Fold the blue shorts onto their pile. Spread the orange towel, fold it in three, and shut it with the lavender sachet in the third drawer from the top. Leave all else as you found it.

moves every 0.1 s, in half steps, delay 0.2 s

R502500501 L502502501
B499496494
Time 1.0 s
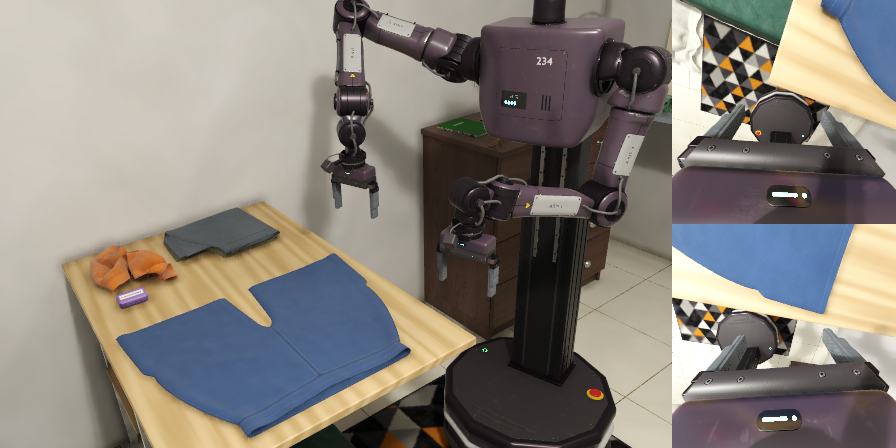C526 R501659598500600500426500567110e509545656 L559676524500600500425500567110e642646553

B498485480
B495472462
B493462448
B491457442
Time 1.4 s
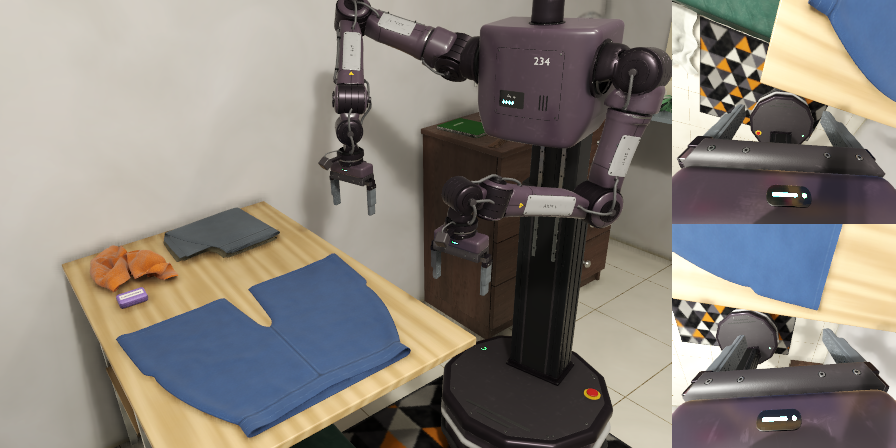C526 R499659605500600501428499570110e509546662 L553677529500600501428499570110e638646554

R500504506 B491458443
B493465452
B496477467
B498491486
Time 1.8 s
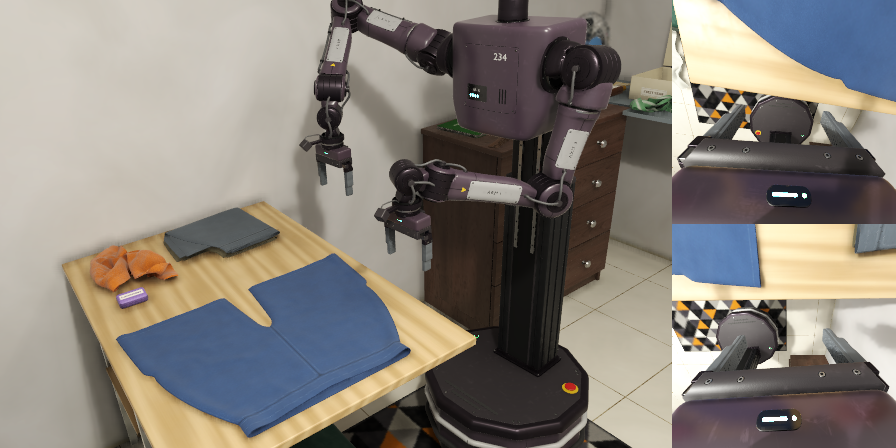C526 R488660645501600499442501581110e509546696 L528676561501600500441501581110e618646568

hold
hold
L502500500
hold
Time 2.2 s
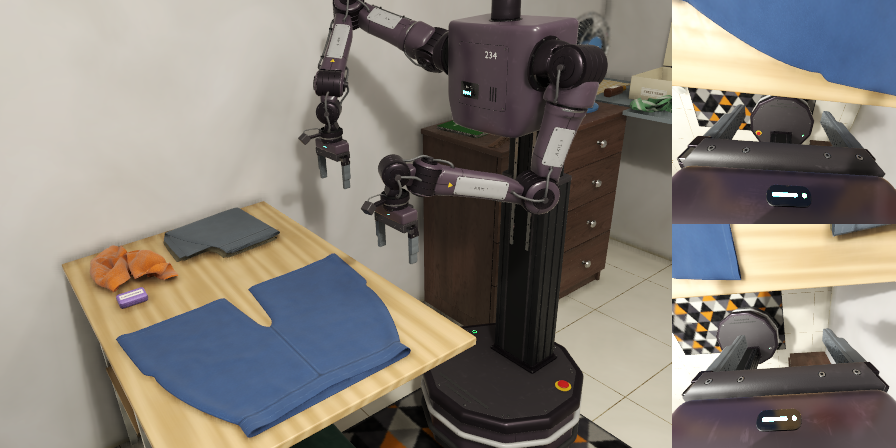C526 R489659652500600500445500583110e510545707 L525676567500600500445500583110e612646574

hold
hold
hold
hold
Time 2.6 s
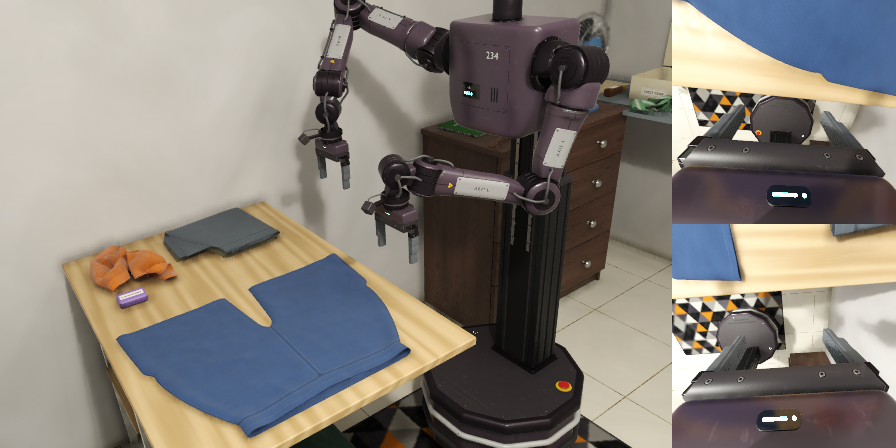C526 R488660653500600500445500583110e511546708 L525676568501600500445500583110e612646574

hold
L499504480500486500460
L496508461500472500460
L495510453500466500460
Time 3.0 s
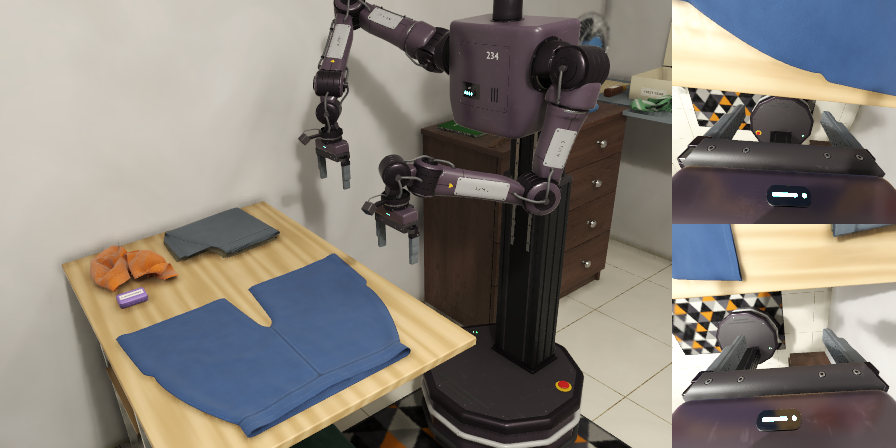C526 R488659652500600500445500583110e510545708 L525676567500600500445500583110e612646574

L495510451500466500500
L495510451500466502500
L497510451500466502460
L497508451500466500460
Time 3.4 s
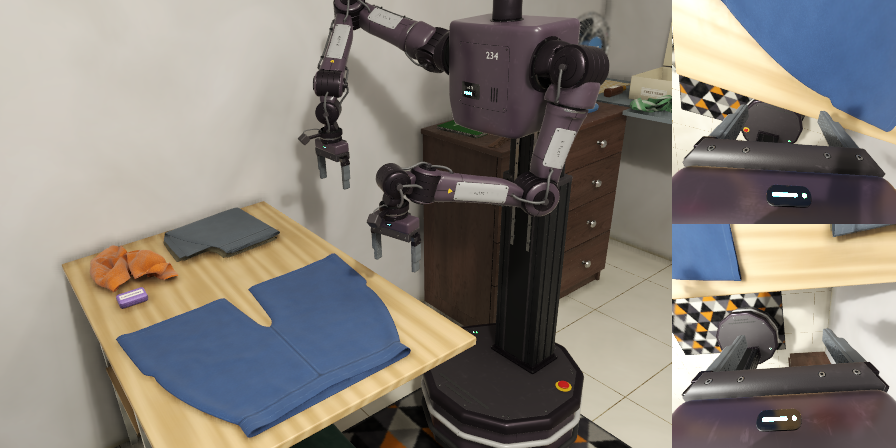C526 R488659653500600500445500583110e510546708 L523678556501600500424500565094e610645571

L495508453500468500469
L495508453498468500500
L495510453498468500500
L495510453500466502500
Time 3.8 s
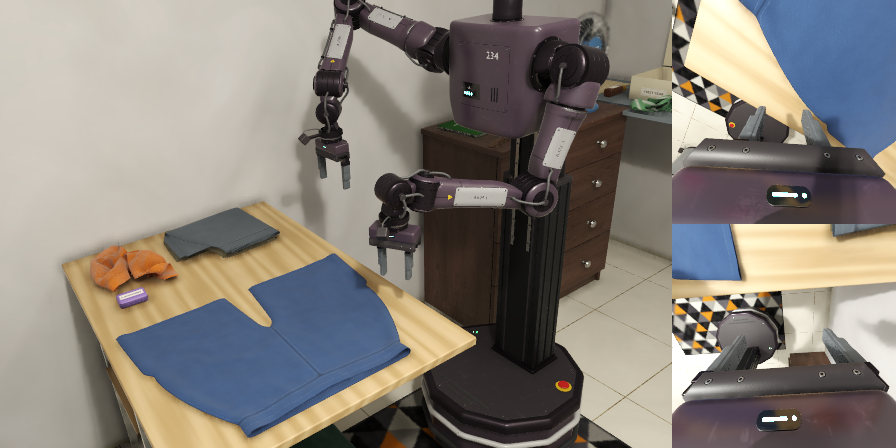C526 R488659653500600500445500583110e510546708 L522680545500600501410500544044e608644568

L495510453500466502500
L497508453500468500500
L497508453500468500500
L495510453500466502500
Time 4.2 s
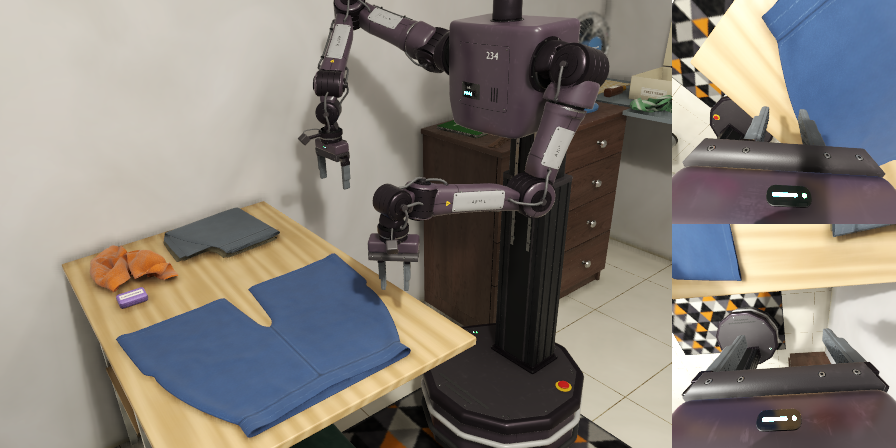C526 R488659653500600500445500583110e510546708 L520682535500600500402500519042e605642564

L495510453500466500500
L495508453498468500500
L495508453498468502500
L497510453500466502500
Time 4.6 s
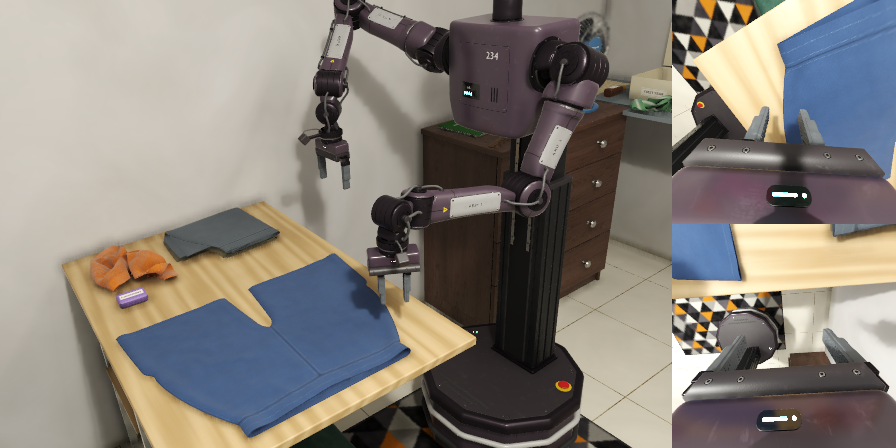C526 R488659653500600500445500583110e510546708 L518684525501600501400501493042e601640561

L495510453500466500500
L495510453500468500500
L495508453500468500500
L497508453500466500500
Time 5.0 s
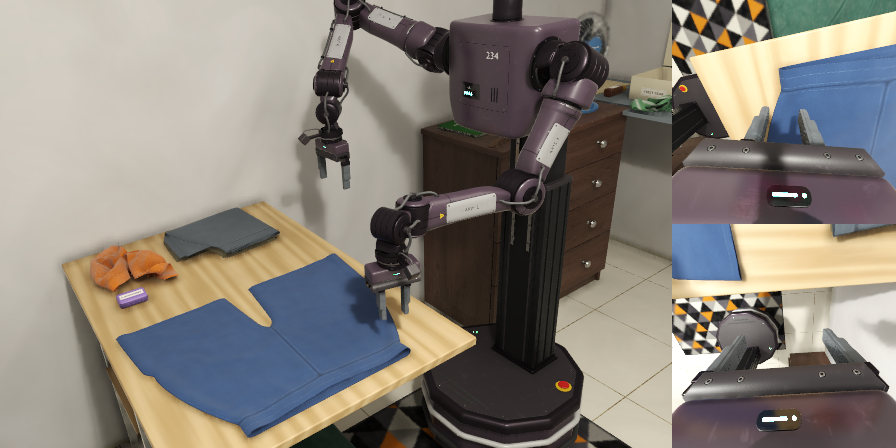C526 R488659653500600500445500583110e510546708 L517685515500600500404500471042e596637557

L496508455498470502500
L498506473498482502500
L501502492
L504500501500500500500
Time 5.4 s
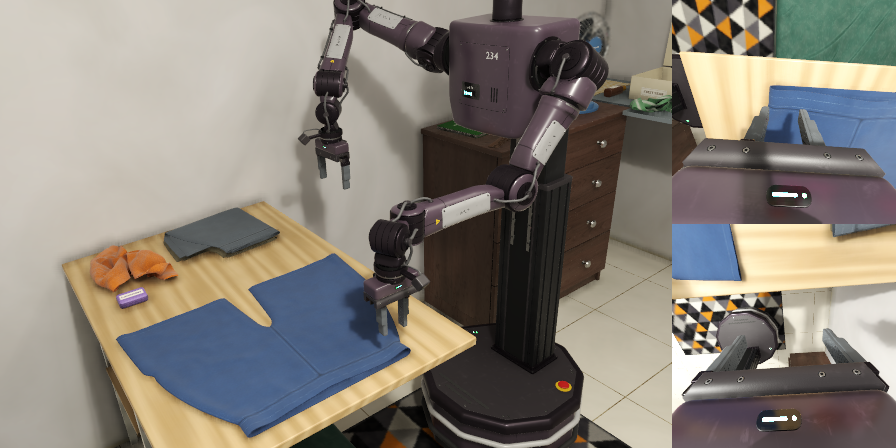C526 R488660653500600500445500583110e510546708 L515687504500600500415500447042e590632553

hold
hold
R500502498
R498504498498500502500
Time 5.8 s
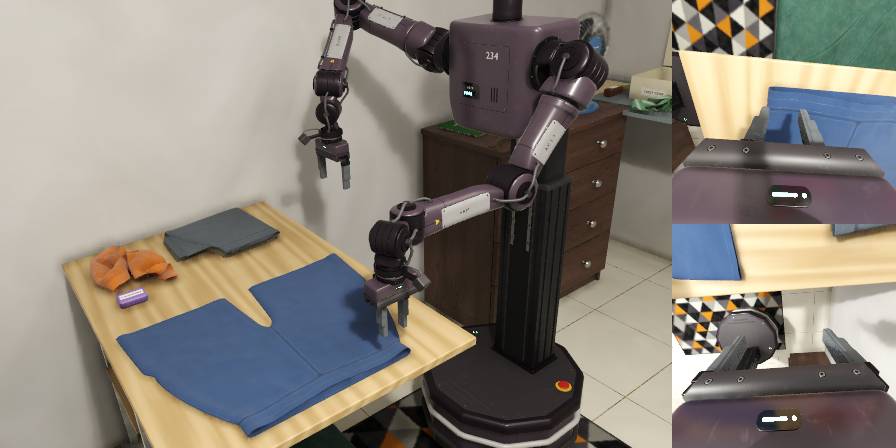C526 R488659653500600500445500583110e510546708 L515687504500600500416500446042e590632553

R495506495493502505500
R489508490491502509500
R485510490488502510500
R482512487484504512500
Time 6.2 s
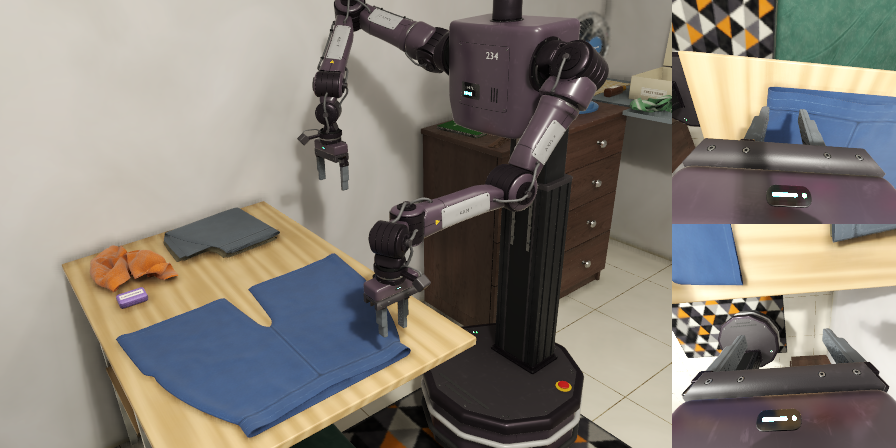C526 R487660652498600497445502584110e511547709 L515687504500600500416500446042e590632553

R476514482482506516500
R472514482481508518500 L502502500
R468512481481510520500
R466512481478512523500
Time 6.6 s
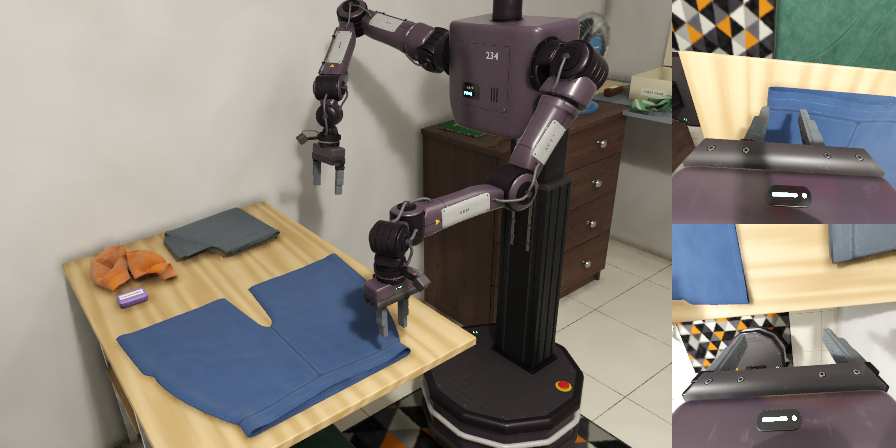C526 R482663649487598485448506585110e513552715 L515687504500600500416500446042e590632553

R464510483478516525500e525560540
R464510487480520525500e529564538
R463510489480524527500e530564533
R465508491480526527500e534570529
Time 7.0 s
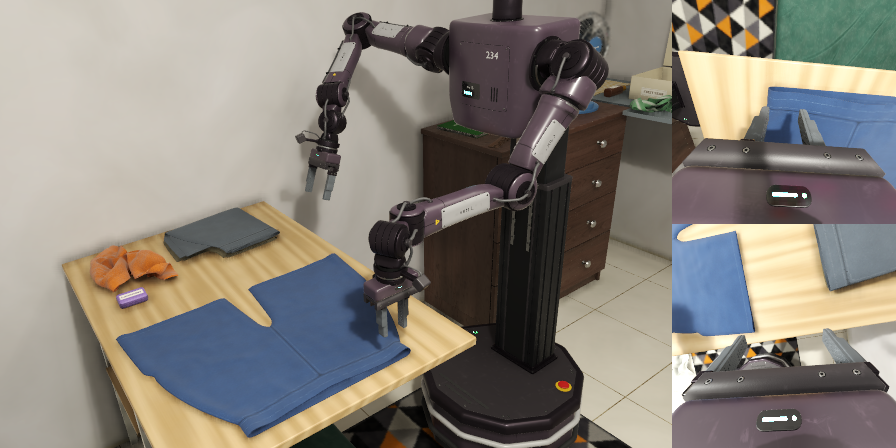C526 R474665645471592473454511588110e518563724 L515687504500600500416500446042e590631553

R470508498482532524500e537574525
R475510505485536522500e541582522
R483512508487540518500e543590512
R492516515490544515500e546590505
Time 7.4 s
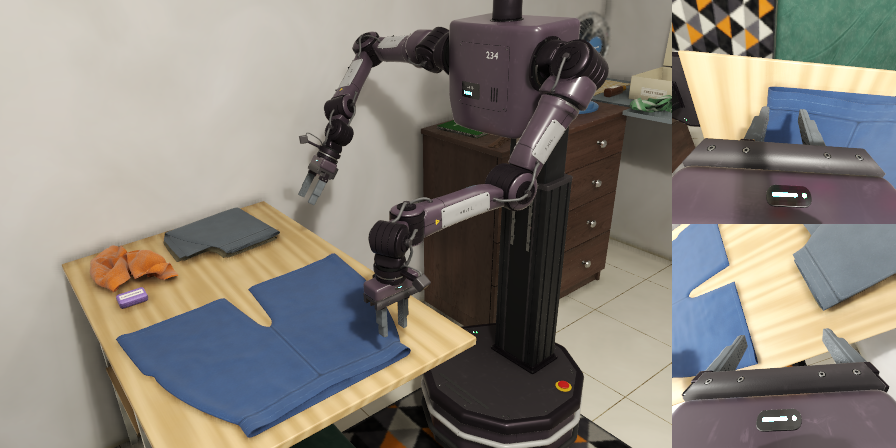C526 R465668643446579470474518595110e525579730 L515687504500600500416500446042e590631553

R498518514490544511500e547592495
R502520514491546505500e547594484
R502522512490546499500e544594474
R507526507489546494500e544592464
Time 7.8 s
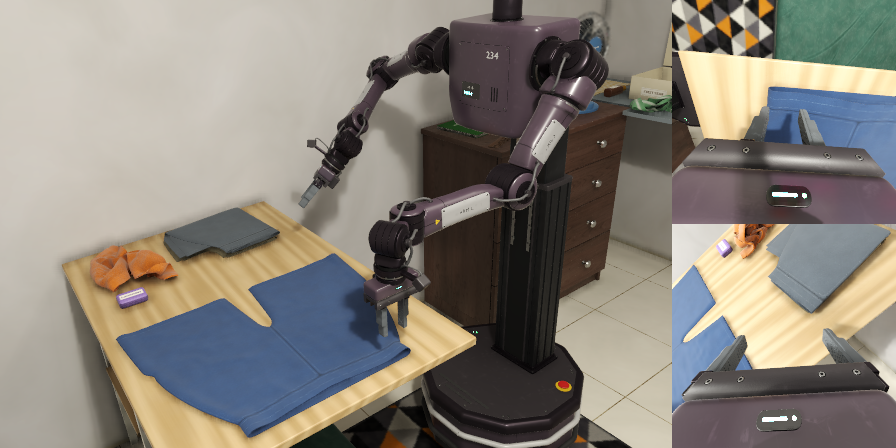C526 R463671646431571485505524597110e536599732 L515687504500600500416500446042e590631553

R512528502487546490500e543590454
R517530494490542486500e539586443
R516530490490538484500e534580434
R510524483490536482500e527574425
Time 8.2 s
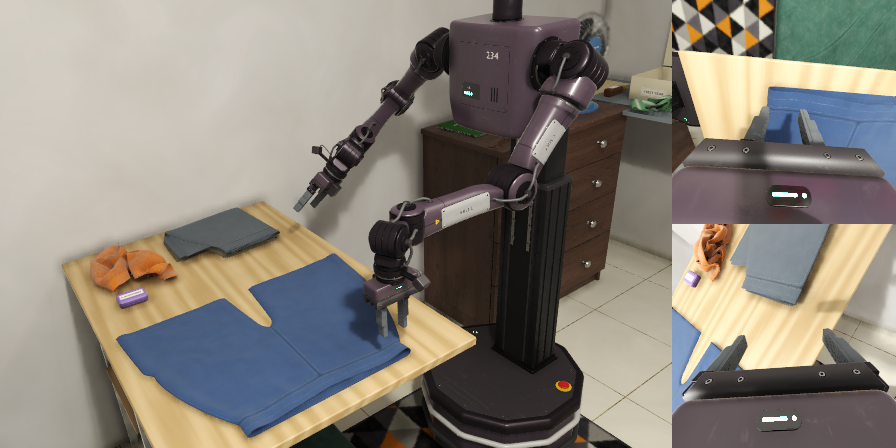C526 R464677648434575503540531586110e545618724 L515687504500600500416500446042e590631553

R507518481491534480500e520566418
R506518475491528478500
R511518465492524475500
R516514458492520475500
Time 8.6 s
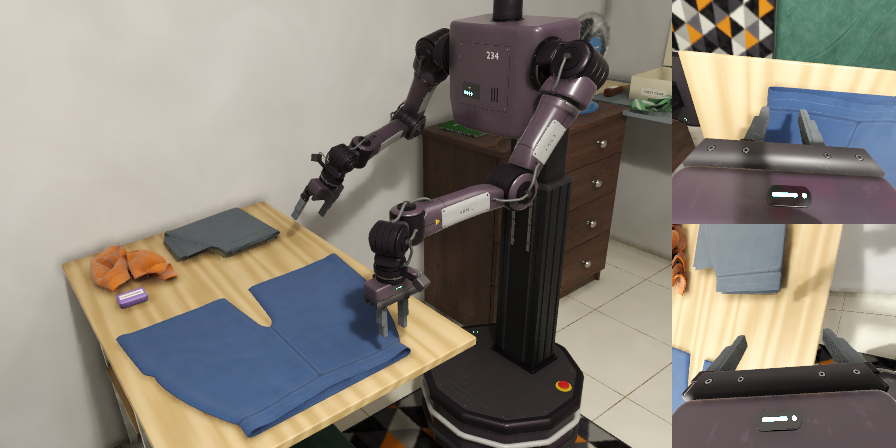C526 R466682644448584514565529570110e552635709 L515687504500600500416500446042e590631553

R521512451490516474500
R526510447490512474500
R530506444490508474500
R530502444489506476500
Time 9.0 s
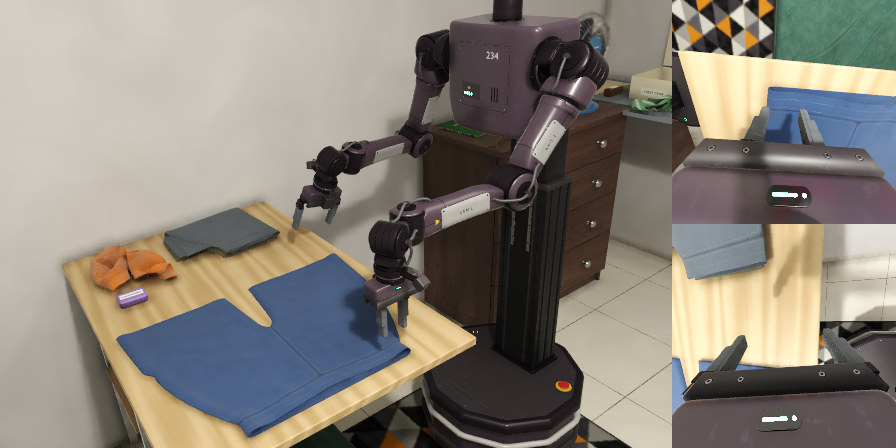C526 R470685634469594513579518558110e554644690 L515687504500600500416500446042e590631553

R530500444489504476500
R530498448491502478500
R527496453490500482500
R524494461492498487500
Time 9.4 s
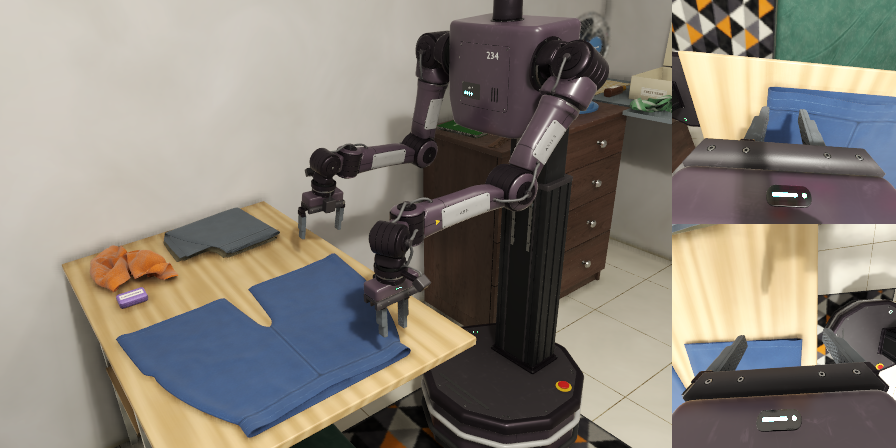C526 R476685621487599506584507554110e555647673 L515687504500600500416500446042e590631553

R521496467494498489500
R516496474495500491500
R510498485497500493500
R505500495
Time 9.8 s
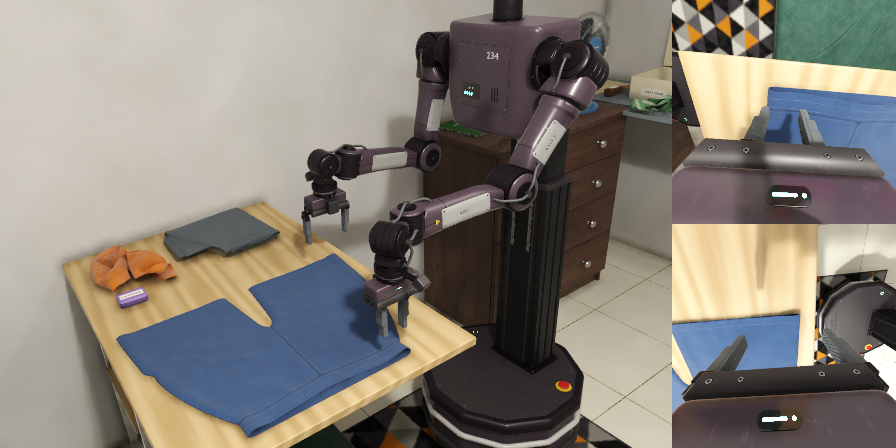C526 R480684613497600501584502554110e556647664 L515687504500600500416500446042e590631553

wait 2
R502502500
hold
R502508502500500500460 L502506500
R502524502500500500460 L502518500
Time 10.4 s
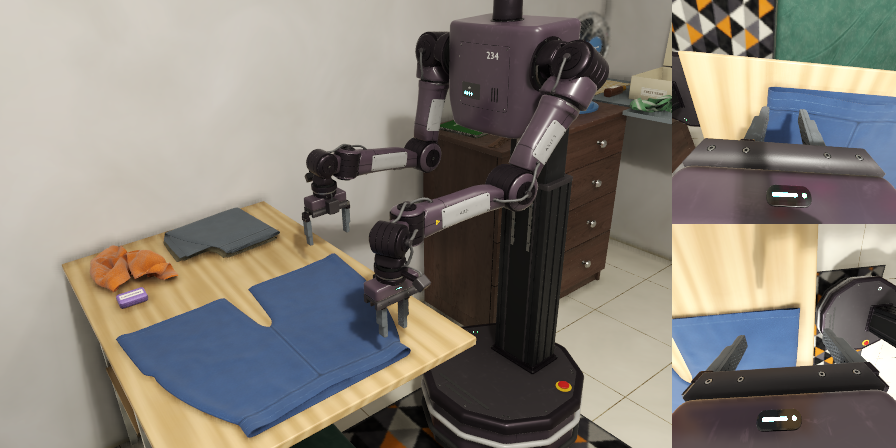C526 R481684611500600500584500554110e556646661 L515687504500600500416500446042e590631553

R502538502500500500460 L500528502
R502540502 L499532504
R502540502 L499532504
R502540502500500500460 L501530504
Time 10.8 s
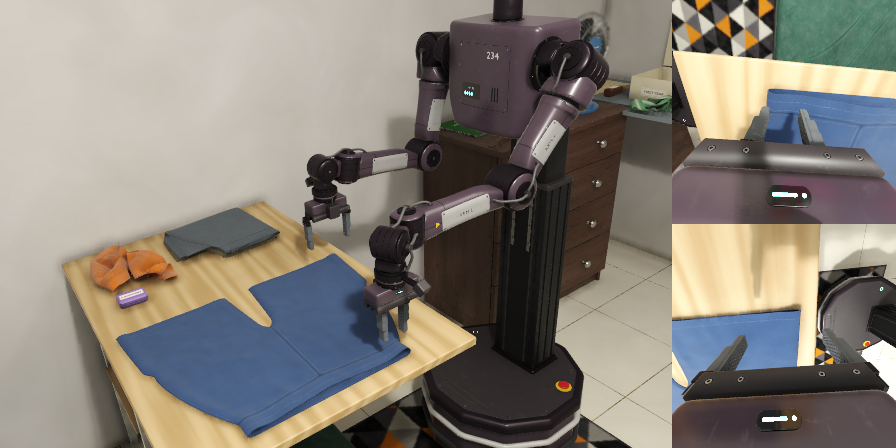C526 R482687611500600500584500554110e556647662 L515690504500600500416500446042e589631553

R500540502500500500460 L502528502
R500540500500500500473 L502530502
R502532500 L502526502
hold
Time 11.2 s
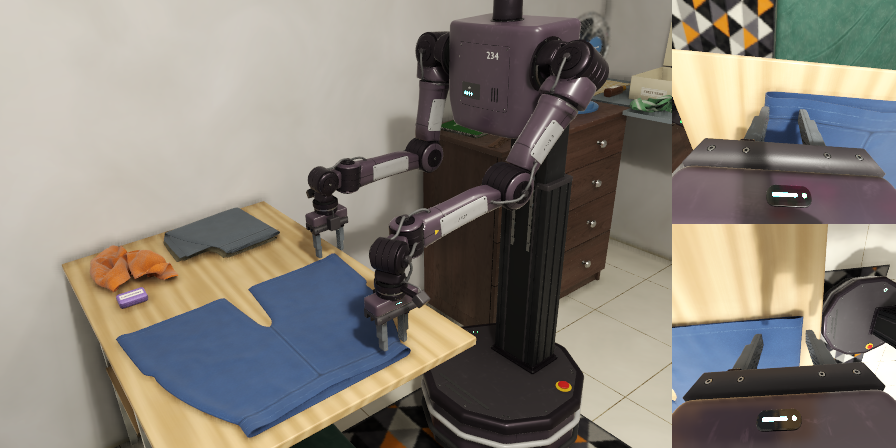C526 R481697612501600500584500554054e557647662 L515698504500600500416500446042e588631554

hold
hold
hold
hold
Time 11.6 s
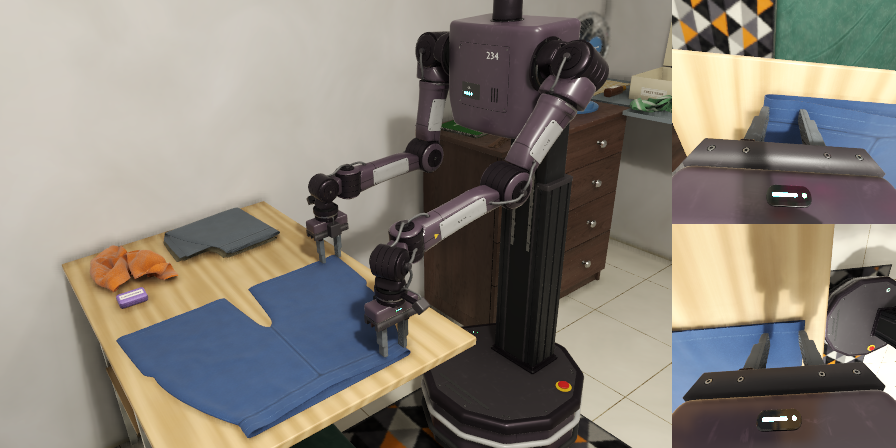C526 R481701612501600500584499554041e557647662 L515701505500600500416500446042e587630555

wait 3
R502502500 L502504502
R502506500 L502506502
R502508500 L502508500
R502506502 L502508500
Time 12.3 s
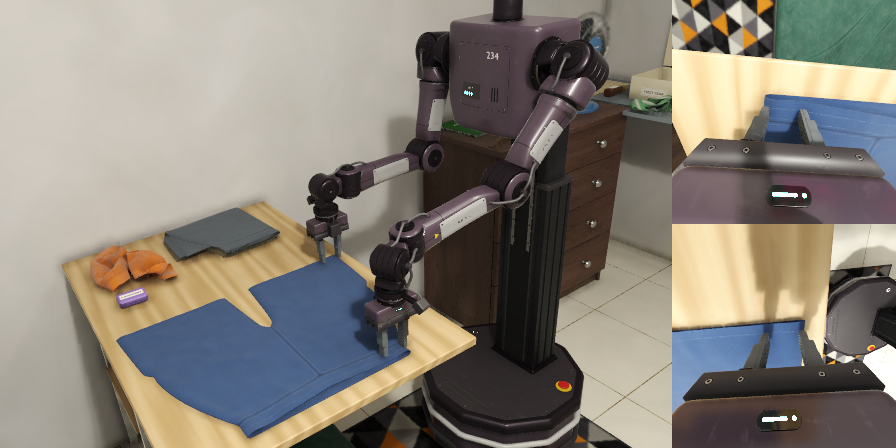C526 R481701611501600500584500554041e557647662 L515701505500600500416500446042e587630555

R502506502 L502508500
L502508500
R500504500 L502508502
R500504500 L502510502
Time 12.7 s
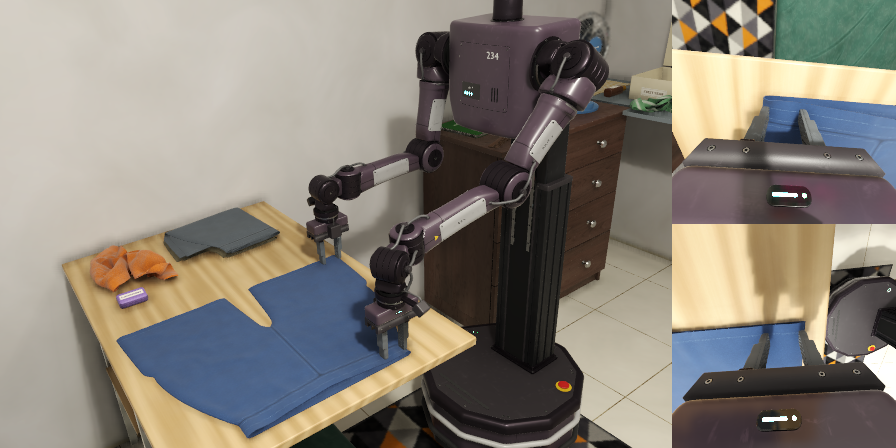C526 R482702612501600500584499554041e557647662 L515703505500600500416500446042e587630555

R500504500
R500504500 L504510503
R500504498
hold
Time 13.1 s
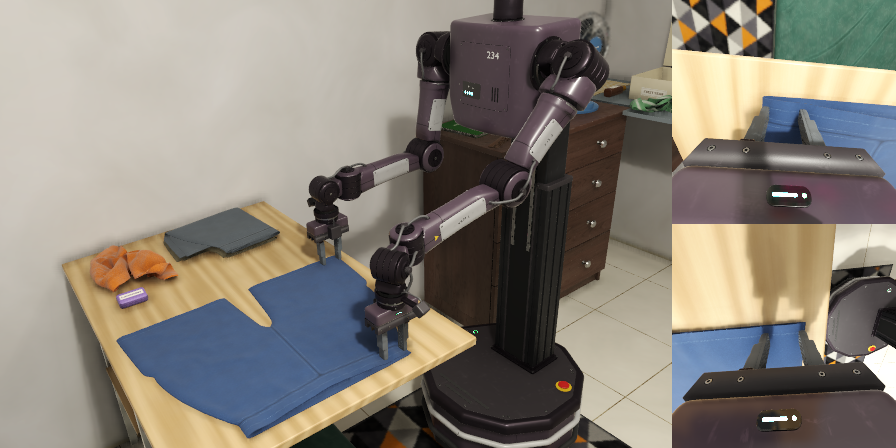C526 R482703612501600500584500554041e557647661 L515703505500600500416500446042e587630554

hold
hold
R502504500
hold
R502506500
hold
R502506500
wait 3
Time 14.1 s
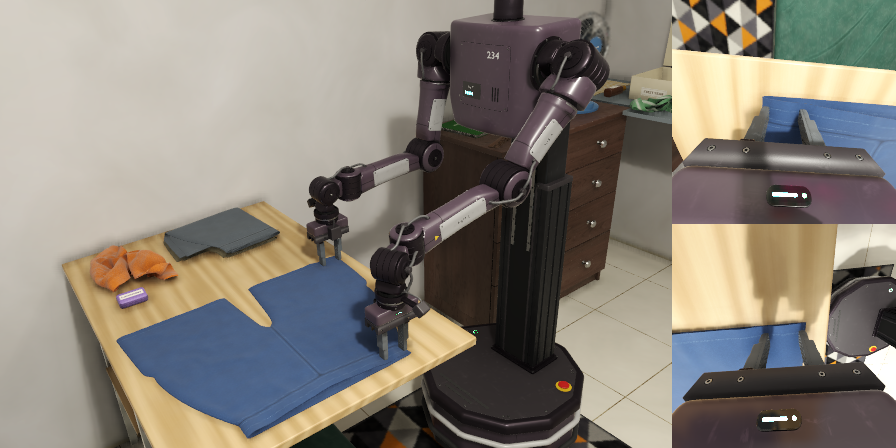C526 R481703612500600500584500554041e557647661 L515703505500600500416500446042e587630554

R502508500500498500490 L502510502500498500490
hold
R502506500
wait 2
R504508503500500498497 L506510501500500500497
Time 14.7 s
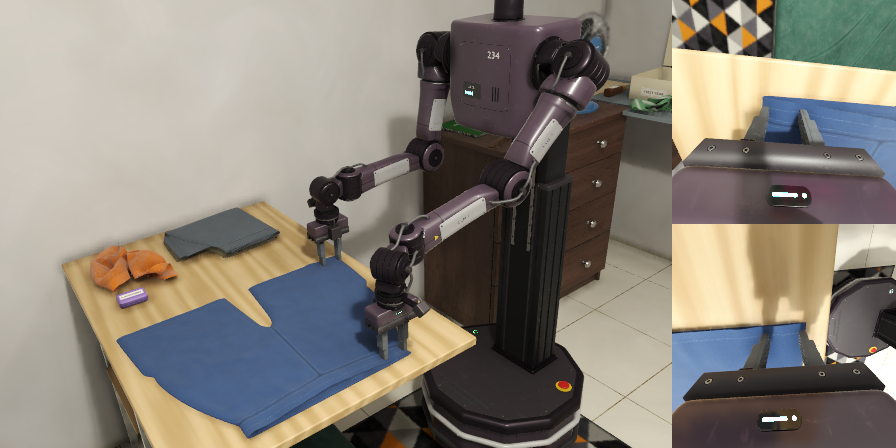C526 R481703612500600500584500555041e557647662 L515703505500600500416500445038e586629554

L506508501
hold
hold
L506510503
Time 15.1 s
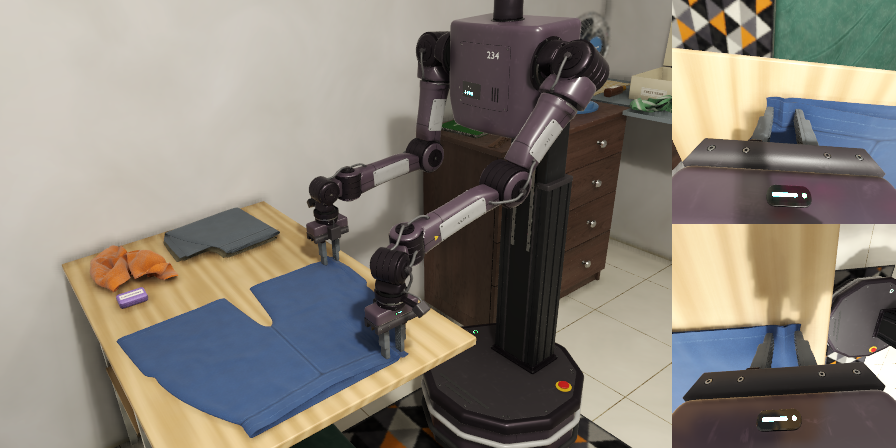C526 R481703611500600499584500555029e557647661 L515703505499600500416499445029e587630555

R504508503
hold
hold
R504508503502500500490 L506510501502500498490
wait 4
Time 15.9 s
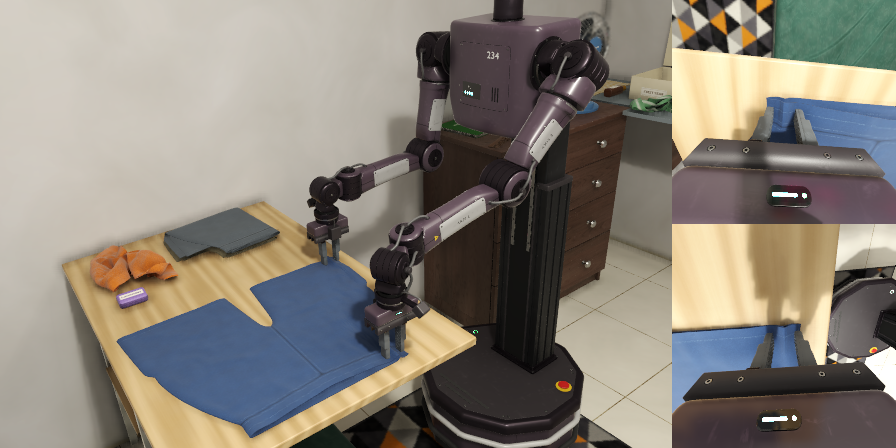C526 R481703611499600500584501555029e557647662 L515703505500600500416500446029e586629554

hold
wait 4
R504508503500500498490 L504508501500500498490
R504508503500500498490 L504508501500500498490
R504508503500502498490 L506510501500500500490
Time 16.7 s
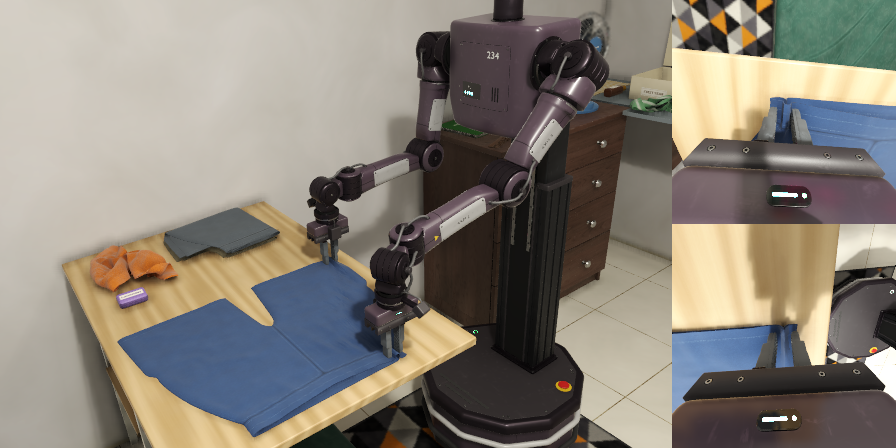C526 R481703611499600500584501555020e557647662 L515703505500600500416500446020e586629554

hold
L506508503500500500491
R504508503502500498495 L504510501500500498495
R504508503502500498495 L504510501500500498495
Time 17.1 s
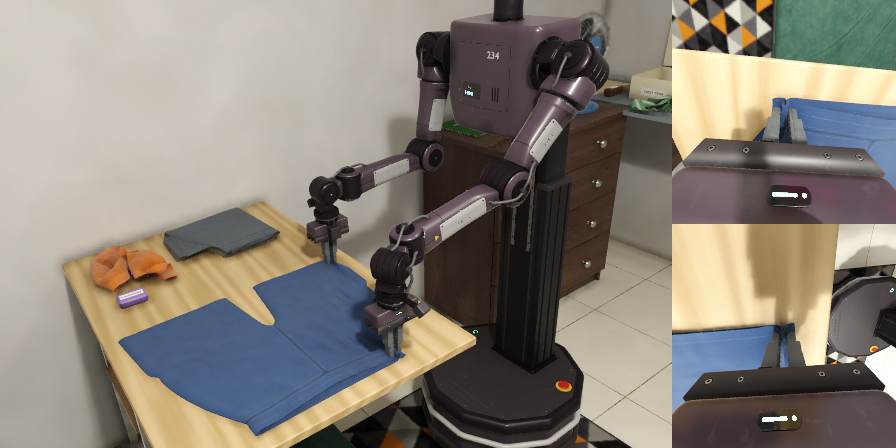C526 R481703611500600499584501554010e557647661 L515703505499600500416500446010e587630554

R504508503500500500495
hold
R504510503
hold
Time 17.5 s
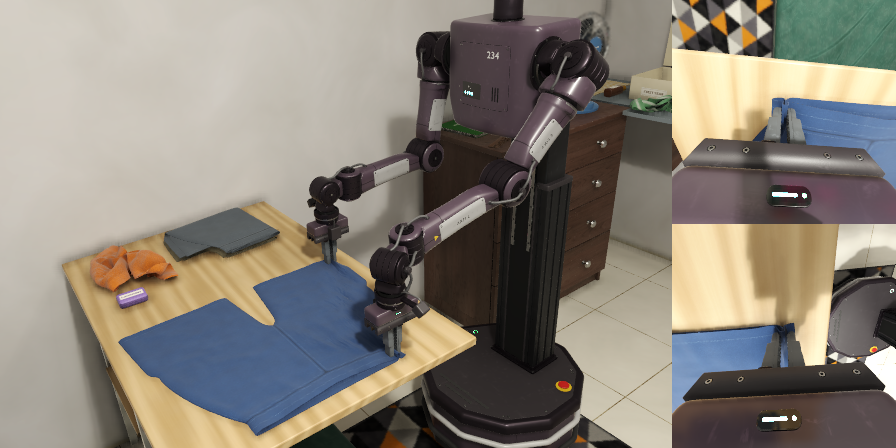C526 R481703611499600500584501554009e557647662 L515703505500600500416500446008e586629554

R502508502
hold
R502508502502500498490
hold
R504508503
hold
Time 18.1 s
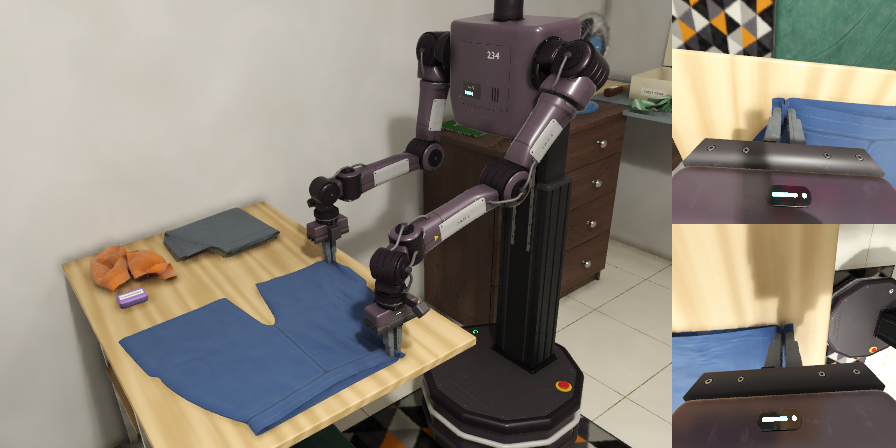C526 R481703611500600500584500554004e557647662 L515703505500600500416500446008e586629554

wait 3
R517490510 L517492510
R530472518 L530476518
R535468521498502500500 L537472524
R539474524 L539478526
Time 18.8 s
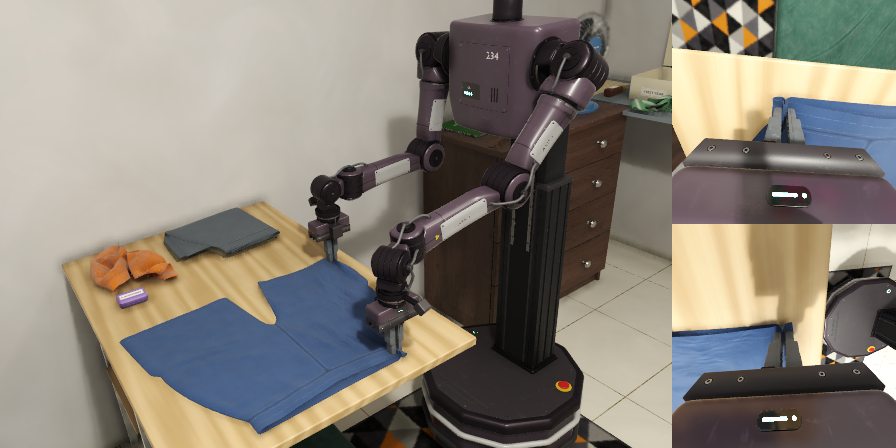C526 R483701612500600500584500554004e558647663 L516702506500600500416500446006e588631555

R541480526 L539488524
R539482524 L537492524
R539486524 L537492524
R541488526 L541492526
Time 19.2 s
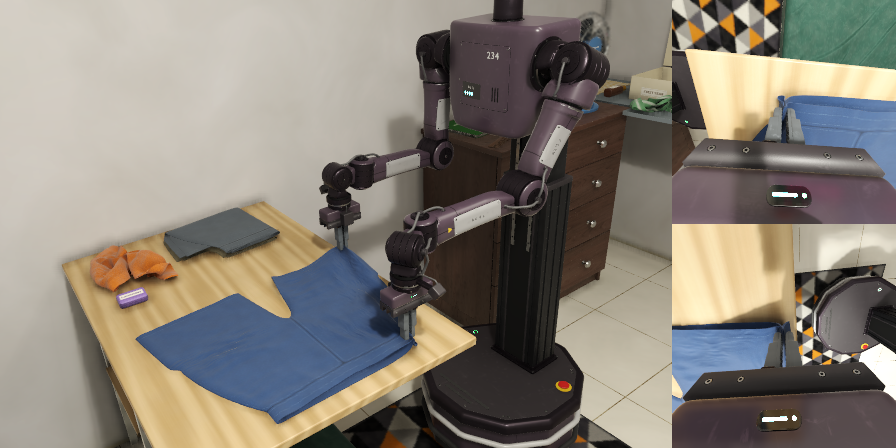C526 R491696617500600499584501554004e566648668 L524697511500600500416500446006e598638559

R542488528 L542494528
R544488529 L544494529
R546490529 L546496529
R548492531 L546498529
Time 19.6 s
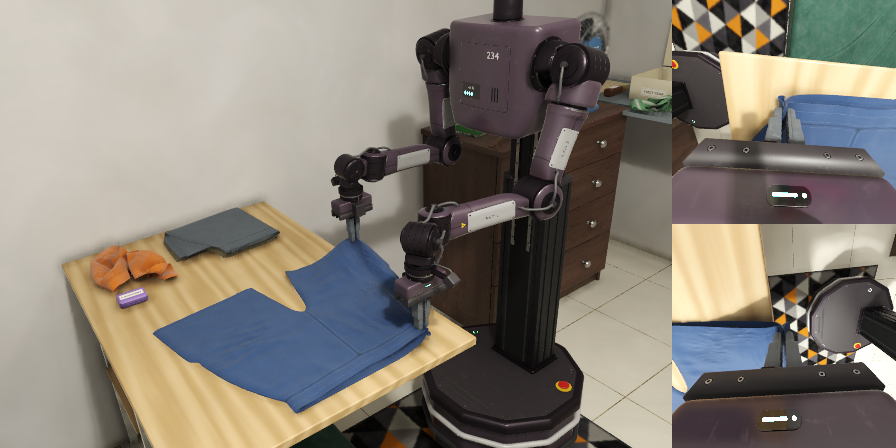C526 R501692623500600499584500554004e574648674 L533695517500600500416500446006e608643561

R550494533 L548498529
R552496534 L550498531
R554498534 L552500534
R550500531 L548502531
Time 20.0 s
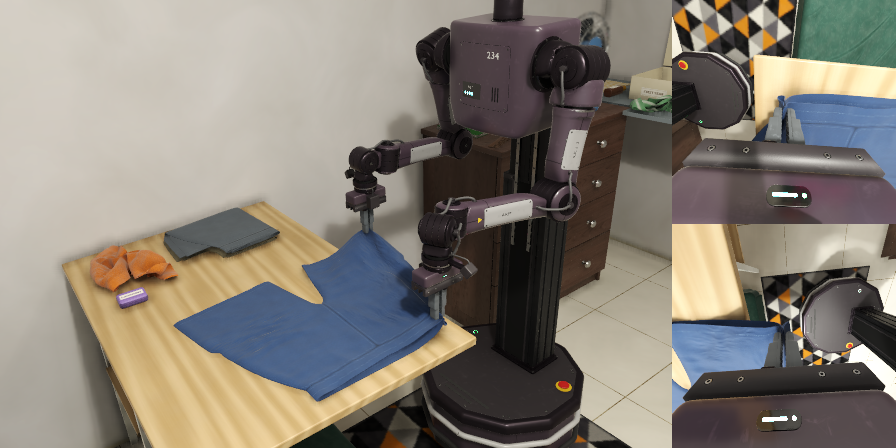C526 R511690630500600499584500554004e583646682 L544694524500600500416500446006e619646564

R531500521 L530502518
L511502508
hold
hold
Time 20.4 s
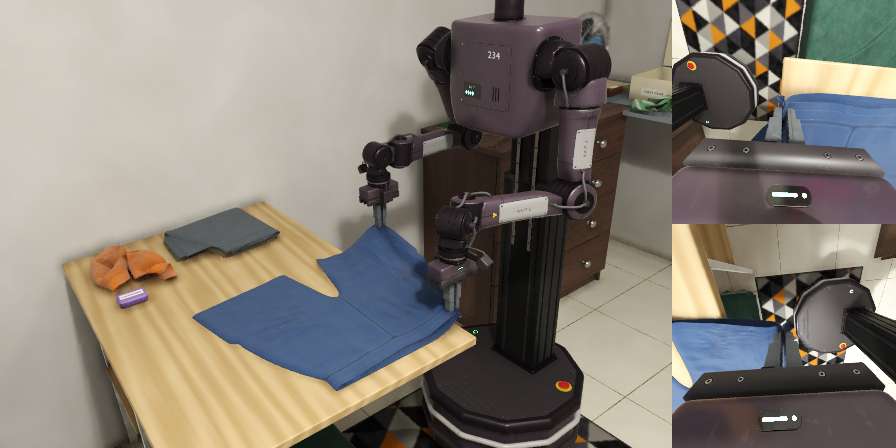C526 R520689635500600499584500554004e593641689 L552693529500600500416500446006e630647566

hold
hold
R503502505
R503504505
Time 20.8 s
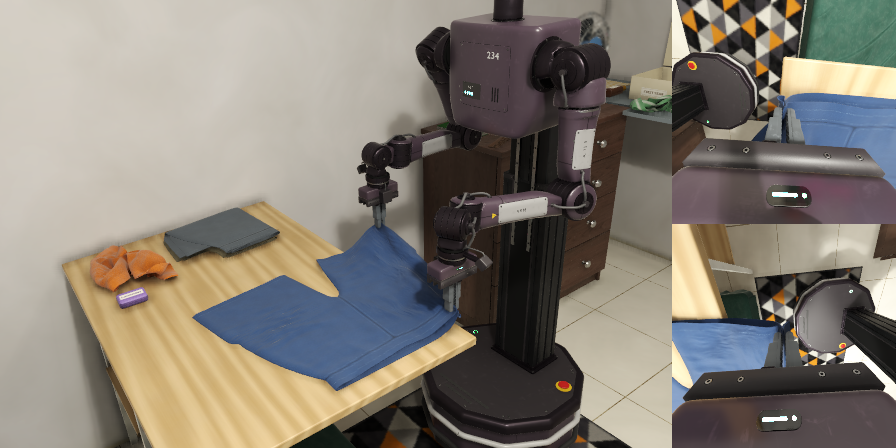C526 R519689635500600500584500554004e592642689 L552694529500600500416500446006e630647566

hold
hold
hold
hold
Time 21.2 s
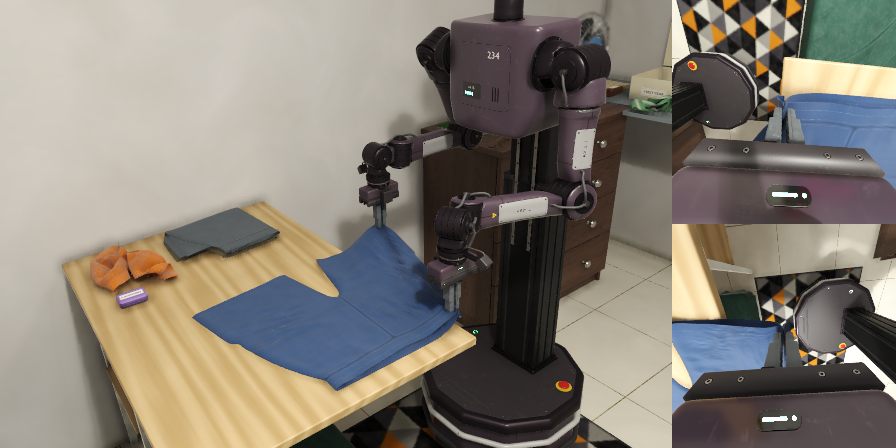C526 R520690636500600499584500554004e593641689 L552694529500600500416500446006e630647566

hold
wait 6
R489476492499500504500 L498492498
R475452480497500506500e472514484 L495484495
R467446475495500507500 L493482493
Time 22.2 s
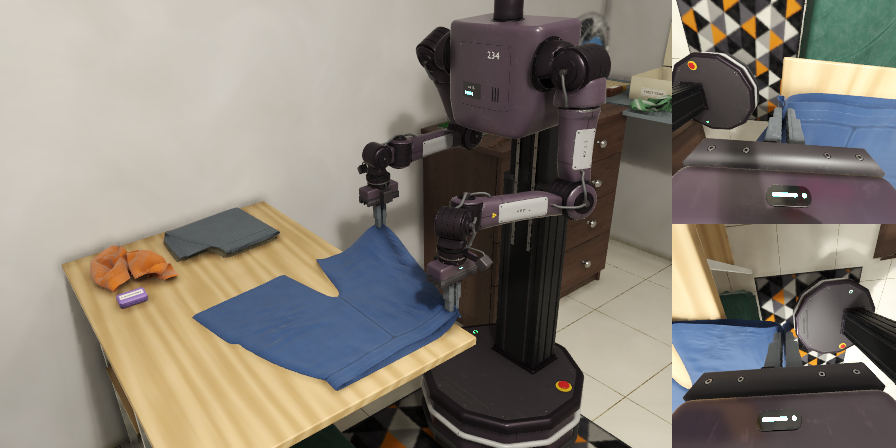C526 R520689635500600499584500554004e593641689 L552693529500600500416500446006e630647566

R465448475495500507500 L493484493
R463452475497500508500 L493484495
R462458472495500507500 L491484495
R458462470492500511500 L491486495
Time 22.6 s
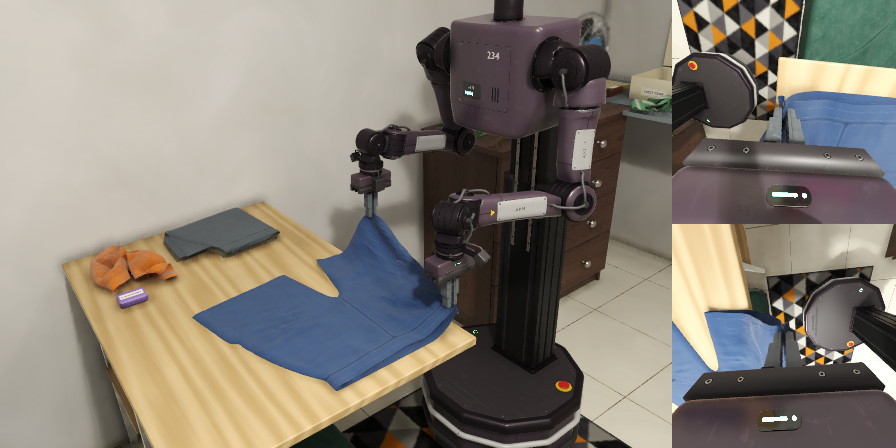C526 R512677630494600496584507554004e586644685 L550689527500600500416500446006e628647564

R454466467492500515500 L493486495
R452468467490500517500 L491486493
R451470465490500517500 L491488493
R449474462490500517500 L491490493
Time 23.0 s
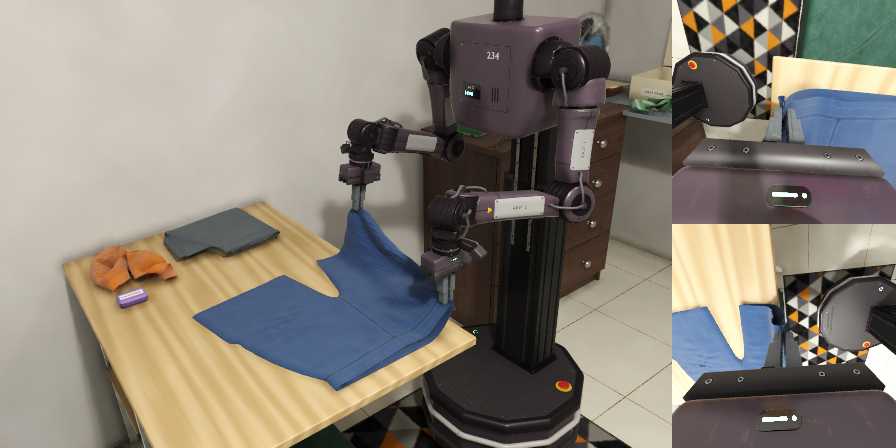C526 R502668623485599491583517553004e577647681 L547686526500600500416500446006e626647561

R449478462490500515500 L491490493
R469488477495500509500 L495494495498500502500
R491496495497500504500
hold
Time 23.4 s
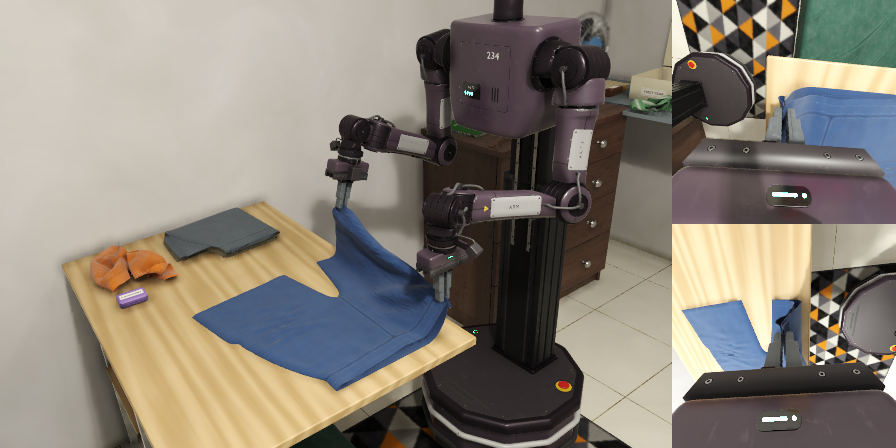C526 R490663614475596484580529552004e570648675 L545683524500600500416500446006e624646559

hold
L502502500
R502502500
hold
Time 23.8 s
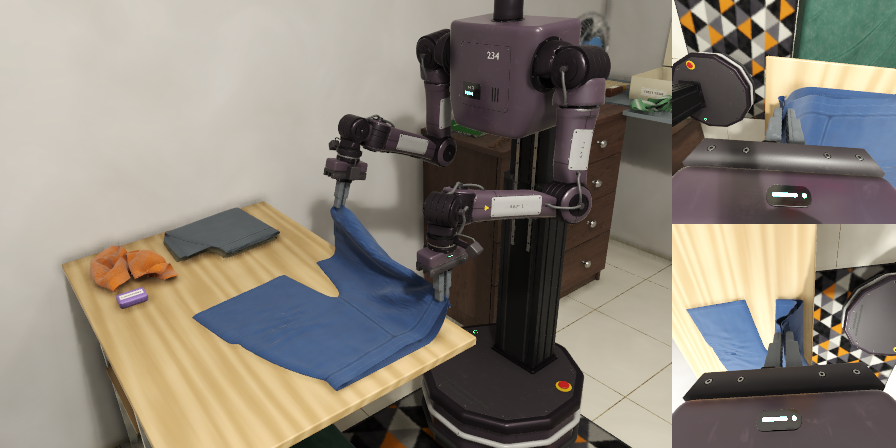C526 R490662614475595484580530552004e569648675 L545683524500600499416499446006e624646559

B504500500
B512500500
B521500500
B530499500
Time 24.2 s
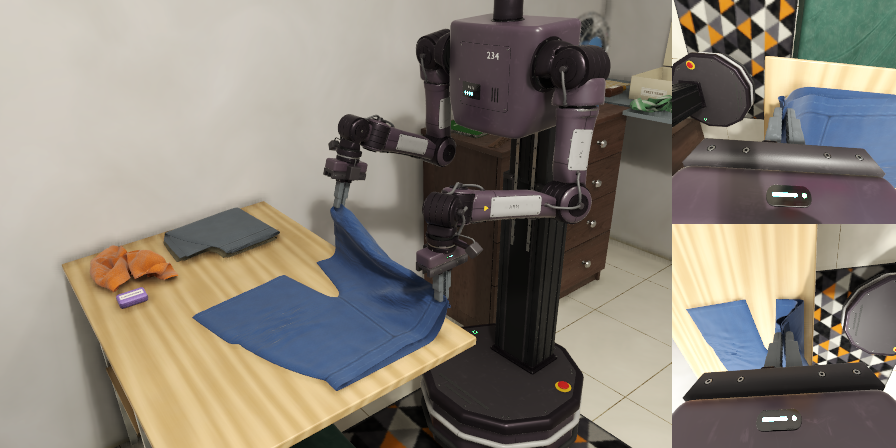C526 R490662614474595483580531552004e569648674 L544683524499600499416499446006e623646559

B538499500
B544499500
B547499500
B549499500
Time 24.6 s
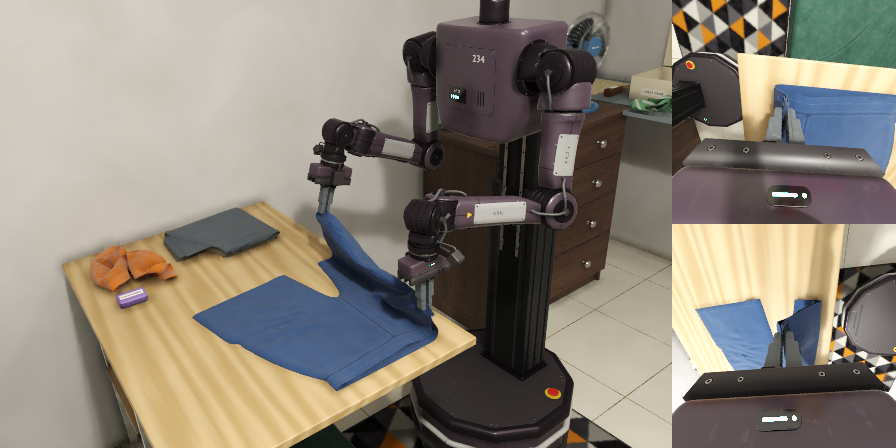C526 R477663606475595484580530552004e558648667 L532683516500600499416499446006e612646552

B550500500
B548500500
B544499500
B539499500
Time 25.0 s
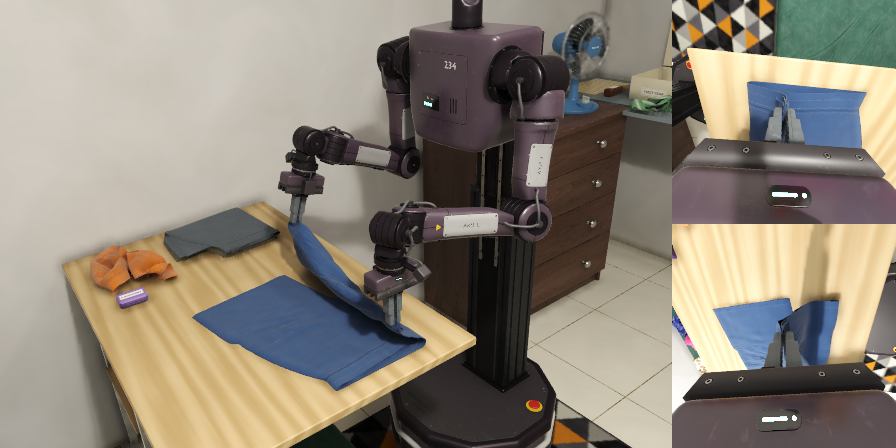C526 R458663594475595484580530552004e540648656 L513683504500600499416499446006e594646540

B532500500
B524500500
B515500500
hold
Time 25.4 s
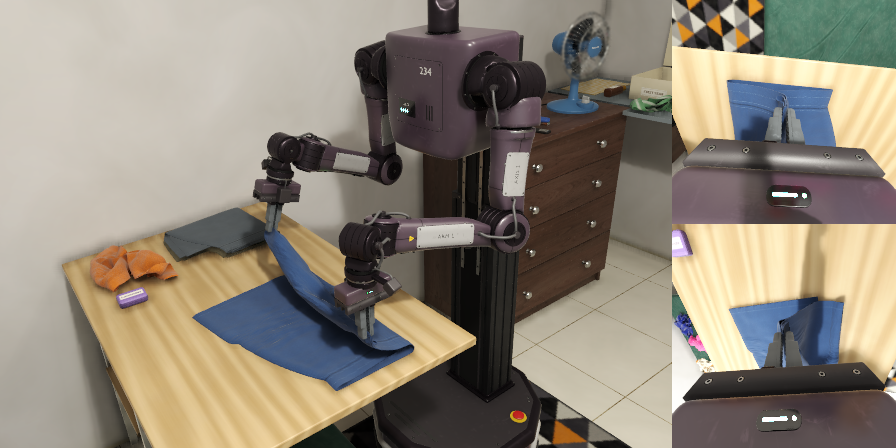C526 R444663585475595484580530552004e525648646 L499683495500600499416500446006e580646531

hold
hold
hold
hold
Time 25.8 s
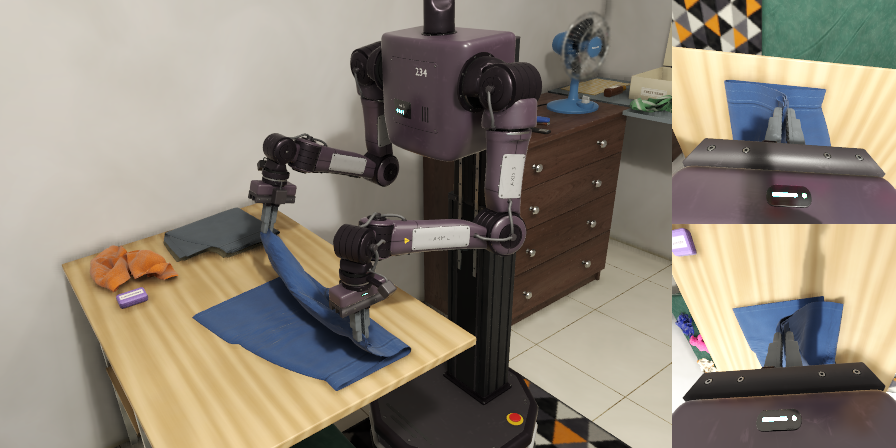C526 R443663584475595484580530552004e522648644 L498683494500600499416499446006e577646528

hold
hold
hold
hold
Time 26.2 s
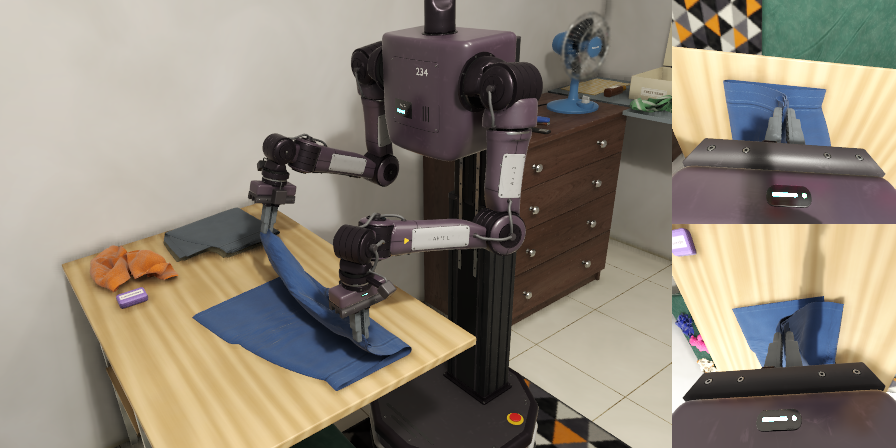C526 R443663584475595484580530552004e522648644 L497683494500600500416500446006e576646529

hold
hold
hold
R482510487503500496500 L498506500502500498500
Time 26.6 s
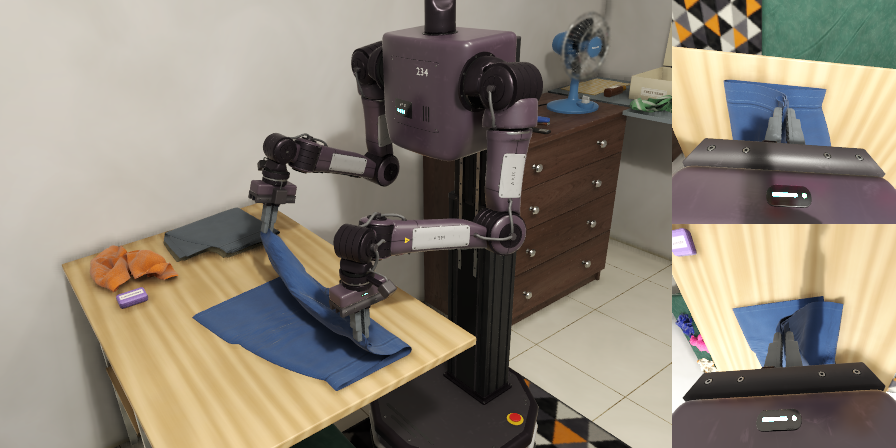C526 R443663584475595484580530552004e522648644 L498683494500600499416499446006e576646529

R461518474505500491500 L494510497505500495500
R452524467508500489500 L493514495505500493500
R454526467507500491500 L493514495503500492500
R458526472505500491500 L494514497503500492500
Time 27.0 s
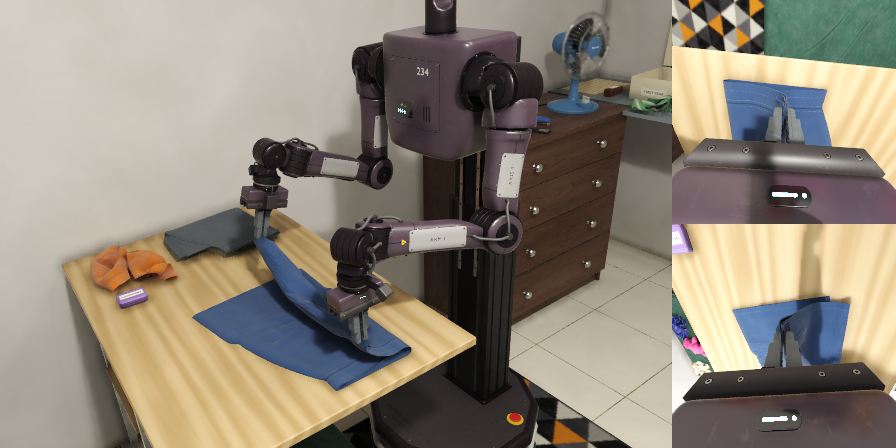C526 R437665580479597486581525552004e517648639 L497684493502600502416503446006e574646528

R461526474505500491500 L496514497505500495500
R463530475505500491500 L496514497505500495500
R463532475505500491500 L494516497505500493500
R463532475505500491500 L495516495505500493500
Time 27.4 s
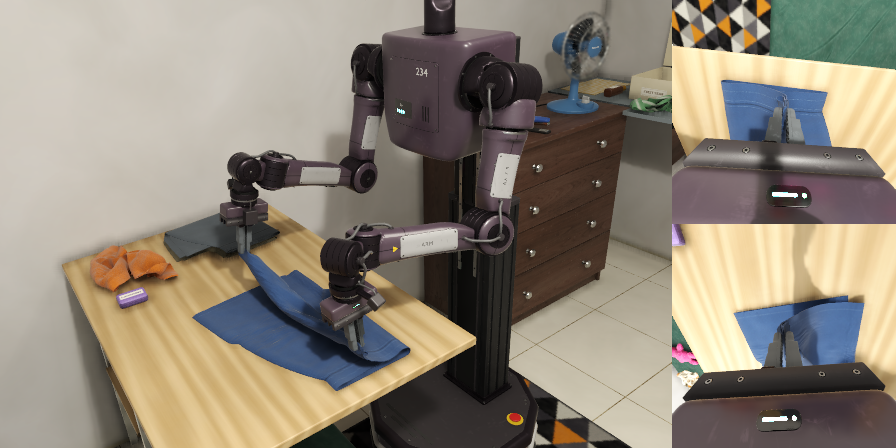C526 R427671573487599492583515554004e505646630 L495688492508600505417509446006e570645527

R463534476505500491500 L495516495505500493500
R465536477505500493500 L495518495505500493500
R469538477505500493500 L495518495505500493500
R471542478505500493500 L494518497503500492500
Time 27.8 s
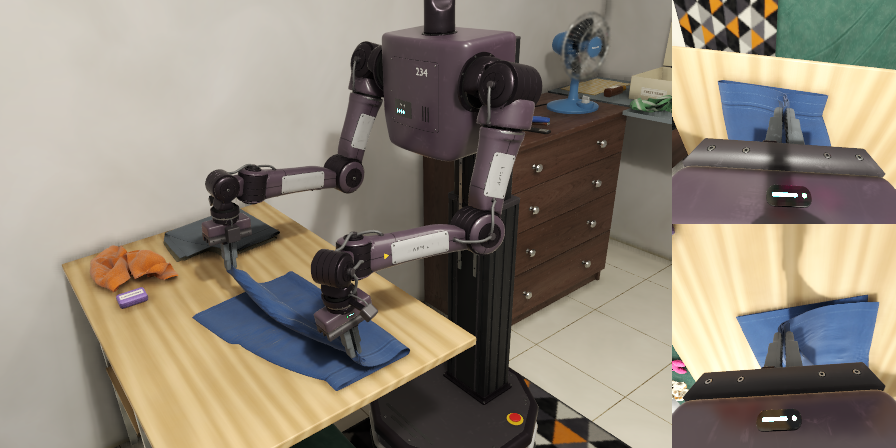C526 R419679567495600496584506554004e496642622 L493691491514599509417517446005e565643526

R471544480505500493500 L494520497503502492500
R471548480505500493500 L495520495505502493500
R471550480505500493500 L495520495505500493500
R474546482505500495500 L494520497505498493490
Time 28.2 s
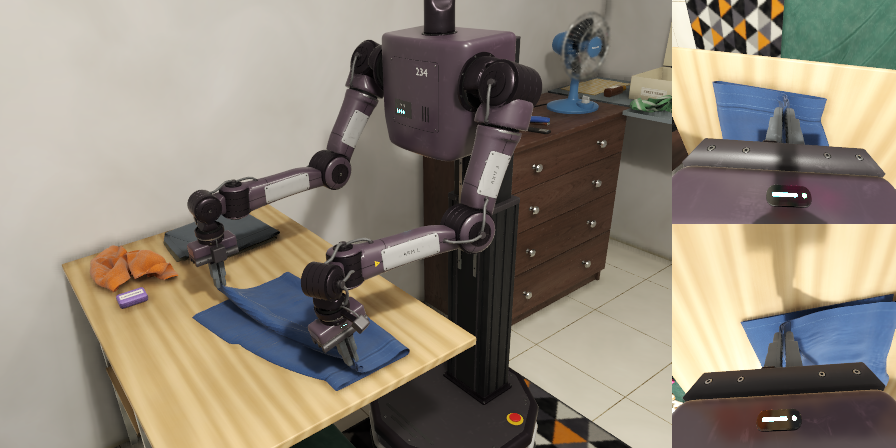C526 R412689562502600501584498554004e487635614 L492695490520597513418524448005e559641526

R480544487503500494500 L496518497505500493500
R487532492503500496500 L498514500
R496514497 L500506500500500498500
hold
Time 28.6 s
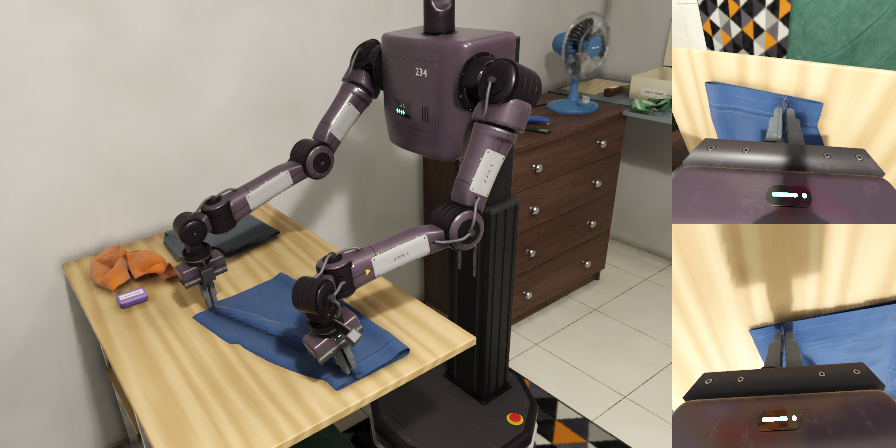C526 R406699558507600504584492554004e476624606 L490699489526595517420531449005e553638525

hold
hold
hold
hold
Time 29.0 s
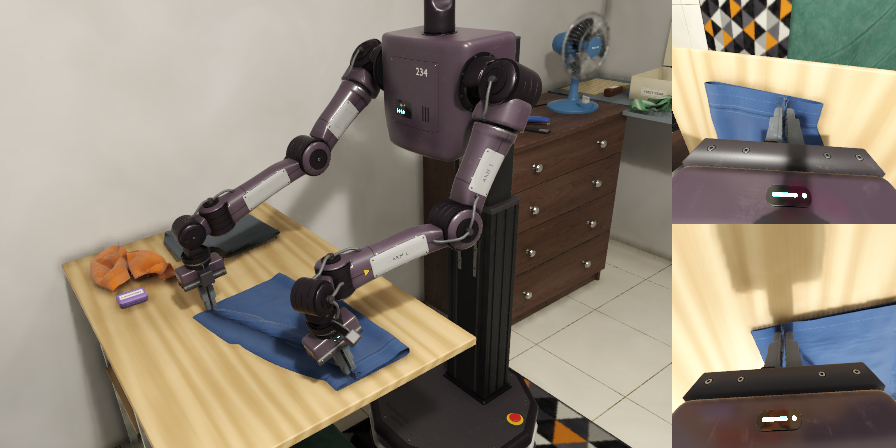C526 R406699558507600505584492554004e474621605 L490699489526595517420531449004e552638524

hold
R504500503500500498513 L502504500500500500513
hold
hold
hold
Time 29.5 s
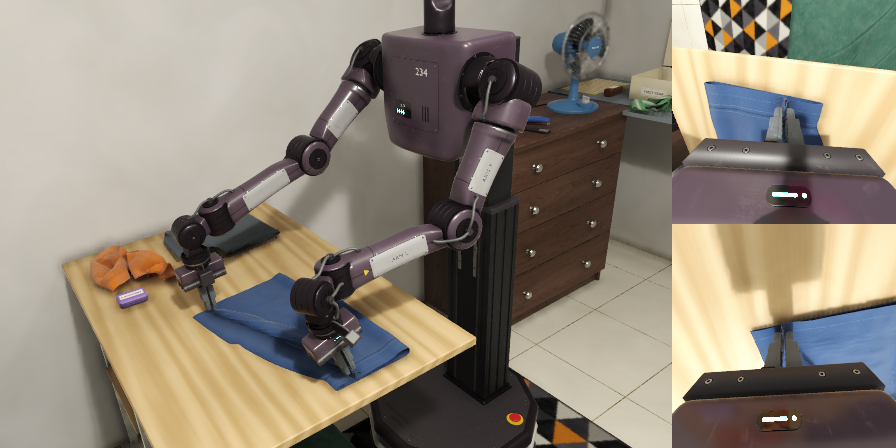C526 R406700558507600505584491554004e474620605 L490700489526595517420531449004e552638524

L502500502
hold
hold
hold
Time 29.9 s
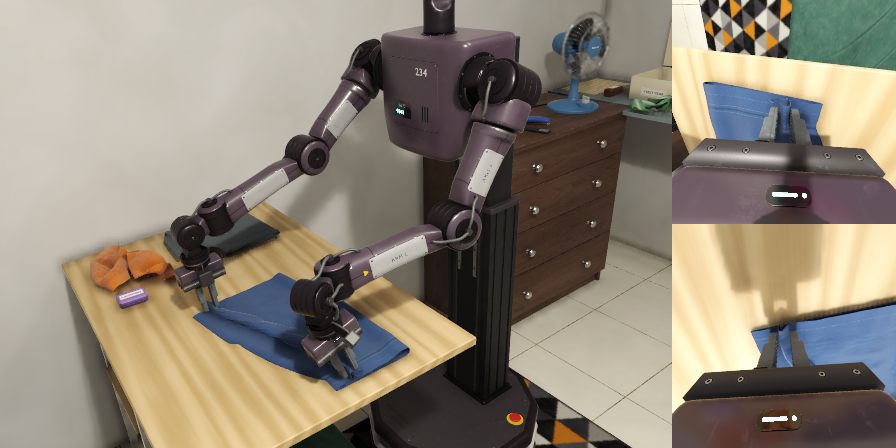C526 R405700558508600505584491554017e474620605 L490700489526595517420531449017e552638524

R493502495497500508500 L493502493495500507500
R484502488492500513500 L482502487492500513500
R482502485490500515500 L478502487492500513500
R480500485490500515500 L478502487492500513500
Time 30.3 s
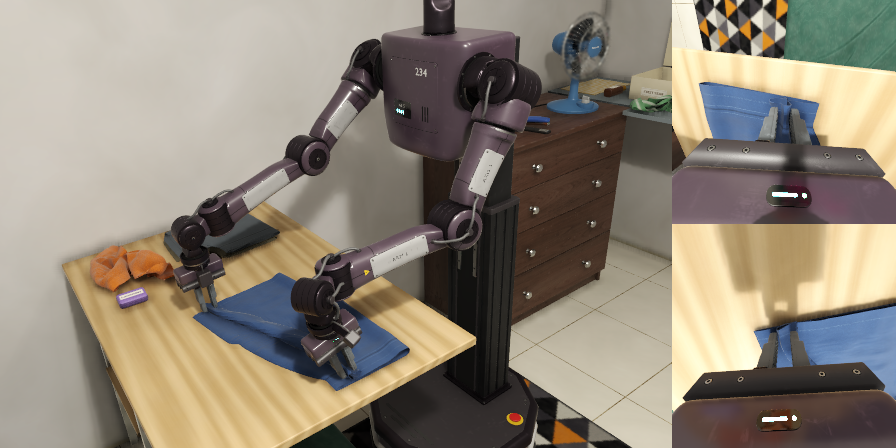C526 R404700557504600503584495554017e474620605 L489700488523596515419527448017e552638525

R478500485490500515500 L478502487490500515500
R478500485490500517500 L478502485490500515500
R480502485492500517500 L480502485492500515500
R482502485492500515500 L480502487492500515500
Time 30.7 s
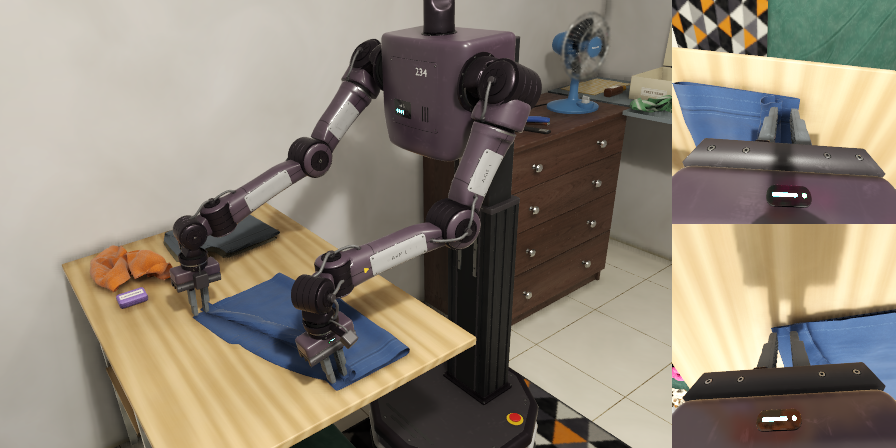C526 R399700553493600495584508554017e475622605 L483700485513599508417515446017e552638526

R480500485490500515500 L478502487490500515500
R482500485490500513500 L480500487490500513500
R489498492495500509500 L489500492495500507500
hold
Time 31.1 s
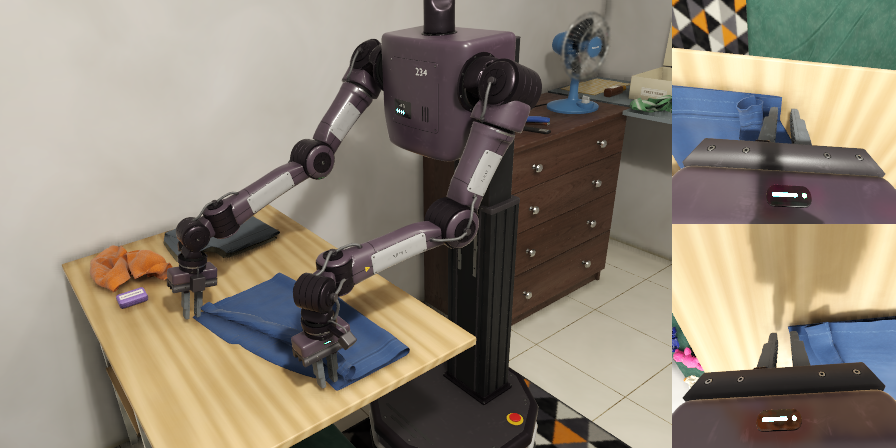C526 R394700550482598488582522553017e477624606 L478700481502600501416502446017e551639529

hold
hold
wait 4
R510490501504486499540 L499490504500512500540
R516480502508470499540 L497480510500524500540
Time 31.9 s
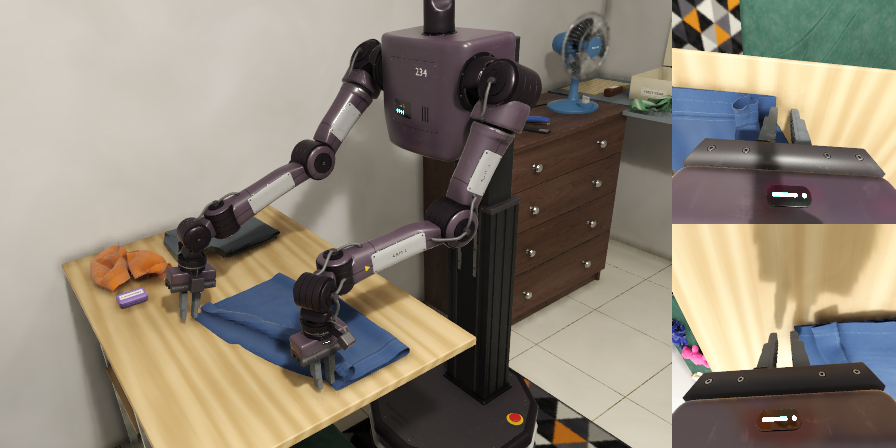C526 R393700549479597487581525553017e477624606 L477700481500600500416500446017e551639530

R518476503508464499540 L498476514500528500540
R518476503508464499540 L500478514500530500540
R520482503508466497540 L498484514500530500540
R520488503508466497540 L498490514500528500533
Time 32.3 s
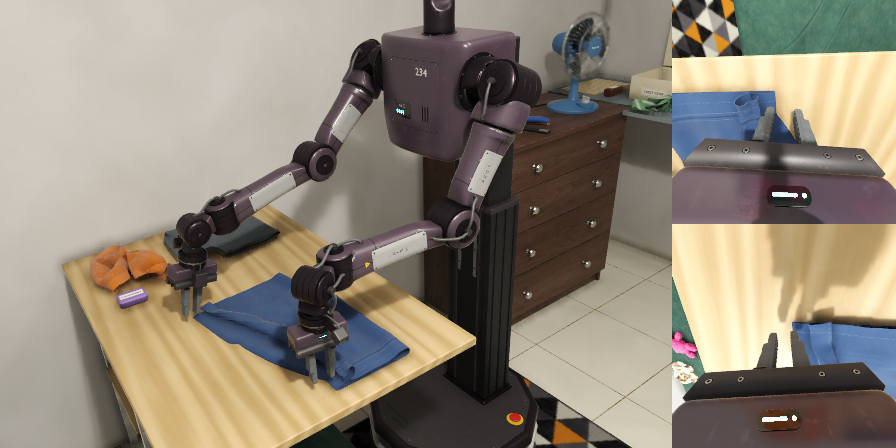C526 R395696549482598488570521568024e478626608 L476697482500600500409500459035e553639529

R520494503508464499529 L498494516500526500500
R522500503506464499500 L498498516500524500500
R524500503504464499500 L497500518500522500500
R524500501504464499500 L497502522500520500500
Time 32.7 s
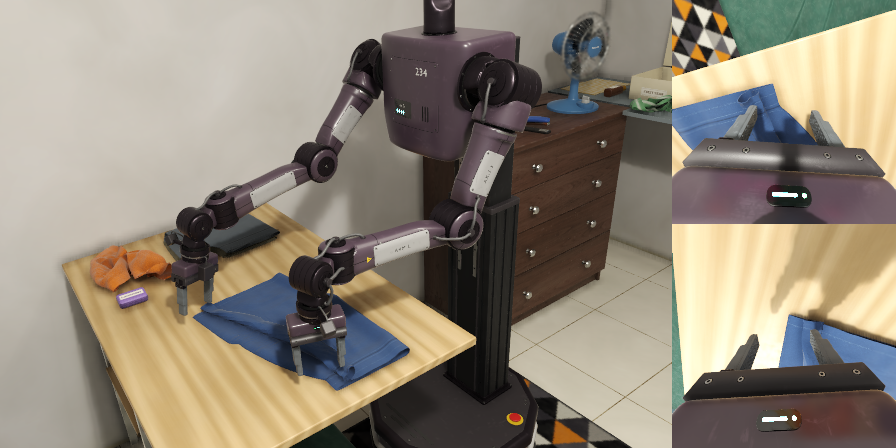C526 R399693549486599490549515586081e479627610 L476694485500600500402500480082e554640530

R524500501504464499500e495500507 L499502522500520500500
R526502502504464499500e495500507 L499502522500520502500
R526502502504464499500 L499500524500522502500
R526500502504464499500 L500500526500522500500
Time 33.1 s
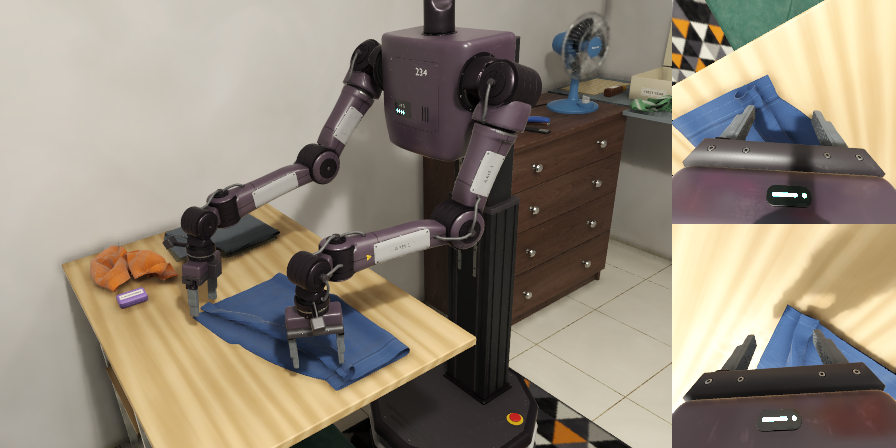C526 R404693550489599490527512596082e480629612 L475694489500600500400500494082e555641531

R528500500502464500500 L501502524500520500500
R530502500504464499500 L501502524500520500500
R530502502504464499500 L500500528500522500500
R528500502504464499500 L502502531500522500500
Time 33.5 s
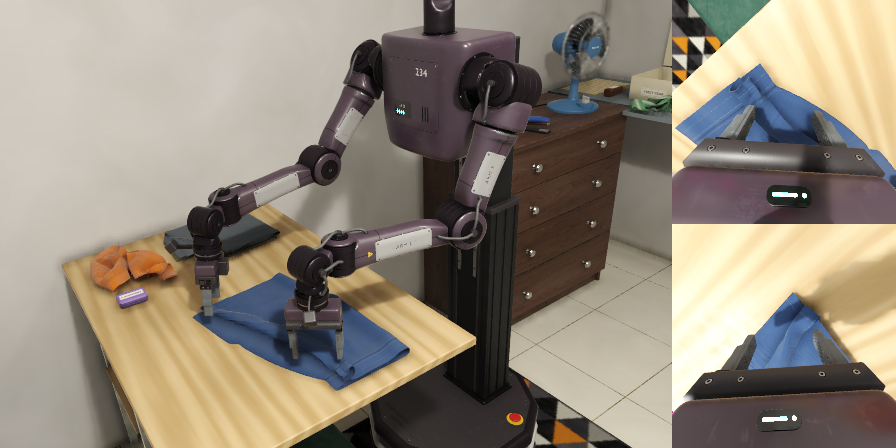C526 R409693550492599491499509600082e481631613 L474694494500600500401500511082e557642533

R530502502504464499500 L502502529500520500500
R530500500504464499500 L502500529500520500500
R532500503504464499500 L502500531500522500500
R532500503504464499500 L504502531500522500500
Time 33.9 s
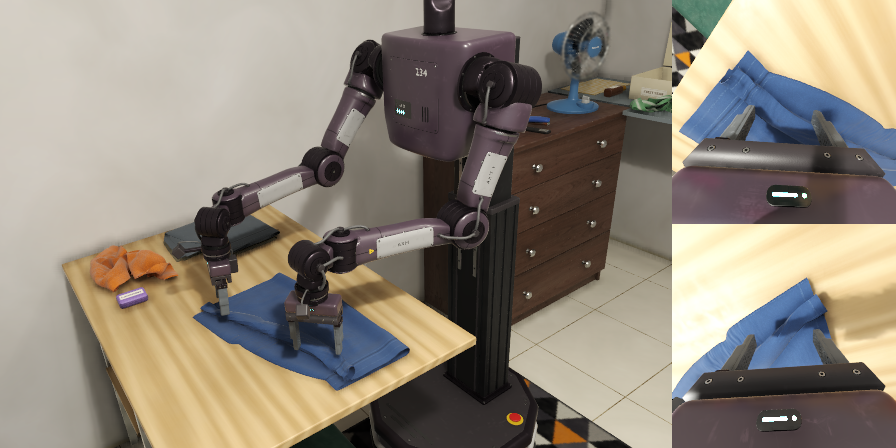C526 R416694550496600493468506595082e483633614 L474694501500600500404500529082e559643535

R532502501504466499500 L504502531500520500500
R532502501504464499500 L504502531500520500500
R532502503504464499500 L504502531500522500500
R532502503504464501500 L505500533500522500500
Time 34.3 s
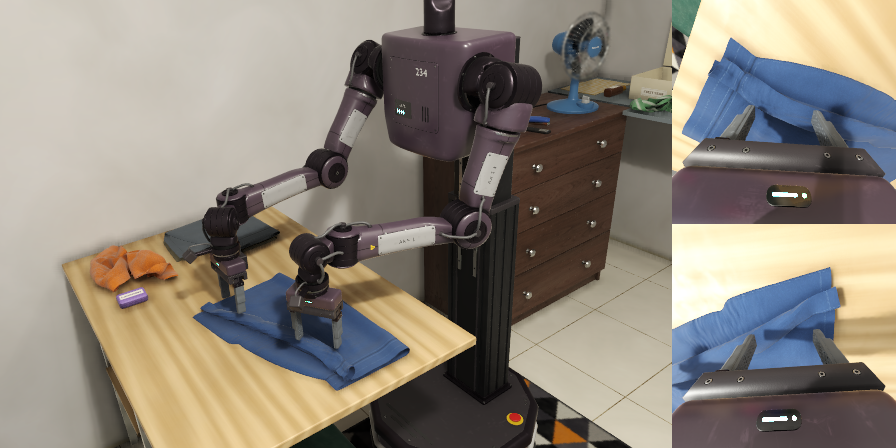C526 R423694550499600495443503582082e485634614 L475694508500600500410500544082e561644537

R532502503504464501500 L505500533500520500500
R534506503504466499500 L506506531500518500500
R534532503502478498500 L509534534500514500500
R532556501 L511556534
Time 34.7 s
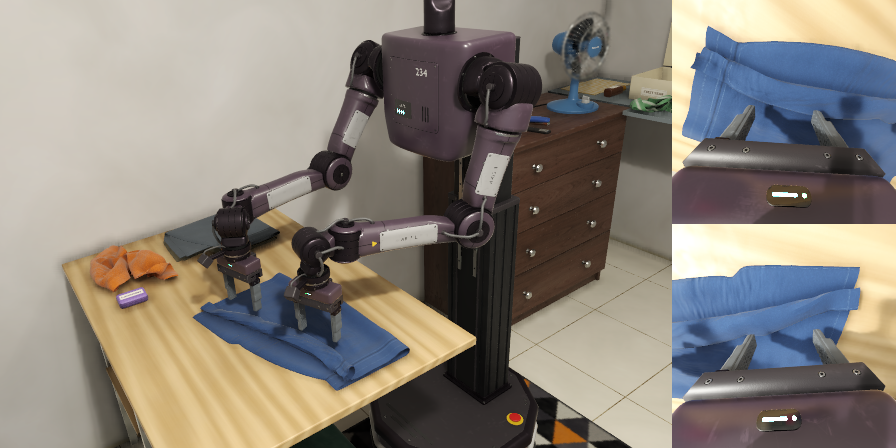C526 R429694551499600498422501563082e488636614 L475694515500600499419500558082e563645539

R520542503502498500500 L507542521
R506514503
L502502500
hold
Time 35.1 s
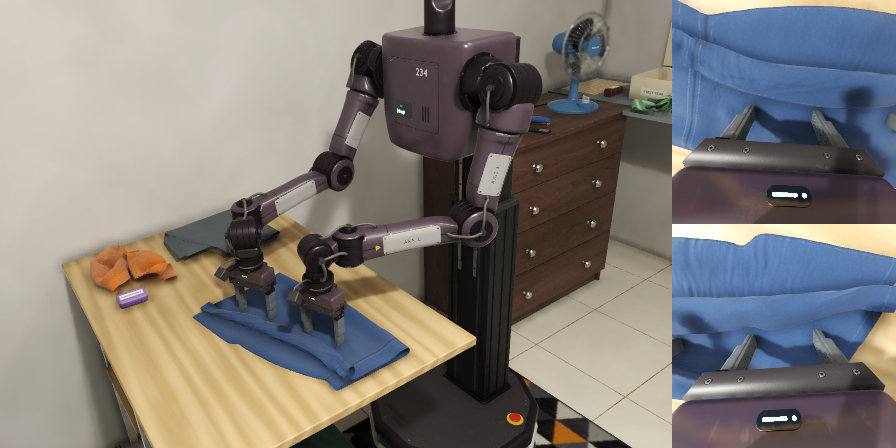C526 R436702551500600500416500555082e489637616 L477702521500600499422500563082e566646541

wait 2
R502500498
R501500496
R500500498
hold
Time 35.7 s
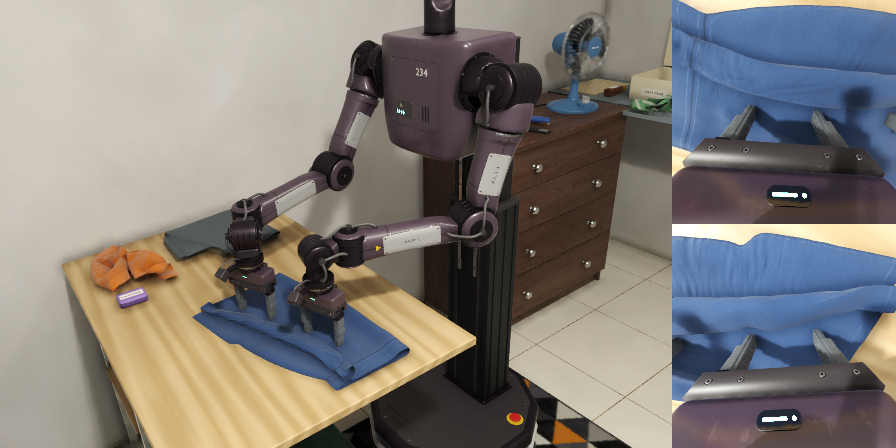C526 R436702551500600500416500555082e489637616 L477702521500600500422500563082e566646541

hold
R495498493 L493498493502500500500
R488496486 L486494484
R484498482498500502500 L483496477
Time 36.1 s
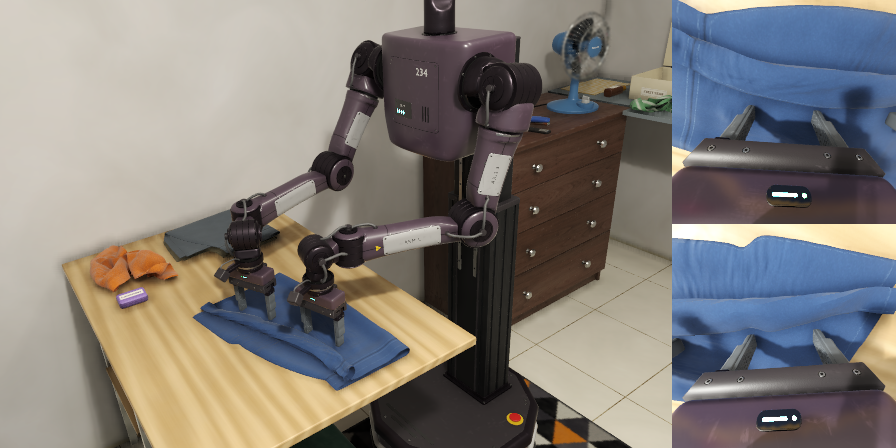C526 R435702551500600500416500555082e489637616 L477702521500600500422500563082e566646541

R486500482 L485500478
R486500482498502502500 L485500480
R487500480497500504500 L485500480
R486500482497500504500 L483500479
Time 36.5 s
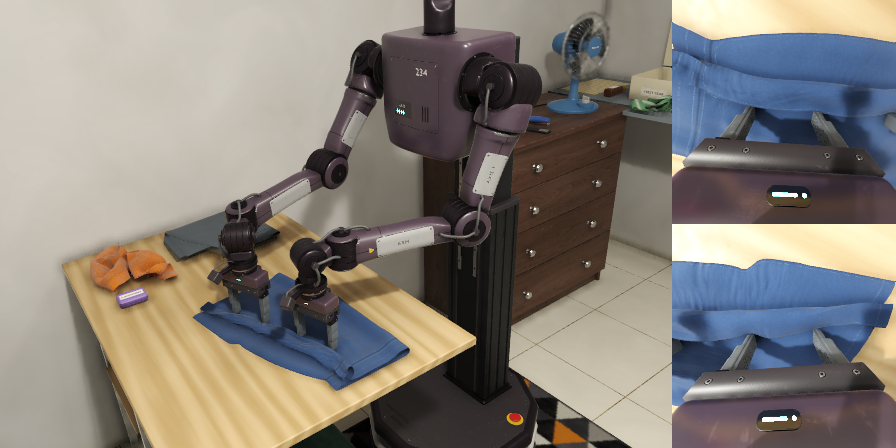C526 R432701547500600499416500555082e485634614 L473701517500600501422499563082e561645540

R484500482497500504500 L483502479
R485502480495500503500 L483502479
R485500478 L483502477
R487500478498500502500 L483500477
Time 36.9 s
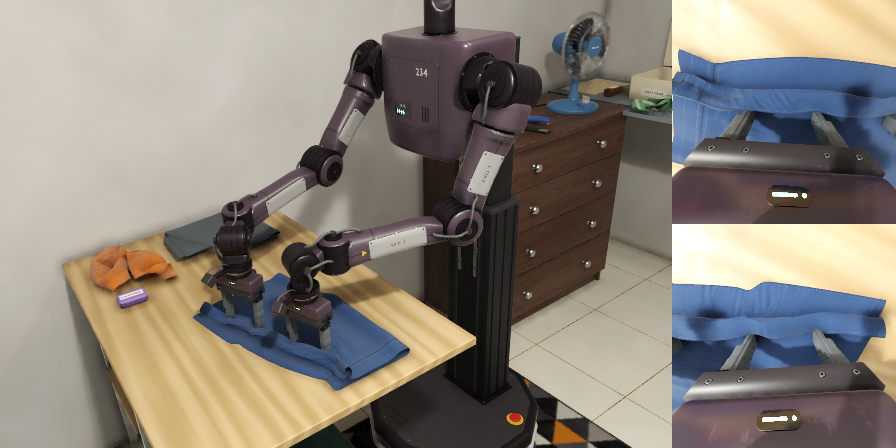C526 R428701542497600497416499555082e482631611 L469701512500600501422500563082e556643538

R487500478497500504500 L485500480
R492500489 L492500487
L499500496
hold
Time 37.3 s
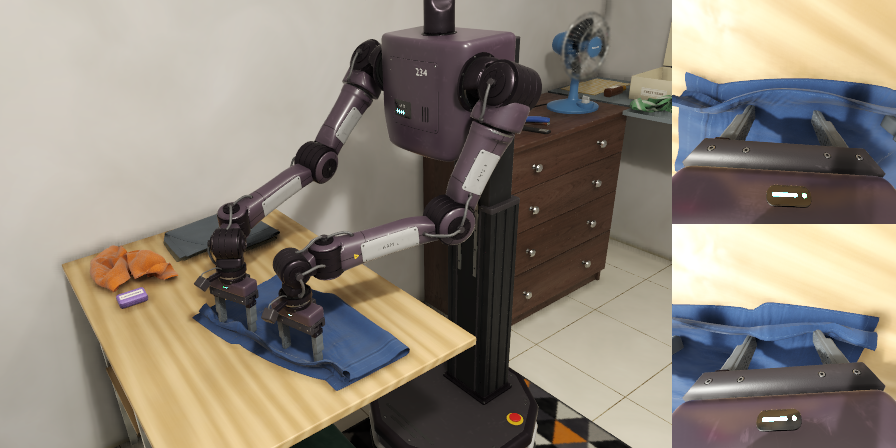C526 R425701537495600495417499555082e479627608 L465701507500600501422499563082e551640535

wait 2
R502502500
hold
R493500503498500502500 L505502491
R479500507495500503500 L512502475
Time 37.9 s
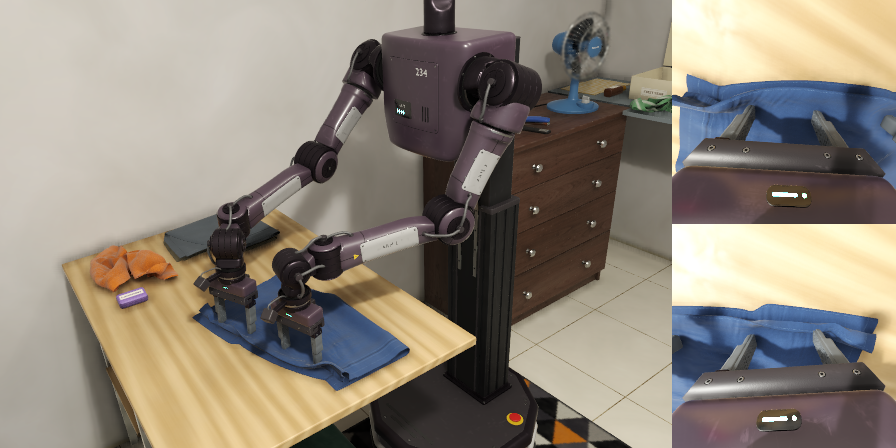C526 R424701537495600495417499555082e479626608 L465701507500600500422499563082e551640535

R470502512495500505500 L515500464
R468502514495498505500 L518500460
R467502518495498505500 L518502460498502498500
R465500517495500505500 L518502462
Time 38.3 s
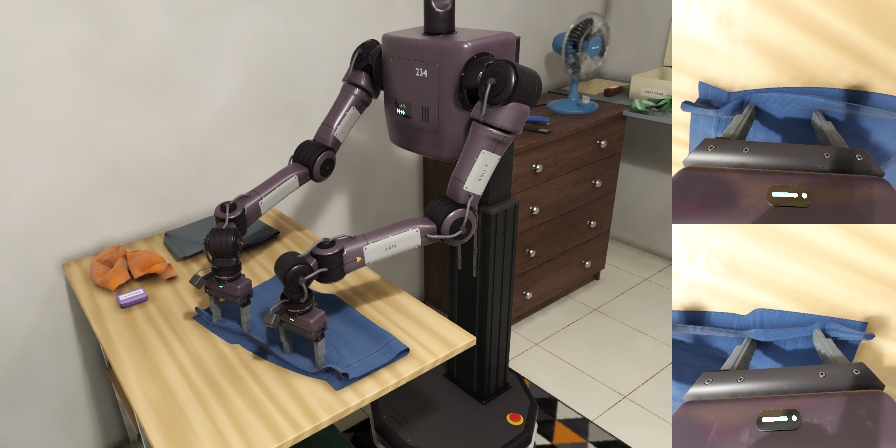C526 R421701538493600493417498555082e477626609 L466701503500600500422499563082e552640534

R467500519495500505500 L515500464500500500500
R467500521495500505500 L515500464
R467500521495500505500 L515500466
R466500523495500505500 L517500466
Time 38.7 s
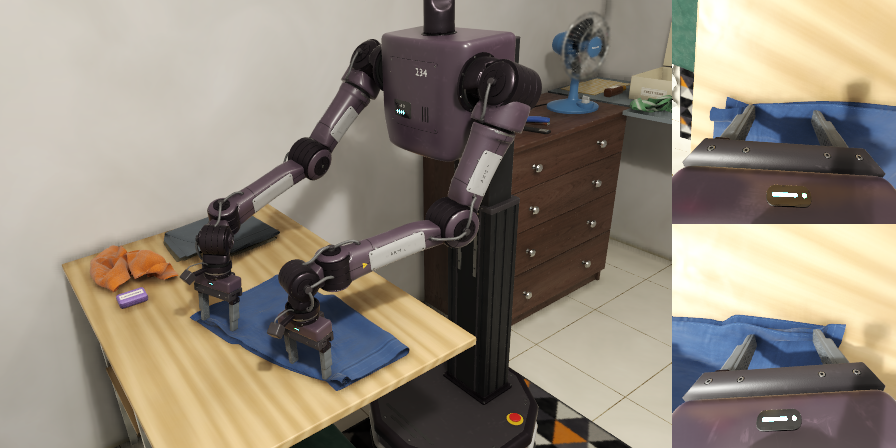C526 R412701542489599489416497555082e475625612 L470701493501600500423500563082e552640531

R466500523495500505500 L517500466
R466500525497500506500 L515500468
R475498523497500504500 L512500475
hold
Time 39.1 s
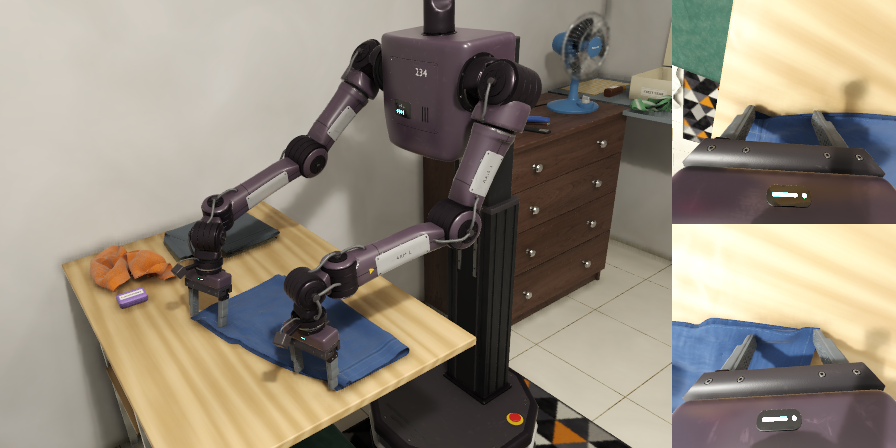C526 R404701547485598486416496555082e472625615 L473701485500600500423500563082e553640528

hold
hold
hold
hold
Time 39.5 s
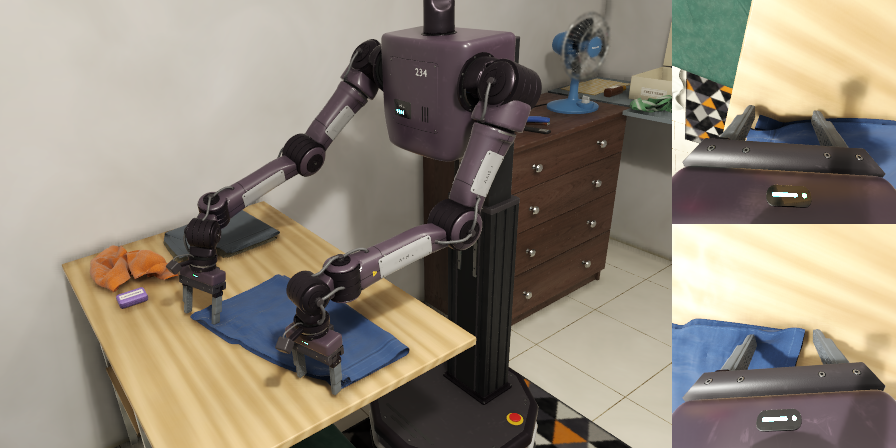C526 R401701549484597485416495555082e471624617 L474701482500600500423500563082e553639527

hold
R504502503 L502500500
hold
hold
R502500500
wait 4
Le498494486
hold
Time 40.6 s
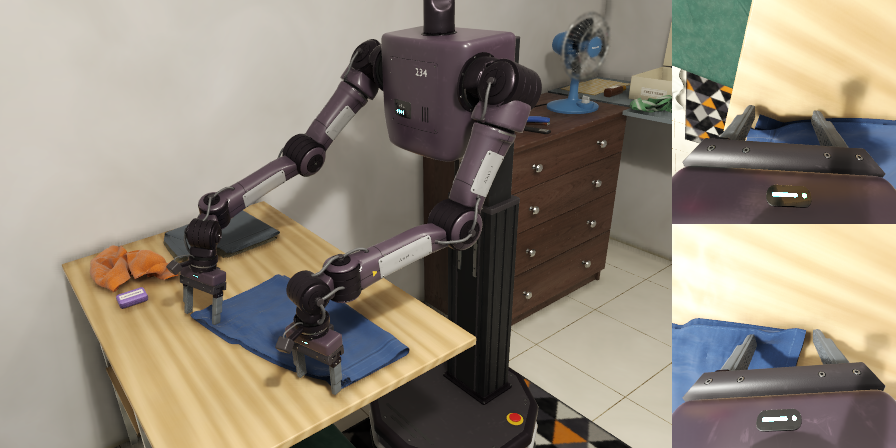C526 R401701549484597485416495555082e471624617 L474701482500600500423500563082e553639527

hold
Re509506493
Re522514491
Re524514487
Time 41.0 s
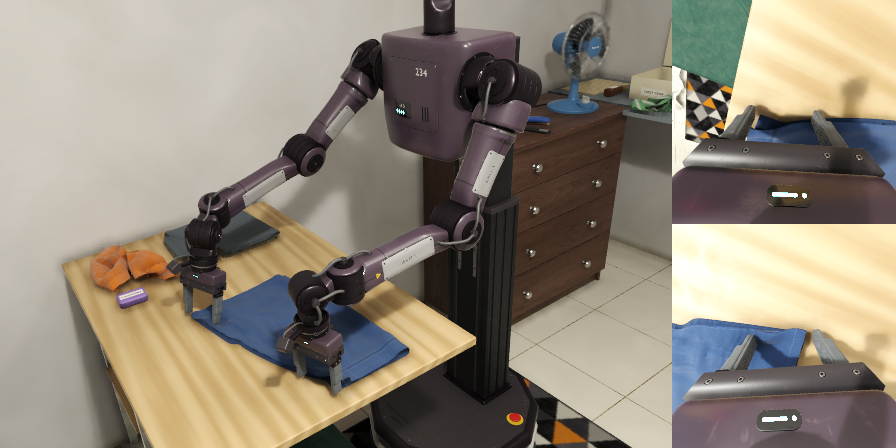C526 R401701549484597485416495555082e471624617 L475701482501600500423500563082e553639526

R504498501500502502484e522512487 L502500500500500500484
R509474505500506500500e525518497 L497480506500504500500
R517438510498512500500 L492450515500508502500
R528442518500516498500 L486450524500510502500
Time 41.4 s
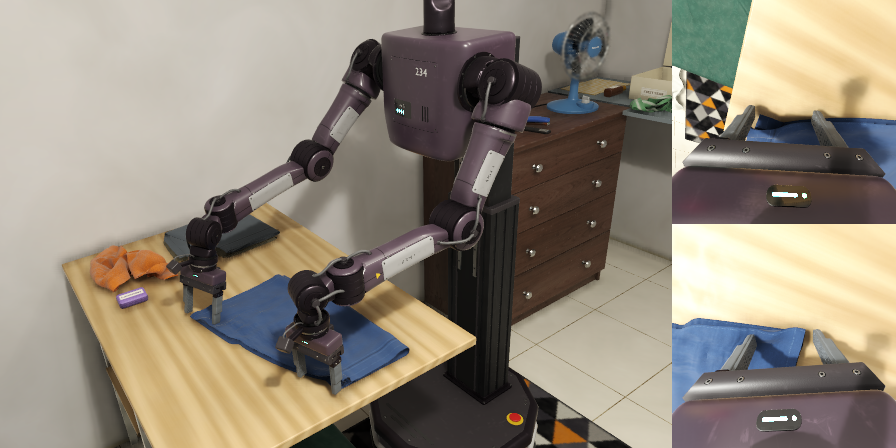C526 R401701549484597484417495555082e477628615 L475701482501600500423500563082e553639526

R543470524505514493500 L482472528500510500500
R559490525505512491500 L478490529500508500500
R573496525505512491500 L475496531500506500500
R589498525507512491500 L473496534500506500500
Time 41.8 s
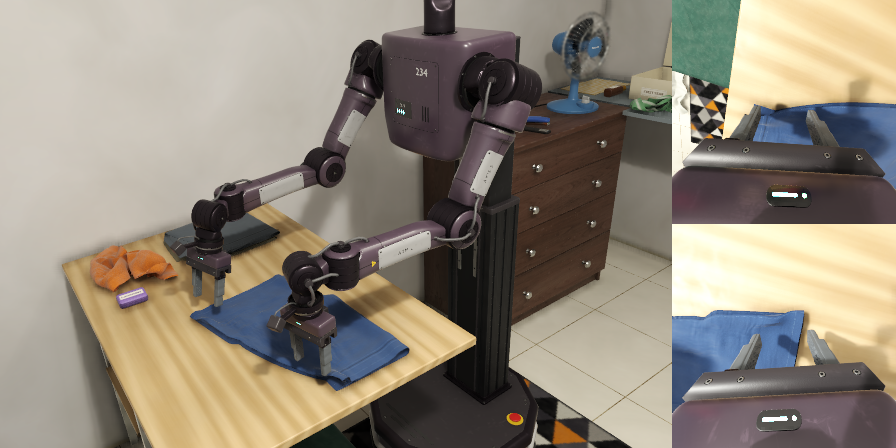C526 R407690553485598487423496563066e485635617 L471692486500600500427500569066e552639528

R599498526507512491500 L471496536500508500500
R605498525507510491500 L469498536500508500500
R608500524507510491500 L467498536500508500500
R607502517505512491500 L468500538500508500500
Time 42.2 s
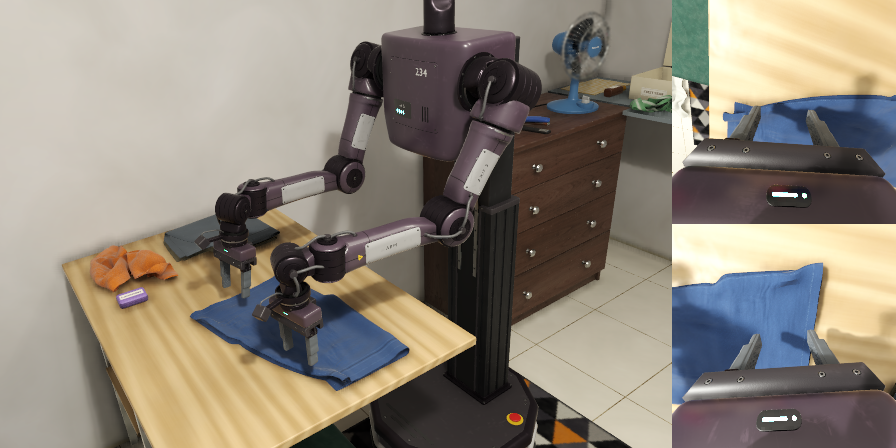C526 R426689558490599492429498570066e499642621 L465691494500600500431500573066e548637529

R603502513505512491500 L466498538500506500500
R594502505507510491500e548506507 L469500536500506500500
R587504498505510493500e540502504 L467500536500508502500
R582506490503510496500 L467504536500508502500
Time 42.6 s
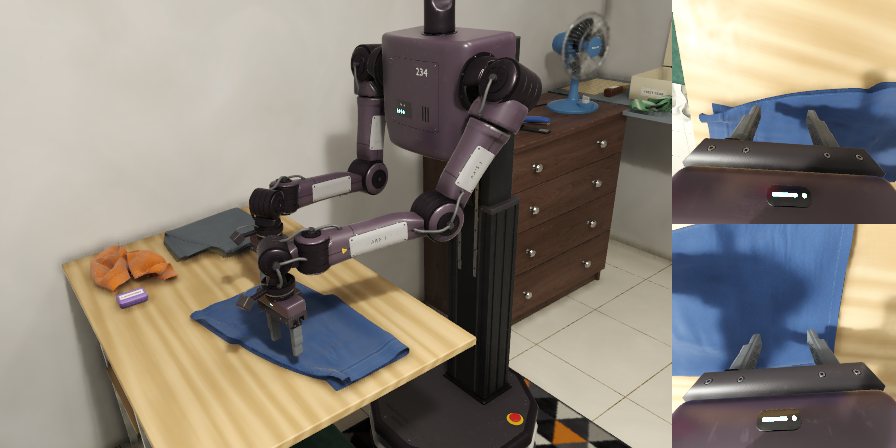C526 R449689563496600497435500576066e514647627 L457690502501600500435500576066e543634530

R579510481500508498500 L467506536500508500500e466474497
R581514471500506500500 L466508538500508500500e464470497
R582516463500506500500 L466510538500508500500
R581518457500508500500 L464514537500508502500
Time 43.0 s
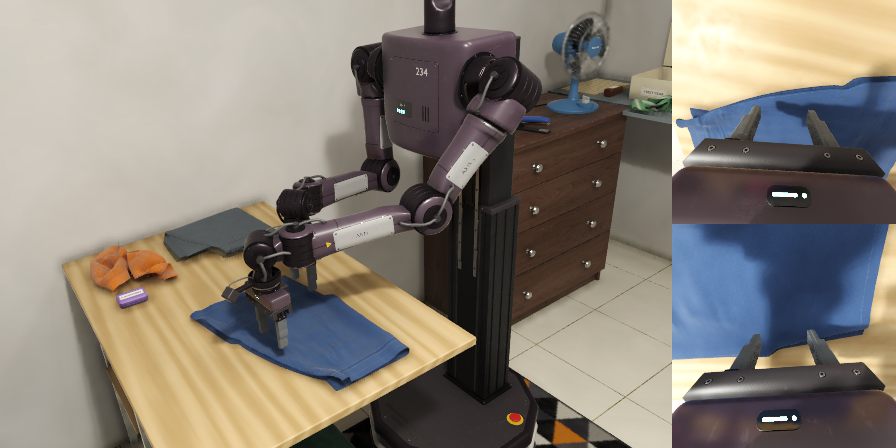C526 R467690560500600500441500581066e522648631 L449691510500600500440500580066e537630531

R579520455500508500500 L465514535500508502500
R555514468 L476510525
R524506487 L492504511
hold
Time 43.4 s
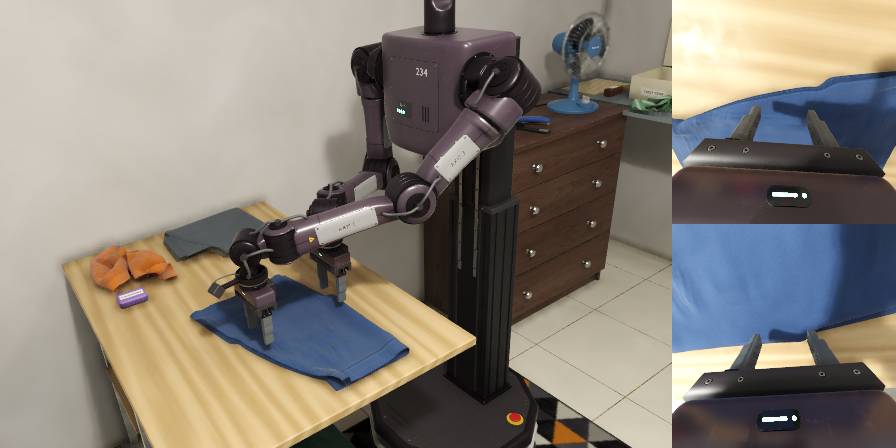C526 R485693551499600500445499584066e522648633 L441693518500600499445500584066e529623532

L502500500
hold
R500502500500502500500
hold
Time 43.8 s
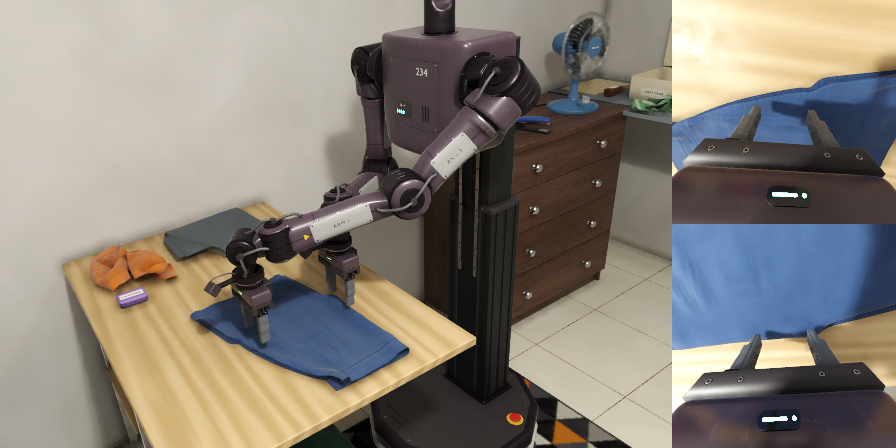C526 R488694550499600500446500584066e522648633 L440694519500600500446500584066e528621532

R502504500 L504504501
R502512498 L506512503
R500522498500500498500 L508520503
R498524498 L510524503
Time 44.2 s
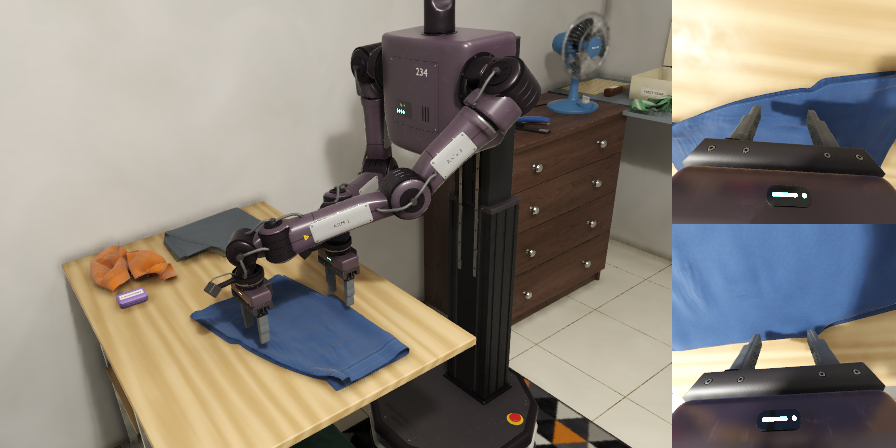C526 R488694550499600500446500584066e522648633 L440694519500600500446500584066e528621532

R498524498 L510524503
R500524500 L510524503
R502522500 L508520503
R502512500 L506512503502502500500
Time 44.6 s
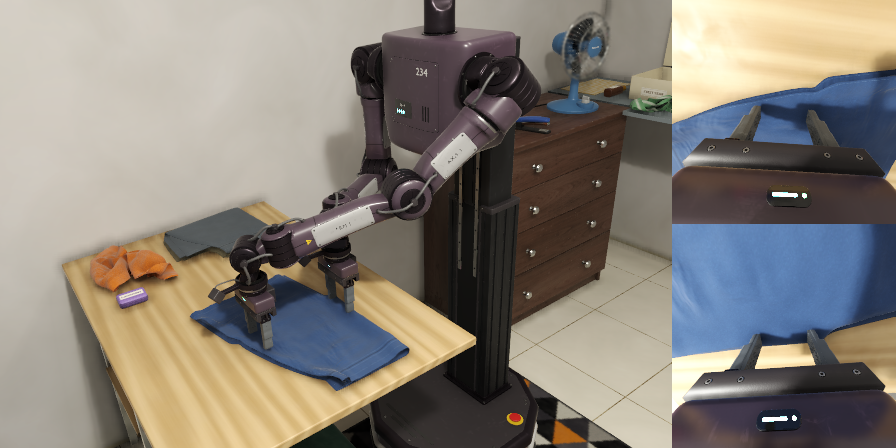C526 R487699549500600500446500584066e521648632 L441699519500600500446500584066e528622532

hold
L502500500500500500500
hold
hold
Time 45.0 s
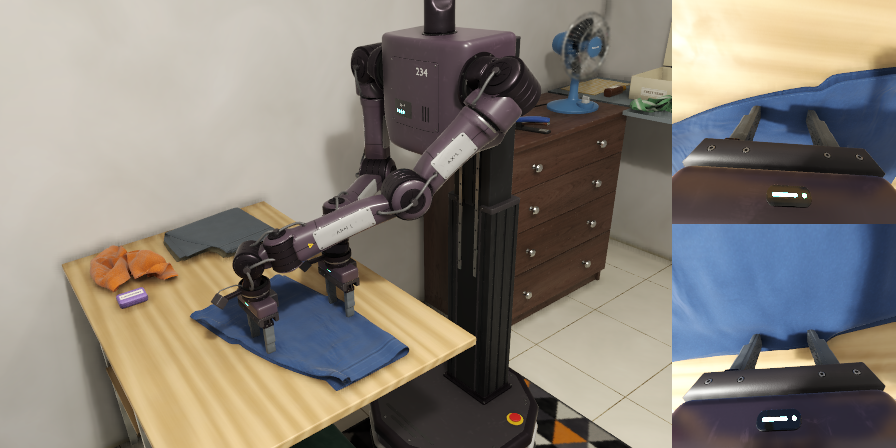C526 R487702549500600500446500584066e520648633 L442702520500600500446500584066e528622532

hold
R500504500
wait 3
R500504502 L502504500
R500506500 L502506500
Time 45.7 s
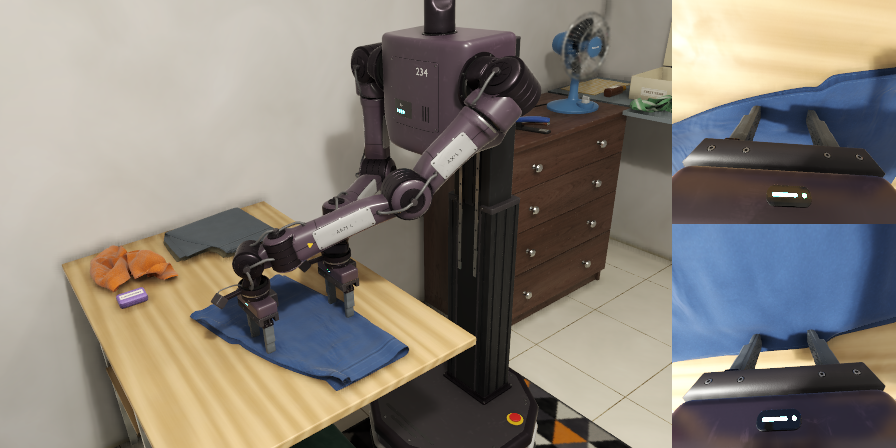C526 R487702549500600500446500584066e520648633 L442702520500600500446500584066e528622532

R502506500 L502508500
R502506500 L502510500
L502510500
R500508502 L504510501
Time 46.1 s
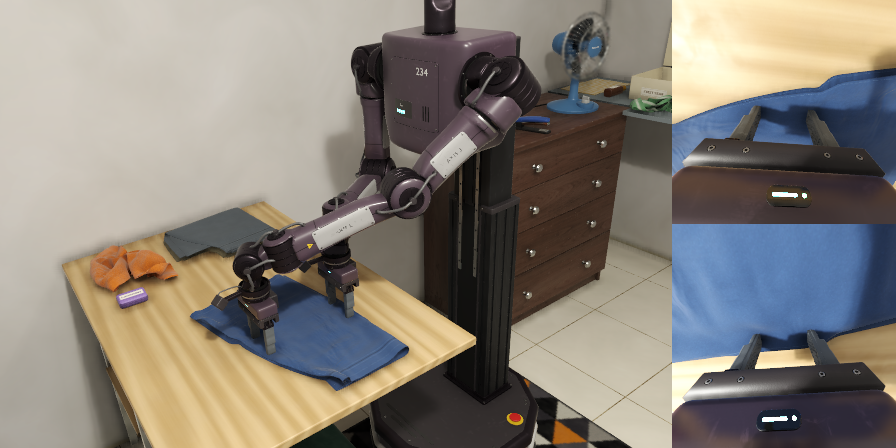C526 R487702549500600500446500584066e520648632 L442703520500600500446500584066e527621532

hold
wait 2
R502508500500500500490 L504510501500500500490
R502508500500500500490 L504510501500500500490
R500508502500500500490 L504510501500500500490
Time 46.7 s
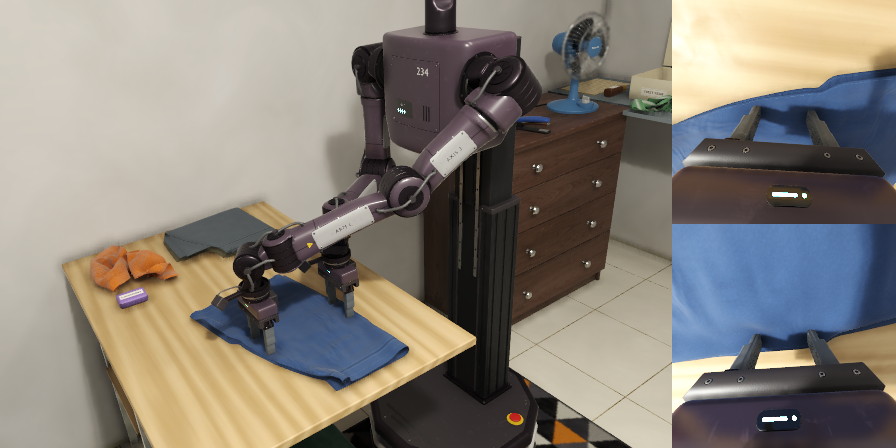C526 R487702549500600500446500584066e520648632 L442703520500600500446500584066e527620532

R500508502500500500490
R502508500 L504510501500500498490
R502508500
L504510501500498500503
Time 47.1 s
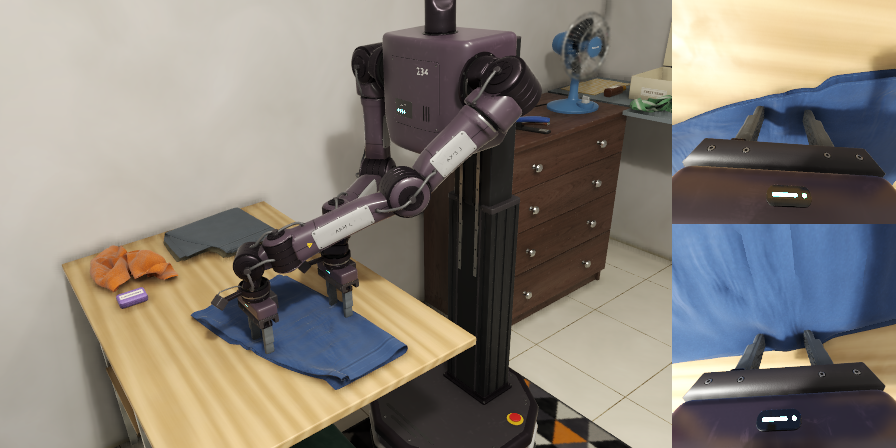C526 R487702549500600500447500585054e520648632 L442703520500600500446500584050e527620532

R502508502
L504510499500500500500
hold
hold
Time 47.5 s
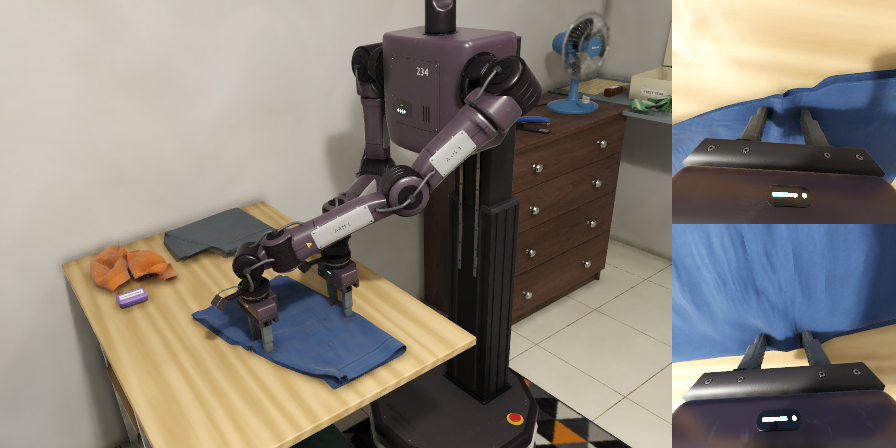C526 R487702549500600500447500585052e520648632 L442703520500600500446500584048e526620532

R502510500
hold
L506512501
R502508502
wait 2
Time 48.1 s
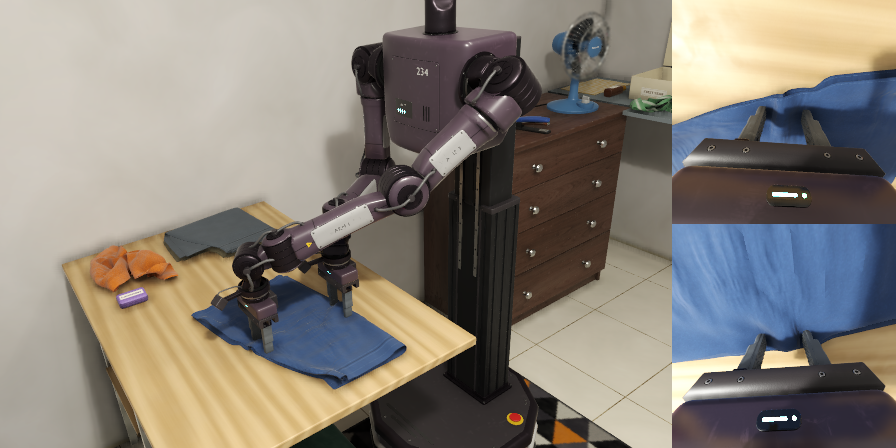C526 R487703549500600500447500585052e520648632 L442703520500600500446500584051e526620532

hold
hold
R502510500
hold
hold
hold
R502508502
hold
hold
hold
R502510500
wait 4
R502508502
hold
hold
R502510500
hold
hold
hold
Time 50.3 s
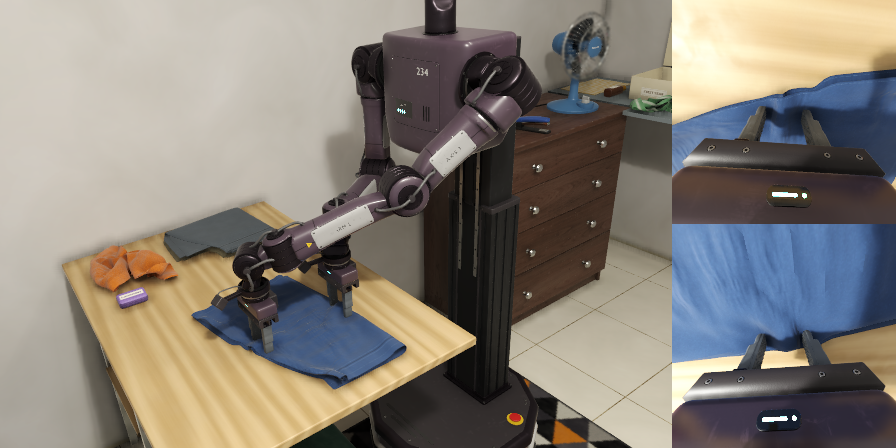C526 R487702549500600500447500585052e520648632 L442703520500600500446500584051e526620532

hold
hold
R502508502
L506514499
hold
R502510500 L506512501
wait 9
R502508502500500500490 L506514499500500498490
R502508502500500500490 L506512499500500498490
R502510500500500500490 L506512501500500500490
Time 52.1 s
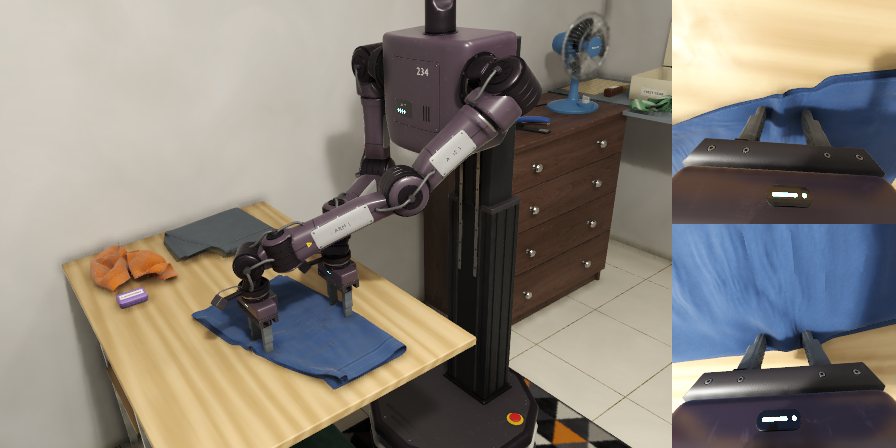C526 R487703549500600500447500585052e520648632 L442703520500600500446500584051e526620532

hold
R502510502500500500492 L506512499500500500490
L506512499500500498494
hold
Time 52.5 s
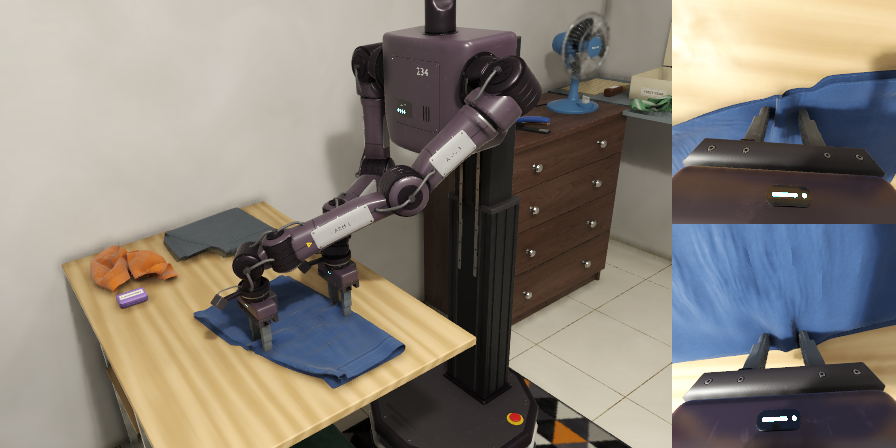C526 R487703549500600500447500585036e520648632 L442703520500600500446500584041e526620532

hold
R502508502 L506512499500498500500
hold
R502510502500498500503
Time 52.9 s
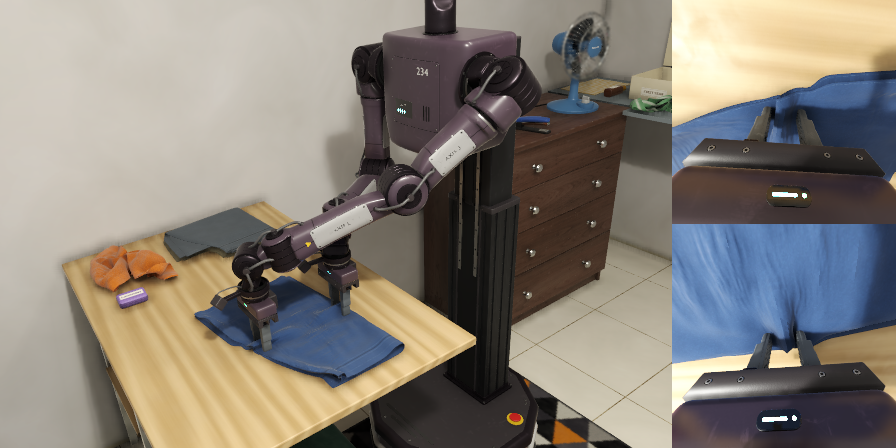C526 R487703549500600500447500585035e520648632 L442703520500600500446500584036e526619532

hold
hold
hold
hold
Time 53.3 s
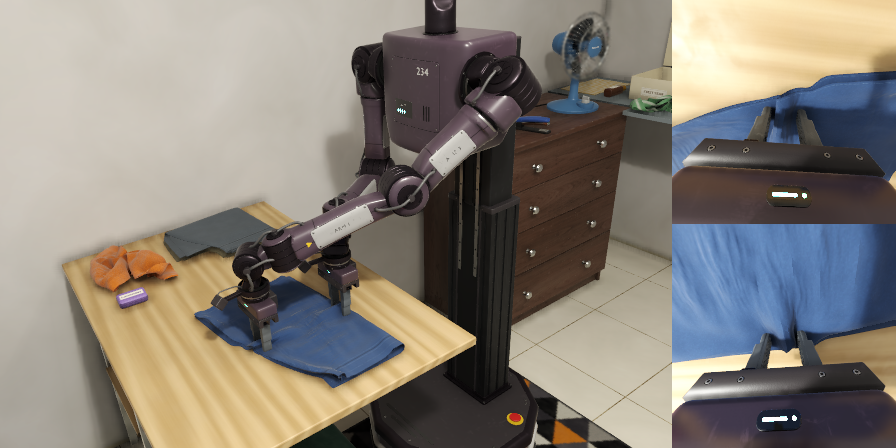C526 R487703549500600500446500584038e520648633 L442703520500600500446500584036e526620532

hold
R502510502500500498490 L506512499500500500490
R502510502500500498490 L506512499500500500490
R502510502500500500490 L506512499500500498490
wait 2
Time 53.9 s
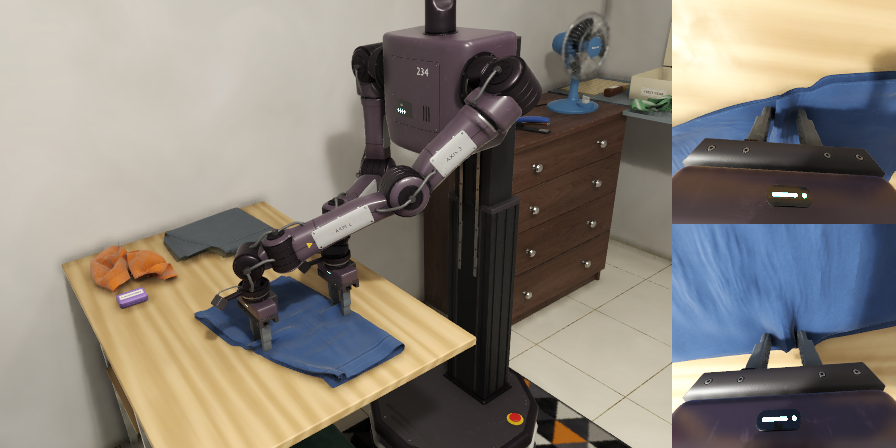C526 R487703549500600500446501584038e520648632 L442703520499600500446500584036e527620532

R502510502500500500490 L506510499500500500494
hold
hold
hold
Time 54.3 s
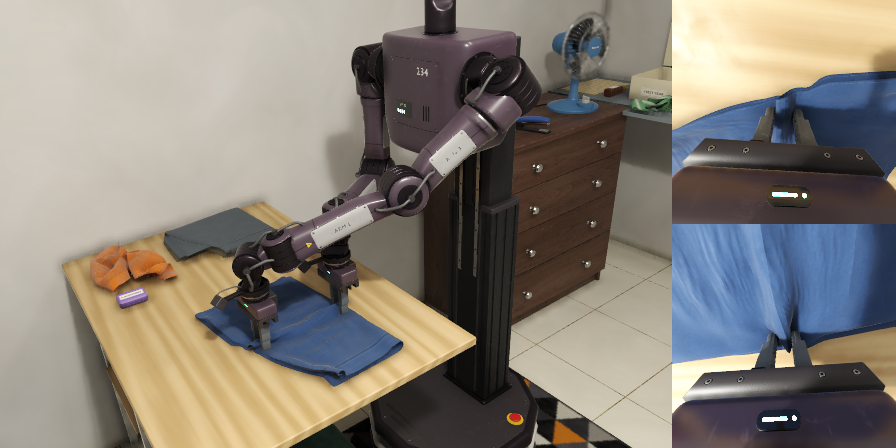C526 R487703549500600499446501584021e520648633 L442703520500600500446500584027e526620532

R500502500 L500502500500500500500
hold
R502504500500500500503
L504502501500500500503
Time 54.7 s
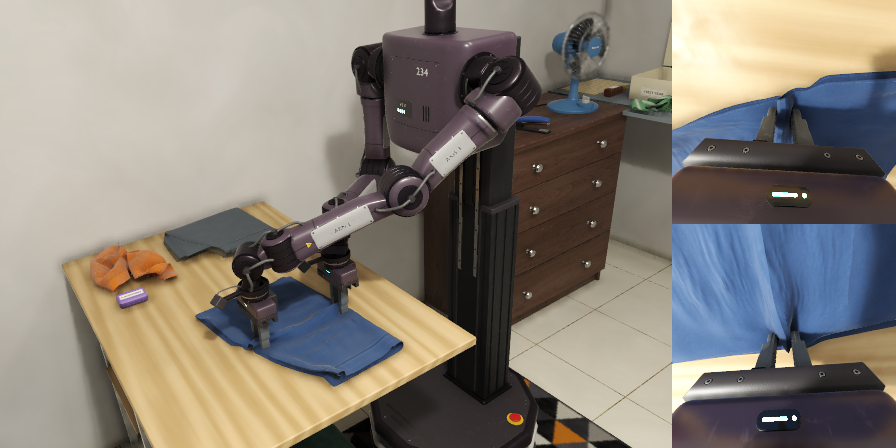C526 R487702549500600500446500584020e520648633 L441702520500600500446499584021e526620532

hold
hold
R502504500500500500490 L502504500500500500490
R502506500500500500490 L502506500500500500490
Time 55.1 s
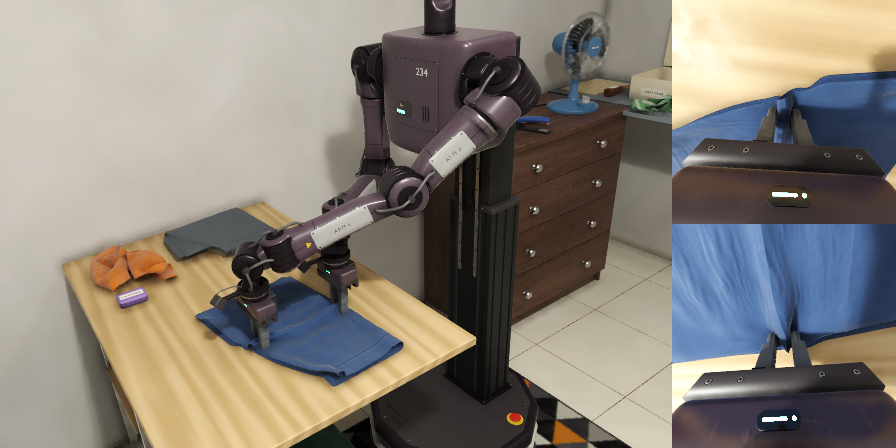C526 R487702549500600500446501584023e520648633 L441702520500600501446499584024e527620532

R502508500500500500490 L502508500500500500490
R502508500500500500490 L504508501500500500490
R502510502500500500494
R502512502500500500494 L504510499500500500492
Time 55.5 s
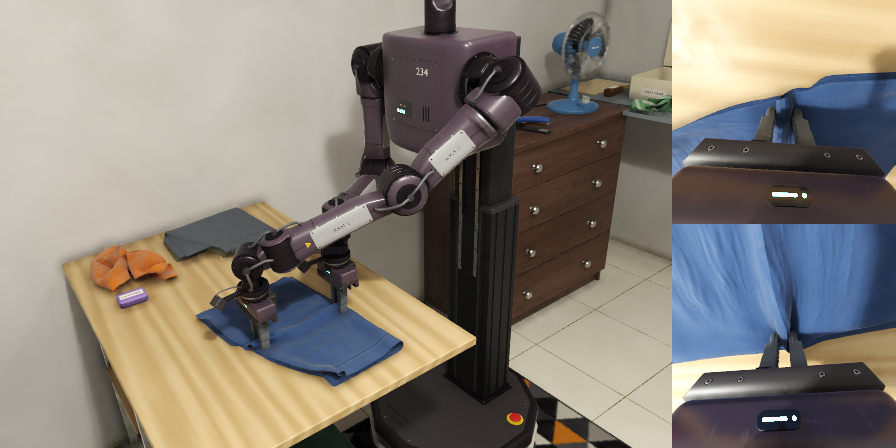C526 R487702549500600499446501584013e520648633 L441703520500600501446499584024e526619532

R502510502500500500493 L504510499500500500492
hold
hold
hold
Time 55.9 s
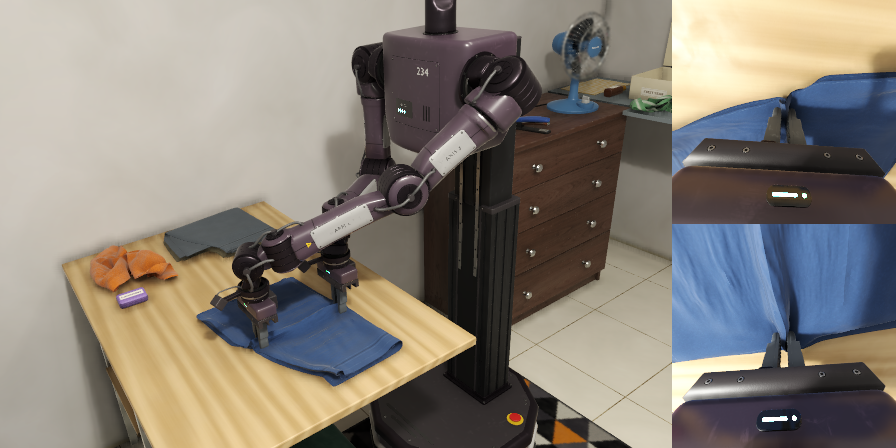C526 R487702548500600498446501584009e520648633 L441703520500600501447499585008e526619532

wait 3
L502512500
R502510502
L504510501
hold
hold
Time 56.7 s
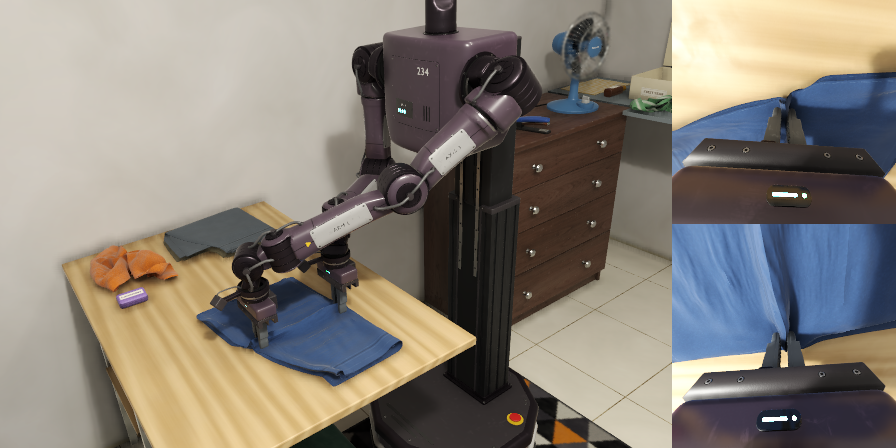C526 R487702548500600499446501584009e520648632 L441703520500600501447499585008e525619532

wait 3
L502512500
hold
hold
L504510501
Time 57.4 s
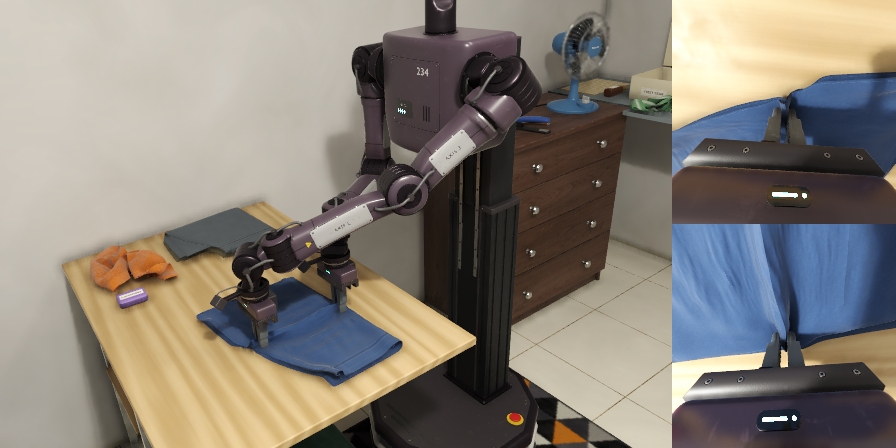C526 R487702548500600499446501584008e520648632 L441703520500600501447499585008e526619532

hold
hold
L502512500
hold
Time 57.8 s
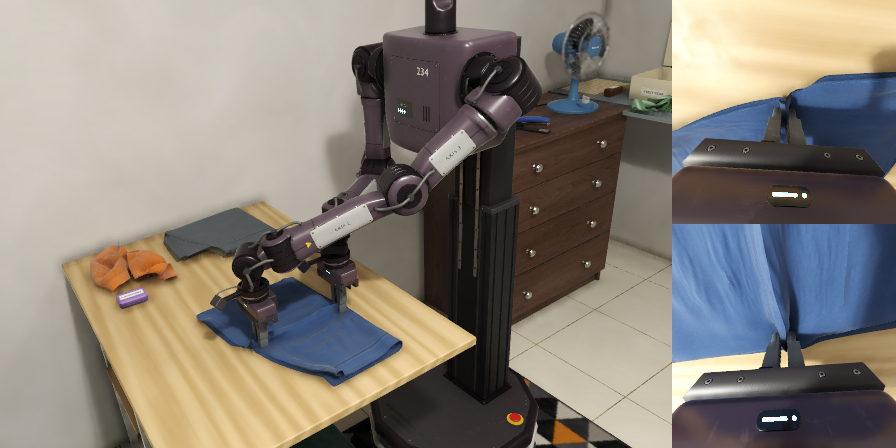C526 R487702548500600499446501584008e520648632 L441703520500600501447499585008e526619532

hold
hold
L504510501
hold
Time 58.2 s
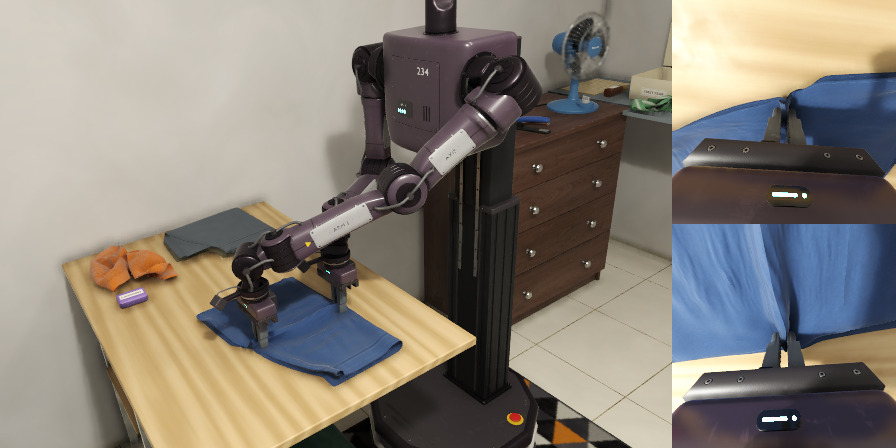C526 R487702548500600499446501584008e520648632 L441703520500600501447499585008e525619532

hold
L502512500
hold
hold
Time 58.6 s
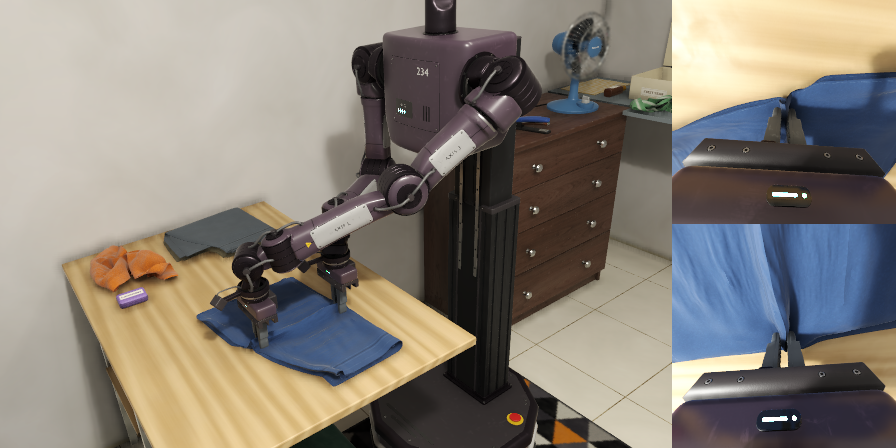C526 R487702548500600499446501584008e520648632 L441703520500600501447499585008e526619532

L504510501
R502512502
hold
hold
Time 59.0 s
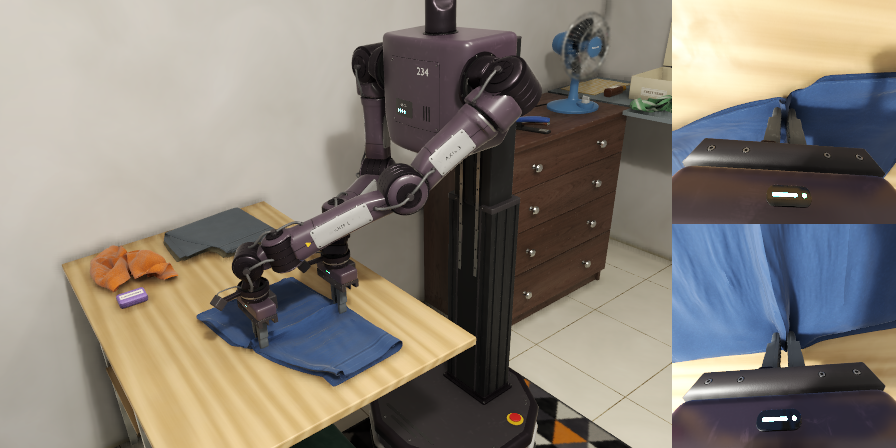C526 R487702548500600499446501584008e520648632 L441703520500600501447499585008e526619532

R502510502
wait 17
L502510500e493488491
Le488480484
Le486474484
Le482470487
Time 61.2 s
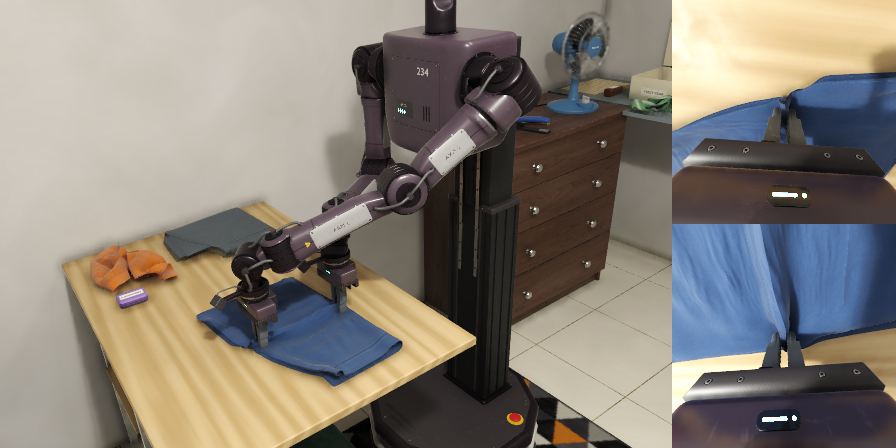C526 R487702548500600499446501584008e520648632 L441703520500600500447500585008e525618531

R501506504 L502506500e483470490
R503488505502500500500 L504488501500498500500e498490488
R503470505504500503500 L504466501e512510486
R504460503 L506454501e514514488
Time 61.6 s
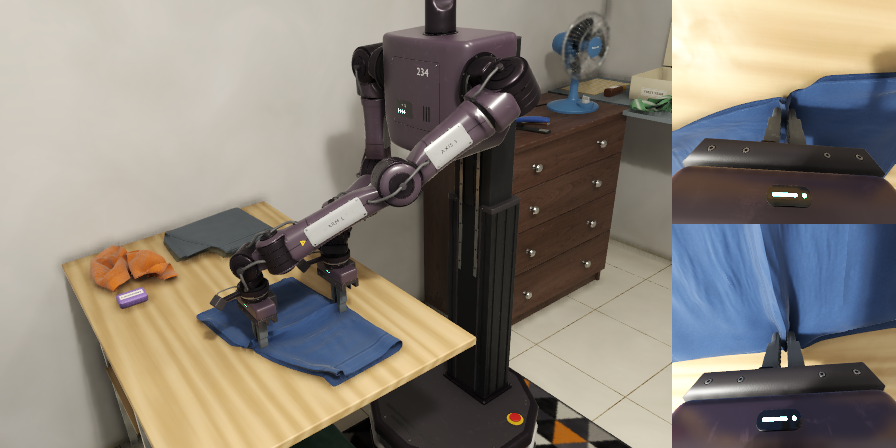C526 R487702549501600499446501584008e520648632 L441702520500600500446500584008e522613529

R504454503 L506452501e507508491
R504454503 L504452503
R502454500 L502452500
R500454500 L502452500
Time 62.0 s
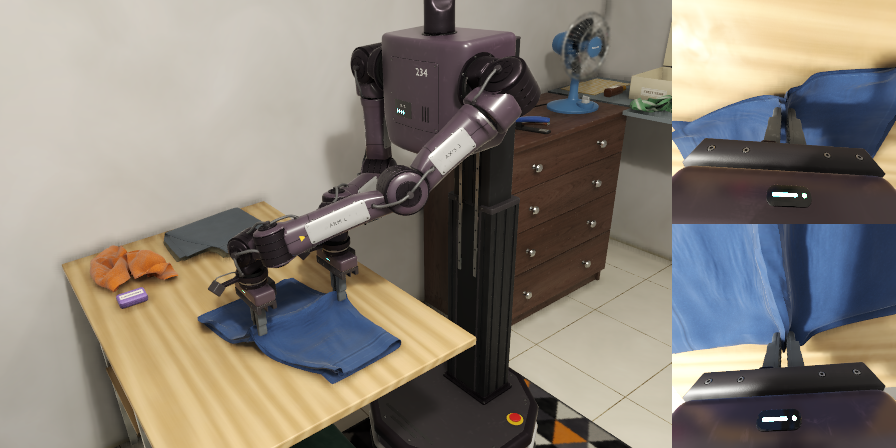C526 R487692549499600500446500584007e521648632 L442693520500600500446500584008e525617526

R502456500 L502454502
R502454500 L502454502
R502458502 L504458501498500500500
R502476502 L502476500
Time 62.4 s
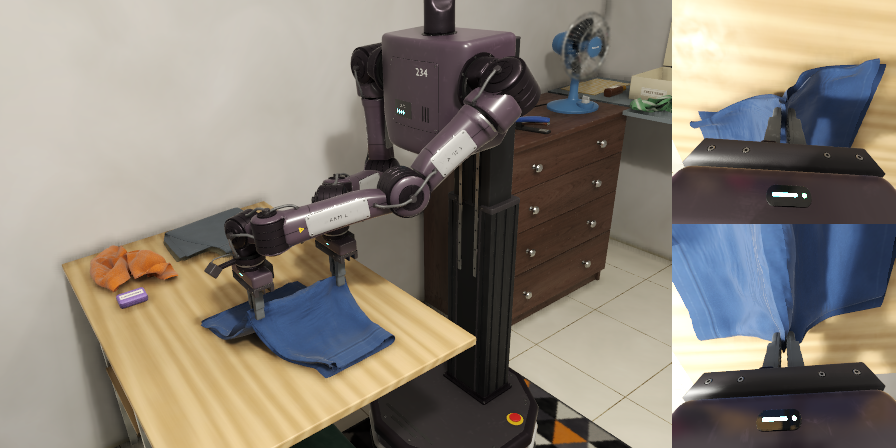C526 R487682549499600500446500584007e523648630 L442682520500600500446500584008e526618527

L502494502
hold
hold
hold
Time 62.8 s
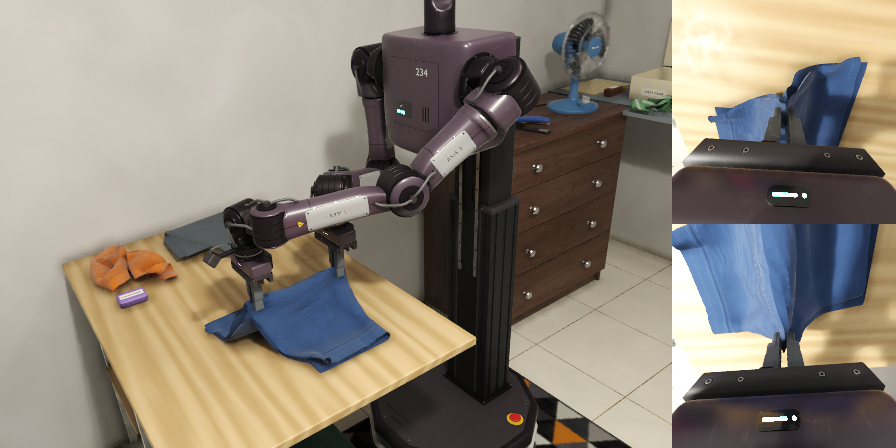C526 R487677549499600500446499584007e524647628 L442677520500600500446500584008e526618528

hold
L502500500
R502496500e499492492 L502496500e494486497
R502486500e499482492 L502486500e494474497
R502474500e499470492 L502472500e494464497
R502464502e499462492 L504460501e496458499
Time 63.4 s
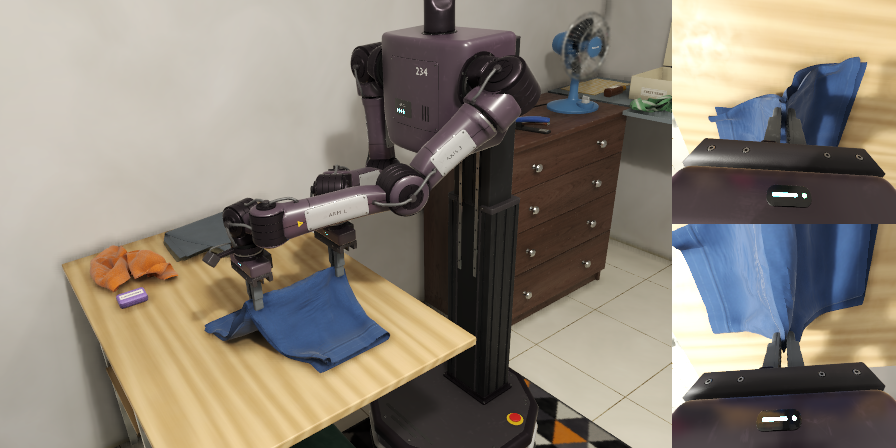C526 R487677549499600500446499584007e524647628 L442677520500600500446500584008e526617528

R504452503e499458490 L504450503e496454501
R504450503e499458490 L502450502e494452501
R502456500e497458490 L502458500e494452499
R500462500e497458492 L502462500e496454497
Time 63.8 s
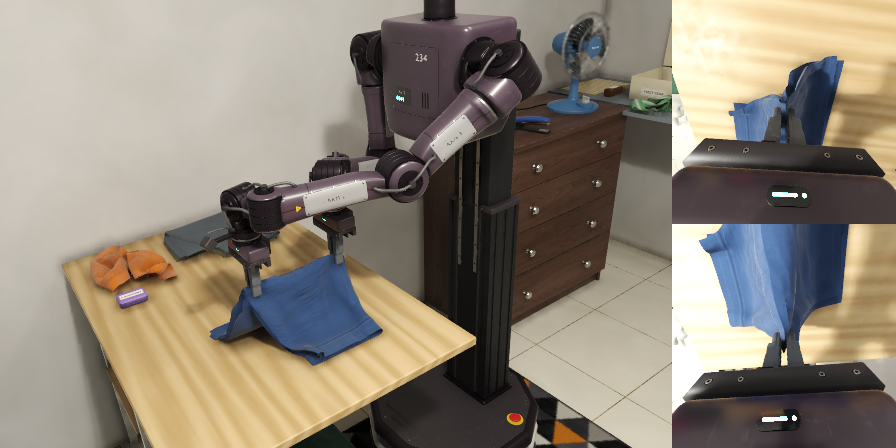C526 R487668549499600500446499584007e524639627 L442668520500600499446500584008e525610528

R502464500e497458492 L502462500e496454497
R502464502e499460494 L504464501e496454497
R504464503e499460494 L504462501e496454497
R502462502e497460493 L502462500e496454497
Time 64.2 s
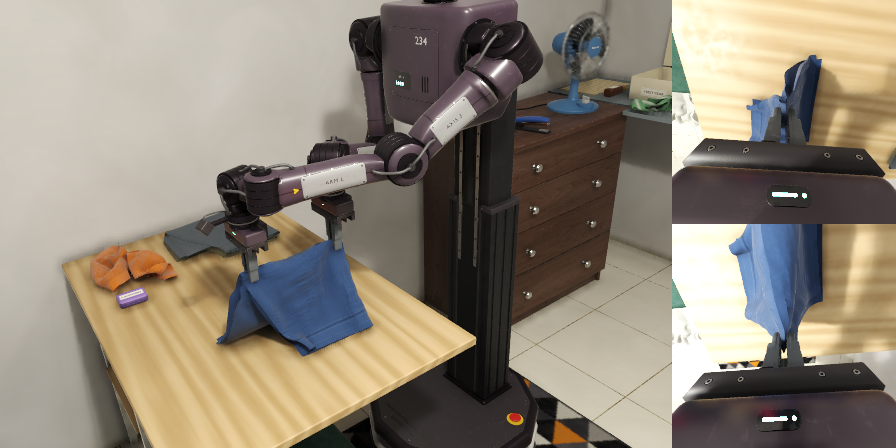C526 R487658549499600500446499584007e524630627 L442658520500600500446500584008e525600528

R502462500e497460492 L502462502e496454499
R502462500e497460492 L502460502e496454499
R502462500e499460492 L502460502e496454497
R502464502e499460492 L504462501e496454497
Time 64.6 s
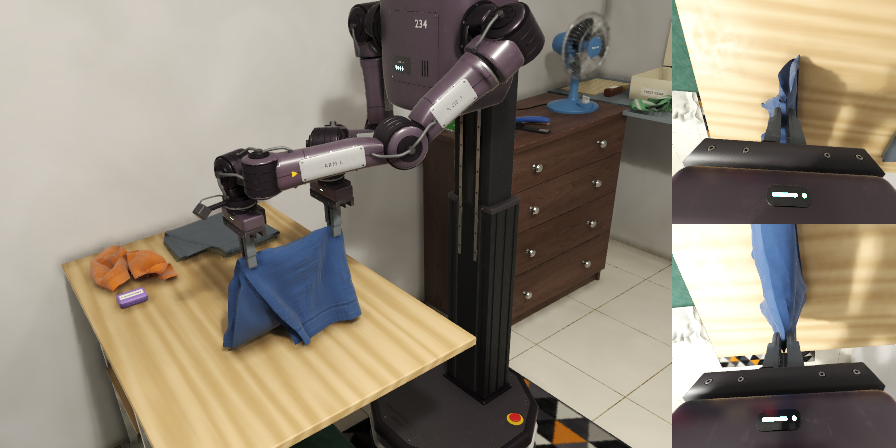C526 R487649549499600500446499584007e524622627 L442649520500600500446500584008e525592528

R504464503e499460494 L504462501e496454497
R504468501e497460495 L504468501e497454495
R502480500e497466495 L502480500e497458495
Re497482493 L502492500e497476495
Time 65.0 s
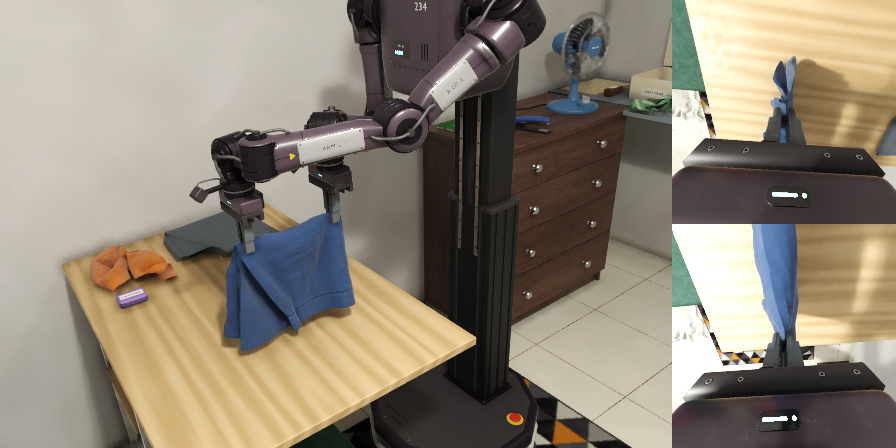C526 R487640549499600500446499584007e524613627 L442640520500600500446500584008e525583528

R502500502
hold
hold
hold
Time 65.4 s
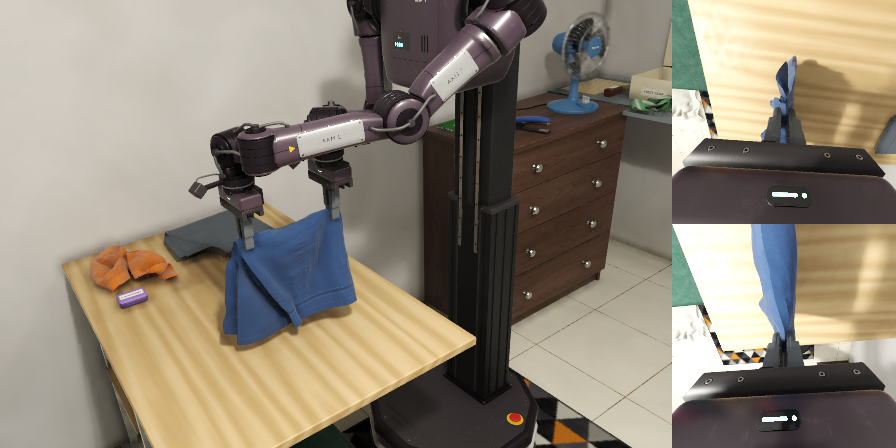C526 R487639549499600500446499584007e524608628 L442639520500600500446500584008e526579528

hold
hold
hold
hold
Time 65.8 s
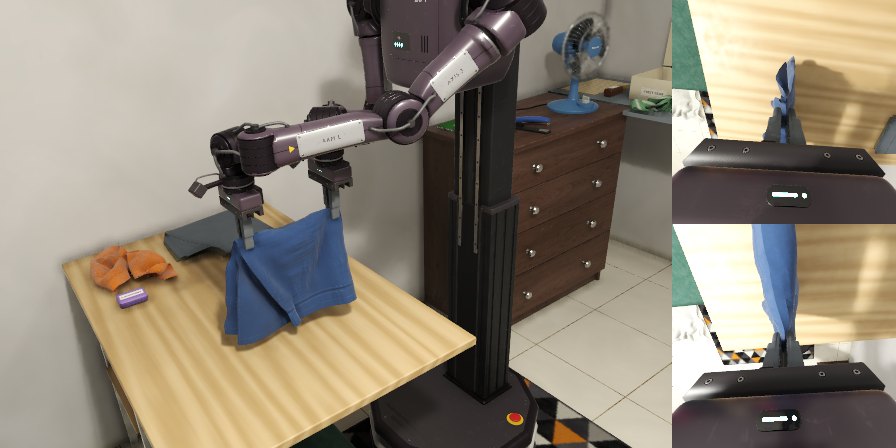C526 R487639549499600500446499584007e524609628 L442639520500600500446500584008e526579528

hold
hold
hold
hold
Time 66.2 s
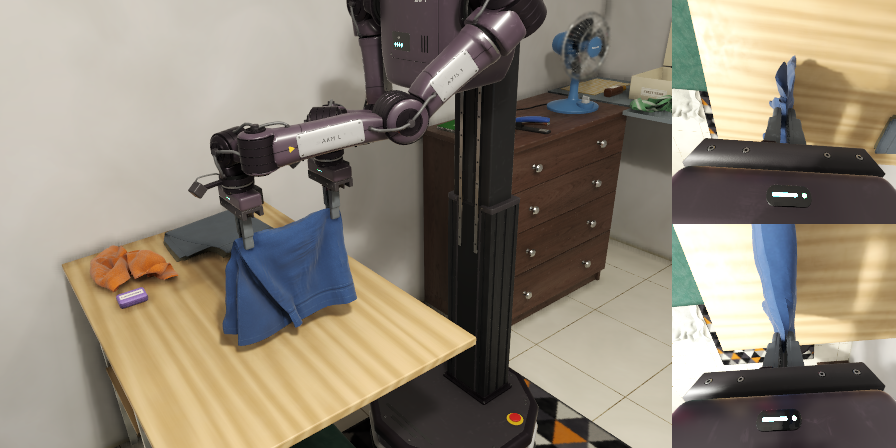C526 R487639549499600500446499584007e524609628 L442639520500600500446500584008e526579528

hold
hold
hold
hold
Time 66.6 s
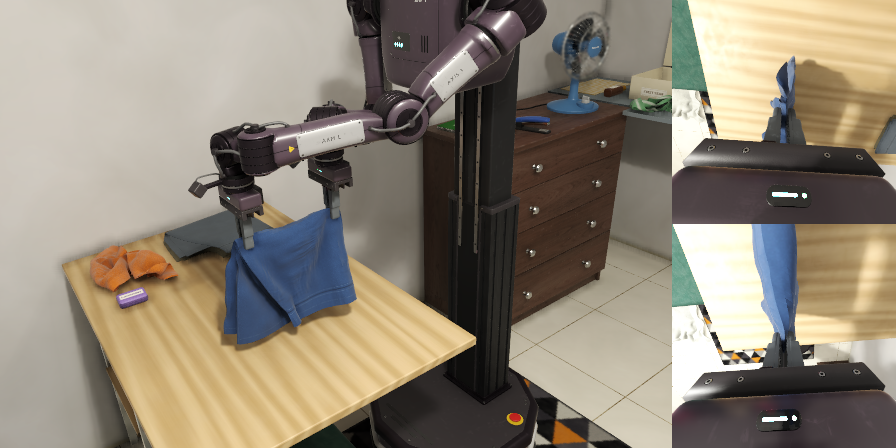C526 R487639549499600500446499584007e524609628 L442639520500600500446500584008e526579528

hold
hold
hold
hold
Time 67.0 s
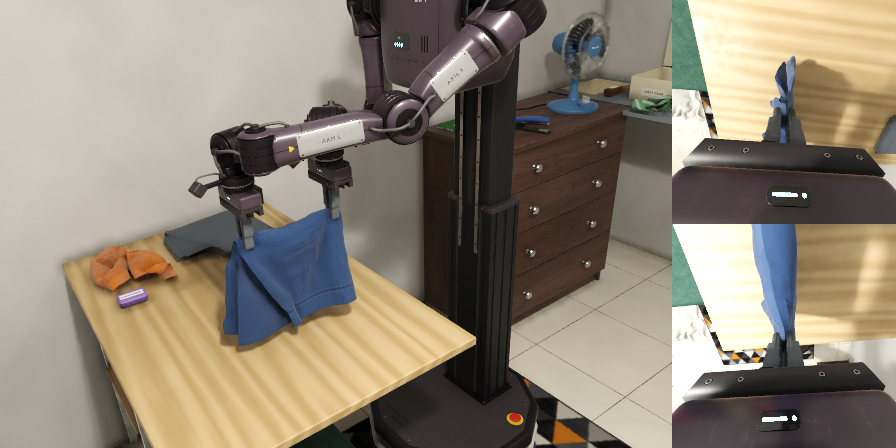C526 R487639549499600500446499584007e524609628 L442639520500600500446500584008e526579528

hold
hold
hold
hold
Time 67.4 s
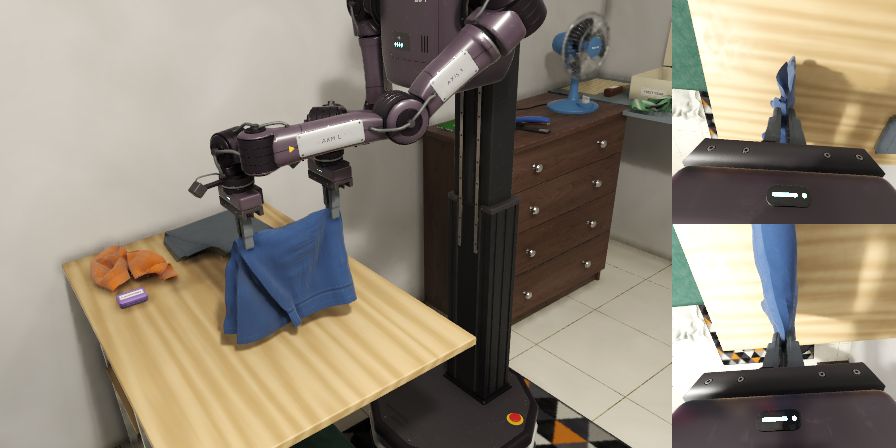C526 R487639549499600500446499584007e524609628 L442639520500600500446500584008e526579528

hold
hold
hold
hold
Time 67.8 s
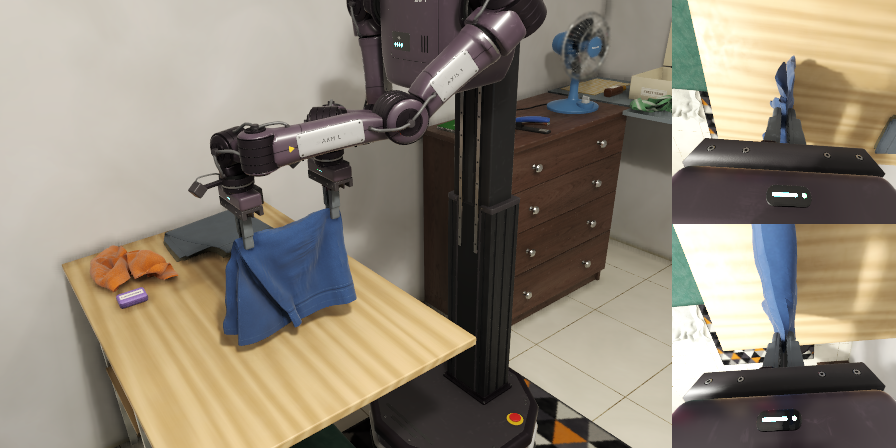C526 R487639549499600500446499584007e524609628 L442639520500600500446500584008e526579528

hold
hold
hold
Le503506508
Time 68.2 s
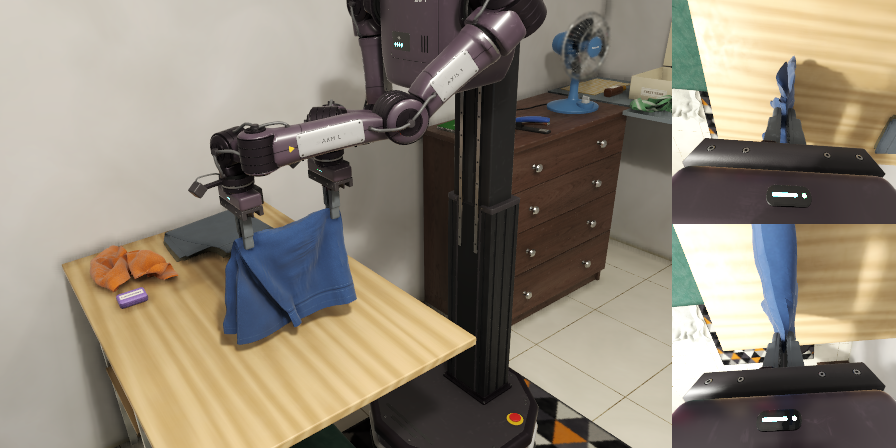C526 R487639549499600500446499584007e524609628 L442639520500600500446500584008e526579528

Le508516515
Le508516515
Le508514513
Le506512513
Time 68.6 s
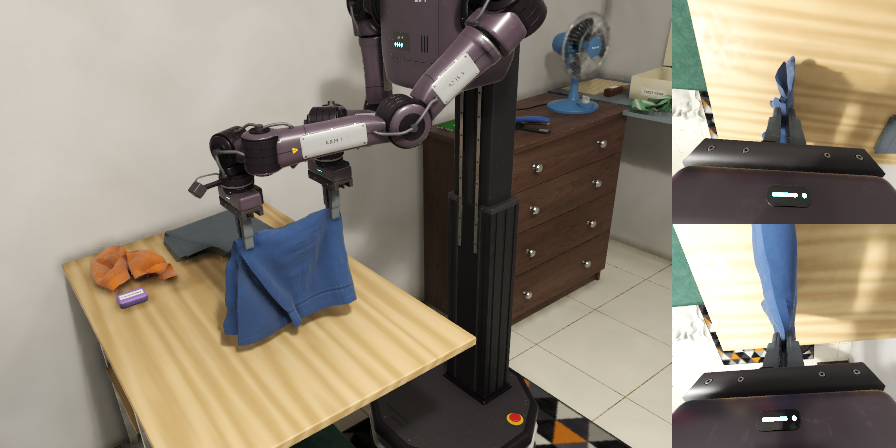C526 R487639549499600500446499584007e524609628 L442639520500600500446500584008e527581530

Le506508511
R507500497500496500500 L513498492500496502500
R518498488499490504500 L534498477501488504500
R525498481501484508500 L550498463501482504500
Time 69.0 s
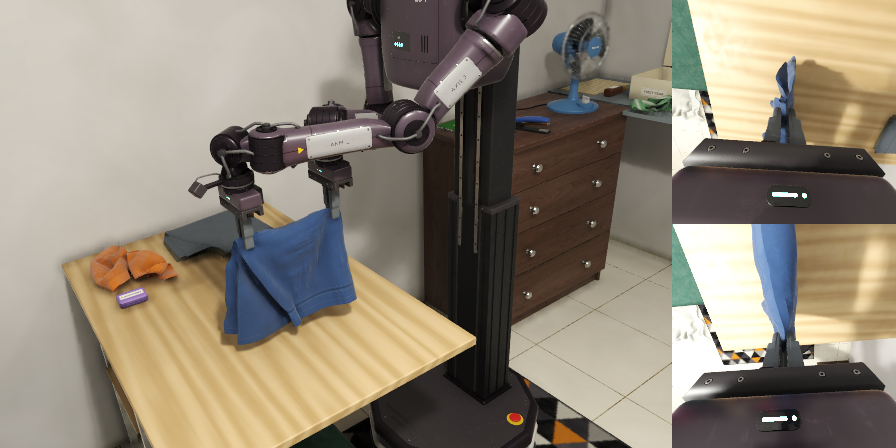C526 R487639549499600500445499584007e524609628 L442639520500600500445500584008e530585533

R527498482501482508500 L555498457502482502500
R527496482499484506500 L554496459504482503500
R525496481499484506500 L552496461503482505500
R523498481499482506500 L550498461501482504500
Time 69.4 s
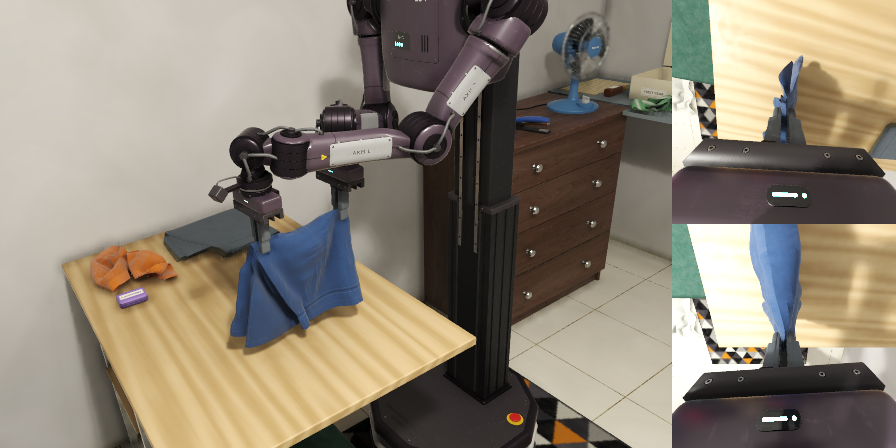C526 R492638545494600500436496577007e522608628 L452638511497600501435497576008e538593534

R525498481499482506500 L550498461502482502500e531522507
R525496481499482508500 L550498463504482503500e532522505
R525496481499482508500 L552498463504482503500e530518504
R525498481499482506500 L552496461501482504500
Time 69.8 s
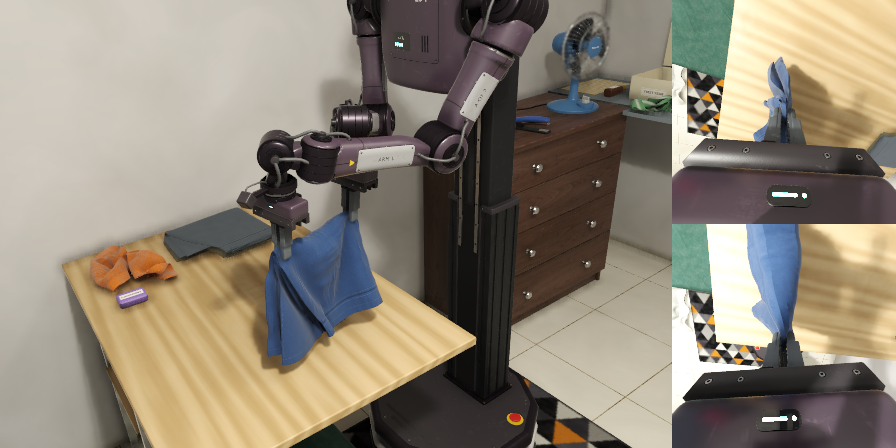C526 R497637540490599499427493568007e520608626 L463637502494600503425493566008e546599536

R525498481499482506500 L550496461501482504500
R525498483499482508500 L550498463504482503500
R525496483499482508500 L550498463504482503500
R525496481499484506500 L552498463502482502500
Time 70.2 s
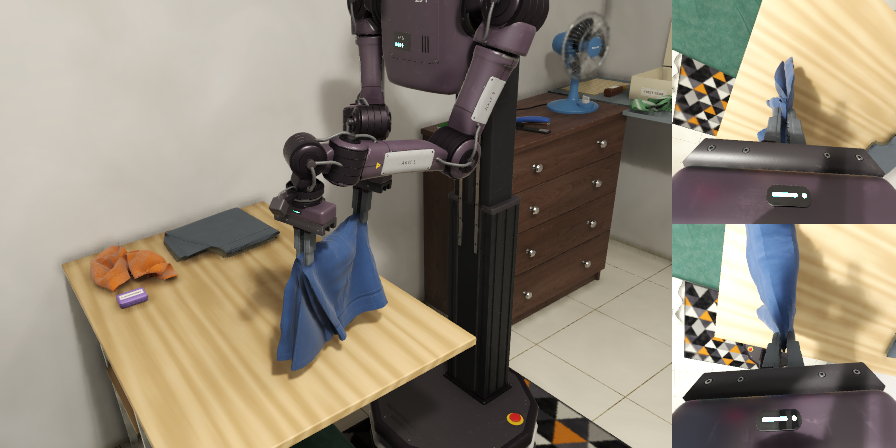C526 R502637536485599497419490558007e517608624 L473636494490599504418490557008e553603538

R525496481499484506500 L552496463502482502500
R525496483499482506500 L550496463501482504500
R525498483499482506500 L548496462501482504500
R525498481499482508500 L550498463504482503500
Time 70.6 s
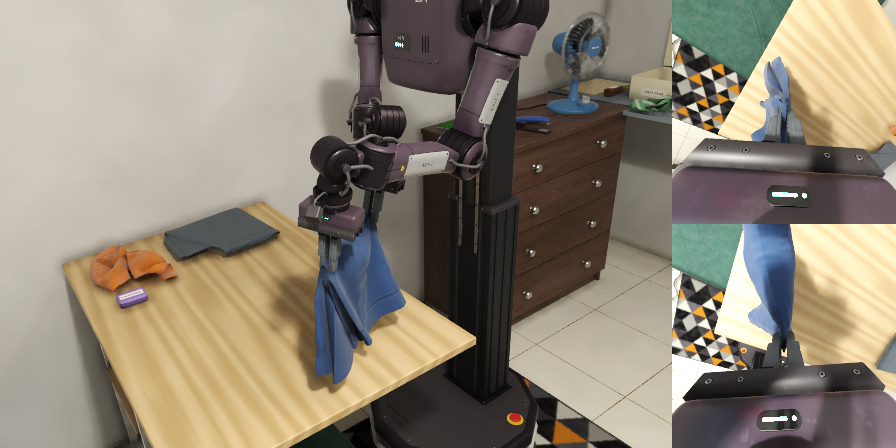C526 R508636531480598494412485546007e515607621 L486636484487599505411486543008e557605540

R525496481499482508500 L550498463504482503500
R518496488499486504500e490494486 L538498471502486502500
R508498497e493496495 L518498488
Re499498496 L504498501
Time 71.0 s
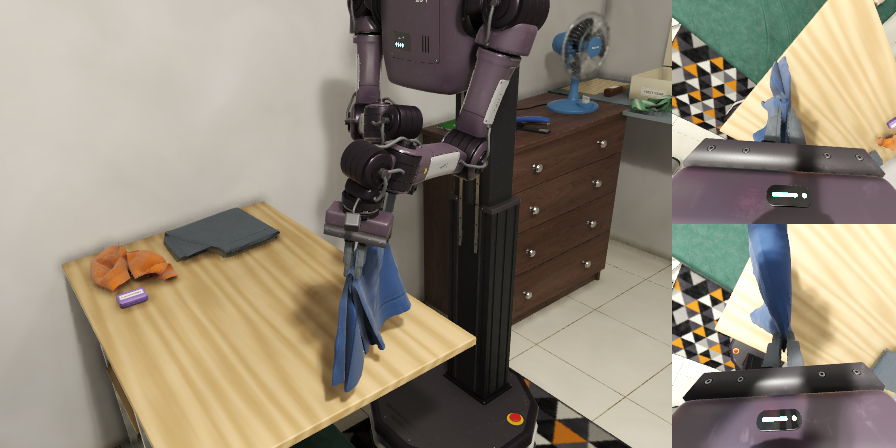C526 R513635527476596491408480534007e513606617 L497635475483598506406483530008e559605541

hold
R499502504
L502500502500498500500
L502500502
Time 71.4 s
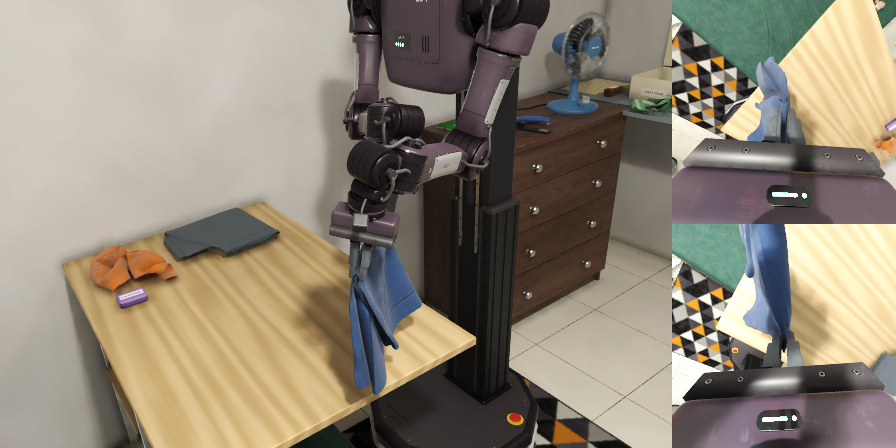C526 R513635526476597490408480532007e512606617 L498635474483598505406483529008e559605541

R501500504
hold
hold
hold
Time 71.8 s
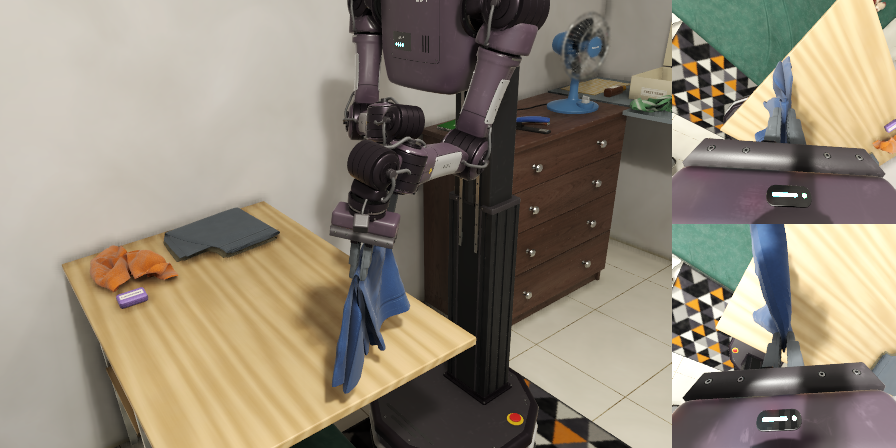C526 R514635526476597490408480532007e512606617 L498635474483598506406482528008e559605541

hold
hold
hold
hold
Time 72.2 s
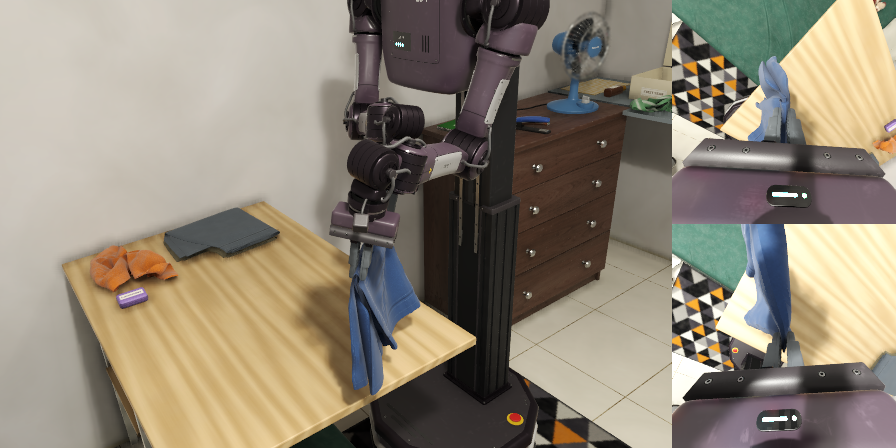C526 R513635527476597490408480532007e512606617 L498635474483598506406482528008e559605541

hold
Le505502491
hold
Le508502487
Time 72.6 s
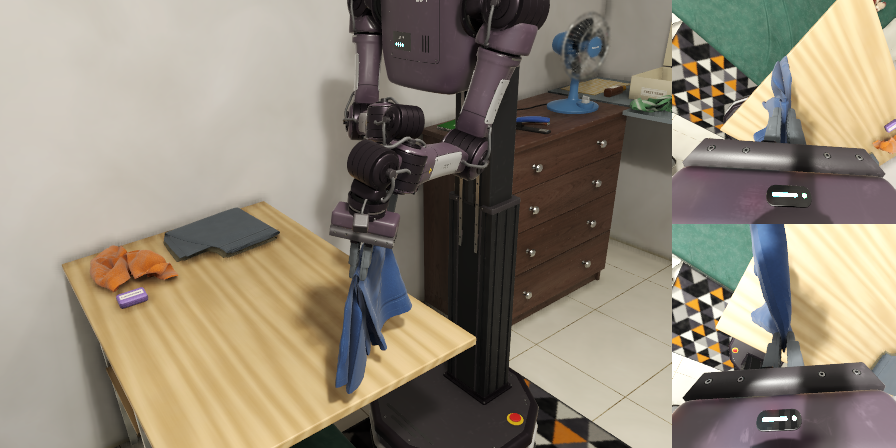C526 R513635527476597490408480532007e512606617 L498635474483598506406482528008e559605541

hold
hold
hold
hold
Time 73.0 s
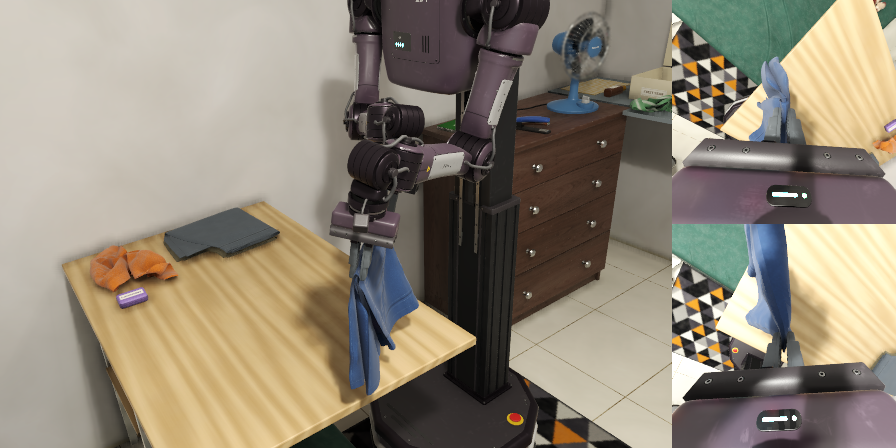C526 R514635527476597490408480532007e512606617 L498635474483598506406482528008e562606540

hold
Re484496500
hold
Re478496497
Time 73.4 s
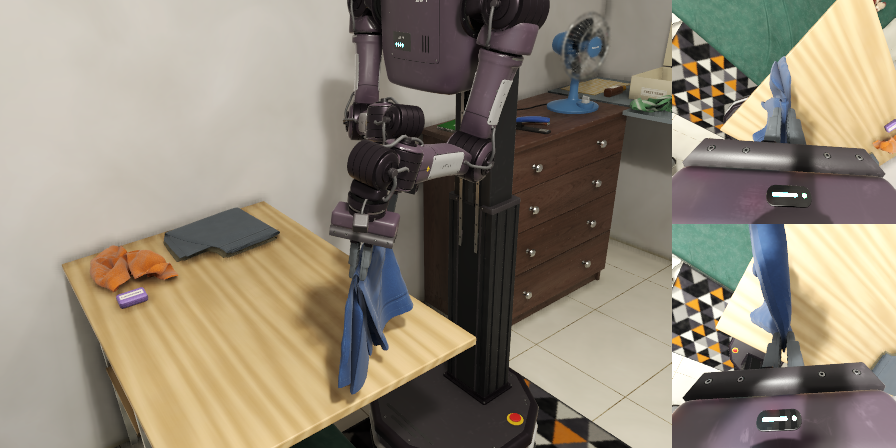C526 R514635527476597490408480533007e512606617 L498635474483598506406482528008e562606540

hold
Re482496495
hold
hold
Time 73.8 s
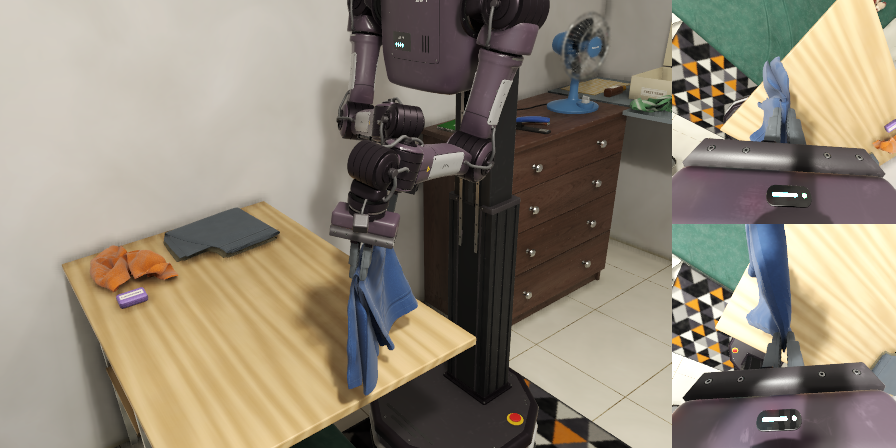C526 R513635527476597490408480533007e507605618 L498635474483598506406482528008e562606540

hold
B500498498
B502491490
B504481479
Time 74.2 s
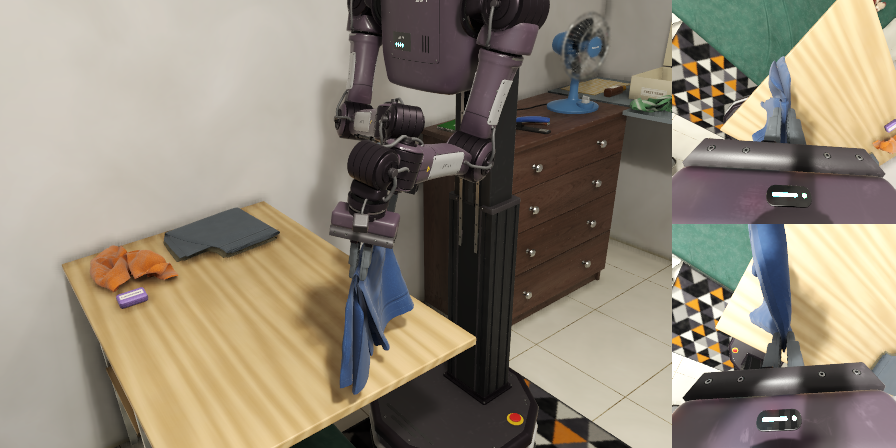C526 R513635527476597490408480533007e506605618 L498635474483598506406482528008e562606540

B506470467
B508460456
B510452447
B510445440
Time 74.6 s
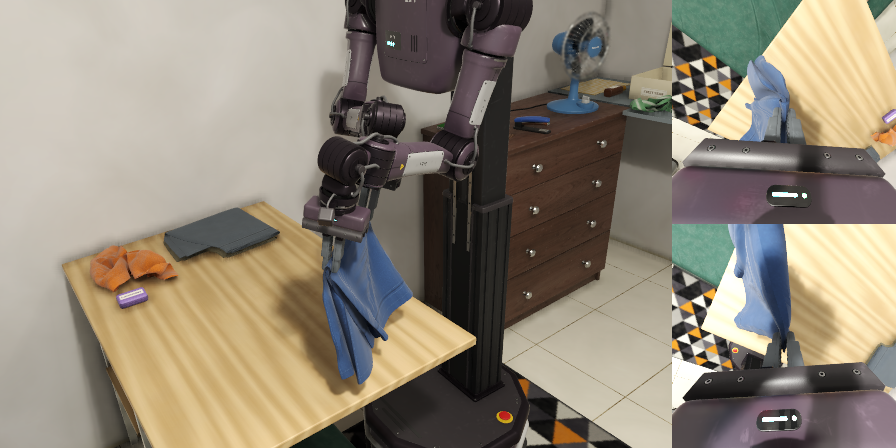C526 R501635537475596492410480539007e502605627 L482635487484598507408482535008e553606546

B510440434
R506500502500500502500 B510437431
B510437430
B510437430
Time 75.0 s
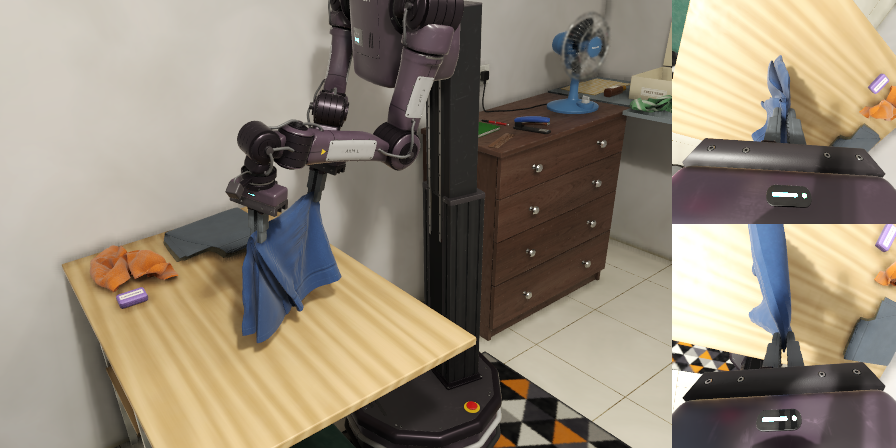C526 R472635571474597497420480556007e491605657 L443635525486598510417483552008e527606568

B511439431
B510443437
B508449444
B507456453
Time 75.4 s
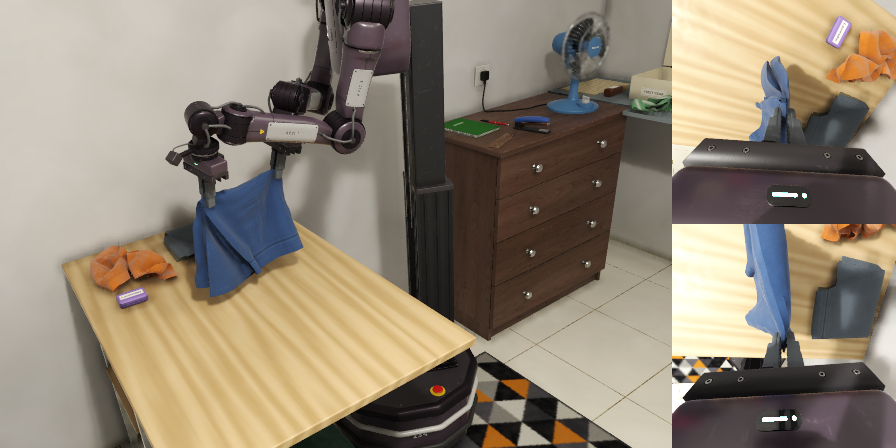C526 R448635616474597502433481572007e485604693 L410635577489599512430484569007e503606600

B506466461
B505476471
B503486483
R491506482
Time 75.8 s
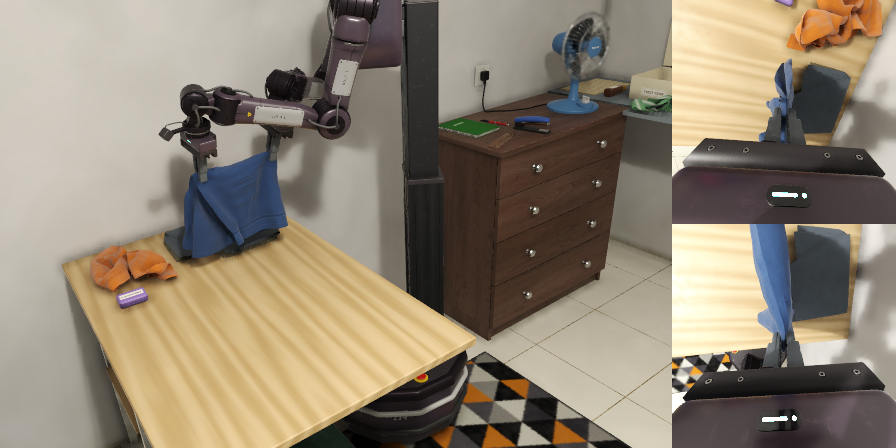C526 R443634646473596506444480580007e486604716 L400633613489598513440483578007e488606624

hold
L508496498
hold
hold
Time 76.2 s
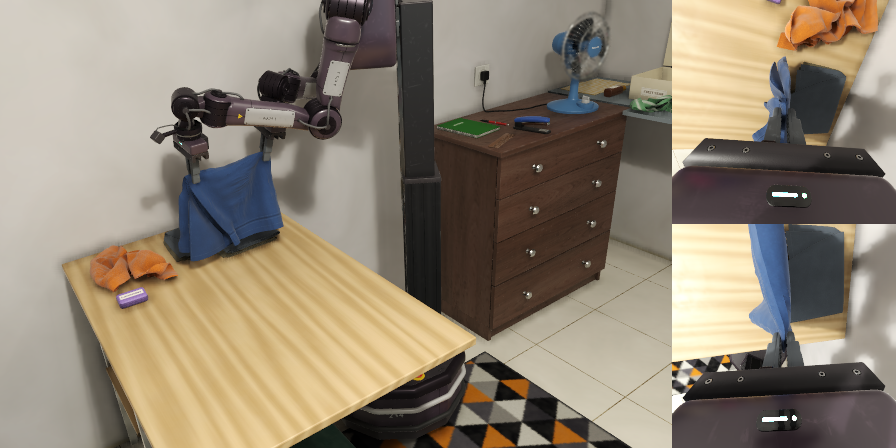C526 R439635646474596507445479581007e486603719 L396635614490598515441482579007e485606629

hold
hold
hold
hold
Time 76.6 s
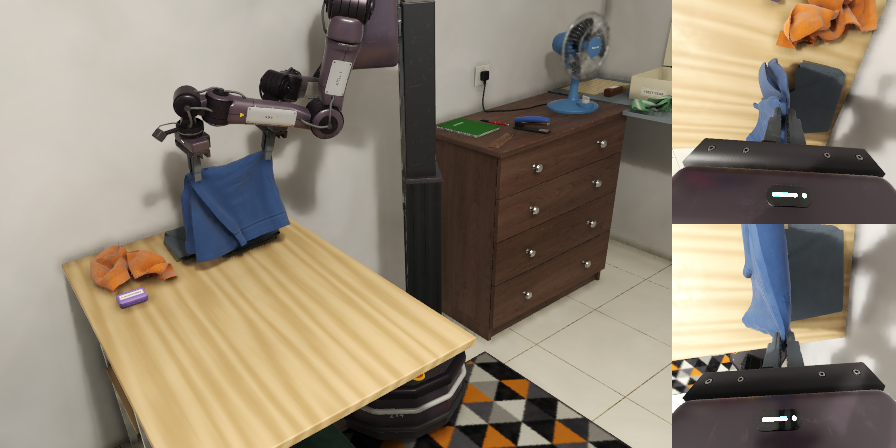C526 R440635648474596507446480581007e486603720 L396635616490599514441483579007e485606629

hold
R504500498 L504500498
hold
hold
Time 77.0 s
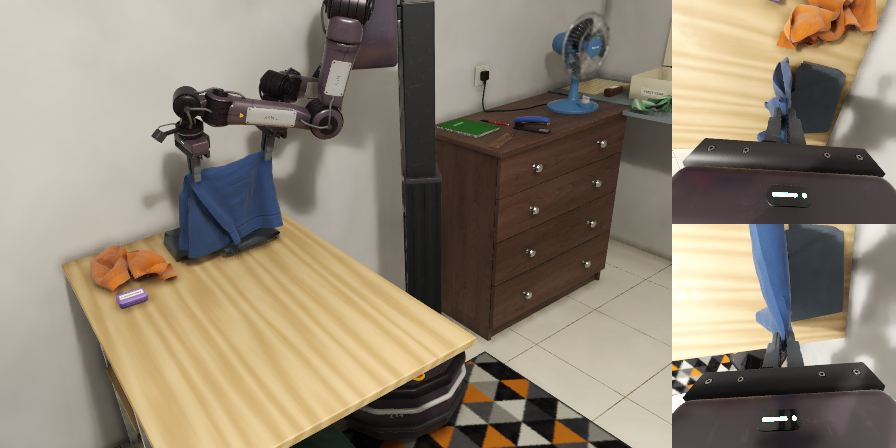C526 R440635647474596507446479581007e486603720 L396635615490598514441482579007e485606629

hold
hold
R502502495
hold
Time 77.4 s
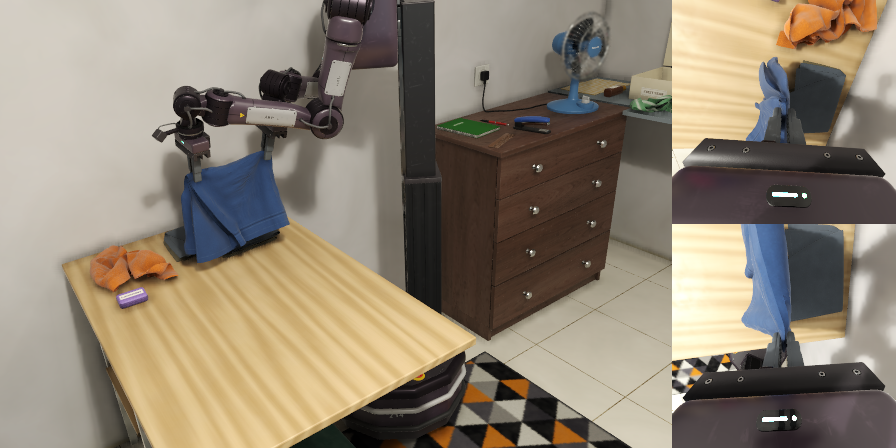C526 R440634648474596507446480581007e486603720 L396635616490598514441483579007e485606629

hold
hold
hold
hold
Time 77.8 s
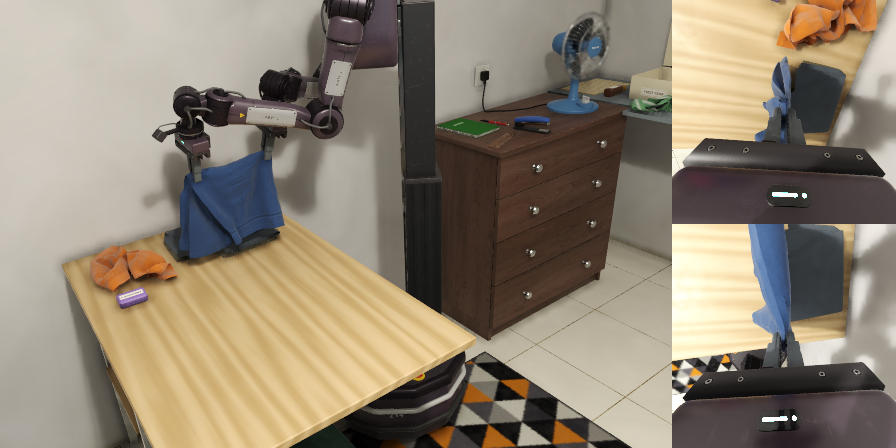C526 R440634648474596507446480581007e486603720 L396635615490598514441483579007e485606629

hold
hold
hold
hold
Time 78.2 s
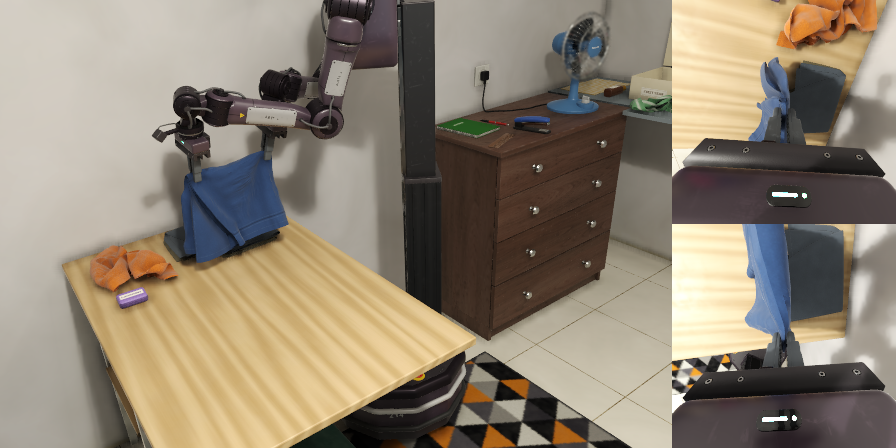C526 R440634648474596507446480581007e486603720 L396635615490598514441483579007e485606629

hold
hold
hold
hold
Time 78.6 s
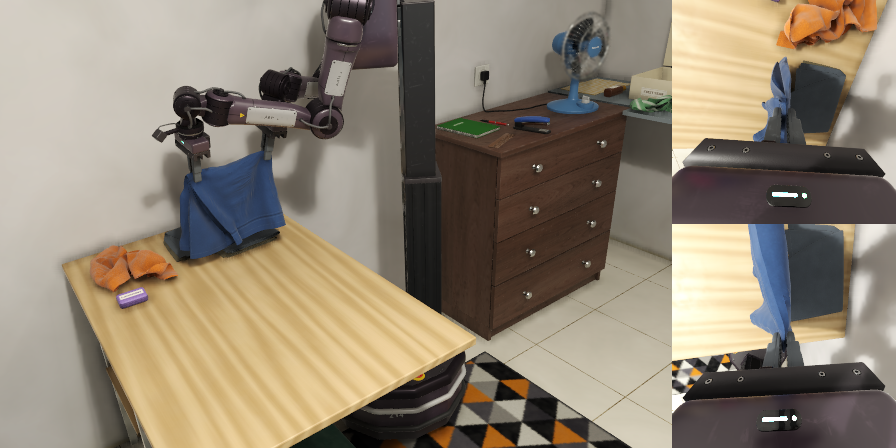C526 R440634648474596507446480581007e486603720 L396635615490598514441483579007e485606629

hold
hold
hold
hold
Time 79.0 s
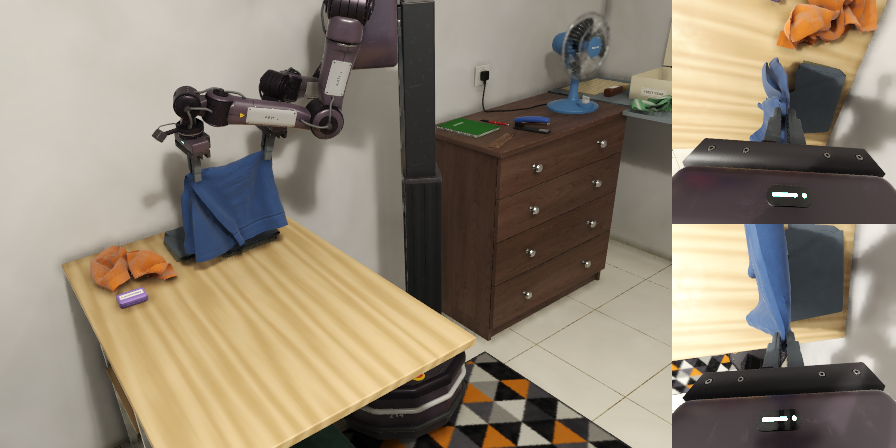C526 R440634648474596507446480581007e486603720 L396635615490598514441483579007e485606629

hold
hold
hold
hold
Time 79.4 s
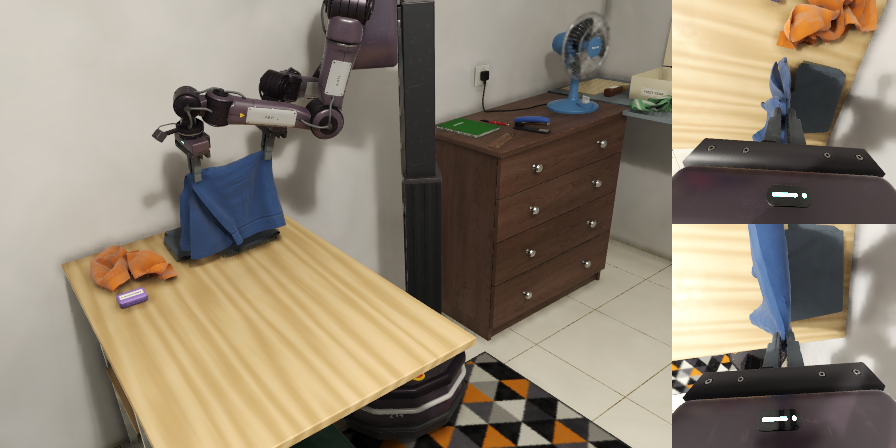C526 R440634648474596507446480581007e486603720 L396635615490598514441483579007e485606629

hold
hold
hold
hold
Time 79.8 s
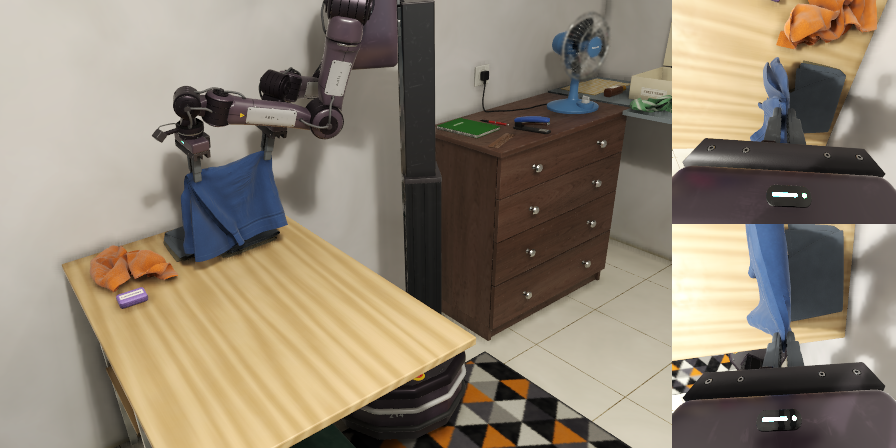C526 R440634648474596507446480581007e486603720 L396635615490598514441483579007e485606629

hold
hold
hold
hold
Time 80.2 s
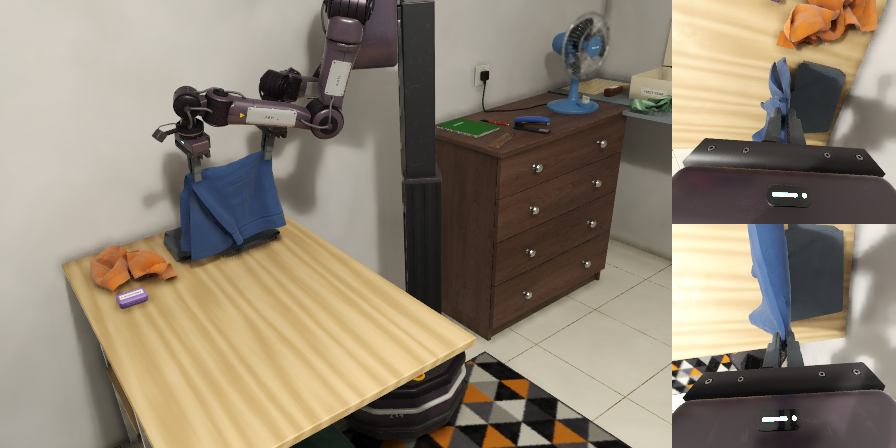C526 R440634648474596507446480581007e486603720 L396635615490598514441483579007e485606629

hold
hold
hold
hold
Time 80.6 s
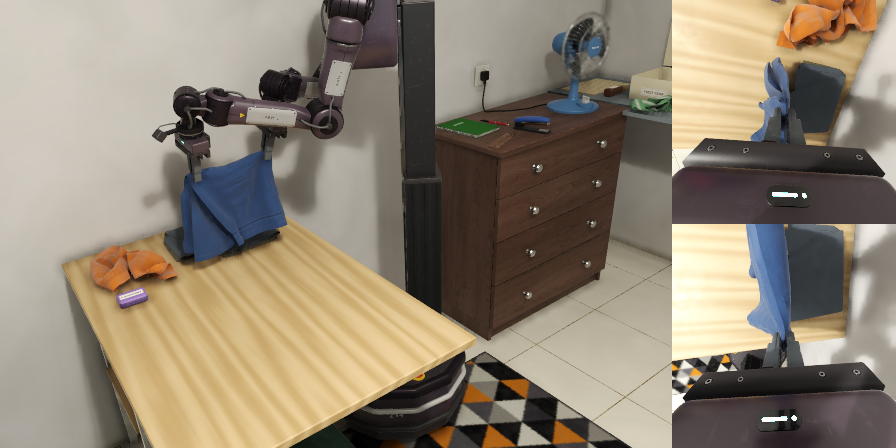C526 R440634648474596507446480581007e486603720 L396635615490598514441483579007e485606629

hold
hold
hold
hold
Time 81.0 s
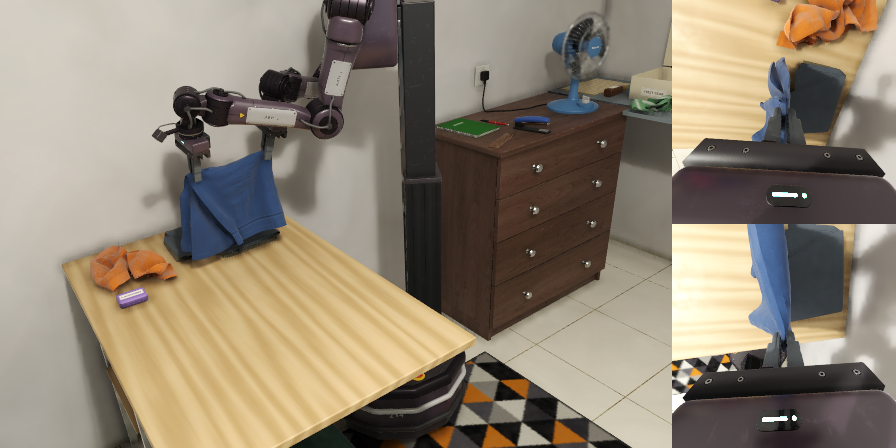C526 R440634648474596507446480581007e486603720 L396635615490598514441483579007e485606629

hold
hold
hold
hold
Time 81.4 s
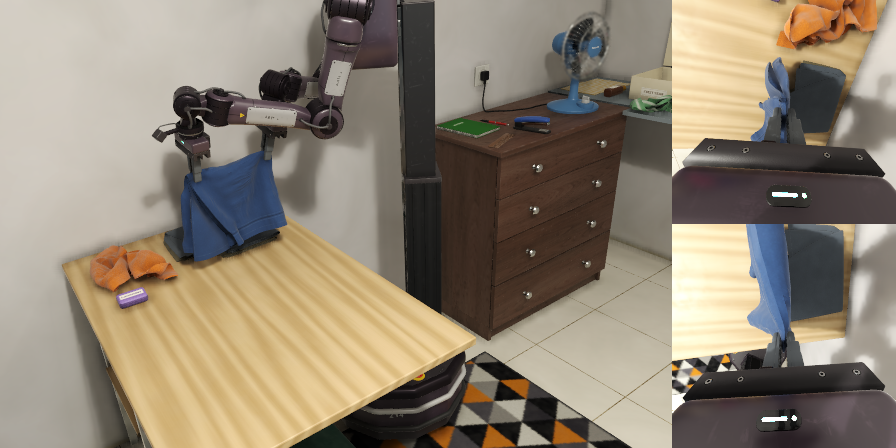C526 R440634648474596507446480581007e486603720 L396635615490598514441483579007e485606629

hold
hold
hold
hold
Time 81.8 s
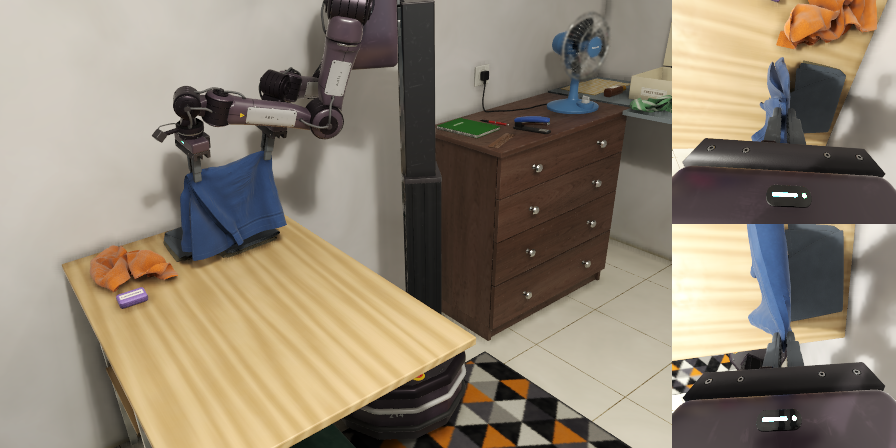C526 R440634648474596507446480581007e486603720 L396635615490598514441483579007e485606629

hold
hold
hold
hold
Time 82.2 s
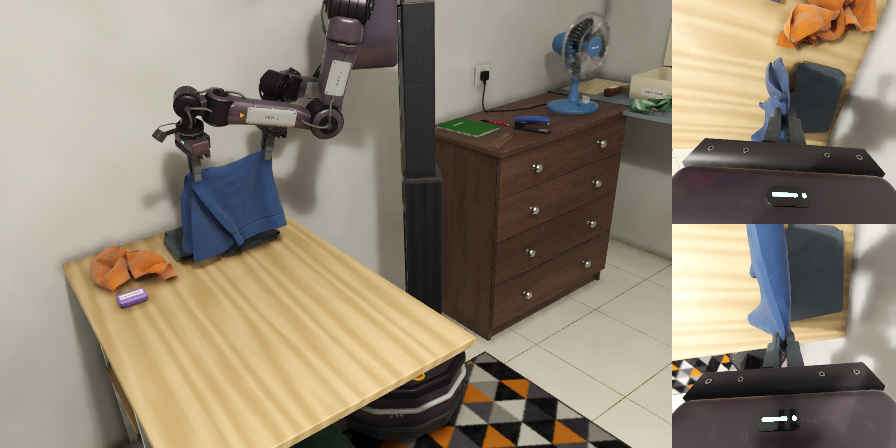C526 R440634648474596507446480581007e486603720 L396635615490598514441483579007e485606629

hold
hold
hold
hold
hold
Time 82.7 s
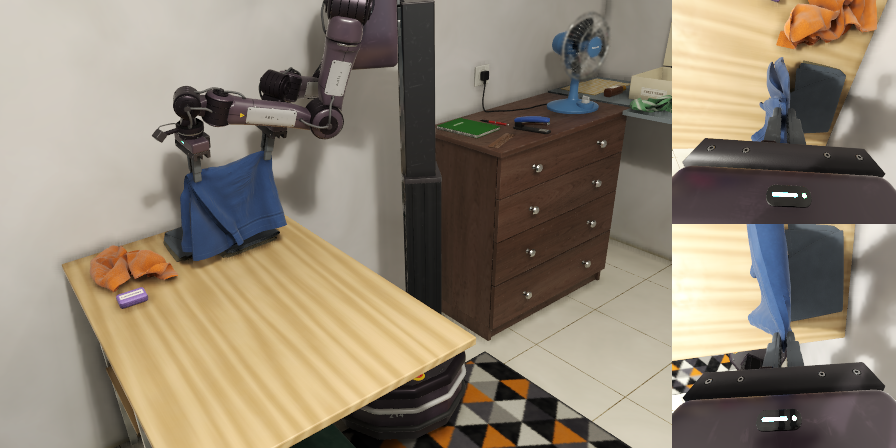C526 R440634648474596507446480581007e486603720 L396635615490598514441483579007e485606629

R497516511 L497514511
R491530525502498499500 L492526523
R487534530 L486530528
R483530527503498496500 L483530527
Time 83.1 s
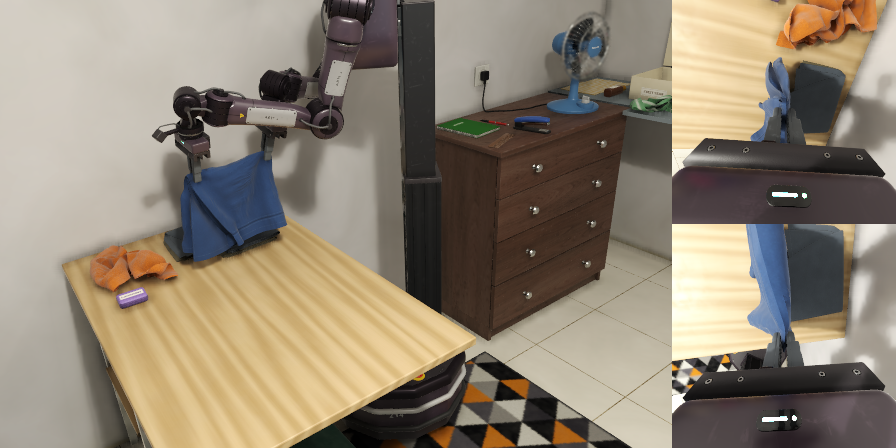C526 R439636649474596507446479581007e487604722 L396636617490598514441483579007e485606629

R480530527 L479528525
R479530528503500496500 L478526526
R478528526504500495500 L476526527501498502500
R478526526504500495500 L476526527
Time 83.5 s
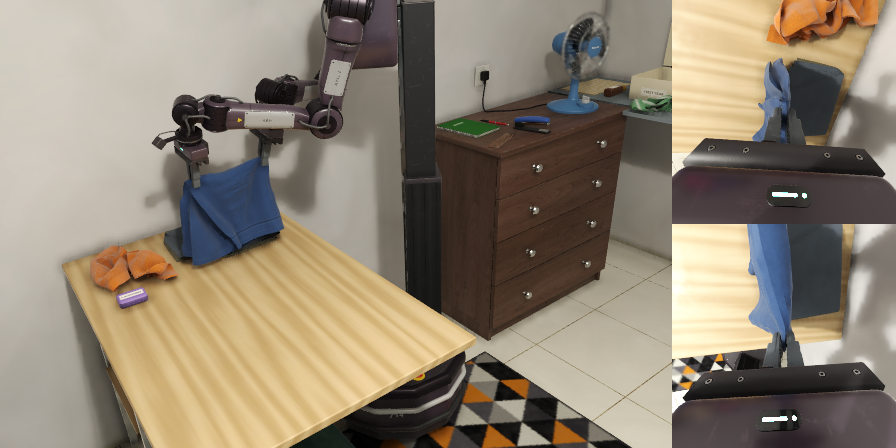C526 R436642656476597508444479580007e489605726 L392643624490599514441483579007e485605629

R478530526503500496500 L476526527
R479532525503500496500 L478528526
R479532525502502495500 L479530525
R481530524502502495500 L479530525
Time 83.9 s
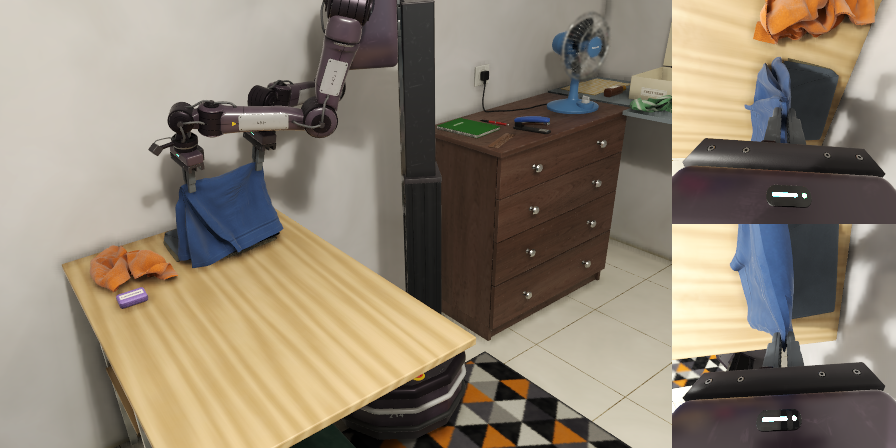C526 R430648663479597510443479579007e490605728 L387648630490598514441482579007e482604629

R481532524503500496500 L479528525
R480532522503500496500 L479530525
R480534522500500496500 L479532525
R482534521500500496500 L481532524
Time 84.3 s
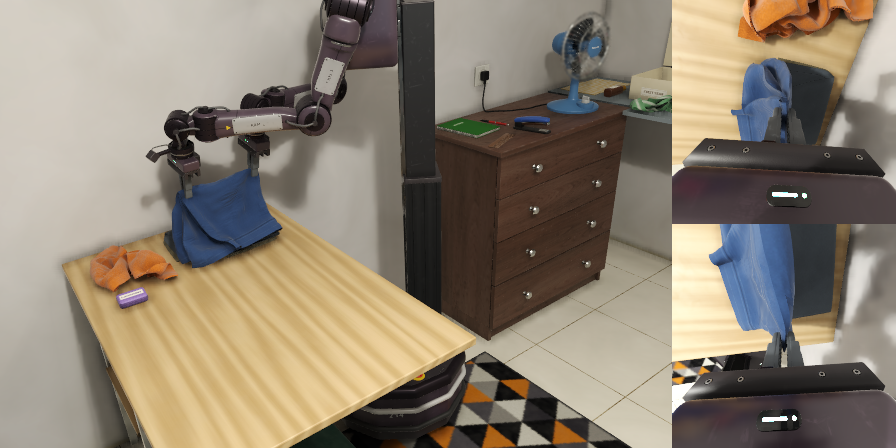C526 R425655670483598512442480579007e491606729 L382655637490598514441482579007e478603629

R483534523502500495500 L481532524
R482534521502500495500 L481534524
R482536521503500496500 L480534522
R484534520503500496500 L484532520
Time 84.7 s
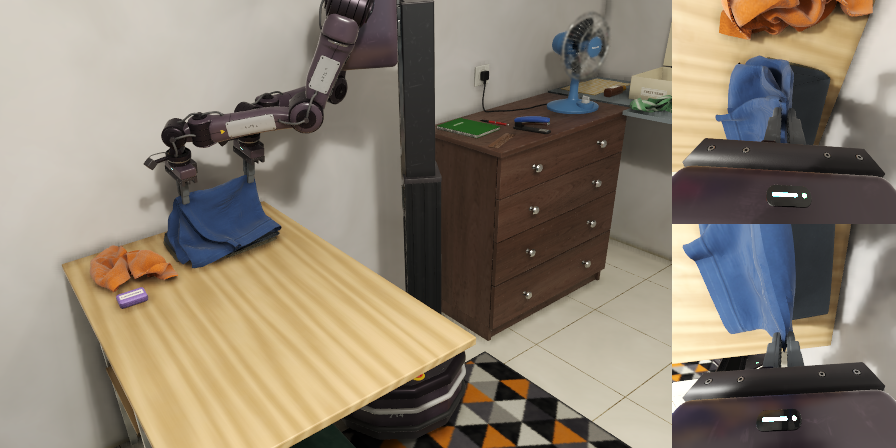C526 R421662676486598513441482579007e491606729 L377662643490598514441482579007e473601630

R490522510 L492520511
hold
hold
hold
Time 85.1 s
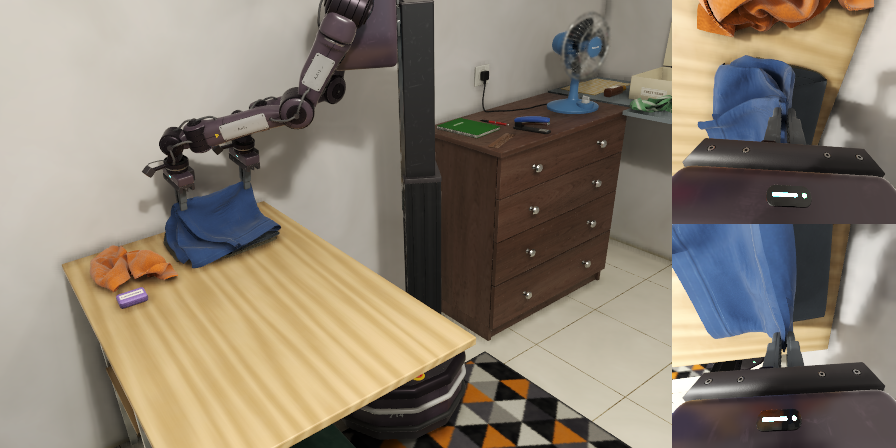C526 R417668680489598514441482579007e489605728 L373668647490598514441482579007e468598630

L502500499
hold
R500502496
R500502491 L500502500
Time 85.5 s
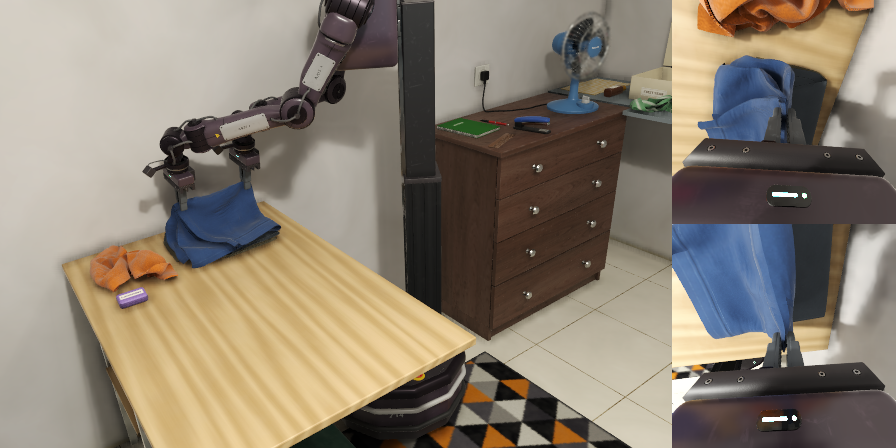C526 R417668680489598514441482579007e489605729 L374669647489598514441482579007e468598630

hold
R502502495 L501500497
hold
hold
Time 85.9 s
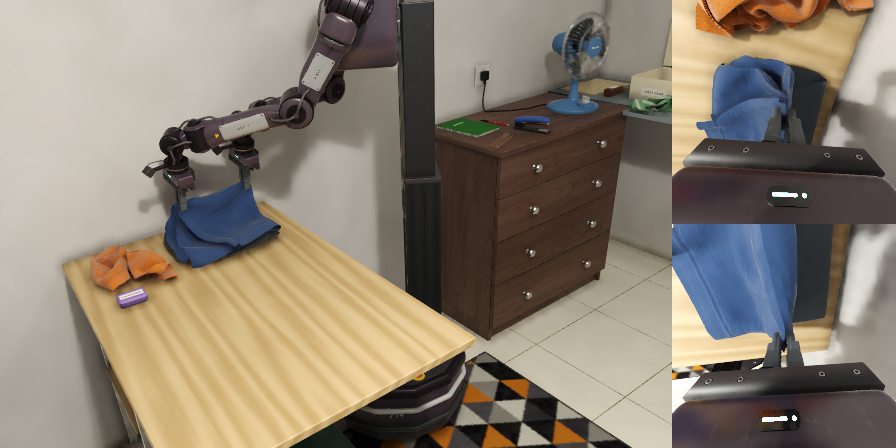C526 R417668680489598514441482579007e489605728 L373669648489598514441482579007e468598630

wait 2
R494514506 L493512508
R486526517 L486524517
R484530520 L484528520
R484530520 L481526520
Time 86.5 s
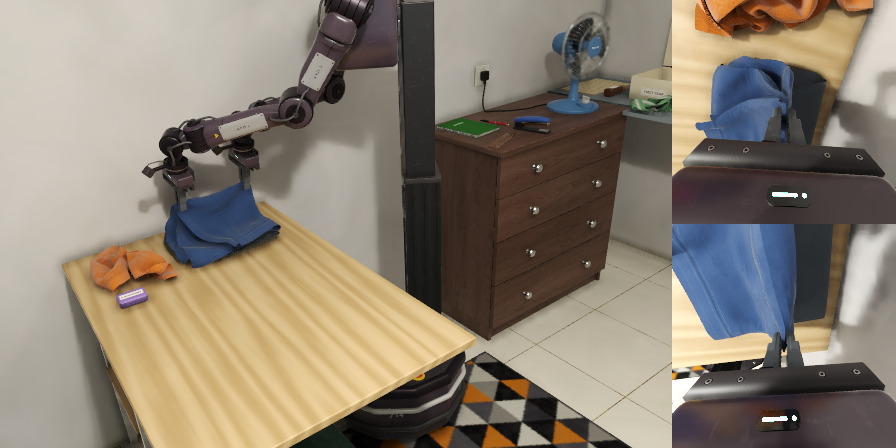C526 R416669680489598514441482579007e489605728 L372670648489598514441482579007e467597631

R484528520501500497500 L481526520498502501500
R486526517 L486524517
R492516507 L496514509
hold
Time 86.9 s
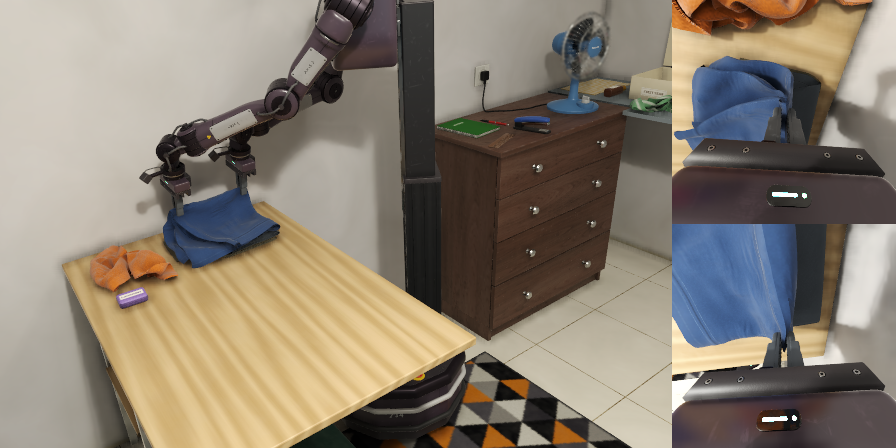C526 R412675685489598514441482579007e487605729 L368675653490598514441482579007e458590631

hold
hold
hold
R501504497
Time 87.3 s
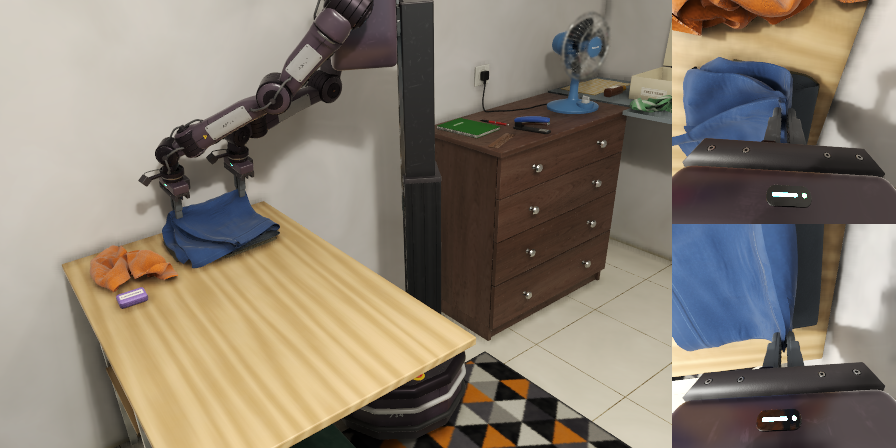C526 R411677687490599514440483578007e487604729 L367678654489599513441483579007e455587631

L504498498
hold
L506498499
hold
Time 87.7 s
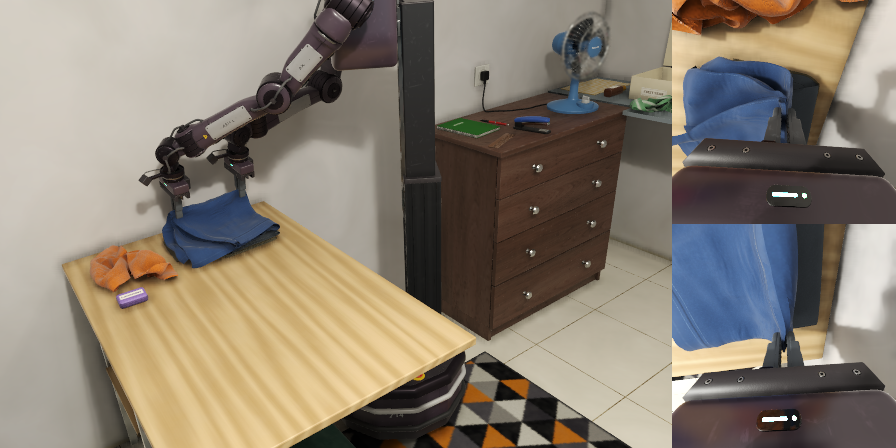C526 R411678687490599514440483578007e487604729 L367678655489599513441483579007e455587631

hold
hold
L504498498
R501500497e515514515 Le498502513
Re516522516 Le503516514
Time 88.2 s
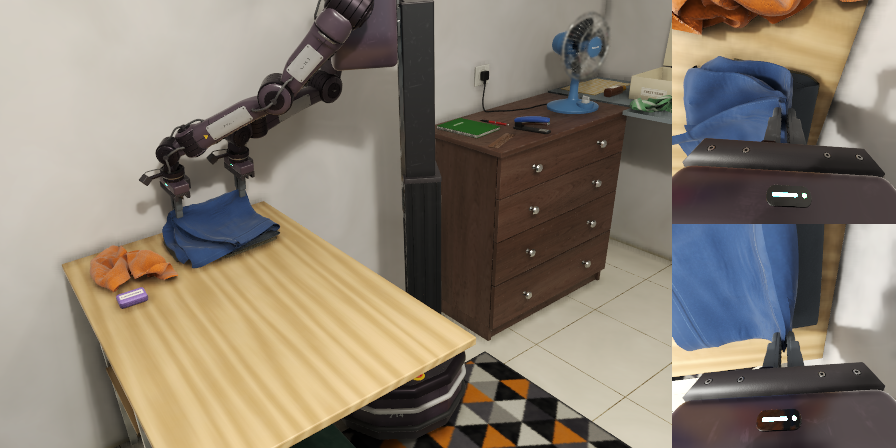C526 R411678687490599514440483578007e487604729 L367678655489599513441483579007e455588631

Re516530516 Le507526517
Re518536515 Le507532517
Re518542515 Le509538516
Re517544514 Le506540515
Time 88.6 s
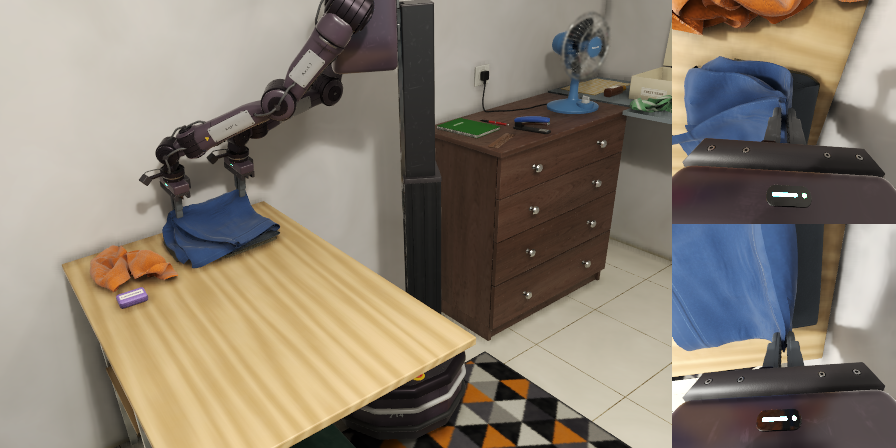C526 R411677687490599514440483578007e487608729 L367677654489599513441483579007e458593632

Re516544512 Le505538513
Re517544511 Le502536512
Re516542509 Le500532512
Re515538510 Le497528511
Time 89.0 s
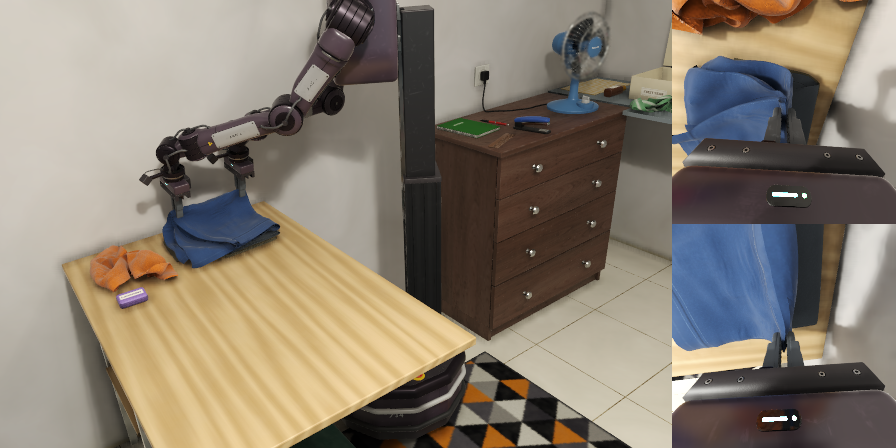C526 R411677687490599514440483578007e488616730 L367677655489599513441483579007e461604632

R502502495e514532508 Le495520512
Re514524508 L502502499e494512510
Le491504509
hold
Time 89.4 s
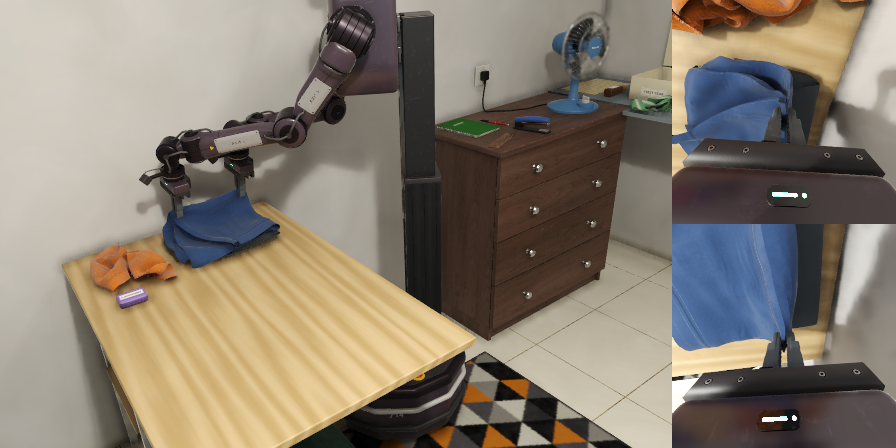C526 R411677687490599514440483578007e489624730 L367677654489599513441483579007e463612633

hold
R501504497 L502502499
R495516507 L495512507
R488526516 L486524517
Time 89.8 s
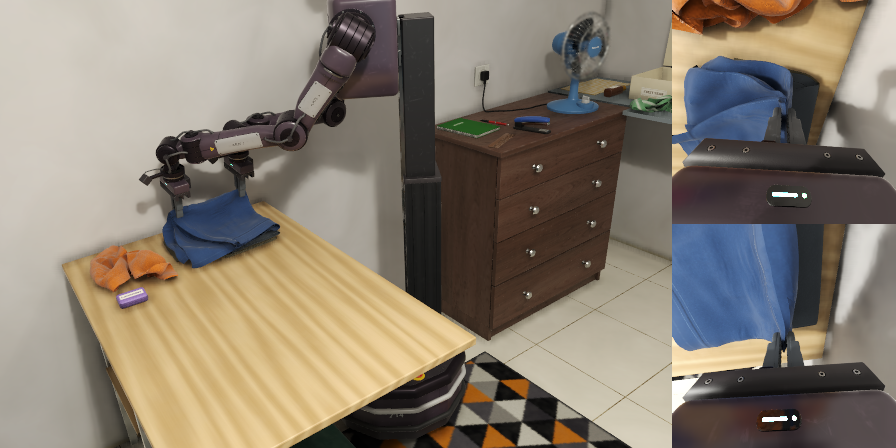C526 R411677687490599514440483578007e488625730 L367677655489599513441483579007e463614633

R484530520 L484528520
R482530521 L484528520
R483528519 L485526522
R486526517 L490522519
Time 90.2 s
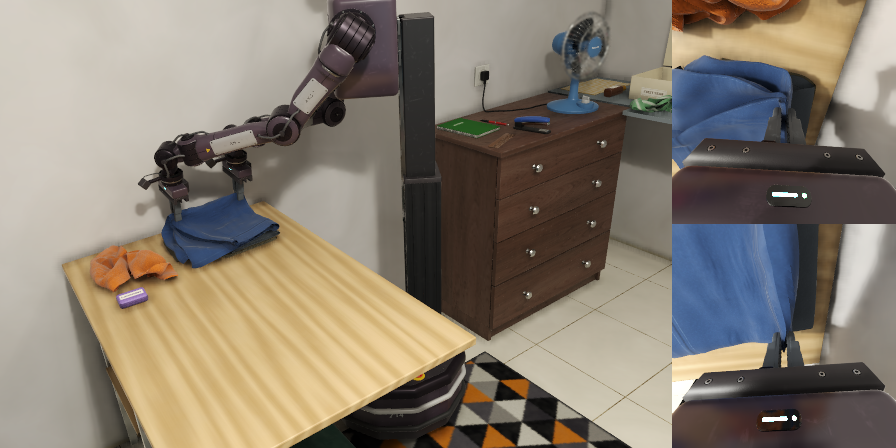C526 R408683691490599514440483578007e488625730 L364682658490599513441483579007e458610634

R493516508 L499512510
R498506501
hold
L506500499
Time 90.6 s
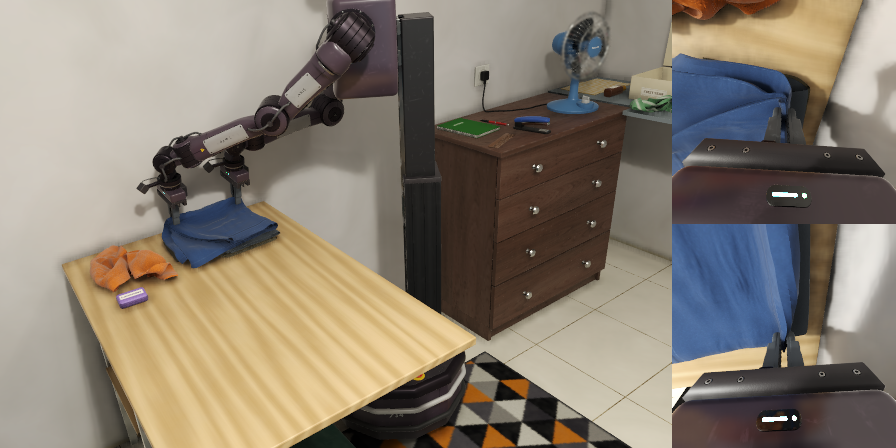C526 R405687695490599514440483578007e487625731 L361686662490599513441483579007e452603635

hold
hold
R494512506 L503506505
R489522513e499500514 L503508505502500499500
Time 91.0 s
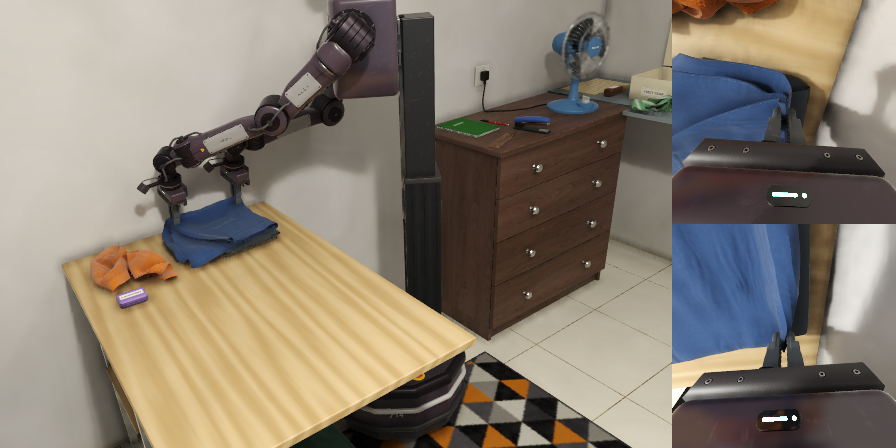C526 R405687695490599514440483578007e487625731 L361687662489599513441483579007e451602635

R492520511 L504502503
R497508504
L508496498500500500500
hold
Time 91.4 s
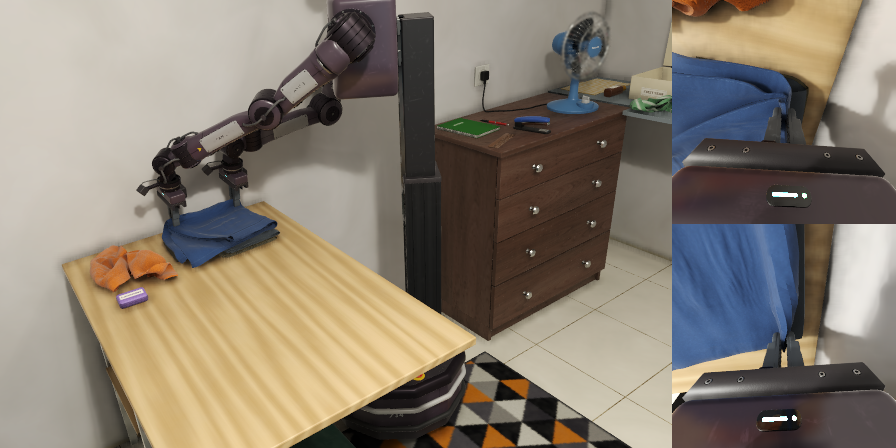C526 R403690697490599514440483578007e485624731 L360688663490599514441483579007e448598635

hold
L510498497
hold
L507498501503500501500
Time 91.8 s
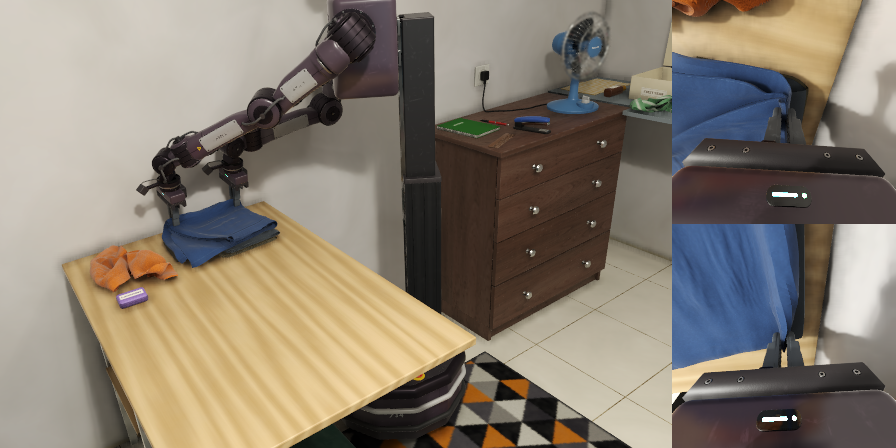C526 R403690697490599514440483578007e485624731 L360688663490599514441483579007e447597635

R499504498504502503500 L503500505508502507500
R498504501505504504500 L500504504513502511500
R498504501506504503500 L499506507516502512500
R497504499506502503500 L496504509516502512500
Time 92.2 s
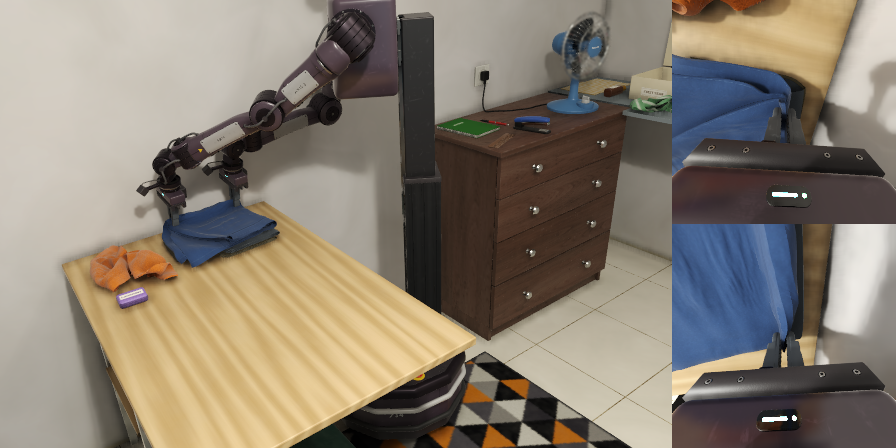C526 R403690698489598515441481579007e485624732 L360689664487598517442479579007e448599634

R497504499505502504500 L494506510516502512500e496494500
R498504501504502503500 L495506507515502510500
R499504498503502501500 L501502502510502506500
R501502497
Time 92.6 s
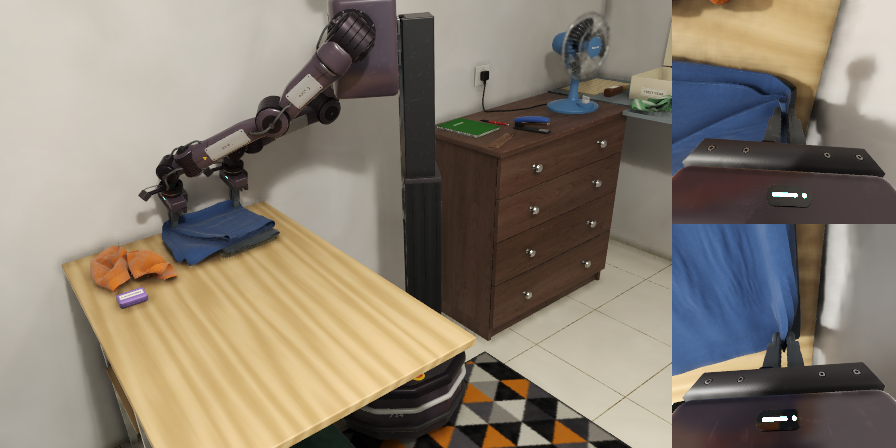C526 R402690698486597519444476579007e484623733 L358690666479594528446465576007e451603633

hold
hold
hold
hold
hold
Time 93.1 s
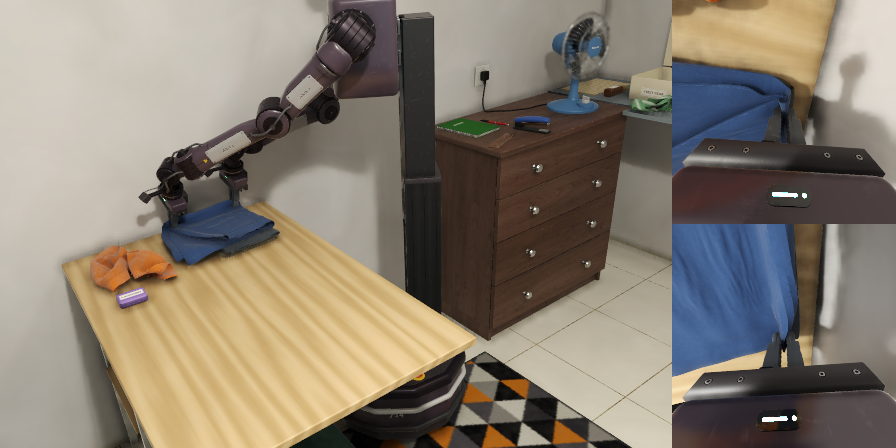C526 R402691699487597520444476579007e483623733 L358690667478593531447462576007e452603632

hold
R501502497500500500526 L504500498501500502526
L504500498500500500500
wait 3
L506498499
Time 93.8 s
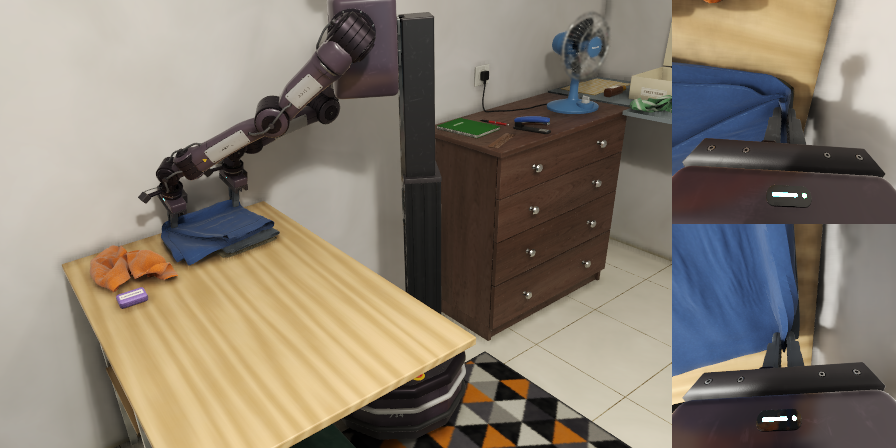C526 R402690699487597520444476579014e483623733 L357690667478593531447462576007e451603632

hold
hold
hold
hold
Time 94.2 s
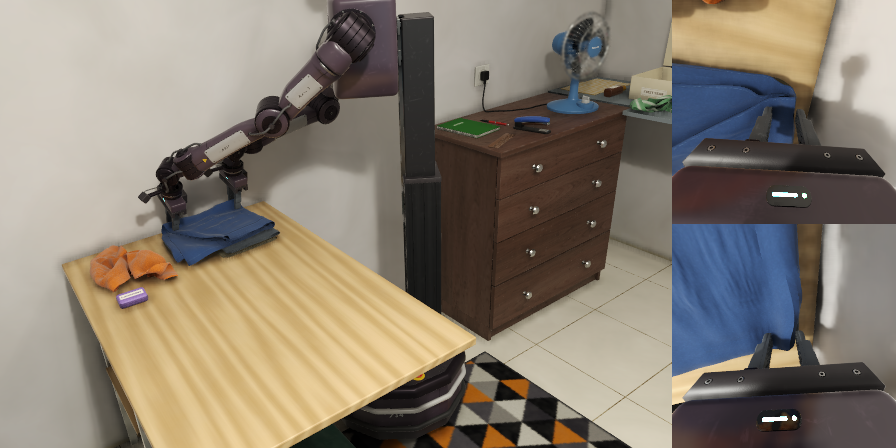C526 R402691699487597520444476579033e483623733 L357690667478593531447462576033e451603632

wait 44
R503502496
hold
hold
hold
hold
hold
hold
hold
hold
R501470497500500500513 L503470501501500502513
R499442498498500501500 L501442502498498501500
R501442497496500502500 L504442500494498501500
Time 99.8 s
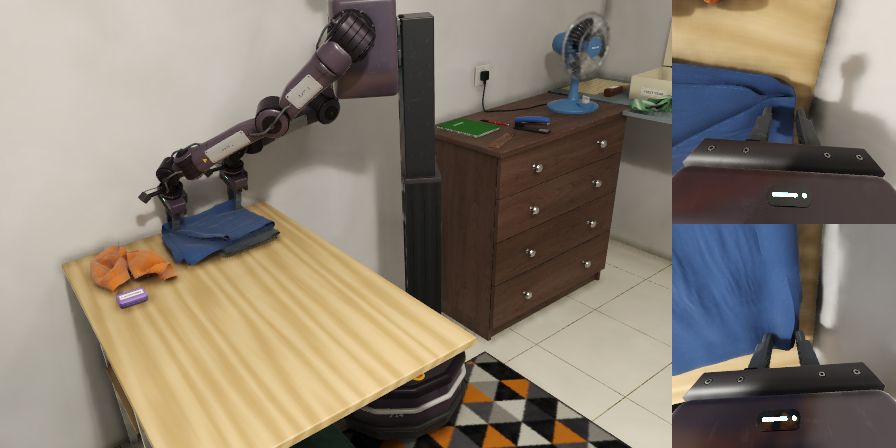C526 R402690699487597520444476579033e483623733 L357690667478593531447462576033e451603632

R504456495495500503500 L507454492489500501500
R506464490490500503500 L509464479486500499500
R508468486489500501500 L510468469484500500500
R514472481489500501500 L515470457482500501500
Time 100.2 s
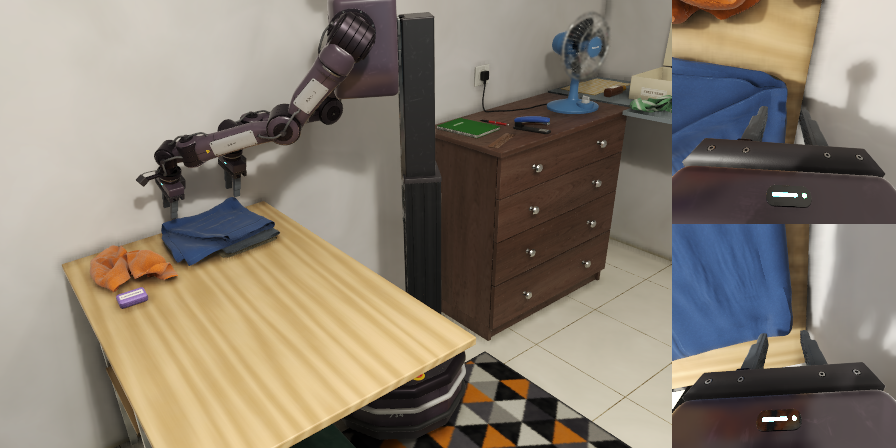C526 R402678698485597516445478580046e486624734 L358678666477594524447467578046e458609634

R518472479489502504500 L520472448482500501500
R523476476489502504500 L523474437482500501500
R527478474490502503500 L528478430480500502500
R528482471490500503500 L529484420480500502500
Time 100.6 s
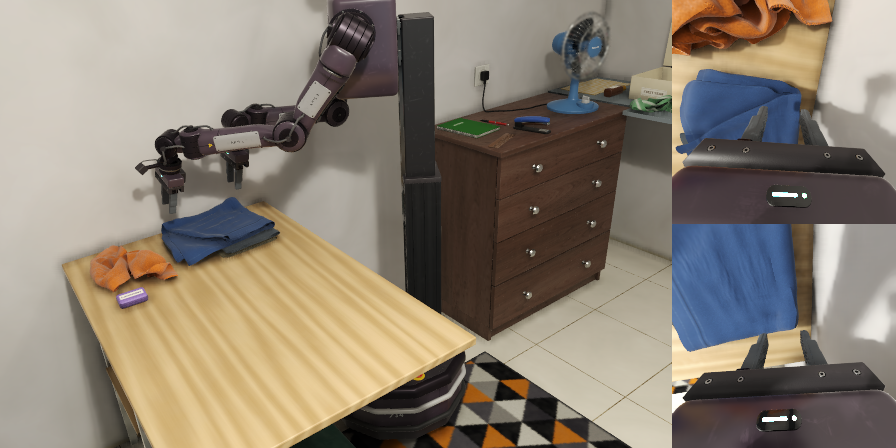C526 R406671695483598507445484582046e491626733 L361671655477597511446478581046e463614631

R530486468488500502500 L532488412482500501500
R535490465488500502500 L536492403481498499500
R537494464490502503500 L536496403484500500500
R523498476 L524498439491500500500
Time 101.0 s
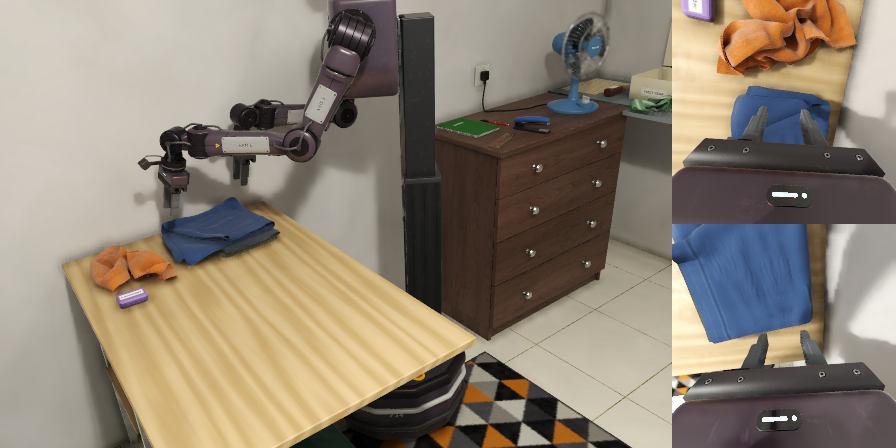C526 R411667690481598500446489583046e498628732 L366667640475597498446488584046e470619622

R508500489498500501500
L499502498
hold
hold
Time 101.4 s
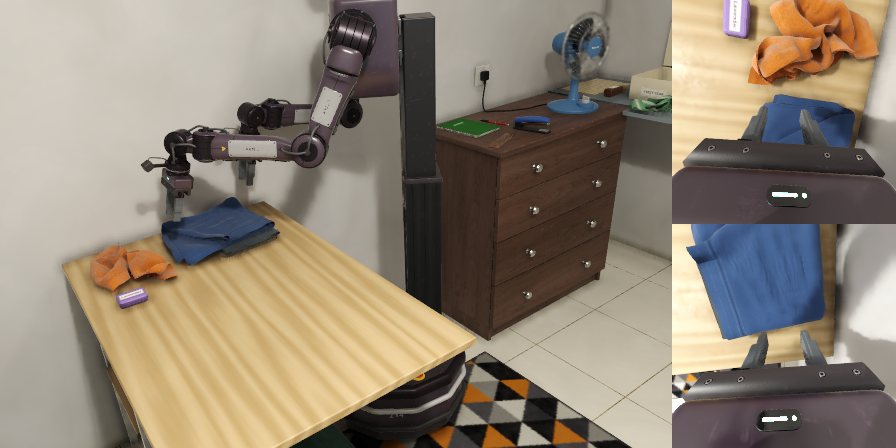C526 R416666686479598496447492584046e502628732 L372666627475596490446495584046e475622615

hold
R502500492 L503502496
R501500493 L502502495
hold
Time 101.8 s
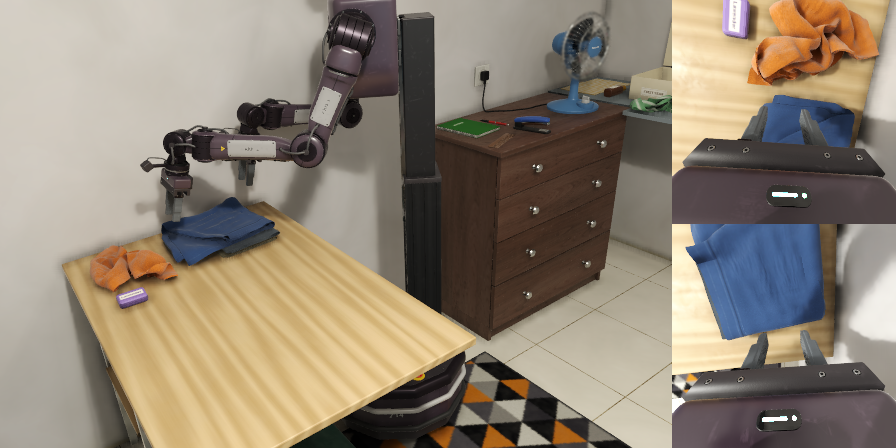C526 R416666686479598496447492584046e502629732 L371666627476596490446495584046e474622615

hold
hold
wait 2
Le485492493
L500502500
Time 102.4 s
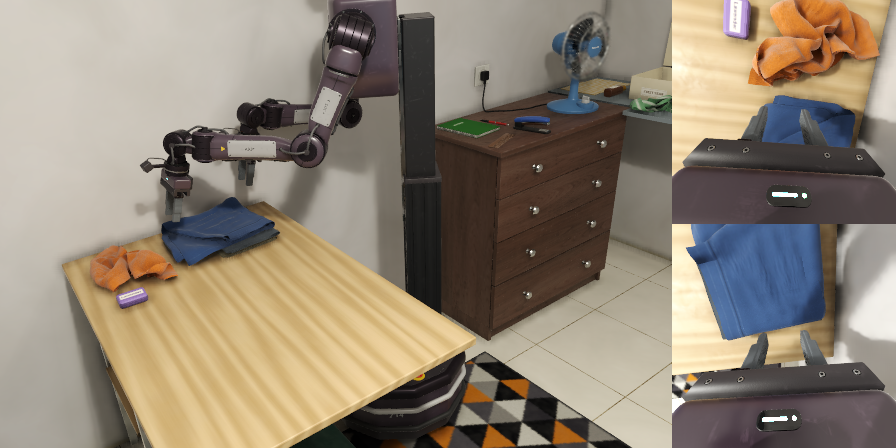C526 R416666686479598496447492584046e502628732 L371666626476596490446495584046e474622615

R501502493 L501502497500500500500e481490490
Le481490490
R502500495 L507502485504496503484
L524504464514490508500
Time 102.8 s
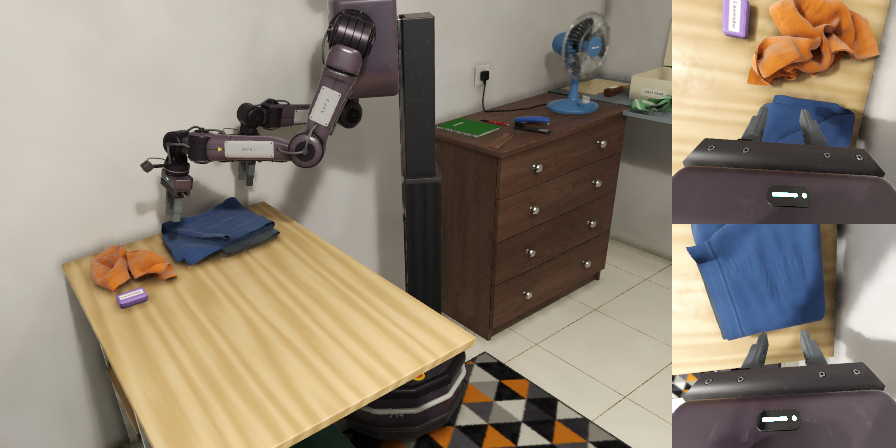C526 R416666685479598496447492584046e502629732 L371666626476596490446495584046e473621613

L534506449518486513500
L535508447519484514500
L529512450519482514500e547516506
L523516455521482514500e542512509
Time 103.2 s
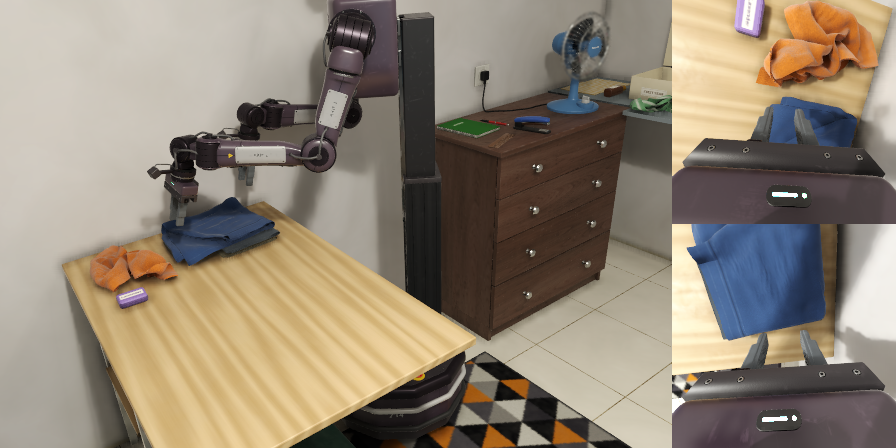C526 R416666685479598496447492584046e502629732 L376667619469595497440483578030e480624612

L519520460519482514500
L517522464519482514500
L516524466519482514500
L513526470519482514500
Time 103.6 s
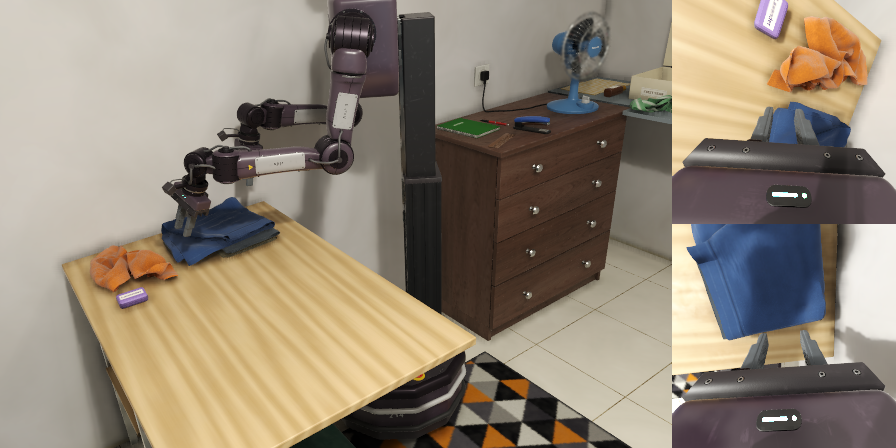C526 R416666685479598496447492584046e502628732 L382671610459591506433465565030e490627615

L510530472518482513500
L505534477518482513500
L504536482519482514500
L503538485519482514500
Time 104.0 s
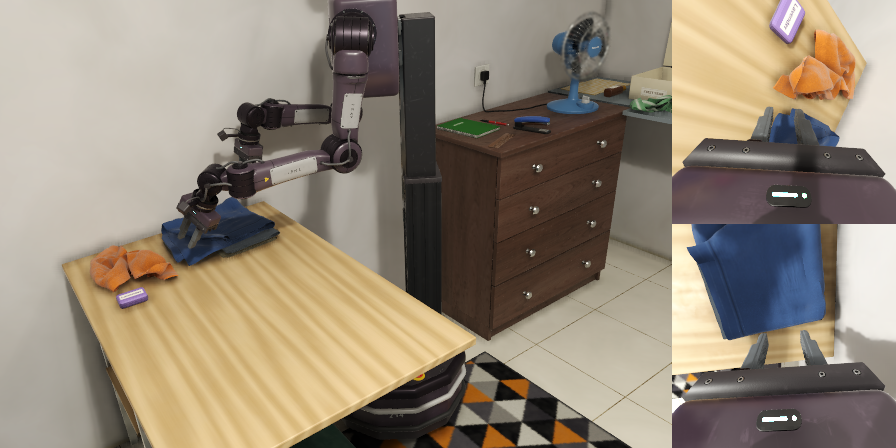C526 R416666685479598496447492584046e502628732 L384677604448584513429449549030e495628620

L499540487518484515500
L495544491518484515500
L488554495519486517500
L478570501518488520500
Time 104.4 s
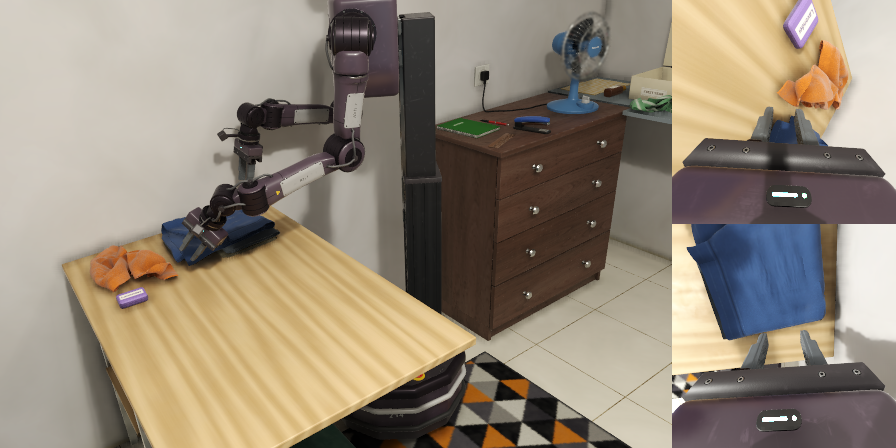C526 R416666685479598496447492584046e502628732 L384685602437575518431435531030e497629623

L478564501511492517500
L490536499505496509500
hold
hold
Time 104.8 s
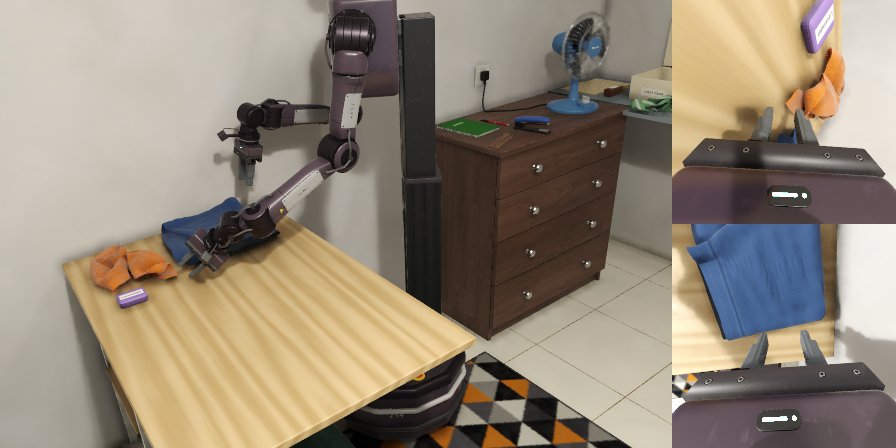C526 R416666685479598496447492584046e502628732 L380697603426565520438424518030e493628621

hold
hold
hold
L497508499
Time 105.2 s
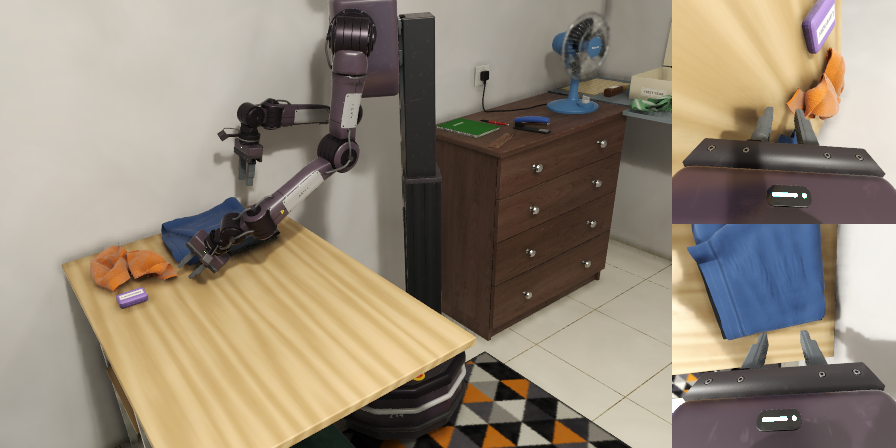C526 R416666685479598496447492584046e502628732 L380697603426564520438423517030e493628621

hold
hold
L498504496
L494508497502500504500
L487508498503500510500
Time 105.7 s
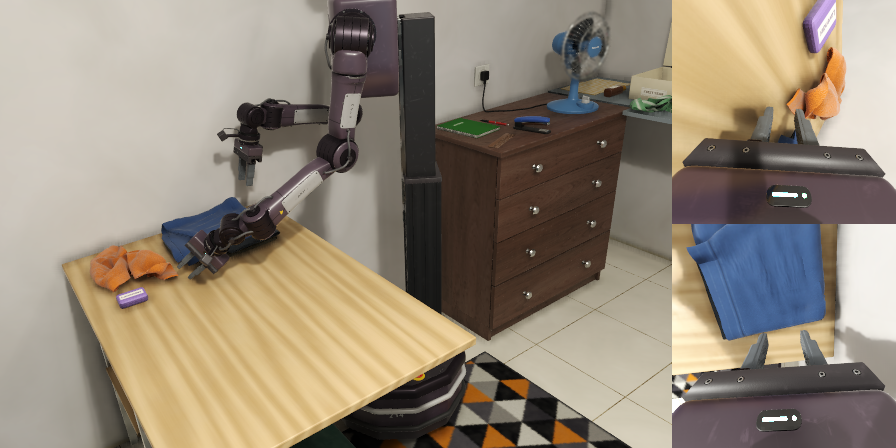C526 R416666685479598496447492584046e502628732 L379698603426564520438423517030e493628621

L483508498503500510500
L481508499504500507500
L482506501
L485506501
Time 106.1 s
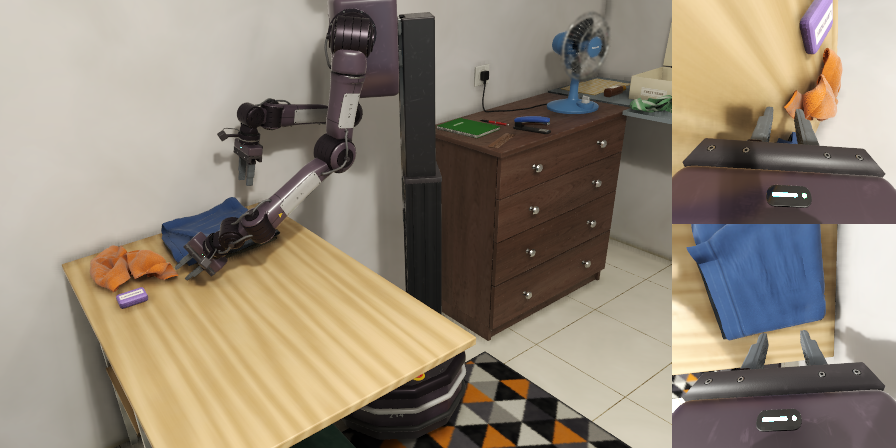C526 R416666685479598496447492584046e502628732 L377699603423560521442420516030e490628619

L483506502
L481506503
L480506502
L482506501
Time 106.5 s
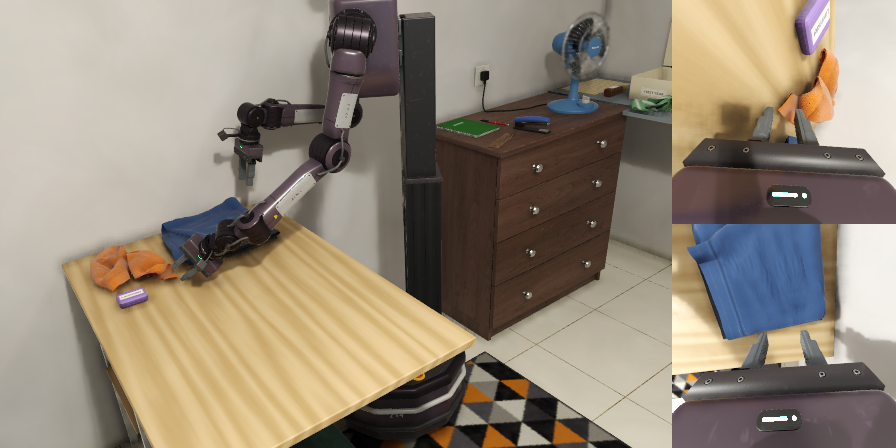C526 R416666685479598496447492584046e502628732 L373699604422559521443419515030e487627618

L481506503
L484506504
L491506500
L495506498
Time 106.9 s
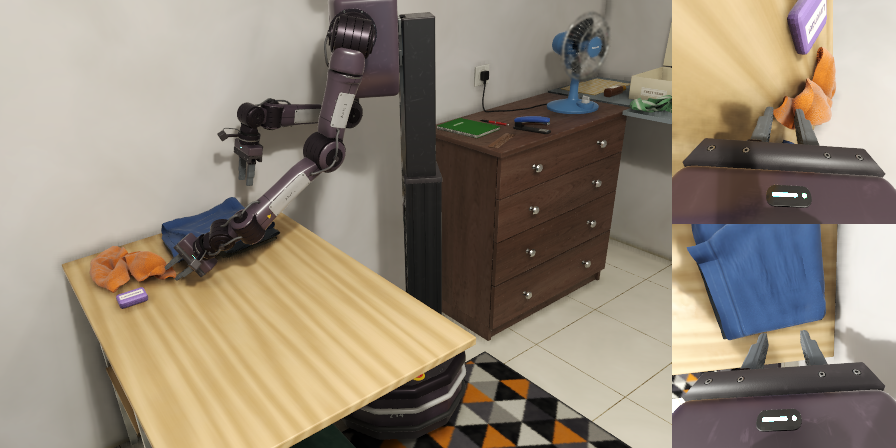C526 R416666685479598496447492584046e502628732 L369699605422559522443419515030e483625617

hold
hold
L490506499498500501500
L482506501
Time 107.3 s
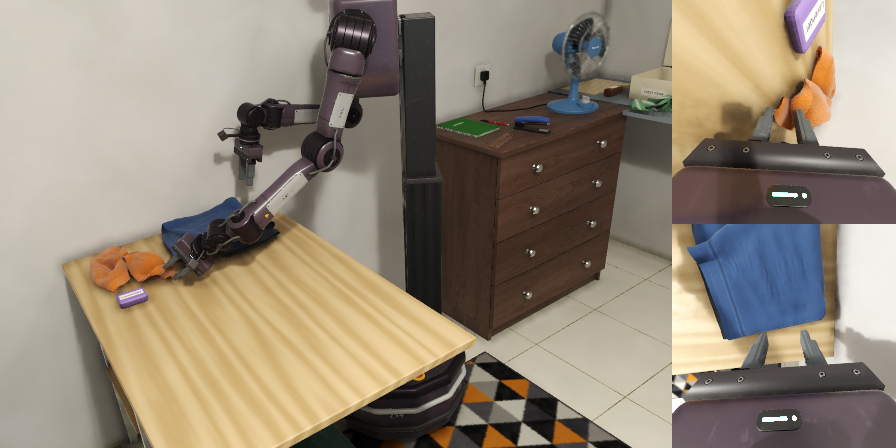C526 R416666685479598496447492584046e502628732 L368699605422559521443419515030e482625617

L487506501
hold
hold
hold
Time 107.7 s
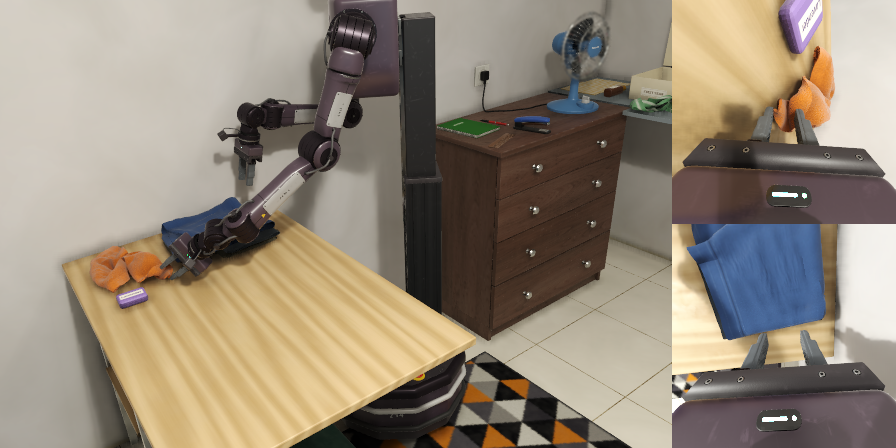C526 R416666685479598496447492584046e502628732 L366699606422559521443419516030e480624616

L497506499500500500490
L495508498500500500490
L493510499501500502490
L491512500
L492510498500500500490
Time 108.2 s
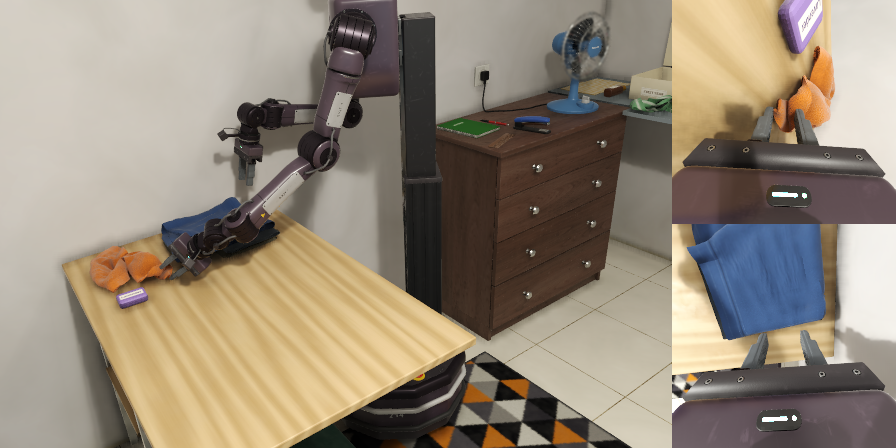C526 R416666685479598496447492584046e502628732 L366699606422559521443419515026e480624616

L496508497500500500490
L497508499500500500490
L495510498
hold
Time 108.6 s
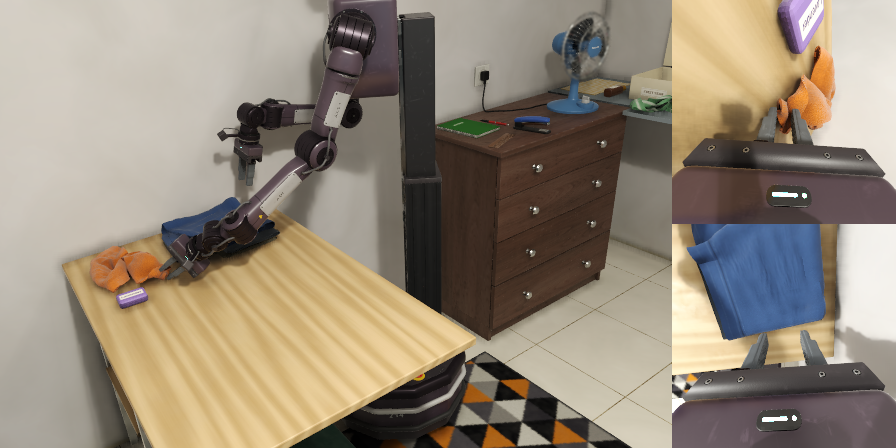C526 R416666685479598496447492584046e502628732 L364700606422558521444419515020e478624615

L495508498500500500495
L499506498500500500495
hold
hold
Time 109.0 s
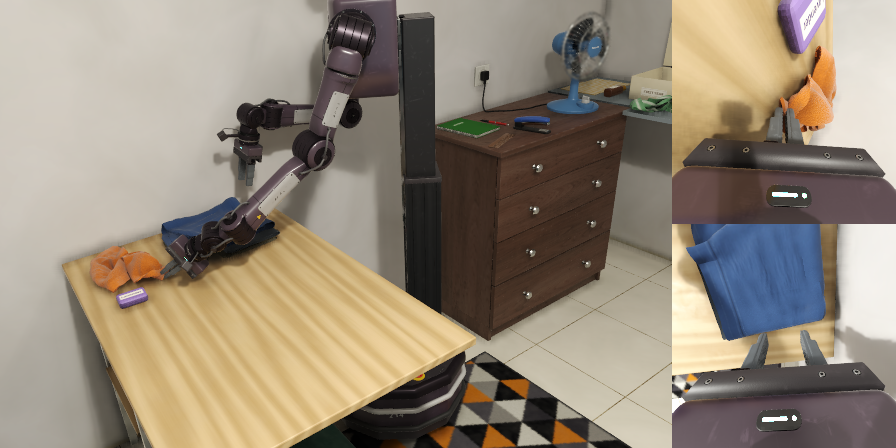C526 R416666685479598496447492584046e502629732 L363701606422559521443419515004e477623615

hold
hold
L503494496
L507480496
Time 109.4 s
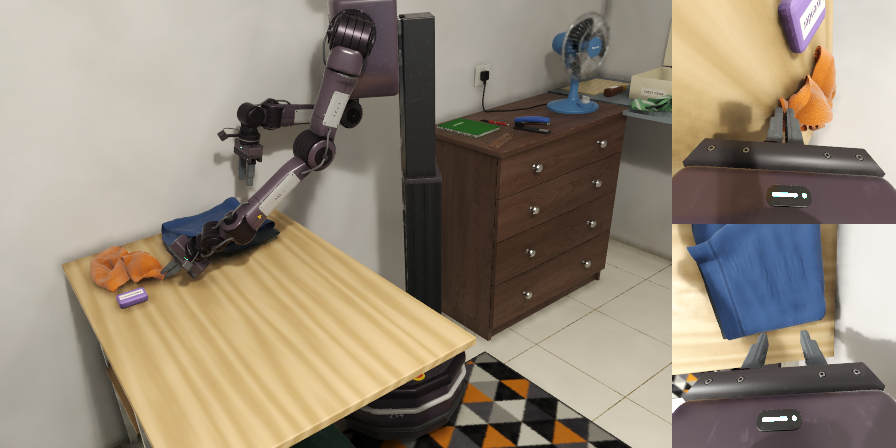C526 R416666685479598496447492584046e502629732 L364700606422558521443419515004e477623615

L510474497
L510476497
L510476497
L510478497
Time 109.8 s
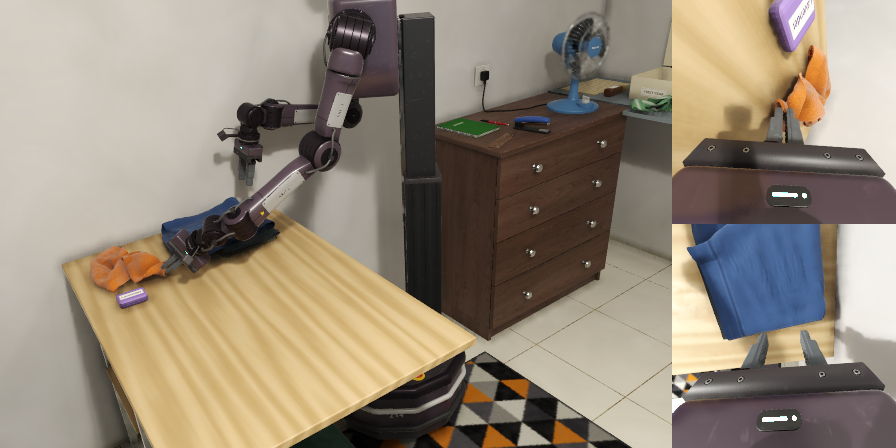C526 R416666685479598496447492584046e502629732 L365695606422559521443419515004e481625618

L509476495
L509478495
L504488495
hold
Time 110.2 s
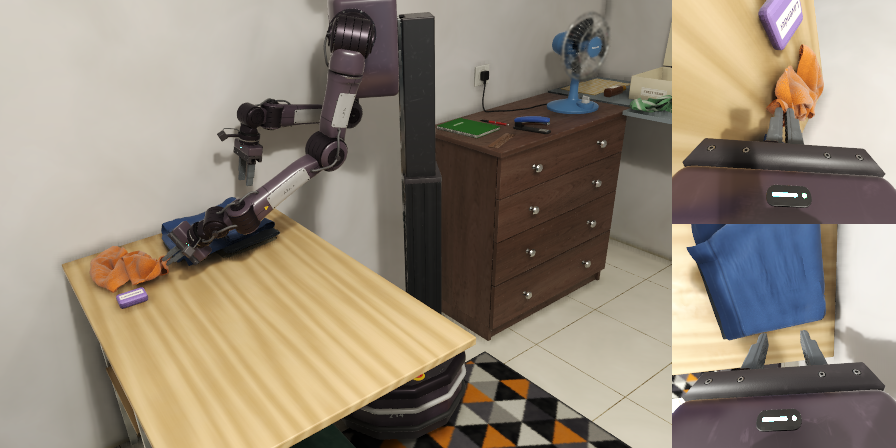C526 R416666685479598496447492584046e502628732 L367689606422559521443419515004e485626621

hold
hold
L490472503
L481440508
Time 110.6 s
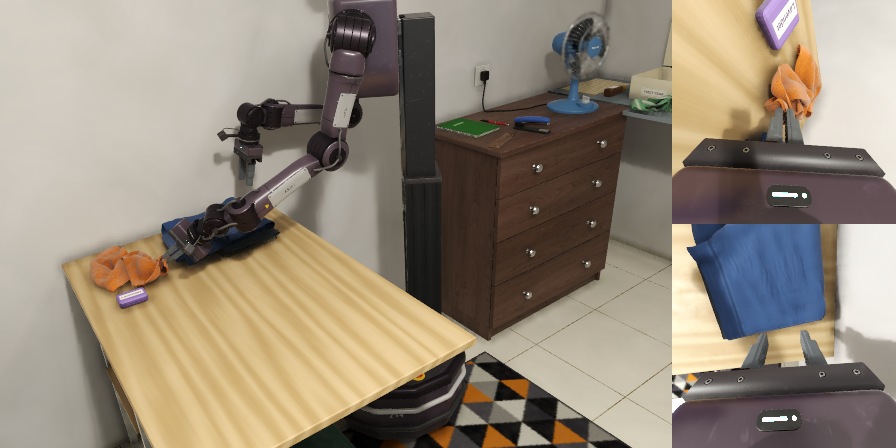C526 R416666685479598496447492584046e502628732 L367688606422559521443419515004e486626621

L480428509499500503500
L480428509
L480428509501502502500
L481428506502502504500
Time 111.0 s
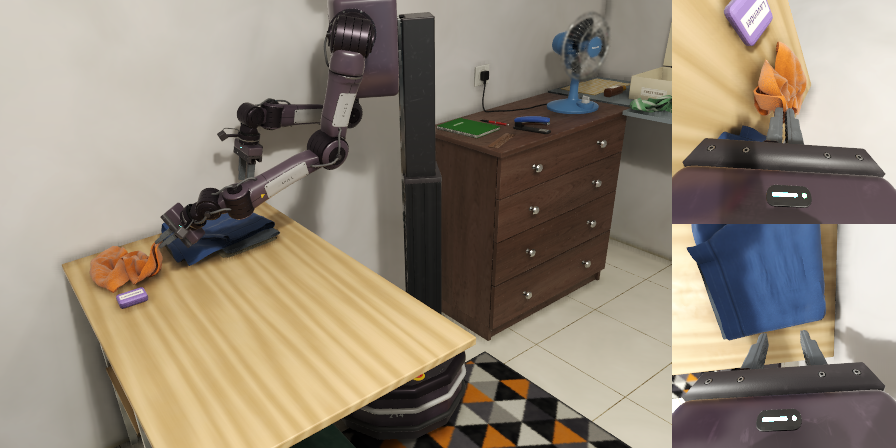C526 R416666685479598496447492584046e502628732 L364675608421558521444418515004e486626625

L482428505
L483428507499500503500
L483426507500500504500
L483426507503498505500
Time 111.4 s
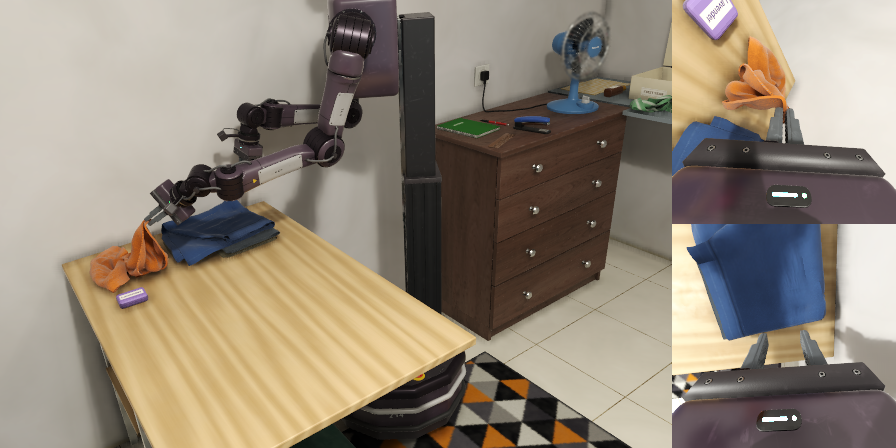C526 R416666685479598496447492584046e502628732 L359658610420556522446417515004e484625628

L485428506503498505500
L485426506501498506500
L485426506501498506500e498500501
L487424505501498506500e496500493
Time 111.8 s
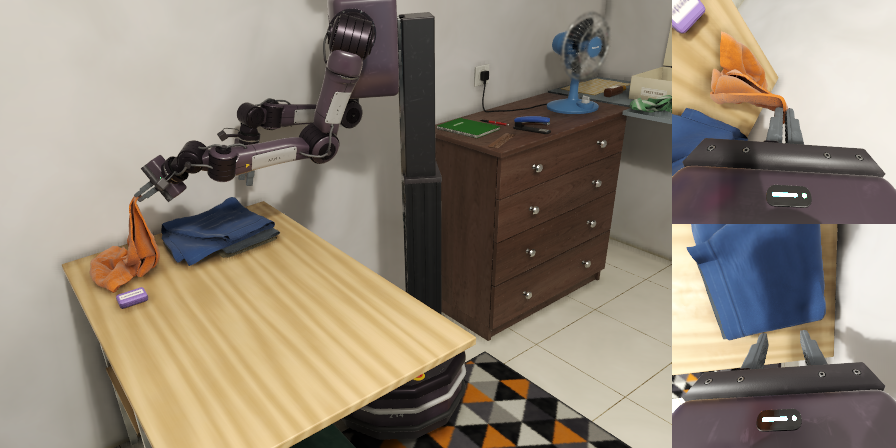C526 R416666685479598496447492584046e502628732 L355641613418553521449415514004e480623631

L489424501501498506500e493496504
L489424501501498506500
L494424501501500506500
L498422496501500506500
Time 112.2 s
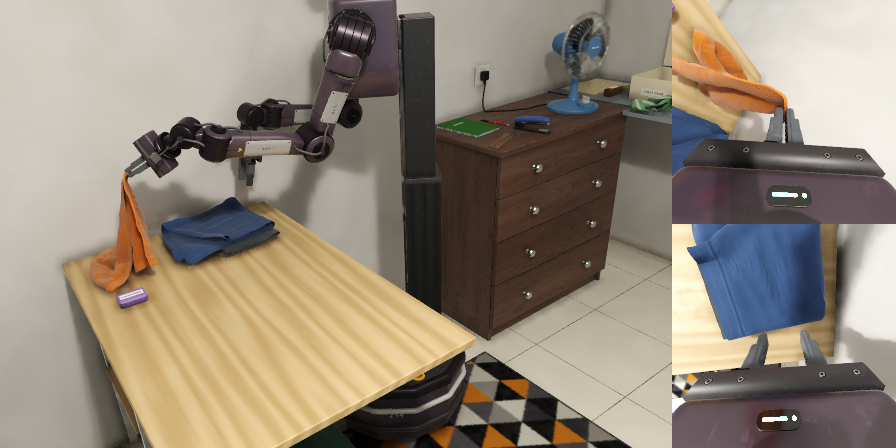C526 R416666685479598496447492584046e502629732 L352624614415549520452413512004e477622631

L499422494501498506500
L501422493501498506500
L502422492501498506500
L501420490502496508500
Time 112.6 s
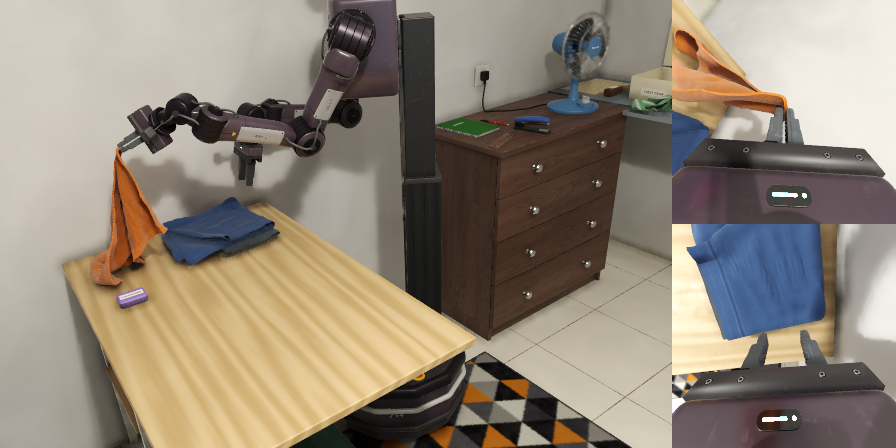C526 R416666685479598496447492584046e502629732 L351607615413545520456411511004e471619634

L501420490
L502418492501498506500
L502418492502498508500
L503424489502498508500
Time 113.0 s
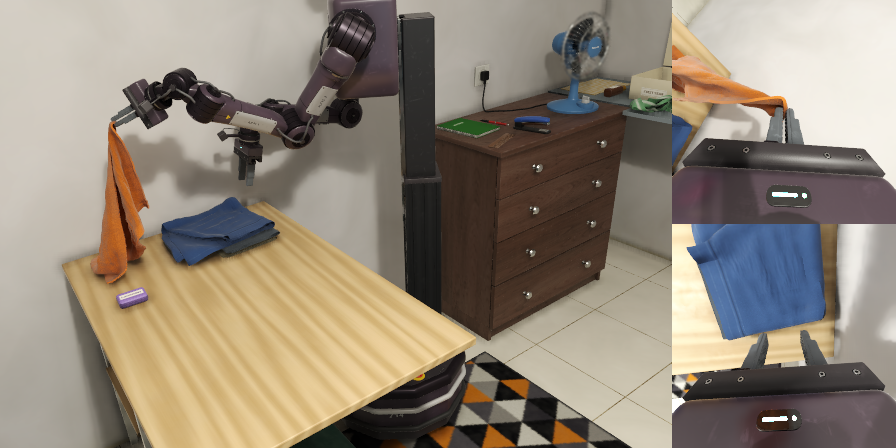C526 R416666685479598496447492584046e502629732 L351589615411541518460409509004e465614637

L505450488e496502480
Le507516476
hold
hold
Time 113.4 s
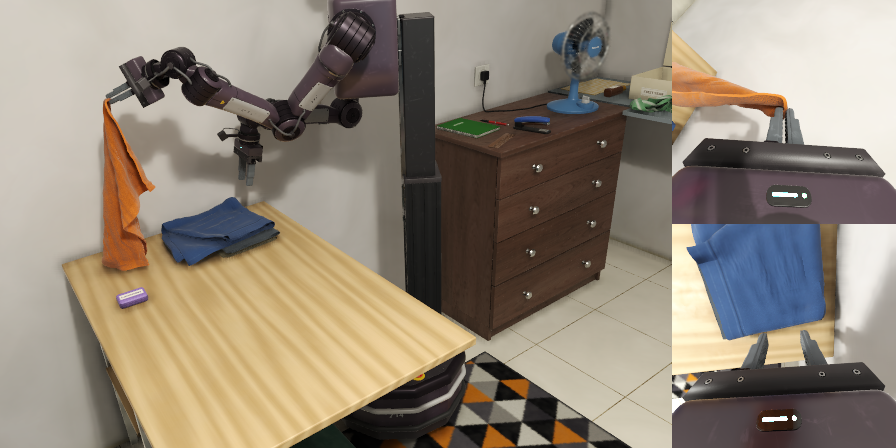C526 R416666686479598496447492584046e502628732 L352577616409537518463407508004e459608639

hold
hold
L503494489
L505492488
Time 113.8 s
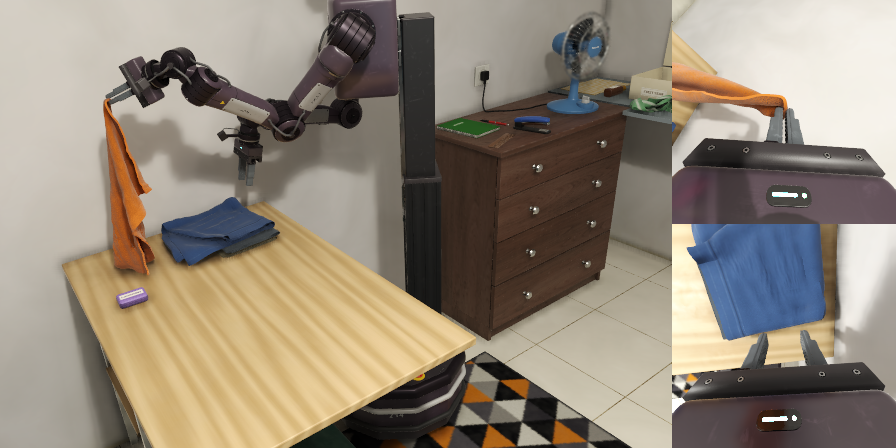C526 R416666685479598496447492584046e502629732 L352577615409538518463407508004e459608639

L507494487
L505496488
hold
hold
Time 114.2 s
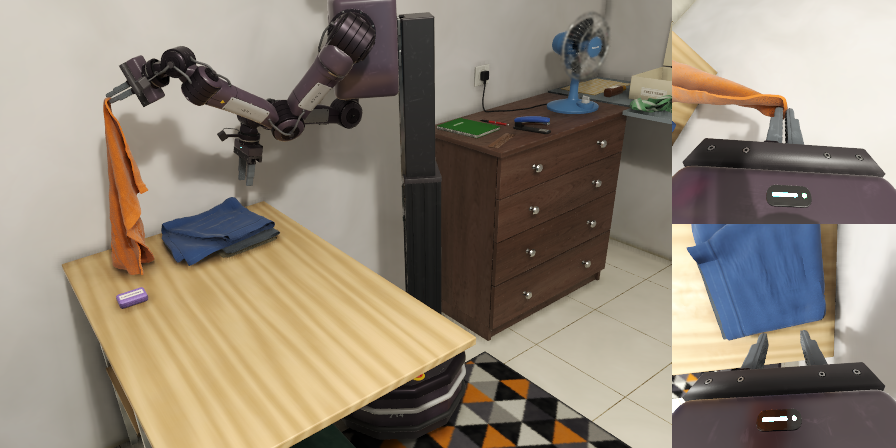C526 R416666685479598496447492584046e502629732 L352576615409538518463407508004e458608639

hold
hold
hold
hold
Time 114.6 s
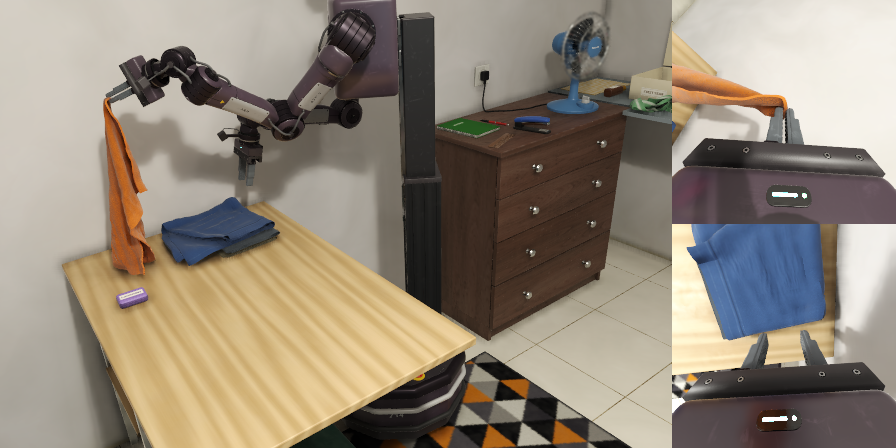C526 R416666685479598496447492584046e502629732 L352576615409538518463407508004e458608639

hold
hold
hold
hold
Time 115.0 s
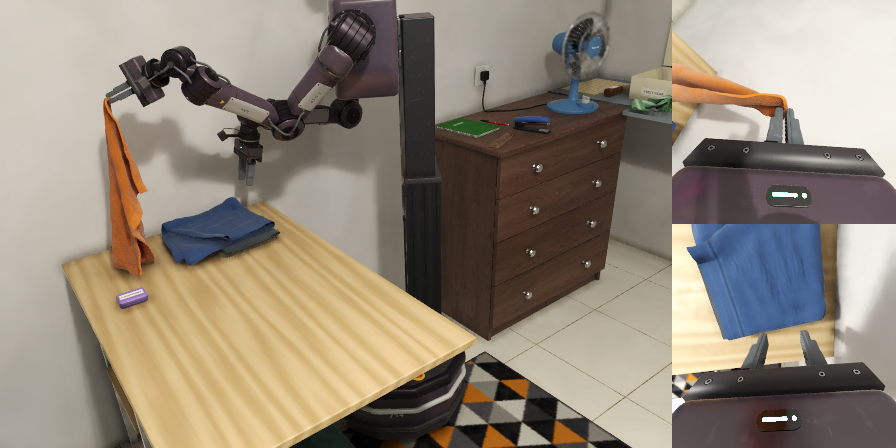C526 R416666685479598496447492584046e502629732 L352576615409538518463407508004e458608639

hold
hold
hold
hold
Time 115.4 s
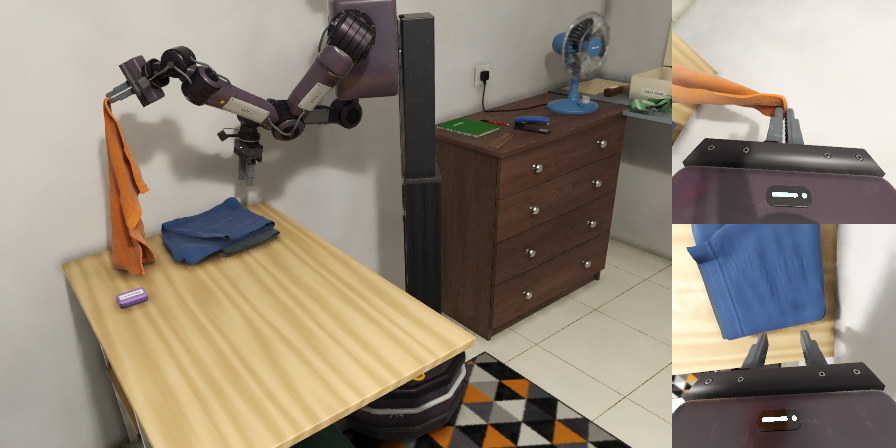C526 R416666685479598496447492584046e502629732 L352576615409538518463407508004e458608639

hold
hold
hold
hold
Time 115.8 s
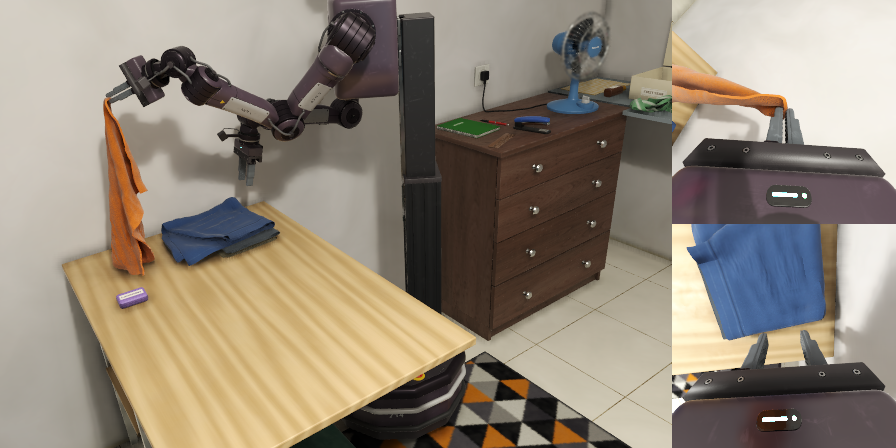C526 R416666685479598496447492584046e502629732 L352576615409538518463407508004e458608639

hold
hold
hold
hold
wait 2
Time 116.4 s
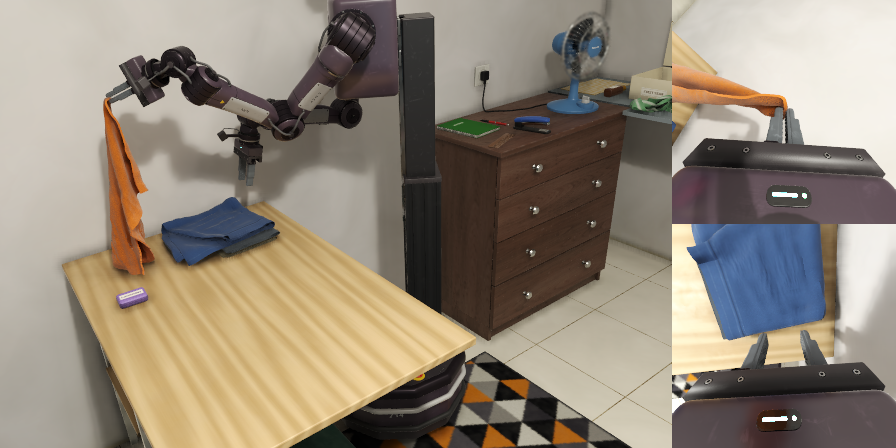C526 R416666685479598496447492584046e502629732 L352576615409538518463407508004e458608639

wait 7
L505482488486504503500
L505470488473510508500
L505466488466512509500
L505466488466512509500
L505466488466512509500
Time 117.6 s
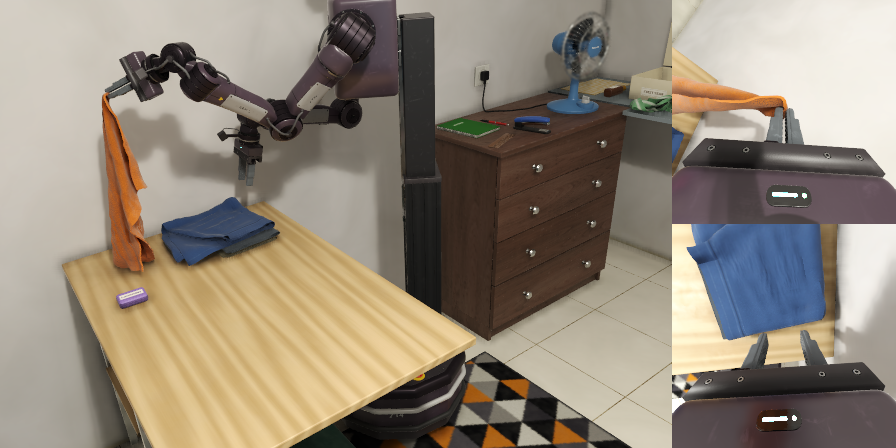C526 R416666685479598496447492584046e502629732 L352573615409537517467408522004e457607638

L505468488466512509500
L508470489466514509500
L508472489466514509500
L508472489466512509500
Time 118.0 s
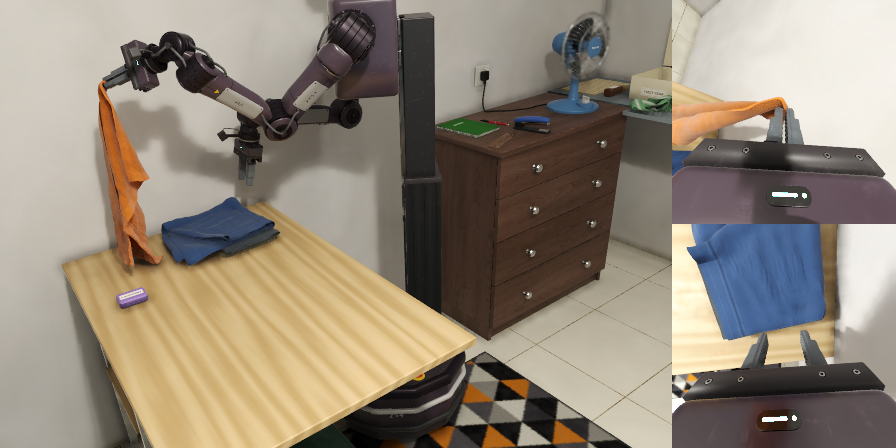C526 R416666685479598496447492584046e502629732 L352566614408535517477416549004e454606633

L508474489466512509500
L508476489466512509500
L508476489466512509500e497502465
L507476492466514509500e497500465
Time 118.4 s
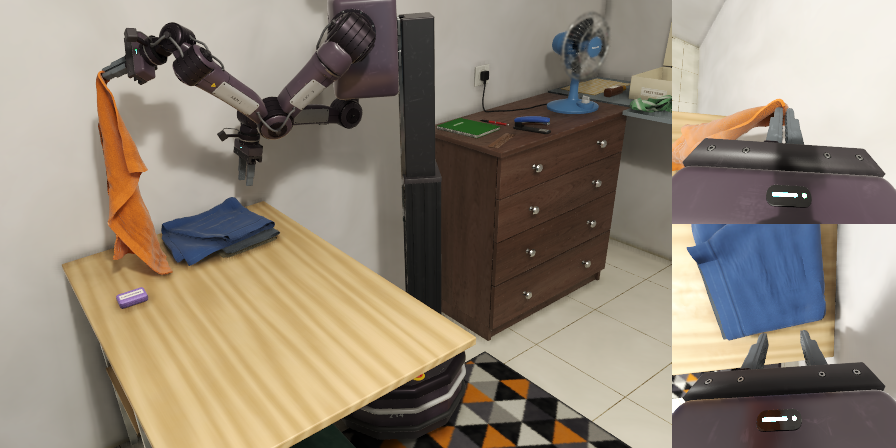C526 R416666685479598496447492584046e502629732 L353561614407533517488430571004e451603630

L507478492466514509500
L509482491468512508500
L508484493468512508500
L508484493465514508500
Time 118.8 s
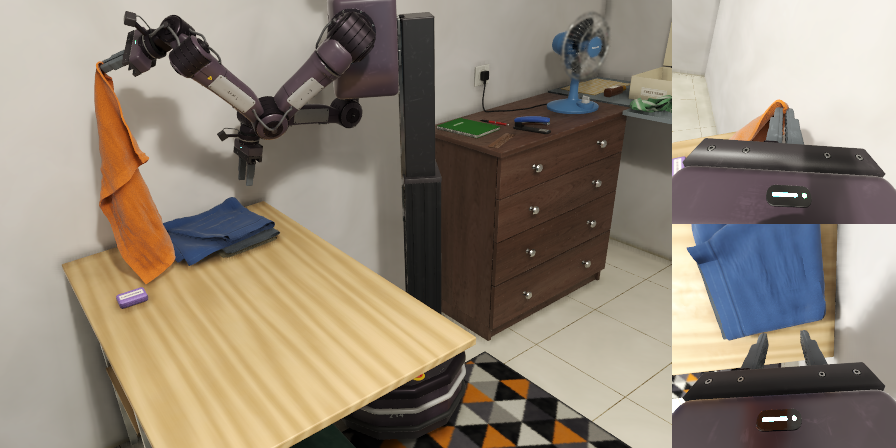C526 R416666685479598496447492584046e502628732 L353557614407531518499448585004e449601624

L510484492465514508500
L510484492467512507500
L508486493467512507500
L508486493465512508500
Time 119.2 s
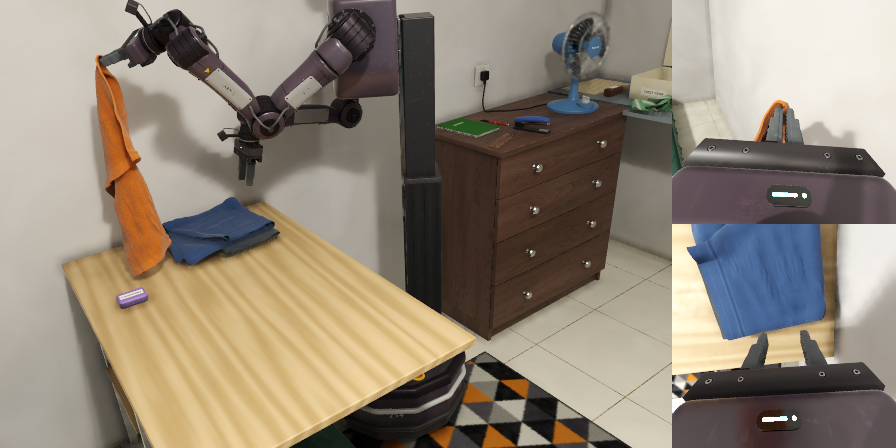C526 R416666685479598496447492584046e502628732 L354553613407531519512475596004e447599618

L510488492465512508500e500496466
L510490492467512507500e506496440
L510492492467514507500e508494439
L508492493468514508500e509488445
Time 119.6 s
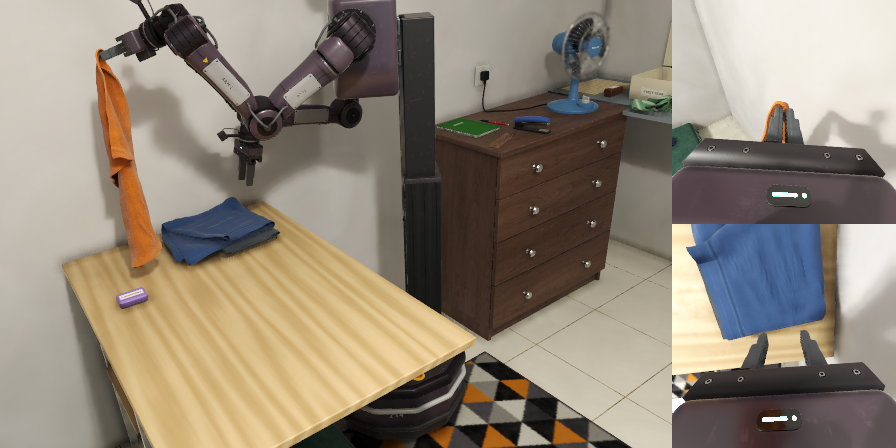C526 R416666686479598496447492584046e502628732 L355550613407531520521502598004e446598610

L506492494466512509500e509484445
L506494494465512508500e509478445
L508496493467514507500e510472444
L508498493468514508500e512470448
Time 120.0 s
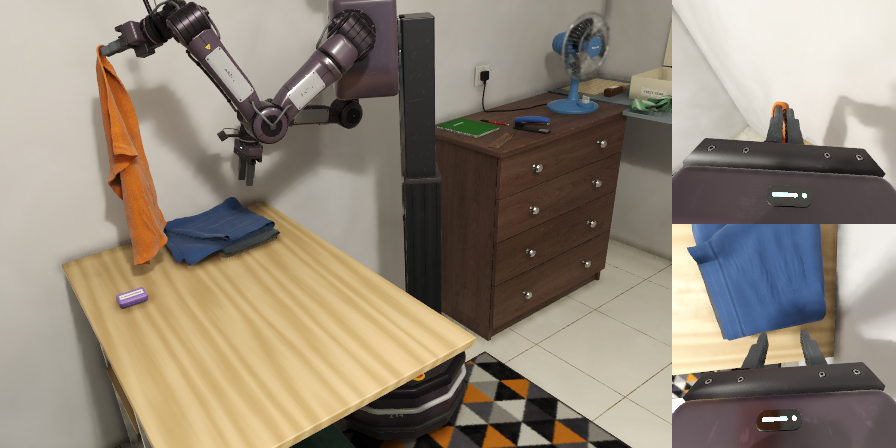C526 R416666685479598496447492584046e502629732 L357548612407531520530529591004e450596593

L508500493468512508500e513468449
L508500493466512509500e513464452
L508500493466514509500e513460457
L508502493468514508500e510456460
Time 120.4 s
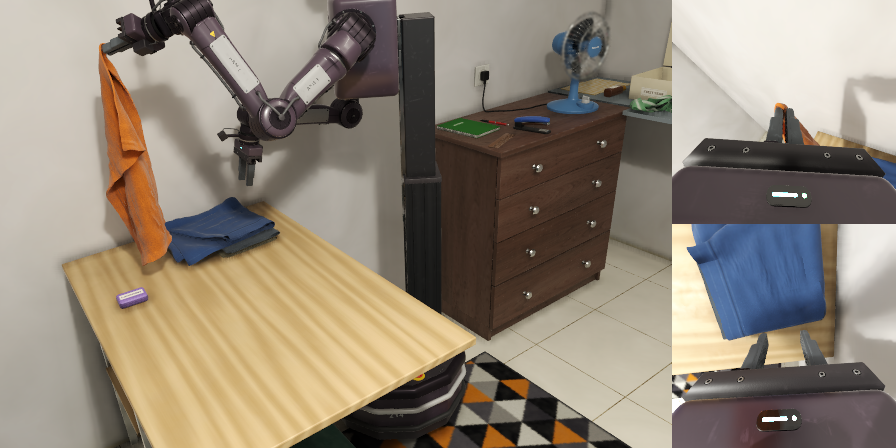C526 R416666685479598496447492584046e502629732 L358547612407531521535553577004e457591578

L508502493468512508500e503462473
L510502492466512509500
L511500494466512509500
L509504495468512508500
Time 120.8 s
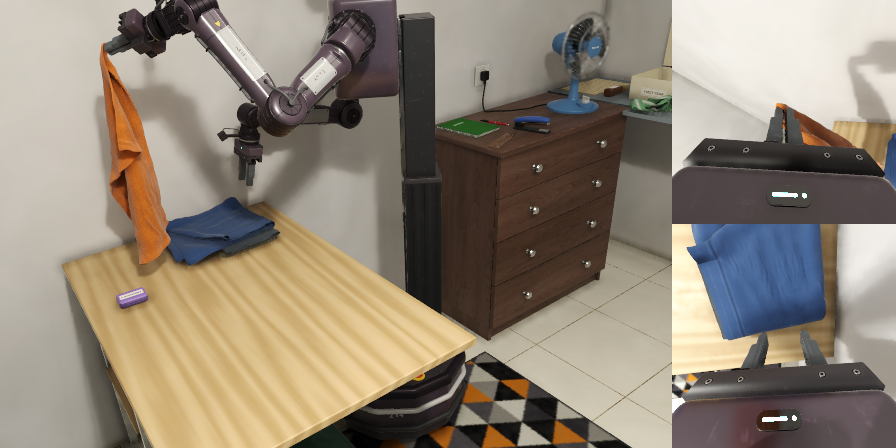C526 R416666685479598496447492584046e502629732 L359546611408531523538573557004e464584566

L508504493468512508500
L507504492466512509500
L510502492468514508500
L511504494467514507500
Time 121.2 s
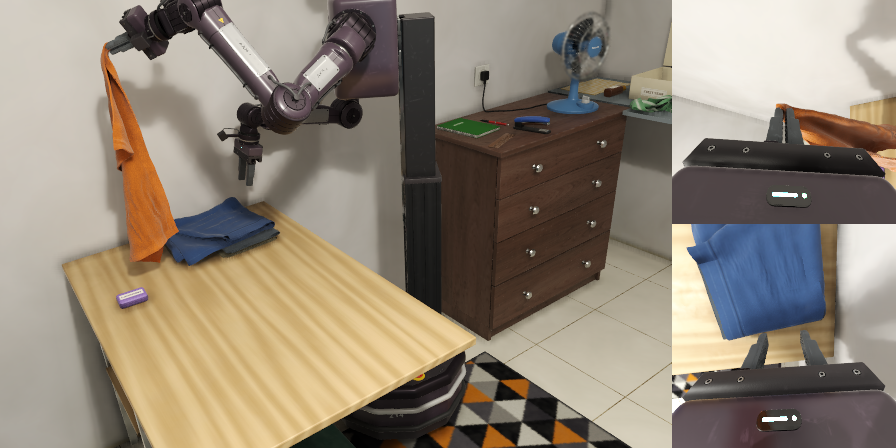C526 R416666685479598496447492584046e502629732 L361546611408530523537587532004e467582562

L511504494466512509500
L510504492466512509500
L508506493470512507500
L505506493482506505500
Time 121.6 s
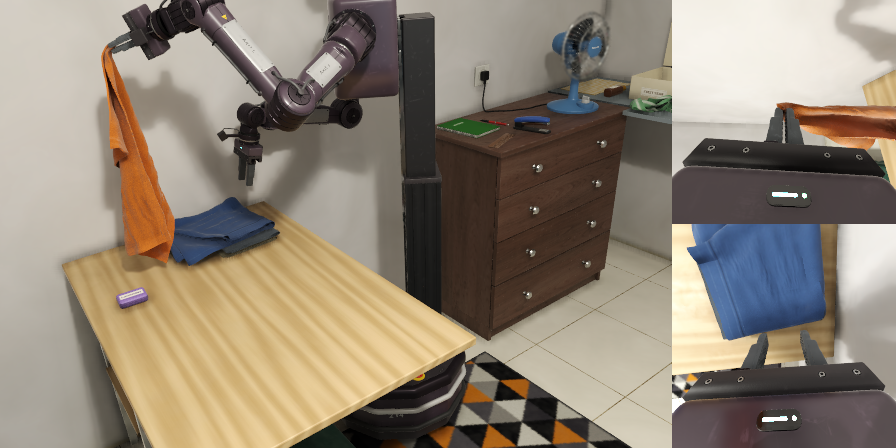C526 R416666685479598496447492584046e502629732 L362546611408531524533594504004e469579559

hold
hold
L504504495502500499500
hold
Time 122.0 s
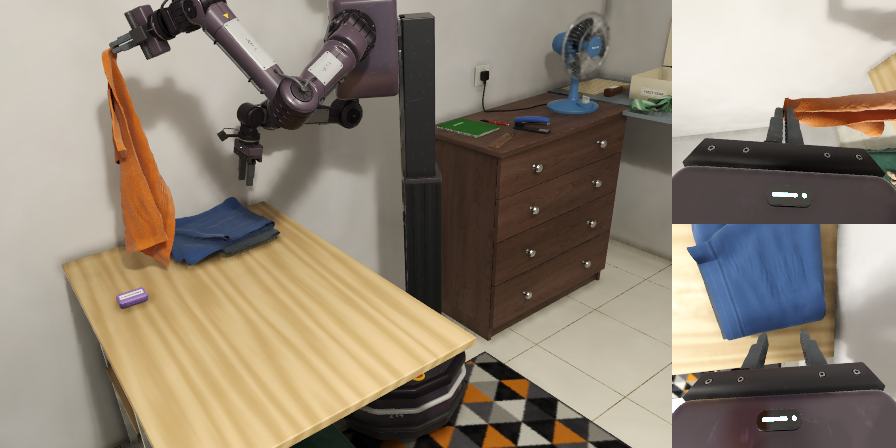C526 R416666685479598496447492584046e502629732 L363546611408531524530595492004e471578558

hold
hold
hold
L501508493
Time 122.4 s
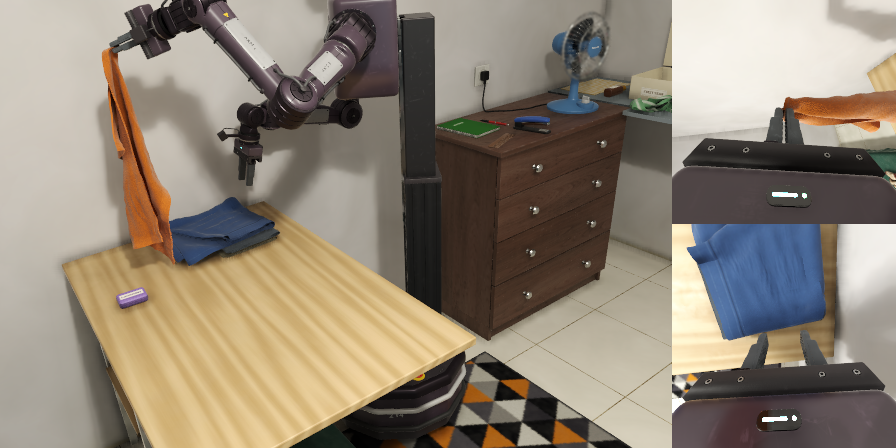C526 R416666685479598496447492584046e502629732 L363546611408531524530595492004e471578558

L501510493
L503510494
hold
hold
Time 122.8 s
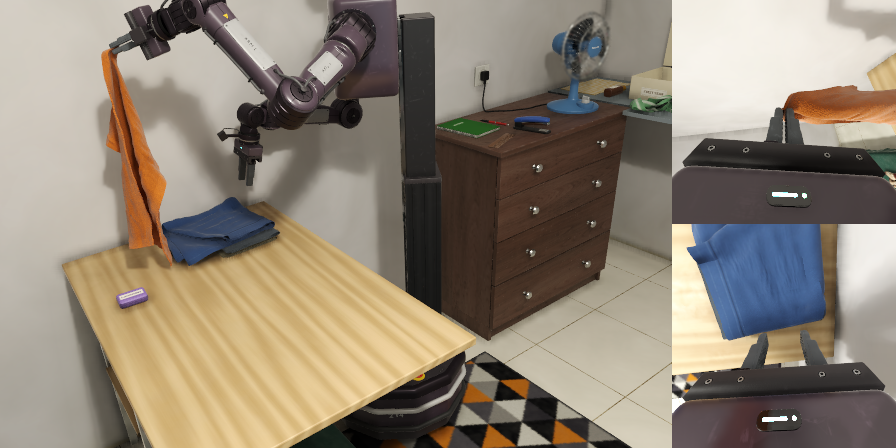C526 R416666685479598496447492584046e502629732 L363546611408531525530595492004e471578558

hold
hold
hold
B498502503
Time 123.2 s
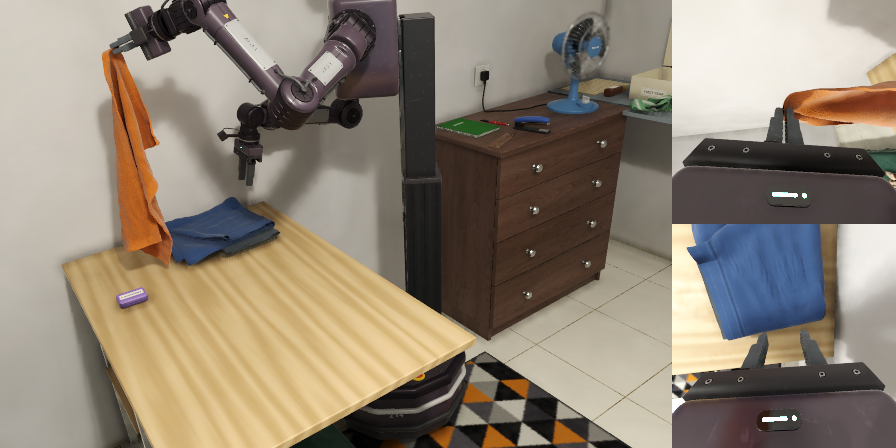C526 R416666685479598496447492584046e502629732 L363546611408531525530595492004e471578558

B494507512
B487514526
B480520539
B473526551
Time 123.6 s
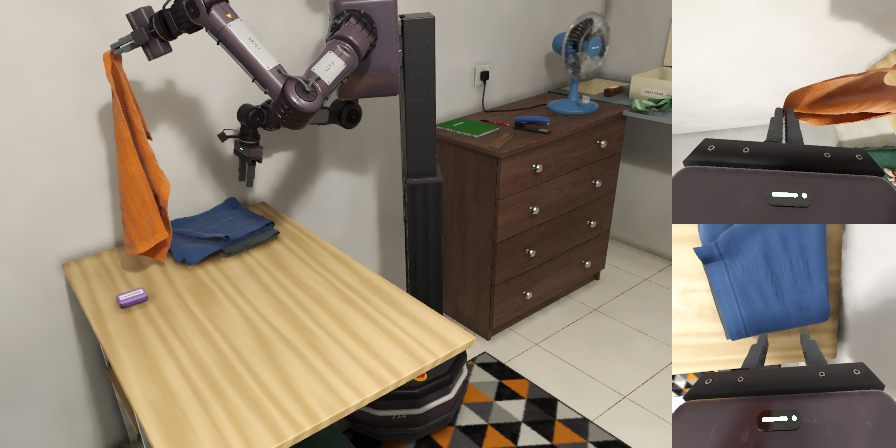C526 R417666681480598495445493583046e502629730 L365546606408531522531595492004e474578556

B468531560
B465536565
B462539567
B461539571
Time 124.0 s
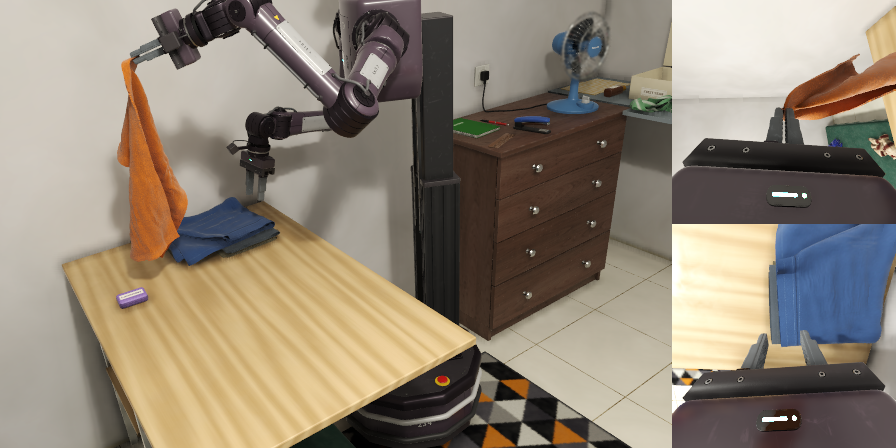C526 R429666648481598492431492572046e505629715 L391547564405532506531595499004e505578538

B461536573
B463534570
B467531564
B471529557
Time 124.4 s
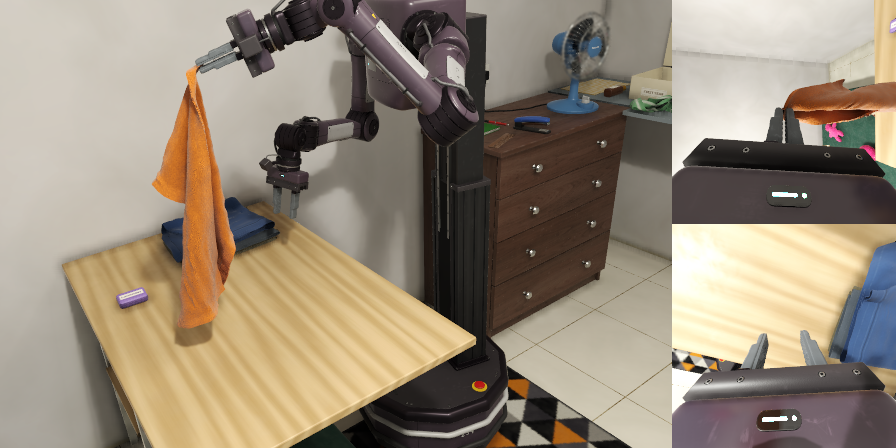C526 R456666612483598488417492556046e516629694 L437546522406531486530595505004e551577518

L470512504 B478523545
B485515531
B492508518
hold
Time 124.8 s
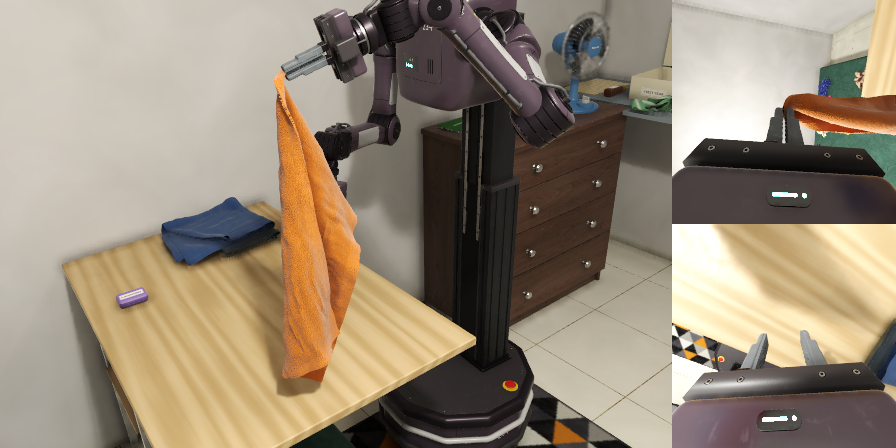C526 R477666589484598486410492543046e526629677 L473547497409531472529595510004e586578512

hold
hold
hold
L506500499
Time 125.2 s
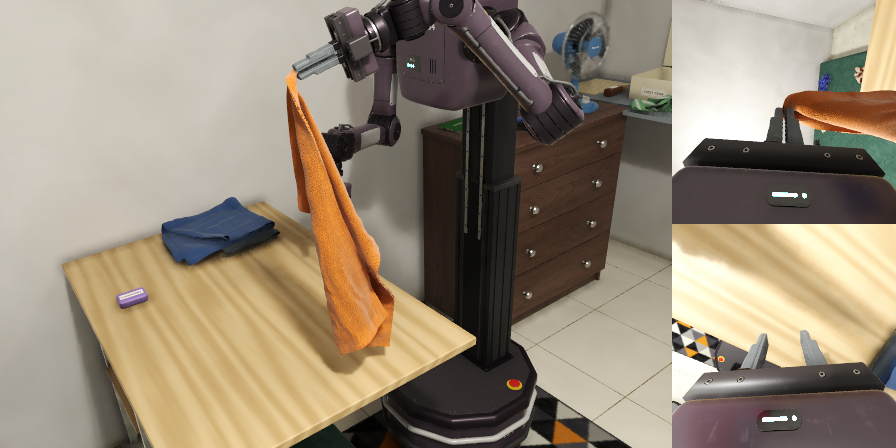C526 R480666586485598485409493540046e528629675 L478547495410531469529595511004e593578511

hold
hold
hold
hold
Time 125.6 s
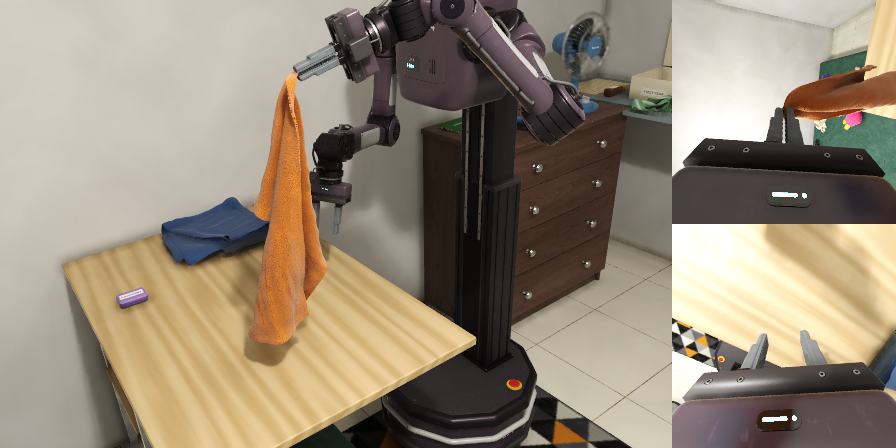C526 R481666586485598485409492540046e527629675 L478547494410531469529595511004e593578512

hold
hold
hold
hold
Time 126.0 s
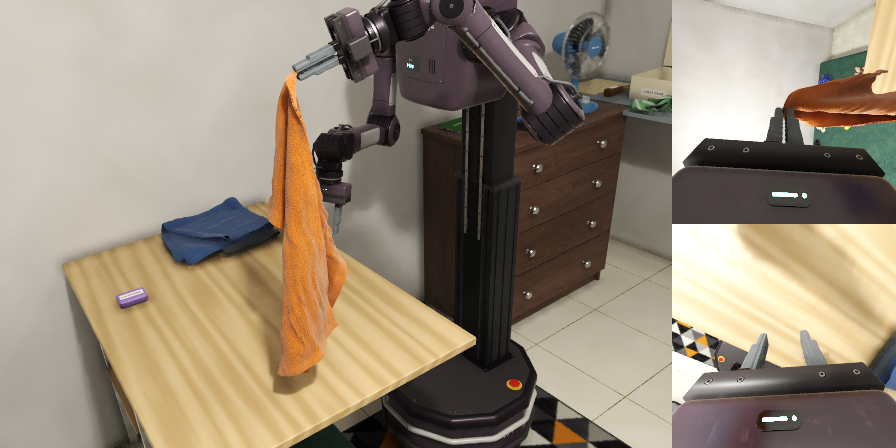C526 R481666586485598485409492540046e528629675 L478547494410531469529595511004e593578511

hold
hold
hold
hold
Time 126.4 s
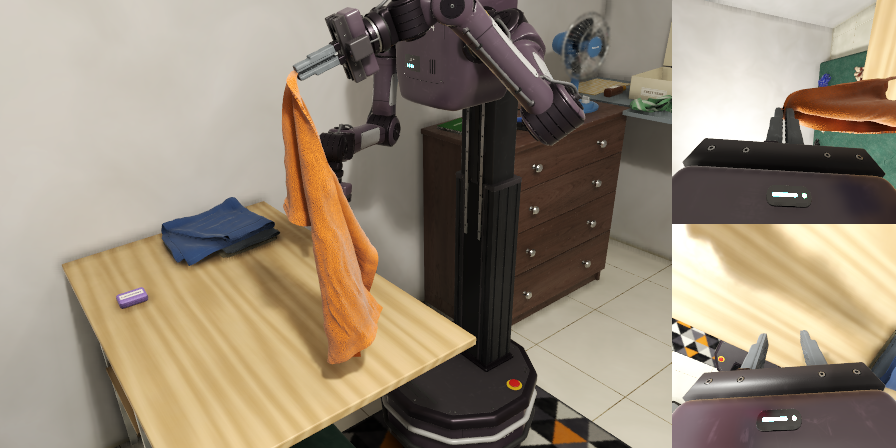C526 R481666586485598485409492540046e528629675 L478547494410531469529595511004e593578511

hold
hold
hold
hold
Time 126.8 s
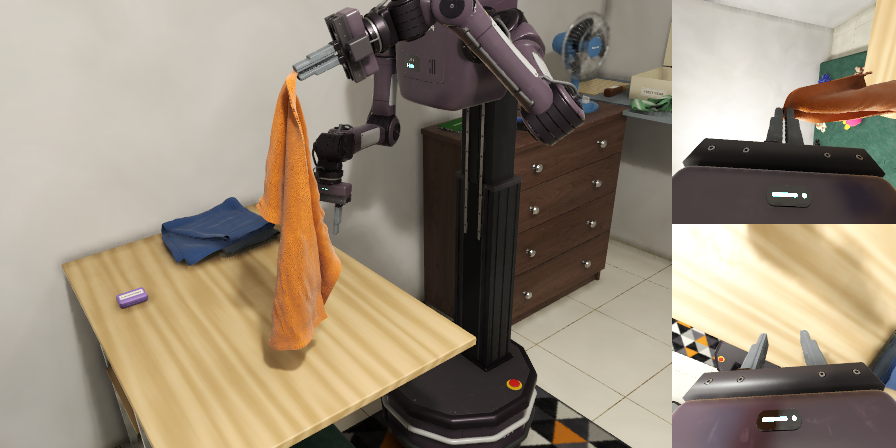C526 R481666586485598485409492540046e528629675 L478547494410531469529595511004e593578511

hold
hold
hold
hold
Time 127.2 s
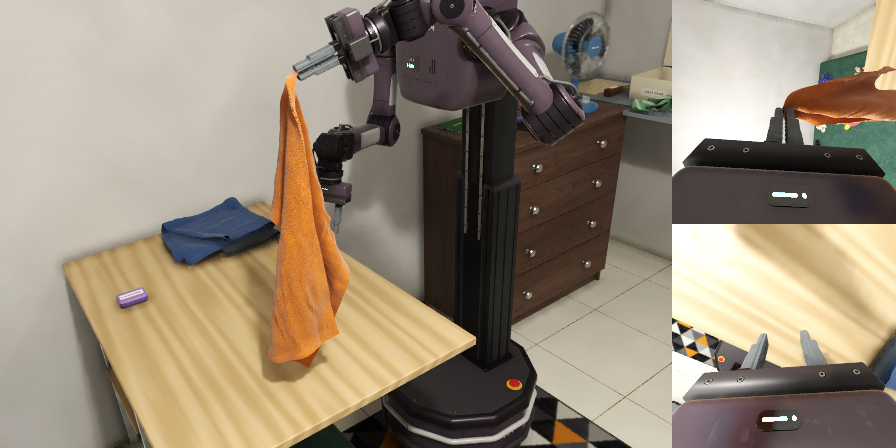C526 R481666586485598485409492540046e528629675 L478547494410531469529595511004e593578511

hold
hold
hold
hold
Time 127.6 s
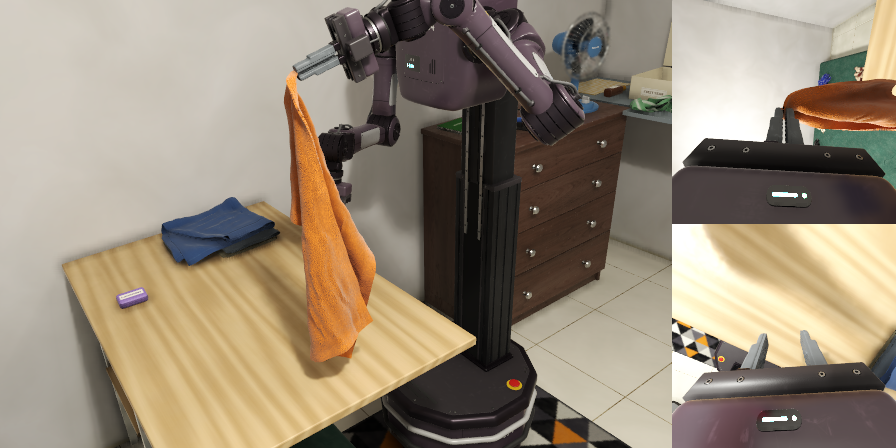C526 R481666586485598485409492540046e528629675 L478547494410531469529595511004e593578511

hold
hold
hold
hold
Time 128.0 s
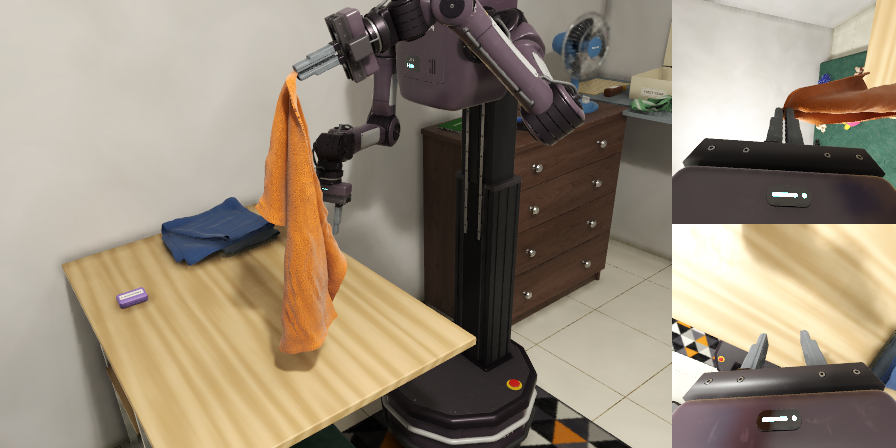C526 R481666586485598485409492540046e528629675 L478547494410531469529595511004e593578511

hold
hold
hold
hold
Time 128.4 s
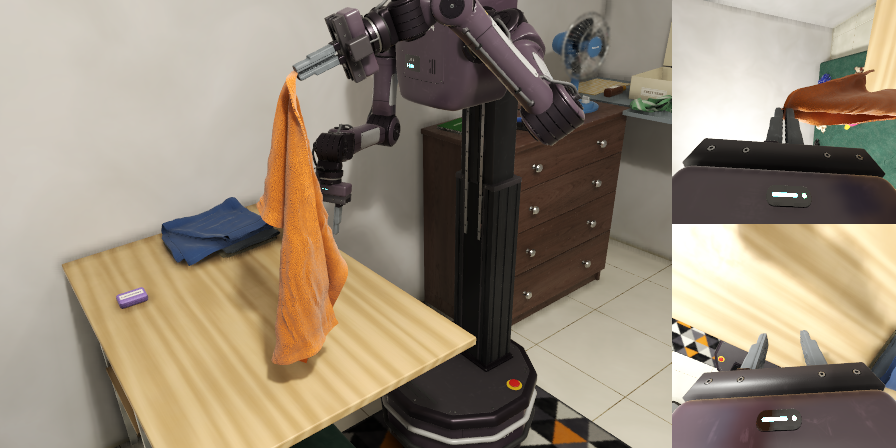C526 R481666586485598485409492540046e528629675 L478547494410531469529595511004e593578511

hold
hold
hold
hold
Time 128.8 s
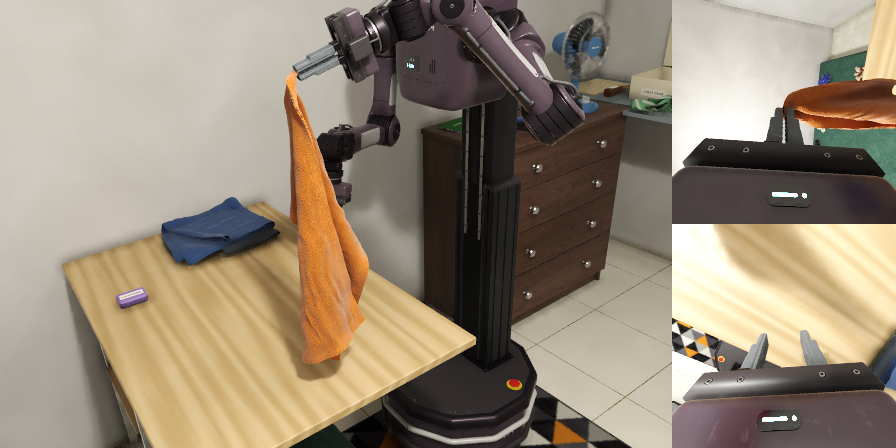C526 R481666586485598485409492540046e528629675 L478547494410531469529595511004e593578511

hold
hold
hold
hold
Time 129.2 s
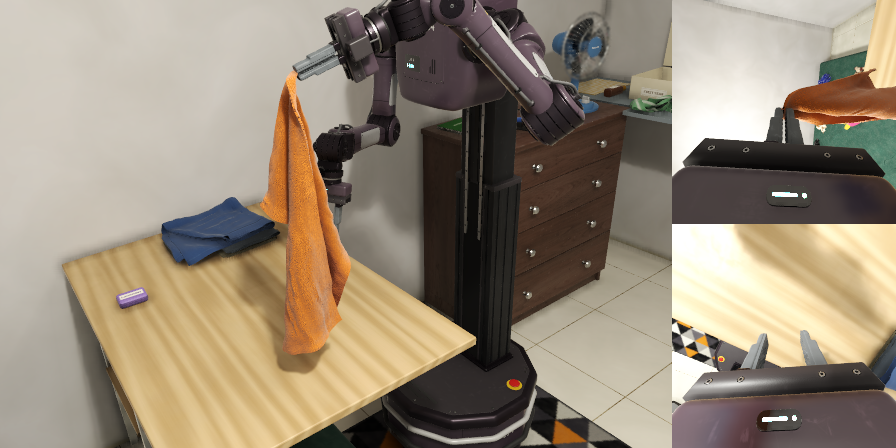C526 R481666586485598485409492540046e528629675 L478547494410531469529595511004e593578511

hold
hold
hold
hold
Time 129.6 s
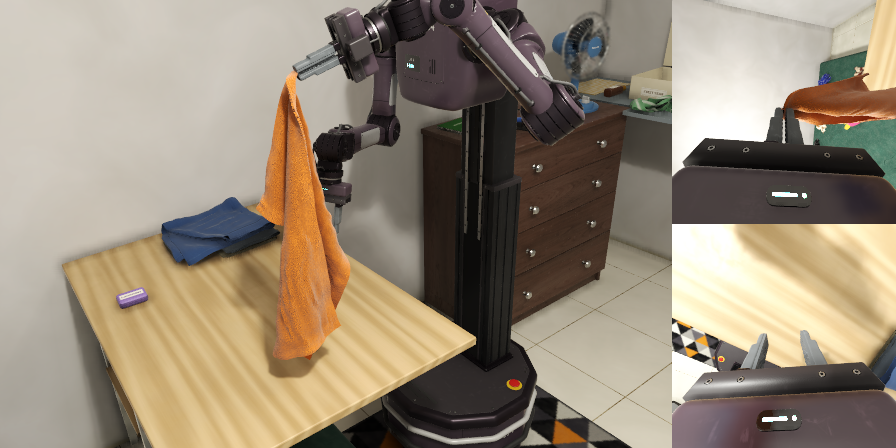C526 R481666586485598485409492540046e528629675 L478547494410531469529595511004e593578511

hold
hold
hold
hold
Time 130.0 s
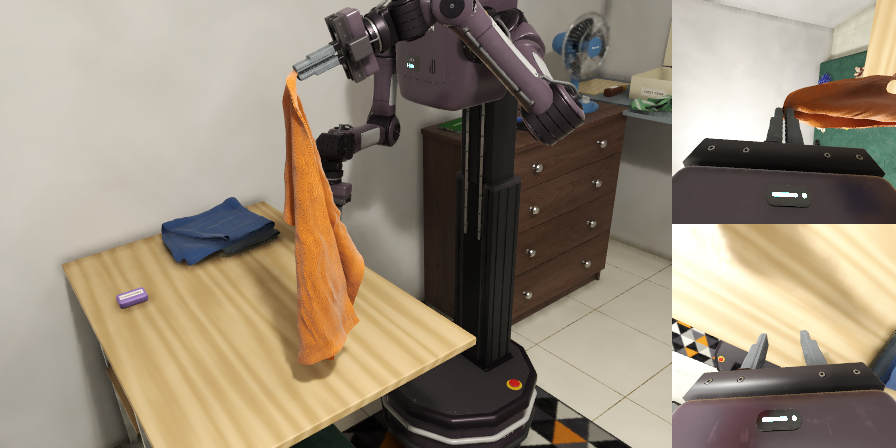C526 R481666586485598485409492540046e528629675 L478547494410531469529595511004e593578511

hold
hold
hold
hold
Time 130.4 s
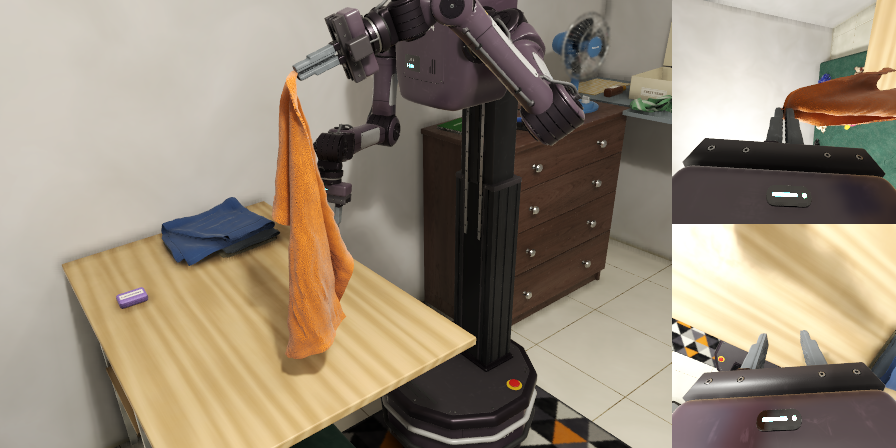C526 R481666586485598485409492540046e528629675 L478547494410531469529595511004e593578511

hold
hold
hold
hold
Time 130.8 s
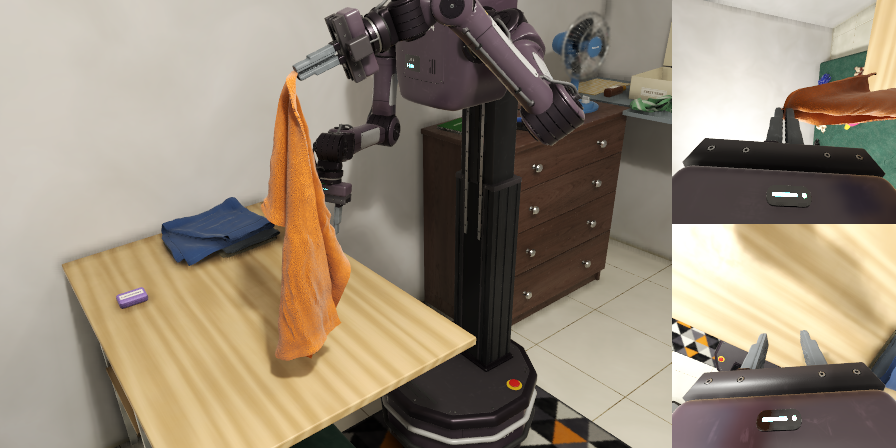C526 R481666586485598485409492540046e528629675 L478547494410531469529595511004e593578511

hold
hold
hold
hold
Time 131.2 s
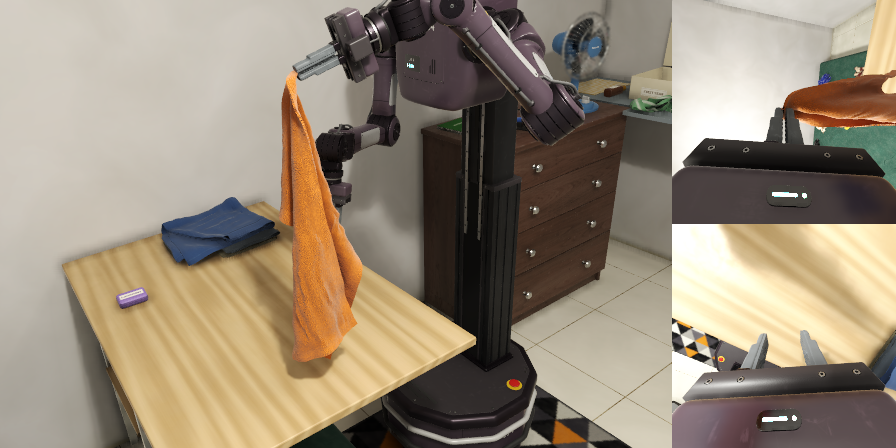C526 R481666586485598485409492540046e528629675 L478547494410531469529595511004e593578511

hold
hold
hold
hold
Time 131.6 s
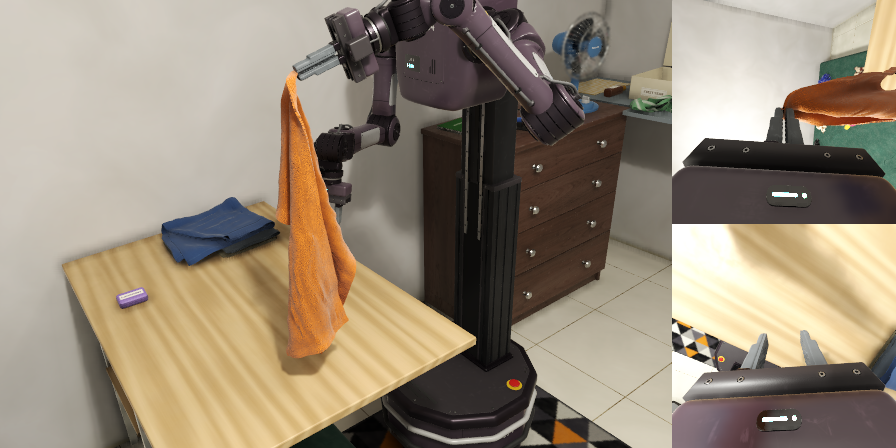C526 R481666586485598485409492540046e528629675 L478547494410531469529595511004e593578511

hold
hold
hold
hold
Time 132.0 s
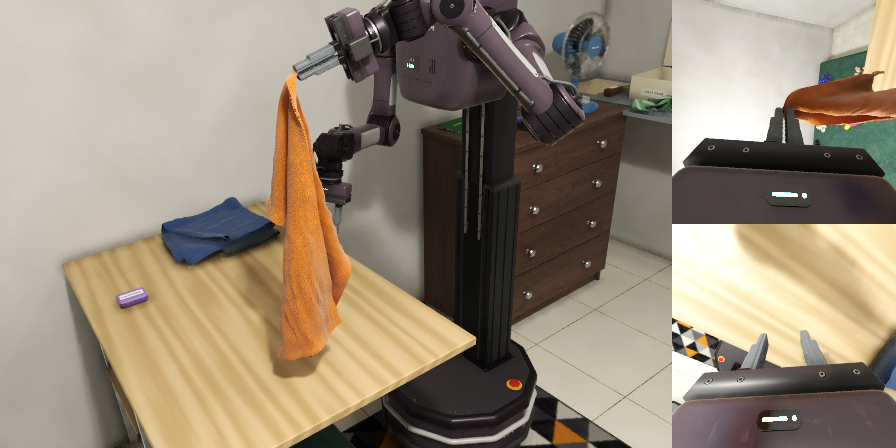C526 R481666586485598485409492540046e528629675 L478547494410531469529595511004e593578511

hold
hold
hold
hold
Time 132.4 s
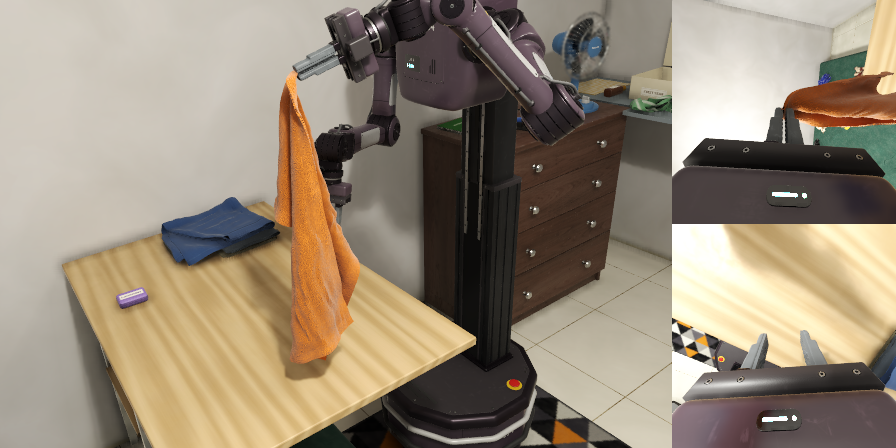C526 R481666586485598485409492540046e528629675 L478547494410531469529595511004e593578511

hold
hold
hold
hold
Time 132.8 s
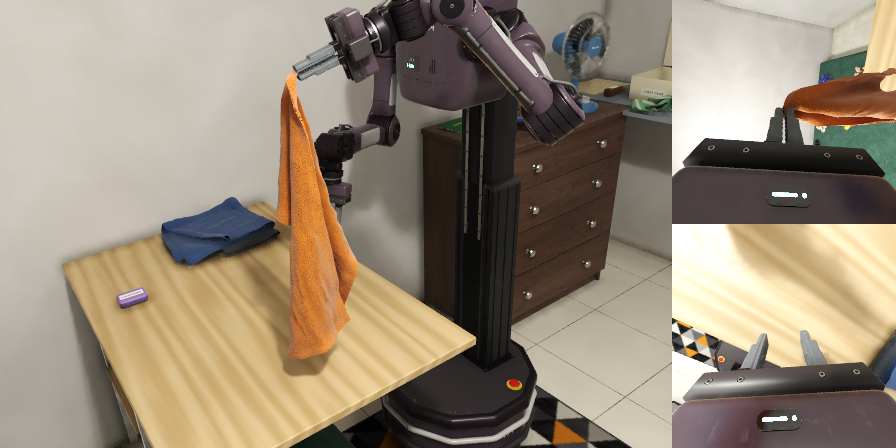C526 R481666586485598485409492540046e528629675 L478547494410531469529595511004e593578511

hold
hold
hold
hold
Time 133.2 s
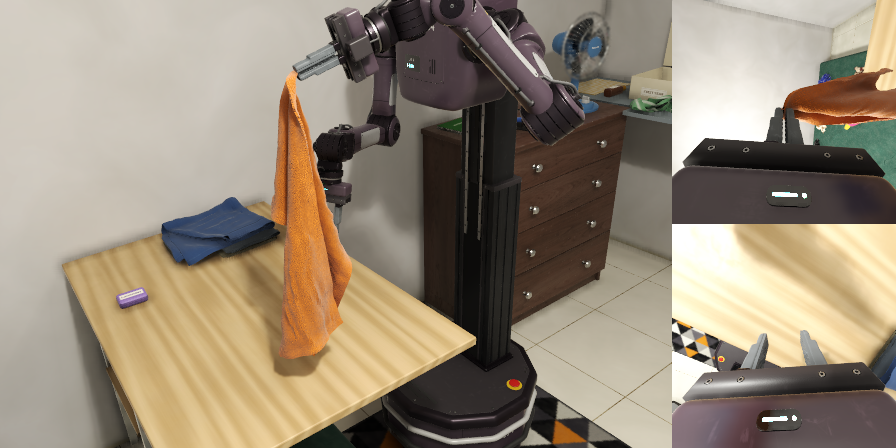C526 R481666586485598485409492540046e528629675 L478547494410531469529595511004e593578511

hold
hold
hold
hold
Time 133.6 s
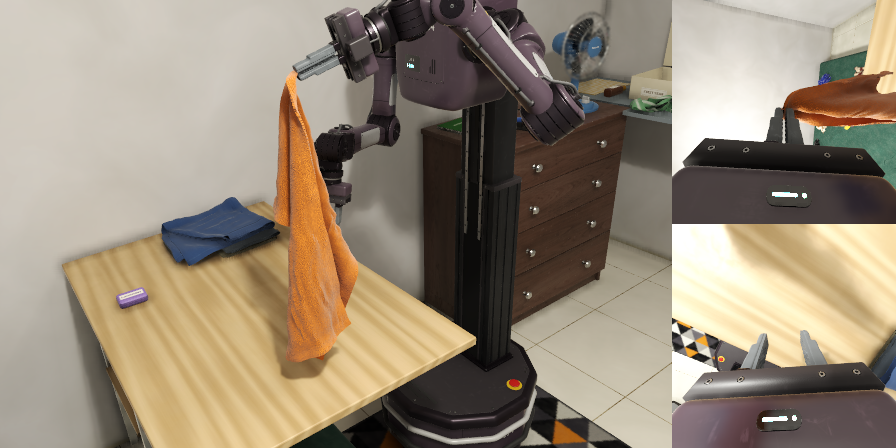C526 R481666586485598485409492540046e528629675 L478547494410531469529595511004e593578511

hold
hold
hold
hold
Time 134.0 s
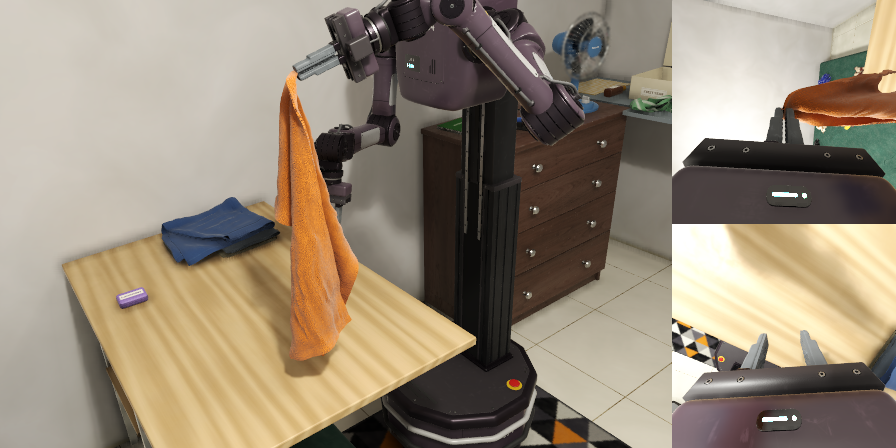C526 R481666586485598485409492540046e528629675 L478547494410531469529595511004e593578511

hold
hold
hold
hold
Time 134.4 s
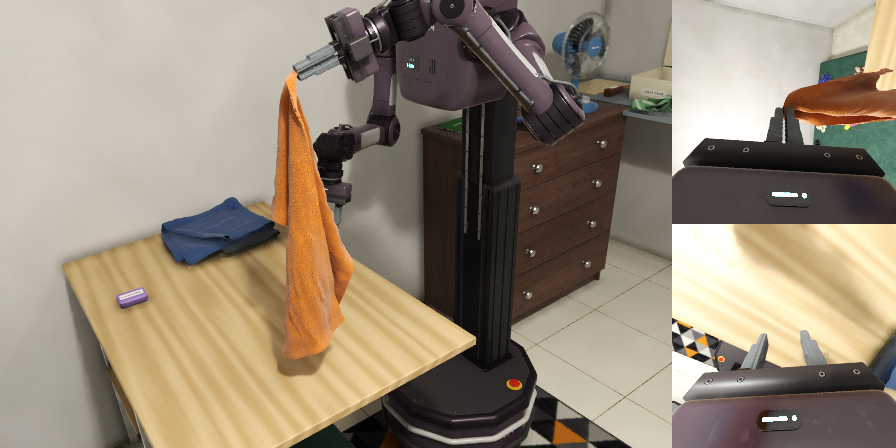C526 R481666586485598485409492540046e528629675 L478547494410531469529595511004e593578511

hold
hold
hold
hold
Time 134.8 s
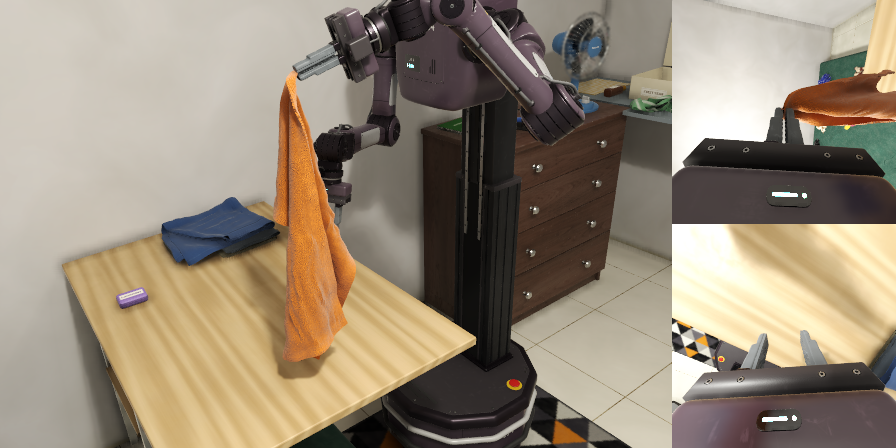C526 R481666586485598485409492540046e528629675 L478547494410531469529595511004e593578511

hold
hold
hold
hold
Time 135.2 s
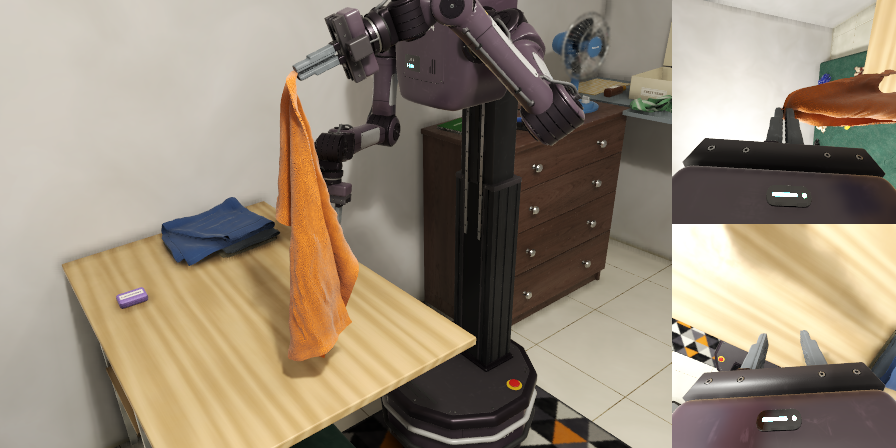C526 R481666586485598485409492540046e528629675 L478547494410531469529595511004e593578511

hold
hold
hold
hold
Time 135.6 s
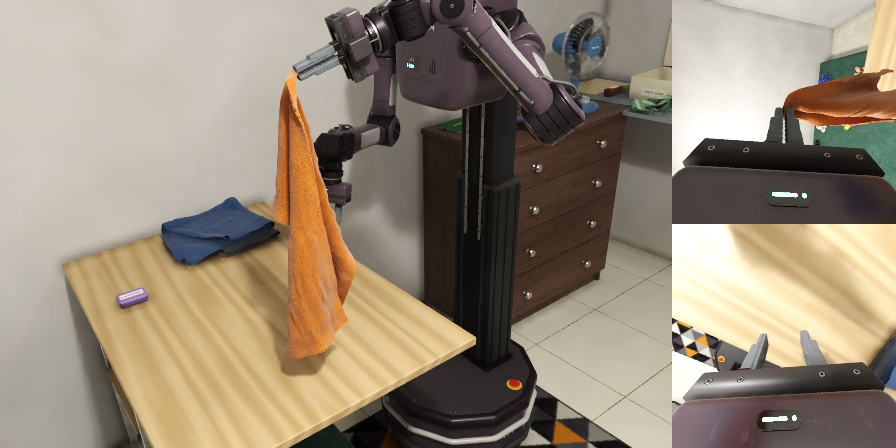C526 R481666586485598485409492540046e528629675 L478547494410531469529595511004e593578511

L491504527500502500500
L481510550500506500500
L478512560500506498500
L478510560500506498500
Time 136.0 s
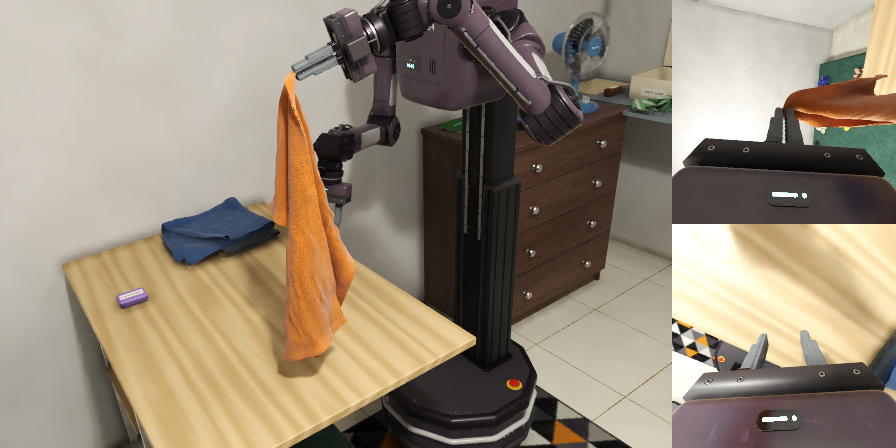C526 R481666586485598485409492540046e528629675 L477547496410531470529595511004e592578512

L479510558500506498500
L479512556500506500500
L481512556500506500500
L481512558500506498500
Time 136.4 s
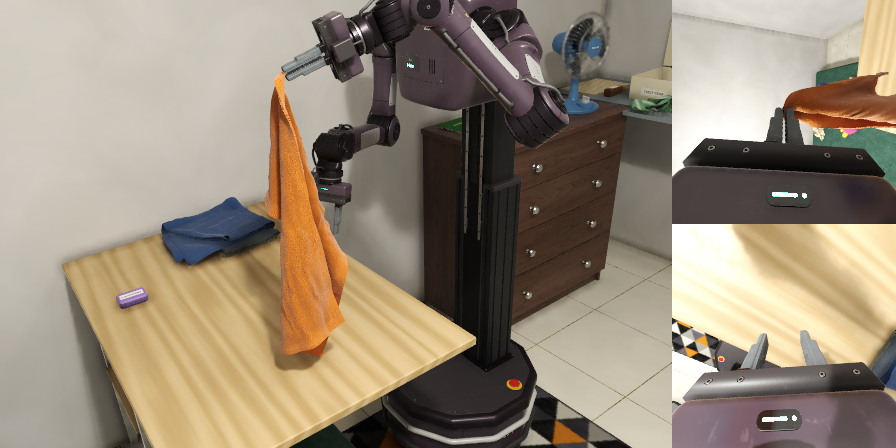C526 R481666586485598485409492540046e528629675 L472549509409533474531595509004e587579512

L479510558498506498500
L476510560498506500500
L479510558500506500500
L481510552500506498500
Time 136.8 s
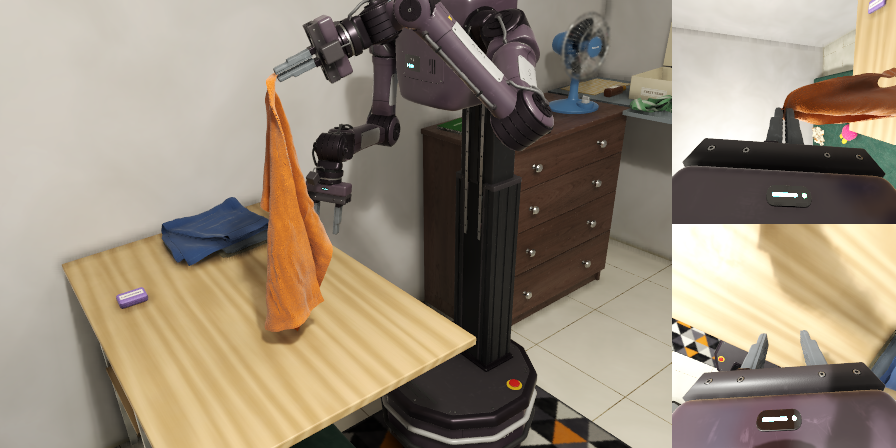C526 R481666586485598485409492540046e528629675 L466552522408533479533594507004e580580513

L489506533
L499502514500502500500
hold
hold
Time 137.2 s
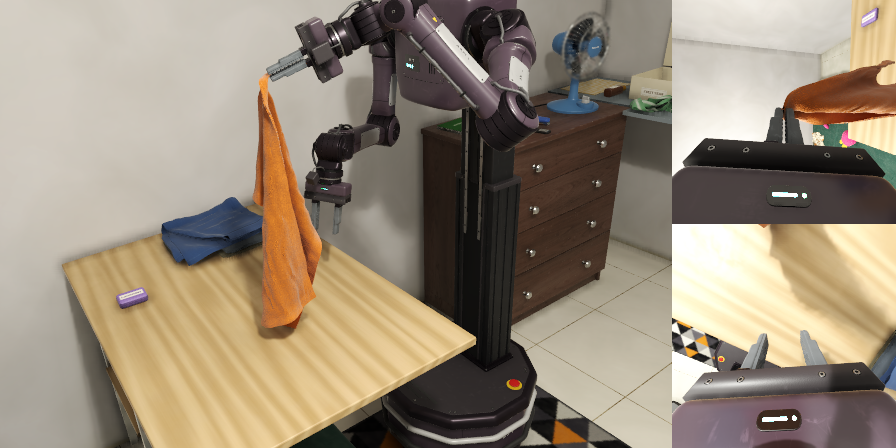C526 R480666586485598485409492540046e528629675 L463554531408534482533594506004e574581515

hold
hold
L500500504
L497498508
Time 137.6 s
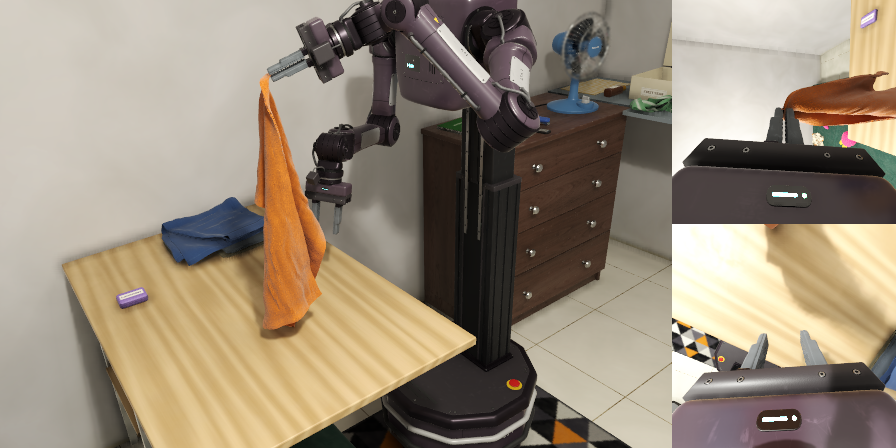C526 R481666586485598485409492540046e528629675 L463554531408534482533594506004e574581515

L497498508
hold
hold
hold
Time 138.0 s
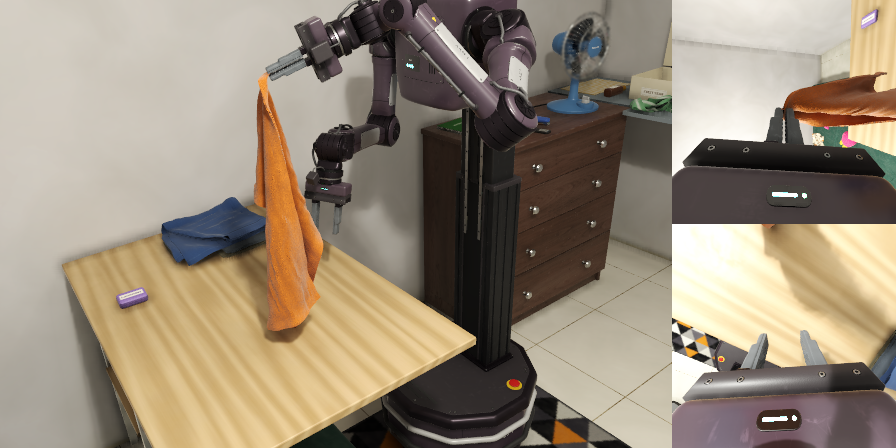C526 R481666586485598485409492540046e528629675 L462553531408534482533594506004e573581515

hold
hold
E507496
E529482
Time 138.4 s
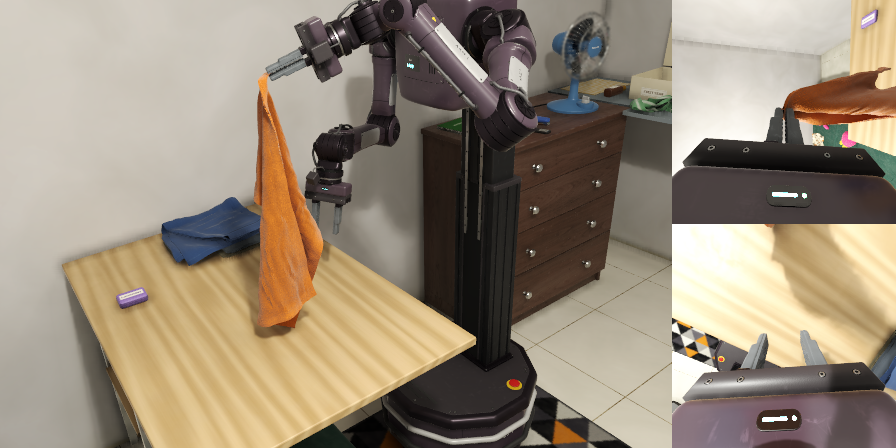C526 R481666586485598485409492540046e528629675 L462553531408534482533594506004e573581515

E558464
E582450
E587447
E569457
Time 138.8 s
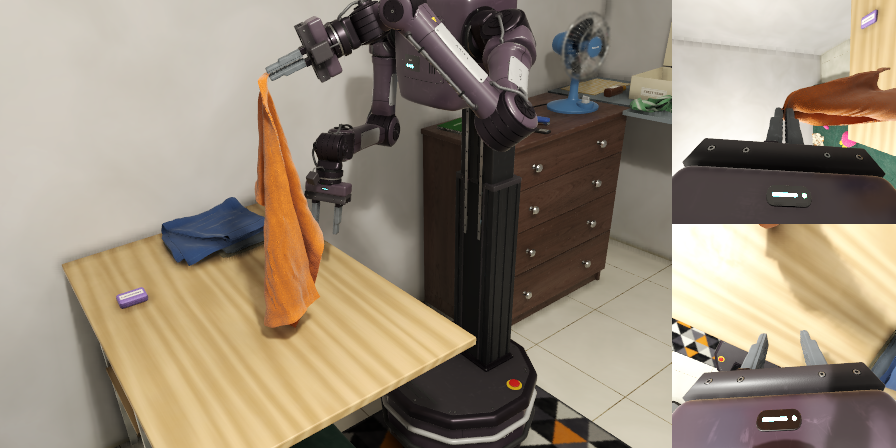C526 R481666586485598485409492540046e528629675 L462553531408534482533594506004e573581515

hold
hold
hold
hold
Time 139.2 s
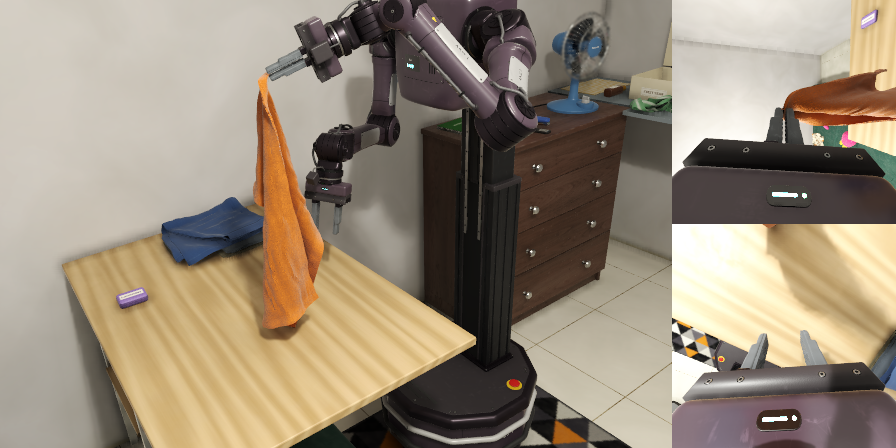C526 R481666586485598485409492540046e528629675 L462553531408534482533594506004e573581515

hold
hold
hold
hold
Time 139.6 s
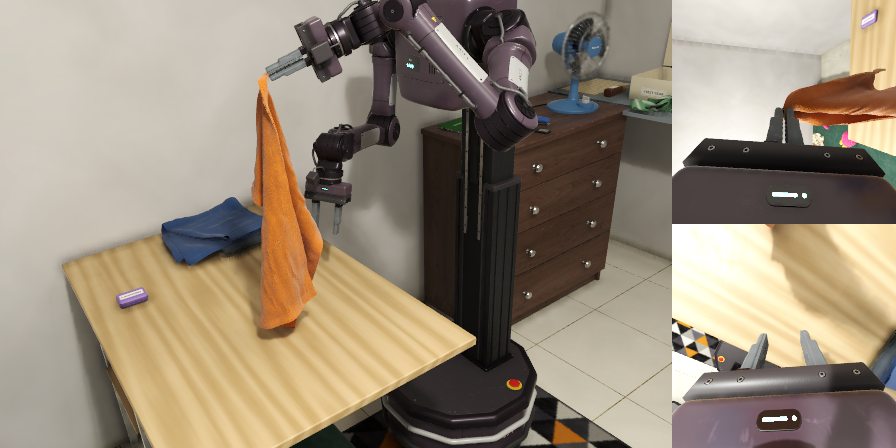C526 R481666586485598485409492540046e528629675 L462553531408534482533594506004e573581515

hold
hold
hold
hold
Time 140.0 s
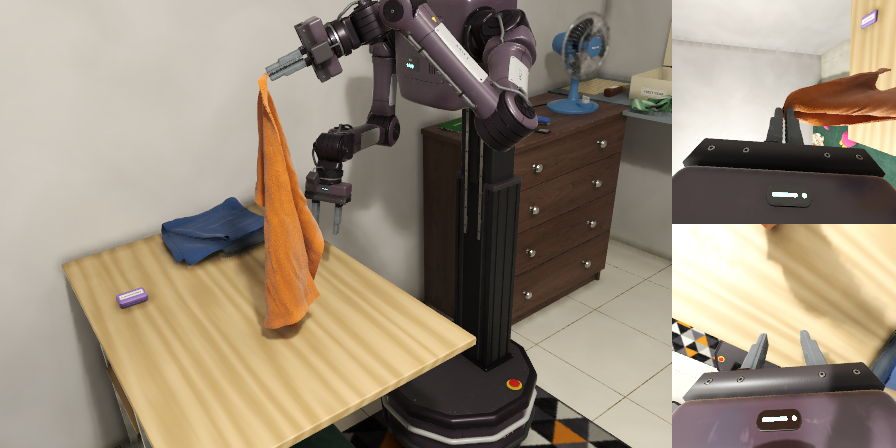C526 R481666586485598485409492540046e528629675 L462553531408534482533594506004e573581515

hold
hold
hold
hold
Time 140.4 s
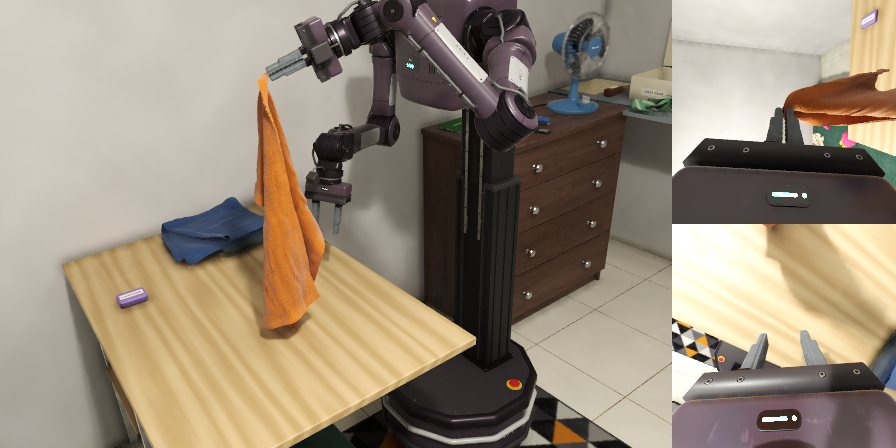C526 R481666586485598485409492540046e528629675 L462553531408534482533594506004e573581515

hold
hold
hold
R493482496490502508494
R486462489480504518500
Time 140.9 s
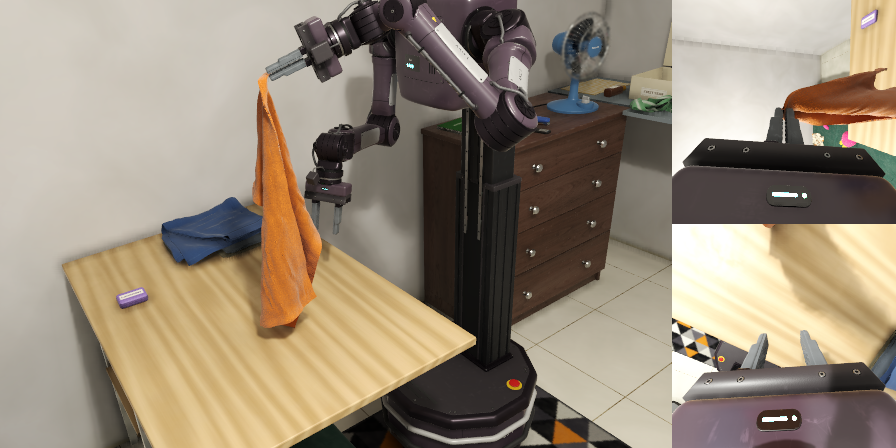C526 R481666586485598485409492540046e528629675 L462553531408534482533594506004e573581515

R484456488476504521500
R484456488474504520500
R483456485475506518500
R485456482477506519500
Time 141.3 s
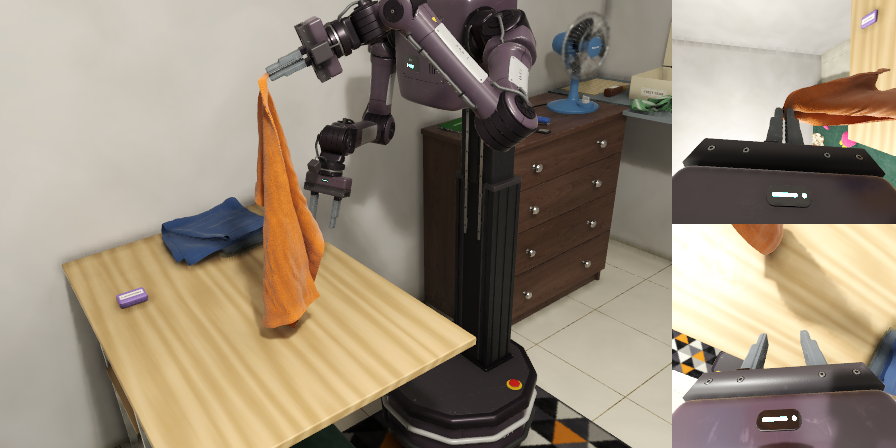C526 R478659584475593474411488543046e524629681 L462553531408534482533594506004e573581515

R485458482476504521500
R485458482474504520500
R485458482474504520500
R486458480477504519500
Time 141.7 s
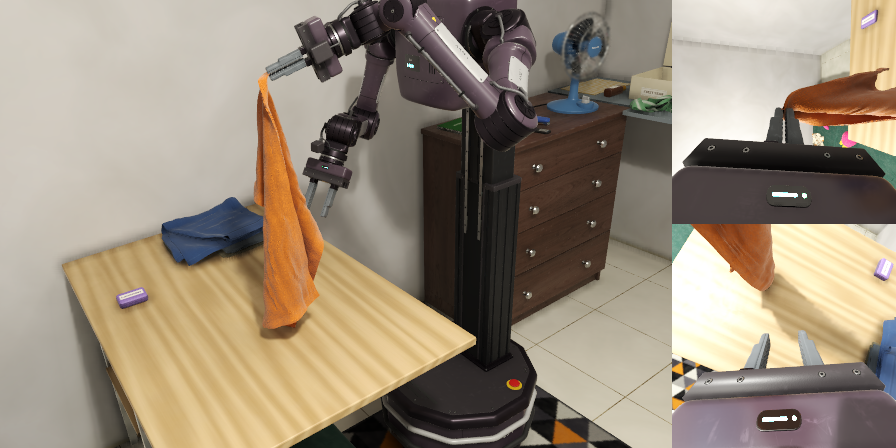C526 R474649579460582459415483549040e512625689 L462553531408534482533594506004e573581515

R486458480475504518500
R486460480475506518500
R486462480475508515500
R487462478475508515500
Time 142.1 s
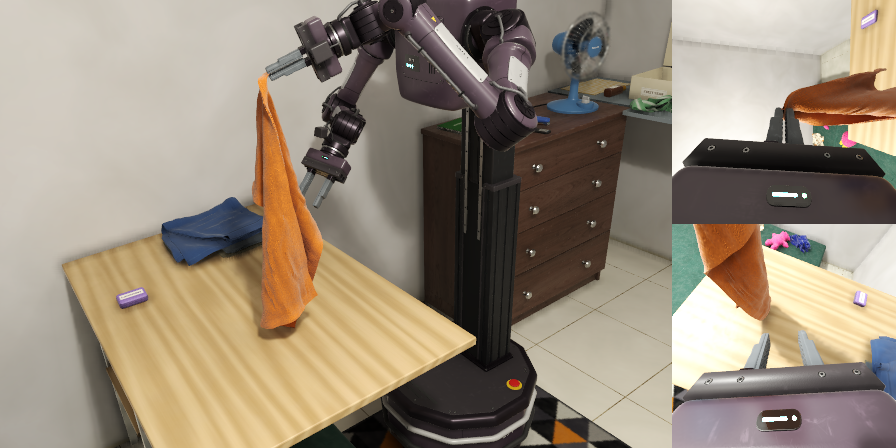C526 R471640575448566447419481556040e494616693 L462553531408534482533594506004e573581515

R487462478475508515500
R486460476473508514500
R488462474473508514500
R489462475473510514500
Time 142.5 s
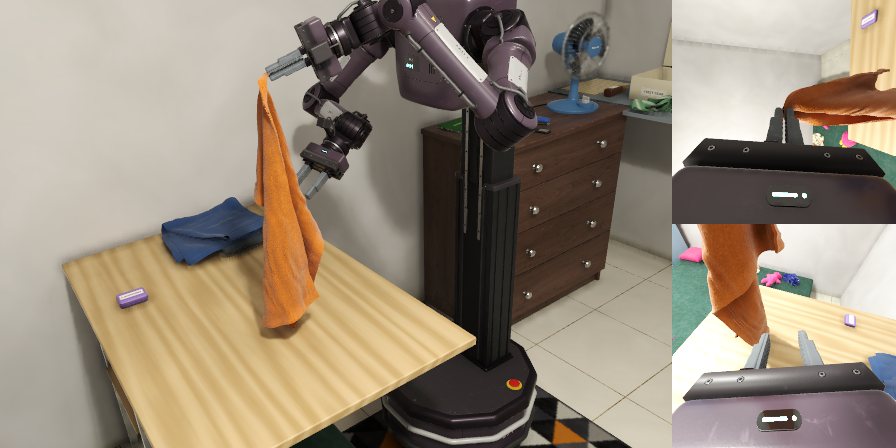C526 R467631570437548439425483564040e482607688 L462553531408534482533594506004e573581515

R488462474473510514500
R489462472473508514500e500498456
R489462472475508515500
R487462471475508515500
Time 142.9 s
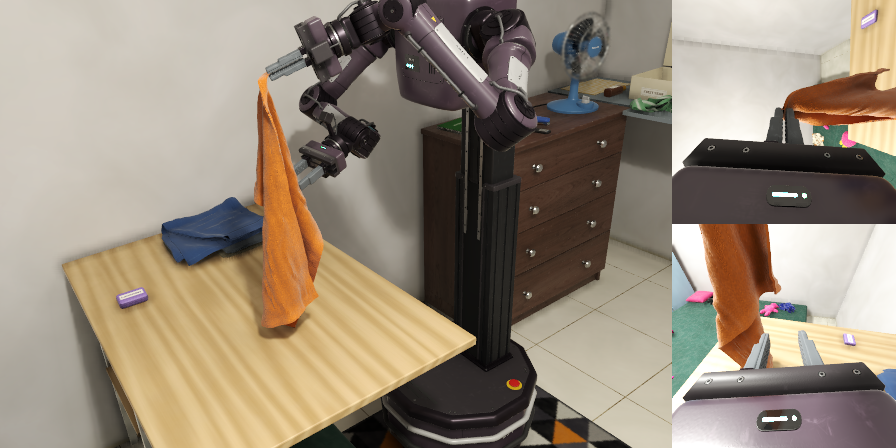C526 R464622563429528436431490572040e481607678 L462553531408534482533594506004e573581515

R487464471473508514500
R490468473474508512500
R495482485484506507500e515510474
hold
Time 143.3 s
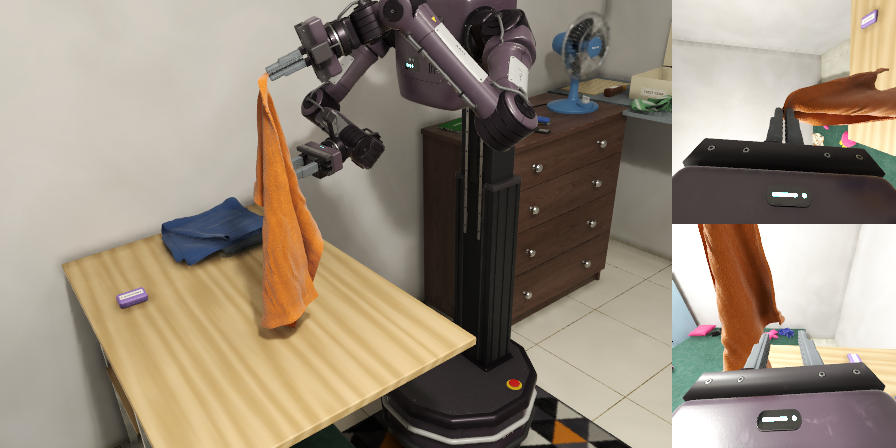C526 R461613556423507437436497577040e483608668 L462553531408534482533594506004e573581515

hold
hold
hold
hold
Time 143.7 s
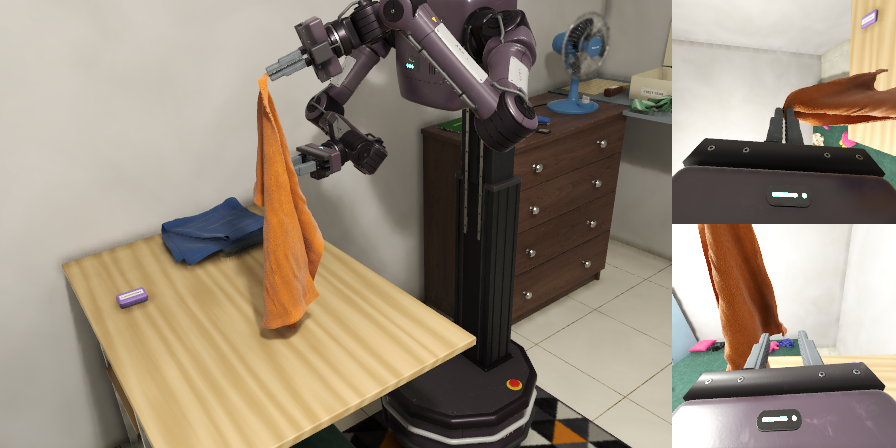C526 R460611554421500438438501579040e486609665 L462553531408534482533594506004e573581515

R501500503
R499500506
R497502510
hold
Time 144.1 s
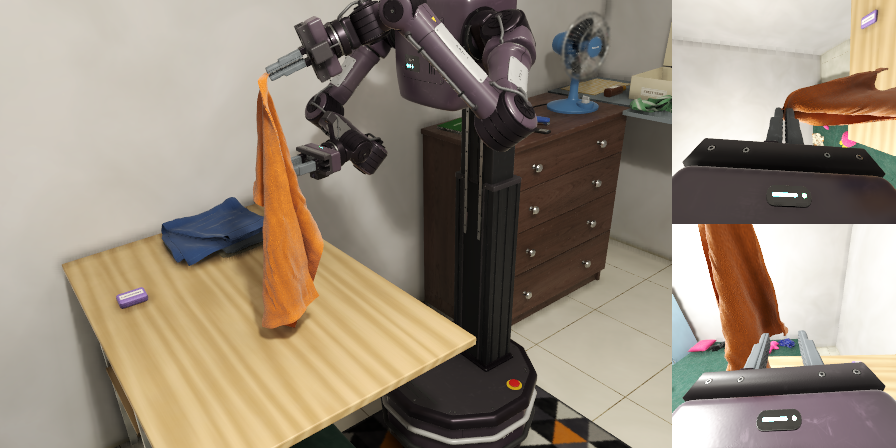C526 R460611554421500438438500579040e486609665 L462553531408534482533594506004e573581515

hold
hold
hold
hold
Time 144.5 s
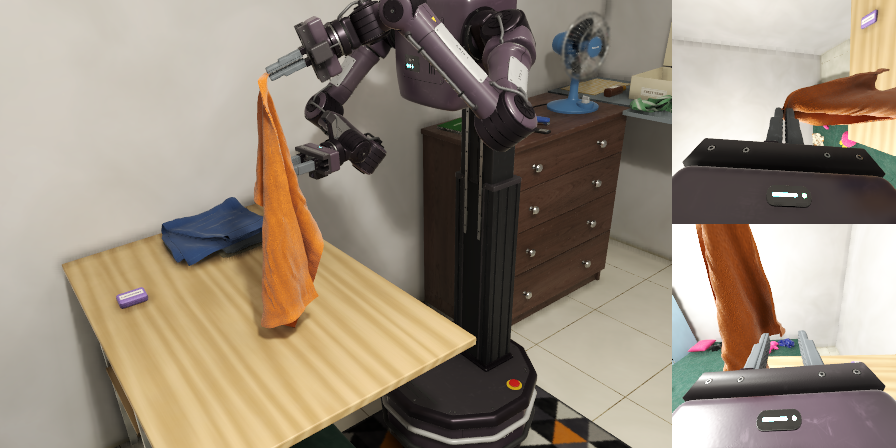C526 R459611555421500438438500579040e485609666 L462553531408534482533594506004e573581515

hold
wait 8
R492506490500502500500
R484514476501504503500
R479514473
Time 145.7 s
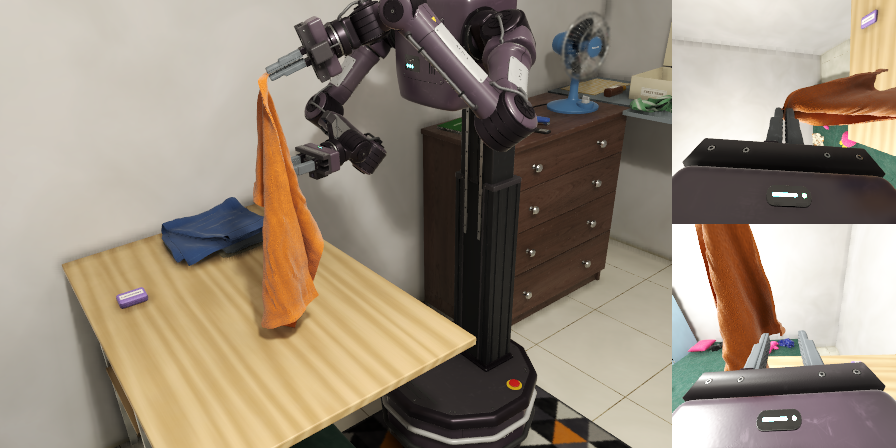C526 R459611555421500438438500579040e485609666 L462553531408534482533594506004e573581515

R475510476500502500500
R473504479
R472502481
R470502484e492486486
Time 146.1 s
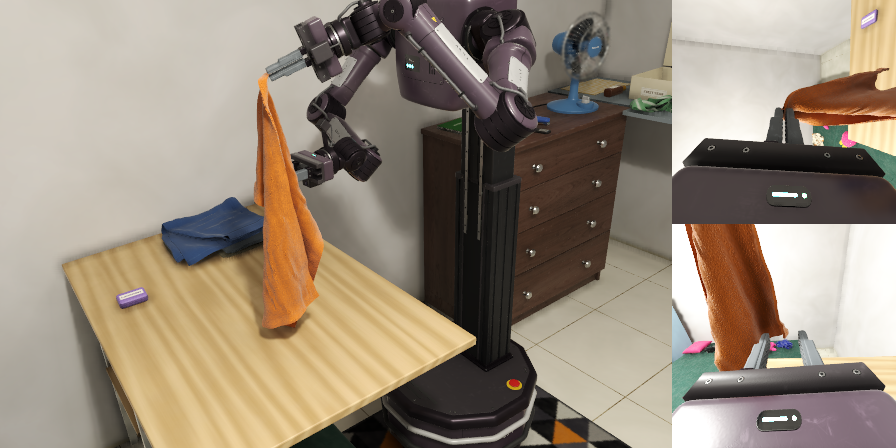C526 R454614549420500440440499580040e487609661 L462553531408534482533594506004e573581515

R471502485e492486486
R483500490500500500500
hold
hold
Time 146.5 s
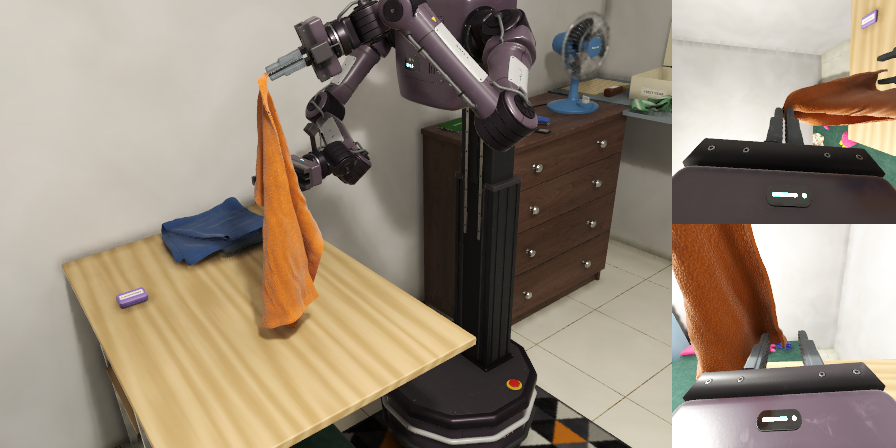C526 R448614545419500441441500581040e486607658 L462553531408534482533594506004e573581515

hold
hold
hold
hold
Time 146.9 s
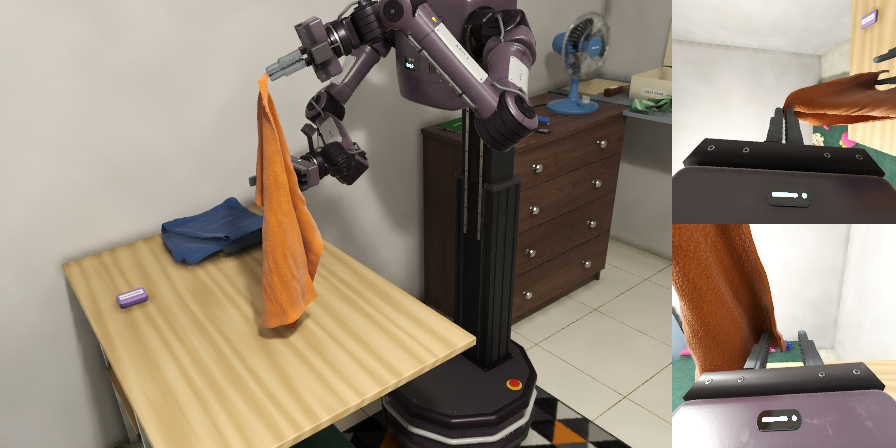C526 R447614543419500441441500581040e486607658 L462553531408534482533594506004e573581515

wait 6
R501502503500500500460
hold
hold
hold
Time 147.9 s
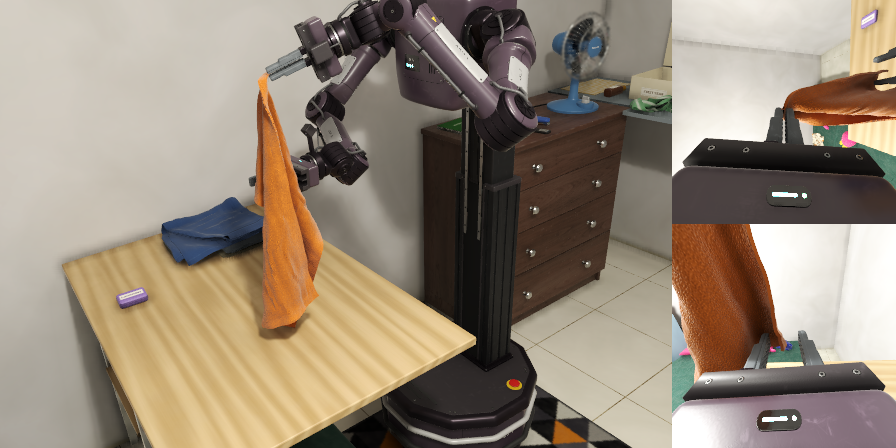C526 R447614543419500441441499581040e486607658 L462553531408534482533594506004e573581515

hold
hold
hold
hold
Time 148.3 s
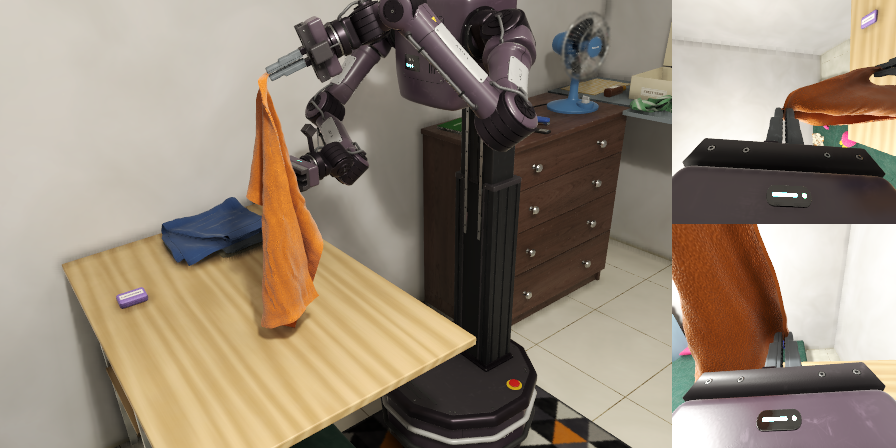C526 R447614543419500441441500581003e486607658 L462553531408534482533594506004e573581515

hold
hold
hold
hold
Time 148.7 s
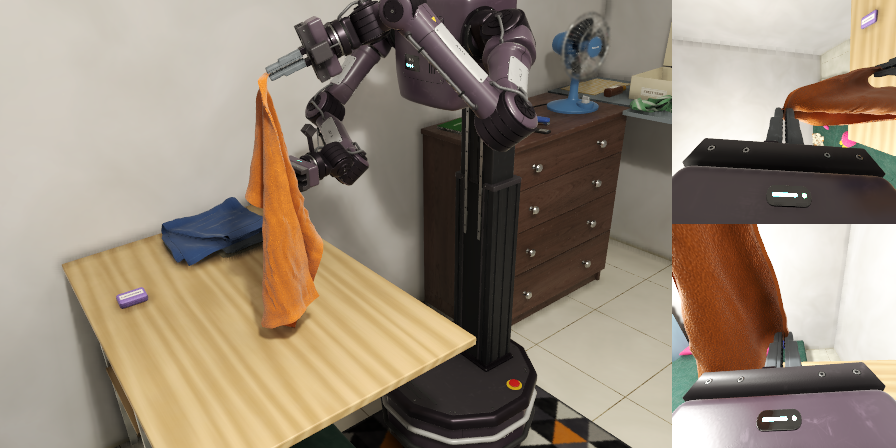C526 R447614543419500441441500581003e486607658 L462553531408534482533594506004e573581515

hold
hold
hold
hold
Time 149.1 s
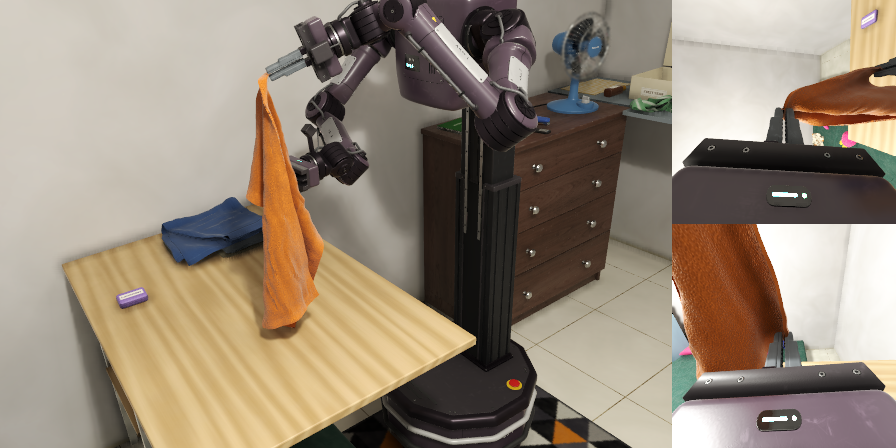C526 R447614543419500441441500581003e486607658 L462553531408534482533594506004e573581515

hold
hold
hold
R500498504502500501500
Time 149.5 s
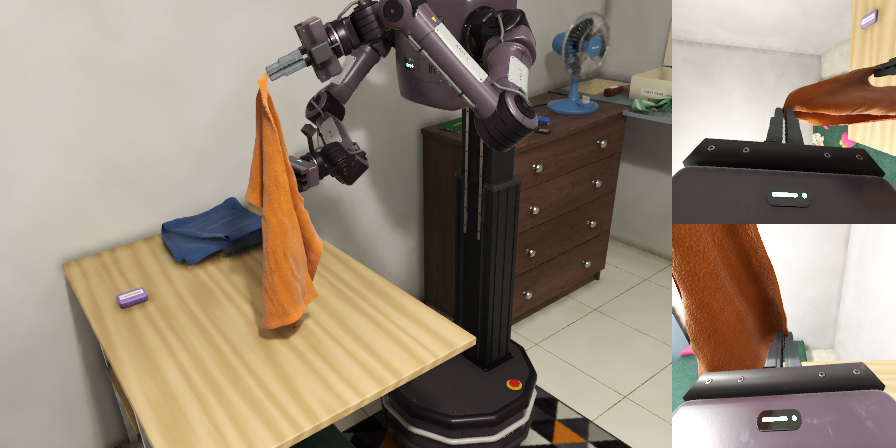C526 R447614543419500441441500581003e486607658 L462553531408534482533594506004e573581515

R494486510513500505500 L501504498500498500500
R487474518524498510500 L500508493
R482470522528496512500 L498510492501498498500
R482468522530496513500 L498508492
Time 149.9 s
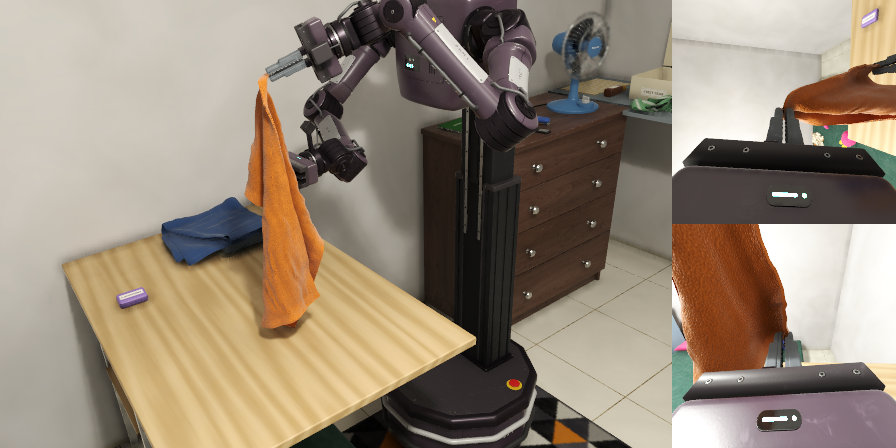C526 R446612544420502441441492580003e485606659 L462554530408534481533594507004e574581515

R483470520530496513500 L496506491499498497500
R483470518530496513500e466466522 L497508489
R484468516530498513500 L497508489
R484468516530498513500 L498510487500498500500
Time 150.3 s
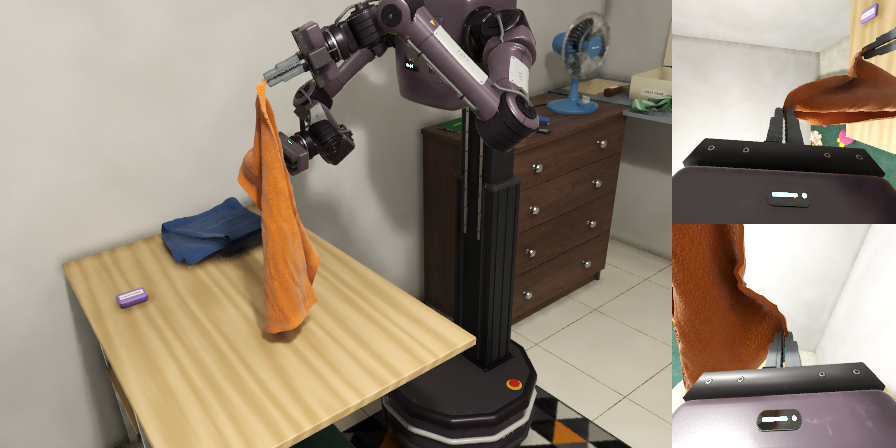C526 R442605548421508439440469574003e478601665 L461556528409536480535593508004e574581515

R484468516530496513500 L498508487501498498500
R484468516530496513500 L497508489501498498500
R482468515530496513500 L494510490
R482468515530494513500 L495512488499496497500
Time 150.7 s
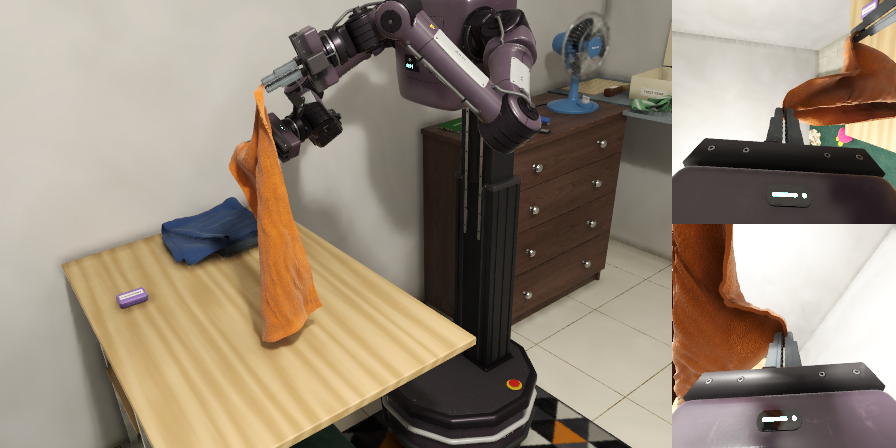C526 R438599551421513440442450564003e472594670 L460557524409537480536593508004e575582515

R483468513528492512500 L495510488
R485468510528492512500 L494508487500498500500
R485468510528490512500 L495510485500496500500
R485468510528490512500 L495508485
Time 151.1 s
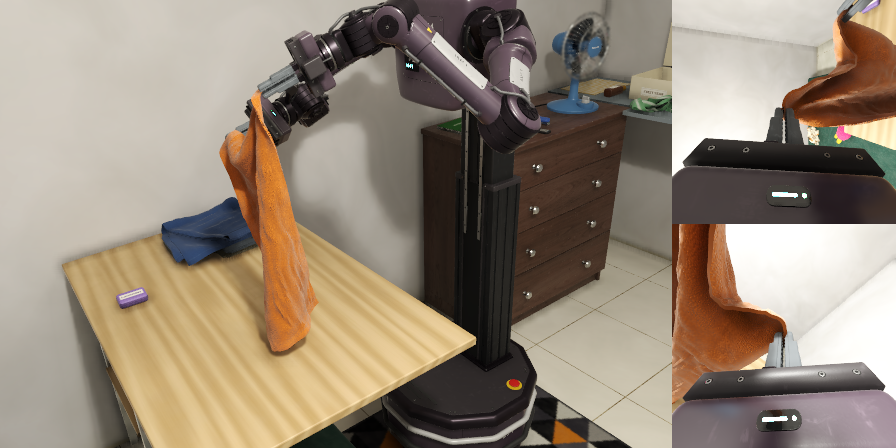C526 R433590554423520440446430546003e469591675 L459560521410538478537593509004e575582515

R482470510531490511500 L494508487501498498500
R483468509531490511500 L493510484501496498500
R483468509528490512500 L493510484
R482468508528490512500 L493510484500496500500
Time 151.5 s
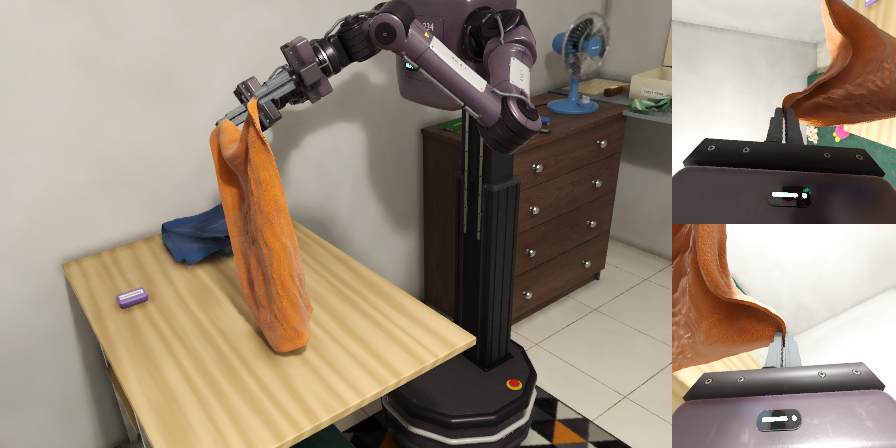C526 R429583555425527440450417525003e469591677 L457562517411539476537592511004e575582515

R483468506528490512500 L493508484
R483468506528490512500 L491510483499498497500
R481466505530490513500e497484461 L492510482499496497500
R481466505531490511500e495478457 L491508483
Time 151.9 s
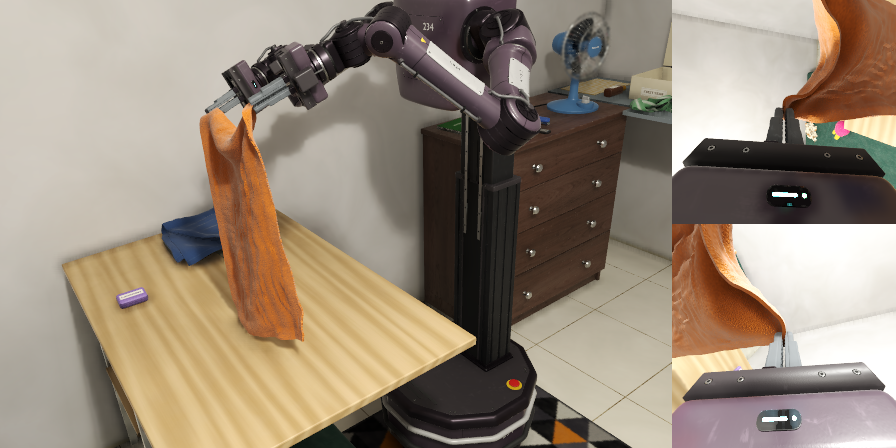C526 R425575556427533440457410503003e470592673 L455564512412539474538592512004e575583515

R481466505529490510500e496478456 L490510482500496500500
R484468504526492511500e497478459 L491510483
R491482504517494507500 L496506491
hold
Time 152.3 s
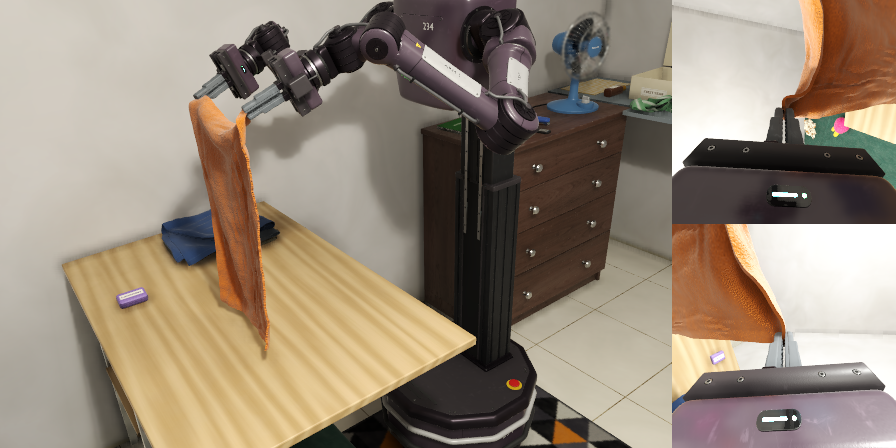C526 R420568557428539443464408483003e470589666 L452566508413540472538592513004e574582516

hold
hold
hold
hold
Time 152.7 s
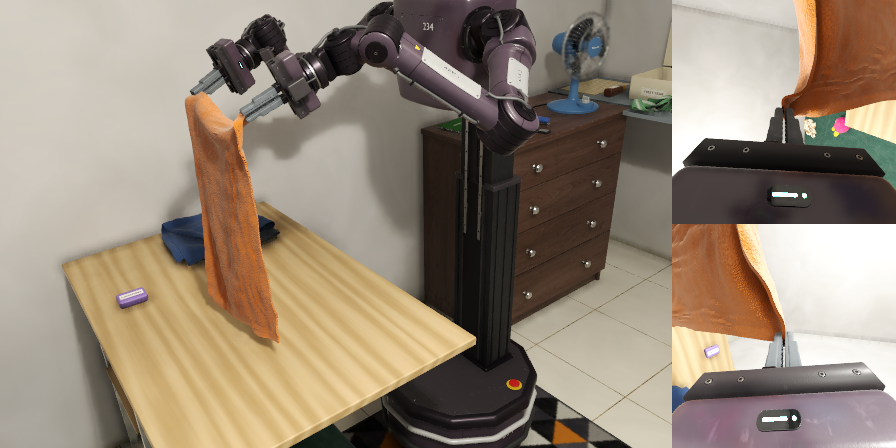C526 R419566557428541444468409475003e470587663 L452566507413540471538592513004e574583516

hold
hold
hold
hold
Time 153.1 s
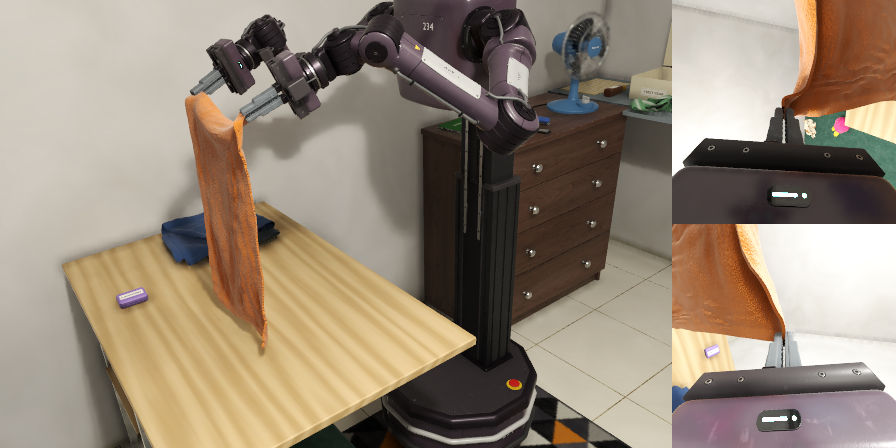C526 R419566557428541444468409475003e470587663 L452566507413540471538592513004e574583516

hold
hold
hold
hold
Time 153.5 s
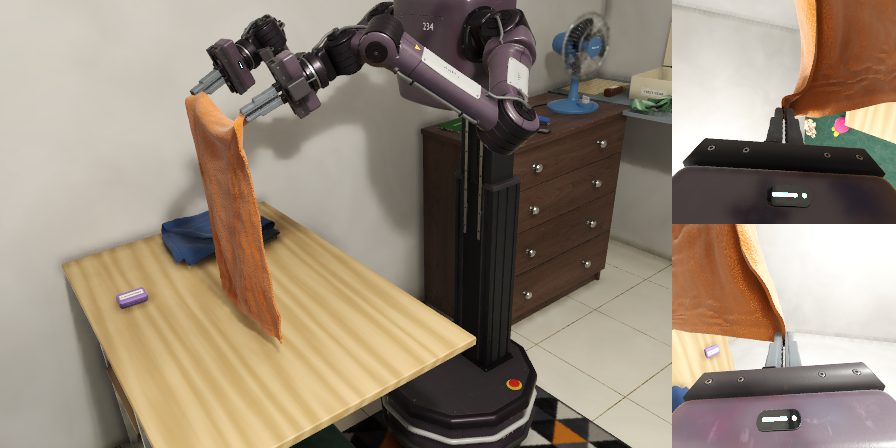C526 R419566557428541444468409475003e470587663 L452566507413540471538592513004e574583516

hold
hold
hold
hold
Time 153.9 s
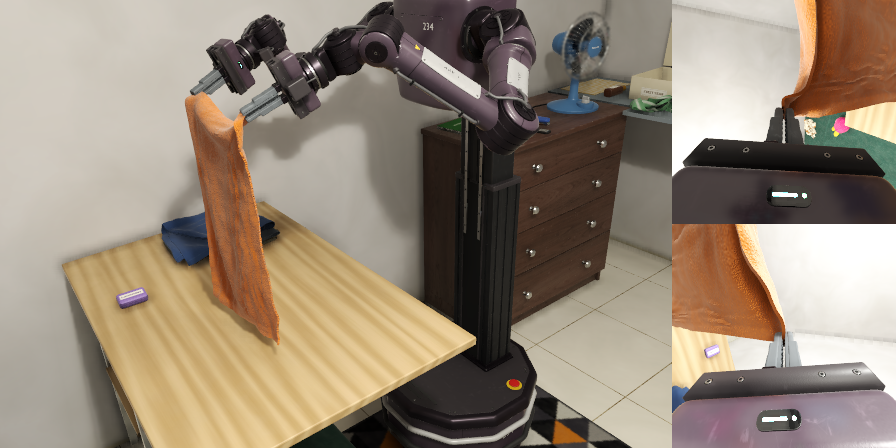C526 R419566557428541444468409475003e470587663 L452566507413540471538592513004e574583516

hold
hold
hold
hold
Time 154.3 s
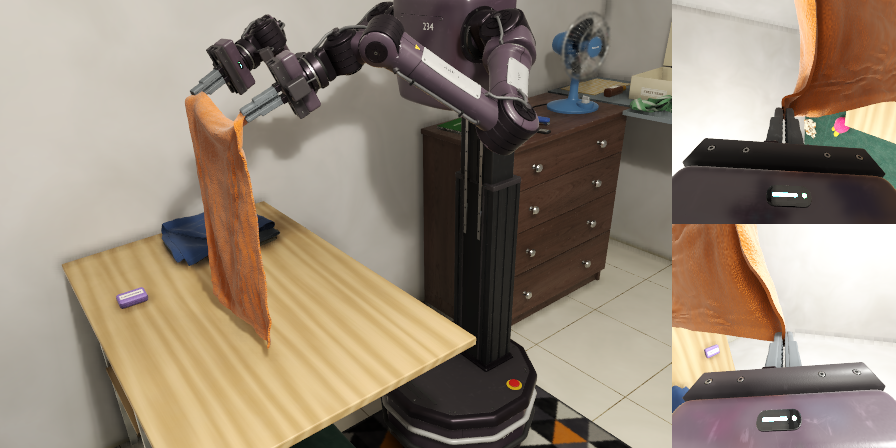C526 R419566557428541444468409475003e470587663 L452566507413540471538592513004e574583516

hold
hold
hold
hold
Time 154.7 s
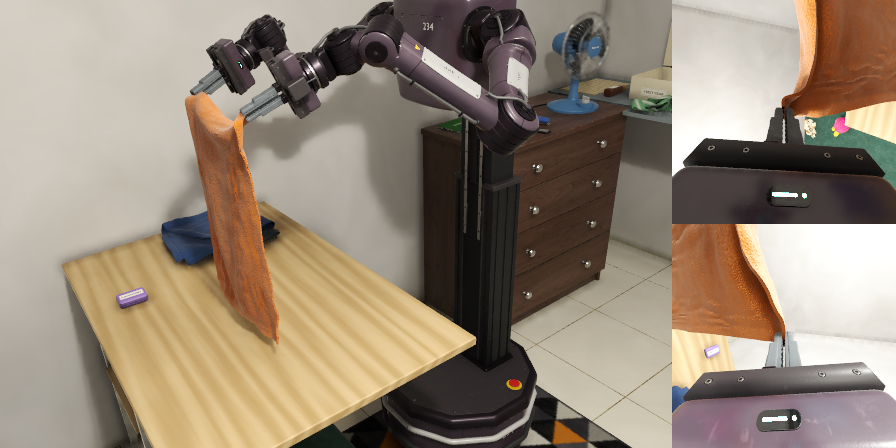C526 R419566557428541444468409475003e470587663 L452566507413540471538592513004e574583516

hold
hold
hold
hold
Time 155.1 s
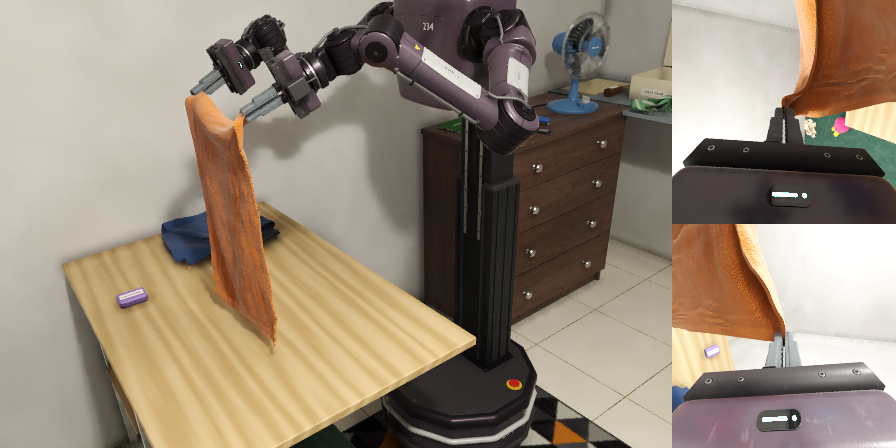C526 R419566557428541444468409475003e470587663 L452566507413540471538592513004e574583516

hold
hold
hold
hold
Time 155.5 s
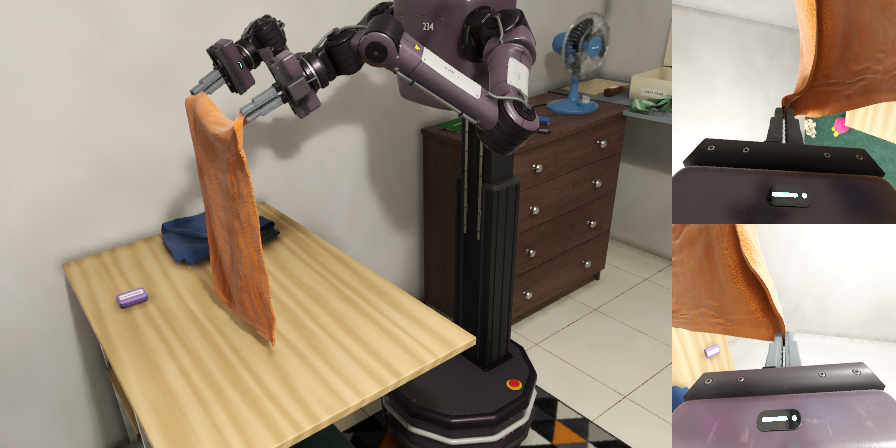C526 R419566557428541444468409475003e470587663 L452566507413540471538592513004e574583516

hold
hold
hold
hold
hold
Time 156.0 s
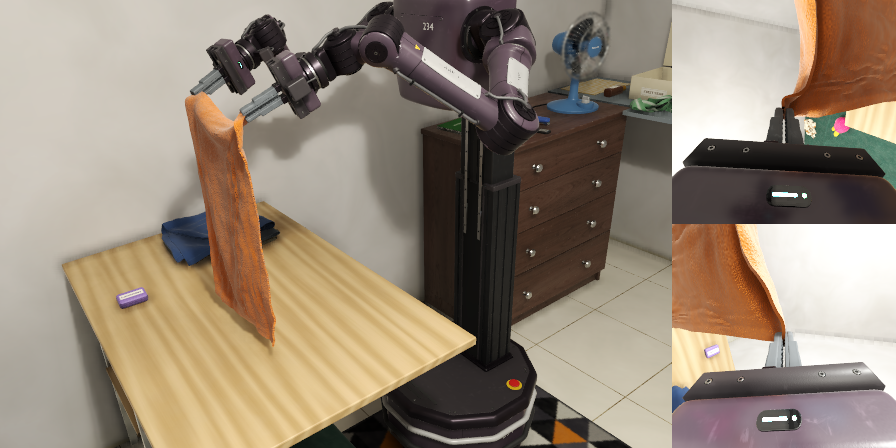C526 R419566557428541444468409475003e470587663 L452566507413540471538592513004e574583516

hold
hold
hold
hold
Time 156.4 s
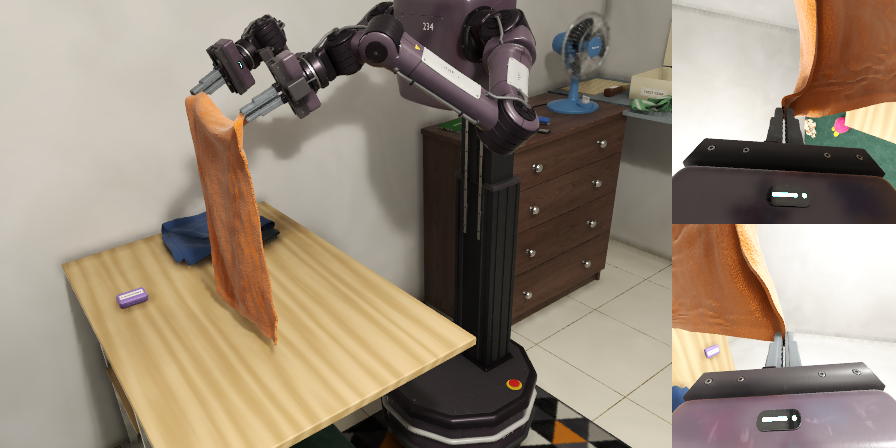C526 R419566557428541444468409475003e470587663 L452566507413540471538592513004e574583516

hold
hold
hold
hold
hold
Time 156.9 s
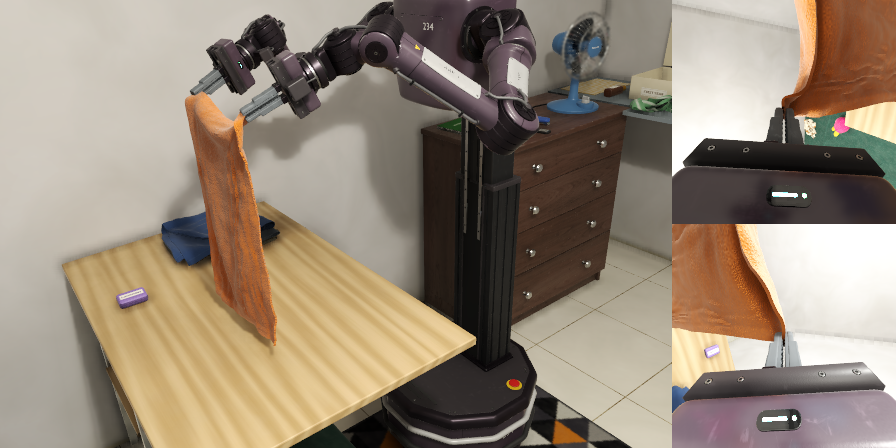C526 R419566557428541444468409475003e470587663 L452566507413540471538592513004e574583516

hold
R467506485502500501500 L471506478501500498500
R435512468 L442512456
R432520469 L440520455
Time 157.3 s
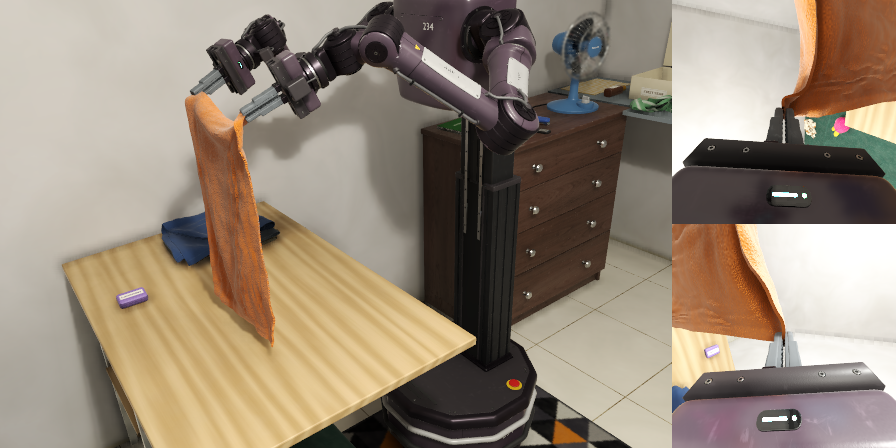C526 R419566557428541444468409475003e470587663 L452566507413540471538592513004e574583516

R449526479 L457526467
R476526493 L483528485
R501528505 L503530502498500499500
R520540517503500499500 L523538516499500497500
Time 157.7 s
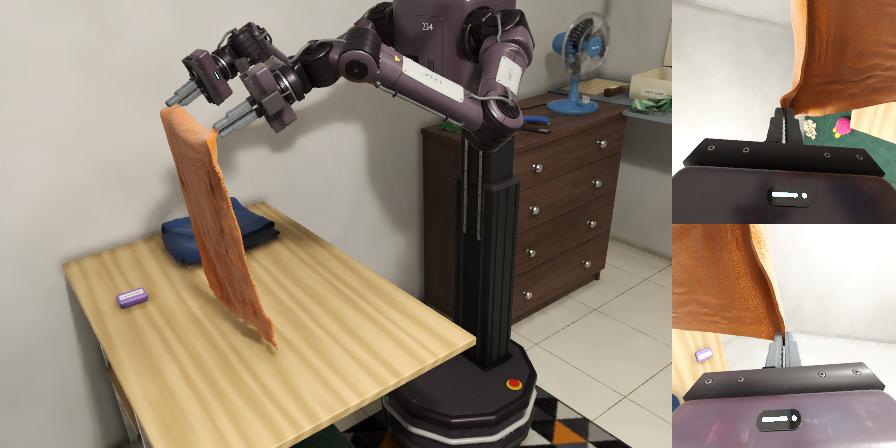C526 R405571550428542444467409474003e467580661 L440571497414542472539591513004e567581517

R532550524 L532548524
R536558526502500497500 L536556526502498497500
R538558527502500497500 L538556527
R536552526 L538552527500500496500
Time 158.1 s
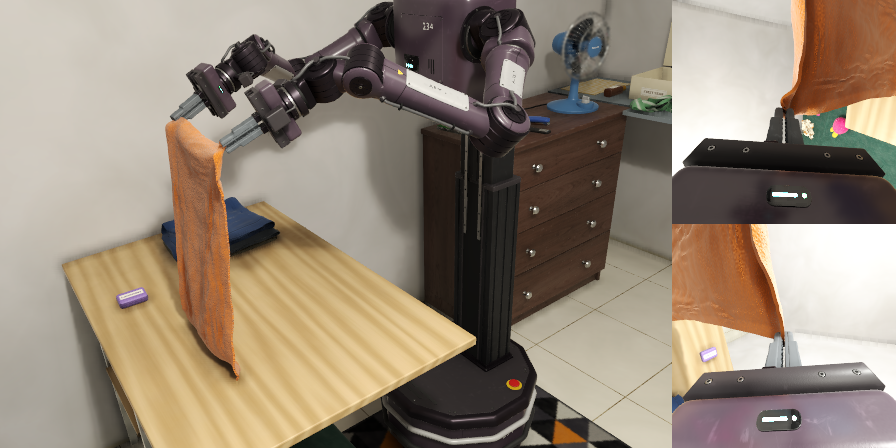C526 R407577551428542444467409474003e468584665 L442577499414542472540591513004e573585517

R536548526502500497500 L538550527
R538548527 L539546525501500498500
R538546527503500499500 L539546525501500498500
R538546527503498499500 L538544527499500497500
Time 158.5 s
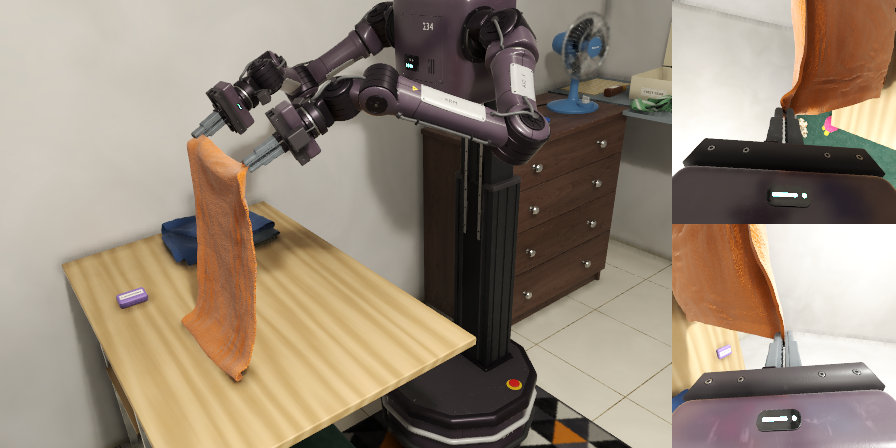C526 R416591557429545445465410473003e469590673 L451591505415545472543589514004e582589517

R538544527 L538546527500500496500
R539544528501500498500 L539544528
R539544528502500497500 L539544528501500498500
R539544528504500498500 L541544529501500498500
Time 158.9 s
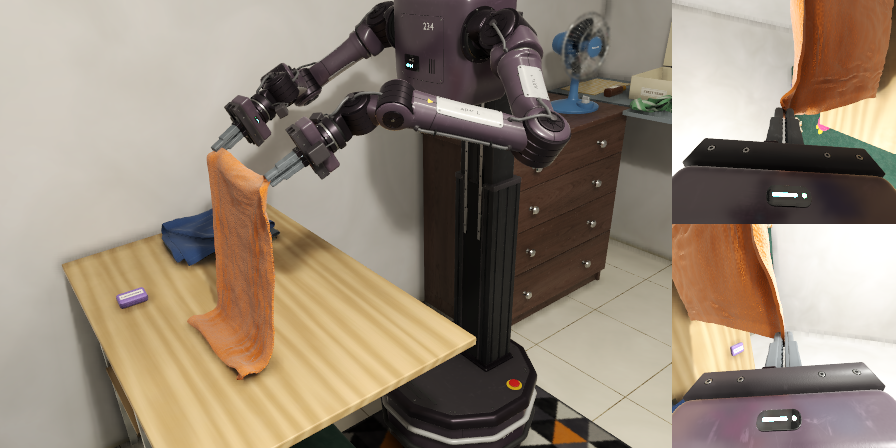C526 R425601563430546445464411471003e471594681 L459601510416547472544588515004e592591517

R539544528 L541542529501500498500
R542544527501500498500 L541542529501500498500
R542544527502500497500 L541544529499500497500
R541544529 L542544527499500497500
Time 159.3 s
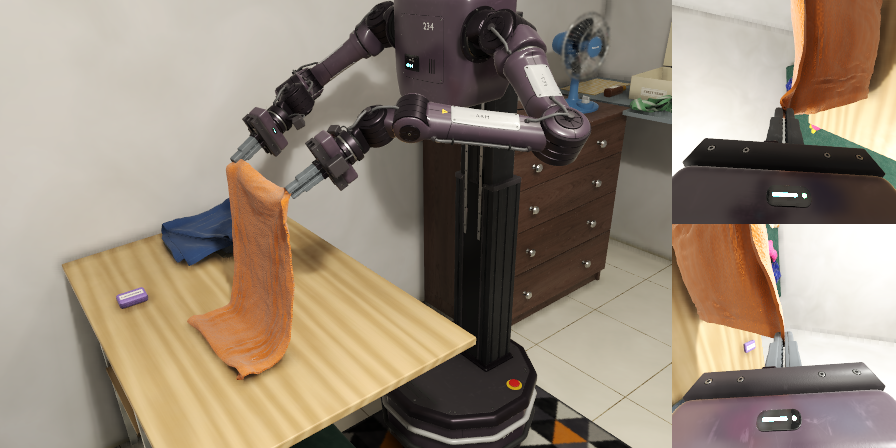C526 R433610569431548446463412470003e472595688 L468610516417548472546588516004e602591518

R541544529503500499500 L540544526502500497500
R540544526501500498500 L539544528
R540544526502500497500 L541544529499500497500
R541544529 L541544529499500497500
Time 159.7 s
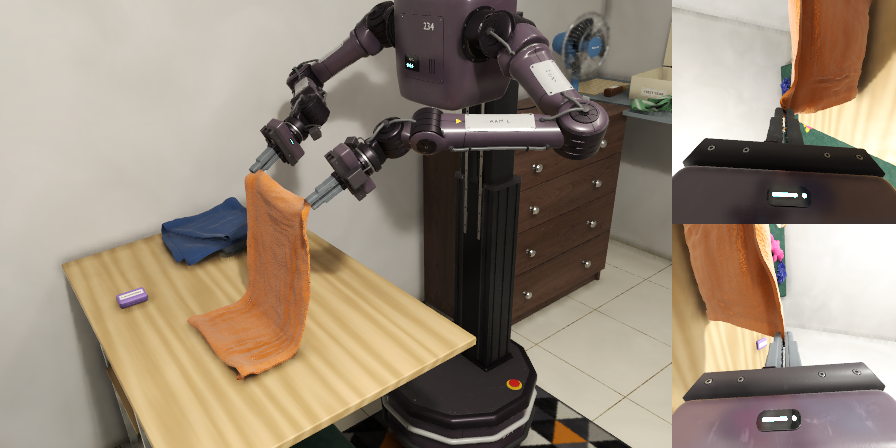C526 R442619575431550447461413469003e472593694 L477619522418550473547587516004e611589519

R542546527 L539544528
R540546526501500498500 L538544527501500498500
R539546525502500497500 L538546527
R540548526 L538546527499500497500
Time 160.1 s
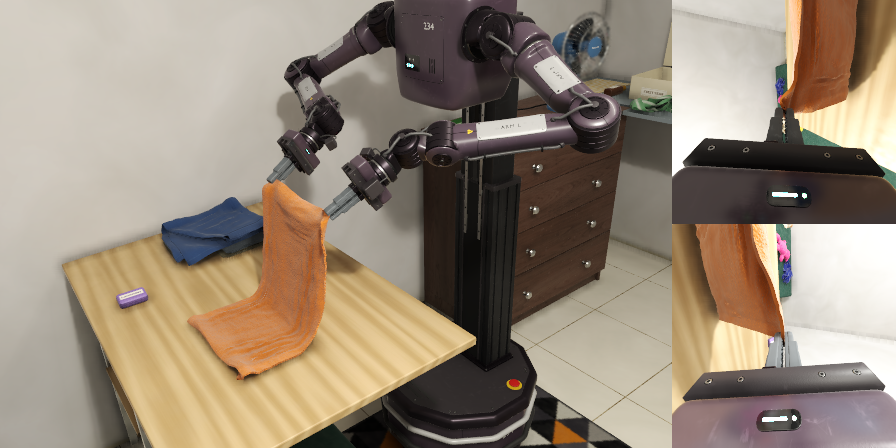C526 R451629580432551447460414468003e470589697 L486629527419551473549586516004e617587520

R541548524 L538546527
R540548523 L539548525500500500500
R537550524499500502500e484480453 L537548524501500503500
R537550524 L534548525500500504500
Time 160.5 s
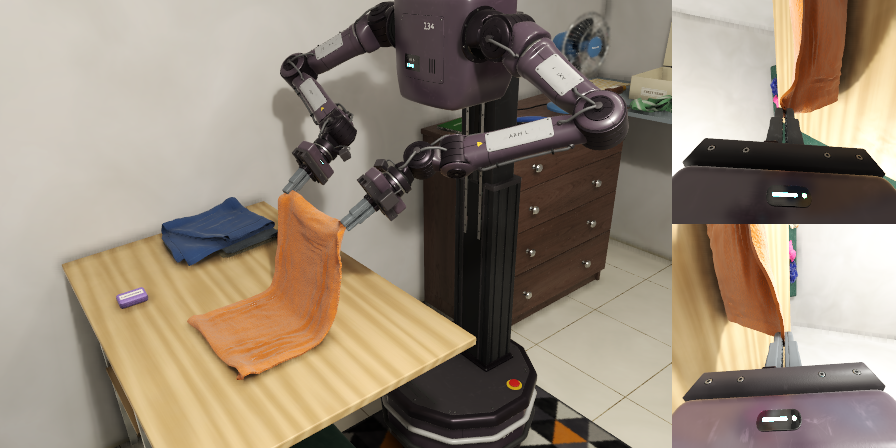C526 R459639585433552447459415468003e468585694 L494639533420553473550585517004e621586521

R534550525500500504500e497504442 L534548525498500503500
R535550528500500504500e511528451 L534548525498500503500
R535548528498502503500e522548471 L534548525497500505500
R534548525496502502500e532562489 L534548525
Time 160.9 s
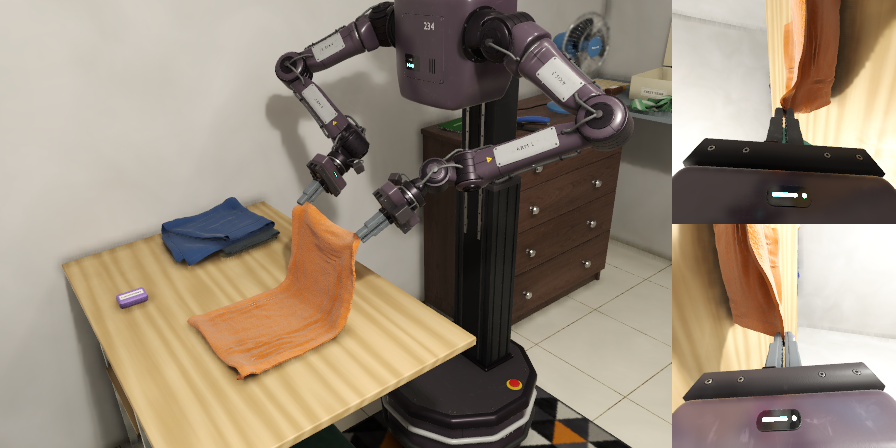C526 R467649590432550446461414468003e465583682 L502649538418551473548586516003e625589525

R534550525496500502500e539566505 L534548525498500503500
R532548524498500503500e543564518 L532548524500500504500
R532548524497500505500e546560528 L533550522500500504500
R532550524e552558533 L533550522498500503500
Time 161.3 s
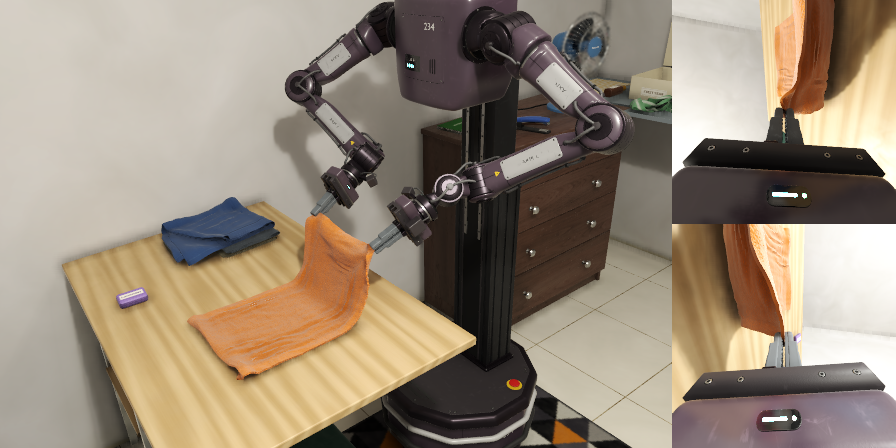C526 R475660595431548446462412470003e472596678 L509660543417548473546588515003e627594529

R532550524498500503500e551552535 L531550523498500503500
R533550522498500503500e551544532 L532550524498500503500
R532550521495500504500e553538529 L533548522498500503500
R532550521e554536530 L533550522498500503500
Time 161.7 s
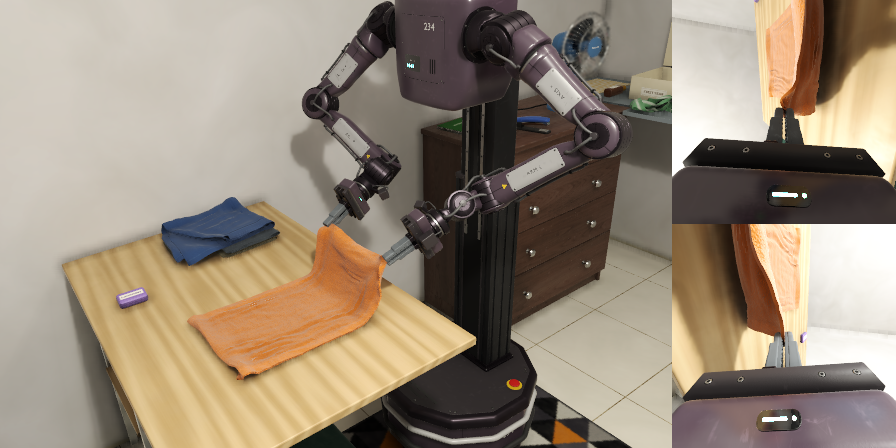C526 R482671600429545445465411472003e484609685 L517670548415545472543589514003e629599534

R533548522498500503500e555532528 L531550523499500506500
R532548524496500507500e560530524 L532548524498500508500
R533548522492498509500e567530521 L533548522497498510500
R533548522491498511500e572530515 L532548521495498513500
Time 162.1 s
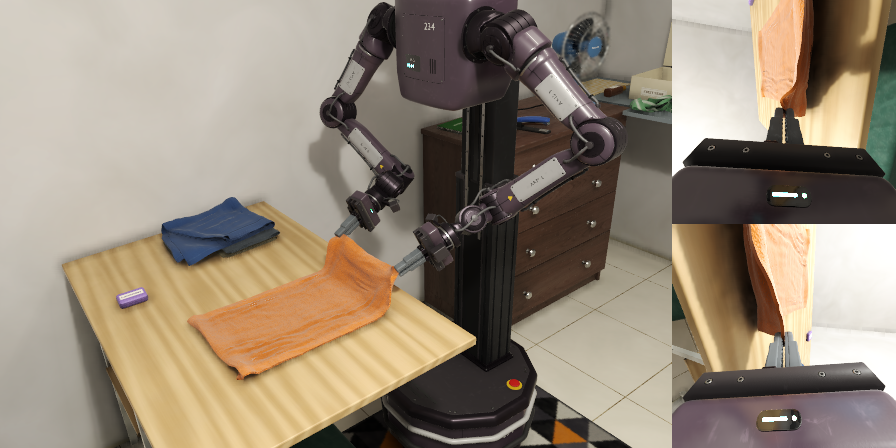C526 R489681605428542444467409474003e497618691 L524681552414542472540591513003e630604541

R532546521490500513500e578528506 L533546522495500516500
R531546523489500514500e583526498 L533546522494500518500
R529544522489500514500e581520492 L530542520494500515500
R520528514e551512493 L518526513497500510500
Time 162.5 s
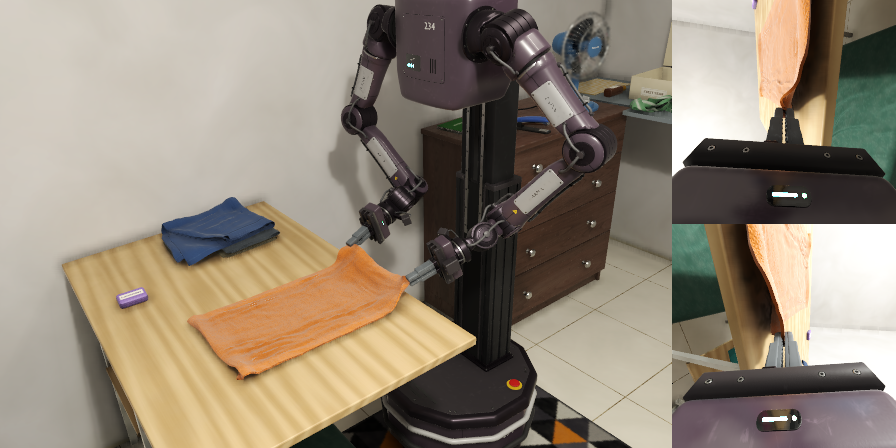C526 R495691609426534442474406479003e513625694 L530690556411534470532594511003e629611550

hold
L499504502
hold
R501502503499500502500
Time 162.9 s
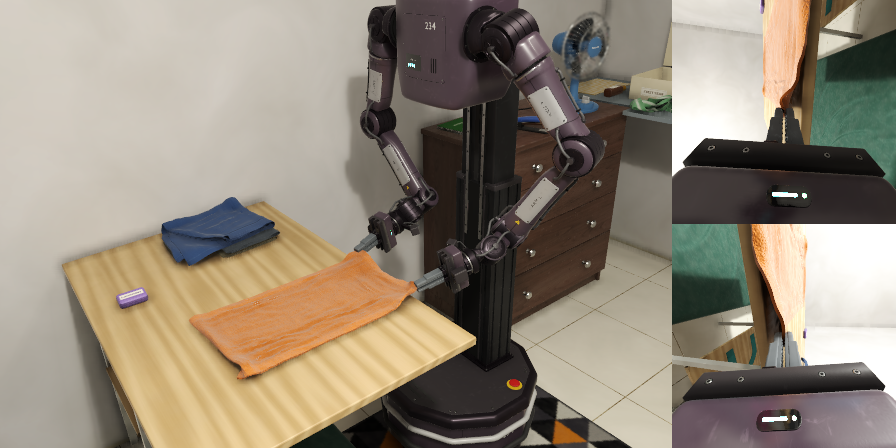C526 R500697612424525440481403484003e525628692 L535697560408524470523597508003e627616558

hold
R502502501 L502502501
L503502499
hold
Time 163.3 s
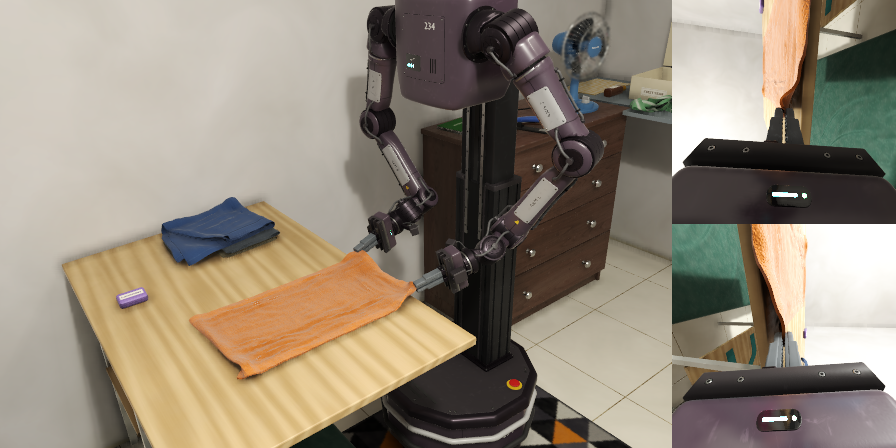C526 R500697612424524440481403484003e525628692 L535697560408525470523597508003e627616558

hold
hold
hold
R505508503495500504500 L503510502497496505500
R509514505492500509500 L508516502497494510500
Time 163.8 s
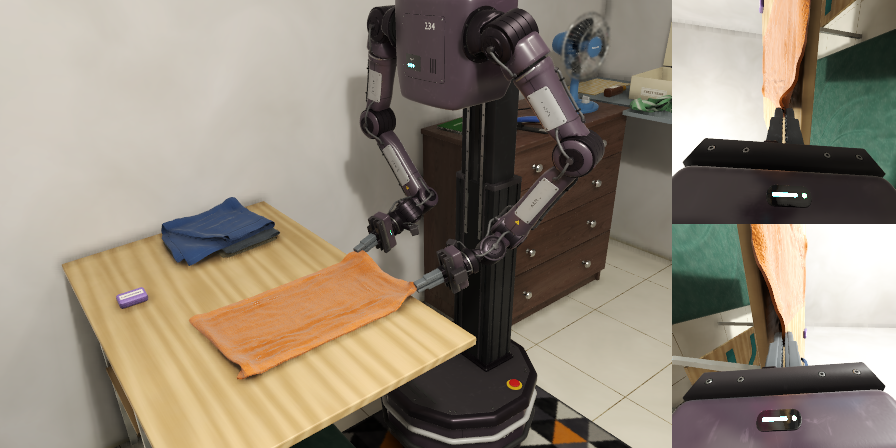C526 R500698612424524440481403484003e525628692 L535697559408525470523597508003e627616558

R510516506491500511500e547508479 L510516503496492511500
R509514505491500511500e552506479 L511518502495492513500
R509514505491502511500e556502468 L510518503495492513500
R510516506493502508500e555498463 L510516503496494511500
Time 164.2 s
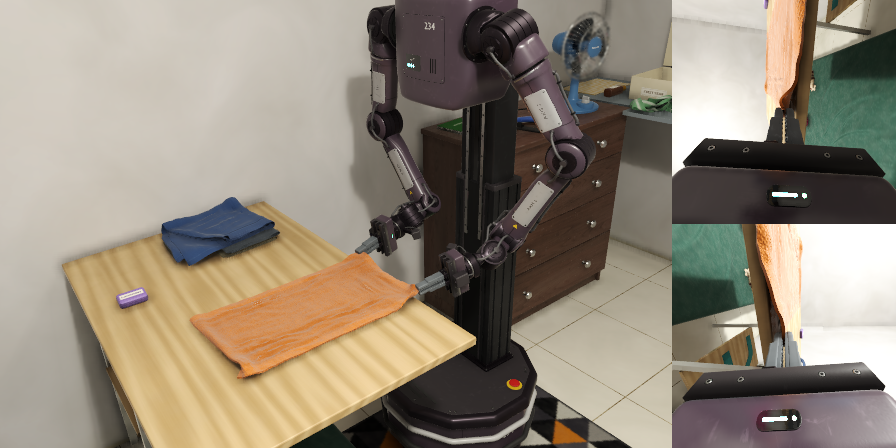C526 R501699612423518439486402489003e532629688 L536699559408519466517598507003e625620565

R510514506496500502500 L507510504
L502506504499498502500
R502506501
hold
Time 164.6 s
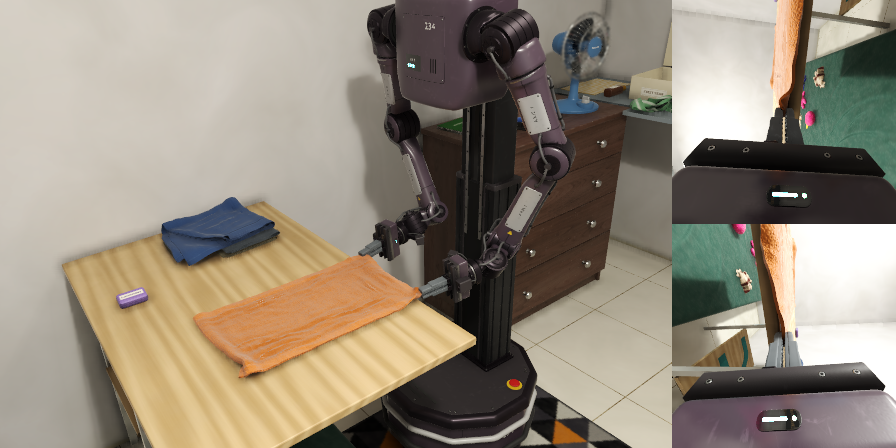C526 R503702614422511439491401494003e543629681 L538702560408510461510599504003e620624576

R502504501499500502500 L500502500
hold
hold
R499504502
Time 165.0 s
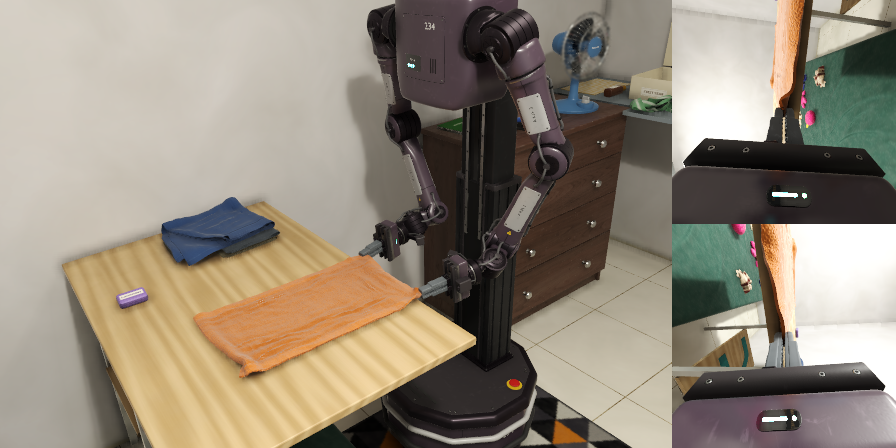C526 R503702614422511439491401494003e544629680 L538702560409510461509599504003e619624576

hold
hold
L500504500
hold
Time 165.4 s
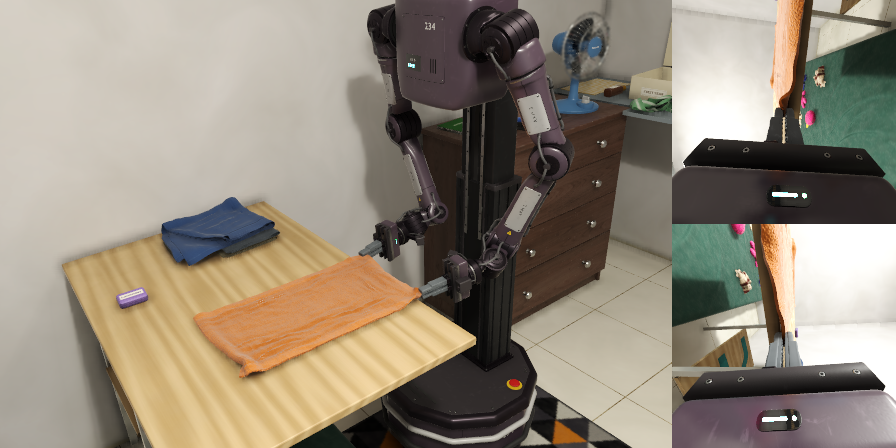C526 R503702614422511439492401494003e544629680 L538702560409510461509599504003e619624576

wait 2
R502504501500500500540 L501504503500500500540
R502504501500500500540 L501504503500500500540
R500504500500500500540 L501502503500500500540
R500504500499500502540 L502502501500500500540
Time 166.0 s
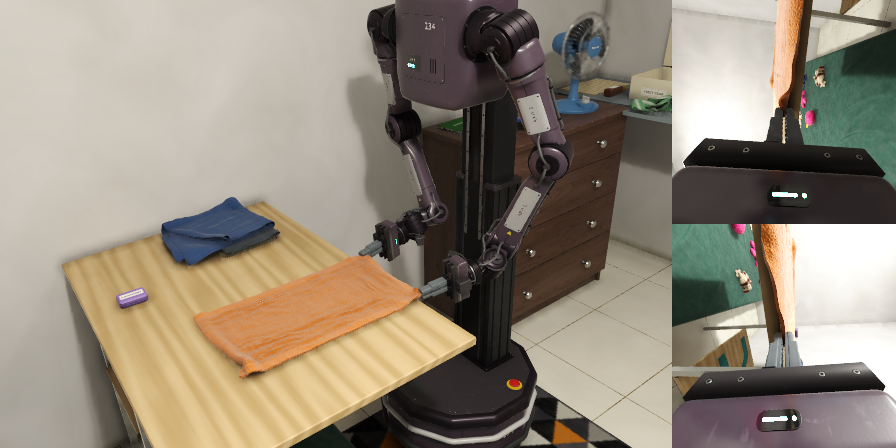C526 R503702614422511439491401494003e543629681 L538702560409510461510599504003e619624576

R502504501499500502539 L502504501500500500540
L500504500500500500531
hold
L499502502
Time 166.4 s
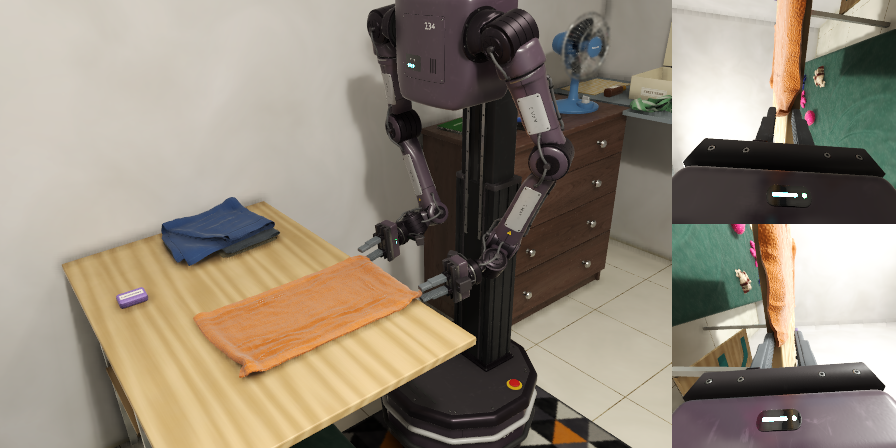C526 R503702614422510439492401494036e544629680 L538702560409511461510599505029e619624576

hold
hold
hold
hold
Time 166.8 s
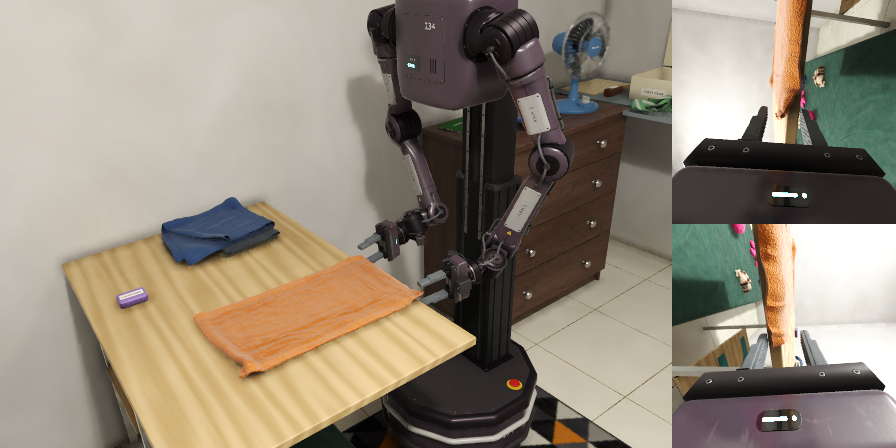C526 R503702614422510439492401494047e544629680 L538702560409511461510599505046e619624576

hold
hold
hold
R498506499
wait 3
R513510505498500499500 L512506507498498499500
R523512512 L523508512497496501500
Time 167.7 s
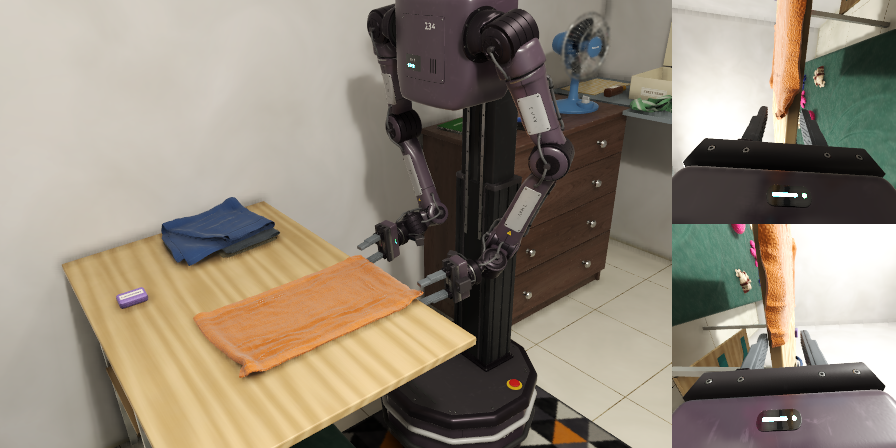C526 R503702614422510439492401493047e544629680 L538702560409511461510599505046e619624576

R527512514 L528508512499496502500
R524512514 L524508510500496500500e515496523
R515510506e515498502 L515508506e514494515
hold
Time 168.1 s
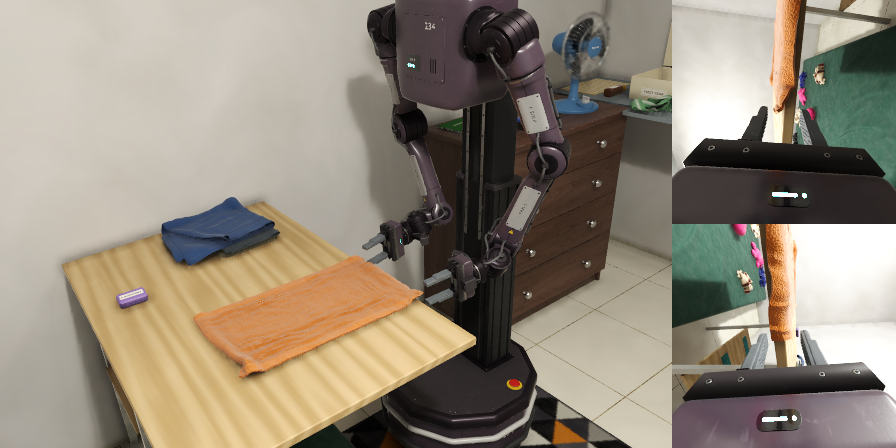C526 R507703615422511439491401494047e548628677 L542703562409510459509599504046e619625580

L499504502
hold
hold
R502506501
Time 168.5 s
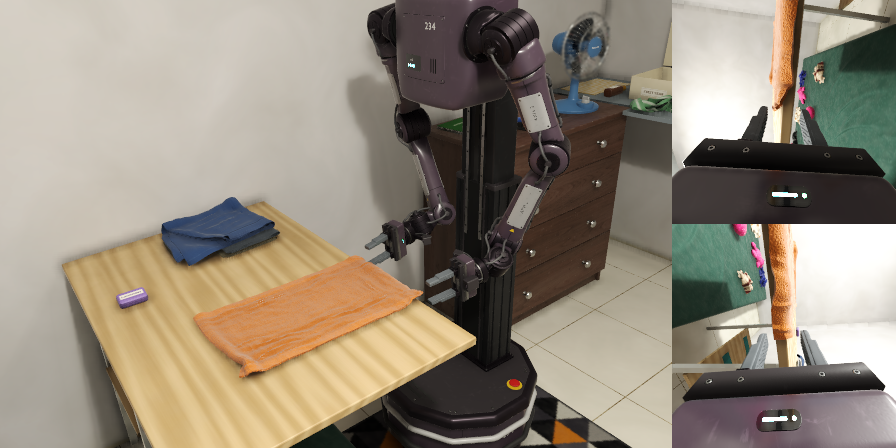C526 R508704616422510439491401494047e550628676 L544704562410511458510599504046e620624582

hold
hold
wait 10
Re502500524
Re506500536
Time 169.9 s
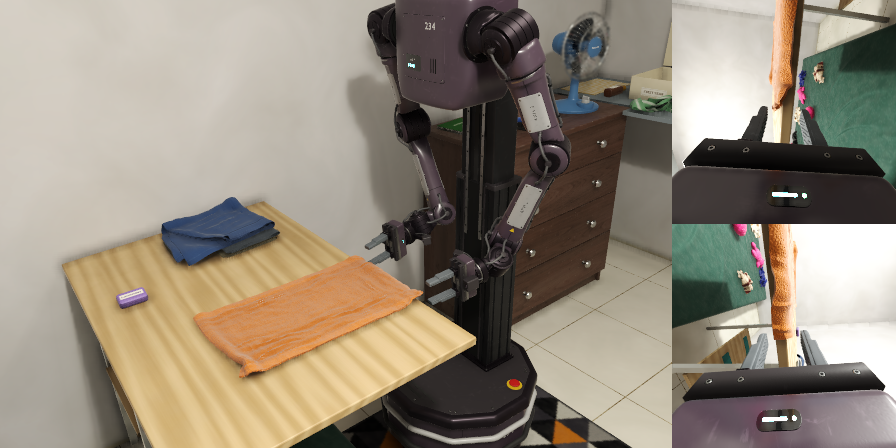C526 R508704616422510439491401494047e550628676 L544704562410511458510599504046e620624582

Re509498536
Re511496532
Re514494531
R500506500e514494527 L499504502500498500500
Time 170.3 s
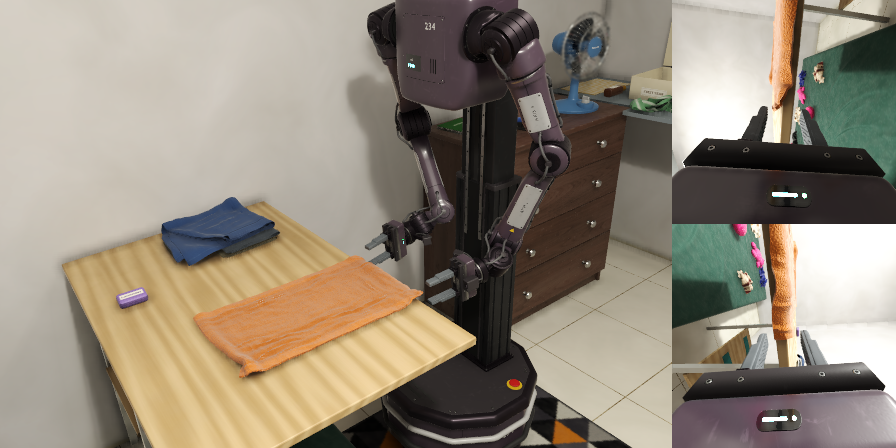C526 R509704616422510439491401494047e552628681 L544704562410511458510599504046e620624582

R493510496500498500500e506498510 L492504502500492500500
R489514491502498501500e496502495 L483504501499490502500
R484512488 L479504497499494502500
R481508489 L478504489
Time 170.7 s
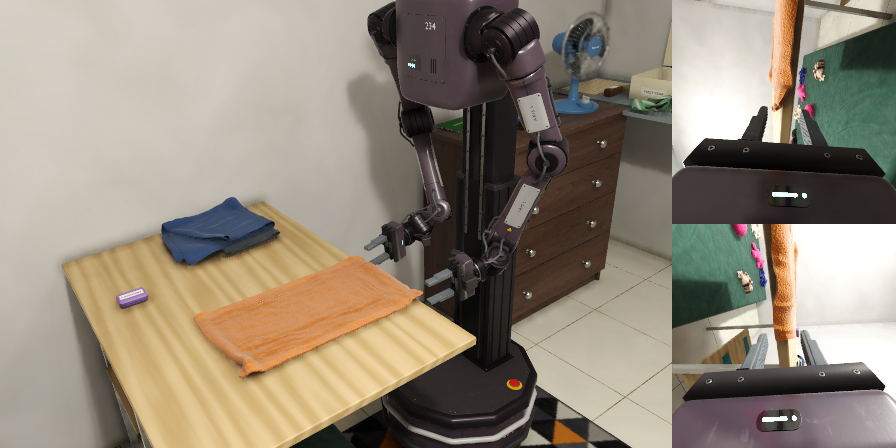C526 R508705616422510438492401494047e555627684 L542704563411511455509599505046e619624583

R481506489 L480502486
R482504487 L481504489
R488504493 L490504494
hold
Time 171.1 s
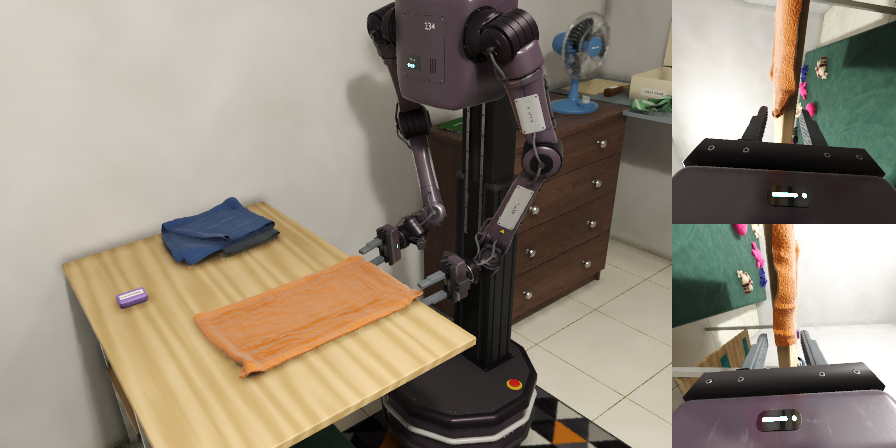C526 R503705613422510438492401493047e552627681 L538704560412510453509600505046e617626584

hold
hold
hold
R505500503500500500460 L502500501500498500460
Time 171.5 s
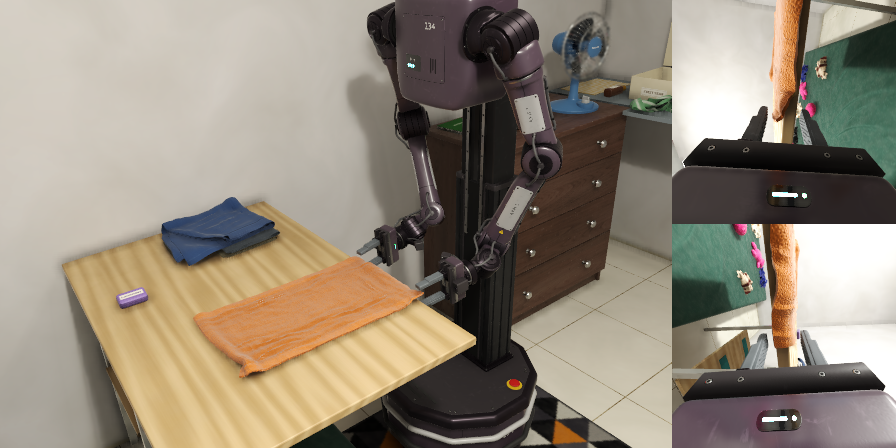C526 R502705612422511438492401493047e551628681 L537704560412510453509599505046e616626583

R509498505500500500460 L502498501500498500460
R510496506500502500460 L502498504500500500460
R509496505 L502498504
R509496505 L503498502500500500464
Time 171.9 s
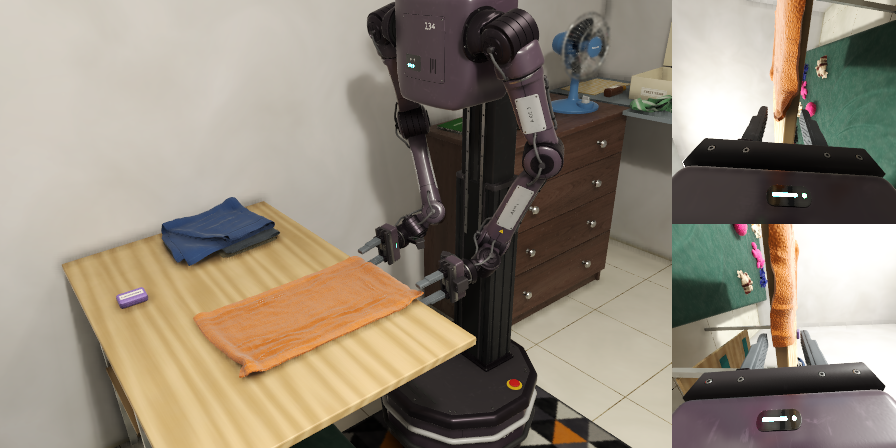C526 R503704613422511438492401493047e552628683 L537703560412510453509599505043e617625583

R506496506499500502468 L503498502
R504498505
hold
hold
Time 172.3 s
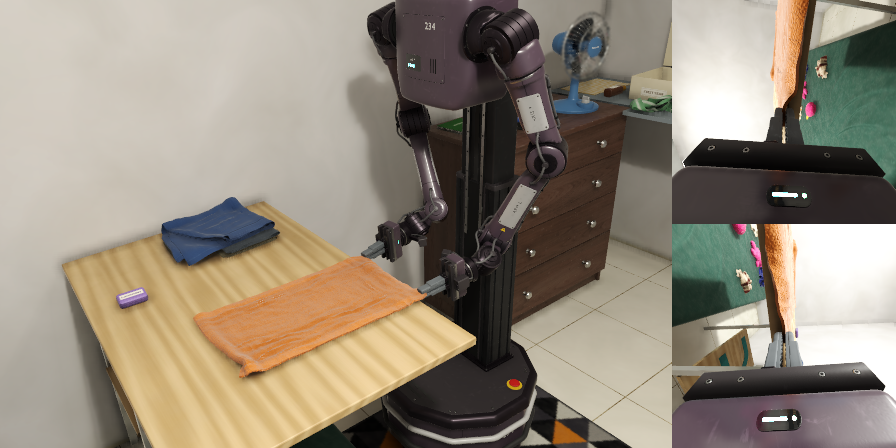C526 R505703614422510439492401493004e553627685 L538702560412510453509599505004e619625582

hold
hold
hold
R490482494504500493500 L494482494503500490500
R481460489511500486500 L487462487507500483500
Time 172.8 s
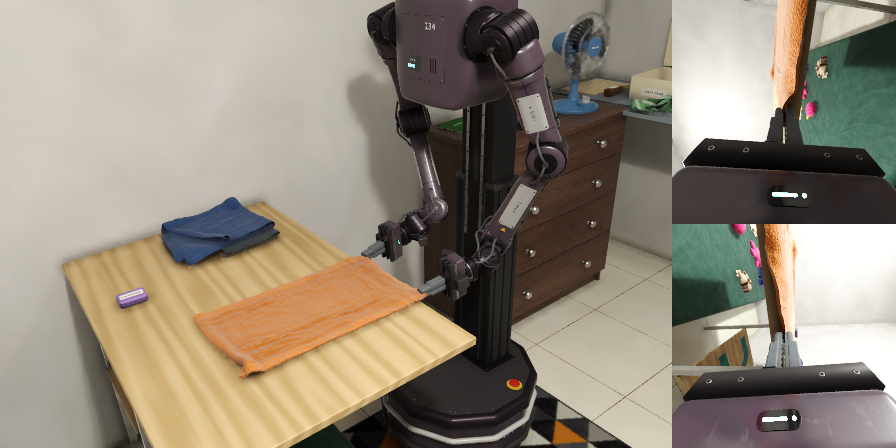C526 R505703614422510439492401493002e553627686 L538702560412510453509599505003e619625582

R485454491514498480500 L487456490511500481500
R483456490513498482500e451484575 L485458491511500481500
R480458486514500480500e456484555 L480460491513502478500
R479460485515500479500 L479462488514502476500
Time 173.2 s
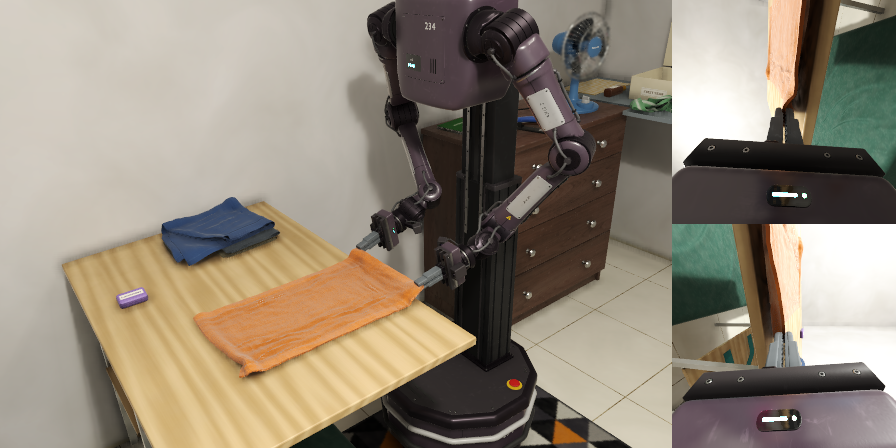C526 R501694612424524440481403485002e545625702 L535694558415524453521597511003e628619569

R477462484516500477500 L479464488513500475500
R476464486518500478500 L478464487513500475500
R476464486519500476500 L476464486515500474500
R476466486517500475500 L476466486515500474500
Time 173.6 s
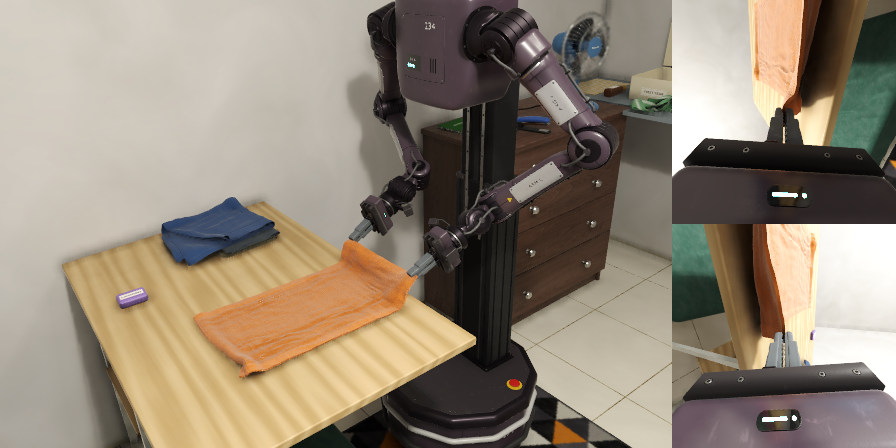C526 R497685608429543444466410474002e537622712 L530685555421544457539590520003e634611555

R476470486517500475500 L476468486514500473500
R474470485519500476500 L474470485514500473500
R472472484519500476500 L473472486515500474500
R477476484518500478500 L476474486514500476500
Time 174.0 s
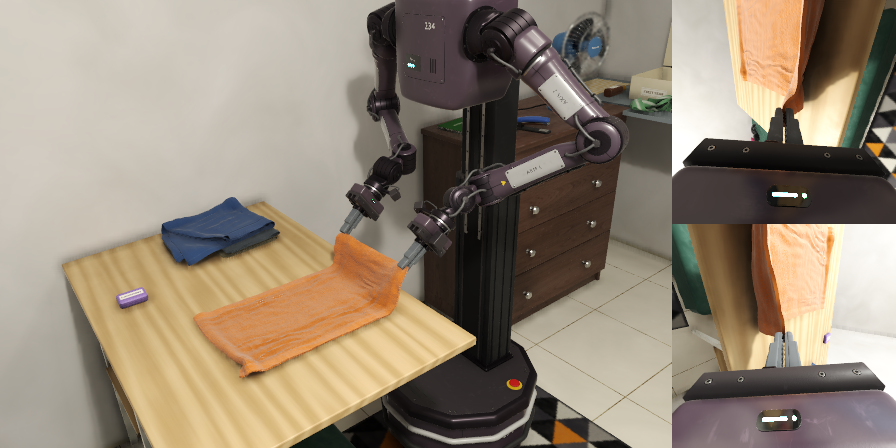C526 R491677605439563452450422462002e532621714 L525677551431563463556578529003e634605545

R486486492510500487500 L487484490507500483500
R496496500503500495500
hold
hold
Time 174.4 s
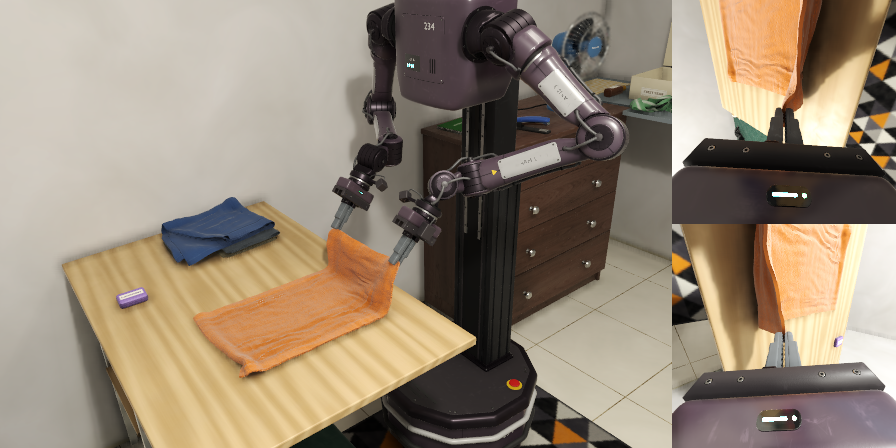C526 R487673602448574458441433454002e529623709 L520673548441575469566566535003e631601539

hold
hold
hold
R501500503
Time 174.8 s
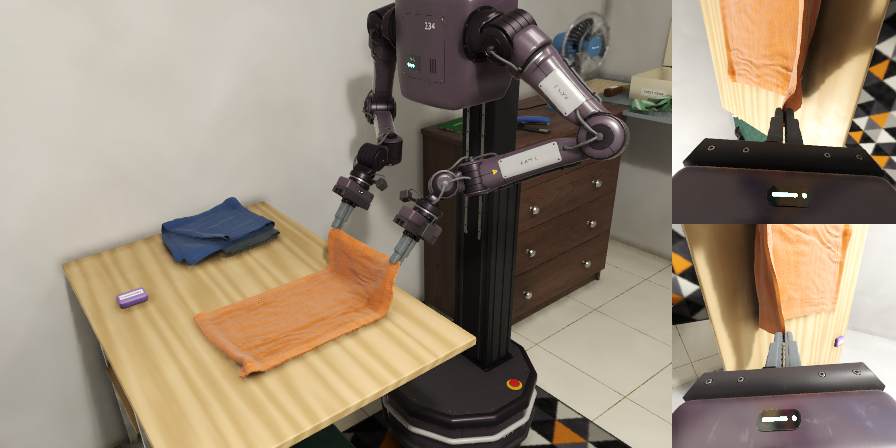C526 R487673602448575458441433454002e529623710 L521673549441575468566567535003e631601539

hold
hold
hold
hold
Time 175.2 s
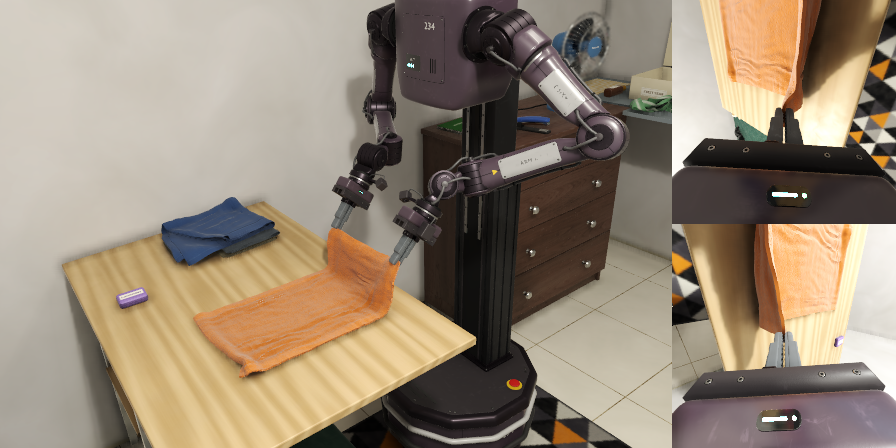C526 R487672602448575458441433454002e529623710 L521673549441574468566567535003e631601539

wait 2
B502500500
B511500500
B524501500
B535502500
B543502500
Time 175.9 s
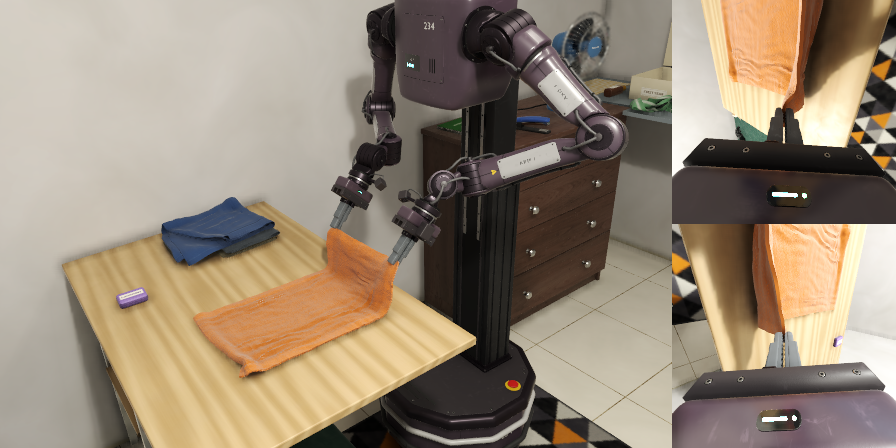C526 R485672601448574458442433454002e527623709 L519672548441574468566567535003e630601538

B545502500
B542502500
B534501500
B522500500
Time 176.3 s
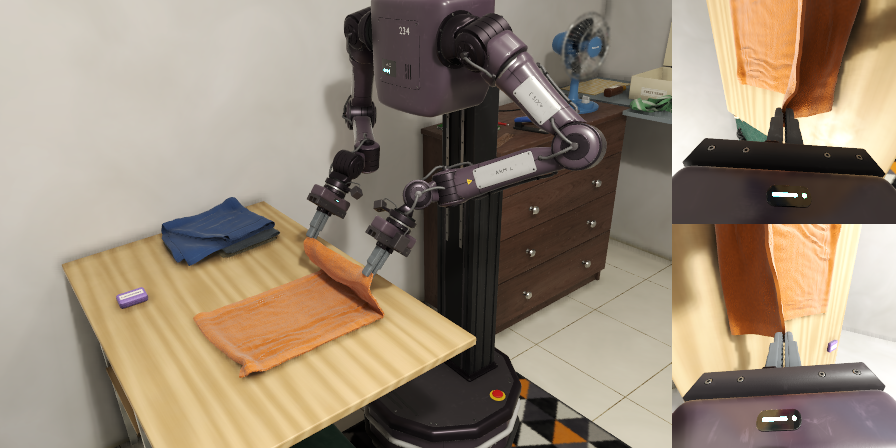C526 R468673590448575459441434454002e513623699 L502673536441575469566566535003e615601528

hold
hold
hold
hold
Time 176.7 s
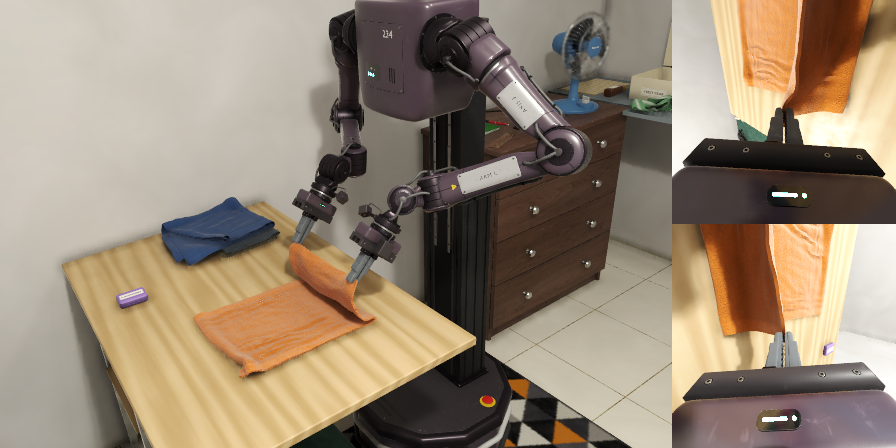C526 R461673586448575458441434454002e504623694 L495673532441575469566567535003e606601522

hold
hold
hold
hold
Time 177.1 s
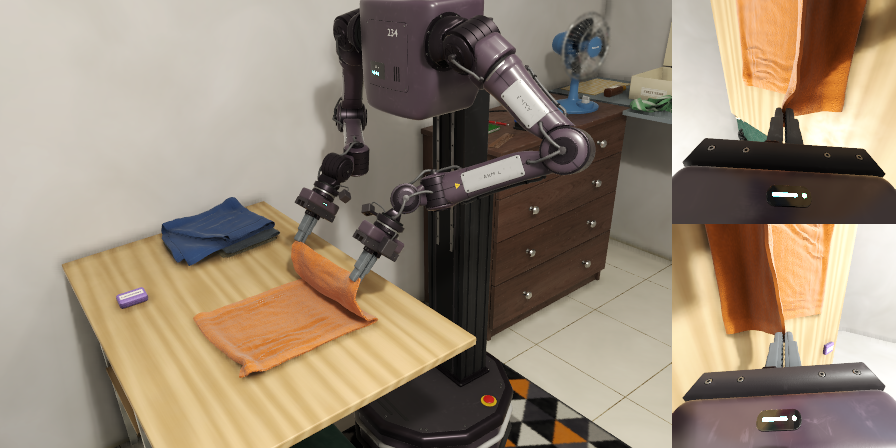C526 R462673586448574458441433454002e504623694 L496673533441574468566567535003e606601523

hold
L502500504
hold
hold
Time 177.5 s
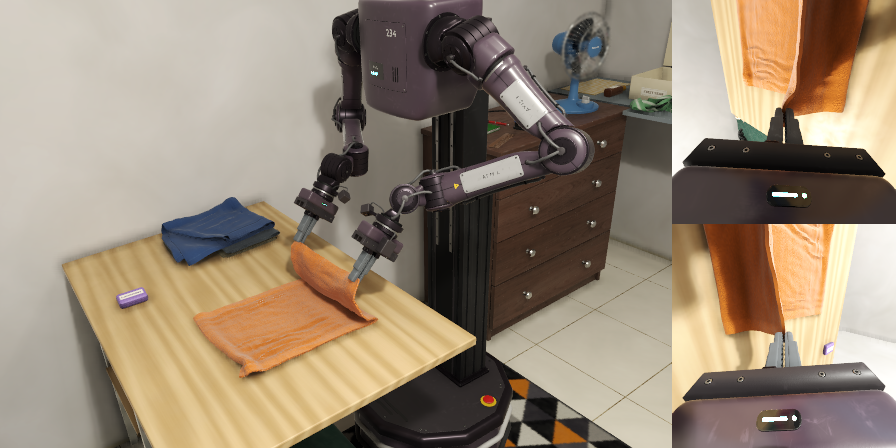C526 R462672586448574458441433454002e504623694 L496673533441574468566567535003e606601523

hold
hold
hold
Re480498502
Re450492503
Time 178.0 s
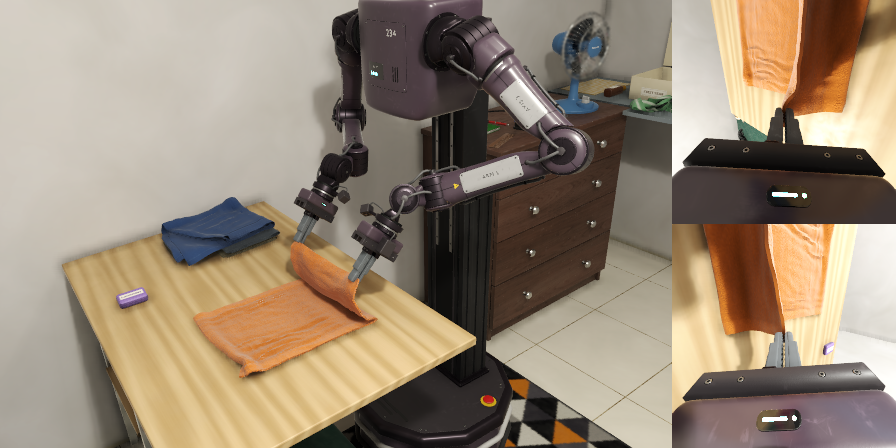C526 R462673586448575458441433454002e504623694 L496673533441575468566567535003e606601523

R499502502e433488502
Re433484500
Re435482496
Re436480495
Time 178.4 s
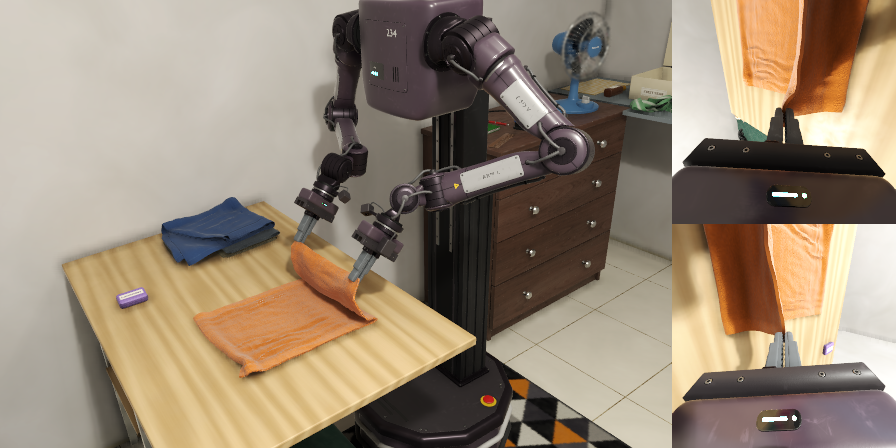C526 R462672586448574458441433454002e495621694 L496673533441574468566567535003e606601523

Re438480491
R497504498503500495500e450482491 L497504501502500497500
R486510489508500486500e482494494 L485510494508498486500
R476514481515502479500 L475516487513498478500
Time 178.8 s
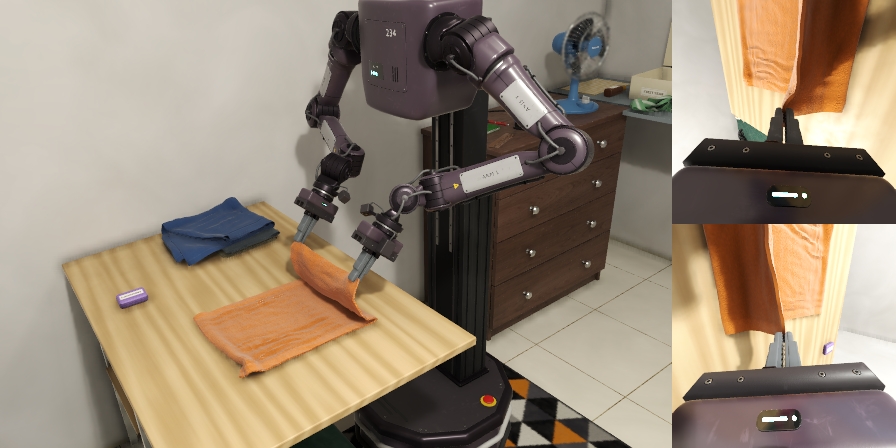C526 R462673586448574458441433454002e482617693 L496673533441574468566567535003e606601523

R470518480519502476500 L474518485515498474500
R471520483519502476500 L478520482516496472500
R475522487519502476500 L481522484515496471500
R477524488519502476500 L483524485515498471500
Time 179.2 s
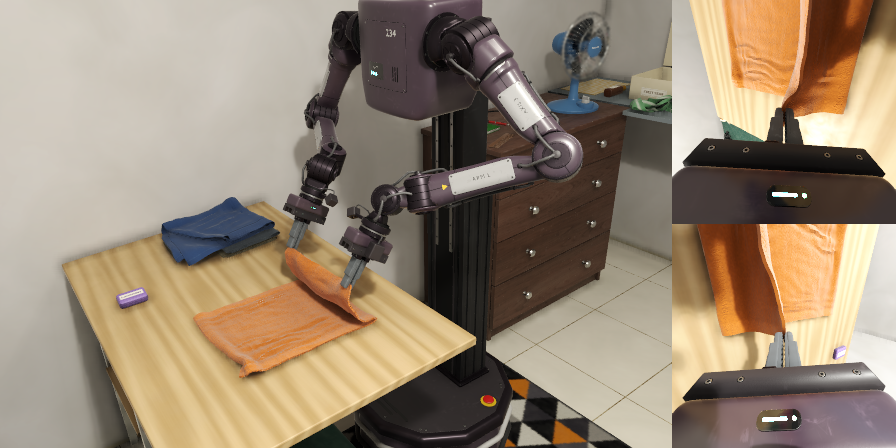C526 R458675583456583466434444450002e484620689 L492675530450583473572556540003e602606525

R475524487519502476500 L482524487516498472500
R477526488519502476500 L482526492516498472500
R478526487519504476500 L483528493515498471500
R479526488517504475500 L483528493514498473500
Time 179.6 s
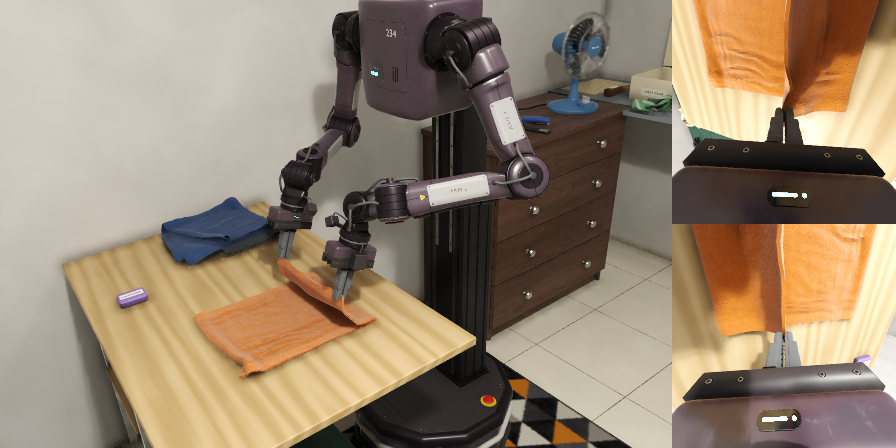C526 R451680579474595481424468444002e499628674 L486680525472594483581533549003e587622540

R481526489517502475500 L483528493515498474500
R483528490517502475500 L485530494515500474500
R483530490516502477500 L484532495515500474500e407490515
R485532491516502477500 L485534494515498474500
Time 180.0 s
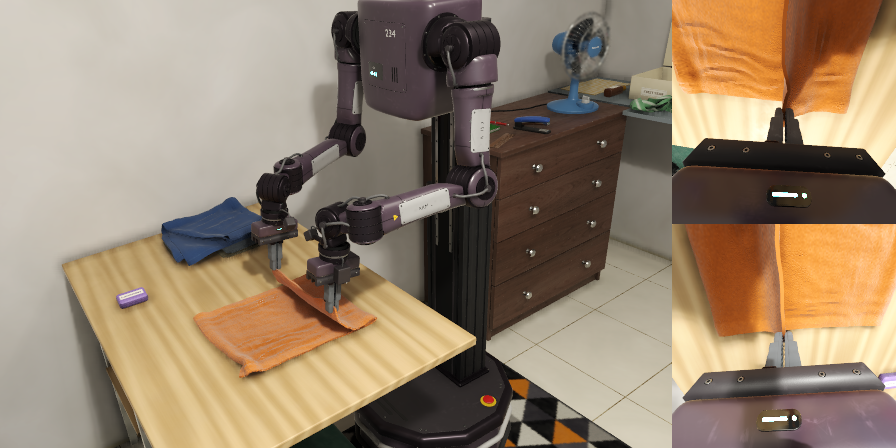C526 R446686576493600494418491443002e500628655 L482686523492600495584510553003e564628552

R486534492517502475500 L486536496515498474500
R486536492517502475500 L487536495515498474500
R488534493515502479500 L490534494514498476500
R491532495514502480500 L491532495512498479500
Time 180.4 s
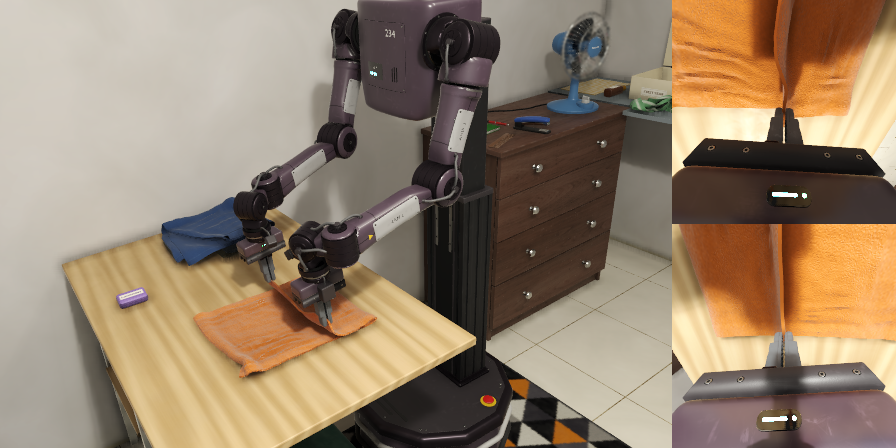C526 R442693574512599507418514445002e492623639 L479693521511599507584486553003e546624551

R497520501510500487500 L497522498507498488500
R501506503 L503508499
hold
L505500503500500500500
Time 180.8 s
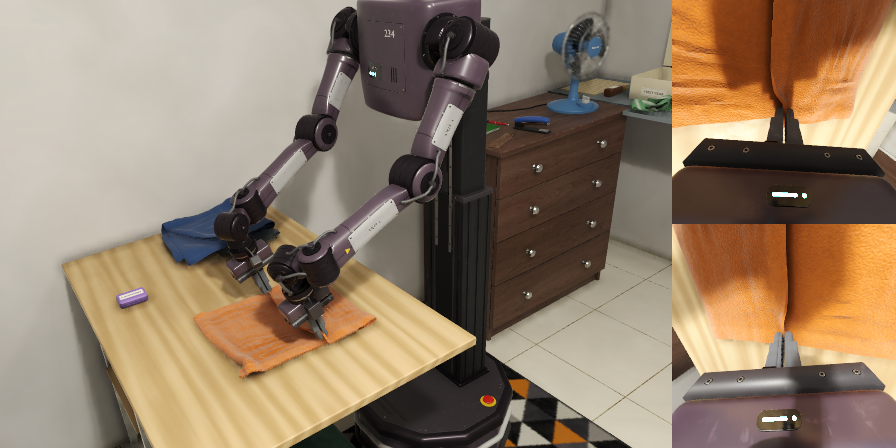C526 R440699572526595517421531448002e480612627 L476699520526595517580469552003e534617542

hold
hold
hold
hold
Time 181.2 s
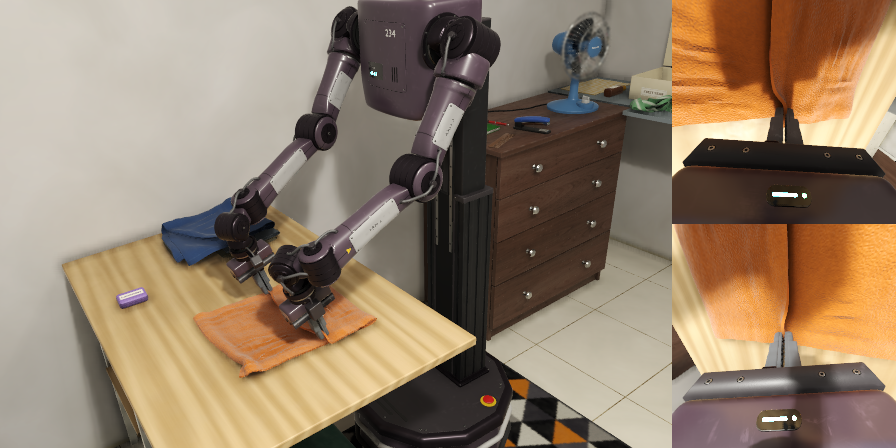C526 R440699572525595517421531447002e480612627 L477699520526595517580469552003e534617542

hold
hold
hold
R499504506 L497506505
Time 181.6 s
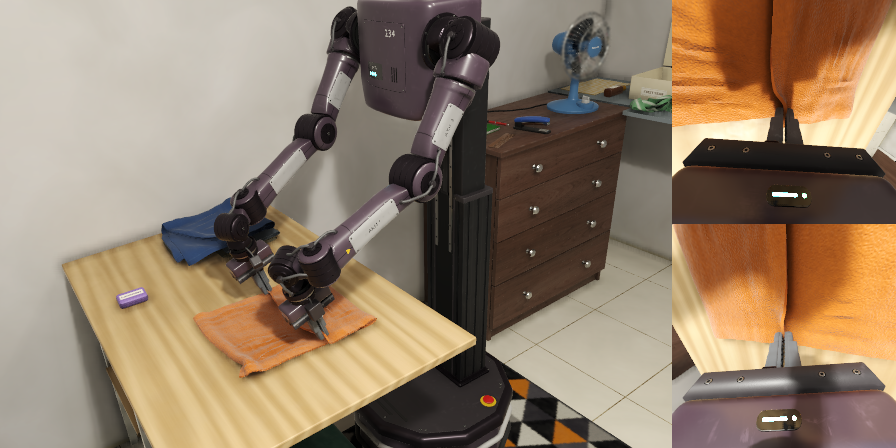C526 R440699572526595517421531448002e480612627 L477699520526595517580469552003e534617542

R498506508499502497500 L493508508
L493504508
R500504504 L497504505
L500504504500498500500
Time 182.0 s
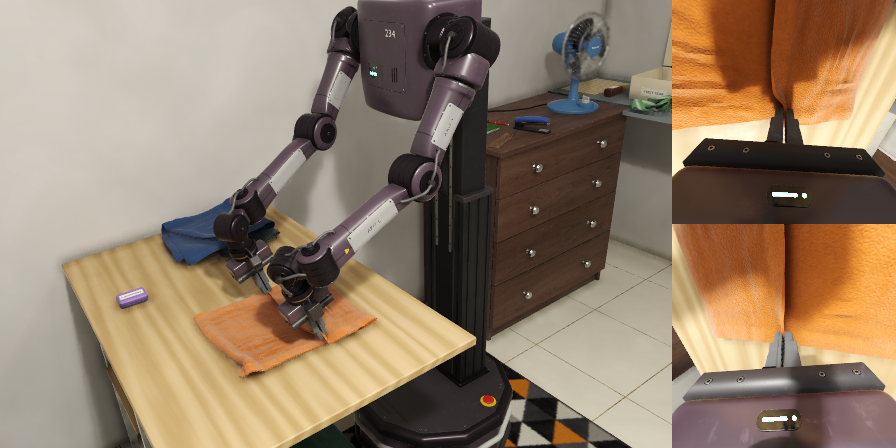C526 R440700572526595517421531448002e479612627 L476700520526595517580469552003e534616542

L501502503
hold
L501502503
hold
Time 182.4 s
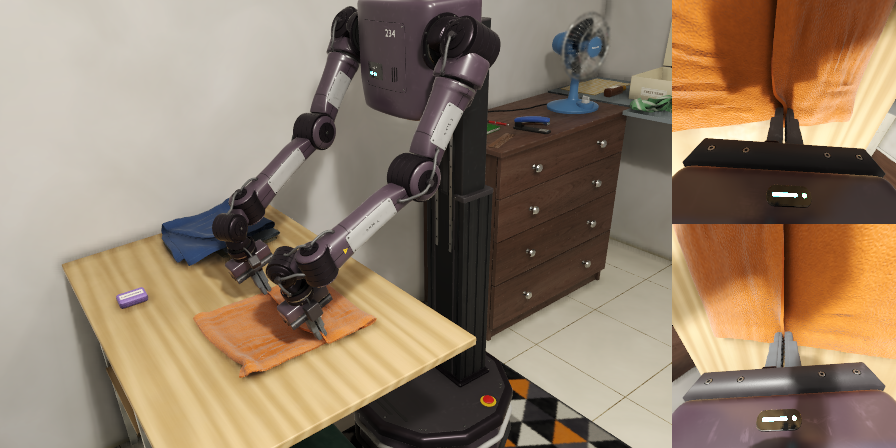C526 R439700573527595517421532448002e479612626 L476700521526595517579469552003e533616542

hold
hold
R501502503499500502534 L501502503500500500533
hold
R502504504
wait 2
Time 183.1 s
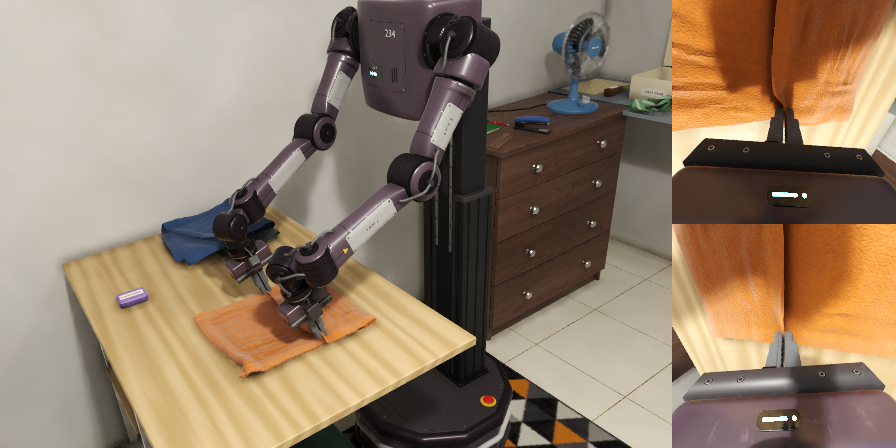C526 R439700573526595516420531448002e479612627 L476700521526595517579469552003e533616542

hold
hold
hold
hold
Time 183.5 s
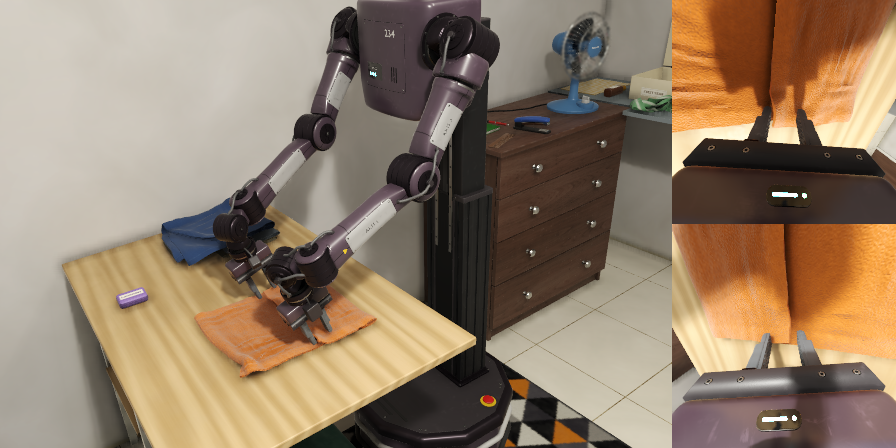C526 R439700573526595516420531448036e479612627 L476700521526595517579469552036e533616542

hold
R502500501
L502498501
R502500501
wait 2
R489500496494500510500 L487502495494500510500
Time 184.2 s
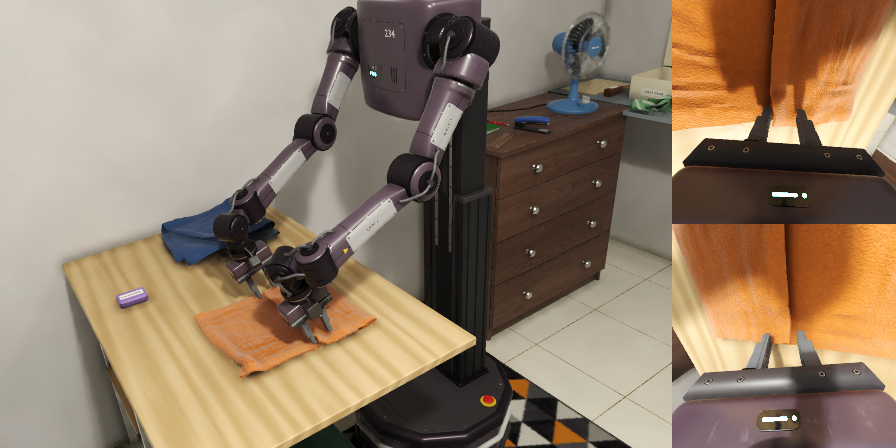C526 R440700573526595516420531448036e479612627 L476700521526595517579469552036e533617542

R478496489488500521500 L475500487486500520500
R477492488487500522500 L473496486484502523500
R479490488488500521500 L475492487487502522500
R479484488488500516500 L476484486490500517500
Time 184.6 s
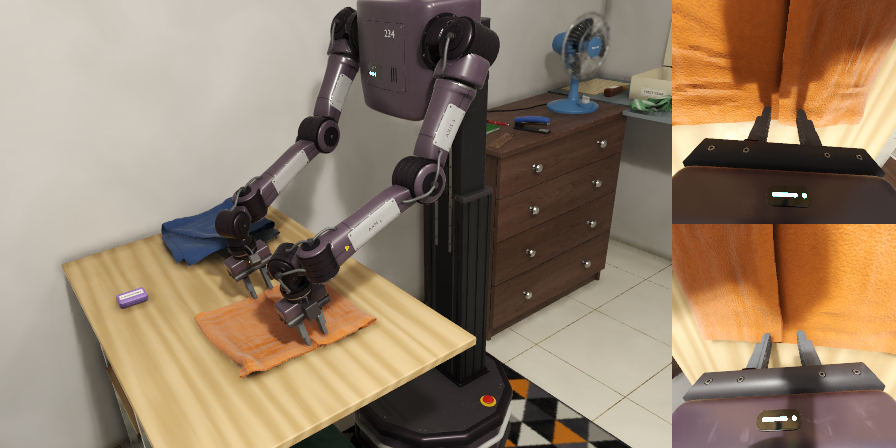C526 R436699571517598511418520447036e482615630 L472700519517598511582480554036e536618542

R478478487490500513500 L473478486492500514500
R478472489492500514500 L473472486493500512500
R481470493493500512500 L478468487493500512500
R490480497496500507500 L488478493
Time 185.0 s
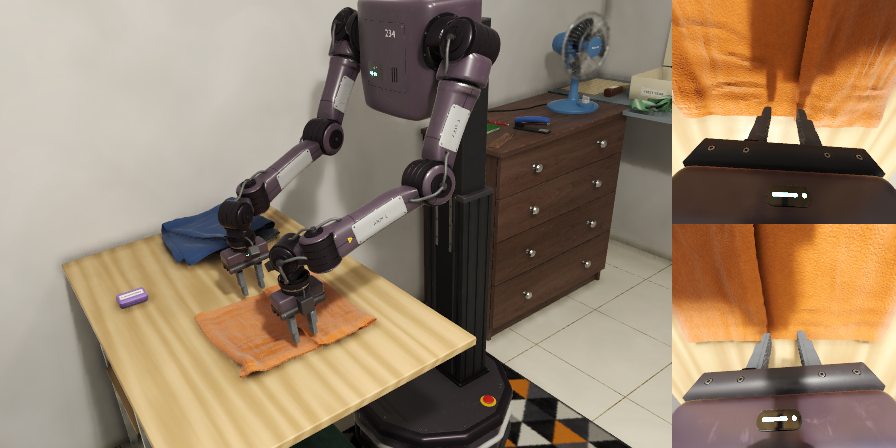C526 R431695567505600503416506445036e484618634 L466695515504600503584495554036e541620541

R498494499
hold
hold
R501500503
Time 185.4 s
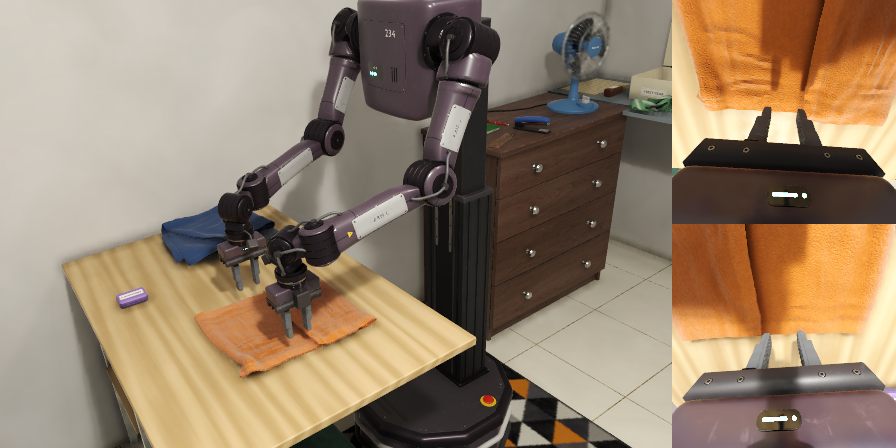C526 R429691566500600501416500445036e485619636 L464692514500600501584500554036e542620541

L501498503497500501500
Re501508498 Le495510504
R501500503e501518498 Le491518507
Re501524498 Le489524510
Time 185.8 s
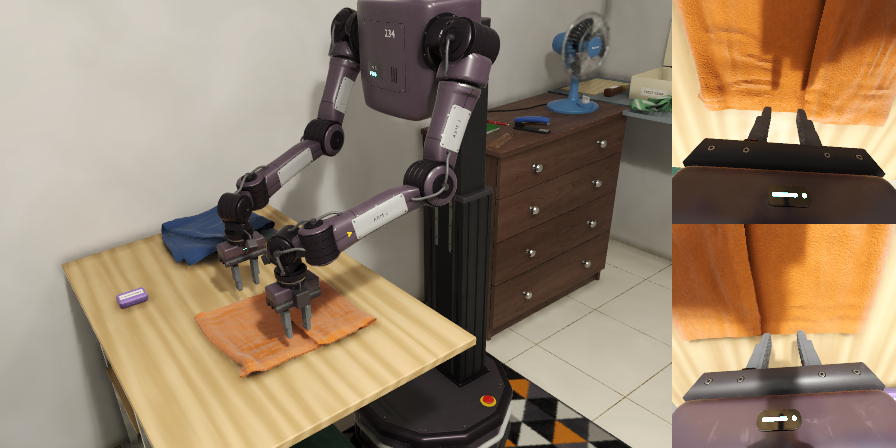C526 R429691566500600501416500445036e485619636 L463691514500600500584500554036e542620541

Re501528498 Le487528513
R502500501e501532498 Le485532517
Re502536497 Le481536521
Re502538497 Le477538523
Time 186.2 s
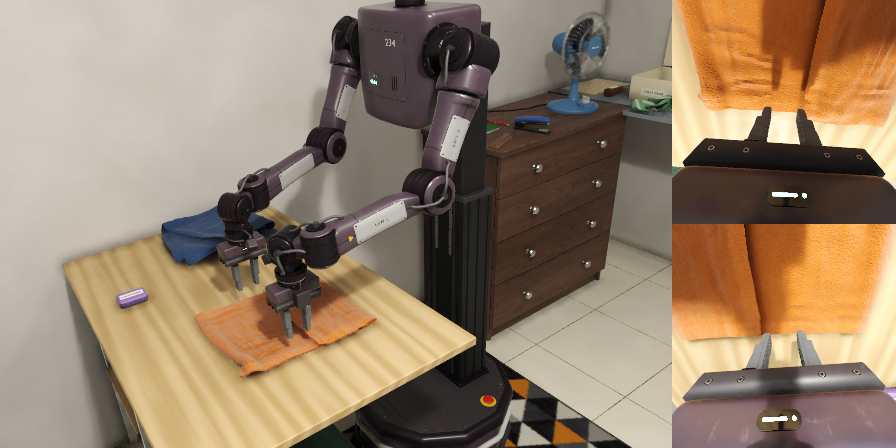C526 R429691566500600500416500445036e486625637 L464691514500600500584500554036e541626543

Re500538496 Le475538527
Re499536495 L499500502500500500500e475534527
Re500534493 Le473532526
Re500532493 L502500501e474530524
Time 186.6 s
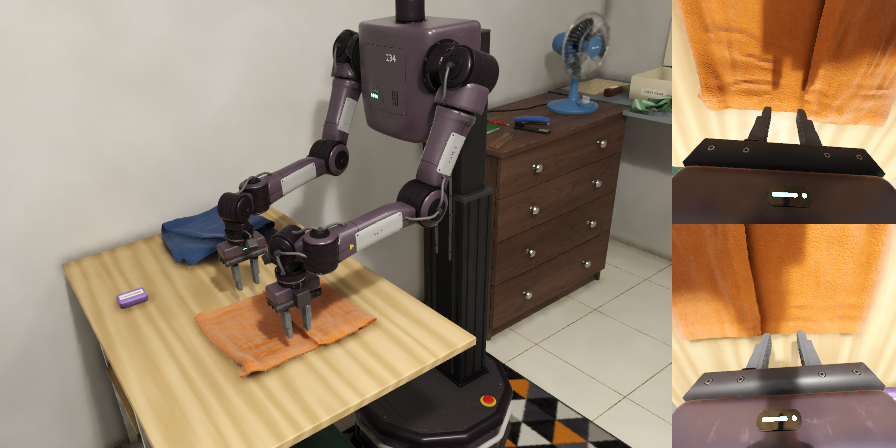C526 R429691566500600500416500445036e487634637 L464691514500600500584500554036e538635549

R501502503e498528492 Le478526522
Re496524491 Le480522518
R501502503e498518492 L501502503e481516512
Re497512494 Le487510506
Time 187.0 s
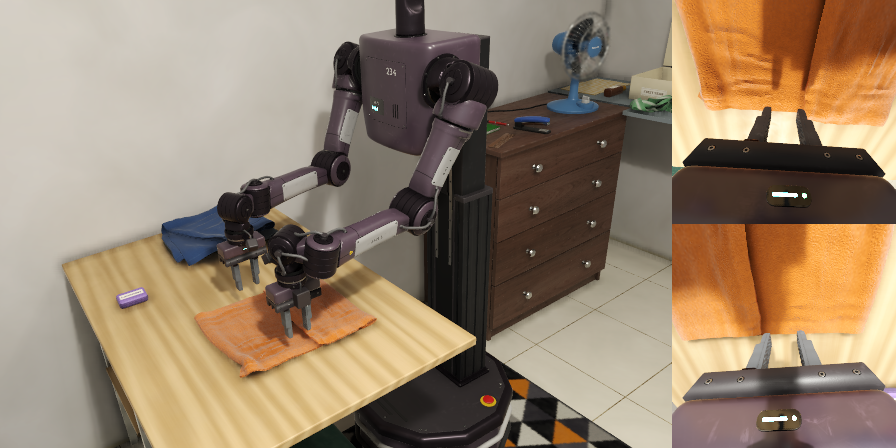C526 R429691567500600501416500445036e487642636 L464691514500600500584500554036e534642555

L502502501
hold
hold
hold
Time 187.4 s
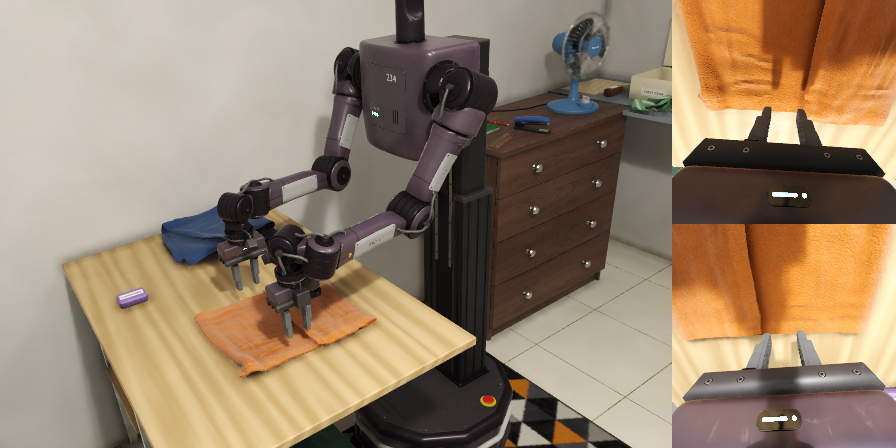C526 R429691567500600501416500445036e487646636 L464691514500600500584500554036e532646557

R476488486 L476486486
R451472469 L451470469
R441464463 L440464460
R443466464 L443466464
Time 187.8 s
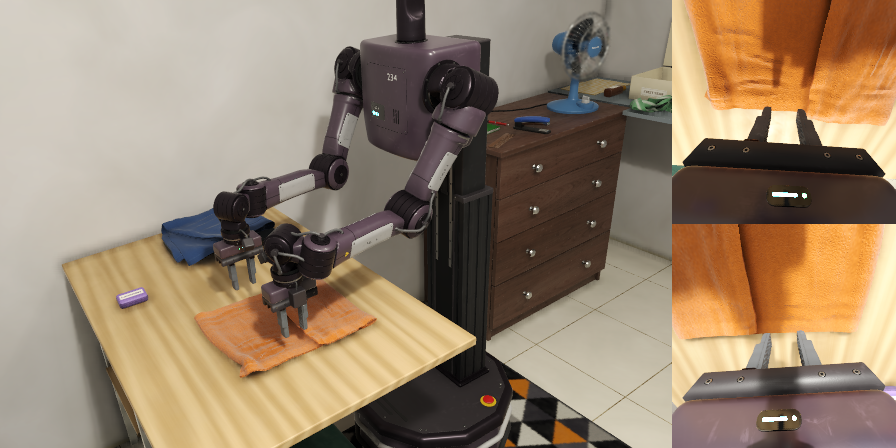C526 R425689564500600500416500445036e485644634 L460689512500600500584500554036e531644555

R444464465497500501500 L443464466
R443464466 L445462467500498500500
R443464466 L446462466
R447466468 L448466467
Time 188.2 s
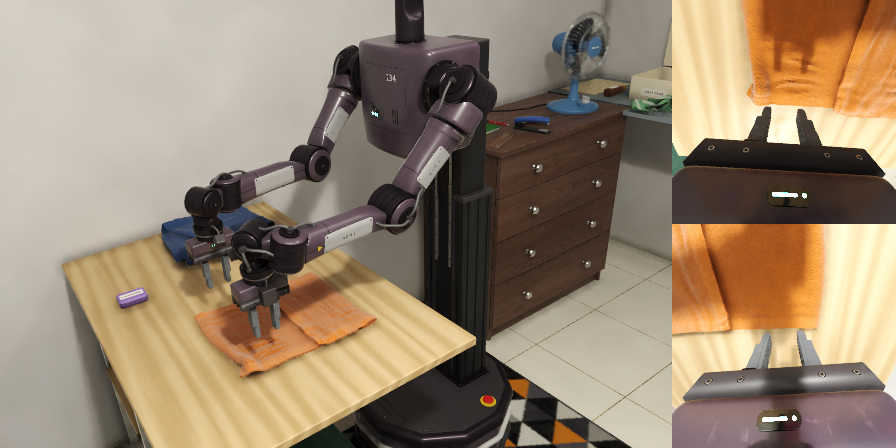C526 R414682557500600500416500445036e474633624 L448682504500600500584500554036e522634543

R469480482 L470480480
L493492496
hold
hold
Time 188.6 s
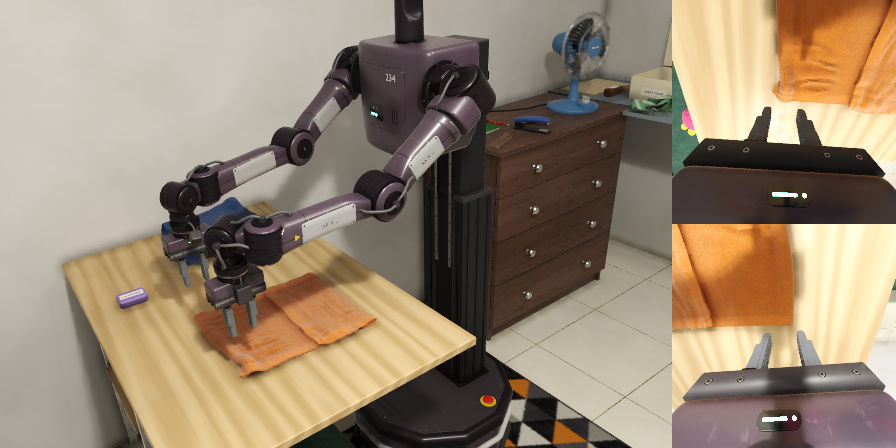C526 R403676550501600500416500445036e465617617 L437676497501600500583499555036e515621533

hold
hold
hold
R503502506
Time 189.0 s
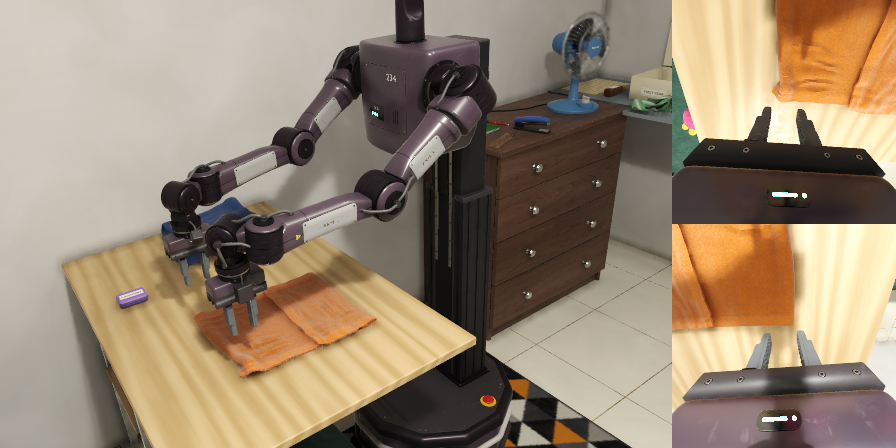C526 R403675550500600500416500445036e465618617 L438675497501600500583499555036e515622534

hold
hold
hold
L502502504
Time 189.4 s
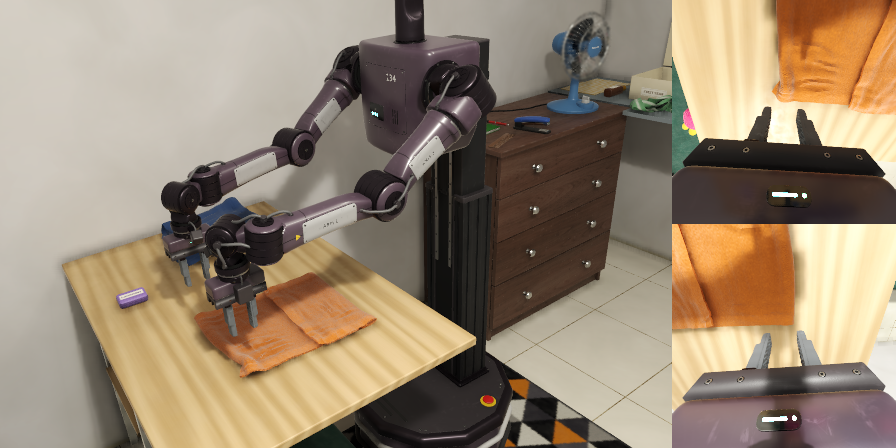C526 R403675550500600500416500445036e465618617 L438675497500600500583500555036e515622534

R502510504e494498494 L502510504e496502495
R502526504e494514494 L503526502e496518495
R503540502e494524494 L502540501e497528494
R502550501e494524494 L502550501e498530492
R501544503e493526496 L501544503e497530494
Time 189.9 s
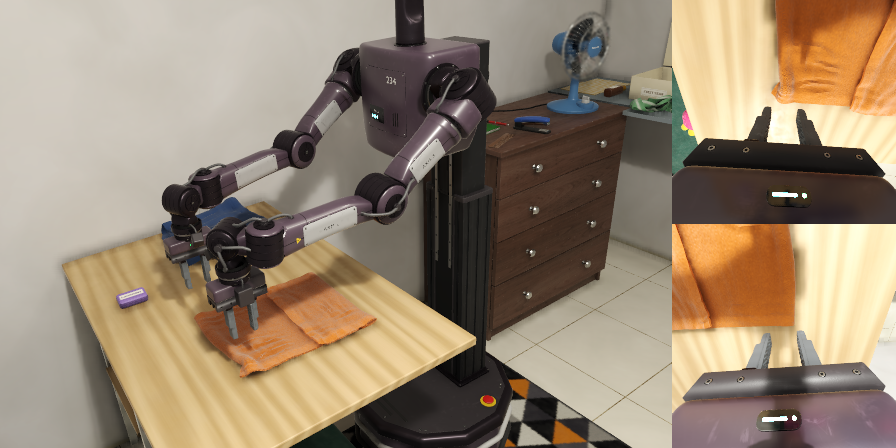C526 R403678550500600500416500445036e465621617 L438678497500600500583500555036e515625534

R502540504e493528496 L502540504e496532495
R502536504e495528497 L502536504e496530495
R502536504500498500500e496528495 L503536502e496530495
R502528504e496530495 L503528502e495530497
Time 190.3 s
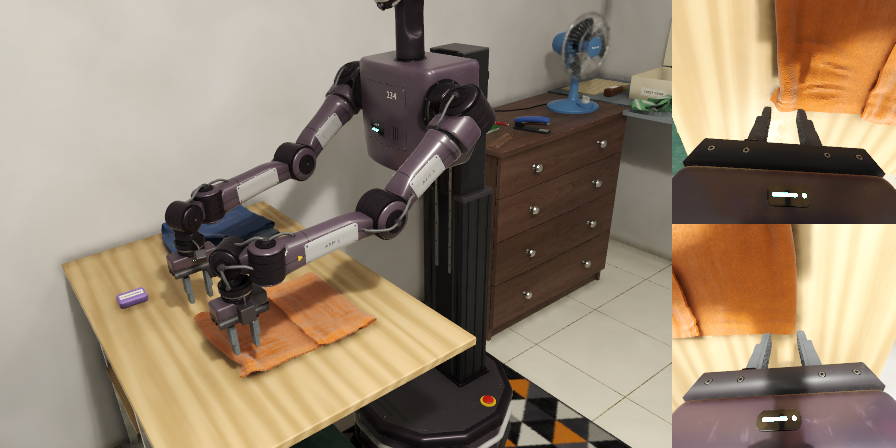C526 R403689550500600500416500445036e465629617 L437688497500600500583500555036e515633533

Re495514497
hold
hold
hold
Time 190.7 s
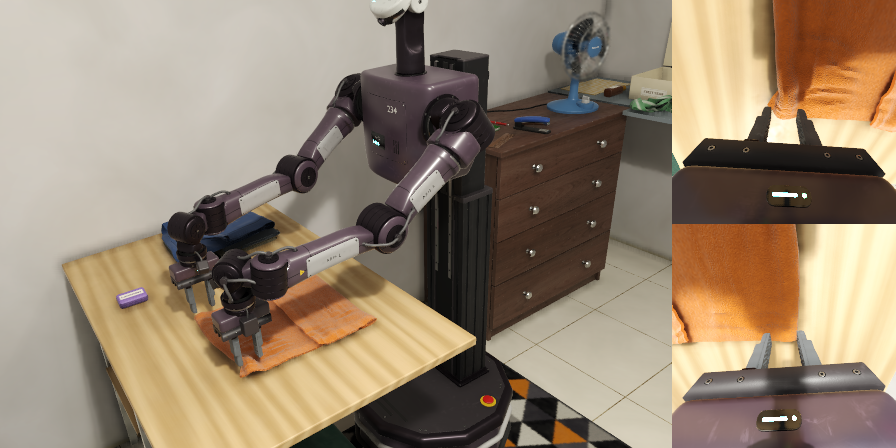C526 R403694550500600500417500445036e465637617 L438694497501600500583499555036e515641534

hold
R498512503 L499512502
R495522504 L497522498
R495526504500502500500 L498526496
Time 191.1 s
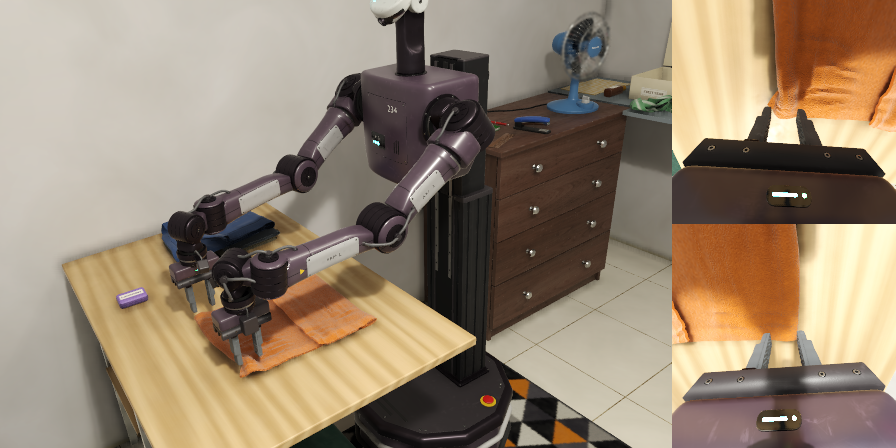C526 R403694550500600500417500445036e465637617 L438694497500600500583500555036e515641534

R495524504 L497524498501500503500
R495522501 L496522500
R496520502 L497522498
R500512504 L499514497
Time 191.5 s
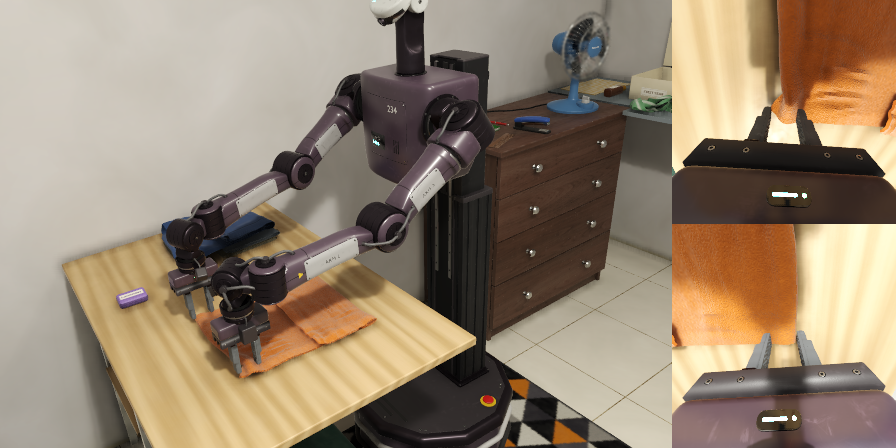C526 R401699550500600500416500445036e463633616 L436699496500600501583500555036e515639532

R503504506
hold
hold
hold
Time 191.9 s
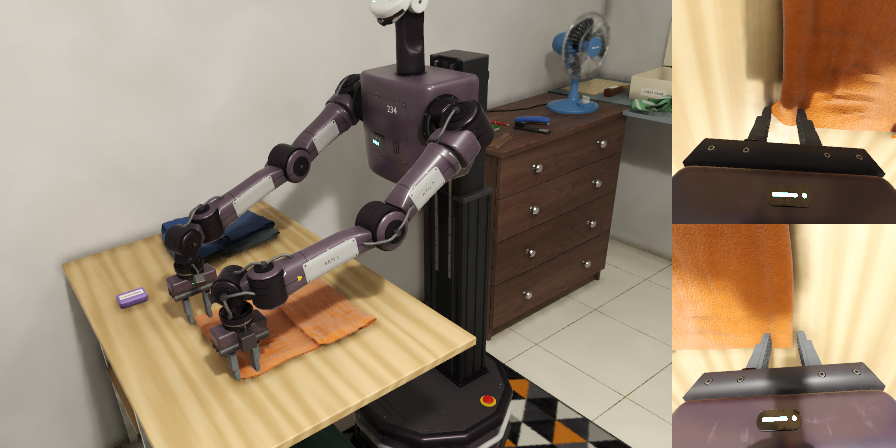C526 R400702550500600500416500445036e461628615 L435702495500600501583500555036e514638530

L502500504
hold
L504500505
hold
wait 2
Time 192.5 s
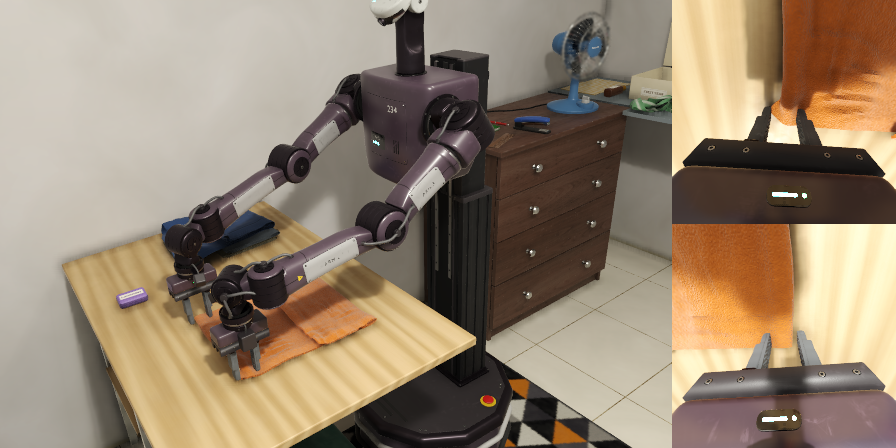C526 R400702550500600500416500445036e461628615 L436702495500600501583500555036e515638531

R506502506 L502502504
R506504506 L502506504
R506506506 L502508504
L503508502
R504504505 L503508502
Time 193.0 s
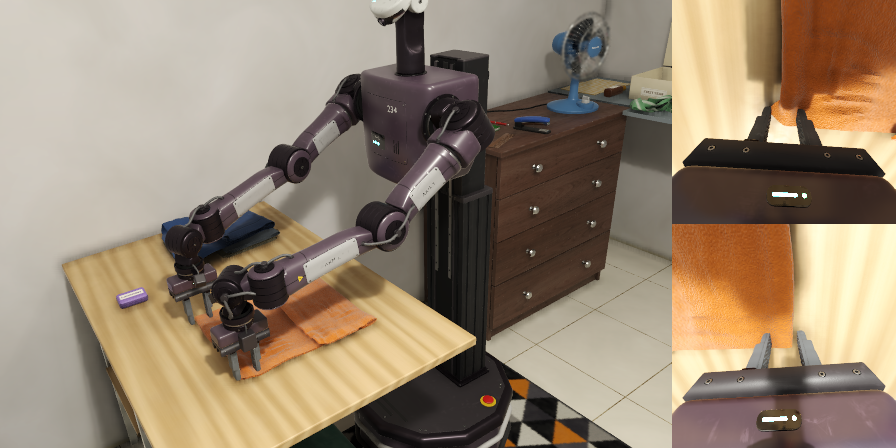C526 R400703550500600500416500445036e461628615 L436703496499600501584500555036e515638531

R504506505 L502510504
hold
hold
R504506505
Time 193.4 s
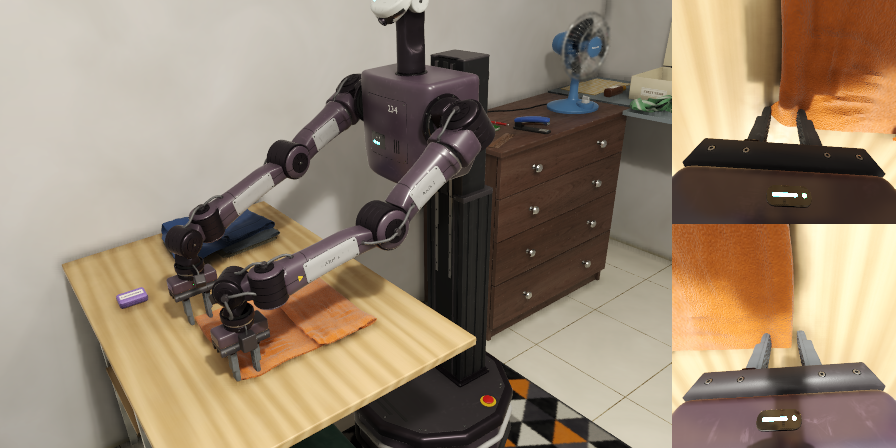C526 R400703550500600500416500445036e460625614 L436703495499600500583500555036e514638530

hold
R506506506
L502508504
hold
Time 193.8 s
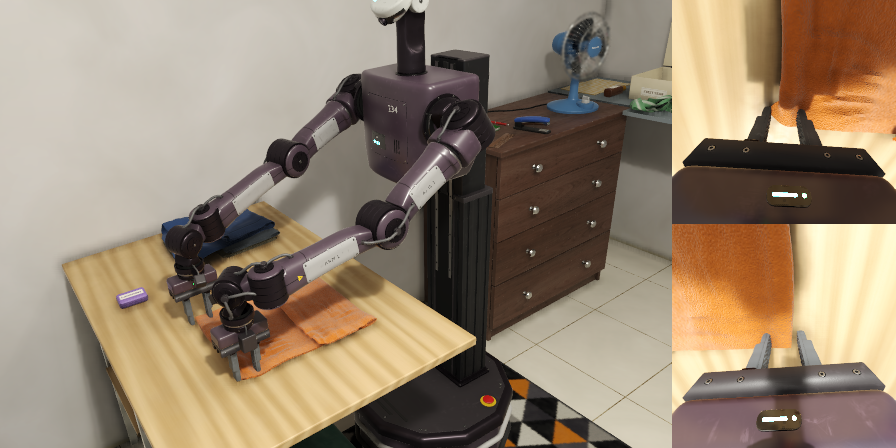C526 R400703550500600500416500445036e460624613 L436703495500600501583500555036e514638530

hold
R504506505500500500489 L502508504500500500490
hold
hold
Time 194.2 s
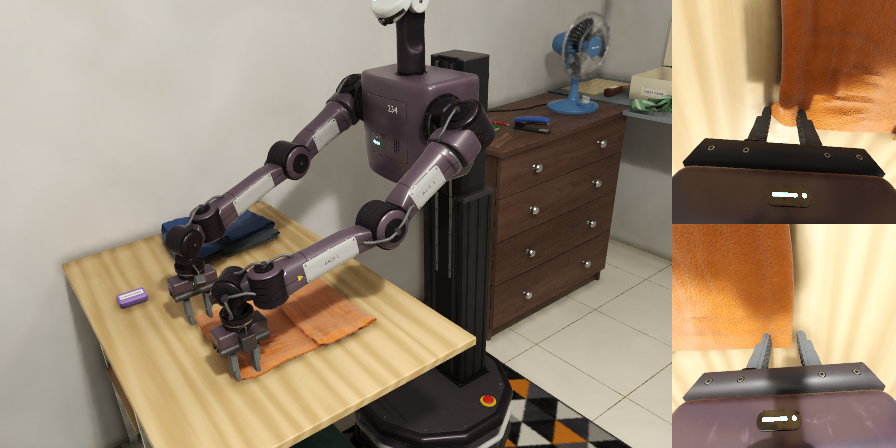C526 R400703550500600500416500445036e461626614 L436703495500600501583500555036e514638530

hold
L503508502499500502495
hold
L503510502
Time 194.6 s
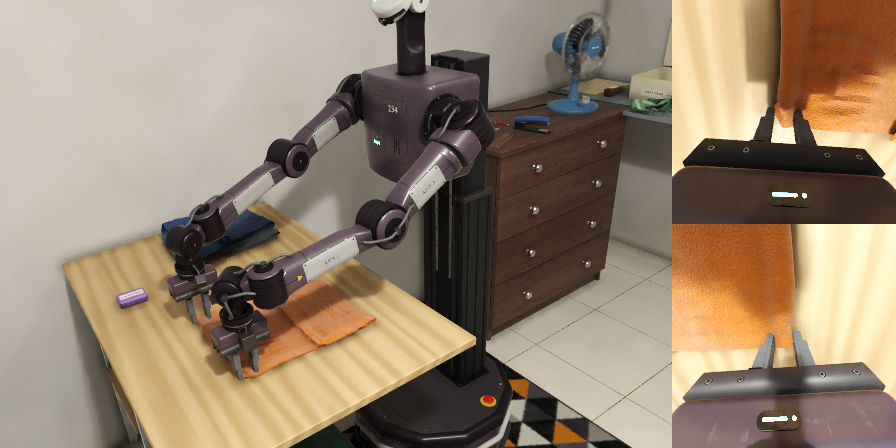C526 R400703550500600500416501445026e460624613 L436703496500600501584500555026e514637530

hold
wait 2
R503506506499500502490 L503510502500500500490
hold
hold
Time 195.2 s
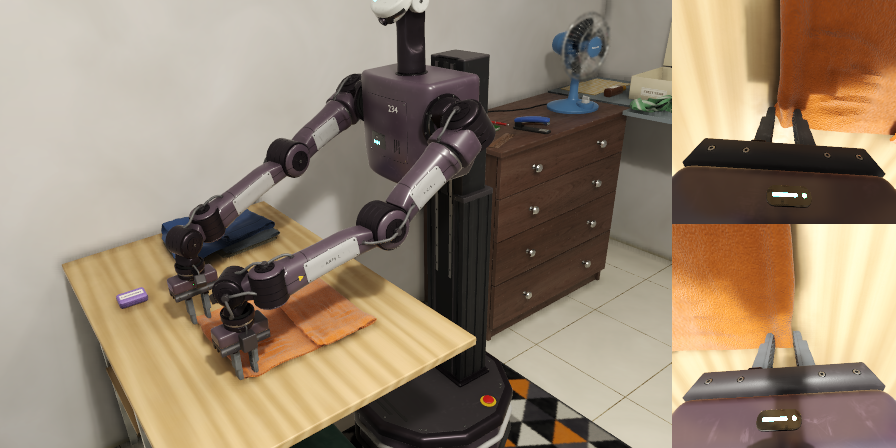C526 R400703550500600500416500445026e460624613 L436703496499600500584500555024e515638531

R502508504 L503508502
R502510504500500500497
L501510503
R504508505
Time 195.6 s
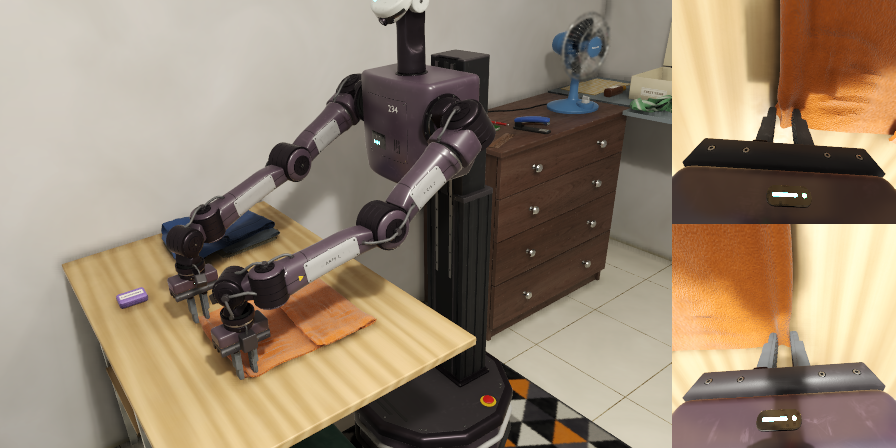C526 R400703550500600500416500445017e461627614 L436703496499600500584500555015e515638530

hold
hold
R504506505
hold
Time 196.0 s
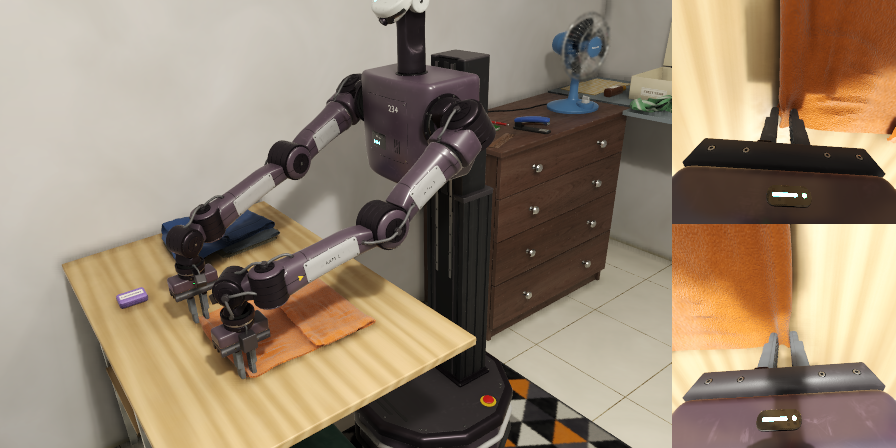C526 R400703550500600500416500445016e461626614 L436703496499600500584500555015e514638530

hold
R502508504500500500492 L503510502500500500493
R502508504500500500492 L503510502500500500493
R504508505500500500492 L501508503500500500493
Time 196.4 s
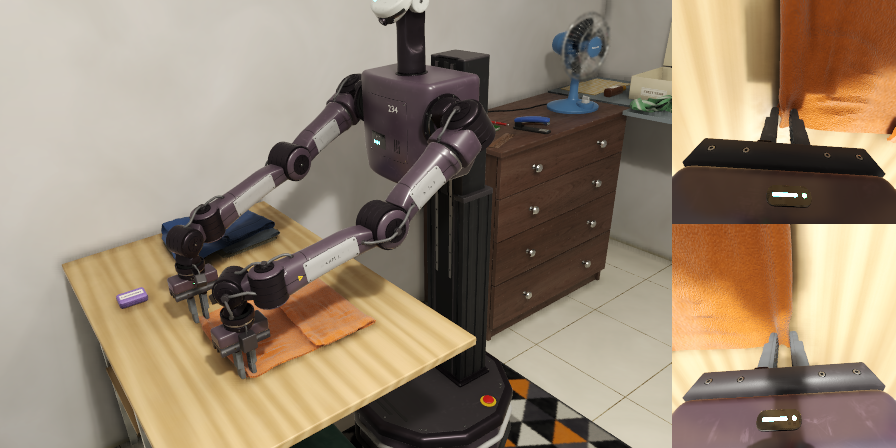C526 R400703550500600500416500445016e461627614 L436703496500600500584500555015e514638530

hold
R503508506500500500495 L501510503500500500494
L503510502
L503508502
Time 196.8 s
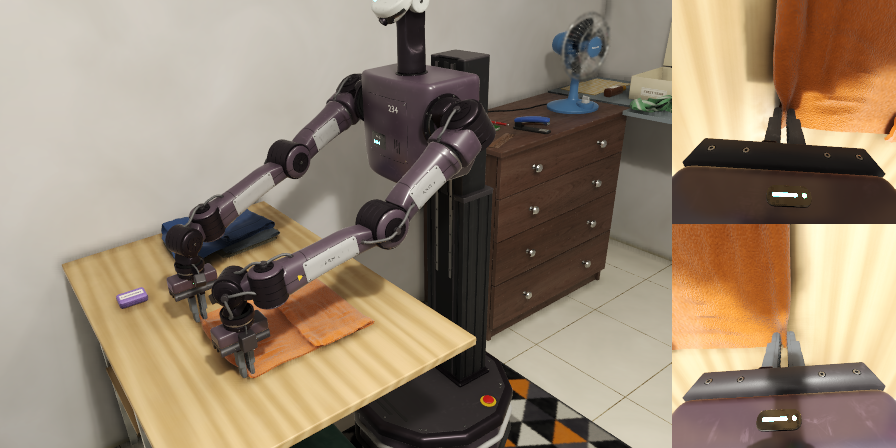C526 R400702550500600500416500445009e460625614 L436703496500600500584500555007e514637530

hold
R506508506
L503508502500500500490
hold
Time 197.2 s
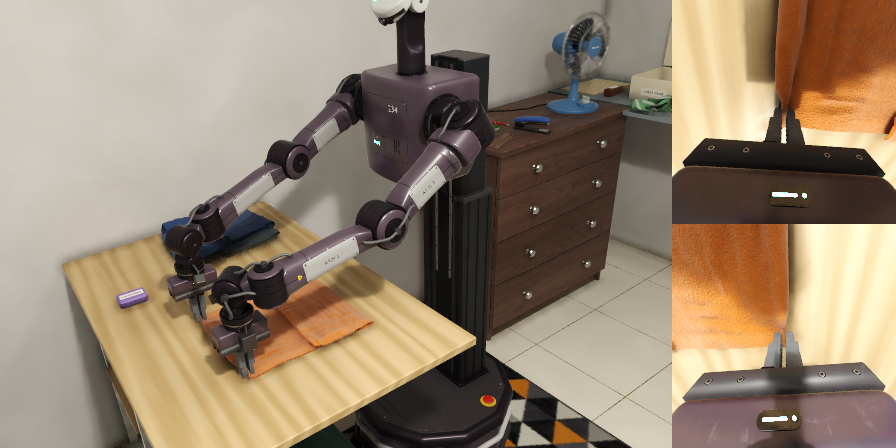C526 R400703550500600500416500445005e460626614 L436703496500600500584500555006e514638530

R506508506500500500490
hold
hold
hold
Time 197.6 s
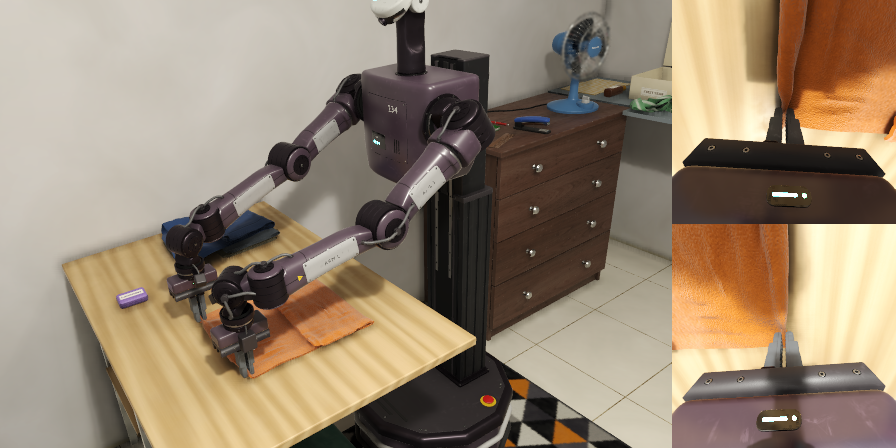C526 R400703550500600500416499445004e461628614 L436703496500600501584500555004e514638530

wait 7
R509494505499500502500e501524517 L507494504496500502500
R514482508496500507500e507556532 L510480506493500508500
R513472513495500509500 L514470508494500510500
R517462515492498509500 L517460510493500512500
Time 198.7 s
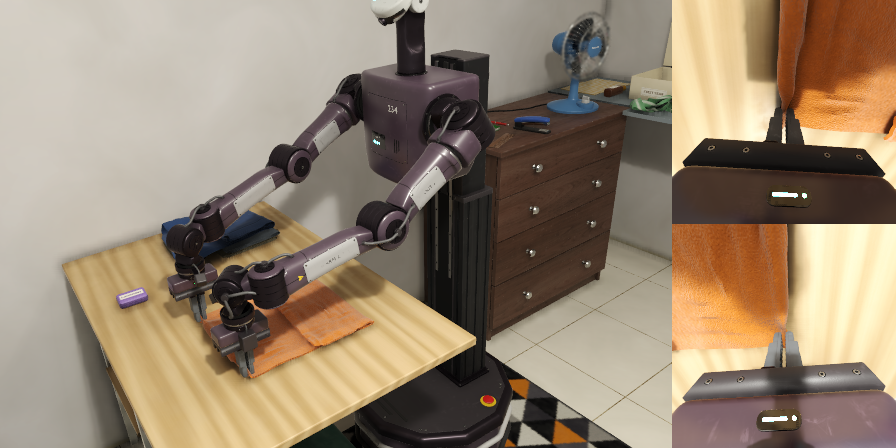C526 R400702550499600499416499446004e461631616 L436702496499600499584501555004e515639531

R523456516490500513500 L522454513489500514500
R527454518490500517500 L527452518488500516500
R530454520488500521500 L531454518487500518500
R533458522486500520500 L533458519486500520500
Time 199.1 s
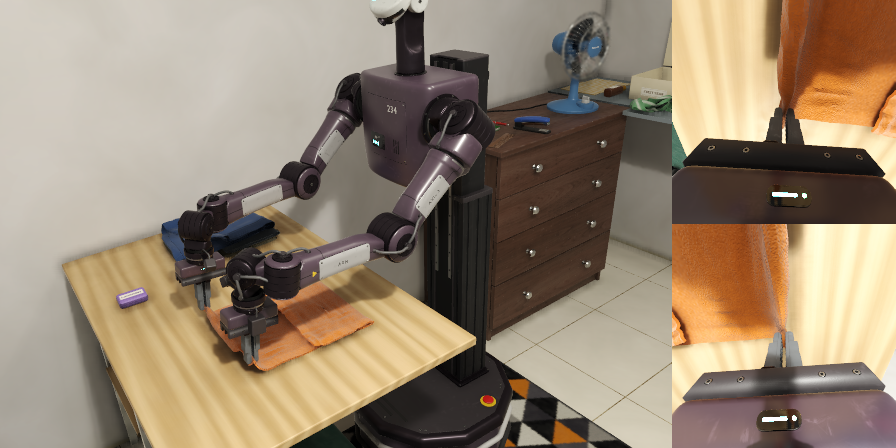C526 R404694552490599493417488446004e467646623 L439694497489599493583513554004e521650537

R534460525486500520500 L536460521486500520500
R537464524488500521500 L540464523486500520500
R539470525488500521500 L540470523486500520500
R540474526488500521500 L541474524488500521500e551534535
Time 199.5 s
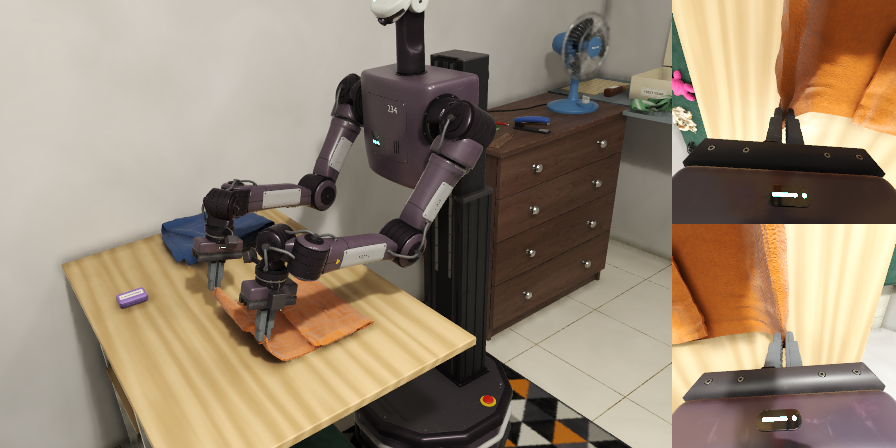C526 R410685556477596485419473447004e477658632 L445685501477596484580528552004e527660549

R543476525487500518500 L542476527489500519500
R546478528487500518500 L545478529487500518500
R545480529489500519500 L546482528487500518500
R545486529490500517500 L547486526490500517500
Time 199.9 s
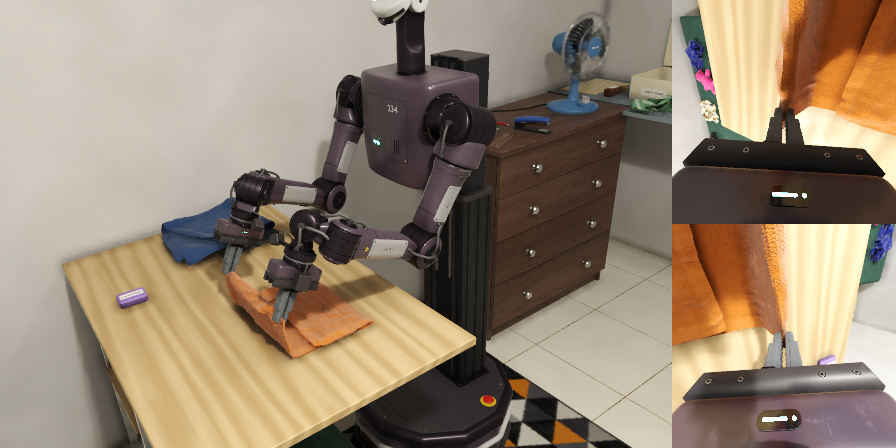C526 R420677562461589475426454452004e484666644 L456677507461588474574547549004e538668559

R546492528488500516500 L546492528490500517500e594518483
R548502529490498513500 L546502528490500513500e611512459
R548510529495498509500 L548512529494500510500e610498447
R545518527496500507500 L545520527495500509500e613480427
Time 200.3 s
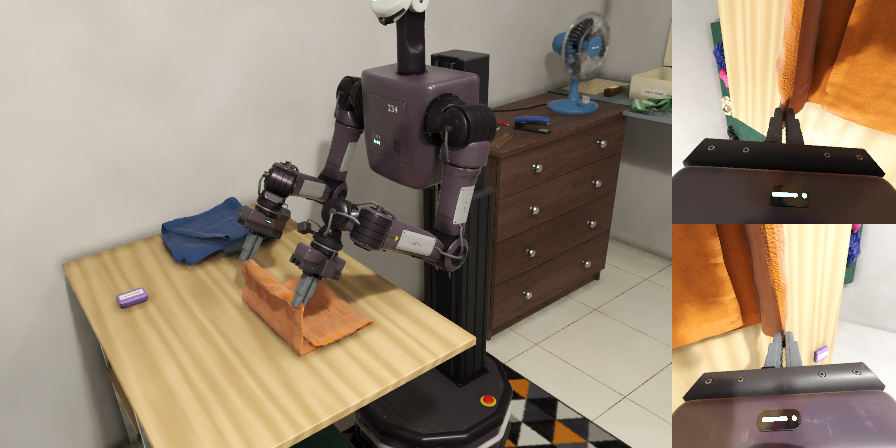C526 R429673567451581468432442456004e483669661 L465674512451581468568559545004e557673559

R541524524496500507500 L541526524496500507500e619454401
R538524522496500507500 L537528524496500507500e613426388
R534526520496500507500 L533528522496502507500e593402383
R533528519495500504500 L532528521496502507500e563388386
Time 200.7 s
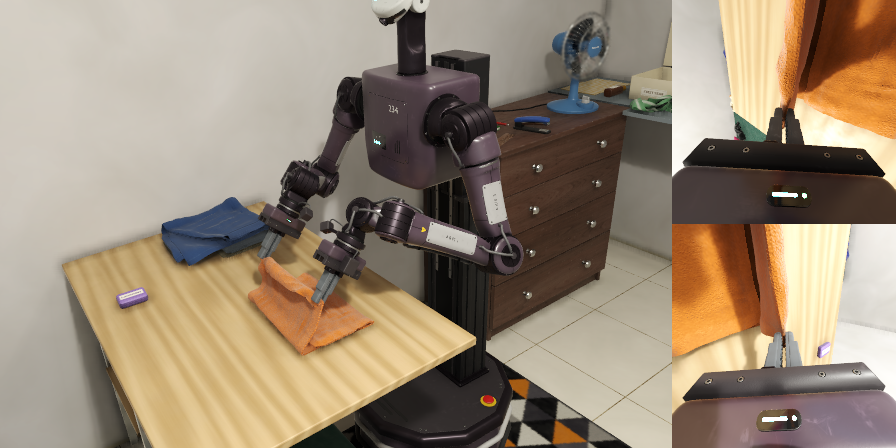C526 R440677574445576464437435458004e477665677 L476677519445575463563566541004e585667541

R533532519496500502500 L532530521e532386396
R536536521 L533536522498500503500e508396416
R534540520499498502500 L533542519e497428447
R534546520499498502500 L534546518e489466472
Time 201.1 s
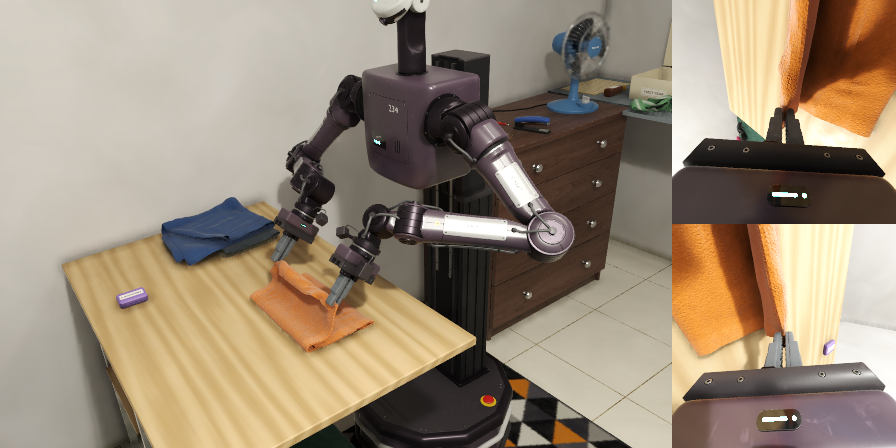C526 R448682579442573462439431461004e463652686 L483683524442572462561569539004e599643515

R533552519 L534550518498498503500e486496489
R533558519 L532554517
R525548517499500502500 L525544513
R512526512 L512524507
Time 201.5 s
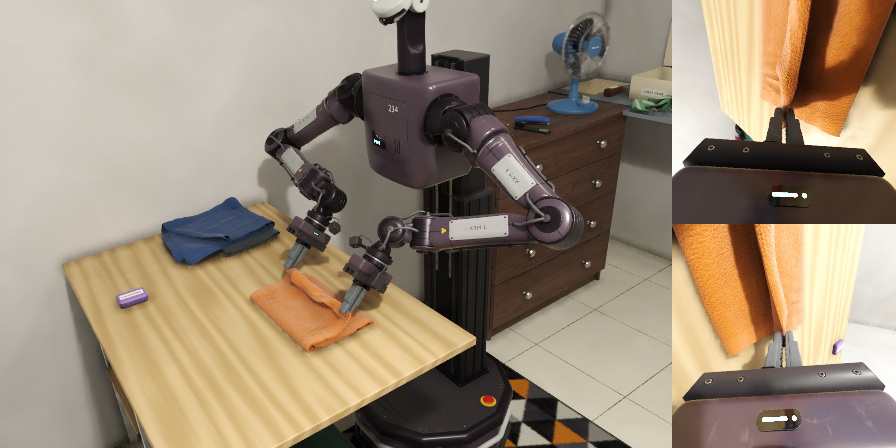C526 R454691583442571461440430461004e449637684 L490692528441571462560570539004e598634507

hold
R504506505
L501500503499500502500
hold
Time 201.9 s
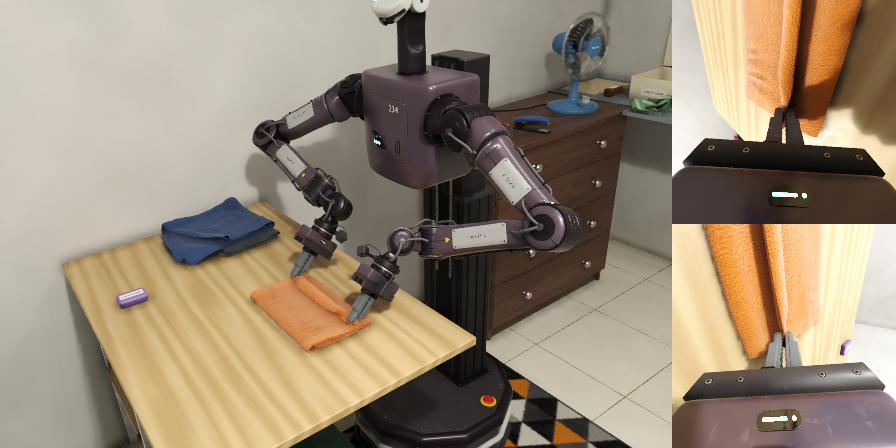C526 R457697585441571461440430461004e443630677 L493698530441571461559570539004e597636509

hold
hold
hold
R501502503 L497502501
hold
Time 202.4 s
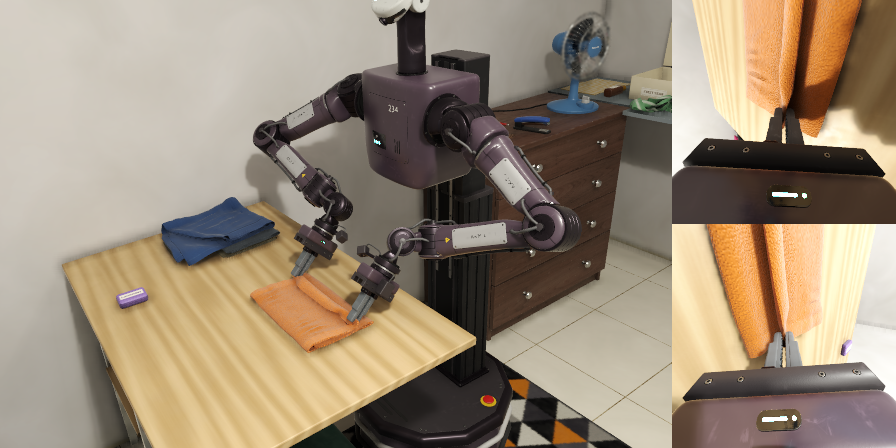C526 R458697585441571461440430461004e443630677 L493698530441571461559571539004e597636509

hold
hold
R501502503500500500518 L502500501500500500518
hold
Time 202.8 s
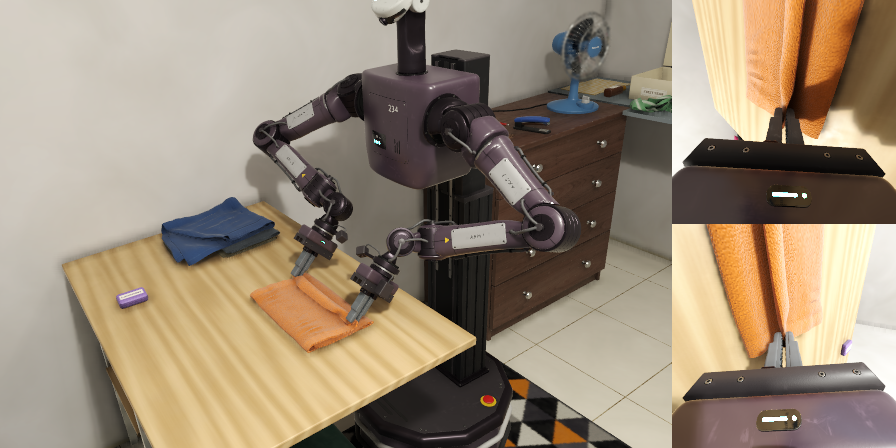C526 R457697585441571461440430461004e443630677 L493698530441571461559571539004e597636509

hold
hold
hold
hold
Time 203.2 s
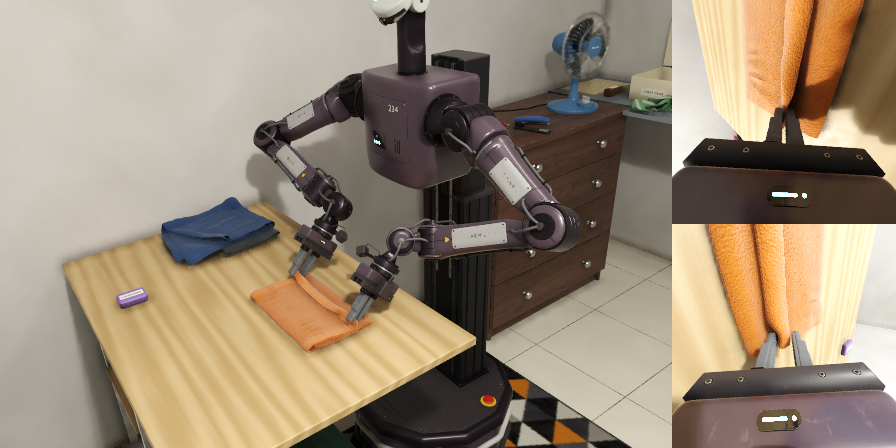C526 R457697585441571461440430461022e443631678 L493698529441571461559570539006e597636509

hold
hold
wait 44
R511498504502500497500 L508498510502500497500
R518494508504500493500 L517492515505500491500
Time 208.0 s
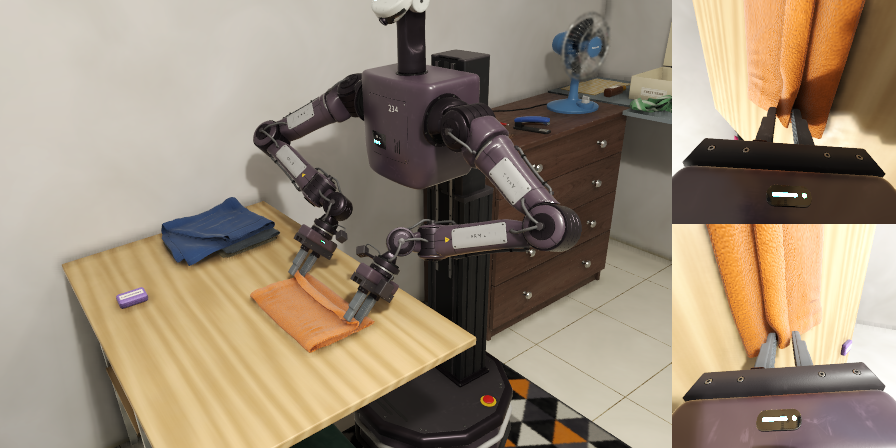C526 R457697585441571461440430461022e443630677 L493698529441571461559571539022e597636509

R520494514507500492500 L522488518506500490500
R515494514507500492500 L520488517505500491500
R507498511 L512494512
L503500506501500498500
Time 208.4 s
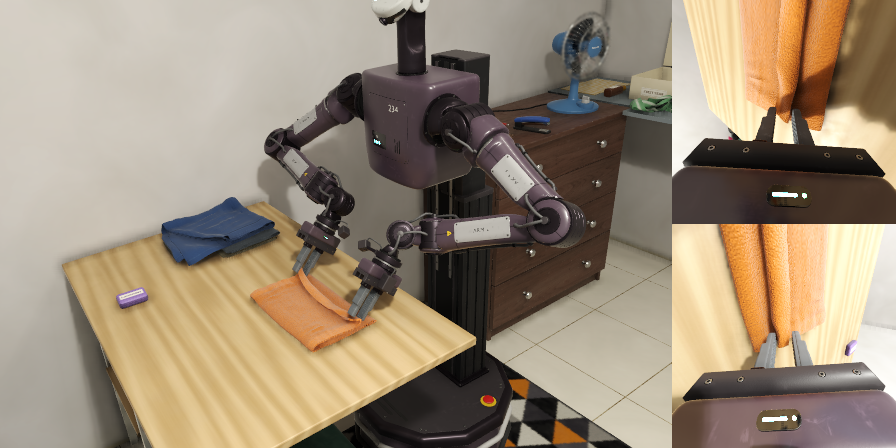C526 R461696586445576464437435458022e450639684 L496696532445575464563566541022e599633507

hold
hold
hold
L504502505
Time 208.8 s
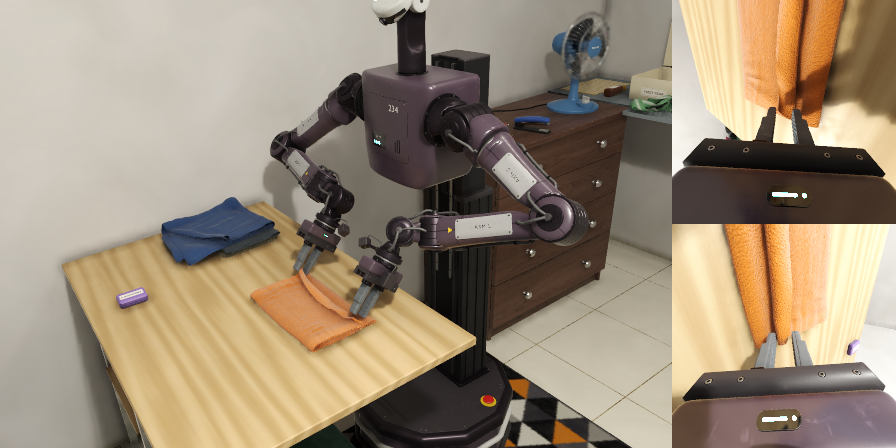C526 R461695587446577465436436458022e454642687 L497695532446577465564564542022e600632507

R503504502
hold
hold
R500488504497502501540 L499490506501500498478
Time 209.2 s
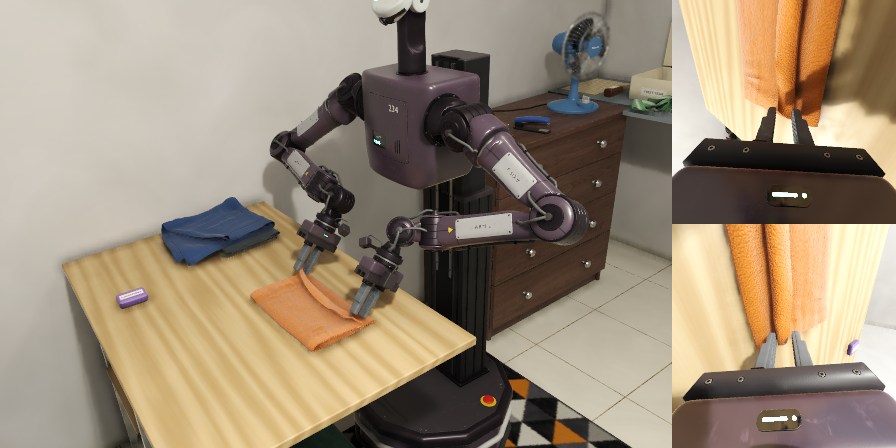C526 R461695587446577465436436458022e453642687 L497695532446577465564564542022e600631507

R496474507495504501540 L496480511505500496500
R493470508493506500540 L496476511505500496500e531528534
R493470508493506500540 L497476512503500495500e533564566
R490474508493506500540 L497482510501502494500e531598609
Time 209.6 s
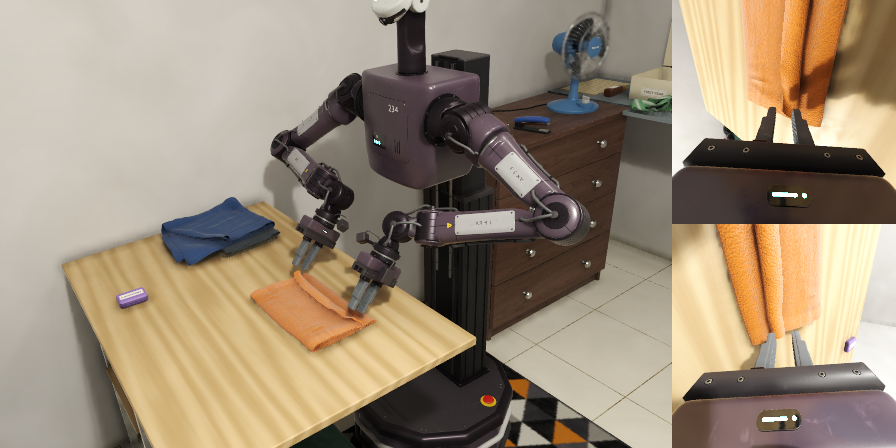C526 R460691588445575464436434461022e454642688 L496692533448578466565562543018e602632509

R487482506491508499540 L493492508502502492500e515620644
R486490508492508498535 L491502507504502489500e489620663
R483492509492510498500 L490506506504502489500e466600659
R484494507493510496500 L488506509506502490500
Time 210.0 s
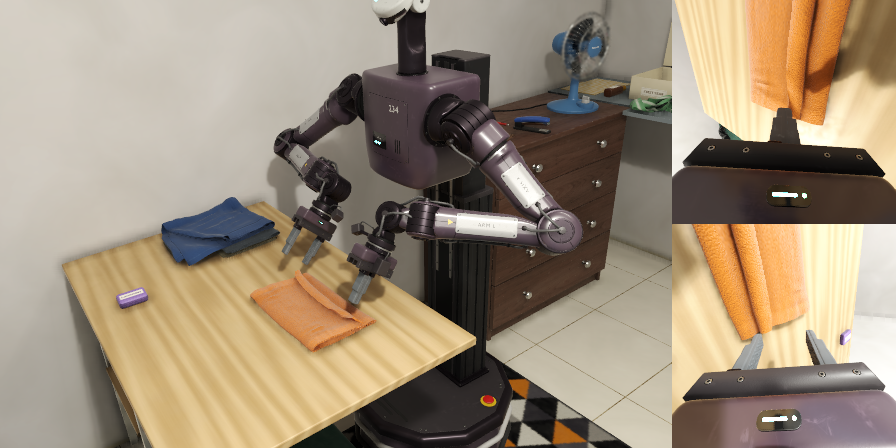C526 R458686589444574463433433467062e456642692 L495688535451581469568558544000e608650528

R477492507490512494500 L480504514507502488500
R461488512485518494500 L463504522510504483500e392554620
R445486514481522493500 L445502530513506478500e372540591
R435488515479524492500 L439502536514506476500e367526560
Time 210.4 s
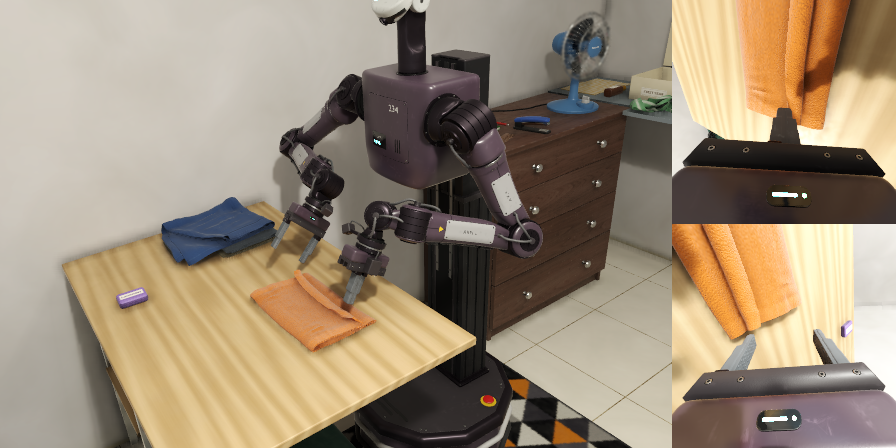C526 R454683590443574463429434477083e460644697 L492689536458587473574549545000e597667560

R431488515481524493500 L444502532514506476500e378512537
R435488512481526493500 L456502527512506479500e400502524
R438486510479526492500 L470502524510504483500e426496514
R441486509480526491500e585566462 L477506519505502491500
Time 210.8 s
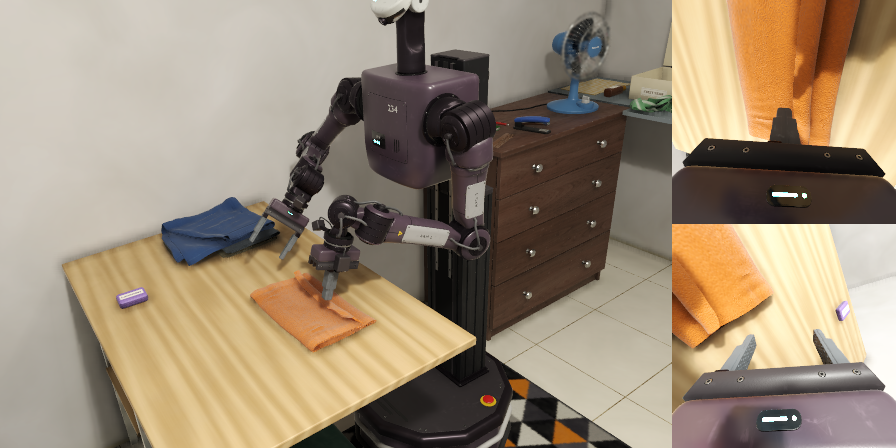C526 R437680594441572463422437503083e472650703 L478689543476596486585528546000e570674575

R441488509481526489500 L479510516
R442488508480526491500 L483516513
R441488505482526492500 L483522513
R441490505481524489500 L484526511
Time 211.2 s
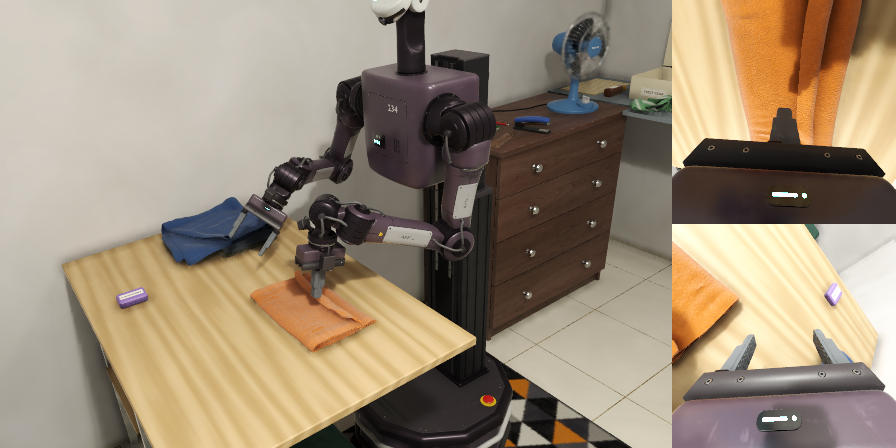C526 R424677596440571463420447528083e490663696 L473691548482598490587521545000e561673575

R442492503481524489500 L488528509
R443492501480526491500 L493532508
R451492501483522493500 L496530507
R474496501491512495500
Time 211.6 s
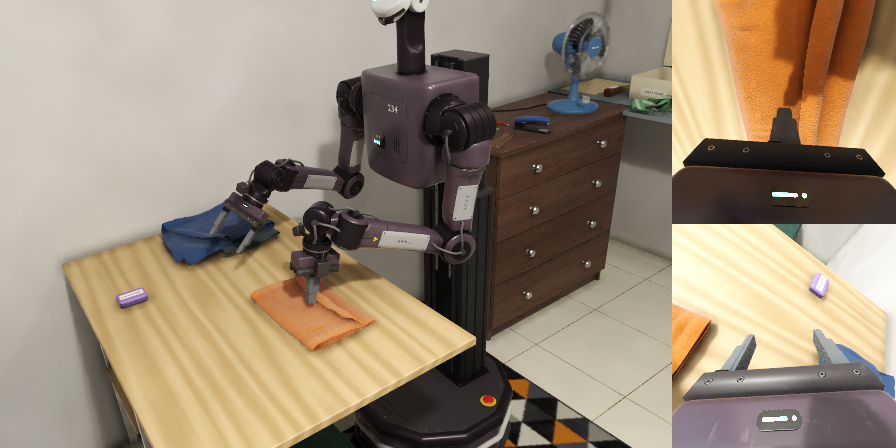C526 R410675597439571465423459550083e498671681 L469696550482598490587521545000e561673571

L500504500
R502500501
hold
hold
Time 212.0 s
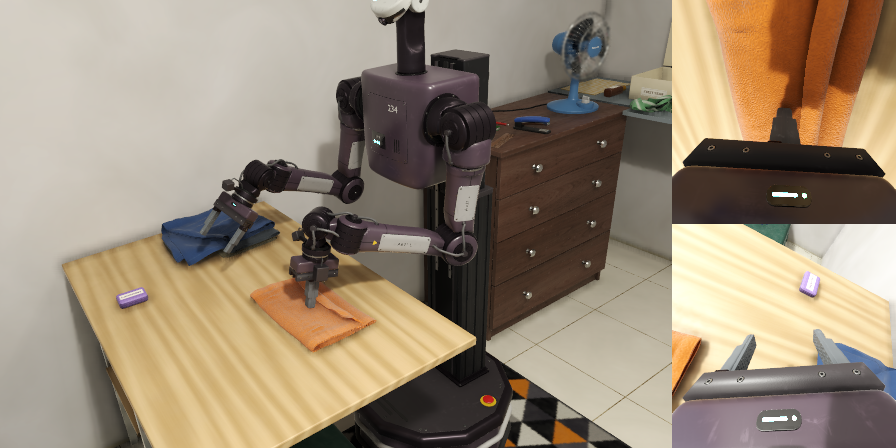C526 R405674597439571465427465558083e497672674 L468699551481598490587521545000e562674569

hold
R502500497 L504502498
R502498497
hold
hold
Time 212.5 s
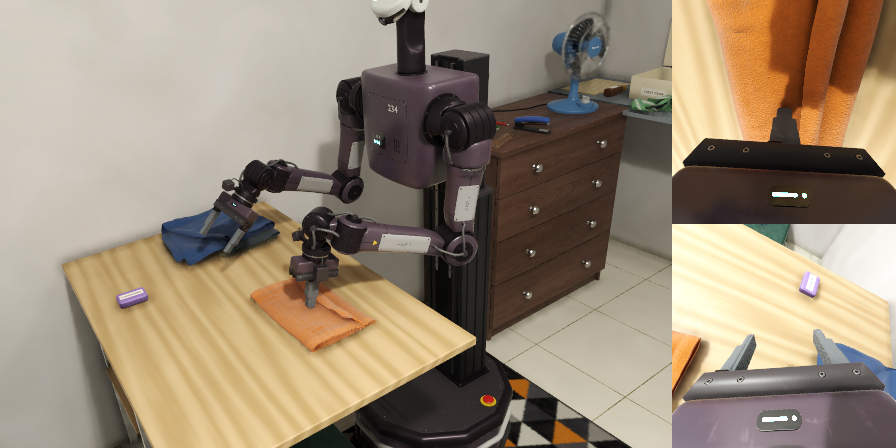C526 R405674597439571465427465558083e497672674 L468699550481598490587521545000e562674569

L514502508
L526502515500500504500
L531502518499502506500
L533500519498502503500
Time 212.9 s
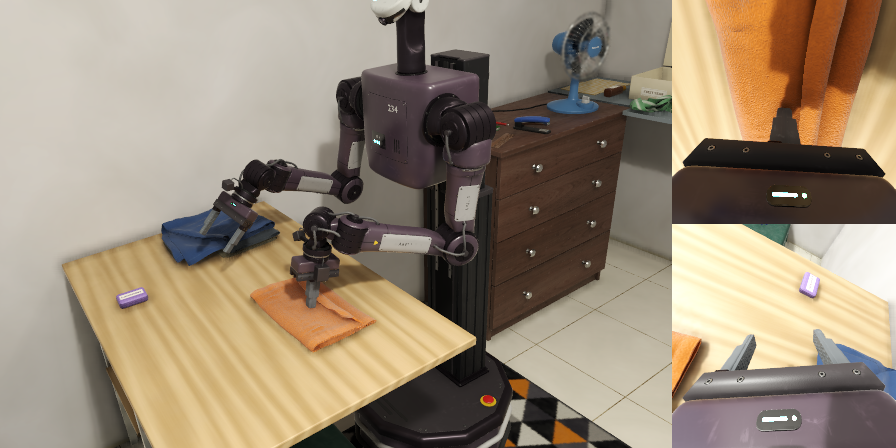C526 R405674596439571465427465558083e497672674 L469699551481598490587521545000e563674570

L530502520498500503500
L528502519498500503500
L529502517498500503500
L530502520499500506500
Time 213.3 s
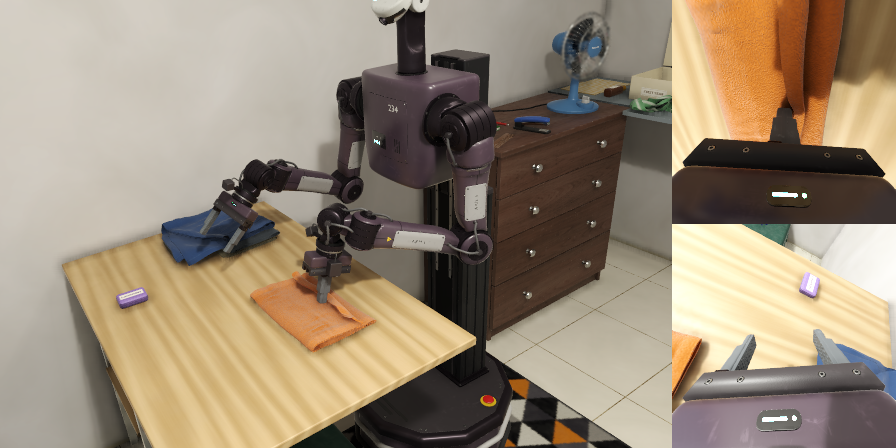C526 R405674596439571465427465558083e497672674 L476699555478597489586525544000e572674569

L530502520499500506500
L531502518498500503500
L529500517498500503500
L530500520498500503500
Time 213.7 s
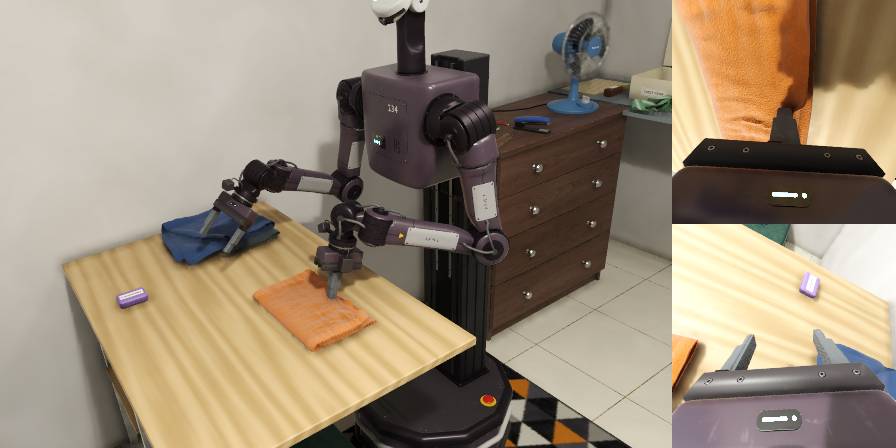C526 R405674596439571465427465558083e497672674 L482699560474596487585529544000e581673565

L530500520497500505500
L528500516499500506500
L517500510
hold
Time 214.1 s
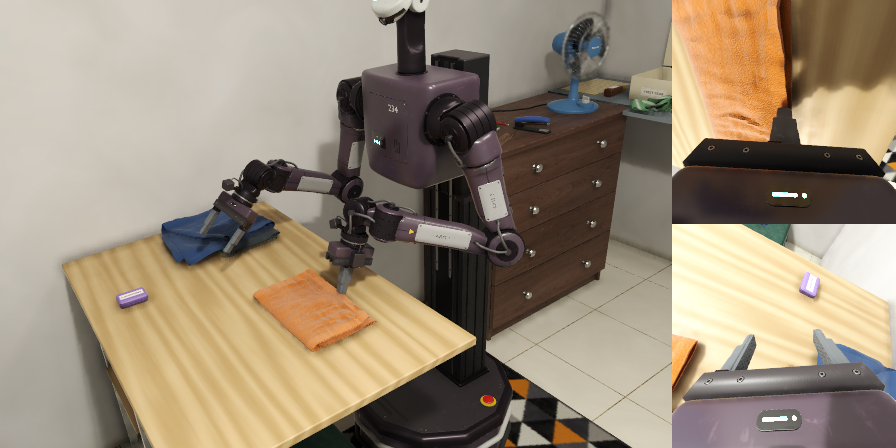C526 R405674596439571465427465558083e497672674 L489699564471594485584533543000e588670557

hold
hold
hold
hold
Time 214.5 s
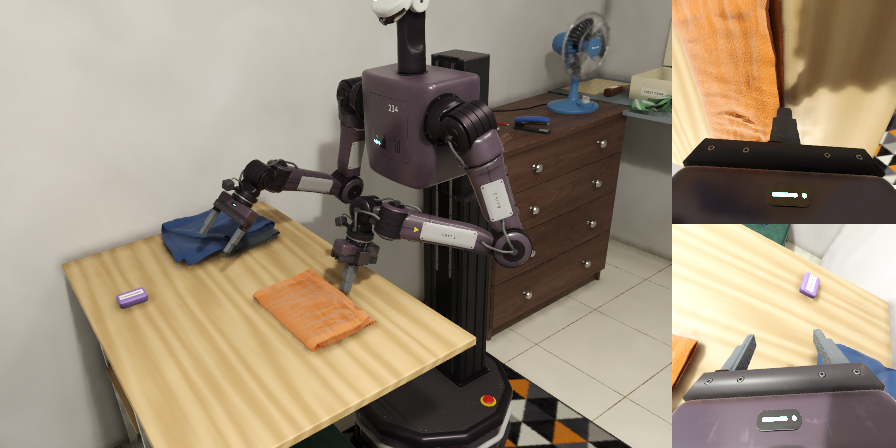C526 R405674596439571465427465558083e496672674 L491698565469594485583534543000e591669554

R462508494490510497496 L501492498498498503540
R424514487482518492500 L499482495499494506540
R414518484481520489500 L494478490498494508540
R420518483481522489500 L495478488498494508540
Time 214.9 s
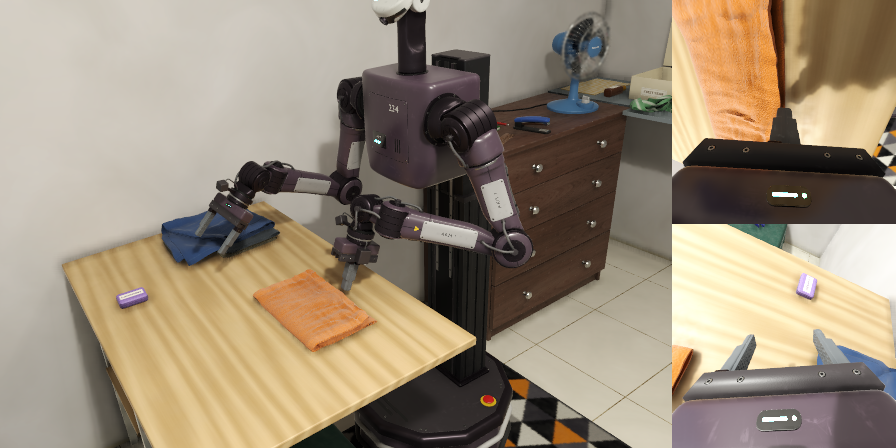C526 R399675596438571465429469563083e495672672 L491697564468593484582536544000e591669553

R426518484480524491500 L495478485498492508540
R432518485480522491500 L494476483498492508540
R435520485482518492500 L492478479498492511531
R440524480485516494500 L490478473499490513500
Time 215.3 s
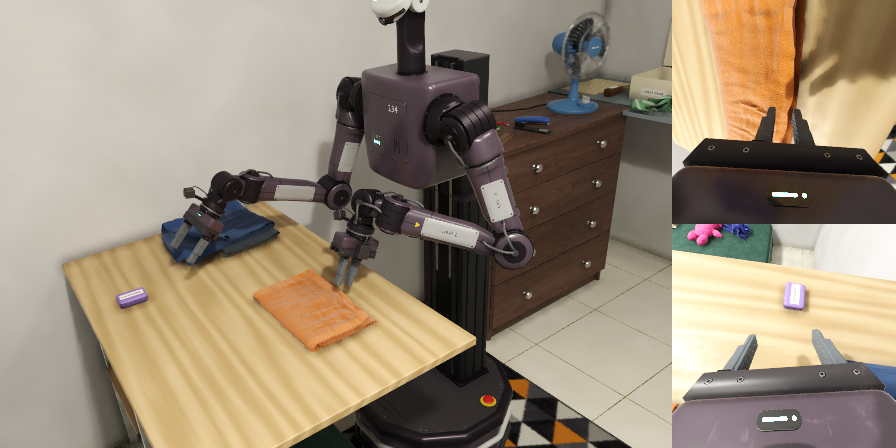C526 R383678592439571465437483576079e487670659 L489692562464592481578540548023e590669550

R444526481491512495500 L488476465499486518500
R448526481495508497500 L486476457498482522500
R452528483496506500500 L483476446499480525500
R456532483496504500500 L481476438499480525500
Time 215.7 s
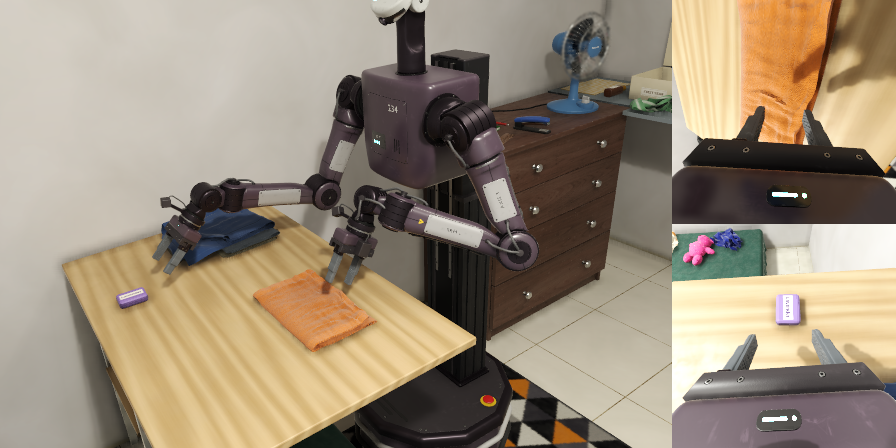C526 R369683588439571465446495584079e479666651 L487687555457587477569548553054e591667545

R459534483497504498500 L479474429499480525500
R466532482497504498500 L480476432500482523500
R483520490 L489488459499490513500
hold
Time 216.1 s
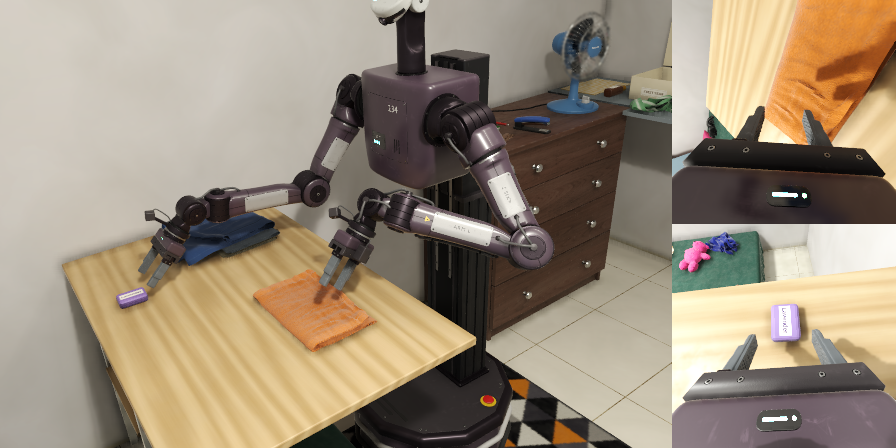C526 R357691583439571465450499586079e471661647 L481680539444577468547561563054e593658528

L502502504
hold
L501504503
R500502500
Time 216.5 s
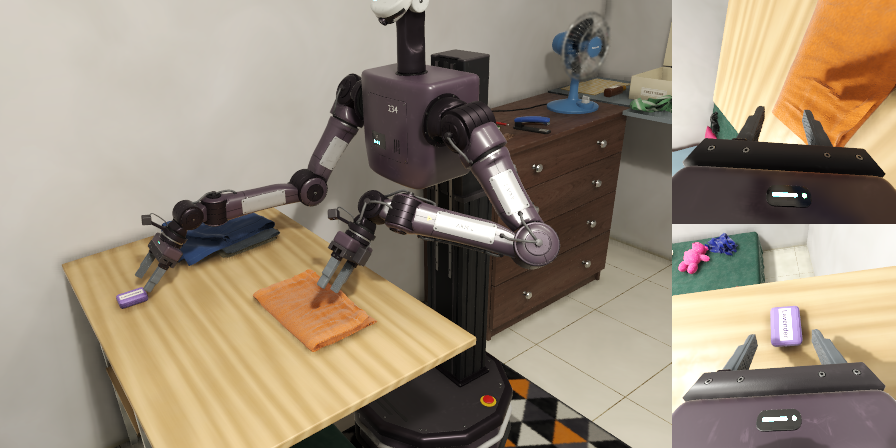C526 R356693582439571465450500587079e469659645 L481678536442574466543563564054e594654523

L501506503
L501508505
hold
hold
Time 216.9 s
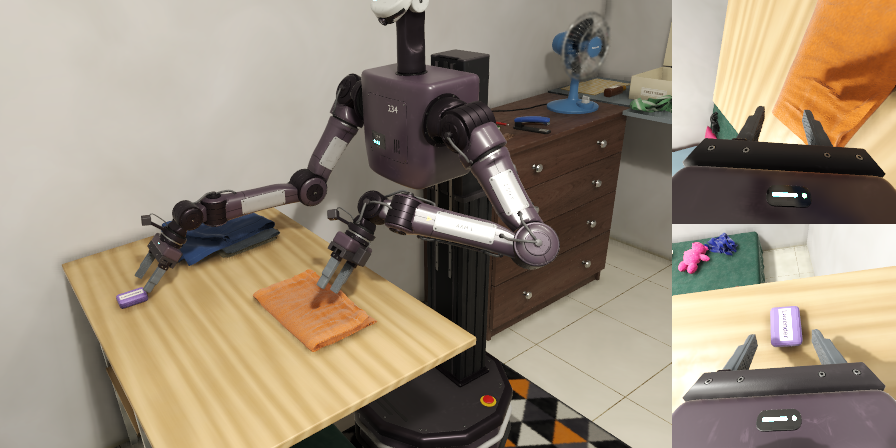C526 R356693582439571465450500587079e469659645 L480679536443575466544563564054e594654523

hold
R490512497498502499500 L502504504
R479522492
R475526487
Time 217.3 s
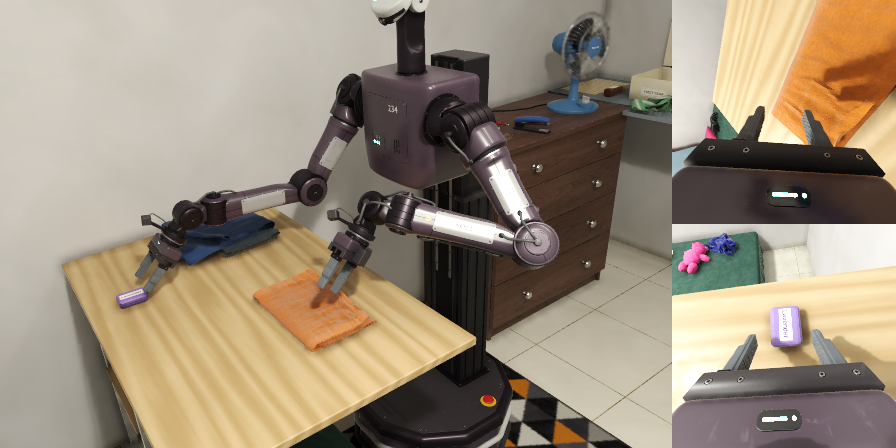C526 R356693582438571465450500587079e469659645 L480679536443574466544563564054e594653522

R477526488
R476524490
R477522491
R487514495
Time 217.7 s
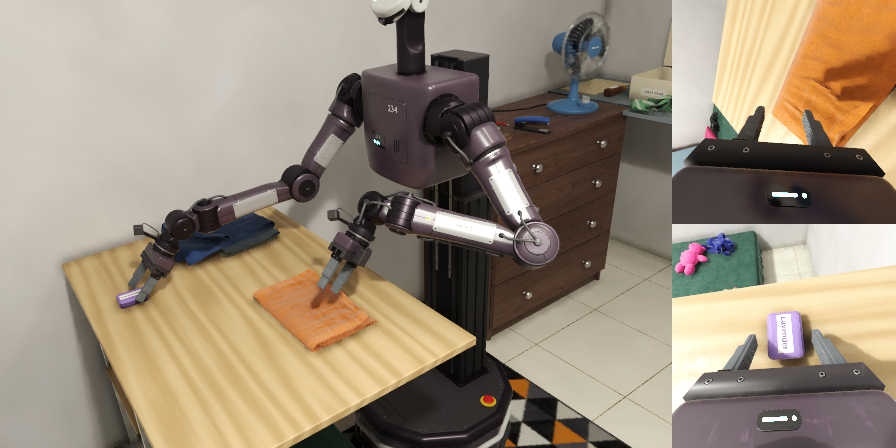C526 R350699579439571465451501587079e464654642 L480679536443575466544563564054e594653522

hold
hold
hold
hold
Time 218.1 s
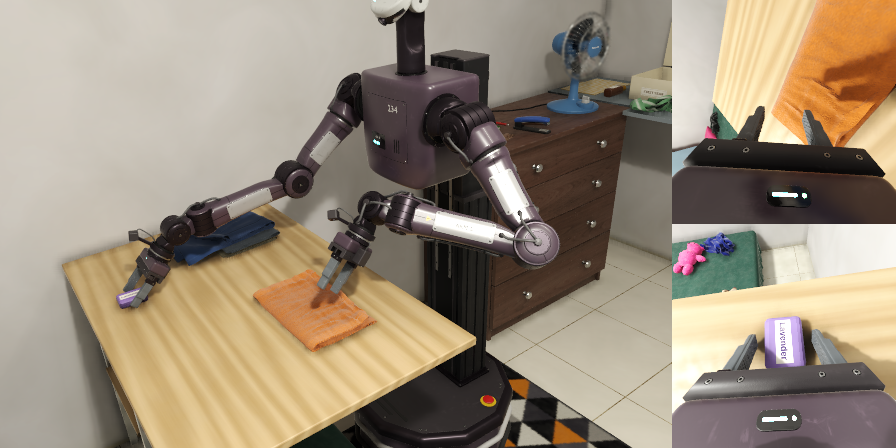C526 R347701578439571465451500587079e460650640 L481679536443575466544563564054e594653522

hold
hold
R502500504
hold
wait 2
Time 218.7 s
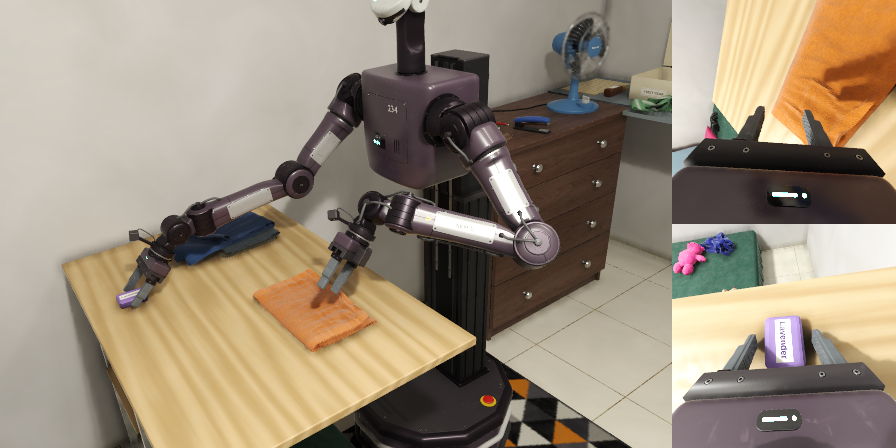C526 R347701578439571465451500587079e460650640 L481679536443575466544563564054e594653522

R500500500500500500497
hold
R502500501
hold
R503500502500500500497
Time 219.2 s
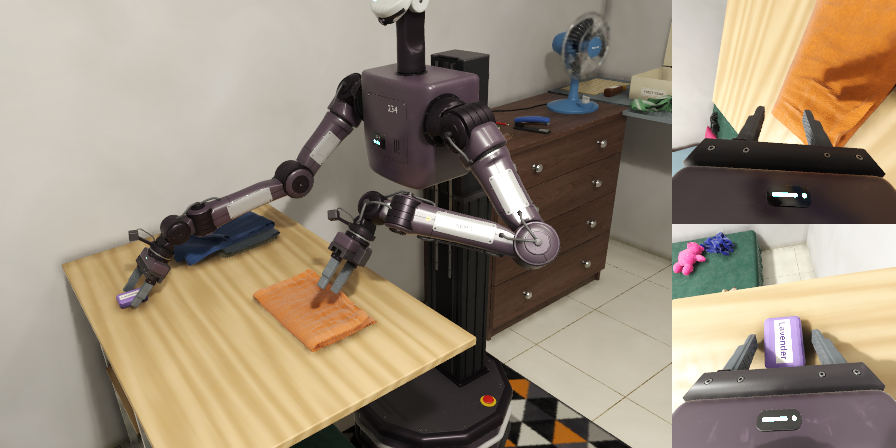C526 R347701578439571465451500587076e460650640 L481679536443575466544563564054e594653522

hold
R502500501500500500497
hold
R502500501499500502497
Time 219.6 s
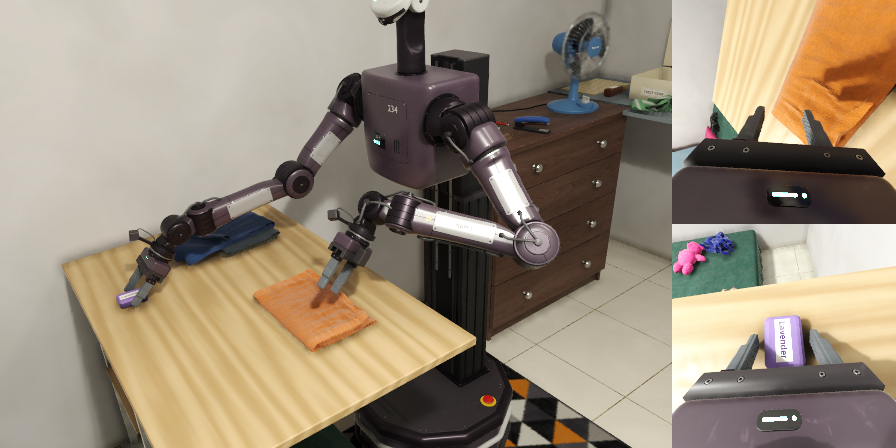C526 R347701578439571465451500587070e460650640 L481679536443575466544563564054e594653522

hold
R501502503500500500497
hold
R502500501500500500497
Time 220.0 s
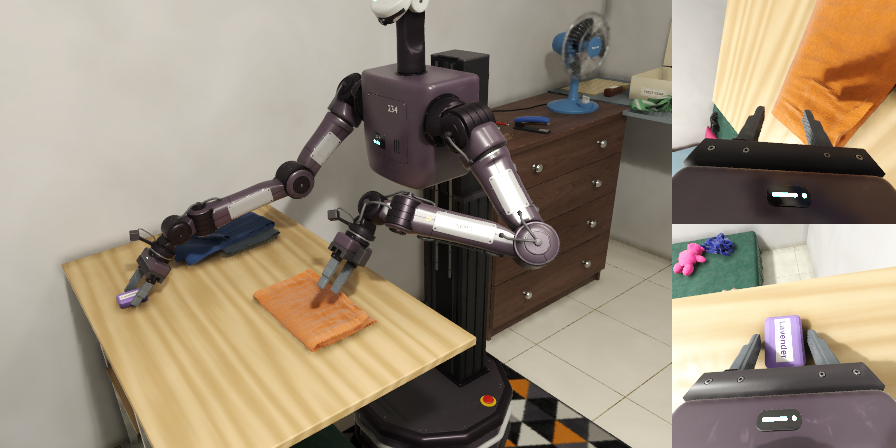C526 R347701578438570465451500587067e461650640 L481679536443575466544563564054e594653522

R502500501
R502500501500500500497
hold
R502500501500500500497
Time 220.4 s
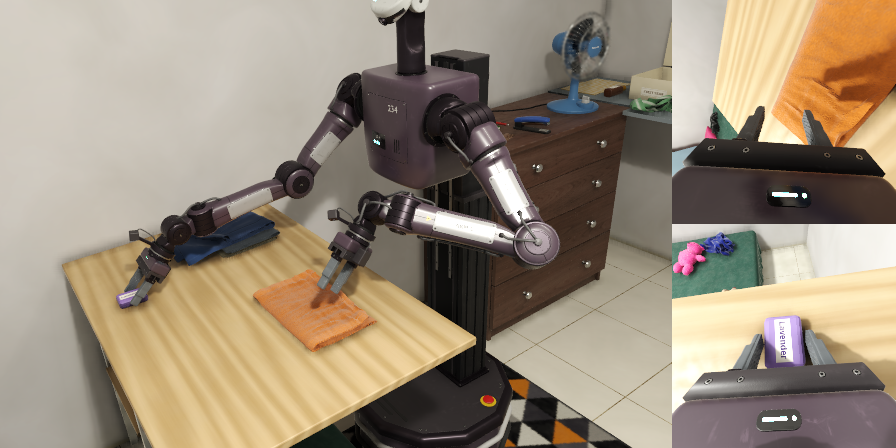C526 R347701578438571465451500587058e460650640 L481679536443575466544563564054e594653522

hold
R502500501500500500497
hold
R501502503500500500497
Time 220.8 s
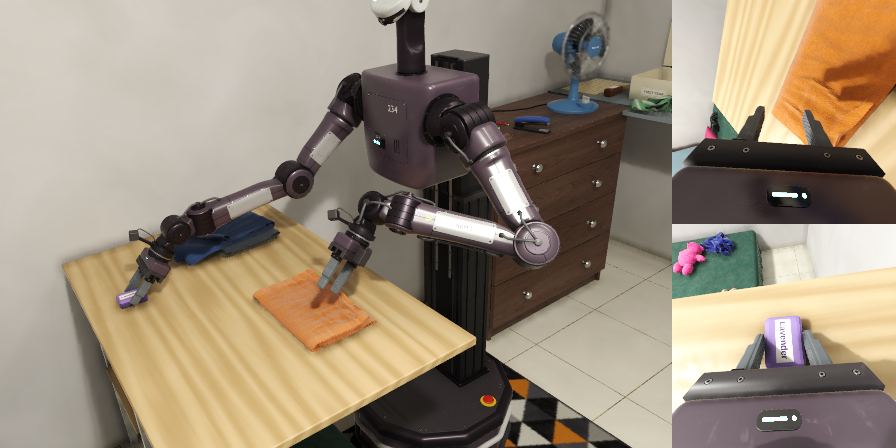C526 R347701578439571465451500587052e460650640 L481679536443575466544563564054e594653522

hold
R502500501500500500497
hold
R502500501498500499497
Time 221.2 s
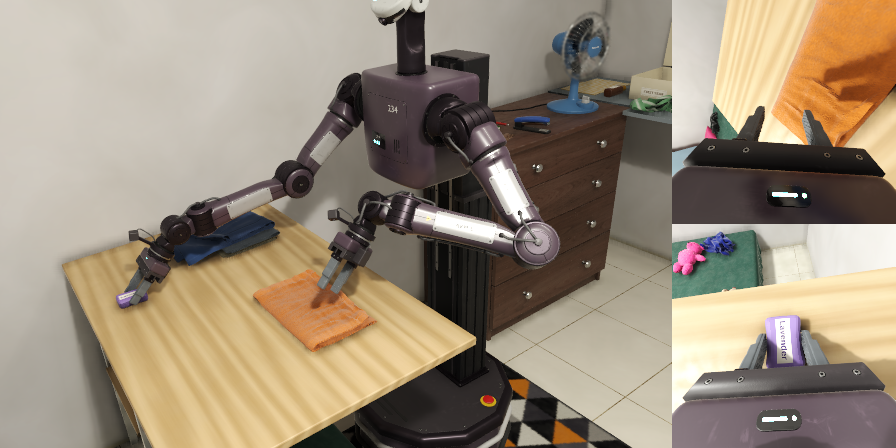C526 R347701578439571465451500587049e460650640 L481679536443575466544563564054e594653522

hold
R503502502500500500497
hold
R502500501499500502497
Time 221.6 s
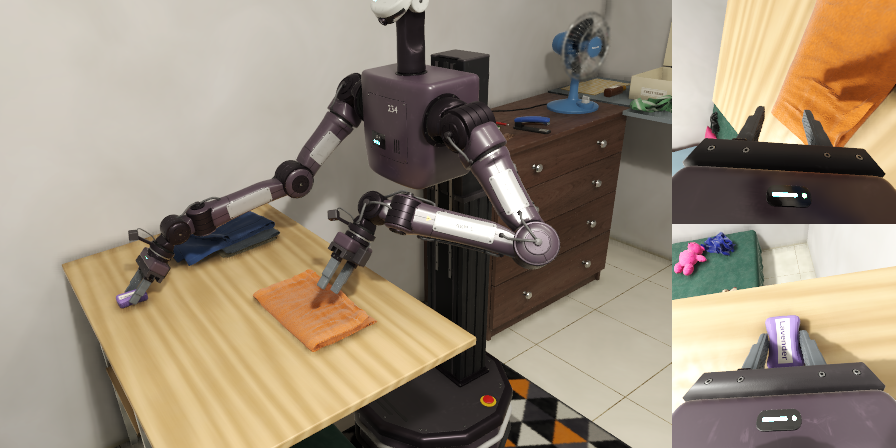C526 R347701578439571465451501587042e460650640 L481679536443575466544563564054e594653522

hold
R501502503500500500497
hold
R502500501500500500497
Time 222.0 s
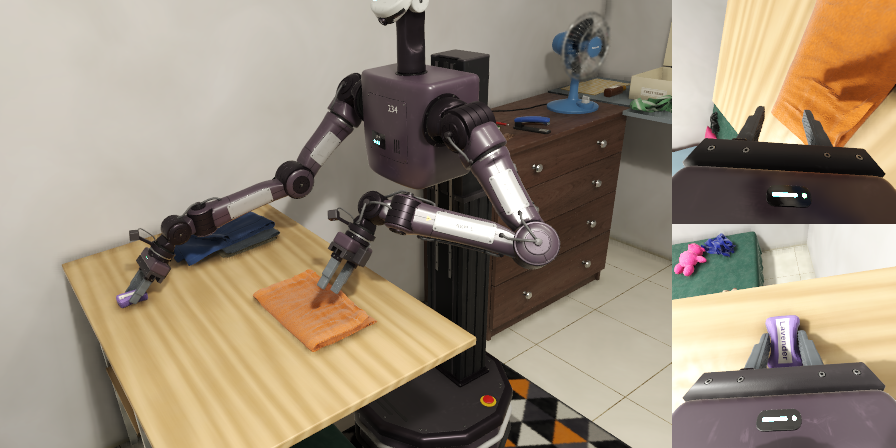C526 R347701578438570464451501587037e460650640 L481679536443575466544563564054e594653522

hold
R502502501500500500497
hold
R502500501500500500497
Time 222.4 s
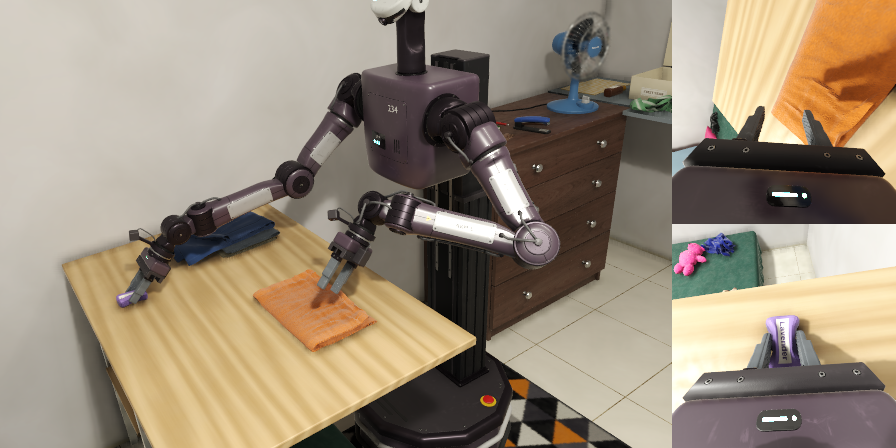C526 R347701578439570465451501587033e460650640 L481679536443575466544563564054e594653522

hold
R501502503500500500497
hold
R501500503500500500497
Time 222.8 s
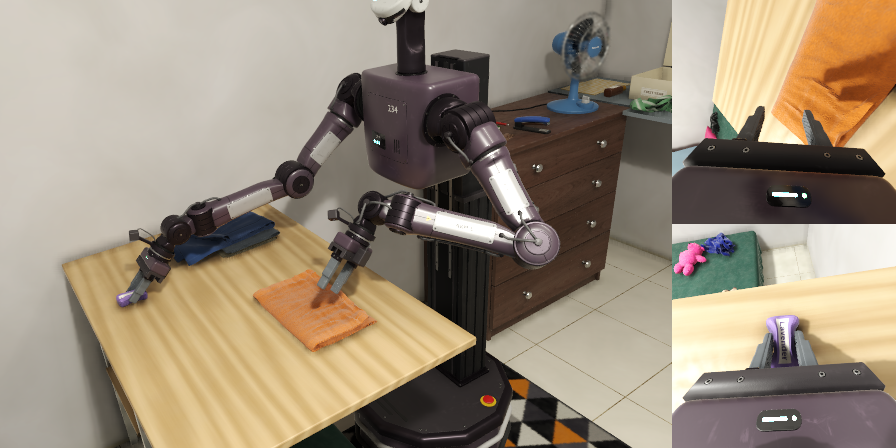C526 R347701578439571465451501587031e460650640 L481679536443575466544563564054e594653522

hold
R502502501500500500497
hold
hold
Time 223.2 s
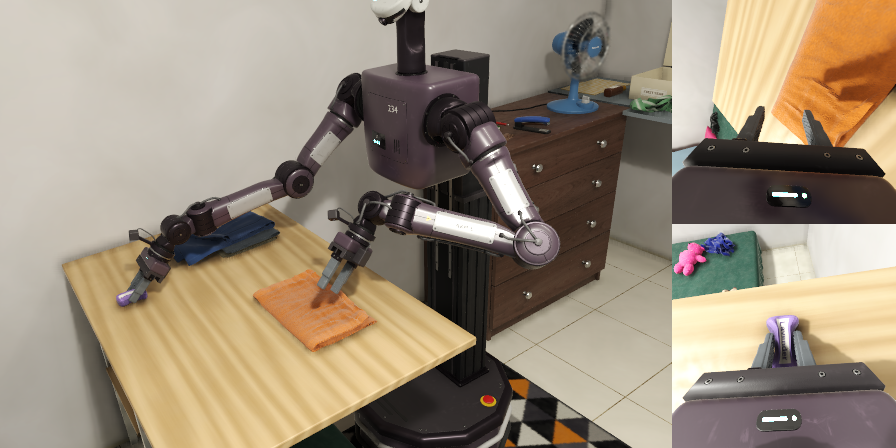C526 R347701578439571465451501587026e460650640 L481679536443575466544563564054e594653522

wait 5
R502502501500500500510
hold
hold
hold
hold
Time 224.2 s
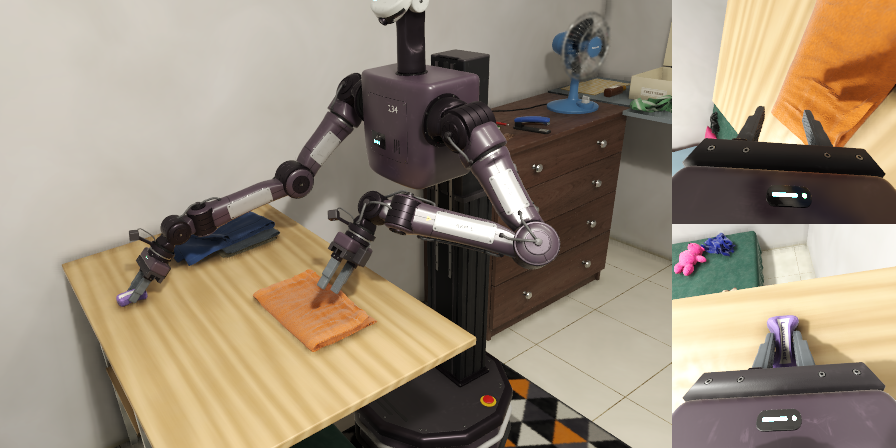C526 R347701578439571465451501587026e460650640 L481679536443575466544563564054e594653522

hold
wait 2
R509462505
R517426507502498501500
R526424511
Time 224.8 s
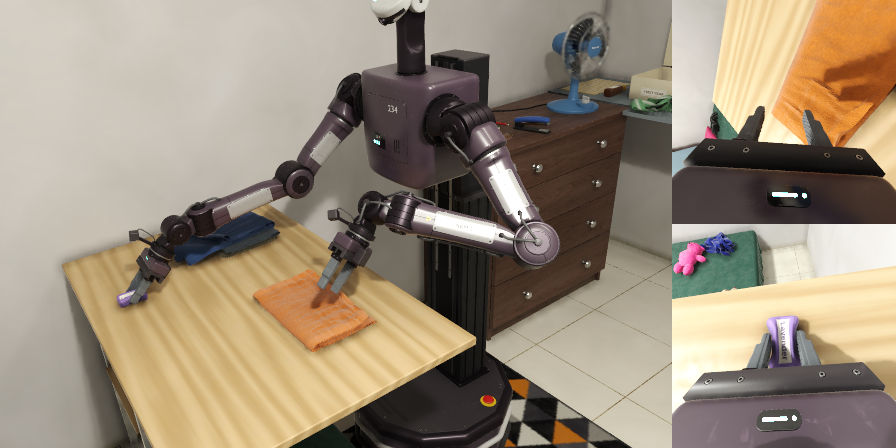C526 R347701578439571465451501587036e460650640 L481679536443575466544563564054e594653522

R536440514
R548454517
R560460520
R573464522
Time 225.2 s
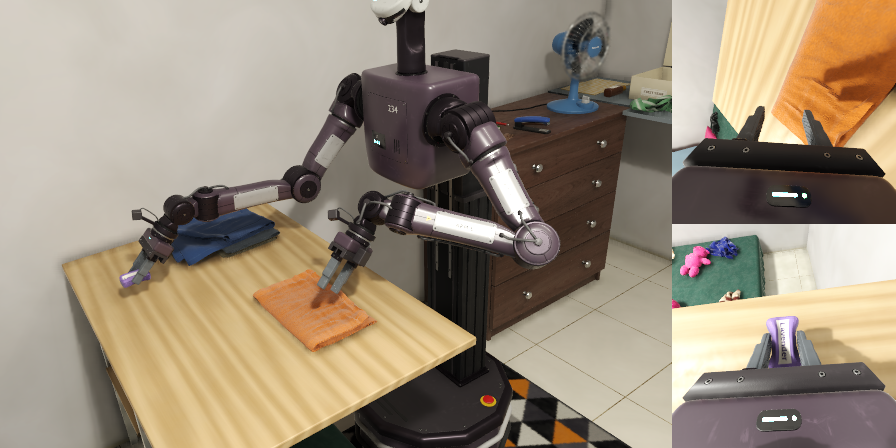C526 R353686580439571465450500587036e466656643 L481679536443575466544563564054e594653522

R583468524
R588474524
R587478526
R584484527
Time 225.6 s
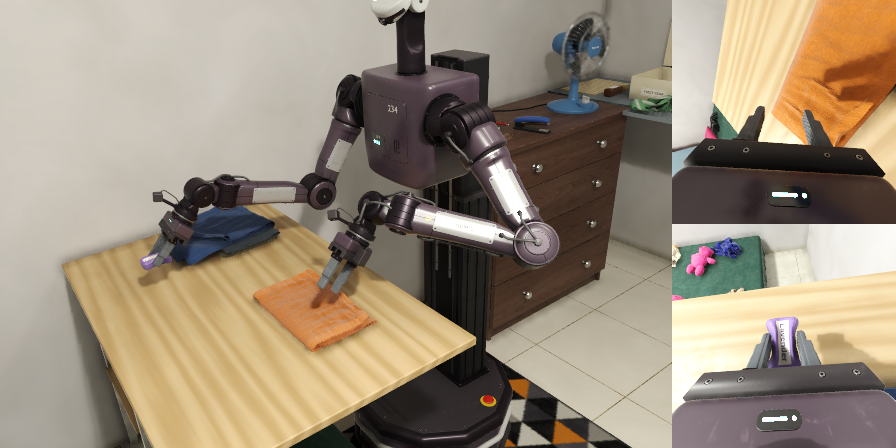C526 R366678584439571465450500587036e477665649 L481679536443575466544563564054e594653522

R581490527501498498500
R580494526502498497500
R580496526503500495500
R579496528503500495500
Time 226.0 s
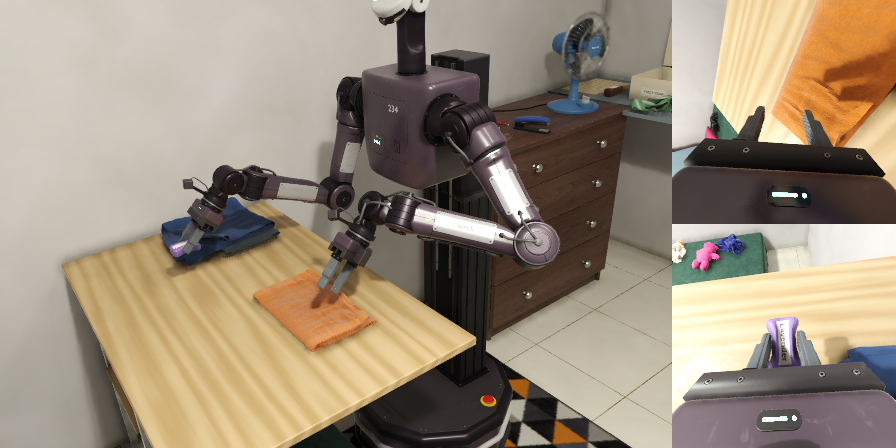C526 R385673590439571465450500587036e490671656 L481679536443575466544563564054e594653522

R579496528503500495500
R580498529503500495500
R580500529503500495500
R580502529503500495500
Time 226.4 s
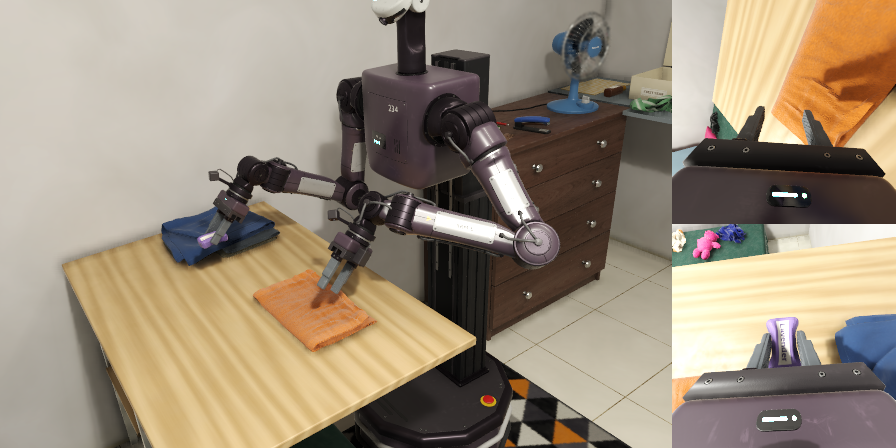C526 R405671597441574466449500586036e501673665 L481679536443575466544563564054e594653522

R576504529503500495500
R547504519
hold
R501502498
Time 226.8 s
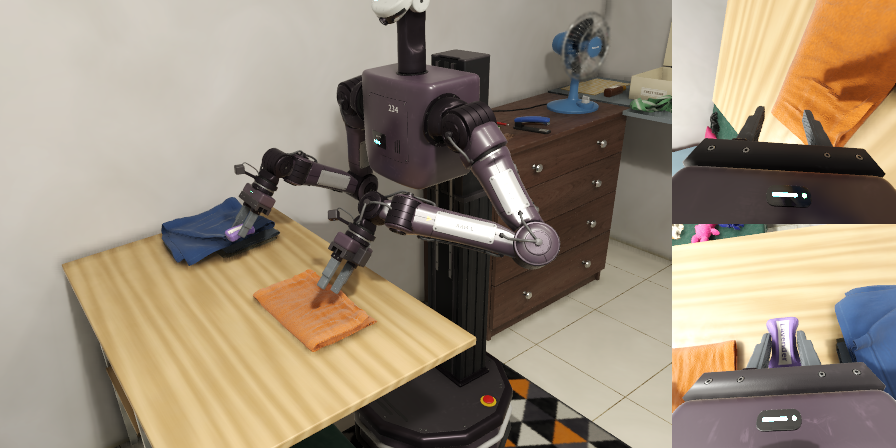C526 R422671603444576468450499586036e509673678 L481679536443575466544563564054e594653522

hold
hold
hold
R501502503500500500497
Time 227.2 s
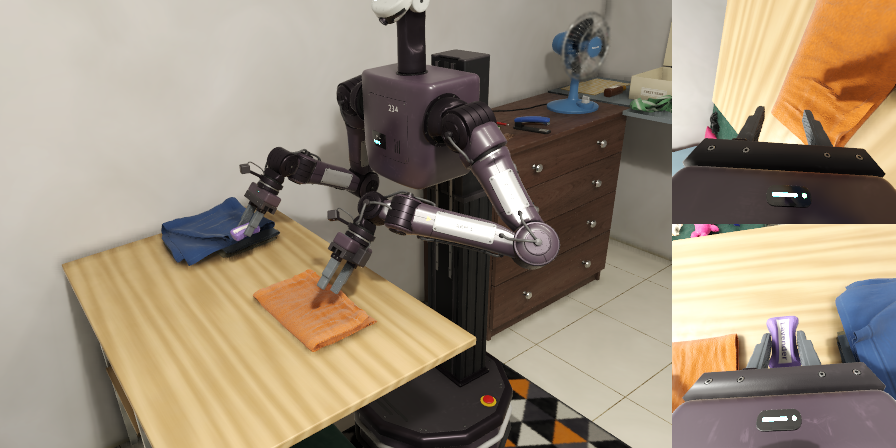C526 R424671603445577468450499586036e510672680 L480679536443575466544563564054e594653522

hold
hold
L501504503
R502500501499500502497
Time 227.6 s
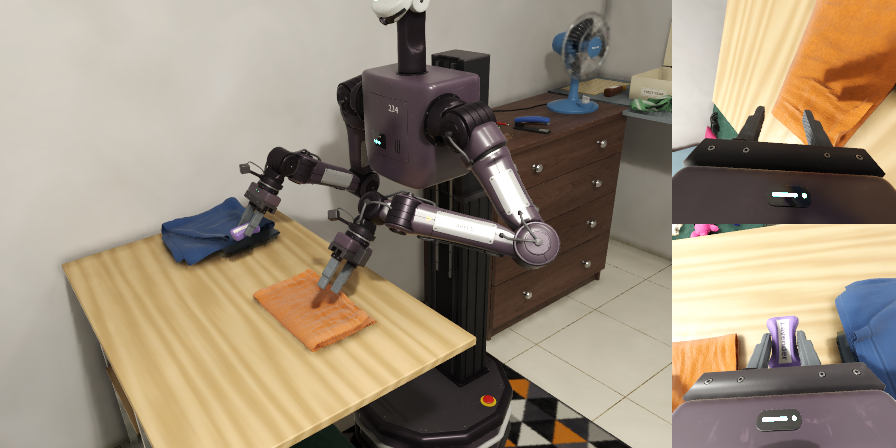C526 R424671604445577468450499586036e510672679 L481679536443574466544563564054e594653522

hold
hold
hold
hold
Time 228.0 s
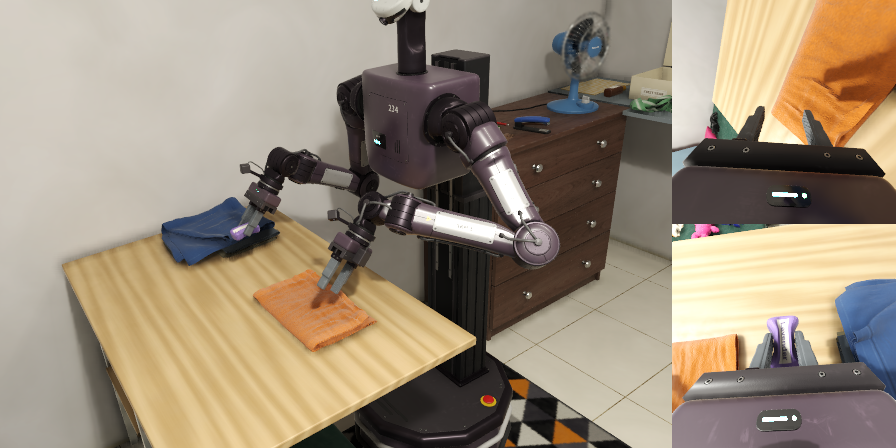C526 R424671604444576468449499586031e510672680 L481679536443575466544563564054e594653522

B499500499
B497501497
B495502495
B494502494
B493502493
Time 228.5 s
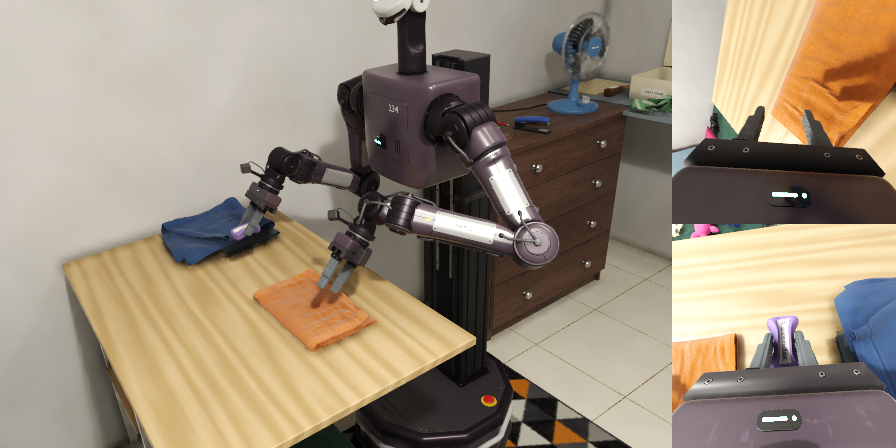C526 R425671605444577468450500587031e510672680 L481679536442575466544563564054e594653522

B492502491
B491502490
B491503490
B491503490
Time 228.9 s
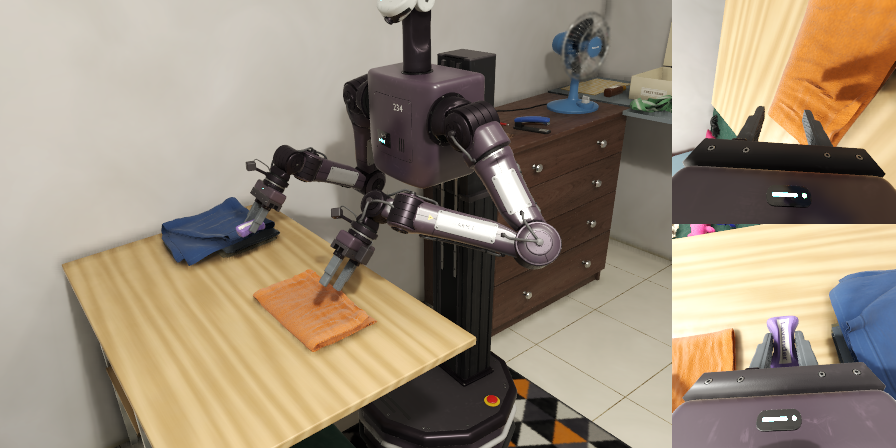C526 R428671609443576470452499588031e515672682 L482679539442575468546563563054e595653522

B491503490
B490502490
B491502490
B492502491
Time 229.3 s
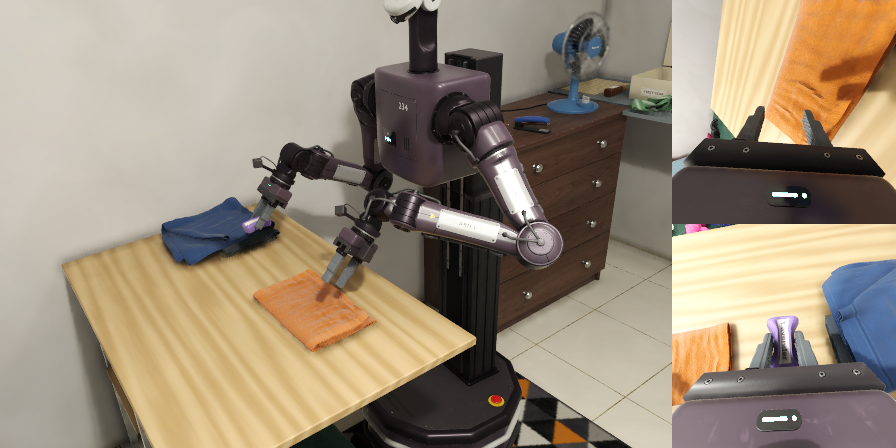C526 R432671614442576471455499589031e521672684 L484679542441575470548563562054e596653522

B493503492
B493502493
B495502495
B496501496
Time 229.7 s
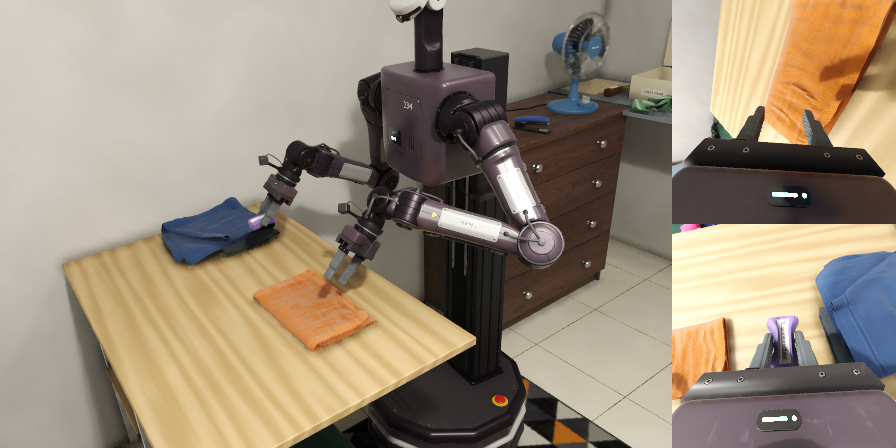C526 R435671618442576473457500590031e526672686 L485679545440575471549563560054e596653521

hold
B499500498
B497501497
B492502491
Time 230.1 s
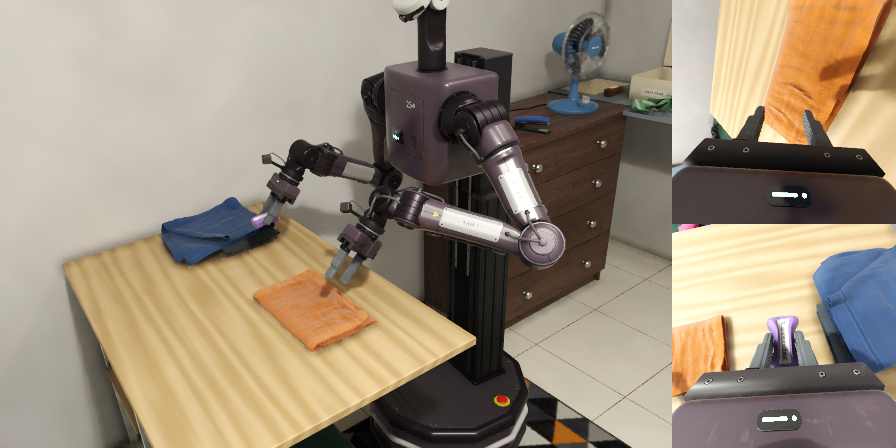C526 R436671620441576473458499591031e529672687 L486679547439574472550563560054e597653521

B486504485
B479506478
B474508473
B469510467
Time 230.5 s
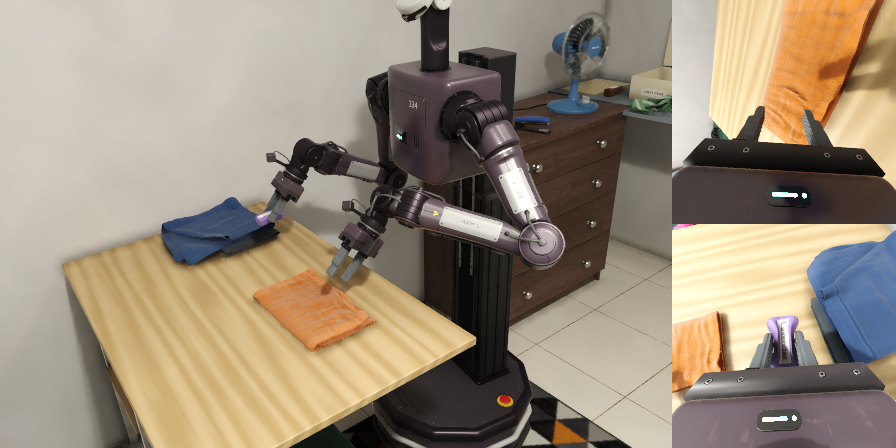C526 R440671625440577476461500592031e534672689 L487679550439575474552563558054e597653521

B464512461
B459513456
B455515451
B451517446
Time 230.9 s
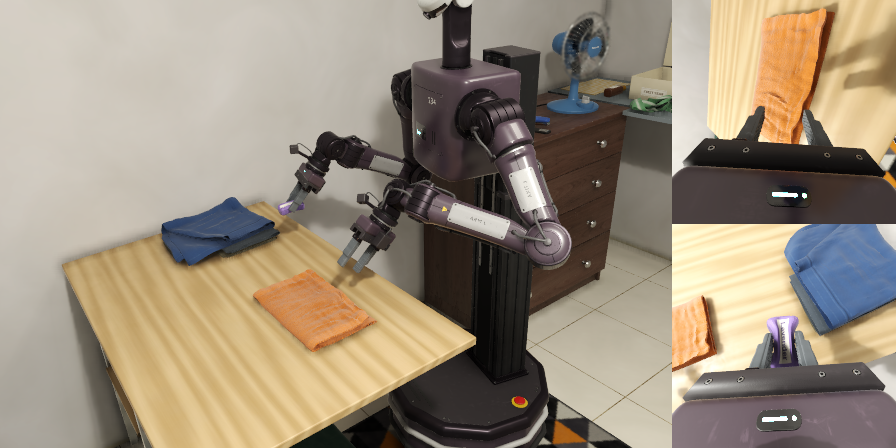C526 R456671640438577482472500596031e554672693 L495679561436575481558563552054e601653520

B447518442
B444519439
B441520435
B438522432
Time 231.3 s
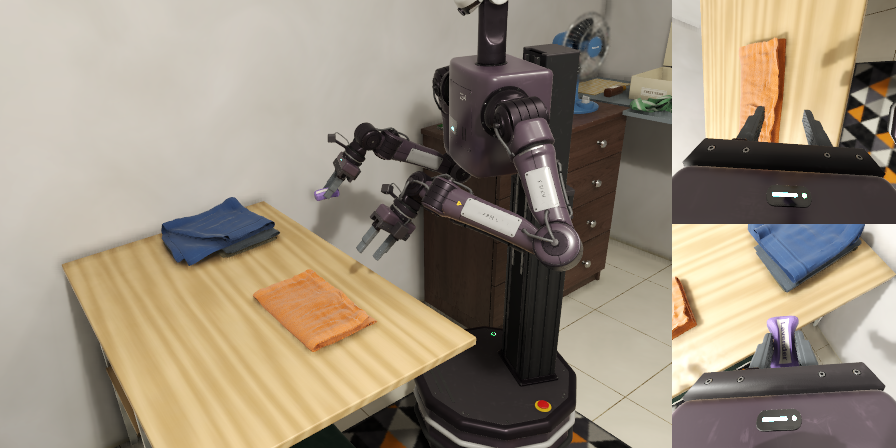C526 R484671661436576493489500599031e588672696 L508679576434575492566563541054e606653518

B436523430
R502502498500500500500 B435523429
B434523428
B433524427
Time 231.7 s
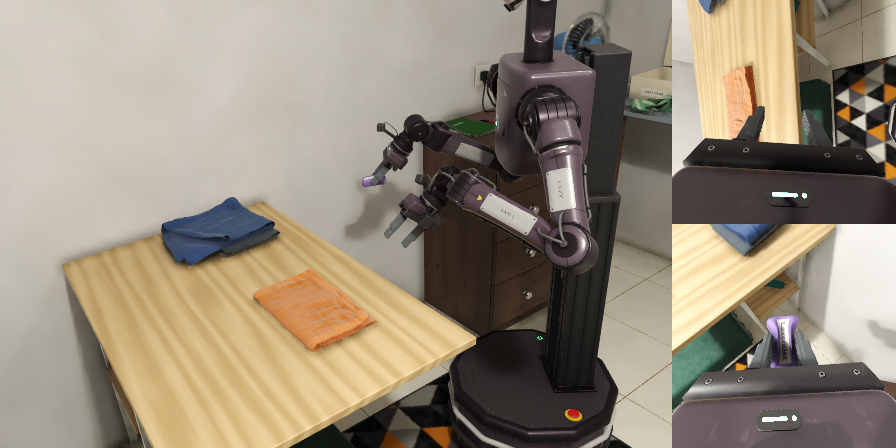C526 R523671680436576507510500600031e631672692 L529679592434574506573563526054e611653514

R502500498 B432524426
L497506495502500500500 B432524426
B434523427
L483510489 B436523428
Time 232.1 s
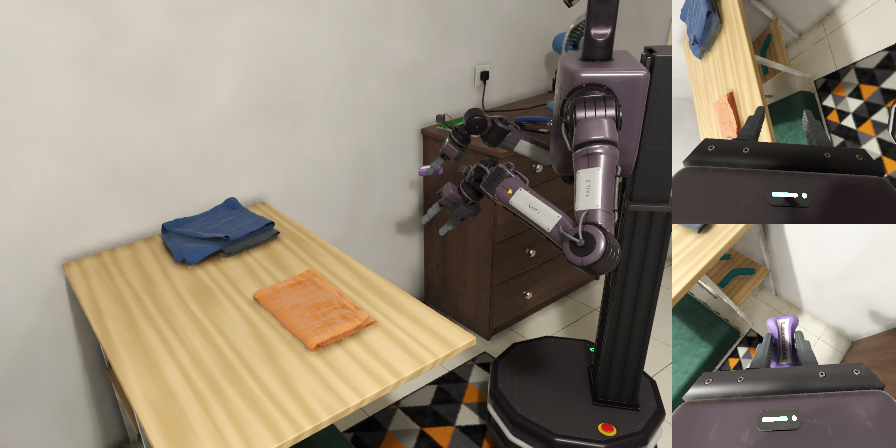C526 R571670691438576521532501595031e675672678 L556678605436574521576564509054e617653509

B437523430
B439521433
B442520436
B445518440
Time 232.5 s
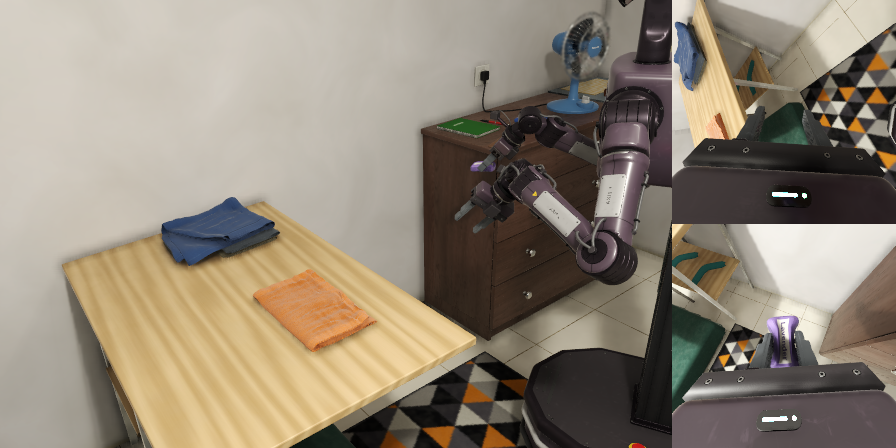C526 R613671690445577534552500585031e714672657 L579680608443574535577563492054e621654502

B448517444
B452516448
B456515452
B461513458
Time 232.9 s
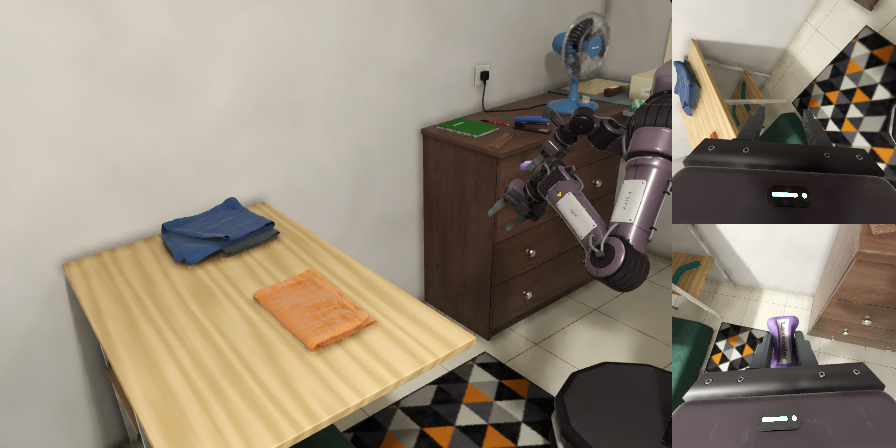C526 R649671682452576543567500574031e743672631 L602679608450574545574563478054e623654496

B466511463
B471509469
B476508475
B482507481
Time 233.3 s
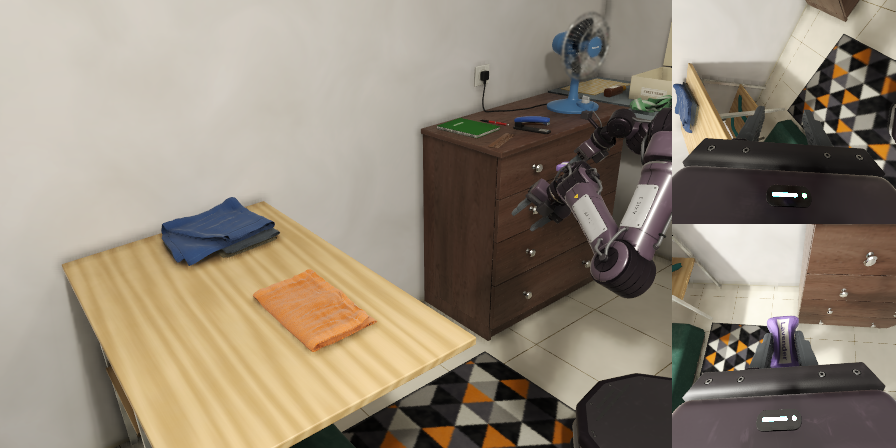C526 R674671674458576549576500565031e760672608 L617679606456574551571563469054e624654492

B488505487
B493504494
R490502497
hold
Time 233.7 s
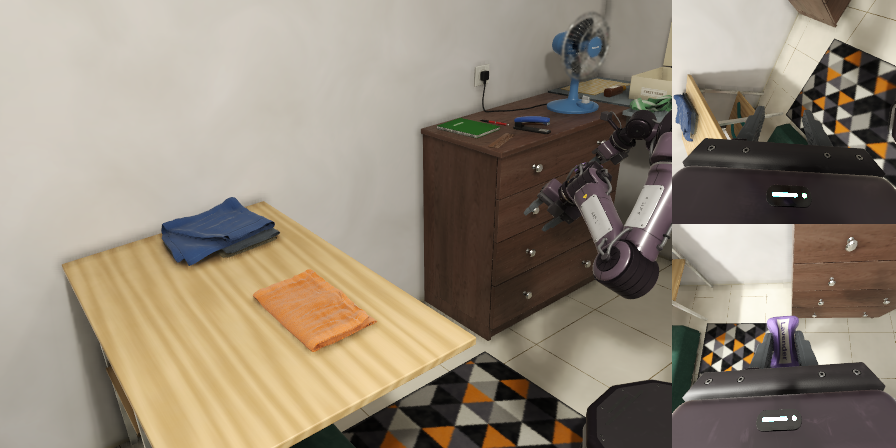C526 R684671669461576551580500561031e769672598 L623679605459574553569563465054e624653489

L494500501
hold
hold
R492500497
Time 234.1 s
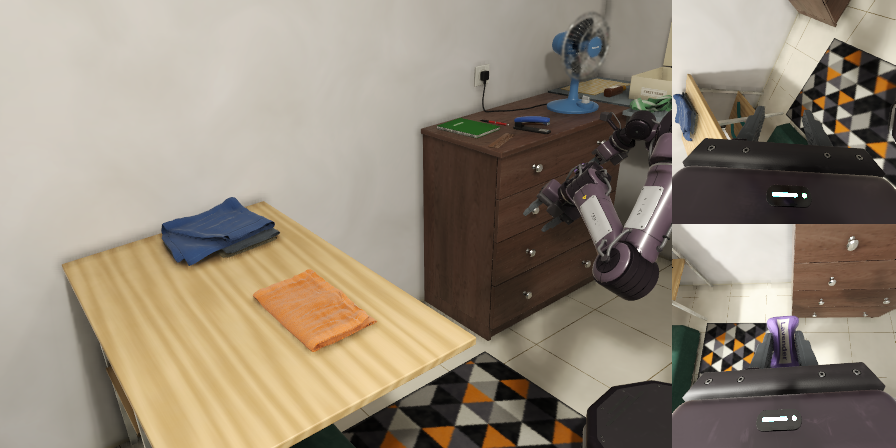C526 R683671668461577551580500561031e769672597 L623679604459574553569563465054e624654488

hold
hold
hold
R494502498 E494499
E472496
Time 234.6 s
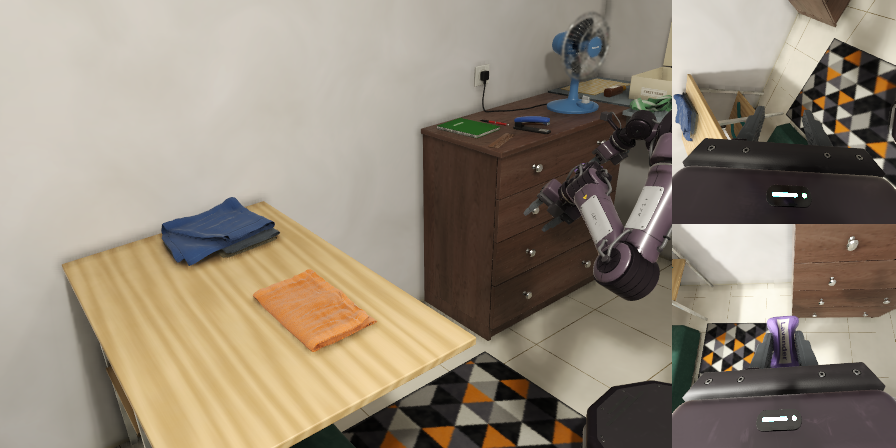C526 R683671668461576551580500561031e769672597 L623679604459574553569563465054e624654488

E439492
E408487
E389484
E387483
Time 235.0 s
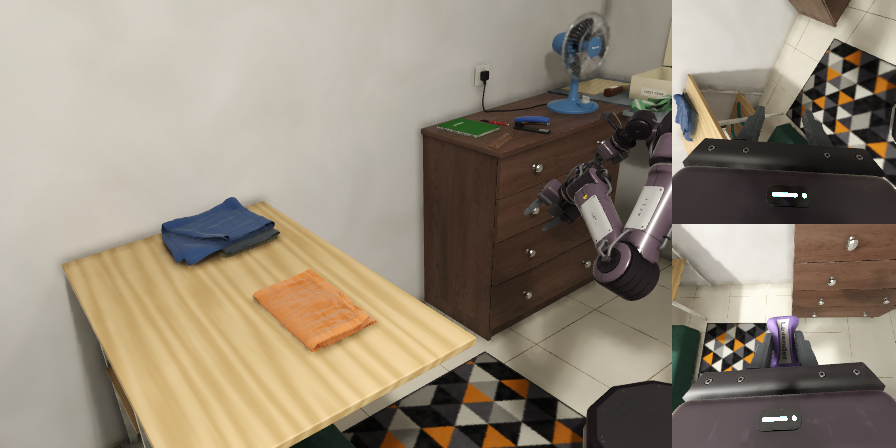C526 R684671668461576551580500561031e769672597 L623679604459574553569563465054e624654488

E403486
E434491
hold
hold
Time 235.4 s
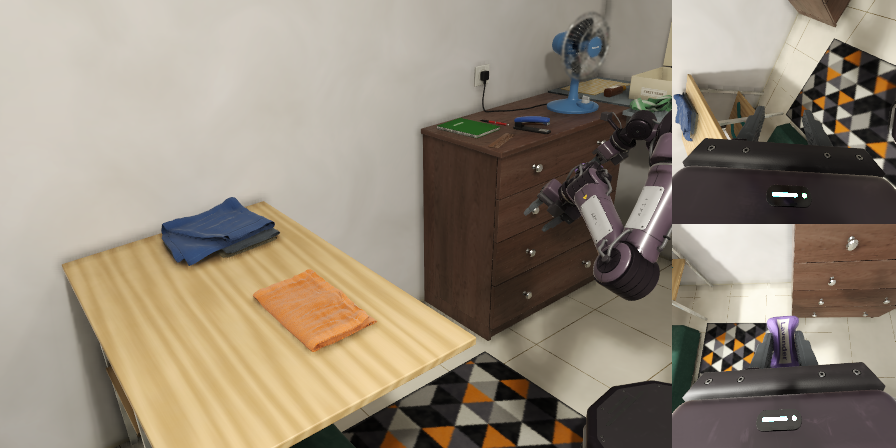C526 R684671668461576551580500561031e769672597 L623679604459574553569563465054e624654488

hold
hold
hold
hold
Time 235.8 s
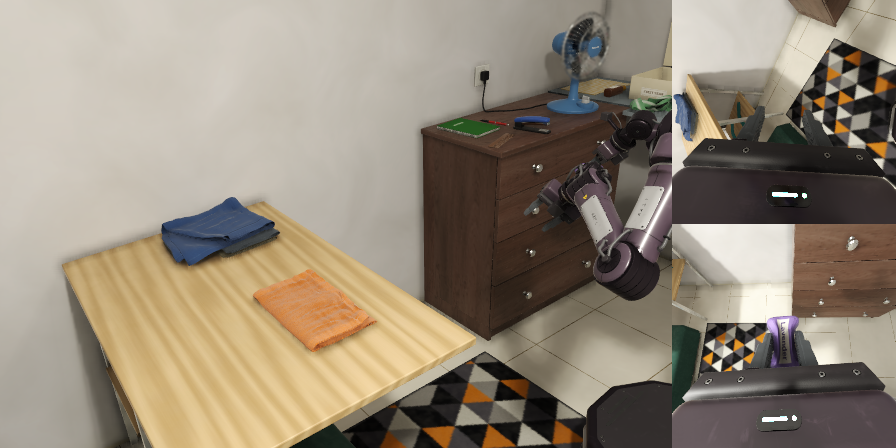C526 R684671668461576551580500561031e769672597 L623679604459574553569563465054e624654488

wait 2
B501499500
B501497500
B502495499
B503494499
B503494499
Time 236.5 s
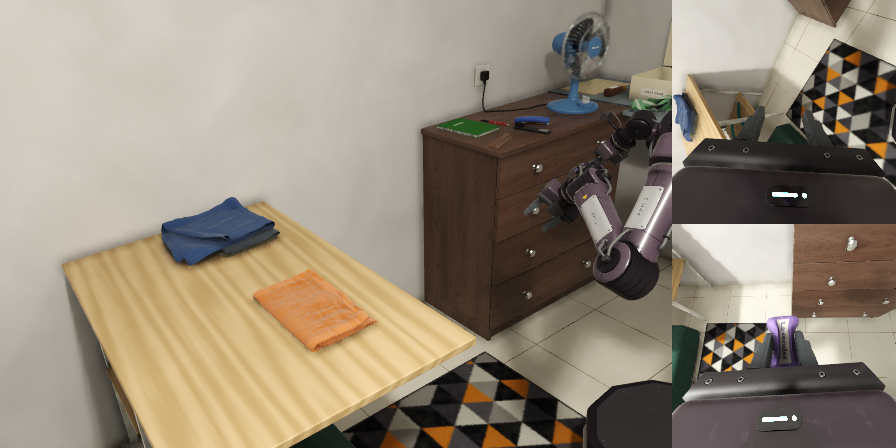C526 R684671669461577551580500560031e769672598 L623679605459574553569563465054e624654489

B503493500
B503492500
B504491499
R490496490 L494500492 B504490498
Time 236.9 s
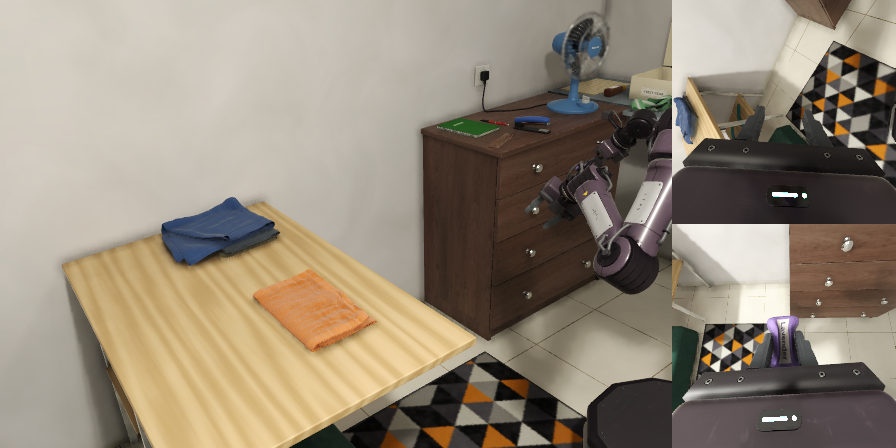C526 R686671673461577551580500560031e772671601 L625679609459574553569563464054e626653491

B504489497
R487494489 B504489497
L496498494 B503490498
B503490498
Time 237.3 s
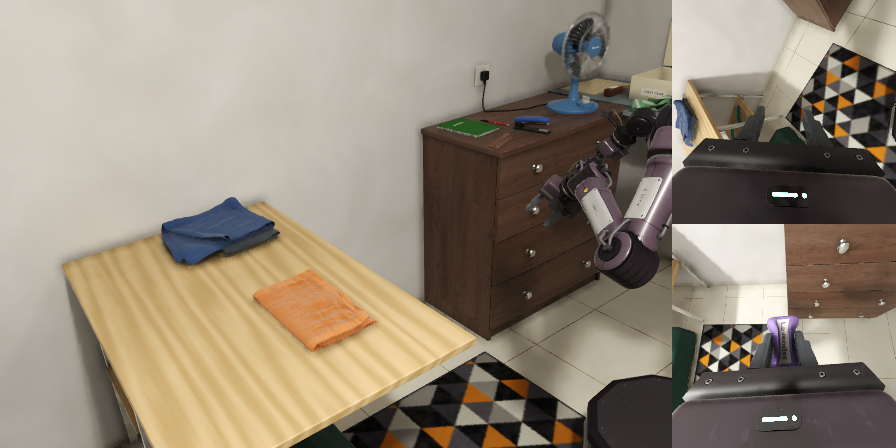C526 R688671676462577551580500560031e775671606 L627679613460574553569563464054e628652494

B503491499
R488496493 B503493499
B503495499
B502496499
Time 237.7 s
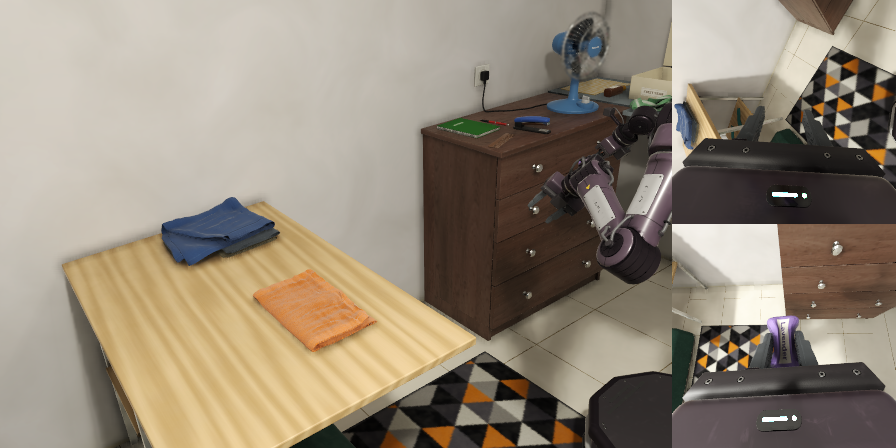C526 R691671680462577552580500560031e778671610 L630679616460574553569563464054e630653498

L494500494 B501496500
hold
hold
B501499500
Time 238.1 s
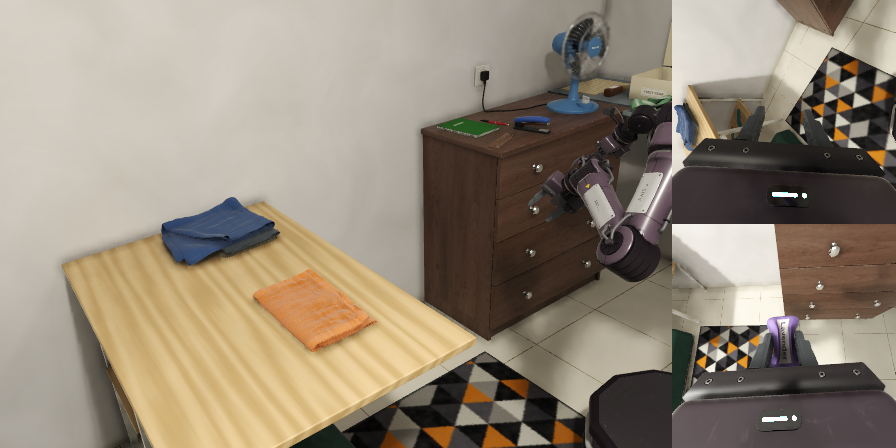C526 R692671682462577552580500560031e779671613 L630679618460574554569563464054e631653500

L494502494 B501498499
B502496499
B502495499
B503494500
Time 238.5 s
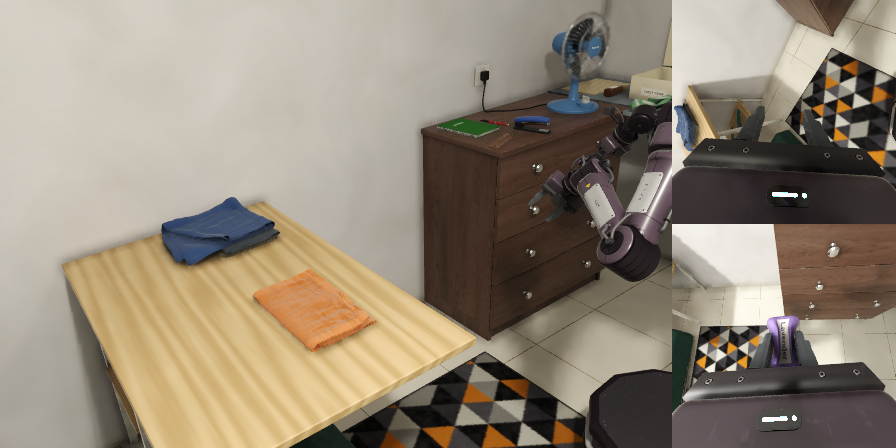C526 R692671682462577552580499559031e780671613 L631679619460574554569563464054e631653500

B503493499
B504491499
B504491499
B504491499
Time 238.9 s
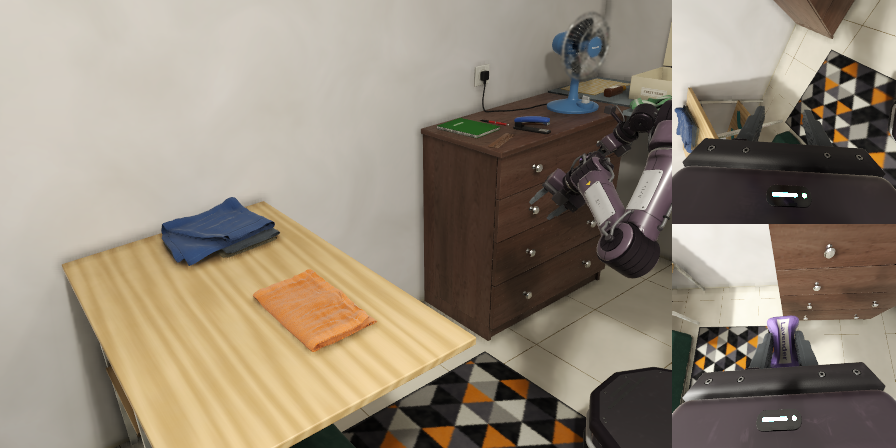C526 R694671685462577552581500559031e781671616 L633679622460574554568563464054e632652503

B503491499
B503491499
B504492499
B504492499
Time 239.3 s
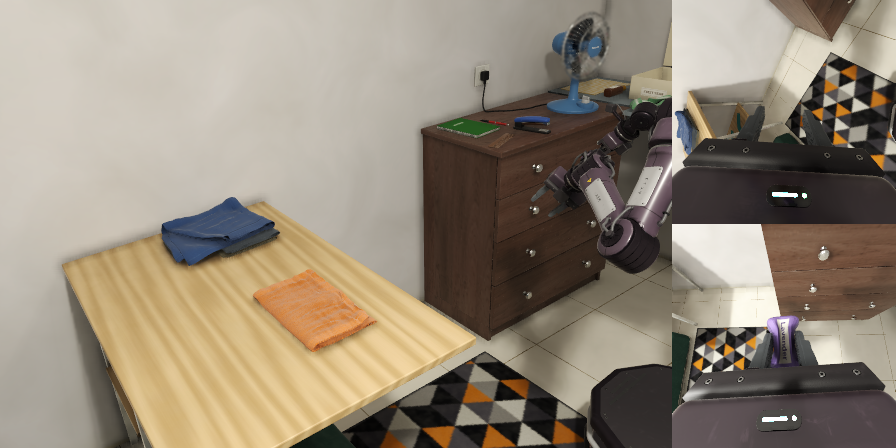C526 R696671689462577552581500559031e784671619 L635679626460574554568563463054e635652507

B503493499
B502494499
B502495499
B502496500
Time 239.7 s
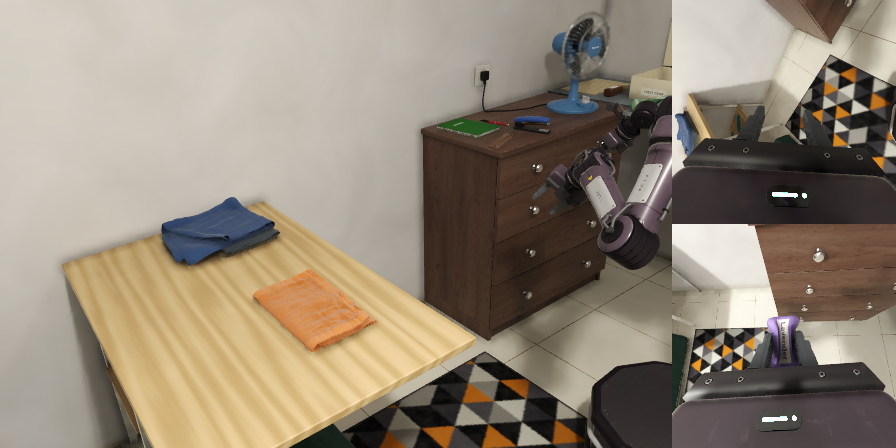C526 R699671692463577552581500559031e786671623 L637679629460574554568563463054e636652511

hold
hold
B500499499
B501497499
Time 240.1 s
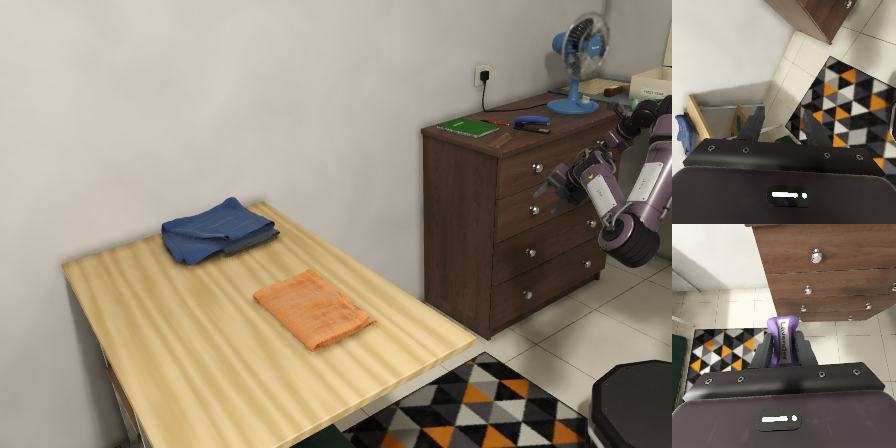C526 R700671694463577552581500559031e787671624 L638679631460574554568563463054e637652512

B502496500
B502495500
B503494499
B503492499
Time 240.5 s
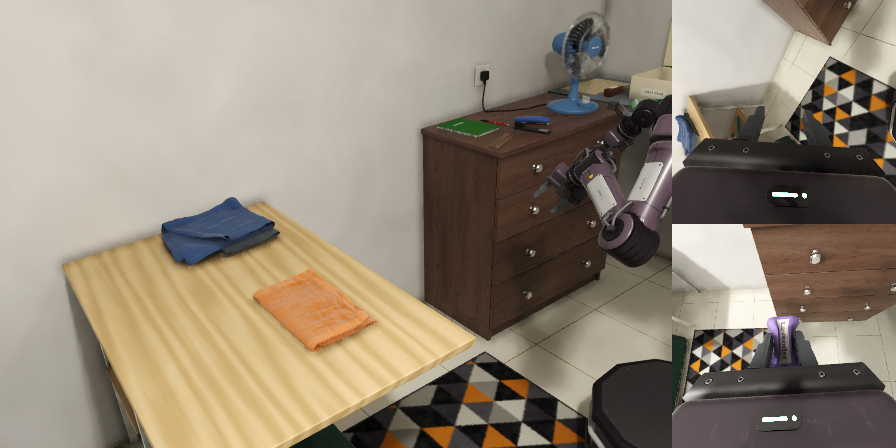C526 R701671695463577552581500559031e787671625 L639679632460574554568563463054e638652514

B504491499
B504491499
B504491499
B503491499
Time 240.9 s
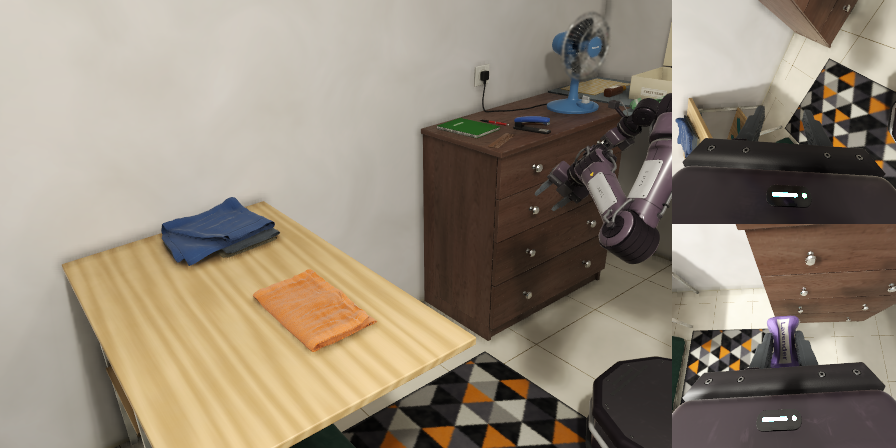C526 R703671698463577552581500558031e789671628 L641679636461574554568563463054e639652517

B504491499
B504492499
B503492499
B503493499
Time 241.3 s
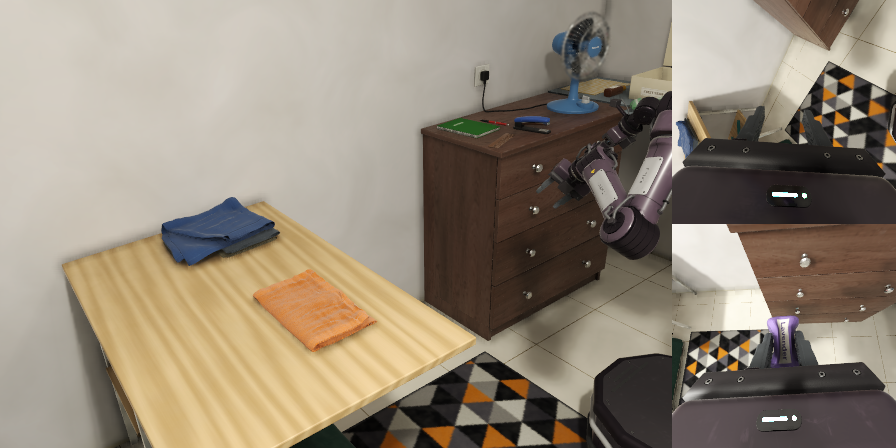C526 R705671702463577552581500558031e792671631 L643679639461574554568563463054e641652521

B503494499
B502496499
B501497500
hold
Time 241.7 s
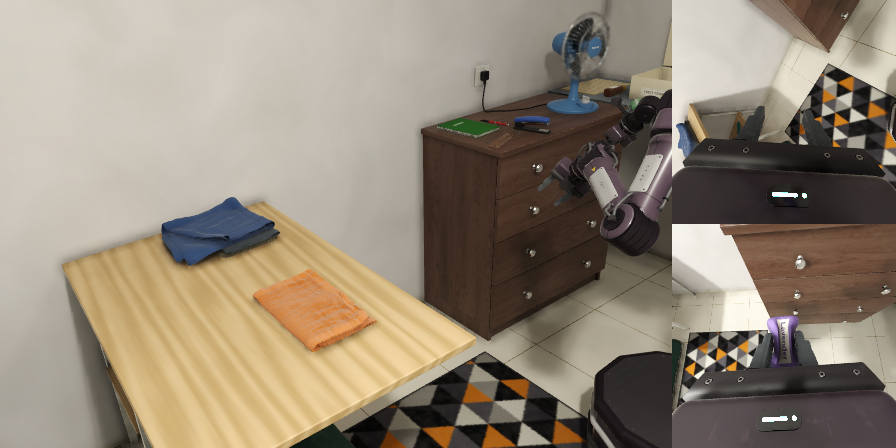C526 R707671705463577552582500558031e794671634 L645679643461574554568563462054e643652524

B500499500
B500498499
B501497499
B502496500
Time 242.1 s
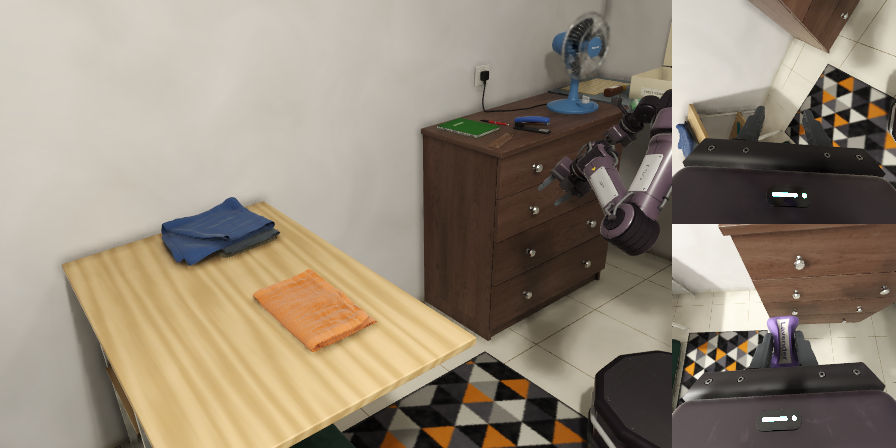C526 R708671706463577553582500558031e794671635 L646679643461574554568563462054e644652525

L496500496 B503495500
B503494499
B503492499
B503491499
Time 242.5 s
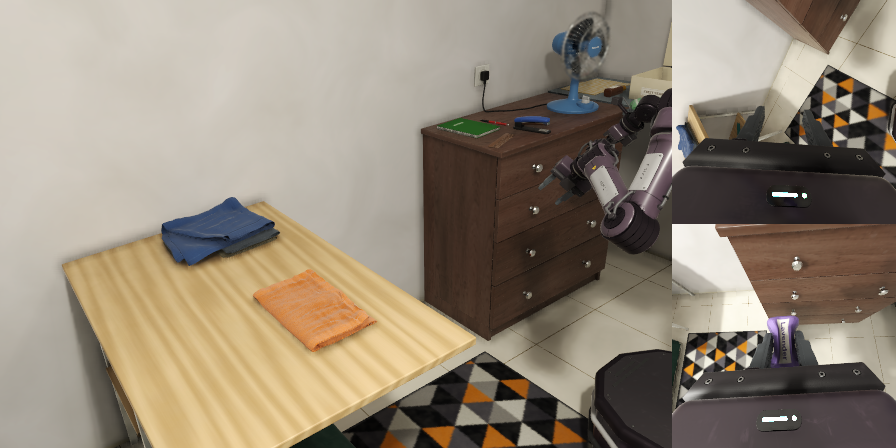C526 R709671708463577553582500558031e795671636 L647679646461574554568563462054e644652527

B504491499
B504491499
B504491499
B504491499
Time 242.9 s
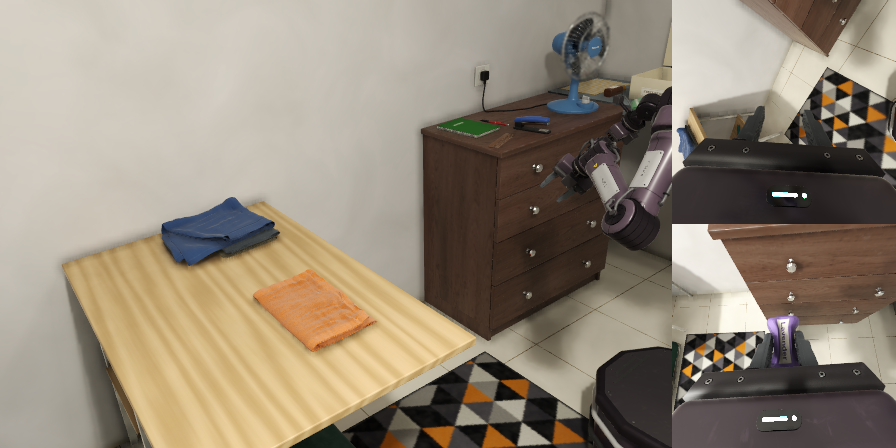C526 R712671711463577553582500557031e798671639 L649679649461574555567563462054e646652530

B504492499
B503493499
B503493499
B502494499
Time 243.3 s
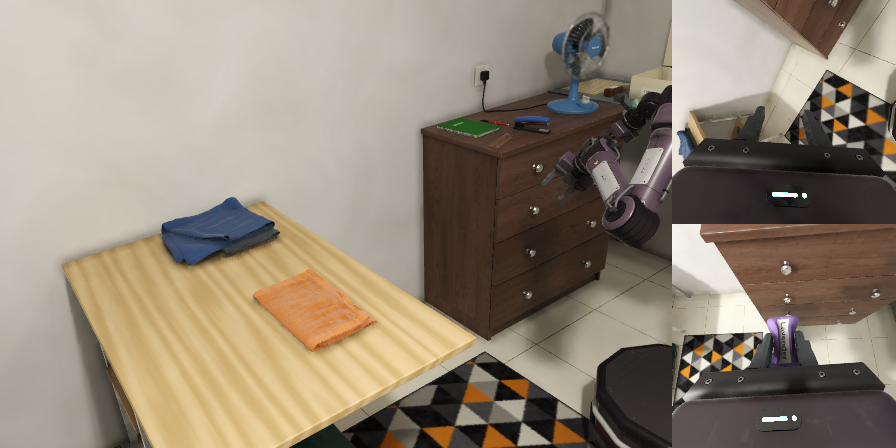C526 R715671715464577553582500557031e800671643 L652679653461574555567563462054e648652534

B502495499
hold
B501498500
hold
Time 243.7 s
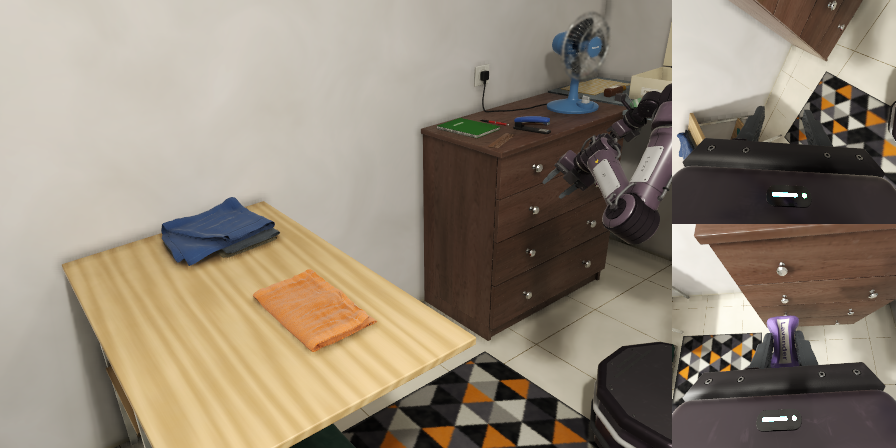C526 R716671717464577553582500557031e802671645 L653679656462574555567563462054e650652537

B501499500
B501498500
B502496499
B502494499
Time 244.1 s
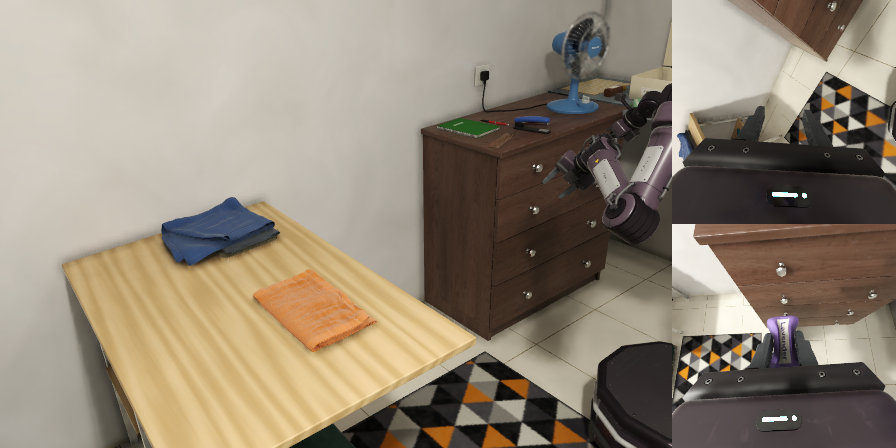C526 R717671718464577553582500557031e802671646 L653679656462574555567563462054e650652538

B503493499
B503492499
B504492499
B504491499
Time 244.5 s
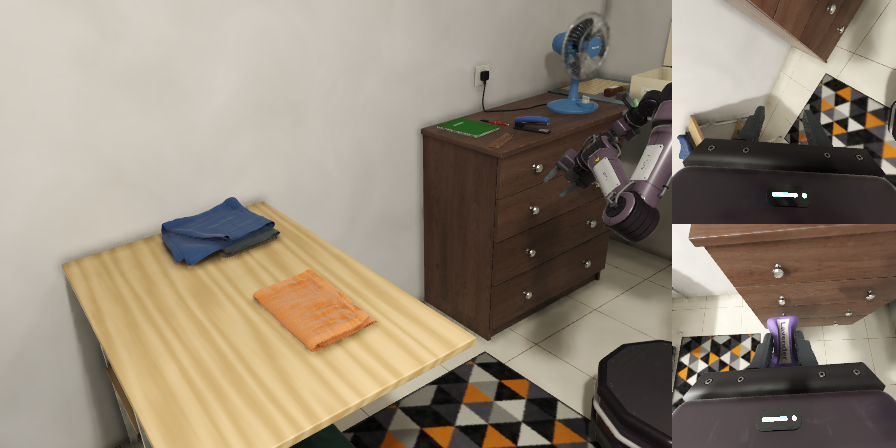C526 R718671720464577553582500557031e803671648 L655679659462574555567563461054e651653540

B504491499
B503491499
B503491499
B504491499
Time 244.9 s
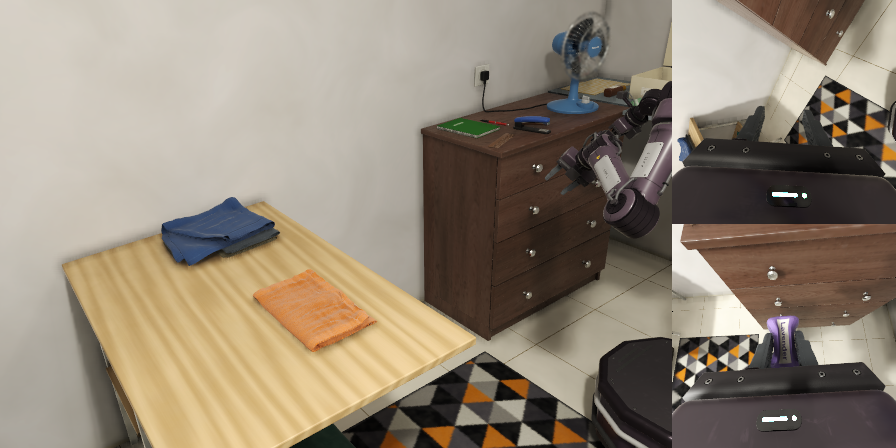C526 R721671724464577553583500556031e806671651 L658679663462574555567563461054e653652544

B504492499
B503494499
B502495499
B502496500
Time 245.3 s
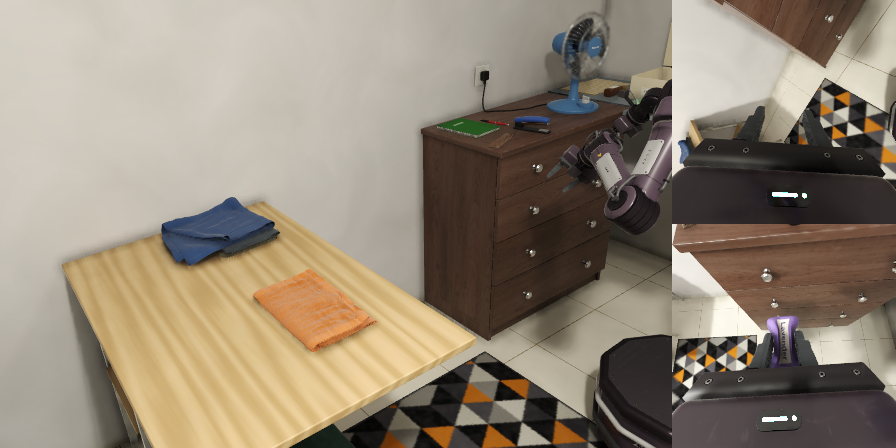C526 R724671728464577553583500556031e808671655 L660679667462574555567563461054e656652548

B501497500
hold
B500499500
B501498500
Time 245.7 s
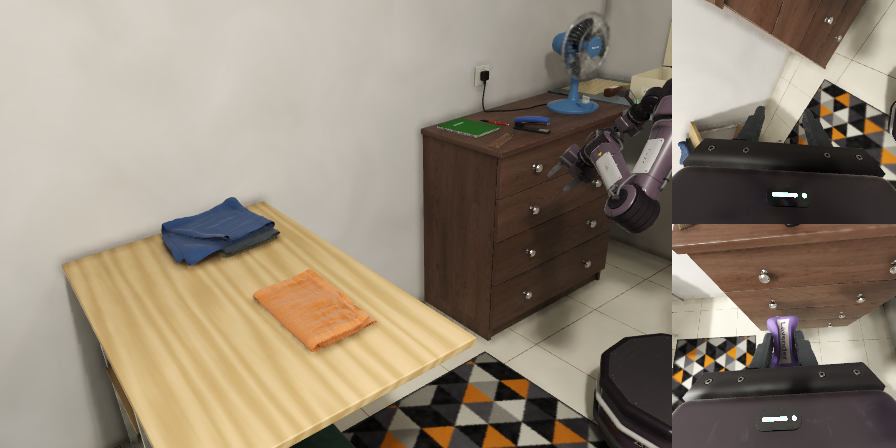C526 R725671729464577553583500556031e810671657 L661679668462574555567563461054e657652550

B502497500
B502496499
B502494499
B503493499
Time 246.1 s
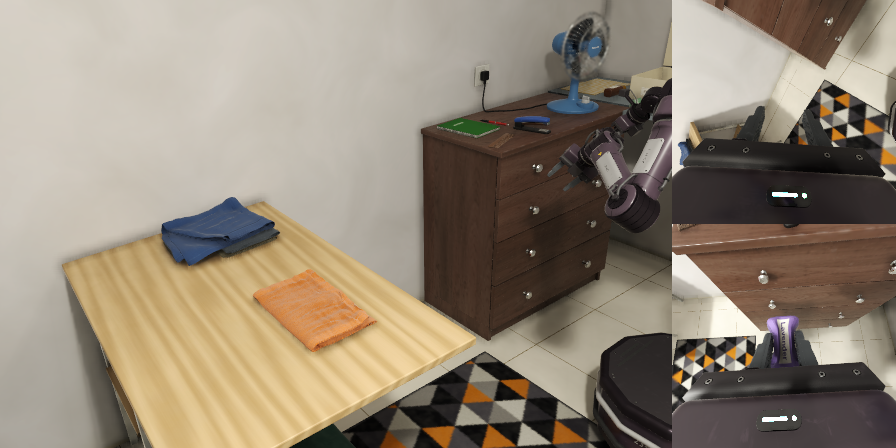C526 R725671730464577553583500556031e810671657 L661679669462574555567563461054e657652551

B503492499
B504492499
B504491499
B504492498
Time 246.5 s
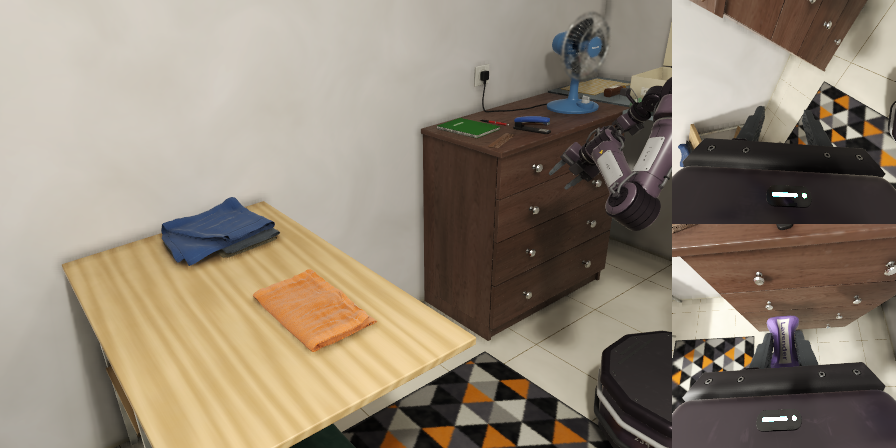C526 R727671732464577553583500556031e812671660 L663679672462574555567563461054e659653554

B504493499
R498502502 B504494499
R502504504 B504494500
R505504506 L503500506 B503494500
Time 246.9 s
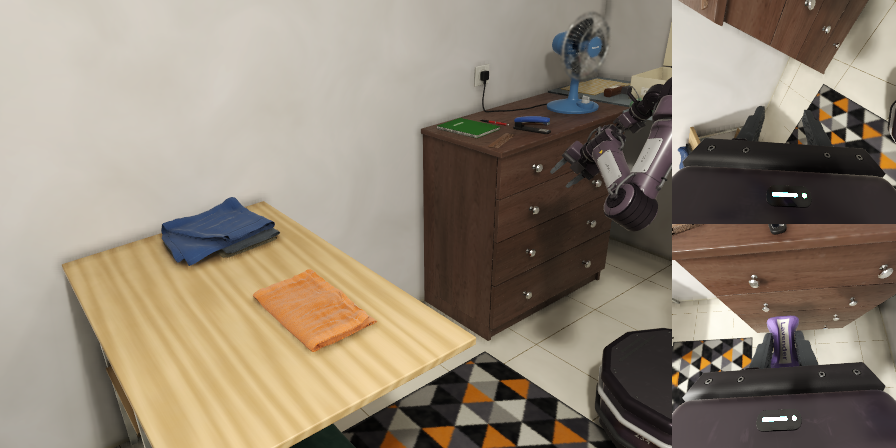C526 R730670736465576554583499556031e813671661 L666679676463574556567563461054e661653560

R504504504 L502500504 B503494501
R504502502 B502494500
R504500500 B502495500
R504498500 L504498498 B501496499
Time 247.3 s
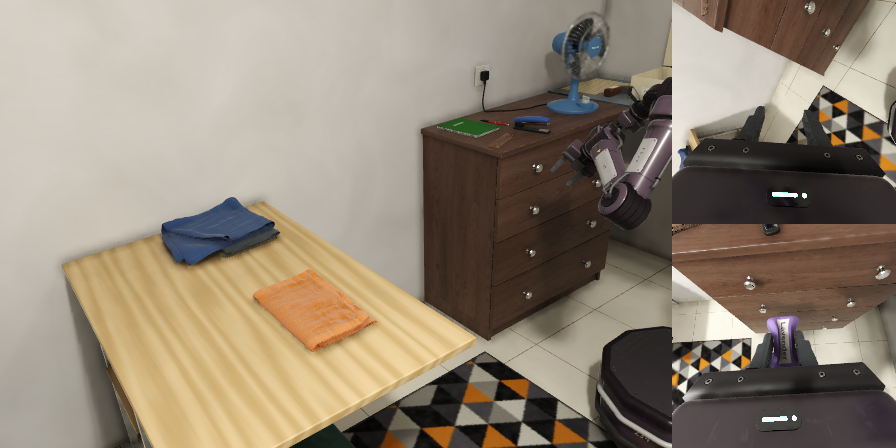C526 R732671739465577554583500556031e812672659 L667680679463574556567563460054e662654565

hold
B502492498
B507480497
B514467496
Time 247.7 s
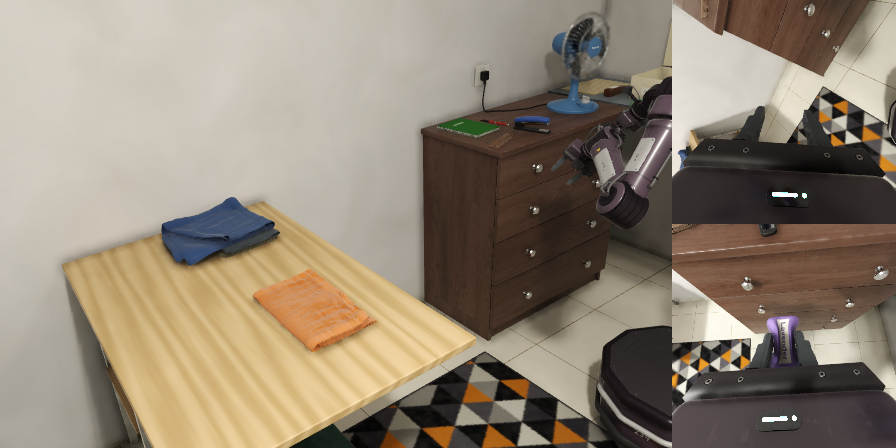C526 R733671741465577554583500555031e812672659 L668679680463574556567563460054e662654566

B519456495
B521450494
R502500502500500500500 B521450494
R501496494 B519455494
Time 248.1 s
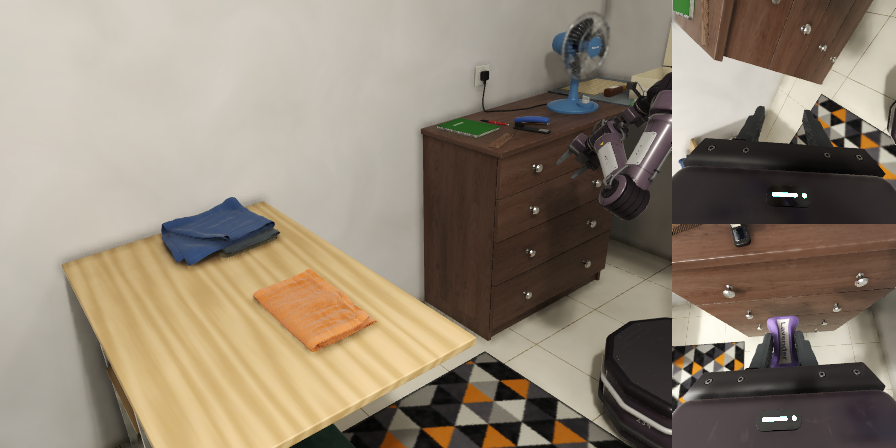C526 R744671755465577554584500554031e820673669 L679679696464574556566563459054e669654580

B515464495
B509477497
B504491499
hold
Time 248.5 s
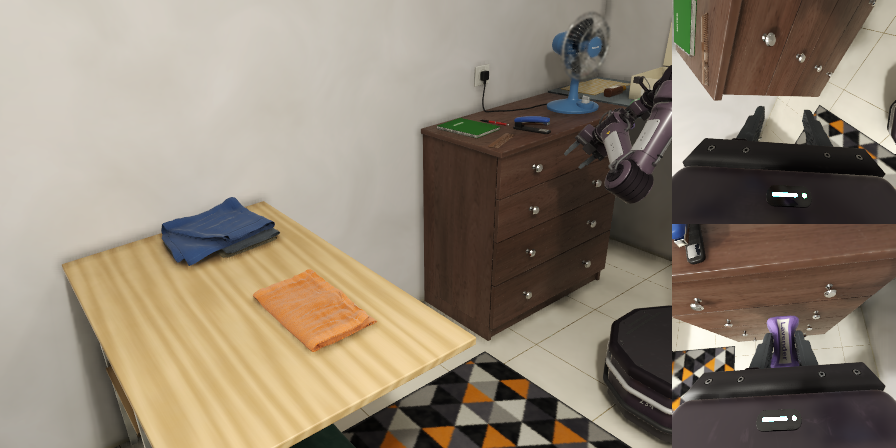C526 R758672773466577555585500553031e835672688 L692679714464574556565563458054e681654599

hold
hold
hold
hold
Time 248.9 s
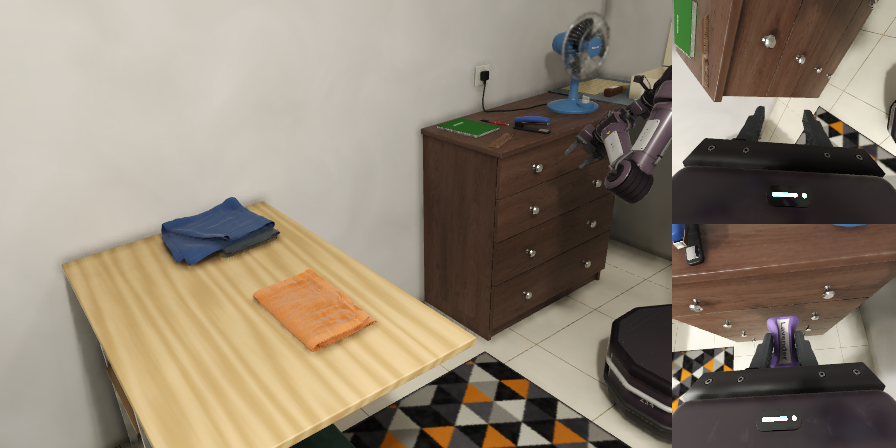C526 R758671772467576555585499553031e836672690 L691679714465574557566563458054e682654601

hold
hold
hold
E509501
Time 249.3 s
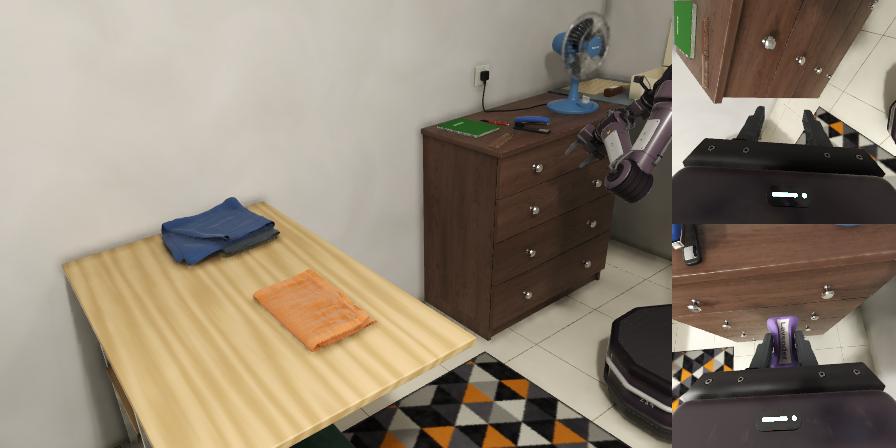C526 R758671773466577555585499553031e836672690 L692679715465574557566563458054e682654601

E532506
E564512
E594518
E612521
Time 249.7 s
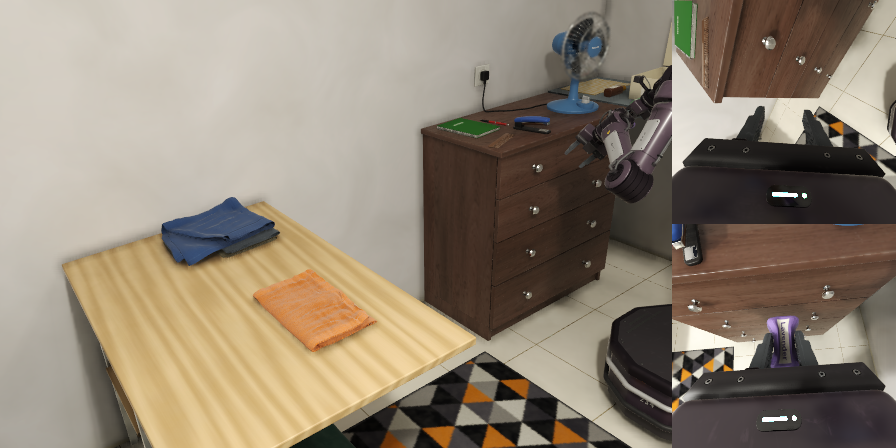C526 R758671773466577555585499553031e836672690 L692679715465574557566563458054e682654601

E613521
E595517
E562511
hold
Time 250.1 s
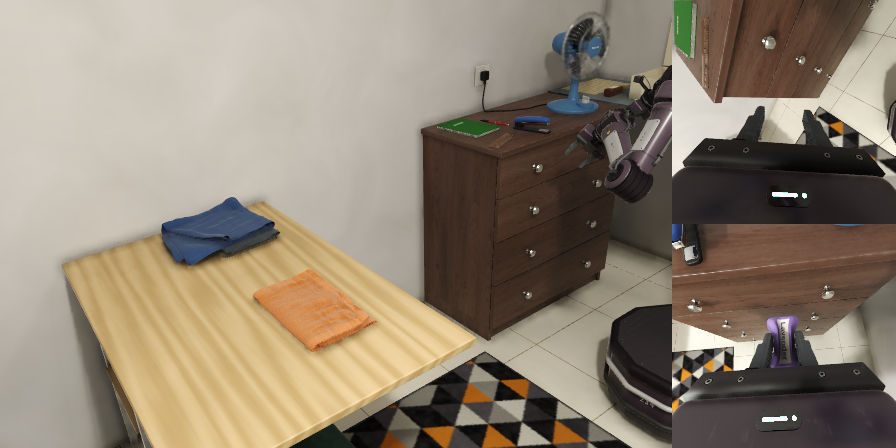C526 R758671773466577555585499553031e836672690 L692679715465574557566563458054e682654601

hold
hold
hold
hold
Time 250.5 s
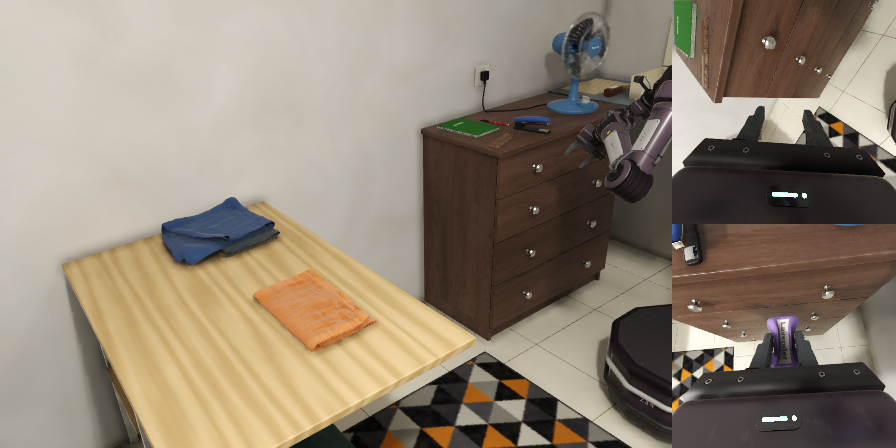C526 R758671773466577555585499553031e836672690 L692679715465574557566563458054e682654601

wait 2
R501502498 L503502499e502506501
R501508498 L503508499e502512501
R503516499e497518501 L501516498e502520501
R503524499e497526501 L501524498e503528502
R501532498e497534501 L501532498e503538502
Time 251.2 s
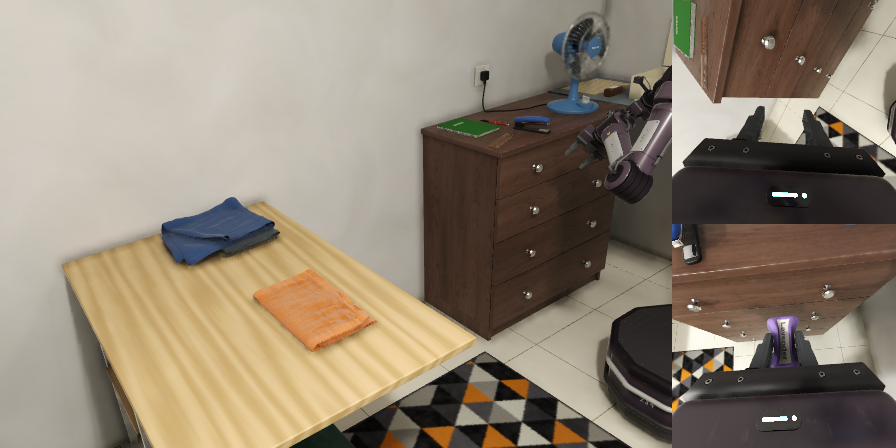C526 R758672773466577555585499553031e836673690 L692680715465574557566563458054e682655601

R501538498e499540502 L503538499e499540502
R501544498e502542501 L503546499e490534501
R501550498e503540499 L501552498e479526503
R503548499e503540499 L500548500e483530504
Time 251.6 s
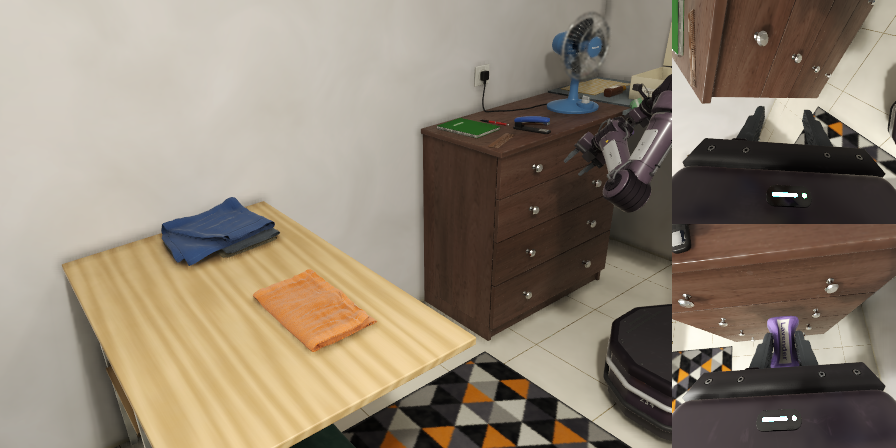C526 R758680773466577555585499553031e836680689 L692688715465574557566563458054e681662601

R503540499e497540501 L503540499e499542502
R501538498e497542501 L504538498e507546500
R501538498e496542502 L501538498e506546499
R501540498e497542501 L501540498e502544501
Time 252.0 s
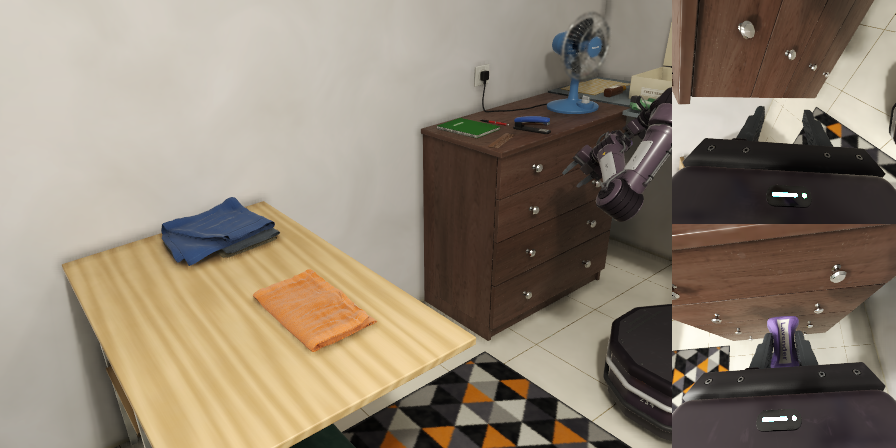C526 R758689773467577555585499553031e837689689 L692697715465574557566563458054e678668602

R501540498e497542501 L501542498e501542503
R501542498e499542502 L501542498e499540502
R503538499e497542501 L501538498e504546500
R503540499e497542501 L503540499e503544502
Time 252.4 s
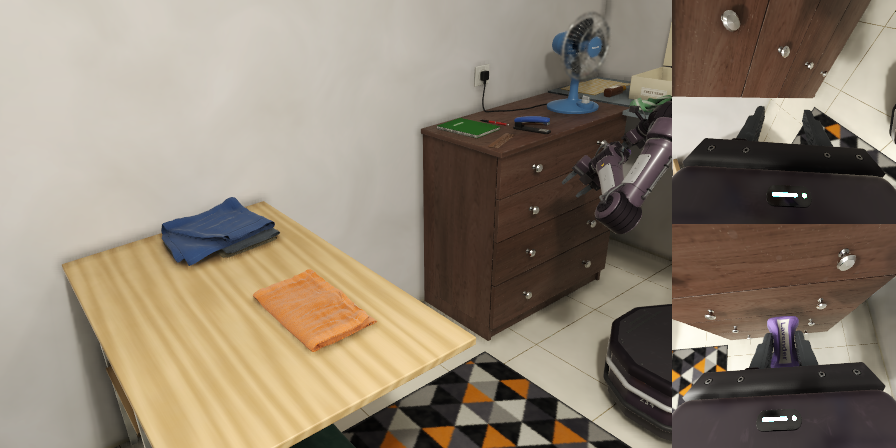C526 R758700773466577555585499553031e837699689 L692708715465574557566563458054e678678602

R501538498e496542502 L503540499e504546500
R500540500e499542502 L500540500e503544499
R500538500e499540502 L501538498e504544500
R501540498e500540500 L501540498e496538502
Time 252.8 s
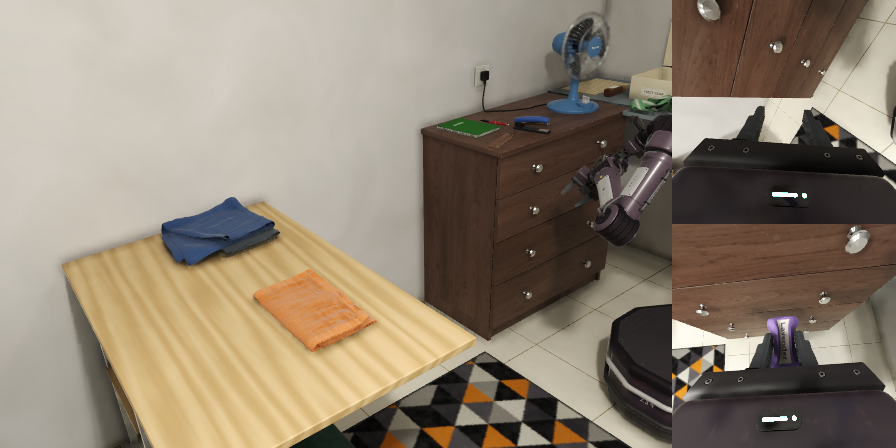C526 R758709773466577555585499553031e837708689 L692717715465574557565563458054e678687602

R501540498e498540499 L503540499e499540502
R503540499e498540499 L500540500e500540500
R503538499e497540501 L501538498e504542500
R501538498e499540502 L501538498e502542501
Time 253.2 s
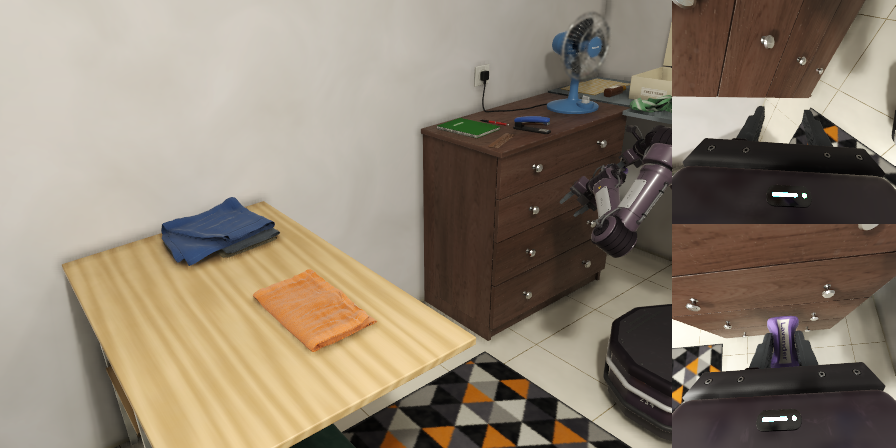C526 R758717773466577555585499553031e837717689 L692725715465574557566563458054e678696602

R501538498e499540502 L503540499e501542503
R500538500e499540502 L503540499e502542501
R500538500e497540501 L501538498e504544500
R501536498e497540501 L501536498e507546500
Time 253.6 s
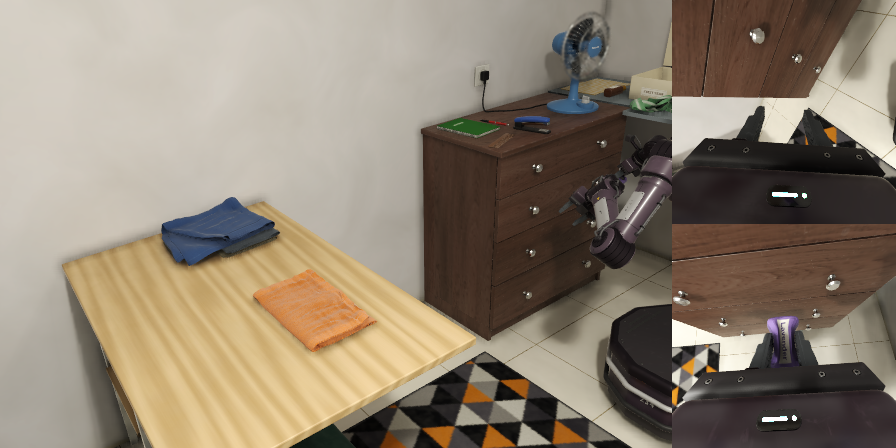C526 R758727773466577555585499553031e837726689 L692735715465574557566563458054e678705602

R501536498e497540501 L500536500e504544500
R501540498e499540502 L501540498e499538502
R503540499e499540502 L501540498e500542500
R501540498e497542501 L500540500e502544501
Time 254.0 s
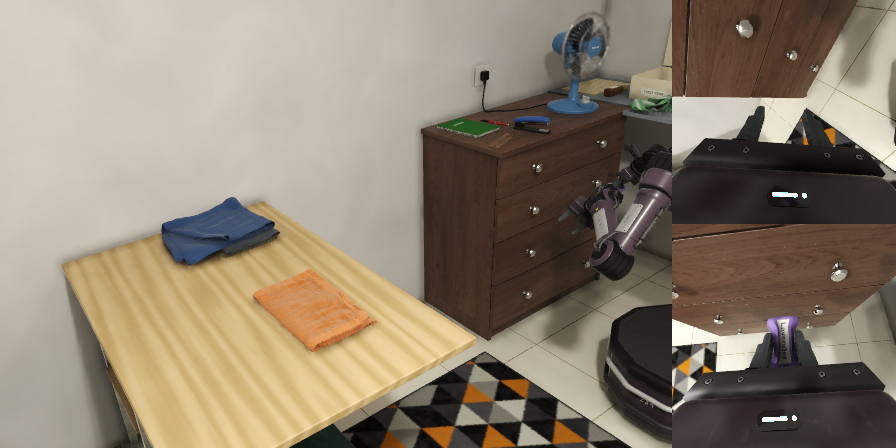C526 R758736773466576555585499553031e837735689 L692744715465574557566563458054e679714602

R501538498e496542500 L503536499e507548500
R502532501e493542503 L503532499e520556498
R500522500e491538504 L501524498e528558496
R501516498e493524503 L501516498e517536499
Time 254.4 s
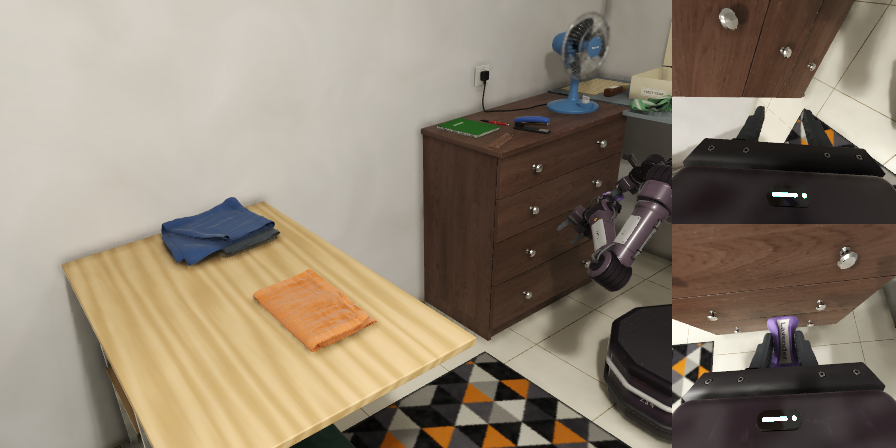C526 R758744773466577555585499553031e837744689 L692752715465574557565563458054e679724602

Re499510502 L502508501e502512501
L500502500e496500502
hold
hold
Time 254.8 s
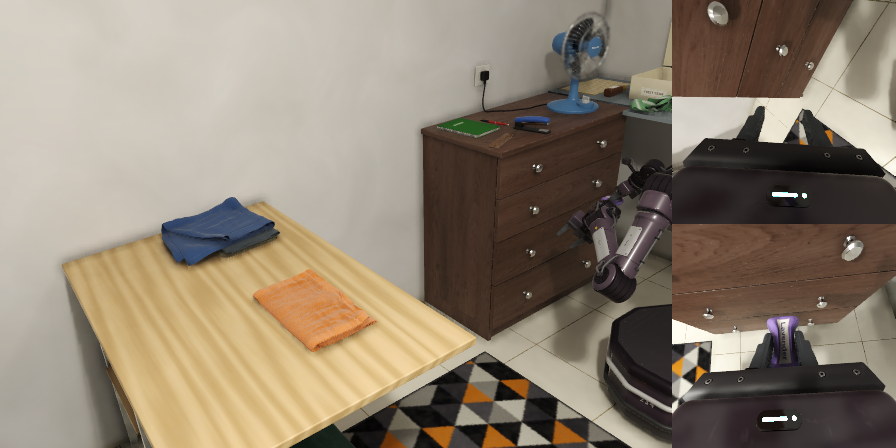C526 R758749773466577555585499553031e836750690 L692757715465574557566563458054e682732601

hold
L505510515509492494497
L505524527517484487500
L497530527518480486500e413424544
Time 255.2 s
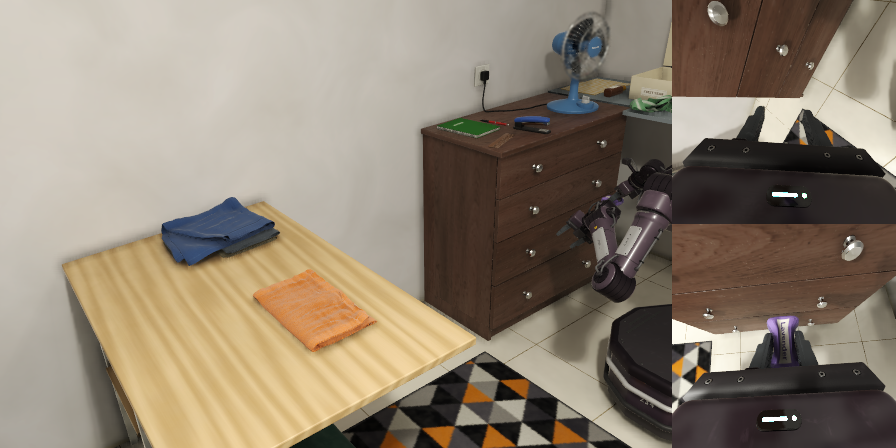C526 R758749773466577555585499553031e836750690 L692757715465574557566563458054e682732601

R500500500 L496530526518478486500e445448546
L499532528520478484500
L495532530521480485500
L498532534521480485500
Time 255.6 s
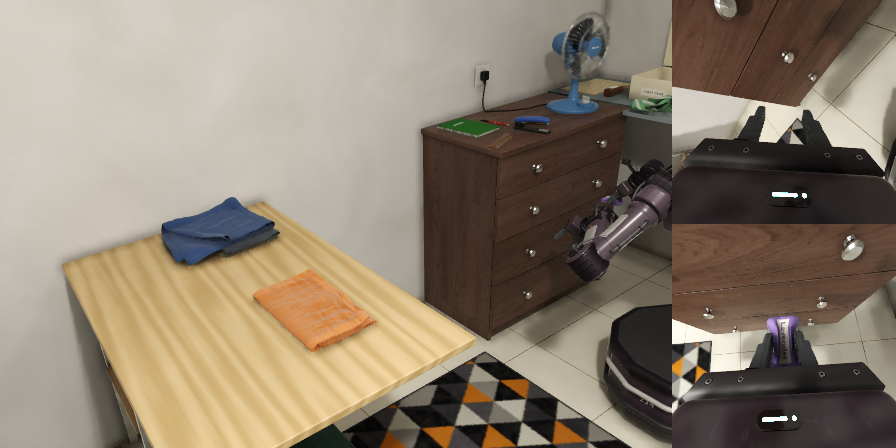C526 R758749773467577555585499553031e836750690 L692763721464570561577560477051e664717611

L497532536520478487500
L498534534520478487500
L496532536521480485500e513524539
L498532537520480484500
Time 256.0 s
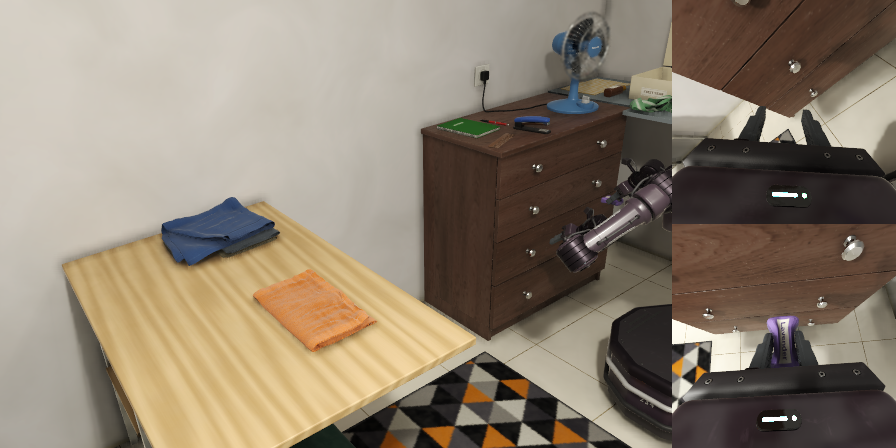C526 R758749773467577555585499553031e836750690 L691770729461565565585553499051e662717622

L497534538520480484500
L496536540520480484500
L496536540519482481500
L495536542520482479500
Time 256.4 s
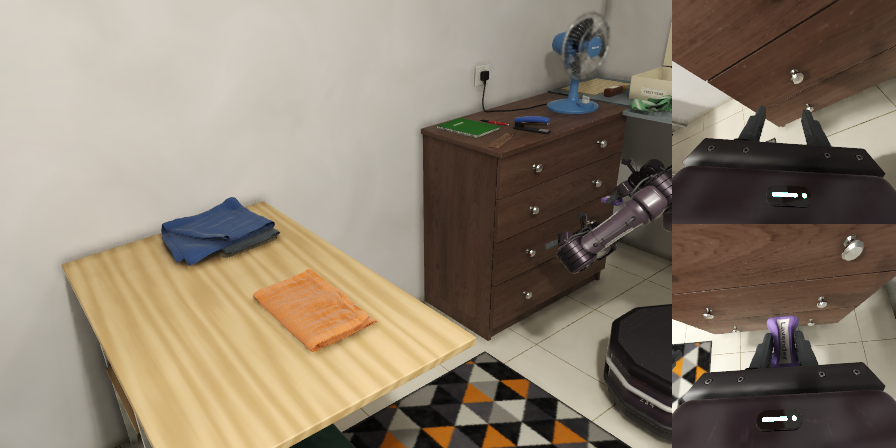C526 R758749773467577555585499553031e836750690 L690778737457559568589540521051e667724630

L494536543521482482500
L495538546521484482500
L494538548520484479500
L494540548520484479500
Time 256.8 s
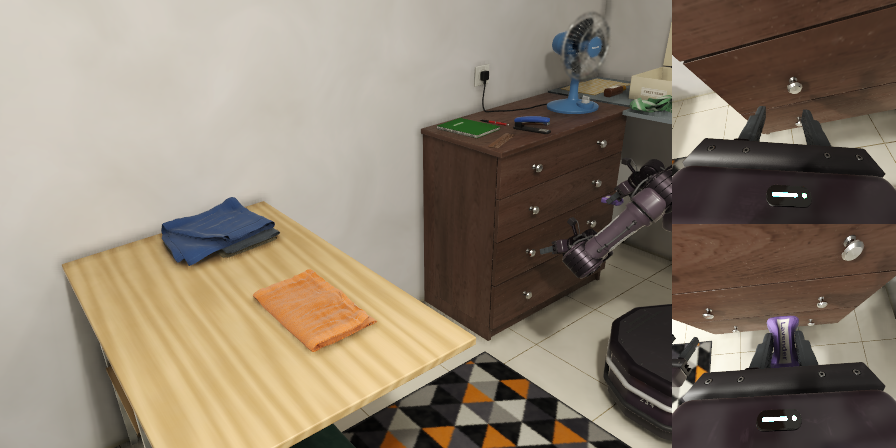C526 R758749773466577555585499553031e836750690 L688787747455555571589523539051e674731635

L494538548519484481500
L497526531512488489500
L501508510505496496500e508502514
L500498500
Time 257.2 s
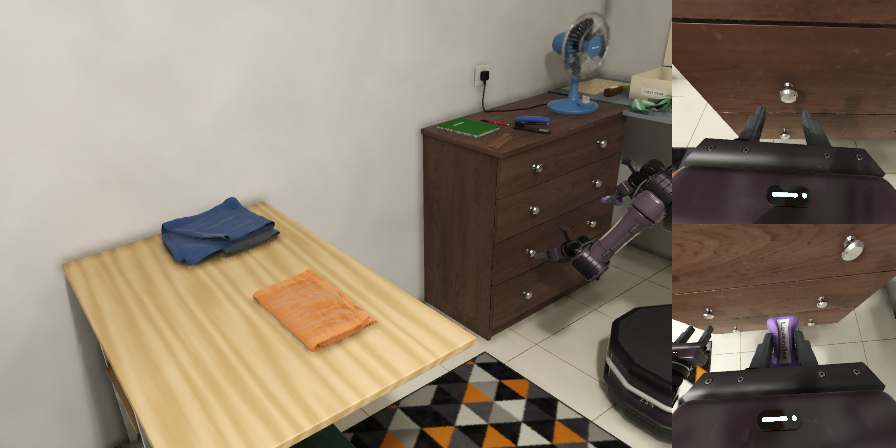C526 R758749773466577555585499553031e836750690 L687796758454551573585503552051e684738641

hold
hold
hold
L498498499
L498494499
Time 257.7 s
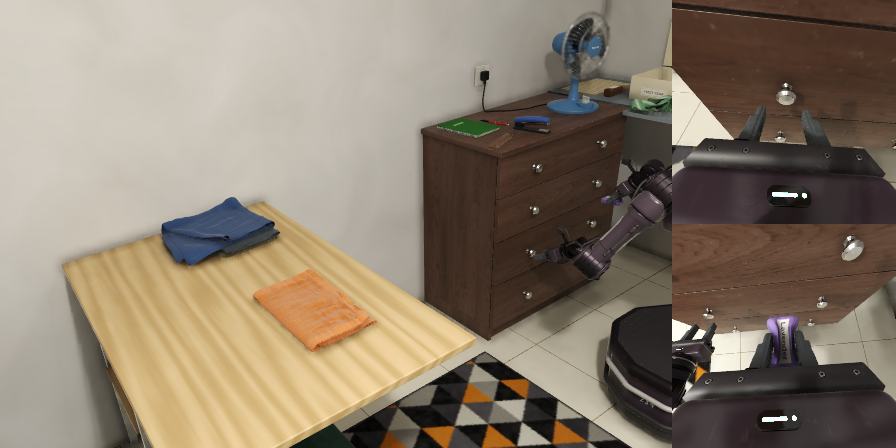C526 R758749773466577555585499553031e836750690 L687797759454550573584500554051e684738643

L498492499
hold
hold
hold
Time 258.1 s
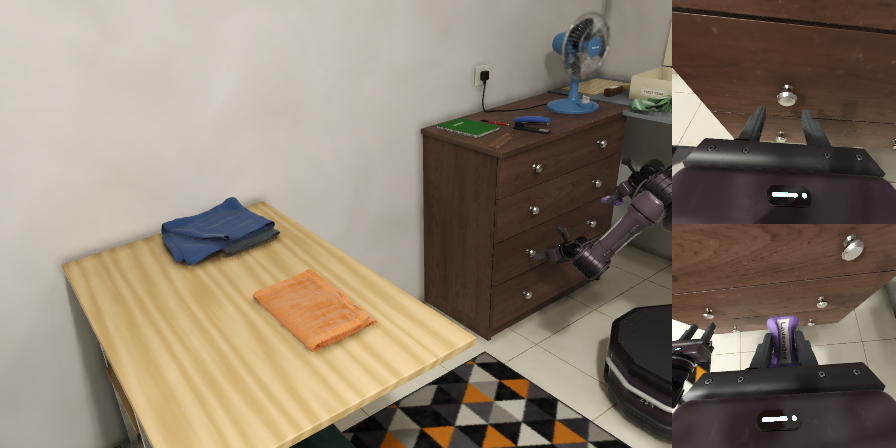C526 R758749773466577555585499553031e836750690 L686796759454550573584500554051e684738642

L496506510
L493512519
L488512523
L488510523
L489506521
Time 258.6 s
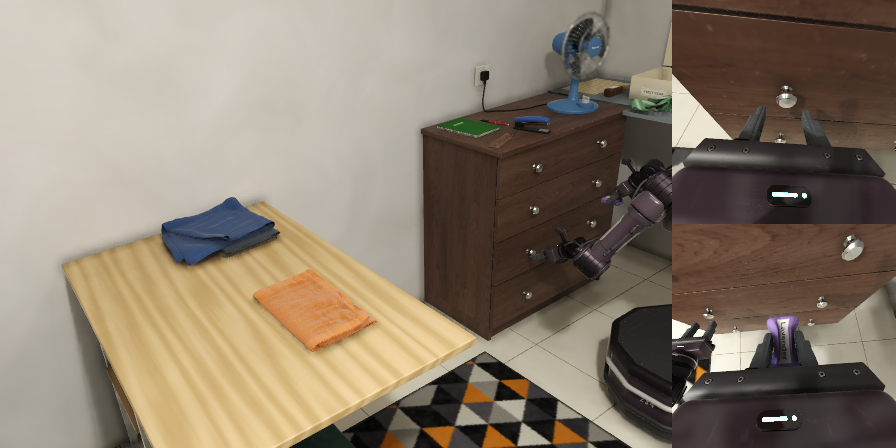C526 R758749773466577555585499553031e836750690 L685798762454550573585500553051e685738644

L487502520
L485500524
L486498522
L493498512
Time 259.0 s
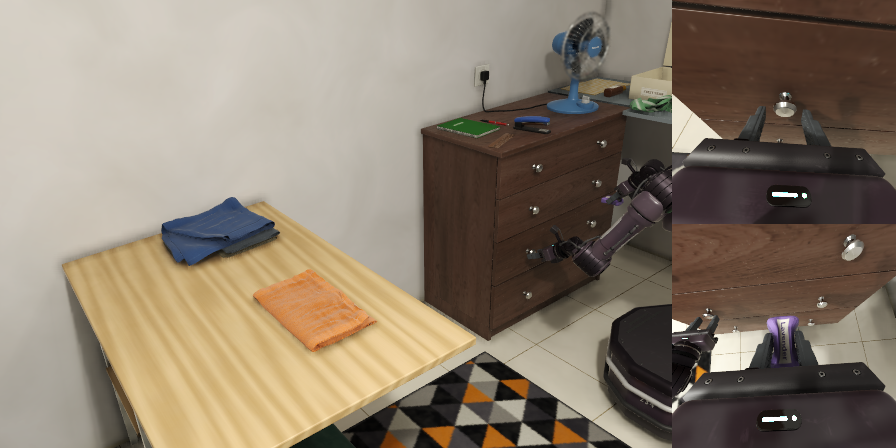C526 R758749773466577555585499553031e836750690 L683800767454550573585500553051e687738648

hold
hold
hold
L500498500500500500460
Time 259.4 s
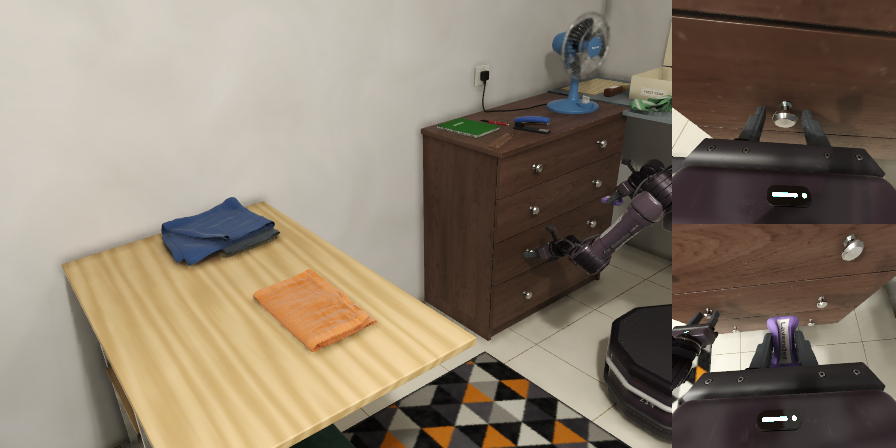C526 R758749773466577555585499553031e836750690 L681800770454550573584500554051e688738650

L500498500500500500460
L501498498500500500460
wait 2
L500498500500500500463
hold
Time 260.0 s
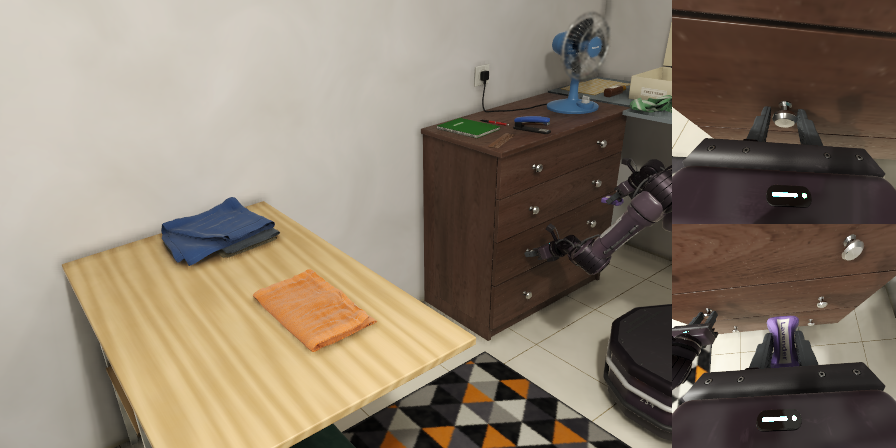C526 R758749773466577555585499553031e836750690 L681800770454550573585500553034e688738650

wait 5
L499498494
L502498489
L508498484
L511498479
L513498475
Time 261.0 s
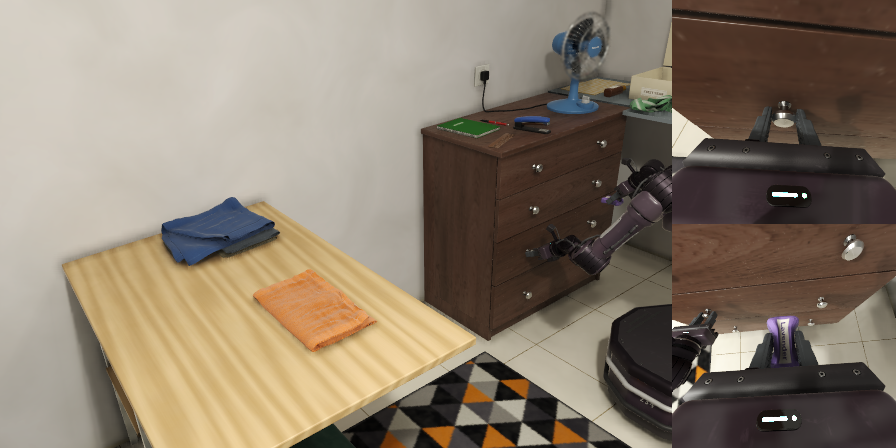C526 R758749773466577555585499553031e836750690 L681800770454550573585500553034e688738650

L515498472
L515498472
L513498475
L507498481
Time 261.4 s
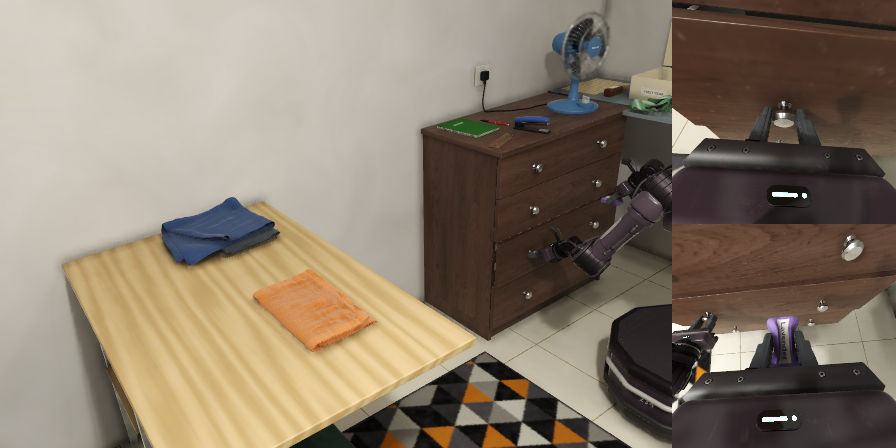C526 R758749773466577555585499553031e836750690 L683800767454550573585500553034e687739648

hold
hold
hold
L503498488
L513498472
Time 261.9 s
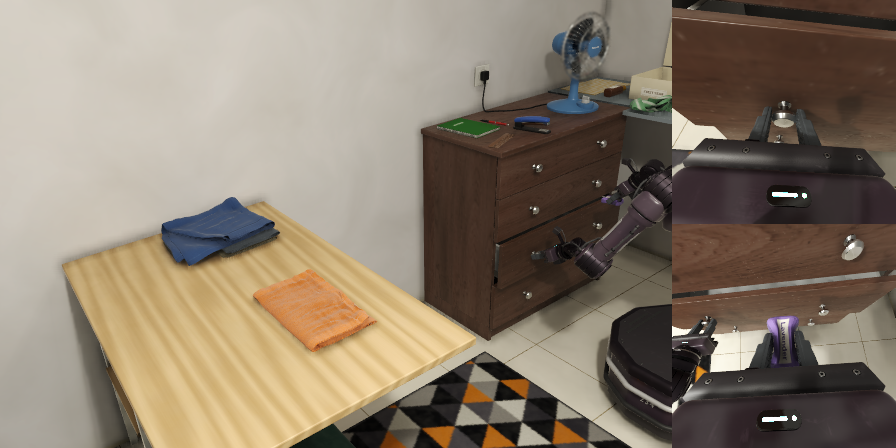C526 R758749773466577555585499553031e836750690 L685800764454550573585500553034e687739646

L520498461
L524498458
L521498459
L520498461
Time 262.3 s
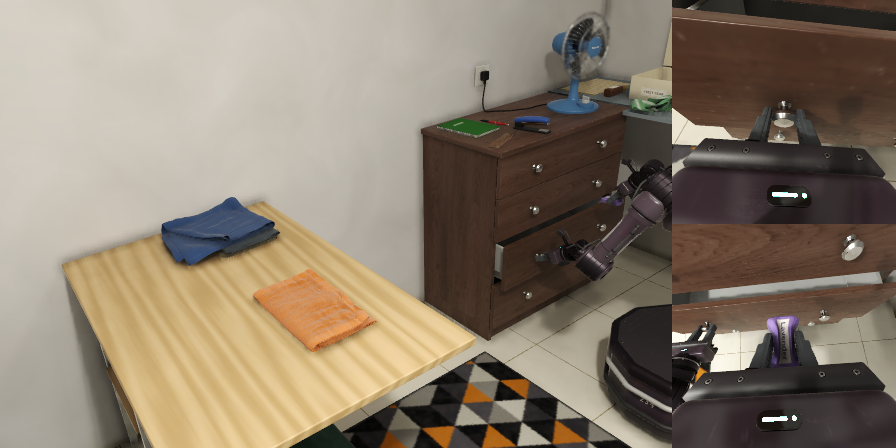C526 R758749773466577555585499553031e836750690 L688799759454550573585500553034e687740643

L520498461
L521498459
L521498459
L521498459
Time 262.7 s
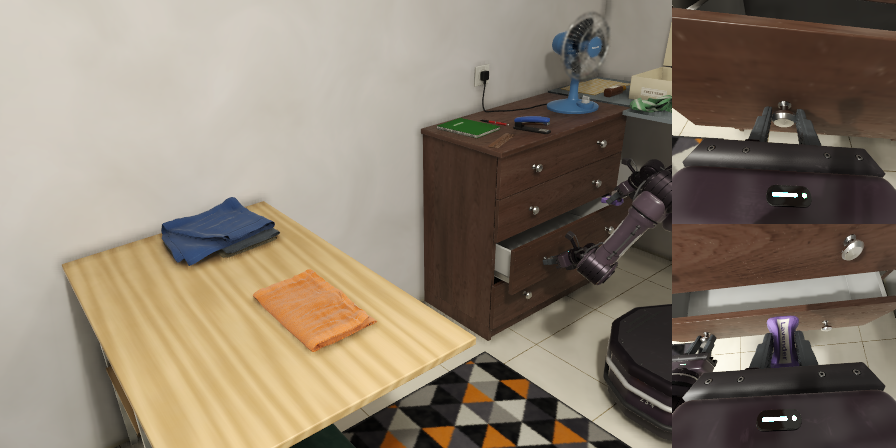C526 R758749773466577555585499553031e836750690 L693799751454550573585500553034e686740638

L521498459
L521498459
L521498459
L520498461
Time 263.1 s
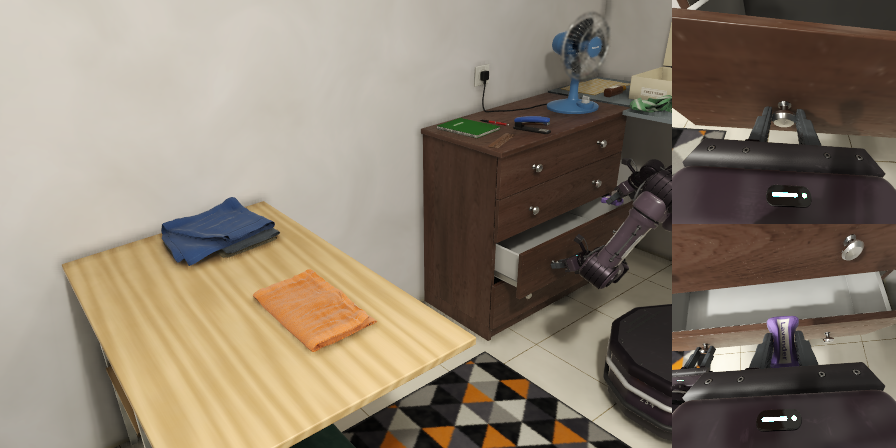C526 R758749773466577555585499553031e836750690 L698799743454550573585500553034e687741634

L520498461
L521498459
L521498459
L521498459
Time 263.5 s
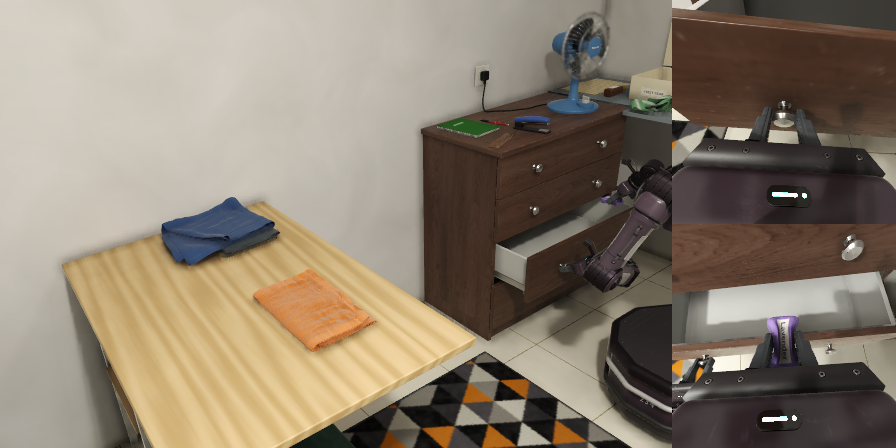C526 R758749773466577555585499553031e836750690 L703799735454550573585500553034e688742630

L516498467
L507498481
hold
hold
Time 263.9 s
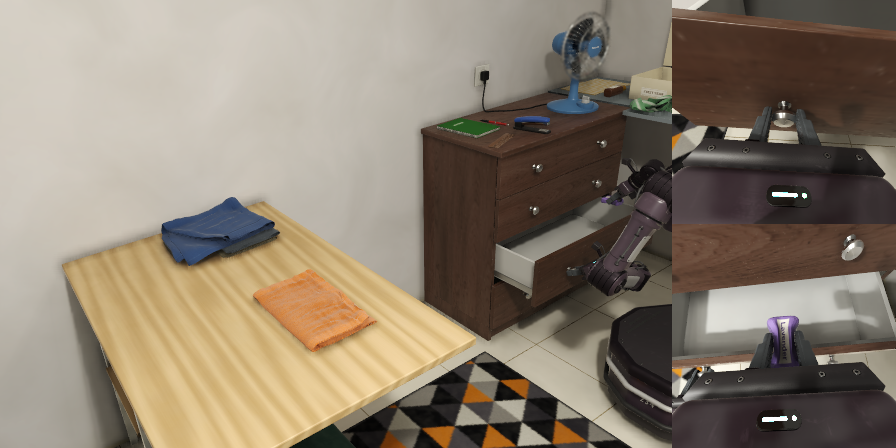C526 R758749773466577555585499553031e836750690 L708799728454550573585500553034e690743626

hold
L501498491
L503498488
L505498484
L505498484
L505498484
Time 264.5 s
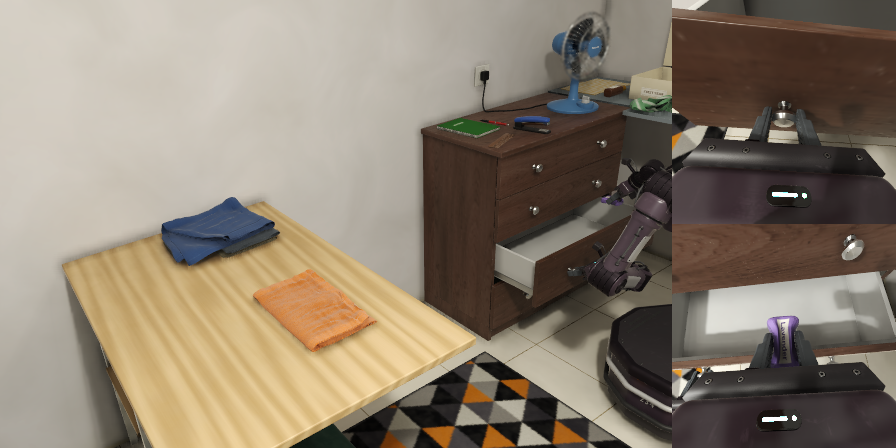C526 R758749773466577555585499553031e836750690 L708799728454550573585500553034e690743626

L505498484
L506498483
L505498484
L505498484
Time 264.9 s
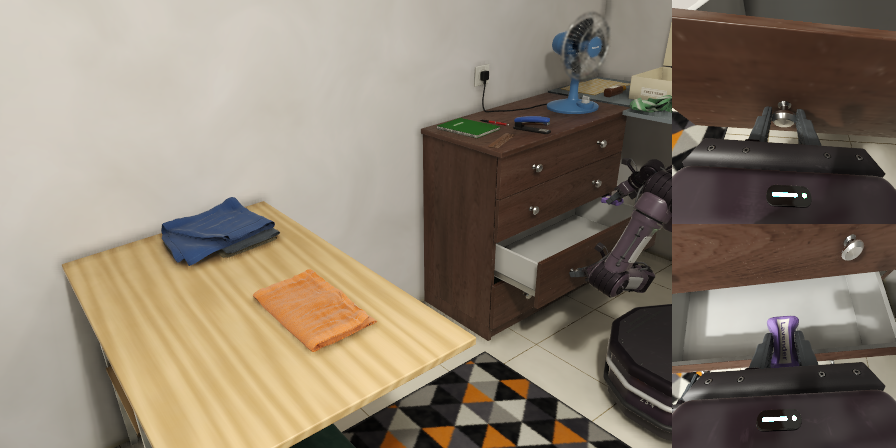C526 R758749773466577555585499553031e836750690 L709799725454550573585500553034e691743625

L505498484
L505498484
L505498484
L505498484
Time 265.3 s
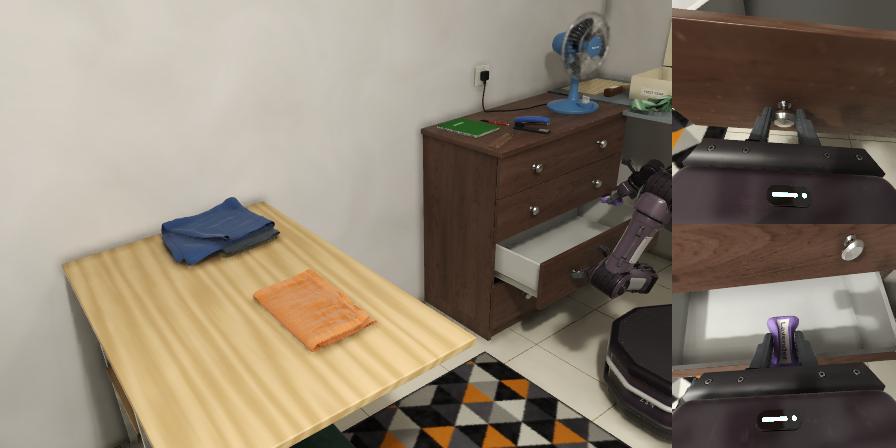C526 R758749773466577555585499553031e836750690 L711799723454550573585500553034e691743623

L506498483
L505498484
L505498484e507502485
L505498484e509502482
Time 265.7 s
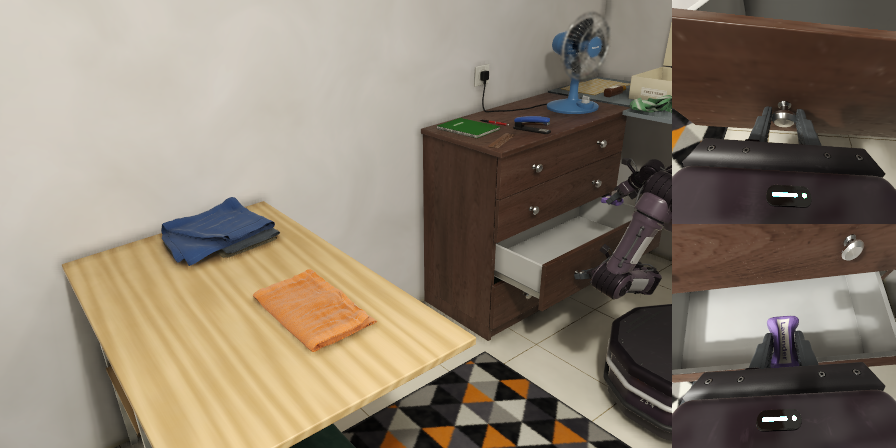C526 R758749773466577555585499553031e836750690 L712799721454550573585500553034e692744622

L506498483e508500484
L505498484e506500487
L505498484e506502487
L505498484e504502486
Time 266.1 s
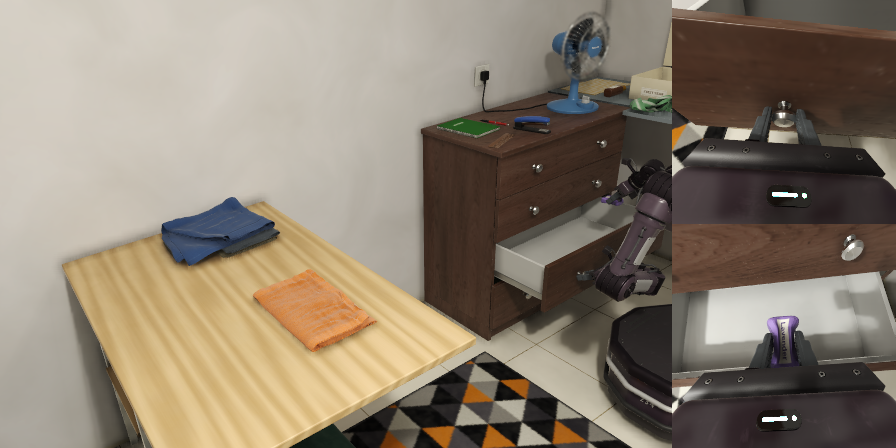C526 R758749773466577555585499553031e836750690 L714799719454550573585500553034e694744620

L505498484e506500487
L505498484e507500485
L505498484e507500485
L505498484e506500487
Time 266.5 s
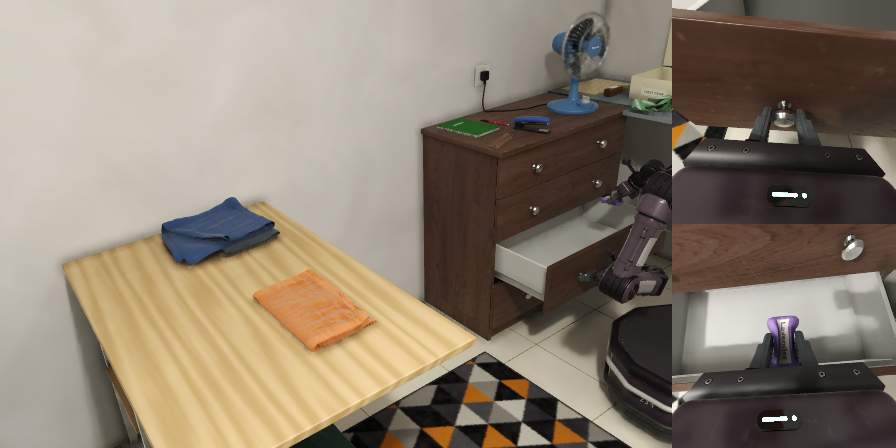C526 R758749773466577555585499553031e836750690 L715799717454550573585500553034e695745617

L506498483e506500487
L505498484e507500485
L505498484e507498485
L505498484e506498487
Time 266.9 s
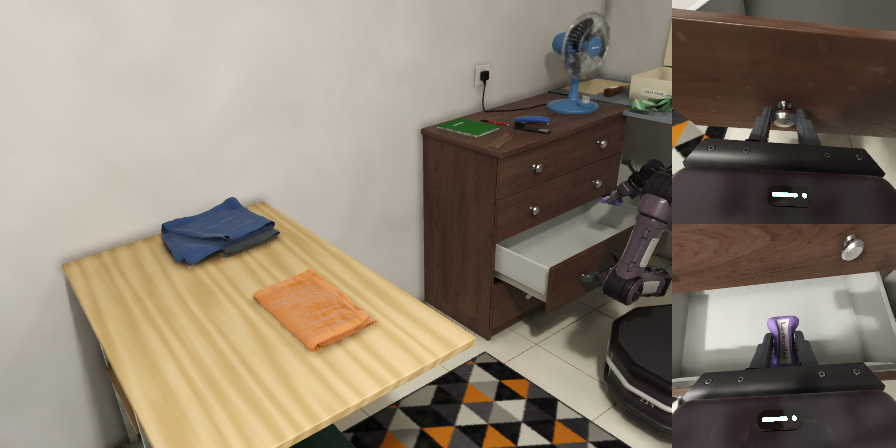C526 R758749773466577555585499553031e836750690 L716799715454550573585500553034e697745615

L505498484e506500487
L505498484e507500485
L505498482e507498485
L505498482e506498487
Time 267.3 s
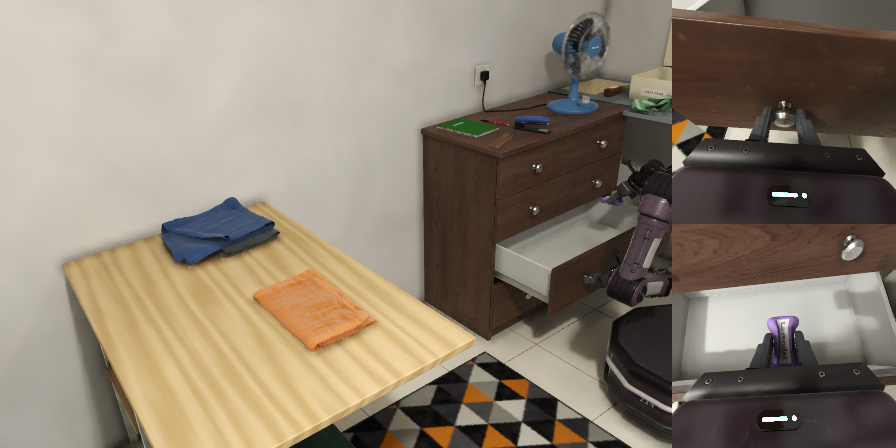C526 R758749773466577555585499553031e836750690 L718799713454550573585500553034e699745613

L505498484e506498487
L504498486e506498487
L503498483e507498485
L505498482e507498485
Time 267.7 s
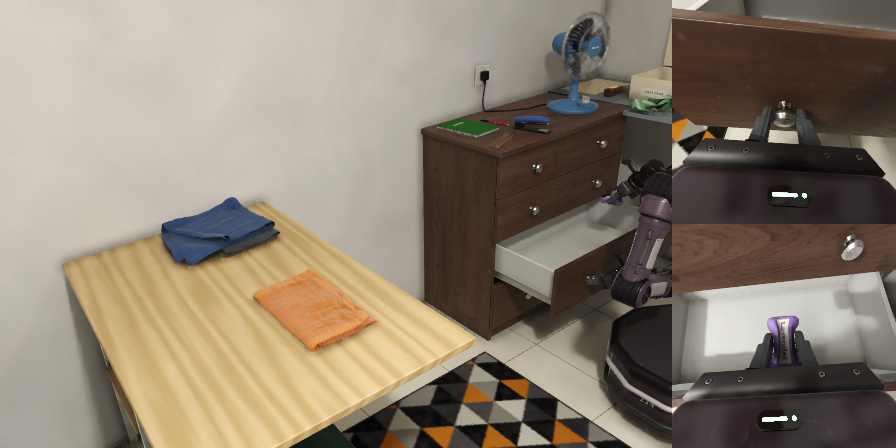C526 R758749773466577555585499553031e836750690 L719799710454550573585500553034e701745610

L505498484e506498487
L503498483e506498487
L502498485e505498489
hold
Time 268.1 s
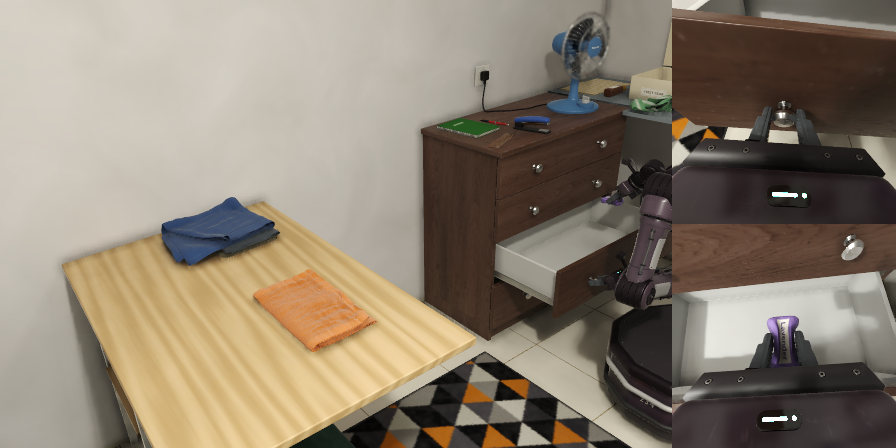C526 R758749773466577555585499553031e836750690 L720799708454550573585500553034e703745608

hold
hold
L500498500
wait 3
L499500497500500500521
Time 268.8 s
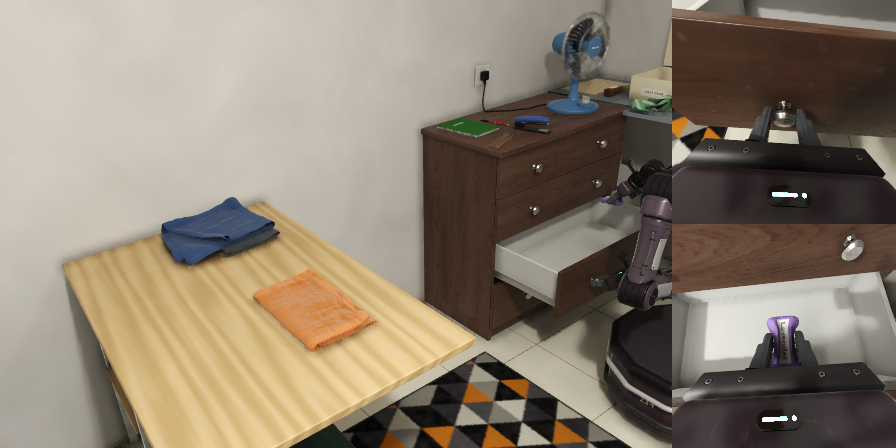C526 R758749773466577555585499553031e836750690 L721799707454550573585500553034e703745607

hold
hold
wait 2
L502498501
hold
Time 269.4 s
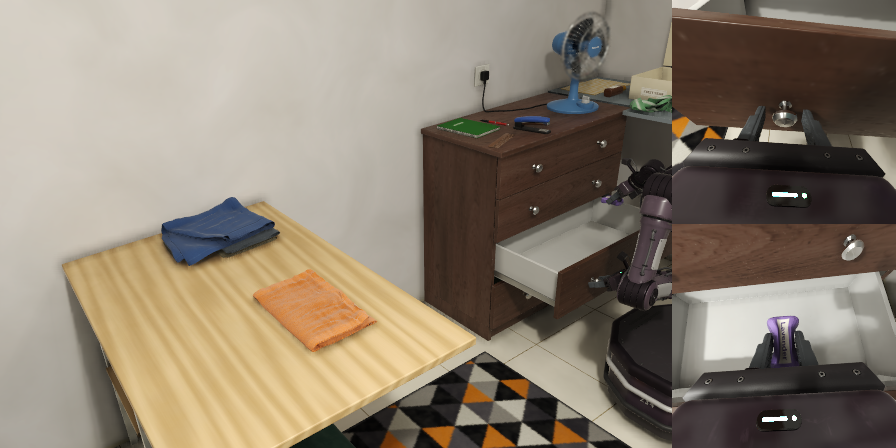C526 R758749773466577555585499553031e836750690 L721799707454550573585500553055e703745607

hold
L506492487e511498483
L510486476e519494467
L514484474e523492463
L515482476e524492466
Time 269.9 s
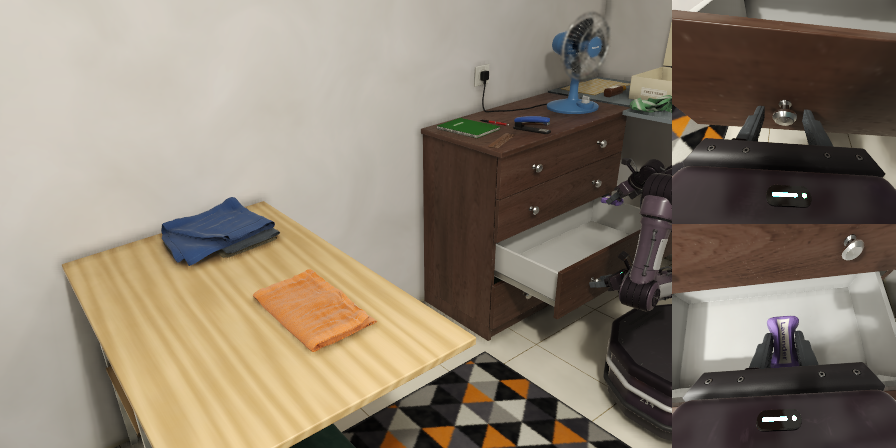C526 R758749773466577555585499553031e836750690 L721799706454550573585500553055e704745605

L515482476e526492467
L514486478e525490468
L507490488e517494480
L502496497
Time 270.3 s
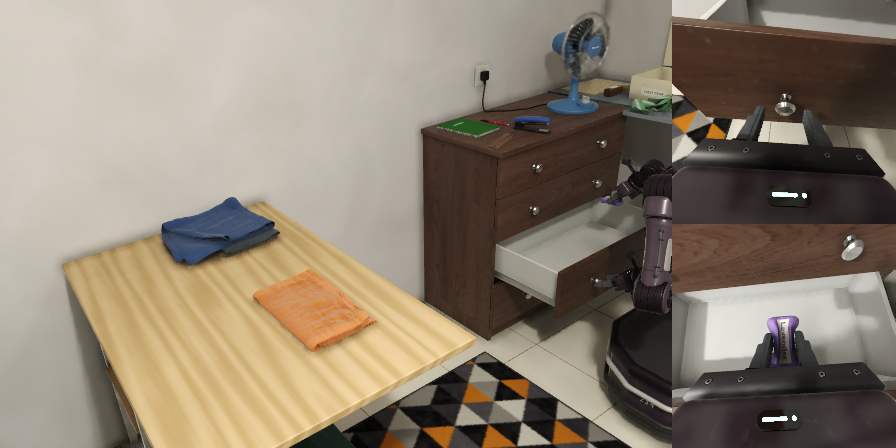C526 R758749773466577555585499553031e836750690 L725795700454550573585500553055e709743597

hold
hold
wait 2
R501490498e500490500 L501490498e499490502
R501476498e500476500 L501476498e499476502
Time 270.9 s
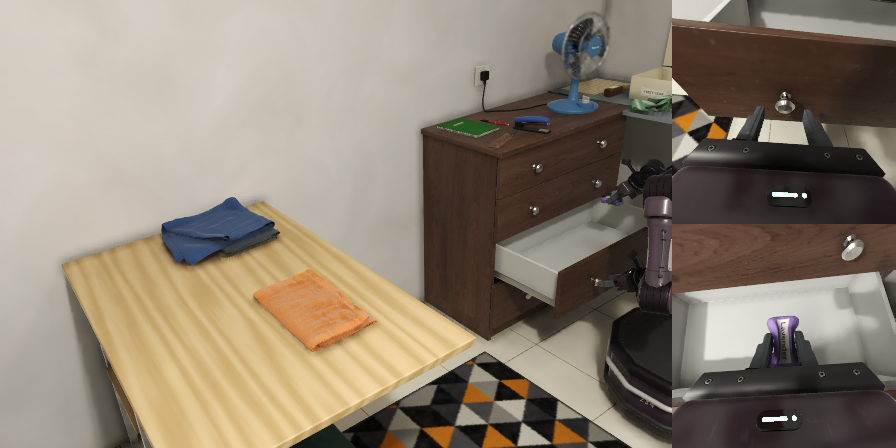C526 R758749773466577555585499553031e836750690 L726794699454550573585500553055e712742594

R501462498e499464502 L498462499e500464500
R501450498e495462504 L498452499e499460497
R500450500e493462503 L501452498e501460498
R500456500e496462502 L501456498e500460500
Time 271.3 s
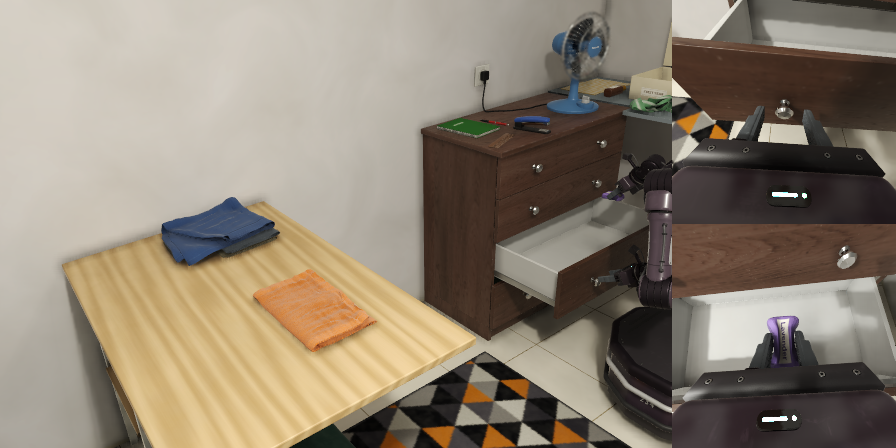C526 R758743773466577555585499553031e836745690 L725788699454550573585500553055e711737594

R501462498e500460500 L500460500e500462500
R499460497e500460500 L500460500e500462500
R501460498e500460500 L500462500e502462501
R501460498e500460500 L500460500e500460500
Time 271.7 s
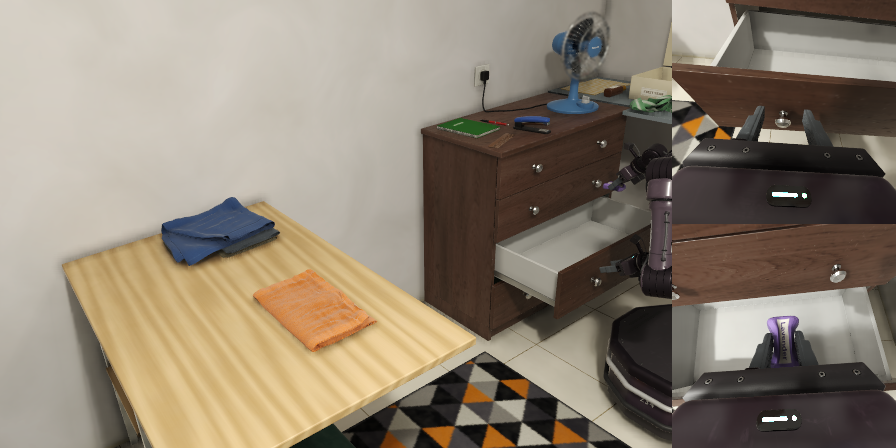C526 R758733773466577555585499553031e835737690 L725778699454550573585500553055e711728594

R501464498e501460498 L501462498e499460502
R500474500e508458495 L501474498e501462503
R501488498 L500488500
L500498500
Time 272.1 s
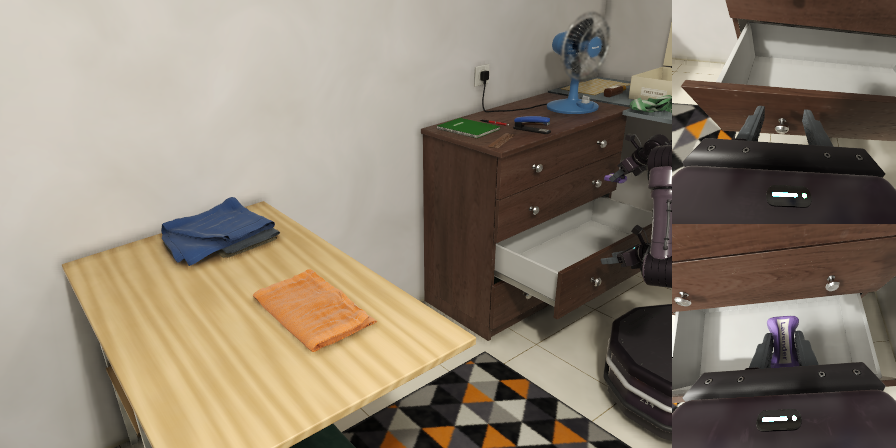C526 R758724773466577555585499553031e835728690 L726770699454550573585500553055e711719594

hold
hold
hold
R494528525497500498500
R489558547492500495500
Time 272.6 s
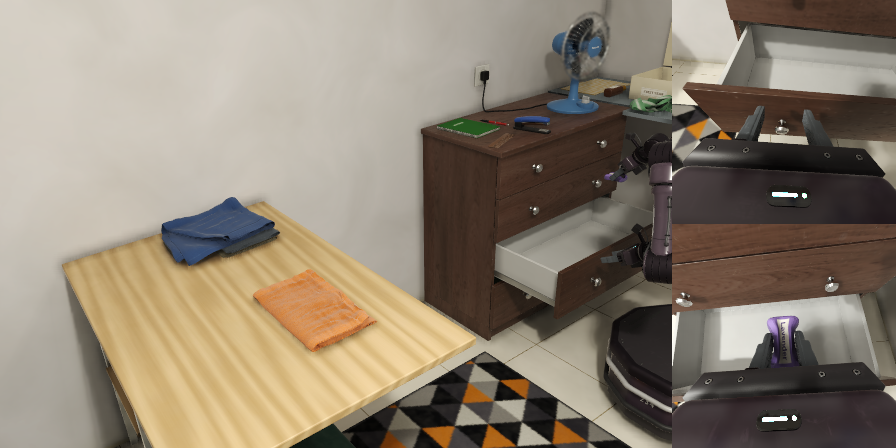C526 R758724773466577555585499553031e836725690 L726769699454550573585500553055e712717595

R488570554488500493500
R488568549490498494500
R491570544490498494500
R493572538490500494500
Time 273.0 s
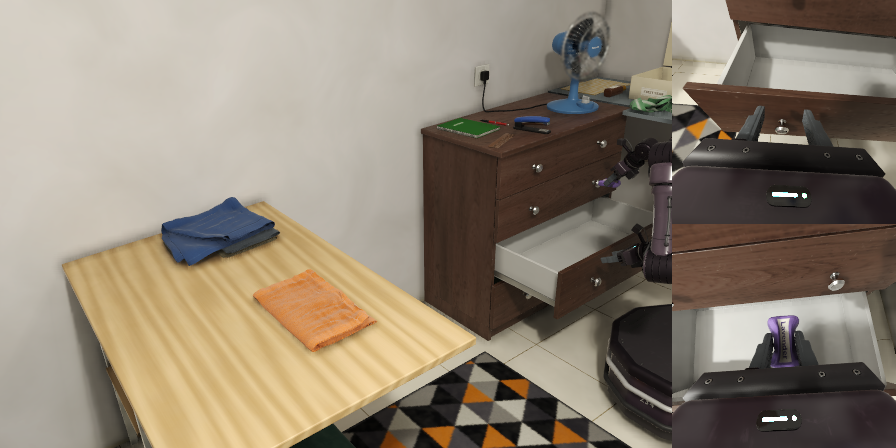C526 R757733780469580551585499553031e827726690 L726769699454550573585500553055e712717594

R495574530492500495500
R498574525493500496500
R498574522493500496500
R497576519495500497500
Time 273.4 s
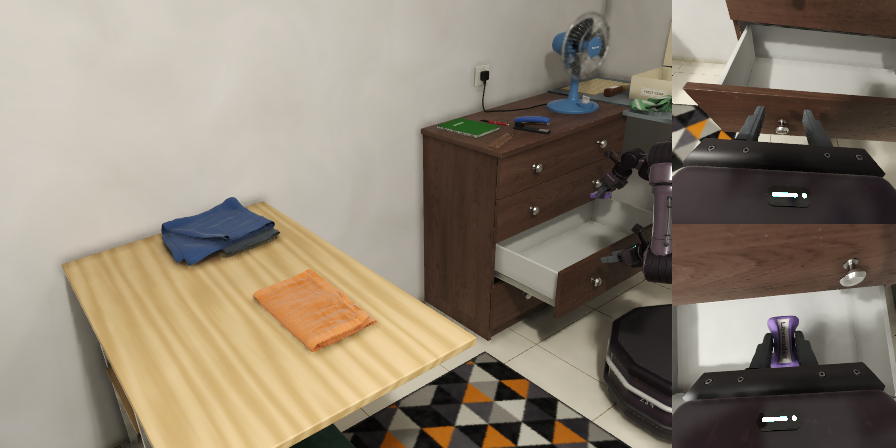C526 R754749790472585544584500554031e819726694 L726769699454550573585500553055e712717594

R498578518497500498500
R498580518495500497500
R499582516495500497500
R500582514497500498500
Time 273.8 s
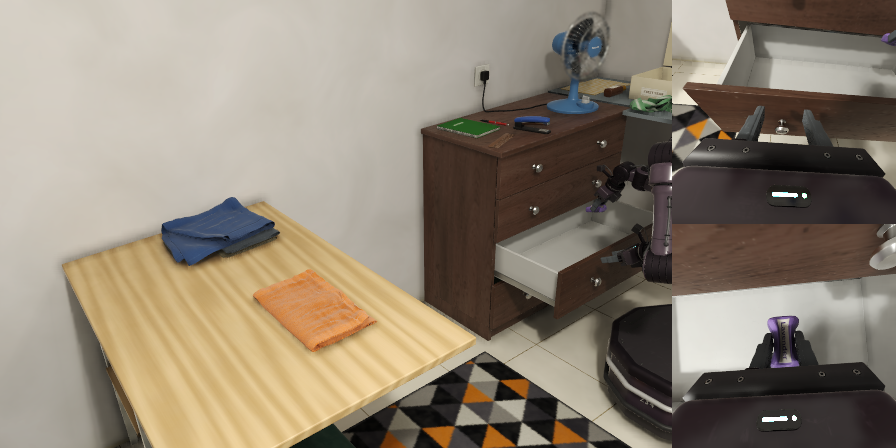C526 R754767795475588540584500554031e817726698 L726769699454550573585500553055e712717594

R500584512497500498500
R499584509495500497500
R500586504495500497500
R502580501497500498500
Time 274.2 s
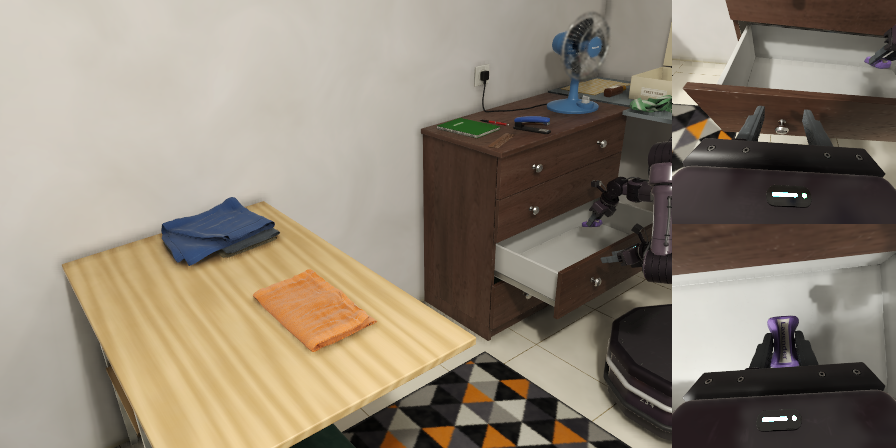C526 R753788799477590536584500554031e814725704 L726769699454550573585500553055e712717594

R503548499
R501514498
hold
hold
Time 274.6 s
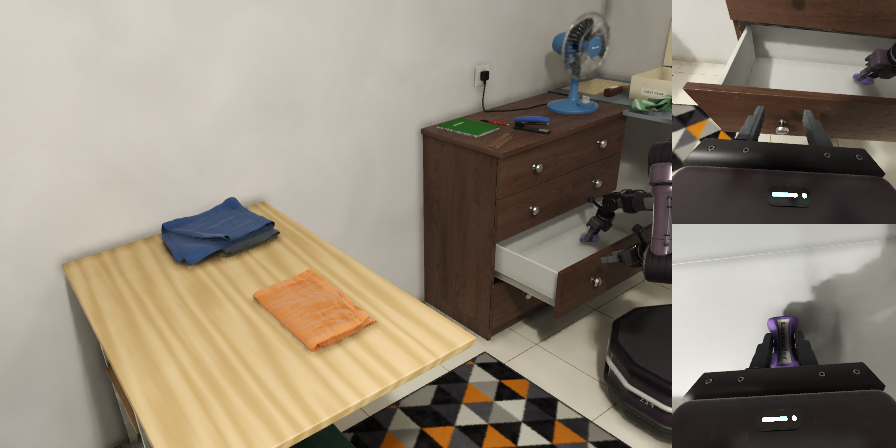C526 R754805800479592533584500554031e811723709 L726769699454550573585500553055e712717594

hold
hold
R499496502
R499494502
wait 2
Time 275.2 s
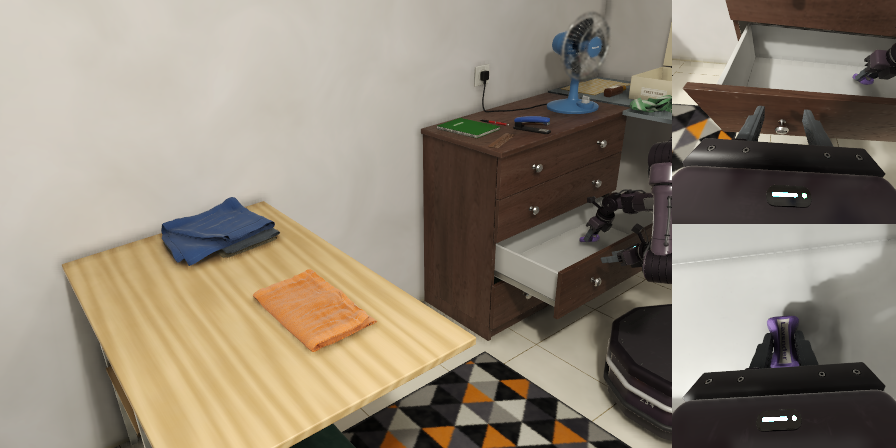C526 R753805800479592533584500554031e810723709 L726769699454550573585500553055e712717594

hold
R501502498
R501506498498500499500
R500508500
R500508500
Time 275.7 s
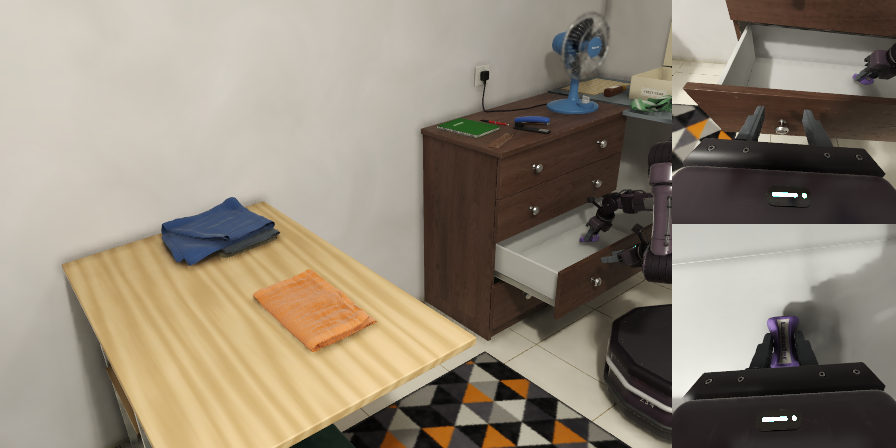C526 R753805800479592533584500554031e810723709 L726769699454550573585500553055e712717594

R501510498
R501510498
R501510498
R500508500
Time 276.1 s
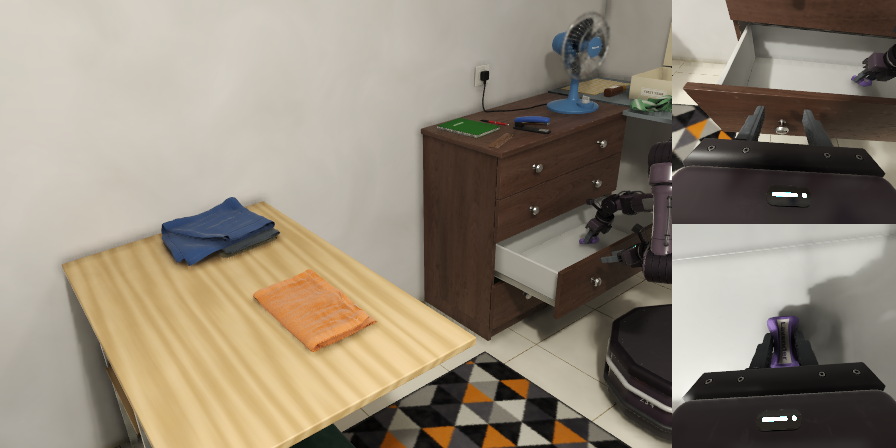C526 R753807800479592533584500554031e810722711 L726769699454550573585500553055e712717594

R500508500
R500506500
hold
hold
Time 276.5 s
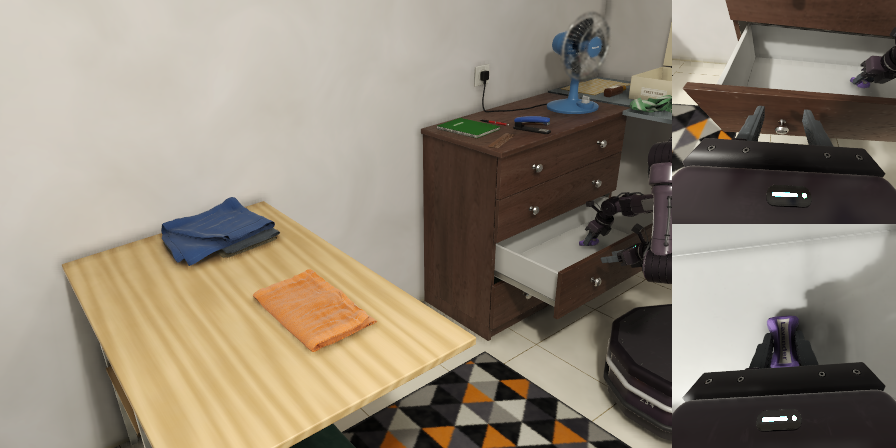C526 R753810800479592533584500554031e809722712 L726769699454550573585500553055e712717594

hold
R501498498500500500540
R501498498500500500540
R501498498500500500540
R501498498500500500540
R500498500500500500527
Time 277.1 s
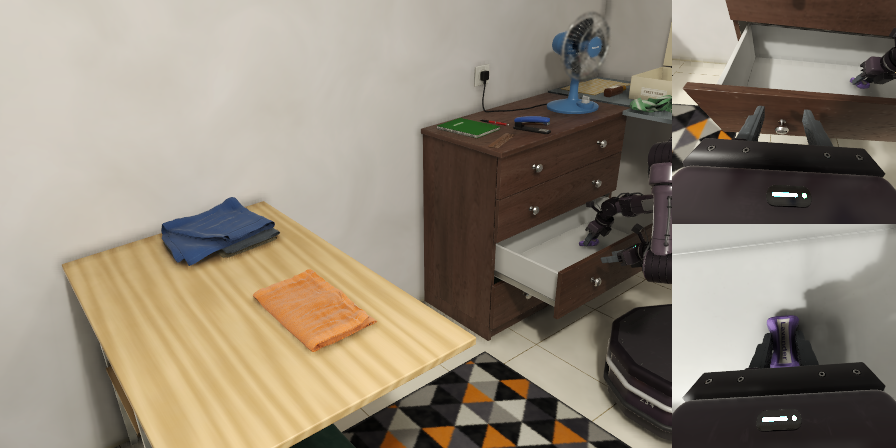C526 R754810800479592533584500554038e809722712 L726769699454550573585500553055e712717594

hold
hold
hold
hold
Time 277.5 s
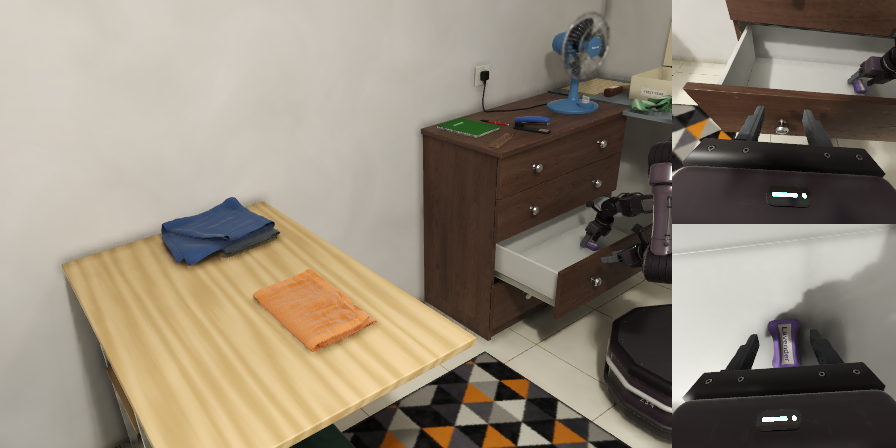C526 R753810800479592533584500554079e809722712 L726769699454550573585500553055e712717594

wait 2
Re482498491
Re469498485
Re467498484
R502482497 L497484501496502500495
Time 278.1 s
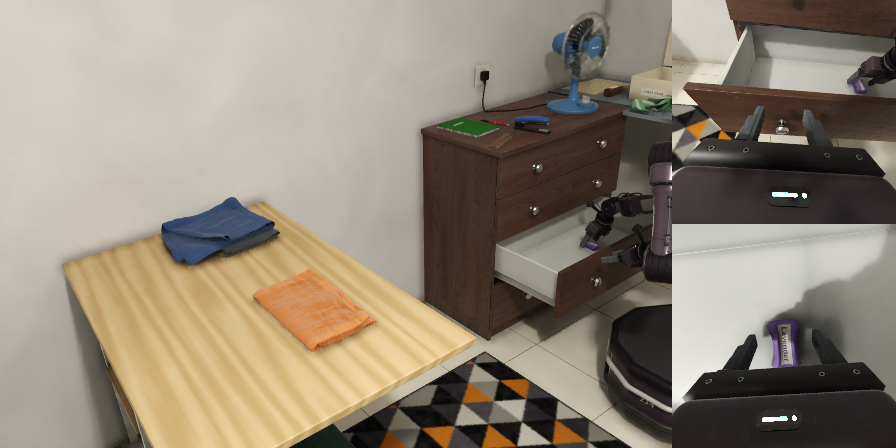C526 R753810800479592532584500554080e807722711 L726769699454550573585500553055e712717594

R504444490e500510462 L488456504485506502500e502490482
R509418486 L479440508476510504500e501492484
R507418485501496498500 L474446512473514505500e493498500
R507428485502490494500 L469458519473516505500e487504513
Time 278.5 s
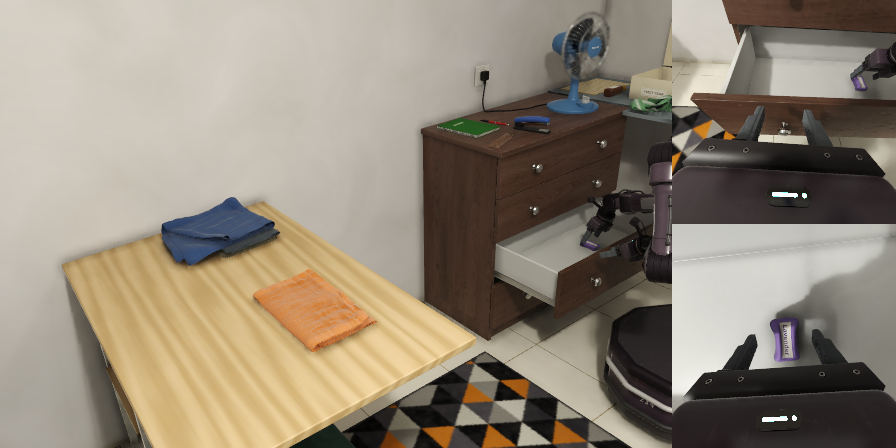C526 R754802798479592533584500554080e804723705 L724763700456556570586505550052e712716593

R505436484501482491500 L466468524474518507500e483508523
R503440481502474489500 L465474525474522507500
R499444478502472489500 L463476529474522507500
R498448477502474489500 L462478530474522507500
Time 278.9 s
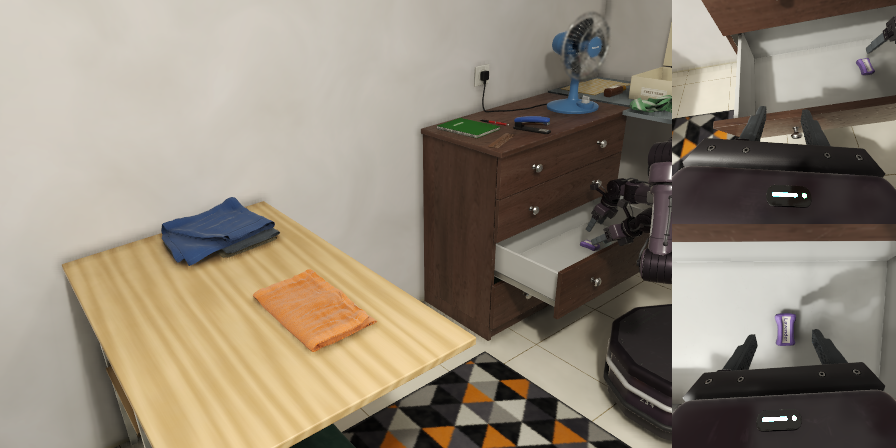C526 R755786795480593531578496562080e808725699 L717754705462568563592518536050e709716595

R495450478502474489500 L461482532474522507500
R494456475500474488500 L461486532473524509500e466512561
R494460475500474488500 L465492530471524508500e452504569
R493464477499472490500 L469494527474522507500e466502554
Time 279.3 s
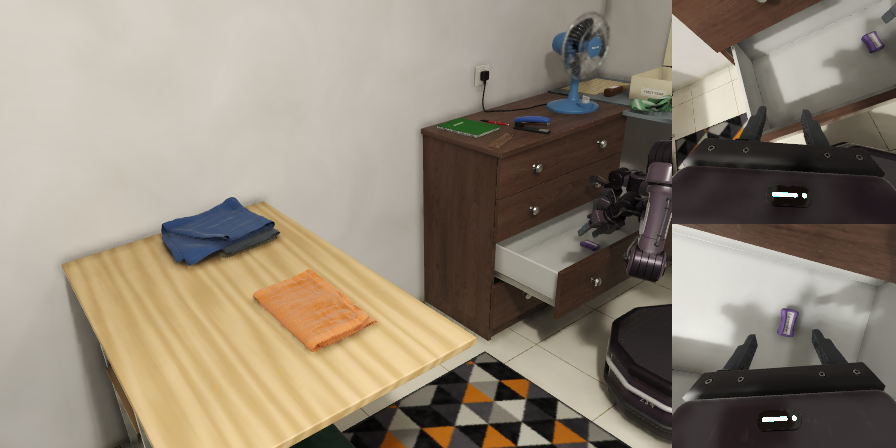C526 R755775790482594529563488577080e813725698 L708750712468578555595528514050e704719604

R493470477501470491500 L475496525478524505500e501508532
R493472477501468491500 L479498522479526503500e534518517
R494474475499466490500 L480500521482526503500
R492474476499466490500 L483502520485528502500
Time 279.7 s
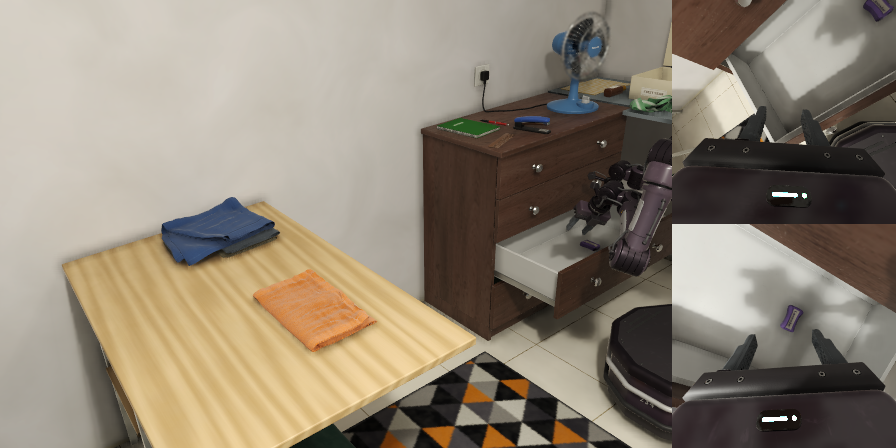C526 R753768785483595526543484589080e815726698 L701749718474586544594534490050e699720615

R490476475499466490500 L483502520485528502500
R490476475499466490500 L483502520483528501500
R489478476499466490500 L484502518483528501500
R489480476501466491500 L484502518485528502500
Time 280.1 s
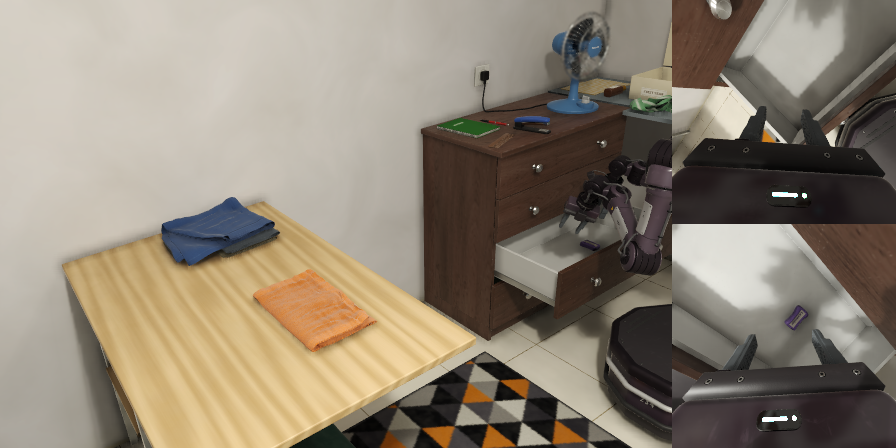C526 R751762779485597521517482597080e814726698 L697750723481591537588532466050e709724619

R488482474501466491500 L485504516485528502500
R488482474499466490500 L486504515485528502500
R485482474499466490500 L486506515485526502500
R487486473499466490500 L487508513485526502500
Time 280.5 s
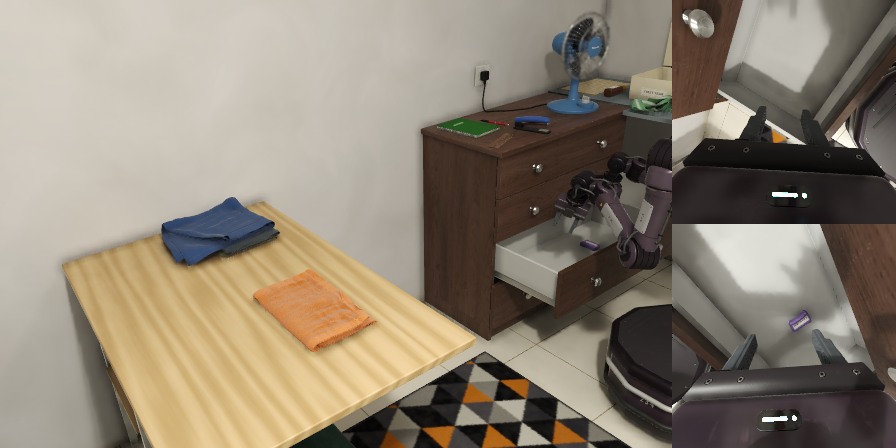C526 R749759775487597518493481598080e812725697 L694751726487595530580528446050e713725628

R487490473499466490500 L488508511485528502500
R485492474498466492500 L491508511485528502500
R484494473498466492500 L492512509483528501500
R488496478500472493500 L494510506487522501500
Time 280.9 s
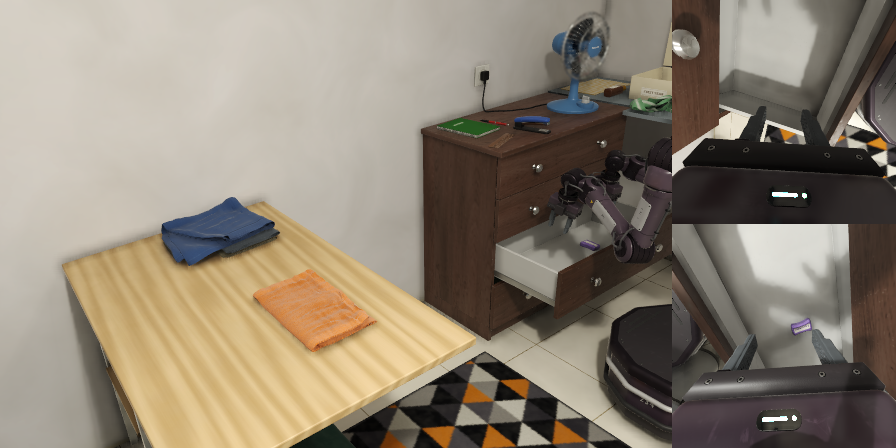C526 R745756768491599514462484591080e809725697 L690753730492598519564520425050e713725636

R495498490500486496500 L499504502494510501500
L501500498
L501498498500500500500
hold
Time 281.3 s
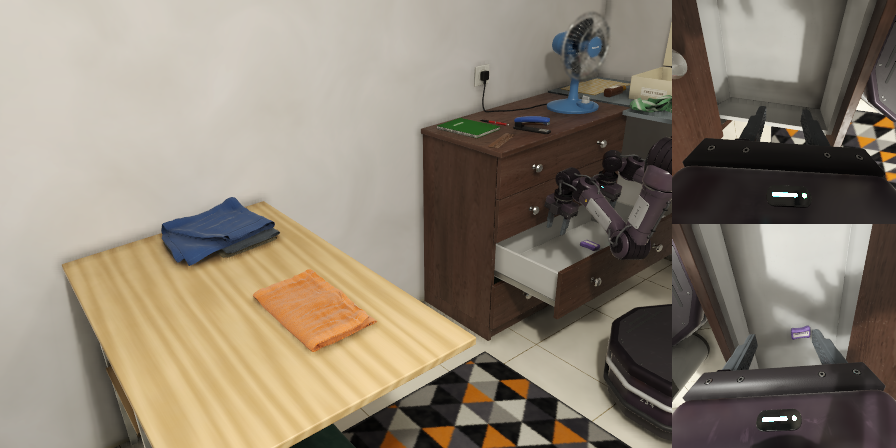C526 R743755765493599512447486584080e806725697 L689755731493599512553514416050e712724641

L500498500
hold
R501500498
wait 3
R501496498 L501498498
R501492498e501494503 L501492498e498492503
R501484498e501484503 L501484498e498484503
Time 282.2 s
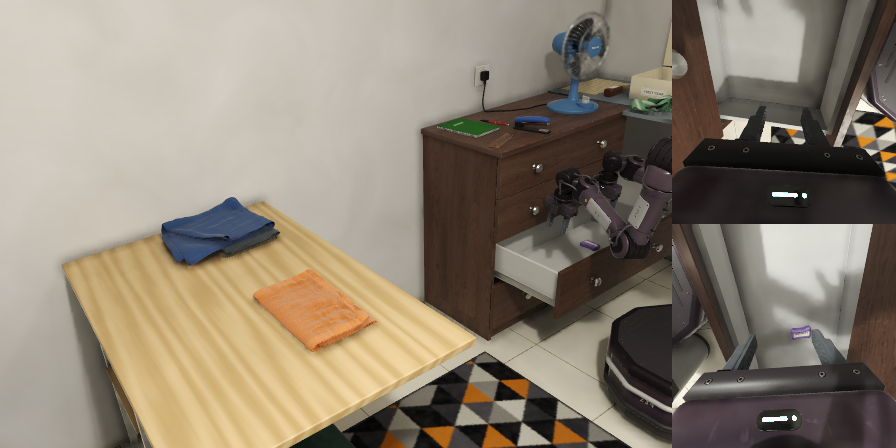C526 R743755765493599512447486584080e806725697 L689755731493599512553514416050e712724641

R501476498e501476503 L500476500e501476503
R501470498e499470502 L500470500e501470503
R500464500e499464502 L501462498e501464503
R500456500e496460502 L501454498e499460502
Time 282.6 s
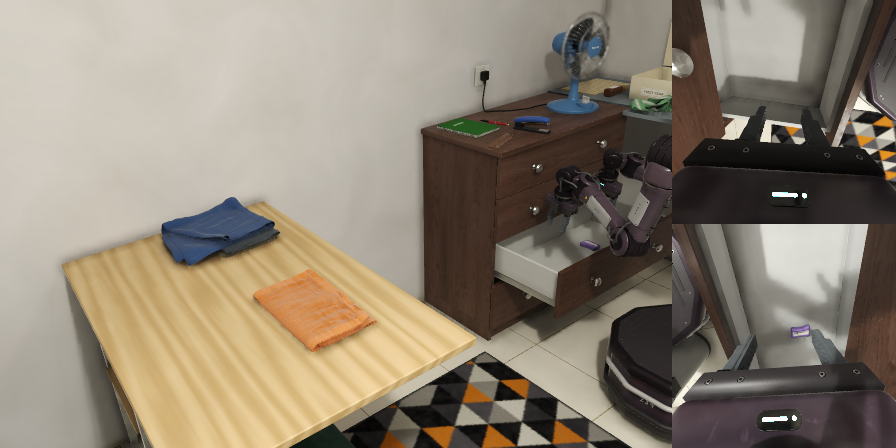C526 R743752765493599512448486584080e807722696 L689752731493599512553514416050e711721641

R501448498e494458501 L501448498e498458503
R501450498e496458502 L500452500e498458503
R500456500e498458503 L500456500e500458504
R500460500e499458502 L501460498e501460503
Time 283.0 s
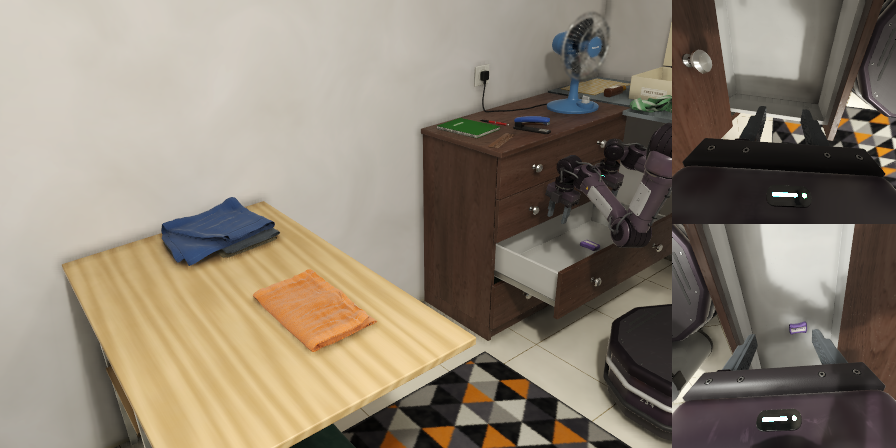C526 R743742765493599512447486584080e806713696 L689742731493599512553514416050e711712641

R501460498e499460502 L501460498e502460501
R501458498e499460502 L501458498e501460503
R501456498e499460502 L501456498e501460503
R501460498e499460502 L501460498e501460503
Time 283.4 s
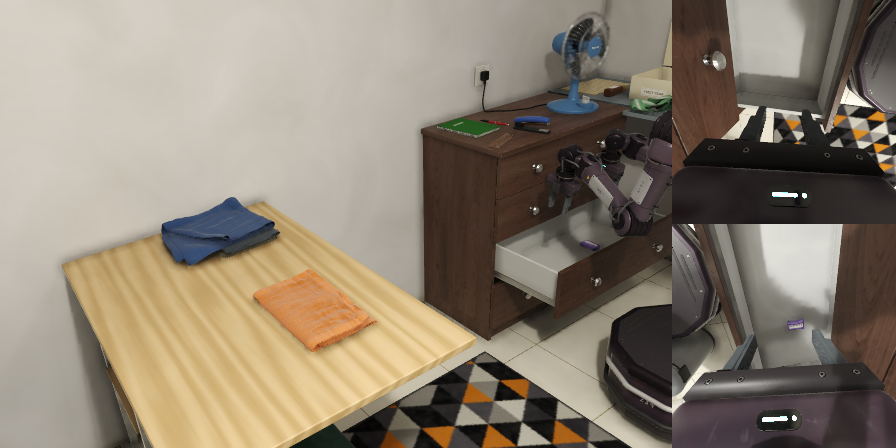C526 R743733765493599512448486584080e806704696 L689733731493599512553514416050e711703641

R501462498e499460502 L501464498e501460503
R501460498e499460502 L501460498e501460503
R500460500e499460502 L501458498e501460503
R501460498e499460502 L501460498e501460503
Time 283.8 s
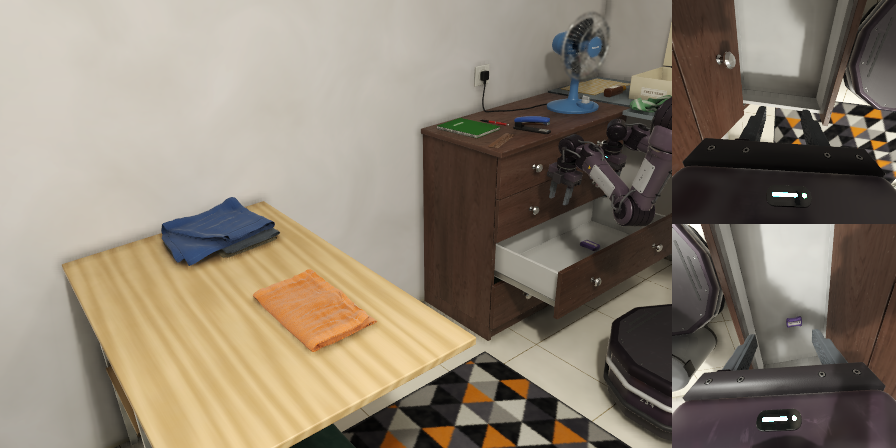C526 R743724765493599512448486584080e806695696 L689724731493599512553514416050e711694641

R503460499e499460502 L501462498e502460504
R503458499e498460503 L501458498e502460504
R500458500e498460503 L502458501e501460503
R500460500e498460503 L500460500e501460503
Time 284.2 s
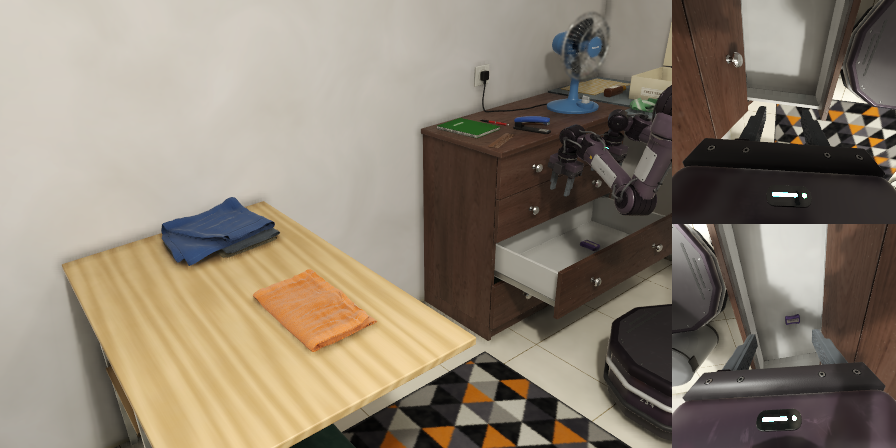C526 R743715765493599512447486584080e806686696 L689715731493599512553514416050e711686641

R501460498e499460502 L501458498e501460503
R501460498e499460502 L501460498e501460503
R501460498e499460502 L501460498e501460503
R501458498e499460502 L501458498e501460503
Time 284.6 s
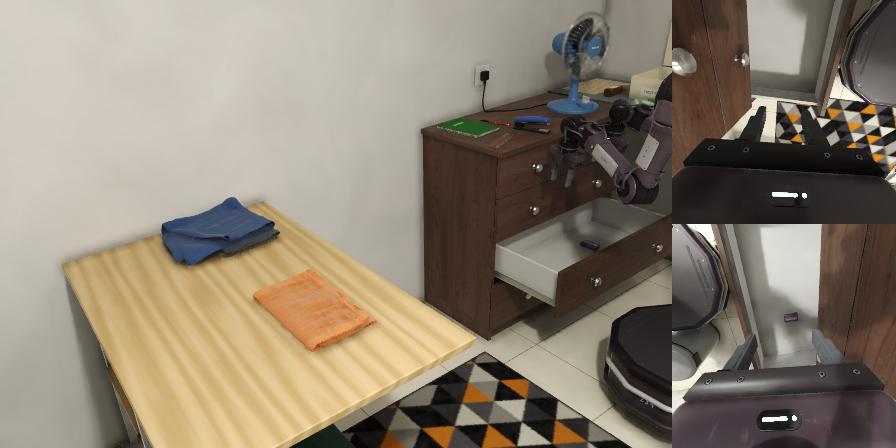C526 R743706765493599512448486584080e806677696 L689706731493599512553514416050e711677641

R501458498e499460502 L501458498e501460503
R501460498e499460502 L501460498e501460503
R501462498e501460503 L501462498e501460503
R501462498e501460503 L501460498e501460503
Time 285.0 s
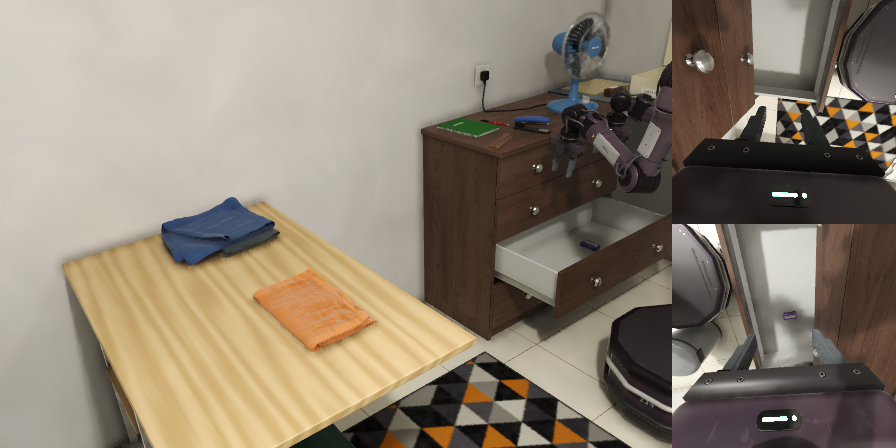C526 R743697765493599512448486584080e806668696 L689697731493599512553514416050e711668641

R501458498e498460503 L501458498e501460503
R501458498e496460502 L501458498e501460503
R501458498e496460502 L501460498e502460504
R501462498e498460503 L501462498e502460504
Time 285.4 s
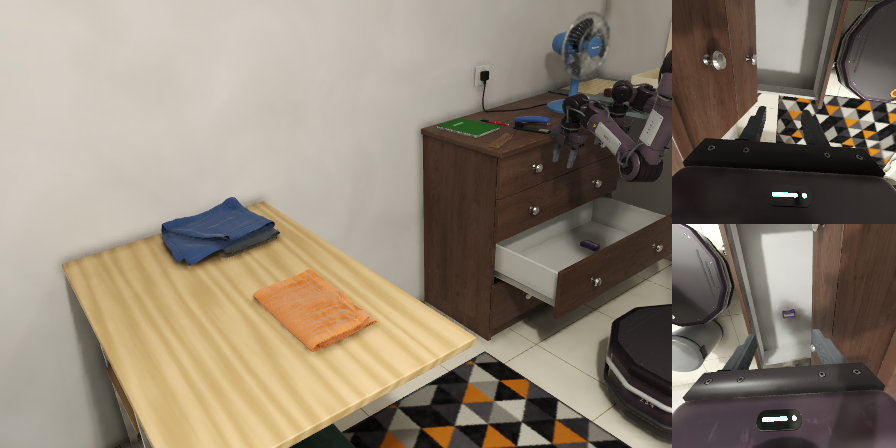C526 R743690765493599512447486584080e806660696 L689689731493599512553514416050e711659641

R501466498e502460504 L503466499e502460504
R503472499e504462505 L503472499e505462503
R501480498e502474504 L501480498e505474503
R501490498e498488503 L500488500e502488504
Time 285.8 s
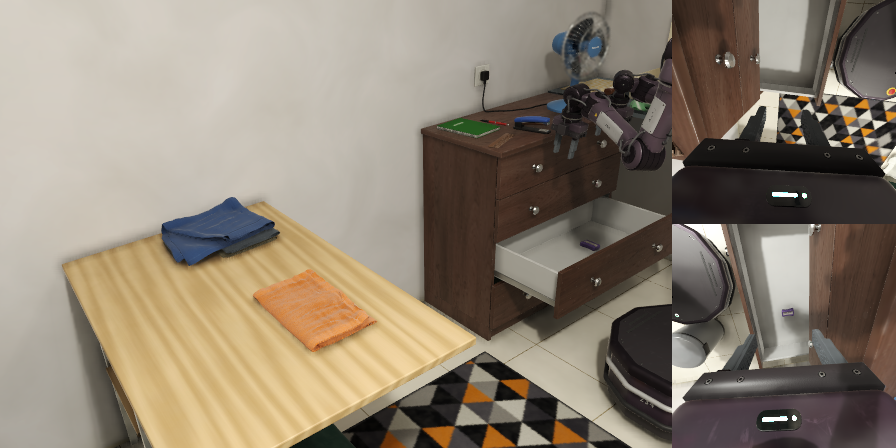C526 R743680765493599512448486584080e806651696 L689680731493599512553514416050e711650641

Le500498504
hold
hold
hold
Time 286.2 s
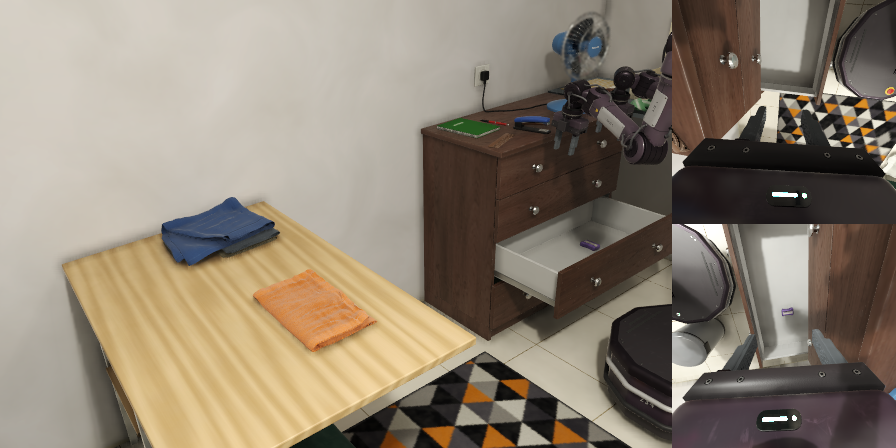C526 R743678765493599512447486584080e807647696 L689678731493599512553514416050e712647641

hold
B500501501
B501506506
B502514513
B504522520
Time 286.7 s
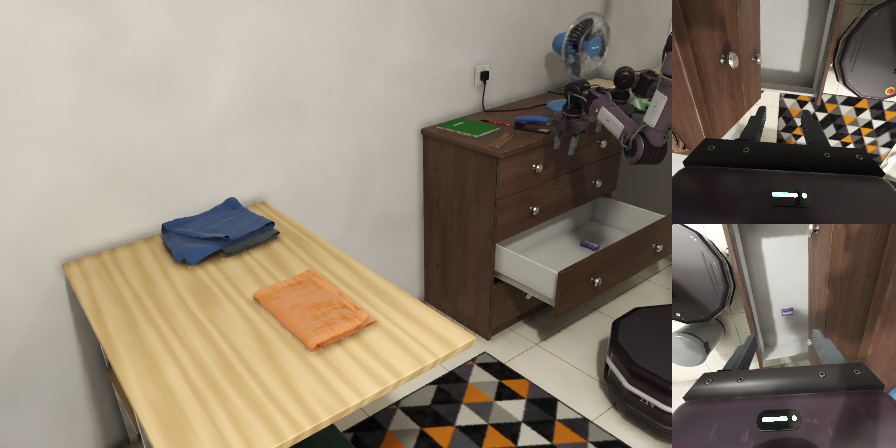C526 R743678765493599512447486584080e806647696 L689678731493599512553514416050e711647641

B505530527
L496500495 B506537533
B506543539
B506548544
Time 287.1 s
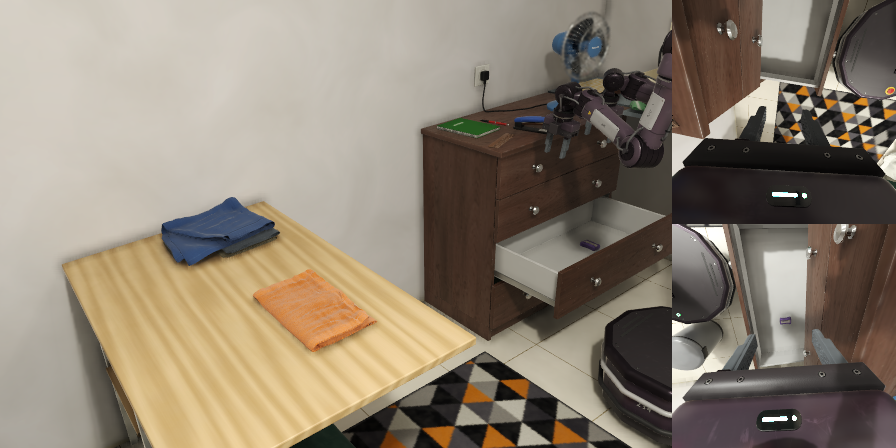C526 R728678759492599511443486581080e795647694 L676677722492599511558514420050e703647633

B507553549
B507557552
B507561556
B508566560
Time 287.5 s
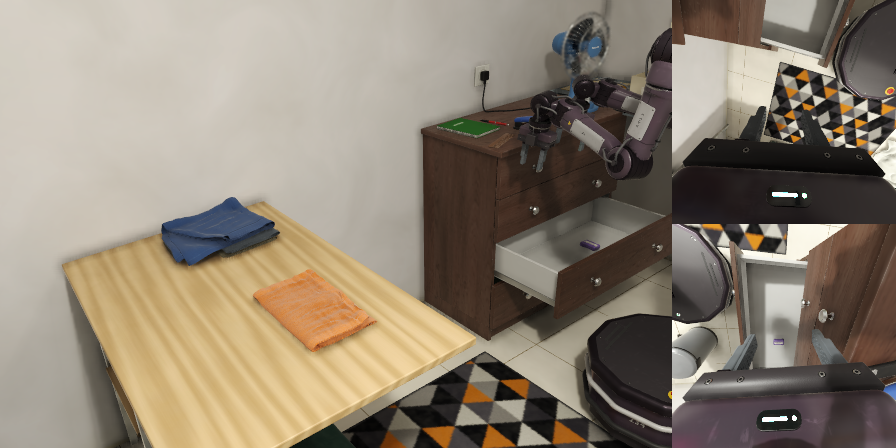C526 R694678741491599510432486572080e769647686 L647678698491599510568514428050e686647613

B508566560
B509567560
B510567558
B508564558
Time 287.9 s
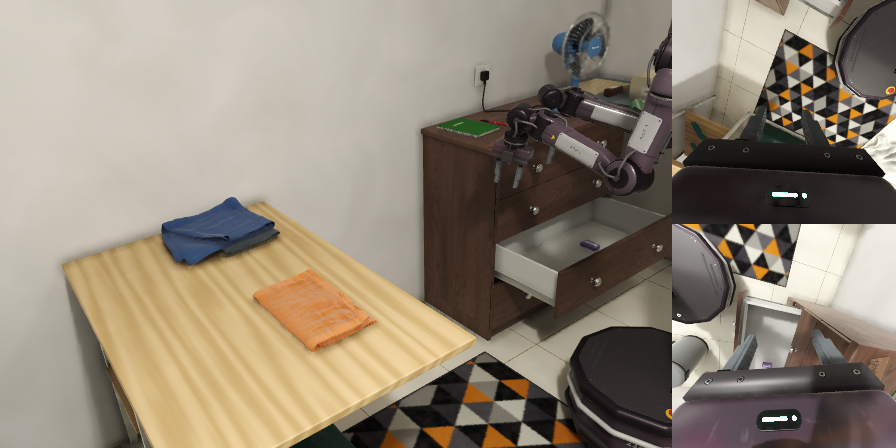C526 R652677711489599508420486559080e735647671 L615677659489599508580514442050e670647584

B506561558
B505559555
B506557554
B508553550
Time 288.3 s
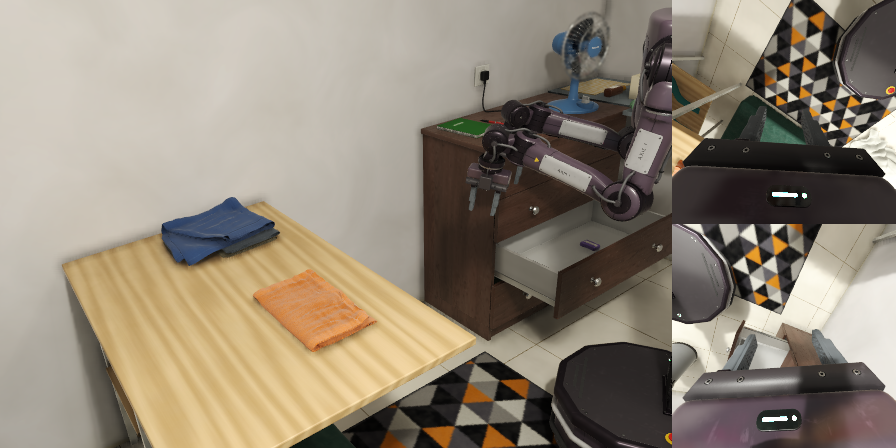C526 R617677672488599507411486544080e707647649 L589677615488599507589514457050e657647550

B508545542
B506538535
B504532529
B503526524
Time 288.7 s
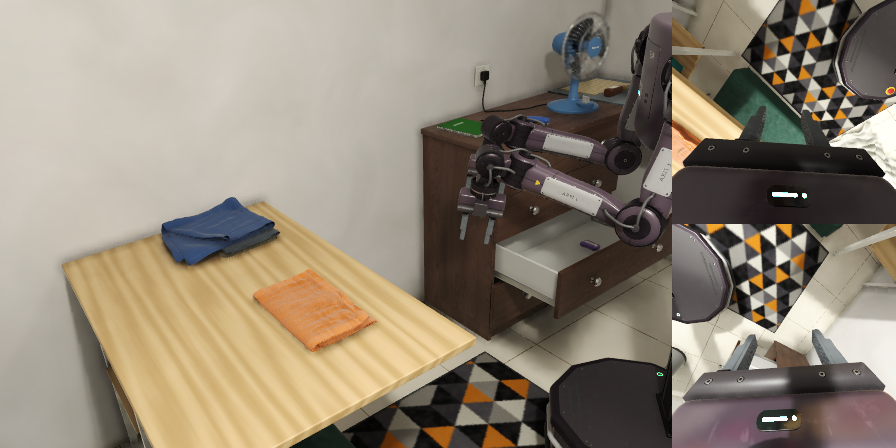C526 R593678637487599504405486530080e684647627 L574678576487599504595513471050e650647523

B502519518
B502511510
B501503504
B504497504
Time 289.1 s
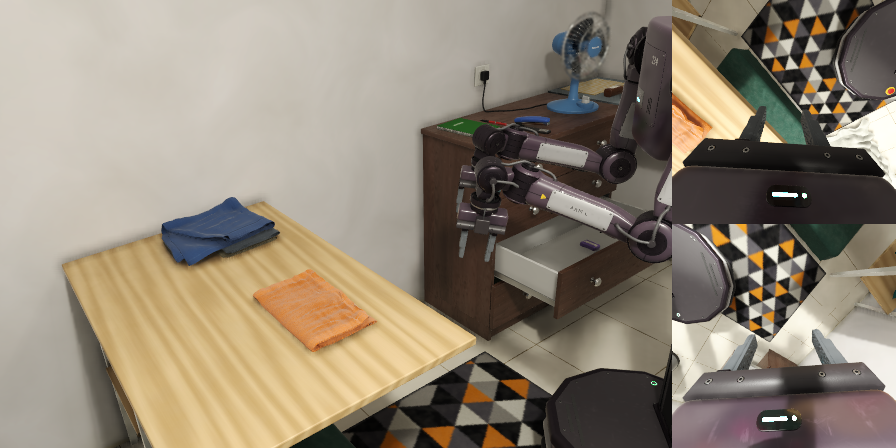C526 R584677616486599504403486522080e675647614 L570677554486599504597514479050e649647508

B509492510
B515487518
B521482525
B527477531
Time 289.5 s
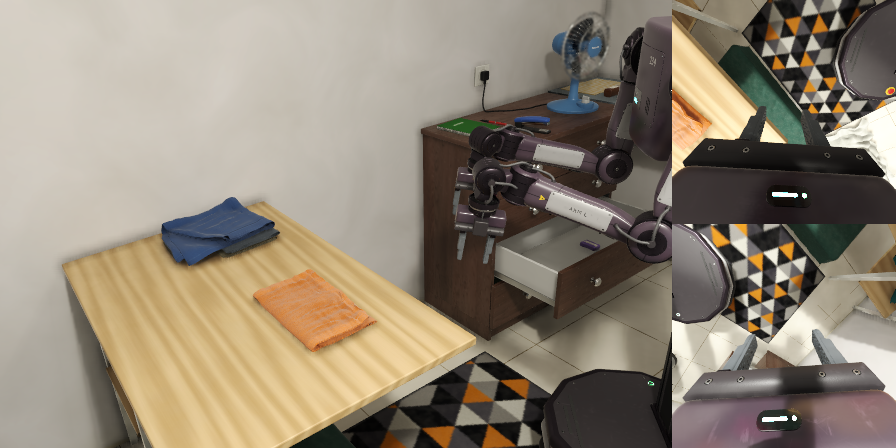C526 R582677616486599503403486521080e672647615 L569677554486599503597514480050e648647508

B532473536
B537469542
B541466547
B544463551
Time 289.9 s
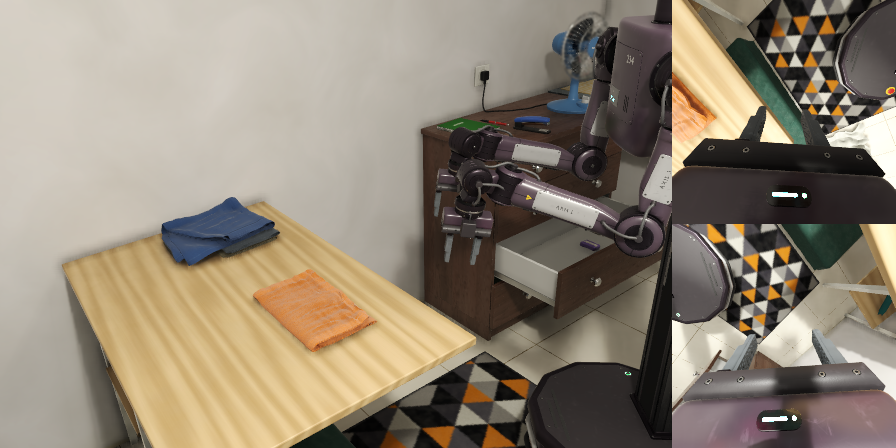C526 R566677617486599502402486511080e657647624 L559677553486599502599514490050e643647516

B549462554
B552461557
B553459560
B553456561
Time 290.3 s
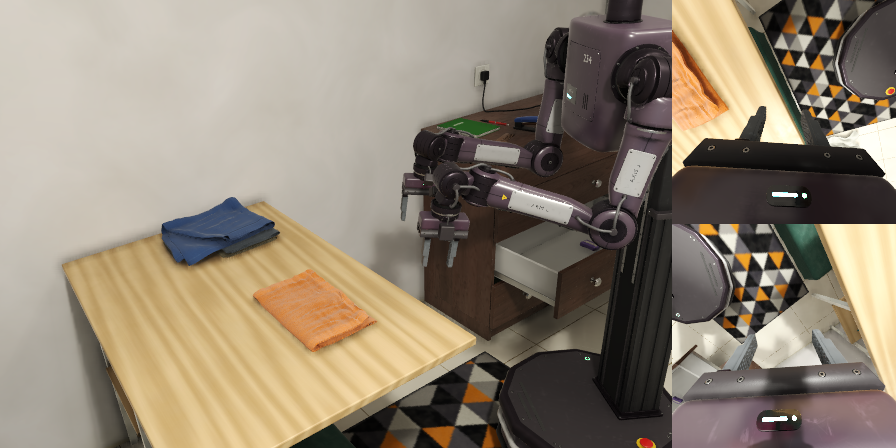C526 R542677615486599500401486495080e632647637 L545677551486599500599514505050e634647528

B553456560
R502500500 B552456560
B551457559
B550459557
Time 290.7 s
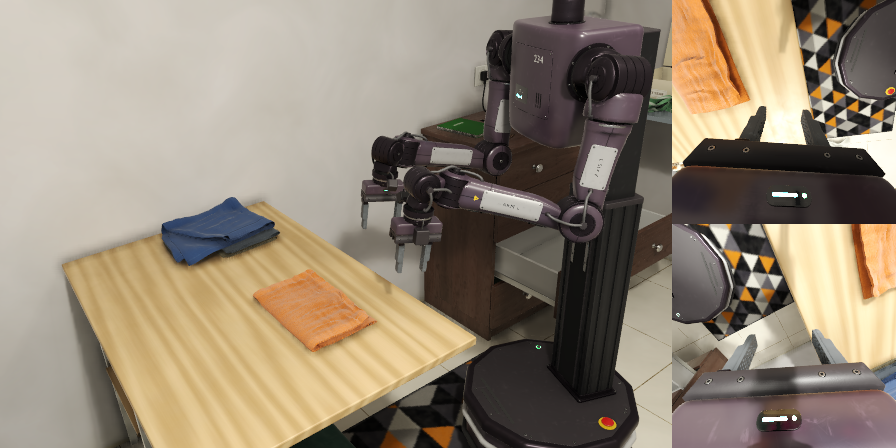C526 R517677609486599497403486479080e599647647 L531677547486599497597514521050e621647539

B548461554
B545464551
B540467547
B536470542
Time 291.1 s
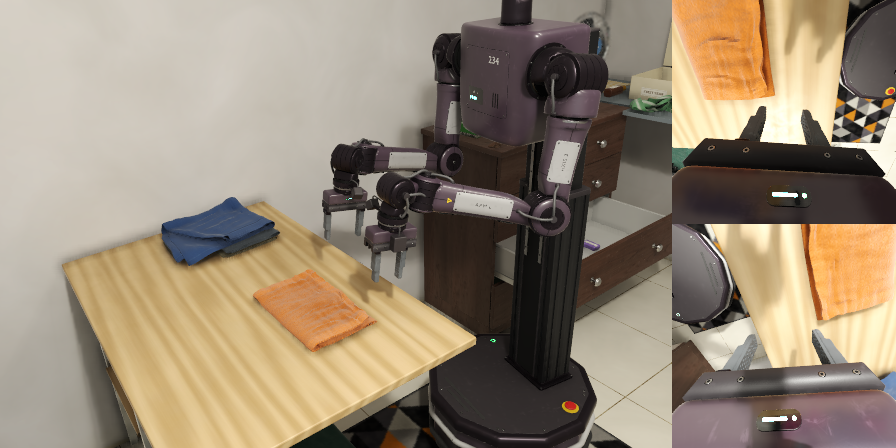C526 R489678597487599495409486460080e566647650 L514677539487599495591514540050e607647548

B531473536
B526477530
B520482524
B515488517
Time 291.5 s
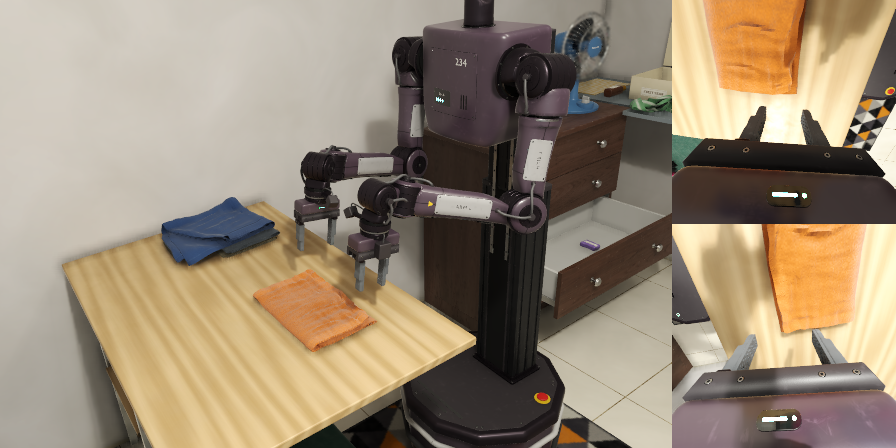C526 R472677586488599493415486449080e541647649 L505677532488599493584514552050e596647553

B509493510
hold
hold
hold
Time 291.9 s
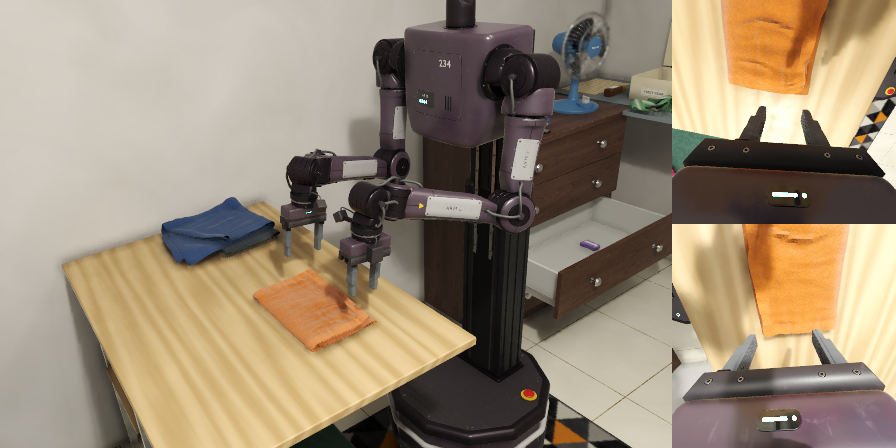C526 R465678581489599492418486444080e531647647 L501677528489599493581514557050e591647555

hold
hold
hold
hold
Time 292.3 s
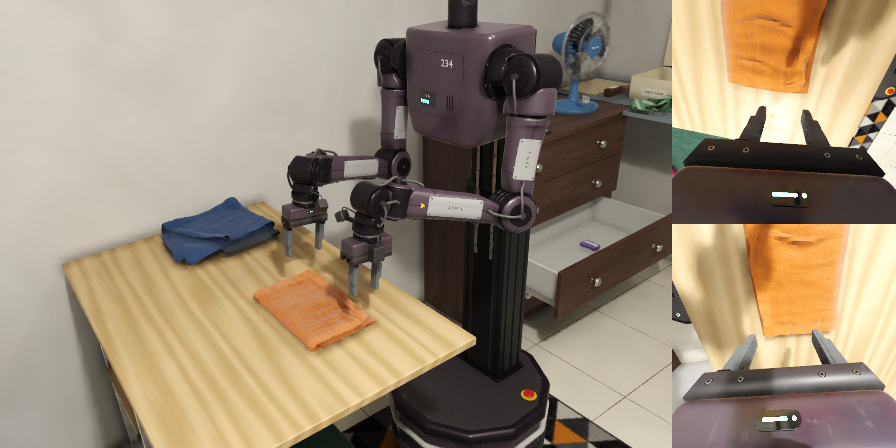C526 R466677581488599492418486444080e531647647 L502677528488599493581514557050e591647555

hold
hold
hold
R497520508502500497471 L490520510502500497500
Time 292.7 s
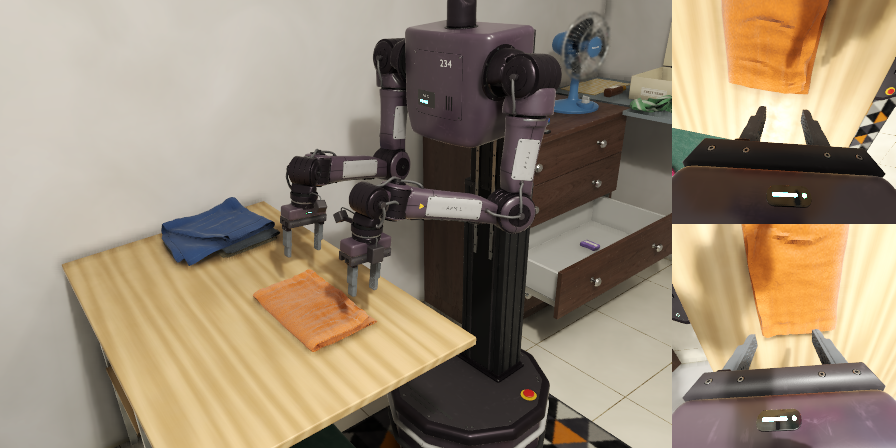C526 R465677581488599492418486444080e531647647 L501677528489599493581514557050e590647555

R493538514506500492500 L478540521506502492500
R491546516507502490500 L477546523504502491500
R494548513506502492500 L482546519504502491500
R498550511505500493500 L491550513506502492500
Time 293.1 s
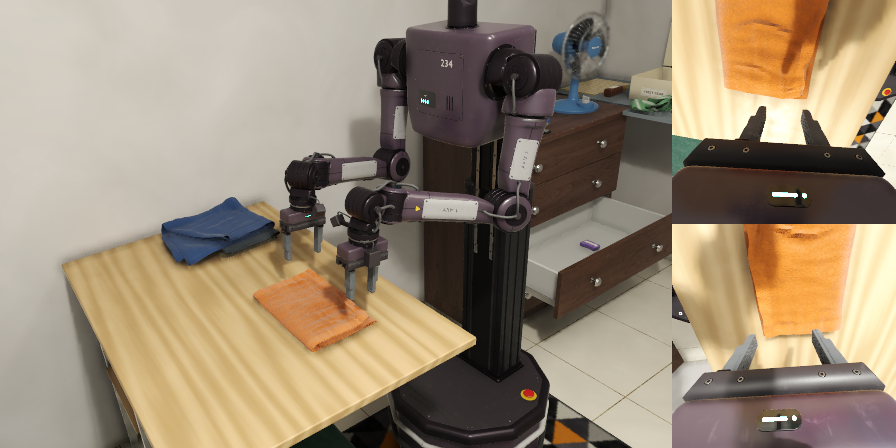C526 R464681582491599495418490444080e530647647 L499681530492600495582510557050e587646556

R501550506505500493500 L494550508505500493500
R501552503503500495500 L498552506503500495500
R502550501503500495500 L499550504502500497500
R502530501 L502532504
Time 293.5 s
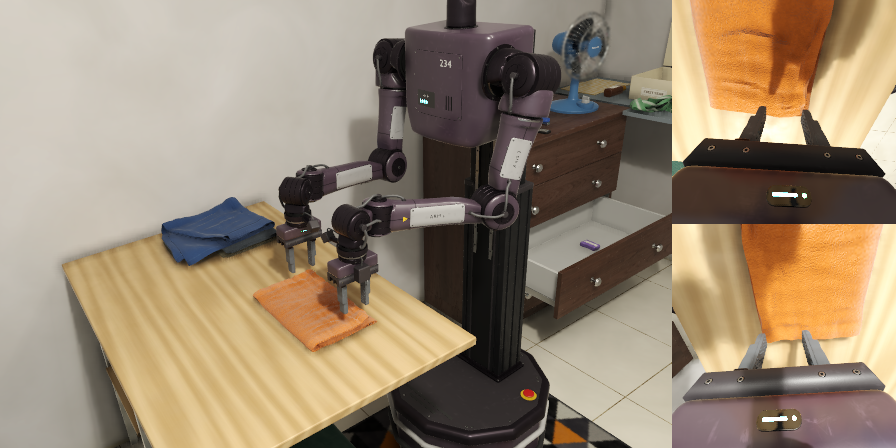C526 R463692584498600499417498444051e528647647 L496692533498600498583502556050e582646559

R502510501 L502510501
hold
hold
hold
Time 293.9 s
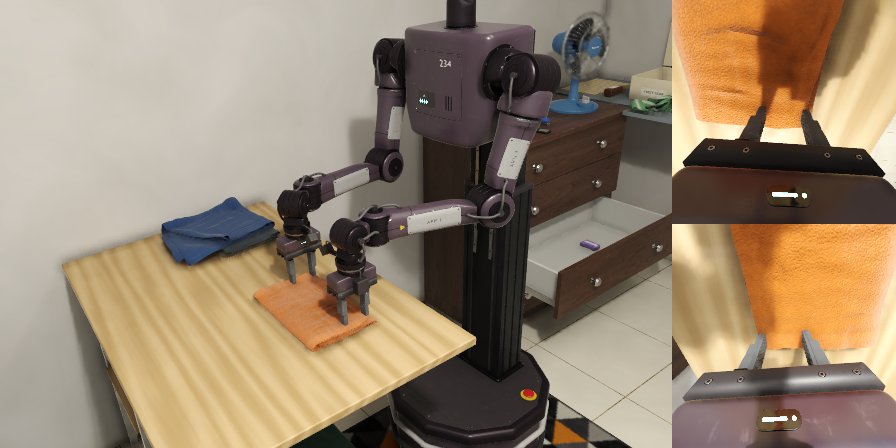C526 R463699584500600500417500444051e526647648 L495699534500600500583500556050e581646561

hold
L501502498
R500502500 L501504498
hold
R502502501
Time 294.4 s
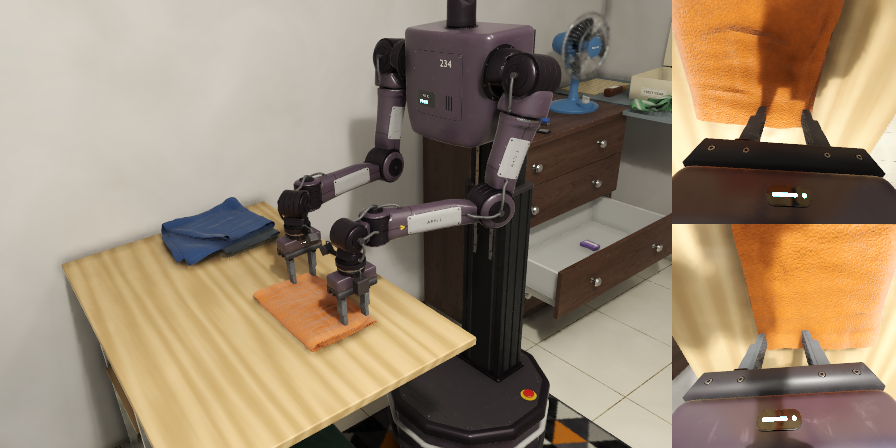C526 R463699584500600500417500444051e526647648 L495699534500600499583500556050e581646561

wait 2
R503504499 L502502501
R503506499 L502506501
R502508501 L502510501
R502508501 L502510501
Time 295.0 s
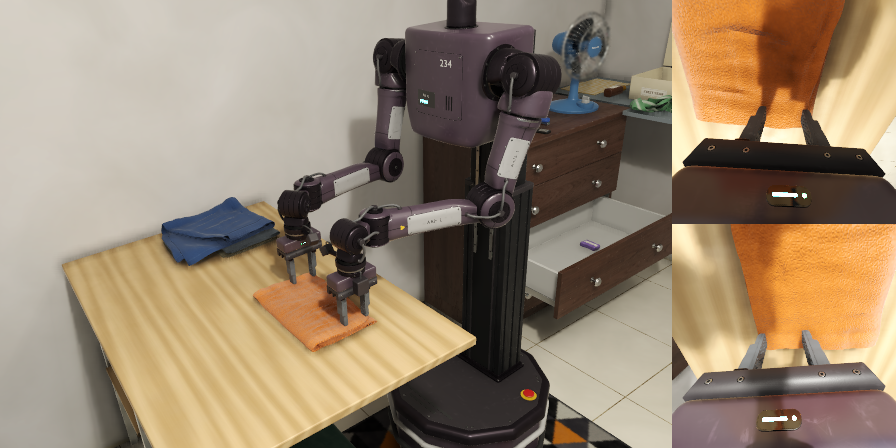C526 R463699584500600500417500444051e526647648 L495699534500600499583500556050e581645561

R502508501 L502510501
L502512501
R502506501 L502512501
hold
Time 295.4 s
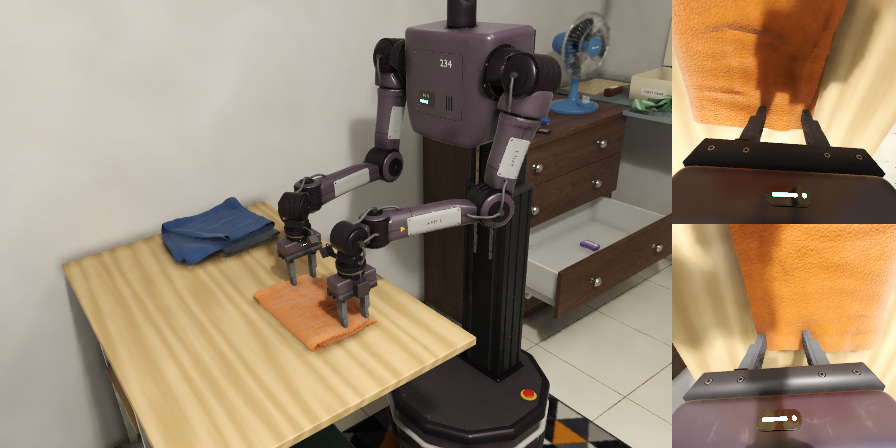C526 R463701584500600500417500444051e526647648 L495701534500600499583500556050e580645562

hold
R502506501
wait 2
R502504501500500500490 L502508501501500498490
R502506501500500500490 L502508501501500498490
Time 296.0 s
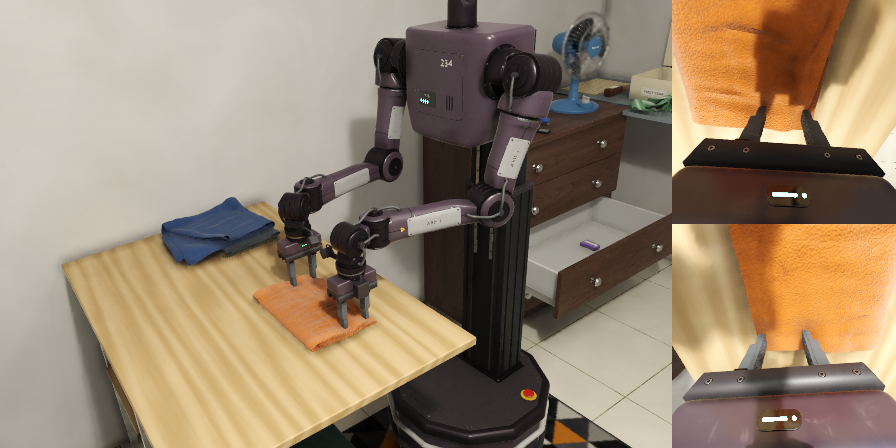C526 R463701584500600500417500444050e525647648 L495701534500600499583501556050e580645562

R502508501500500500490 L502508501500500500490
R502506501500500500490
R502506501 L504510501500500500496
R502508501
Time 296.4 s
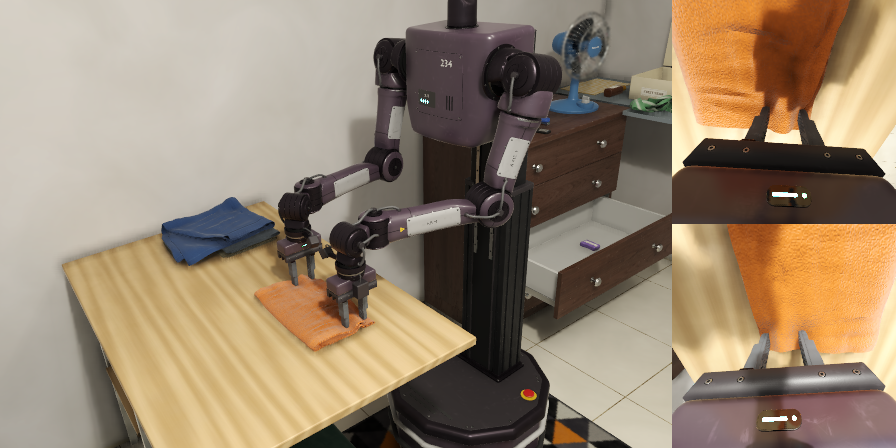C526 R463701584499600500417499444041e525647648 L495701534500600499583500556040e580645562

hold
R502508501501500498500
hold
hold
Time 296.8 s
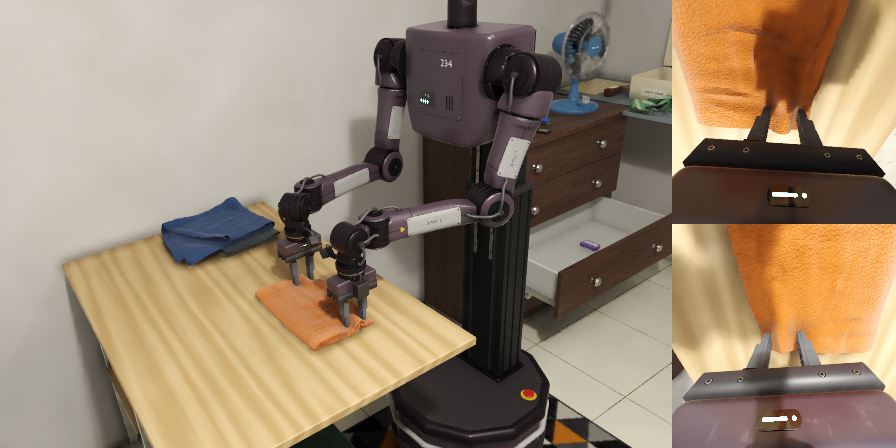C526 R463701584499600500417499444036e525647648 L495701534499600499583501556037e580645562

hold
R503508502500500500503
hold
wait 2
R502508501501500498497
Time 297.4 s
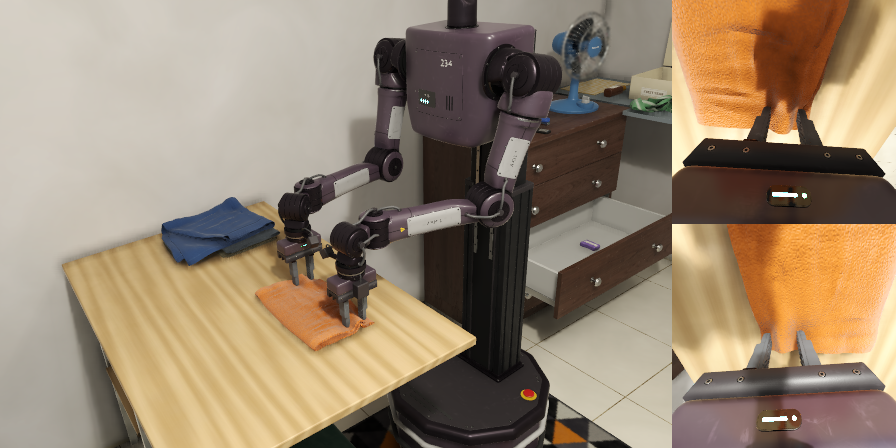C526 R463701584500600500417499444036e525647648 L495701534499600499583501556037e580645562

hold
hold
R503508499500500500490 L504510501501500498490
L504510501501500498490
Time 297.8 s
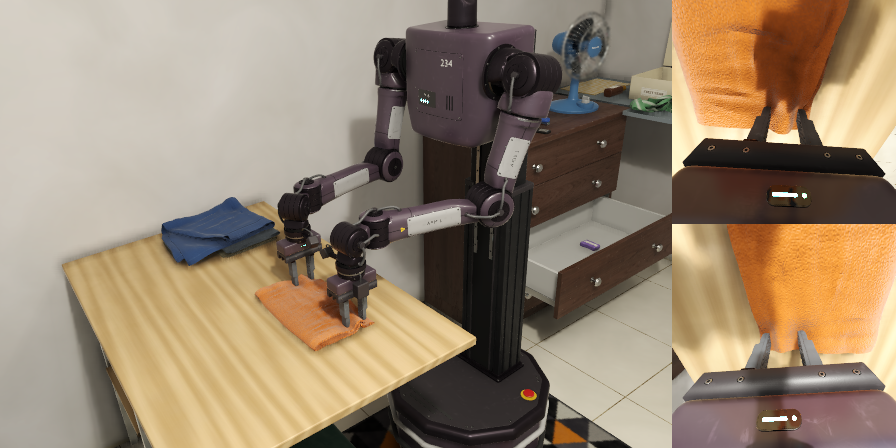C526 R463701584500600500417500444038e525647648 L495701534499600499583501556037e580645562

R503510502500500500493 L504510501501500498490
hold
R503508502
L504510501500500500495
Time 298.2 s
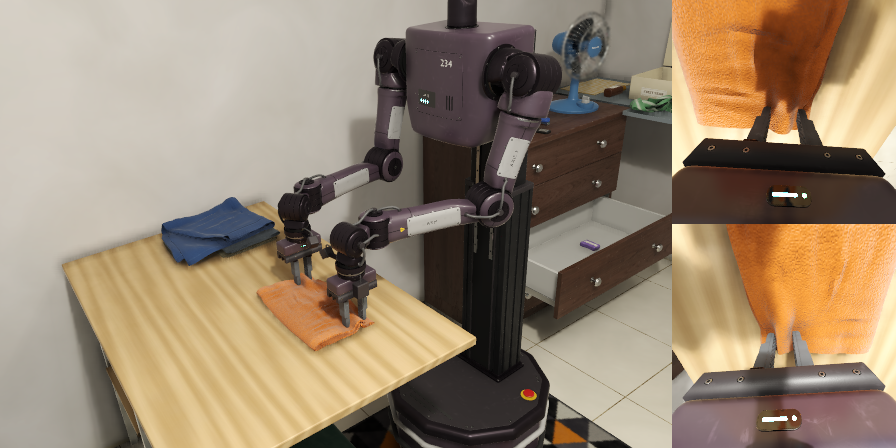C526 R463701584500600500417499444023e525647648 L495701534500600500583500556037e580645562

hold
hold
R503510502
hold
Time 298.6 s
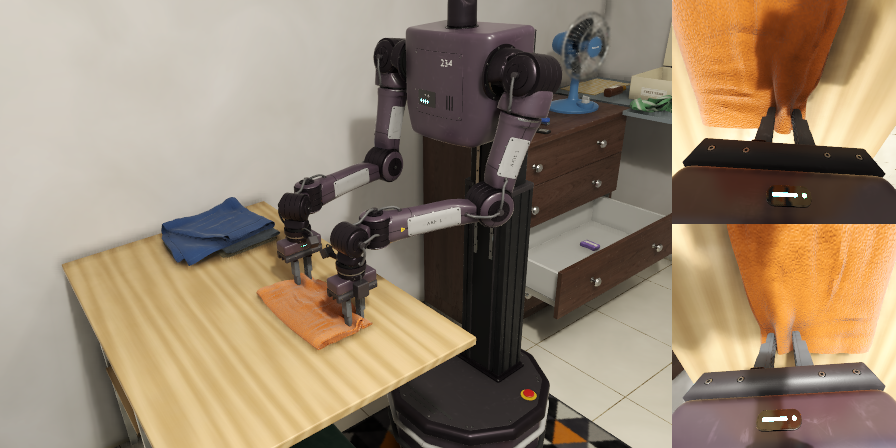C526 R463701584499600499417499444023e525647648 L495701534499600500583501556024e580645562

hold
L503512499
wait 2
R503510502501500498490 L504510501501500498490
R503510502501500498490 L504510501501500498490
R503508502501500498490 L503512499500500500490
hold
R503510502 L504510501501500498491
R503510502500500500493 L504510501499500497492
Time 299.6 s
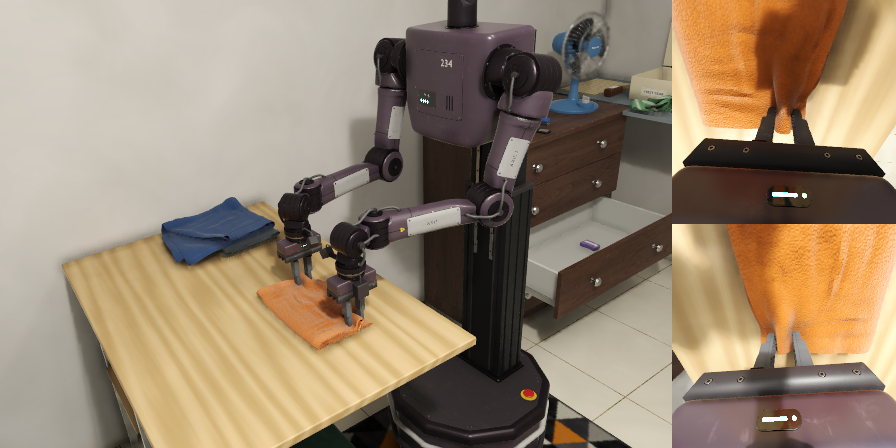C526 R463701584500600500417500444023e525647648 L495701534499600500583501556017e580645562

R503510502500500500493 L504512501498500499493
R503508502501500498493 L504512501500500500493
L504512501501500498493
R502510501500498500495
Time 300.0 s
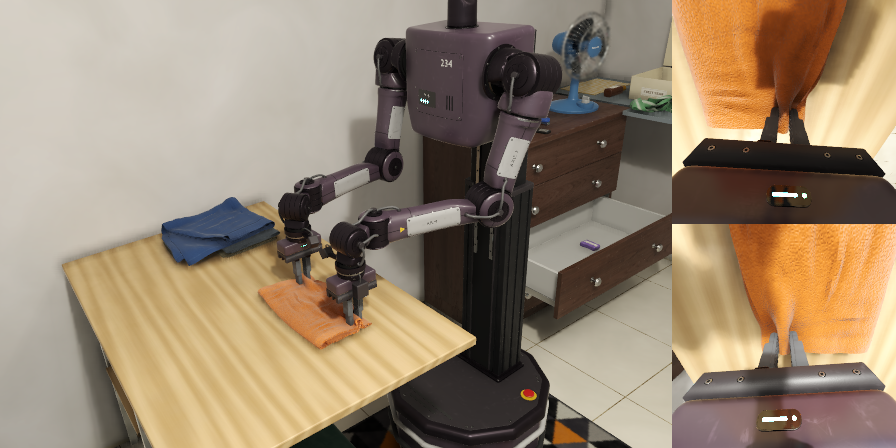C526 R463701584499600499417499444015e525647648 L495701534500600499583501556014e580645562

R502510501500498500495
R502508501501500498495
hold
hold
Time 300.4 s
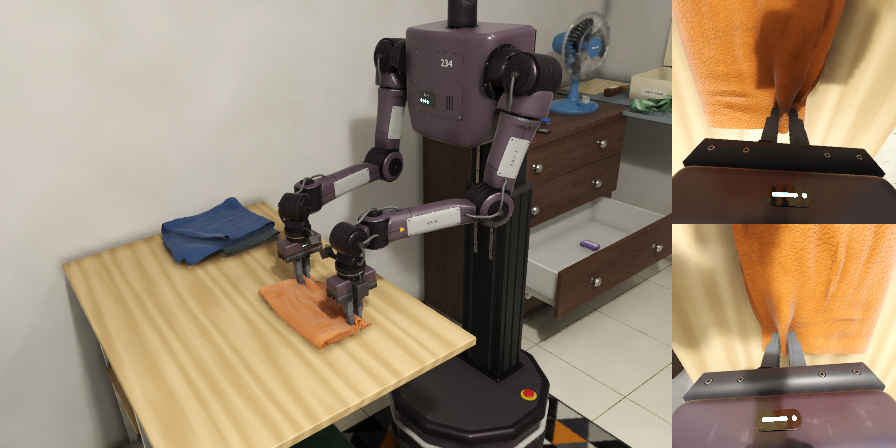C526 R463701584500600500417499444011e525647648 L495701534500600500583500556013e580645562

hold
hold
hold
L504514501
hold
L504512501
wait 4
R500496500499500502500 L504500501500498500500
R500484500498500503500 L504486501499498502500
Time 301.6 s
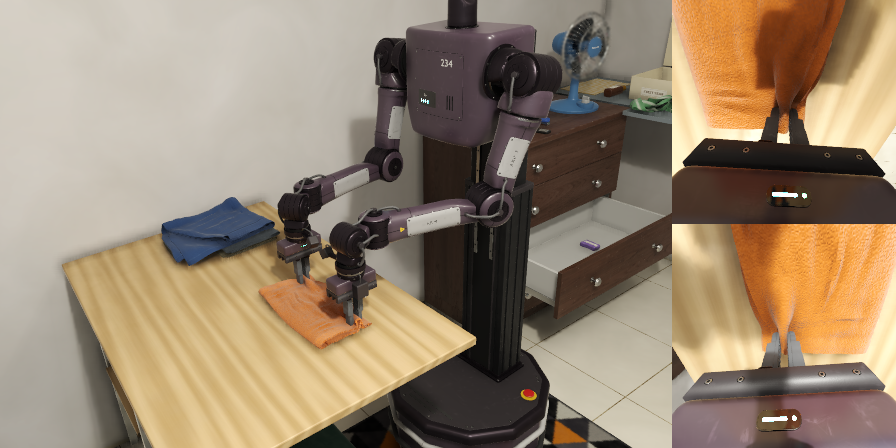C526 R463701584500600500417500444009e525647648 L495701534500600500583500556013e580645562

R501476498497500505500 L503476499498500503500
R501470498 L503470499497500505500
R500468500498498503500 L504470501
R498472499497498505500 L503474499498500503500
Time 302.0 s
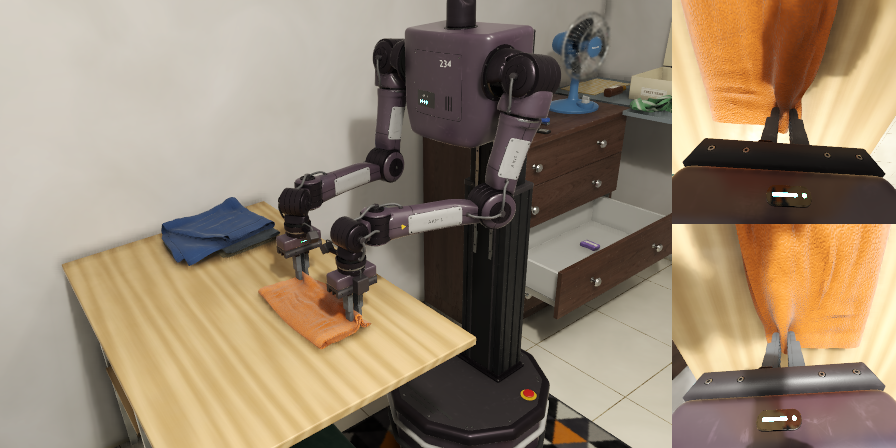C526 R463697584498600498417497444009e526647648 L495697534498600499583502556013e581646561

R500486500 L500484500
hold
hold
hold
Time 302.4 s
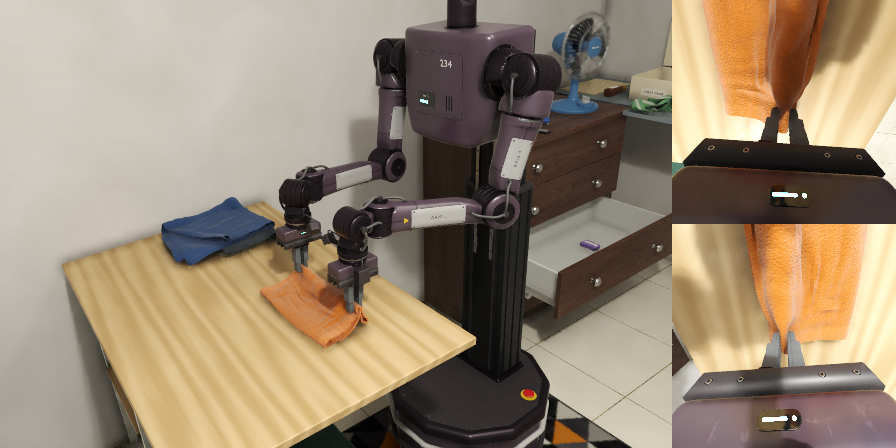C526 R462692584496600497417495444009e528647648 L495693534496600497583505556013e583646560

hold
R503500499
R501498498 L500498500
R497482498499500504500 L497482498498500503500
R492466494497500508500 L492466494497500508500
R490460493494500508500 L492458494496500509500
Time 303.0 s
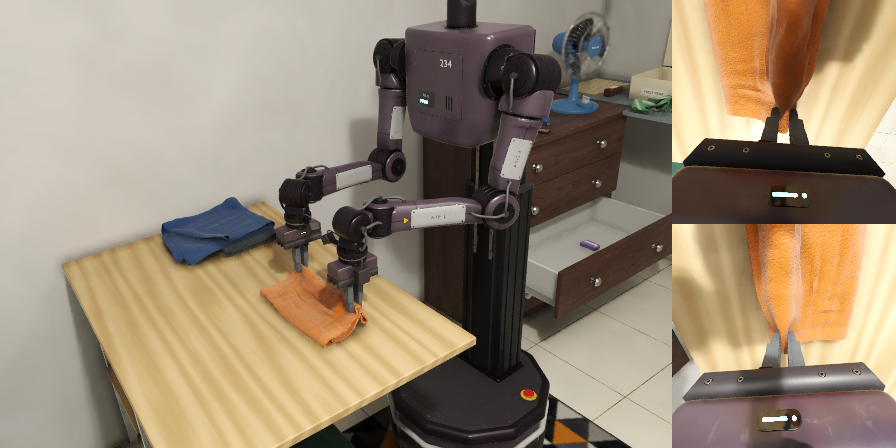C526 R462692583496600497417495444009e528647648 L495692534496600497583505556013e583646560

R492458494494500508500 L493456493494500508500
R493456495495500507500 L495456494495500507500
R493458495495500507500 L495458497495500507500
R493458495494500508500 L495458497494500508500
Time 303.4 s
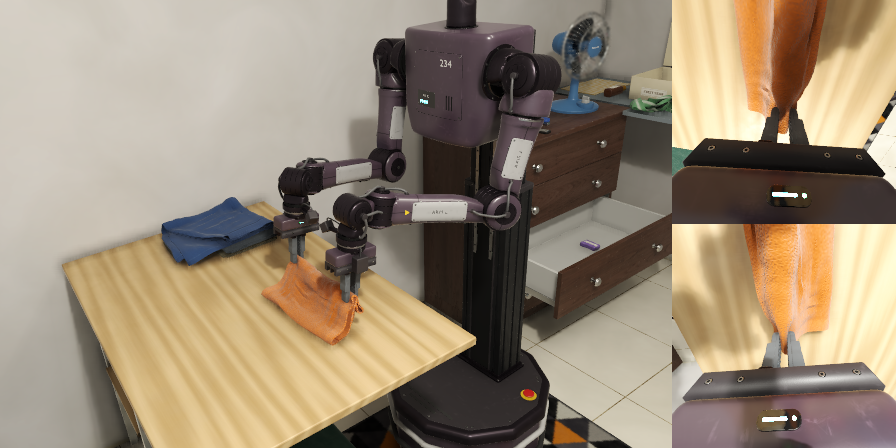C526 R460683582490599494418488444009e528647647 L493683532490599494582511556013e583646557

R495458497495500511500 L497456498493500510500
R497456498495500511500 L498454499493500510500
R497456498493500510500 L498456499493500510500
R497456498493500510500 L497456498493500510500
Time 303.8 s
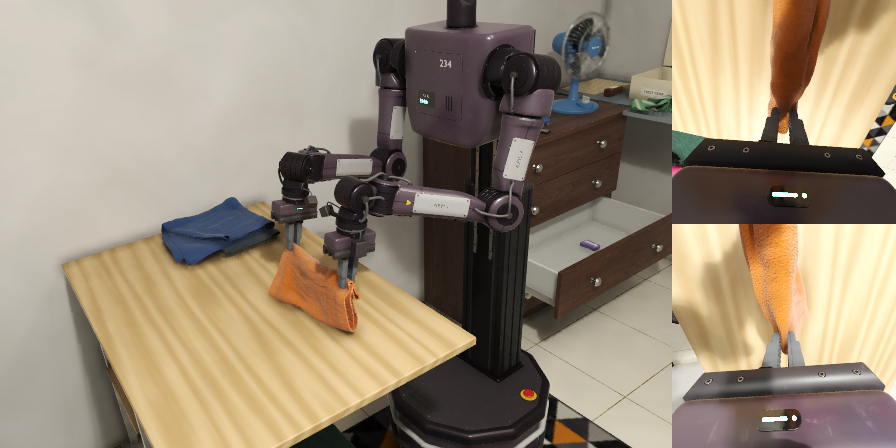C526 R458673581484598490419481445009e528647646 L492673531485598490582518555013e584645554

R498460499493500510500 L499460497493500510500
R500476500 L501476498
hold
hold
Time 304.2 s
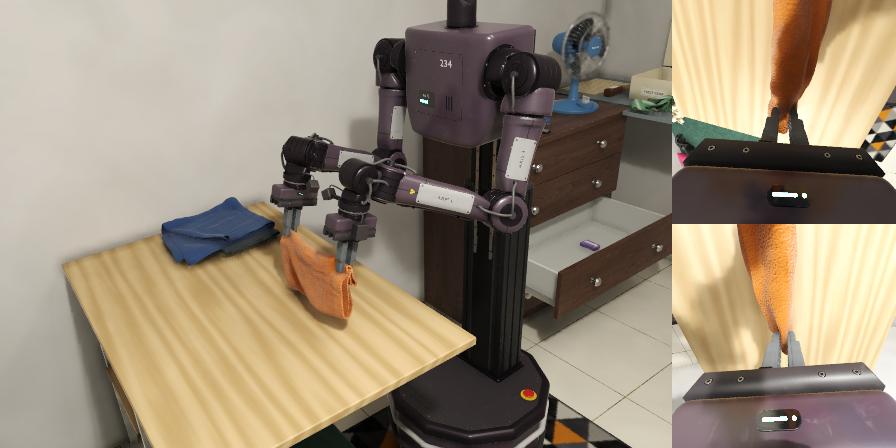C526 R458663580477596485420473446009e528647646 L491663531478596485580527554013e585645551

hold
hold
hold
L503500502
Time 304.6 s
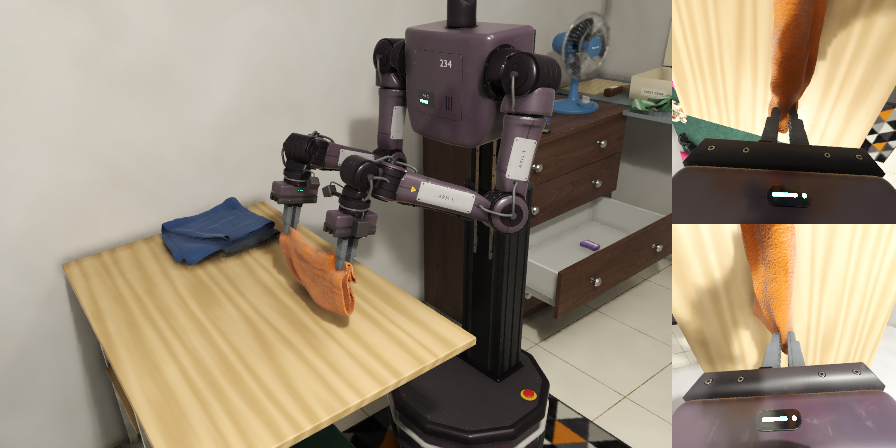C526 R457663580477596485420472446009e528647646 L491663530478596485580527554013e585645550

L503500502499500502500
hold
L502502501
hold
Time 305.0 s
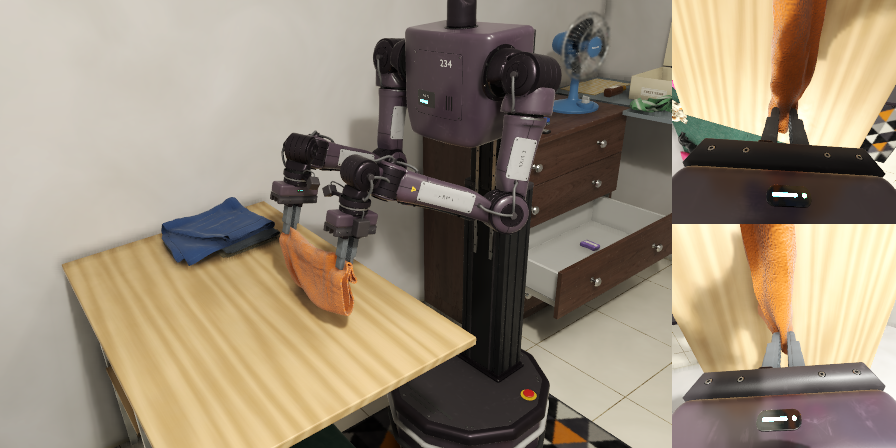C526 R458662580477596485420472446009e528647646 L491662531477596485580527554013e585645550

hold
hold
hold
hold
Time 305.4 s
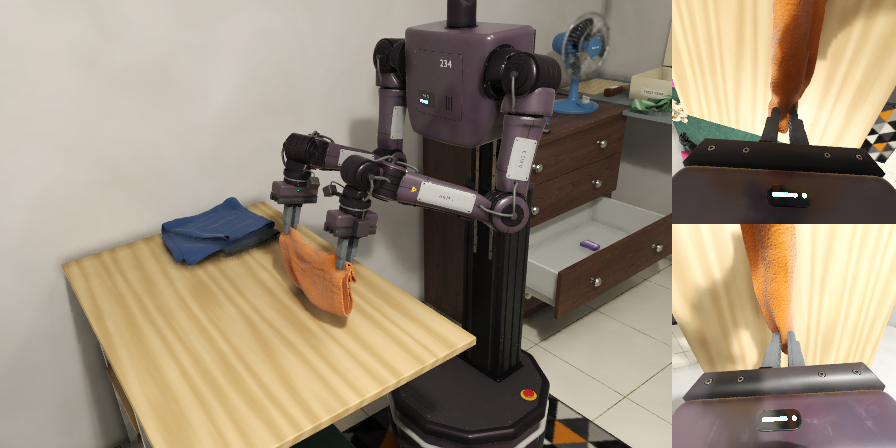C526 R458663580477596485420472446009e528647646 L491662531477596485580528554013e586645550

hold
hold
hold
hold
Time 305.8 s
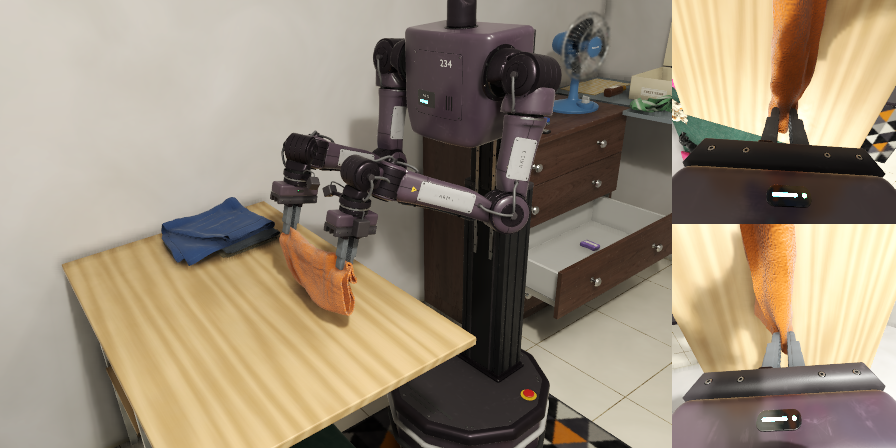C526 R458663580477596485420472446009e528647646 L491663531477596485580528554013e586645550

hold
hold
hold
hold
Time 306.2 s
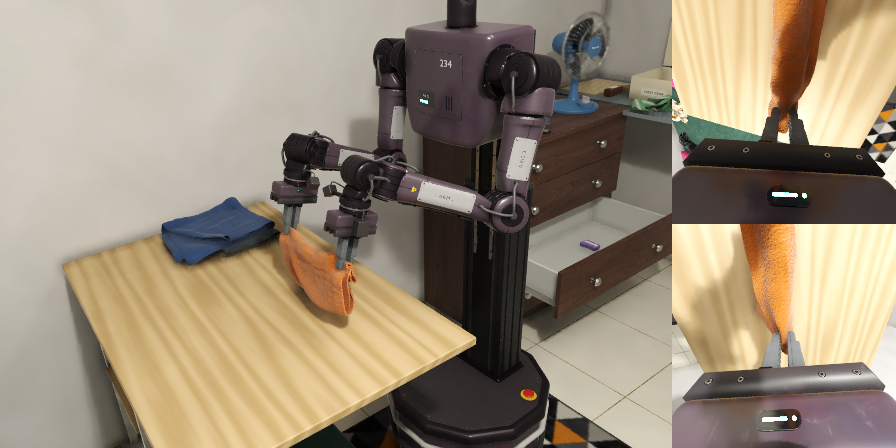C526 R458663580477596485420472446009e528647646 L491663531477596485580528554013e586645550

hold
hold
hold
B498502497
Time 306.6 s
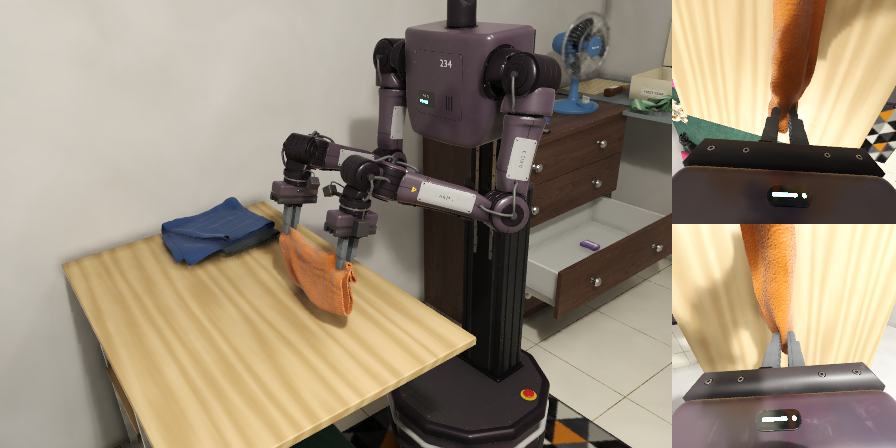C526 R458663580477596485420472446009e528647646 L491663531477596485580528554013e586645550

B493506492
B487512484
B481518476
B476523469
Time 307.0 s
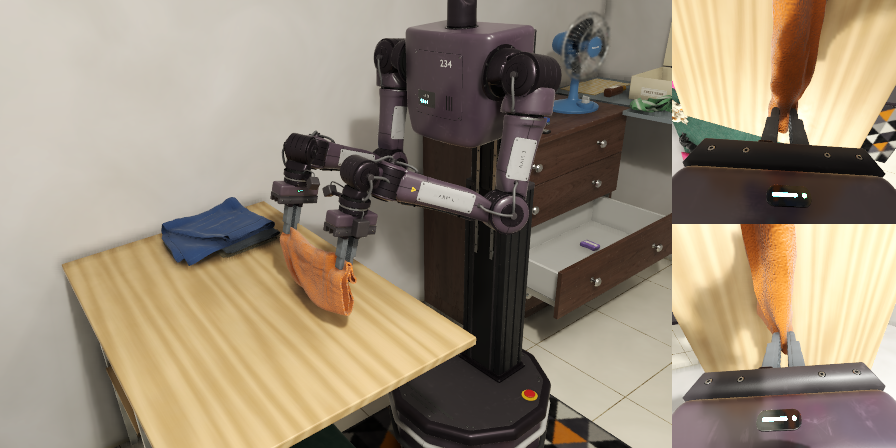C526 R458663581477596485420473447009e530647646 L491663532477596485580527553013e586645550

R506498499 B471528463
B466532457
B462536451
B459540447
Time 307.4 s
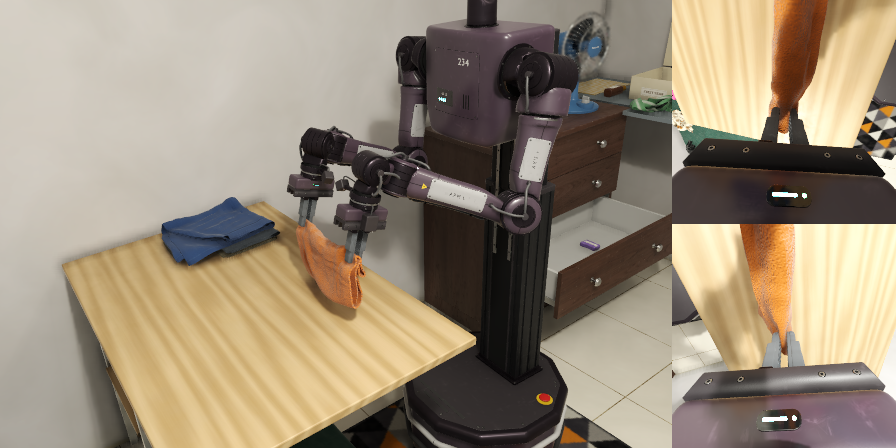C526 R469662591475596487415472455008e546647649 L498662538476596487585528545013e594645548

B457544443
B454546440
B453548438
B452549436
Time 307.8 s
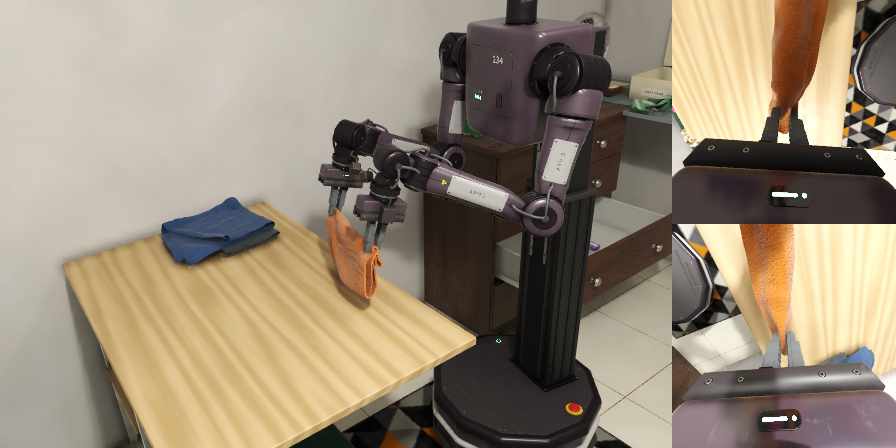C526 R490662605474596491409472469008e575647650 L509662549474596491591528531013e606645542

B452549436
B452548436
B453547438
B454546440
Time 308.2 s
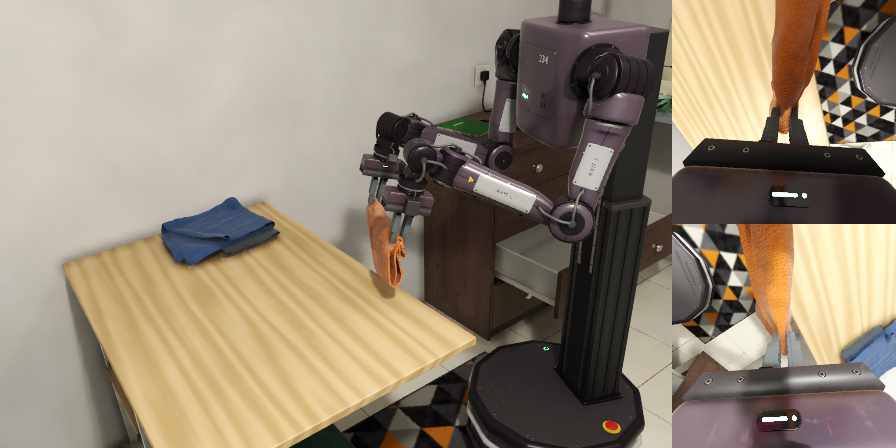C526 R518662617472596497405472487008e610647644 L526662558472596496595528513012e619645533

B457543444
R502502500500502500500 B460540448
B464536453
B468531458
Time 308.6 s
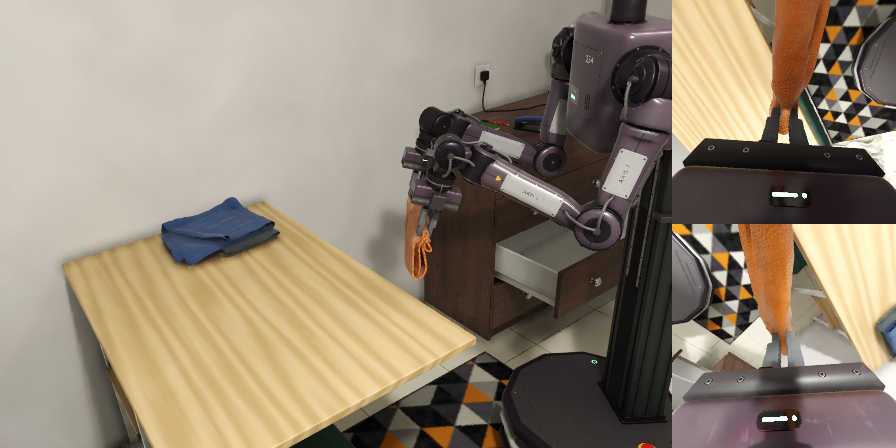C526 R546662623472596502404472505008e642647633 L543662564472596502596528495012e629645522

B473526464
B478522470
B483517477
B488511485
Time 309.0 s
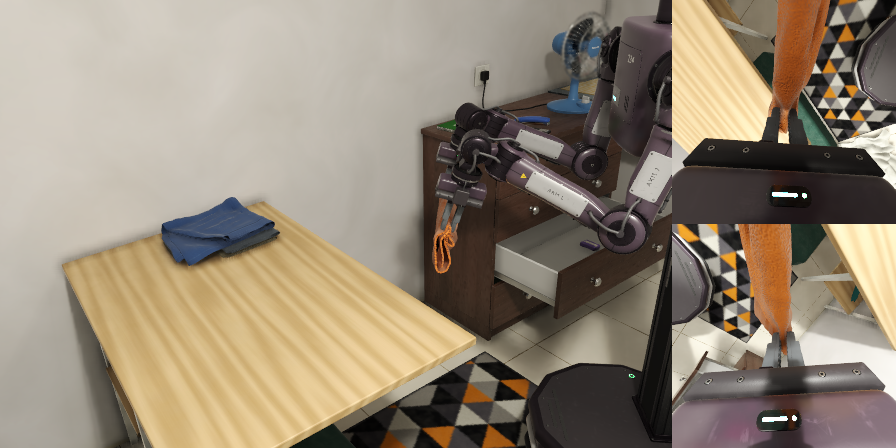C526 R568662625472596506406472519008e661646622 L556662566472596505594528482012e636645514

B493505493
B497499496
B498492494
B497485488
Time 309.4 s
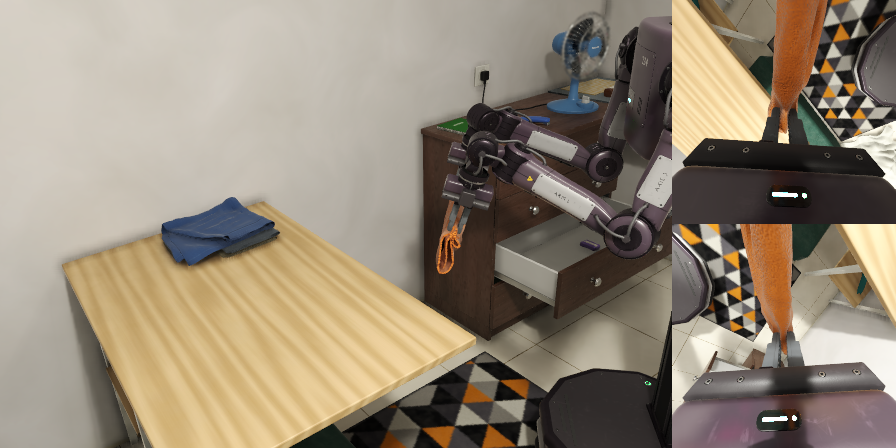C526 R574662624473596507407472523008e668646617 L560662566473596507593528477012e638645510

B495477481
B493471474
B491465469
B490459464
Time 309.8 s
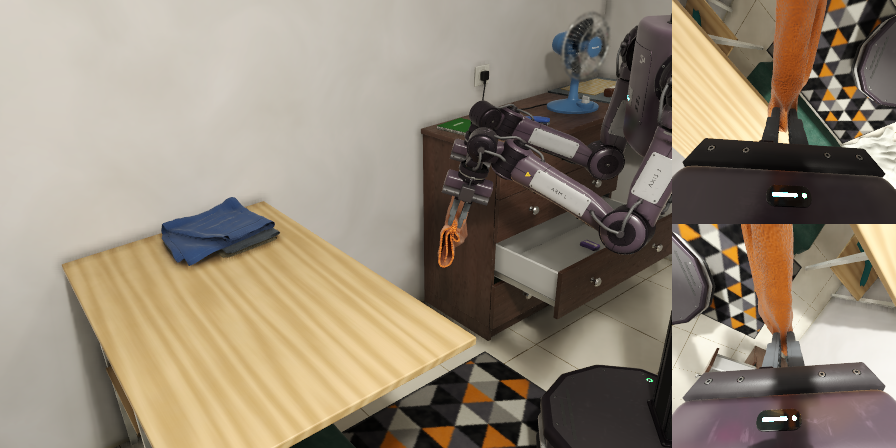C526 R579662634473596508408472527008e673646623 L562662576473596508592528474011e638645518

R495502497 B489453460
B488449456
B486445452
B485441449
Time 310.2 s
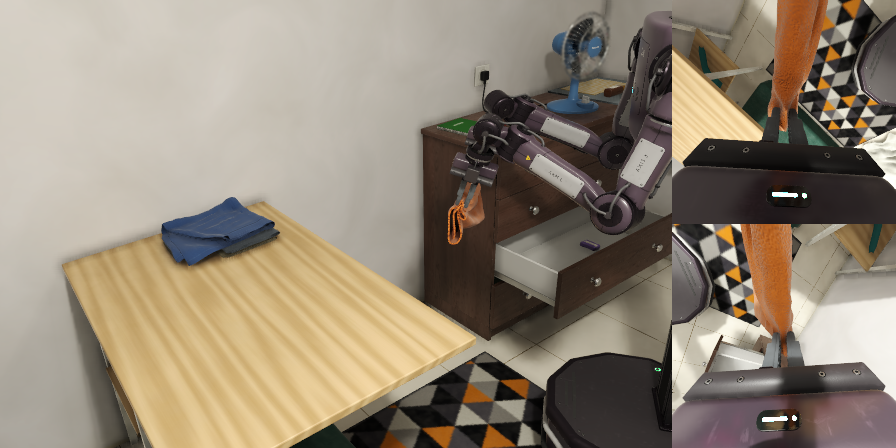C526 R597662662474596511411472536008e688646641 L574662606474596511589528464011e643645540

B484439447
B484437445
B484437444
B483437445
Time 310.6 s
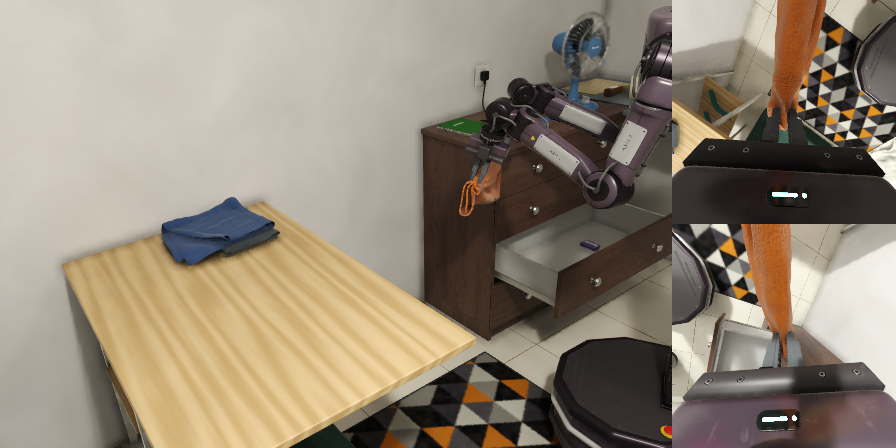C526 R626664702477596514418473550008e714647664 L595663650476596513582527450011e654645570

B483437445
B484439446
B485442449
B487444451
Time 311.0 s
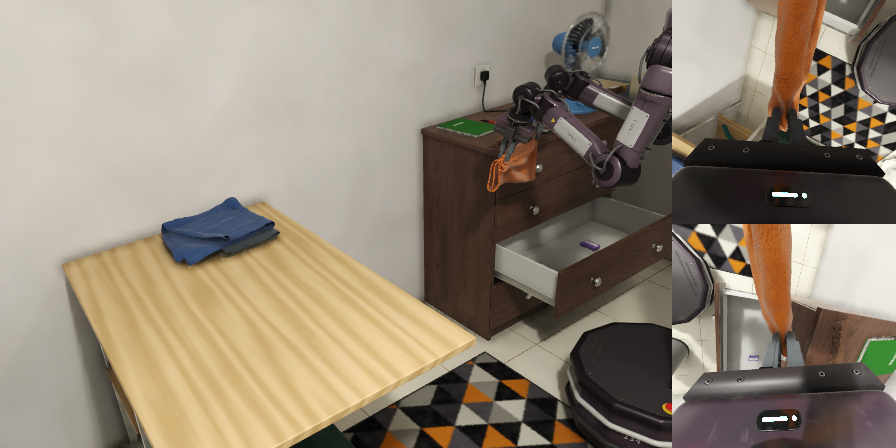C526 R666662732479596520428472563008e747647684 L627662686479596519573528437011e671646601

B489448455
B490453459
B489458463
B490463468
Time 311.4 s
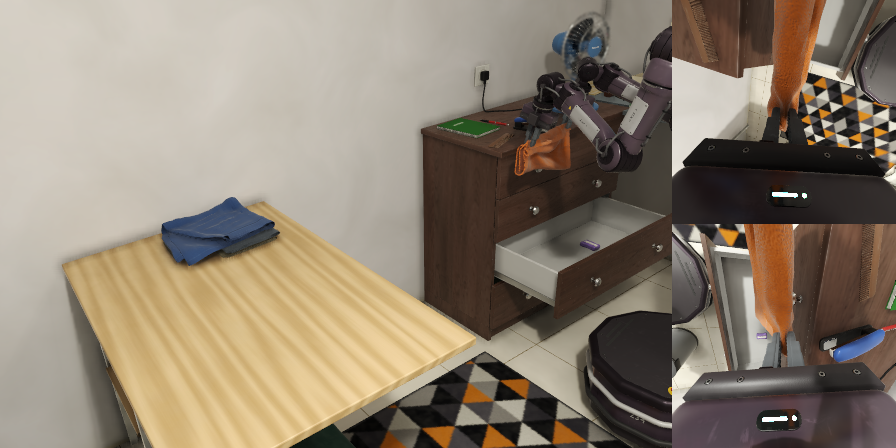C526 R703664760483596521438473574008e777647696 L657664721483596521562527427011e689645628

B492469474
B495476480
B497484486
B499491492
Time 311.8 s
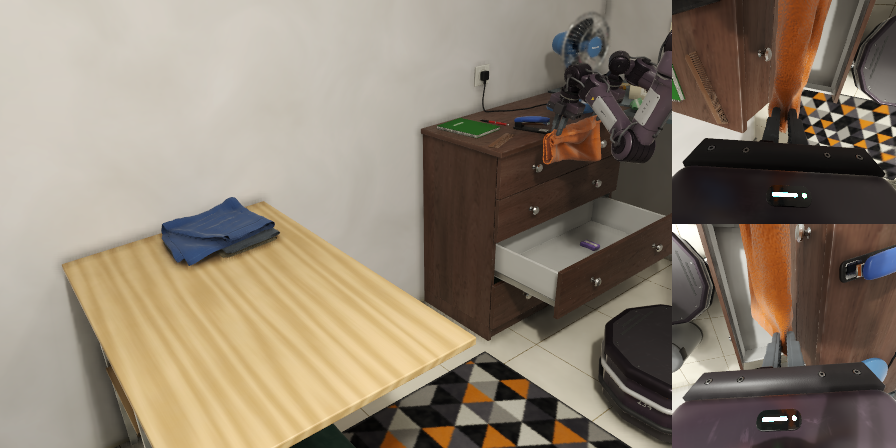C526 R734662771484596523446472579008e799647701 L685662737484596523554528421011e703645643

hold
hold
hold
hold
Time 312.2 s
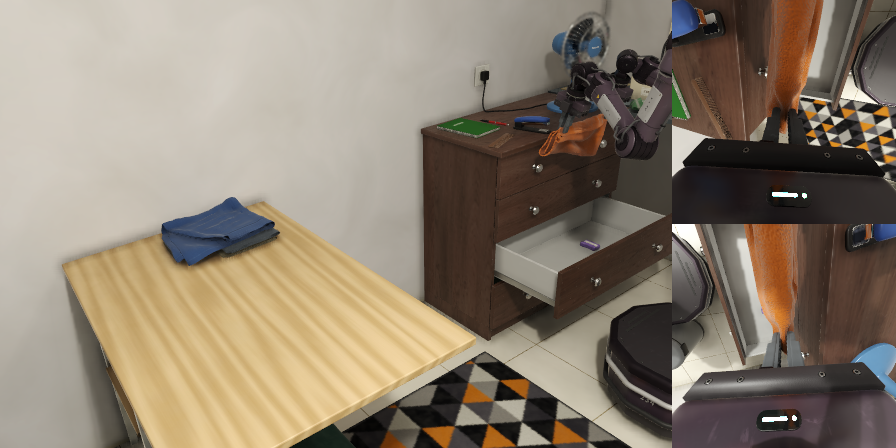C526 R741663775485596524448472581008e805647703 L691663742485596523552528419011e708645647

hold
hold
hold
hold
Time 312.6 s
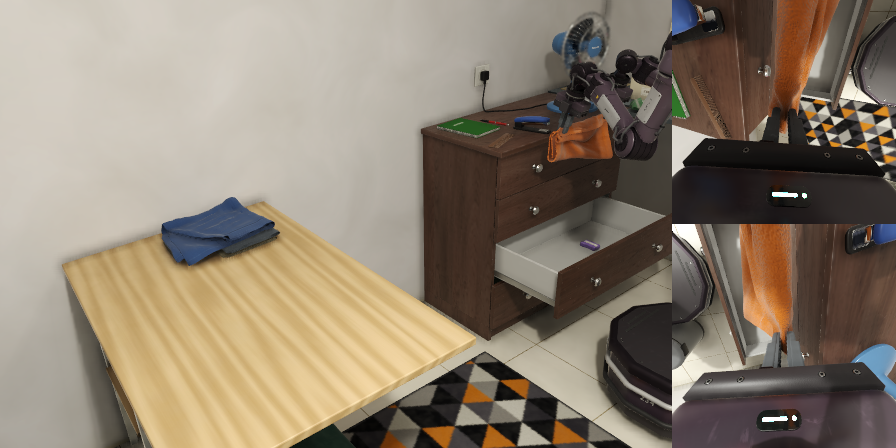C526 R741663774485596524448472581008e805647702 L690663742485596523552528419011e708645647

hold
hold
hold
hold
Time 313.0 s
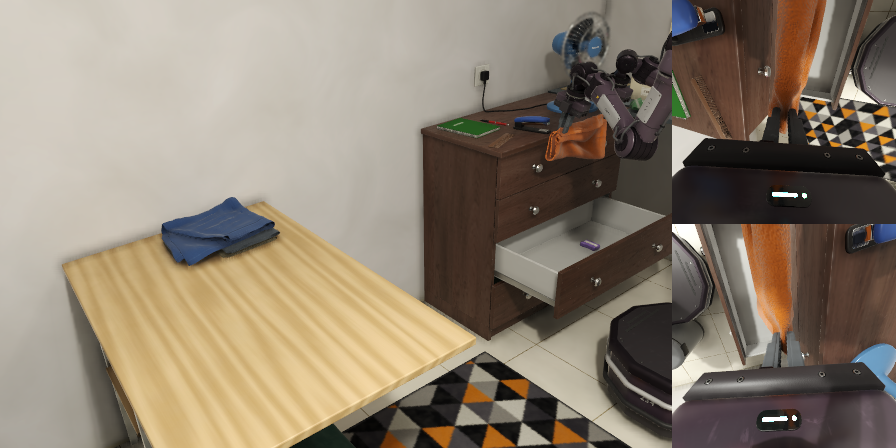C526 R741663775485596524448472581008e805647702 L691663742485596523552528419011e708645647

hold
hold
hold
hold
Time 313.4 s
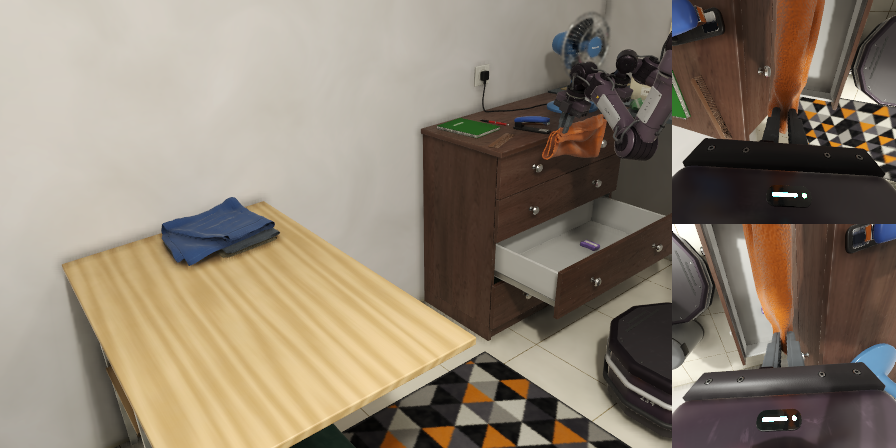C526 R741663775485596524448472581008e805647702 L691663742485596523552528419011e708645647

hold
hold
hold
hold
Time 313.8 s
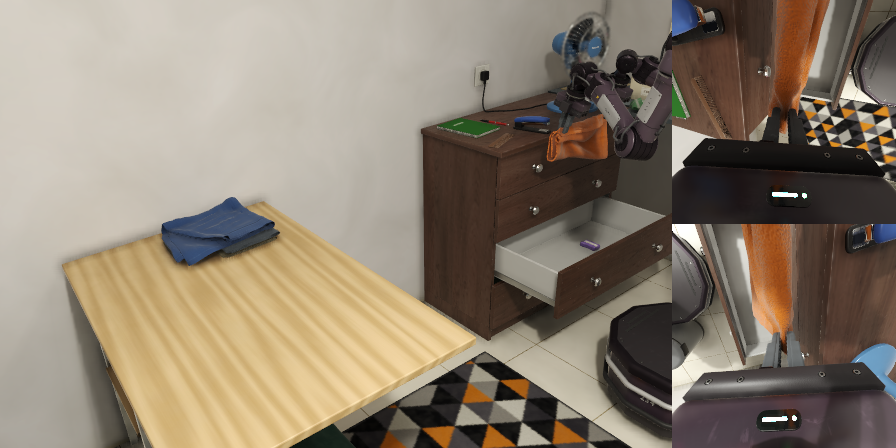C526 R741663775485596524448472581008e805647702 L691663742485596523552528419011e708645647

hold
hold
hold
hold
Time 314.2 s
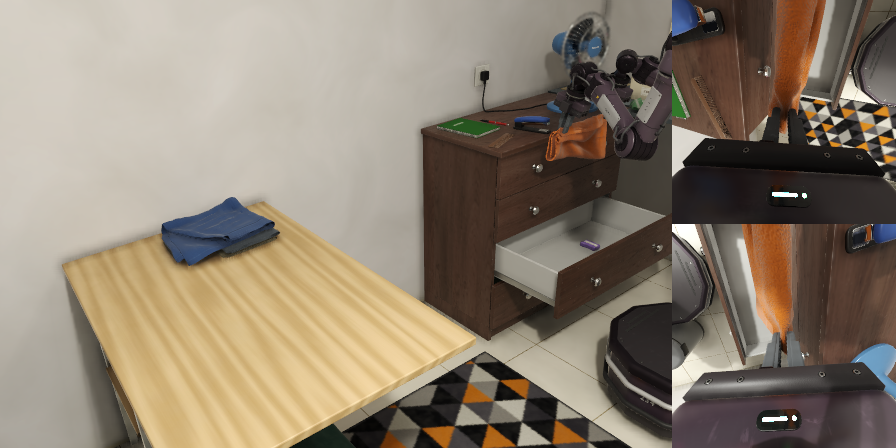C526 R741663775485596524448472581008e805647702 L691663742485596523552528419011e708645647

hold
hold
hold
hold
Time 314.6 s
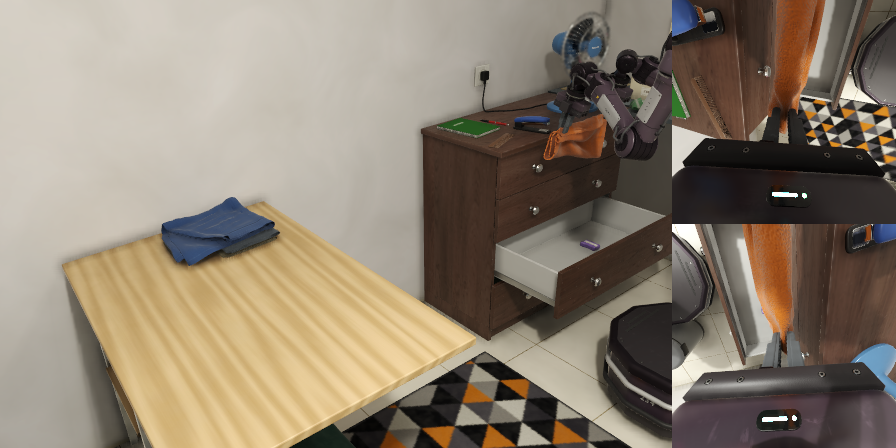C526 R741663775485596524448472581008e805647702 L691663742485596523552528419011e708645647

hold
hold
hold
hold
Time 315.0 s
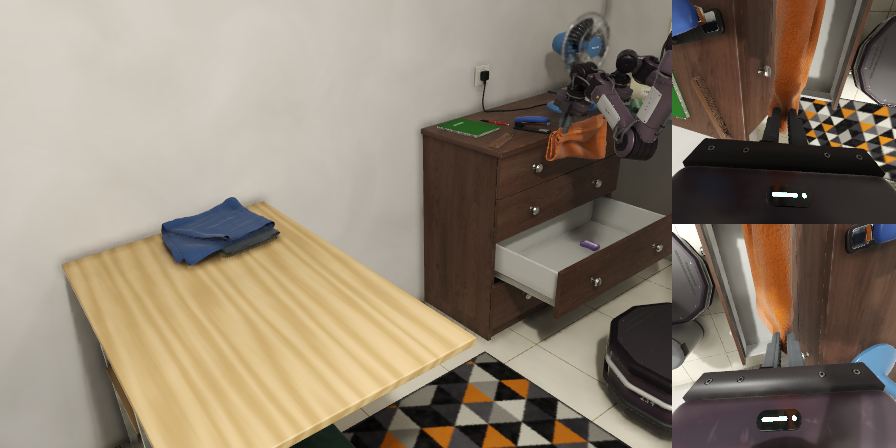C526 R741663775485596524448472581008e805647702 L691663742485596523552528419011e708645647

hold
hold
hold
hold
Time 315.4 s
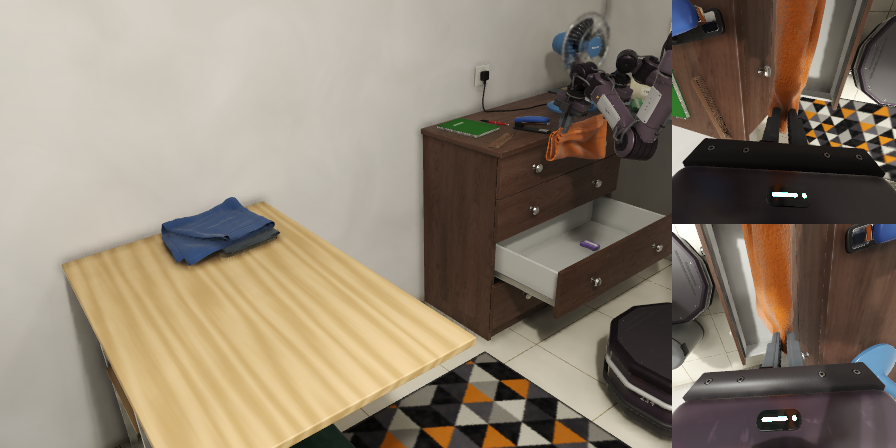C526 R741663775485596524448472581008e805647702 L691663742485596523552528419011e708645647

hold
hold
hold
hold
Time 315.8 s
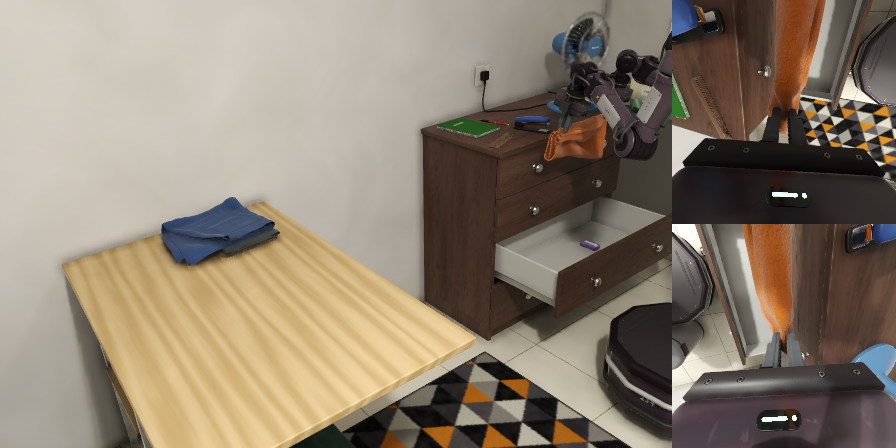C526 R741663775485596524448472581008e805647702 L691663742485596523552528419011e708645647

hold
hold
hold
hold
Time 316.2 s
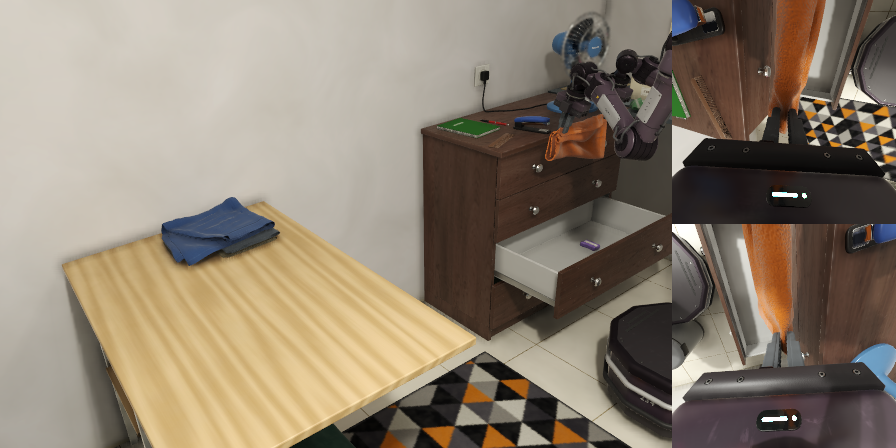C526 R741663775485596524448472581008e805647702 L691663742485596523552528419011e708645647

hold
hold
hold
R501500498 L501502498
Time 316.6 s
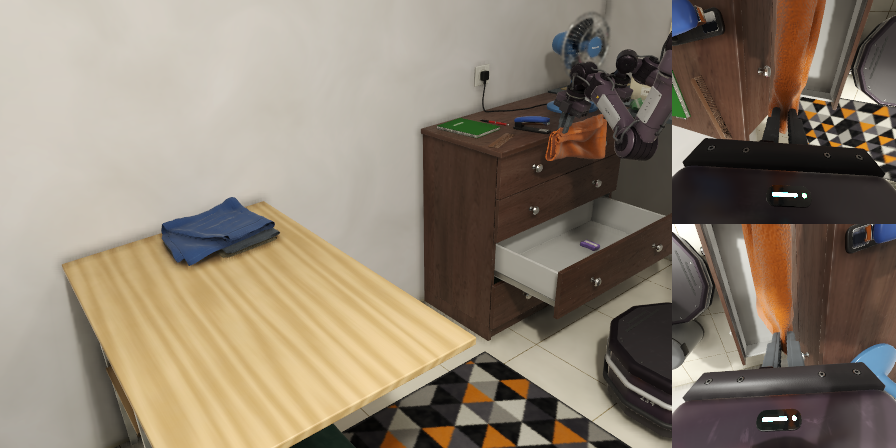C526 R741663775485596524448472581008e805647702 L691663742485596523552528419011e708645647

R501508498e498508503 L501508498e501508503
R501516498e498518503 L501514498e499518504
R501522498e498526503 L501522498e499526504
R501528498e498532503 L501530498e502532504
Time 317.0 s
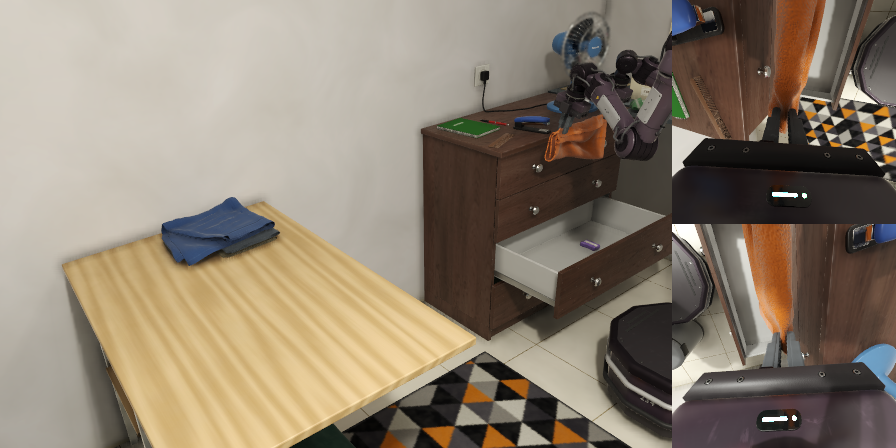C526 R741664775485596524448472581008e805647702 L691664742485596524552528419011e708645647

R501538498e498538503 L501536498e503538502
R501544498e501540503 L501542498e503542502
R501550498e505542503 L501550498e504542501
R501546498e503542502 L502548497e504542501
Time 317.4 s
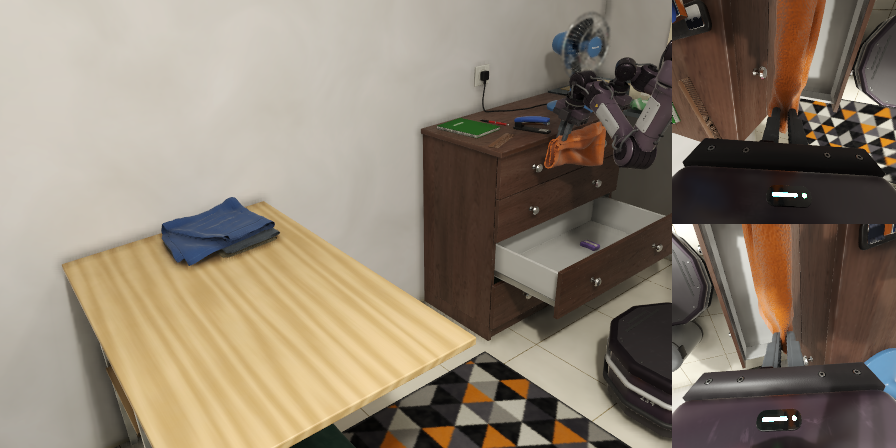C526 R741671774485596524448472581008e805655702 L691671742485596523552528419011e708653647

R503542499e501540503 L502542497e503542502
R501538498e498540503 L501538498e501540503
R501538498e498540503 L501538498e501540506
R501538498e498540503 L501538498e502540504
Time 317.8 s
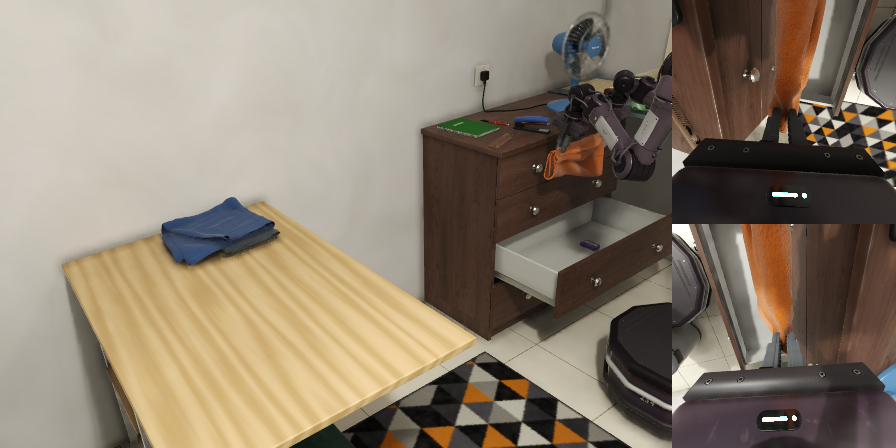C526 R741682775485596524448472581008e806664702 L691682742485596523552528419011e708662647

R501538498e498540503 L501538498e502540504
R501538498e498540503 L501538498e501540503
R501538498e498540503 L501536498e499540504
R501540498e498540503 L501538498e501540503
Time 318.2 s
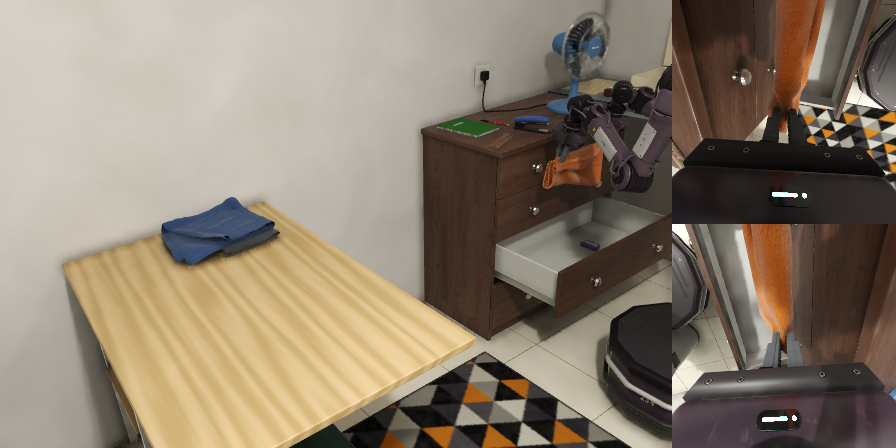C526 R741691775485596524448472581008e806673702 L691691742485596523552528419011e709671647

R501538498e498540503 L501538498e502540504
R501536498e498540503 L501538498e502540504
R501538498e498540503 L501540498e502540504
R501538498e498540503 L501538498e501540503
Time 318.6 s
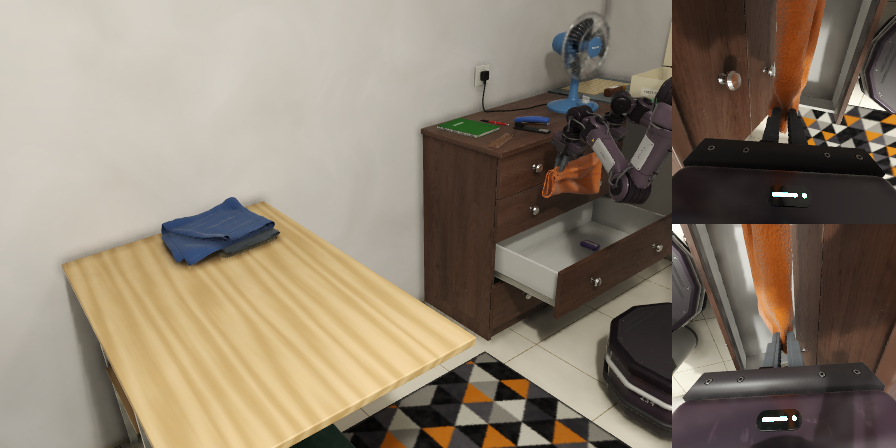C526 R741700774485596524448472581008e806682702 L691700742485596523552528419011e708680647

R501540498e499540502 L501540498e501540503
R501538498e498540503 L500538500e501540503
R503538499e499540502 L501538498e502540504
R501540498e501540503 L501538498e501540503
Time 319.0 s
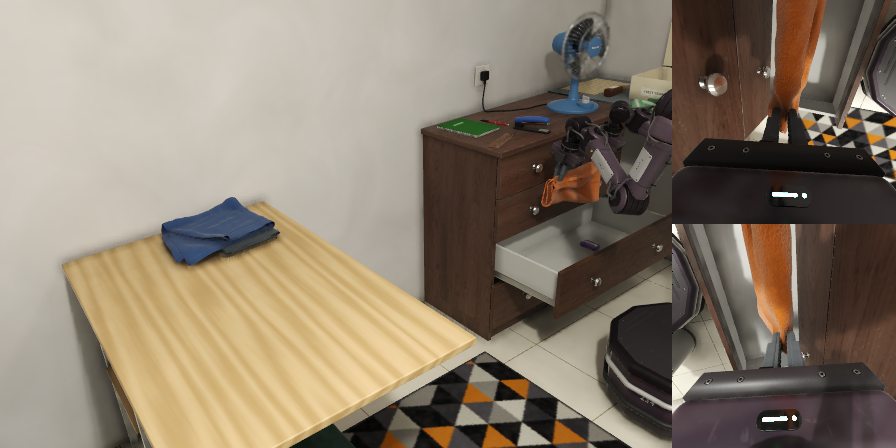C526 R741709774485596524448472581008e805691702 L691709742485596524552528419011e708689647

R501538498e498540503 L501538498e501540503
R501540498e498540503 L501540498e501540503
R500538500e498540503 L501538498e502540504
R501540498e501540503 L499540497e503540502
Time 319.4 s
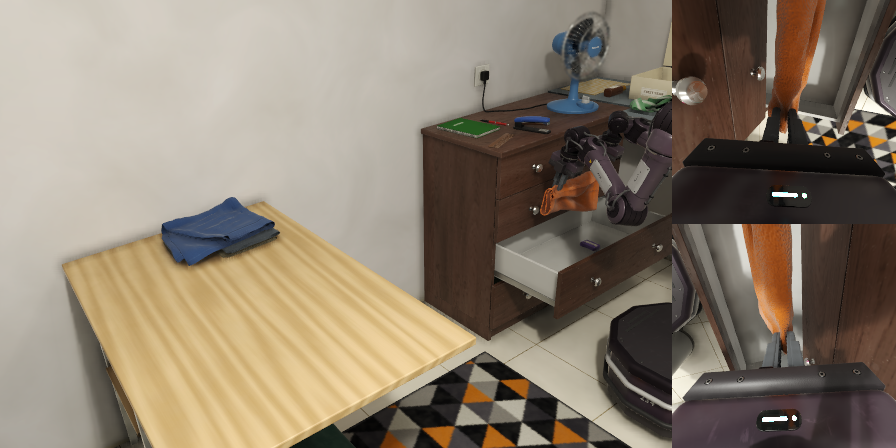C526 R741718774485596524448472581008e805700702 L691718742485596523552528419011e708699647

R501536498e499540502 L501536498e501540503
R501538498e498540503 L501538498e501540503
R501538498e498540503 L500538500e501540503
R501540498e499540502 L500540500e502540504
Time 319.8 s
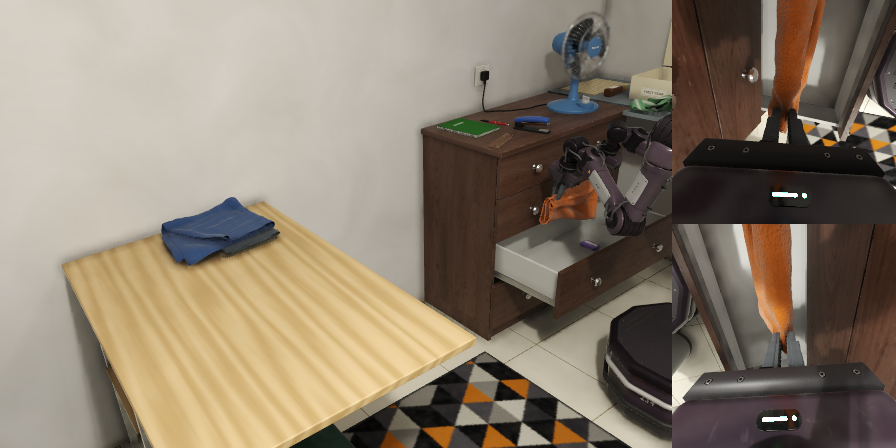C526 R741727774485596524448472581008e805709702 L691727742485596523552528419011e708708647

R501538498e498540503 L501536498e501540503
R502532501e495540504 L501532498e499540504
R500522500e492536504 L501524498e498536506
R501516498e496524502 L501516498e498524506
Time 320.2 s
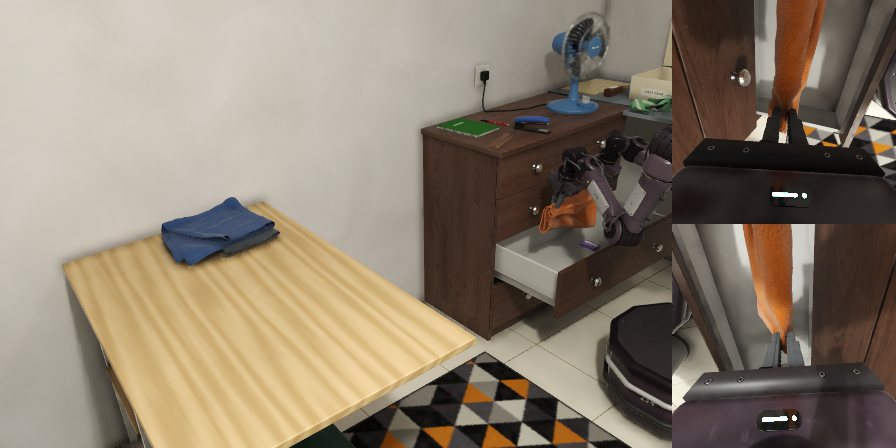C526 R741735774485596524448472581008e805719702 L691735742485596523552528419011e708717647

R501508498e499510502 L501508498e501510503
hold
hold
hold
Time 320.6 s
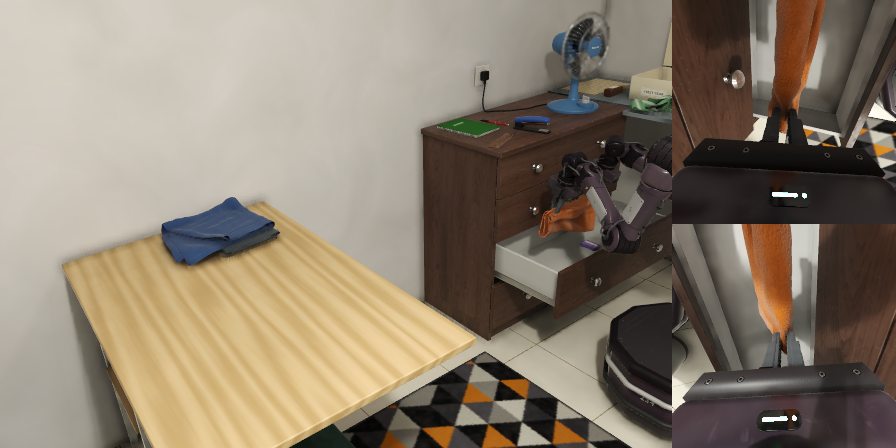C526 R741740775485596524448472581008e804724703 L691740742485596523552528419011e708722647

hold
hold
hold
R496518507505500503500 L495518508505500503500
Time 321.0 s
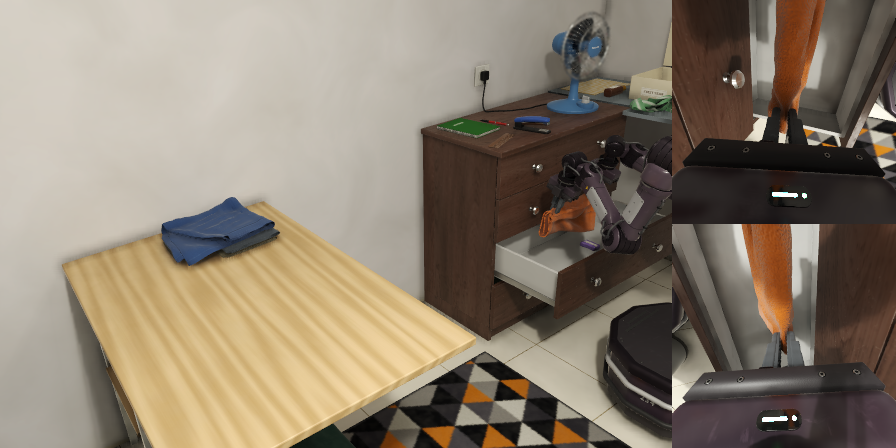C526 R741740774485596524448472581008e804724703 L691740742485596523552528419011e708722647

R492536516510500507500 L489536517510500507500
R491544521512500508500 L490544519512502508500
R488542521512500510500 L491542518513502509500
R488542518512500510500 L489542517513500509500
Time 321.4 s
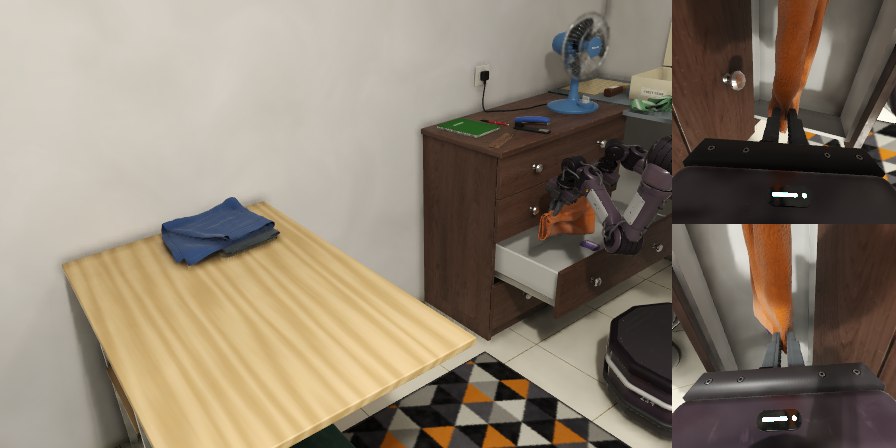C526 R740744776483595527449468580008e809725704 L689744744483595527552532421011e709723646

R489542517512500508500 L489542517513500509500
R489542517512500508500 L489542517513500509500
R488542518511500509500 L489542517512500508500
R489542517511500509500 L490544515510500507500
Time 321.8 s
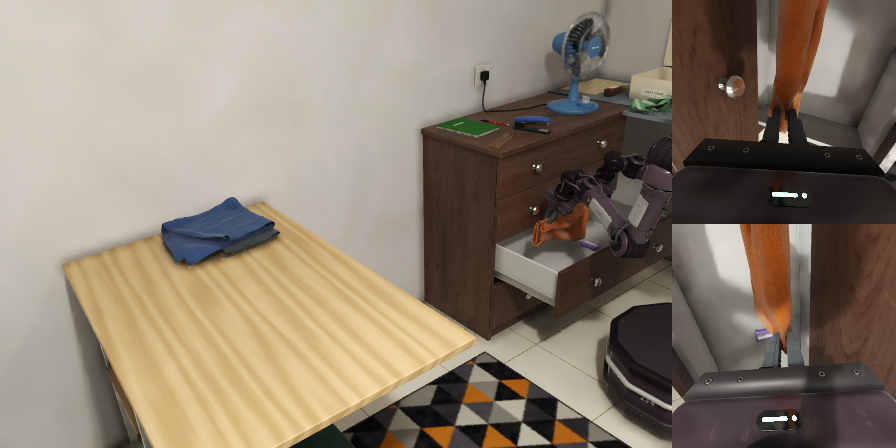C526 R738753780478591534450459577008e819724710 L687753748478591534550541423011e713724643

R490542515510500507500 L490542515510500507500
R490542515510500507500 L490542515510500507500
R490544515510500507500 L490542515510500507500
R491544513508500505500 L491544513508500505500e516502505
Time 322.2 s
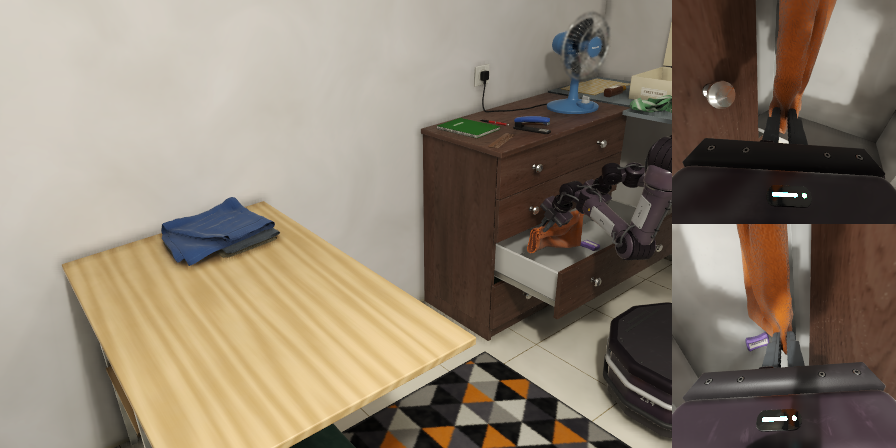C526 R735764785473587542453450573008e827722717 L685764752473587542547550427010e716725641

R492540512508500505500 L490540512508500505500
R496522507 L494522506
R499504502503500502500
L501498498
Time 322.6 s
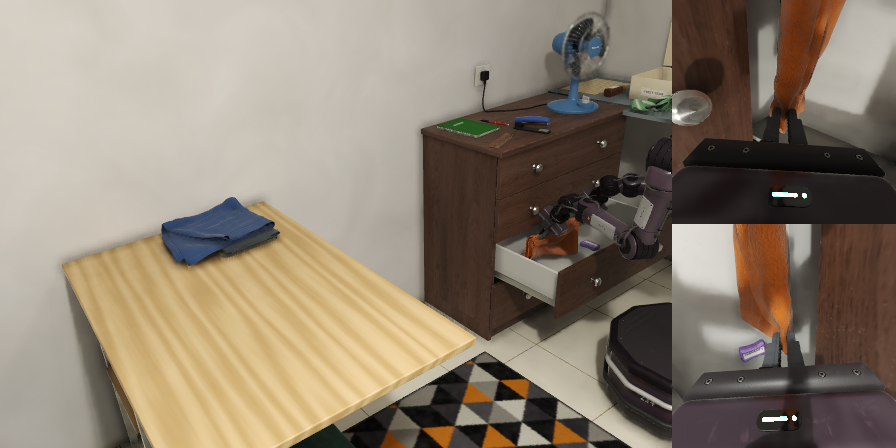C526 R733774788469583547455444570008e830720722 L682774755469583547545556430010e719725642

hold
L500498500
L500498500502498501500
R498496499
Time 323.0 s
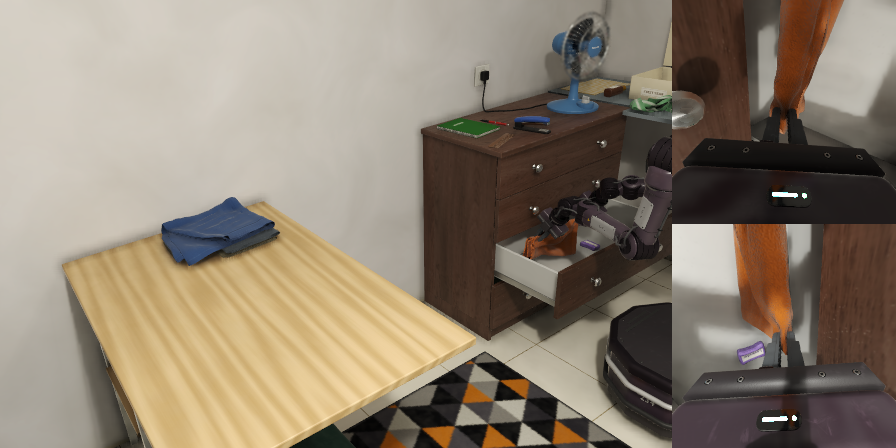C526 R732775788469582548456443569008e830719722 L682775755469582548544557431010e719725642

R498494499
hold
hold
hold
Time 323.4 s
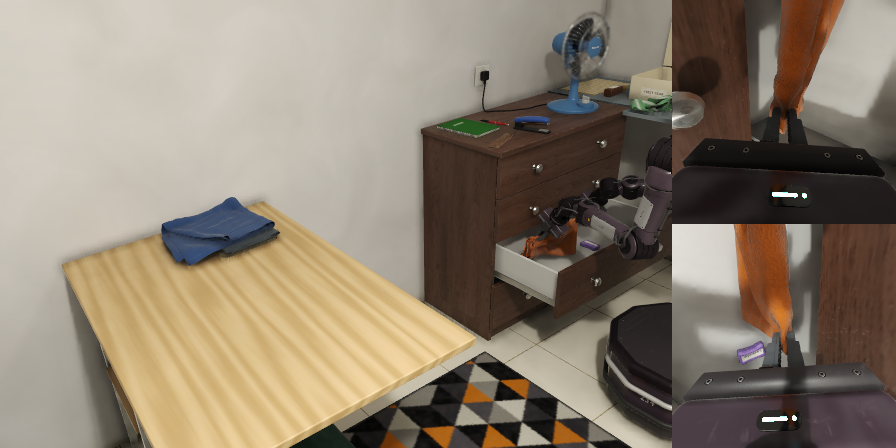C526 R732775788469582548455443569008e830719722 L682775756468582548545557431010e719725642

hold
hold
hold
hold
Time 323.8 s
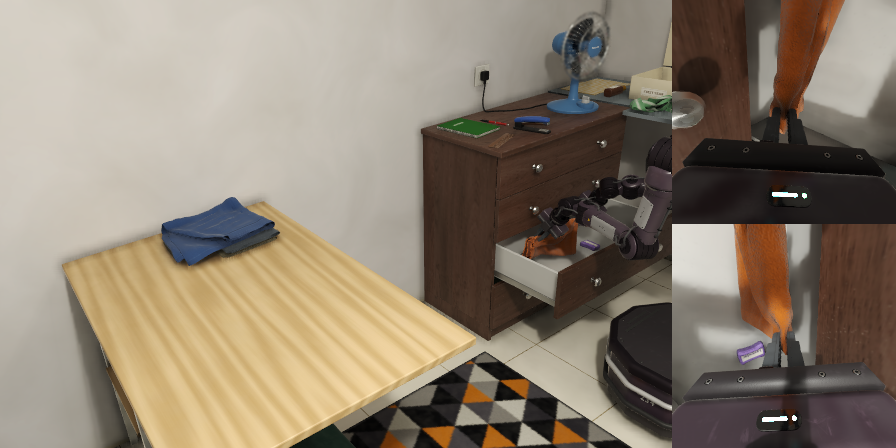C526 R732775788469582548456443569008e830719722 L682775756468582548545557431010e719725642

hold
R500512500498498499500 L498512499499500497500
R500528500497498498500 L498526499496500495500
R500532500495500497500 L500530500495500497500
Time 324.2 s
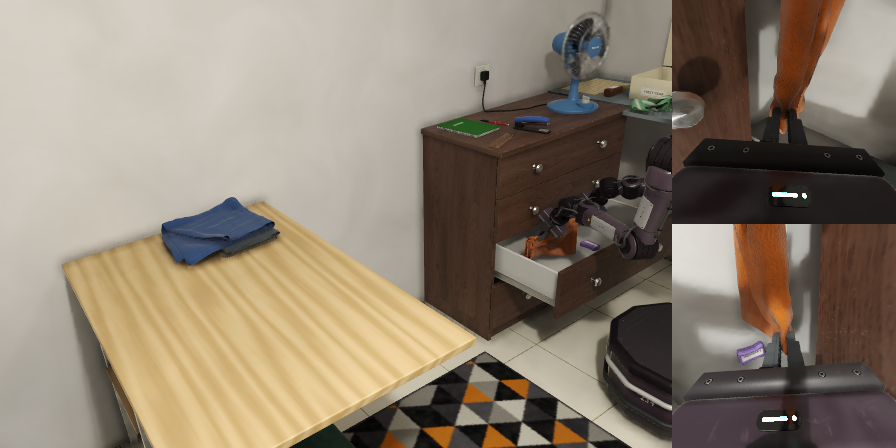C526 R732775788469582548456443569008e830719722 L682775756468582548545557431010e719725642

R503530499495500497500 L501528498495500497500
R504528498493500496500 L502528497493500496500
R504528493492500495500 L503526495492500495500
R506528487491500492500 L508526488488500492500
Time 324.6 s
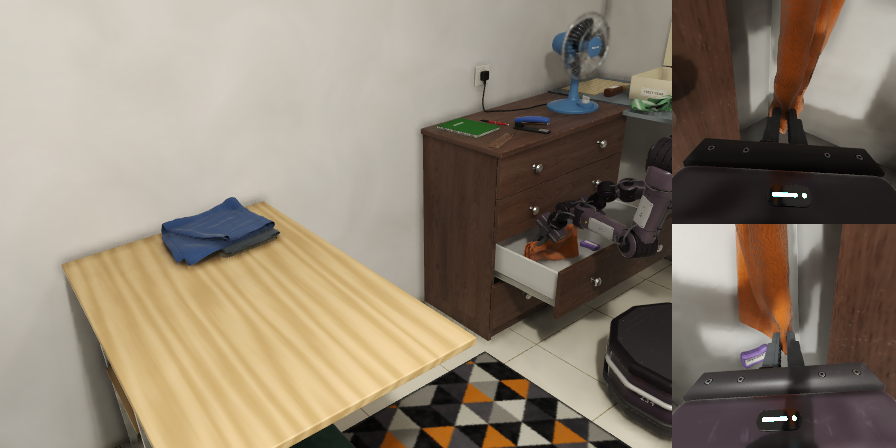C526 R732782789471585544454447571008e827720722 L682782756471585544546553429010e719725644

R511528483489500491500 L512528482488500490500
R513524480487500491500 L514526478488500490500
R515524477487500491500 L515526477487500491500
R515524477487500491500 L513524477487500491490
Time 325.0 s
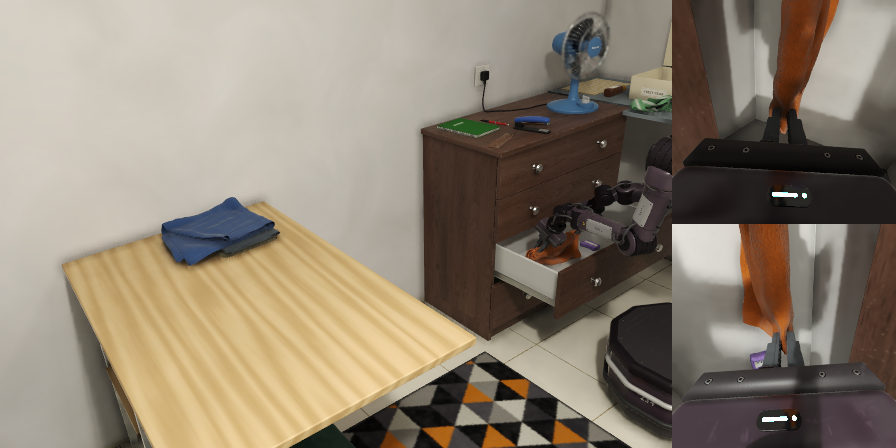C526 R734788786475589538451455574008e824721722 L683788754476589538549545425010e720724647

R514524478487500491500 L513524477487500491500
R514522478487500491500 L514522478487500491500
R515522477485500490500 L515520477487500491500
R516520475485500490500 L516520475487500491500
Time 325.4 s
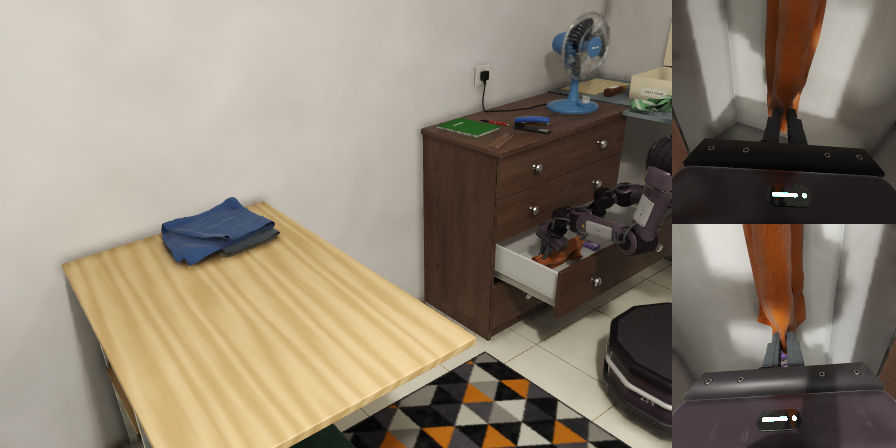C526 R737794782481594529448466578008e821721719 L687794749482594529552534421010e721724648

R515518477487500491500 L515518477487500491500
R510510485 L510510485490500493500
R503502495497500498500
hold
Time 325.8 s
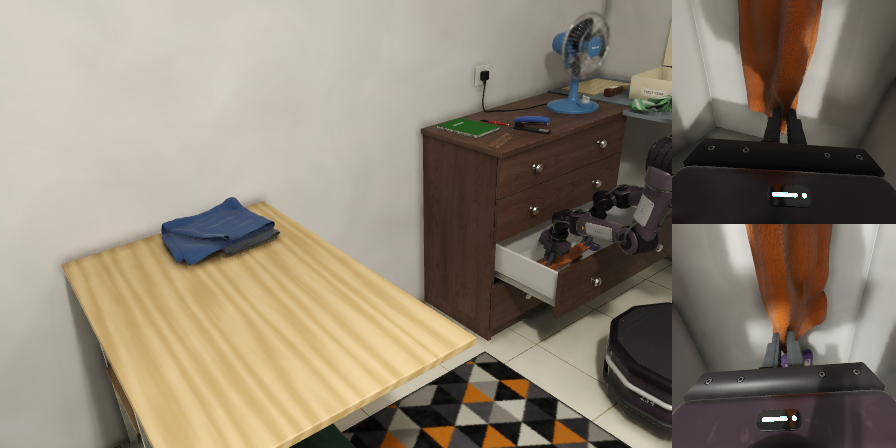C526 R740799777488597519446478581008e818722717 L690799744488597519554522419009e722724649

hold
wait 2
L498496499
R499498497
hold
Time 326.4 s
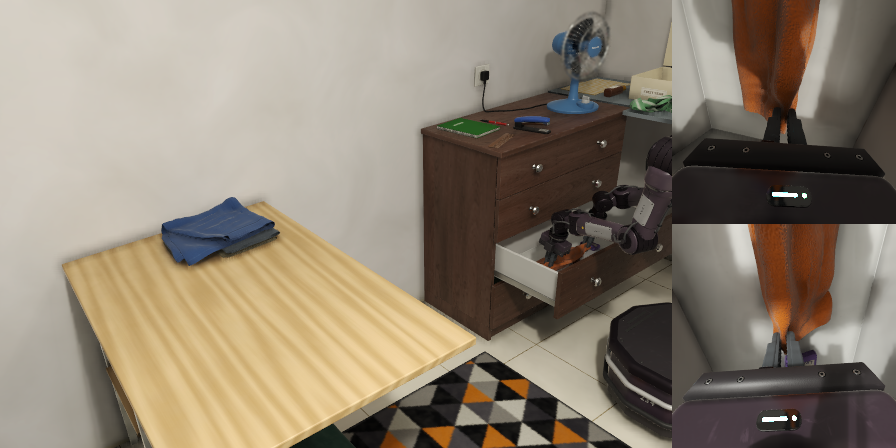C526 R741799776489598517446479582008e818722717 L690799743489598517554520418009e722724650

R501498498
hold
hold
R505506492495500497500 L505506489495500497500
R511514483492500495500 L512514482491500496500
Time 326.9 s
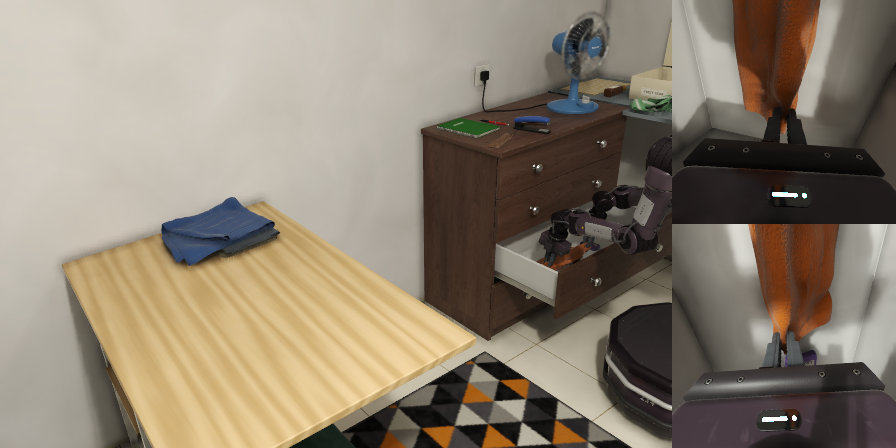C526 R741799776489598517446479582008e818722717 L690799743489598517554520418009e722724650

R512518482490500493500 L513520480489502495500
R513520484488500492500 L512520482490502493500
R509520487488500492500 L510520485488500492500
R509520487488500492500 L509522487488500492500
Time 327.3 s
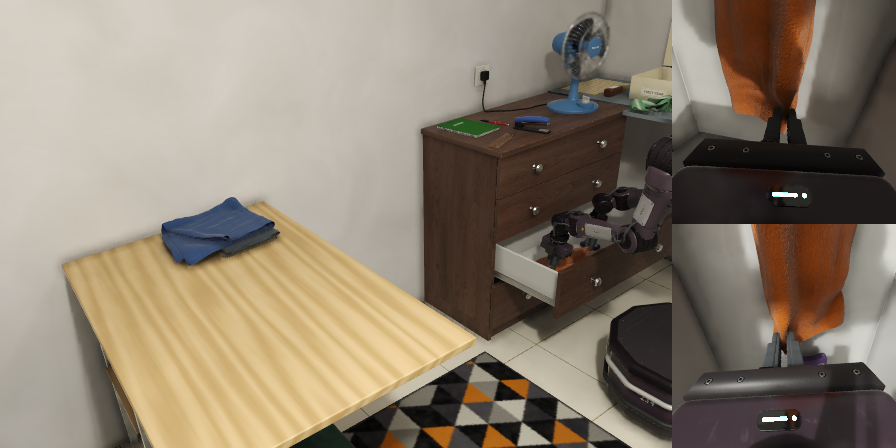C526 R742802773492599512446485583008e816722716 L692802740492599512554515417009e722724650

R510522488488500492500 L508524488487500491500
R508522488488500492500 L508522488487500491500
R503512492492500495500 L504512493492500495500
hold
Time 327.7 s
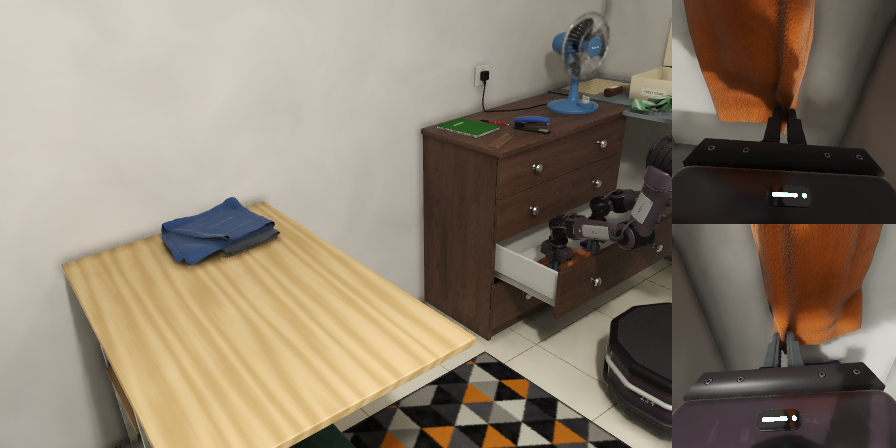C526 R744807771497600504445495583008e812722717 L694807738497600504554504416009e721723654

R501498498
hold
L499500497
hold
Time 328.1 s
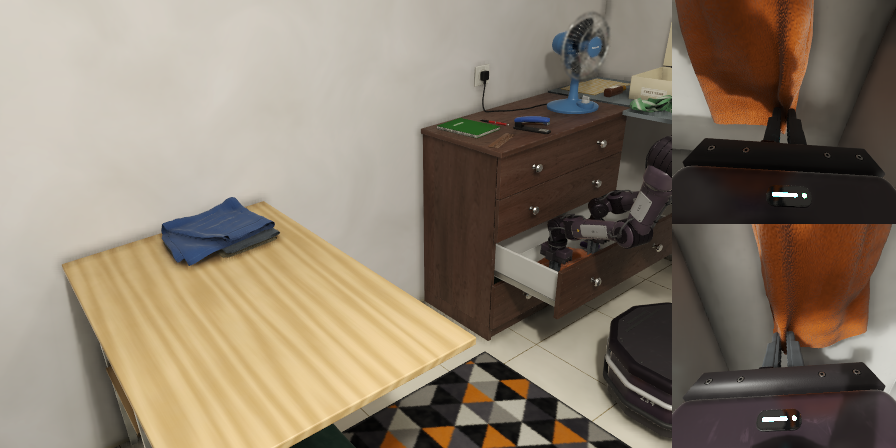C526 R745809770499600500445500583008e809721718 L694809737500600500554500416008e721722656

hold
R501500498 L501502498
R501502498
hold
L499502497
R500500500
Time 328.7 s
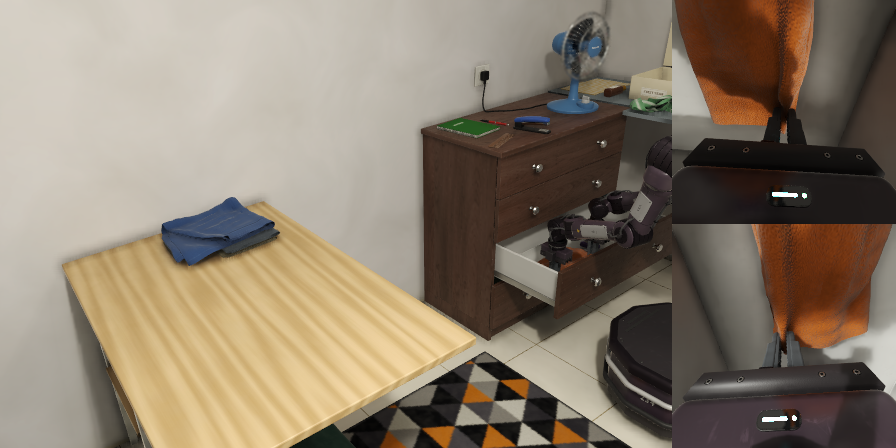C526 R745809770499600500445500584008e809721718 L694809737500600500554500416008e721722656

hold
L501502498
R499500497
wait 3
R502500497500500500521 L501502496500500500520
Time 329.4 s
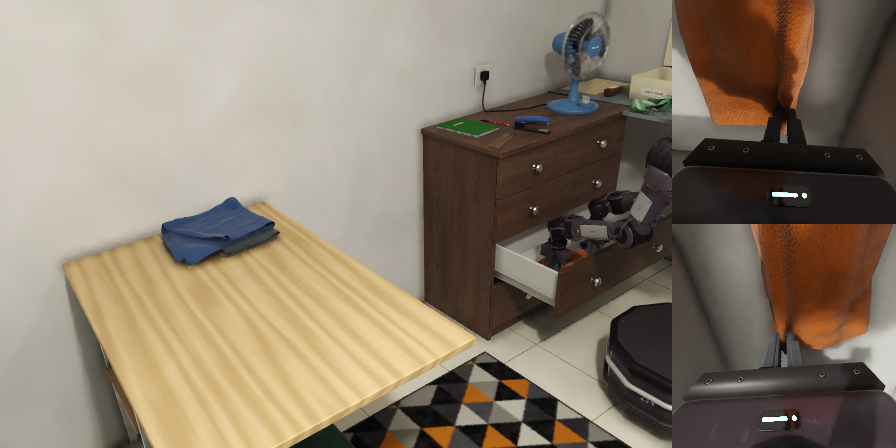C526 R745810770500600500445500584008e809721719 L694809737500600500554501416008e721722656

R504500493 L504502491
R507500490 L508502488
R507500490 L507502486
R505498492 L505502489
hold
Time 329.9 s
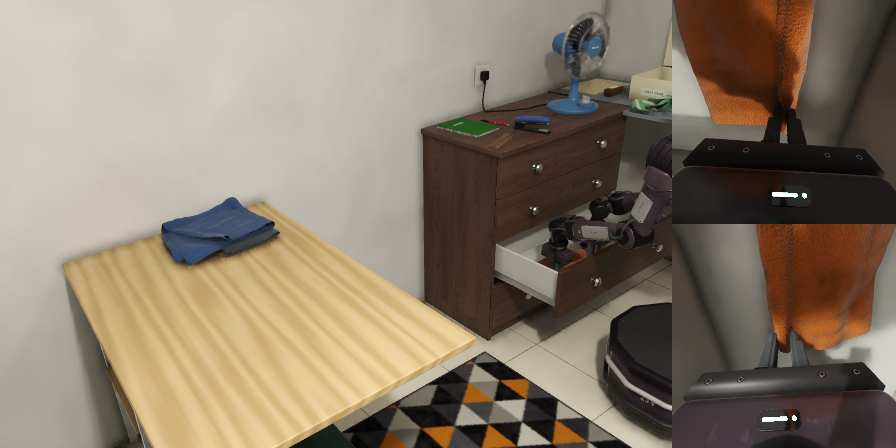C526 R746810768499600500445500584023e810722717 L695809736499600501554501416008e721722655

L501498498
L501498498
hold
hold
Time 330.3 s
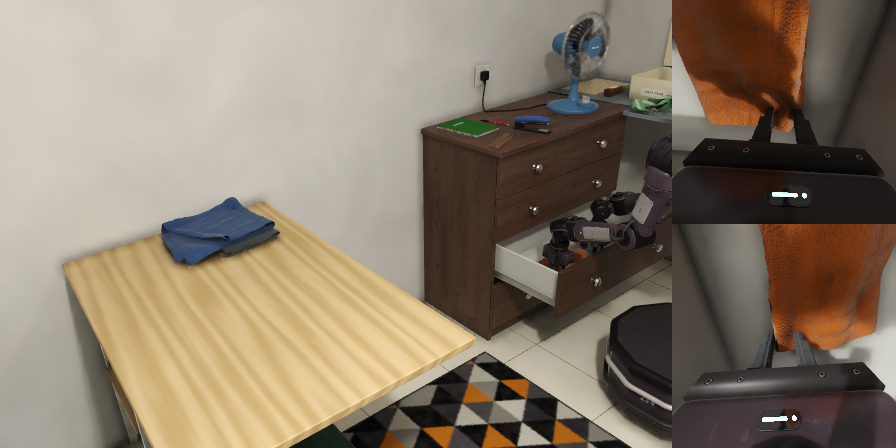C526 R746810767499600500445500584029e811722717 L696810735500600500554501416028e722723654

R501500498500500500521 L502500497500500500521
R504500493 L504502493
R507502490 L507504490
R508502488 L506504487
R505502492 L504502491
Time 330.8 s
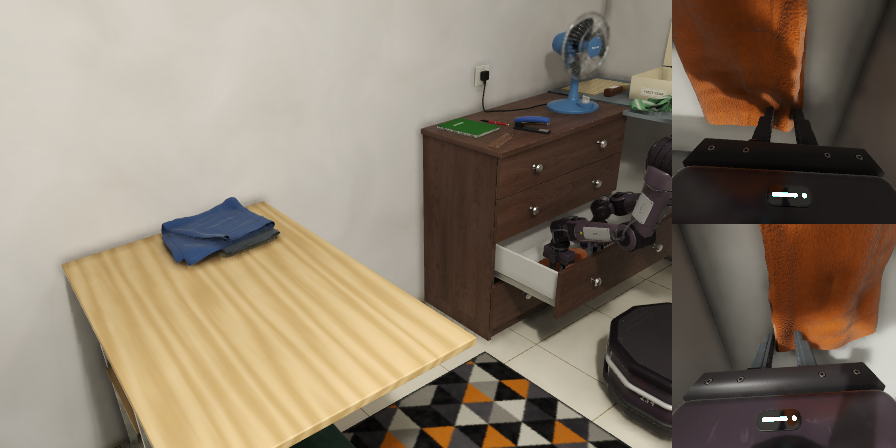C526 R746810767500600500445500584029e812722716 L696810734500600500554500416029e722723653

hold
R501502498
hold
L501500498
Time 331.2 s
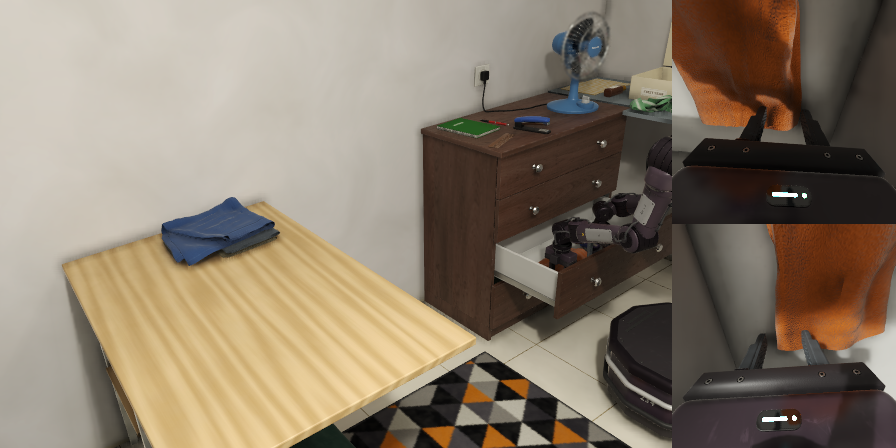C526 R748811765499600500445500584050e813723715 L697810732500600500554501416049e723723651

hold
hold
R500470500 L502474501
R500440500501500498500 L502446501
R499430502503500499500 L499434502
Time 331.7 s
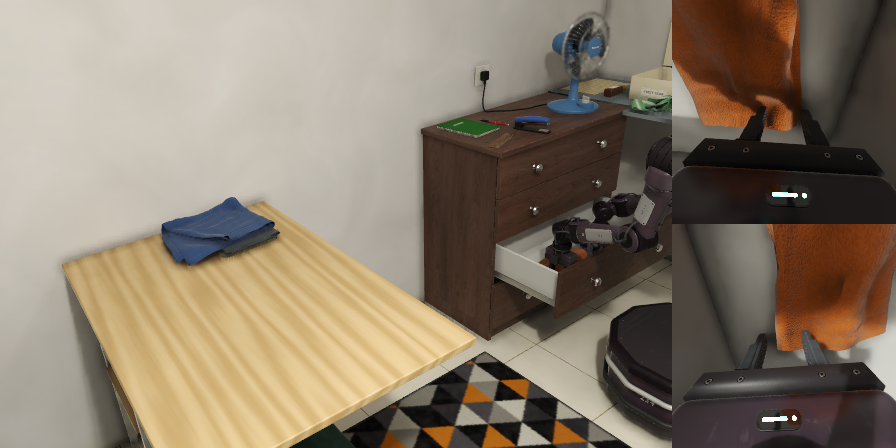C526 R748811765499600500445500584050e813723715 L697810732500600500554501416049e723724651

R500432500503500502500 L497434501502500501500
R501434503503500502500 L497434501503500502500
R501434506505500503500 L494434501505500503500
R503432509505500503500 L490432501507500504500
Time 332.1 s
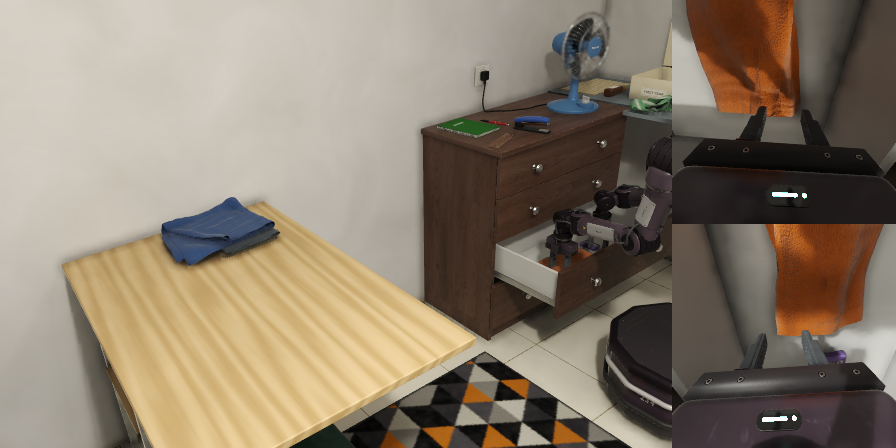C526 R748799766499600501445498583050e814724710 L697799733499600501554501416049e723725647

R504438508505500503500 L491438499505500503500
R504462505 L496462499
L498486499
hold
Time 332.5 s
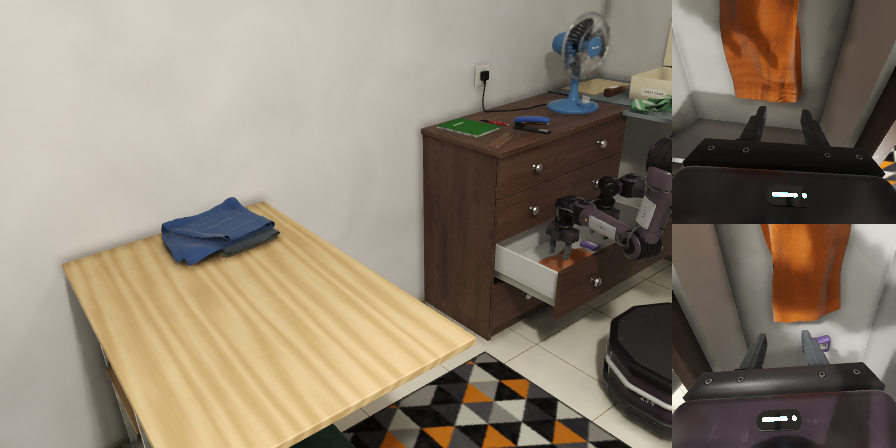C526 R748784768497600505445494583050e813725705 L695784733496600505554506416049e721725643

L500500500
R498502499502500501534 L501504498502500501500
R489520498505500503500 L506522499503500502500
R481538497508502505500 L511542498505498503500
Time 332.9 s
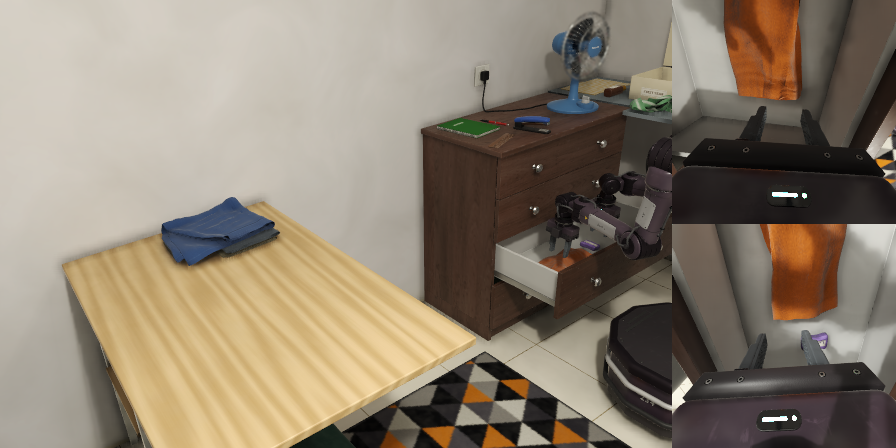C526 R748781768496600506445493583050e813725705 L695781733496600505554506416049e721725643

R479546498510502507500 L513550499507498504500
R483546501510500507500 L507550500507500504500
R488546504508500505500 L503550502507500504500
R491544506508500505500 L501552503505500503500
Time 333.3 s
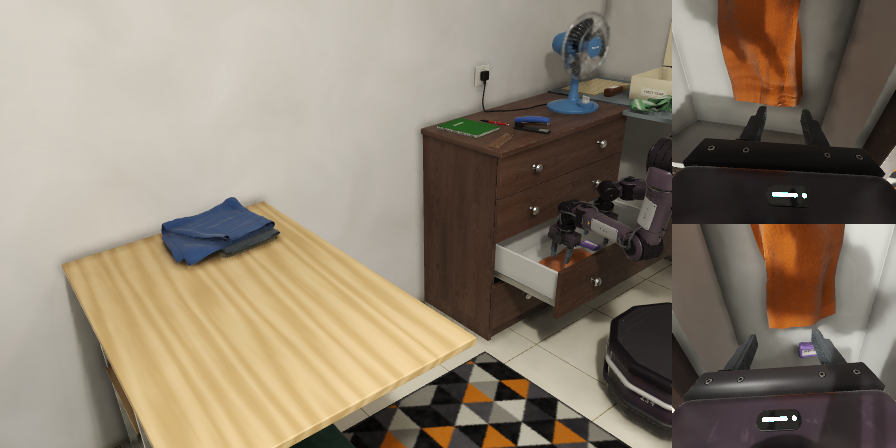C526 R745789768493599511446487583084e818725709 L697789733494599509555510417049e722726641

R493544507507500504500 L498552503e510496518
R495540508 L497546505
R497522505 L499526504
hold
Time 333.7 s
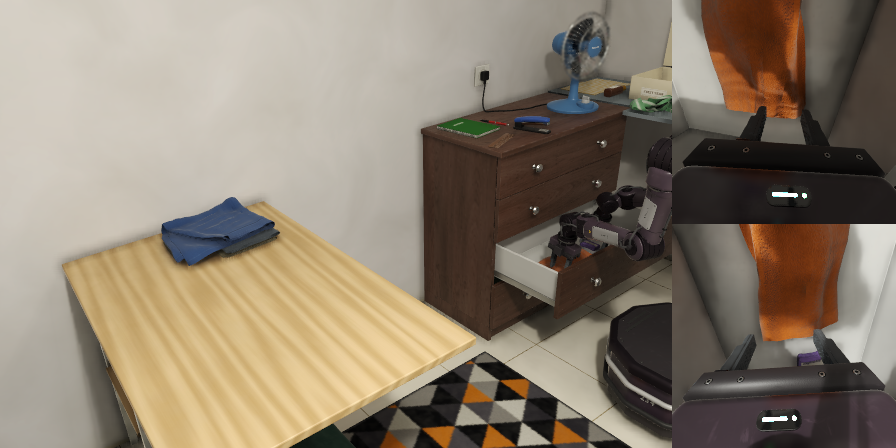C526 R743799769490598517447480582084e822723715 L697801734492599511555514417049e723725642

R499496497502498501500 L500498500
hold
hold
R497504505 L499500502
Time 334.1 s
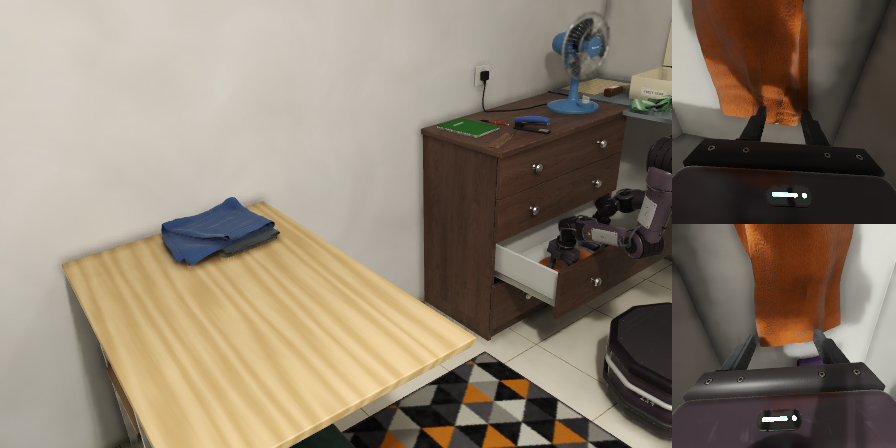C526 R742802770489598518447479582084e821722717 L697805734492599512554514417049e724725644

R495508508497500501500 L497504505
R492508509 L496504507499500497500
R492508509498502499500 L496504507
R493506510498502499500 L497504505
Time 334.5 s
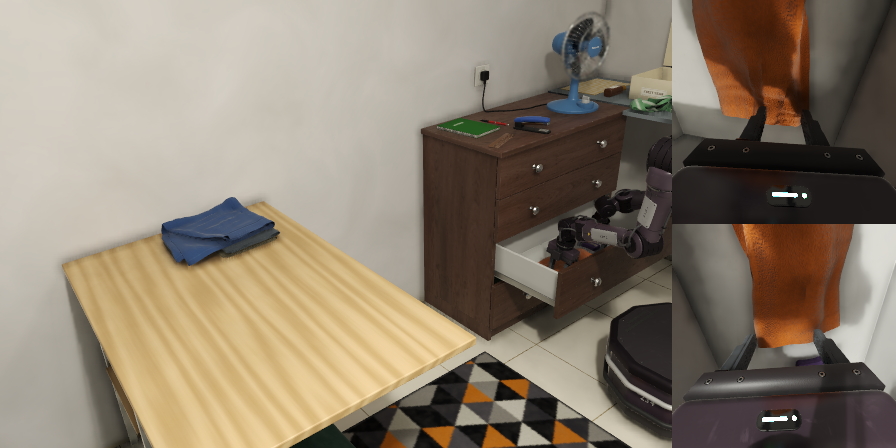C526 R741803771489598517446480582084e820722717 L696805735492599512554514417049e723725645

R492506512498500499500 L495504504
R493506510497500498500 L494502506498502499500
R492506512497500498500 L494504506
R493506510495500497500 L496504507497500498500
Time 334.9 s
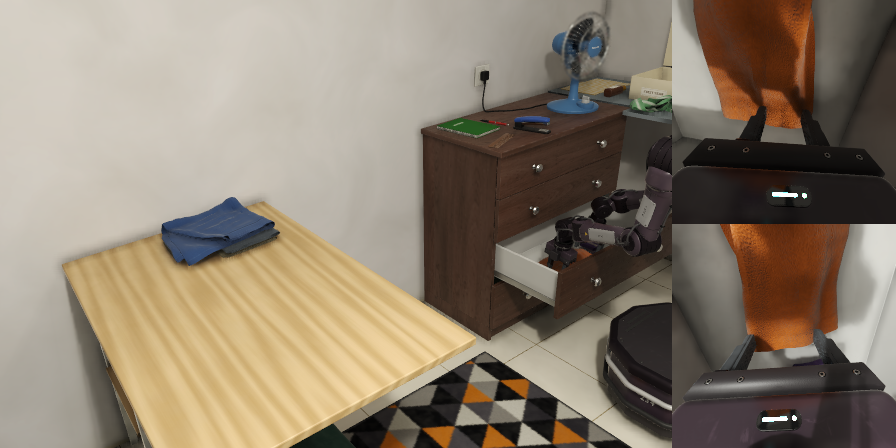C526 R740805773490598515447482583084e816721720 L695807736493599511555513417049e723724647

R493504510493500496500 L497504505495500497500
R493506510492500495500 L496502507495500497500
R493506510492500495500 L497502505495500497500
R493504510493500496500 L496502507497500498500
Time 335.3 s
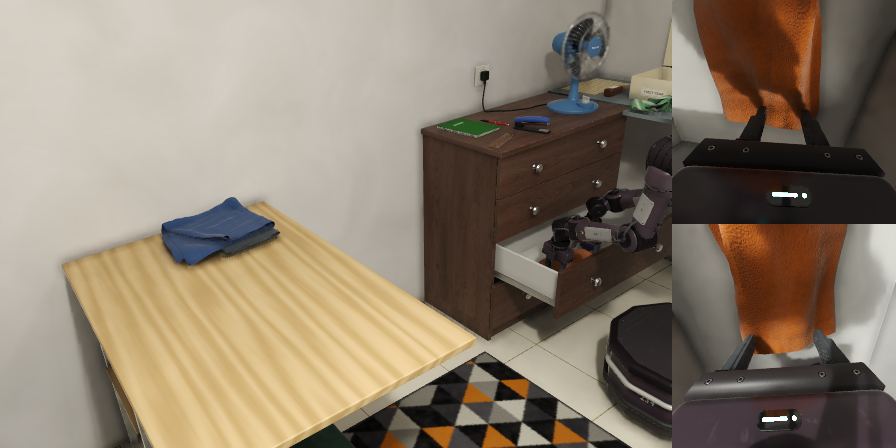C526 R738807776492599511446486583084e810719722 L694808738495600508554510417049e722723652

R495502508493500496500 L497502505497500498500
R495500504 L498500503
R497498501498500499500
hold
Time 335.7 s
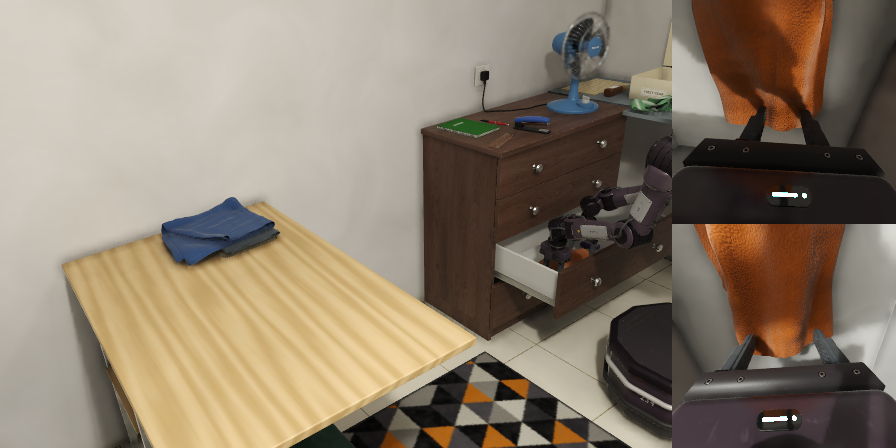C526 R737809778496600505446494584084e802716726 L693809740497600505554506416049e720722656

hold
R504502498498500499500 L498502499497500498500
R505504496495498497500 L499504497495500497500
R502504497496498495500 L501504498495500497500
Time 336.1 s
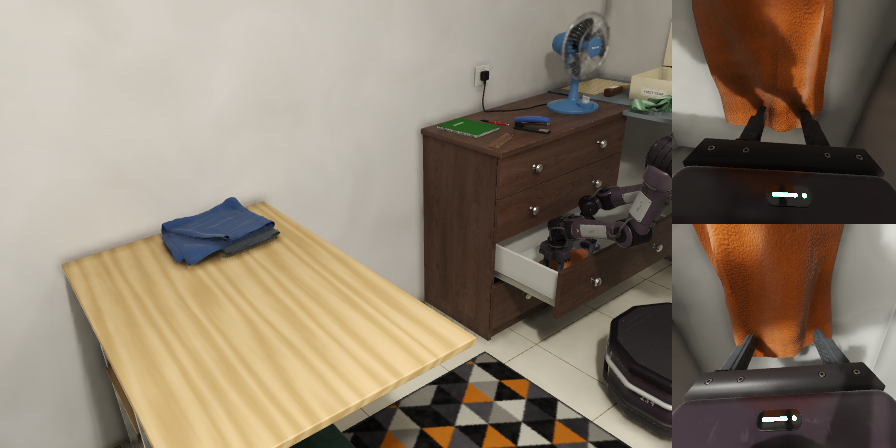C526 R736808778497600504446495584084e801715727 L693809740497600505554506416049e720722656

R501504496496500495500 L502504497495500497500
L500500500497500498500
hold
L501498498
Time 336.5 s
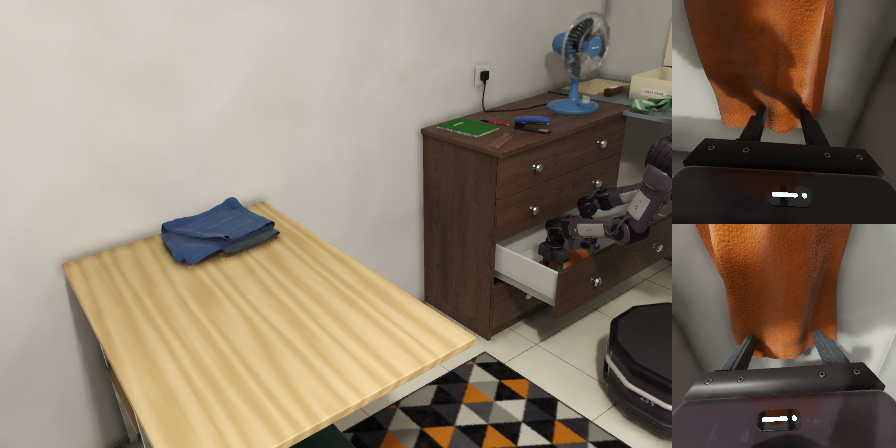C526 R737810778500600501445499584084e798714728 L693810739500600501555501416049e719720659

hold
hold
R501500498 L498502499
R501504498 L498506499
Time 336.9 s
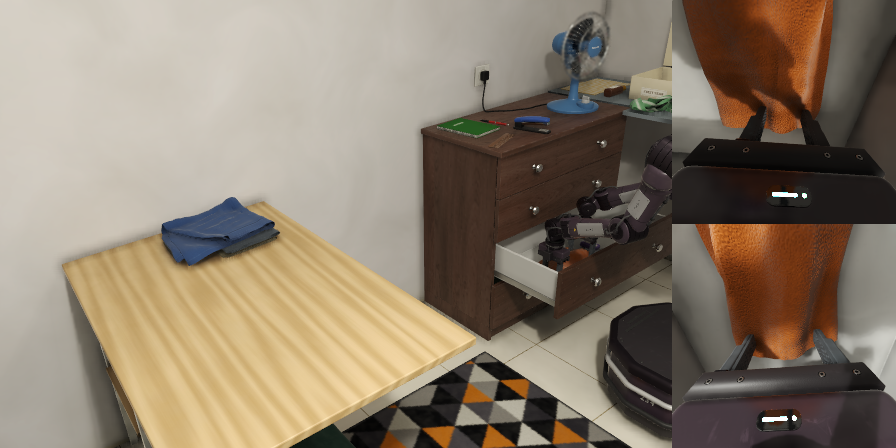C526 R737810778500600500445500584084e798713728 L693810739500600500555500416049e719720660

R501506498 L501508498
R501506498 L501508498
R501504498 L501506498
R500504500 L501506498
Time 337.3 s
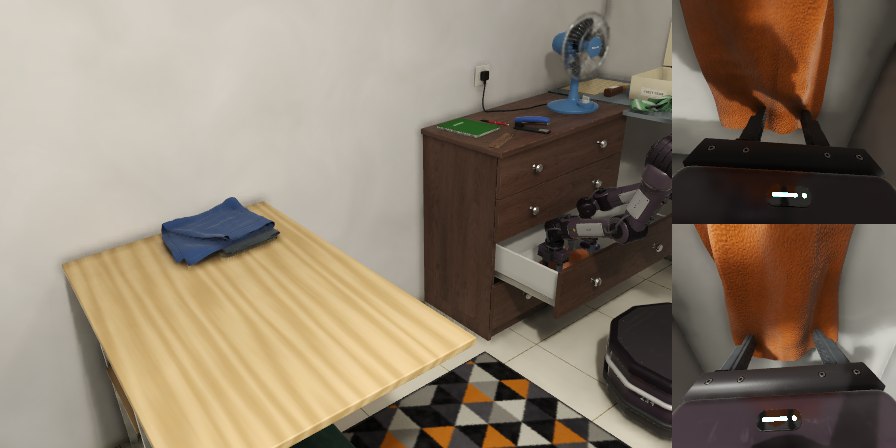C526 R737811778500600500445500584084e797713729 L693811739500600500555500416049e719720660

hold
hold
R501502498
L501506498
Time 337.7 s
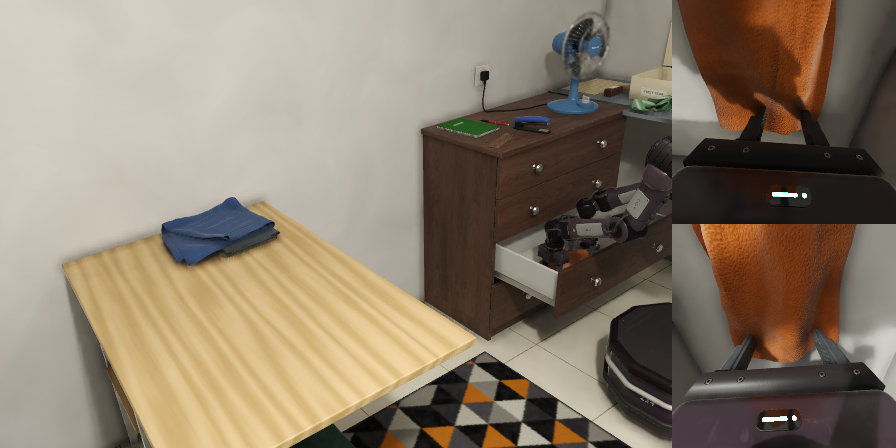C526 R737812778500600500445500584084e796712729 L693812739500600500555500416049e719719661

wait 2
R501502498500500500513 L502504497500500500515
R502502497 L503506495
R504502493 L504506493
R505504492 L507504490
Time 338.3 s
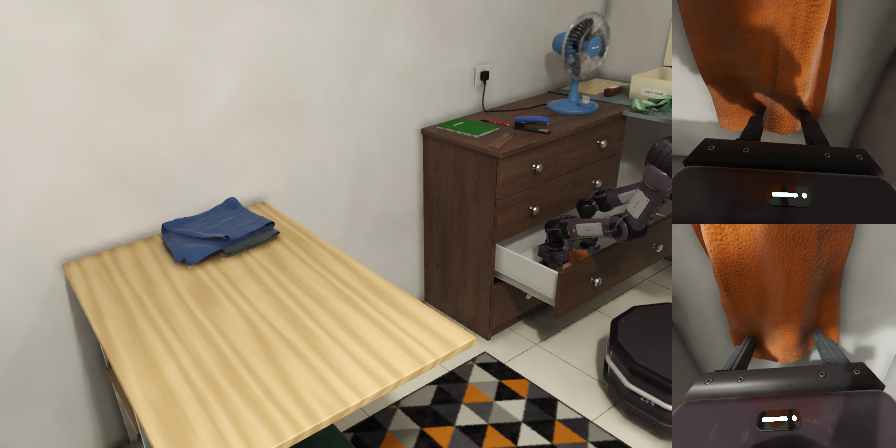C526 R737812778500600500445500584084e796712729 L693812739500600500555500416049e719719661

R507504490 L504504491
L503506492500500500497
hold
hold
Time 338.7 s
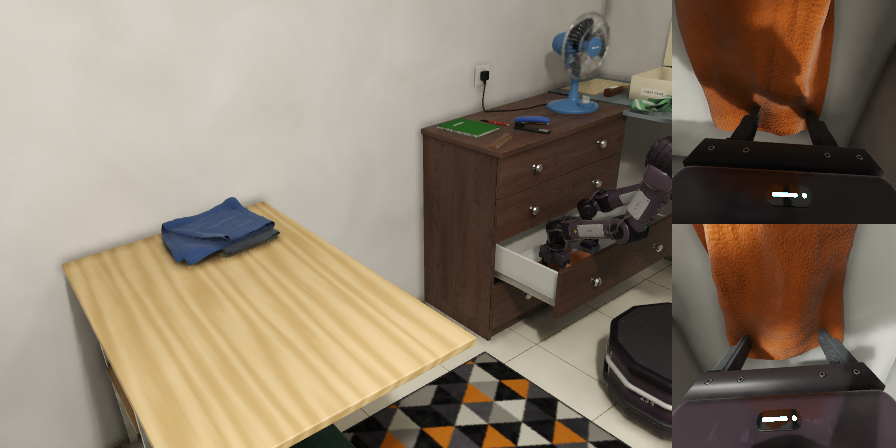C526 R737812777500600500445500584096e797713728 L694812739500600501554501416065e719720660

L503504492498498499509
hold
hold
hold
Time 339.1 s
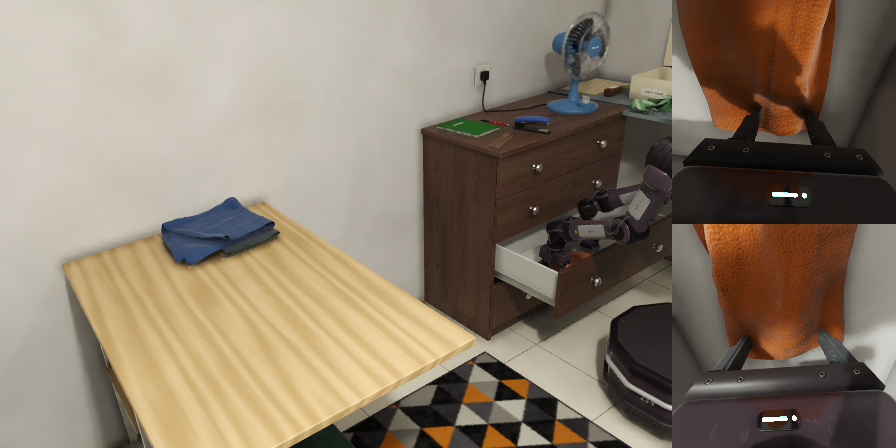C526 R737812777500600500445500584096e798713728 L694812738500600501555501417062e719720659

hold
L501504496
R505504496500500500514 L502506494497500501514
R507504493 L504506491
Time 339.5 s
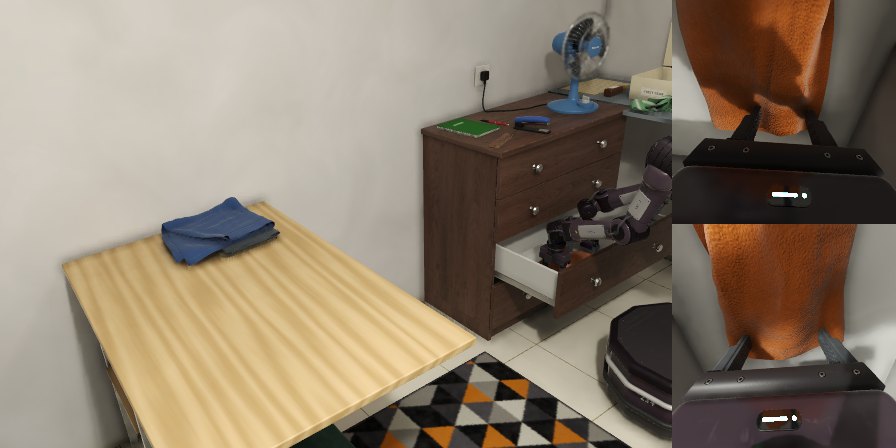C526 R737812777500600500445500584096e798713728 L694812738500600501555501417064e720720659

R507506490 L504506491498500499500
R507506490 L505506489
R508504491 L505506489
R507506493 L504508491
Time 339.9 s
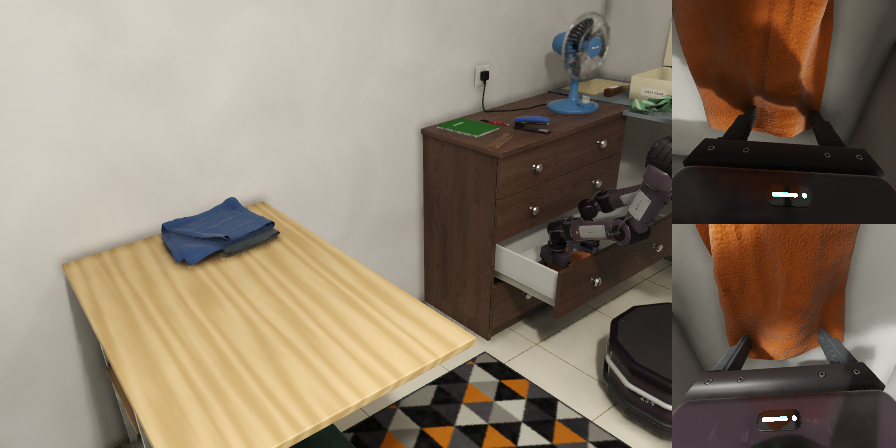C526 R738812776500600500445500584096e798714728 L694813738499600501555501416078e720721658

hold
hold
hold
hold
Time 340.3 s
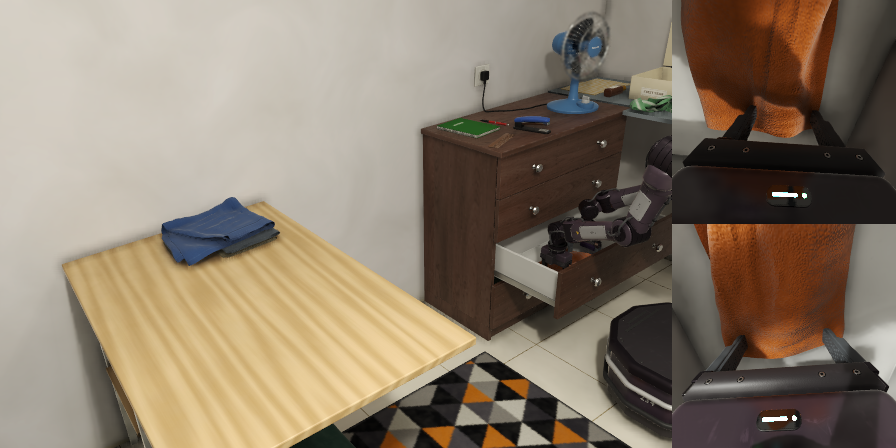C526 R738812775500600500445500584110e799714727 L695813737499600502555502416078e720721658

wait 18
R503482495 L503484492
R503458495 L504460491
R504448498503500502500 L502448494498500499500
R507446497 L499448497500500500500
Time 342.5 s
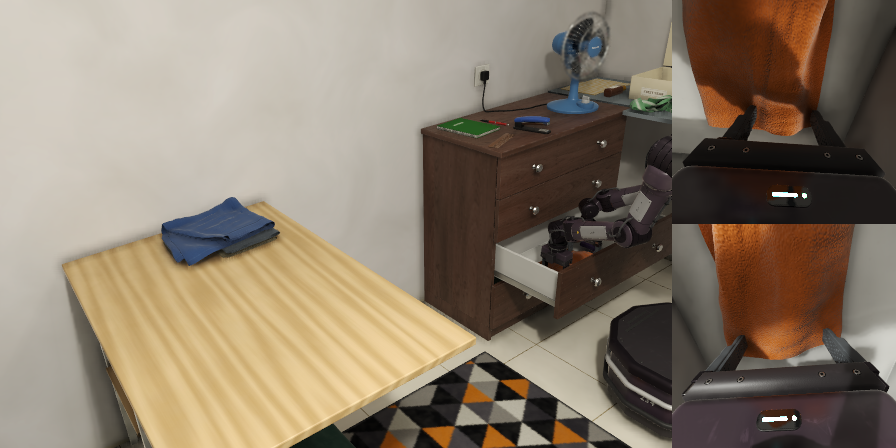C526 R738810775500600500445501584110e800715727 L695810737500600501555501416078e720721657

R513450492503500502500 L498450496502500501500
R518452490505500503500 L499452494503500502500
R526454486505500503500 L499452490503500502500
R531456482503498502500 L499454487
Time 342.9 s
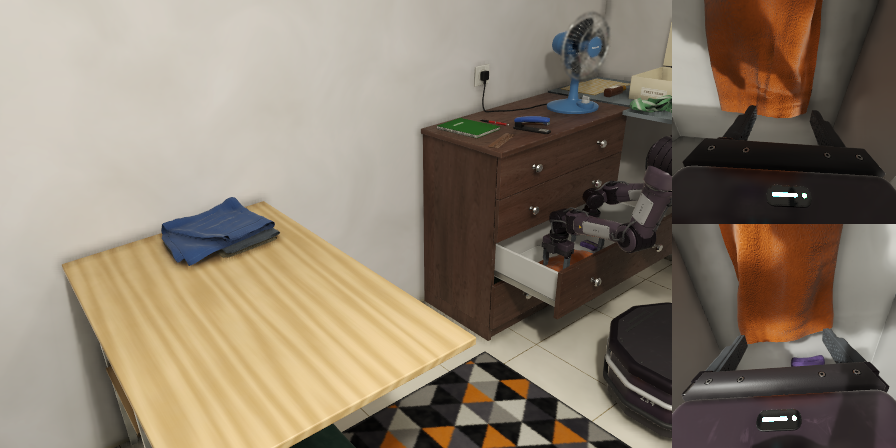C526 R740798774498600502445497584110e807719722 L695799736499600502555502416078e721723651

R538460479503500502500 L497458486503500502500
R538464479503500502500 L497462486
R526478486 L499476490
R508492496
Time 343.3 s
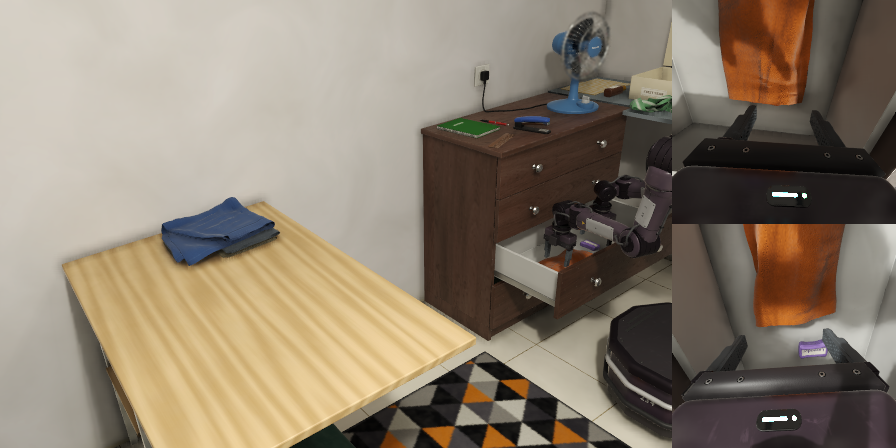C526 R748789770496600506445493583110e814723713 L694789733497600504555505417078e721725646

L500500500
hold
hold
Re499504490
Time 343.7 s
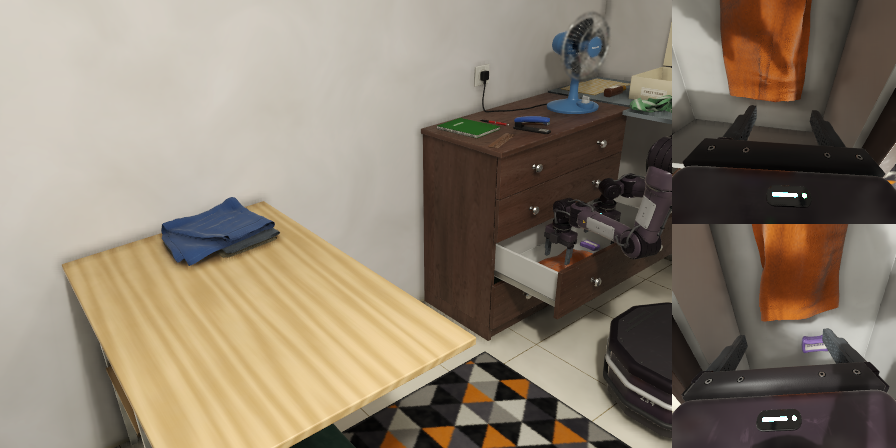C526 R750787769496600506445493583110e816724710 L694787733497600504555505417078e721725644

Re497506479
Re498504477
Re500502481
hold
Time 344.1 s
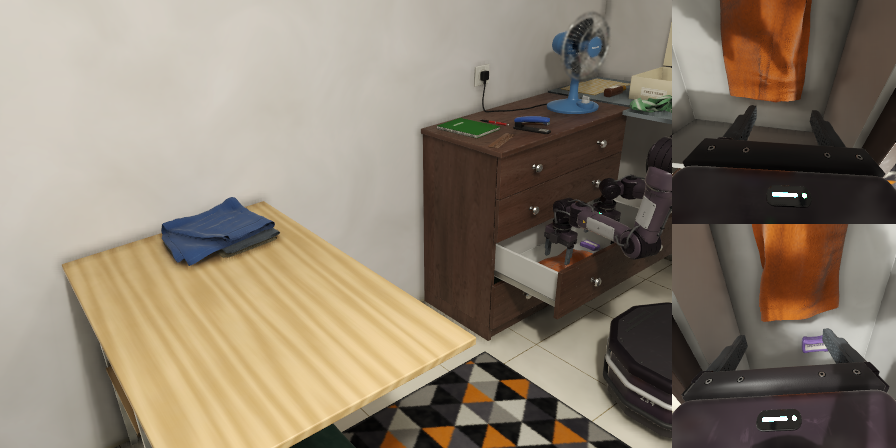C526 R750787769496600506445493583110e815725707 L694787733497600504555505416078e721725644

Re499502487
hold
R499496497e497502486 L500492500502500501460
R499476502 L501464498503500502460
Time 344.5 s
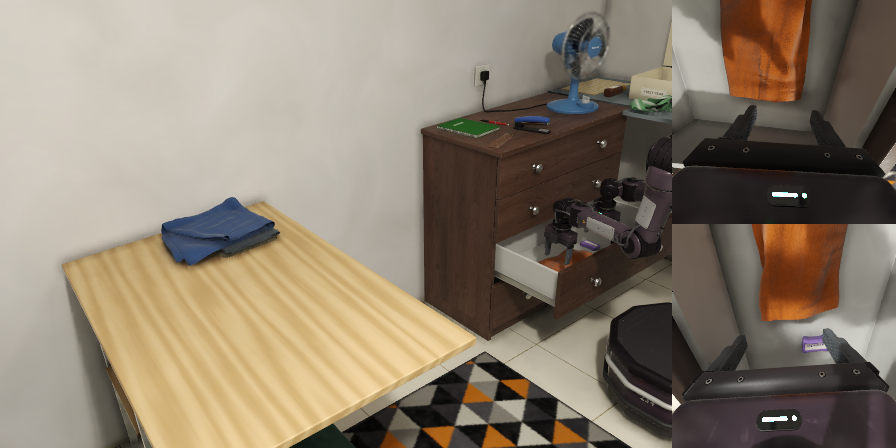C526 R750787769496600506445493583110e815725703 L694787733497600504555505416078e721725644

R500458500502500501500 L504434498503500502460
R502452501 L506424499503500502500
R502454501 L507430497503500502500
R501454503502502501500 L509440497503500502460
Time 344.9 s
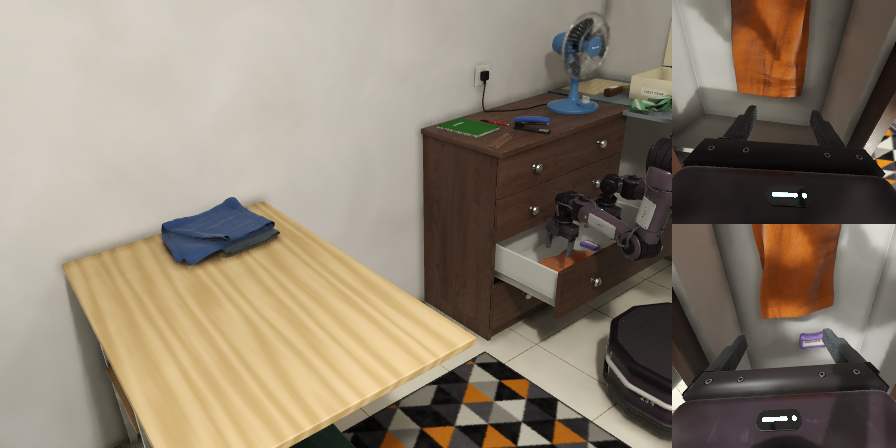C526 R750781769495600507445492583110e814726701 L695777733496600506555508417075e721725642

R502454501 L515450495503500502460
R503456499502500501500 L522458488505500503461
R503456502 L530464479507500504500
R505458503503500499500 L543470471507500504500
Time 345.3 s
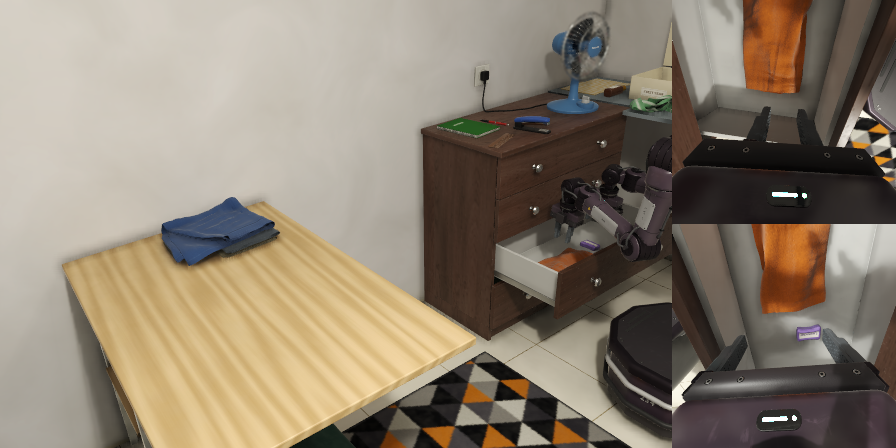C526 R750771770495600507446491584110e813726699 L697765732494599509554511417038e719725640

R507458504504500501500 L554476461505500503500
R509462504503500502500 L558482459507500504500e481498449
R508466503 L558488459507500504500e471496452
R507472504502500501500 L559496462506502502500e469492460
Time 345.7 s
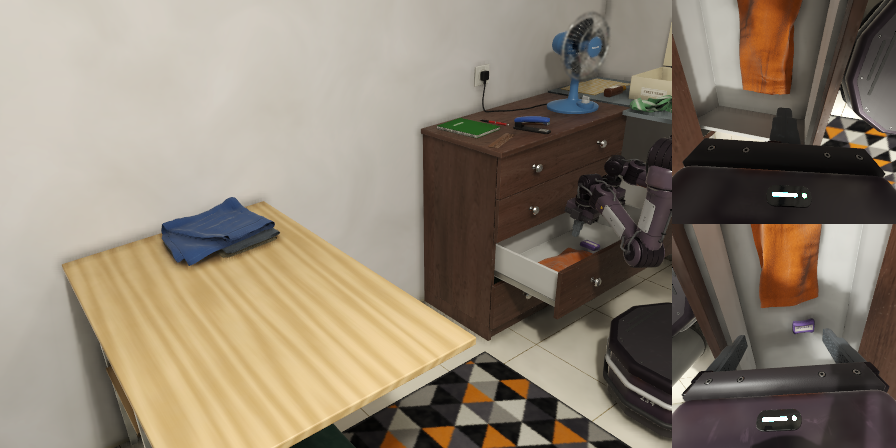C526 R751762771494599510446489583110e812726699 L707758725490598514554517418000e718726631

R507474504503500502500 L560504467506502502500e466490468
R506478502503500502500 L560508470507500504500e460488476
R506478502503500502500 L559510472507500504500
R508478503 L557514475507500504500
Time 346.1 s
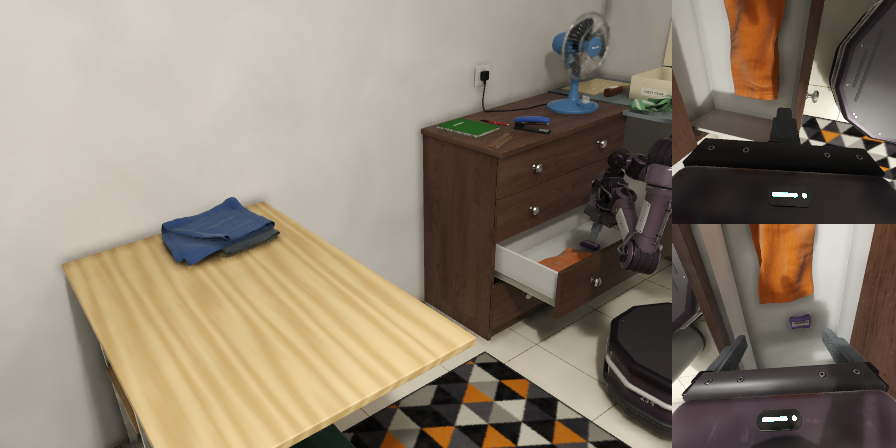C526 R753756772493599511446486583110e811726698 L721758717488597520553523418000e710724621

R509476504502500501500 L554518480505500503500
R508472505503500502500 L552528486508500503500
R510468507505500503500 L550540490509500504500
R511468505505500503500 L539550495508500505500
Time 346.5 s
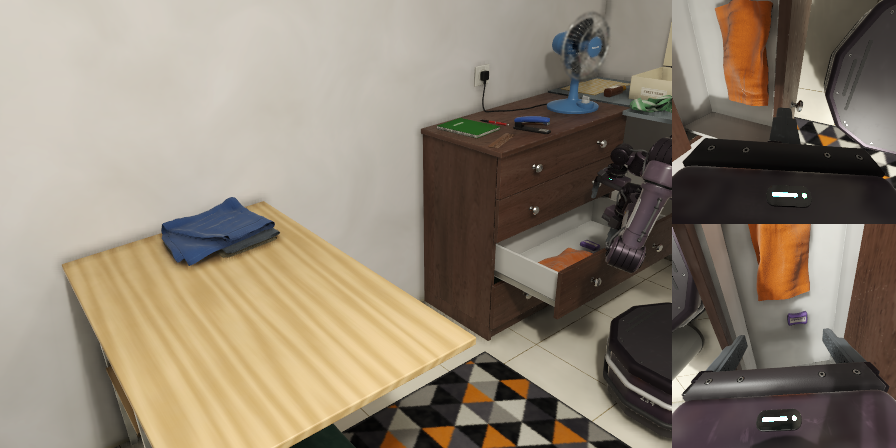C526 R754751773491599513446484583110e811726698 L733762712484596524552529420000e698721621

R511470505503500502500 L527556503507500504500
R508472505503500502500 L510560514507500504500
R507474504 L498556521509500504500
R504484501502500501500 L495532516
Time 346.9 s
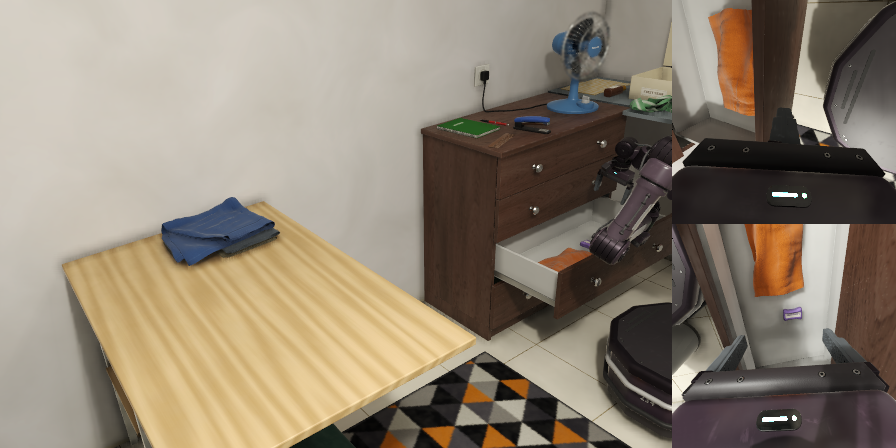C526 R756745774489598516446481582110e810726697 L740772712480593530551535422000e690717630

hold
hold
L501498498
hold
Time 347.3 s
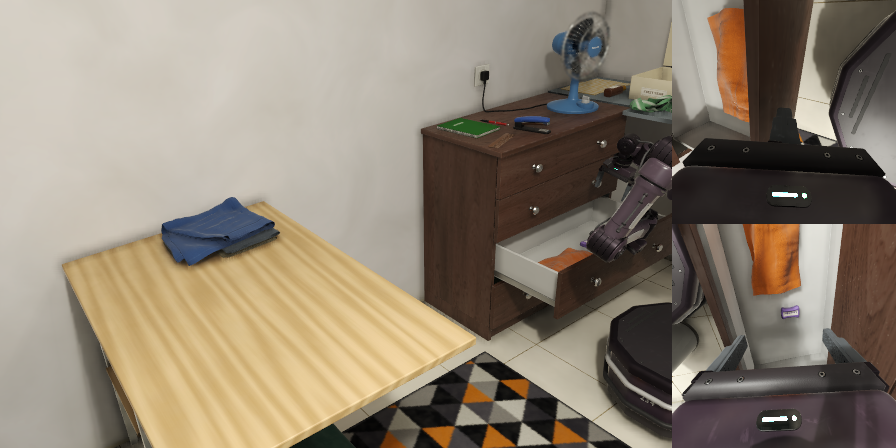C526 R757741775488598517447479582110e809726698 L739780715479592533551540423000e689717633

hold
L496500509501500503500
L490498519504500505500
L486498522505500503500
L485498523505500503500
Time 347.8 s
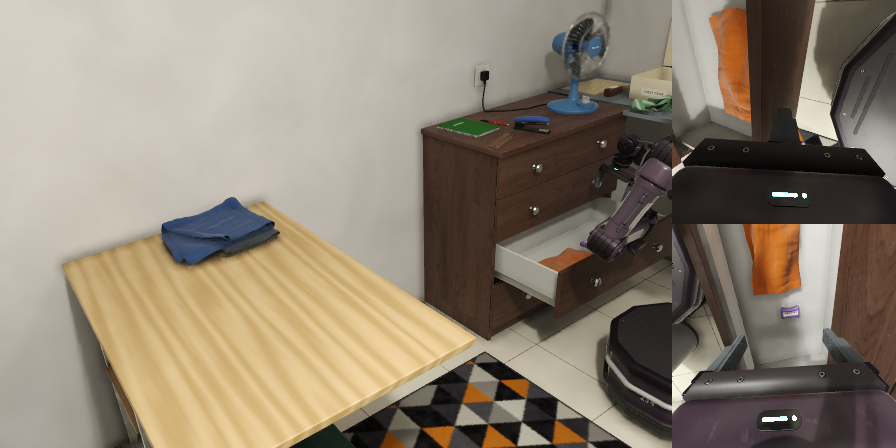C526 R757741775488598517447479582110e809726698 L739780716478592533550540423000e690717633

L485500526507502504500
L479498536510500507500
L475498541510500507500
L473498545510500507500
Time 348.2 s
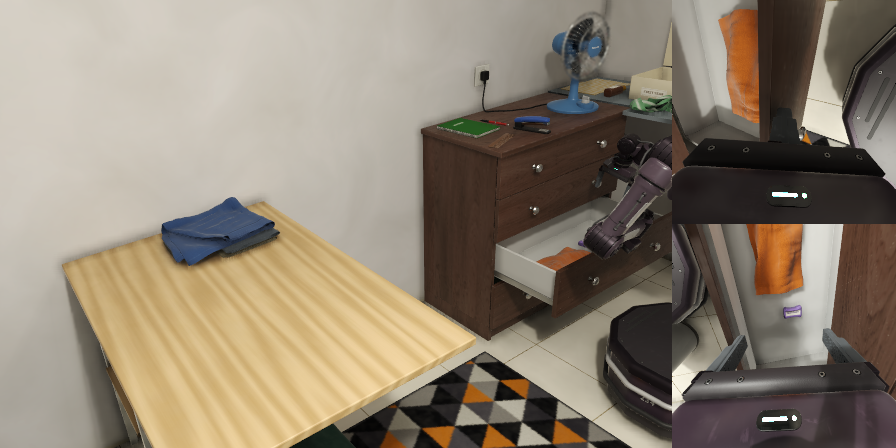C526 R757741775488598517447479582110e809726698 L736780721476590537548544425000e688716636

L470498550513500506500
L467498550514500507500
L465496553513500509500
L464496555513500509500
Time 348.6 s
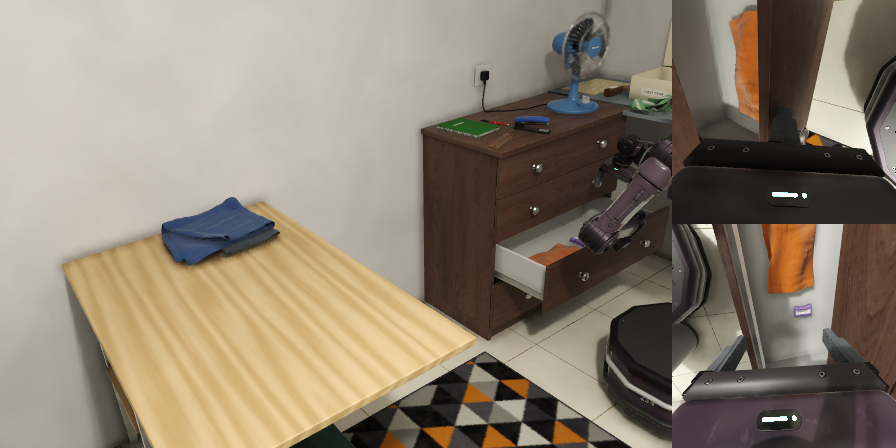C526 R757741775488598517447479582110e809726698 L729780731471585545546553429000e686714642

L464496555515500510500
L464496555515500510500
L464494555514500507500e505494525
L464494555514498507500e508496524
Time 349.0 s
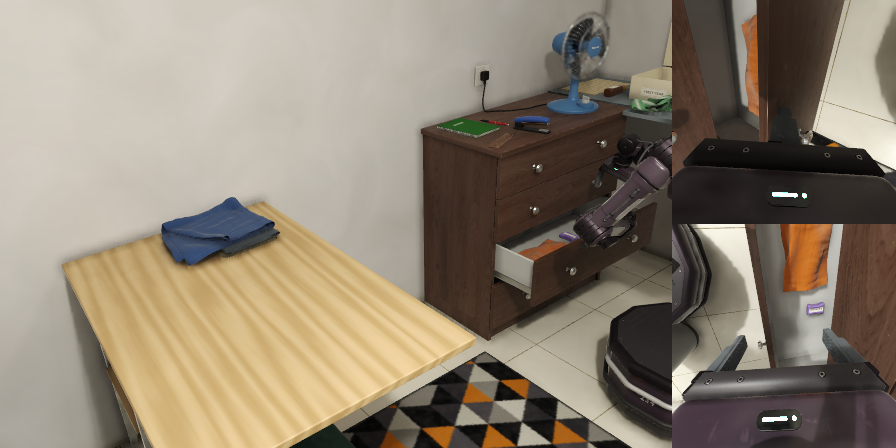C526 R757741775488598517447479582110e809726698 L722780743465578553541563434000e685712648

L465494553513498509500
L466494552512500508500
L468494548510500507500
R501498498 L469496547510500507500
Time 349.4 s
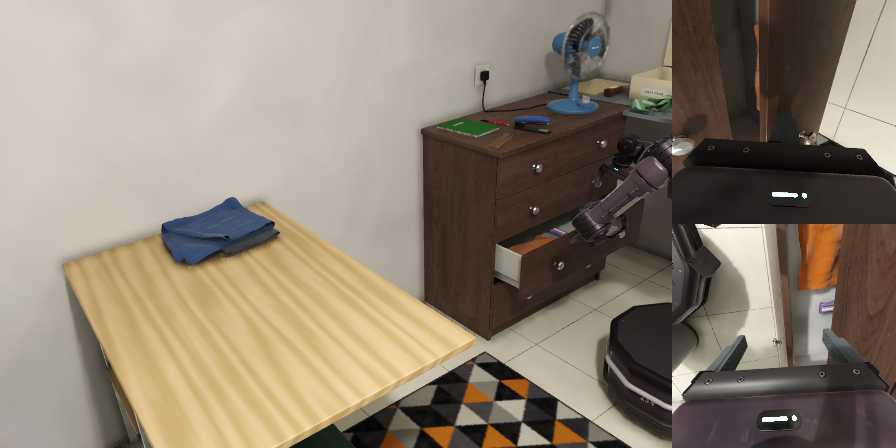C526 R757741775488598517447479582110e809725698 L714780755461570559538571441000e686710654

L471496543509500504500
L474496540508500503500
L476496537507500504500
L477496535507500504500
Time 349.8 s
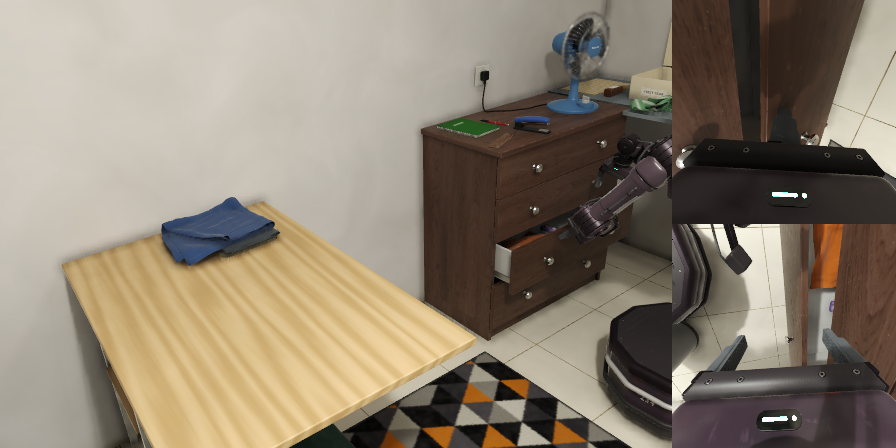C526 R757741775488598517447479582110e809725697 L708780764459565564535576445000e688710659

L479496532507498504500
L481496528505498503500
L484496525
L483496522
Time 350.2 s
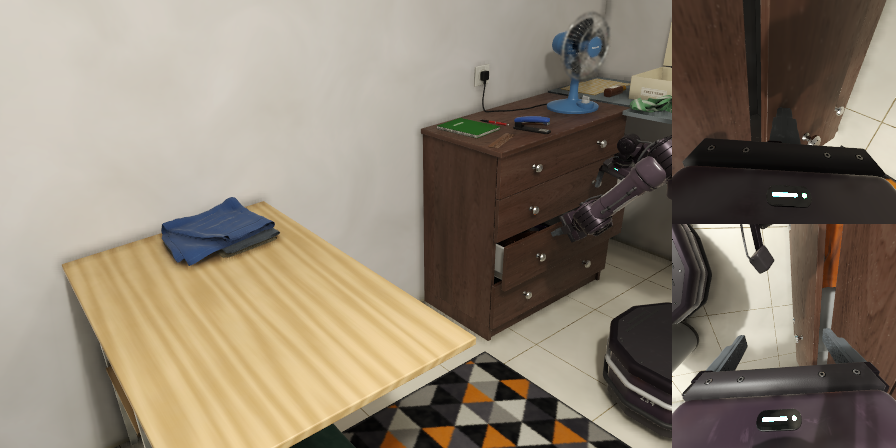C526 R757741775488598517447479582110e809725697 L703780771457561566533579448000e690709663

L485496519
L488496514
L495496508
hold
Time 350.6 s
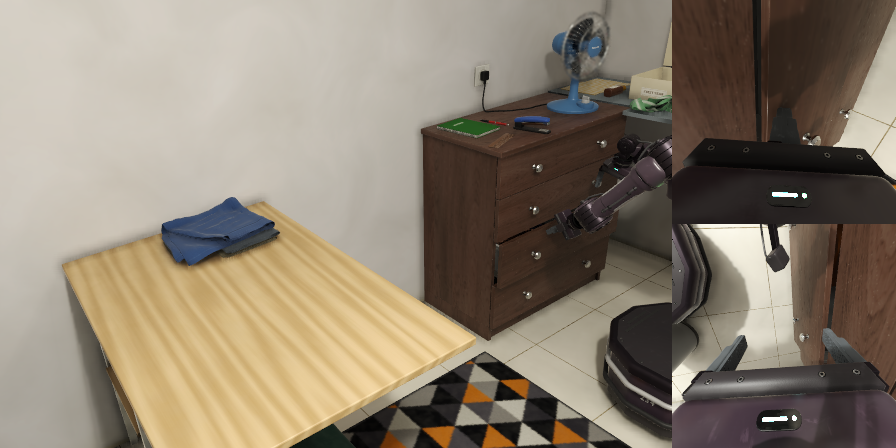C526 R757741775488598517447479582110e809725697 L700780776456561566533579449000e692709665

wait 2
L497498501
L495498504
L494498506
L493498507
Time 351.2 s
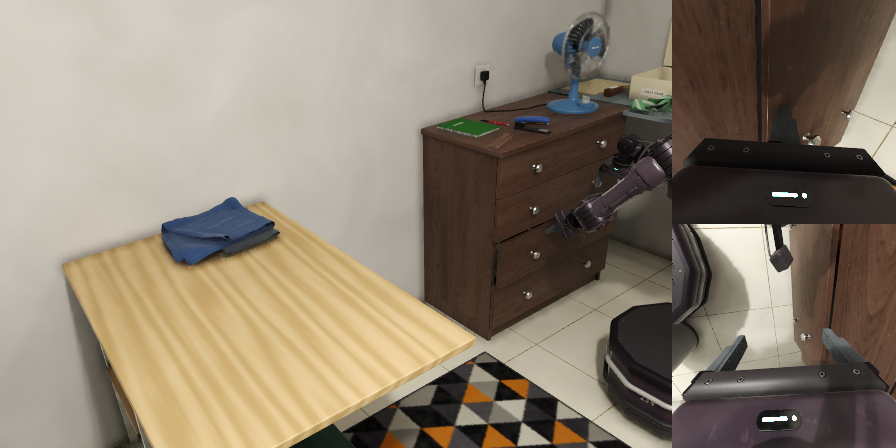C526 R757741775488598517447479582110e809725697 L699780778456561566533580449000e692708666

L496498507
L497498505
L498500503
L497498505
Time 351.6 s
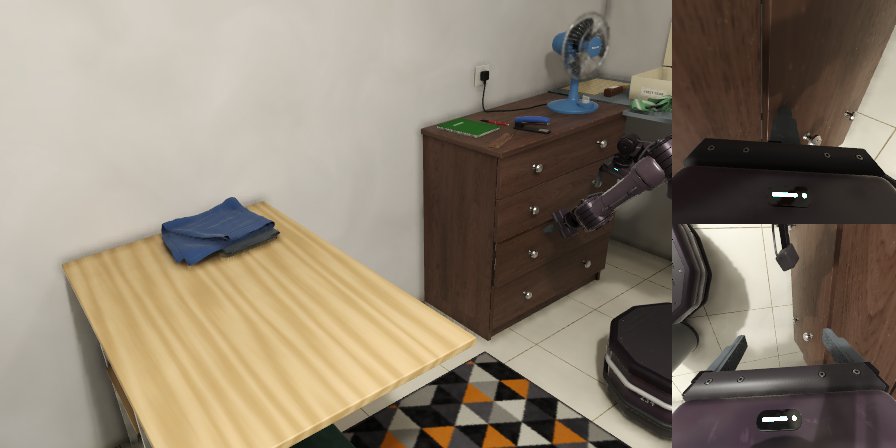C526 R757741775488598517447479582110e809725697 L698780780456560567533580450000e693708667

L497498505
L494498506
L494500506
L496500507
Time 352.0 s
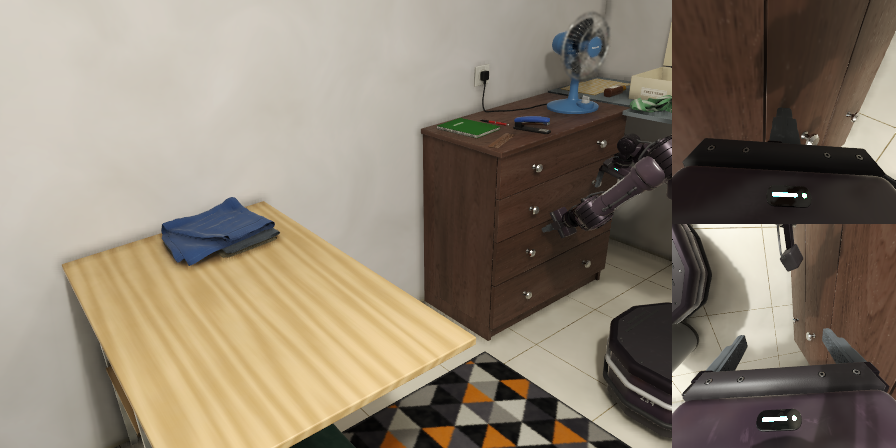C526 R757741775488598517447479582110e809725697 L697780781456560567533580449000e694708668

L497498505
L494498508
L492498512
L500498500
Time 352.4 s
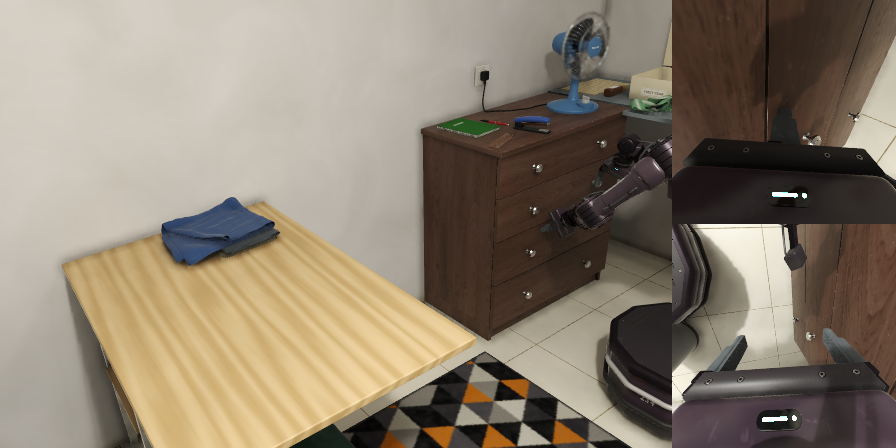C526 R757741775488598517447479582110e809725697 L696780782456561566533580449000e694708669

hold
hold
hold
L500498500
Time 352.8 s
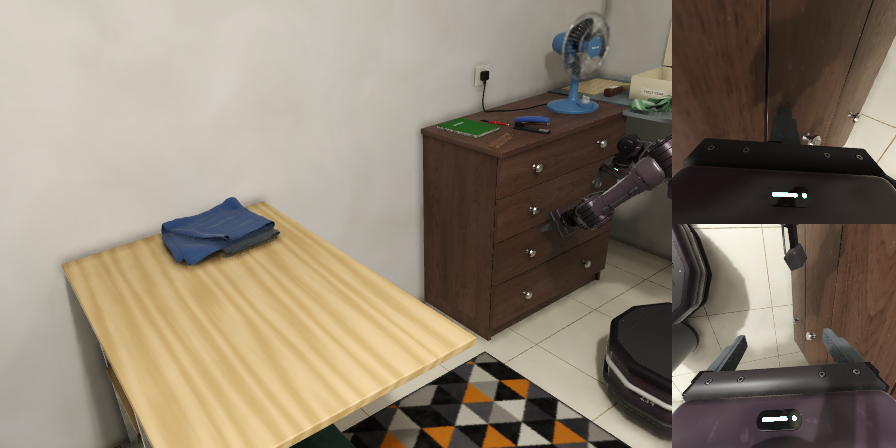C526 R757741775488598517447479582110e809725698 L696780782456561566533580449000e694708669

hold
L507494486500502500540
L523486458497502498540
L531480434493500496540
L529474430492500495540
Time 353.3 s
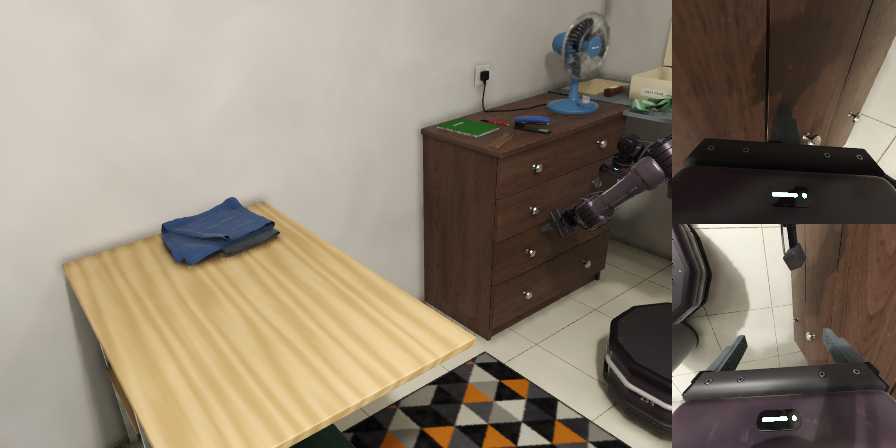C526 R757741775488598517447479582110e809725697 L697780781457560567533580449000e693708668

L520470434488500492540
L511464436485500490540
L505456434482500488540
L498450434482498488540
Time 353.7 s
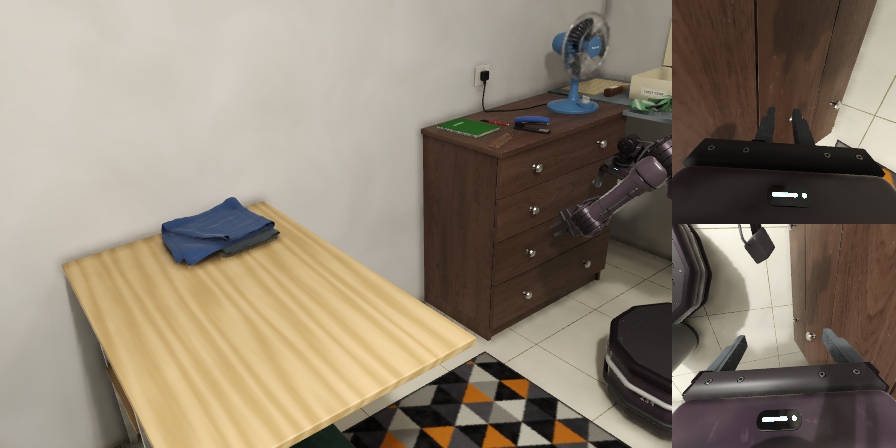C526 R757741775488598517447479582110e809725697 L703774767460567563536574444031e685709657

L492446435482500488540
L487446439482500488536
L482448440482500488500
L478452442479500488500
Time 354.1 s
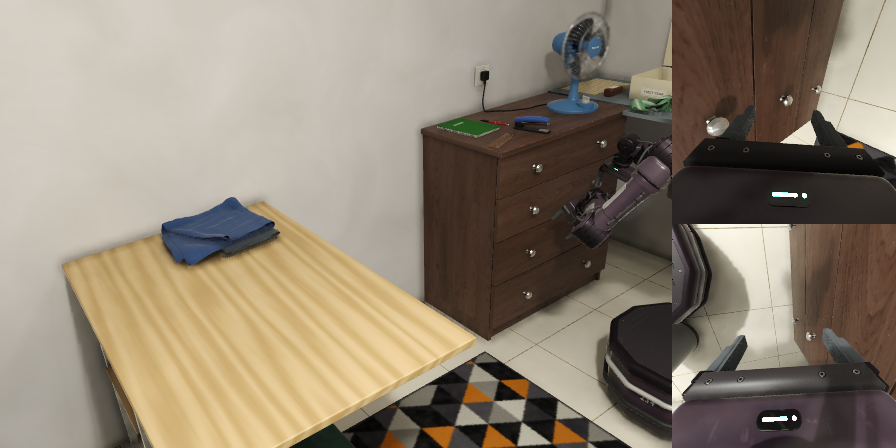C526 R757741775488598517447479582110e809725697 L703764752467578553542562434088e683712642

L474456442479500488500
L469456441479498488500
L463456440479498488500
L459458439479500488500
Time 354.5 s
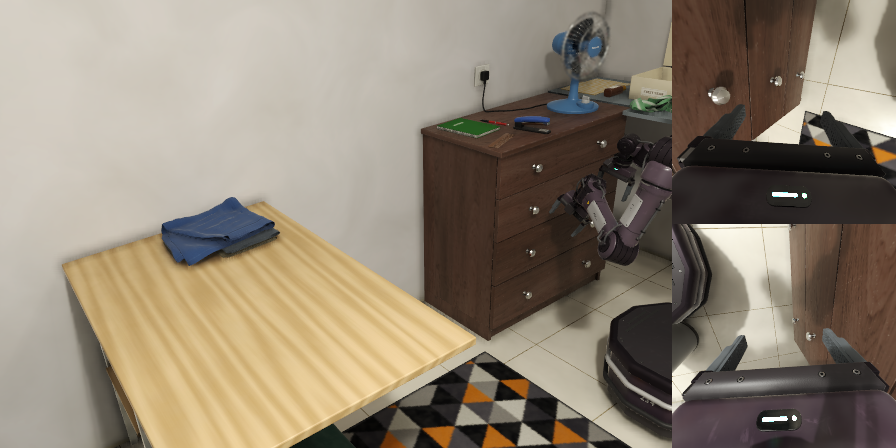C526 R757741775488598517447479582110e809725697 L698753740475588541547548426110e701722631

L465468451483500489500
L485486476
L497496493
hold
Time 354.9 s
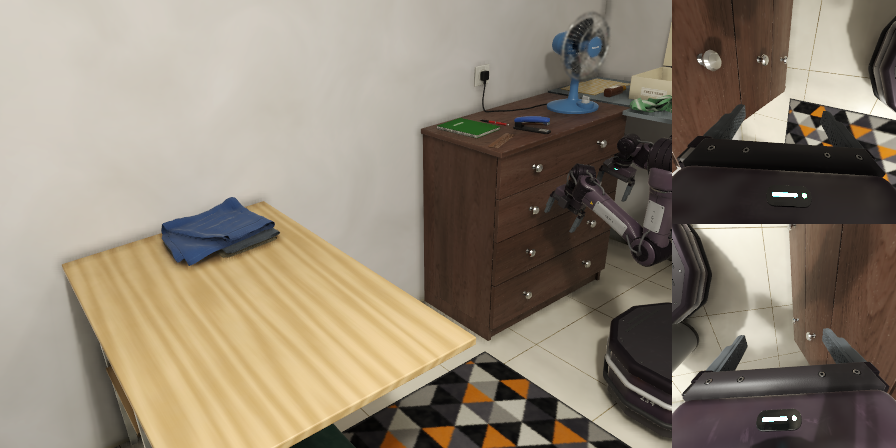C526 R757741775488598517447479582110e809725698 L691745729482594529551534421110e727726636

hold
hold
hold
L503500499
hold
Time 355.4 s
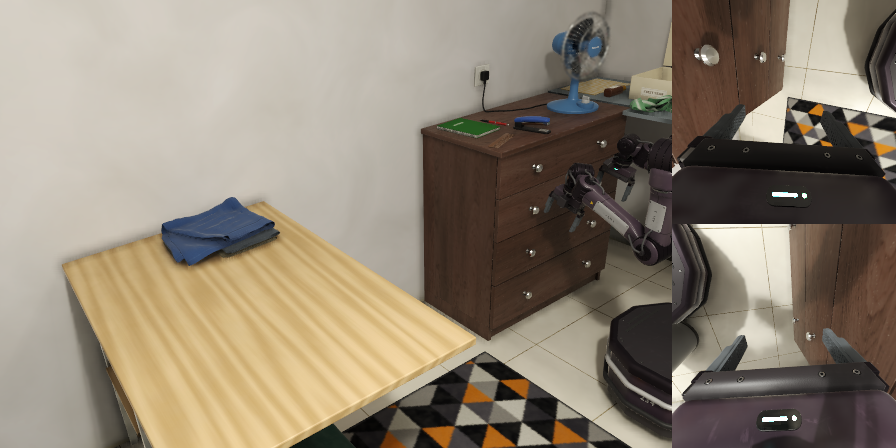C526 R757741775488598517447479582110e809725698 L689744727483595527551532420110e728726637

hold
hold
hold
hold
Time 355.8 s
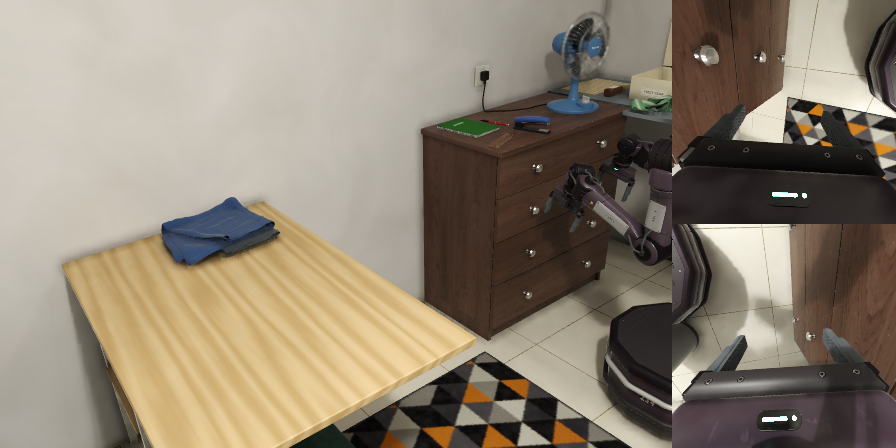C526 R757741775488598517447479582110e809725697 L690744727483595527551532420110e728726637

hold
hold
L500498500
hold
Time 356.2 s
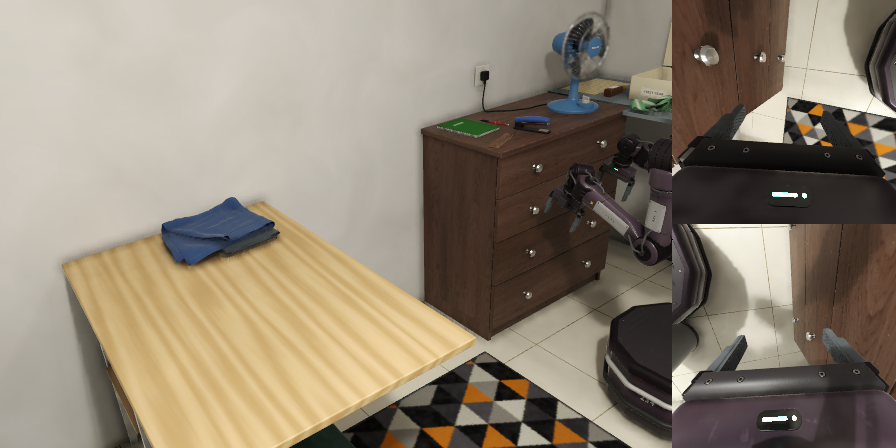C526 R757741775488598517447479582110e809725697 L690744727483595527551532420110e728726637

done
